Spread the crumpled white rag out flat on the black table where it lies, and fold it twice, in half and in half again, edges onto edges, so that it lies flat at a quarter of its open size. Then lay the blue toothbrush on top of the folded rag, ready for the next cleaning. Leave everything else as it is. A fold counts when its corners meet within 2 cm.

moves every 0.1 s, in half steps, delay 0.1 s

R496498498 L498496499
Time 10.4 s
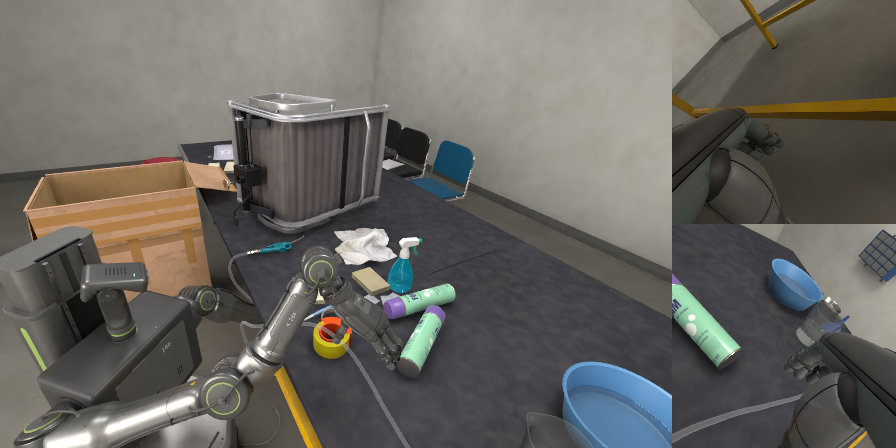C528 R526654389500600500596500472114t518487647i525624648m505625649r485625645l467623622e450663368 L547814495500600500404500528115t518513647i525376648m505376649r485375645l467377622e445781531

R495496504503496499500
R493492512505488496500
R487486523508478493500
R483482532512470491500 L500498500
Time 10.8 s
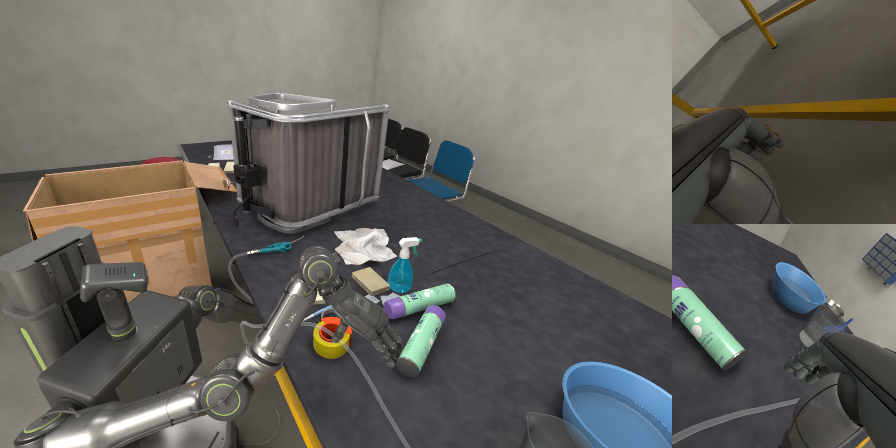C528 R525653391502600502598499478114t518487647i525624648m505625649r485625645l467623622e451664367 L546814495500600500404500528115t518513647i525376648m505376649r485375645l467377622e445781531

R477478538515464490500
R473478540515462490500
R466476541515460490500
R459476541514460487500
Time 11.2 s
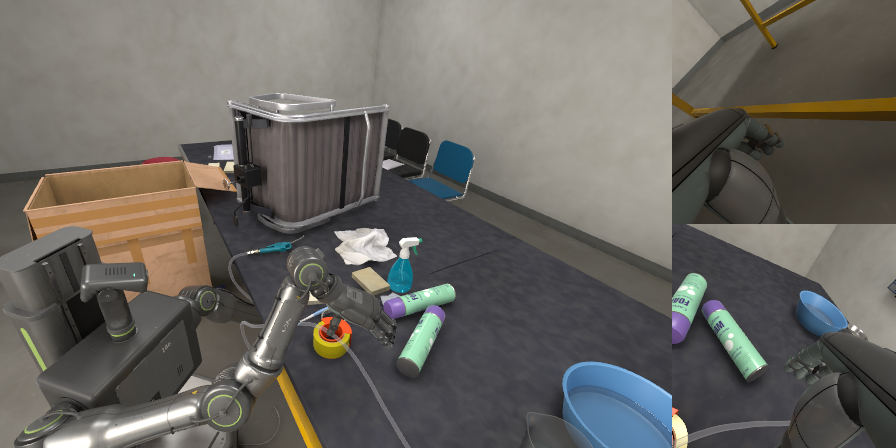C528 R522650398506599510600494498114t518487647i525624648m505625649r485625645l467623622e452666364 L547814495500600500404500528115t518513647i525376648m505376649r485375645l467377622e445781531

R454478538514460487500
R450480537513460489500
R443480533510458490500
R438482530510458490500
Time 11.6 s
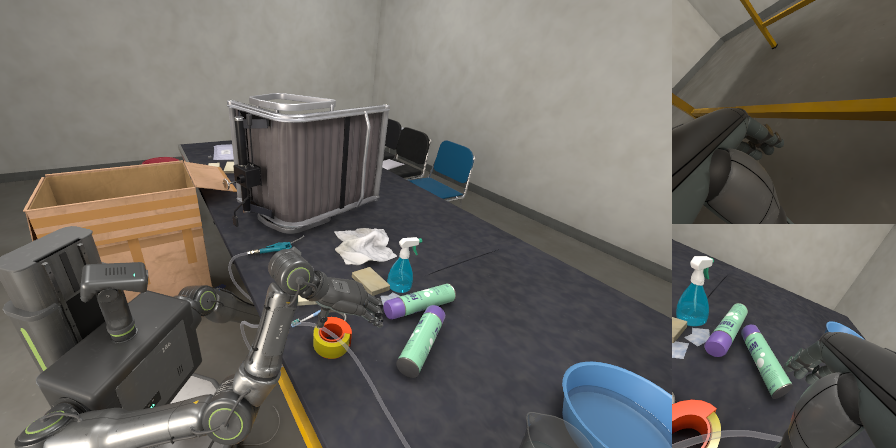C528 R514647406510598519597486522114t518487647i525624648m505625649r485625645l467623622e454670360 L547814495500600500404500528115t518513647i525376648m505376649r485375645l467377622e445781531

R432484529509458489500
R428488527509458489500
R424492522506456489500
R417496518504456489500
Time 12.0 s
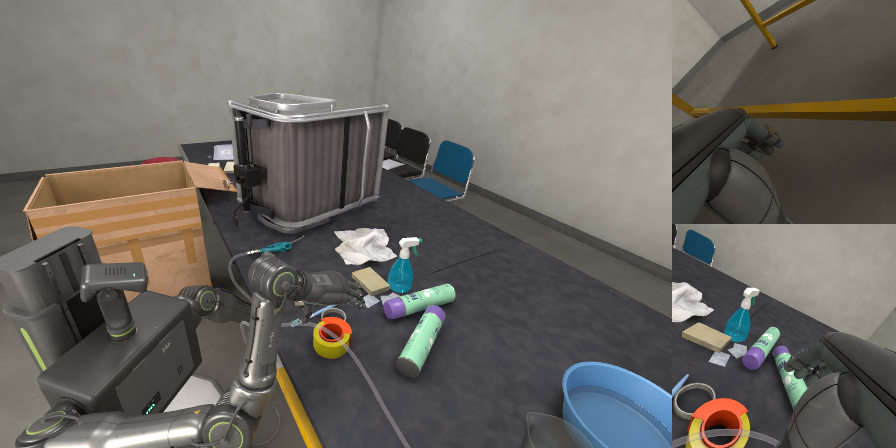C528 R501644412512595527585476547114t518487647i525624648m505625649r485625645l467623622e455675354 L547814495500600500404500528115t518513647i525376648m505376649r485375645l467377622e445781531

R413500514503456490500
R409504512503456490500
R408508506500456491500
R405512502499458490500
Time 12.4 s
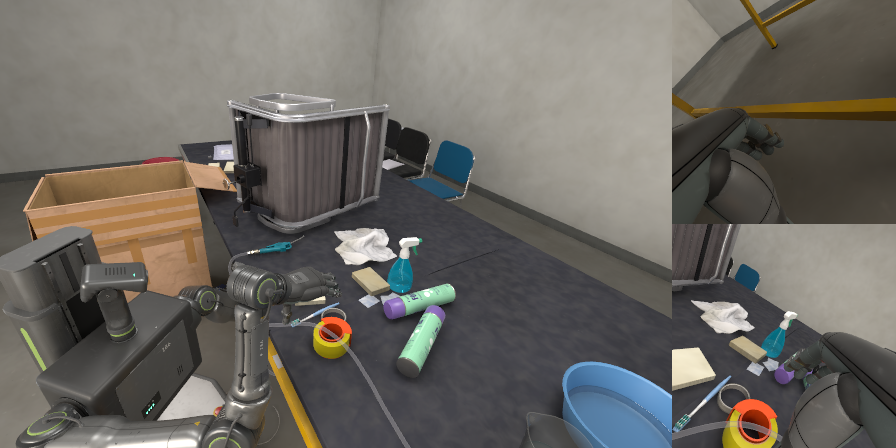C528 R486645415511594531567470568114t518487647i525624648m505625649r485625645l467623622e456679350 L547814495500600500404500528115t518513647i525376648m505376649r485375645l467377622e445781531

R402518499496458491500
R400524495496456491500
R398528490494456490500
R400532486493458492500
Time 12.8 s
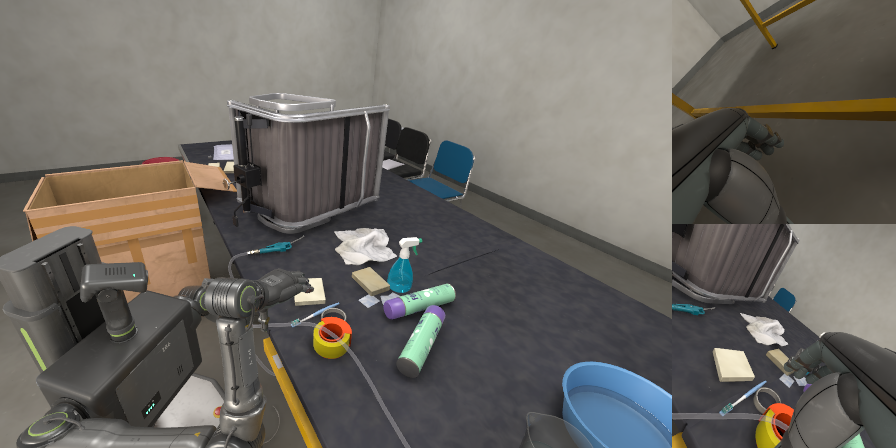C528 R471648415510594531548468582114t518487647i525624648m505625649r485625645l467623622e456683347 L547814495500600500404500528115t518513647i525376648m505376649r485375645l467377622e445781531

R410530485493462492500
R426528485494470494500
R449520488495480497500
R473510492
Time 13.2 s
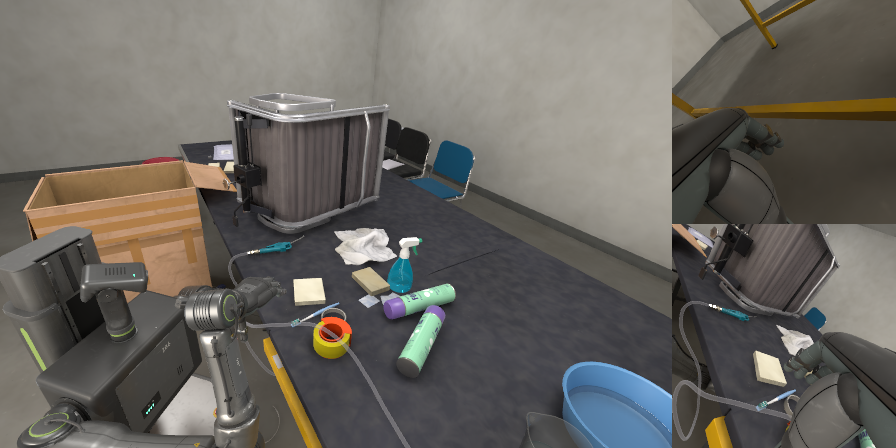C528 R456654412509595530528469591114t518487647i525624648m505625649r485625645l467623622e457687342 L547814495500600500404500528115t518513647i525376648m505376649r485375645l467377622e445781531

R489502496499496502500
hold
R498498499
hold
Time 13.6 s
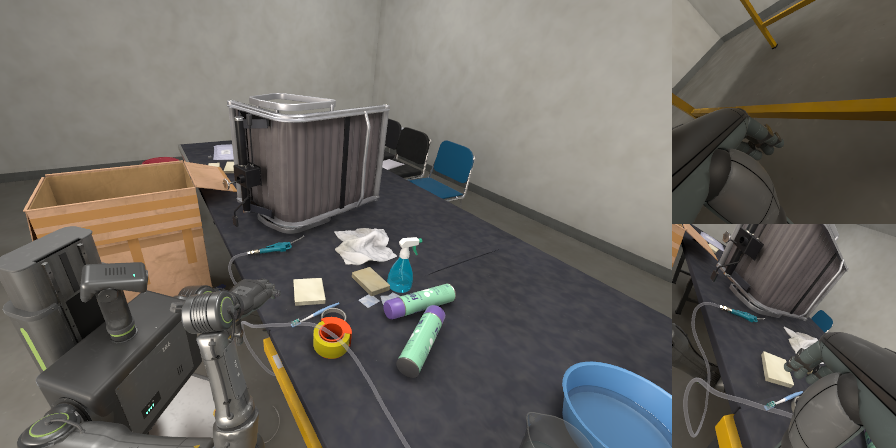C528 R454655412507595529525470592114t518487647i525624648m505625649r485625645l467623622e457687342 L547814495500600500404500528115t518513647i525376648m505376649r485375645l467377622e445781531

hold
hold
R496496500
hold
hold
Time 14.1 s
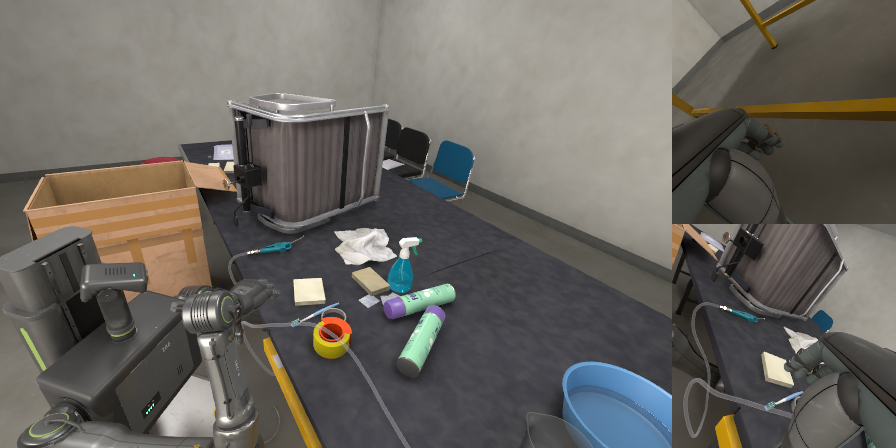C528 R454654412507595529525470592114t518487647i525624648m505625649r485625645l467623622e457687342 L547814495500600500404500528115t518513647i525376648m505376649r485375645l467377622e445781531

R496498498
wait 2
L492500518500496500500t500498501i500502501m500502500r500502500l500501501
L484504537499490502500t500495501i500505501m500506500r500506500l500504502
L472508562495484504500t500492501i500508501m500509500r500509500l500506503
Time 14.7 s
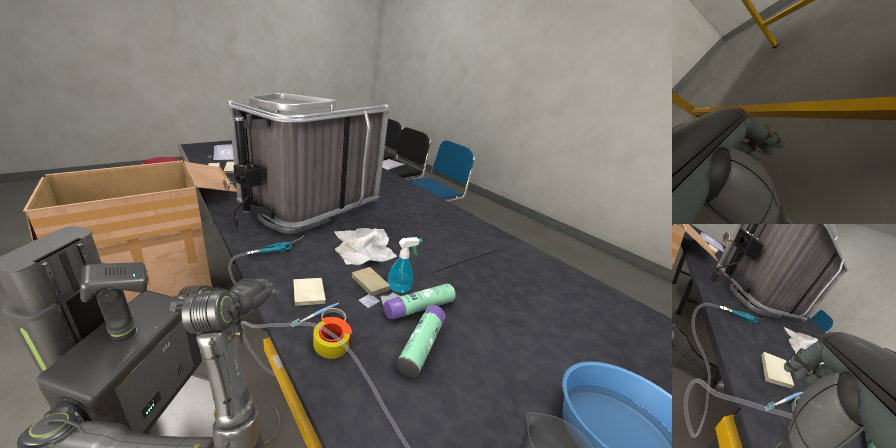C528 R453654412507595529525470592114t518487647i525624648m505625649r485625645l467623622e457687342 L546815496500600500404500526115t518511647i525377649m505376649r485376645l467378623e445781532

L464512578495480504500t500490500i500510500m500510500r500510500l500507504
L454514591495478504500t500489500i500510500m500511500r500510500
L448516590497478505500t500489500i500510500m500511500r500511500l500505502
L441516586500478504500t500489500i500510500m500511500r500511500l500506502
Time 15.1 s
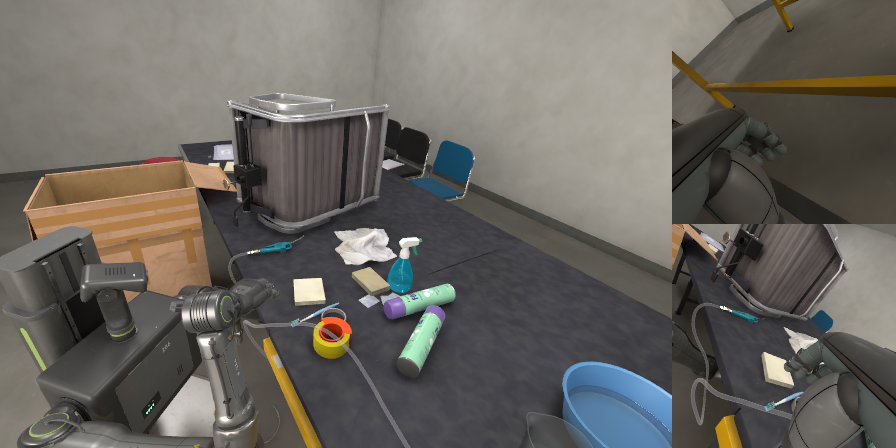C528 R453654412507595529525470592114t518487647i525624648m505625649r485625645l467623622e457687342 L538818512497600497401497513088t518497648i525391650m505391649r485390645l467388628e435777546

L435516581502482505500t500489500i500510500m500511500r500511500l500506502
L426518576504484505500t500489500i500510500m500511500r500511500l500506501
L423520569505486503500t500490500i500510500m500511500r500511500l499507500
L417522564507488504500t500490500i500511500m500511500r500511500l499507499
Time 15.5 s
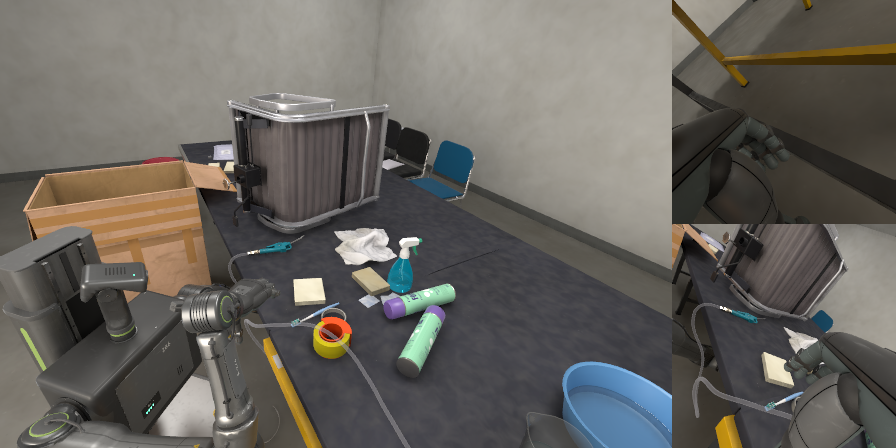C528 R453654412507595529525470592114t518487647i525624648m505625649r485625645l467623622e457687342 L528821525495600497400495503065t518486648i525403650m505403649r485403645l468399631e426774555

L414524557507490504500t500491500i500511500m500510500r500510500
L410526551509492505500t500492500i500506500m500505500r500505500l499505499
L408526547510492503500t500498500i500504500m500503500r500504500l500504500
L407526545510494503500t500497500l500505500
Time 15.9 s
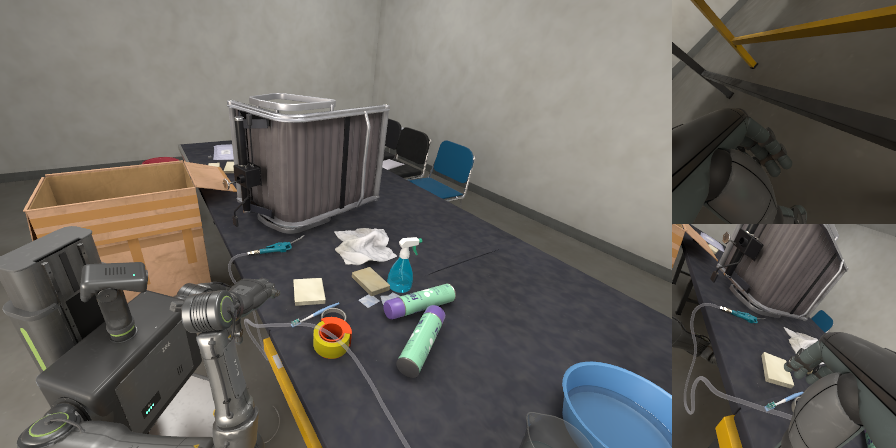C528 R453654412507595529525470592114t518487647i525624648m505625649r485625645l467623622e457687342 L510826536493600503400493496043t518475648i525414650m505414649r485414645l467407630e408769567

L406526542510494503500t500498499i500504499m500502499r500501500l500505500
L404528541509494505500t500499500i500501500m500501500l500501500
L405528539510494503500t500499500l500502500
L404526538510494503500
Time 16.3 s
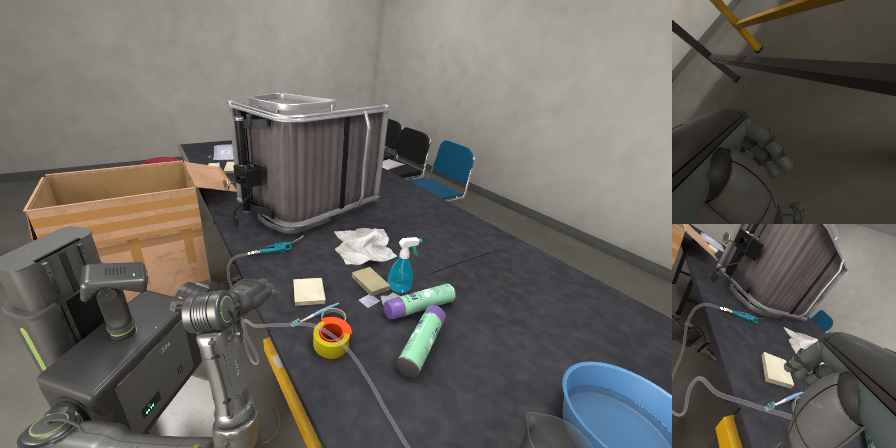C528 R453654412507595529525470592114t518487647i525624648m505625649r485625645l467623622e457687342 L493831544491599508401492492040t518474648i525416649m505415649r485415645l467410630e394764573

L403526536510494503500l500502500
L404524534509494505500
L407522531509494505500
L420518525507494504500
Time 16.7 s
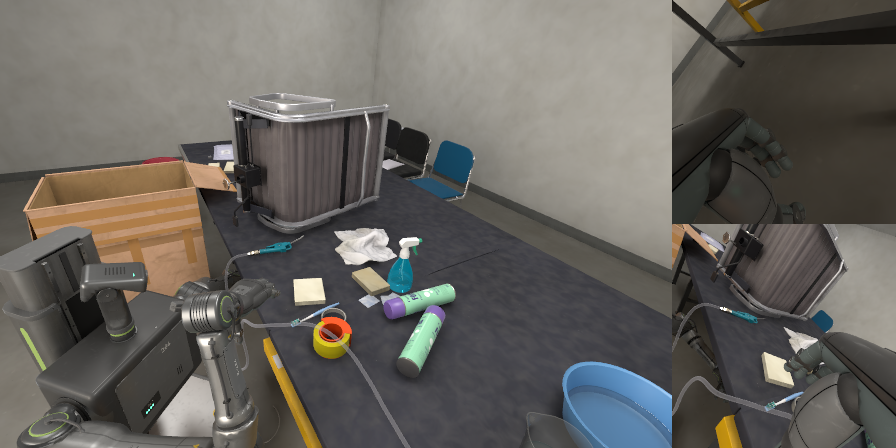C528 R453654412507595529525470592114t518487647i525624648m505625649r485625645l467623622e457687342 L478836550489599513401491488040t518473648i525416650m505415649r485415645l467412630e384761576

L438512518505496503500
L463506509
hold
hold
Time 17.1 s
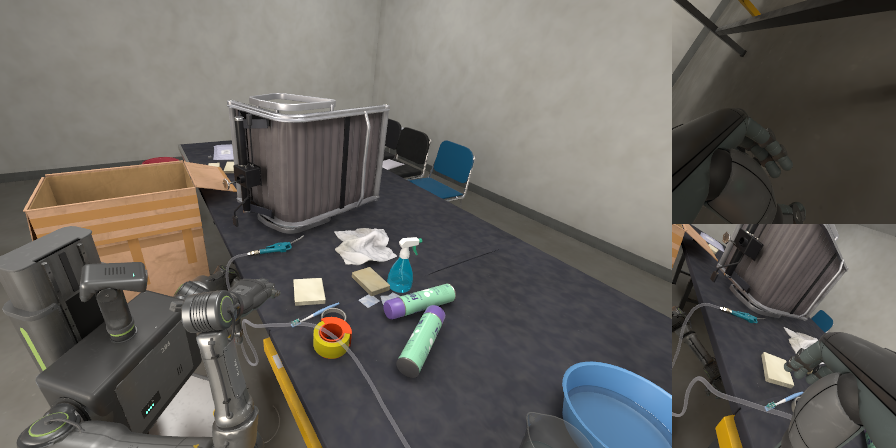C528 R453654412507595529525470592114t518487647i525624648m505625649r485625645l467623622e457687342 L468838553487598515402490485040t518473648i525416650m505415649r485415645l468412630e375757578

hold
hold
hold
L500496500
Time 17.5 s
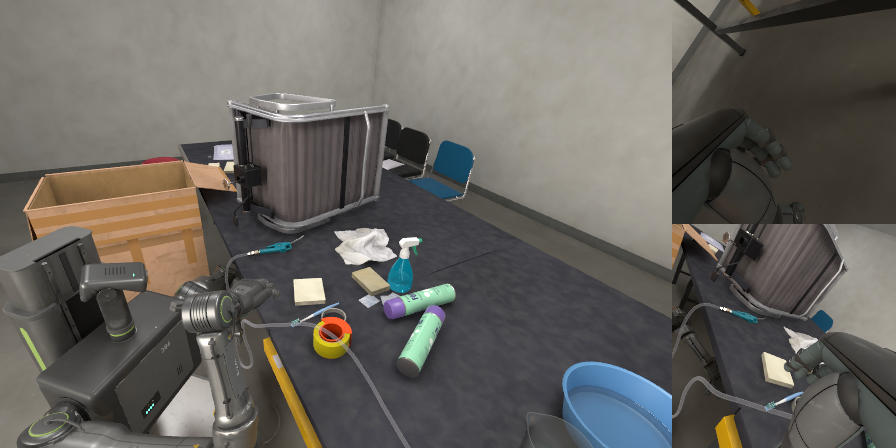C528 R453654412507595529525470592114t518487647i525624648m505625649r485625645l467623622e457687342 L468838553487598515402489485040t518473648i525416650m505415649r485415645l468412630e375757578

hold
hold
L498496499
hold
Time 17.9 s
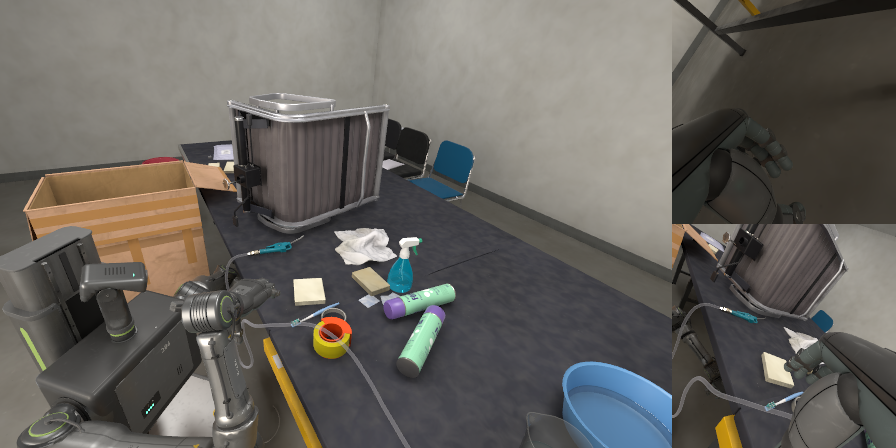C528 R453654412507595529525470592114t518487647i525624648m505625649r485625645l467623622e457687342 L468838553487598515402489485040t518473648i525416650m505415649r485415645l468412630e375757578

hold
hold
hold
hold
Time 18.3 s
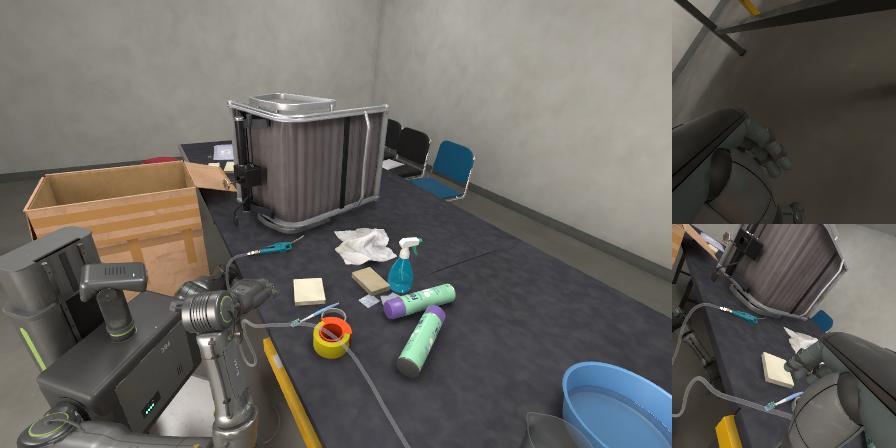C528 R453654412507595529525470592114t518487647i525624648m505625649r485625645l467623622e457687342 L468838553487598515402489486040t518473648i525416650m505415649r485415645l468412630e375757578

hold
hold
hold
hold
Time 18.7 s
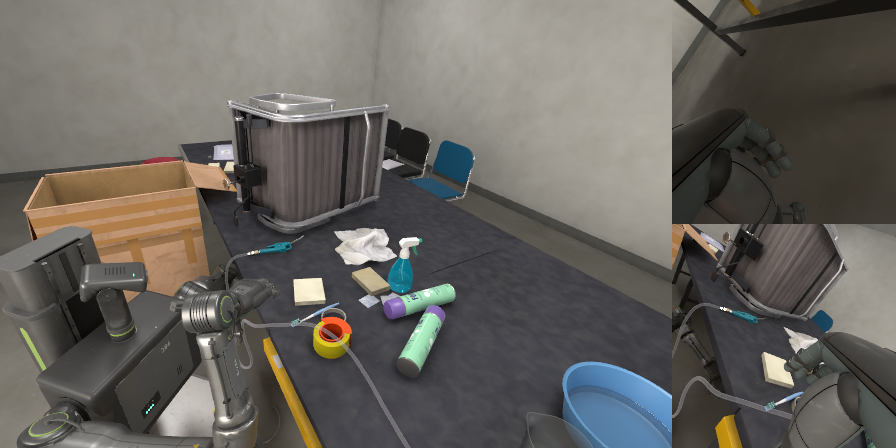C528 R453654412507595529525470592114t518487647i525624648m505625649r485625645l467623622e457687342 L468838553487598515402489486040t518473648i525416650m505415649r485415645l468412630e375757578

hold
hold
hold
L498498504500498500500
L487500516502494501500
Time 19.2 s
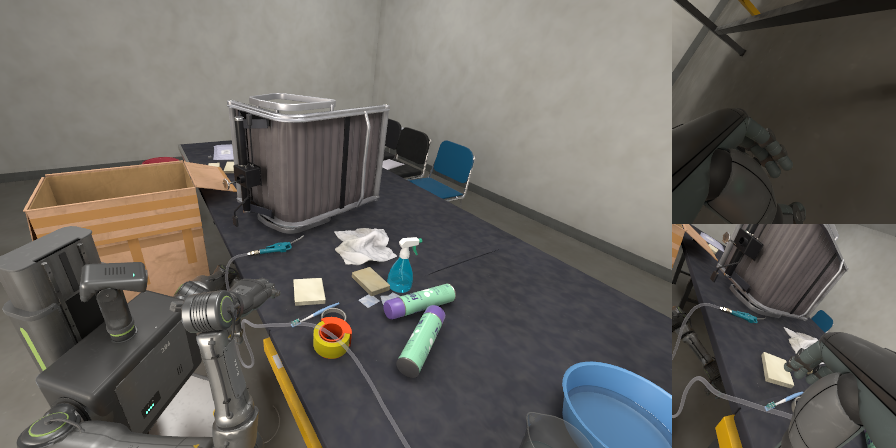C528 R453654412507595529525470592114t518487647i525624648m505625649r485625645l467623622e457687342 L468838553487598515402489486040t518473648i525416650m505415649r485415645l468412630e375757578

L471504532503490504500
L452510554505486507500
L436512570507482508500
L426512580509478509500
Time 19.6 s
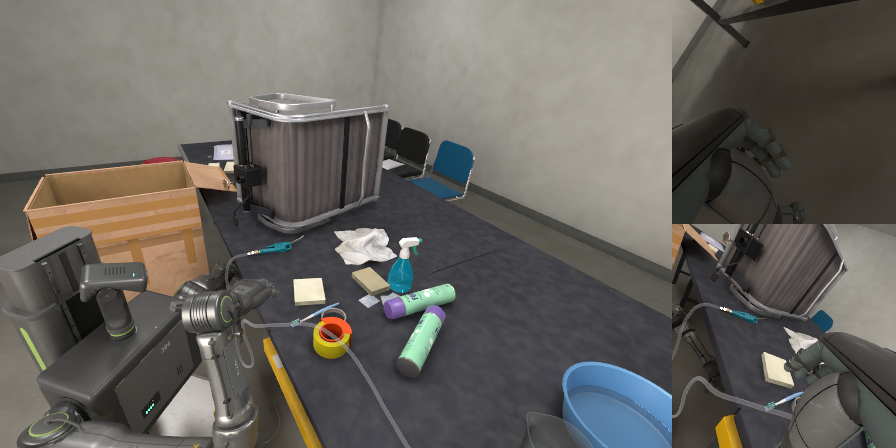C528 R453654412507595529525470592114t518487647i525624648m505625649r485625645l467623622e457687342 L462839560483597516403487479040t518473648i525416650m505415649r485415645l468412630e372751580

L421508582509476509500
L419506581509476509500
L417506580510478508500
L414504578510478508500
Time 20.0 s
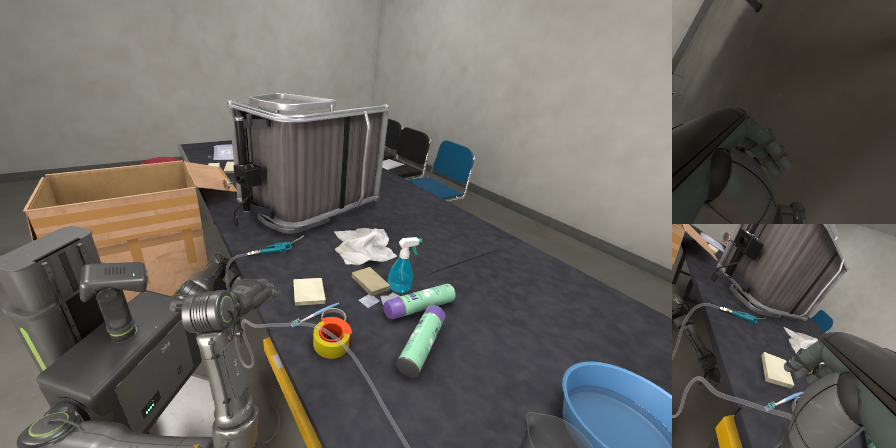C528 R453654412507595529525470592114t518487647i525624648m505625649r485625645l467623622e457687342 L450841573476596518407483466040t518473648i525416650m505415649r485415645l468412630e367744583

L411504574512478507500
L409504571513478505500
L404504566514478503500
L400504561515478502500
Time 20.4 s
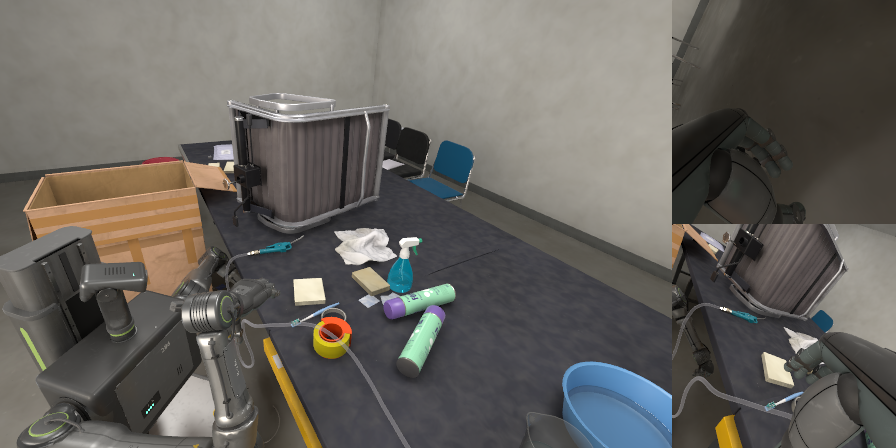C528 R453654412507595529525470592114t518487647i525624648m505625649r485625645l467623622e457687342 L434842586470593520414482453040t518473648i525416650m505415649r485415645l468412630e361735585

L397506555516480500500
L394506547517480498500
L393506541519480499500
L389506532519480499500
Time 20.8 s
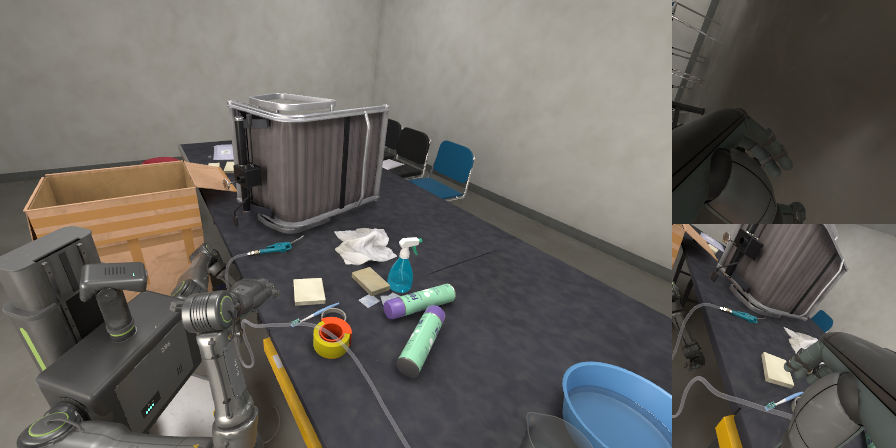C528 R453654412507595529525470592114t518487647i525624648m505625649r485625645l467623622e457687342 L416844597467591524421487441040t518473648i525416650m505415649r485415645l467412630e351731584

L388506525520482497500
L384504516522482498500
L384502507523482499500
L384502495524482502500
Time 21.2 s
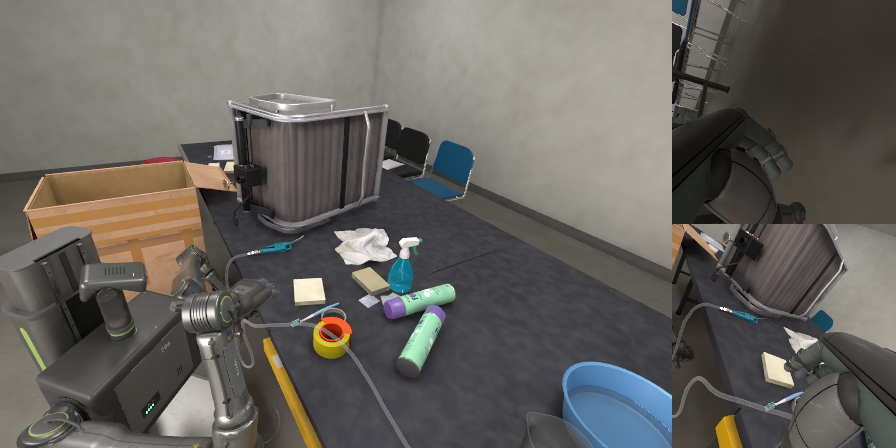C528 R453654412507595529525470592114t518487647i525624648m505625649r485625645l467623622e457687342 L396845602465589531428496431040t518473648i525416650m505415649r485415645l467412630e337732579

L385502485523480504500
L388500470524478506500
L393498457523476508500
L402496441522476510500
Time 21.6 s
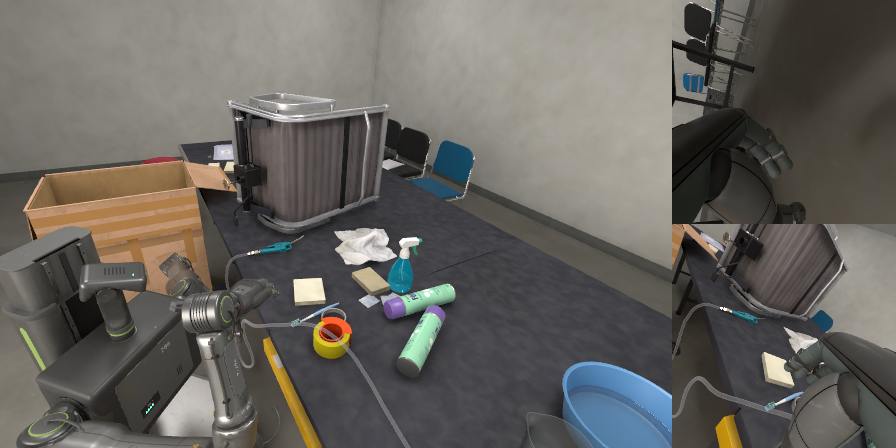C528 R453654412507595529525470592114t518487647i525624648m505625649r485625645l467623622e457687342 L375845601460583539437506423040t518473648i525416650m505415649r485415645l467412630e321738568

L412494428519476511500
L425488417518474510500
L434482409515472506500
L447474402514472503500
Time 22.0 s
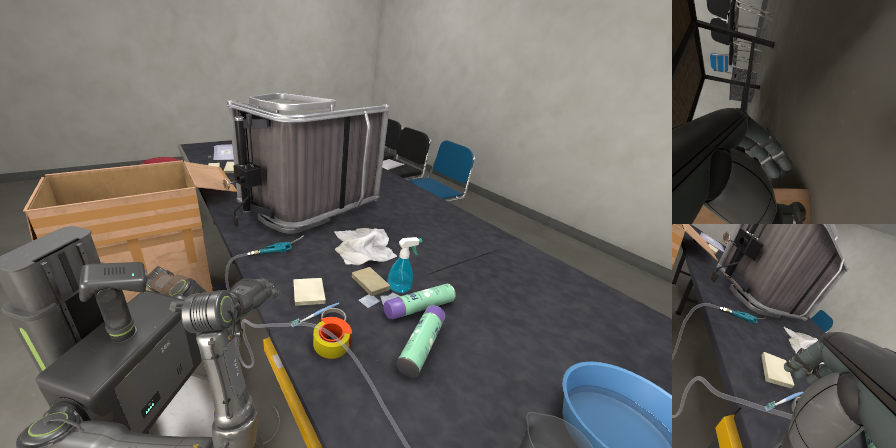C528 R453654412507595529525470592114t518487647i525624648m505625649r485625645l467623622e457687342 L358843589450575542449513415040t518473648i525416650m505415649r485415645l467412630e308747553

L455468400513472501500
L464462400511470497500
L469458403510470494500
L476460418508474493500
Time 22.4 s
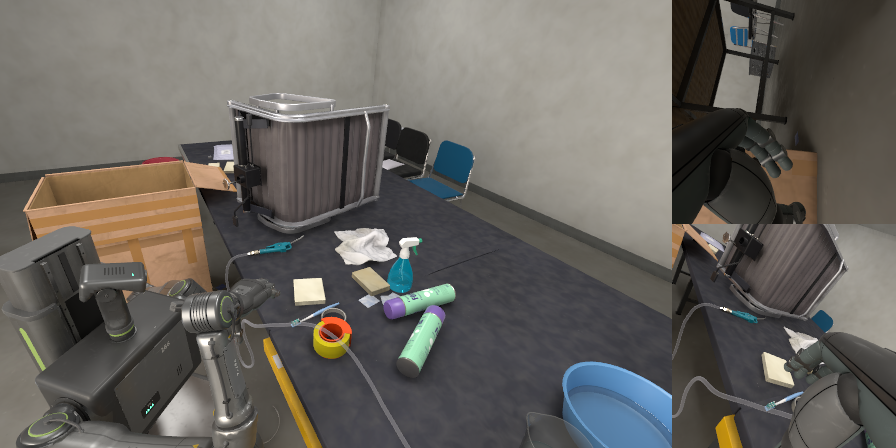C528 R453654412507595529525470592114t518487647i525624648m505625649r485625645l467623622e457687342 L349838572443572539464521409040t518473648i525416650m505415649r485415645l467412630e299756535

L483466436507480495500
L491478463504488497500
L496490482
L500498496500498500500
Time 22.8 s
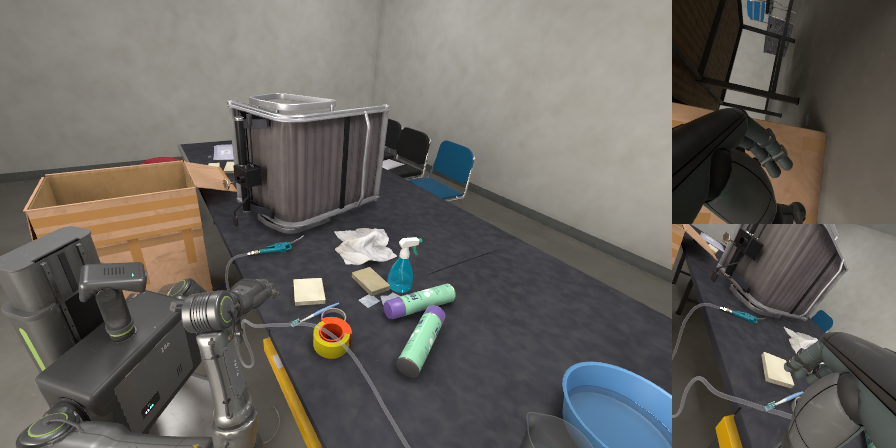C528 R453654412507595529525470592114t518487647i525624648m505625649r485625645l467623622e457687342 L345832559440572535477526406040t518473648i525416650m505415649r485415645l467412630e295760522

hold
hold
L500498500
hold
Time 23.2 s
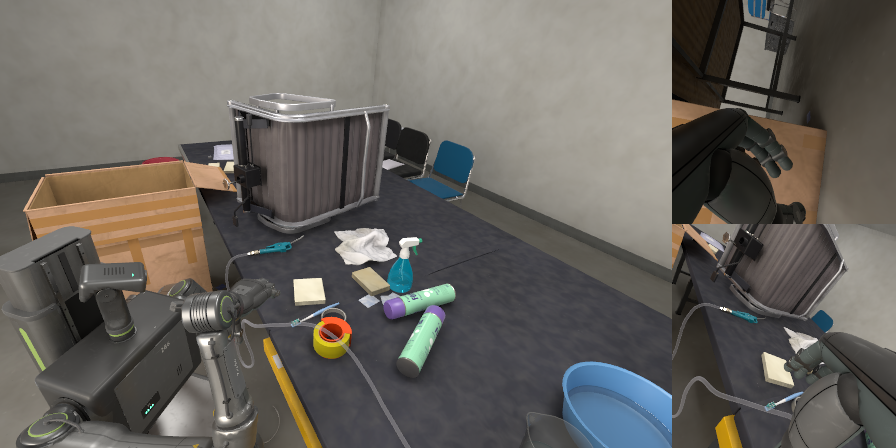C528 R453654412507595529525470592114t518487647i525624648m505625649r485625645l467623622e457687342 L345832559440572534478526406040t518473648i525416650m505415649r485415645l467412630e295761522

hold
R498492499 L500492500
R498486499e500488500 L500486500e500486500
R498476499e500478500 L498476499e500478500
R496468498e500470500 L498470499e501470498
R496462498e500464500 L498464499e501464498
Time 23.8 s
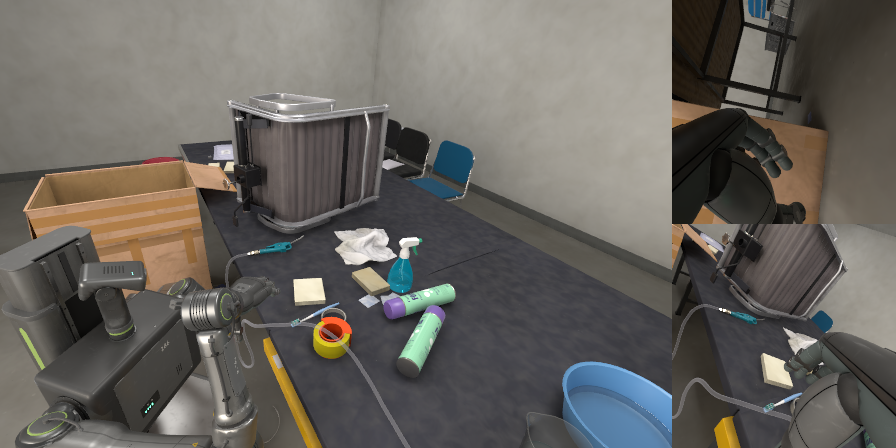C528 R454652412507595529525470592114t518487647i525624648m505625649r485625645l467623622e457685342 L345829559440572534478526406040t518473648i525416650m505415649r485415645l467412630e295759522

R496454498e500456500 L500454500e500456500
R498448499e500450500 L500448500e501450503
R498442499e498444499 L500442500e500446504
R498440499e498442499 L498440499e498446504
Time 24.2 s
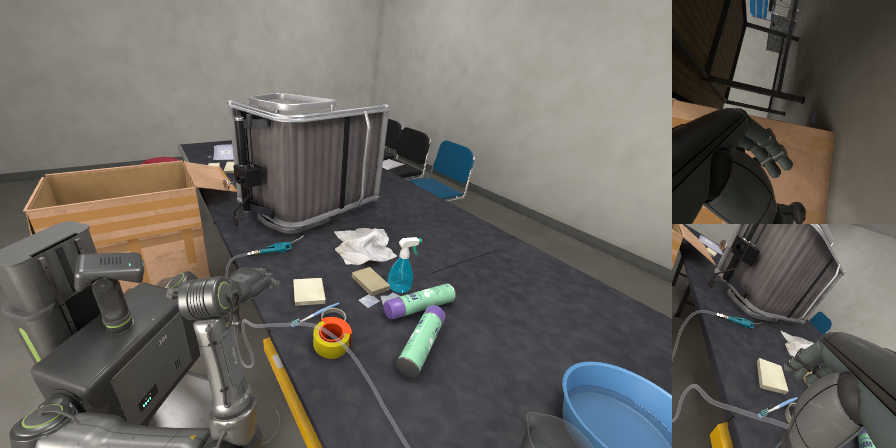C528 R453643412507595529525470592114t518487647i525624648m505625649r485625645l467623622e457675342 L345821559440572534478526406040t518473648i525416650m505415649r485415645l467412630e295749522

R496444498e498446499 L497446501e499450502
R496450498e500452500 L497450501e500452500
R498450499e500452500 L500450500e502452501
R498448499e500450500 L500448500e500450500
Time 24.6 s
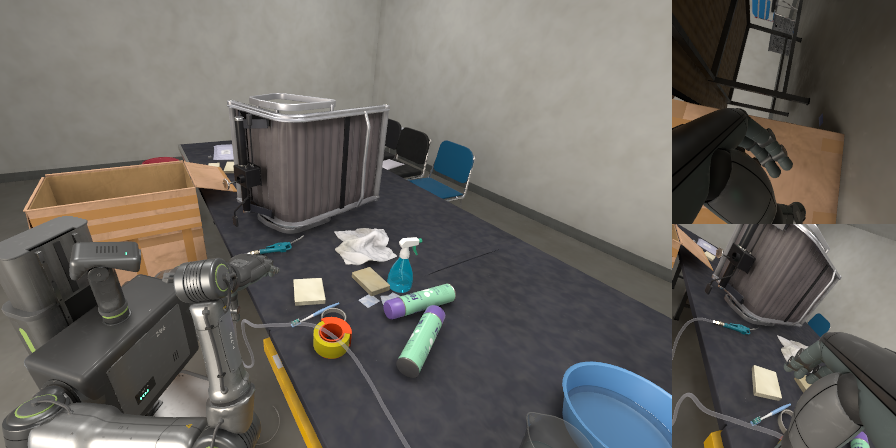C528 R453635412507595529525470592114t518487647i525624648m505625649r485625645l467623622e456668342 L345812559440572534478526406040t518473648i525416650m505415649r485415645l467412630e294742523

R498448499e500450500 L500448500e500450500
R496450498e500452500 L498450499e501452498
R496450498e500452500 L498450499e500452500
R496452498e500454500 L498450499e500454500
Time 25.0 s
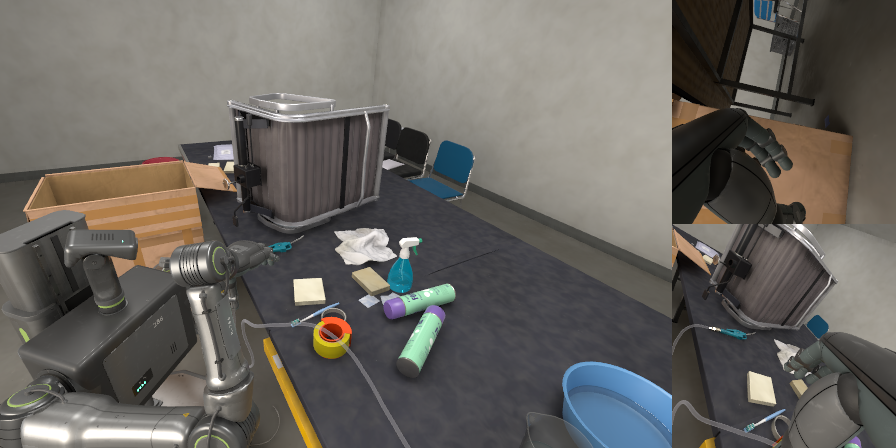C528 R454626412507595529525470592114t518487647i525624648m505625649r485625645l467623622e456659342 L345803559440572534478526406040t518473648i525416650m505415649r485415645l467412630e294733523

R498454499e500456500 L500454500e501456498
R498452499e500454500 L500452500e501454498
R498450499e500452500 L500452500e501452498
R496446498e500448500 L498446499e500448500
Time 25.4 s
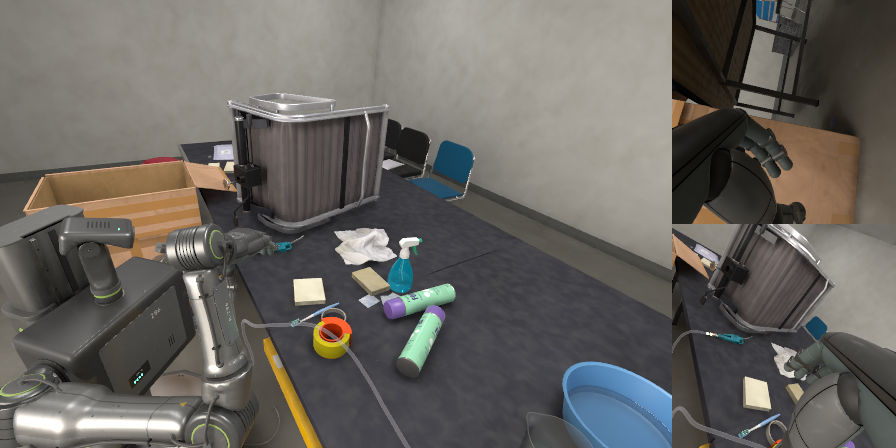C528 R454617412507595529525470592114t518487647i525624648m505625649r485625645l467623622e456651342 L345795559440572534478526406040t518473648i525416650m505415649r485415645l467412630e294725523

R496448498e500450500 L498448499e500450500
R496448498e500450500 L498448499e500452500
R498450499e500452500 L498450499e500454500
R498454499e500456500 L498454499e500456500
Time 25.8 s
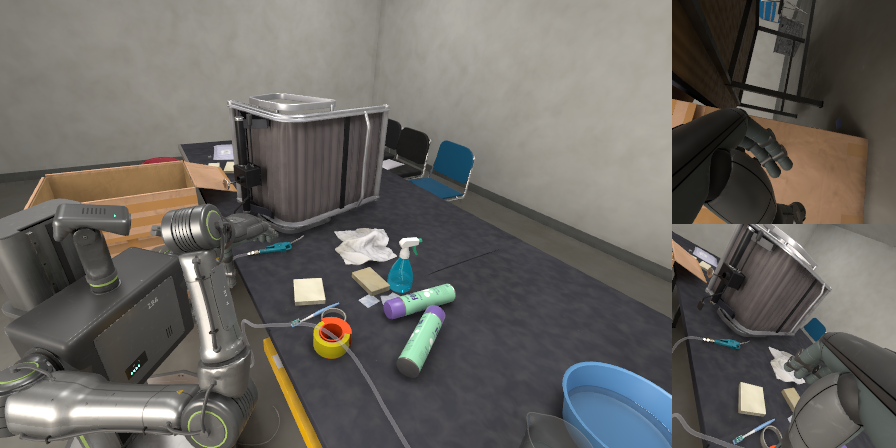C528 R453608412507595529525470592114t518487647i525624648m505625649r485625645l467623622e456641342 L345786559440572534478526406040t518473648i525416650m505415649r485415645l467412630e294716523

R496458498e500460500 L500458500e501458498
R496454498e500456500 L500454500e502454501
R496450498e500452500 L500450500e502452501
R496448498e500450500 L498448499e500450500
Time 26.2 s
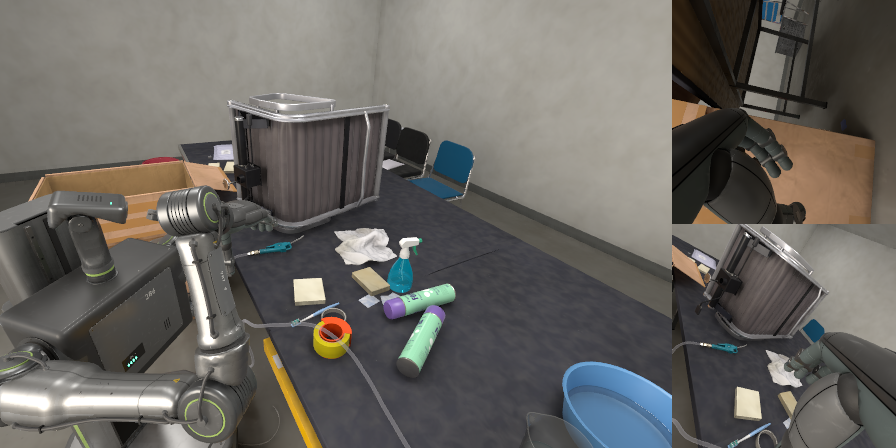C528 R454599412507595529525470592114t518487647i525624648m505625649r485625645l467623622e456631342 L345776559440572534478526406040t518473648i525416650m505415649r485415645l467412630e294705523

R496450498e500452500 L498450499e501452498
R498448499e500450500 L498448499e500450500
R498448499e500452500 L498450499e500452500
R498450499e500452500 L498452499e500452500
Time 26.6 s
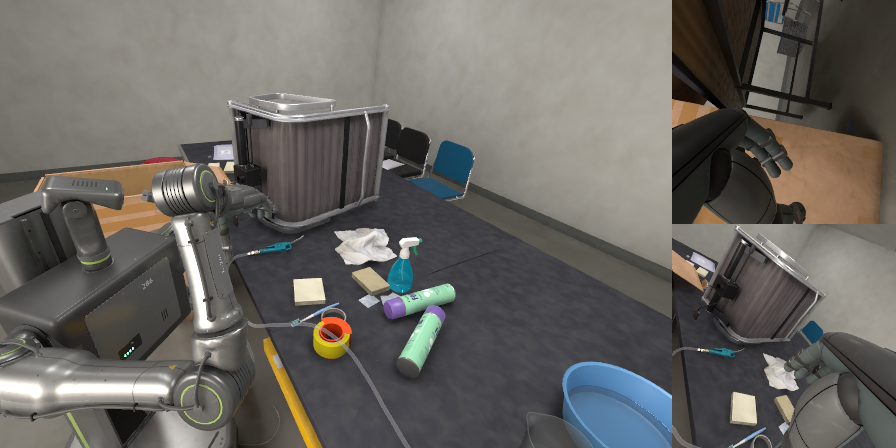C528 R453591412507595529525470592114t518487647i525624648m505625649r485625645l467623622e456625342 L345769559440572534478526406040t518473648i525416650m505415649r485415645l467412630e294699522

R496454498e500456500 L498454499e501454498
R496452498e500454500 L498452499e502452501
R496452498e500454500 L500452500e502454501
R496450498e500452500 L500450500e502452501
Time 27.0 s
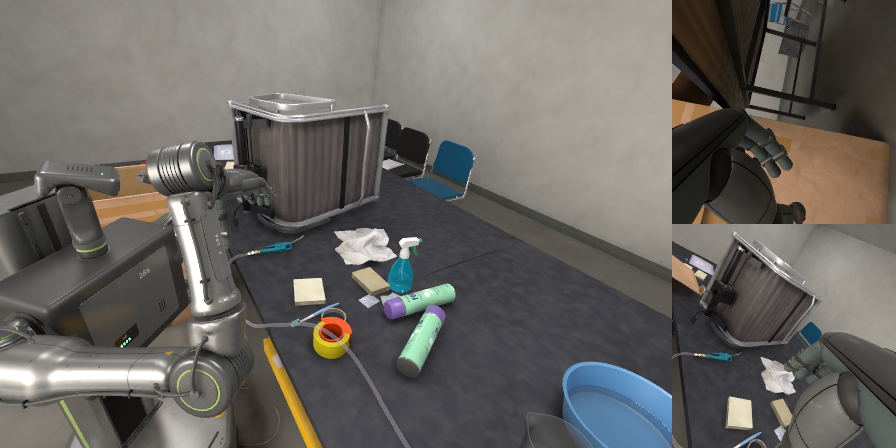C528 R454583412507595529525470592114t518487647i525624648m505625649r485625645l467623622e456616342 L345760559440572534478526406040t518473648i525416650m505415649r485415645l467412630e294690522

R496448498e500450500 L498448499e500450500
R496448498e500450500 L498448499e500450500
R496448498e500450500 L498450499e500450500
R496450498e500452500 L498450499e500452500
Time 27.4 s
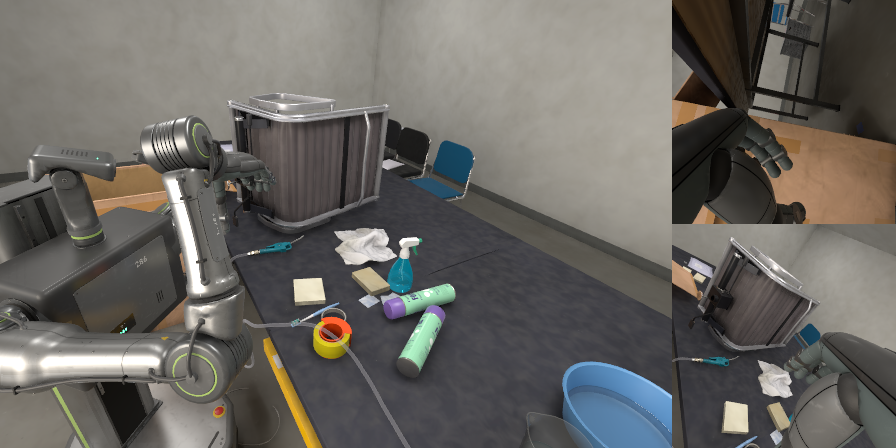C528 R454574412507595529525470592114t518487647i525624648m505625649r485625645l467623622e456607342 L345751559440572534478526406040t518473648i525416650m505415649r485415645l467412630e294681522

R498452499e500454500 L498452499e500452500
R498452499e500454500 L498452499e500454500
R496452498e500454500 L498452499e502454501
R496452498e500454500 L498452499e502454501
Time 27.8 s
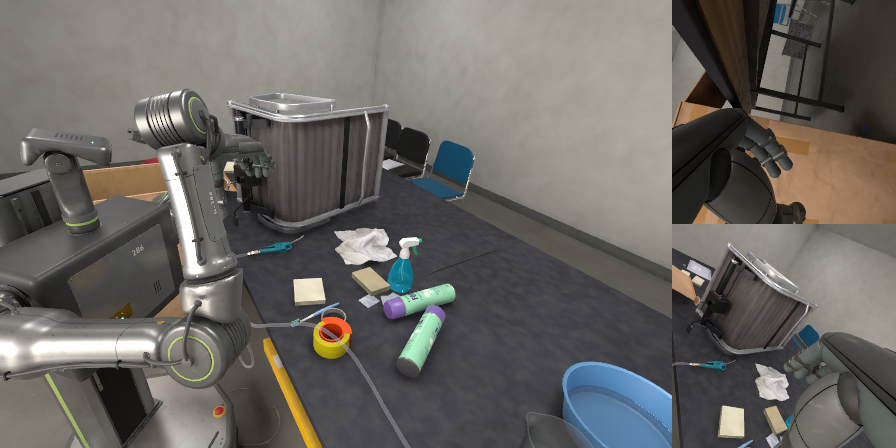C528 R454564412507595529525470592114t518487647i525624648m505625649r485625645l467623622e456597342 L345742559440572534478526406040t518473648i525416650m505415649r485415645l467412630e294671522

R496454498e500456500 L498454499e503454499
R496458498e502462501 L498460499e502456496
R496466498e502468501 L498466499e503462495
R496474498e502476501 L498474499e502472496
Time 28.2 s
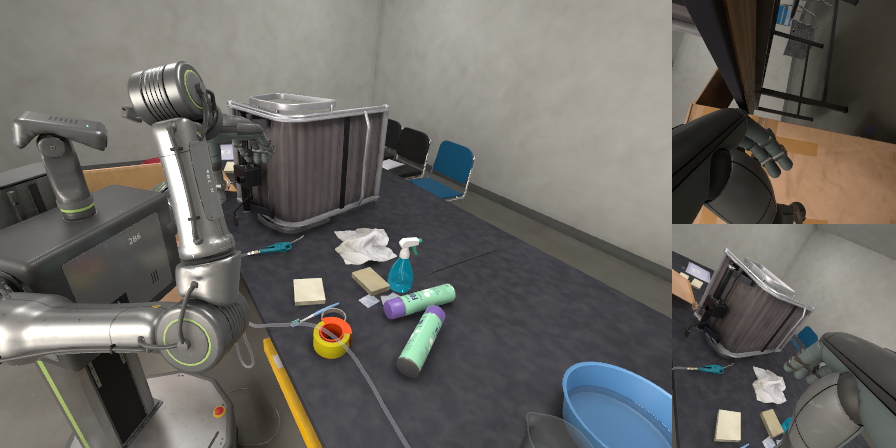C528 R454557412507595529525470592114t518487647i525624648m505625649r485625645l467623622e457589342 L345734559440572534478526406040t518473648i525416650m505415649r485415645l467412630e294663522

R496484498 L500482500e502484501
Le502492501
hold
R498496499
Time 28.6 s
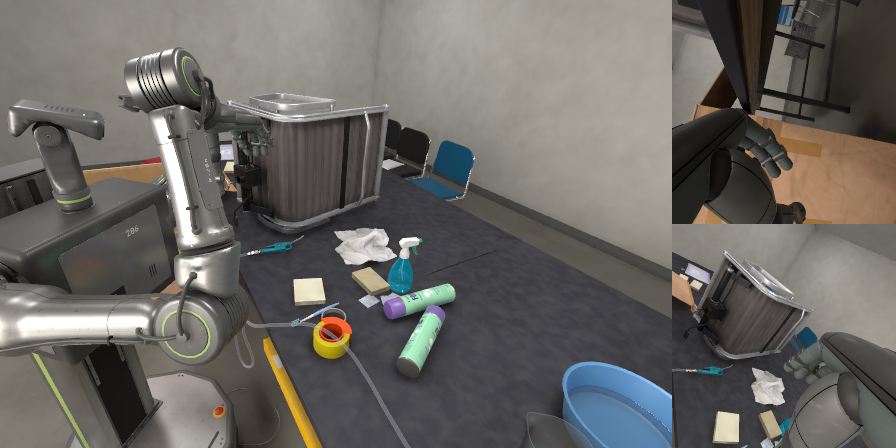C528 R454554412507595529525470592114t518487647i525624648m505625649r485625645l467623622e457588342 L345732559440572534478526406040t518473648i525416650m505415649r485415645l467412630e295661522

hold
R496496498
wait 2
R496492498 L498492499
R496484498e500486500 L498484499e500486500
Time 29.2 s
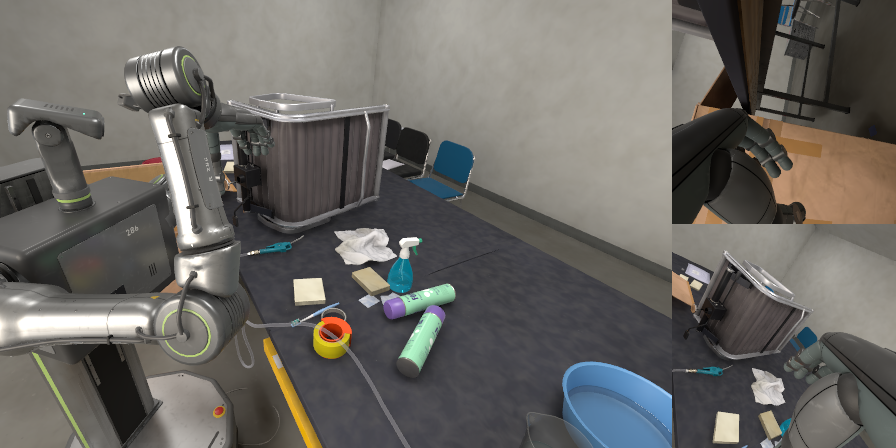C528 R454554412507595529525470592114t518487647i525624648m505625649r485625645l467623622e457587342 L345732559440572534478526406040t518473648i525416650m505415649r485415645l467412630e295661522

R496472498e500474500 L498472499e500474500
R496460498e500462500 L498460499e500460500
R496450498e500452500 L498450499e499454502
R496438498e498442499 L498440499e499446506
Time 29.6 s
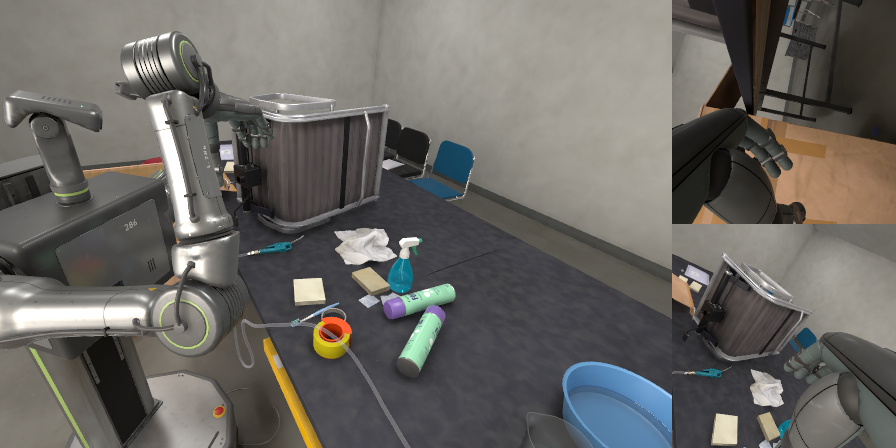C528 R454549412507595529525470592114t518487647i525624648m505625649r485625645l467623622e457583342 L345726559440572534478526406040t518473648i525416650m505415649r485415645l467412630e295657522

R496438498e498440499 L498438499e499446506
R496444498e500446500 L498444499e501448503
R496448498e500450500 L498448499e500450500
R496450498e500452500 L498450499e501450498
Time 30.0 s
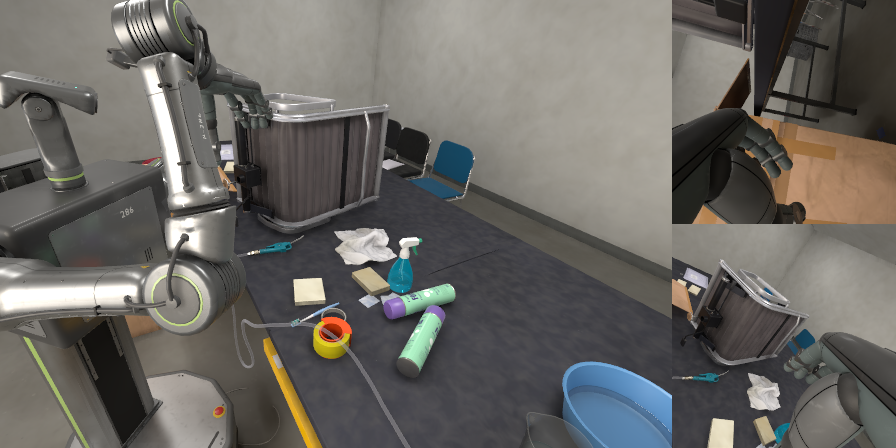C528 R454538412507595529525470592114t518487647i525624648m505625649r485625645l467623622e456571342 L345715559440572534478526406040t518473648i525416650m505415649r485415645l467412630e294645522

R496448498e500450500 L498448499e500450500
R496446498e500448500 L496446498e500450500
R496448498e500450500 L496448500e500450500
R496450498e500452500 L497450501e500452500
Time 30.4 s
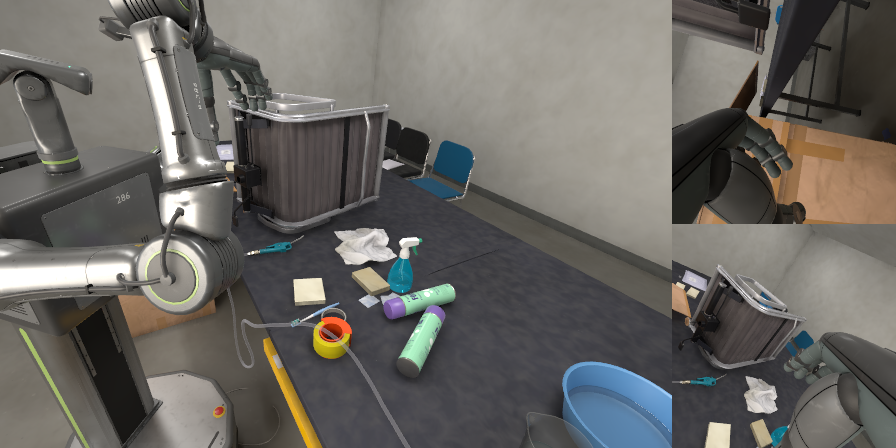C528 R454530412507595529525470592114t518487647i525624648m505625649r485625645l467623622e456564342 L345707559440572534478526406040t518473648i525416650m505415649r485415645l467412630e294638522

R496450498e500452500 L498450499e502452501
R496450498e500452500 L498452499e502454501
R496452498e500454500 L498452499e501454498
R496450498e500452500 L498452499e501452498
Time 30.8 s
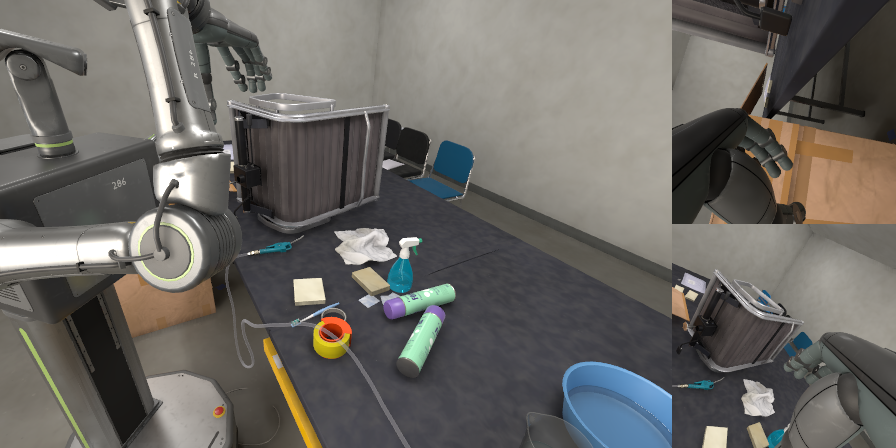C528 R454521412507595529525470592114t518487647i525624648m505625649r485625645l467623622e456555342 L345698559440572534478526406040t518473648i525416650m505415649r485415645l467412630e294629523

R496450498e502452501 L498450499e501450498
R496446498e500448500 L498446499e500448500
R496448498e500450500 L498448499e500450500
R496448498e500450500 L498448499e500450500
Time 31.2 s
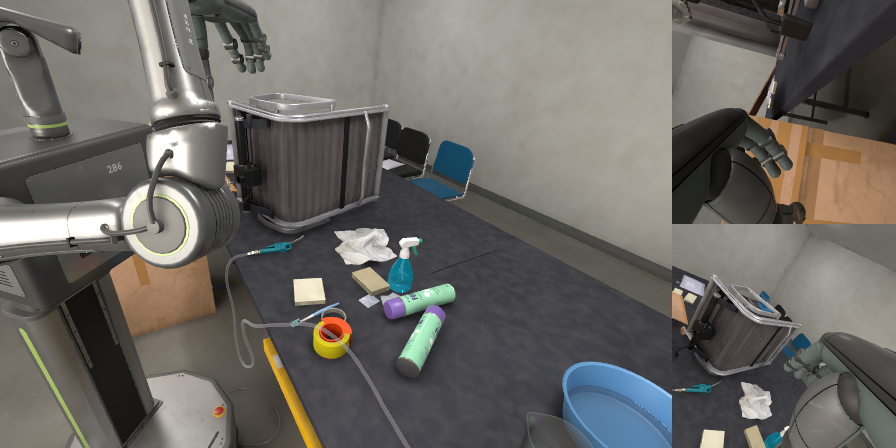C528 R454511412507595529525470592114t518487647i525624648m505625649r485625645l467623622e456544342 L345688559440572534478526406040t518473648i525416650m505415649r485415645l467412630e294618522

R496448498e500450500 L498448499e500450500
R496448498e500450500 L498448499e500450500
R496450498e500452500 L498448499e500452500
R496454498e502456501 L498454499e501454498
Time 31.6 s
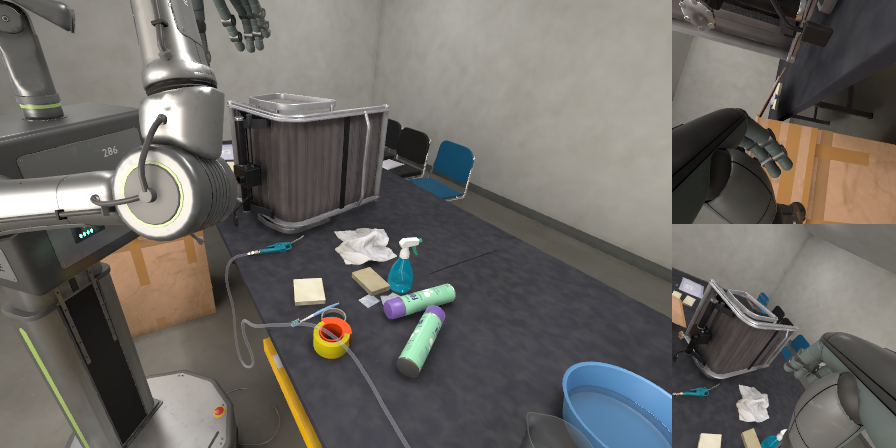C528 R454503412507595529525470592114t518487647i525624648m505625649r485625645l467623622e456537342 L345680559440572534478526406040t518473648i525416650m505415649r485415645l467412630e294611522

R496464498e502466501 L498464499e503460495
R496476498 L496478498e503474495
hold
L498494499
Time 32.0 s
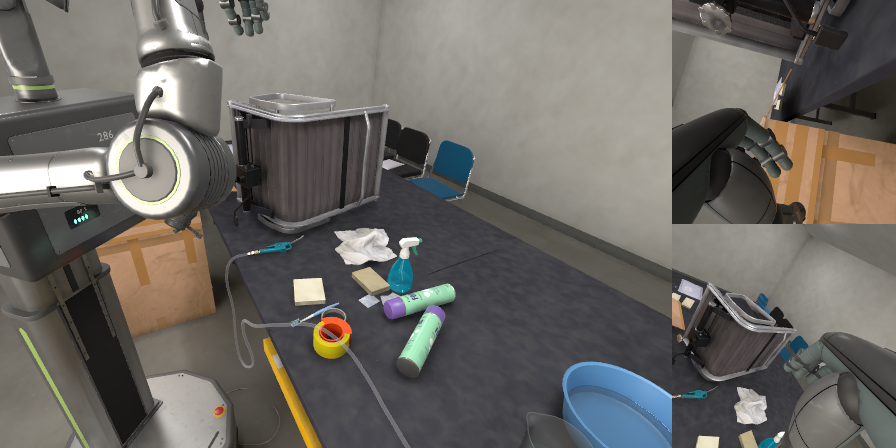C528 R454497412507595529525470592114t518487647i525624648m505625649r485625645l467623622e457531342 L345675559440572534478526406040t518473648i525416650m505415649r485415645l467412630e295604522

hold
hold
L498498499
hold
L505498498
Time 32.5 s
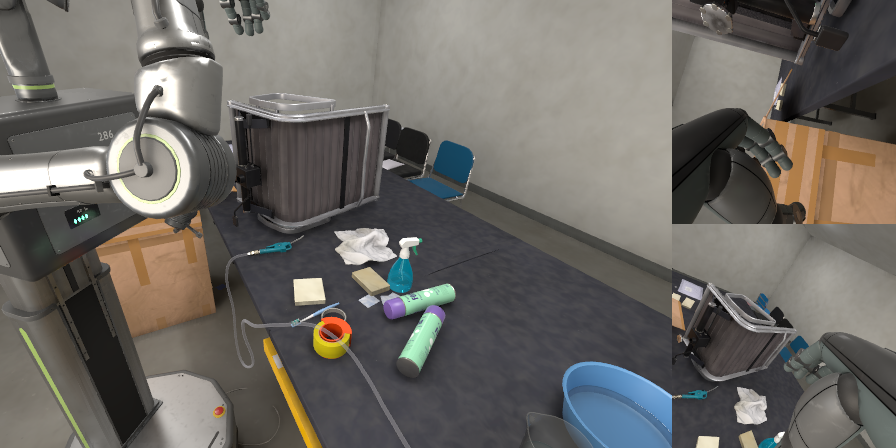C528 R454497412507595529525470592114t518487647i525624648m505625649r485625645l467623622e457531342 L345675559440572534478526406040t518473648i525416650m505415649r485415645l467412630e295604522

L526496498498504499500
L553494499497510496500
L585490499494516494500
L606488499492522493500
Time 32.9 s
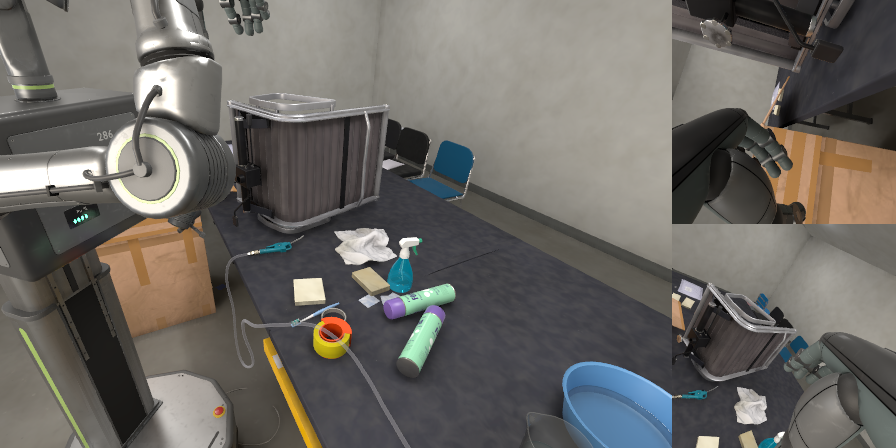C528 R454497412507595529525470592114t518487647i525624648m505625649r485625645l467623622e457531342 L351674559442573535475526407040t518473648i525416650m505415649r485415645l467412630e297606523

L620484498492524493500
L624482495492526493500
L626480492492526493500
L624480491492528493500
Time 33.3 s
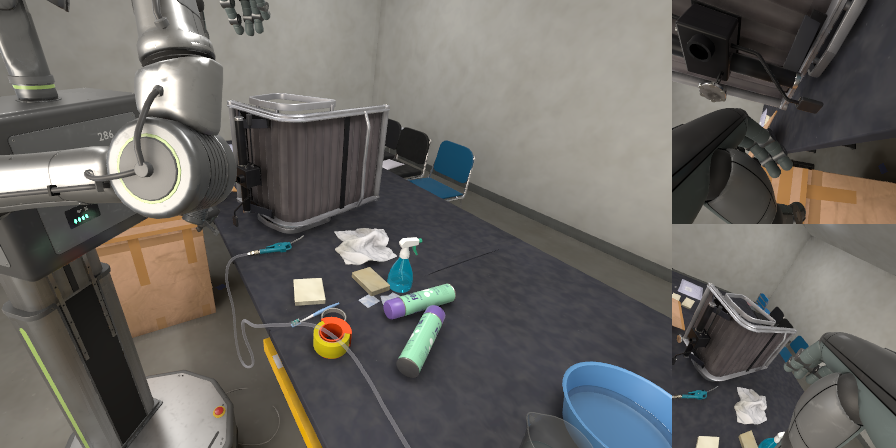C528 R454497412507595529525470592114t518487647i525624648m505625649r485625645l467623622e457531342 L373672559450577540462522410040t518473648i525416650m505415649r485415645l467412630e307613531

L625480489490530492500
R495498497 L623480488490530492500
L624482486491530491500
L622486485491532491500
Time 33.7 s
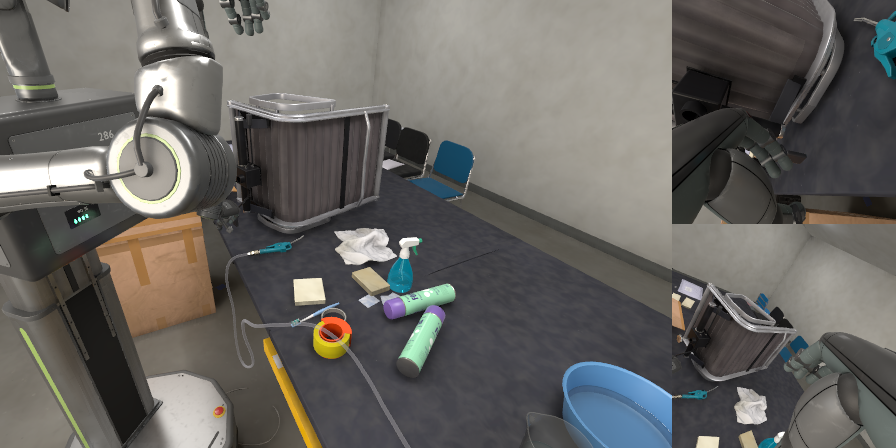C528 R454497412507595529525470592114t518487647i525624648m505625649r485625645l467623622e457530342 L399669557462582543446519418040t518473648i525416650m505415649r485415645l467412630e325621542

L622488485490532492500
L623488483490534492500
L624490482490532492500
L623492479490532492500
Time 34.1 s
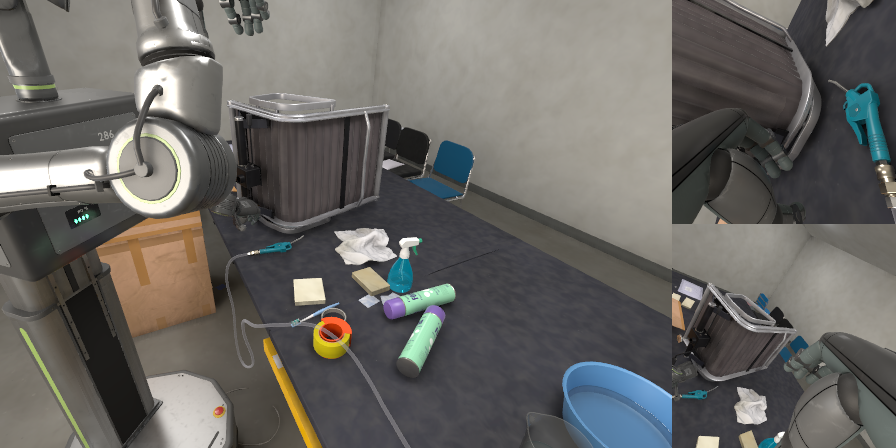C528 R454497412507595529525470592114t518487647i525624648m505625649r485625645l467623622e457530342 L419667555473585545433517428040t518473648i525416650m505415649r485415645l467412630e336624548

L623494479490532492500
L622494478490534492500
L623494476489532491500
L621496475489532491500
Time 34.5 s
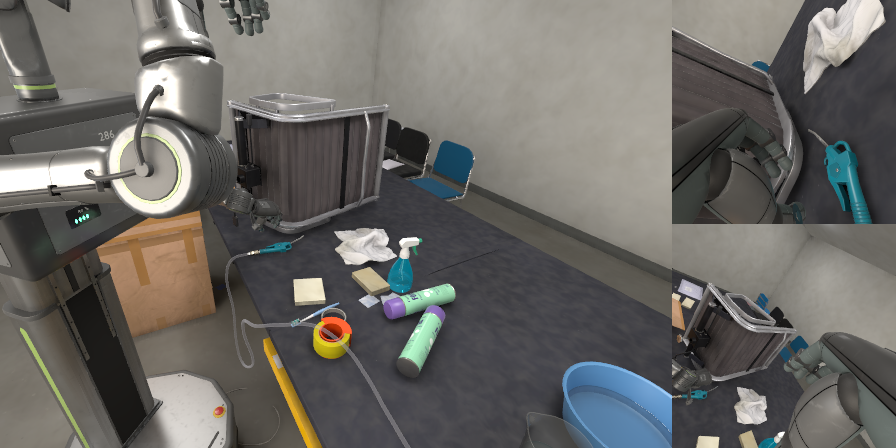C528 R454497412507595529525470592114t518487647i525624648m505625649r485625645l467623622e457530342 L443667551485589544420516442040t518473648i525416650m505415649r485415645l467412630e352626554

L622498474486530492500
L621498475486530492500
L623498476484528491500
L623498476482526490500
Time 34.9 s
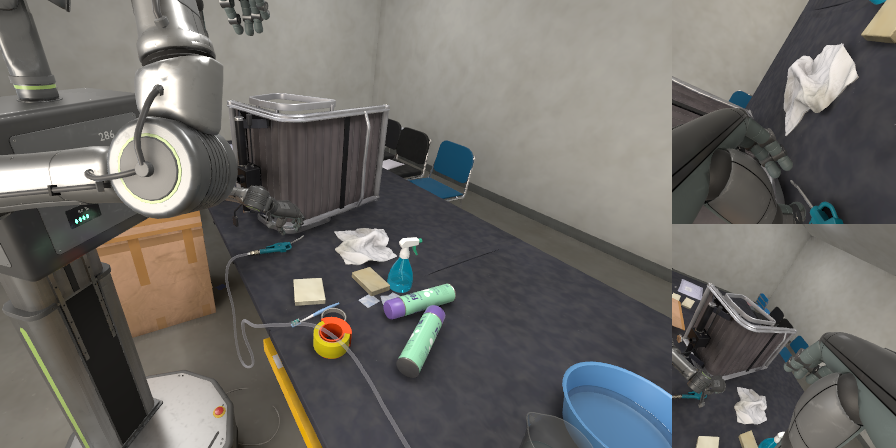C528 R454497412507595529525470592114t518487647i525624648m505625649r485625645l467623622e457530341 L465667546496592539411515456040t518473648i525416650m505415649r485415645l467412630e368625559

L623500476481524489500
L623500481481522489500
L623502483479520488500
L625502489477516487500
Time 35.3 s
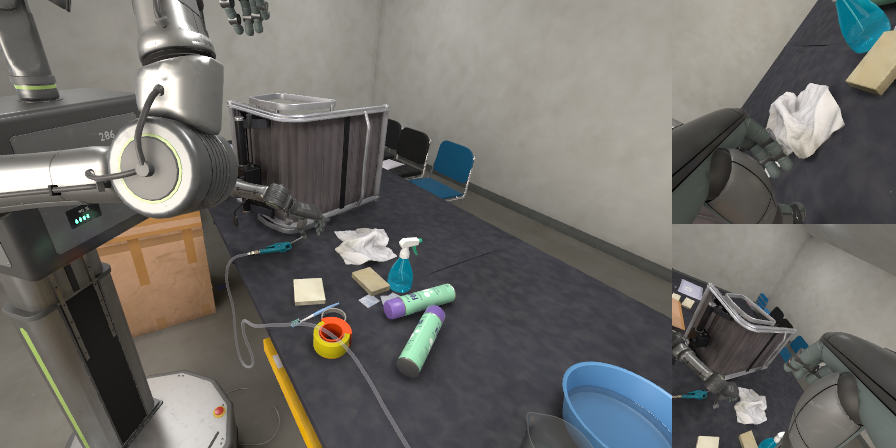C528 R454497412507595529525470592114t518487647i525624648m505625649r485625645l467623622e457530341 L488668542506596528406515468040t518473648i525416650m505415649r485415645l467412630e384623562

L625506493477514487500
L624510500478510486500
L620522507478508486500
L613538510481504485500
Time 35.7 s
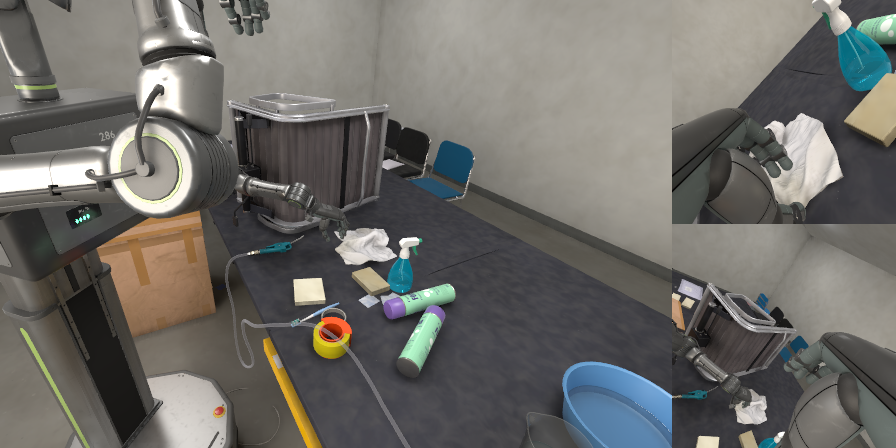C528 R454497412507595529525470592114t518487647i525624648m505625649r485625645l467623622e457530341 L512670540514598514405517474040t518473648i525416650m505415649r485415645l467412630e398621562

L600562514486502488500
L578578511490500492500
L553580507
L530568500501498498500
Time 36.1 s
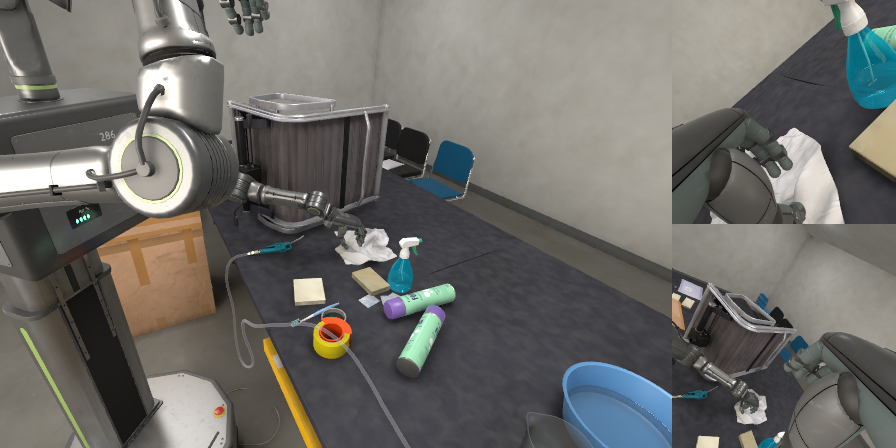C528 R454497412507595529525470592114t518487647i525624648m505625649r485625645l467623622e457530341 L531682542519598505406520474040t518473648i525416650m505415649r485415645l467412630e411627552

L511542497
hold
hold
hold
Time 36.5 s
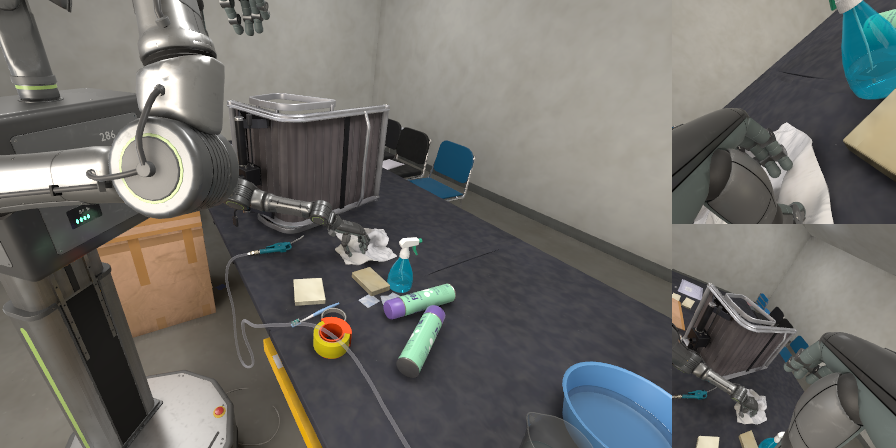C528 R454497412507595529525470592114t518487647i525624648m505625649r485625645l467623622e457530341 L532688542520598506406520473040t518473648i525416650m505415649r485415645l467412630e413630548

hold
L498498499
R496498498
L497498496
L495500493
L491502491
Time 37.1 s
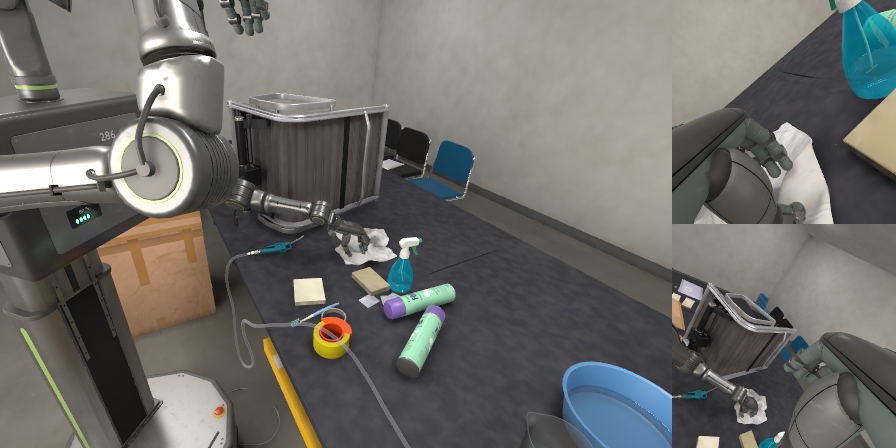C528 R454497412507595529525470592114t518487647i525624648m505625649r485625645l467623622e457530341 L532688542520598506406521473040t518473648i525416650m505415649r485415645l467412630e413630548

L491502488
L491502488
L492504489
L491506491
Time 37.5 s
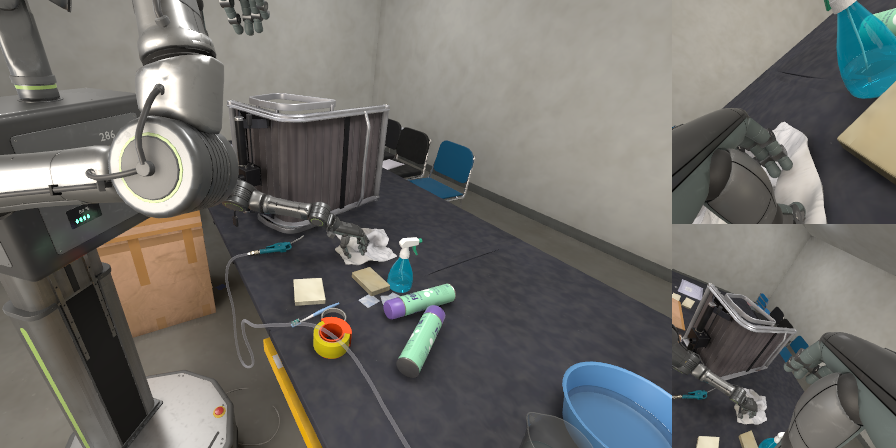C528 R454497412507595529525470592114t518487647i525624648m505625649r485625645l467623622e457530341 L531689540520598506406521473040t518473648i525416650m505415649r485415645l467412630e412631547

L494506494
L496506495
L496508498
L496508498
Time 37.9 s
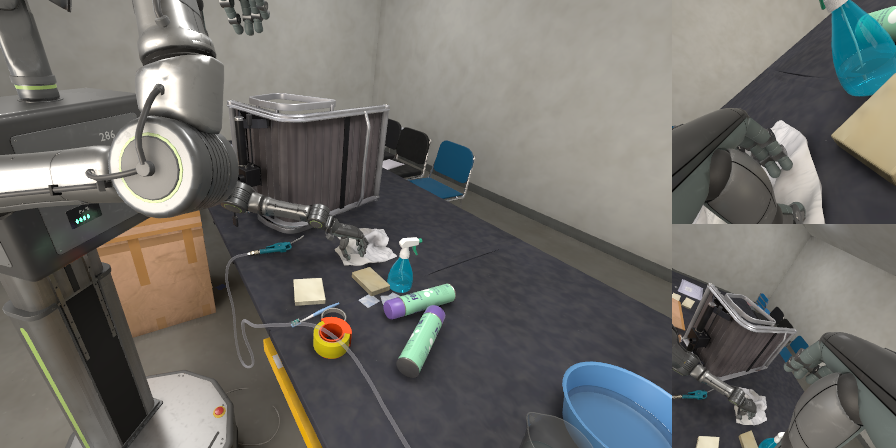C528 R454497412507595529525470592114t518487647i525624648m505625649r485625645l467623622e457530342 L531691539520598506406521473040t518473648i525416650m505415649r485415645l467412630e411633546

L498508499
L498508499
L498508499
L498508499
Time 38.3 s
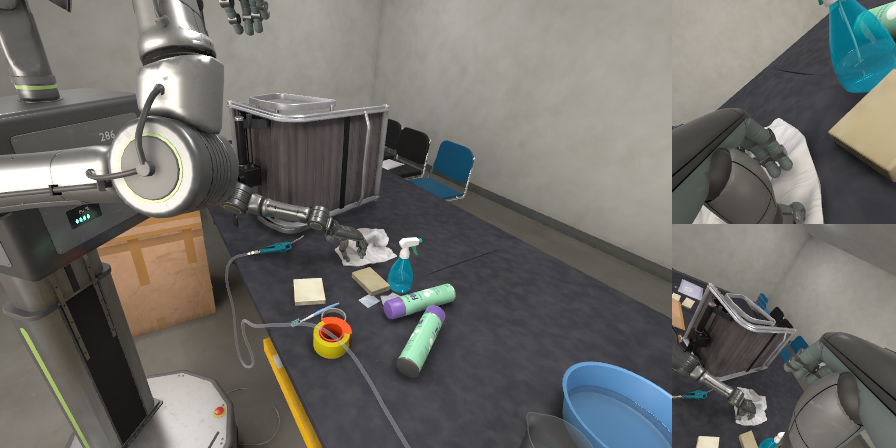C528 R454497412507595529525470592114t518487647i525624648m505625649r485625645l467623622e457530342 L531692539520598506406521473040t518473648i525416650m505415649r485415645l467412630e411633545

L498496499
Lt500501500
hold
hold
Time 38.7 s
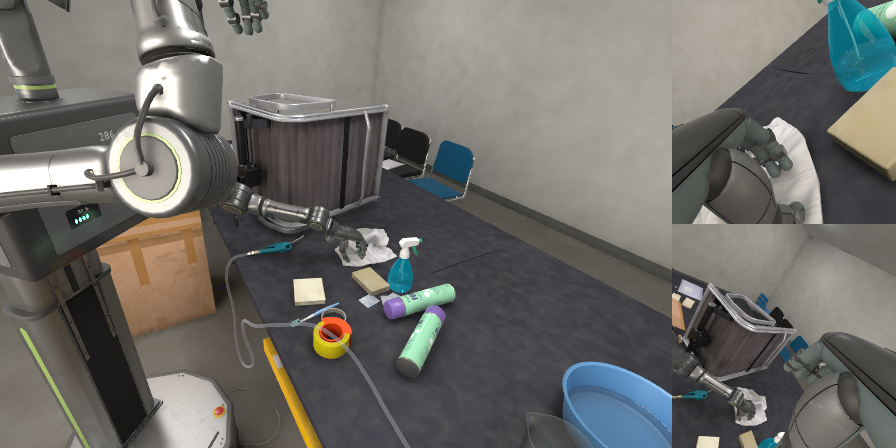C528 R454497412507595529525470592114t518487647i525624648m505625649r485625645l467623622e457530342 L531693539519598506406520473040t518473648i525416650m505415649r485415645l467412630e411633545

hold
hold
L496498498
L494500499
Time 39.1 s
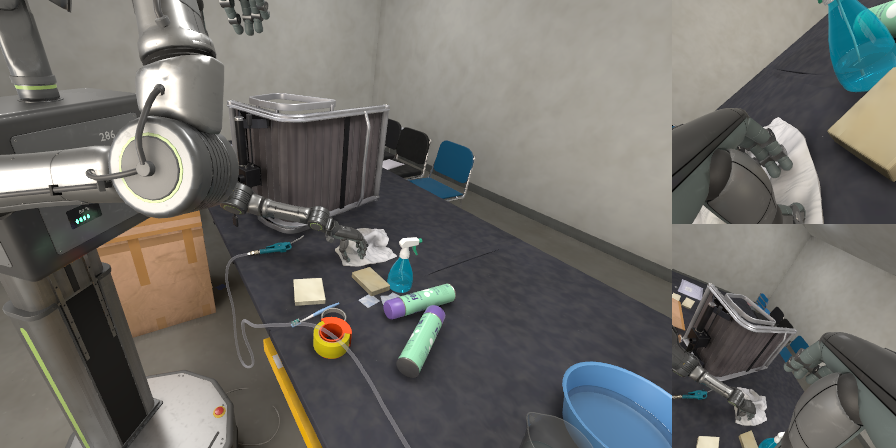C528 R454497412507595529525470592114t518487647i525624648m505625649r485625645l467623622e457530341 L531693539520598506406521473040t518474648i525416650m505415649r485415645l467412630e411633545

L478500499
L459500500499500502500
L440500501
L431500501
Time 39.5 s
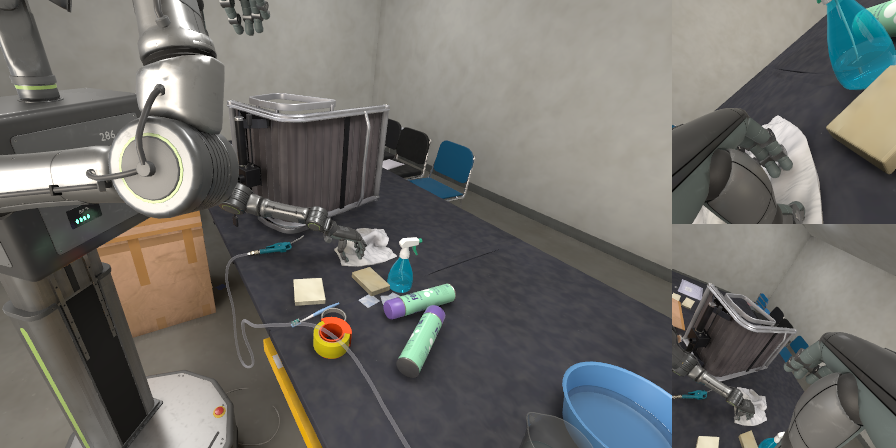C528 R454497412507595529525470592114t518487647i525624648m505625649r485625645l467623622e457530342 L527693539519598506406520473039t518472648i525416650m505415649r485415645l467412630e406633547

L427500501499502502500
L427500501
L427500501t500503501
L428500499499500502500
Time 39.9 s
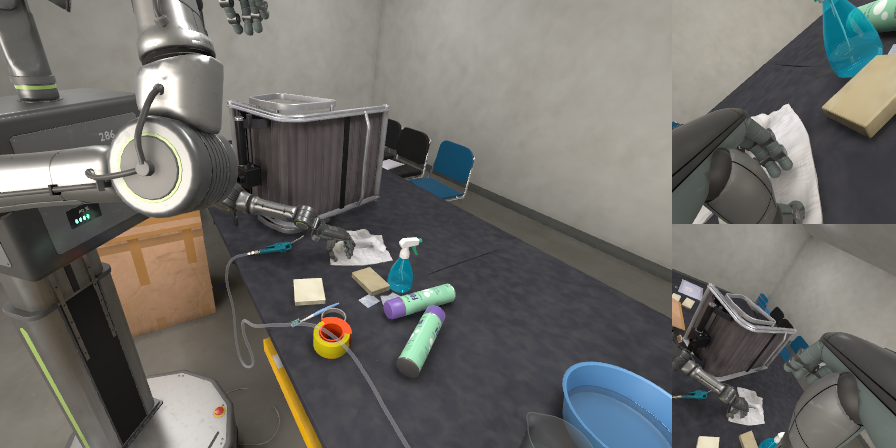C528 R454497412507595529525470592114t518487647i525624648m505625649r485625645l467623622e457530342 L516693539518598506406519473039t518472648i525416650m505415649r485415645l467412630e398633550

L426500498t499504501
L426500498499500502500
L424500497
L425500495499502502500t499505501
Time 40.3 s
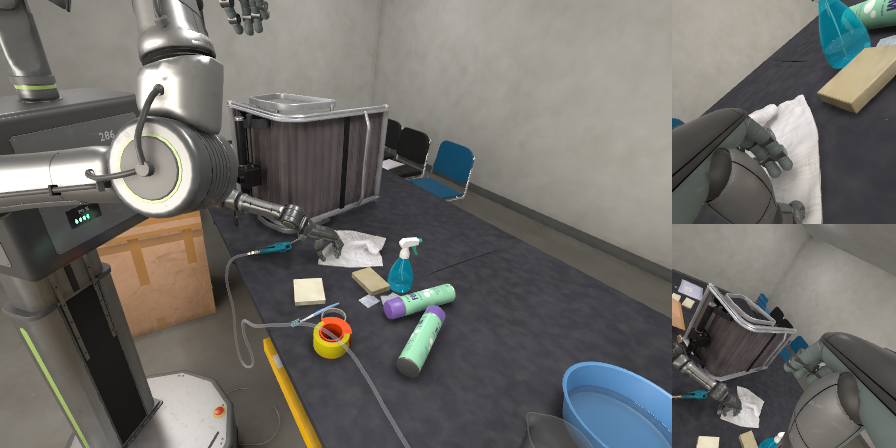C528 R454497412507595529525470592114t518487647i525624648m505625649r485625645l467623622e457530342 L503693539518598505405519473038t518471648i525416650m505415649r485415645l467412630e387631554

L426500493
L425500491499504502500
L426502489t500505500
L425502486500504500500
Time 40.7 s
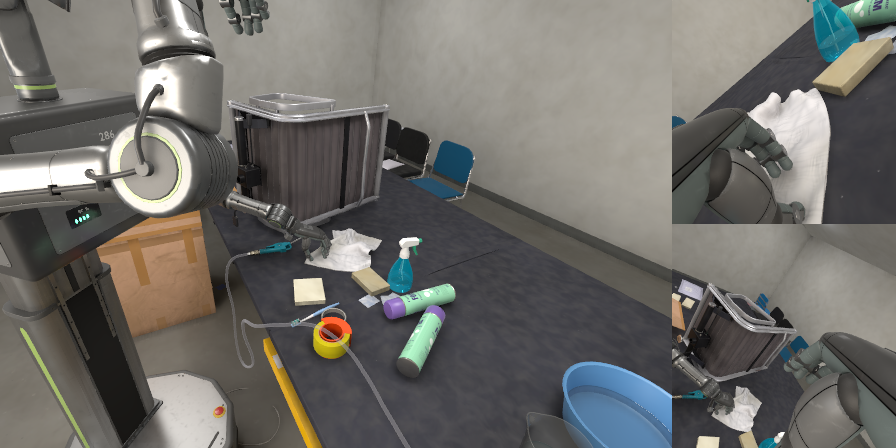C528 R454497412507595529525470592114t518487647i525624648m505625649r485625645l467623622e457530342 L491693538517598505405518474040t518473648i525416650m505415649r485415645l467412630e375629556

L426502485500504500500
L427500483500504500500
L428500481500504500500
L430500478500506500500
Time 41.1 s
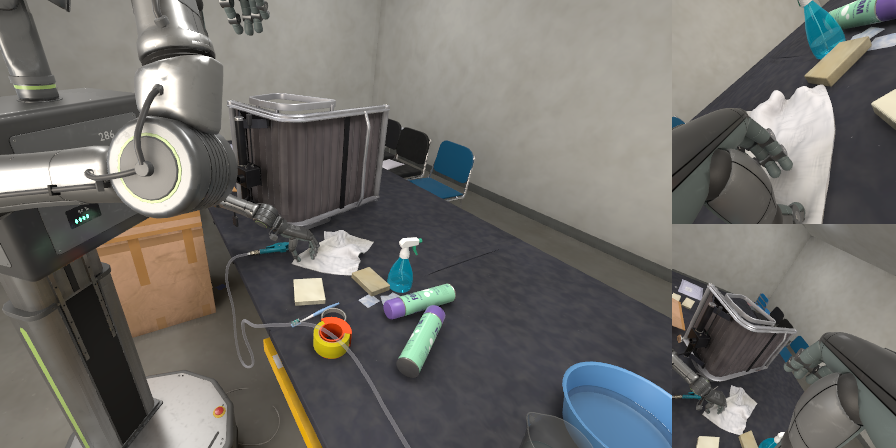C528 R454497412507595529525470592114t518487647i525624648m505625649r485625645l467623622e457530342 L476693536517598504404518477040t518473648i525416650m505415649r485415645l467412630e361626556

L439500478
L451500482500504500500
L470500488
L485498494
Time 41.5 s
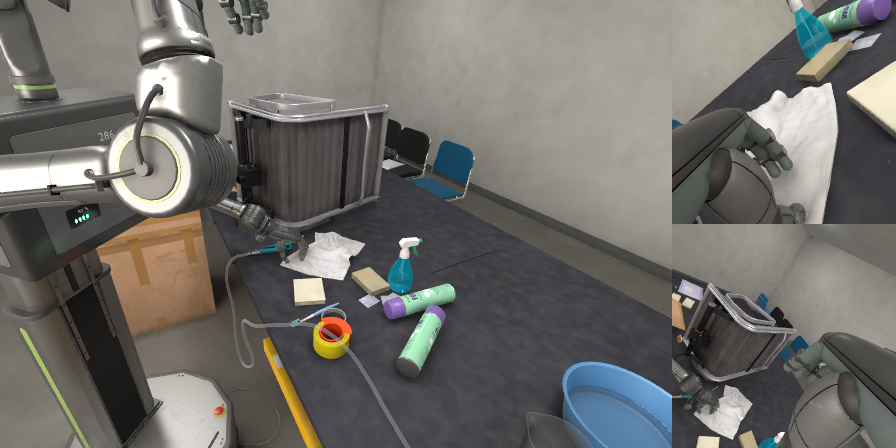C528 R454497412507595529525470592114t518487647i525624648m505625649r485625645l467623622e457530342 L467693532517598504404518479041t518474648i525416650m505415649r485415645l467412630e353625555

L499478497
L512458502
L545446506499500502500t500499500
L576452512t500497500
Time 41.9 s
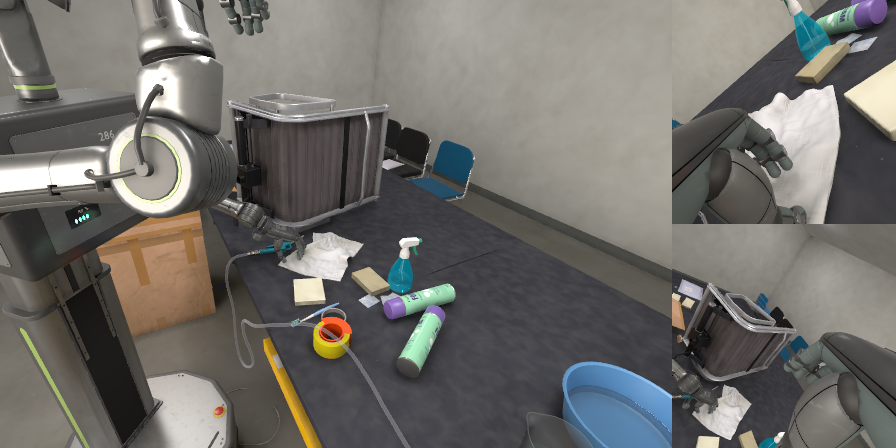C528 R454497412507595529525470592114t518487647i525624648m505625649r485625645l467623622e457530342 L466690532517598504404518480044t518477648i525416650m505415649r485415645l467412630e353624557

L605460517499498502500
L619470520501498503500
L626472519501498503500t500499500
L626472519501498503500
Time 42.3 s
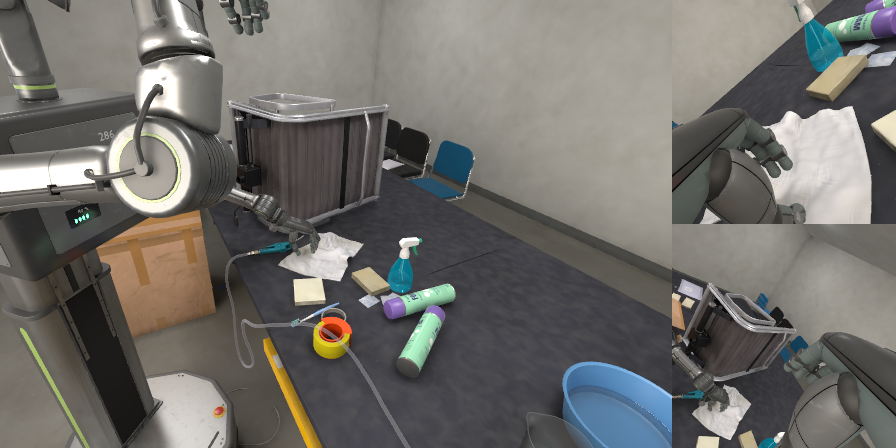C528 R454497412507595529525470592114t518487647i525624648m505625649r485625645l467623622e457530342 L486683535515599503404516479041t518474648i525416650m505415649r485415645l467412630e376622563

L624472520
L615474520500496500500
L593478517
L569484511500498500500
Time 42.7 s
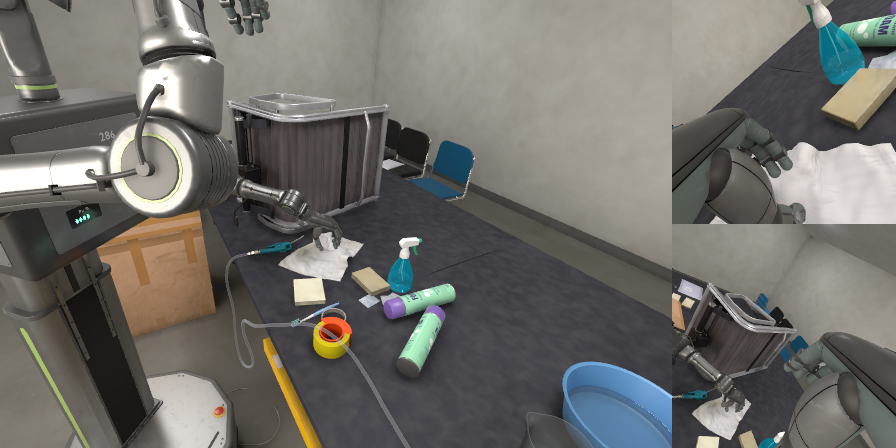C528 R454497412507595529525470592114t518487647i525624648m505625649r485625645l467623622e457530341 L508679539514599503404514477041t518474648i525416650m505415649r485415645l467412630e396622562

L538490505
hold
hold
hold
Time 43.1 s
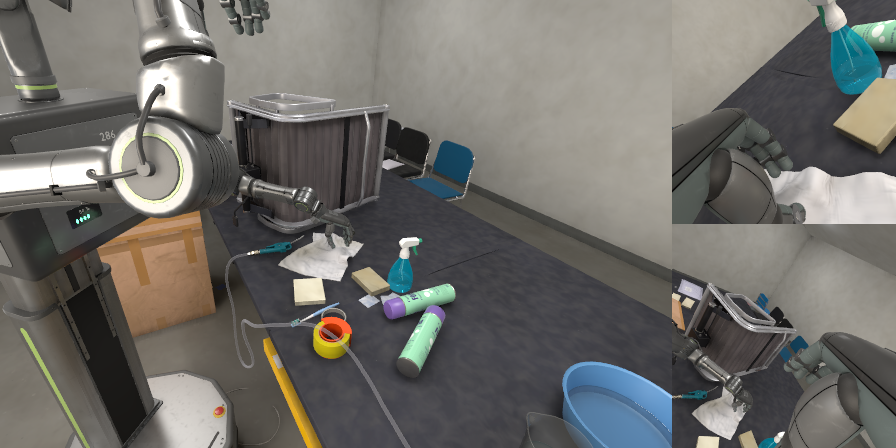C528 R454497412507595529525470592114t518487647i525624648m505625649r485625645l467623622e457530341 L515678540513599503404514477041t518474648i525416650m505415649r485415645l467412630e400622561

hold
hold
hold
L496498498
hold
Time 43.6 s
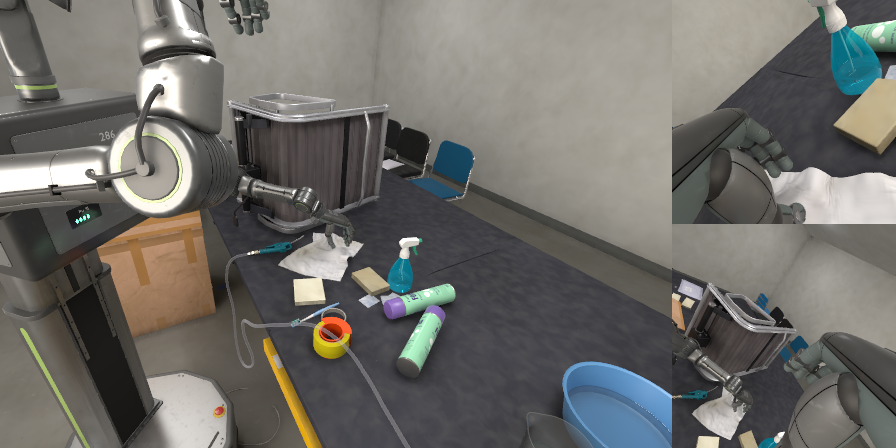C528 R454497412507595529525470592114t518487647i525624648m505625649r485625645l467623622e457530341 L515678540514599503404514477041t518474648i525416650m505415649r485415645l467412630e400622561

hold
hold
L511502513501500498500
L528506527
L549512548500502496500
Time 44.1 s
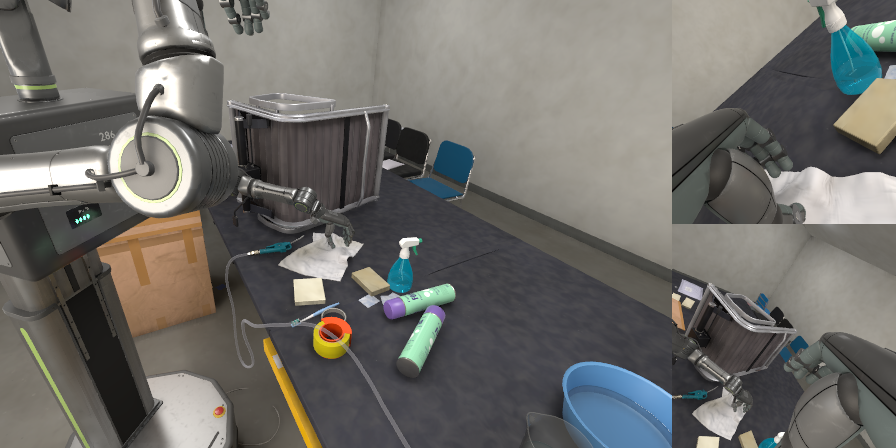C528 R454497412507595529525470592114t518487647i525624648m505625649r485625645l467623622e457530341 L515678541514599503404514477041t518474648i525416650m505415649r485415645l467412630e400622561

L565518561501504494500
L572520572502504492500
L574520573502502492500
L563522564502502492500
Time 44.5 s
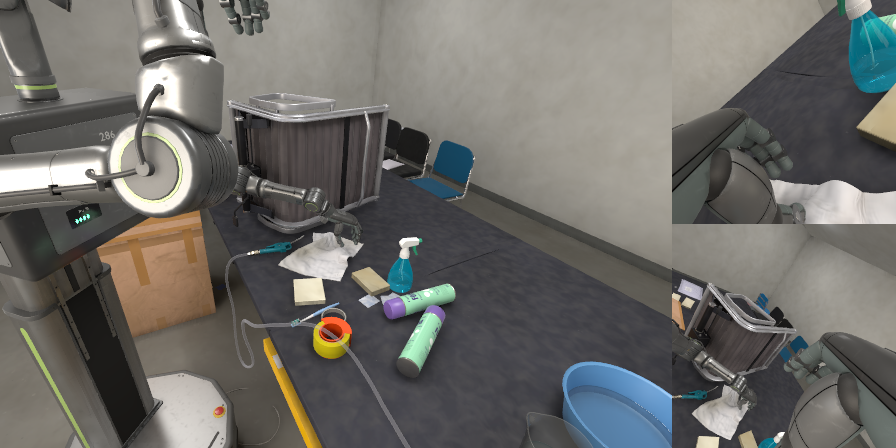C528 R454497412507595529525470592114t518487647i525624648m505625649r485625645l467623622e457530341 L528682552517599503404517479041t518474648i525416650m505415649r485415645l467412630e410620559

L550526550502502492500
L532532533
L519536520
L508536507
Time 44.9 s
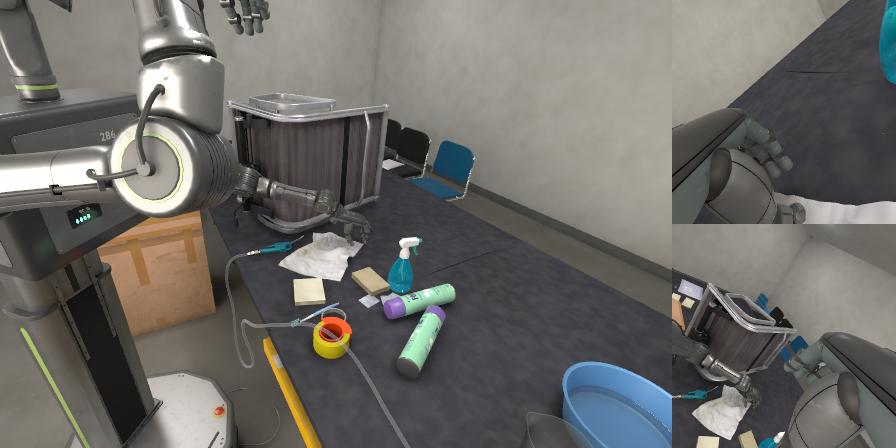C528 R454497412507595529525470592114t518487647i525624648m505625649r485625645l467623622e457530341 L536686560520598503404520480041t518474648i525416650m505415649r485415645l467412630e416621557

L502534501
L500522500
L500510500
L514502499
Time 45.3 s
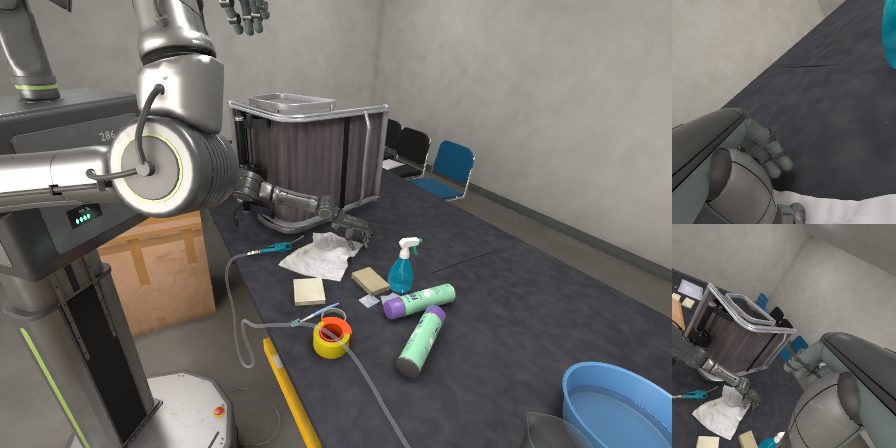C528 R454497412507595529525470592114t518487647i525624648m505625649r485625645l467623622e457530341 L538693561520598504404521480041t518474648i525416650m505415649r485415645l467412630e419623553

L530502499
L550502496t500499500
L558502493
L562502491t501498500
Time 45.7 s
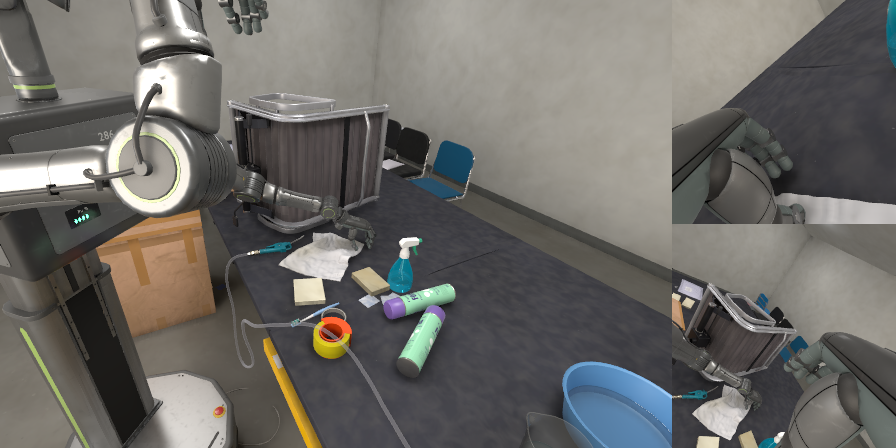C528 R453497412507595529525470592114t518487647i525624648m505625649r485625645l467623622e457530342 L544693561520598504404520480041t517474648i525416650m505415649r485415645l467412630e427623549

L563502489
L562500486
L561502485t502498500
L551500487t502497500
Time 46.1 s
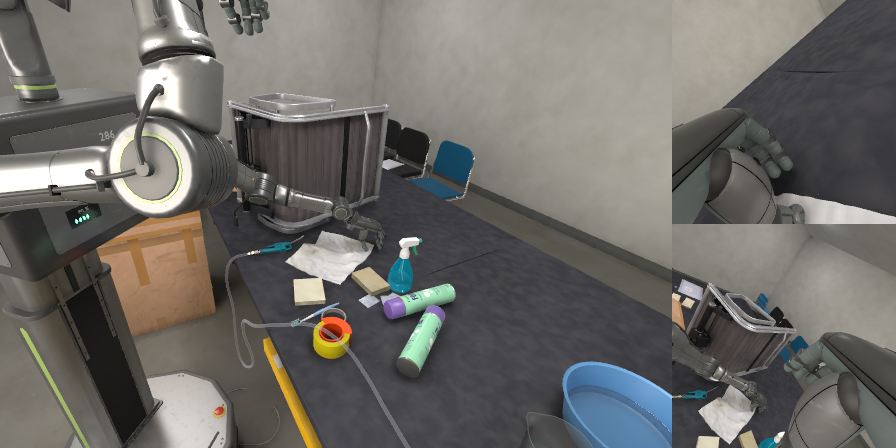C528 R454497412507595529525470592114t518487647i525624648m505625649r485625645l467623622e457530342 L555693560520598503404520480041t517474648i525416650m505415649r485415645l467412630e440621541

L541500488
L523500492t502497500
L508496493t502498499
L495478497t502499499
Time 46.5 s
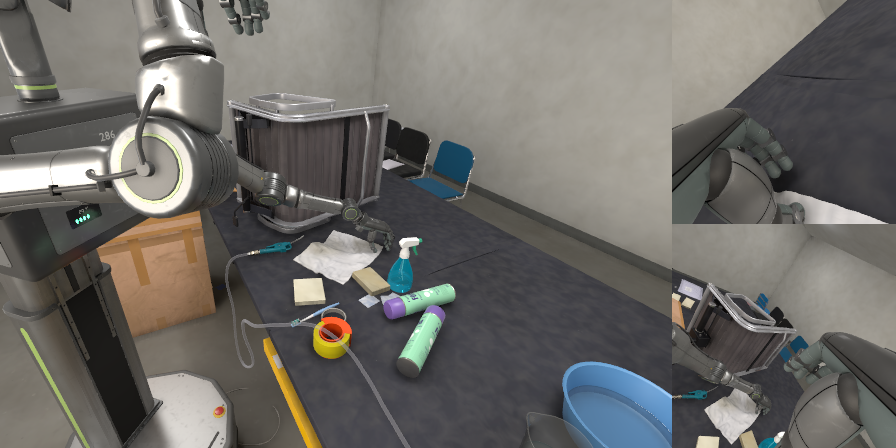C528 R454497412507595529525470592114t518487647i525624648m505625649r485625645l467623622e457530342 L562693558520598504404520480040t517473648i525416650m505415649r485415645l467412630e446619537

L485458494
L458450493t500501500
L432458487500500500500t499502501
L406472485501502503500
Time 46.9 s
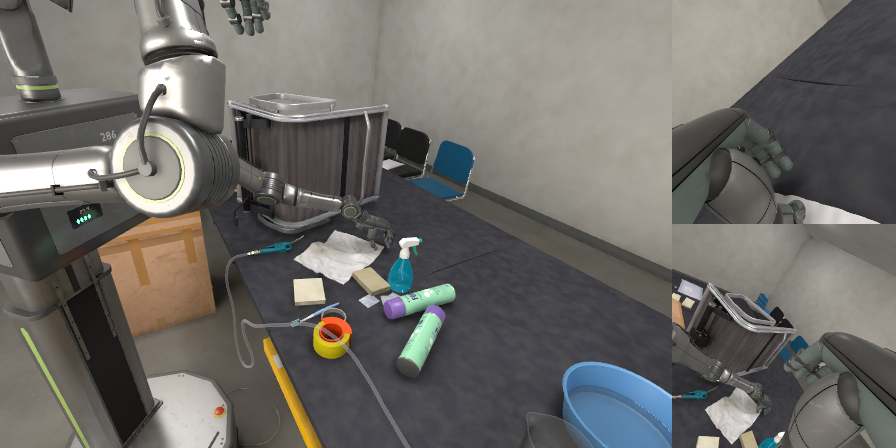C528 R454497412507595529525470592114t518487647i525624648m505625649r485625645l467623622e457530341 L560688557520598504404521480039t519472647i525416650m505415649r485415645l467412630e441620541

L388480479
L375486479498502504500
L370490479498502504500
L368490478497502505500
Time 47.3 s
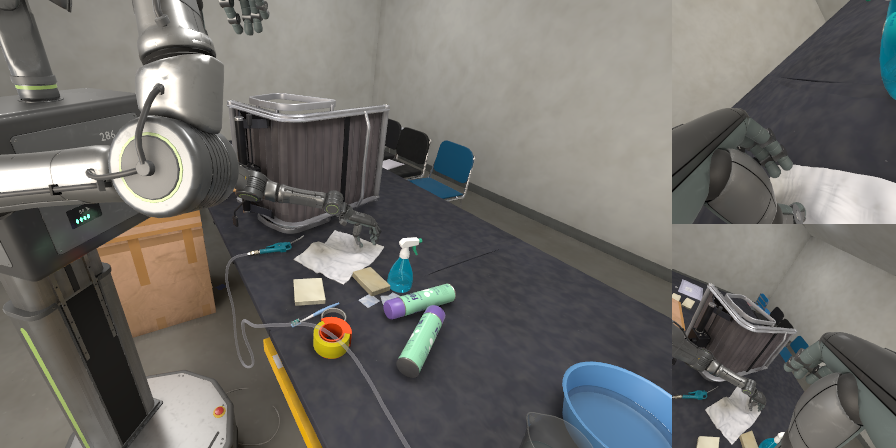C528 R454497412507595529525470592114t518487647i525624648m505625649r485625645l467623622e457530341 L539684554519598504404520481040t518474648i525416650m505415649r485415645l467412630e416622556

L369490476
L369490476497502505500
L368490478
L370490479497502505500
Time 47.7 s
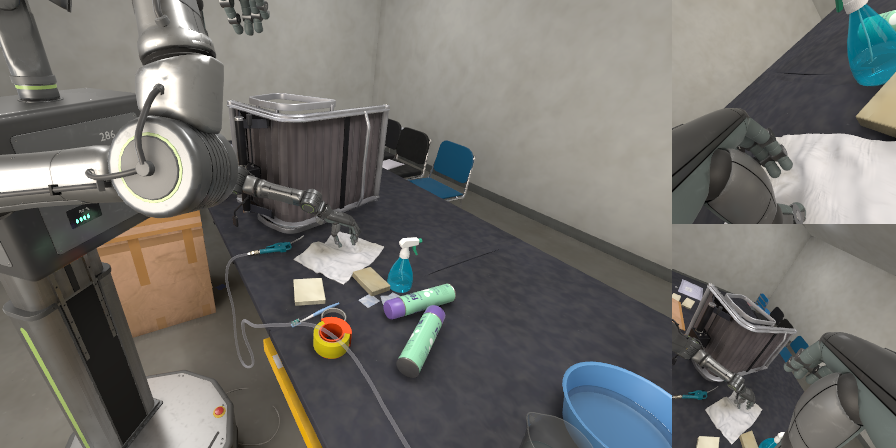C528 R454497412507595529525470592114t518487647i525624648m505625649r485625645l467623622e457530341 L519683551518598504403518481040t518473648i525416650m505415649r485415645l467412630e401620563

L368490478
L372490480500502504500
L375490479500504504500
L393492482
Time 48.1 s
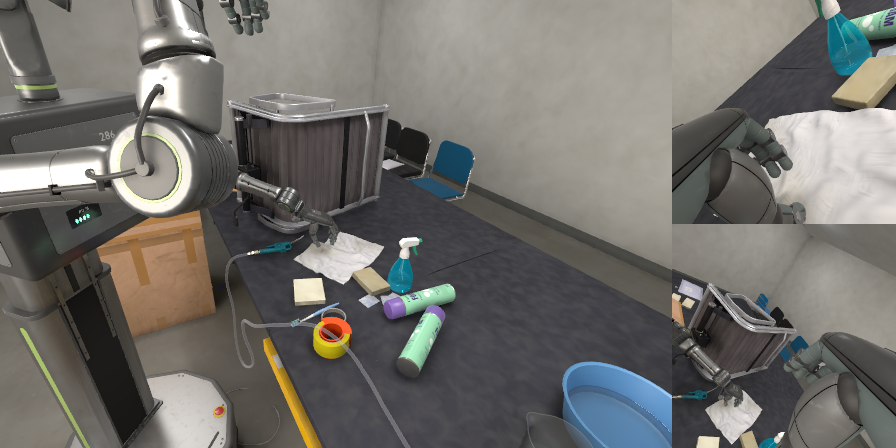C528 R454497412507595529525470592114t518487647i525624648m505625649r485625645l467623622e457530341 L496681547516599503403516482040t518473648i525416650m505415649r485415645l467412630e383613570

L416492486498502504500
L448496492
L473496494
L490498497
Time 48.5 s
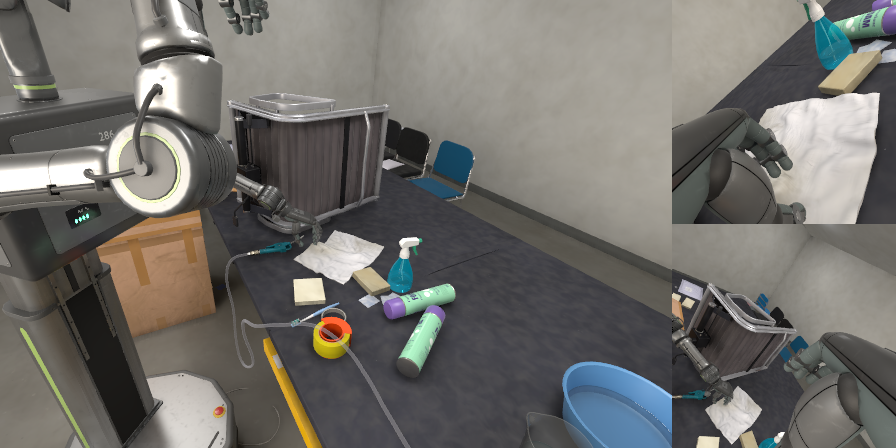C528 R453497412507595529525470592114t518487647i525624648m505625649r485625645l467623622e457530341 L481680545515599503403515483040t518473648i525416650m505415649r485415645l467412630e371608573

hold
hold
L496500498
L491510488501496498500
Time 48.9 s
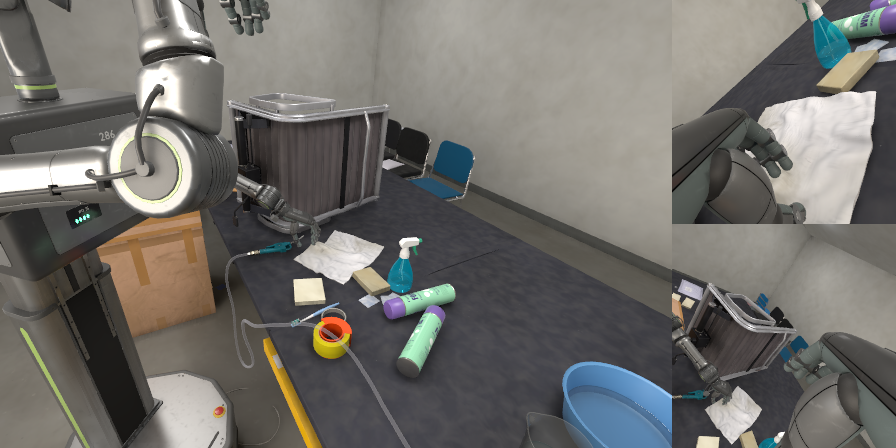C528 R454497412507595529525470592114t518487647i525624648m505625649r485625645l467623622e457530341 L480680544514599502402514483040t518473648i525416650m505415649r485415645l467412630e370607573

L485522478502492496500
L482532474501490494500
L483536477500490496500
L488538484
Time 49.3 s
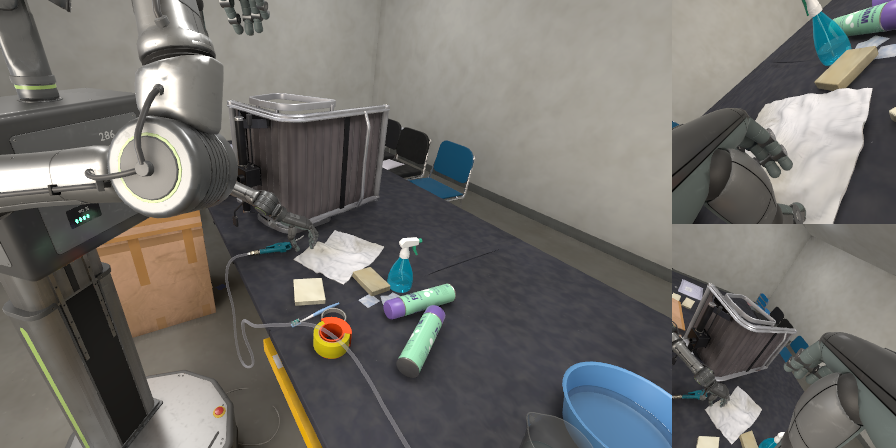C528 R454497412507595529525470592114t518487647i525624648m505625649r485625645l467623622e457530341 L477685541517599504404517478040t518473648i525416650m505415649r485415645l467412630e365616566

L491538491
L496536495
L496532498
L498520499
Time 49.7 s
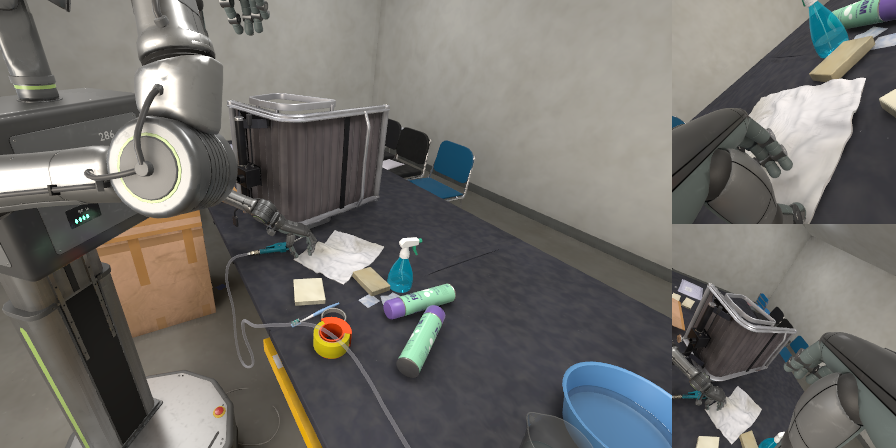C528 R454497412507595529525470592114t518487647i525624648m505625649r485625645l467623622e457530341 L477692540517599504404517477040t518473648i525416650m505415649r485415645l467412630e364621562

L496508498
L490504492500502504500
L483506486498504512500
L478506479497506519500
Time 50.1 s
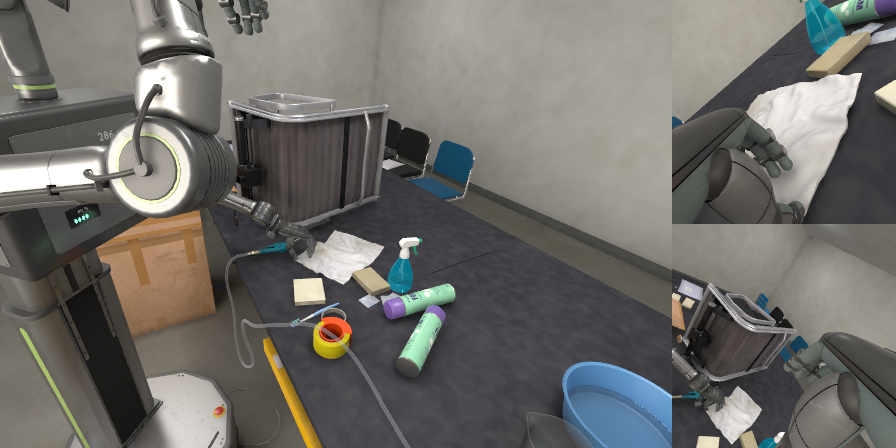C528 R454497412507595529525470592114t518487647i525624648m505625649r485625645l467623622e457530342 L475694539514599503403514478037t517470647i525416650m505415649r485415645l467412630e364623560

L472506476496506520500
L472506476496506520500t501506501
L477506480496504516500t501507501
L483504489t502508501
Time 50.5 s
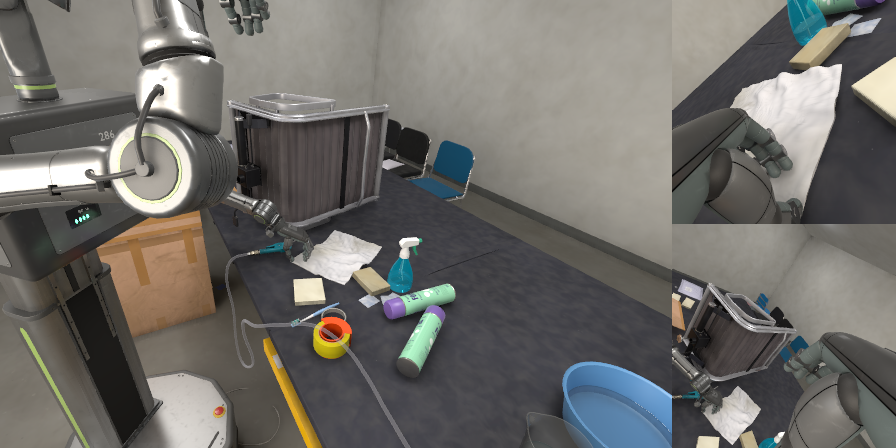C528 R454497412507595529525470592114t518487647i525624648m505625649r485625645l467623622e457530342 L471694535503600501402503481036t517469647i525416650m505415649r485415645l467412630e365623561

Lt502509501
L492504498499500502500
Lt501507501i500500499
hold
Lt501507501
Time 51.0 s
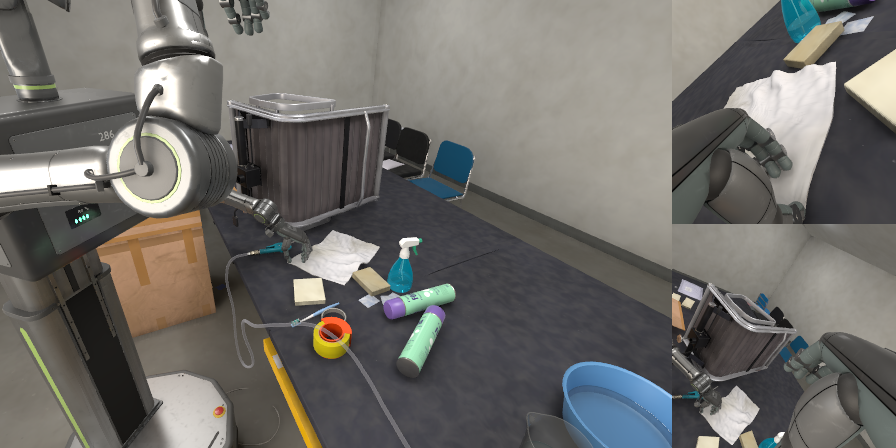C528 R454497412507595529525470592114t518487647i525624648m505625649r485625645l467623622e457530342 L470694534501600500402501482039t518472648i525416649m505416649r485415645l467412630e365623561

Lt500503501i500501500m500501500r500502500l500501500
L497504501t500497500i500503500m500505500r500505500l500505500
L499504502
L504504502t500496500i500503500m500505500r500505500l500505500
L505506503i500503500m500505500r500505500l500505500
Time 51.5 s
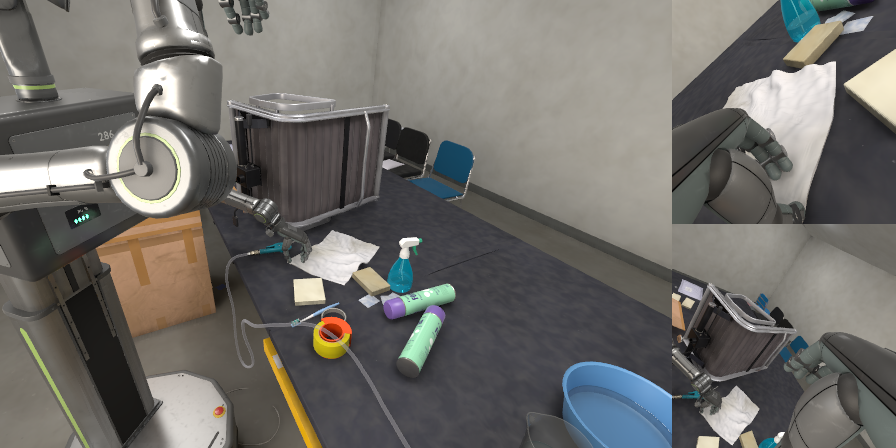C528 R453497412507595529525470592114t518487647i525624648m505625649r485625645l467623622e457530342 L471694534500600500402500482036t518472648i525418649m505419649r485419645l468417630e366623561

L505506503t500495500m500505500r500505500l500505500
L505506503t500499500i500503501m500505500r500505500l500505500
L505506503i500503501m500505500r500505500l500505500
L507504504i500504500m500505500r500505500l500505500
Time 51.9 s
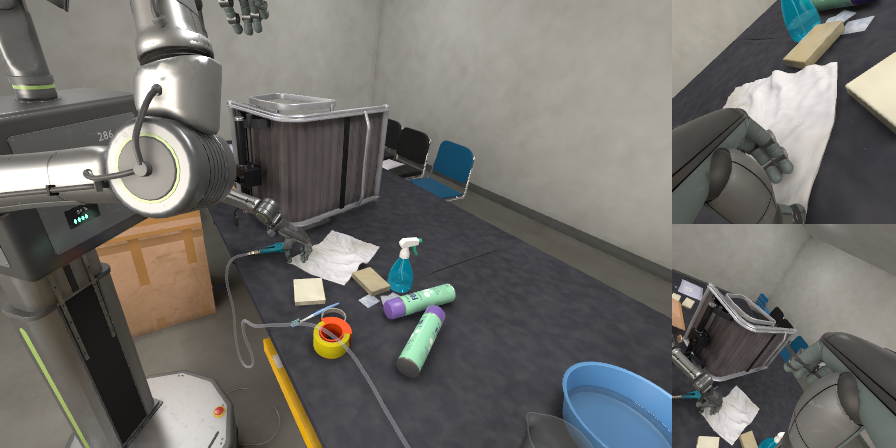C528 R453497412507595529525470592114t518487647i525624648m505625649r485625645l467623622e457530342 L472694534500600500402500482034t518475649i525422649m505424649r485425645l468422630e367623561

L507504504i500505500m500505500r500505500l500505500
L507504504i500505500m500505500r500505500l500505500
L505504503m500505500r500505500l500505500
L505504503i500504500m500505500r500505500l500505500
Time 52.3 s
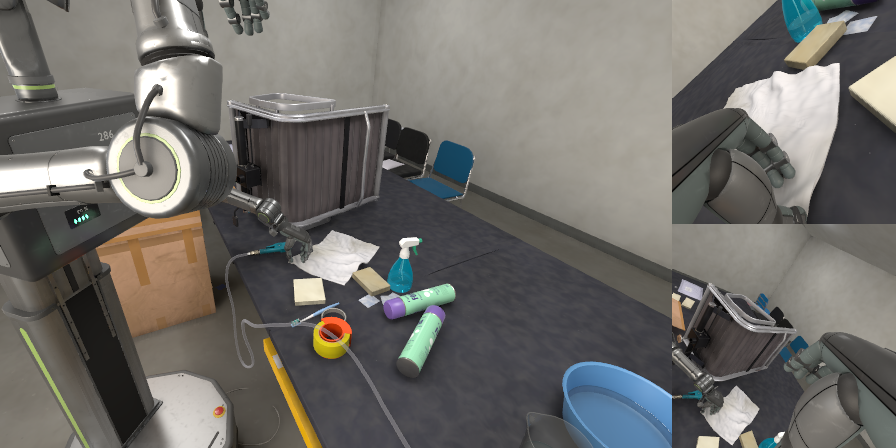C528 R454497412507595529525470592114t518487647i525624648m505625649r485625645l467623622e457530342 L473694535500600500402500482030t517477649i525429649m505430649r485431645l468429630e369623561

L506504501i500504500m500505500r500505500l500505500
L506506501i500504500m500505500r500505500l500505500
Li500504500m500505500r500505500l500505500
Li500504500m500505500r500505500l500506500
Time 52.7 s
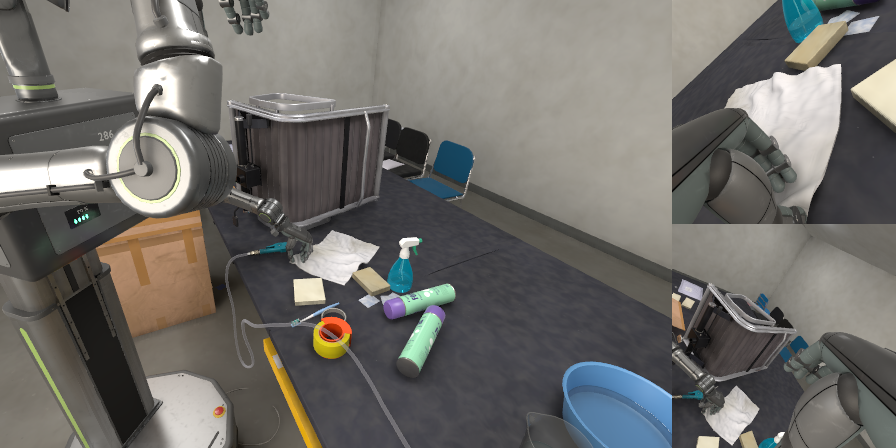C528 R454497412507595529525470592114t518487647i525624648m505625649r485625645l467623622e457530342 L475694535500600500402500482025t517477649i525434649m505436649r485438645l467435630e370623561

L499504502i500504500m500505500r500504500
Li500504500m500505500
Li500504500
Li500504500
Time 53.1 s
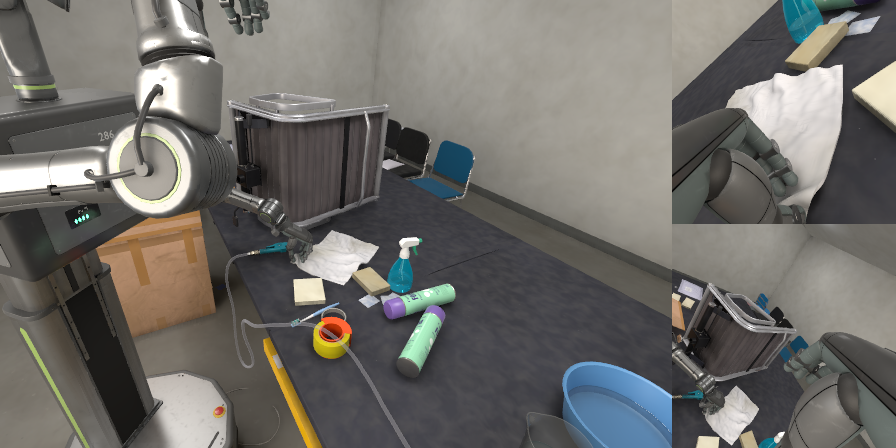C528 R454497412507595529525470592114t518487647i525624648m505625649r485625645l467623622e457530342 L475694535500600500402500482018t517476649i525439649m505441649r485442645l468440630e370623561

Lt501486498i500502499m500502499
Lt502475495i500507497m500505498
Lt503466491i499512494m501508496
L498498499t503470490i499512494m501508496
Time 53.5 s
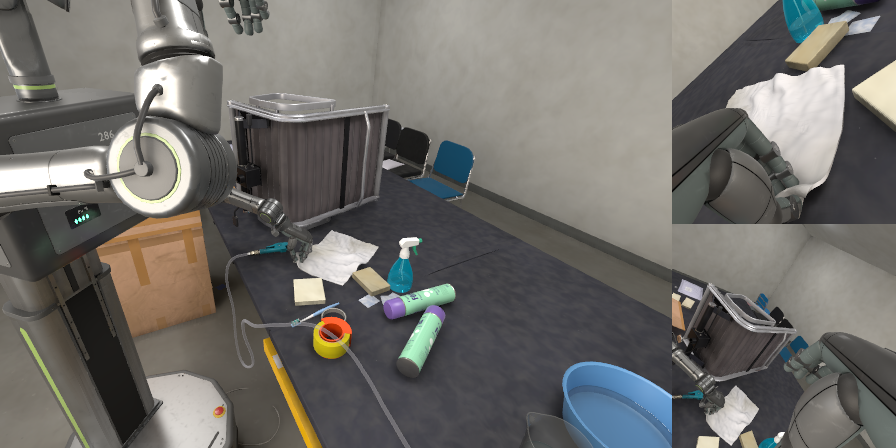C528 R454497412507595529525470592114t518487647i525624648m505625649r485625645l467623622e457530342 L475695535500600500402500482000t518460646i525444648m505445648r485442645l468440630e370623561

L500486500i499513495
L504474500t503475491
L508462502
L511456501t503475491i494514494m500506497
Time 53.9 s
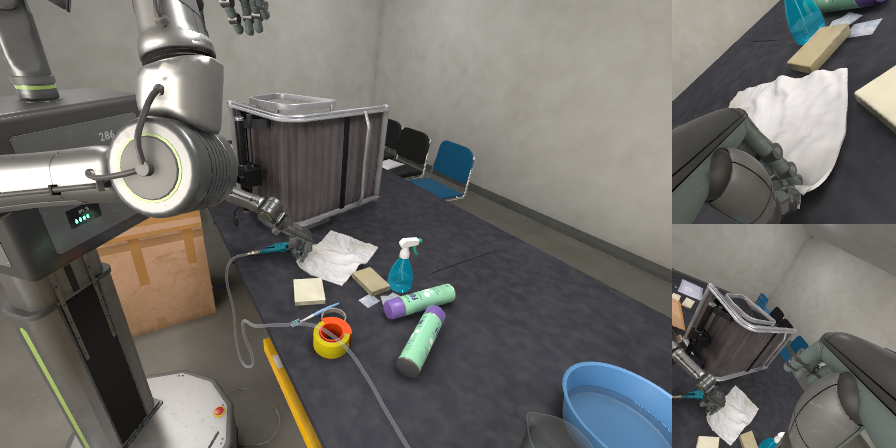C528 R454497412507595529525470592114t518487647i525624648m505625649r485625645l467623622e457530342 L476692535500600500402500482000t518458646i530444648m506445648r485442645l468440630e371622562

L509464500i493513494
Lt503475490
Lt503474490
hold
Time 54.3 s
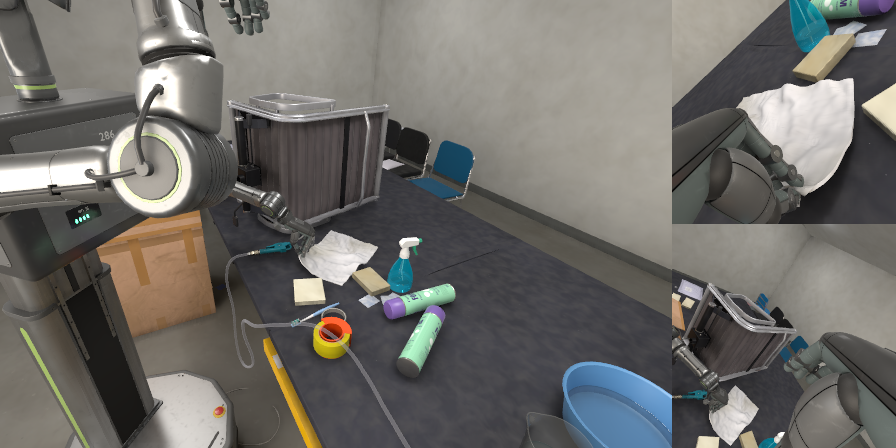C528 R454497412507595529525470592114t518487647i525624648m505625649r485625645l467623622e457530341 L477687536500600500402500482000t518457647i530445648m505445648r485442645l468440630e373618566

hold
L505494498500492500500
L517492498500484500500
L539492503500482500500
L557496513502482501500
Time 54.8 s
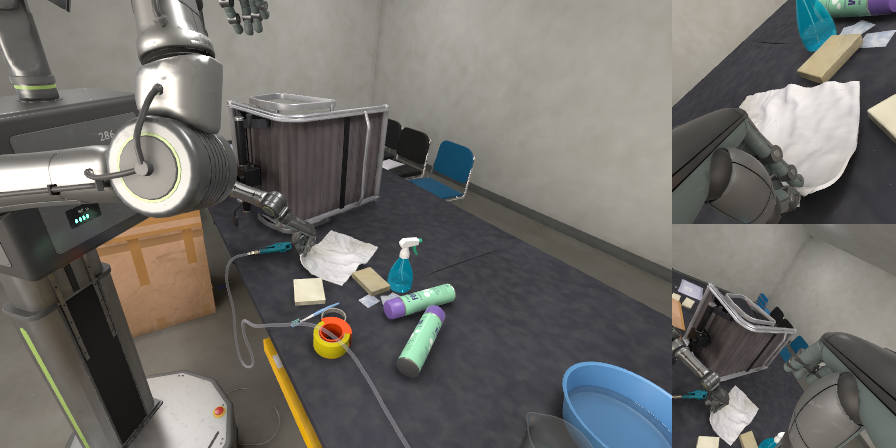C528 R454497412507595529525470592114t518487647i525624648m505625649r485625645l467623622e457530341 L479687535500600499403500476000t518457647i530445648m505445648r485442645l468440630e375619565

L569496520502484501500
L572498523502484501500
L568496526502480496500
L564496529503476495500
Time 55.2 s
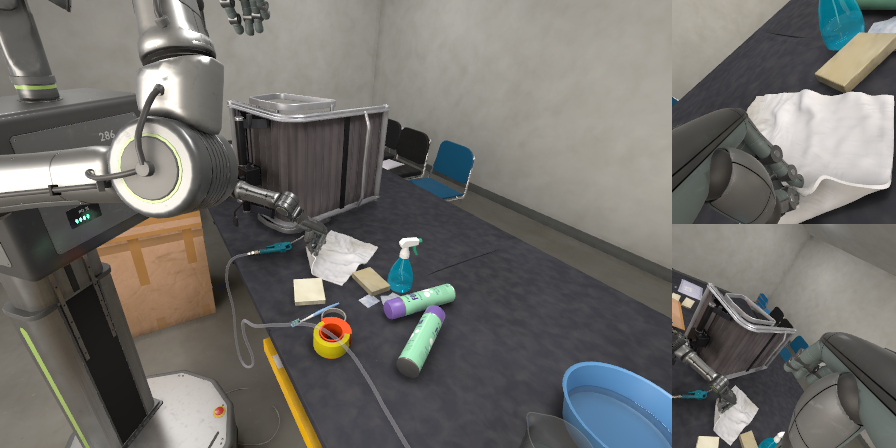C528 R454497412507595529525470592114t518487647i525624648m505625649r485625645l467623622e457530341 L492687539499600500406499467000t518457647i530445648m505445648r485442645l468440630e385622562

L558496532504472493500
L553496536504470493500
L545498538506468489500
L535498540509468489500
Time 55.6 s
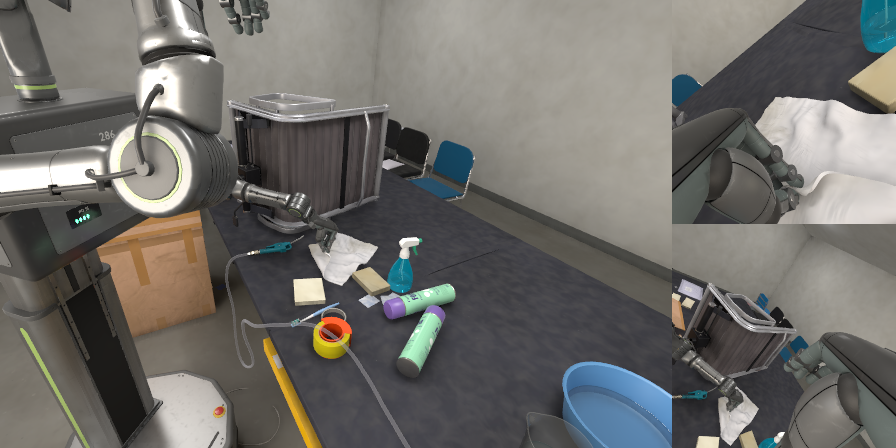C528 R454497412507595529525470592114t518487647i525624648m505625649r485625645l467623622e457530341 L503686545503600501413503451000t518457647i530445648m505445648r485442645l468440630e395625559

L523498540509470487500
L516496541511470488500
L510496540510470490500
L507496538509468491500
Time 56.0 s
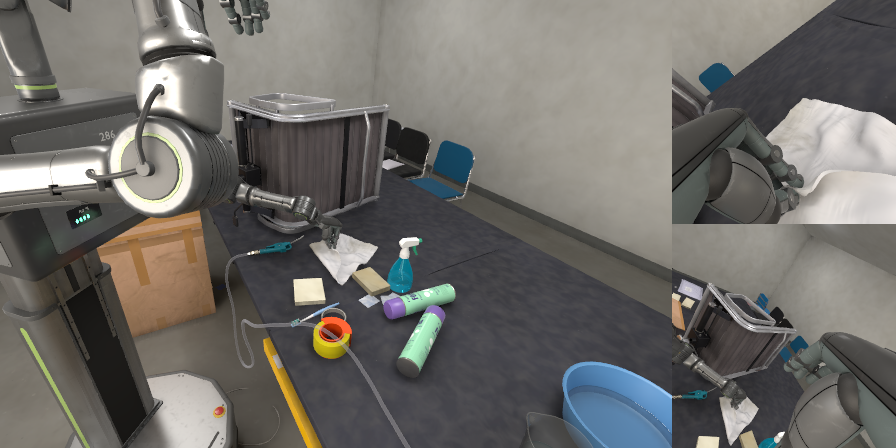C528 R454497412507595529525470592114t518487647i525624648m505625649r485625645l467623622e457530341 L508686554510599509426513434000t518457647i530446648m505445649r485442645l468440630e399628555

L503498536509468491500
L501498535509468491500
L499498536509468491500
L495498538510468494500
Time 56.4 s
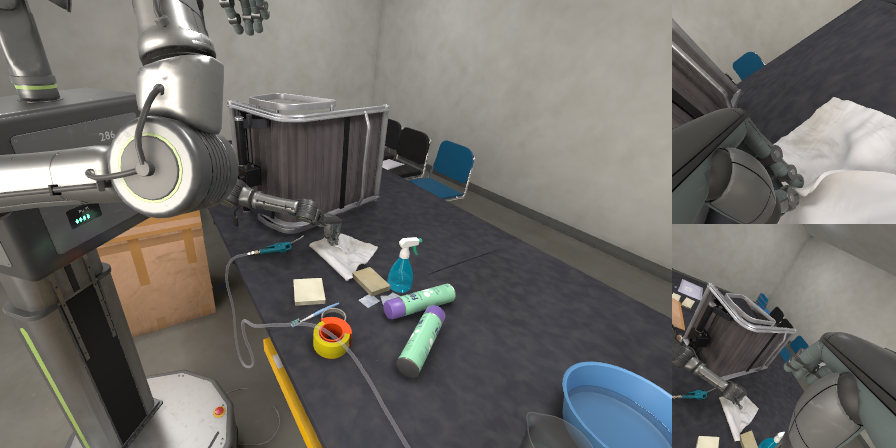C528 R454497412507595529525470592114t518487647i525624648m505625649r485625645l467623622e457530341 L509686561512598516441520422000t518457647i530446648m505444649r485442645l468440630e402630552

L490498543510468494500
L488496543509468496500
L483496543509468496500
L481498542511468497500
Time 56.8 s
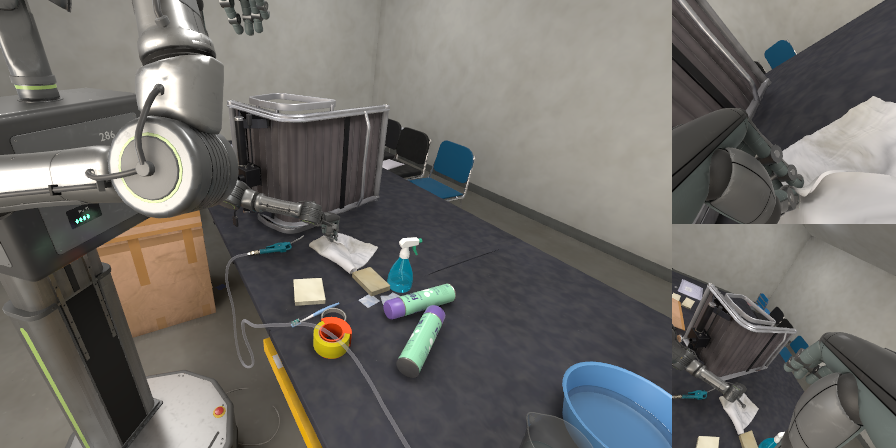C528 R454497412507595529525470592114t518487647i525624648m505625649r485625645l467623622e457530341 L508686568511597522456525414000t517457647i530446648m505444649r485442645l468440630e404631551

L477498542511468497500
L475498541511468497500
L478498540511470497500
L488500543510472499500
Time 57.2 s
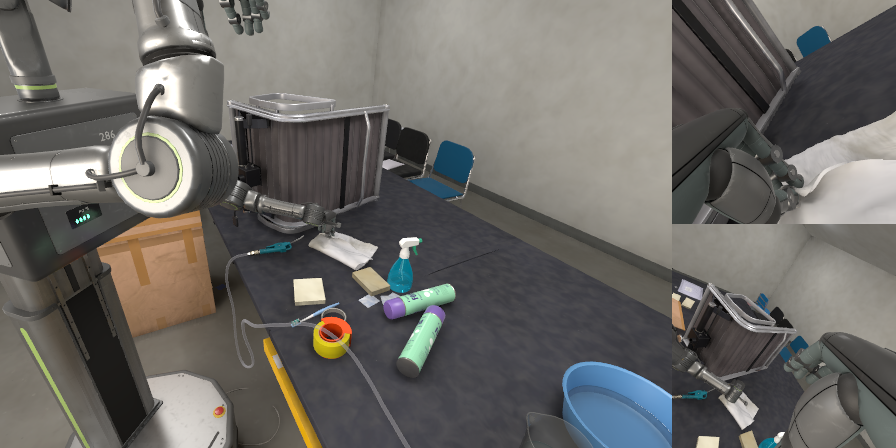C528 R454497412507595529525470592114t518487647i525624648m505625649r485625645l467623622e457530341 L504686576508595530474531408000t517457647i530446648m505444649r485442645l468440630e407631549

L504502550505482498500
L522502555503490499500
L529502550
L526500540
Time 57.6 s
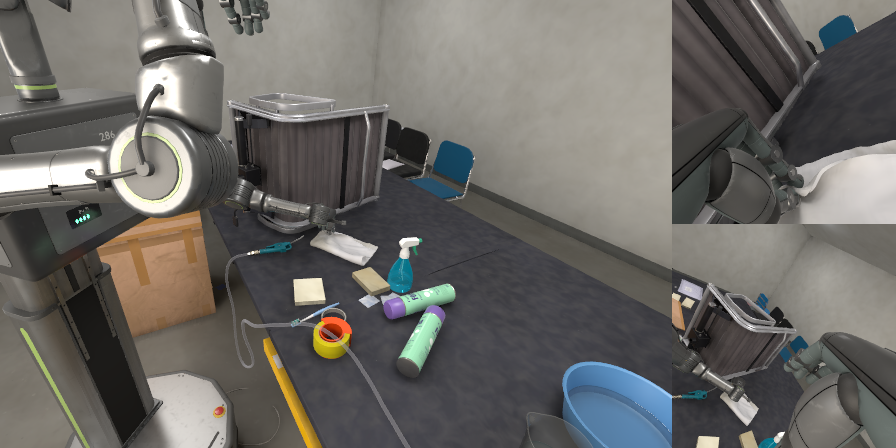C528 R454497412507595529525470592114t518487647i525624648m505625649r485625645l467623622e457530341 L505687586506594533485534407000t517457647i530446648m505444649r485442645l468440630e412630549

L515498522
hold
hold
L498496499
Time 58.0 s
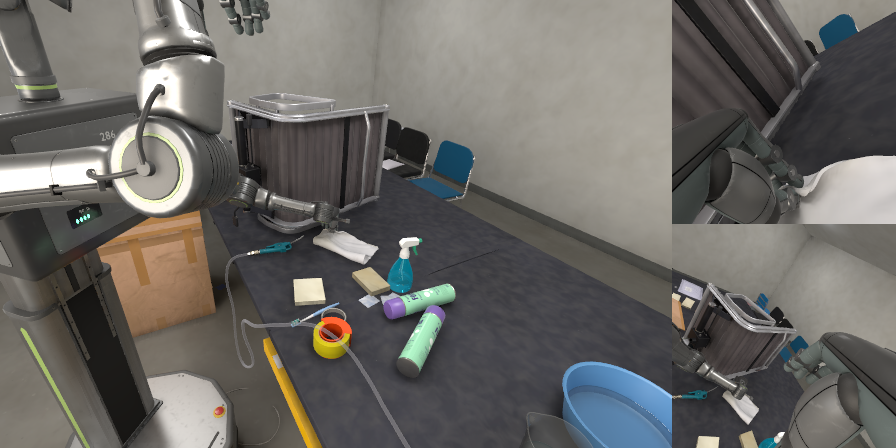C528 R454497412507595529525470592114t518487647i525624648m505625649r485625645l467623622e457530341 L508688590505594534485534407000t517457647i530446648m505444649r485442645l468440630e416628549

hold
Li493511495
Lt503482494i494505497m500500498r500496500l499496500
Lt502496499i496493501m500489501r500488501l498489501
Lt502507501i499482502m500487500r500484500l499486500
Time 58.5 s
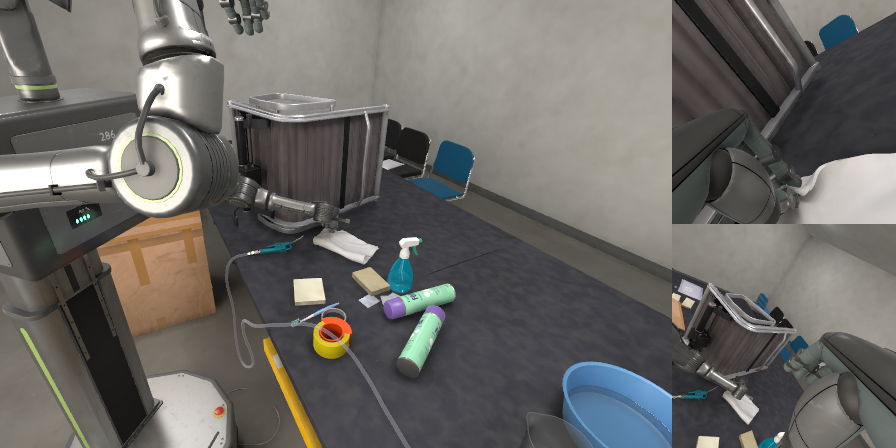C528 R454497412507595529525470592114t518487647i525624648m505625649r485625645l467623622e457530341 L508688590506594534485534407000t516455646i526442649m504442649r485440645l467438630e416628549

Lt502511502i499484501m501483501r500489499l500486500
Lt501511502i499483500m500488500r500492499l501492499
Lt500505501i499494499m500494500l501495500
Lt500501500i500499499
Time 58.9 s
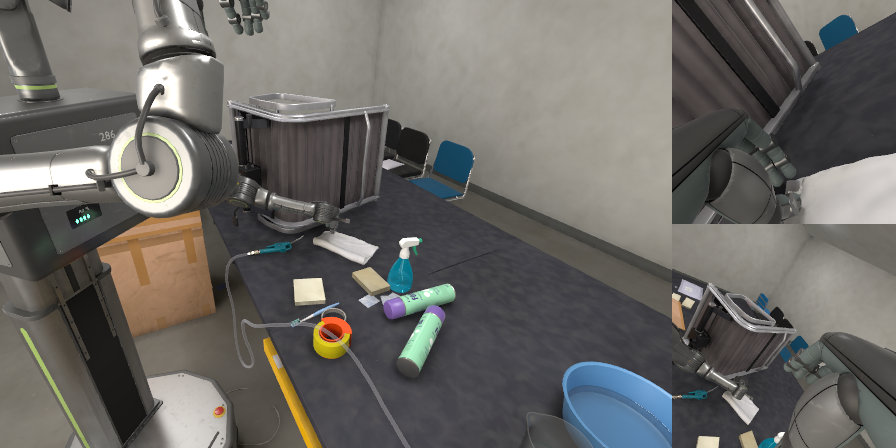C528 R454497412507595529525470592114t518487647i525624648m505625649r485625645l467623622e457530341 L508688590506594534485534407023t518465648i525423650m505424649r485426644l467423630e416628549

L498494499t500499500l500499500
L498476499
L500456496500502500500
L511446483500506500500
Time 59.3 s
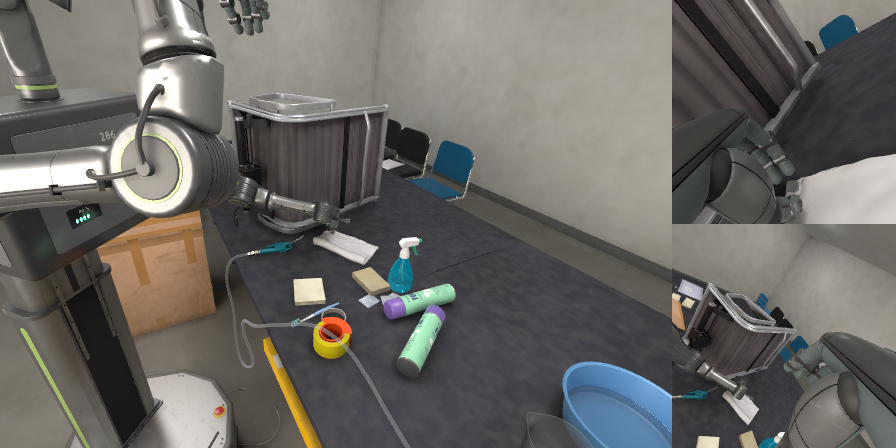C528 R454497412507595529525470592114t518487647i525624648m505625649r485625645l467623622e457530341 L509686590506594534485534407023t518464648i525424649m505424649r485424644l467422630e415627550

L526448464497512501500
L548468442495520502500
L564488426494528503500
L572502414491532504500
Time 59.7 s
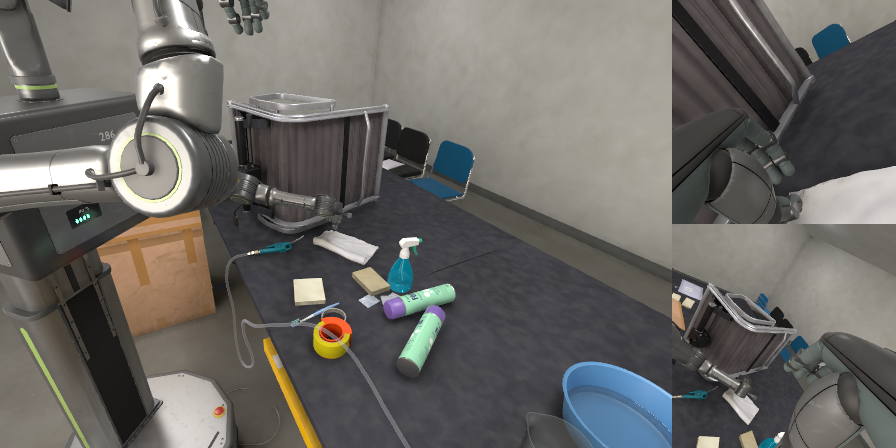C528 R453497412507595529525470592114t518487647i525624648m505625649r485625645l467623622e457530341 L513679585507594532479533408023t518464648i525424649m505424649r485424644l467422630e417626551

L574506411492532502500
L572504414492532502500
L567504420493530501500
L554502436493524501500
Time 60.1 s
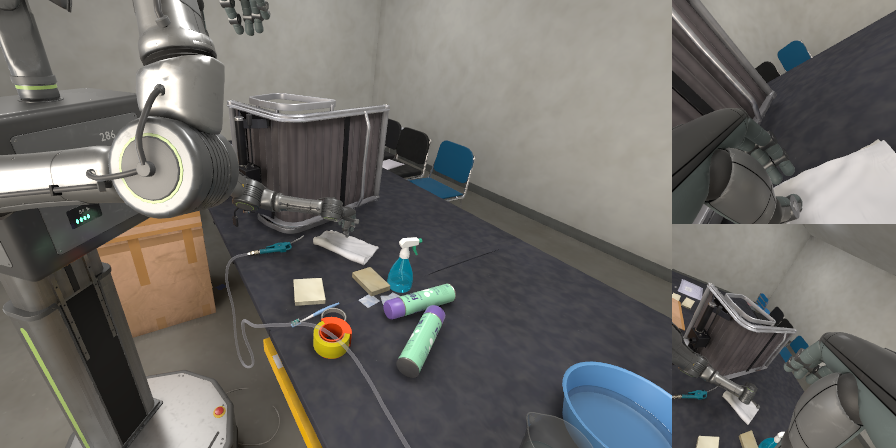C528 R454497412507595529525470592114t518487647i525624648m505625649r485625645l467623622e457530341 L528680567511596525458527413023t518464648i525424649m505424649r485424644l467422630e425630542

L539500453496516500500
L519500474497510501500
L507498488
hold
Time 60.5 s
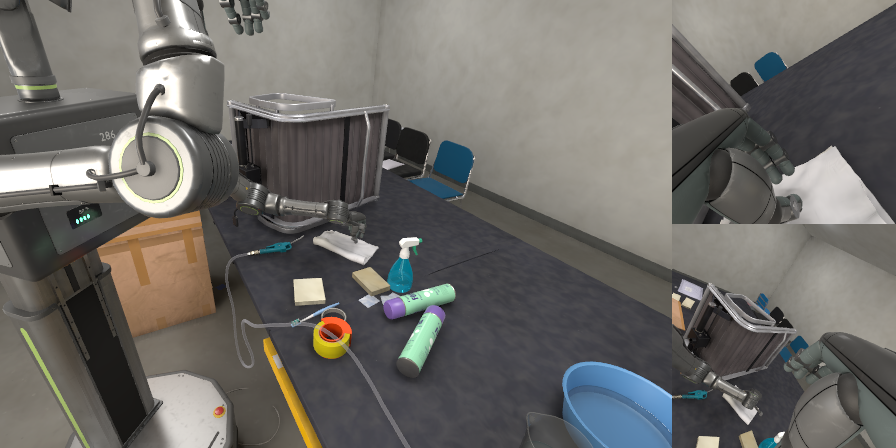C528 R454497412507595529525470592114t518487647i525624648m505625649r485625645l467623622e457530342 L535681559512597521449524417023t518464648i525424649m505424649r485424644l467422630e428630539

hold
hold
L499510513t500502500i500498500m500498500r500497500l500497500
L501524523t500506500i500495500m500494500r500494500l500494500
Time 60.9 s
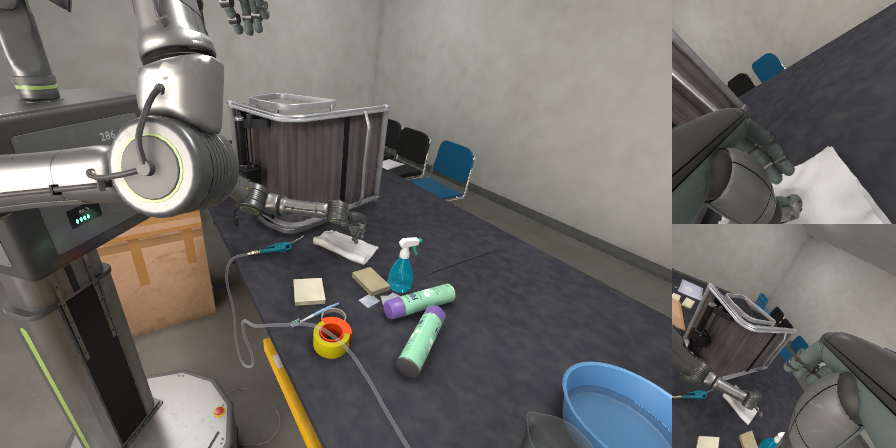C528 R454497412507595529525470592114t518487647i525624648m505625649r485625645l467623622e457530342 L535681559512597521449524418023t518464648i525424649m505424649r485424644l467422630e428630539

L500536525t500509500i500492500m500491500r500491500l500491500
L500540516m500493500
L498542508
L497538501
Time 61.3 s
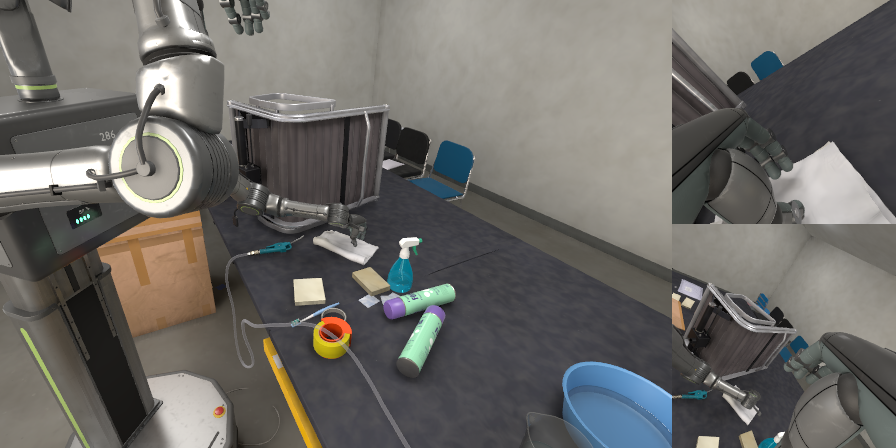C528 R454497412507595529525470592114t518487647i525624648m505625649r485625645l467623622e457530341 L536687563512597521449524417038t518472648i525417649m505416649r485416644l467413630e429631538

L498524499
hold
L502500505
L508498511
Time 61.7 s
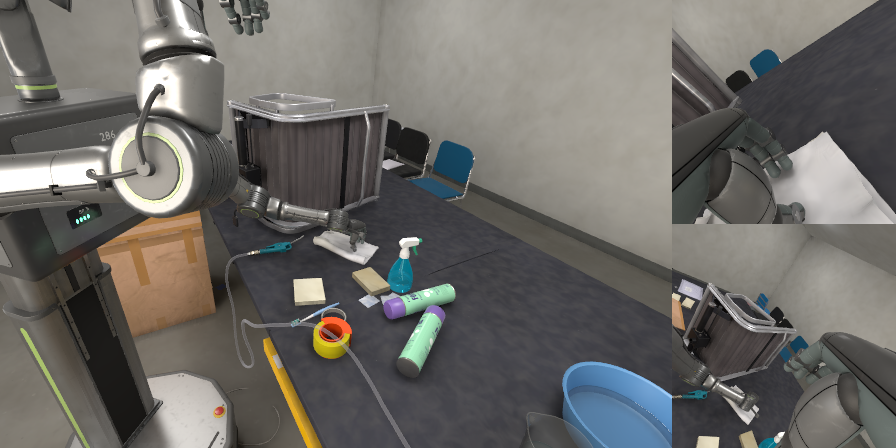C528 R454497412507595529525470592114t518487647i525624648m505625649r485625645l467623622e457530341 L536692563512597521449524417040t517473648i525416649m505415649r485415644l467412630e429632536

L512498516
L512498516
L506498510
L500494504
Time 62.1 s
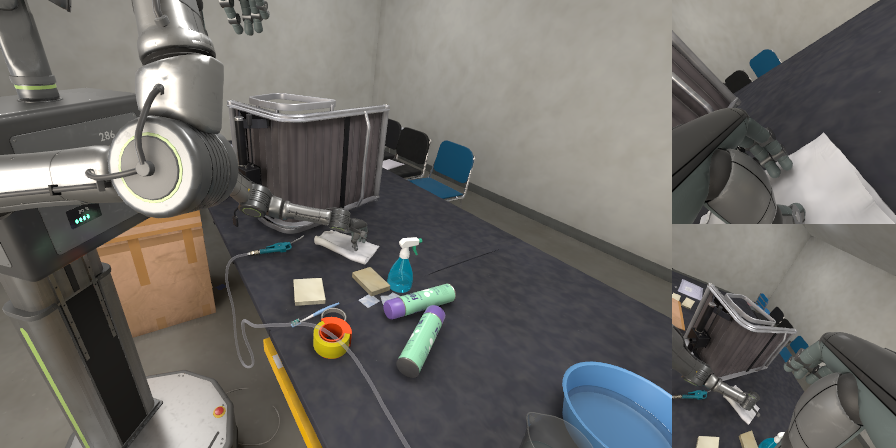C528 R454497412507595529525470592114t518487647i525624648m505625649r485625645l467623622e457530342 L538692566512597521449524417041t518474648i525416649m505415649r485415644l467412630e431631536

L494476499
L487458495t501499500
L462448486497500501500
L433450472494500503500
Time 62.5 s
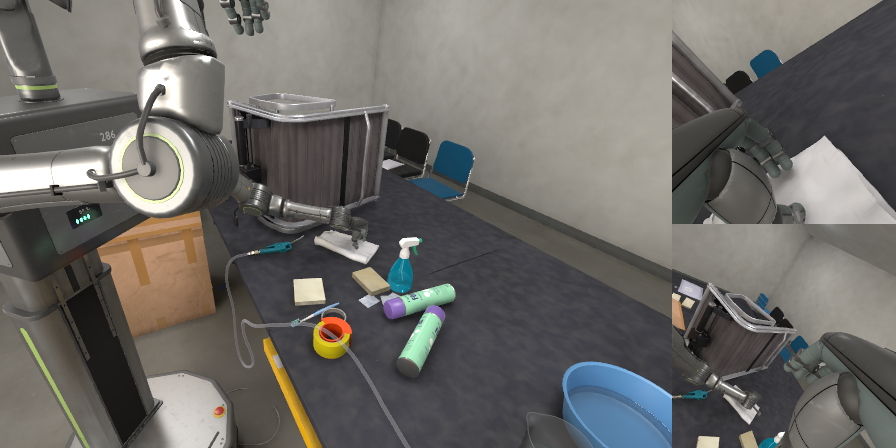C528 R454497412507595529525470592114t518487647i525624648m505625649r485625645l467623622e457530342 L537688566512597521449524417040t518473648i525416649m505415649r485415644l467412630e429630539

L408460461490500506500
L395470454487500507500t499500500
L391476454486500508500
L395480454486500508500
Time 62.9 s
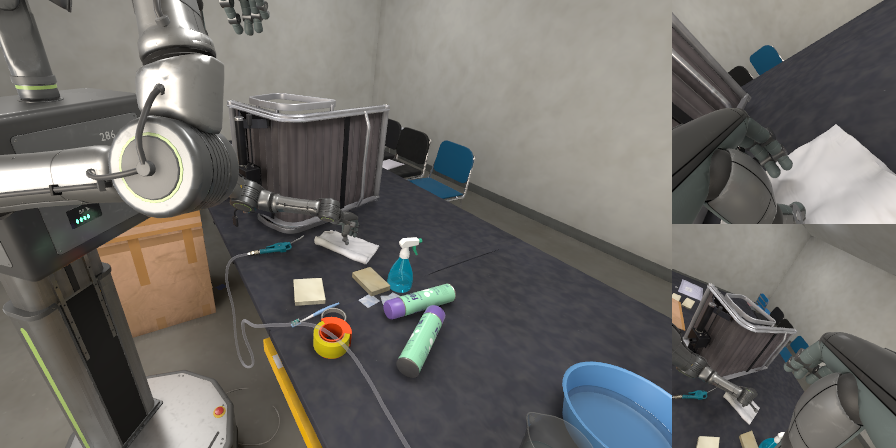C528 R454497412507595529525470592114t518487647i525624648m505625649r485625645l467623622e457530341 L524682560510598516449519416040t518473648i525416649m505415649r485415644l467412630e418630546

L416484463489500508500
L438488472
L463492484495500504500
hold
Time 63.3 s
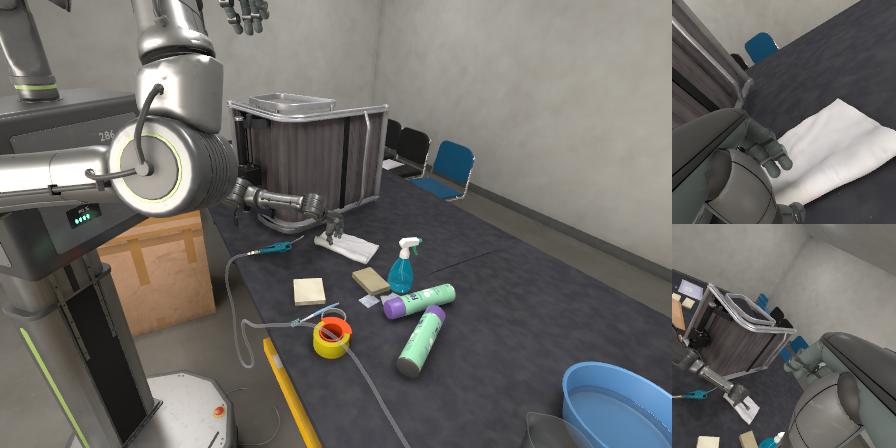C528 R454497412507595529525470592114t518487647i525624648m505625649r485625645l467623622e457530341 L508680553507599510448512415040t518473648i525416649m505415649r485415644l467412630e407630551

hold
hold
hold
L511508504499500502500
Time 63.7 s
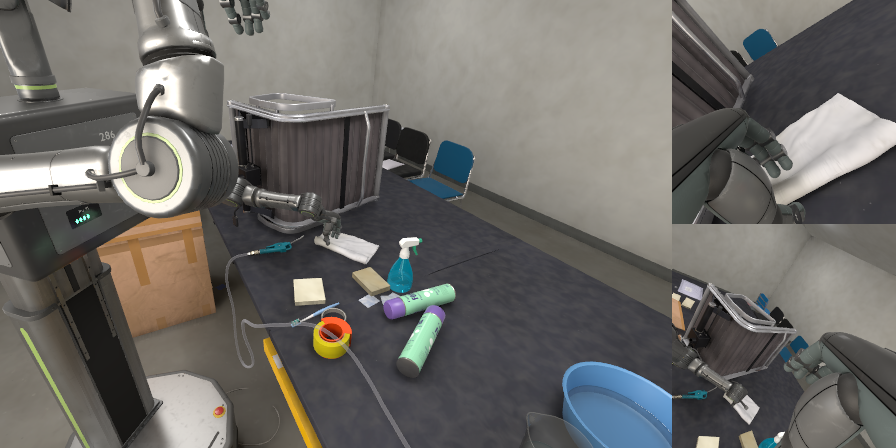C528 R454497412507595529525470592114t518487647i525624648m505625649r485625645l467623622e457530341 L506679552506599509448511415040t518473648i525416649m505415649r485415644l467412630e406629552

L525522509497500501500
L534538512496500503500
L536544513496500503500
L528544511
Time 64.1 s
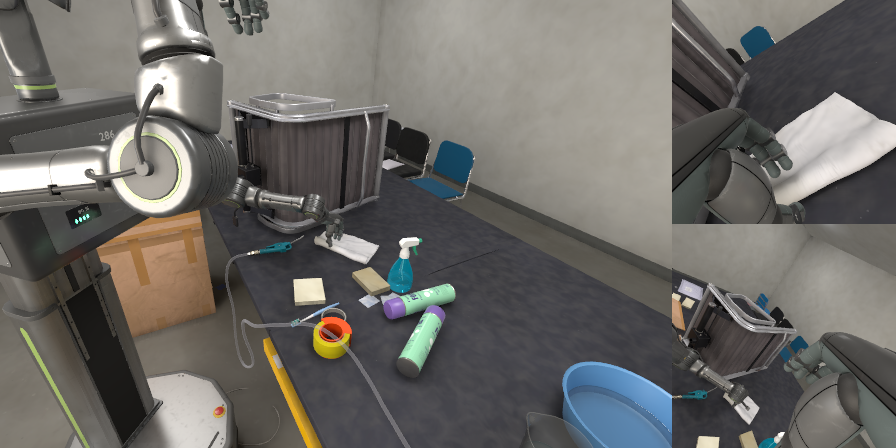C528 R454497412507595529525470592114t518487647i525624648m505625649r485625645l467623622e457530341 L510683554504600508448509415040t518473648i525416649m505415649r485415644l467412630e409630550

L517538507498500499500
L505536503
L502530501
L500520500
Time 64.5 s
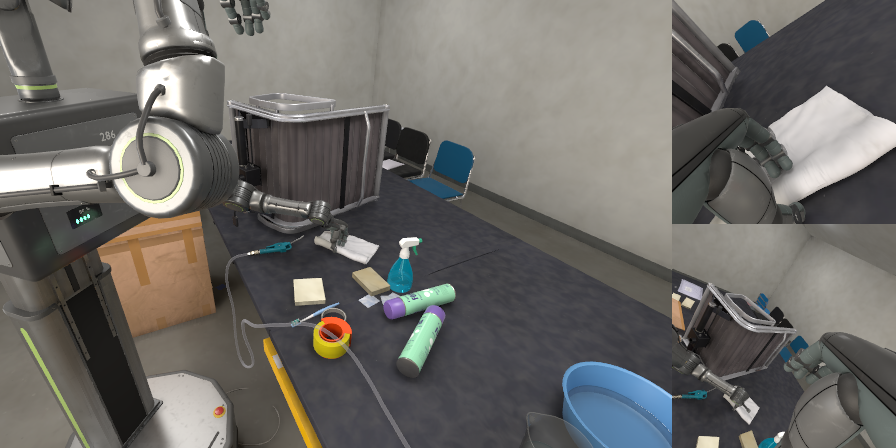C528 R454497412507595529525470592114t518487647i525624648m505625649r485625645l467623622e457530341 L514691555503600506448507415040t518473648i525416649m505415649r485415644l467412630e412632546

L498508499
hold
hold
Lt501500500
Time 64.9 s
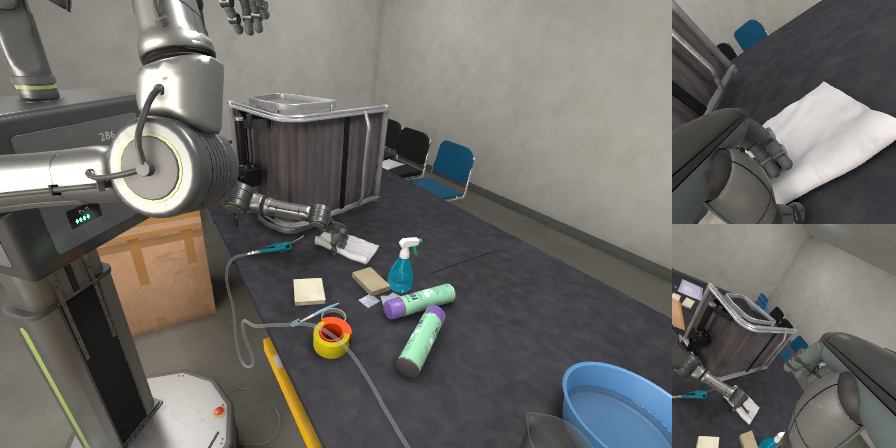C528 R454497412507595529525470592114t518487647i525624648m505625649r485625645l467623622e457530341 L514694556504600506448507415040t517473648i525416649m505415649r485415644l467412630e412633545

Lt501499500i500501500m500502500r500501500l500501500
L499498502t500496500i500504500m500505500r500505500l500505500
L502498505m500505500
L503498506t500496500i500504500m500505500r500505500l500505500
L503498506t500496500i500504500m500505500r500505500l500505500
L503498506t500496500i500504500m500505500l500505500
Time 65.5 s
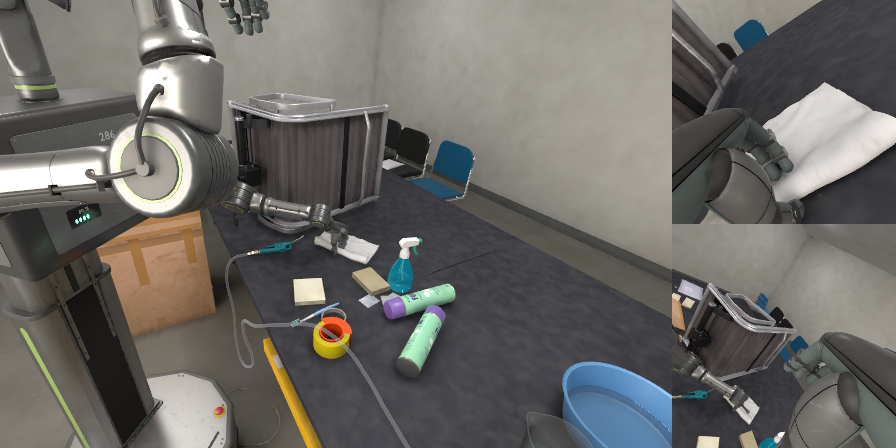C528 R454497412507595529525470592114t518487647i525624648m505625649r485625645l467623622e457530342 L515694556504600506448507415032t518470648i525420649m505420649r485420644l467417630e413632545

L502498508t500496500i500504500m500505500r500505500l500505500
L502500508t500496500i500504500m500505500r500505500l500505500
L502500508t500496500i500504500m500505500l500505500
L502500508t500495500i500504500m500505500r500505500l500505500
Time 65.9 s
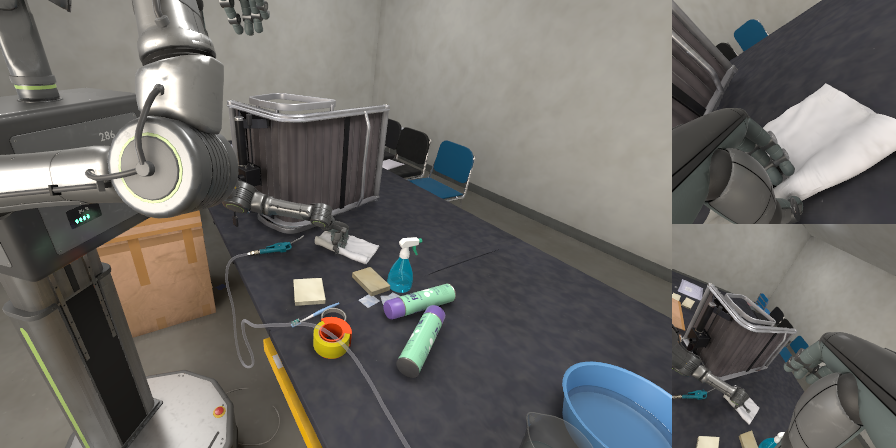C528 R454497412507595529525470592114t518487647i525624648m505625649r485625645l467623622e457530342 L515694558504600506448507415023t518466648i525425649m505427649r485426645l467423630e414632546

L502500508t500495500i500504500m500505500r500505500l500505500
L502500508t500495500i500504500m500505500r500505500l500505500
L502500508t500494500i500504500m500505500r500505500l500505500
L502500508t500493500i500505500m500506500r500505500l500506500
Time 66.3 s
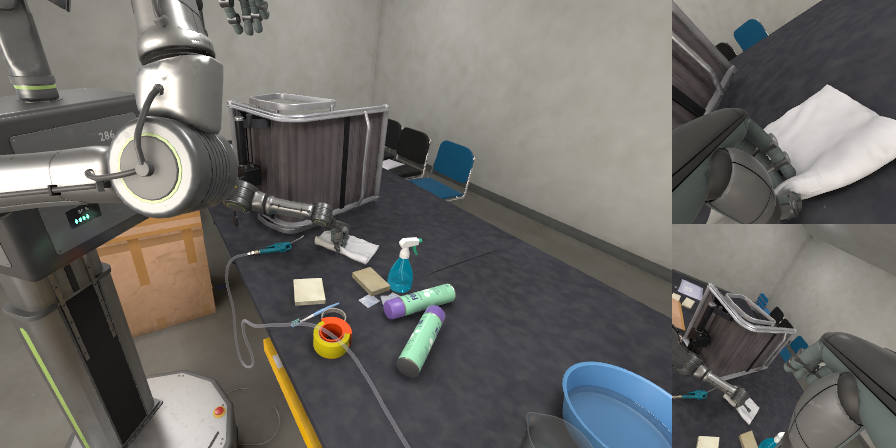C528 R454497412507595529525470592114t518487647i525624648m505625649r485625645l467623622e457530342 L516694559504600506448507415014t518462648i525430649m505433649r485431645l467430630e414631546

L502500508t500493499i500505500m500506499r500505500l500506500
L502500505t500492499i500505500m500506499r500505500l500506500
Lt500493499i500505500m500506500r500505500l500505500
Lt500494500i500505500m500504500r500505500
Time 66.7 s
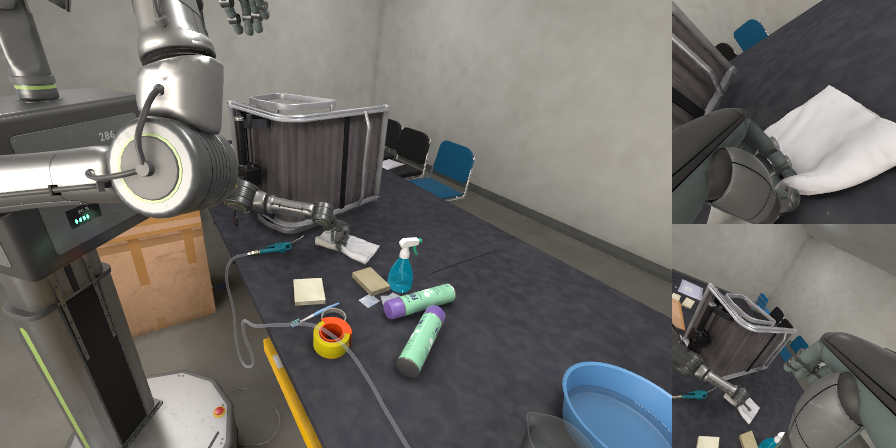C528 R454497412507595529525470592114t518487647i525624648m505625649r485625645l467623622e457530342 L517694560504600506448507415002t517457648i525435649m505439649r485437645l467437630e415631547

Lt501494500i500505500
Lt501495499i500505499
Lt502485495i499508497m501505498
Lt503474490i498514495m501508496
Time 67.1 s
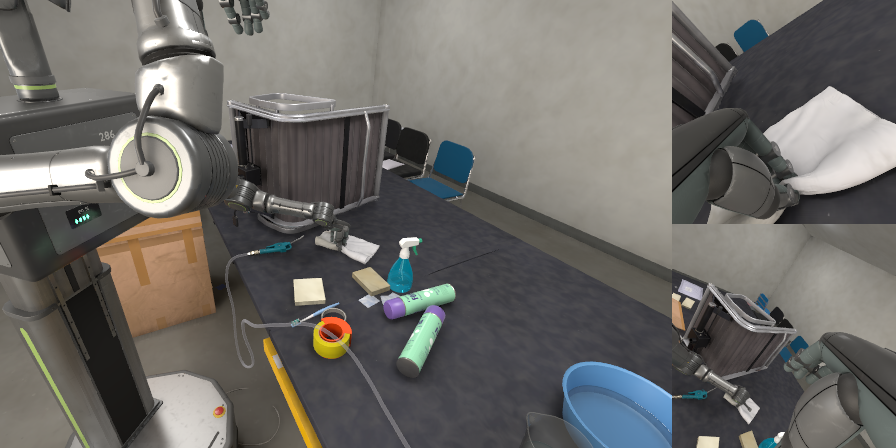C528 R454497412507595529525470592114t518487647i525624648m505625649r485625645l467623622e457530342 L517694560504600506448507415000t517455649i526439650m504441650r485442645l467440630e415631547

L498496499t504466485i498517493m501510495
L502490496500498500500
L506484494500496500500i498517493
L515484485500490500500
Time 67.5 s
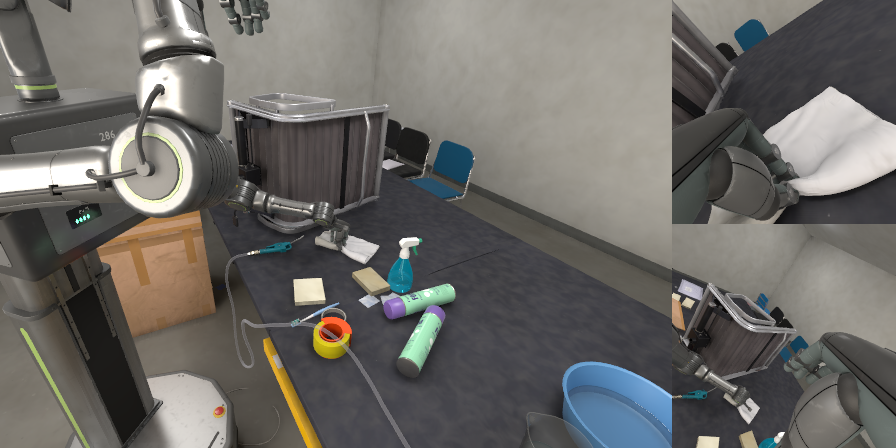C528 R454497412507595529525470592114t518487647i525624648m505625649r485625645l467623622e457530342 L518693560504600506449507414000t518453649i527440650m504443650r485442645l467440630e416630546

L524488477500484500500
L533494470500478500500
L539496467500476500500
L541496468502474501500
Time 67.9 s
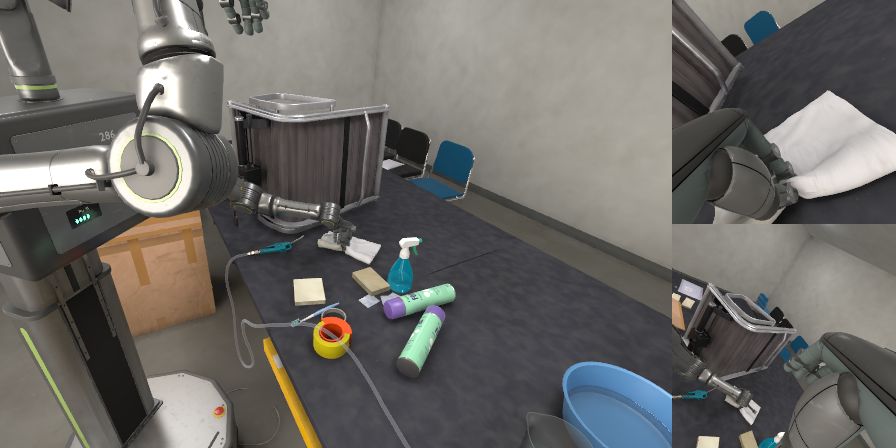C528 R454497412507595529525470592114t518487647i525624648m505625649r485625645l467623622e457530341 L522692557503600506457507410000t517453649i525439650m504443649r485442645l467440630e421631542

L542496466502474501500
L542496466502474501500
L540496465500476500500
L540496465501476498500
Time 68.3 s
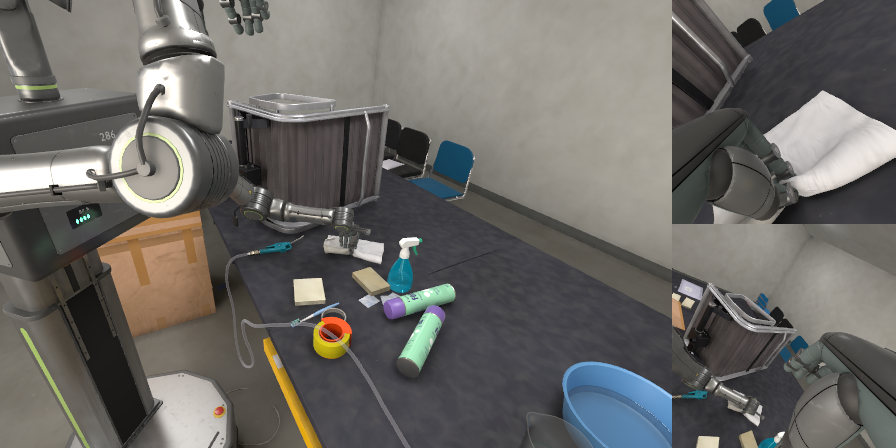C528 R454497412507595529525470592114t518487647i525624648m505625649r485625645l467623622e457530342 L530692551501600507472507404000t517453649i525439650m504443650r485442645l467440630e433632532

L541496468501474498500
L538496468500476500500
L534496471502478501500
L527496476502482501500
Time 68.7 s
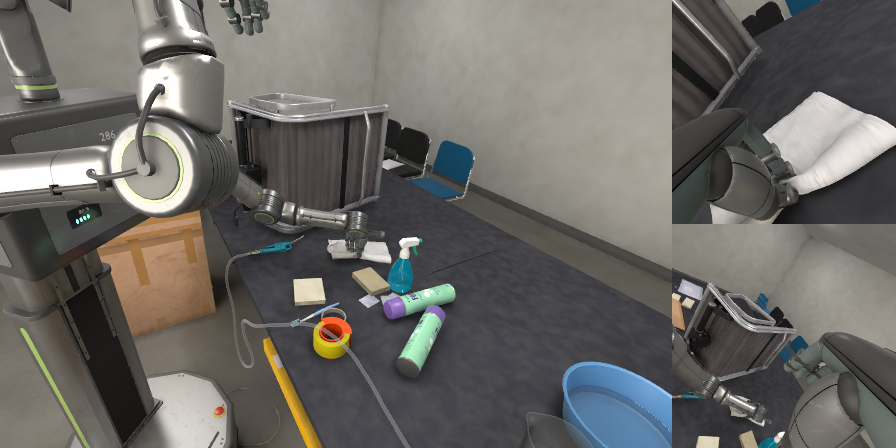C528 R454497412507595529525470592114t518487647i525624648m505625649r485625645l467623622e457530342 L538692545500600507489507401000t517453648i525439650m504443649r485442645l467440630e448629519

L520496481500486500500
hold
L502496496
hold
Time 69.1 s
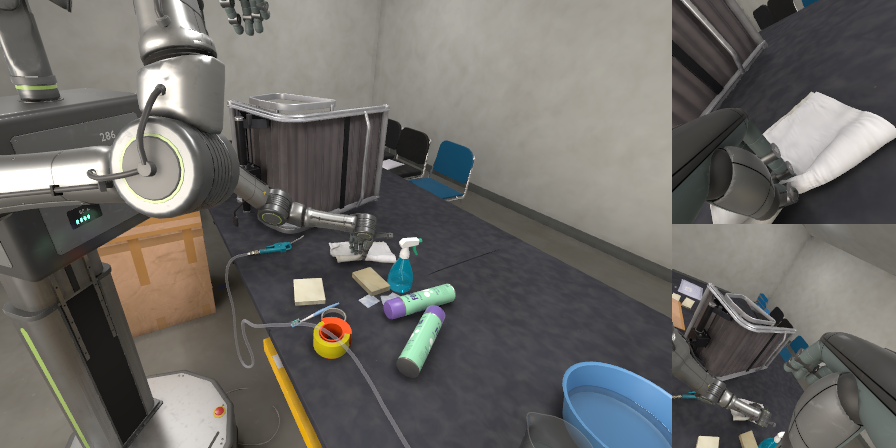C528 R454497412507595529525470592114t518487647i525624648m505625649r485625645l467623622e457530342 L541692542500600507495507400000t517453648i525439650m504443649r485442645l467440630e453626515

hold
hold
Lt504468486m502508495
Lt503480492i499508497m501500498r499493501l498494501
Lt501503498i500490500m500489500r500485501l498484501
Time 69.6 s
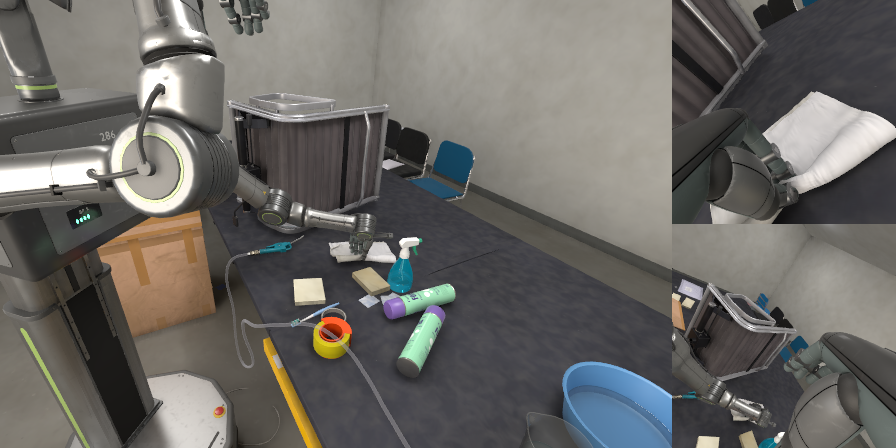C528 R454497412507595529525470592114t518487647i525624648m505625649r485625645l467623622e457530342 L541692542500600507495507400000t517453648i525439650m505442650r485442645l467440630e453626515

Lt500519500i500479500m500478501r499471502l500476500
Lt500524501i499483499m500475500r500478500
Lt500520501i499483499m500483499r501489499l501491499
Lt500507500i500492499m500493499r501498498l501494499
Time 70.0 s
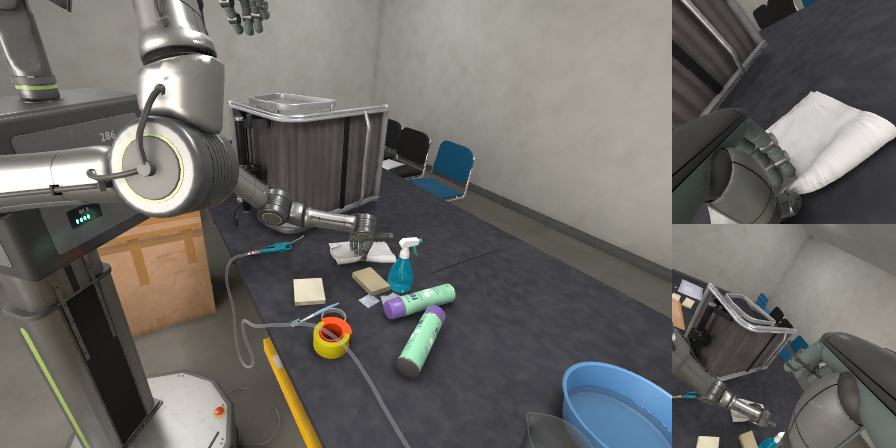C528 R454497412507595529525470592114t518487647i525624648m505625649r485625645l467623622e457530342 L541692542500600507495507400033t518470648i525421650m505419650r484416646l467416631e453626515

Li500496500
hold
Lr500499500
L496492498
L496474498
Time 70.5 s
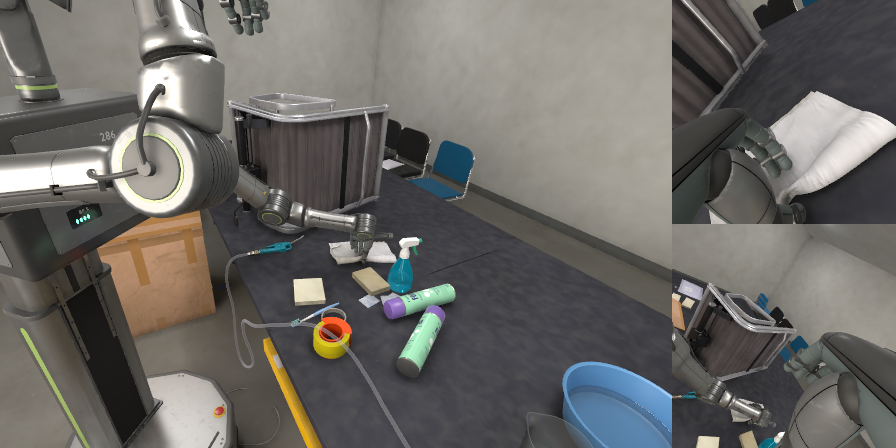C528 R454497412507595529525470592114t518487647i525624648m505625649r485625645l467623622e457530342 L541692542500600507495507400041t518474648i525415649m505415649r485415645l468412630e453626515

L496452500
L491446504500508500500
L485454510500518500500
L483472511499530502500
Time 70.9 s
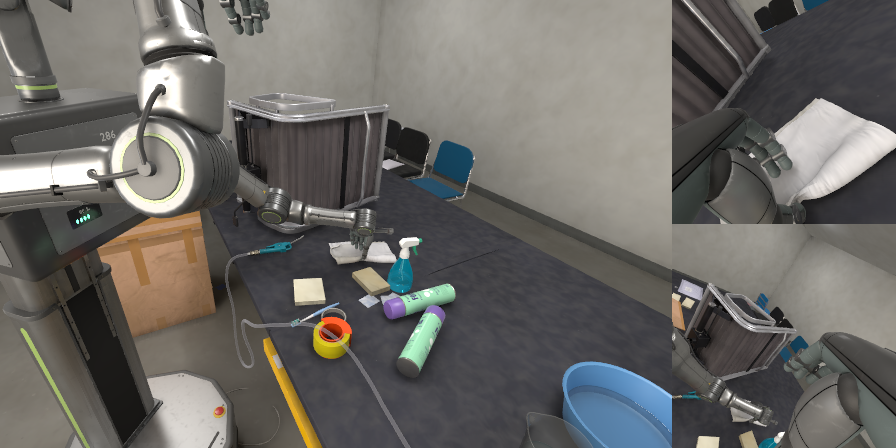C528 R454497412507595529525470592114t518487647i525624648m505625649r485625645l467623622e457530342 L541686543500600507494507400041t518474648i525415649m505415649r485415645l468412630e452626518

L485482510499540502500
L486488508498546504500
L484492509496546503500
L483492511496546503500
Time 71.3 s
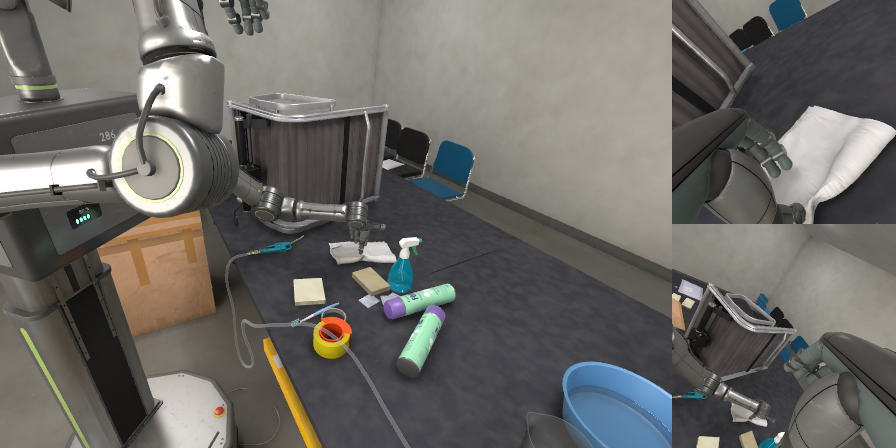C528 R454497412507595529525470592114t518487647i525624648m505625649r485625645l467623622e457530342 L538683545500600506472506404041t518474648i525415649m505415649r485415645l468412630e443628526

L480494512496546503500
L482494513497546501500
L482496513497546501500
L482496513497546501500
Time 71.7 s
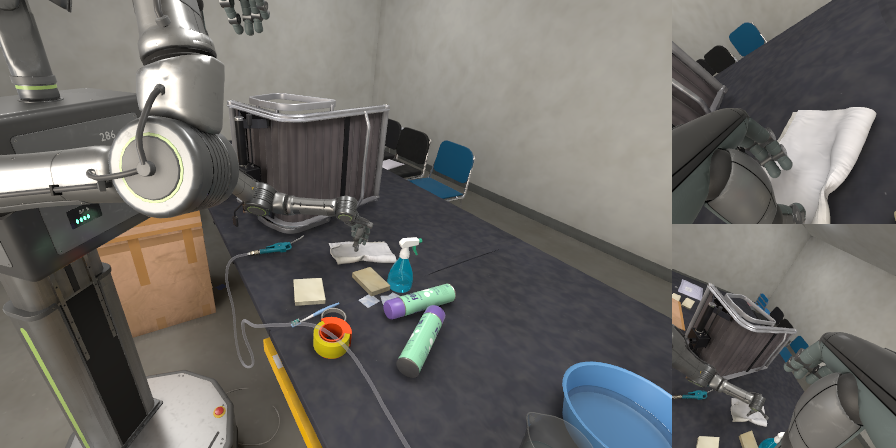C528 R454497412507595529525470592114t518487647i525624648m505625649r485625645l467623622e457530342 L535682547500600505446504416041t518474648i525415649m505415649r485415645l468412630e434628536

L482496513496546503500
L481496514496546503500
L481496514496546503500
L479496513497546501500
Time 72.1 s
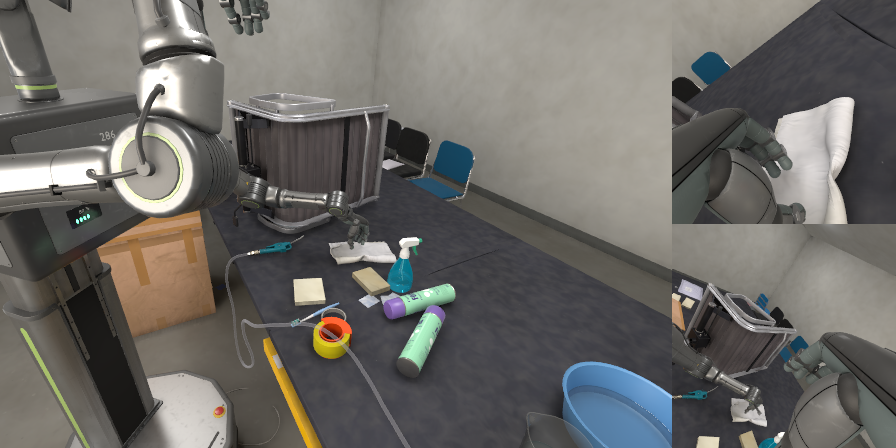C528 R454497412507595529525470592114t518487647i525624648m505625649r485625645l467623622e457530341 L532682549499600503422501438041t518474648i525415649m505415649r485415645l468412630e425625548

L481496514497546501500
L482496513496546503500
L482494513496546503500
L482494513496546503500
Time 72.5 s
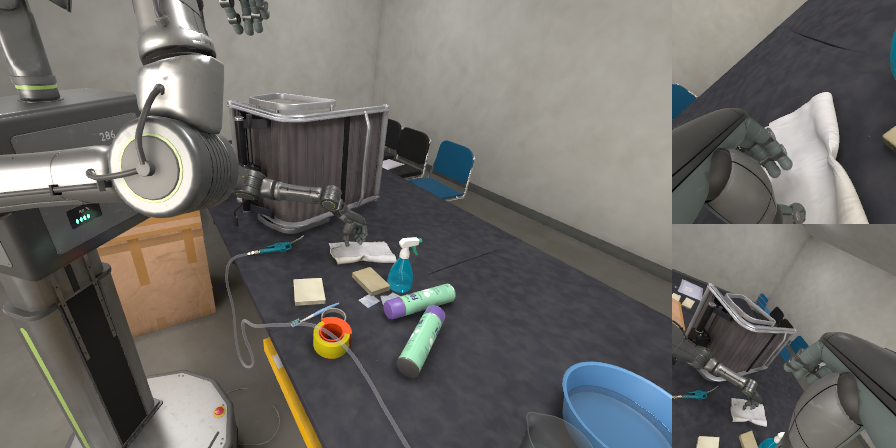C528 R454497412507595529525470592114t518487647i525624648m505625649r485625645l467623622e457530341 L529682552498600502407499463041t518474648i525415649m505415649r485415645l468412630e420620556

L481496514497546501500
L482496513496544503500
L482496513496540503500
L485496510497534501500
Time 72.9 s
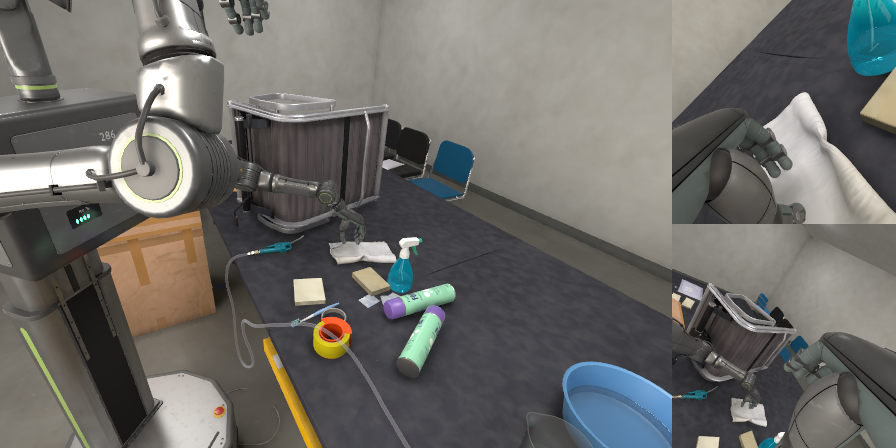C528 R454497412507595529525470592114t518487647i525624648m505625649r485625645l467623622e457530341 L527682554497600501401497487041t518474648i525415649m505415649r485415645l468412630e417616561

L489496508500526500500
L494496503500514500500
hold
L496496498
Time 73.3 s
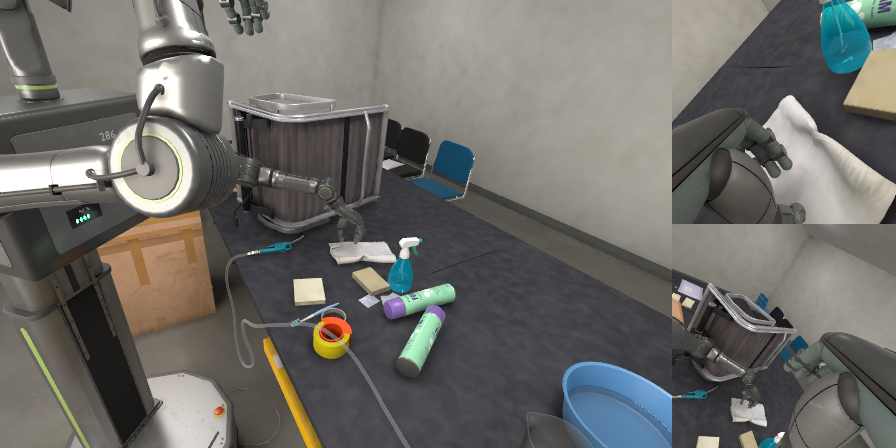C528 R454497412507595529525470592114t518487647i525624648m505625649r485625645l467623622e457530341 L525681556496600501400496505041t518474648i525415649m505415649r485415645l468412630e417613563

hold
hold
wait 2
L509500505500494496500
L523502513500488491500
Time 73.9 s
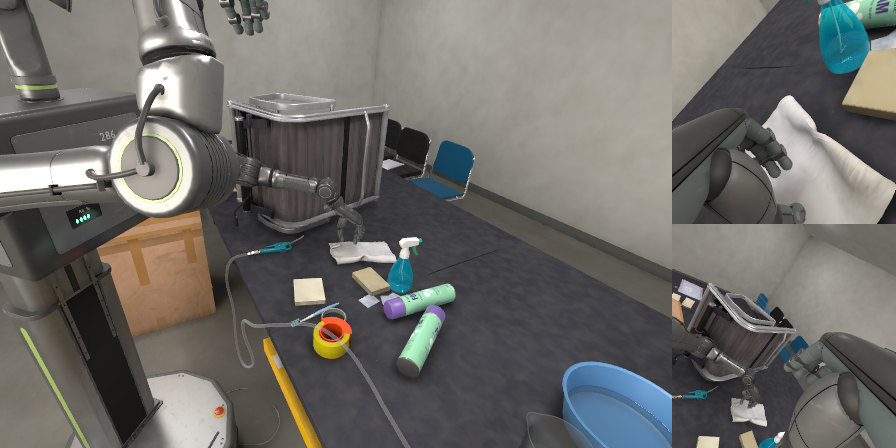C528 R454497412507595529525470592114t518487647i525624648m505625649r485625645l467623622e457530341 L525681556497600501400497504041t518474648i525415649m505415649r485415645l468412630e417613563

L540506522502480483500
L552508526503474479500
L559510530505470475500
L562510532505468475500
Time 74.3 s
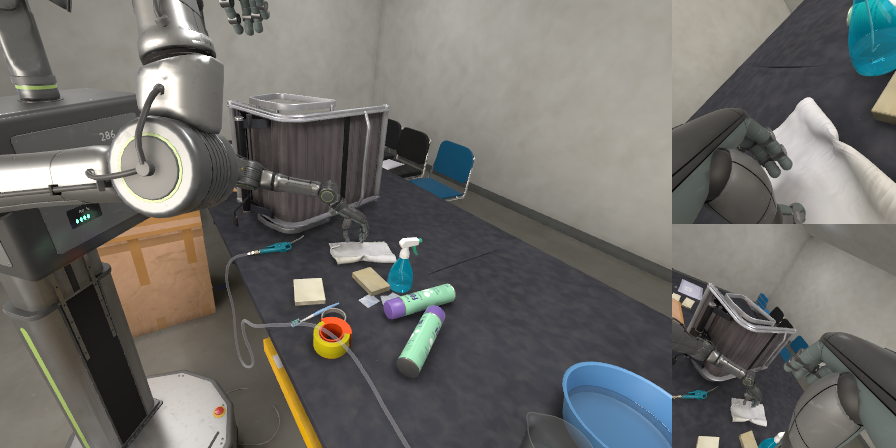C528 R454497412507595529525470592114t518487647i525624648m505625649r485625645l467623622e457530341 L533683560506600501400506492041t518474648i525415649m505415649r485415645l468412630e419615561

L554512530505470475500
L544516524503472479500
L530522516504482484500
L520528509503490490500
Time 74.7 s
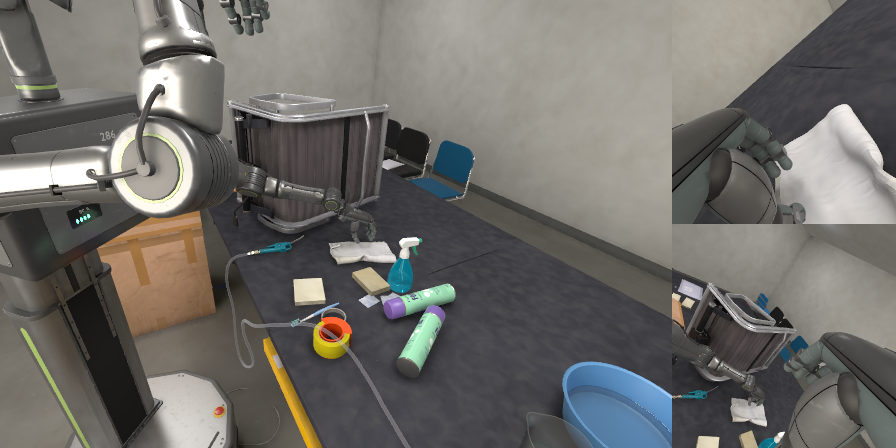C528 R454497412507595529525470592114t518487647i525624648m505625649r485625645l467623622e457530341 L544686566519598505406520474041t518474648i525415649m505415649r485415645l468412630e424620553

L511534504
L504534502
L500520500
L497508501
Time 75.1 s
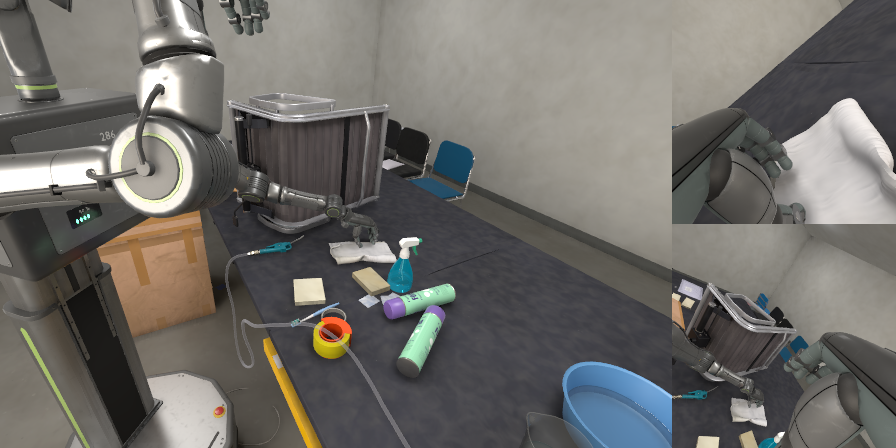C528 R454497412507595529525470592114t518487647i525624648m505625649r485625645l467623622e457530341 L546693566521598506406522473041t518473648i525415649m505415649r485415645l468412630e427622549

L496498507
L496500511
L495500518
L495500518t499500500
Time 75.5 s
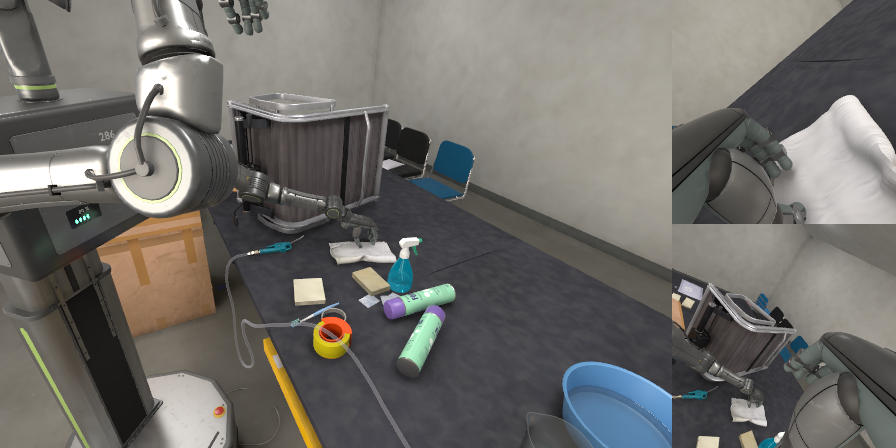C528 R454497412507595529525470592114t518487647i525624648m505625649r485625645l467623622e457530341 L546692567521598506406522473040t519473648i525415649m505415649r485415645l468412630e427622549

hold
L495496504
L496480500
L490462497t498501500
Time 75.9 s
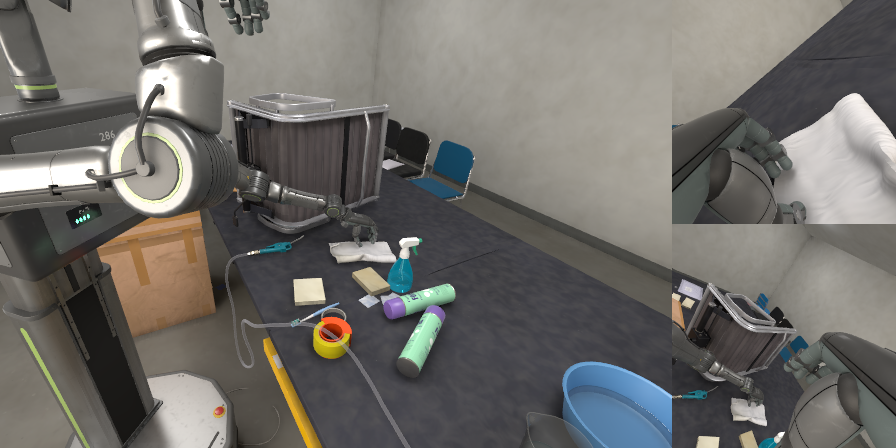C528 R454497412507595529525470592114t518487647i525624648m505625649r485625645l467623622e457530341 L545692570521598507406522472040t518473648i525415649m505415649r485415645l468412630e427621550

L473454483
L449462468
L428476456t501500500
L423492453
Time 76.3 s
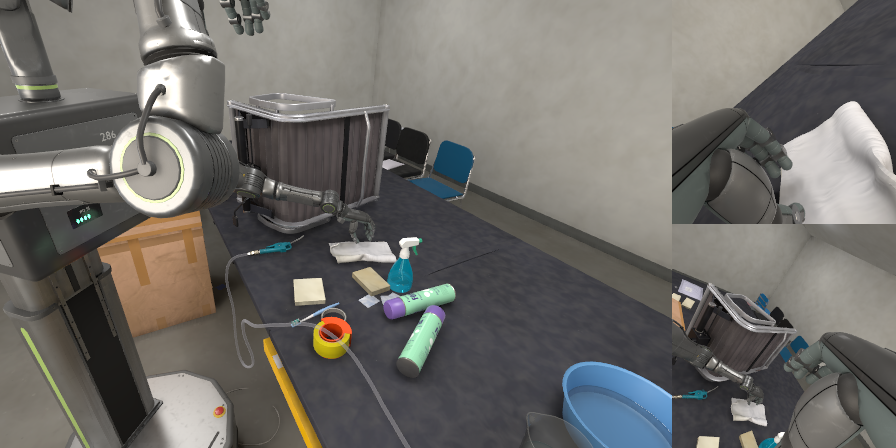C528 R454497412507595529525470592114t518487647i525624648m505625649r485625645l467623622e457530341 L538686565521597507407523473041t517473648i525415649m505415649r485415645l468412630e418621556

L432512470
L448528487
L458530506
L459522516
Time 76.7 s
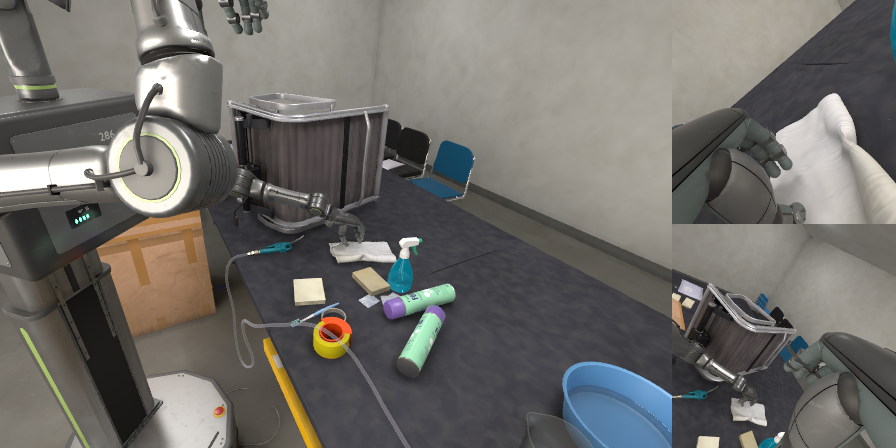C528 R454497412507595529525470592114t518487647i525624648m505625649r485625645l467623622e457530341 L529689562522597507407523473041t518473648i525415649m505415649r485415645l468412630e410622558

L456508522
L453502522
L453498522
L455500523
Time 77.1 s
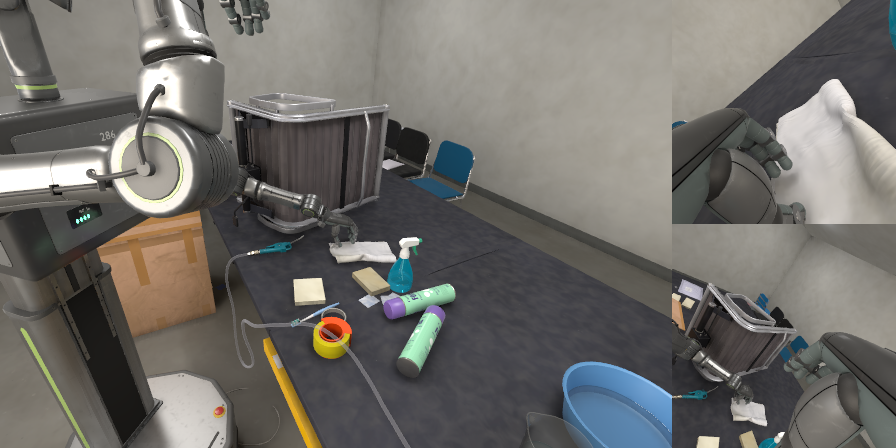C528 R454497412507595529525470592114t518487647i525624648m505625649r485625645l467623622e457530341 L521691566521597507406522473041t518473648i525415649m505415649r485415645l468412630e403621561

L457500524
L459502521
L464504516
L473504512
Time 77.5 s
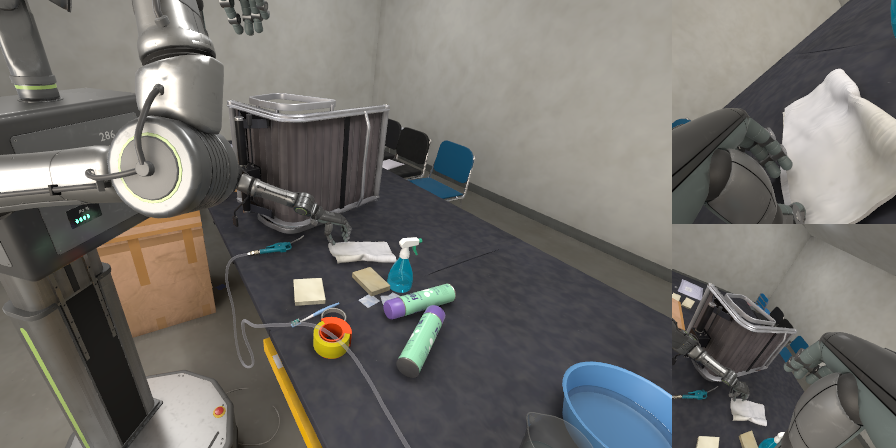C528 R454497412507595529525470592114t518487647i525624648m505625649r485625645l467623622e457530341 L514692570521597507406522473041t518473648i525415649m505415649r485415645l468412630e397618565

L483486506
L494466499
L502452485500502504500
L507454470499506511500
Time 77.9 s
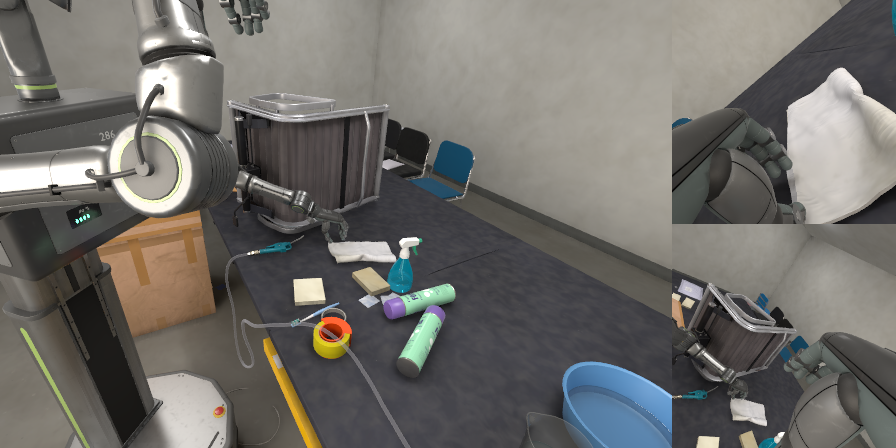C528 R454497412507595529525470592114t518487647i525624648m505625649r485625645l467623622e457530341 L512689571521597507406522473040t518473648i525415649m505415649r485415645l468412630e394616567

L518466451497512519500
L524480436493516526500
L526490428493520528500
L523494428493520528500
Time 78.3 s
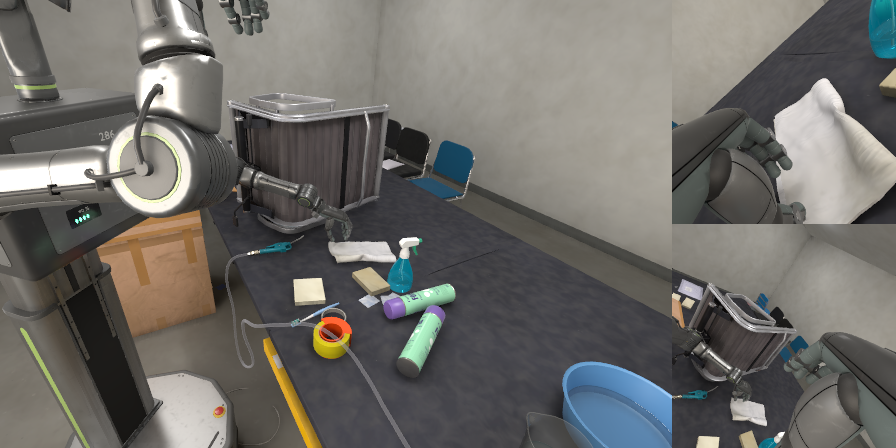C528 R454497412507595529525470592114t518487647i525624648m505625649r485625645l467623622e457530341 L515684562510599503403510479040t518473648i525415649m505415649r485415645l468412630e399613568

L518494442495516522500
L512494457496510516500
L506496476
hold
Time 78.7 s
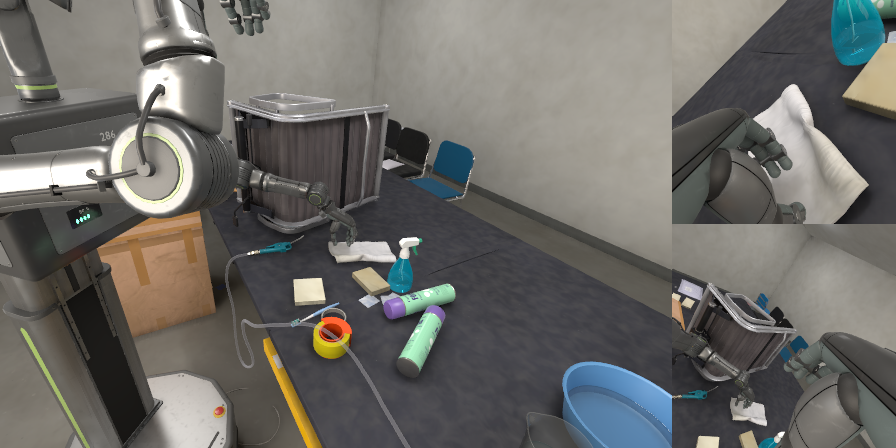C528 R454497412507595529525470592114t518487647i525624648m505625649r485625645l467623622e457530341 L518684552497600500401497488040t518473648i525415649m505415649r485415645l468412630e410616563

hold
hold
hold
L476506503501496494500
L455518503502490488500
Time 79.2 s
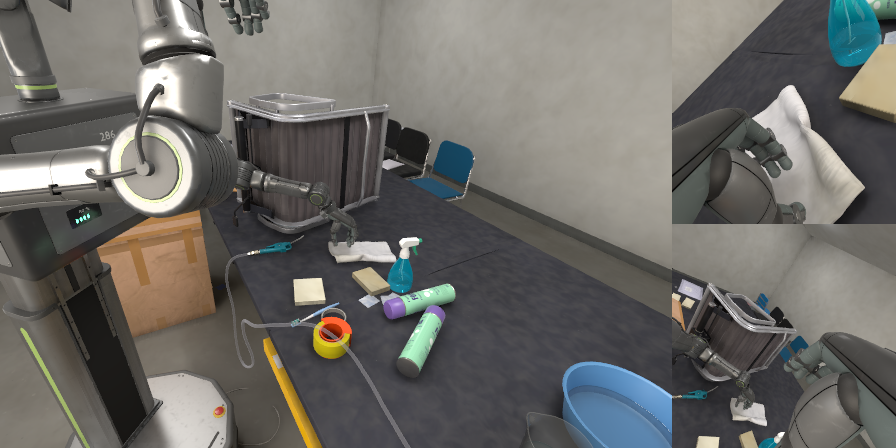C528 R454497412507595529525470592114t518487647i525624648m505625649r485625645l467623622e457530341 L517684552497600500401497488040t518473648i525415649m505415649r485415645l468412630e409616563

L445530504502488485500
L454536500501490487500
L472540501
L487540499
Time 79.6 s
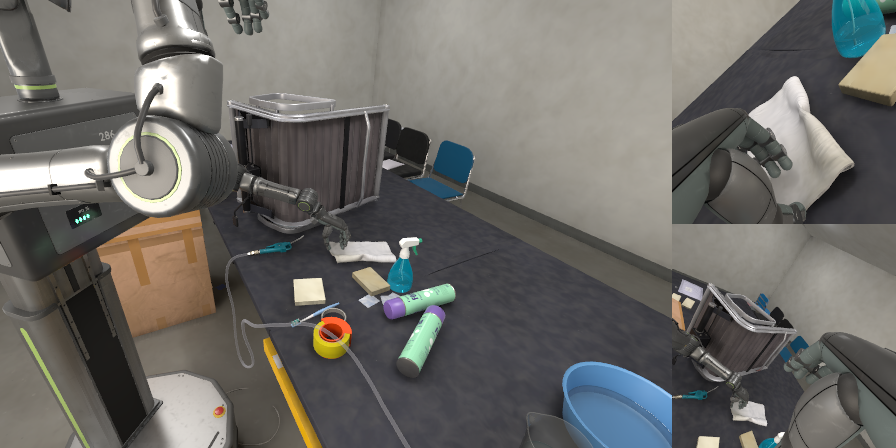C528 R453497412507595529525470592114t518487647i525624648m505625649r485625645l467623622e457530341 L510690553504600501402505482040t518473648i525415649m505415649r485415645l468412630e400618564

L494528499
hold
L496500498
hold
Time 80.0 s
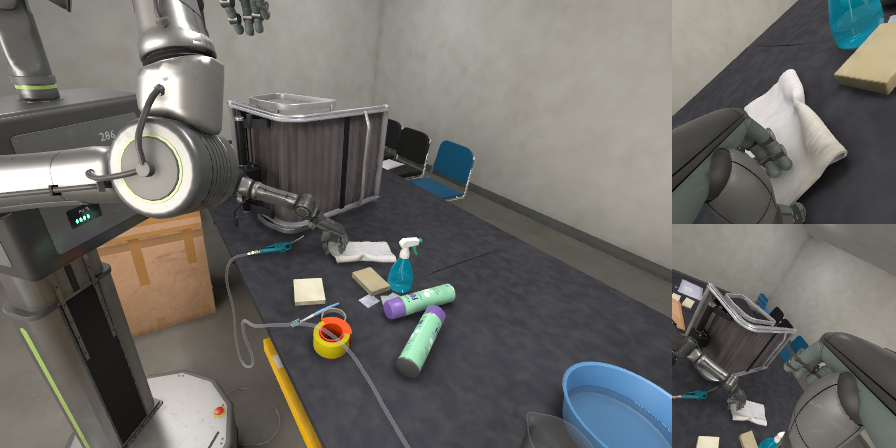C528 R454497412507595529525470592114t518487647i525624648m505625649r485625645l467623622e457530341 L509694553505600501402505481040t518473648i525415649m505415649r485415645l468412630e398622562

hold
L498500499t500499500i500502500m500501500r500502500l500502500
L500500500t500496500i500505500m500505500r500505500l500505500
L502500501i500505500
L506500501t500495500i500505500m500505500r500505500l500505500
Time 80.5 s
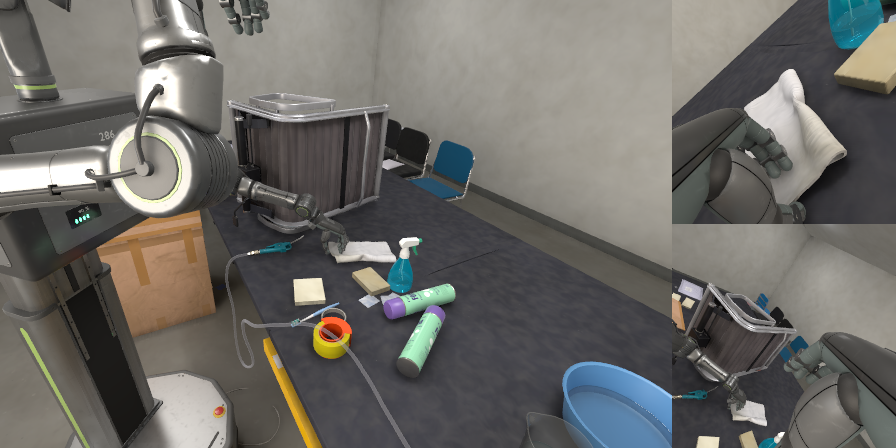C528 R454497412507595529525470592114t518487647i525624648m505625649r485625645l467623622e457530341 L509694553505600501402505481036t518472648i525418649m505418649r485418645l468415630e399622562

L506500501t500495500i500505500m500505500r500505500l500505500
L506500501i500505500m500505500r500505500l500505500
L506502501t500495500i500506500m500505500r500505500l500505500
L506502501t500494500i500506500m500505500r500505500l500505500
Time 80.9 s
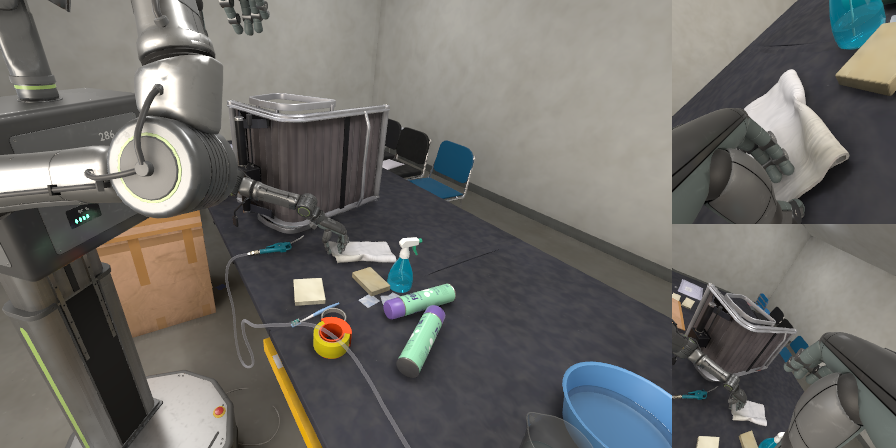C528 R454497412507595529525470592114t518487647i525624648m505625649r485625645l467623622e457530341 L511694553504600501402505481027t518469648i525425649m505424649r485424645l468421630e400622561

L506502501t500494500i500506500m500505500r500505500l500505500
L506502501t500493500i500506500m500505500r500505500l500505500
L506502501t500493499i500506500m500505500r500505500l500505500
L506504501t500492499i500506500m500505500r500505500l500505500
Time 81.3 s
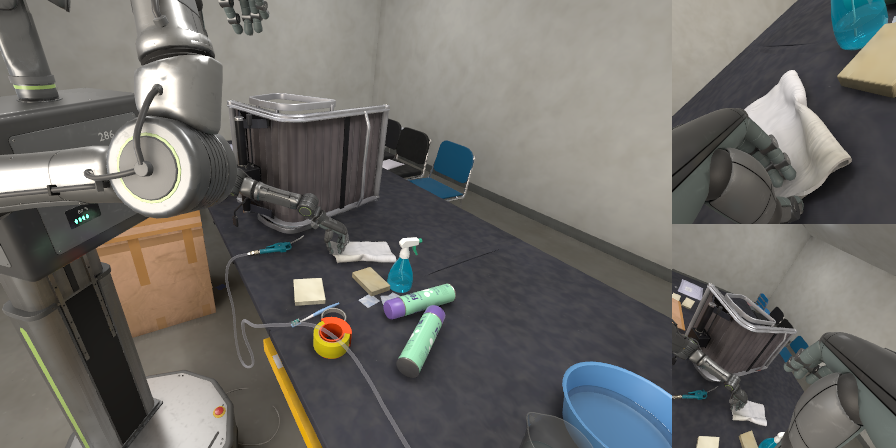C528 R454497412507595529525470592114t518487647i525624648m505625649r485625645l467623622e457530342 L512694553504600501402504481016t518465649i525432650m505430649r485430645l468427630e401622561

L506502501t500492499i500506499m500505500r500505500l500505500
L506502501i500507500m500505500r500505500l500505500
L506502501t500494500i500506499m500505500r500505500l500505500
Lt500494500m500505500r500505500l500505500
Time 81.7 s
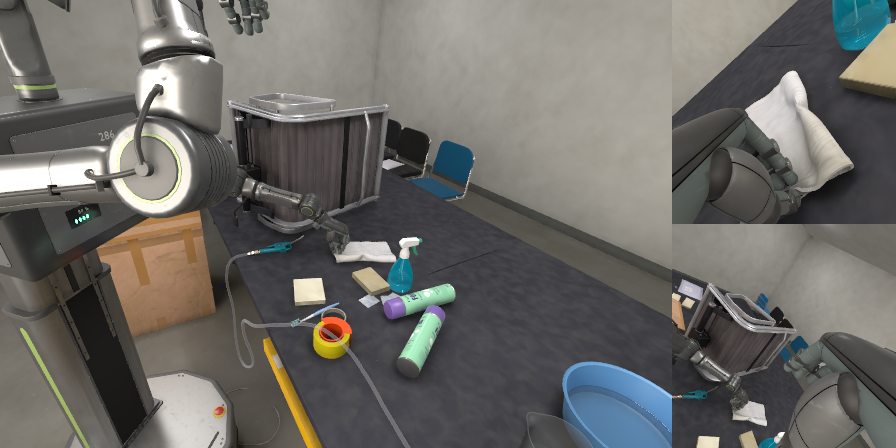C528 R454497412507595529525470592114t518487647i525624648m505625649r485625645l467623622e457530342 L514694553505600501402505481004t518459648i525438649m505436649r485435645l468433630e402622560

Lt500493500i500503500m500505500r500505500l500505500
Lt500491499m500505500r500504500l500504500
Lt500490499i500503499
Lt501489497i500504499m500503499
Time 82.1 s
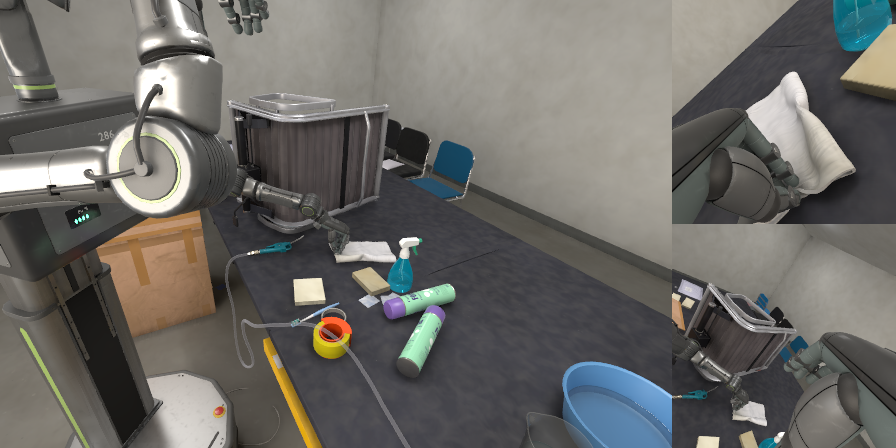C528 R453497412507595529525470592114t518487647i525624648m505625649r485625645l467623622e457530342 L514694553505600501402505482000t518457650i525440649m505441650r485441645l468439630e403622560

Lt502477492i499511496m501506497
Lt503466486i498516493m501509495
Lt504463484i497518492m501509495
hold
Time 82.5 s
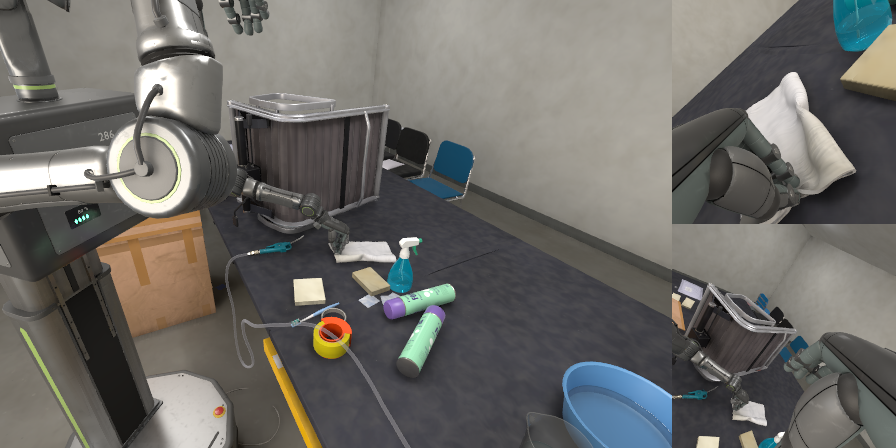C528 R454497412507595529525470592114t518487647i525624648m505625649r485625645l467623622e457530342 L514694553505600501402505482000t517455649i526443649m505443650r485442645l468440630e403622560

L497504501
Lt505466485i496508496
hold
Li496506497
L498496499
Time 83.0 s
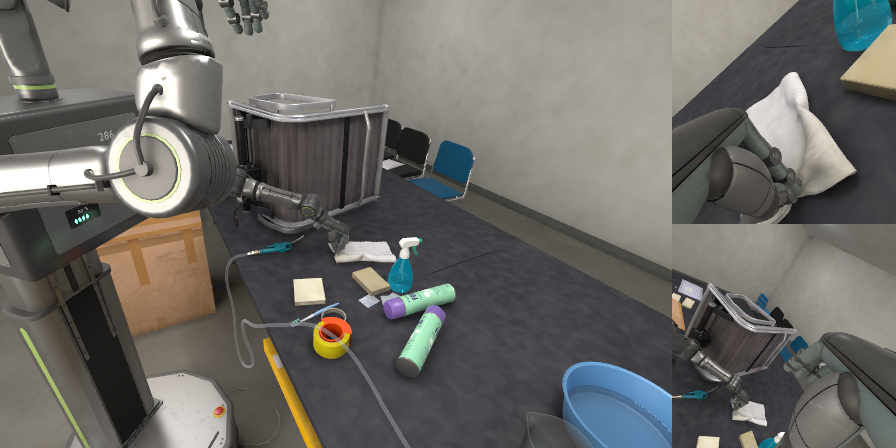C528 R453497412507595529525470592114t518487647i525624648m505625649r485625645l467623622e457530342 L514694553505600501402505481000t516452649i528450646m505441650r485442645l468440630e403622560

L498486499499500506500i496508496
L500472500498500515500i498511495
L507456499497500521500
L514442499496502523500
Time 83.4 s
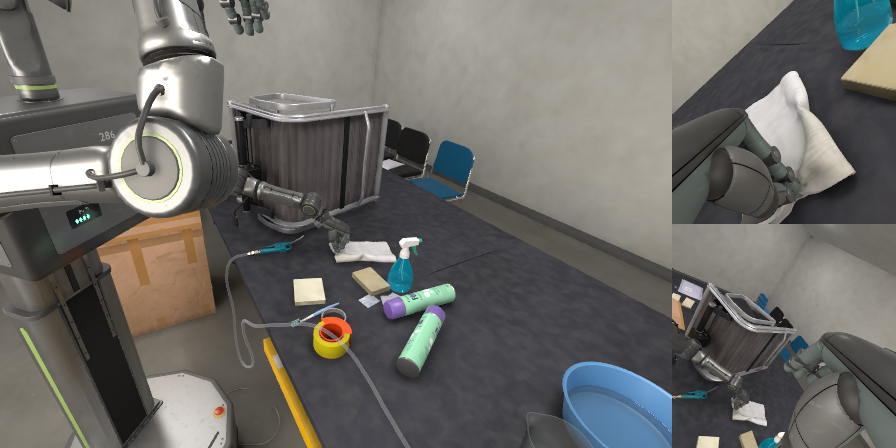C528 R454497412507595529525470592114t518487647i525624648m505625649r485625645l467623622e457530341 L514692554500600500402500481000t514452648i524447647m505440650r485442645l468440630e406620561

L526436498497502519500
L538436501498504512500t509467486
L551442503500504509500
L558448507499506506500
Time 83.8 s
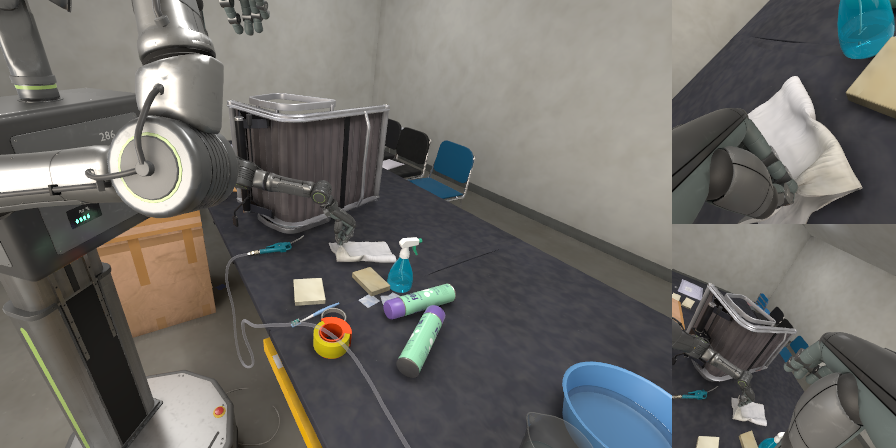C528 R454497412507595529525470592114t518487647i525624648m505625649r485625645l467623622e457530341 L519682554489599498402489483000t512452648i521447647m504439651r485442645l468440630e416613563

L562454507501506498500
L564460508501506489500
L566472509503506481500
L567484507503506479500
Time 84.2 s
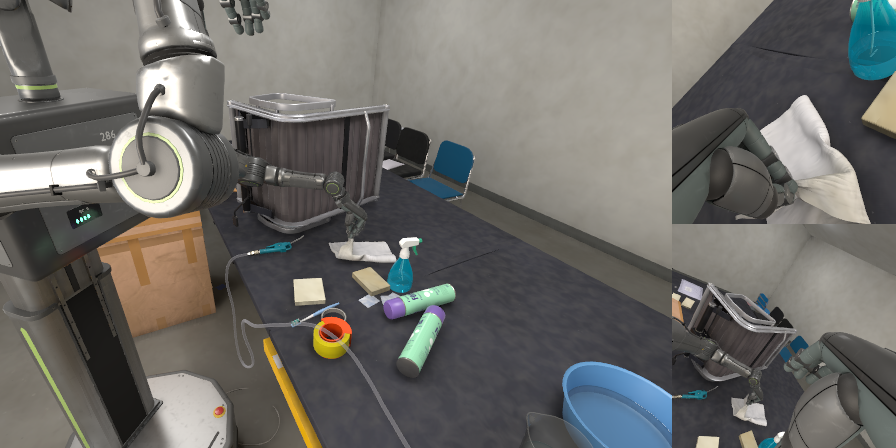C528 R454497412507595529525470592114t518487647i525624648m505625649r485625645l467623622e457530341 L529675555489599499402489486000t512452648i521447647m504439651r485442645l468440630e424611561

L567502507505506475500
L565520506504506472500
L561534506504506472500
L556542506504504472500
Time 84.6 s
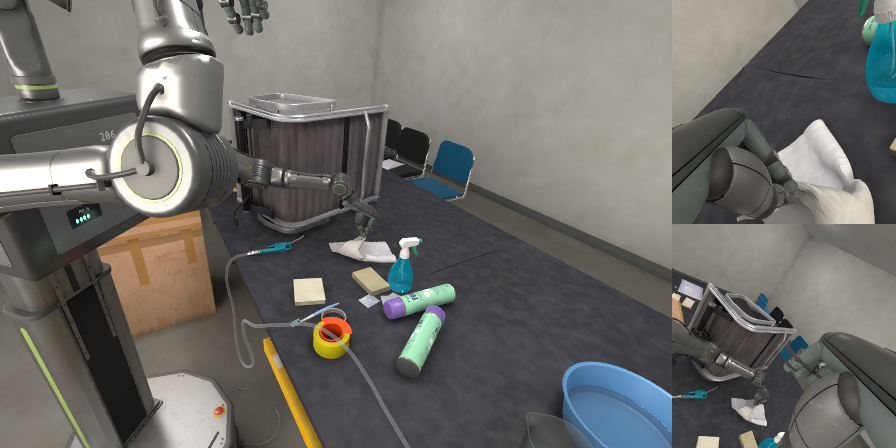C528 R454497412507595529525470592114t518487647i525624648m505625649r485625645l467623622e457530341 L542675556503600500401503490000t512452648i521447647m504439651r485442645l468440630e430613557

L550548505504502472500
L544550504503500474500
L535544503503500479500
L527534501502500483500
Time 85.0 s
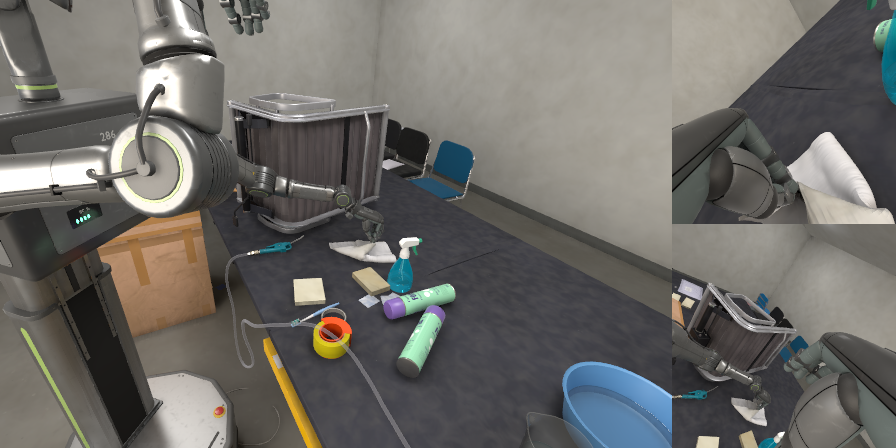C528 R454497412507595529525470592114t518487647i525624648m505625649r485625645l467623622e457530341 L554684558520598501402520492000t512452648i521447647m504439651r485442645l468440630e436618547

L515520502502500488500
hold
hold
hold
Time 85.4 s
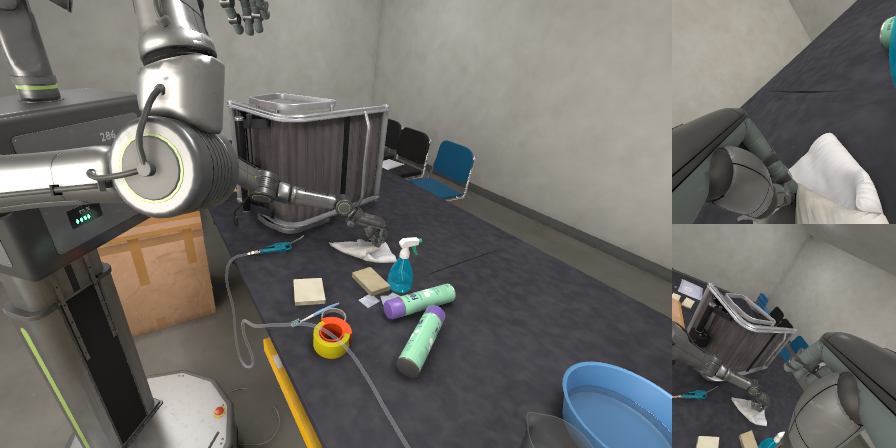C528 R454497412507595529525470592114t518487647i525624648m505625649r485625645l467623622e457530341 L558688558526597502404526493000t512452648i521447647m504439651r485442645l468440630e437620545

hold
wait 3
L496494495
hold
hold
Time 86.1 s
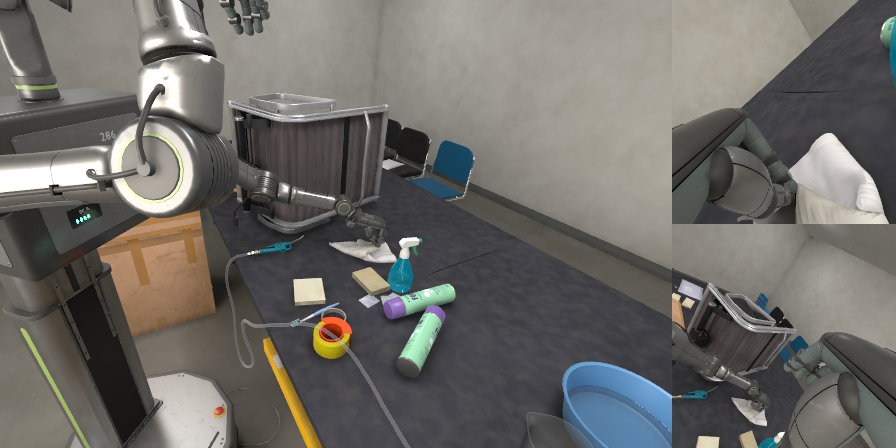C528 R454497412507595529525470592114t518487647i525624648m505625649r485625645l467623622e457530341 L558688558526596502404526493000t512452648i521447647m504439651r485442645l468440630e437620545

hold
hold
L489480491500500504500
L478462486499498511500
L468444480500498516500
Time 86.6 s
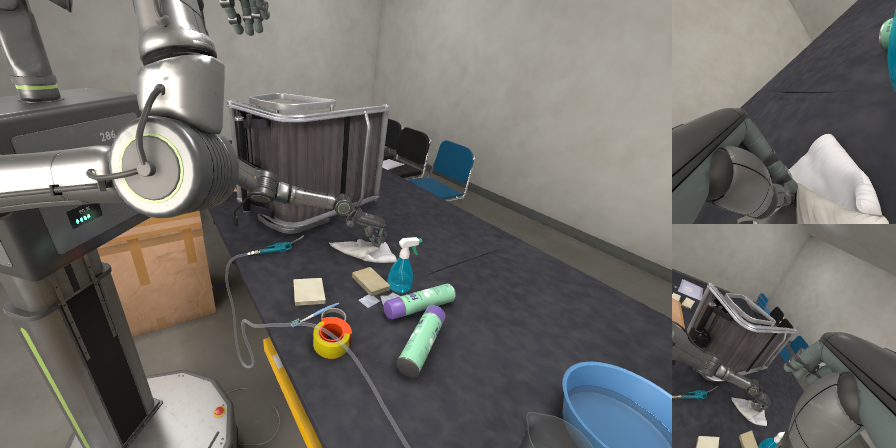C528 R454497412507595529525470592114t518487647i525624648m505625649r485625645l467623622e457530341 L557686557525597502403525493000t512452648i521447647m504439651r485442645l468440630e436620545

L461438476498496520500
L455440470497496521500
L451446469497496521500
L446456466496496523500
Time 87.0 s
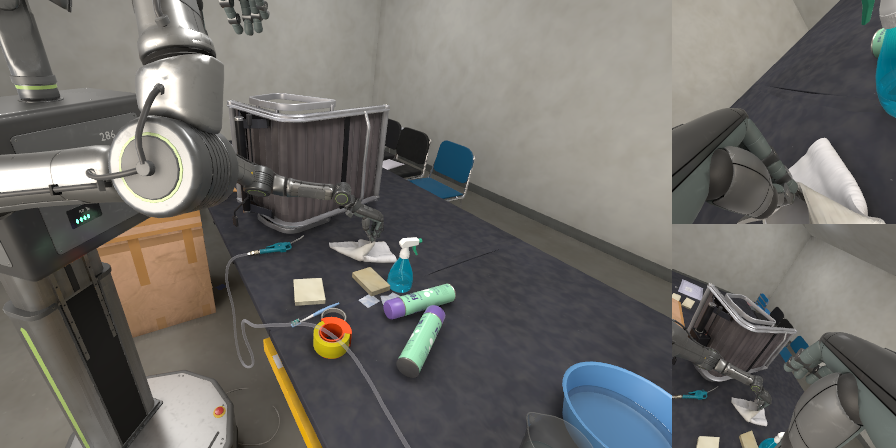C528 R454497412507595529525470592114t518487647i525624648m505625649r485625645l467623622e457530341 L549677553513599502401514490000t512452648i521447647m504439651r485442645l468440630e432617551

L441464465496496523500
L434478466496496523500
L432492470497496521500
L429508475497496519500
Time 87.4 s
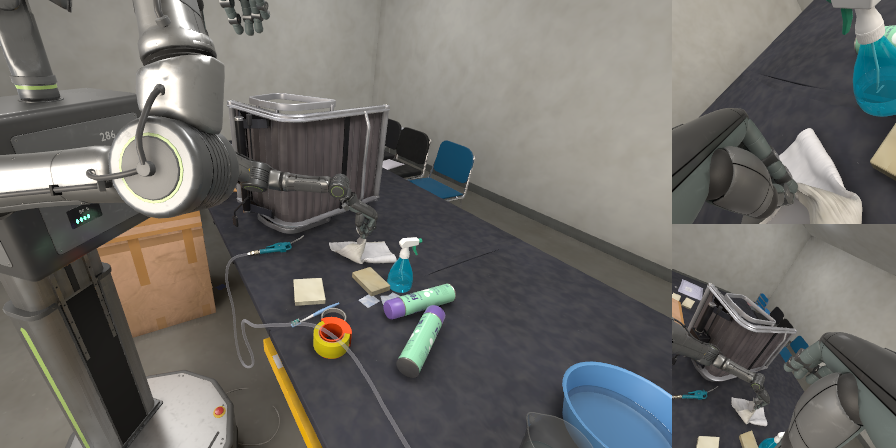C528 R454497412507595529525470592114t518487647i525624648m505625649r485625645l467623622e457530341 L539671547500600501401501487000t512452648i521447647m504439651r485442645l468440630e428615556

L434520479496494516500
L441526486498496512500
L456522489498496508500
L472514493499498506500
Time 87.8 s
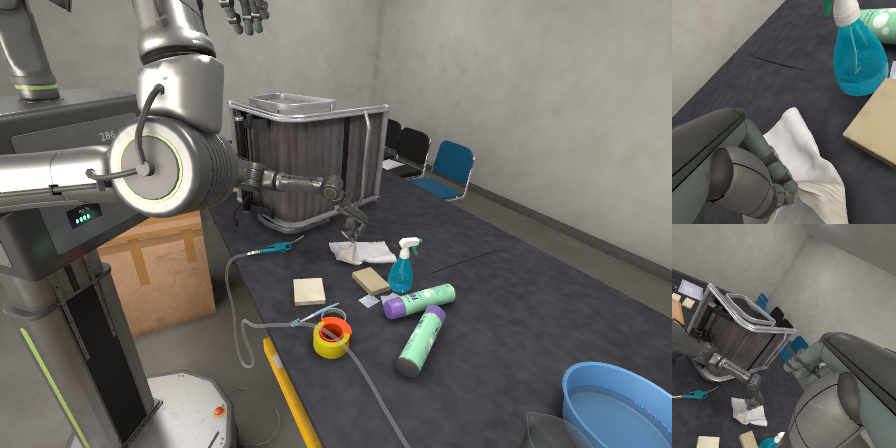C528 R454497412507595529525470592114t518487647i525624648m505625649r485625645l467623622e457530341 L527675544492600499402492484000t512452648i521447647m504439651r485442645l468440630e422616558

hold
hold
hold
hold
hold
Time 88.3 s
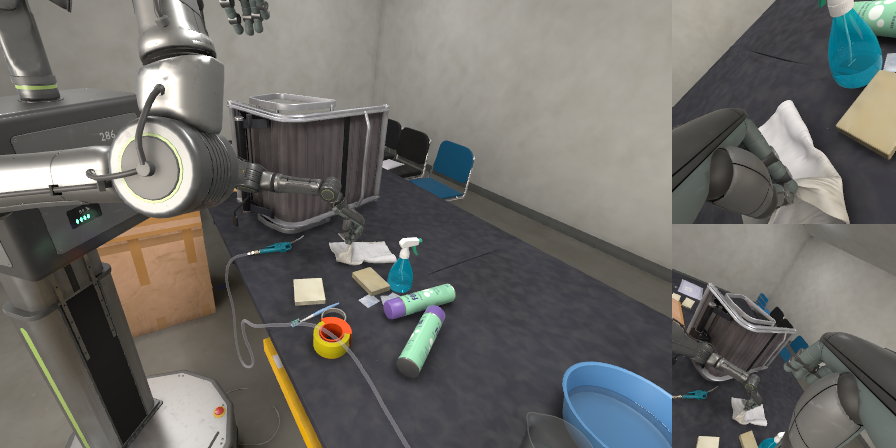C528 R454497412507595529525470592114t518487647i525624648m505625649r485625645l467623622e457530341 L525676544490599499402489483000t512452648i521447647m504439651r485442645l468440630e421617558

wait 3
L487512511500502496500
L475526520502502492500
L465540531501502489500
L463540530502502488500
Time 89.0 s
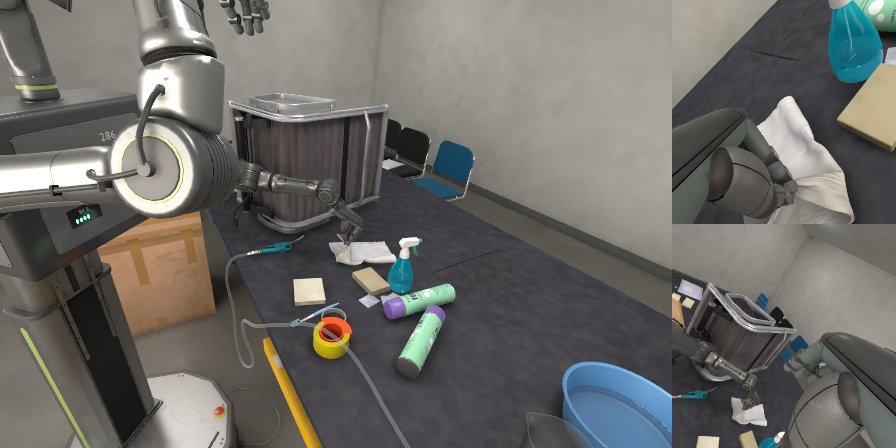C528 R454497412507595529525470592114t518487647i525624648m505625649r485625645l467623622e457530341 L523680546492600499402492484000t512452648i521447647m504439651r485442645l468440630e418617559

L466540529502502488500
L469536527503500486500
L473534524502500485500
L474534522501500487500
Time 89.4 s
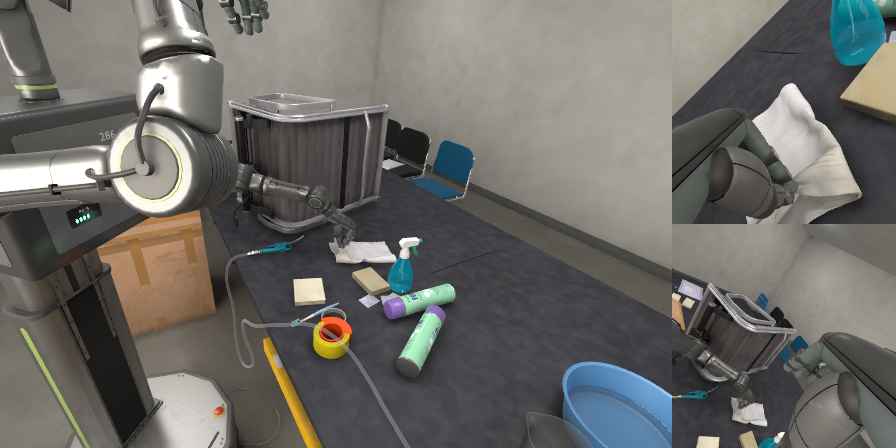C528 R454497412507595529525470592114t518487647i525624648m505625649r485625645l467623622e457530341 L518688552501600501401501485000t512452648i521447647m504439651r485442645l468440630e407619562

L479532518500500491500
L484528512
L492516507
L496506503
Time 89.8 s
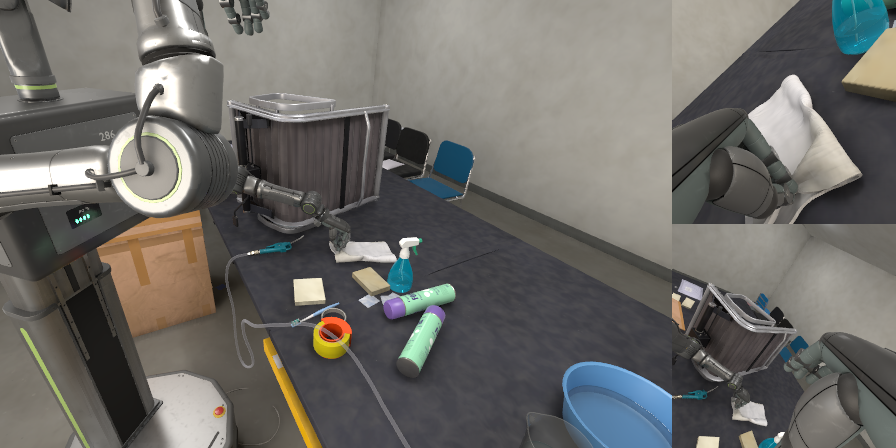C528 R454497412507595529525470592114t518487647i525624648m505625649r485625645l467623622e457530341 L515693555505600501401505485000t512452648i521447647m504439651r485442645l468440630e403621561

hold
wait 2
Lt509472488i502509496m501509494r500498500l499498500
Lt507491495i503495500m500495498r499488501l499492501
Lt506513500i502476503m500484499r499477500l498478501
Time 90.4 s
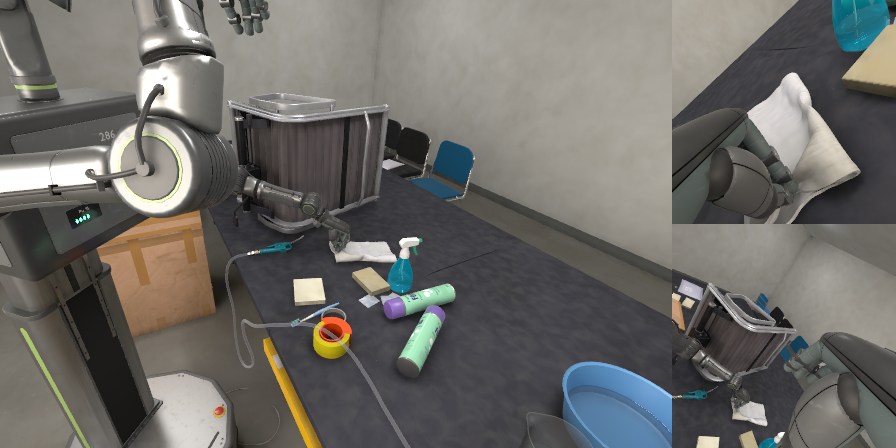C528 R454497412507595529525470592114t518487647i525624648m505625649r485625645l467623622e457530341 L515693555505600501401505485000t512451648i523447647m504438651r485441645l467439630e403621561

Lt505522501i501473503m500481500r500472502l500475500
Lt505523502i501475502m501486499r501483499
Lt501513500i500480499m500490499
Li500485498
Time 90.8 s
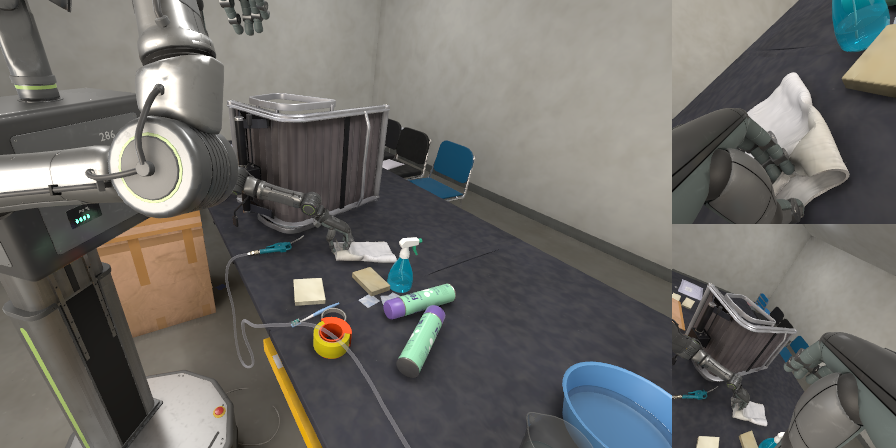C528 R454497412507595529525470592114t518487647i525624648m505625649r485625645l467623622e457530341 L515693555505600501401505485037t518472648i525418649m505418649r485415645l467413630e403621561

Li500488498m500497500
Li500494499
Lt500498500i500494500r500501500l500501500
Lt500493499i500502501m500501499r500502500l500502500
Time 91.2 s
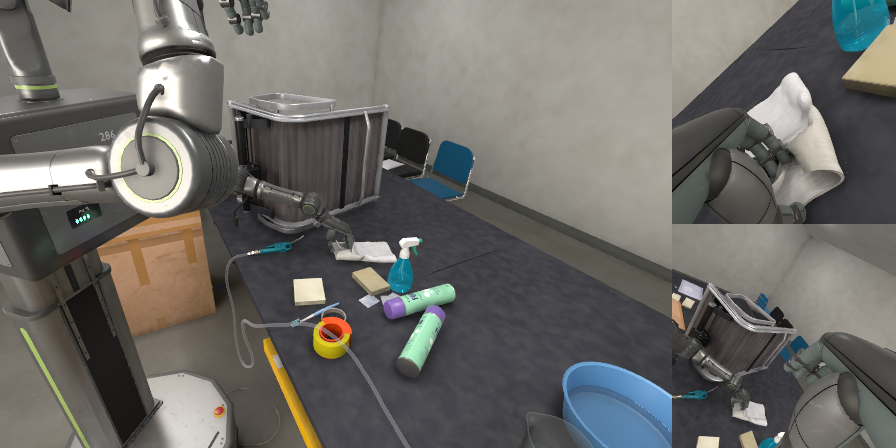C528 R454497412507595529525470592114t518487647i525624648m505625649r485625645l467623622e457530341 L515694555505600501401505485045t518473648i525406647m505415649r485415644l467413630e403621561

Lt500487498i500507501m500503499
Lt501482496i500512500m500505499
hold
Lt500494499r500502500l500502500
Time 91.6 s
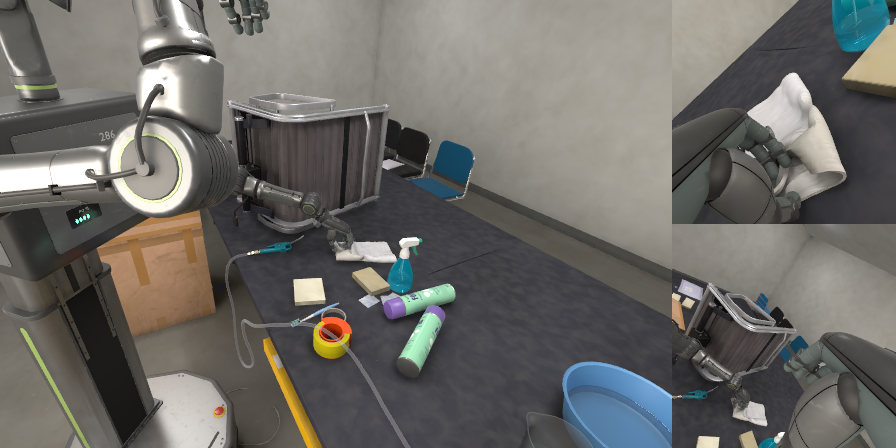C528 R454497412507595529525470592114t518487647i525624648m505625649r485625645l467623622e457530341 L515693555505600501401505485024t519459645i525414648m505419648r485416644l467414630e403621561

Lt500502501i500501500m500501500r500503500l500503500
L498486499t499506503i500499501m500501501r500504500l500504500
L500466500t499506502i500498501
L514450503502498496500t499505502r500502500l500502500
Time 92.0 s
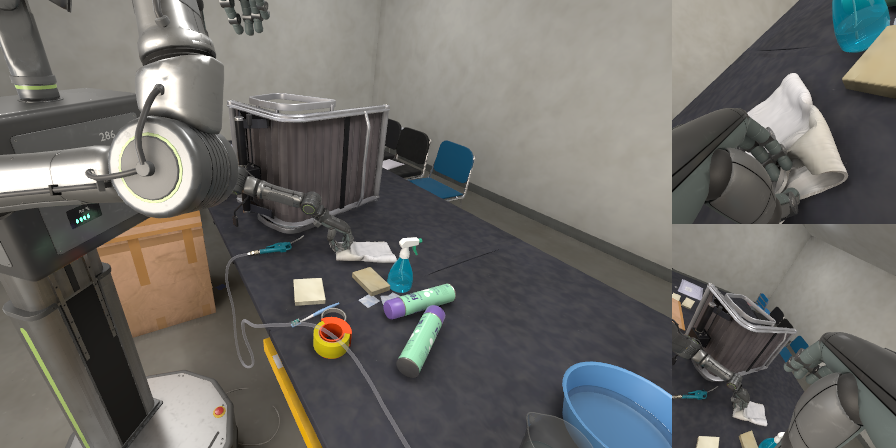C528 R454497412507595529525470592114t518487647i525624648m505625649r485625645l467623622e457530341 L515693555505600501401505485023t518459646i525416649m505421648r485420644l467418630e403621561

L535446510502496492500m500501500r500502500l500502500
L561454518502492488500t500511501i500501500m500496500r500495500l500495500
L585468528503490486500t500511500i500500501m500494500r500494500l500494500
L597480531504488484500t500509500r500494500
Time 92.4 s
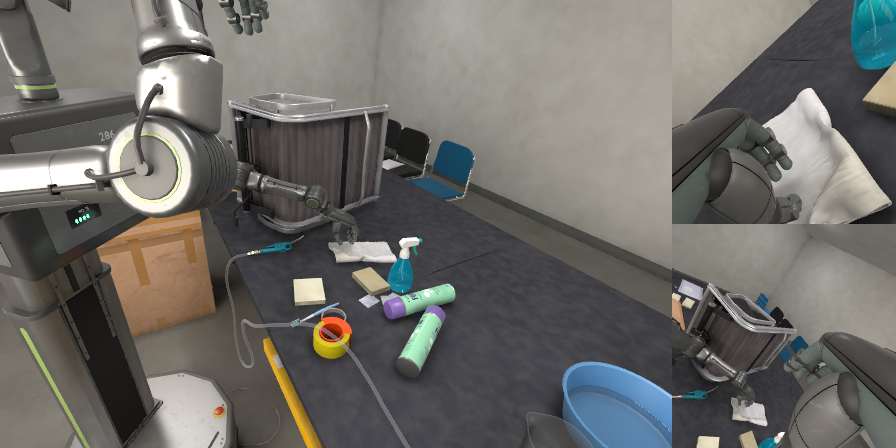C528 R453497412507595529525470592114t518487647i525624648m505625649r485625645l467623622e457530341 L523684558510599502402510482032t518467648i525416649m505419649r485419644l467417630e407617563

L599486532505488482500t500504500
L585488528504488484500
L564490521503490486500i500500499l500499500
L539492512503494490500
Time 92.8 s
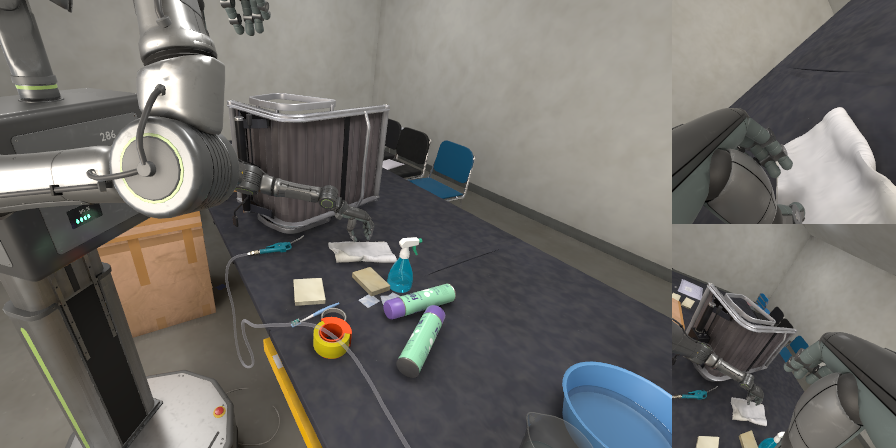C528 R454497412507595529525470592114t518487647i525624648m505625649r485625645l467623622e457530341 L540682563519598505405519475041t518473648i525415650m505415649r485415644l467413630e419618558

L518494505
hold
hold
hold
L513508505
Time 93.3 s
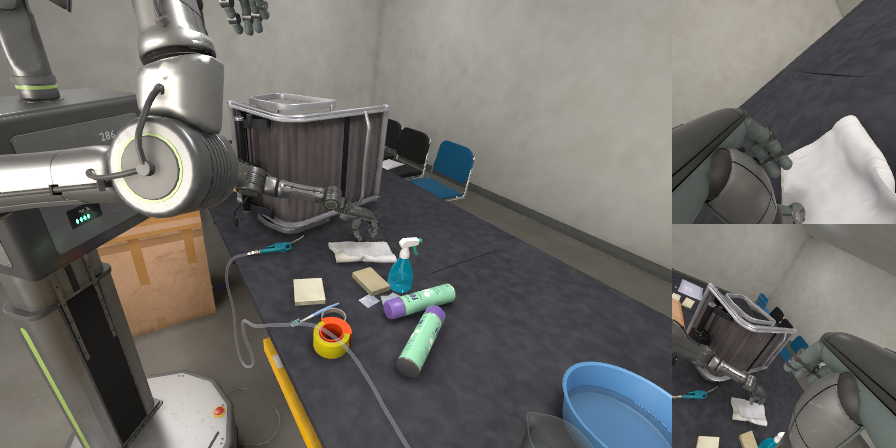C528 R454497412507595529525470592114t518487647i525624648m505625649r485625645l467623622e457530341 L544682565522597506406522474041t518473648i525415649m505415649r485415644l467412630e423619555

L526520510
L529532509
L518538505
L505540503
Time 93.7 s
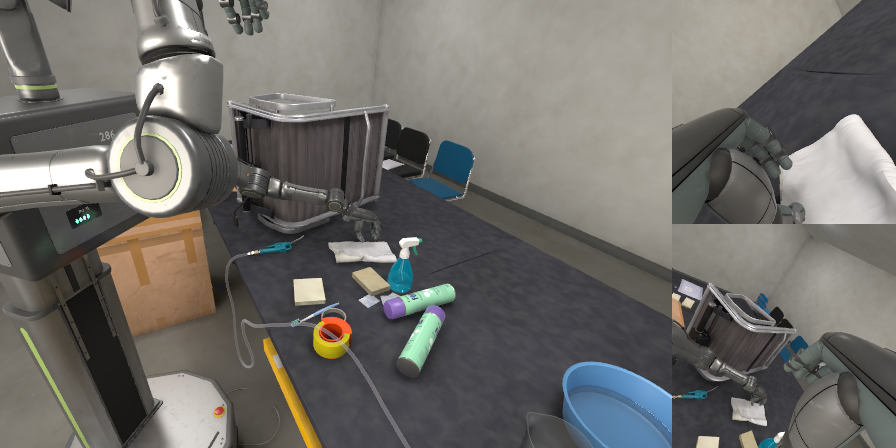C528 R454497412507595529525470592114t518487647i525624648m505625649r485625645l467623622e457530341 L549686566521597506406522474041t518473648i525415649m505415649r485415644l467412630e429620550

L500536500
L496524500
hold
L498498508
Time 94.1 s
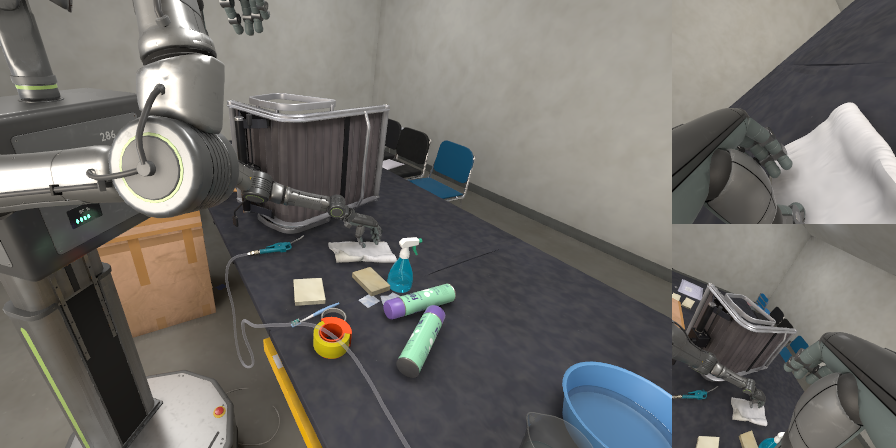C528 R454497412507595529525470592114t518487647i525624648m505625649r485625645l467623622e457530341 L549692567521597506406522474041t518473648i525415649m505415649r485415644l467412630e431622547

L497496514
hold
L496492507
L492474498
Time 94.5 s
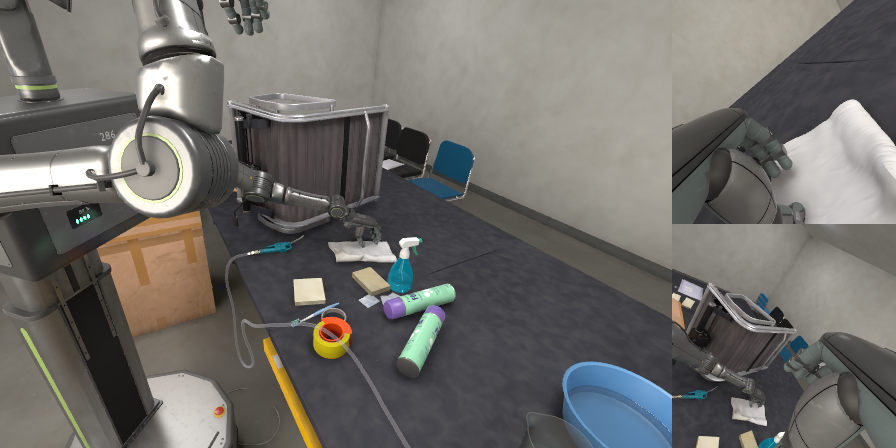C528 R454497412507595529525470592114t518487647i525624648m505625649r485625645l467623622e457530341 L549692569522597506406523474041t518473648i525415649m505415649r485415644l467412630e431621548

L483454493
L455450482498504508500
L424460472496508516500
L399476463495510522500
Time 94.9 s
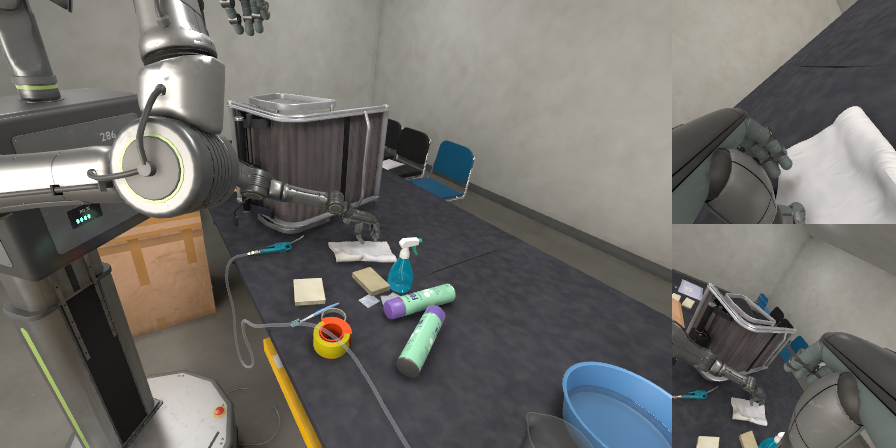C528 R454497412507595529525470592114t518487647i525624648m505625649r485625645l467623622e457530341 L546687568521598506406522474041t518473648i525415649m505415649r485415644l467412630e427620552

L386486458494512524500
L383492456494512527500
L389494457493512526500
L408496463495510522500
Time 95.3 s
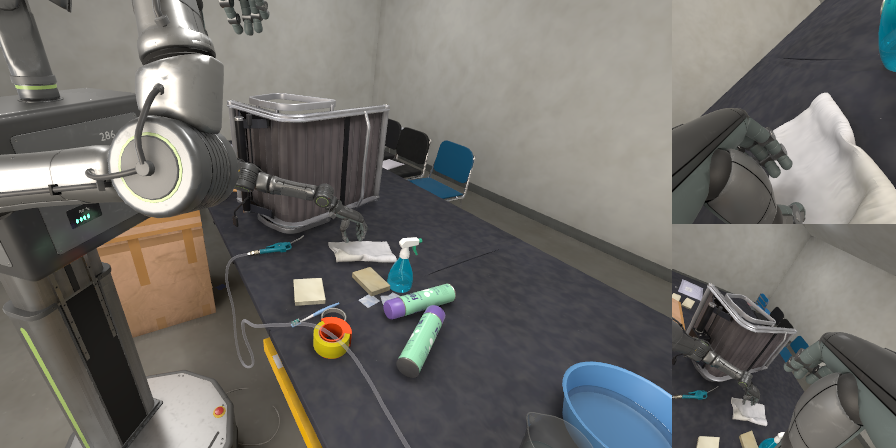C528 R454497412507595529525470592114t518487647i525624648m505625649r485625645l467623622e457530341 L525684560506600503402506481041t518473648i525415649m505415649r485415644l467412630e410615564

L430496473496508516500
L459496484
L481498494497502505500
L495498497
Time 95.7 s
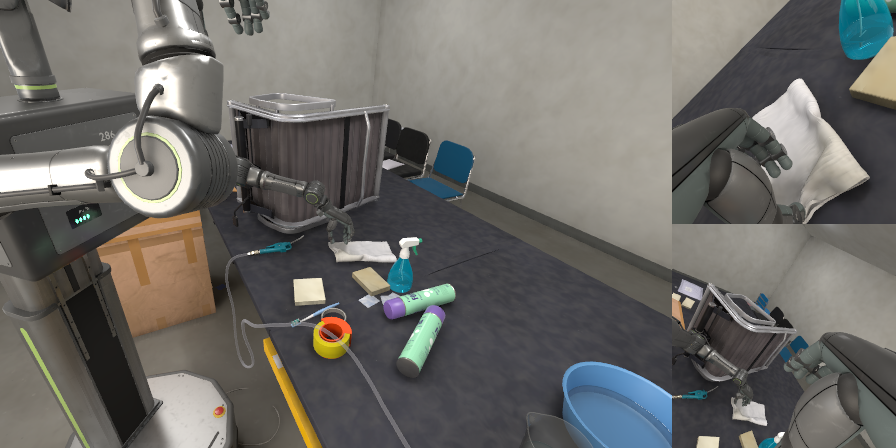C528 R454497412507595529525470592114t518487647i525624648m505625649r485625645l467623622e457530341 L514684556498600501401498485041t518473648i525415649m505415649r485415644l467412630e405613567

hold
hold
L497508494502498492500t500503500i500498500m500497500r500497500l500497500
L497520489503498486500i500497500r500496500
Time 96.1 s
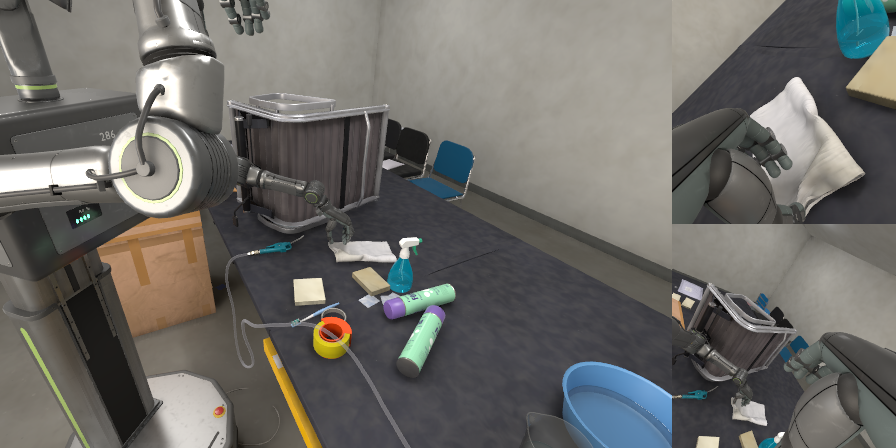C528 R454497412507595529525470592114t518487647i525624648m505625649r485625645l467623622e457530341 L513684556497600500401497485041t518473648i525415649m505415649r485415644l467412630e405614567

L496534486502498485500
L497538489501498489500r500499500
L497540494
L497536496
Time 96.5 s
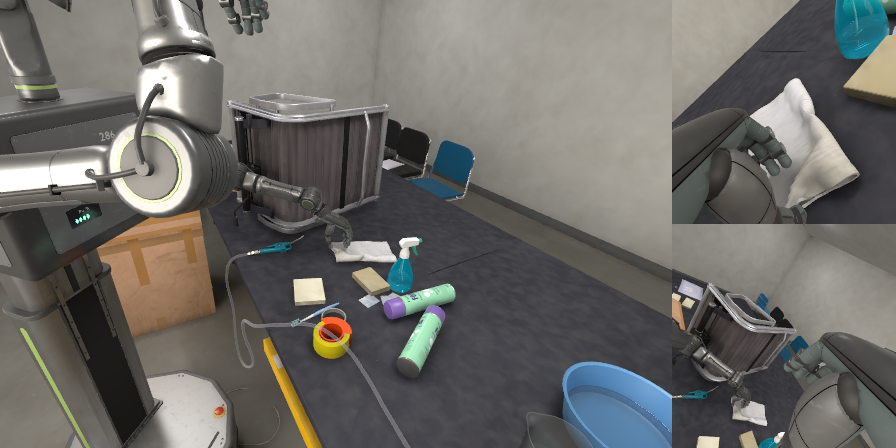C528 R454497412507595529525470592114t518487647i525624648m505625649r485625645l467623622e457530341 L513689554504600501401504484046t518476648i525412649m505412649r485411644l467409630e402618564

L497524496501500498500
hold
hold
hold
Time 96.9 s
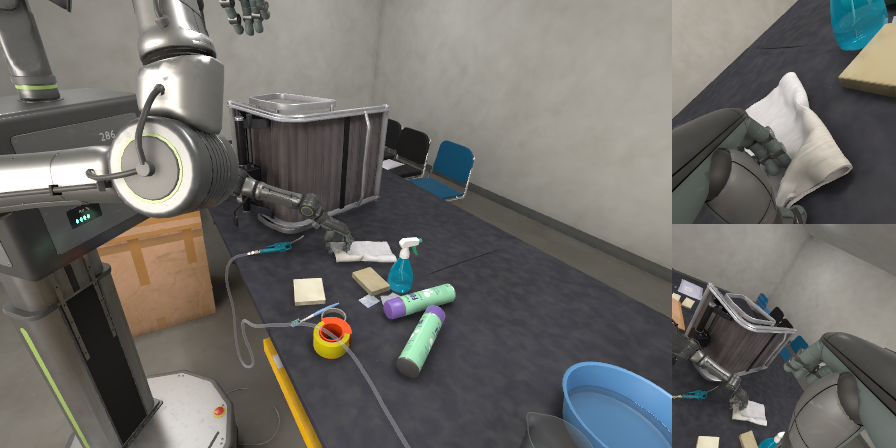C528 R454497412507595529525470592114t518487647i525624648m505625649r485625645l467623622e457530341 L514694554505600501402505483047t518476648i525412649m505412649r485411644l467409630e402622561

hold
L498498499t500500501i500501500m500501500r500501500
L500498500t500496500i500504500m500504500r500505500l500504500
L503498499
L504498500t500495500i500504500m500504500r500505500l500504500
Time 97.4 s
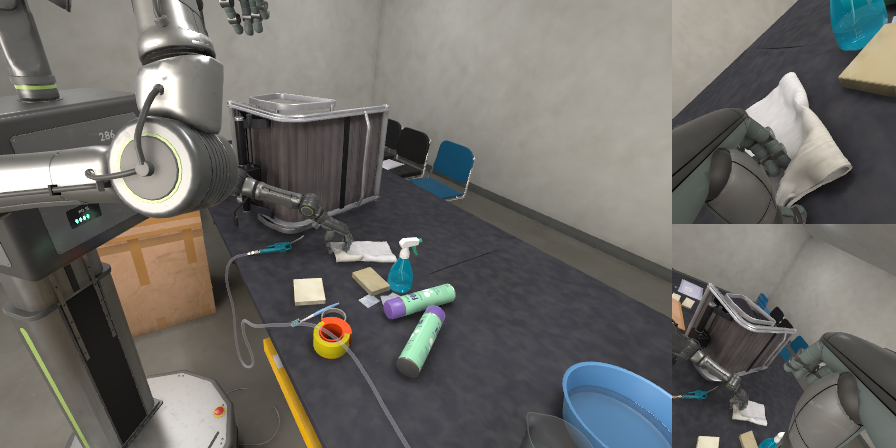C528 R454497412507595529525470592114t518487647i525624648m505625649r485625645l467623622e457530341 L514694554505600501402505484043t518475648i525414649m505415649r485414644l467411630e402622561

L507498499t500496500i500504500m500504500r500505500l500504500
L507498499t500496500i500504500m500504500l500505500
L506498501t500496500i500504500m500504500r500504500
L506500501t500496500i500504500m500504500r500504500l500505500
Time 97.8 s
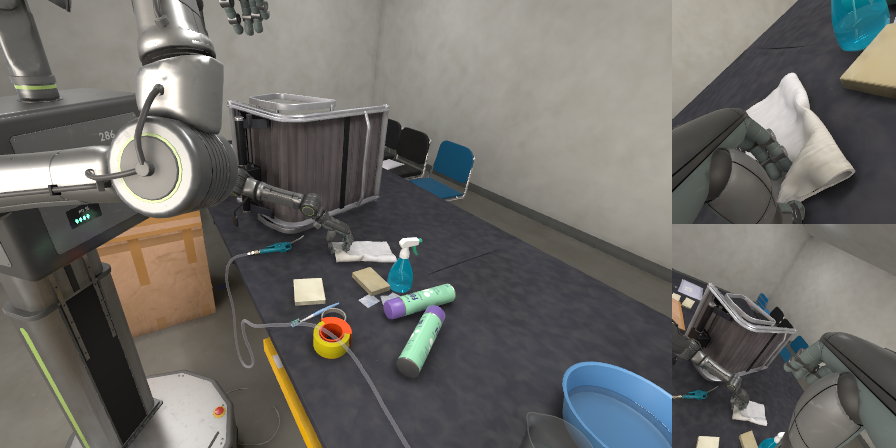C528 R454497412507595529525470592114t518487647i525624648m505625649r485625645l467623622e457530341 L515694554505600501401505484034t518471648i525419649m505419649r485420644l467417630e403622560

L506500501t500495500i500504500m500504500r500504500l500505500
L507502499t500495500i500504500m500504500r500504500l500505500
L507502499t500495500i500504500m500504500r500504500l500506500
L506502501t500494499i500504500m500504500r500504500l500506500
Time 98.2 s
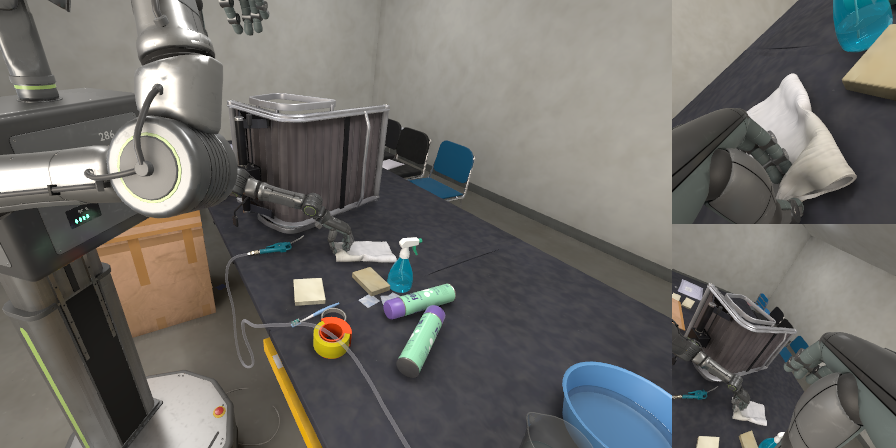C528 R453497412507595529525470592114t518487647i525624648m505625649r485625645l467623622e457530341 L516694554505600501401505484026t517468648i525424649m505424649r485425644l467423630e405622560

L506504501t501494499i500504500m500504500r500504500l500506500
L506502501t501494499i500504500m500504500r500504500l500506500
L506502501t500495500i500504500m500504500r500504500l500506500
L506502501i500504500m500504500r500505500l500506500
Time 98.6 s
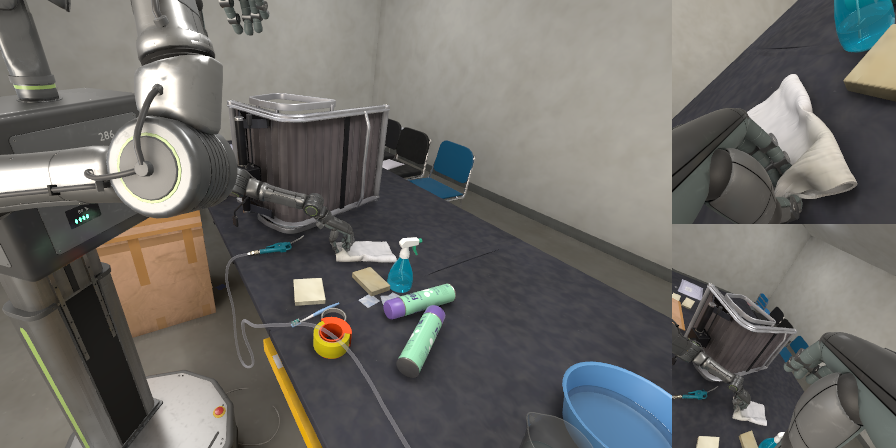C528 R454497412507595529525470592114t518487647i525624648m505625649r485625645l467623622e457530342 L518694555505600501401505484017t518464648i525429649m505429649r485430644l467430630e406622559

L506502501t500495500i500504500m500505500r500505500l500506500
Lt500493500i500504500m500505500r500505500l500506500
L504504500t500493500i500504500m500505500r500505500l500505499
Lt501493499i500505500m500505500r500505500
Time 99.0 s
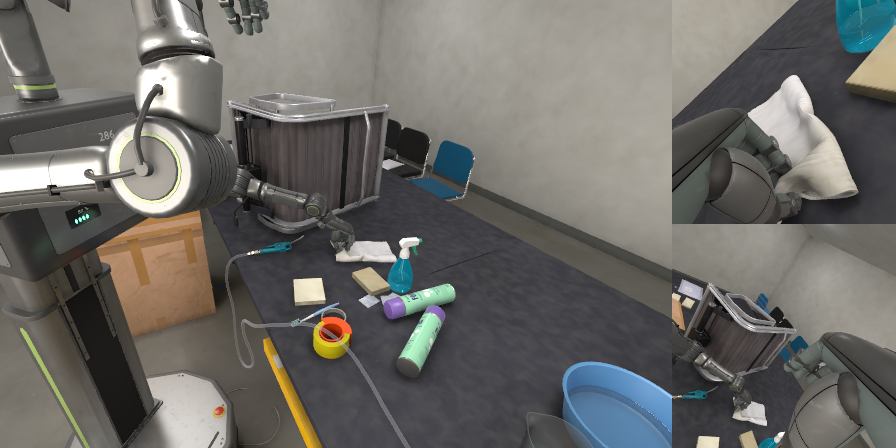C528 R454497412507595529525470592114t518487647i525624648m505625649r485625645l467623622e457530342 L519694555505600501401505484009t517461649i525434649m505435649r485436645l467438630e407622559

L500504500t501491499i500505500m500505500r500505500
Lt501491499i500505500m500505500r500505500
Li500505500m500505500
Lt501494499m500502499
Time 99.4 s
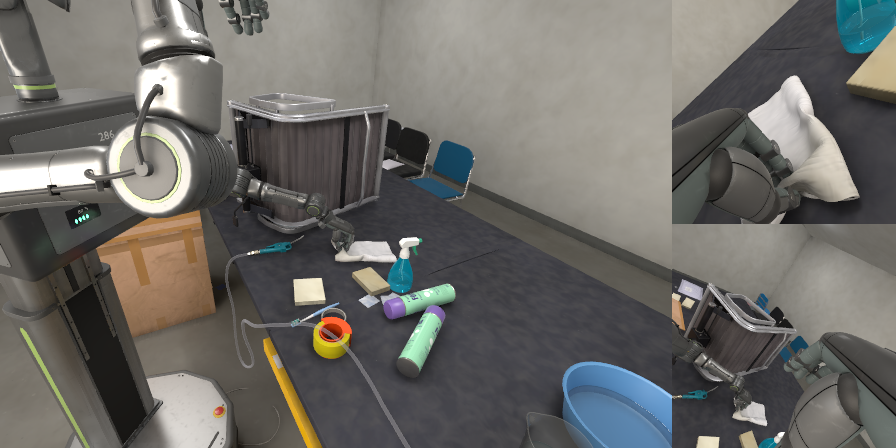C528 R454497412507595529525470592114t518487647i525624648m505625649r485625645l467623622e457530342 L519694555505600501401505484001t517457649i525438650m505440650r485442645l467440629e408622558

Lt502484495i499509497m500504498
Lt503472490i498514495m501507496
Lt504464485i498518492m501510495
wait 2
L498494499499500502500
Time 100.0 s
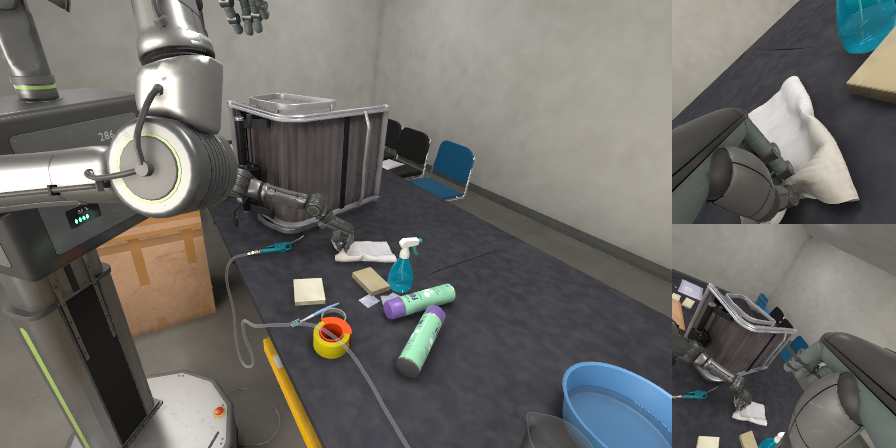C528 R454497412507595529525470592114t518487647i525624648m505625649r485625645l467623622e457530342 L519694555505600501402505484000t517455649i526439650m505440649r485443645l467440629e407622558

L496480498498500508500
L495464497497500514500i497518492
L493450496497500519500
L491448495497500519500
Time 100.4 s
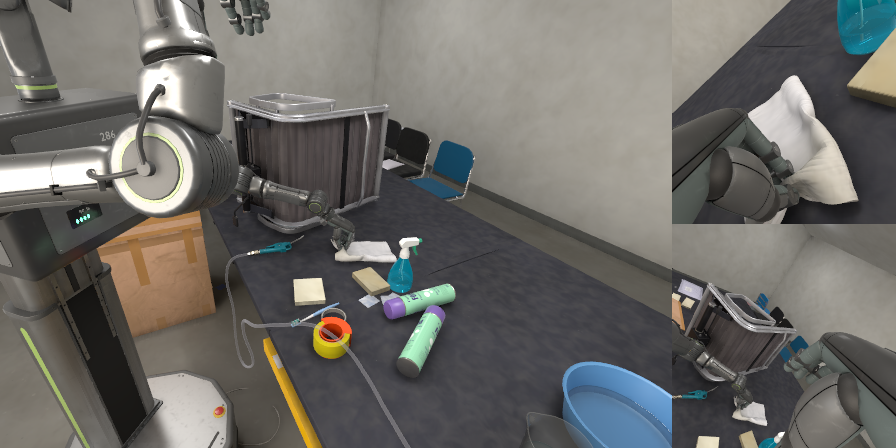C528 R454497412507595529525470592114t518487647i525624648m505625649r485625645l467623622e457530341 L519691554500600500401500483000t517455649i525438650m505440650r485443645l467440629e409621560

L493462496497500514500
hold
hold
L498496499
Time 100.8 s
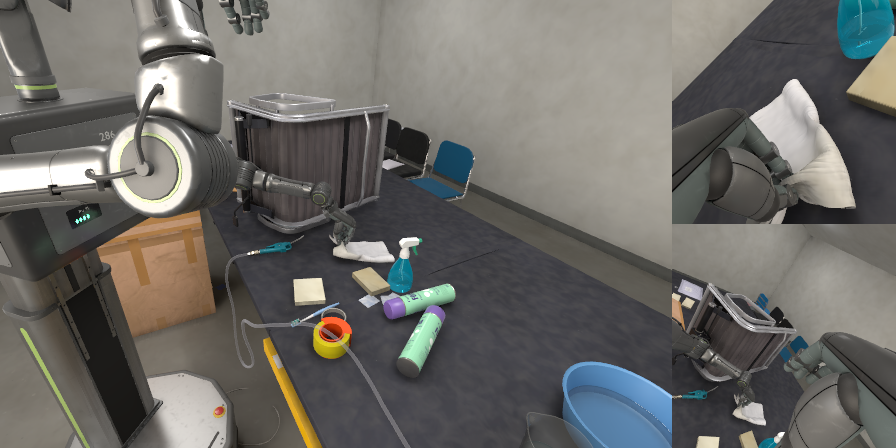C528 R454497412507595529525470592114t518487647i525624648m505625649r485625645l467623622e457530341 L518685554492600498402492483000t516455649i523438650m505440650r485443645l467440629e412616563

hold
hold
hold
L511484501501502503500
L524468502500502504500
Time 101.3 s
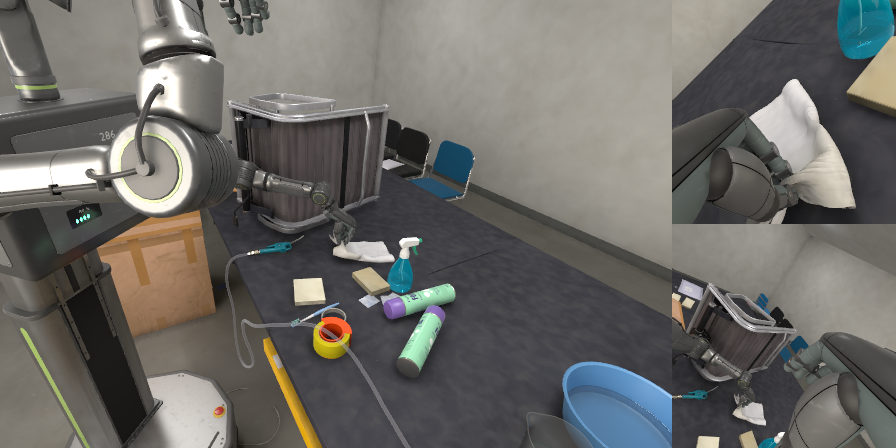C528 R454497412507595529525470592114t518487647i525624648m505625649r485625645l467623622e457530341 L518685554491600498402491484000t516455649i523438650m505440650r485443645l467440629e413616563

L541454504499504506500
L553450504500504504500
L561456506502504496500
L565466506503504486500
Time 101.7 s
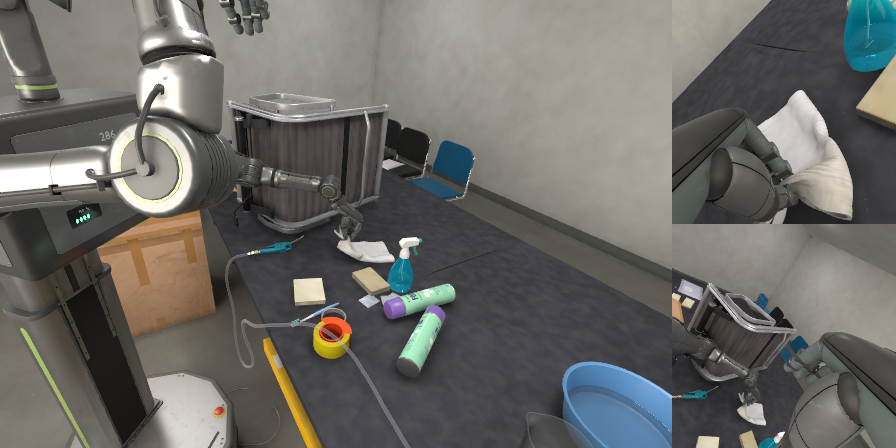C528 R454497412507595529525470592114t518487647i525624648m505625649r485625645l467623622e457530341 L526678555489599498402488486000t516455649i523438650m505440650r485443645l467440629e419613562

L564484508504504477500
L562502507505504471500
L559520505504502468500
L554532505504502468500
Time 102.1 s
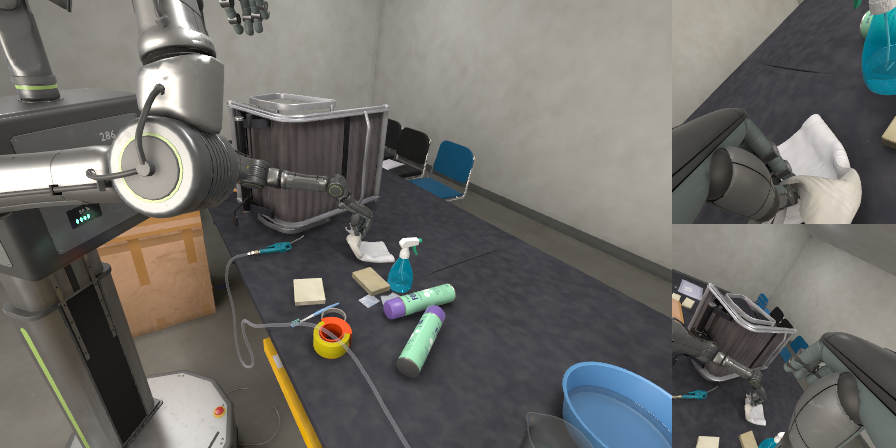C528 R454497412507595529525470592114t518487647i525624648m505625649r485625645l467623622e457530341 L538676557502600500401502488000t516454649i523438650m505440650r485443645l467440629e426613559

L550542505506502469500
L546548503505502471500
L536544501505500475500
L524534502503498481500
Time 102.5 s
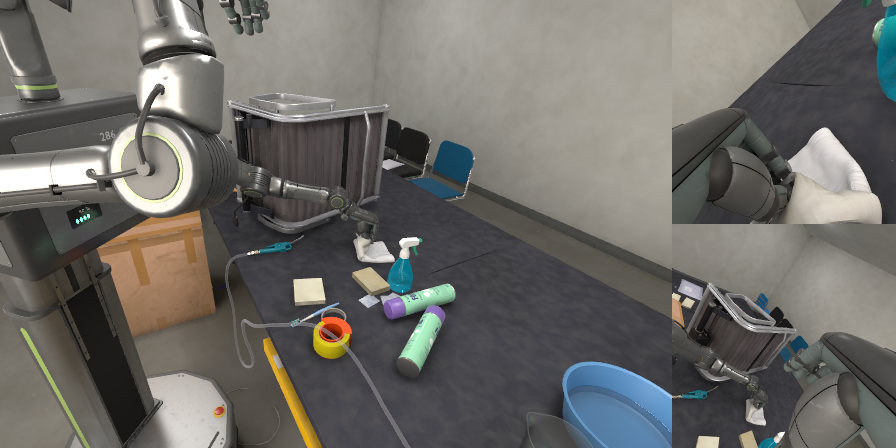C528 R454497412507595529525470592114t518487647i525624648m505625649r485625645l467623622e457530341 L548684558519598502402519490000t516454649i523438650m505440650r485443645l467440629e428618552

L513518501502498488500
hold
hold
hold
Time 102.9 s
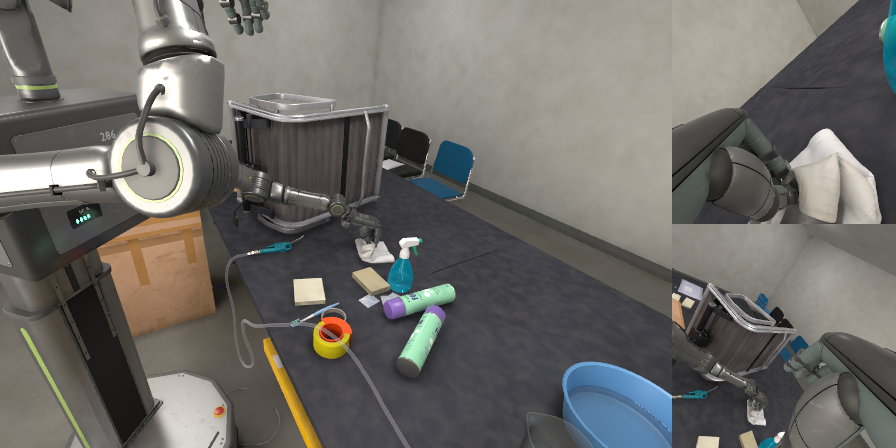C528 R454497412507595529525470592114t518487647i525624648m505625649r485625645l467623622e457530341 L552688558526597503404526489000t516454649i523438650m505440650r485443645l467440629e430622548

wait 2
L503496504
L506496510
L508496514
L508496514
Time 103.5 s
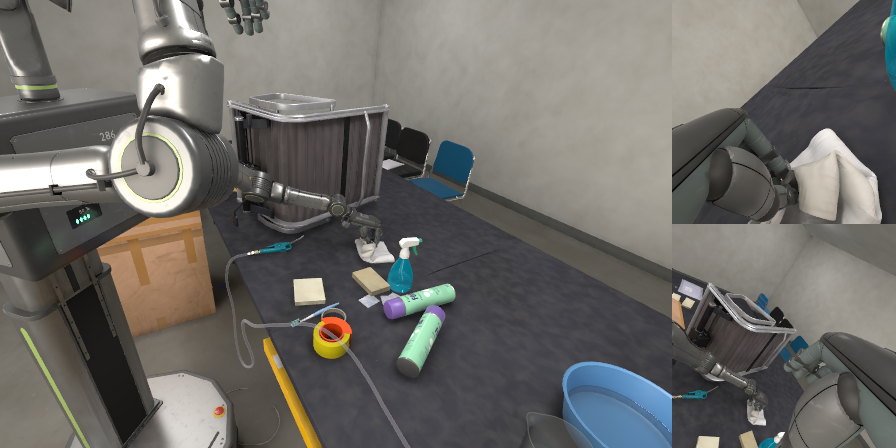C528 R454497412507595529525470592114t518487647i525624648m505625649r485625645l467623622e457530341 L552688559526597503404526489000t516454649i523438650m505440650r485443645l467440629e431621548

hold
hold
hold
hold
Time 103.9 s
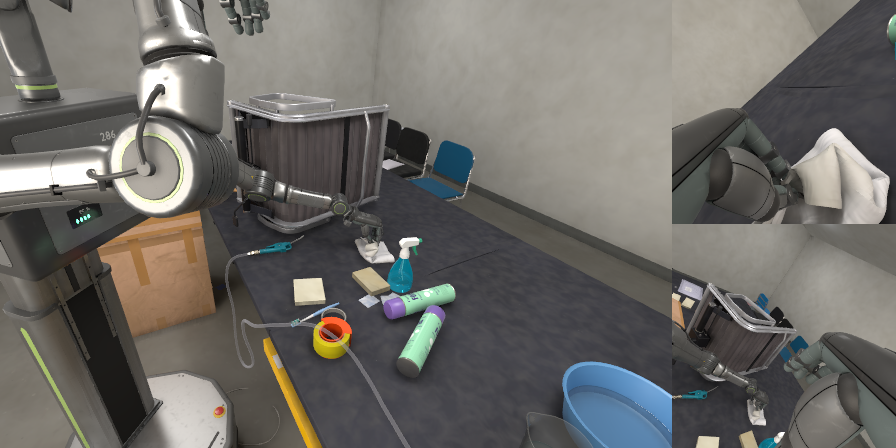C528 R454497412507595529525470592114t518487647i525624648m505625649r485625645l467623622e457530341 L554688561526597503404526489000t516454649i523438650m505440650r485443645l467440629e433620547

hold
hold
L497498496
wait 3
Lt505468486m501509495
Lt504478491i501511496m500503497r499495501l499496501
Lt502497497i502496499m500491499r499485501l499487501
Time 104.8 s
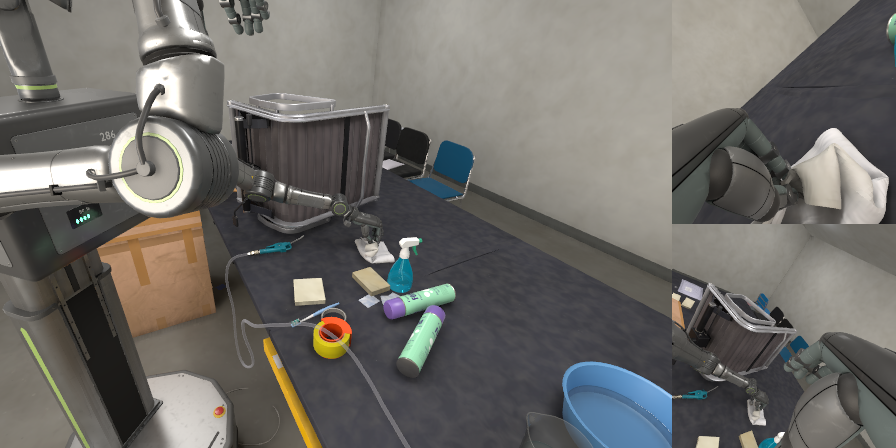C528 R454497412507595529525470592114t518487647i525624648m505625649r485625645l467623622e457530341 L554688561526597503404526489000t516454649i523438650m505440650r485443645l467440629e433620547

Lt501511499i501487500m500486500r500481500l499484501
Lt501514500i500485500m501488499l500488500
Lt501515501i500487499m500489500r501491499l501492499
Lt500506501i500495499m500494500l501495499
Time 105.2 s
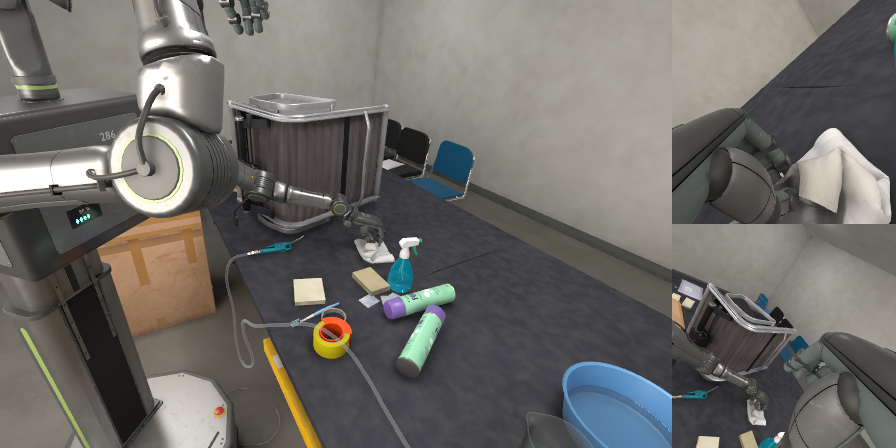C528 R454497412507595529525470592114t518487647i525624648m505625649r485625645l467623622e457530341 L554688560526597503404526489016t518461647i525427650m505428649r485425645l466425631e433620547

hold
L496492498t500499500i500501500l500498500
L496476498
L496460498
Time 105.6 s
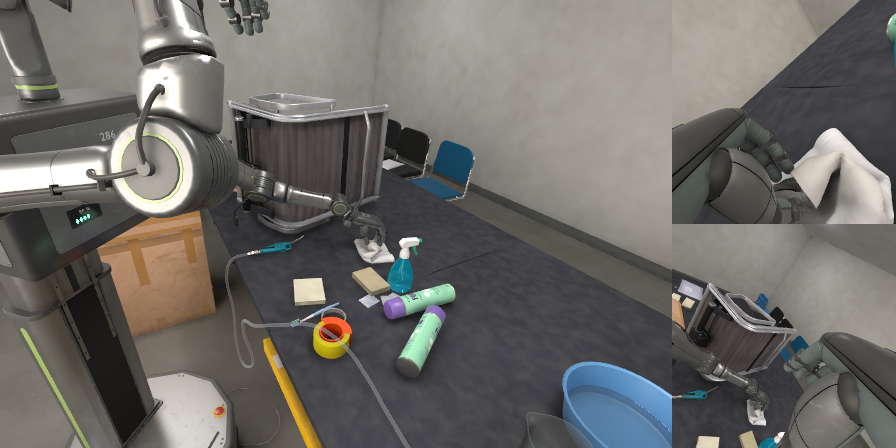C528 R454497412507595529525470592114t518487647i525624648m505625649r485625645l467623622e457530341 L554687560526597503404526489027t518467648i525422649m505422649r485421644l468420630e433620548

L496450498
L496452498m500501500
L496464498
hold
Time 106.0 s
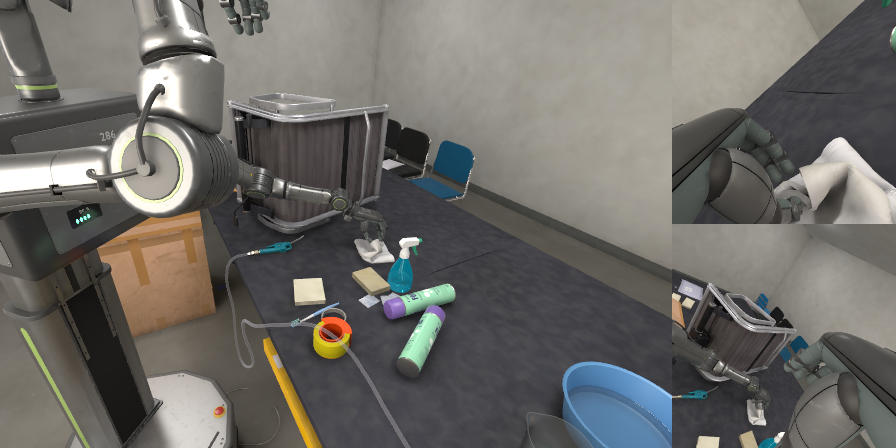C528 R454497412507595529525470592114t518487647i525624648m505625649r485625645l467623622e457530341 L554681561526596503404526489027t518466648i525422649m505422649r485421644l467420630e431618551

hold
hold
hold
hold
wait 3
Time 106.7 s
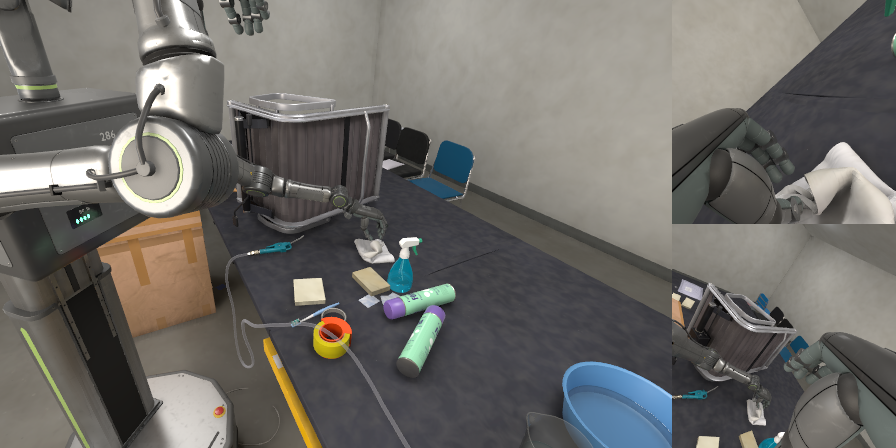C528 R454497412507595529525470592114t518487647i525624648m505625649r485625645l467623622e457530341 L554679560526597503404526489026t518466648i525422649m505423649r485421644l467420630e431617552

hold
L483498498500490496500
L470498497501480494500
L455500494503470490500
L455498494502464488500
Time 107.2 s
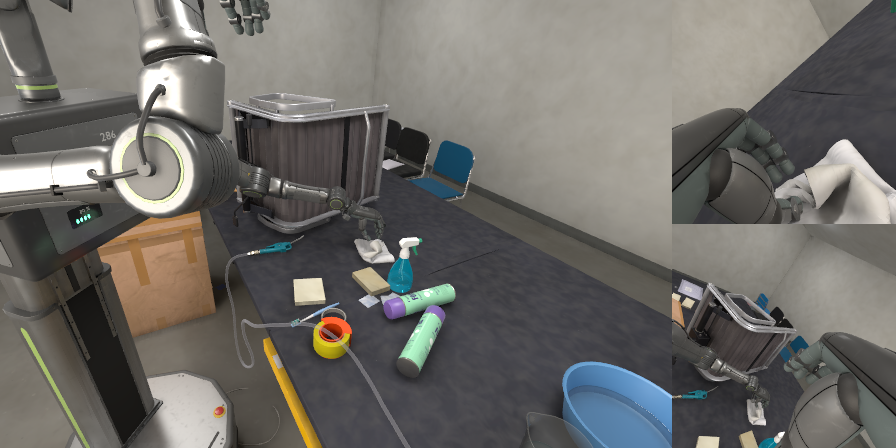C528 R454497412507595529525470592114t518487647i525624648m505625649r485625645l467623622e457530341 L551679561528596505406528482026t518466648i525422649m505423649r485421644l467420630e428619553

L463508493502468488500
L476520494502478492500
L492532489
L510532485501496498500
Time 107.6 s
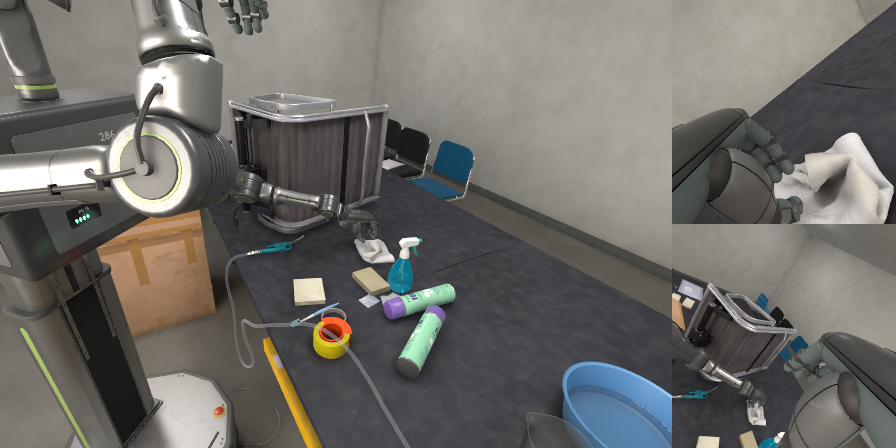C528 R453497412507595529525470592114t518487647i525624648m505625649r485625645l467623622e457530341 L545682560532594512412534467026t518466648i525422649m505423649r485421644l467420630e420624551

L525522480
L531510476
L536500472
L538496473
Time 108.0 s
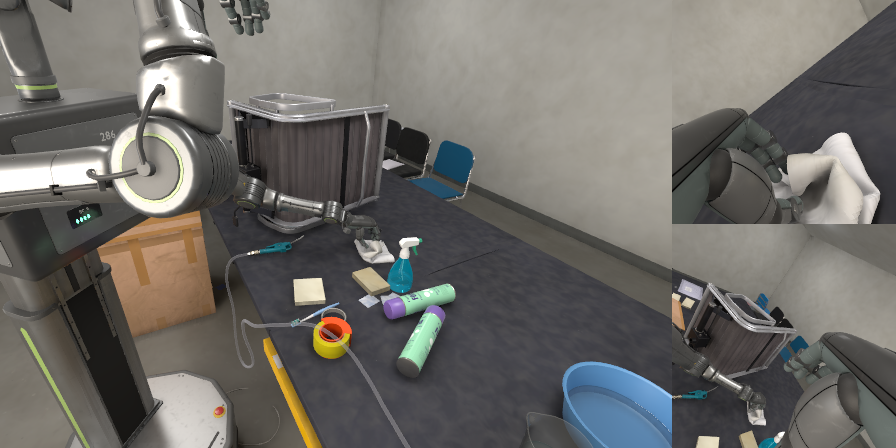C528 R454497412507595529525470592114t518487647i525624648m505625649r485625645l467623622e457530341 L551686556532594512413535466026t518466648i525422649m505423649r485421644l467420630e425628544

L538494473
L538496473
L539496471
L538496473
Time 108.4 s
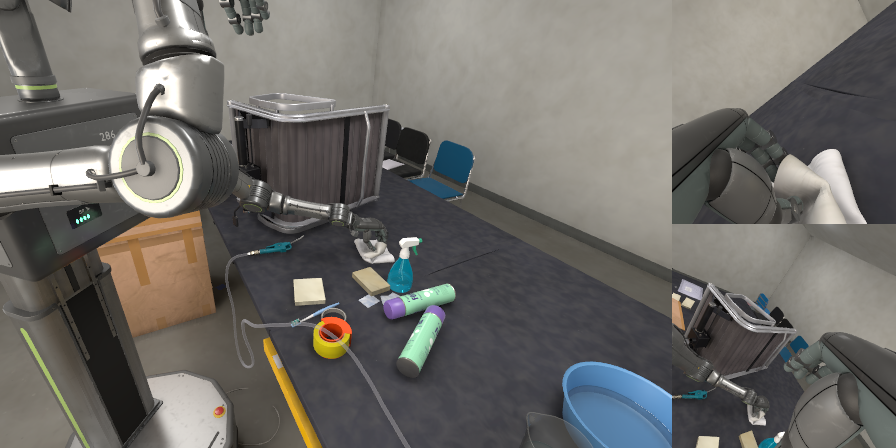C528 R454497412507595529525470592114t518487647i525624648m505625649r485625645l467623622e457530341 L558686551532594512413535466026t518466648i525422649m505423649r485421644l467420630e433628538

L537496475
L538496473
L538498473
L534498475
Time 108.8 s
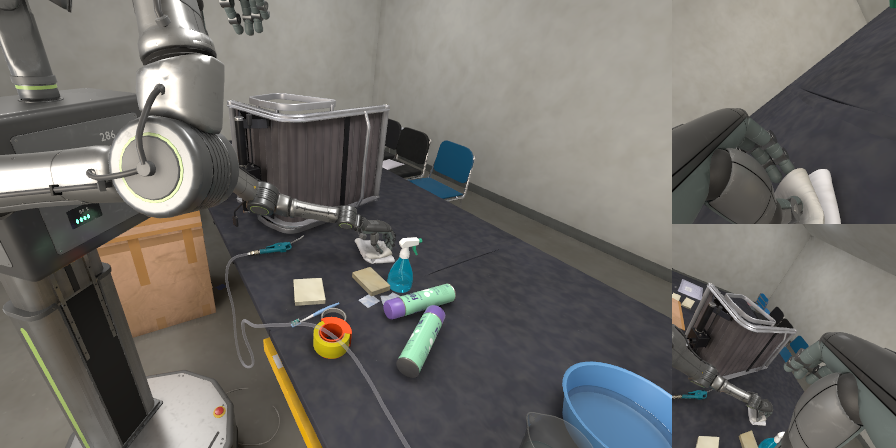C528 R454497412507595529525470592114t518487647i525624648m505625649r485625645l467623622e457530341 L564686547532594512413535466026t518466648i525422649m505423649r485421644l467420630e438627534

L527488480
L519470486
L505454496
L490444506
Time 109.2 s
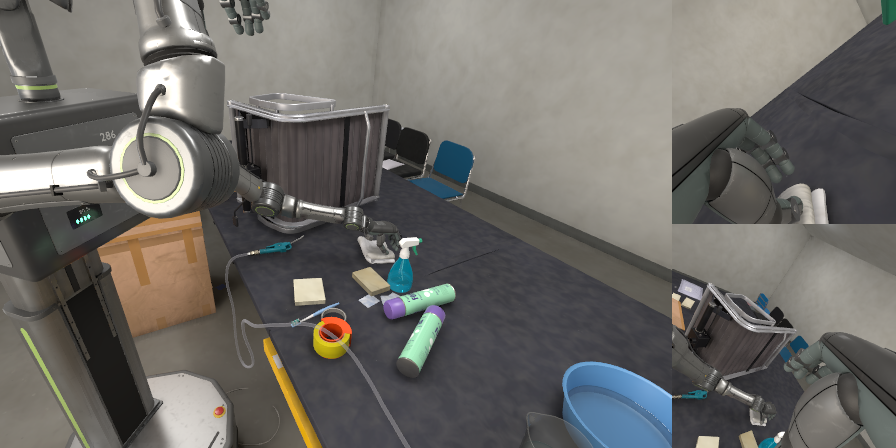C528 R454497412507595529525470592114t518487647i525624648m505625649r485625645l467623622e457530342 L569684544532594512413535466026t518466648i525422649m505423649r485421644l467420630e444626530

L470452522
L453464540
L445480545
L449486543
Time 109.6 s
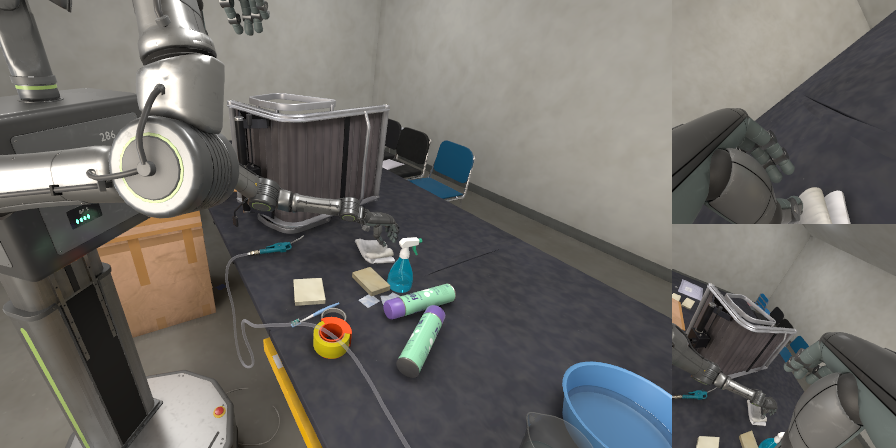C528 R454497412507595529525470592114t518487647i525624648m505625649r485625645l467623622e457530342 L564676549532594513413535466026t518466648i525422649m505423649r485421644l467420630e439625537

L465492526
hold
L495496502
hold
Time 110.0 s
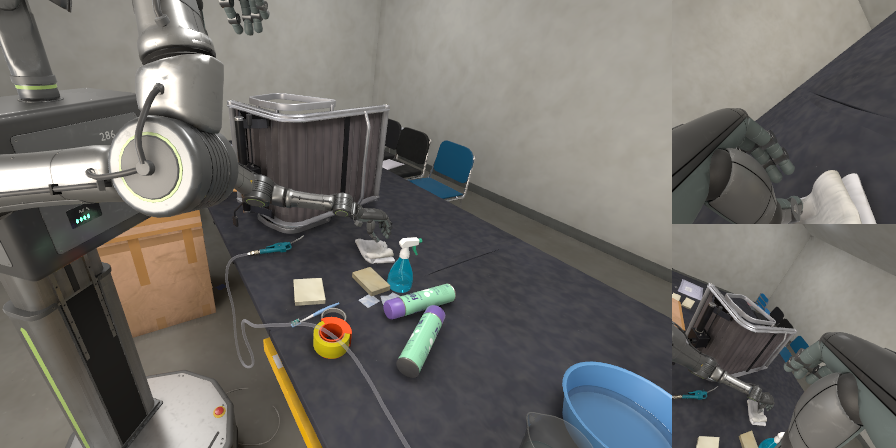C528 R454497412507595529525470592114t518487647i525624648m505625649r485625645l467623622e457530341 L559675553532594512413535466026t518466648i525422649m505423649r485421644l467420630e433624544

hold
hold
hold
hold
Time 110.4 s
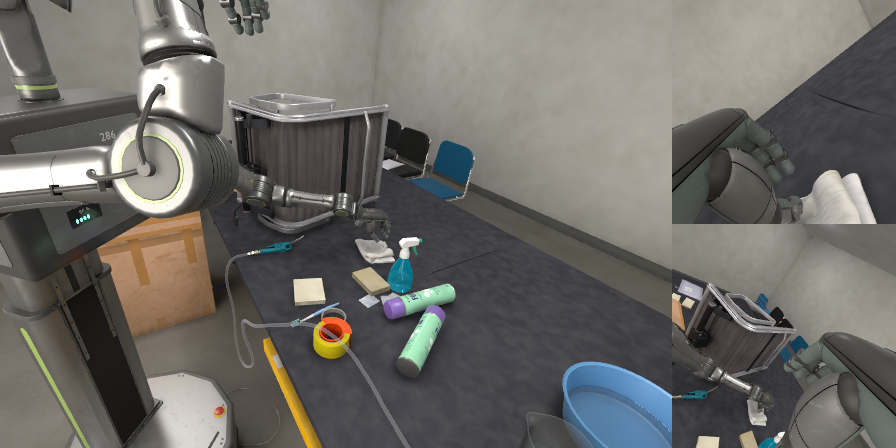C528 R454497412507595529525470592114t518487647i525624648m505625649r485625645l467623622e457530341 L559675554532594512413535466026t518466648i525422649m505423649r485421644l467420630e433624544

L497496501
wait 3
L497500496499504506500t500503500i500497500m500497500r500497500l500497500
L497504494498508512500t500506500i500493500m500493500r500494500l500493500
L498510492496514520500t500509500i500490500m500490500r500491500l500490500
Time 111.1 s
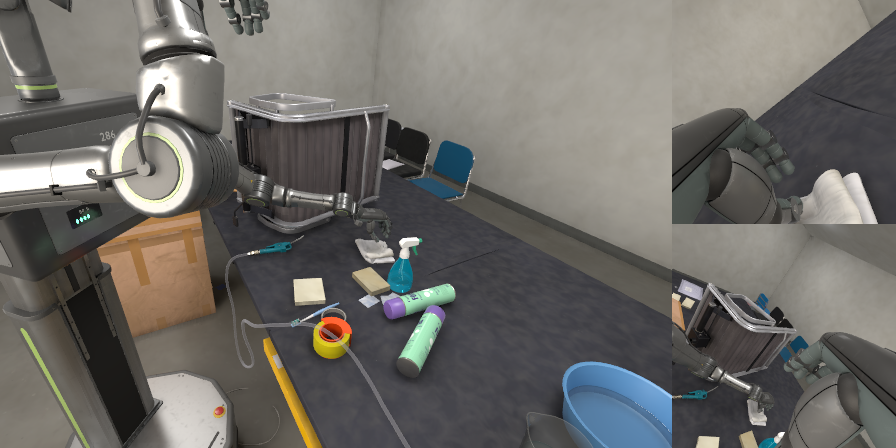C528 R454497412507595529525470592114t518487647i525624648m505625649r485625645l467623622e457530341 L559676554531595512411533467029t518468648i525421649m505421649r485420644l468418630e434623544

L499514490493518526500t500509500i500491500m500490500r500491500l500491500
L499516490490520531500m500494500l500494500
L497516489490522531500
L498514492492518527500
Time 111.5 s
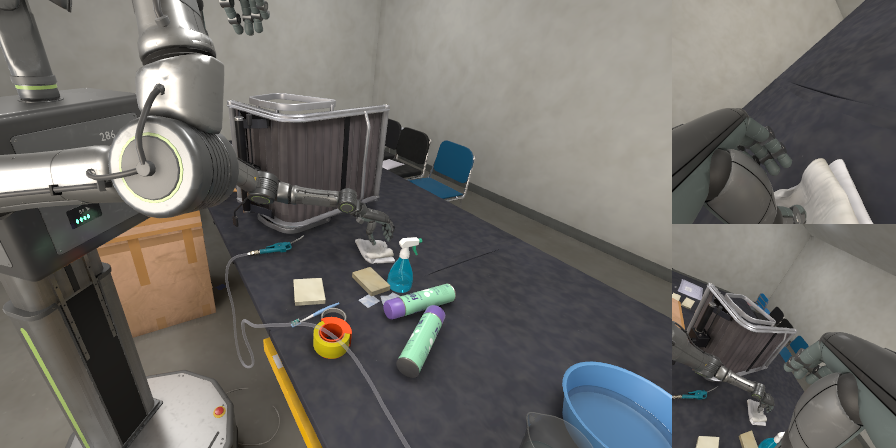C528 R454497412507595529525470592114t518487647i525624648m505625649r485625645l467623622e457530341 L558679552518598506405519474048t518477648i525411649m505411649r485410644l468408630e438620544

L498514492494514519500t500501500
L497520494498508512500
L495528493
L494532494499502502500
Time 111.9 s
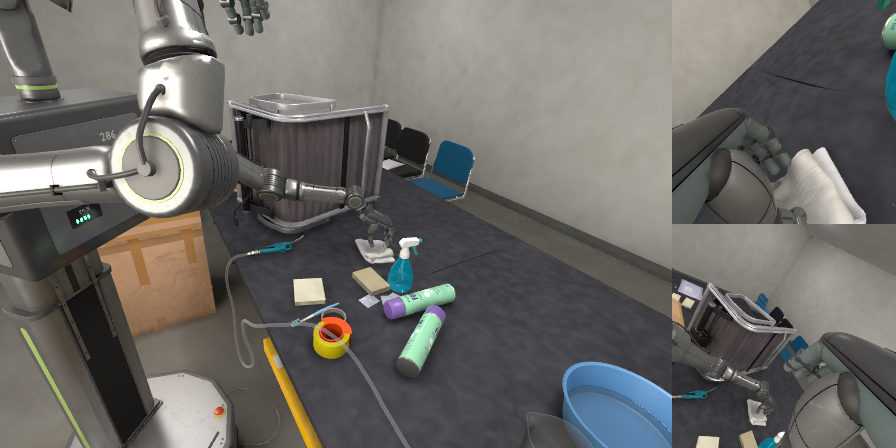C528 R454497412507595529525470592114t518487647i525624648m505625649r485625645l467623622e457530341 L558683551504600501401504484050t518478648i525411649m505410649r485410644l468407630e445617540

L496534495
L496534498
L497530496
L499518490
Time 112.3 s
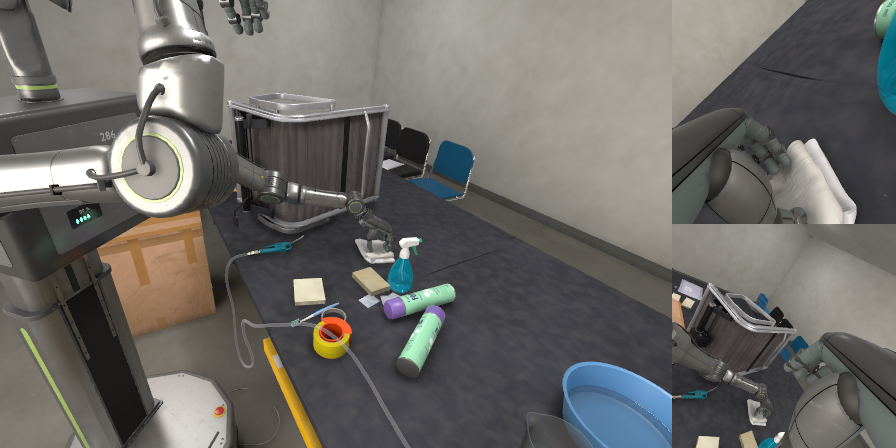C528 R454497412507595529525470592114t518487647i525624648m505625649r485625645l467623622e457530341 L557689550503600500401503484050t518478648i525411649m505410649r485410644l468407630e447618538

L501506482
L502500476
L502502476
L500508484
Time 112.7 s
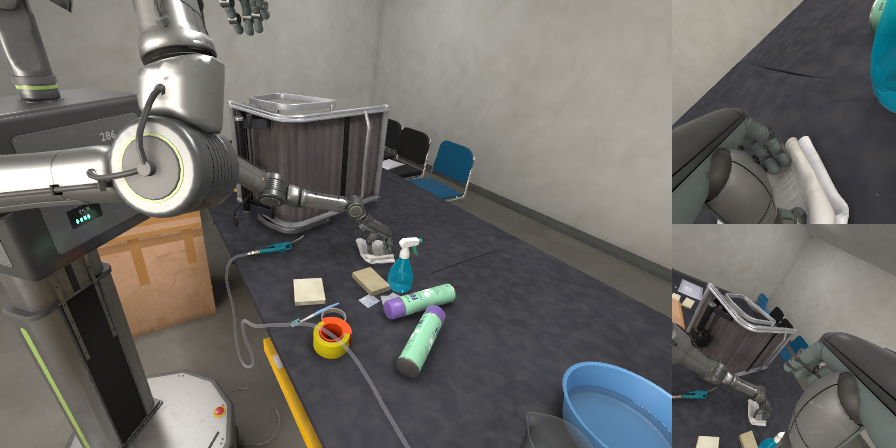C528 R454497412507595529525470592114t518487647i525624648m505625649r485625645l467623622e457530341 L558692547504600500401504484050t518478648i525411649m505410649r485410644l468407630e447619535

L499512493
L497510496
L496502498
L495482497
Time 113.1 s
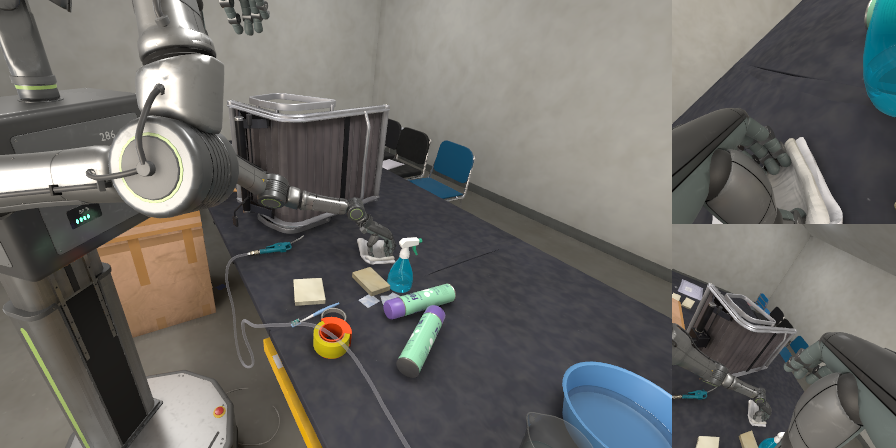C528 R453497412507595529525470592114t518487647i525624648m505625649r485625645l467623622e457530342 L559694546504600500401504484051t517479648i525411649m505410649r485410644l468407630e448619534

L494458499
L482434504501500498500
L465424513502502496500
L432434524502504492500
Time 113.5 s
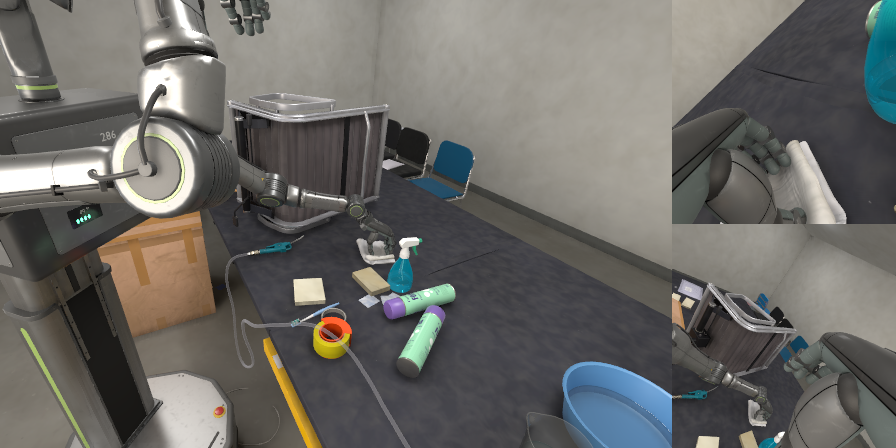C528 R454497412507595529525470592114t518487647i525624648m505625649r485625645l467623622e457530342 L558688546504600501401504484050t517478648i525411649m505410649r485410644l468407630e446619537

L403452536501504489500
L382466540500506488500
L382474540499506490500
L403478531499506493500
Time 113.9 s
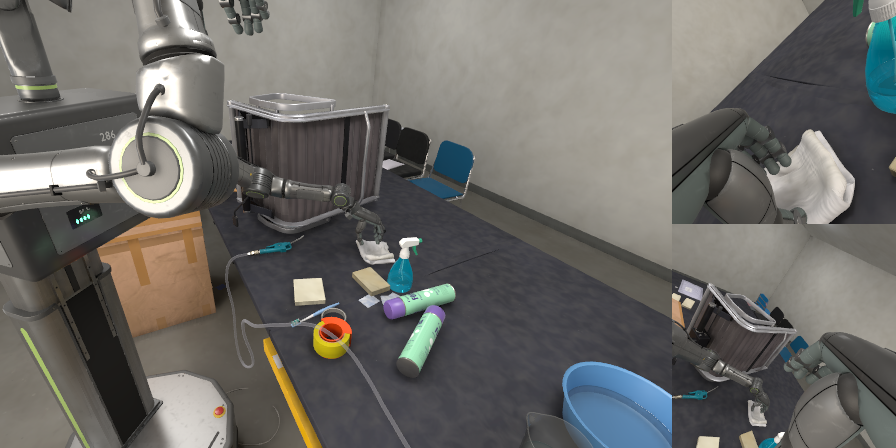C528 R454497412507595529525470592114t518487647i525624648m505625649r485625645l467623622e457530341 L544679552510599502401510486050t518478648i525411649m505410649r485410644l468407630e427618553

L428484522498504495500
L459490512
hold
L493498501500500500500
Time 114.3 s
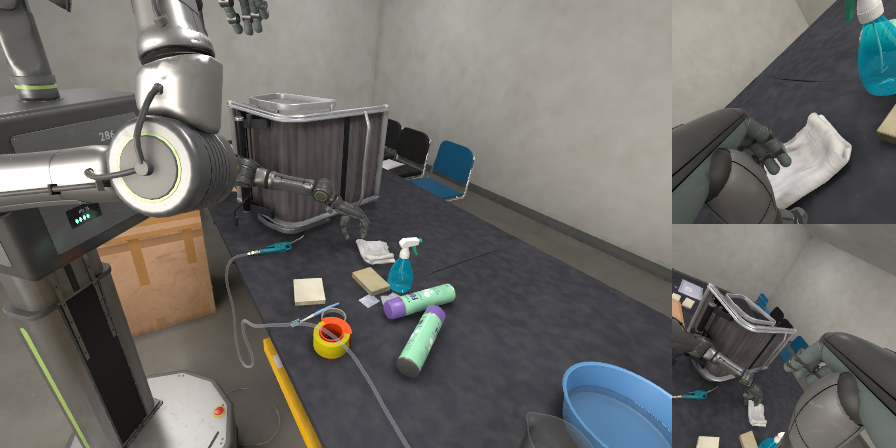C528 R454497412507595529525470592114t518487647i525624648m505625649r485625645l467623622e457530341 L530676557514599502402514489050t518478648i525411649m505410649r485410644l468407630e413613564

hold
L496496498
hold
L502496496
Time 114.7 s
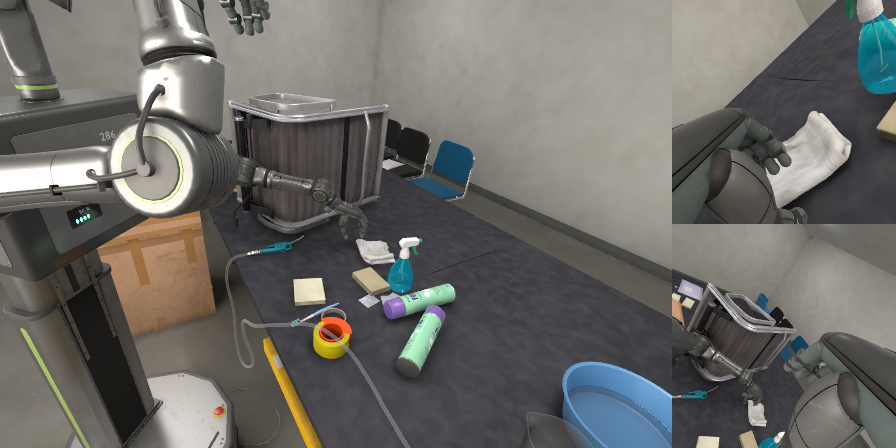C528 R454497412507595529525470592114t518487647i525624648m505625649r485625645l467623622e457530341 L530676557514599502402514489050t518478648i525411649m505410649r485410644l468407630e412613565

L517498489499500502500
L539502478500498504500
L567506466499496506500
L587508454501496507500
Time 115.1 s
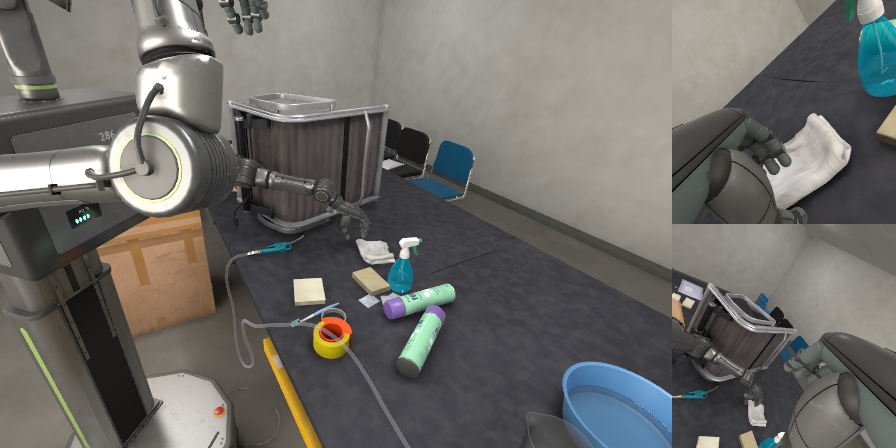C528 R453497412507595529525470592114t518487647i525624648m505625649r485625645l467623622e457530341 L534677555512599501401512488050t518478648i525411649m505410649r485410644l468407630e419616560

L600508448500496509500
L601508446500496509500
L589510451500494509500
L570516461501496507500
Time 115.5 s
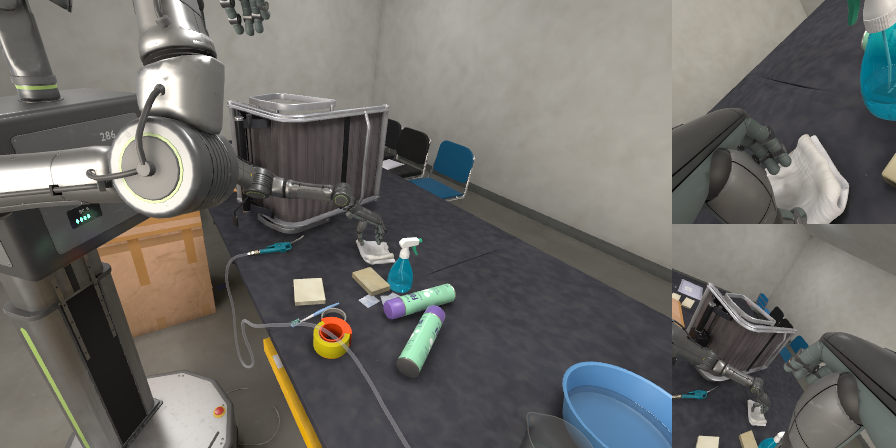C528 R454497412507595529525470592114t518487647i525624648m505625649r485625645l467623622e457530341 L549679547507600500401507486050t518478648i525411649m505410649r485410644l468407630e434619548

L545522472
L525528484
L510532494
L504536497
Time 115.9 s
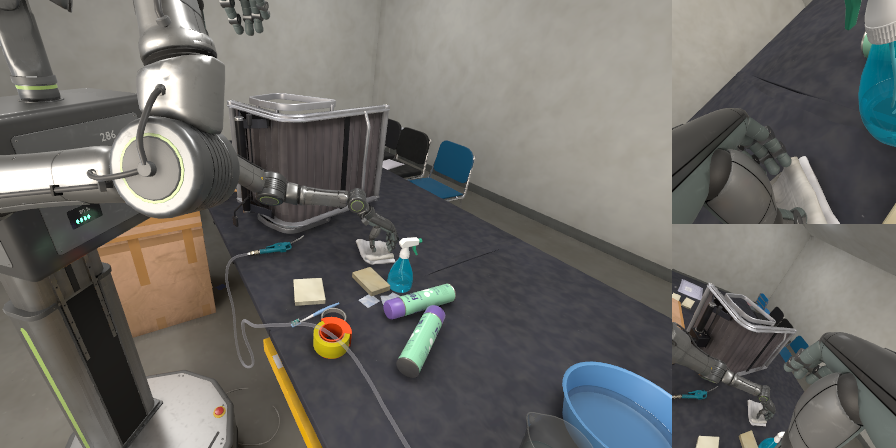C528 R454497412507595529525470592114t518487647i525624648m505625649r485625645l467623622e457530342 L560684542504600501401504484050t518478648i525411649m505410649r485410644l468407630e447619536

L499536497
L498536499
L496534498500498500500
L496532498
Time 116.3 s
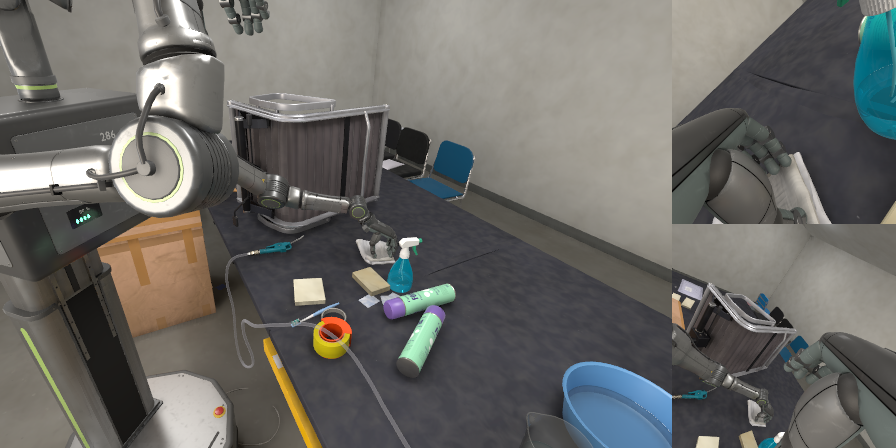C528 R454497412507595529525470592114t518487647i525624648m505625649r485625645l467623622e457530341 L560691542504600501401504484050t518478648i525411649m505410649r485410644l468407630e449620532

L496518498
L496504498
L496486500
L497466501
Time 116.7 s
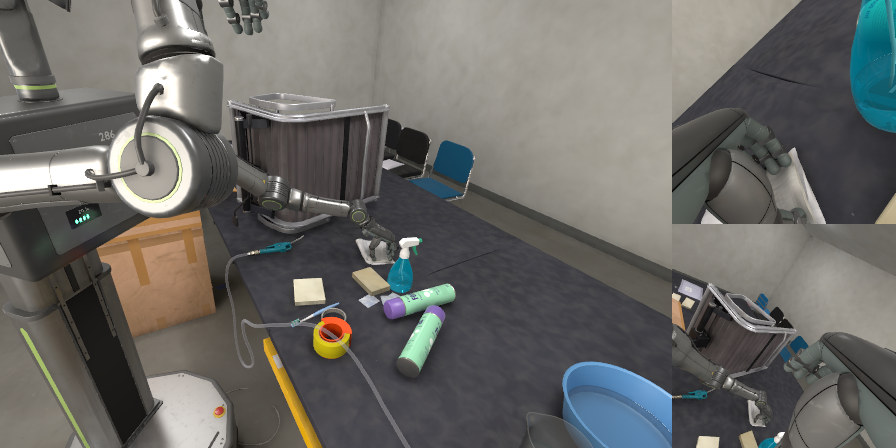C528 R453497412507595529525470592114t518487647i525624648m505625649r485625645l467623622e457530342 L560694541503600500401504484050t517478648i525411649m505410649r485410644l468407630e450620531

L499442506
L498426515501498498500
L502428538502490492500
L505436562505482487500
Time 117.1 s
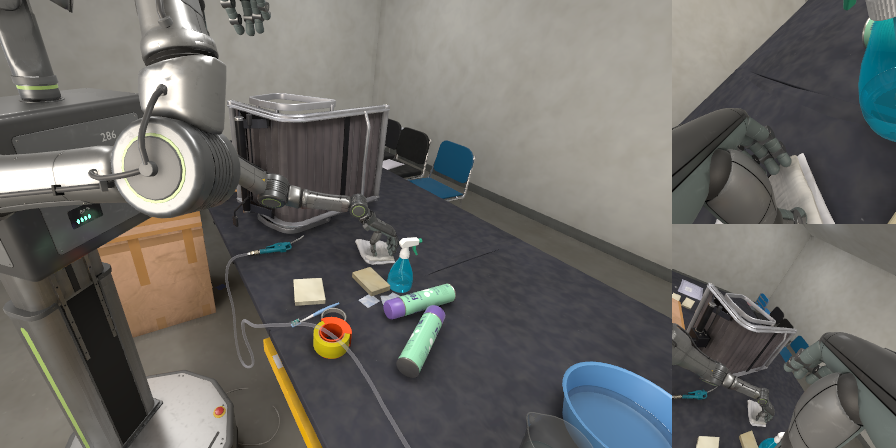C528 R454497412507595529525470592114t518487647i525624648m505625649r485625645l467623622e457530342 L561685543504600501402504483050t518478648i525411649m505410649r485410644l468407630e447618537

L511444584507474483500
L513450596508472482500
L513454601506470481500
L513454601506472481500
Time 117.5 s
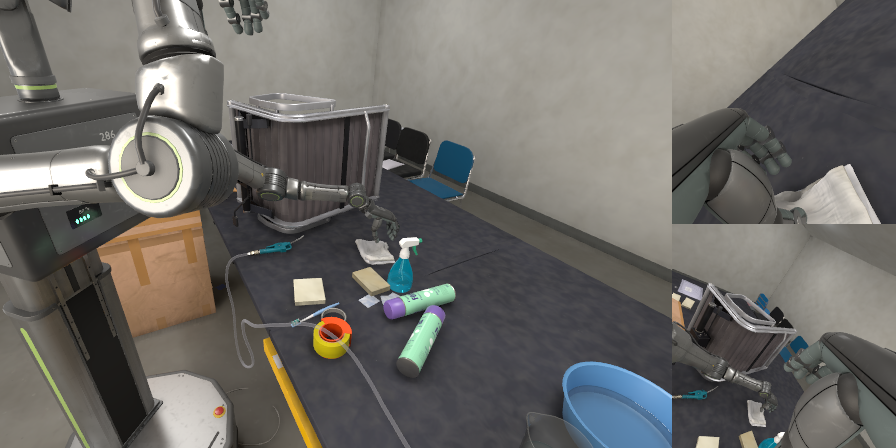C528 R454497412507595529525470592114t518487647i525624648m505625649r485625645l467623622e457530341 L563675558514599506406515468050t518478648i525411649m505410649r485410644l468407630e446614543

L513454596508472482500
L511456588507474483500
L510464569506480485500
L507472550506486489500
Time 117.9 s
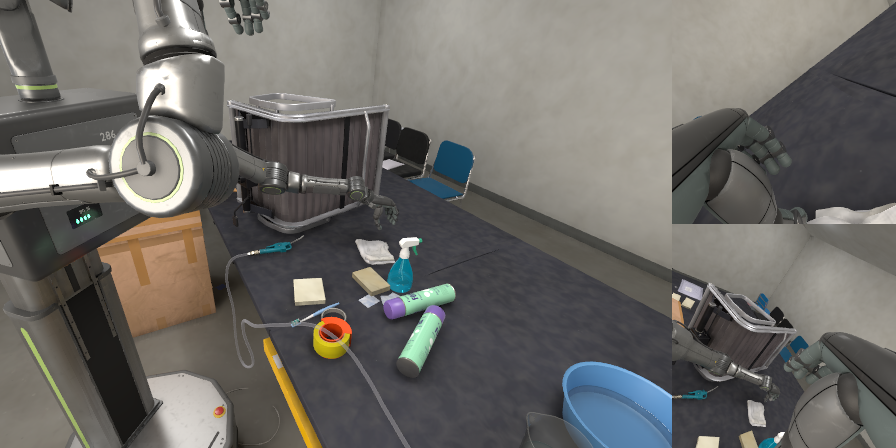C528 R454497412507595529525470592114t518487647i525624648m505625649r485625645l467623622e457530341 L566669574522597512414525455050t518478648i525411649m505410649r485410644l468407630e447610545

L503482527
L499490511502496496500
hold
hold
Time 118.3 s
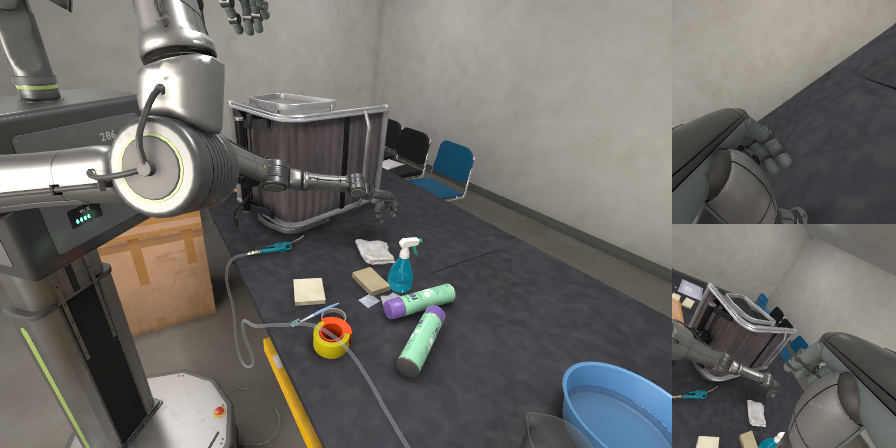C528 R454497412507595529525470592114t518487647i525624648m505625649r485625645l467623622e457530341 L568665581525596515418529451050t518478648i525411649m505410649r485410644l468407630e448608546

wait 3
L497496496
hold
L497496496
hold
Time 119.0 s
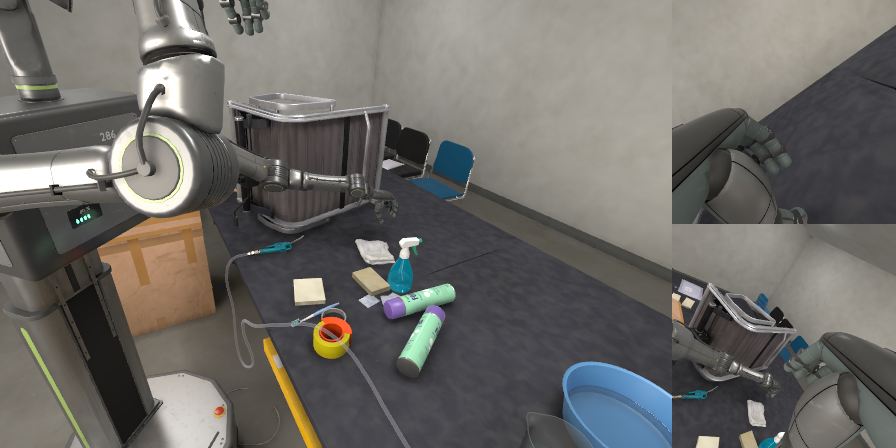C528 R454497412507595529525470592114t518487647i525624648m505625649r485625645l467623622e457530341 L568665581526595515418530451050t518478648i525411649m505410649r485410644l468407630e448609546

hold
R496502498 L496500498
R496516498e502522505 L496514498e509516491
R496534498e502540505 L496532498e509534491
R496552498e503558504 L496550498e510548490
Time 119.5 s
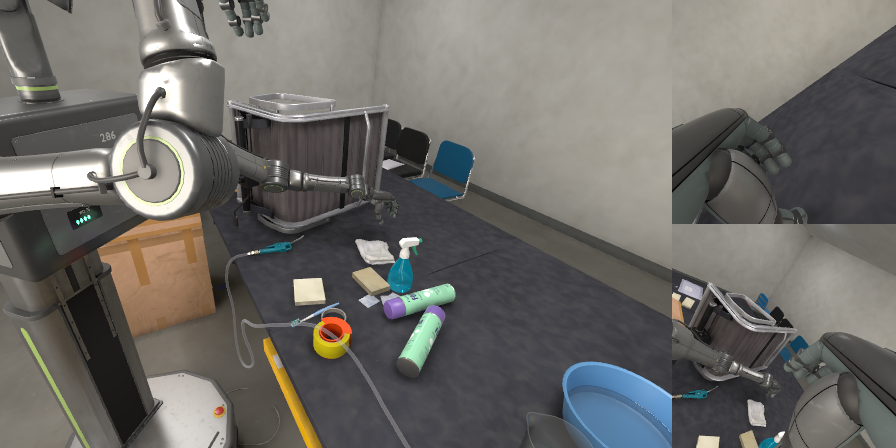C528 R454499412507595529525470592114t518487647i525624648m505625649r485625645l467623622e457531341 L568667581526595515418530451050t518478648i525411649m505410649r485410644l468407630e448609546

R496558498e503564504 L497556496e511550488
R496554498e503560504 L496552498e511548488
R495546497e501552503 L496544498e509546491
R495538497e501544503 L496534500e508544498
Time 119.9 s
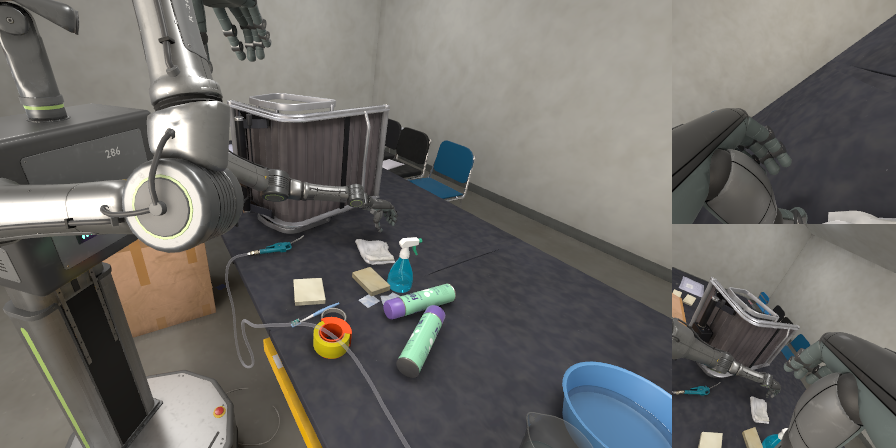C528 R454509412507595529525470592114t518487647i525624648m505625649r485625645l467623622e457541342 L568678581526595515418530451050t518478648i525411649m505410649r485410644l468407630e448618545

R495524497e499532502 L496522500e507536499
hold
hold
hold
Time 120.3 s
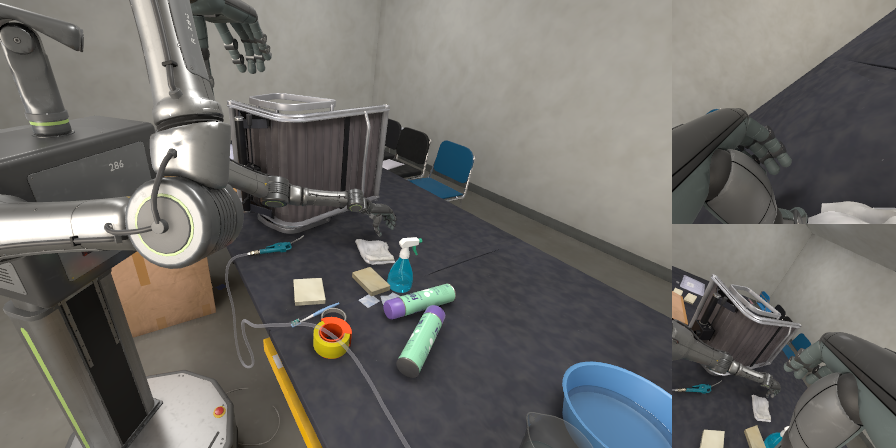C528 R454513412507595529525470592114t518487647i525624648m505625649r485625645l467623622e457546341 L568682581526595515418530451050t518478648i525411649m505410649r485410644l468407630e448625546

R495500497
L497496496
Ll500501500
L504504493500498500500t500497500i500503500m500504500r500503500l500504500
L517516486502496501500t500493500i500507500m500507500r500507500l500506500
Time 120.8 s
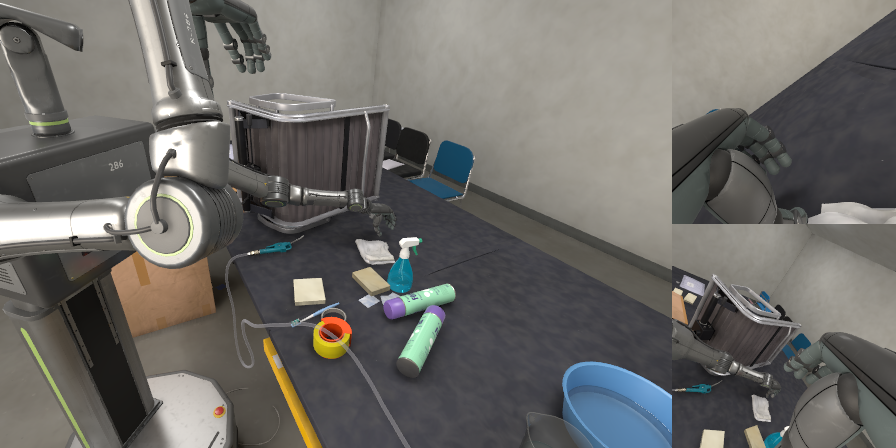C528 R454513412507595529525470592114t518487647i525624648m505625649r485625645l467623622e457546341 L568682581526595515418530451050t518478648i525411649m505411649r485410644l468408630e448625545

L522526480503494499500t500490500i500506500m500505500r500510500
L522530480503494499500t500496500i500504500m500505500r500505500l500505500
L514530483t500497500i500504500m500504500r500504500l500505500
L508526490i500501500m500501500
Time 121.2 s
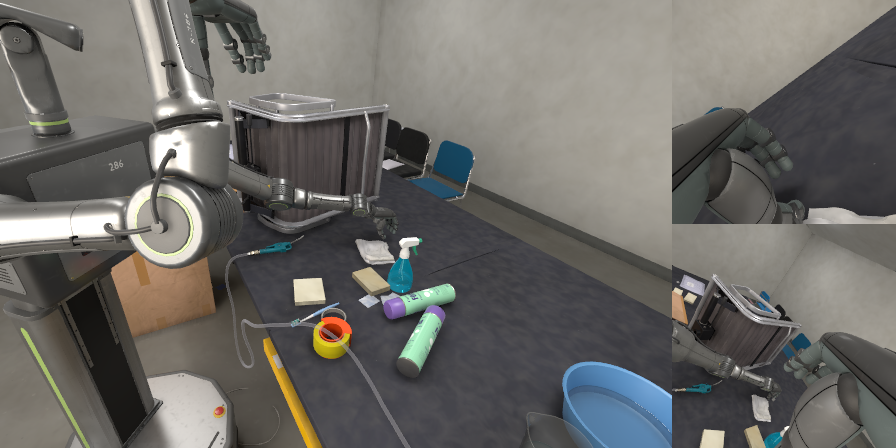C528 R454513412507595529525470592114t518487647i525624648m505625649r485625645l467623622e457546341 L571686578525595517420530448036t518470648i525417649m505417649r485418644l468414630e453625539

L503524495t501490498i500505499m500502499
L498524499t500499500i500501500m500501500
L496516498t500496499i500502500m500502500
Lt501492498i500505499m500504499
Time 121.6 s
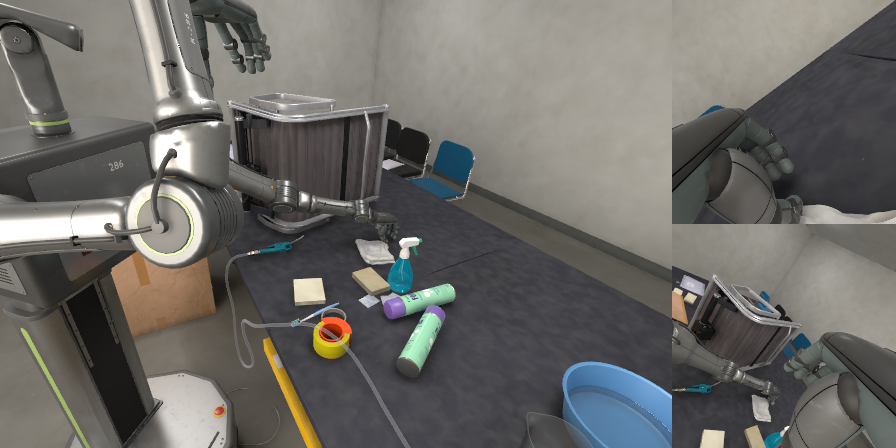C528 R454513412507595529525470592114t518487647i525624648m505625649r485625645l467623622e457546341 L573692578525595517420530448027t518465647i525421648m505420648r485420644l468417630e458625535

L493500501t500501500i500499500m500499500r500501500l500501500
L490496506t500504502i500498501m500499501r499500500l499500500
L486496508t499507502i500497501
L484496509t499505501r500499500
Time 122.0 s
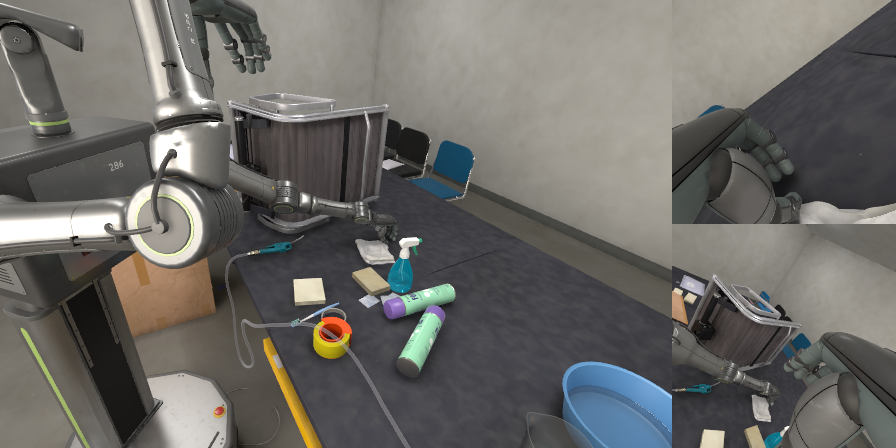C528 R454513412507595529525470592114t518487647i525624648m505625649r485625645l467623622e457546341 L573693578525595517420530448026t519464647i525421649m505420649r485420644l468418630e458625534

L483498506t499504501
Lt499505501
L493486501t498505501
L495470502t498505501
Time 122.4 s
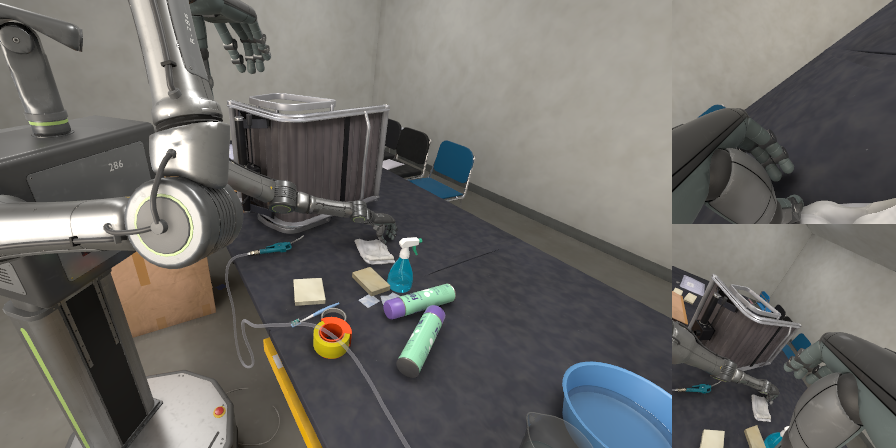C528 R454513412507595529525470592114t518487647i525624648m505625649r485625645l467623622e457546341 L571693579525595517420531448028t519466648i525421649m505420650r485419644l467417630e456626536

L484454507
L469448515t500500499
L457454520t501498499
L453466522
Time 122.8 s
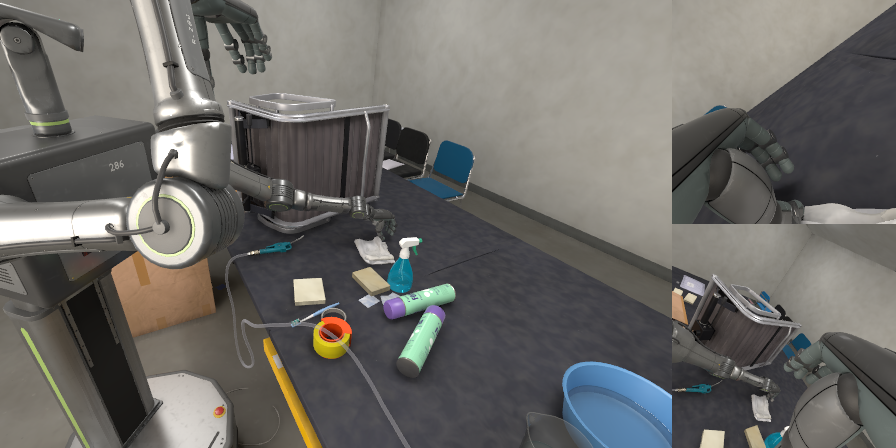C528 R454513412507595529525470592114t518487647i525624648m505625649r485625645l467623622e457546341 L569687581525595517420531448033t517470648i525421649m505420650r485419644l467417630e451626541

L466478516
hold
hold
hold
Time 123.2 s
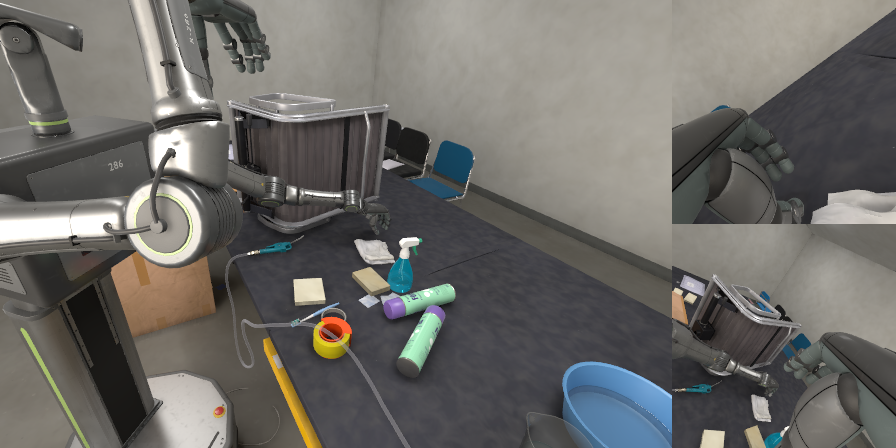C528 R453513412507595529525470592114t518487647i525624648m505625649r485625645l467623622e457546341 L563683584525595517420531448031t518469648i525421649m505420650r485419644l467417630e444626548

L496496498
hold
L490506497
L486522492
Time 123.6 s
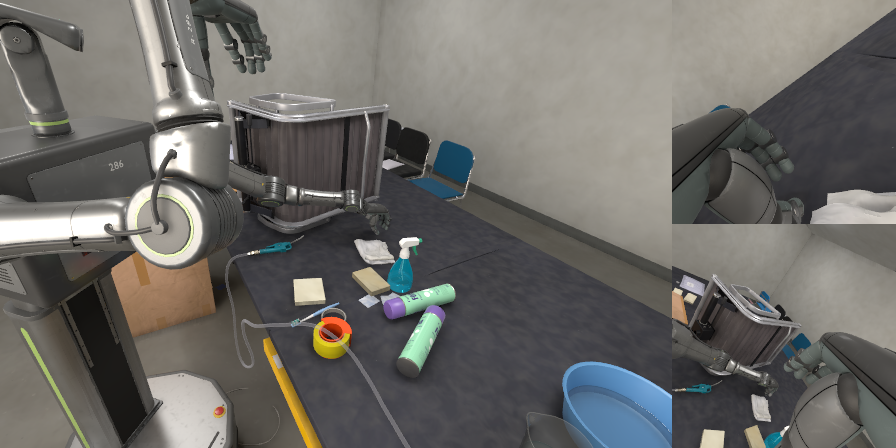C528 R454513412507595529525470592114t518487647i525624648m505625649r485625645l467623622e457546341 L563683584525595517420530448031t518469648i525421649m505420650r485419644l467417630e444626549

L482534490
L487534491
L490530492
L494528494
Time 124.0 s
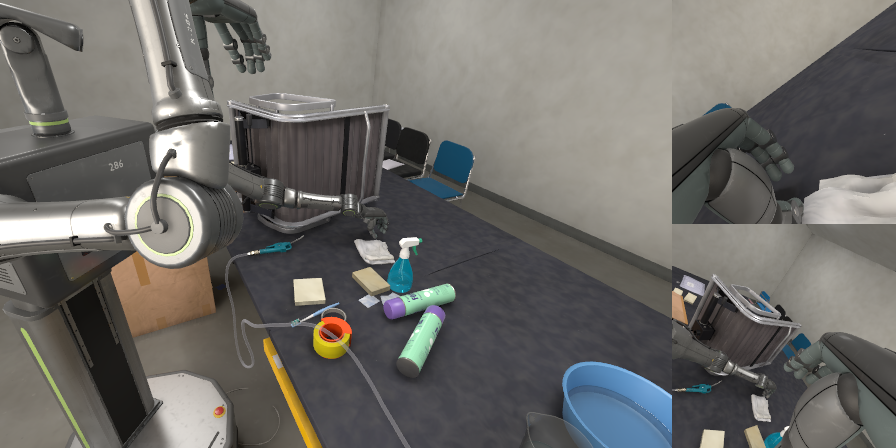C528 R454513412507595529525470592114t518487647i525624648m505625649r485625645l467623622e457546341 L561688583525595517420530448031t518469648i525421649m505420650r485419644l467417630e442629547

L495522497
hold
L501502498
L506500497t500500501
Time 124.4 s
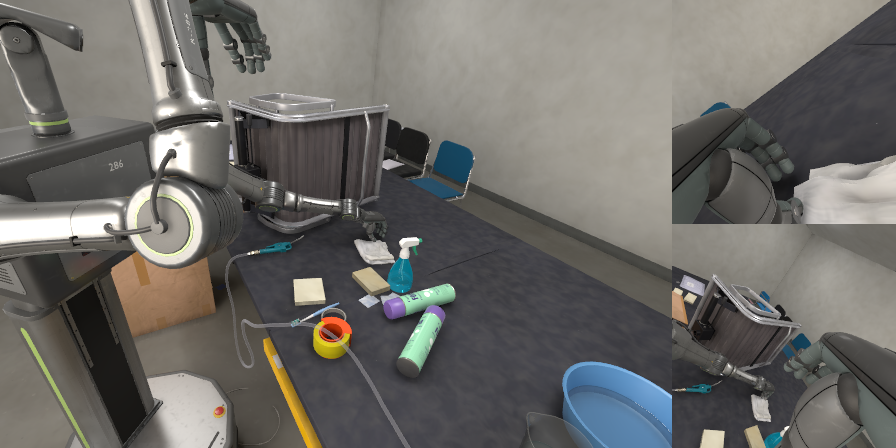C528 R454513412507595529525470592114t518487647i525624648m505625649r485625645l467623622e457546341 L561692583525595517420530448030t518468647i525421649m505420650r485419644l467417630e443630546

L512500495
L515500494
L514500492
L513500489t502501500
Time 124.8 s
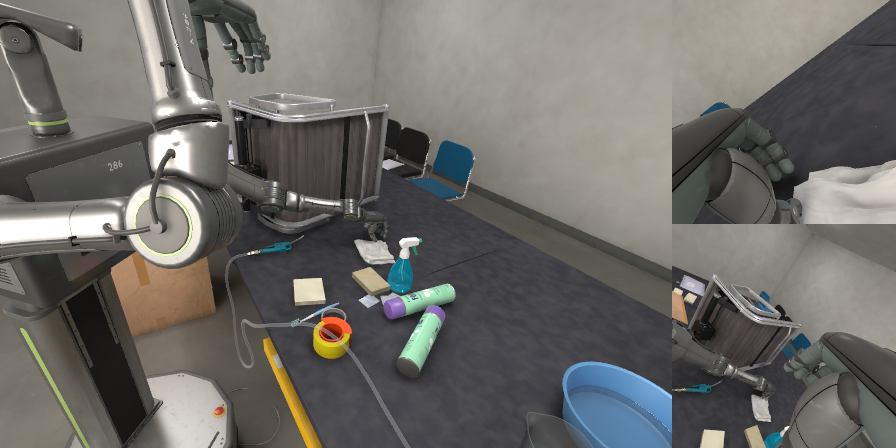C528 R453513412507595529525470592114t518487647i525624648m505625649r485625645l467623622e457546341 L563692582525595517420530448030t516468648i525421649m505420650r485419644l467417630e445629544

L508500490t503501500
L504500493
L500490496t504502501
L498476499
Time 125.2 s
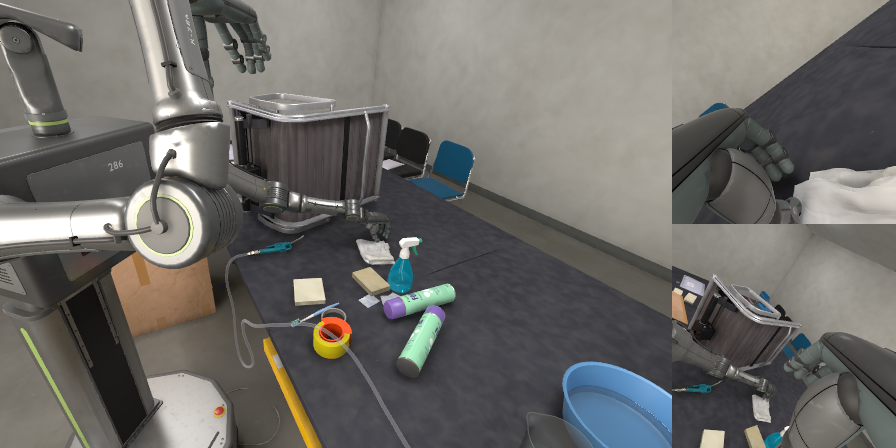C528 R454513412507595529525470592114t518487647i525624648m505625649r485625645l467623622e457546341 L565692581525595517420530448029t516467648i525421649m505420650r485419644l467417630e447629542

L494460503t503503501
L490450510t500501500
L482452515t498499499
L479464518
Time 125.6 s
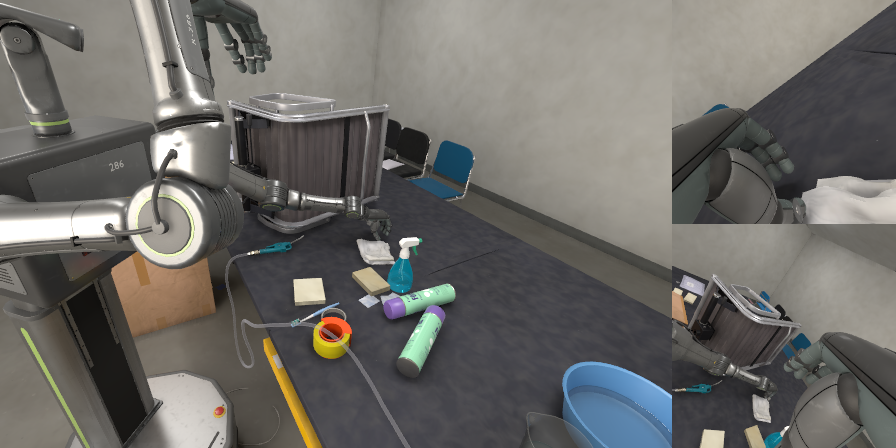C528 R454513412507595529525470592114t518487647i525624648m505625649r485625645l467623622e457546341 L564688582525595517420531448032t520469649i525421649m505420650r485419644l467417630e445628545

L482476515
L489488508
hold
hold
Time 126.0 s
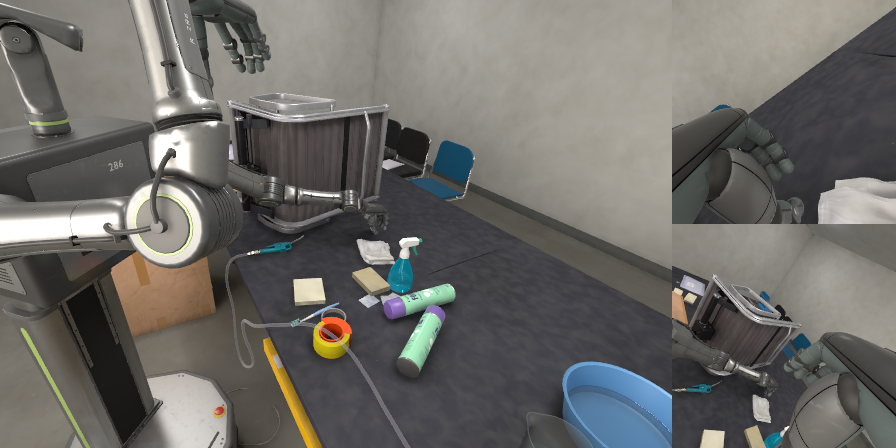C528 R454513412507595529525470592114t518487647i525624648m505625649r485625645l467623622e457546341 L562683584525595517420530448030t518468648i525421649m505420650r485419644l467417630e442627550

hold
hold
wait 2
L497494501
hold
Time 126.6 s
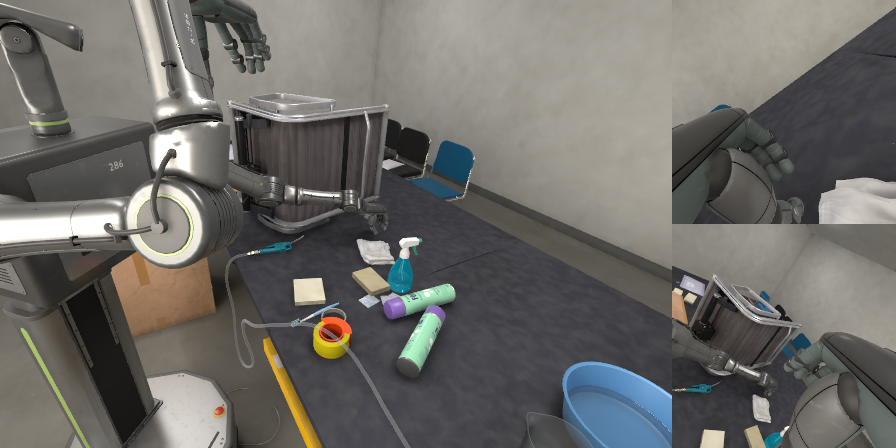C528 R454513412507595529525470592114t518487647i525624648m505625649r485625645l467623622e457546341 L562683584525595517420530448030t518468648i525421649m505420650r485419644l467417630e442626550

L497494501
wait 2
Li500499500
Lt500506502i499492502m500506496r500502499
Lt499520503i497478503m501521481r501517490l502507498
Lt500532502i495464501m502528460r502533467l507527485
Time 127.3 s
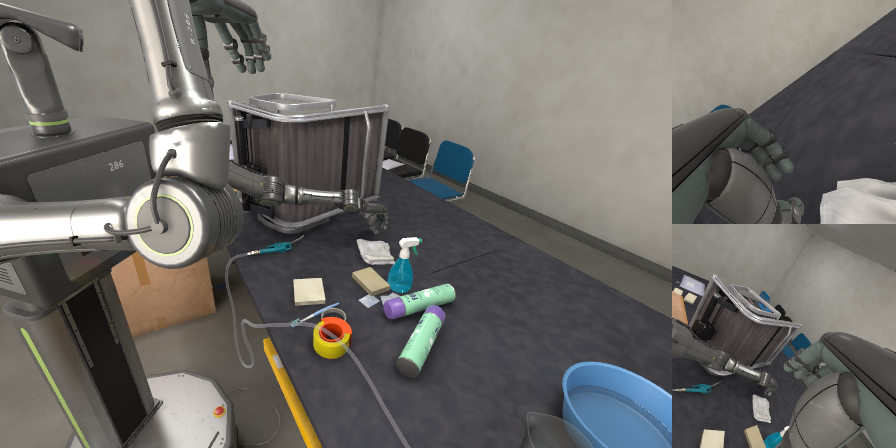C528 R454513412507595529525470592114t518487647i525624648m505625649r485625645l467623622e457546341 L562683585525595517420530448032t518469648i525418650m505421649r485420644l467417630e442626550

Lt501534499i494465497m502521448r502529449l509536462
Lt501527496m502508464r502514452l506527450
Lm501501483r500501468l501509459
Lm500500494r501500490l500501481
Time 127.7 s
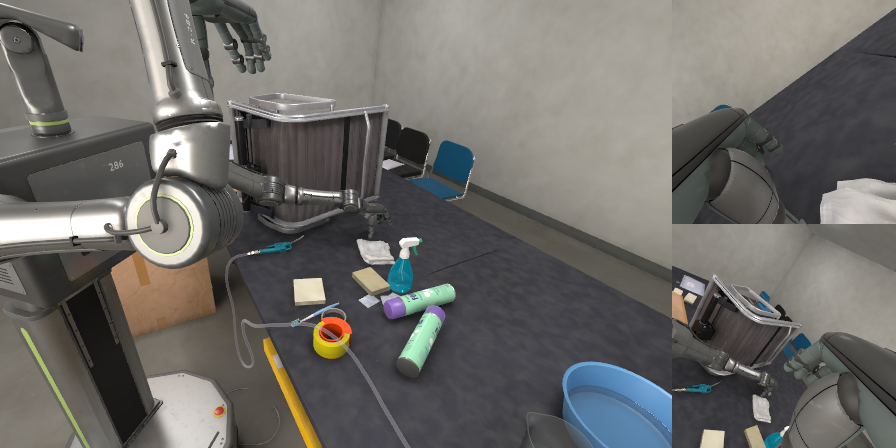C528 R454513412507595529525470592114t518487647i525624648m505625649r485625645l467623622e457546341 L562683585525595517420530448074t518507649i519380649m507449596r488453594l475454593e442626550

Lm500499495r500500497
L498496495497498501500t500497501i500502501r500500497l500499497
L501500482491490504500t500494501i500506500r500499496
L503502465483482506500t500490501i500509500l500499497
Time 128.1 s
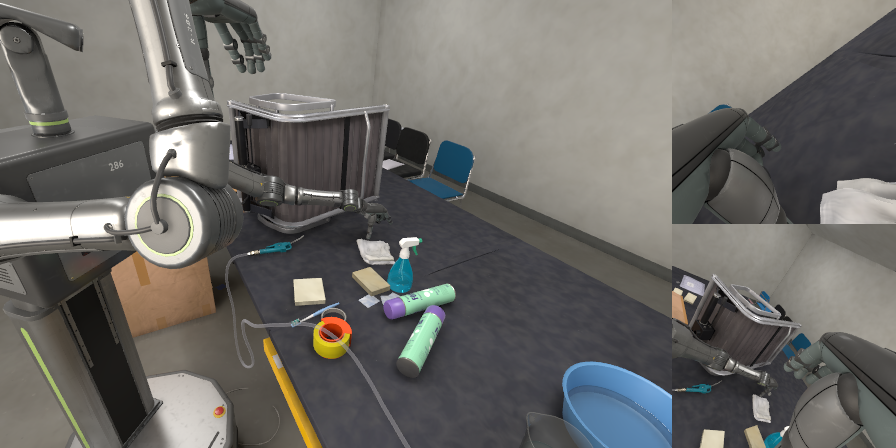C528 R454513412507595529525470592114t518487647i525624648m505625649r485625645l467623622e457546341 L562683585525595517420530448081t518513647i518379649m507448589r488453582l475455574e442626550

L505504450476476510500t500489500i500510500
L504506443473472512500t500489500i500510500
L505506441470472513500t499490500i499510500
L506506444472472514500t499490500i499511500
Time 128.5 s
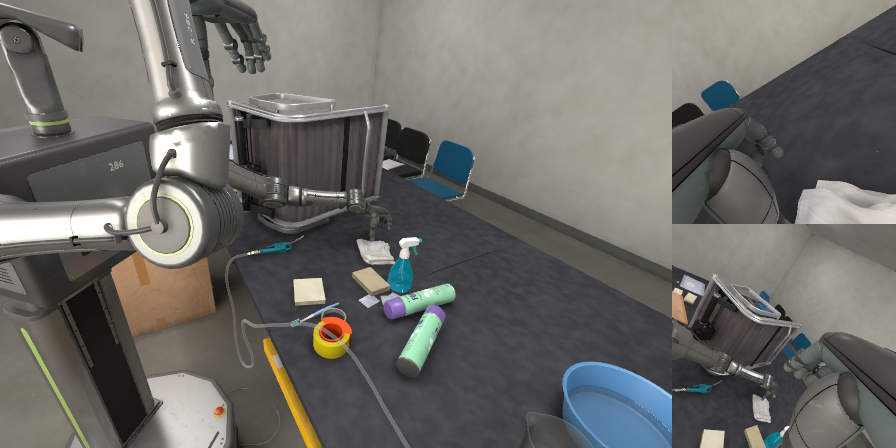C528 R454513412507595529525470592114t518487647i525624648m505625649r485625645l467623622e457546341 L563684577519598507427519434062t518499648i518391649m508448589r488452579l474454571e447626545

L505504450474476513500t500489500i500505500
L503504458479480509500t500496500i500505500
L500500475487488507500t500497500
L497498489
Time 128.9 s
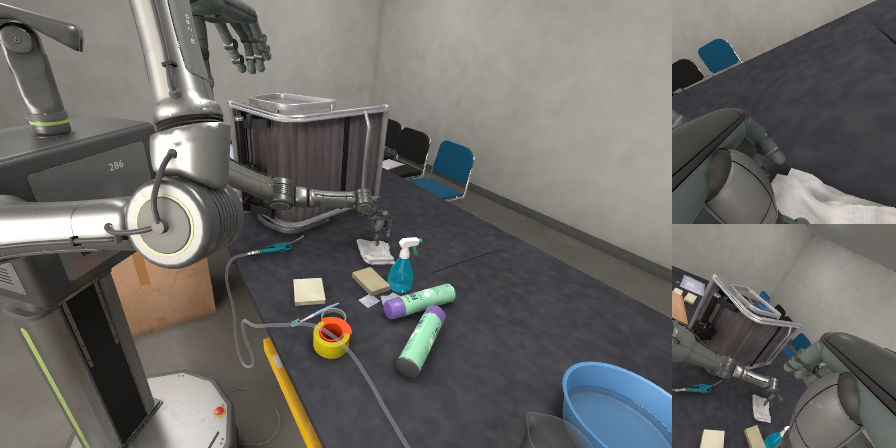C528 R454513412507595529525470592114t518487647i525624648m505625649r485625645l467623622e457546341 L564686567511599493437501422046t518488648i518401649m508448589r488452579l474454571e455624539

Lt501492500i501508500m500500498r500500498l501500498
Lt500498500i501500500m499500500r499500500l501500500
Li500499500m500500501r500500501
L498500499m500500501r500500501l500500501
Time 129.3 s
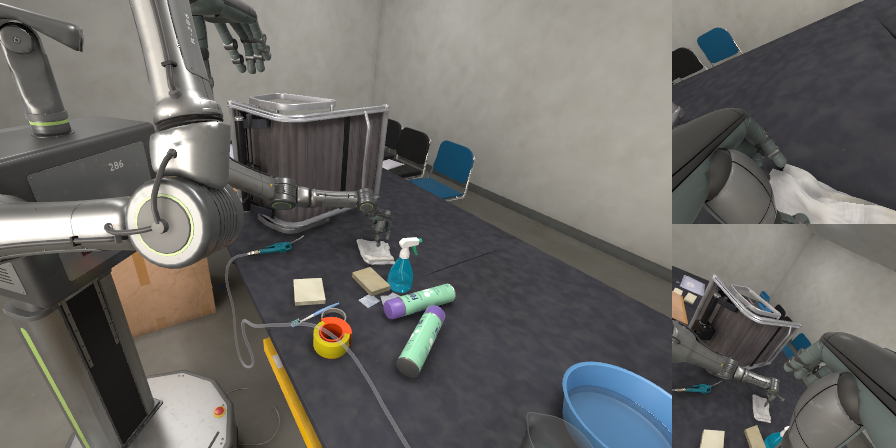C528 R454513412507595529525470592114t518487647i525624648m505625649r485625645l467623622e457546341 L564686566510599491439499421039t518484648i518407649m507448587r488452578l475454570e456623538

L498512499
L499524497i500499500
L498528499501498498500
L499526497
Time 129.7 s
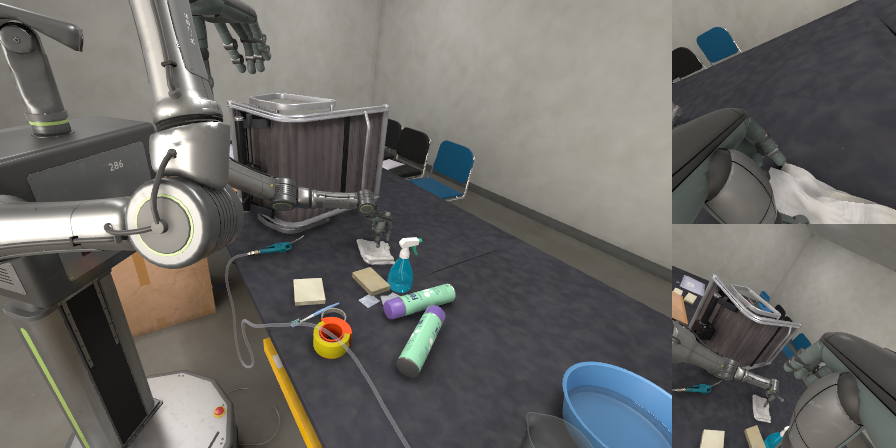C528 R454513412507595529525470592114t518487647i525624648m505625649r485625645l467623622e457546341 L564690566509599491439498421042t518486648i518403649m507448589r488452579l475454571e457624536

L498522499
L498518499
L496510498
hold
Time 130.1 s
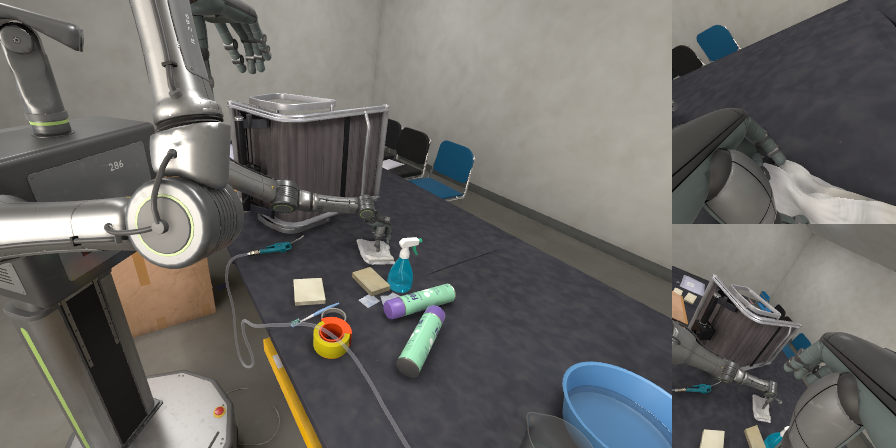C528 R454513412507595529525470592114t518487647i525624648m505625649r485625645l467623622e457546341 L564694566510599491440499420043t518486648i518403649m507448589r488452579l475454571e458624535

hold
hold
L496500498500496500500t501502500i500498500
L496500495500490500500t501505500i500496500
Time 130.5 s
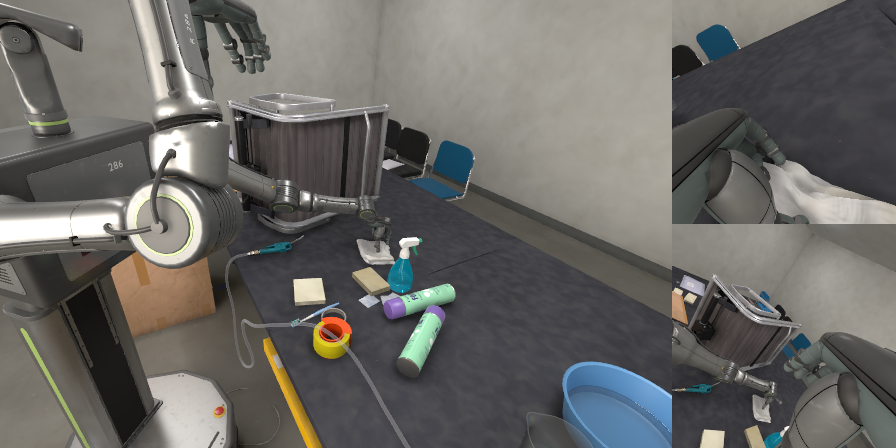C528 R454513412507595529525470592114t518487647i525624648m505625649r485625645l467623622e457546341 L564694566510599491440499420043t518486648i518403649m507448589r488452579l475454571e458624534

L494500494501486498500t501506500i500496500
L493500492501484498500t501506500
L493500492501484498500t501505500
L494500490500484500500
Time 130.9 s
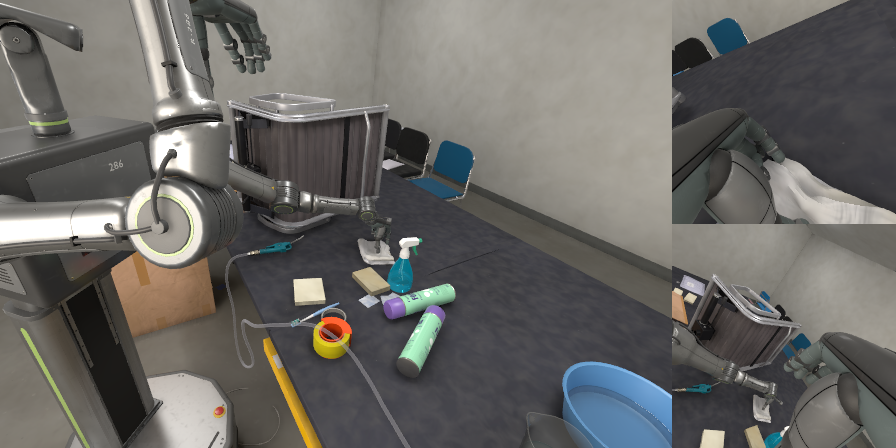C528 R454513412507595529525470592114t518487647i525624648m505625649r485625645l467623622e457546341 L564694566511599492446499416048t518489648i518399649m507448589r488452579l475454571e459625533

L496500491502486501500t501504500
L496500491502486501500
hold
Lt501502500
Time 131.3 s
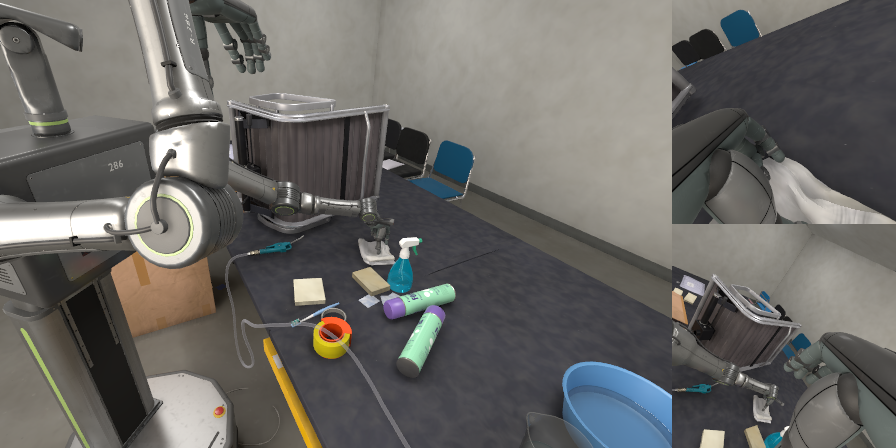C528 R454513412507595529525470592114t518487647i525624648m505625649r485625645l467623622e457546341 L564694565511599493454499411051t517492648i518398649m507448589r488452579l475454571e460625531

Lt501501500
hold
Lt502501500
L496498498500498500500t502503500i499497500
L497500496500496500500t502504500i499496500
L497500494500492500500
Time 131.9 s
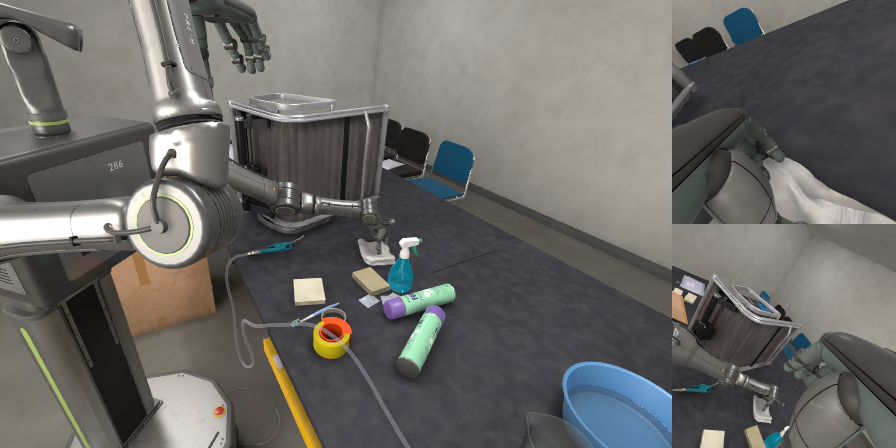C528 R454513412507595529525470592114t518487647i525624648m505625649r485625645l467623622e457546341 L564694565511599493455499411052t518492648i518397649m507448589r488452579l475454571e460625531

L498498492500492500500i500497500
L498498492500492500500
L498500495498494499500
L497496496
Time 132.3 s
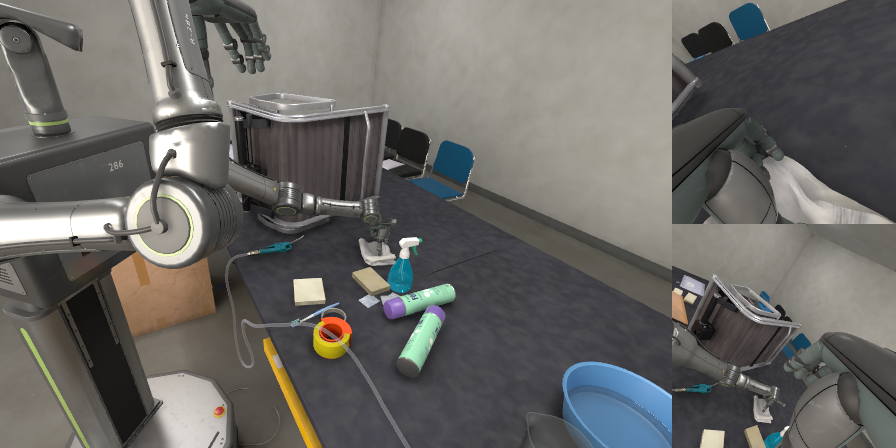C528 R454513412507595529525470592114t518487647i525624648m505625649r485625645l467623622e457546341 L564694564511599493459498409055t518494648i517395649m507448589r488452579l475454571e462624529

L496482498t501500500
L496466500t500494500i501504500m500500498r500500498l500500499
L490450506t500491500i501508500m500500496r500500496l501500497
L484444512t499490500i500508500
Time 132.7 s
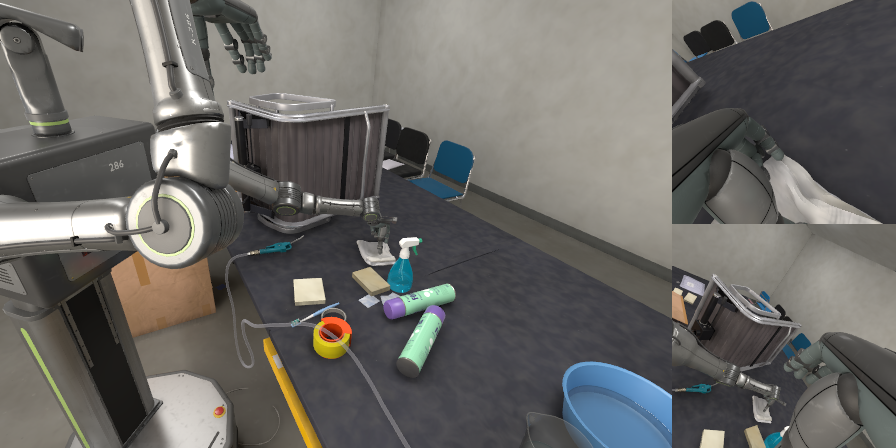C528 R454513412507595529525470592114t518487647i525624648m505625649r485625645l467623622e457546341 L564691564512599493460498408052t519492648i518396649m507448587r488452578l474454570e461624530

L480446516t499503500i500497500m500500502r500500502l500500501
L482454515r500500503l500500502
L487470511
Lt500503500l500500501
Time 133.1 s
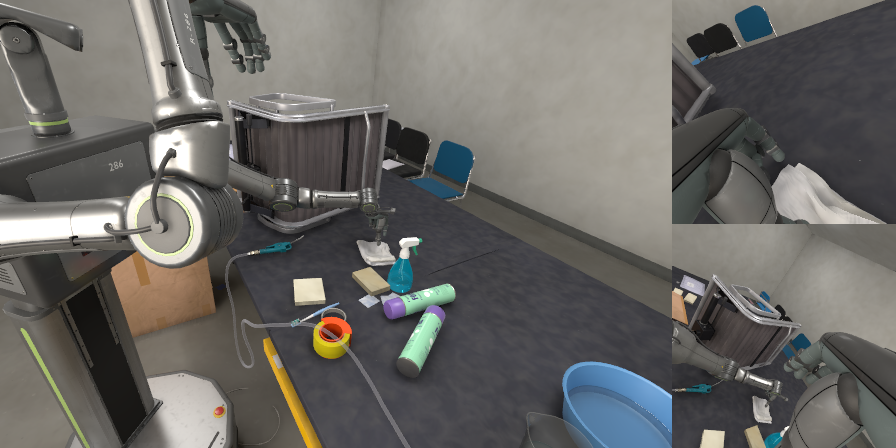C528 R453513412507595529525470592114t518487647i525624648m505625649r485625645l467623622e457546341 L561683567512599493460498408052t518491648i518396649m507448588r488453578l475454570e457624536

hold
hold
hold
L500500500500508500500t500498500i500501500
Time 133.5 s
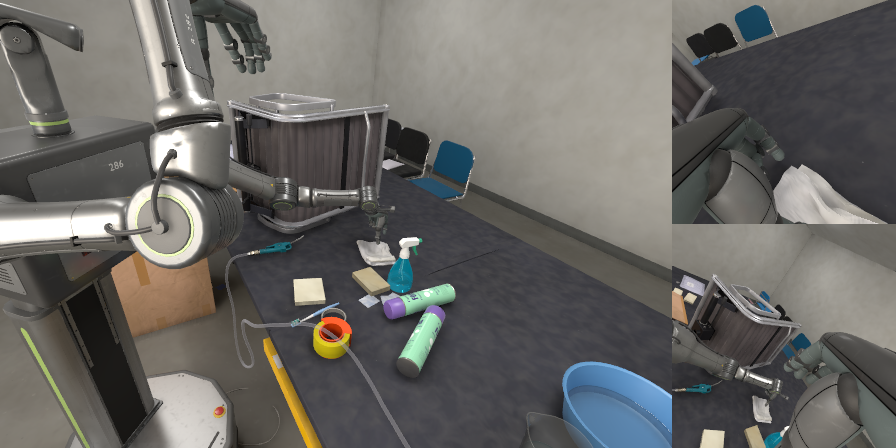C528 R454513412507595529525470592114t518487647i525624648m505625649r485625645l467623622e457546341 L561682567512599493460498408054t518493648i518395649m507448588r488452578l474454571e457623538

L502506501502516501500t500494500i500505500
L504510502502524501500t500491500i500508500
L504512500501526498500t500489500i500510500
L504512500501526498500t500490500i500511500
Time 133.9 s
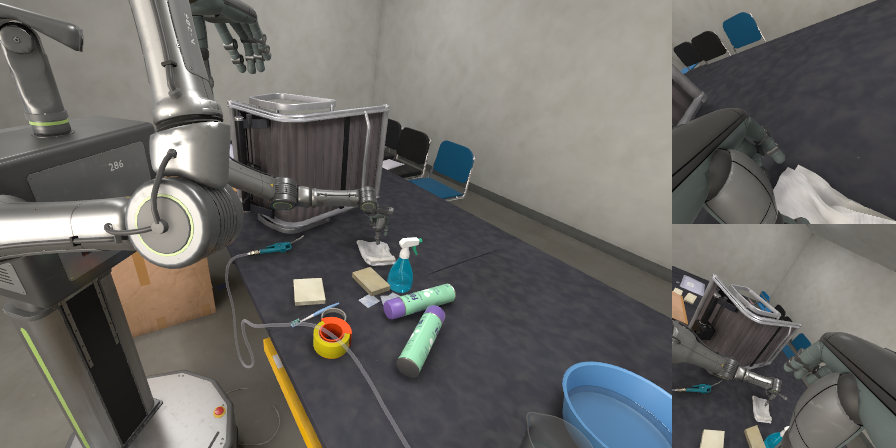C528 R454513412507595529525470592114t518487647i525624648m505625649r485625645l467623622e457546341 L562684567510599492451498413044t518487648i518401649m507448588r488452578l474454571e457623538

L504512500501524498500t500495500i500506500m500500499r500500499l501500499
L504510500501524498500t500502500i499500500m500501500r500499500l501500500
L504510500501524498500t500501500i500501500m500501500
L502512501500520500500t500497500i500505500m500500501
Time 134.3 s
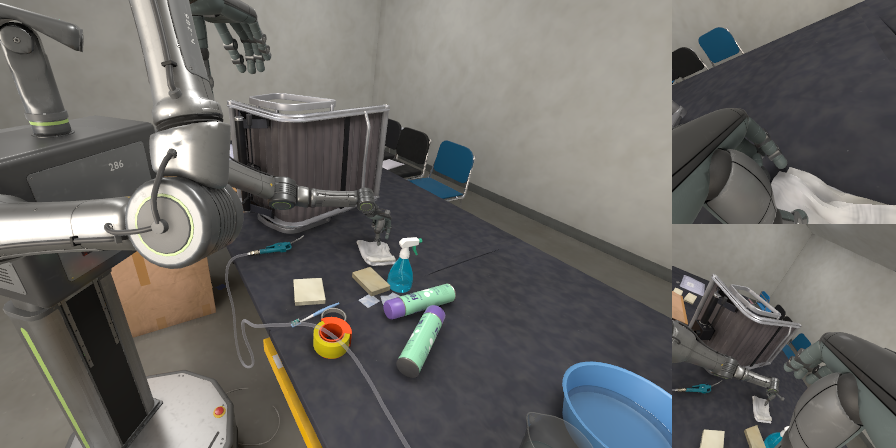C528 R454513412507595529525470592114t518487647i525624648m505625649r485625645l467623622e457546341 L564687568509599491437499423036t518482648i518408649m507449588r488452578l475454571e456623539

L500512500500514500500t501486498i502515498m500499497r500500498l500499498
L498514499t500498500i500501500m500499500r500501500l500500501
L498516499t500501500r500500501l500500501
L498516499
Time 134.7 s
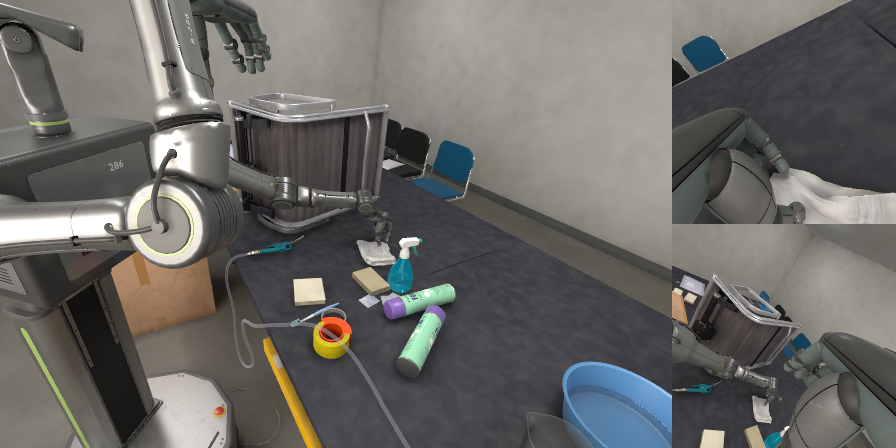C528 R454513412507595529525470592114t518487647i525624648m505625649r485625645l467623622e457546341 L564690568509599490432499427025t518474648i519415649m507448587r488452578l475453570e456623539

L499516497
L497516496
L497514496
L495508497
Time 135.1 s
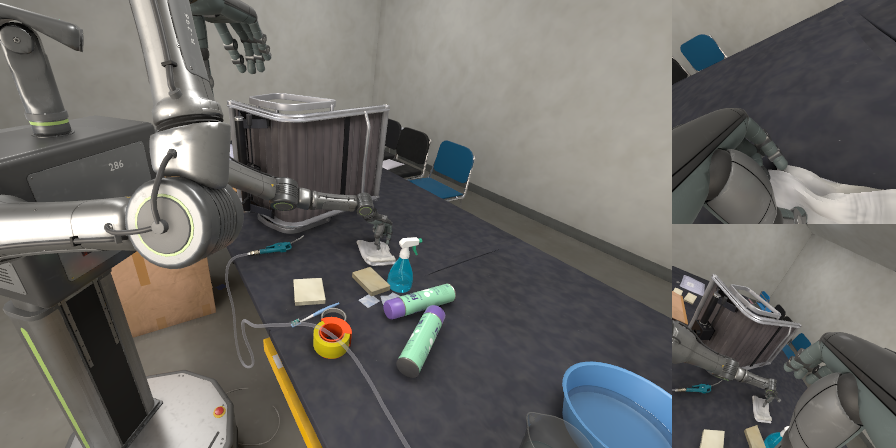C528 R454513412507595529525470592114t518487647i525624648m505625649r485625645l467623622e457546341 L564693568509599490432499427031t518478648i518411649m507448588r488452579l475453571e458623537

hold
L494500499
L496500500t500501500
hold
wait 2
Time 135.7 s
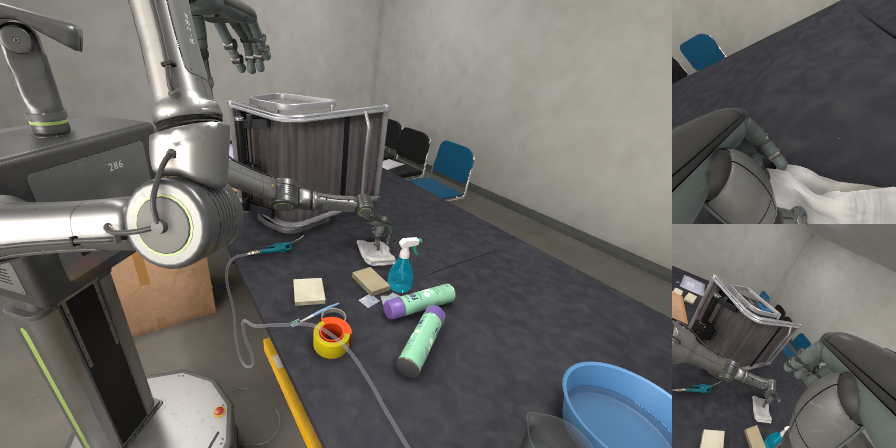C528 R454513412507595529525470592114t518487647i525624648m505625649r485625645l467623622e457546341 L564694568509599490432499427031t518478648i518411649m507448588r488452579l475453571e458623536

L495502493501486498500t500505501i500496500
L495502488502470496500t500510501i500492500
L495502484502460496500t500514500i500490499
L496502482503458499500t501515500i500493500
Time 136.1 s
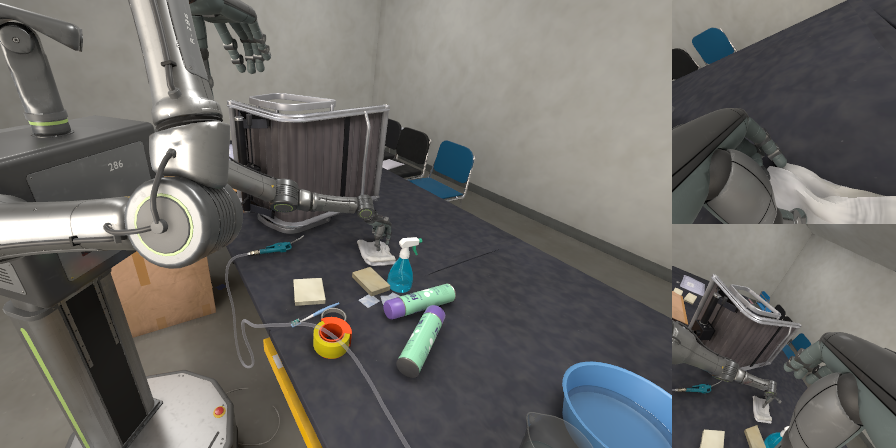C528 R453513412507595529525470592114t518487647i525624648m505625649r485625645l467623622e457546341 L564694567511599492442500418039t517482648i518404649m507448588r488452579l475453571e459624534

L496502482502462501500t501514500
L498502483502468501500
L498502487501476498500t502507500
L498502492501484498500
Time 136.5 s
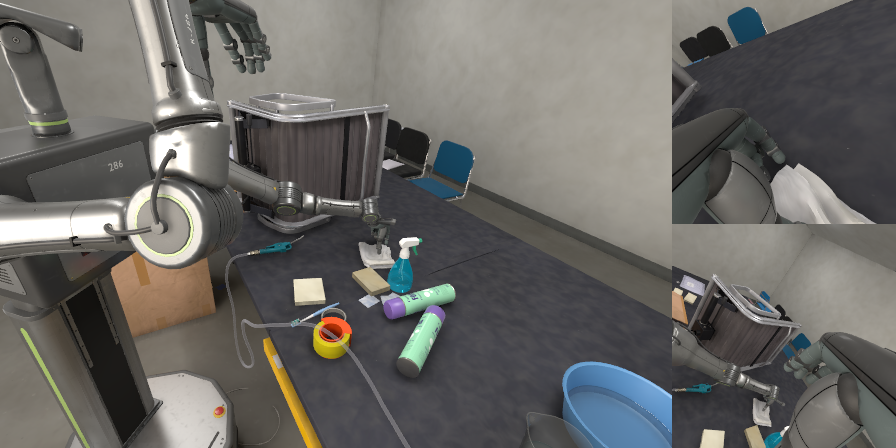C528 R454513412507595529525470592114t518487647i525624648m505625649r485625645l467623622e457546341 L564694565512599494458500409051t516493648i518400649m507448588r488452579l475453571e462624530

L497502494503490499500t503502500
Lt504500500
Lt504499500
Lt504498500
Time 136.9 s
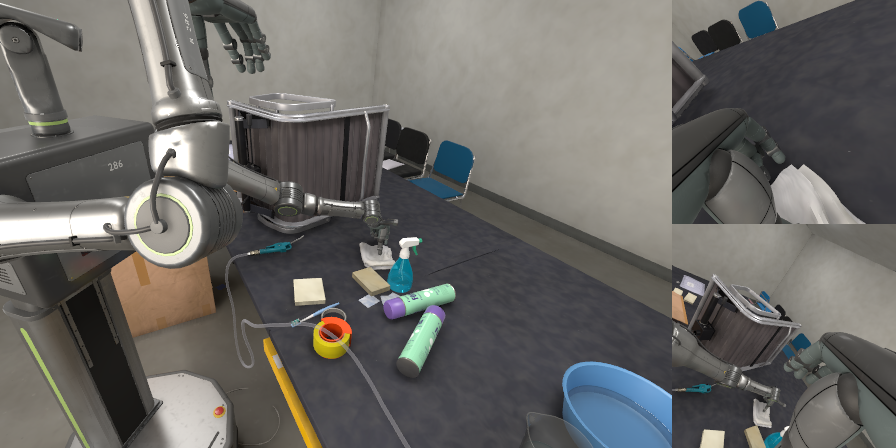C528 R453513412507595529525470592114t518487647i525624648m505625649r485625645l467623622e457546342 L564694565512599495463500407052t516494648i518400649m507448588r488452579l475453571e463624527

Lt505497500
Lt505496500
L498498499t505496500
L498484499t504495501
L496466498
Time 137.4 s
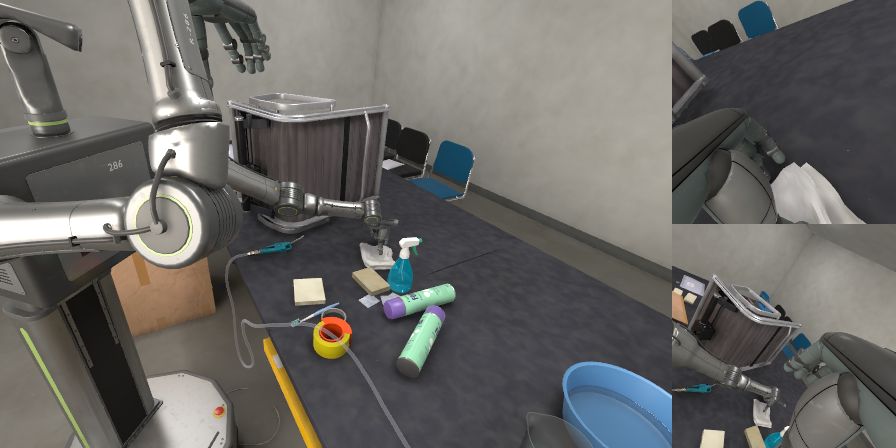C528 R454513412507595529525470592114t518487647i525624648m505625649r485625645l467623622e457546342 L565694564512599495463500407049t520490648i518400649m507448588r488452579l475453571e463624527

L498452492501500498500t501496501
L498450483500504500500t498499500
L503458470498506499500t497501500
L506468460497510501500
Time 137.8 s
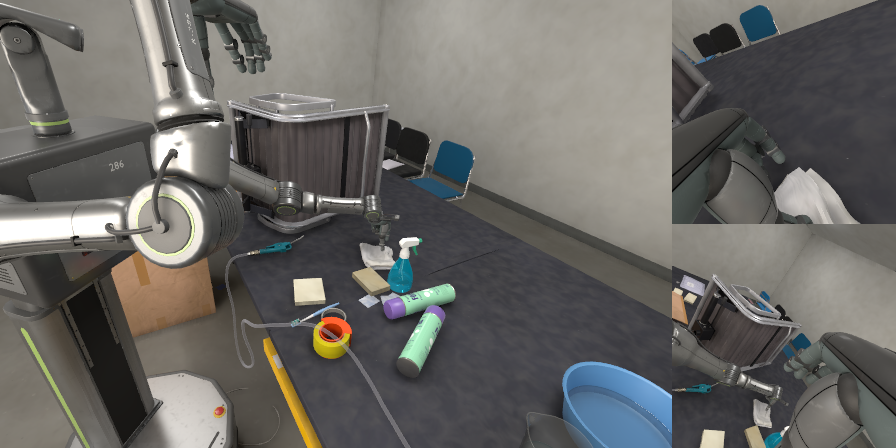C528 R454513412507595529525470592114t518487647i525624648m505625649r485625645l467623622e457546341 L565687563513599495463500407046t520487648i518400649m507448588r488452579l475453571e461624530

L506476455497510501500
L507482458499510502500
L504488472
L501492487
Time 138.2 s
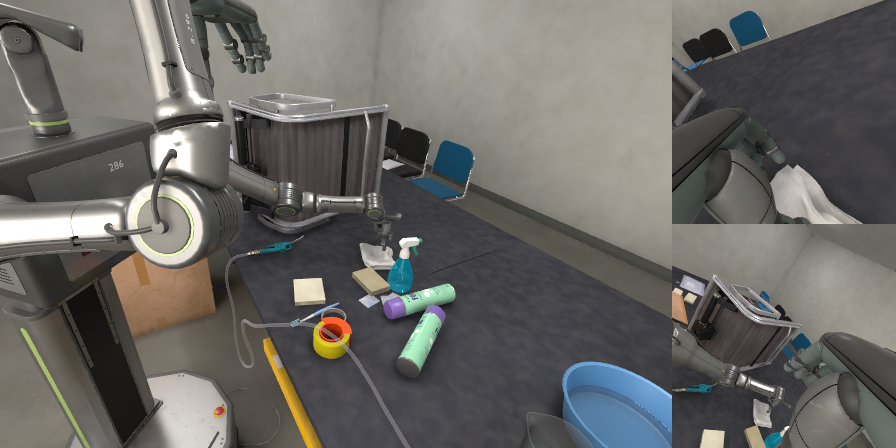C528 R454513412507595529525470592114t518487647i525624648m505625649r485625645l467623622e457546341 L567684555512599494457499410047t518488648i518400649m507448588r488452579l475453571e461625530

hold
hold
L496496498
L497496501501502498500
L499500511508508498500
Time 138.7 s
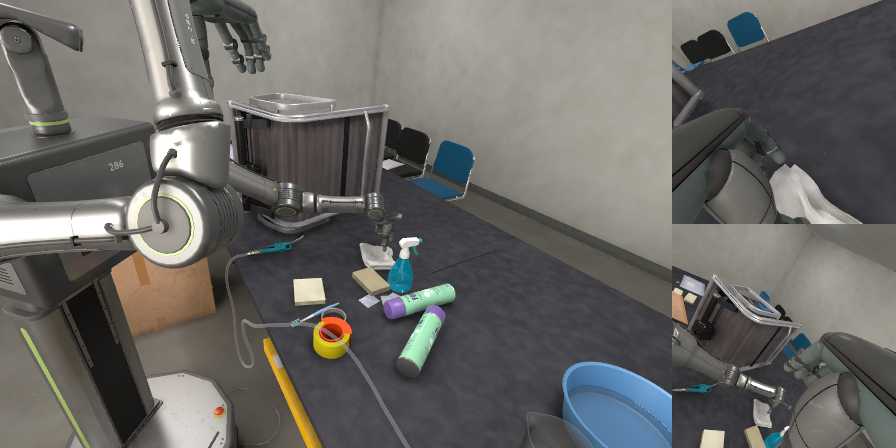C528 R454513412507595529525470592114t518487647i525624648m505625649r485625645l467623622e457546342 L567683555511599494457499410047t518488648i518400649m507448588r488452579l475453571e461625529

L501504523517516498500
L501510530524522497500
L501516530525524496500
L500518525520520497500
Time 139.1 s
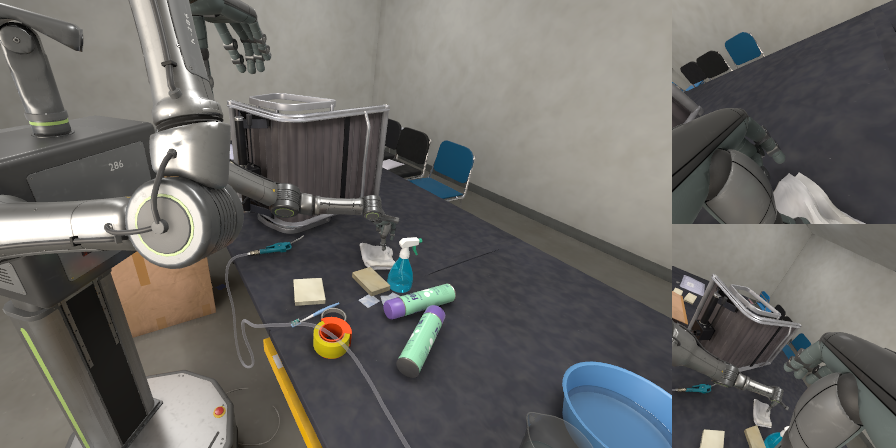C528 R454513412507595529525470592114t518487647i525624648m505625649r485625645l467623622e457546341 L568685560513599504446510416047t518488648i518400649m507448588r488452579l475453571e459627530

L499520518511512497500
L497520510
L495524504
L497524501
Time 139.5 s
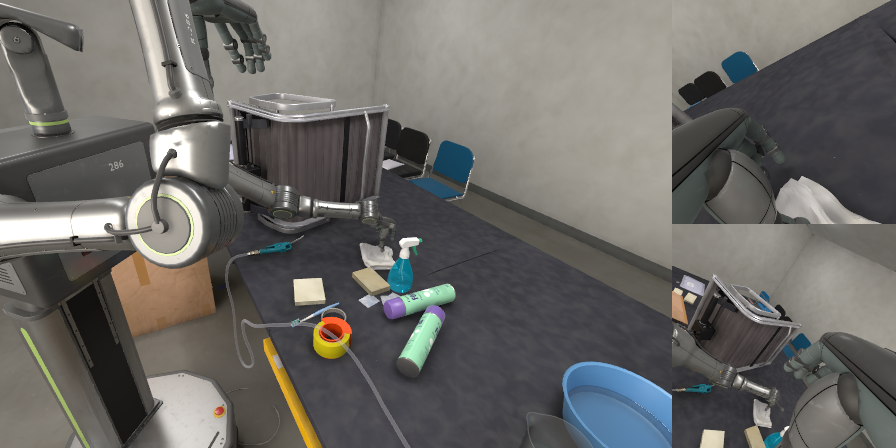C528 R454513412507595529525470592114t518487647i525624648m505625649r485625645l467623622e457546341 L568689563514599508442515420047t518488648i518400649m507448588r488452579l475453571e458628530

L498520499
L496512498
L496504500
L491504504
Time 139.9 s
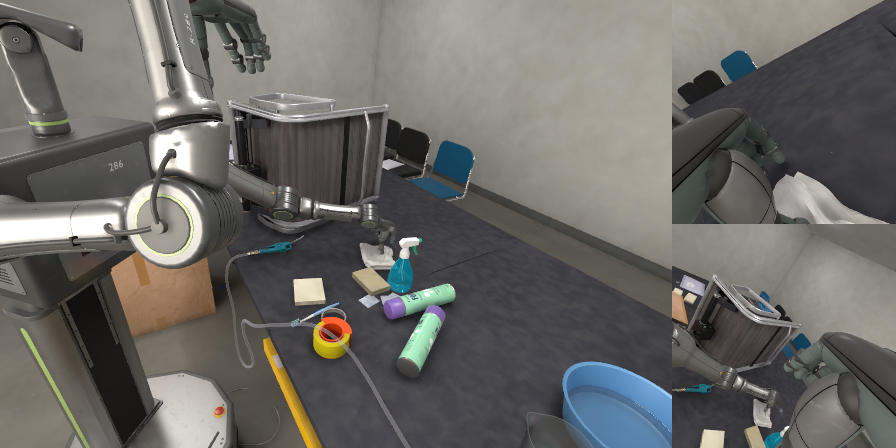C528 R454513412507595529525470592114t518487647i525624648m505625649r485625645l467623622e457546341 L568692563514599508442515420047t518488648i518400649m507448588r488452579l475453571e459628528

L487504511
L484504516
L479504521t498500499
L479504521t496499499
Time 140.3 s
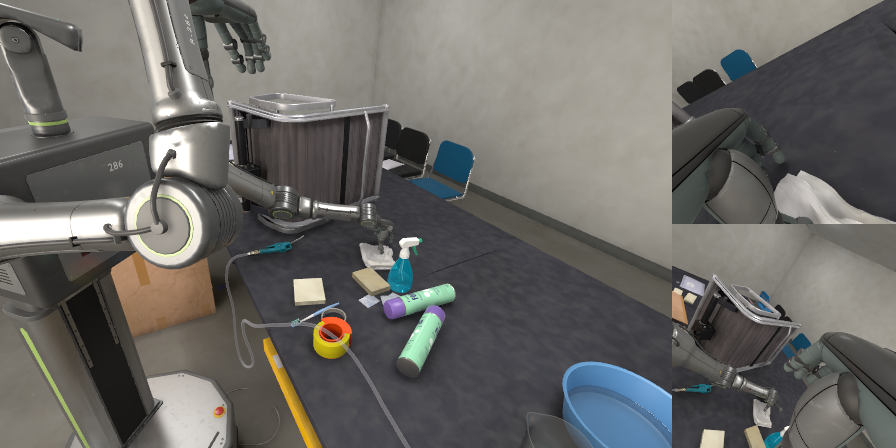C528 R454513412507595529525470592114t518487647i525624648m505625649r485625645l467623622e457546342 L567692564514599507442514420048t521489648i518400649m507448588r488452579l475453571e458628529

L479502521
Lt495499500
Lt495499500
Lt495499500
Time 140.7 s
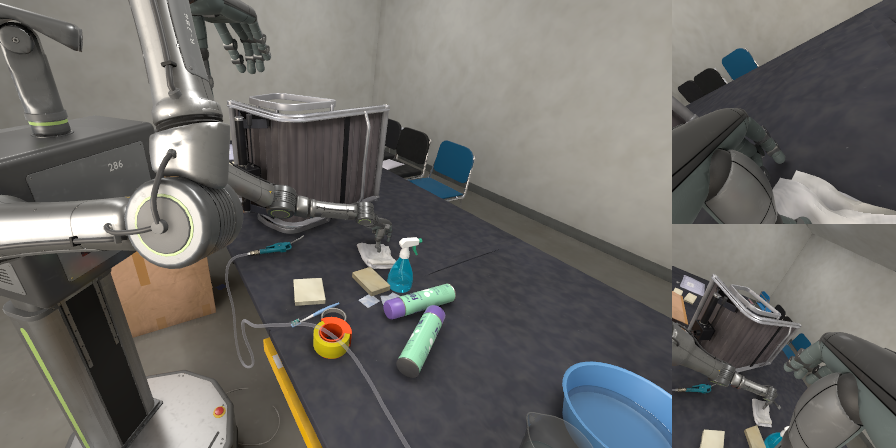C528 R454513412507595529525470592114t518487647i525624648m505625649r485625645l467623622e457546342 L565692567514599507442514420047t520489648i518400649m507448588r488452579l475453571e456629532

L495502502t495499500
hold
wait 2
L493494501
L493486501
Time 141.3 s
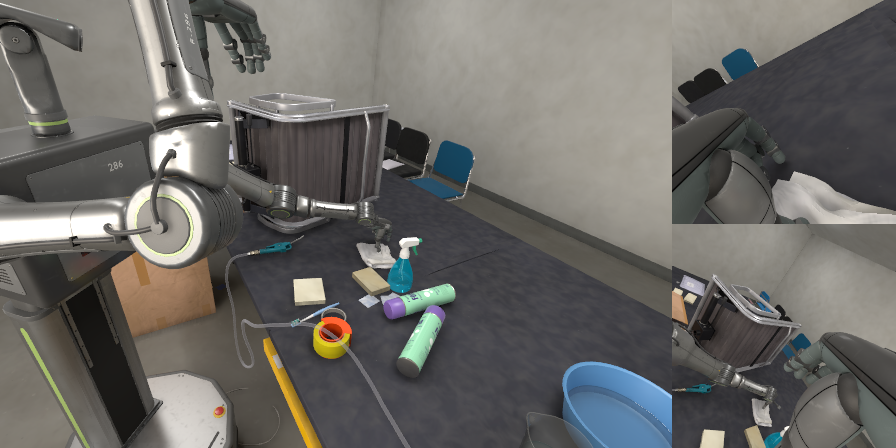C528 R454513412507595529525470592114t518487647i525624648m505625649r485625645l467623622e457546342 L565692567514599507442514420047t518488648i518400649m507448588r488452579l475453571e456629532

L495470502
L496454498503500499500t499500500
L496444498t503500501
R495498497 L496444498
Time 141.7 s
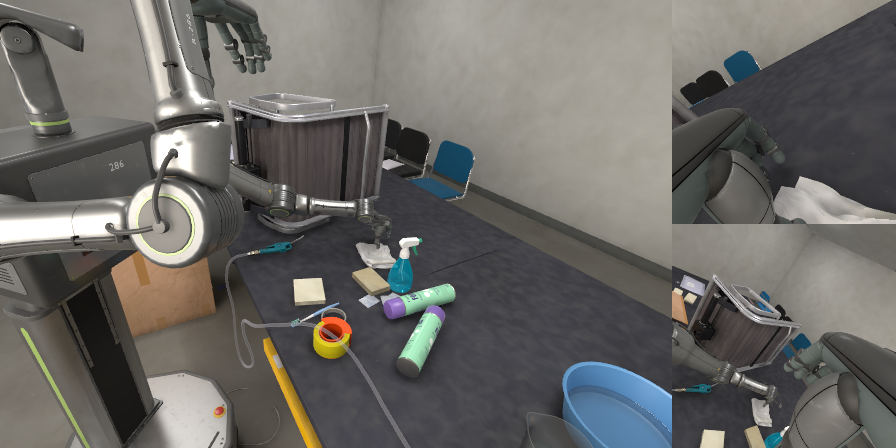C528 R454513412507595529525470592114t518487647i525624648m505625649r485625645l467623622e457546341 L564686568514599509442516420046t515488648i518400649m507448588r488452579l475453571e454628535

L498460499
Lt501500500
hold
hold
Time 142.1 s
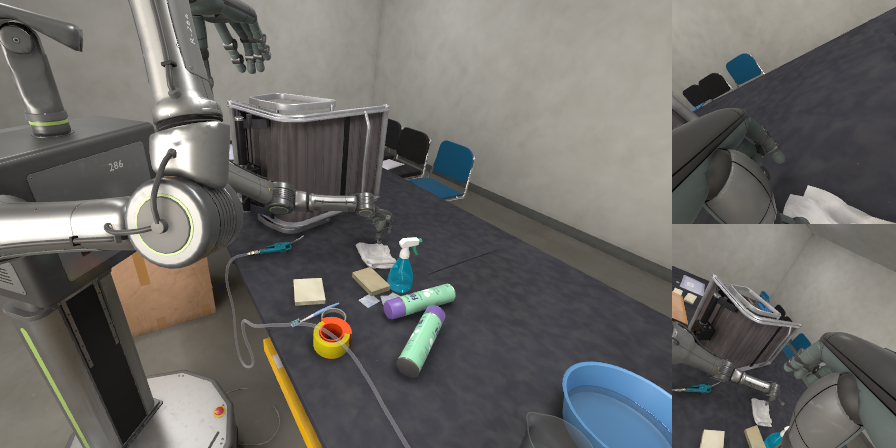C528 R454513412507595529525470592114t518487647i525624648m505625649r485625645l467623622e457546342 L564682568514599509442516420046t518488648i518400649m507448588r488452579l475453571e454627537

hold
R495498497 L500504512
L505516523
L507524529
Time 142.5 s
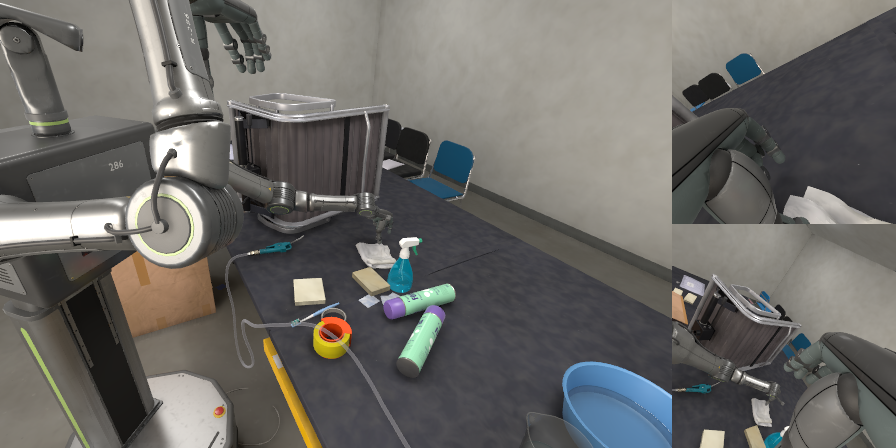C528 R454513412507595529525470592114t518487647i525624648m505625649r485625645l467623622e457546341 L565683570514599509442516420046t518488648i518400649m507448588r488452579l475453571e455626536

L506528522
L502530513
L498528504
L496526498
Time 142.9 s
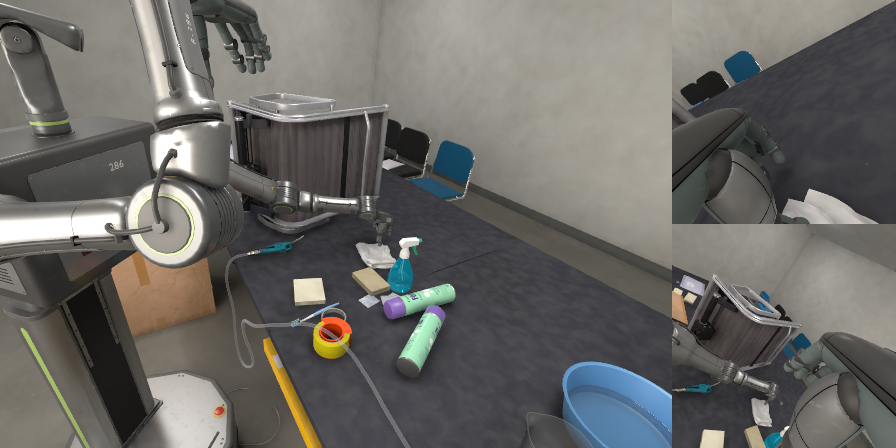C528 R454513412507595529525470592114t518487647i525624648m505625649r485625645l467623622e457546341 L567689573514599509442515420046t518488648i518400649m507448588r488452579l475453571e458625533

L495524497
L496516498
hold
L489504499
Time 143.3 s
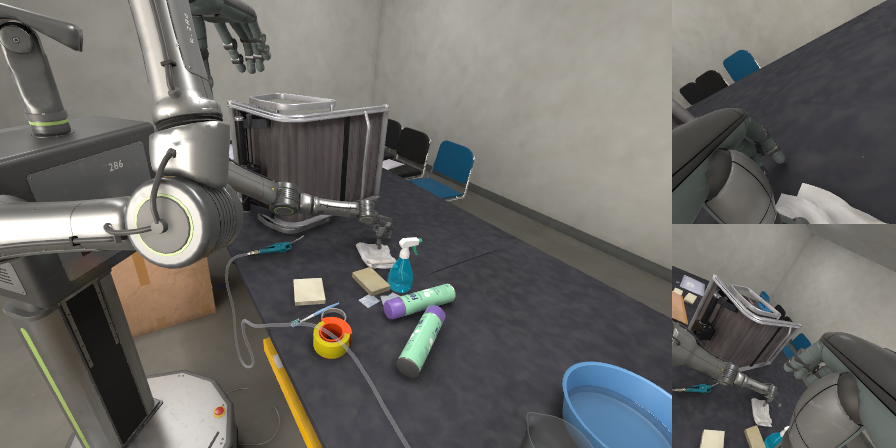C528 R453513412507595529525470592114t518487647i525624648m505625649r485625645l467623622e457546341 L567692573514599509442515420046t517488648i518400649m507448588r488452579l475453571e459625532

L484502496t501501500
L480502496
L479502497
L483502498t499504500
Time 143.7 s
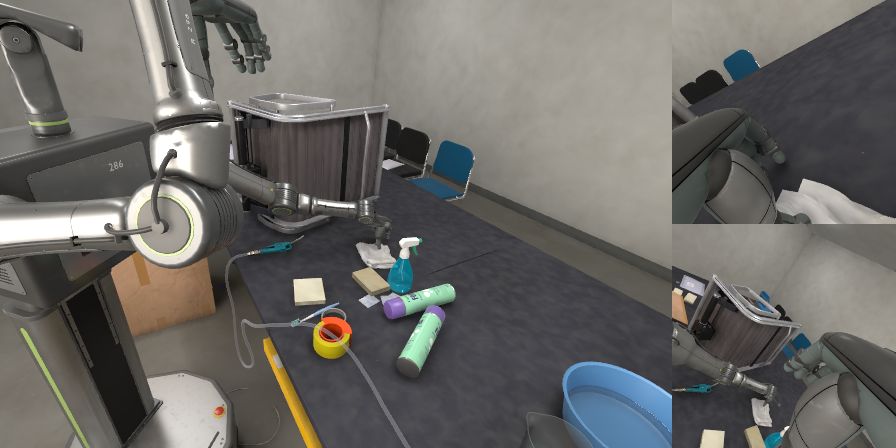C528 R454513412507595529525470592114t518487647i525624648m505625649r485625645l467623622e457546342 L565692572514599509442515420043t520485648i518400649m507448588r488452579l475453571e457627533

Lt498505500
Lt497506500
hold
Lt496507500
Lt496508499
L491502495t496508499
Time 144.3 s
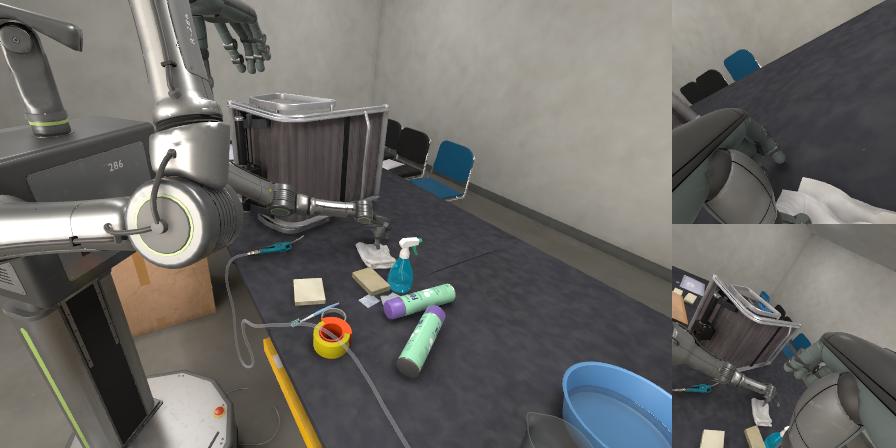C528 R454513412507595529525470592114t518487647i525624648m505625649r485625645l467623622e457546342 L564692572514599509442515420045t519486648i518400649m507448588r488452579l475453571e456628534

L489502491t496507499
L488502489
L489502487
L490502490
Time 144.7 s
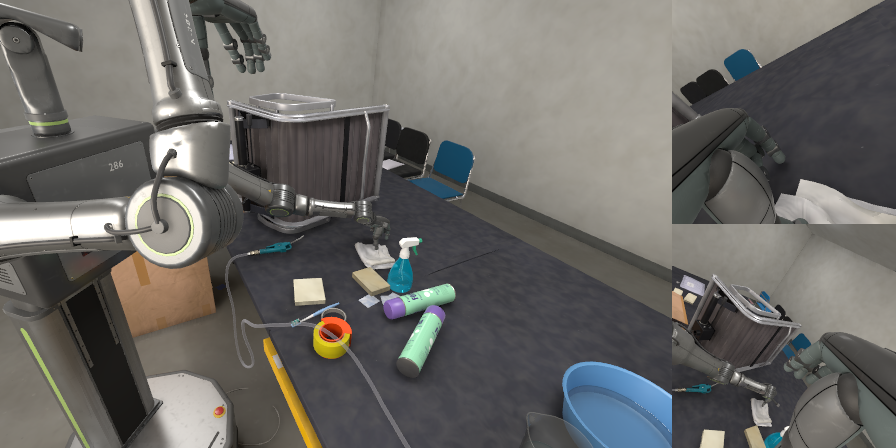C528 R454513412507595529525470592114t518487647i525624648m505625649r485625645l467623622e457546342 L563692571514599509442515420047t517489647i518400649m507448588r488452579l475453571e454629534

hold
Lt500505501
Lt501504501
hold
L495502497
L496498498t502505500
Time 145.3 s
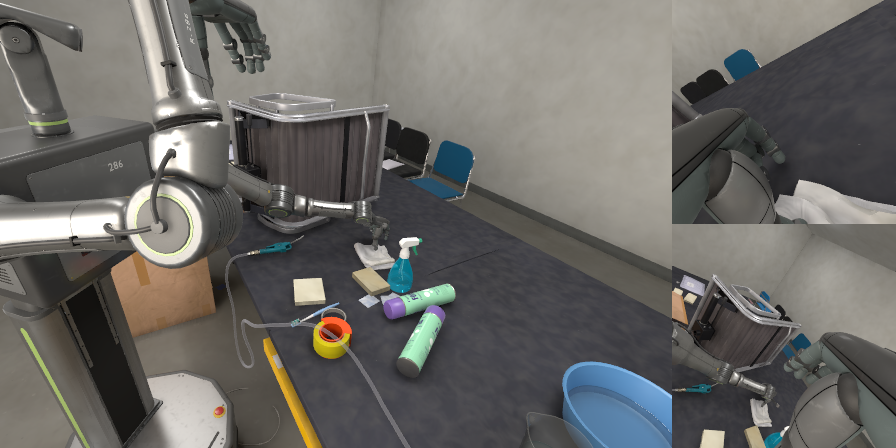C528 R453513412507595529525470592114t518487647i525624648m505625649r485625645l467623622e457546342 L562692570514599509442515420047t516488648i518400649m507448588r488452579l475453571e454629535

L497494496
L501492494
L508494490t503503500
L511494488
L512496486t503500500
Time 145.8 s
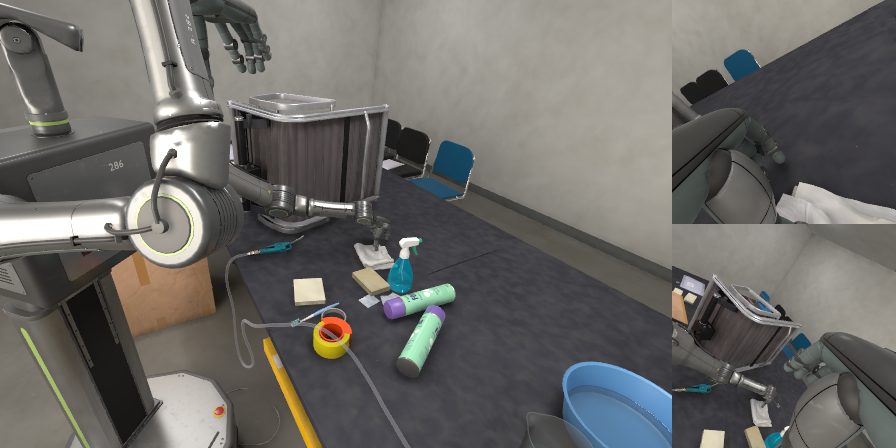C528 R454513412507595529525470592114t518487647i525624648m505625649r485625645l467623622e457546341 L564692569514599509442515420051t518492648i518400649m507448588r488452579l475453571e454629534

L508496490t502499500
Lt502498500
Lt499497500
Lt498497500
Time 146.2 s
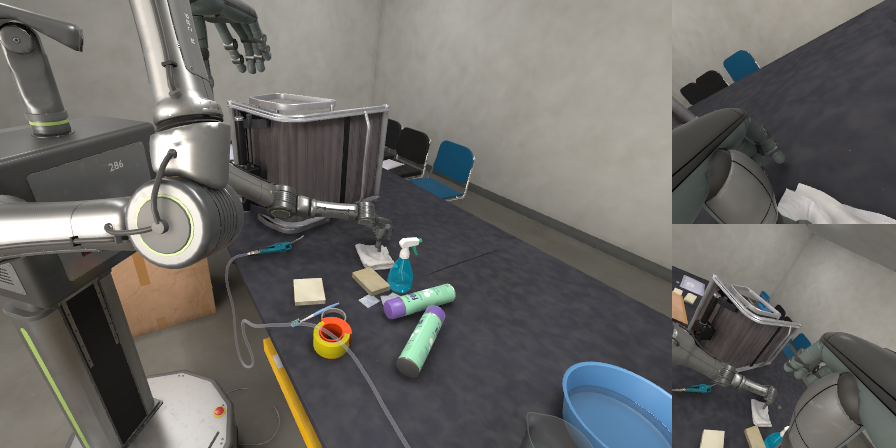C528 R454513412507595529525470592114t518487647i525624648m505625649r485625645l467623622e457546341 L565692568514599509442516420050t520491648i518400649m507448588r488452579l475453571e456629532

Lt498497500
hold
Lt499499500
hold
hold
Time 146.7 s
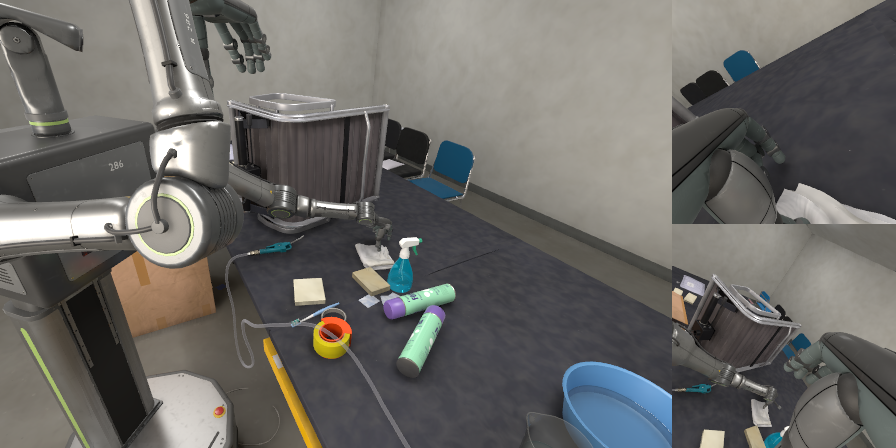C528 R454513412507595529525470592114t518487647i525624648m505625649r485625645l467623622e457546341 L565692568514599509442516420047t518489648i518400649m507448588r488452579l475453571e456629532

L496484498
L496472498
L496460495498500499500
L496462491497498501500
L493472480492494502500
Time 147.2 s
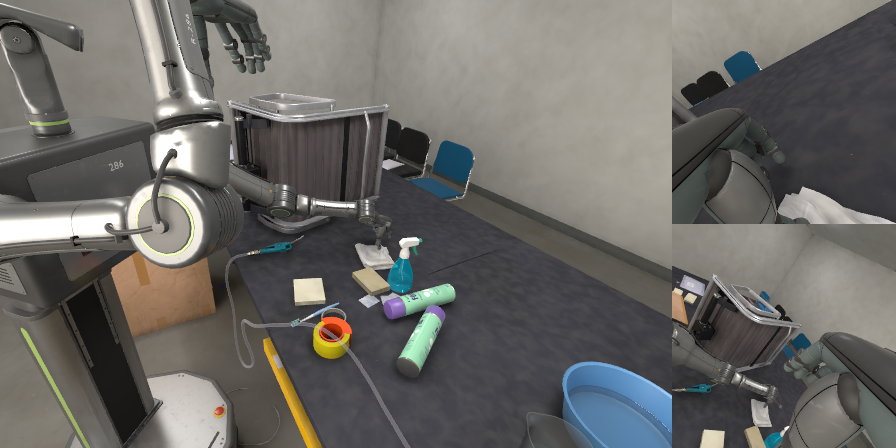C528 R454513412507595529525470592114t518487647i525624648m505625649r485625645l467623622e457546341 L565688568515599508443515420047t518488648i518400649m507448588r488452579l475453571e455628534

L492486466485490503500
L487496457482488504500
L487502454480486503500
L488502455482486504500
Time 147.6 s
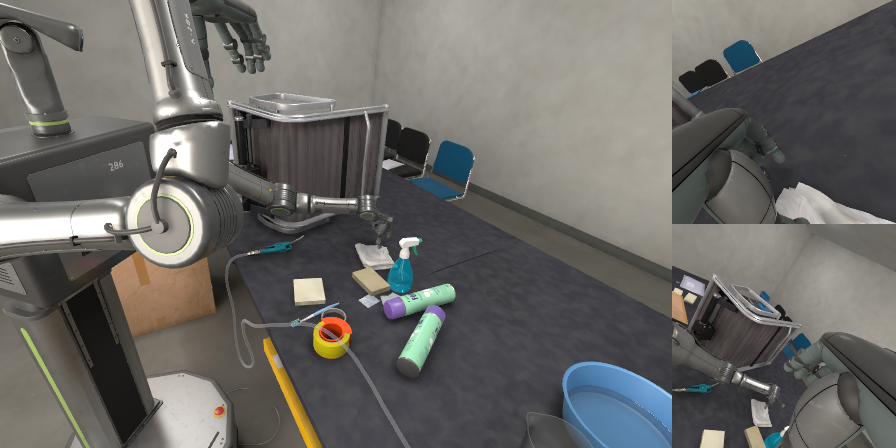C528 R454513412507595529525470592114t518487647i525624648m505625649r485625645l467623622e457546341 L564686562513599501447507415047t518488648i518400649m507448588r488452579l475453571e456628534

L488504459482488504500
L491510470487492502500
L492520482
L495526493
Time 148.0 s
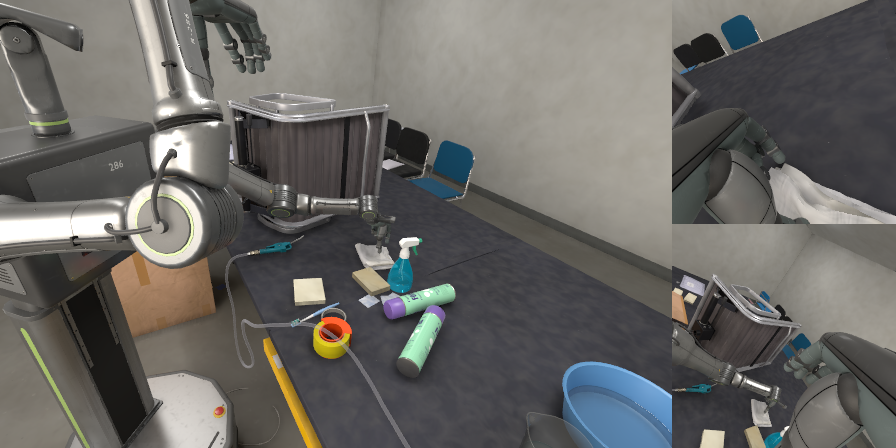C528 R454513412507595529525470592114t518487647i525624648m505625649r485625645l467623622e457546342 L562688555511599492453498412047t518488648i518400649m507448588r488452579l475453571e456629532

L496526495
L496524498
L498522499
L497514501
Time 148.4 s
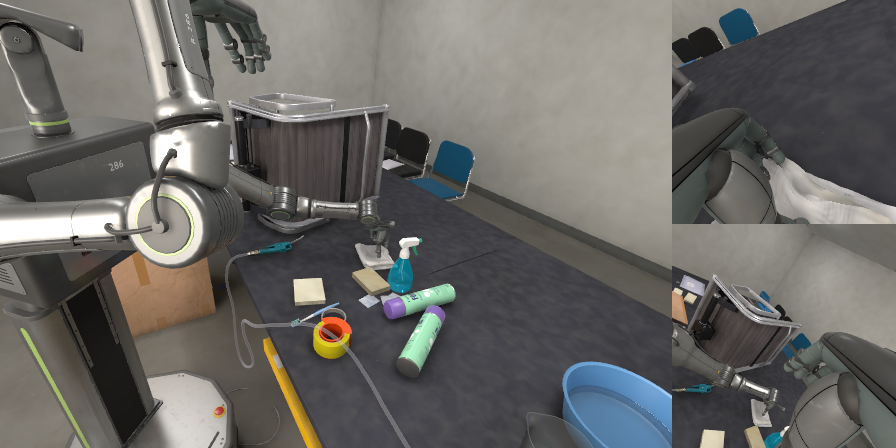C528 R454513412507595529525470592114t518487647i525624648m505625649r485625645l467623622e457546342 L562692554511599492453498412047t518488648i518400649m507448588r488452579l475453571e456630530

hold
hold
hold
L497500496499490502500t500502500i500498500
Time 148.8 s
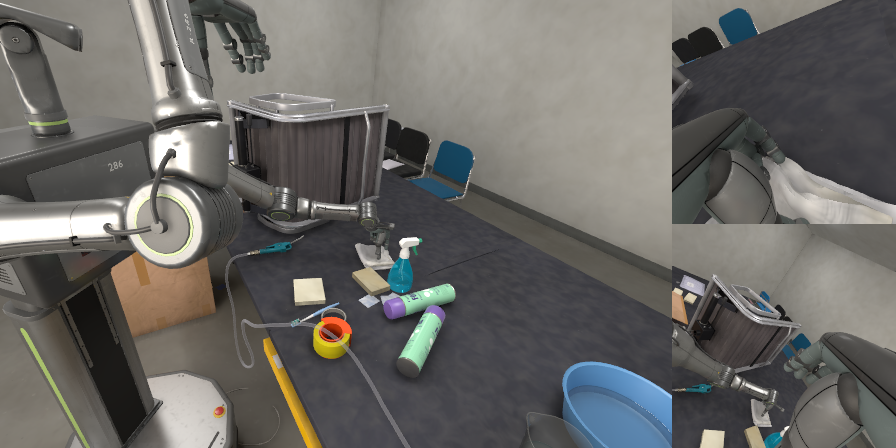C528 R453513412507595529525470592114t518487647i525624648m505625649r485625645l467623622e457546342 L562694554511599492453498412047t518489648i518400649m507448588r488452579l475453571e457630530

L499500497497482501500t500506500i499494500
L500500496497478501500t500507500i499492500
L497500496499478502500t500507500i499492499
L496502498501482503500i499493499
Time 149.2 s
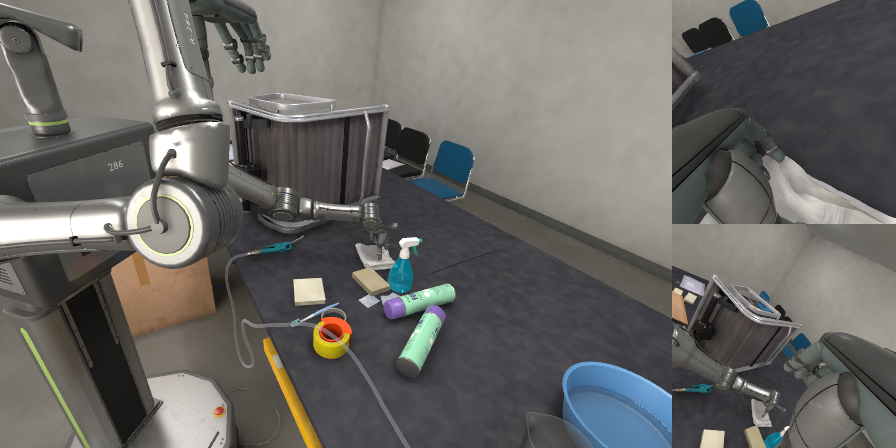C528 R454513412507595529525470592114t518487647i525624648m505625649r485625645l467623622e457546342 L563694554512599492462497408054t518494648i518397650m507448588r488452579l475453571e459629528

L497502501502488501500t501500500
L497500501500494500500t501498500
hold
hold
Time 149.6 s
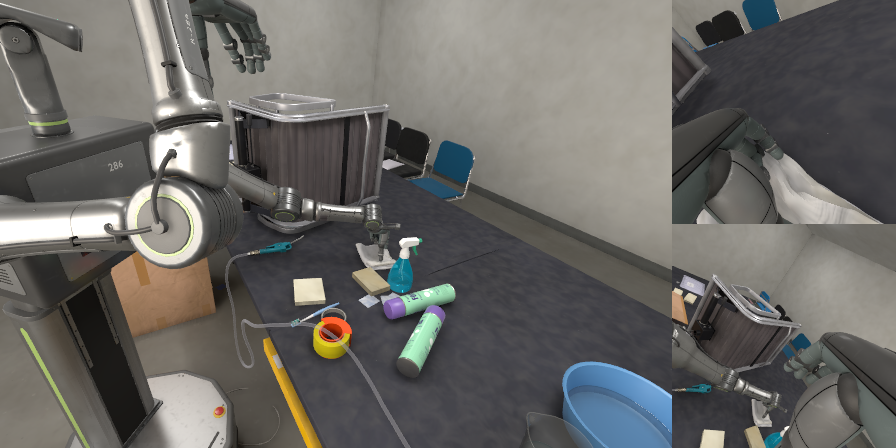C528 R454513412507595529525470592114t518487647i525624648m505625649r485625645l467623622e457546342 L563694554512599493468497405057t518495648i518393649m507448588r488452579l475453571e461628525

Li500498500
L496500500t500499500
L496498500i500499500
L496486500
L496470500t500499500
L495454502i500500501
L495448502500502500500i500502500
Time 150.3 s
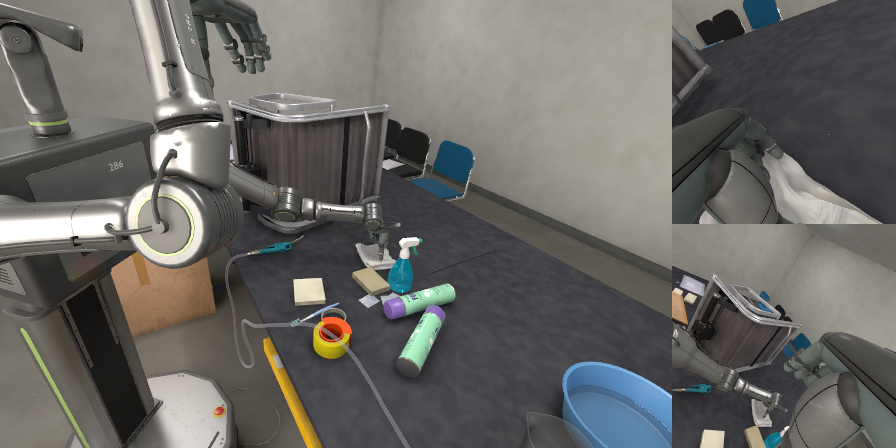C528 R454513412507595529525470592114t518487647i525624648m505625649r485625645l467623622e457546342 L563693554512599493468497405057t518494648i518392649m507448588r488452579l475453571e461628526

L495460502504510502500
L496476500505520503500
L496488498507528504500
L496492498509534505500
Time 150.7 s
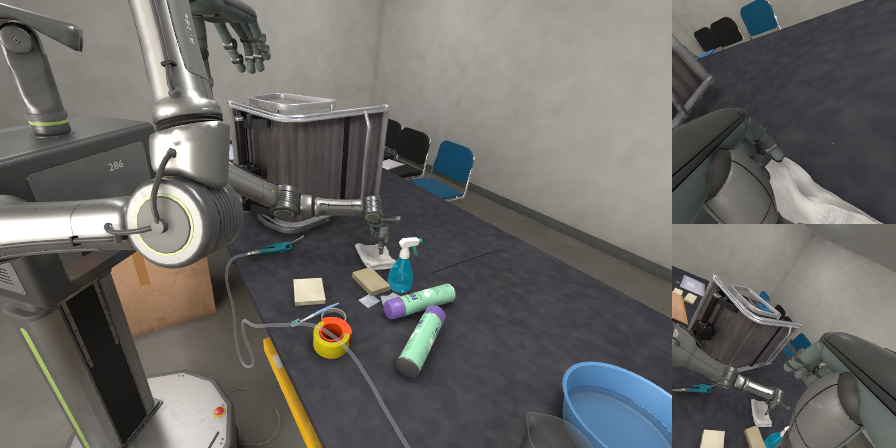C528 R453513412507595529525470592114t518487647i525624648m505625649r485625645l467623622e457546341 L563686554511599494463498407055t518494648i518394649m507448588r488452579l475453571e459627529

L496494500509538505500
L496494500511542506500
L496492500511544506500
L496494498511544506500
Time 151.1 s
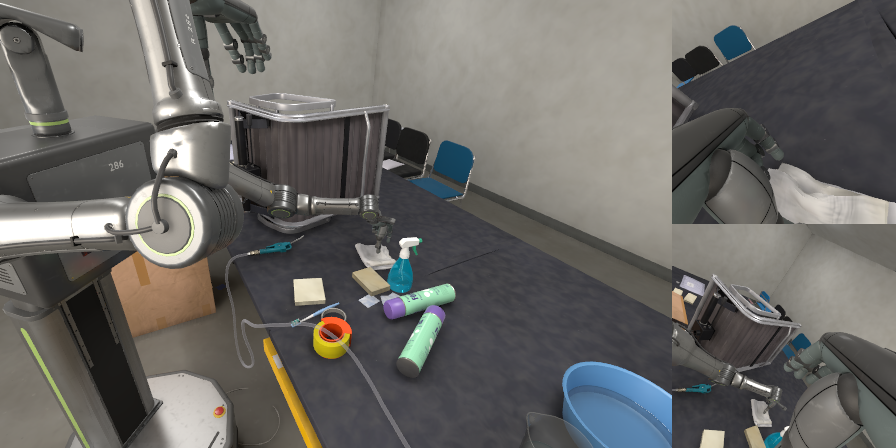C528 R454513412507595529525470592114t518487647i525624648m505625649r485625645l467623622e457546342 L562685555506600498443502418055t518494648i518394649m507448588r488452579l475453571e456629533

L496494500511544504500
L496494500511544504500
L496494500511544504500
L496494500511544506500
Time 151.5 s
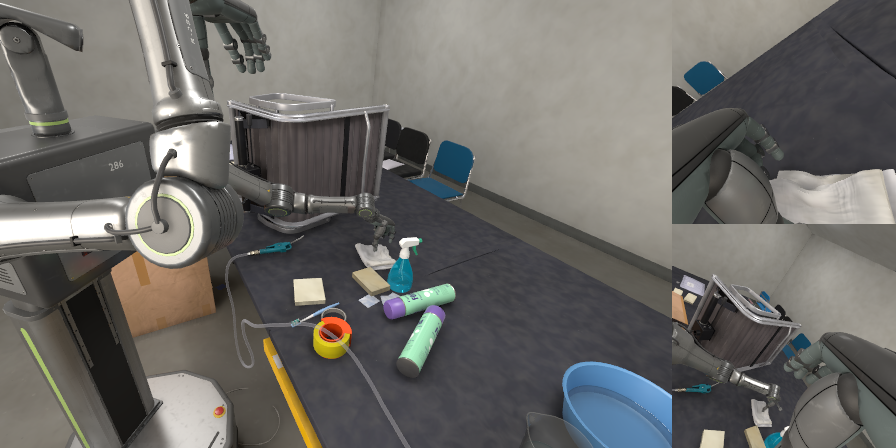C528 R454513412507595529525470592114t518487647i525624648m505625649r485625645l467623622e457546341 L562685555503600505421505439055t518494648i518394649m507448588r488452579l475453571e452629537

L495494497511544506500
L494494499511544506500
L494494499511544506500
L495494502509544505500
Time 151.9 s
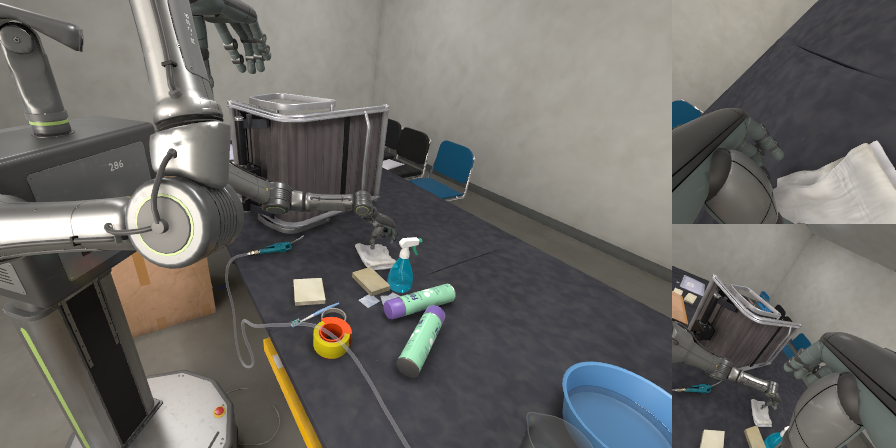C528 R454513412507595529525470592114t518487647i525624648m505625649r485625645l467623622e457546341 L561685555501599511407505464055t518494648i518394649m507448588r488452579l475453571e450628541

L494494499509544505500
L493494501511544506500
L494494499511544504500
L494494499511544506500
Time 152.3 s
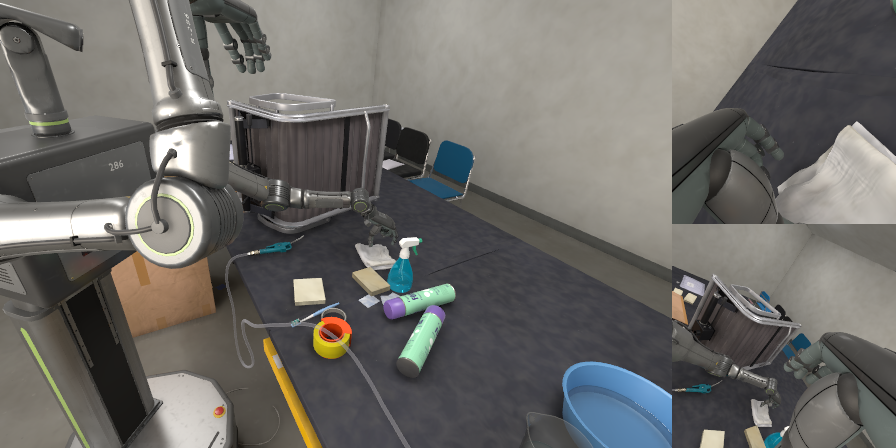C528 R454513412507595529525470592114t518487647i525624648m505625649r485625645l467623622e457546341 L561684556501599516401503487055t518494648i518394649m507448588r488452579l475453571e449627543

L494494499511544506500
L493494501511542506500
L493494501509538505500
L496494500507534504500
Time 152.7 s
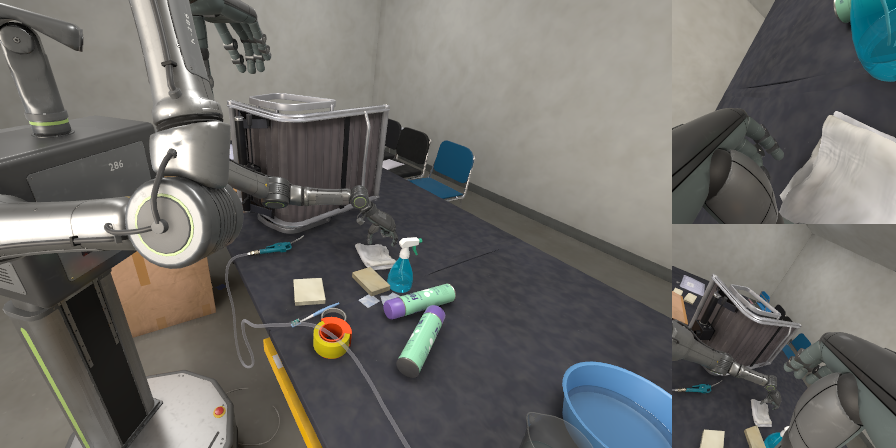C528 R454513412507595529525470592114t518487647i525624648m505625649r485625645l467623622e457546341 L560684556503597523401499514055t518494648i518394649m507448588r488452579l475453571e449625545

L496494500507528504500
L494496499505524503500
L495496497504516502500
L496496498
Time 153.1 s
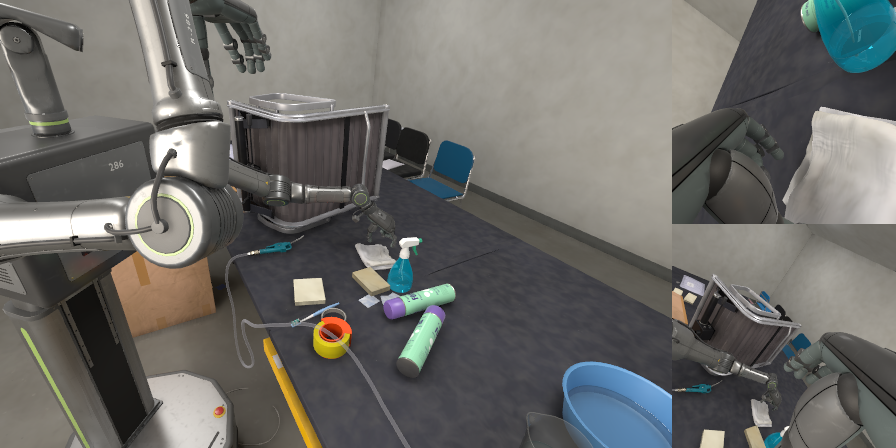C528 R454513412507595529525470592114t518487647i525624648m505625649r485625645l467623622e457546341 L560684557505596527406496534055t518494648i518394649m507448588r488452579l475453571e449623546

hold
hold
hold
L496502498t500496500i500505500
L495510497500502500500t500493500i500508500
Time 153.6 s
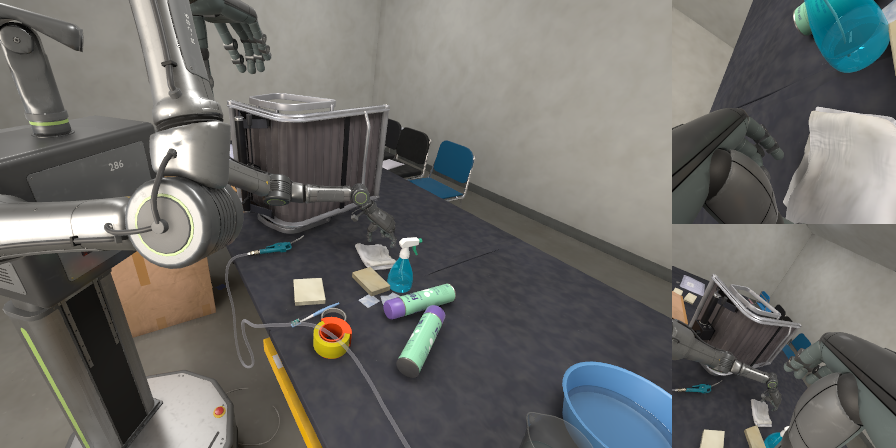C528 R454513412507595529525470592114t518487647i525624648m505625649r485625645l467623622e457546341 L560684557505596527407495536055t518494648i518394649m507448588r488452579l475453571e450623546

L495516497t500490500i500511500
L494518499t500489500i500506500
L496518500501502498500t500496500i500505500
L496518500t500497500i500505500
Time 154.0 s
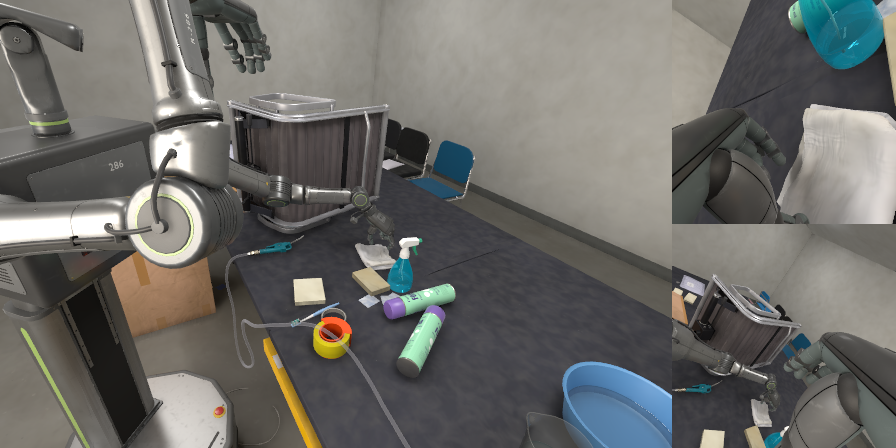C528 R454513412507595529525470592114t518487647i525624648m505625649r485625645l467623622e457546341 L559687556506596527407495537039t518483648i518405649m507448588r488452579l475453571e450624545

L496518498t500501500i500501500
L496516498t500493500i501506500m500500499r500500498l500500499
L496516498t500499500i500501500m500501500r500500499
L496516498
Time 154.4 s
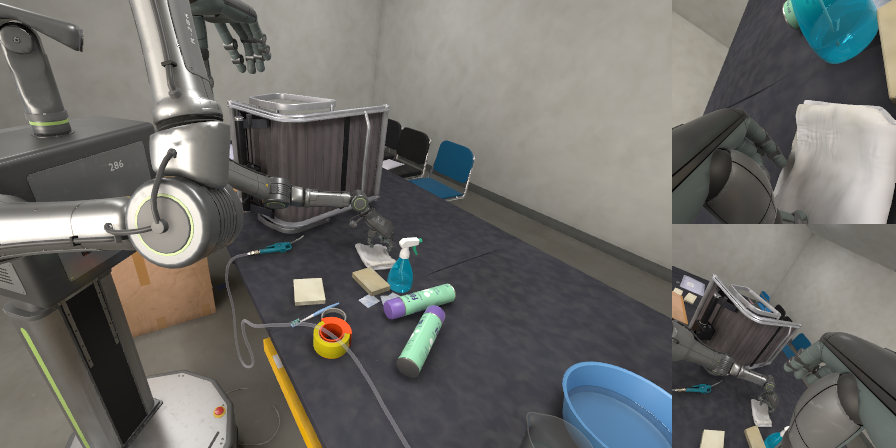C528 R454513412507595529525470592114t518487647i525624648m505625649r485625645l467623622e457546341 L559691557506596527407495538032t518479648i518410649m507448588r488452578l474453571e450626543

L496518498t500501500m500500501r500500501
L496516498
L496510498i500501500
Lt500495500i500505500m500500498r500500498l501500499
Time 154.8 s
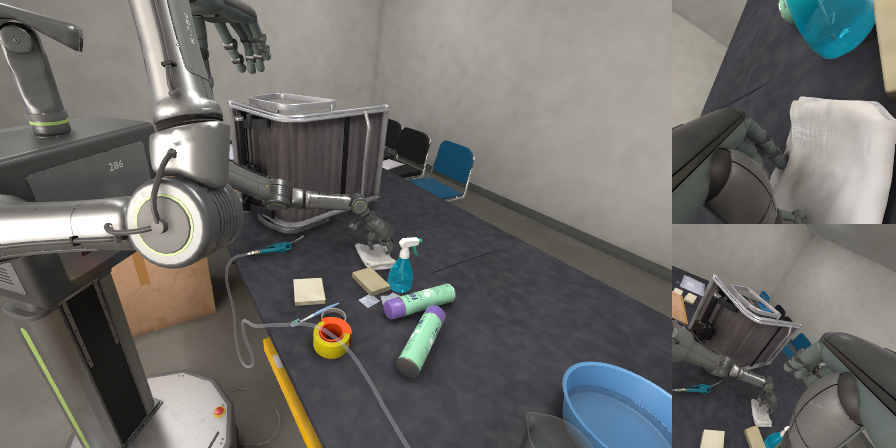C528 R453513412507595529525470592114t518487647i525624648m505625649r485625645l467623622e457546341 L559694556507596527407496538034t518480648i518410649m507448589r488452579l474453571e450626542

Li501505500m500500496r500500496l501500497
Li501504500
L495504502501500503500m500500496r500500497l500500497
L493504501l500499499
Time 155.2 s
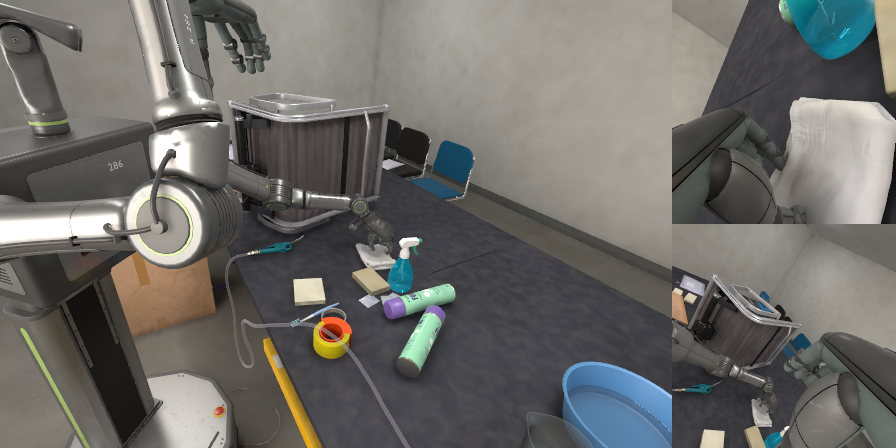C528 R454513412507595529525470592114t518487647i525624648m505625649r485625645l467623622e457546342 L560694556507596527407497538028t518476648i517412649m507448585r489452575l475453568e450626542

Lm500500499
Lt500498500i501504500m500500501r500500501l500500501
L498504499501496503500t501489498i502513498r500499500
L502504496500492504500t502478495i503523495m500500498r499499498l500500498
L505504496502488505500t502472492i504529492m500500496r500500497
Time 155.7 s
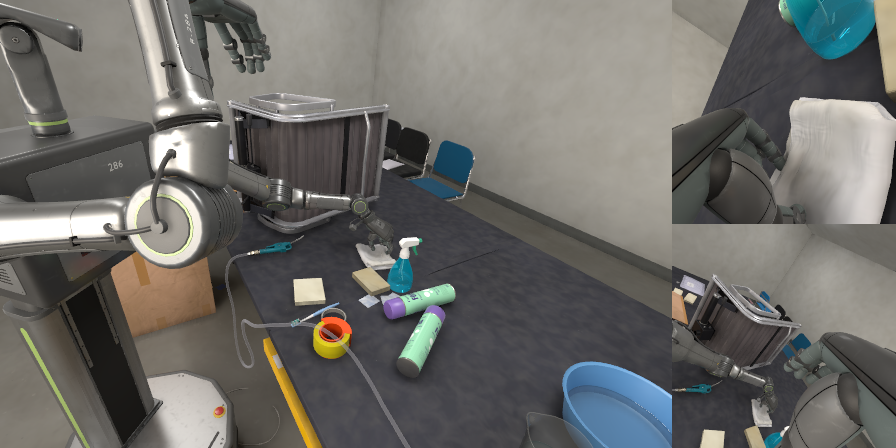C528 R453513412507595529525470592114t518487647i525624648m505625649r485625645l467623622e457546342 L560694556507596527407496537020t518470647i518417648m508448584r489452574l475453568e451626541

L505502496503488504500t502480494i503521494r500500497l501499497
L503496495502492501500t500494499i500506499m500500496r500499497l501499497
L499494497500494500500t499501502i499498502m500500496r500499497
Lt499503502i498496503r500499497l500499497
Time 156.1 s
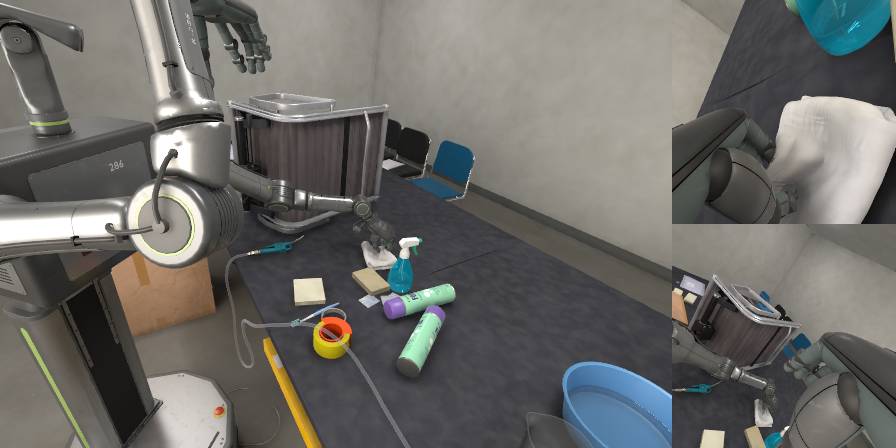C528 R454513412507595529525470592114t518487647i525624648m505625649r485625645l467623622e457546342 L561695556503596528405494531000t519454643i521436644m508448579r489451571l475452564e453626539

Lt500505502i499496503m500499497r499499497
Lt500504502i499496502
Lt500503502i499496502m500499501r499499500l500500501
Lt499502502i499496502m500500503r500500502l500501502
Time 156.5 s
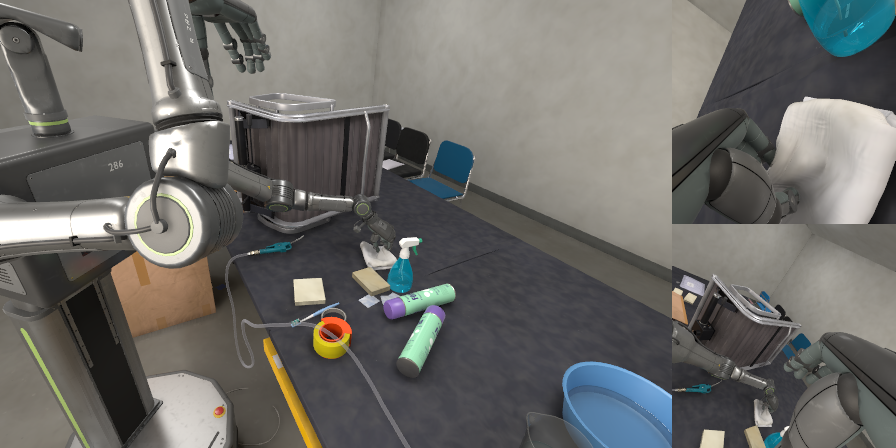C528 R453513412507595529525470592114t518487647i525624648m505625649r485625645l467623622e457546341 L561694556503596528405494530000t518458646i519433647m508447575r488450567l474451561e453626539

Lt500502501i499496502m500501505r500501504l501501503
Lm500500502r500501502
L498500499500502500500t500504500i499493501m500499504r500500502l501500502
L498500499501506498500t500509501i499487502m500499505r500500502l500501502
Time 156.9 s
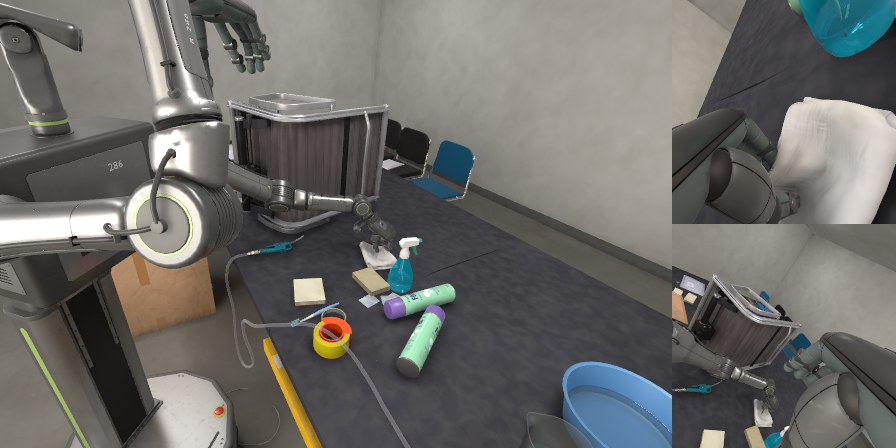C528 R453513412507595529525470592114t518487647i525624648m505625649r485625645l467623622e457546342 L561694556503596528405494530002t518460647i519433648m508448579r488451571l475452564e453626539

Lt500512501i499483502m500500505r500503505
Lt500511501i499484502m499499504l501502504
L498500499t500506500i499485501m499500503r500502504
Li498486501r500500502l501501503
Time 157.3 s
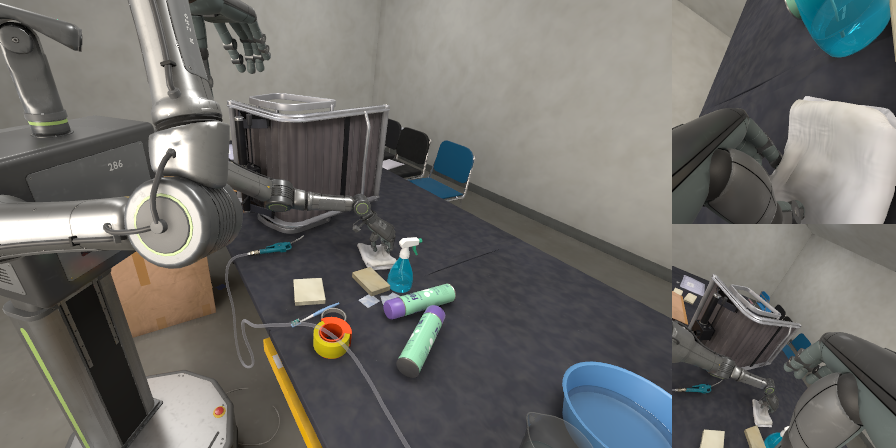C528 R453513412507595529525470592114t518487647i525624648m505625649r485625645l467623622e457546342 L561694556504596528406495532021t518473648i519421648m507447586r488454576l475454568e453626539

Li498488501l500500502
Li498490501m500501501r500499501
Li499491501m500501501r500499501l500499501
Lm500501502r500499501
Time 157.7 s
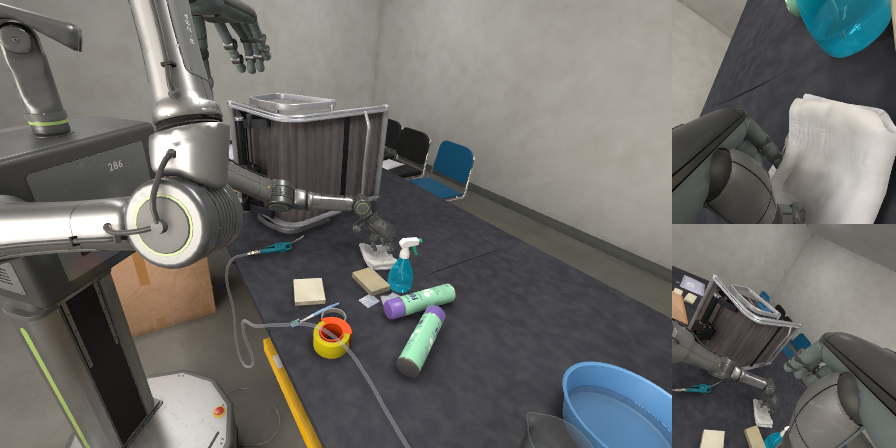C528 R454513412507595529525470592114t518487647i525624648m505625649r485625645l467623622e457546342 L561694556505596528406495532024t518473648i518415648m507448587r488453578l474454570e453626539

Lt500498500i500495501
Lt501493499i501503500m500500499r500499499l501500499
Lt501490498i501508499m500500496r500500496l501500497
L496496498t501490498i501509499
L496492498t500495499i501506499m500500496r500500496l501499497
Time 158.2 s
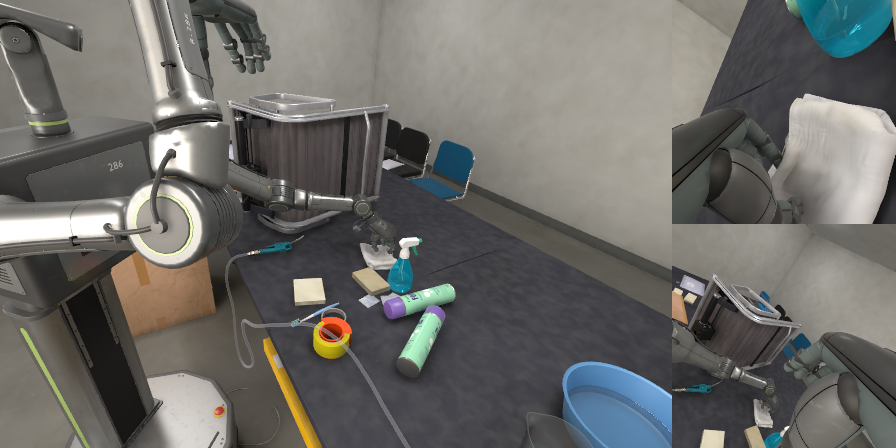C528 R454513412507595529525470592114t518487647i525624648m505625649r485625645l467623622e457546342 L562694556505596528406495532014t519464647i518418648m507448585r488452575l475453568e453626539

L500486496t499499500i500502500m500500496r500500497l501499497
L504482493t500502501m500500496r500500497
L507476492t499510501i499495501m500500506r500499504l500501505
L506472494
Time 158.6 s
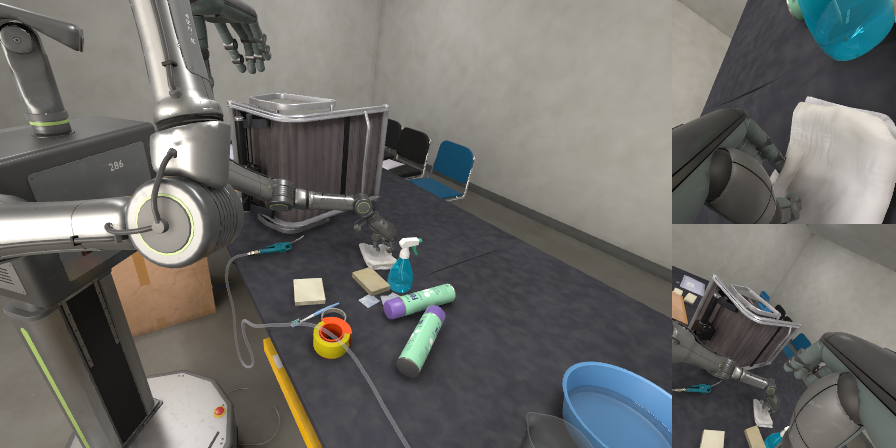C528 R454513412507595529525470592114t518487647i525624648m505625649r485625645l467623622e457546341 L562692555504596528406495532012t518464647i518420648m507448581r489452572l475453565e453625539

L502472496
Lt500503501r500500502
hold
hold
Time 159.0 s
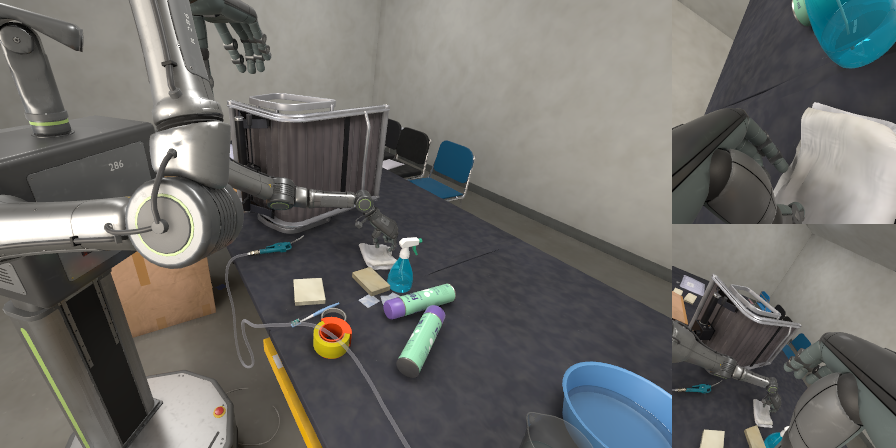C528 R454513412507595529525470592114t518487647i525624648m505625649r485625645l467623622e457546341 L563689555504596528406495532024t517473648i518415649m507449588r489452578l475454571e454624540

L497482496t501501500i500499500
L499468497500498500500t500504500i500496501
L501468498496490498500t500508500i500493501
L500480500492480498500i500493500
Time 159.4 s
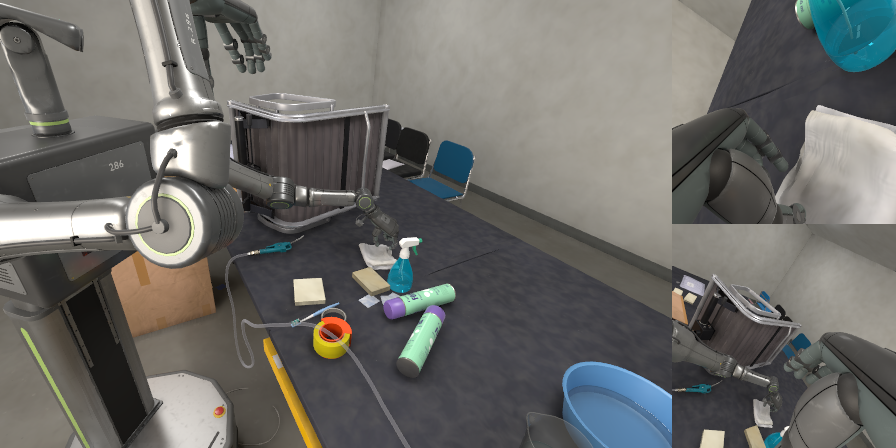C528 R454513412507595529525470592114t518487647i525624648m505625649r485625645l467623622e457546341 L563686555504596528405495532027t518475648i518413649m507448588r489452578l475454571e454624541

L500492500489472496500
L500494500487468495500
L501496498487464495500
L501494498487462495500
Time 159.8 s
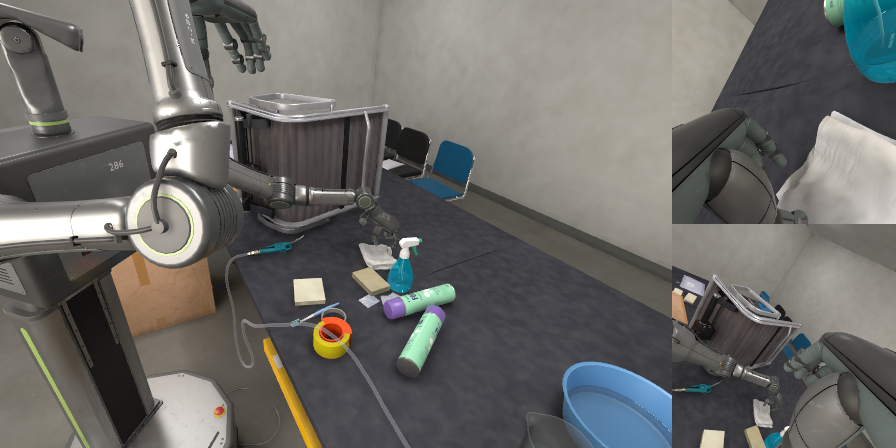C528 R454513412507595529525470592114t518487647i525624648m505625649r485625645l467623622e457546341 L564685555502598522401498515036t518481648i518407649m507448589r489452578l475454571e453624541

L498494499485460494500
L500494500485460494500
L499496502485458494500
L500496500485460494500
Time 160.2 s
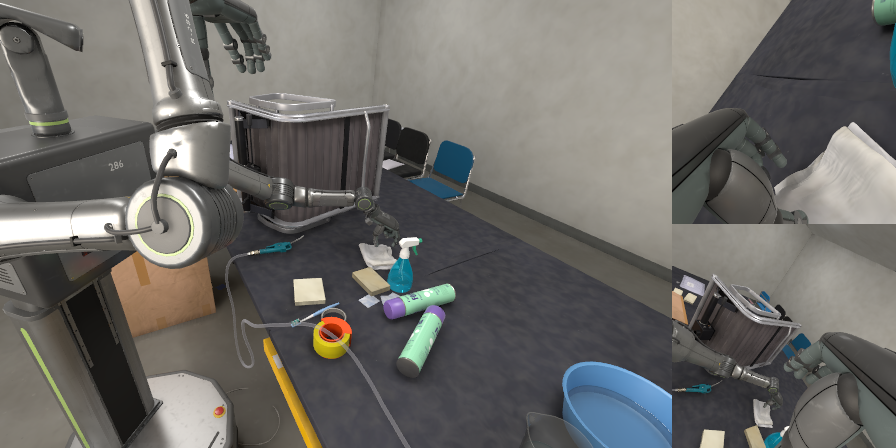C528 R454513412507595529525470592114t518487647i525624648m505625649r485625645l467623622e457546341 L564685554501599511401502487036t518481648i518407649m507448589r489452578l475454571e453625541

L500496500485460494500
L500496500486460497500
L500496500486460497500
L500496500485460494500
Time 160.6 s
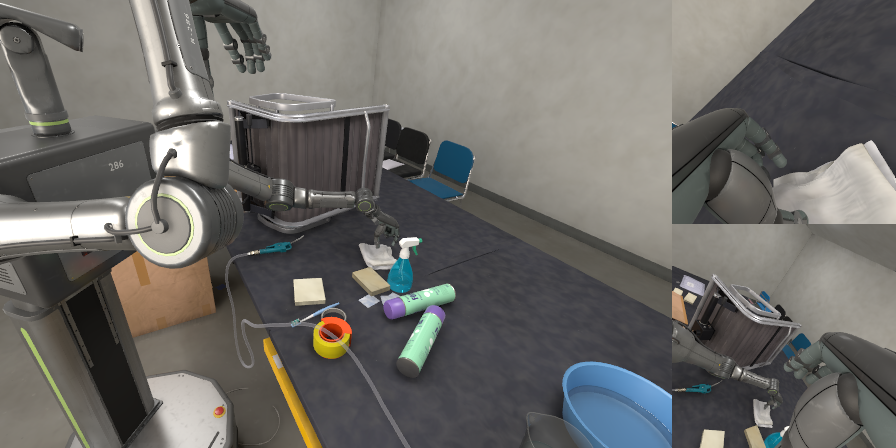C528 R454513412507595529525470592114t518487647i525624648m505625649r485625645l467623622e457546341 L565684554502600502407502463036t518481648i518407649m507448589r489452578l475454571e454625539

L498496499485460494500
L498496499485458494500
L498496499484458496500
L500498500484460496500
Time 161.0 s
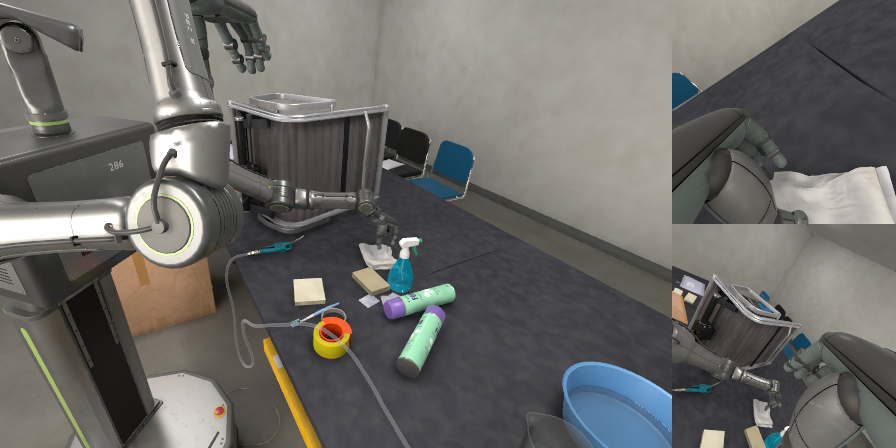C528 R454513412507595529525470592114t518487647i525624648m505625649r485625645l467623622e457546341 L565684554505600494418501443036t518481648i518407649m507448589r489452578l475454571e454626538

L500498500487460495500
L500496500487460495500
L498496499487464495500
L498496499489468496500
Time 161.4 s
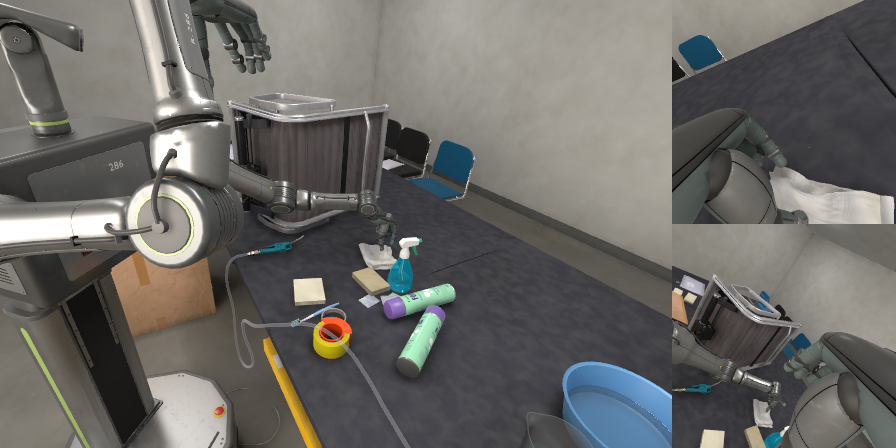C528 R454513412507595529525470592114t518487647i525624648m505625649r485625645l467623622e457546341 L566685554511599487435497424036t518481648i518407649m507448589r489452578l475454571e455626536

L496498498490472497500
L498496499492476498500
L498496499
L499496497496494498500
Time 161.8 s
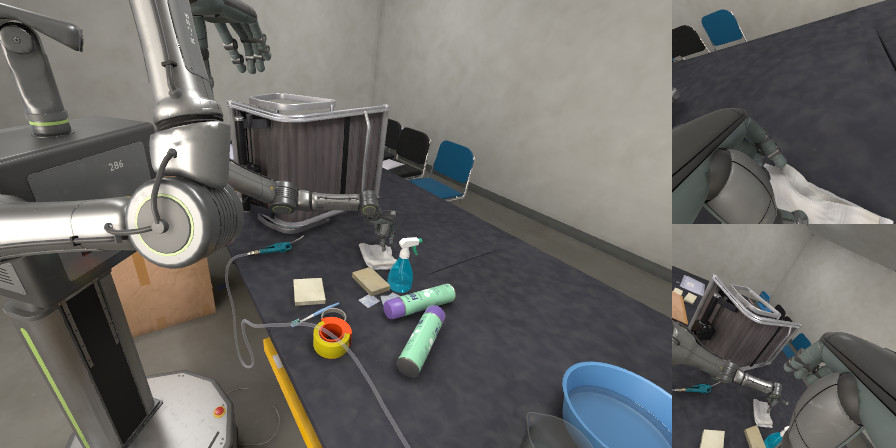C528 R454513412507595529525470592114t518487647i525624648m505625649r485625645l467623622e457546341 L566685554515597483448493415036t518481648i518407649m507448589r489452578l475454571e457626535

hold
L496496498
hold
L496498498
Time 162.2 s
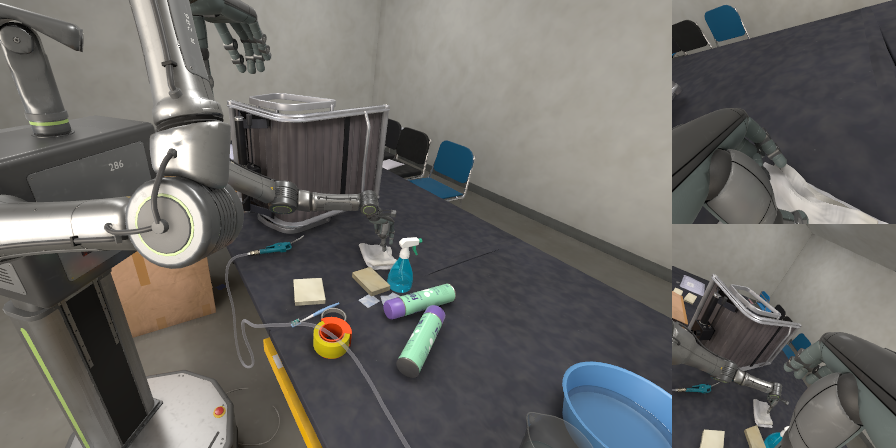C528 R454513412507595529525470592114t518487647i525624648m505625649r485625645l467623622e457546341 L567685554516597482449492414036t518481648i518407649m507448589r489452578l475454571e457626535

L497506494
L498516487
L496522486499500502500
L497522489
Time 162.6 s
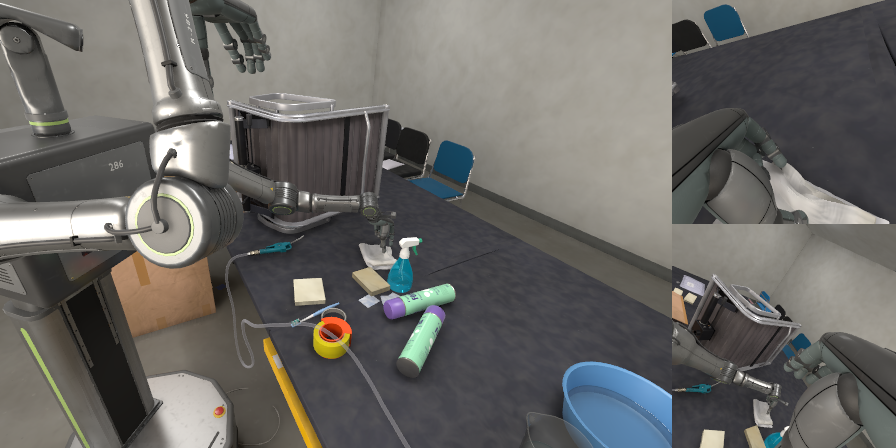C528 R454513412507595529525470592114t518487647i525624648m505625649r485625645l467623622e457546341 L567687553516597482449492414036t518481648i518407649m507448589r489452578l475454571e457626534

L497522494
L497522496
L496522498
L496520500
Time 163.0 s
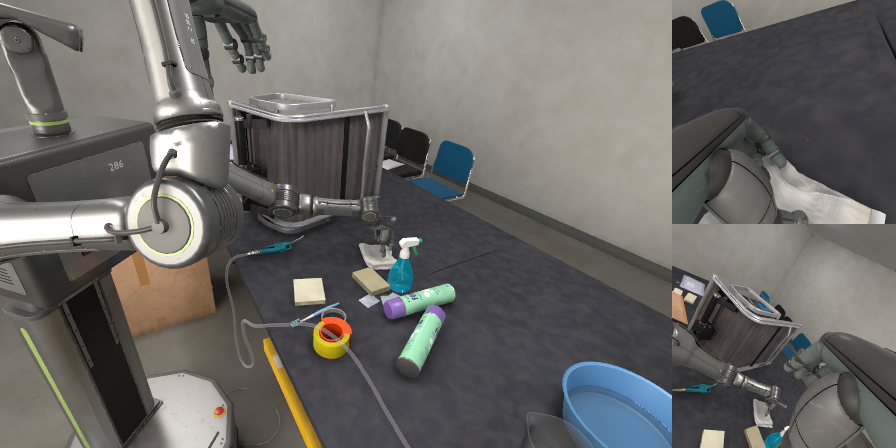C528 R454513412507595529525470592114t518487647i525624648m505625649r485625645l467623622e457546341 L567692552515597481449491414036t518481648i518407649m507448589r489452578l475454571e458627531

L496514498
hold
L496504498500500500500
hold
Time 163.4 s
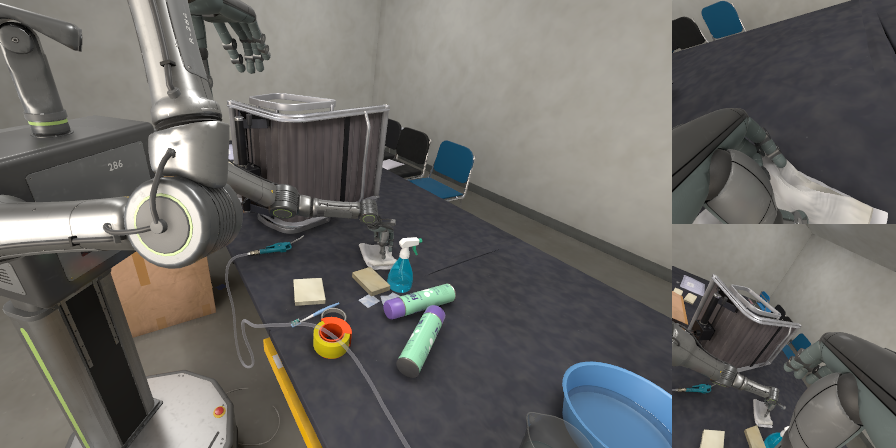C528 R453513412507595529525470592114t518487647i525624648m505625649r485625645l467623622e457546342 L567693552515597482449492414036t518481648i518408649m507448589r489452578l475454571e458628530

hold
L496504495503494499500t500502500i499497501
L496504491506486497500t500506500i499492501
L496504486506482497500i499490501
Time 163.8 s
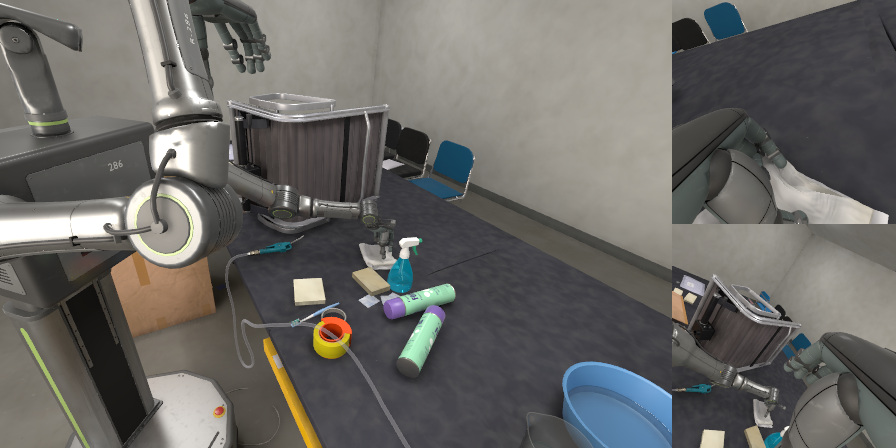C528 R453513412507595529525470592114t518487647i525624648m505625649r485625645l467623622e457546342 L567693552517597484451494413036t517482648i518408649m507448589r489452578l475454571e458628530

L498504487503482499500i500490500
L498504492500486500500i500492499
L496502495499490502500i500494499
hold
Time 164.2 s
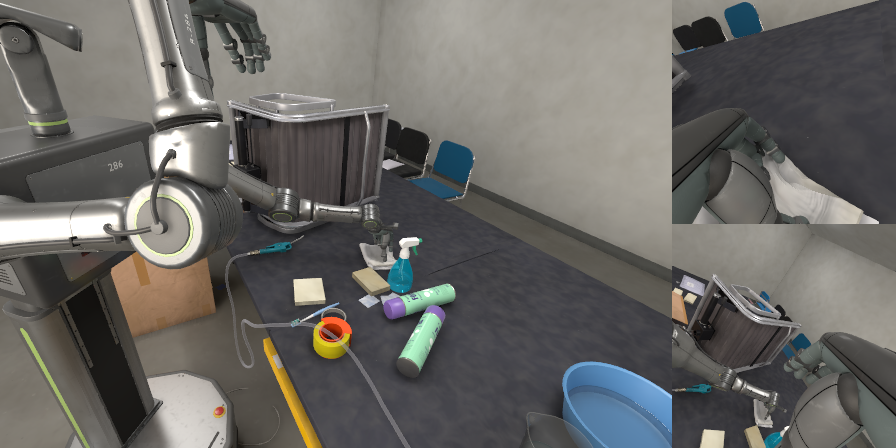C528 R454513412507595529525470592114t518487647i525624648m505625649r485625645l467623622e457546342 L567694550519597488459496409045t517487648i518399649m507448589r489452578l475454571e459630527

Li500498500
Lt501501500
Li499500500
hold
Lt500497499i499503500m500500499l500500499
L496502500503500499500t500493499i500508500m500500496r500500497l500500497
L494504499505498498500i500508500l501500497
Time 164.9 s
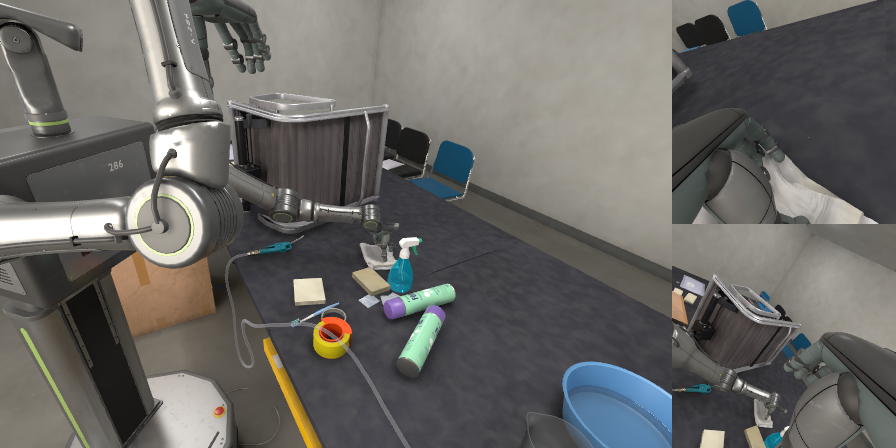C528 R454513412507595529525470592114t518487647i525624648m505625649r485625645l467623622e457546342 L567694550519597488460497408043t518484648i518400649m507448587r489452578l475454570e459630526

Lt500495500m500500496r500500496l501500497
Li500505500m500500496r500500497l501499497
L495502497500500500500i500503500r499499497
Lt500499500m500500499r499499499l500499499
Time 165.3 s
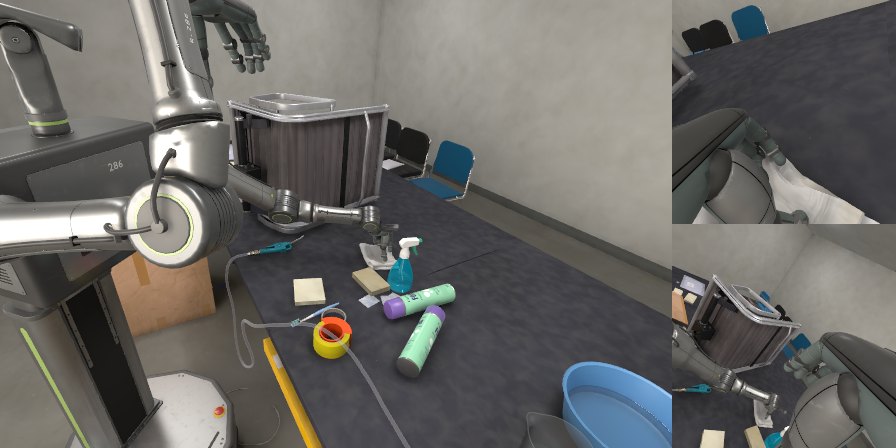C528 R453513412507595529525470592114t518487647i525624648m505625649r485625645l467623622e457546342 L567694550520597490461499408037t518481648i518404649m507448582r489452574l475453567e459631526

L496502498m500500501
Lm500500502r500500501l500500501
L497502494500494500500t500502500i500499500m500500503r500500502l500500502
L496502491500488500500t500508500i500494500m500500504r500500502l500501503
L498502487500484500500t500511500i500492500m500500505r500500502l500501503
L500502488500484500500t500512500i499492500r500500502l500501503
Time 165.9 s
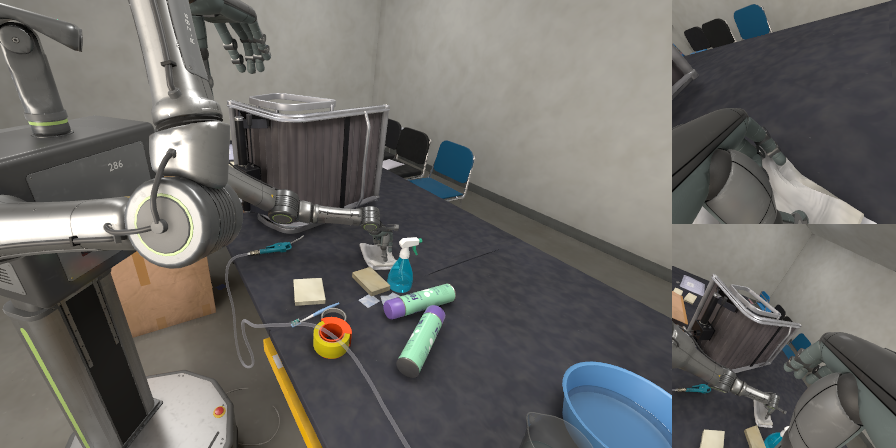C528 R454513412507595529525470592114t518487647i525624648m505625649r485625645l467623622e457546342 L567694550521597491463499407039t518482648i518403649m507448585r488451575l474453568e459631525

L499502490t500510500i499493500r500500502
Lt500509500r500500502l501500501
hold
Lt500505500i500497500r500501501
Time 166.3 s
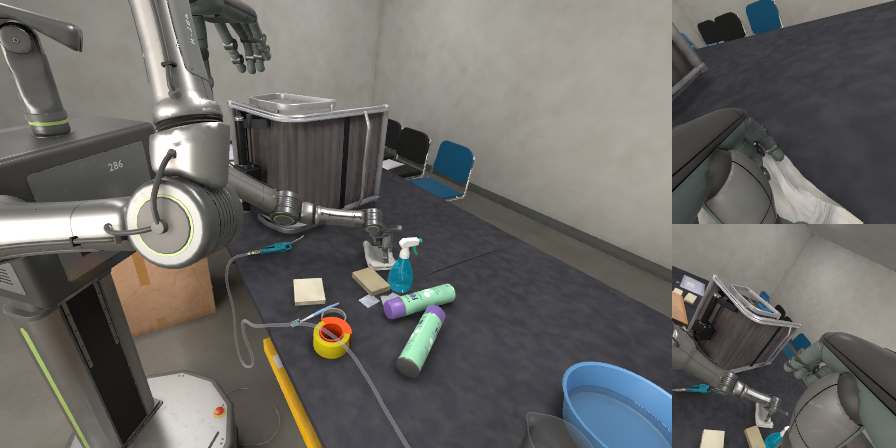C528 R454513412507595529525470592114t518487647i525624648m505625649r485625645l467623622e457546342 L568694548521597492470499405053t518493648i518396649m507448588r488452577l474454571e461630522

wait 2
Lt500502501
L496500498t500499501i499500500
L495498497504498500500t500493500i500505500m500500498r500499499l500500499
L495494497508498498500t500488499i500510500m500500496r500500496l500500497
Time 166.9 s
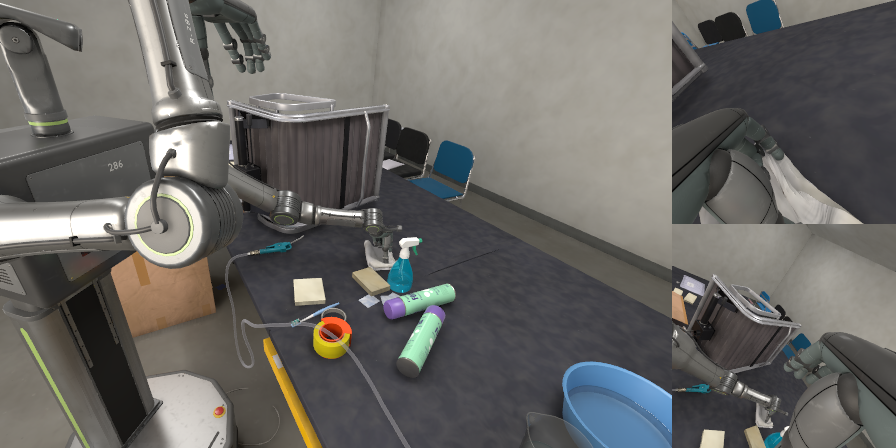C528 R453513412507595529525470592114t518487647i525624648m505625649r485625645l467623622e457546342 L568694548521597493470499405055t518495649i518396649m507448588r488452578l475454571e461630522

L495488497t500482499i501516500l501500497
L496482498505500498500t500483499i501514499m500500496r500500496l501499497
L496472498t500489499i500510499m500500496r500500497l501499497
L498462499t500493499i500506499m500500496r500500497l501499497
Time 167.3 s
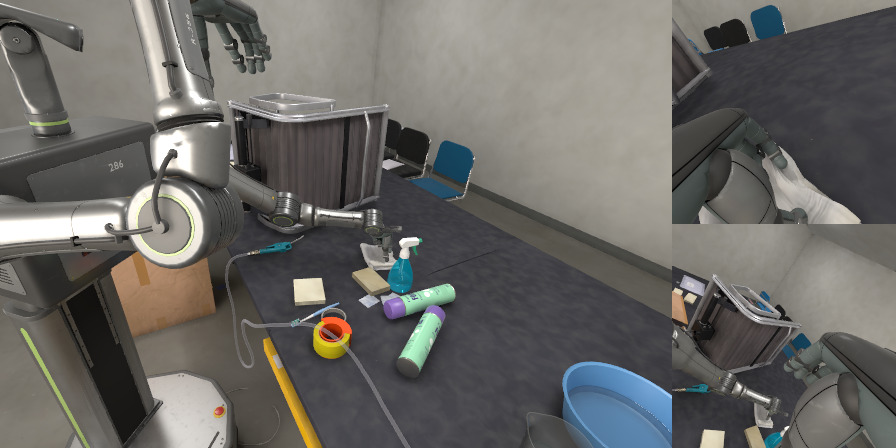C528 R454513412507595529525470592114t518487647i525624648m505625649r485625645l467623622e457546342 L567693548522597496470503404030t518477647i519411649m507448584r488452574l475453567e460631522

L495450502t500497500i500503500m500500496r500499497l500500497
L493444508t499508501i499492501m500500507r500500506l500501505
L485450528t500513501i499488501
L477466547t500515501i500486501
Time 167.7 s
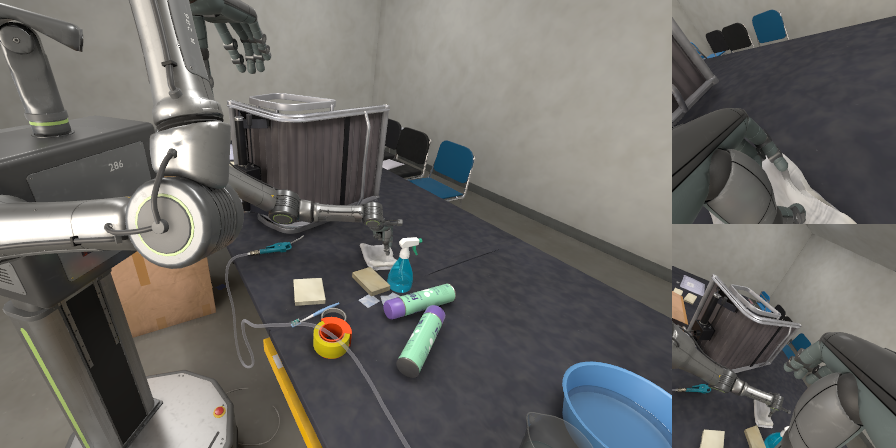C528 R454513412507595529525470592114t518487647i525624648m505625649r485625645l467623622e457546342 L567685549522597496470503405030t518477648i518411649m507449584r489452575l475453567e459631525

L470480554t500513500i500488500
L473486549
L484490530
L491494513
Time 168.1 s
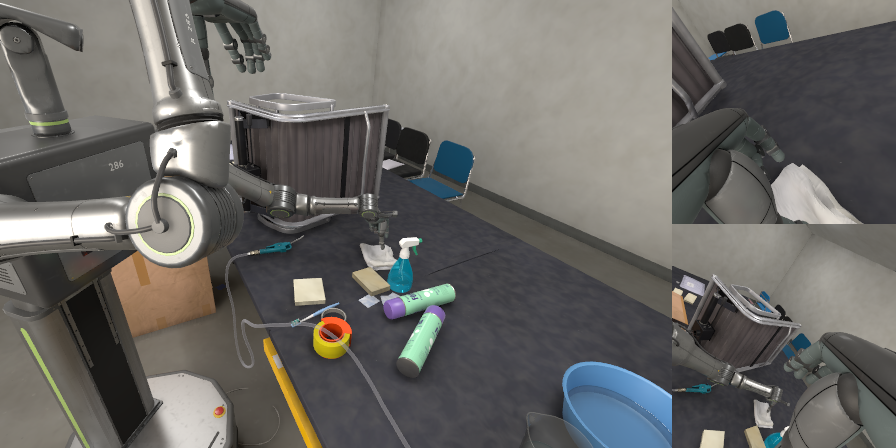C528 R454513412507595529525470592114t518487647i525624648m505625649r485625645l467623622e457546342 L563681559522597496470503405053t518492648i518396649m507448588r488452578l475454571e455629534

hold
hold
hold
L490492490502508501500t500496500i500501500
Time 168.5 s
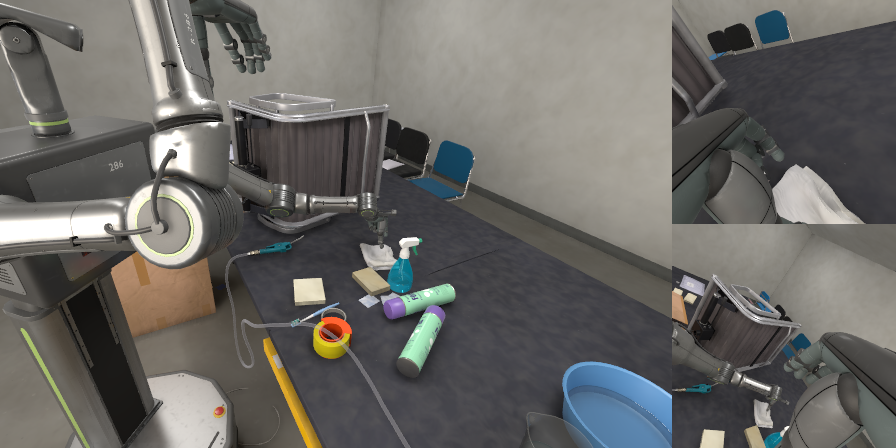C528 R454513412507595529525470592114t518487647i525624648m505625649r485625645l467623622e457546341 L563681559522597496470503405053t518493648i518396649m507448588r488452578l475454571e455629534

L479490479502516501500t500493500i500504500
L466486466504528502500t500490500i500508500
L456484455504536502500t500489500i500510500
L451482448505542503500t500489500i500511500
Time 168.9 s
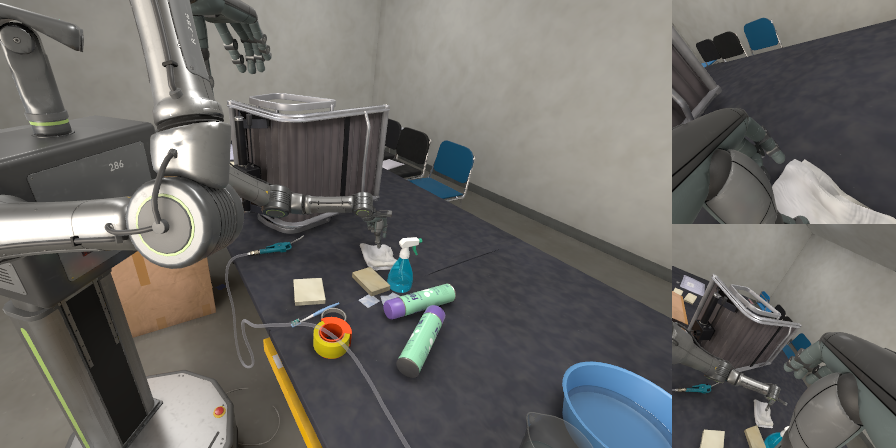C528 R454513412507595529525470592114t518487647i525624648m505625649r485625645l467623622e457546342 L559680555521598495460504409043t518485648i518402649m507448588r488452578l475454571e451631537

L449480444505544503500t500490500i500511500
L449482442504546505500t500491500i500511500
L450482441503546504500t500491500i500511500
L450484441503546504500t500491500i500511500
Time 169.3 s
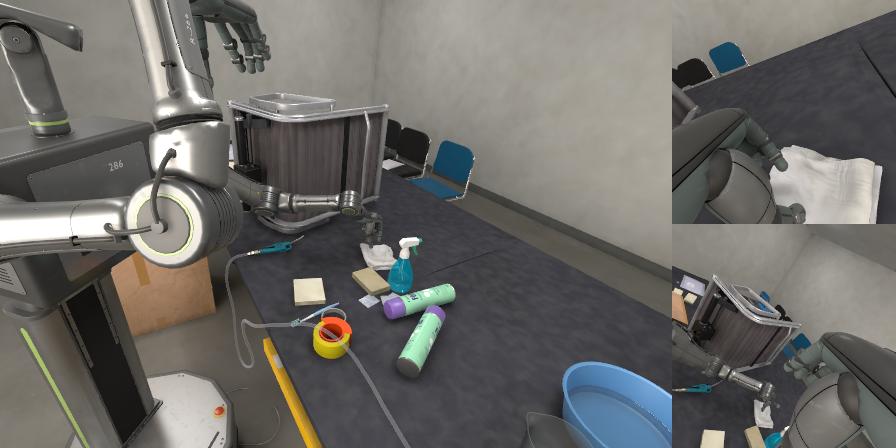C528 R454513412507595529525470592114t518487647i525624648m505625649r485625645l467623622e457546341 L550677545517598494437506423024t518473648i518415650m507448588r488452578l475454571e440634544

L451484439503546504500t500490500i500506500
L453486440504548505500t500497500i500506500
L454486438504548505500t500497500i500504500
L457488437504546505500i500504499
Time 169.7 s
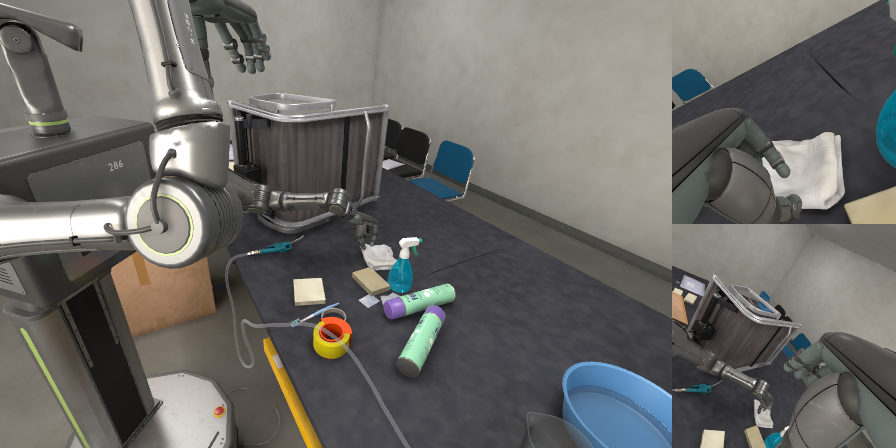C528 R454513412507595529525470592114t518487647i525624648m505625649r485625645l467623622e457546341 L541674533513599493416507447010t518464648i518425650m507448588r488452578l475454571e430635551

L457490437504546505500t501492498i501509497m500500498r500500498l500500498
L458490436503546504500t500498500i500501500m500500501r500500501l500500501
L458492436503546504500t500497499i500503499m500500499r499500500l501500500
L459494434503546504500t500496499i500505499m500500497r500499498l500499498
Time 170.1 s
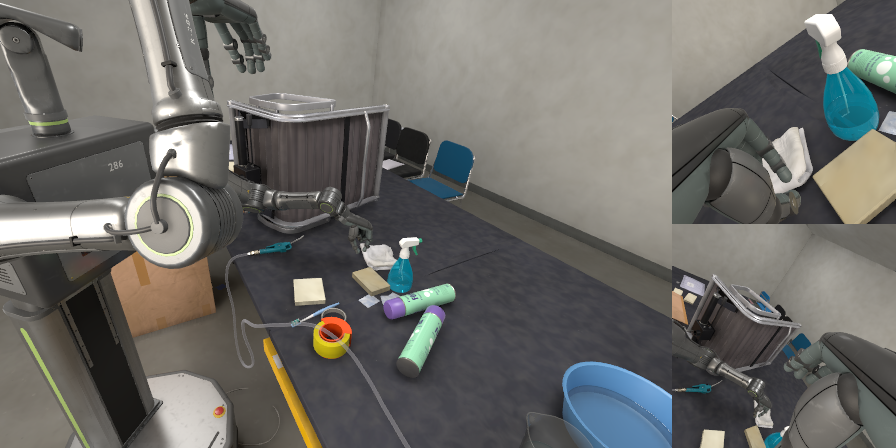C528 R454513412507595529525470592114t518487647i525624648m505625649r485625645l467623622e457546342 L533673522508599493404506472004t518460647i519429649m507448588r488452578l475454571e425636553

L460496432504546505500t500501501i500498501m500500501r500500501l500500501
L462498431504546505500t500503501m500500502r500500501l500500501
L462496431504546505500
L464498432503546504500
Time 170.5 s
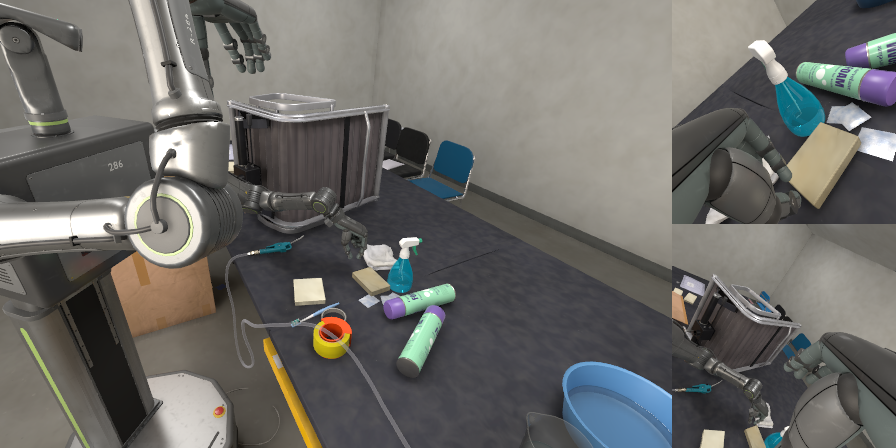C528 R454513412507595529525470592114t518487647i525624648m505625649r485625645l467623622e457546342 L527673512504600494400504497005t518461648i519428649m508448588r488452579l475453571e423637553

L465498431503546504500
L466502429503546504500
L467502427505546503500
L466502429505546503500
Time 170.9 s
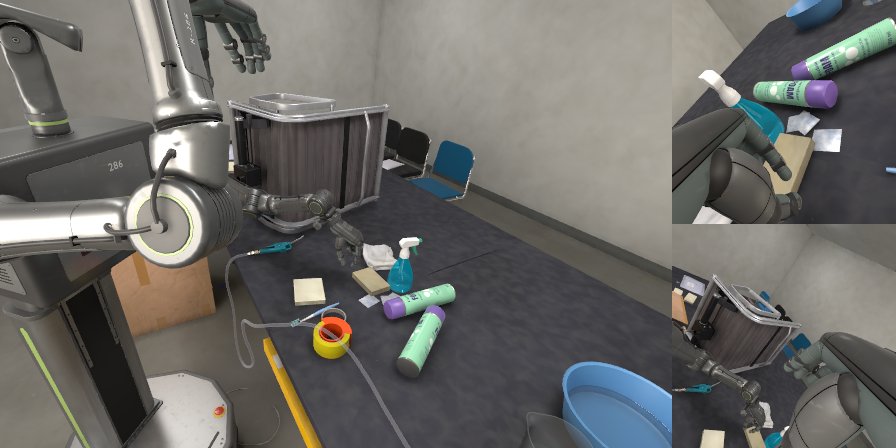C528 R454513412507595529525470592114t518487647i525624648m505625649r485625645l467623622e457546342 L521674500501600496403502525007t518462648i519427650m508448589r488452579l475453571e423640550

L467502427504546505500
L466502429504544505500
L466504429504544505500
L466504429504546505500
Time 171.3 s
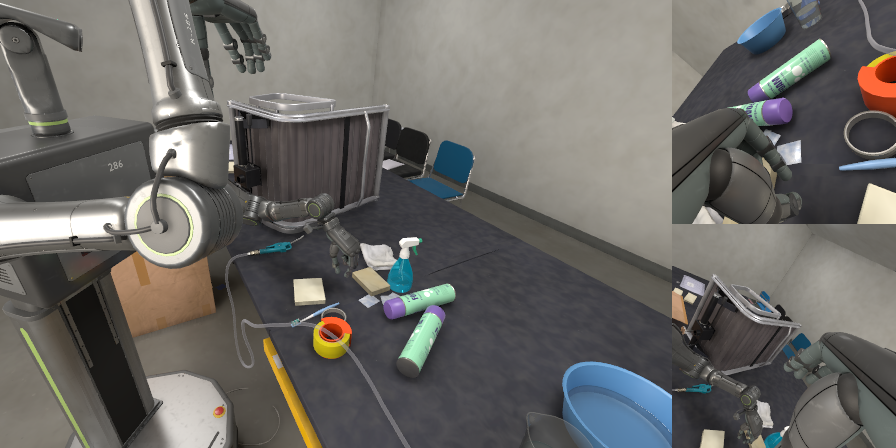C528 R454513412507595529525470592114t518487647i525624648m505625649r485625645l467623622e457546342 L515675488498600500414498551007t518462648i519427650m508448589r488452579l475453571e424645544

L468504430504546505500
L468502430504544505500
L471502436504540502500
L476500448504532502500
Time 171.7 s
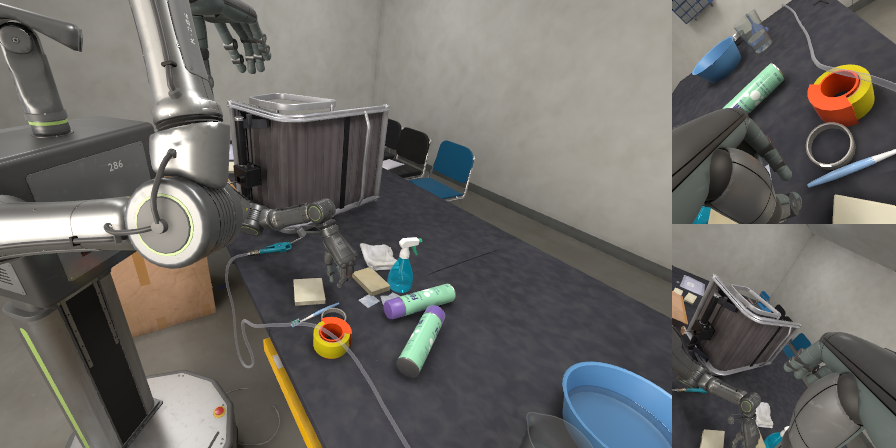C528 R454513412507595529525470592114t518487647i525624648m505625649r485625645l467623622e457546342 L509676474496600504434494575007t518462648i519427650m508448589r488452579l475453571e428651532

L482500463504522502500
L489498478501512503500
hold
hold
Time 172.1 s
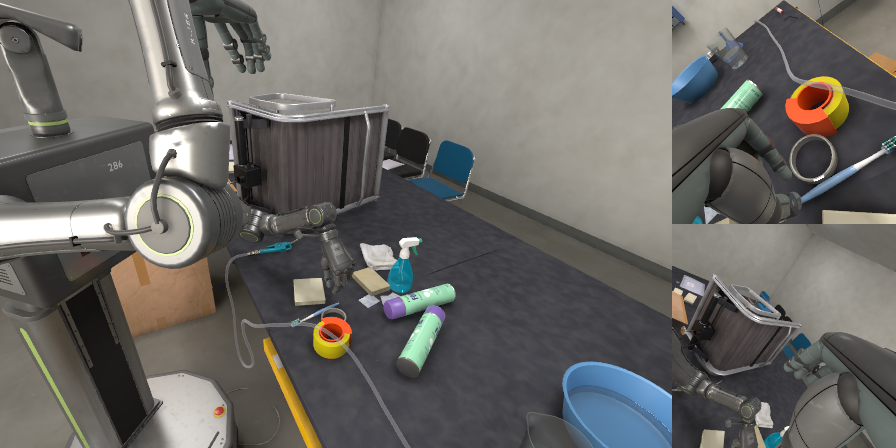C528 R454513412507595529525470592114t518487647i525624648m505625649r485625645l467623622e457546342 L507676469496600506442493581007t518462648i519427650m508448589r488452579l475453571e429653527

hold
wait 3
L498500499
hold
hold
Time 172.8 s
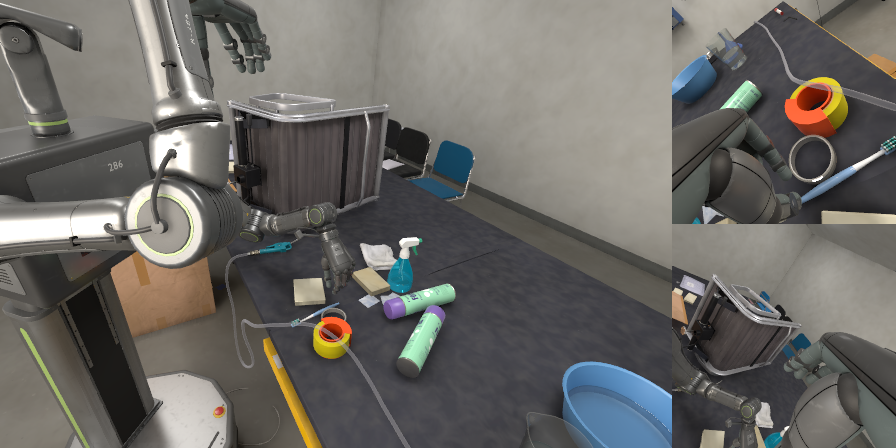C528 R454513412507595529525470592114t518487647i525624648m505625649r485625645l467623622e457546342 L507676469496600506442493581007t518462648i519427650m508448589r488452579l475453571e430653527

hold
L483506489
L470514476
L455522466
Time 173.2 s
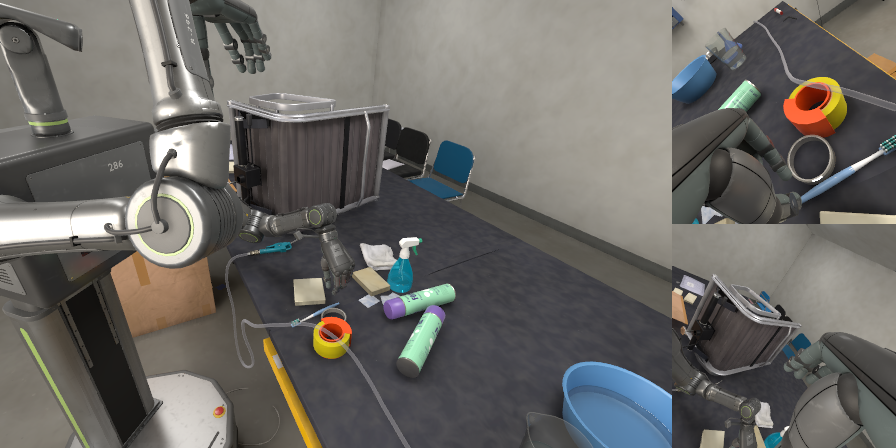C528 R454513412507595529525470592114t518487647i525624648m505625649r485625645l467623622e457546342 L505678468495600505442493581007t518462648i519427650m508448589r488452579l475453571e428655526

L451524464
L450528463
L451532464500502500500
L462532470
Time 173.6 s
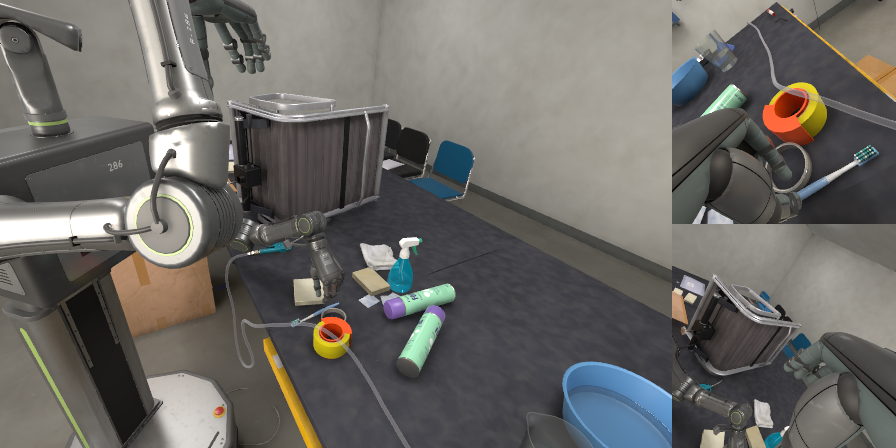C528 R454513412507595529525470592114t518487647i525624648m505625649r485625645l467623622e457546342 L498682462496600505442493581007t518462648i519427650m508448589r488452579l475453571e422660520

L472530480
L483528489
L488528493
L491526495
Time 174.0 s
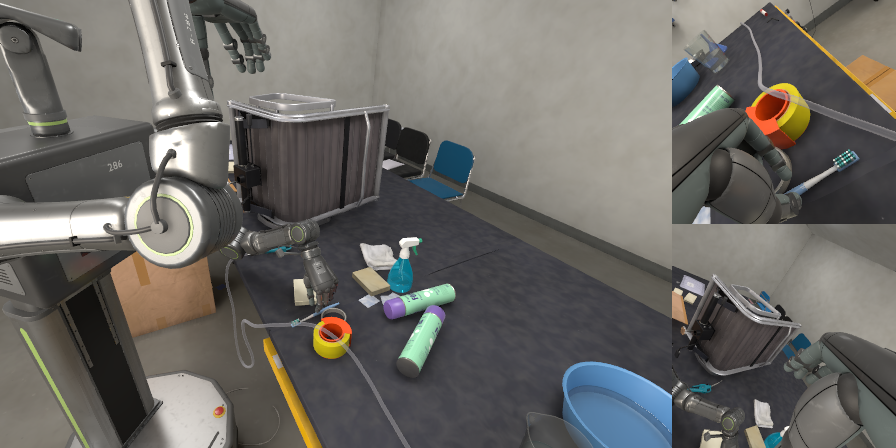C528 R454513412507595529525470592114t518487647i525624648m505625649r485625645l467623622e457546342 L493688459496600506442493581007t518462648i519427650m508448589r488452579l475453571e415664514

L496526495
L497524496
L498524499
L497516501
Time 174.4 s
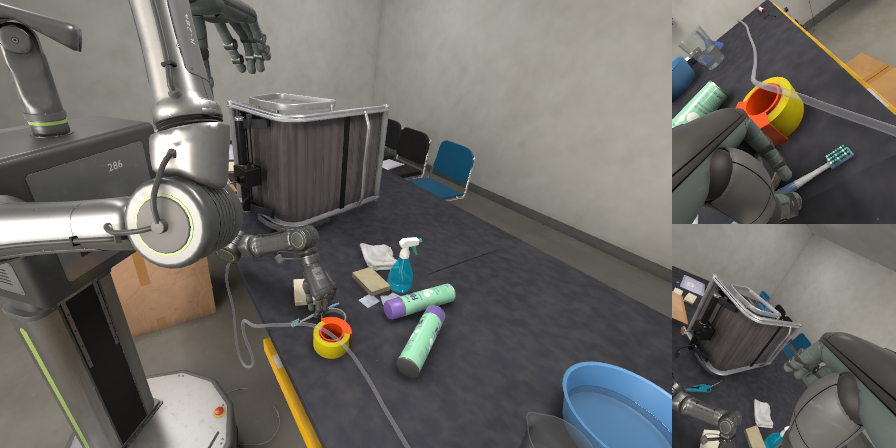C528 R454513412507595529525470592114t518487647i525624648m505625649r485625645l467623622e457546342 L493694458496600506443493582007t518462648i519427650m508448589r488452579l475453571e411666512

hold
hold
hold
Lt500498500i500502500
Lt500495500i500505500
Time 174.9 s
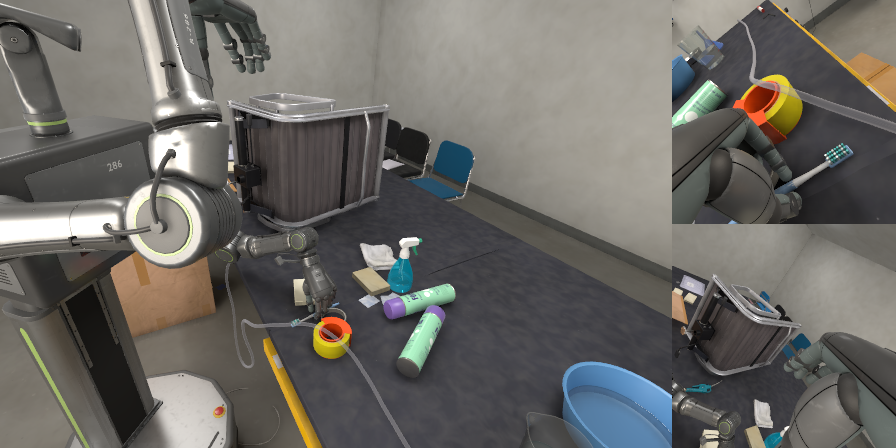C528 R454513412507595529525470592114t518487647i525624648m505625649r485625645l467623622e457546342 L493694458496600505443494582006t518462648i519428649m508448589r488452579l475453571e411666512

L496502500
Lt500495500i501506500
L497502501t500499500i501503499
Lt500496499i501507498m500500498r500500499l500500499
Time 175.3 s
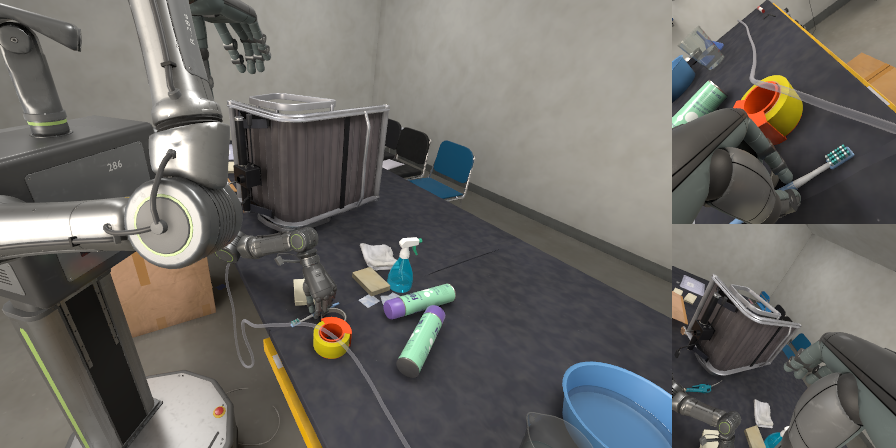C528 R454513412507595529525470592114t518487647i525624648m505625649r485625645l467623622e457546342 L493694458496600505442494582001t518458648i519431650m508448589r488452579l475453571e411666512

Lt501492497i502510496m500500496r500500496l501500497
L496500500t501489496i502511496
Lm500500496r500500496l501499497
L496500500t501489497i501511497m500500496r500500497l501499497
Lm500500496r500500497
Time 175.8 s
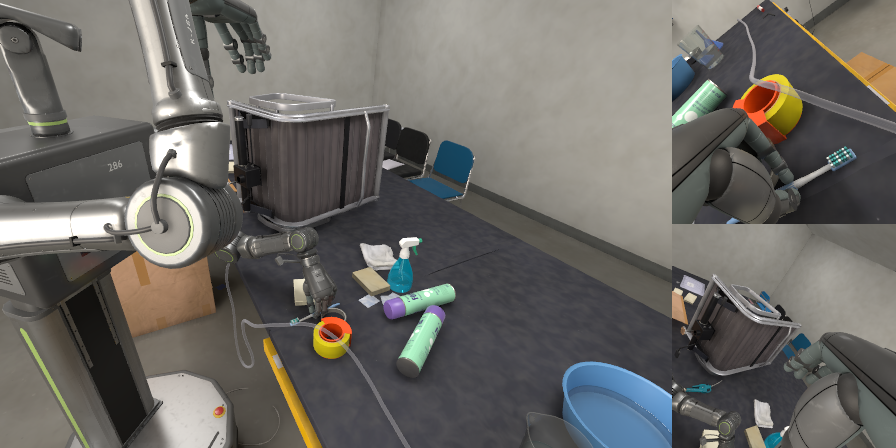C528 R454513412507595529525470592114t518487647i525624648m505625649r485625645l467623622e457546342 L493694458496600505442493582000t518457648i520432649m508448585r488452575l475453568e411666512

Lm500500496r500499497l500500497
L497502501m500500496r500499497l500500497
hold
Lm500500497r500499497l500499497
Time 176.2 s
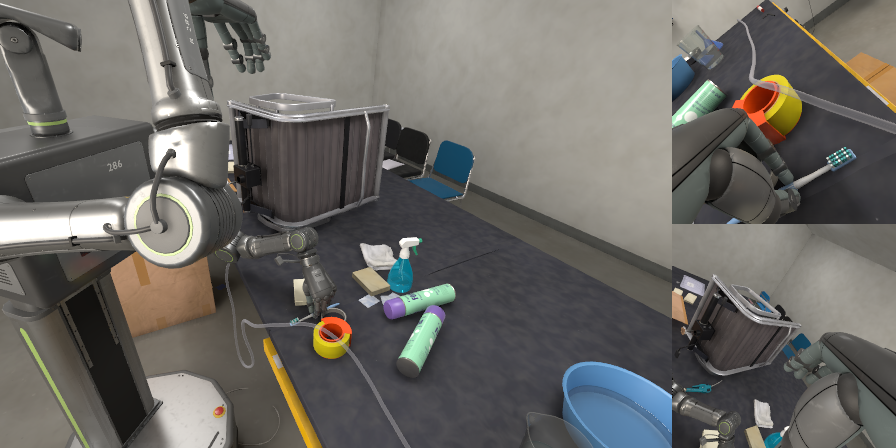C528 R453513412507595529525470592114t518487647i525624648m505625649r485625645l467623622e457546342 L493694458496600505443493582000t518458648i519433650m508448580r488452571l475452564e411666512

Lm500500497r500499497
hold
Lm500499498r499499498l500499499
L498496499500500500500
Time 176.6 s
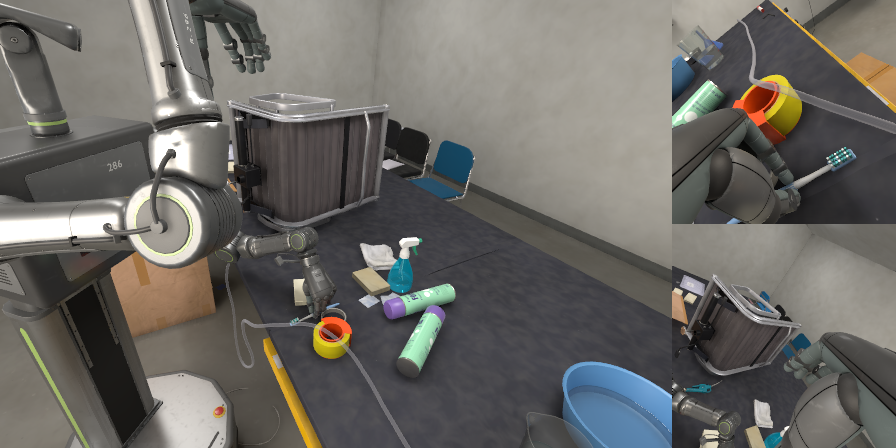C528 R454513412507595529525470592114t518487647i525624648m505625649r485625645l467623622e457546342 L493694458496600505443493582000t518458648i519433650m508448576r489451568l474451561e411666512

L498490499
L497482501r500498499
L497474501
L497470501
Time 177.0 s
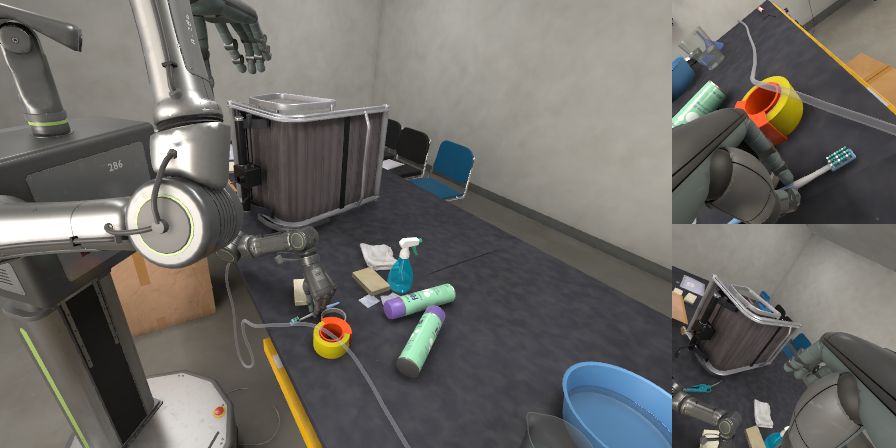C528 R454513412507595529525470592114t518487647i525624648m505625649r485625645l467623622e457546342 L492693458496600505443493582000t518458648i519433650m508447575r488449566l474451561e411666512

L502468501
L509466505502500501500
L518460512
L524456518
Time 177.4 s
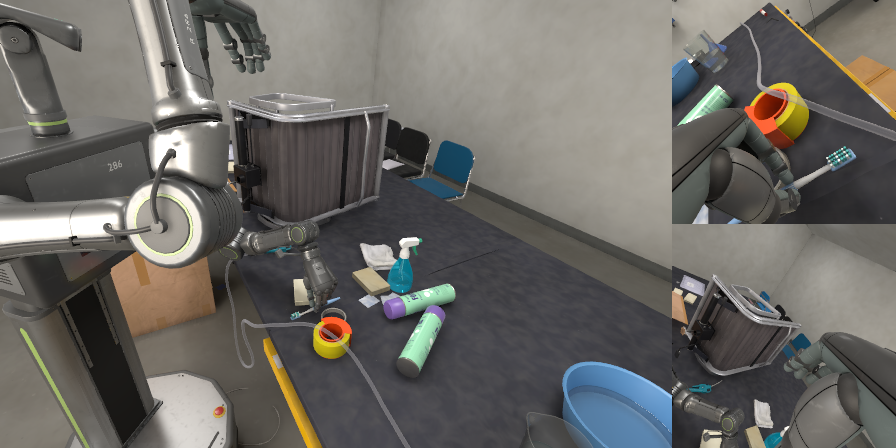C528 R454513412507595529525470592114t518487647i525624648m505625649r485625645l467623622e457546342 L493687459496600505443493582000t518458648i519433650m508447575r488449566l474451561e414665514

L525456521
L523462517
L513476509
L505488503
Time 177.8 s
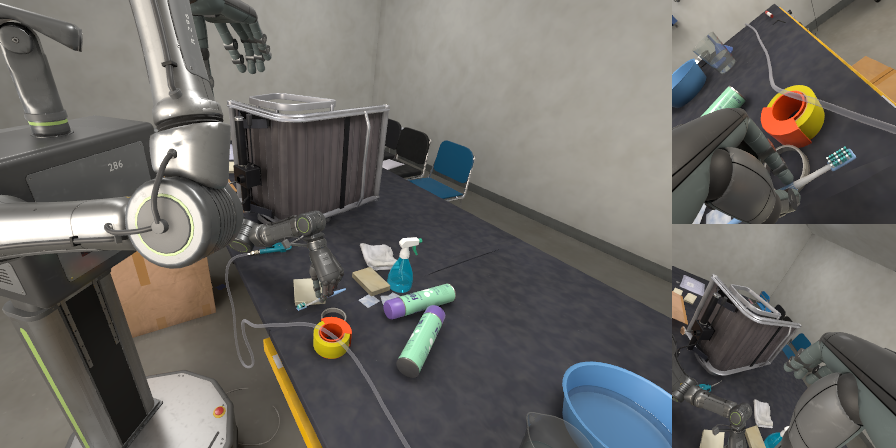C528 R454513412507595529525470592114t518487647i525624648m505625649r485625645l467623622e457546342 L498680463495600506443493582000t518458648i519433650m508447575r488449566l474451561e422660520

hold
hold
hold
L508496514501496498500
L521496532498490499500
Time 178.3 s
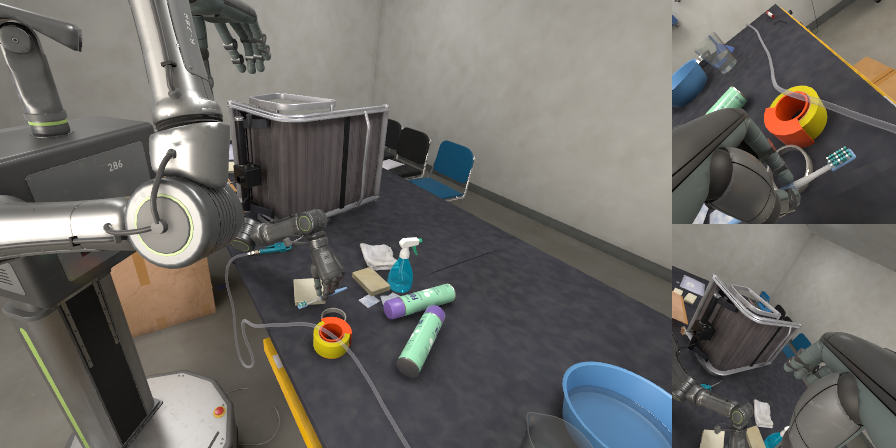C528 R454513412507595529525470592114t518487647i525624648m505625649r485625645l467623622e457546342 L499680463495600506443493582000t518458648i519433650m508447575r488449566l474451561e423659520

L538496555498484499500
L547496572497480501500
L557494584498478499500
L563492589498476499500
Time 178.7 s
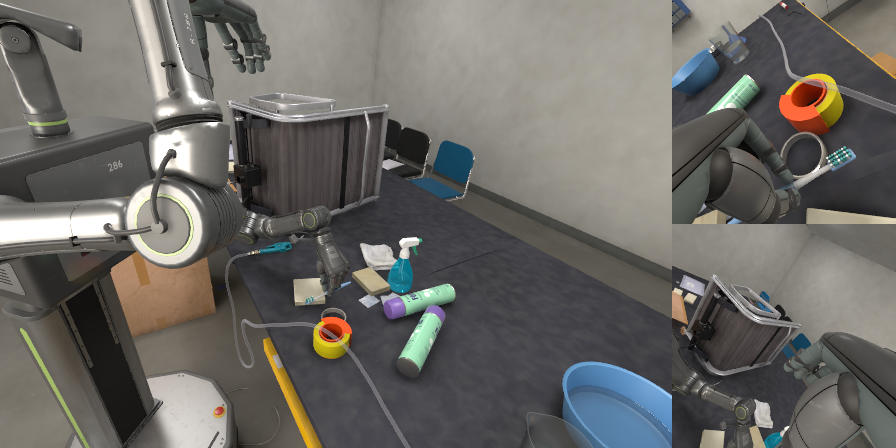C528 R454513412507595529525470592114t518487647i525624648m505625649r485625645l467623622e457546342 L506679473495600504435493576000t518458648i519433650m508447575r488449566l474451561e426652532

L565492593498474499500
L566492596498474499500
L566494596500474500500t503488496
L566494596500474500500
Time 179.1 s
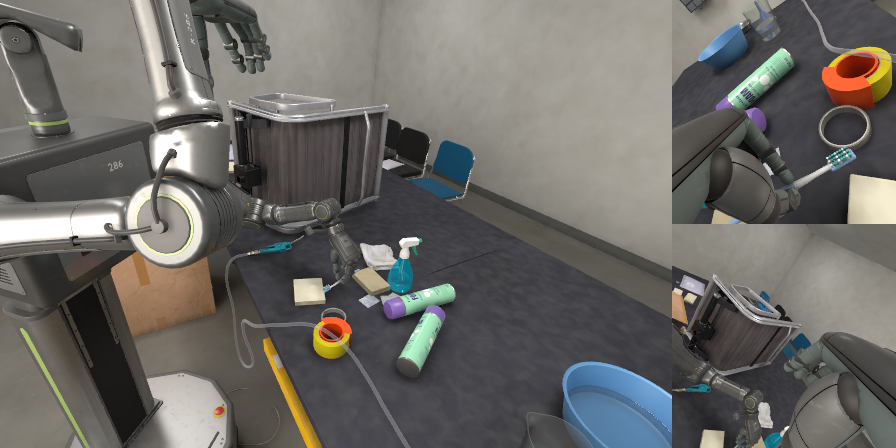C528 R454513412507595529525470592114t518487647i525624648m505625649r485625645l467623622e457546342 L516679487494600502425494566000t518458648i519433650m508447575r488449566l474451561e429645541

L565494593498474499500
L564492595498474499500t501489497
L564492595498474499500
L564492595500474500500
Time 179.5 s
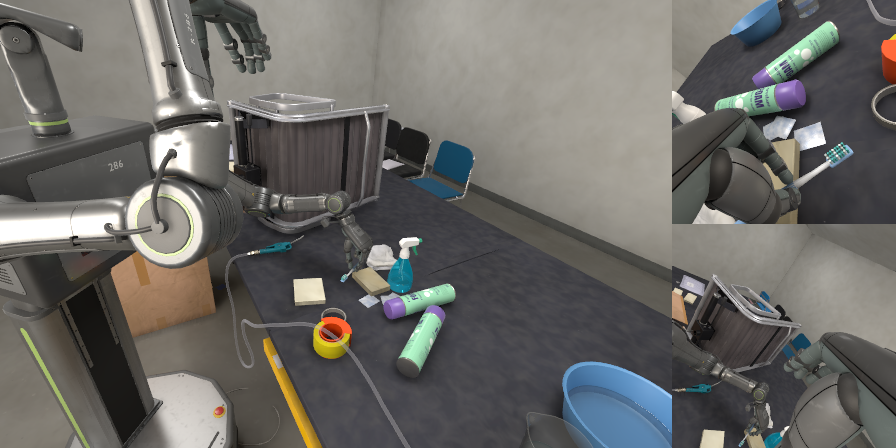C528 R454513412507595529525470592114t518487647i525624648m505625649r485625645l467623622e457546342 L529678504493600500416494554000t519457648i519432650m508447575r488449566l474451561e433636547

L565492593498474499500
L565492593498474499500
L564492595499474497500
L565494593501474498500
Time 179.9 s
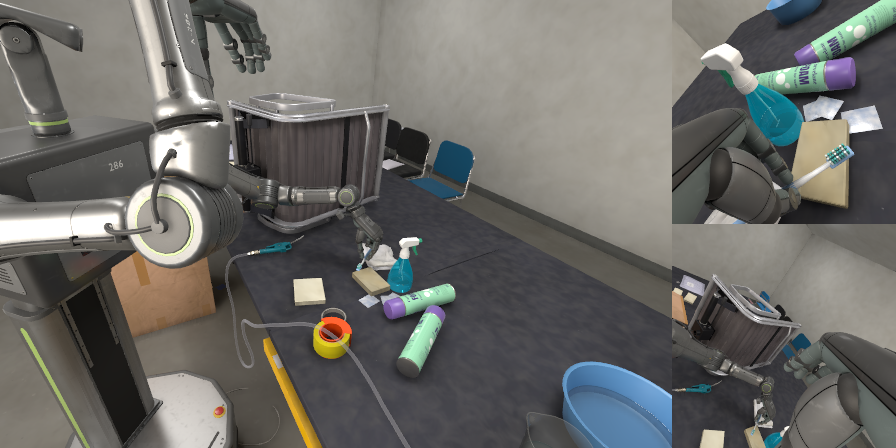C528 R454513412507595529525470592114t518487647i525624648m505625649r485625645l467623622e457546342 L541677521492600497408494539000t519457648i519432650m508447575r488449566l474451561e439629550

L562494591501474498500
L558496585500476500500
L546510566500480500500
L532526545501486498500
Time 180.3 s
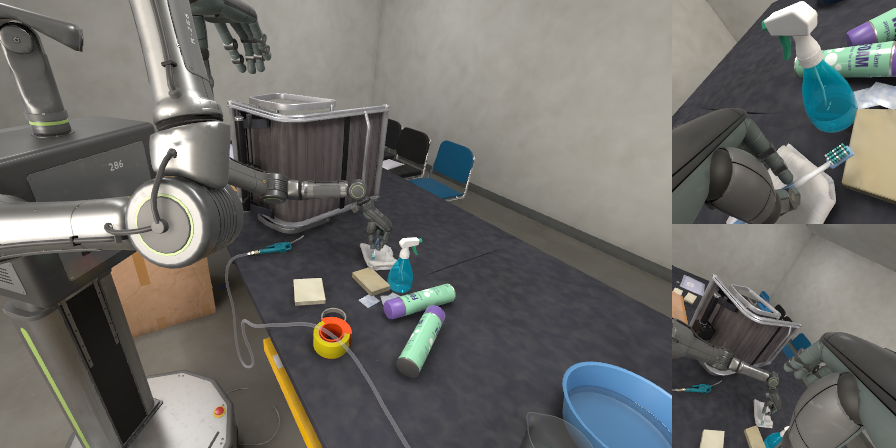C528 R454513412507595529525470592114t518487647i525624648m505625649r485625645l467623622e457546341 L554677540493600494403494523000t519457648i519432650m508447575r488449566l474451561e449621548

L515542522
L505548507
L498542499
L496532498
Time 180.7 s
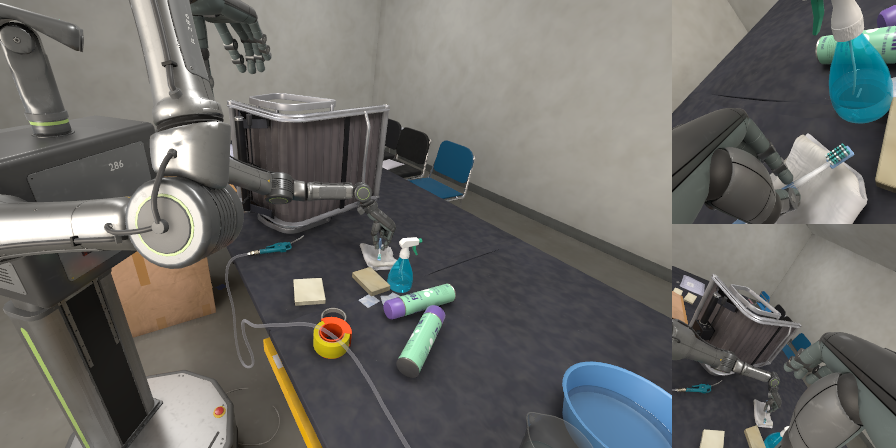C528 R454513412507595529525470592114t518487647i525624648m505625649r485625645l467623622e457546341 L557683545493600494402495518000t519457648i519432650m508447575r488449566l474451561e452621545

L497522496
L497520496
L496518498
L496516498
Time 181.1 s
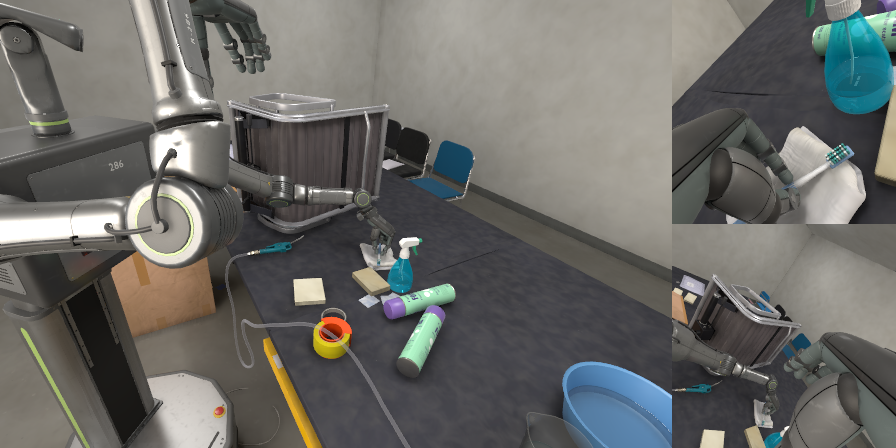C528 R454513412507595529525470592114t518487647i525624648m505625649r485625645l467623622e457546341 L557689544494600494402495519000t519457648i519432650m508447575r488449566l474451561e453623542

hold
L496502498
hold
hold
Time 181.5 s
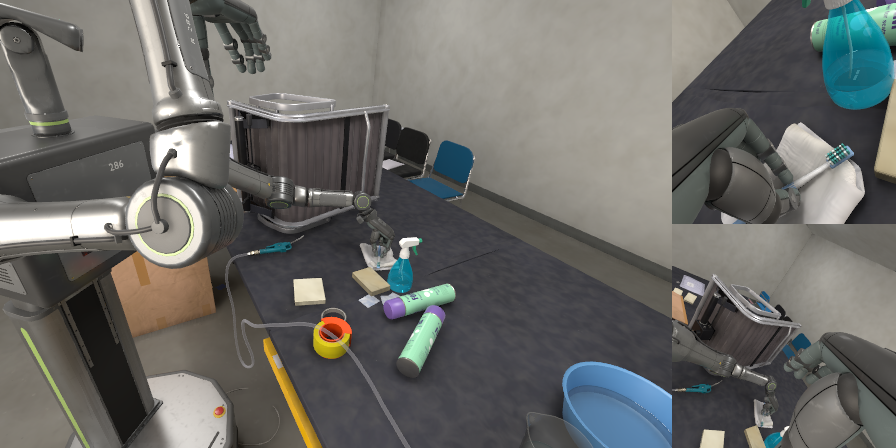C528 R454513412507595529525470592114t518487647i525624648m505625649r485625645l467623622e457546341 L558691544494600495402495519000t519457648i519432650m508447575r488449566l474451561e453624541

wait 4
L496498498t500494498i501506498
L496500498t501500500i500501500
Lt500501500i500499500
L496496498
L496482498t500501500i500499500
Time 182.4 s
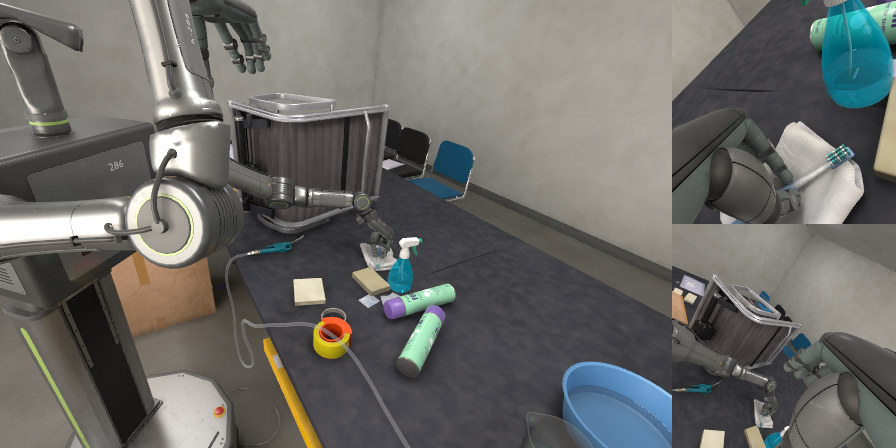C528 R454513412507595529525470592114t518487647i525624648m505625649r485625645l467623622e457546341 L557692544494600495402495519002t519459648i519431650m508447575r488449566l474451561e453624541

L496466498i500499500
L494448499t500505500i499495500m500500501r500500501
L491440500t500507500i499491499m500499504r500501502l500500503
L478438502i499493499m500500506r500503507l500502504
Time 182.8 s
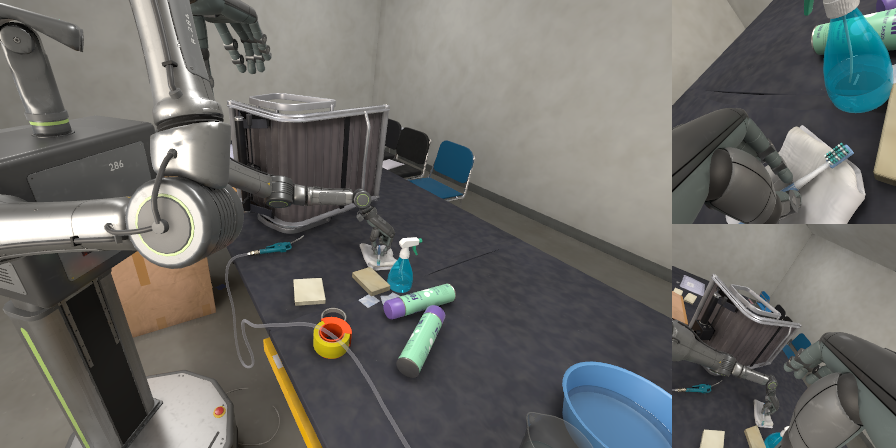C528 R454513412507595529525470592114t518487647i525624648m505625649r485625645l467623622e457546341 L557687544494600495402495519005t519460648i519430650m508447575r488449566l474451561e452623543

L461442504t499502500m500501505r500502505l501502507
L439450507m500504506r500502508
L423456510m500502506l500500504
L414462512499500502500m499500506r500501505l500500502
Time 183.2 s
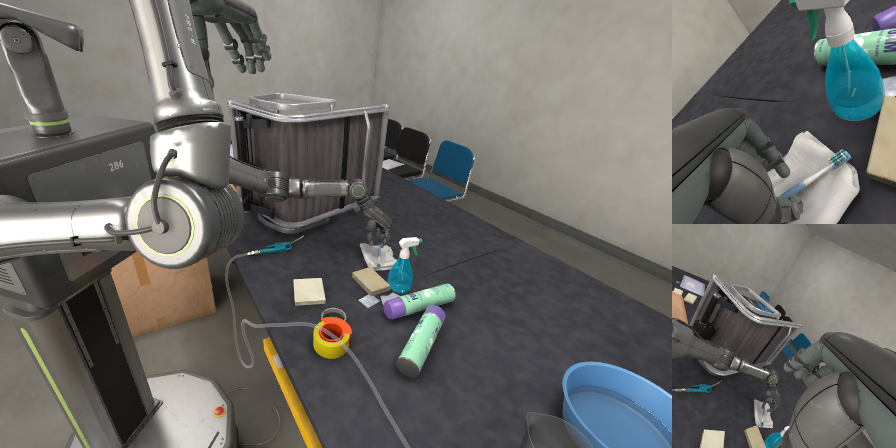C528 R454513412507595529525470592114t518487647i525624648m505625649r485625645l467623622e457546341 L552677545494600495402495518013t518466648i518423649m508448582r488451573l474453567e445621552

L411464513m499500503l500500502
L412466511i500501500m500499502
L415466510
L427470508m500499501l501501501
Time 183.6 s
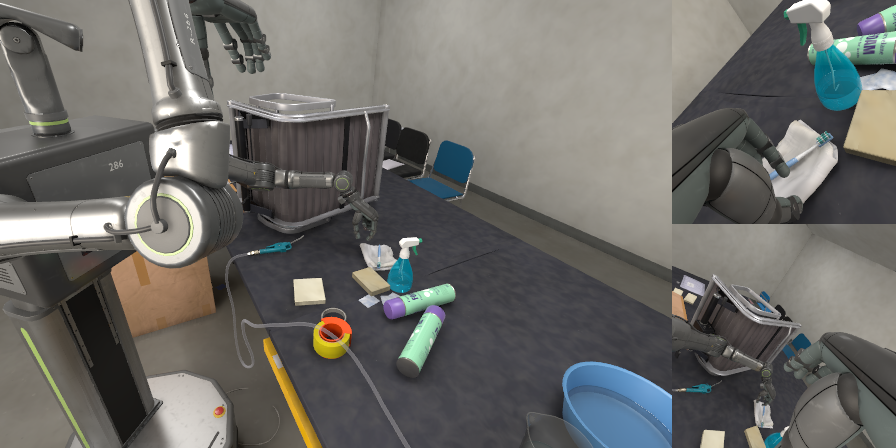C528 R454513412507595529525470592114t518487647i525624648m505625649r485625645l467623622e457546341 L535671548494600495402495518012t518465648i518423649m508449588r488452578l474453570e427615568

L442476507
L464486503
hold
hold
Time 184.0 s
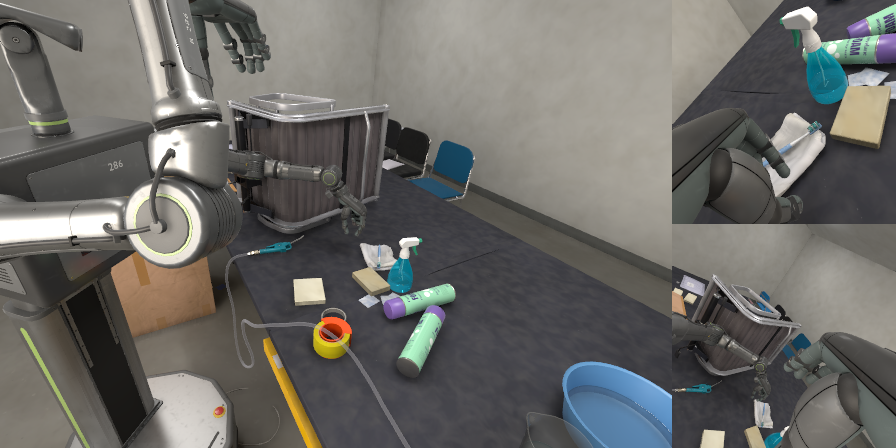C528 R453513412507595529525470592114t518487647i525624648m505625649r485625645l467623622e457546341 L526667549494600495402495518012t518465648i518423649m508448588r488452578l475454571e420609573

hold
hold
hold
hold
L508498502498490499500t500503500i500497500
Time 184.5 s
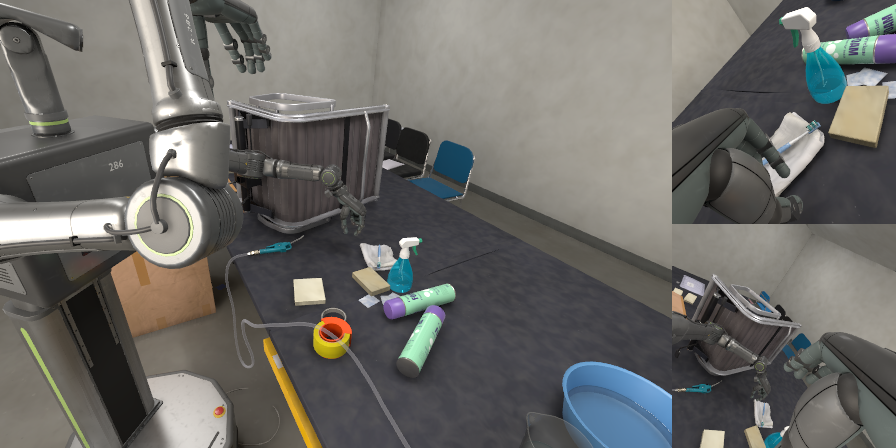C528 R454513412507595529525470592114t518487647i525624648m505625649r485625645l467623622e457546341 L526667549493600495402495518012t518465648i518423649m507448588r488452578l475454571e420609574

L521502503496480498500t500507500i500493500
L535506503496468495500t500509500i500491500
L544508504496462495500
L550508505496456495500
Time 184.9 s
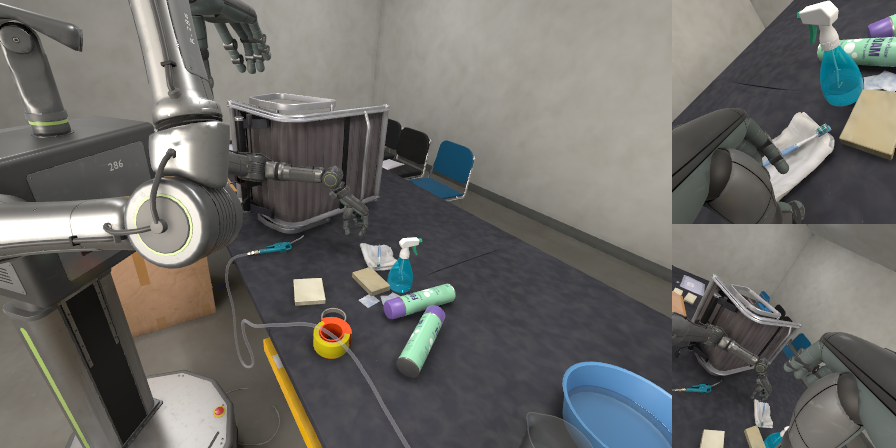C528 R454513412507595529525470592114t518487647i525624648m505625649r485625645l467623622e457546341 L531669550496600491400496502025t518473648i518415649m507448588r488452578l475454571e423613571

L551510503496454495500
L552510501497454494500
L551510503497454494500
L549510502495454493500
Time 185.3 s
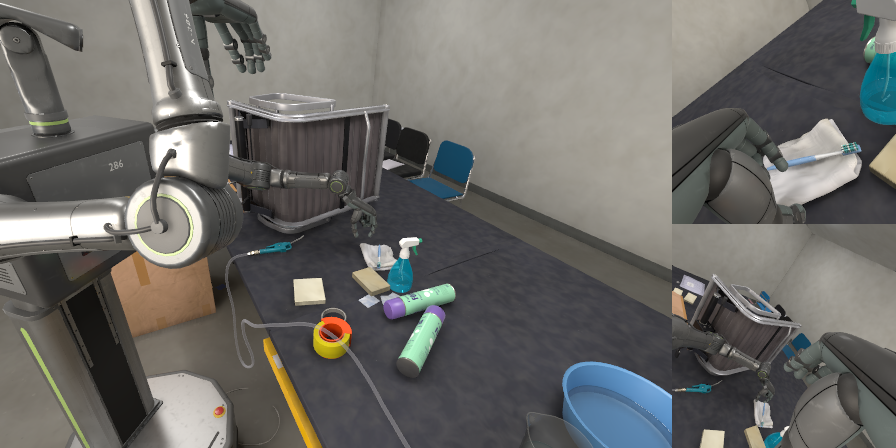C528 R454513412507595529525470592114t518487647i525624648m505625649r485625645l467623622e457546341 L540671550501599488402498478026t518474648i518414649m507448588r488452578l475454571e428618566

L549512502495454493500
L550514500496454495500
L549516497496454495500
L548518497496454495500
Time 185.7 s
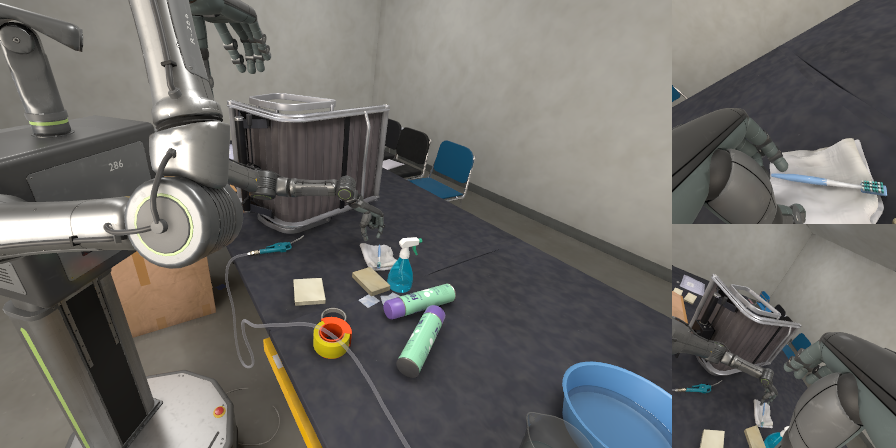C528 R454513412507595529525470592114t518487647i525624648m505625649r485625645l467623622e457546341 L550673551508599485413499451026t518474648i518414649m507448588r488452578l475454571e435624557

L546520496497454494500
L546520496497454494500
L546522496497454494500
L544524495496454495500
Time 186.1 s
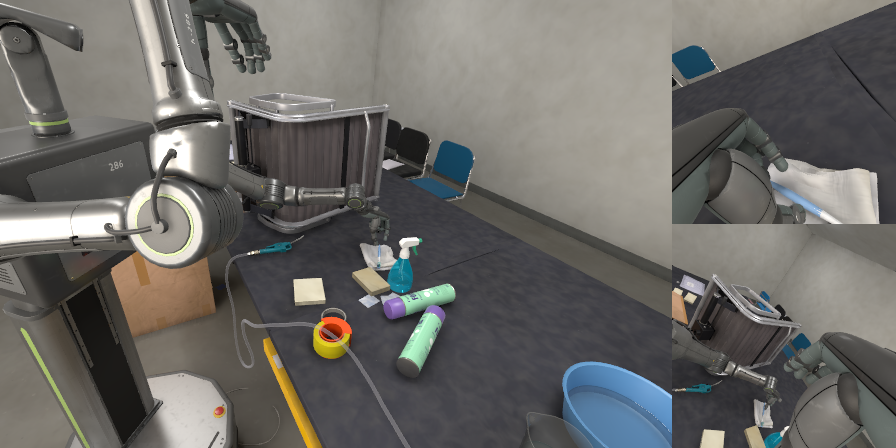C528 R454513412507595529525470592114t518487647i525624648m505625649r485625645l467623622e457546341 L559677550515598485430500429026t518474648i518414649m507448588r488452578l475454571e444628547

L542524494496456495500
L533520493497464496500
L523514495497474496500
L512506495499484497500
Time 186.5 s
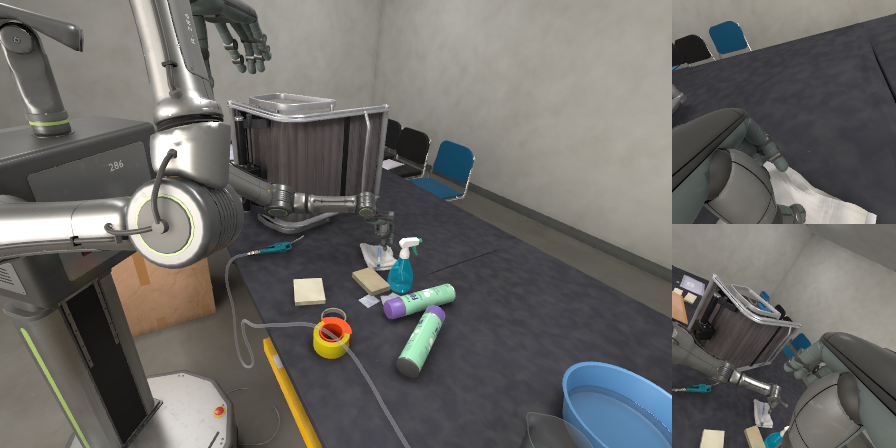C528 R454513412507595529525470592114t518487647i525624648m505625649r485625645l467623622e457546341 L567682549521597486449499414026t518474648i518414649m507448588r488452578l475454571e453629535

hold
hold
hold
hold
L498510499
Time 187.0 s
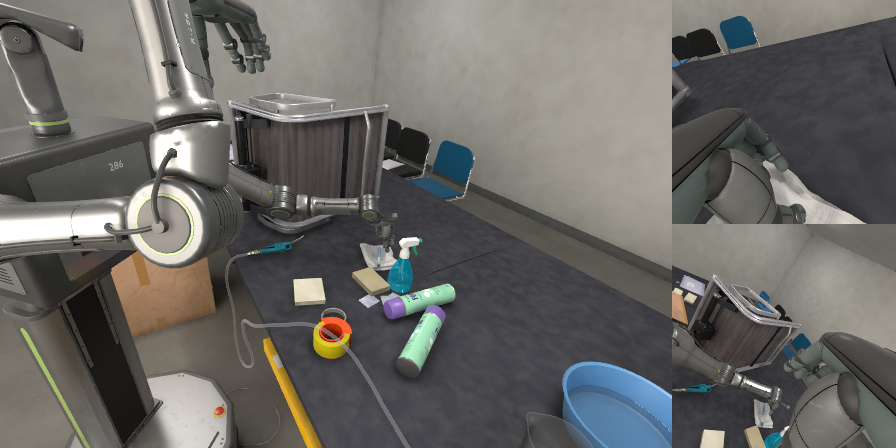C528 R454513412507595529525470592114t518487647i525624648m505625649r485625645l467623622e457546342 L568683549522597487454499411026t518474648i518414649m507448588r488452578l475454571e456629532

L498524499
L499532497
L499530497500498500500
L496528498
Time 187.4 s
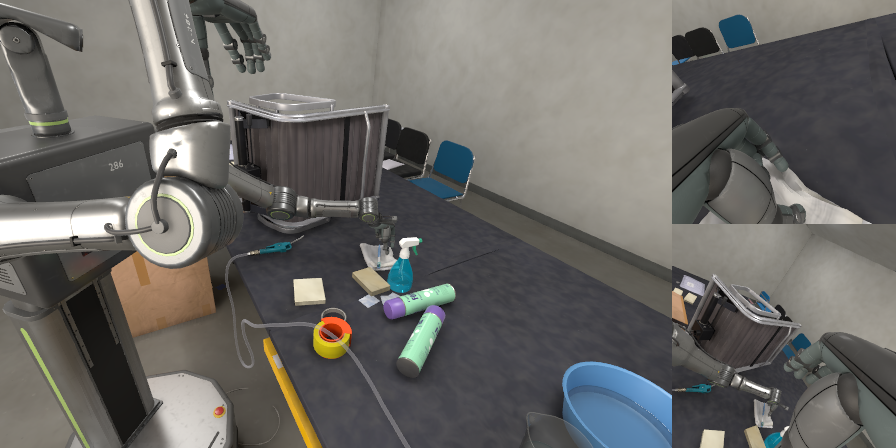C528 R454513412507595529525470592114t518487647i525624648m505625649r485625645l467623622e457546342 L568687549522597487454499411026t518474648i518414649m507448588r488452578l475454571e456630530

L496526498
L496526500
L498522499
hold
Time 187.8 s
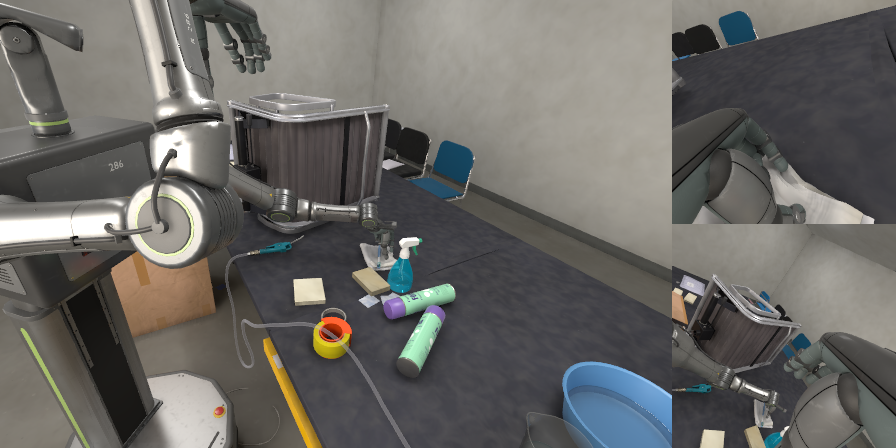C528 R454513412507595529525470592114t518487647i525624648m505625649r485625645l467623622e457546342 L568692549522597487454498411026t518474648i518414649m507448588r488452578l475454571e457631528

hold
L496500498
hold
L496500498i499499500
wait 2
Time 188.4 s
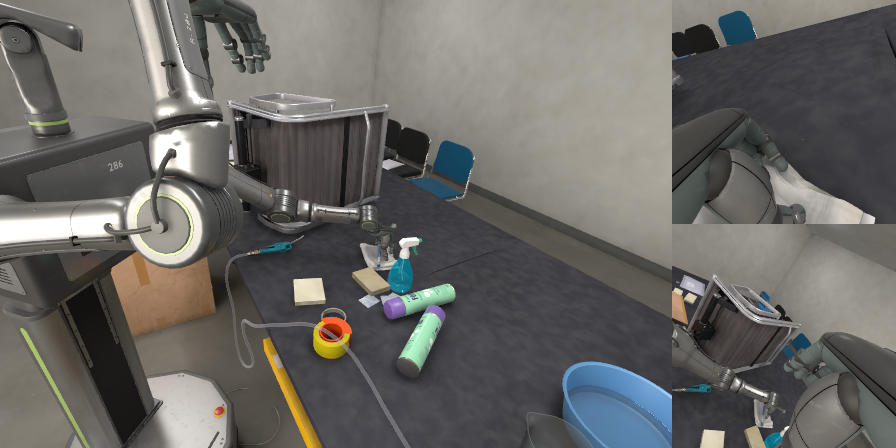C528 R454513412507595529525470592114t518487647i525624648m505625649r485625645l467623622e457546342 L568694549522597487454499411026t517475648i518414649m507448588r488452578l475454571e457631527

L495500497500494500500t501504499i499496500
L496502495500488500500t501508499i499492500
L496502491500484500500t501513499i499488500
L496500491500486500500t501512500i500488500
L494500490500488500500t500509500i500490500
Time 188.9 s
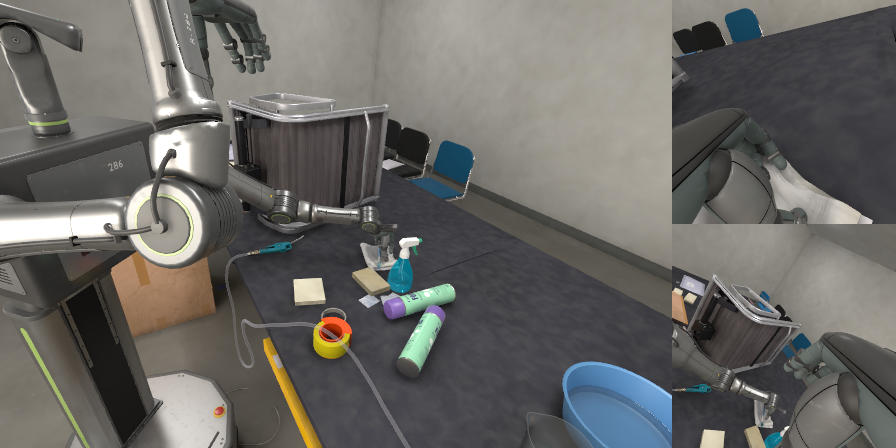C528 R454513412507595529525470592114t518487647i525624648m505625649r485625645l467623622e457546342 L568694548523597489460499408038t518483647i517407649m507448588r488452578l475454571e458631525

L495500493500490500500i500493500
L495500493500492500500
Lt500499501i500498501
Lt500492501i500506500m500500499r500500499l500500499
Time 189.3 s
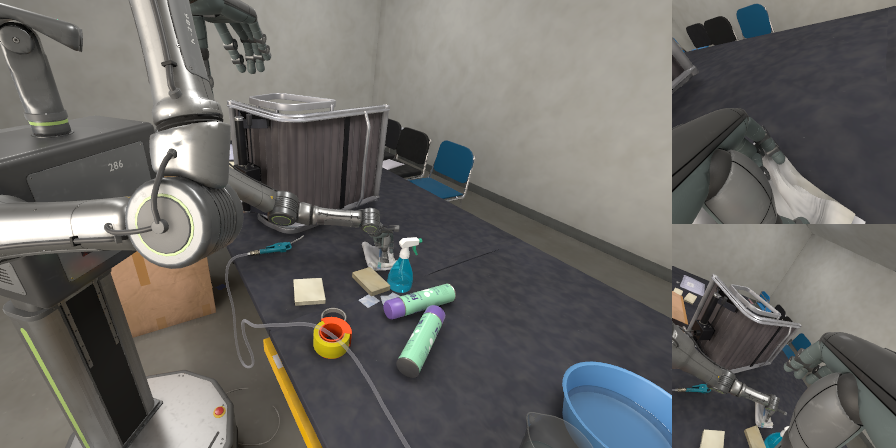C528 R454513412507595529525470592114t518487647i525624648m505625649r485625645l467623622e457546342 L568694547524597490465499406046t518488647i518401649m507448588r488452578l475454571e459632524

Lt500488500i500511500m500500496r500500497l500500497
Lt501487499i501513499r500500496l501500497
Lt501489499m500500496l501499497
L496500498500498500500t500492499i500506499m500500496r500500496l501499497
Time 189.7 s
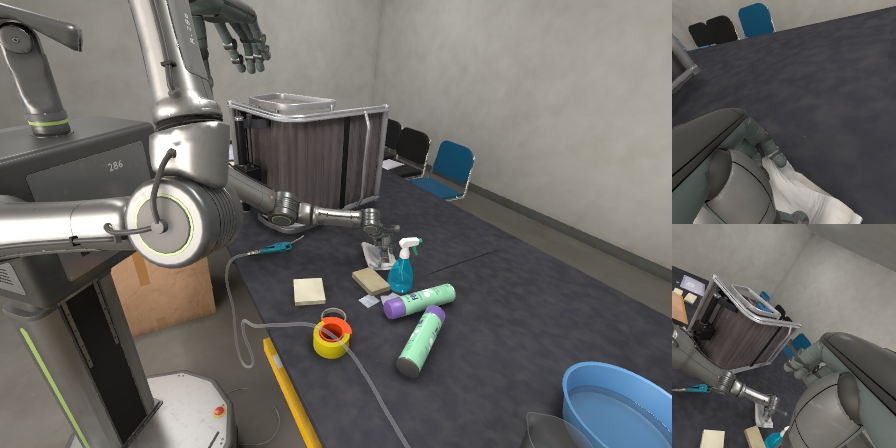C528 R453513412507595529525470592114t518487647i525624648m505625649r485625645l467623622e457546342 L568694547524597490465499406034t518480648i518409649m507448585r488453576l475453568e459632524

L496500498t500496500m500500496l500499497
Li499501500m500500496r500499497l500500497
Lt500499500m500500498l500499499
Lm500500501r500498500l500500501
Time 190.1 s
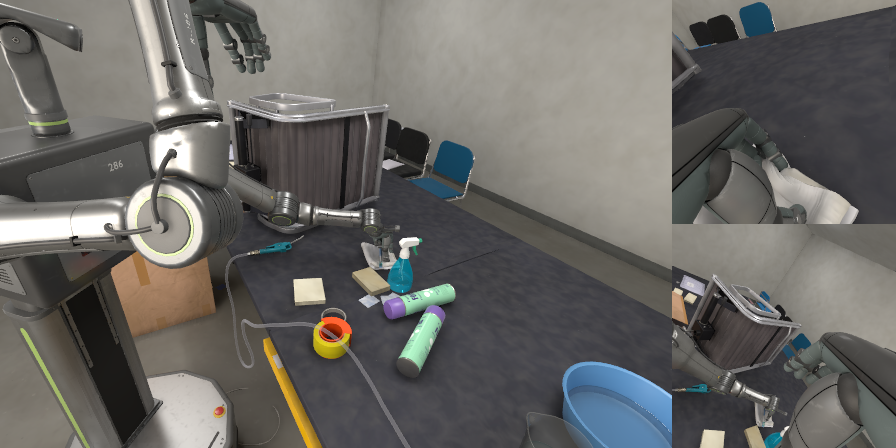C528 R454513412507595529525470592114t518487647i525624648m505625649r485625645l467623622e457546342 L568694547524597490466499406028t518476647i518413648m507448580r489452572l475452565e459632524

Li500500501m500500502r499499501
L496500503500496500500t500502501i500497501m500500504r500500502l500500502
L496500503502492501500t500507501i500492501m500500505r500501505l500500502
Lt500510501i500489500m500500506r500501506l500500503
Lt500510500i500490500m500500505
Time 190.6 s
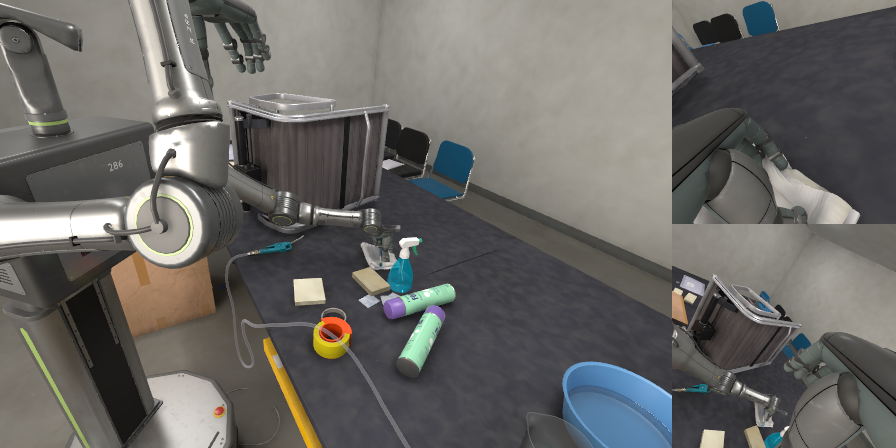C528 R453513412507595529525470592114t518487647i525624648m505625649r485625645l467623622e457546342 L568694547524597491468499405032t518478648i518409650m507448585r488452575l474452567e459631523

L495502497500498500500t499510500i499493500l500500502
L495500497t499509499i499496499
L495500497l500501501
Lt499506500i500498499
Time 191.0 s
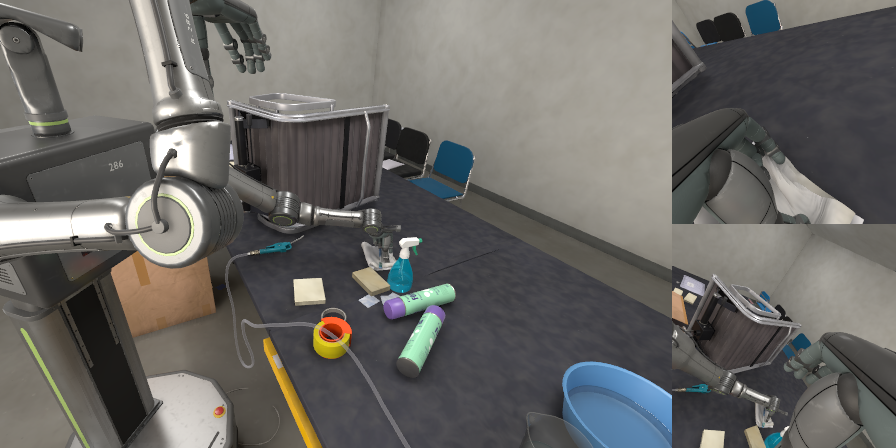C528 R454513412507595529525470592114t518487647i525624648m505625649r485625645l467623622e457546342 L568694547524597491469499405044t518486648i518401649m507448588r488452578l474452569e460631523

Ll501501501
hold
Ll501500501
Lt499503500i500502501
hold
L496496495505498498500t499502500i500502501
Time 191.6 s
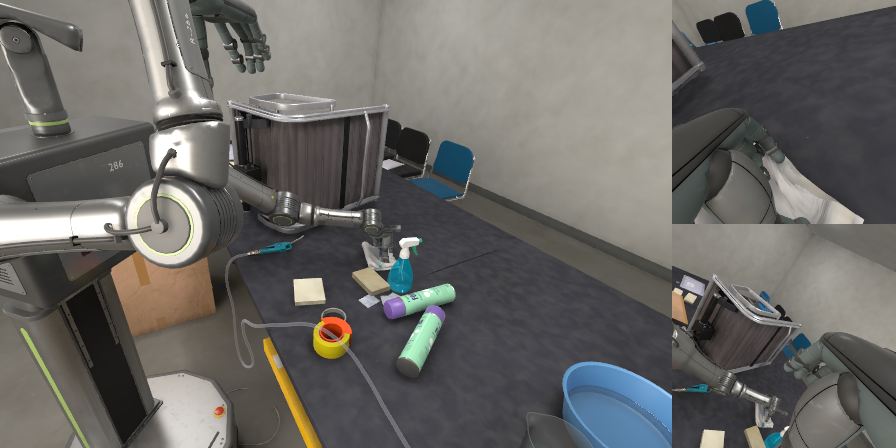C528 R454513412507595529525470592114t518487647i525624648m505625649r485625645l467623622e457546342 L568694547524597491469499405047t518488648i518401649m507448588r488452579l475453571e460631523

L496492495511498497500t499500500
L494488494511500497500t500498500i500501500m500500499r500500499l500500499
L496482495m500500498
L496476498t500498500r500500498
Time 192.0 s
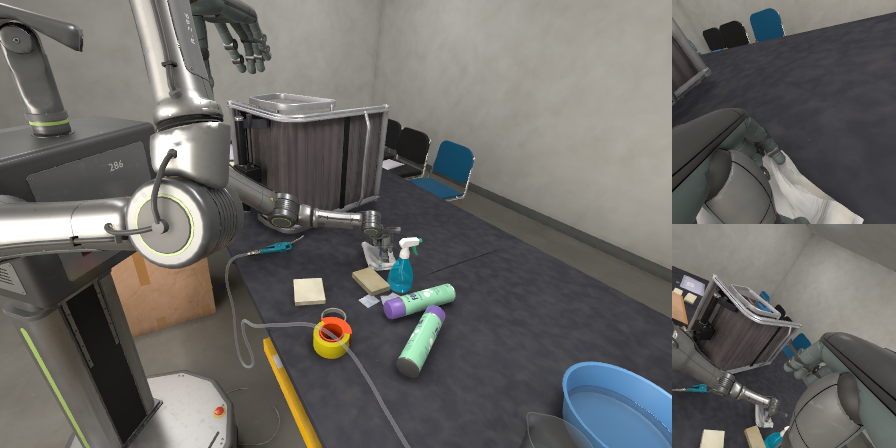C528 R454513412507595529525470592114t518487647i525624648m505625649r485625645l467623622e457546342 L568693547525597496470504405045t518487648i518402650m507448588r488452578l475453570e459633522

L498468499t500498500i500501500
L496458500
L496448500t500501500i500499500m500500502r500500502l500500501
L485446506t500501500i500499500
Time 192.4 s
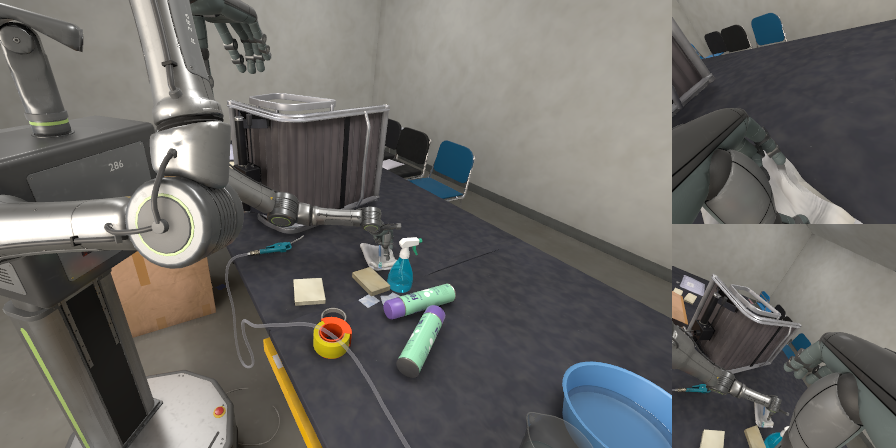C528 R454513412507595529525470592114t518487647i525624648m505625649r485625645l467623622e457546342 L568688547526597496470504405043t518486648i518403650m507448587r488452577l475453570e458633524

L475450512
L462460520
L452468524
L451476528
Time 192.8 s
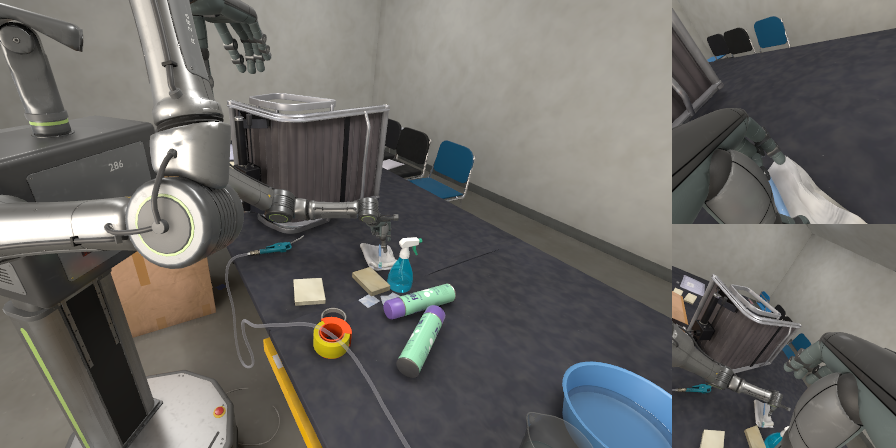C528 R454513412507595529525470592114t518487647i525624648m505625649r485625645l467623622e457546342 L563680549526597497470505405044t518486648i518402649m507448589r488452579l474453571e455632530

L458482522
L473488515
hold
L496496500
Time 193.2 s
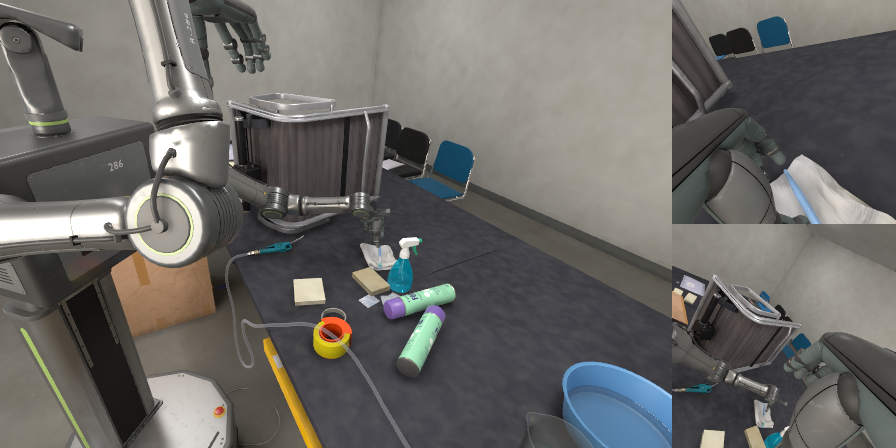C528 R453513412507595529525470592114t518487647i525624648m505625649r485625645l467623622e457546342 L557677553526597496470505405044t518486648i518402649m507448589r488452579l474453571e448633537

hold
hold
hold
hold
hold
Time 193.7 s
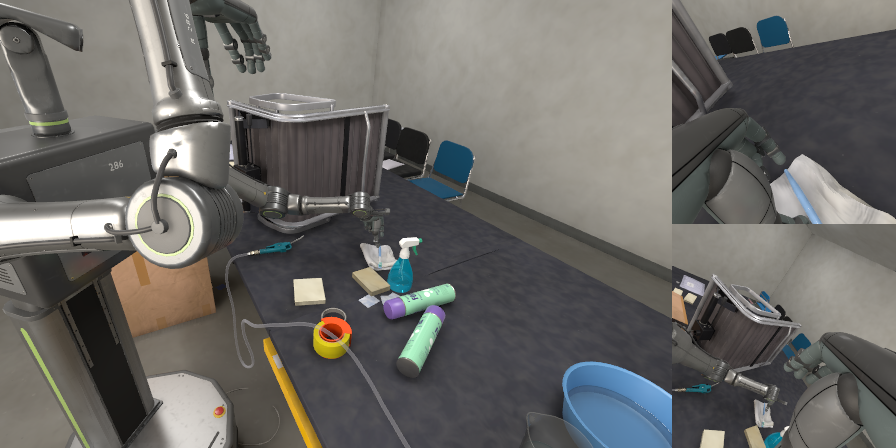C528 R454513412507595529525470592114t518487647i525624648m505625649r485625645l467623622e457546341 L557677553526597496470504405044t518486648i518402649m507448589r488452579l474453571e448633538

L498496499
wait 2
L481484494
L461472488
L439456482
L427448478
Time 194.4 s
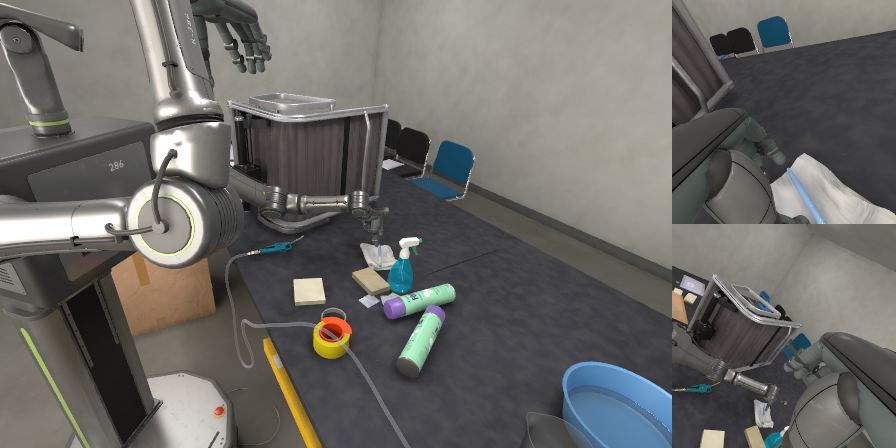C528 R454513412507595529525470592114t518487647i525624648m505625649r485625645l467623622e457546342 L553675552526597497470505405044t518486648i518402649m507448589r488452579l474453571e444633541

L420444474
L419442473
L419444473
L424444476
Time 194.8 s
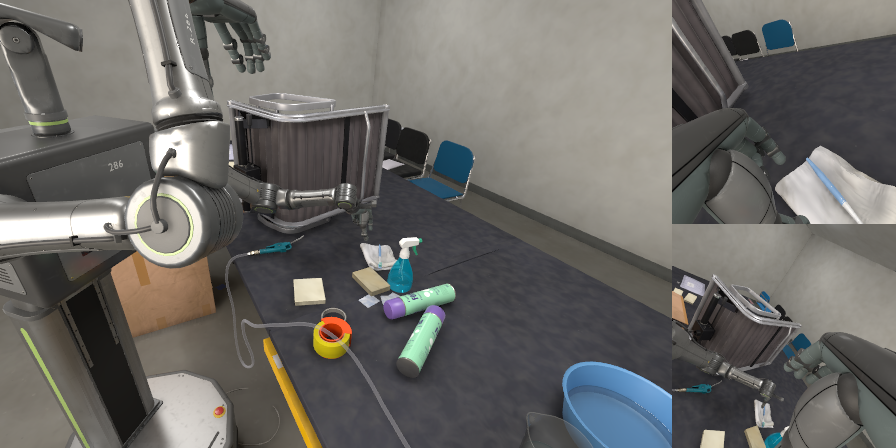C528 R453513412507595529525470592114t518487647i525624648m505625649r485625645l467623622e457546341 L540665548526596497470505405044t518486648i518402649m507448589r488452579l474453571e435632550

L435454478
L450464484
L469478490499500502500
hold
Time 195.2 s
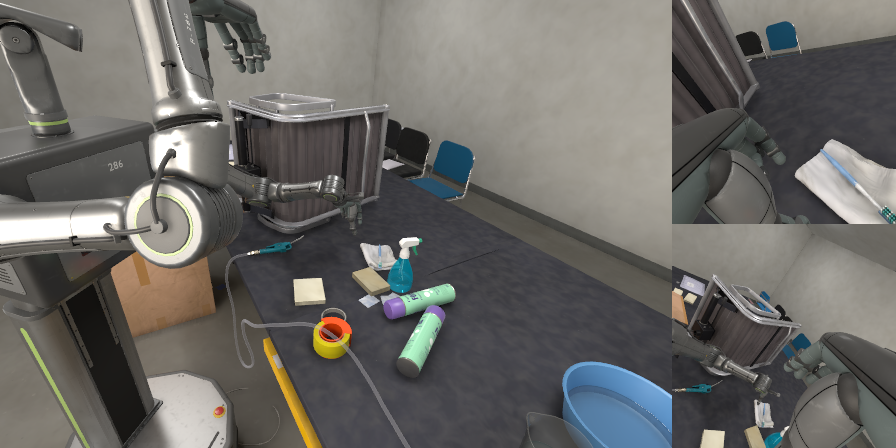C528 R454513412507595529525470592114t518487647i525624648m505625649r485625645l467623622e457546341 L530658545526596497470505405044t518486648i518402649m507448589r488452579l474453571e431630555

hold
hold
hold
hold
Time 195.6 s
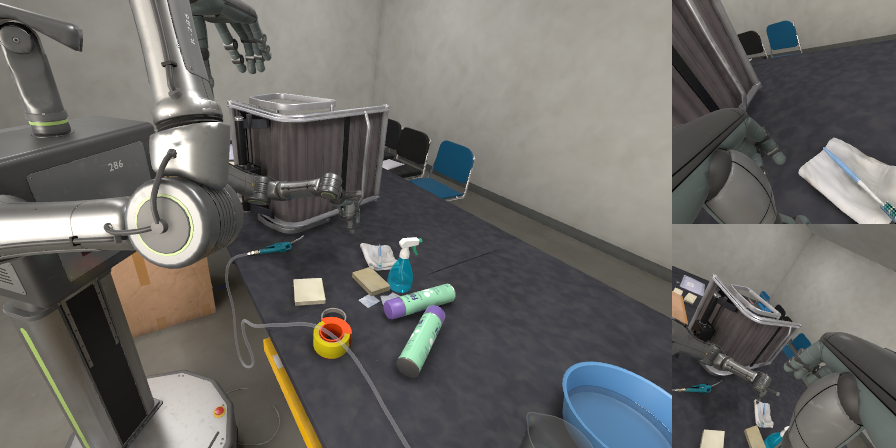C528 R454513412507595529525470592114t518487647i525624648m505625649r485625645l467623622e457546341 L529657545526597497470505405044t518486648i518402649m507448589r488452579l474453571e431629556

hold
hold
hold
hold
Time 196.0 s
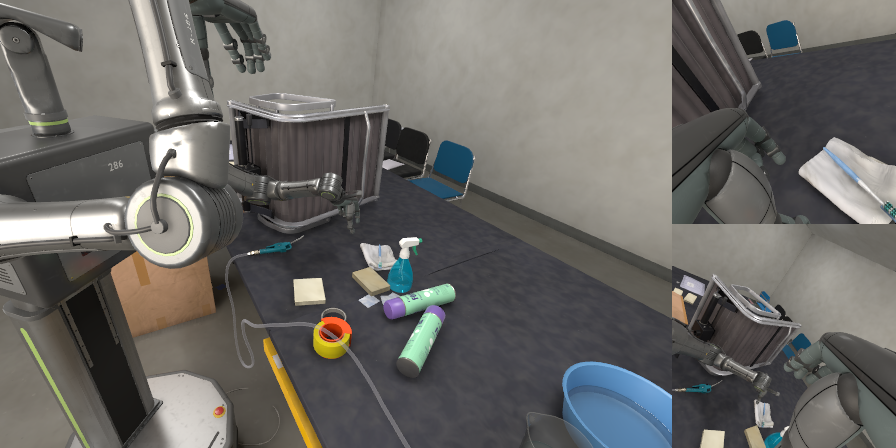C528 R454513412507595529525470592114t518487647i525624648m505625649r485625645l467623622e457546342 L529657545526597496470505405044t518486648i518402649m507448589r488452579l474453571e431629556

hold
hold
hold
hold
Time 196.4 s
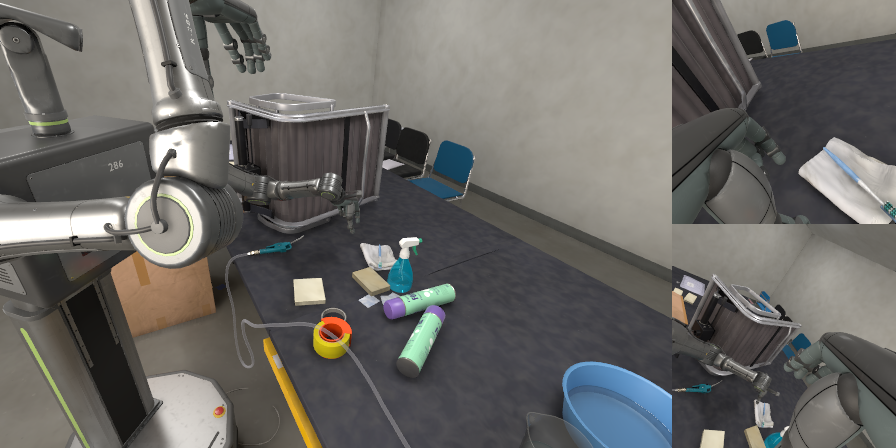C528 R454513412507595529525470592114t518487647i525624648m505625649r485625645l467623622e457546341 L529657545526597496470505405044t518486648i518402649m507448589r488452579l474453571e431629556

done
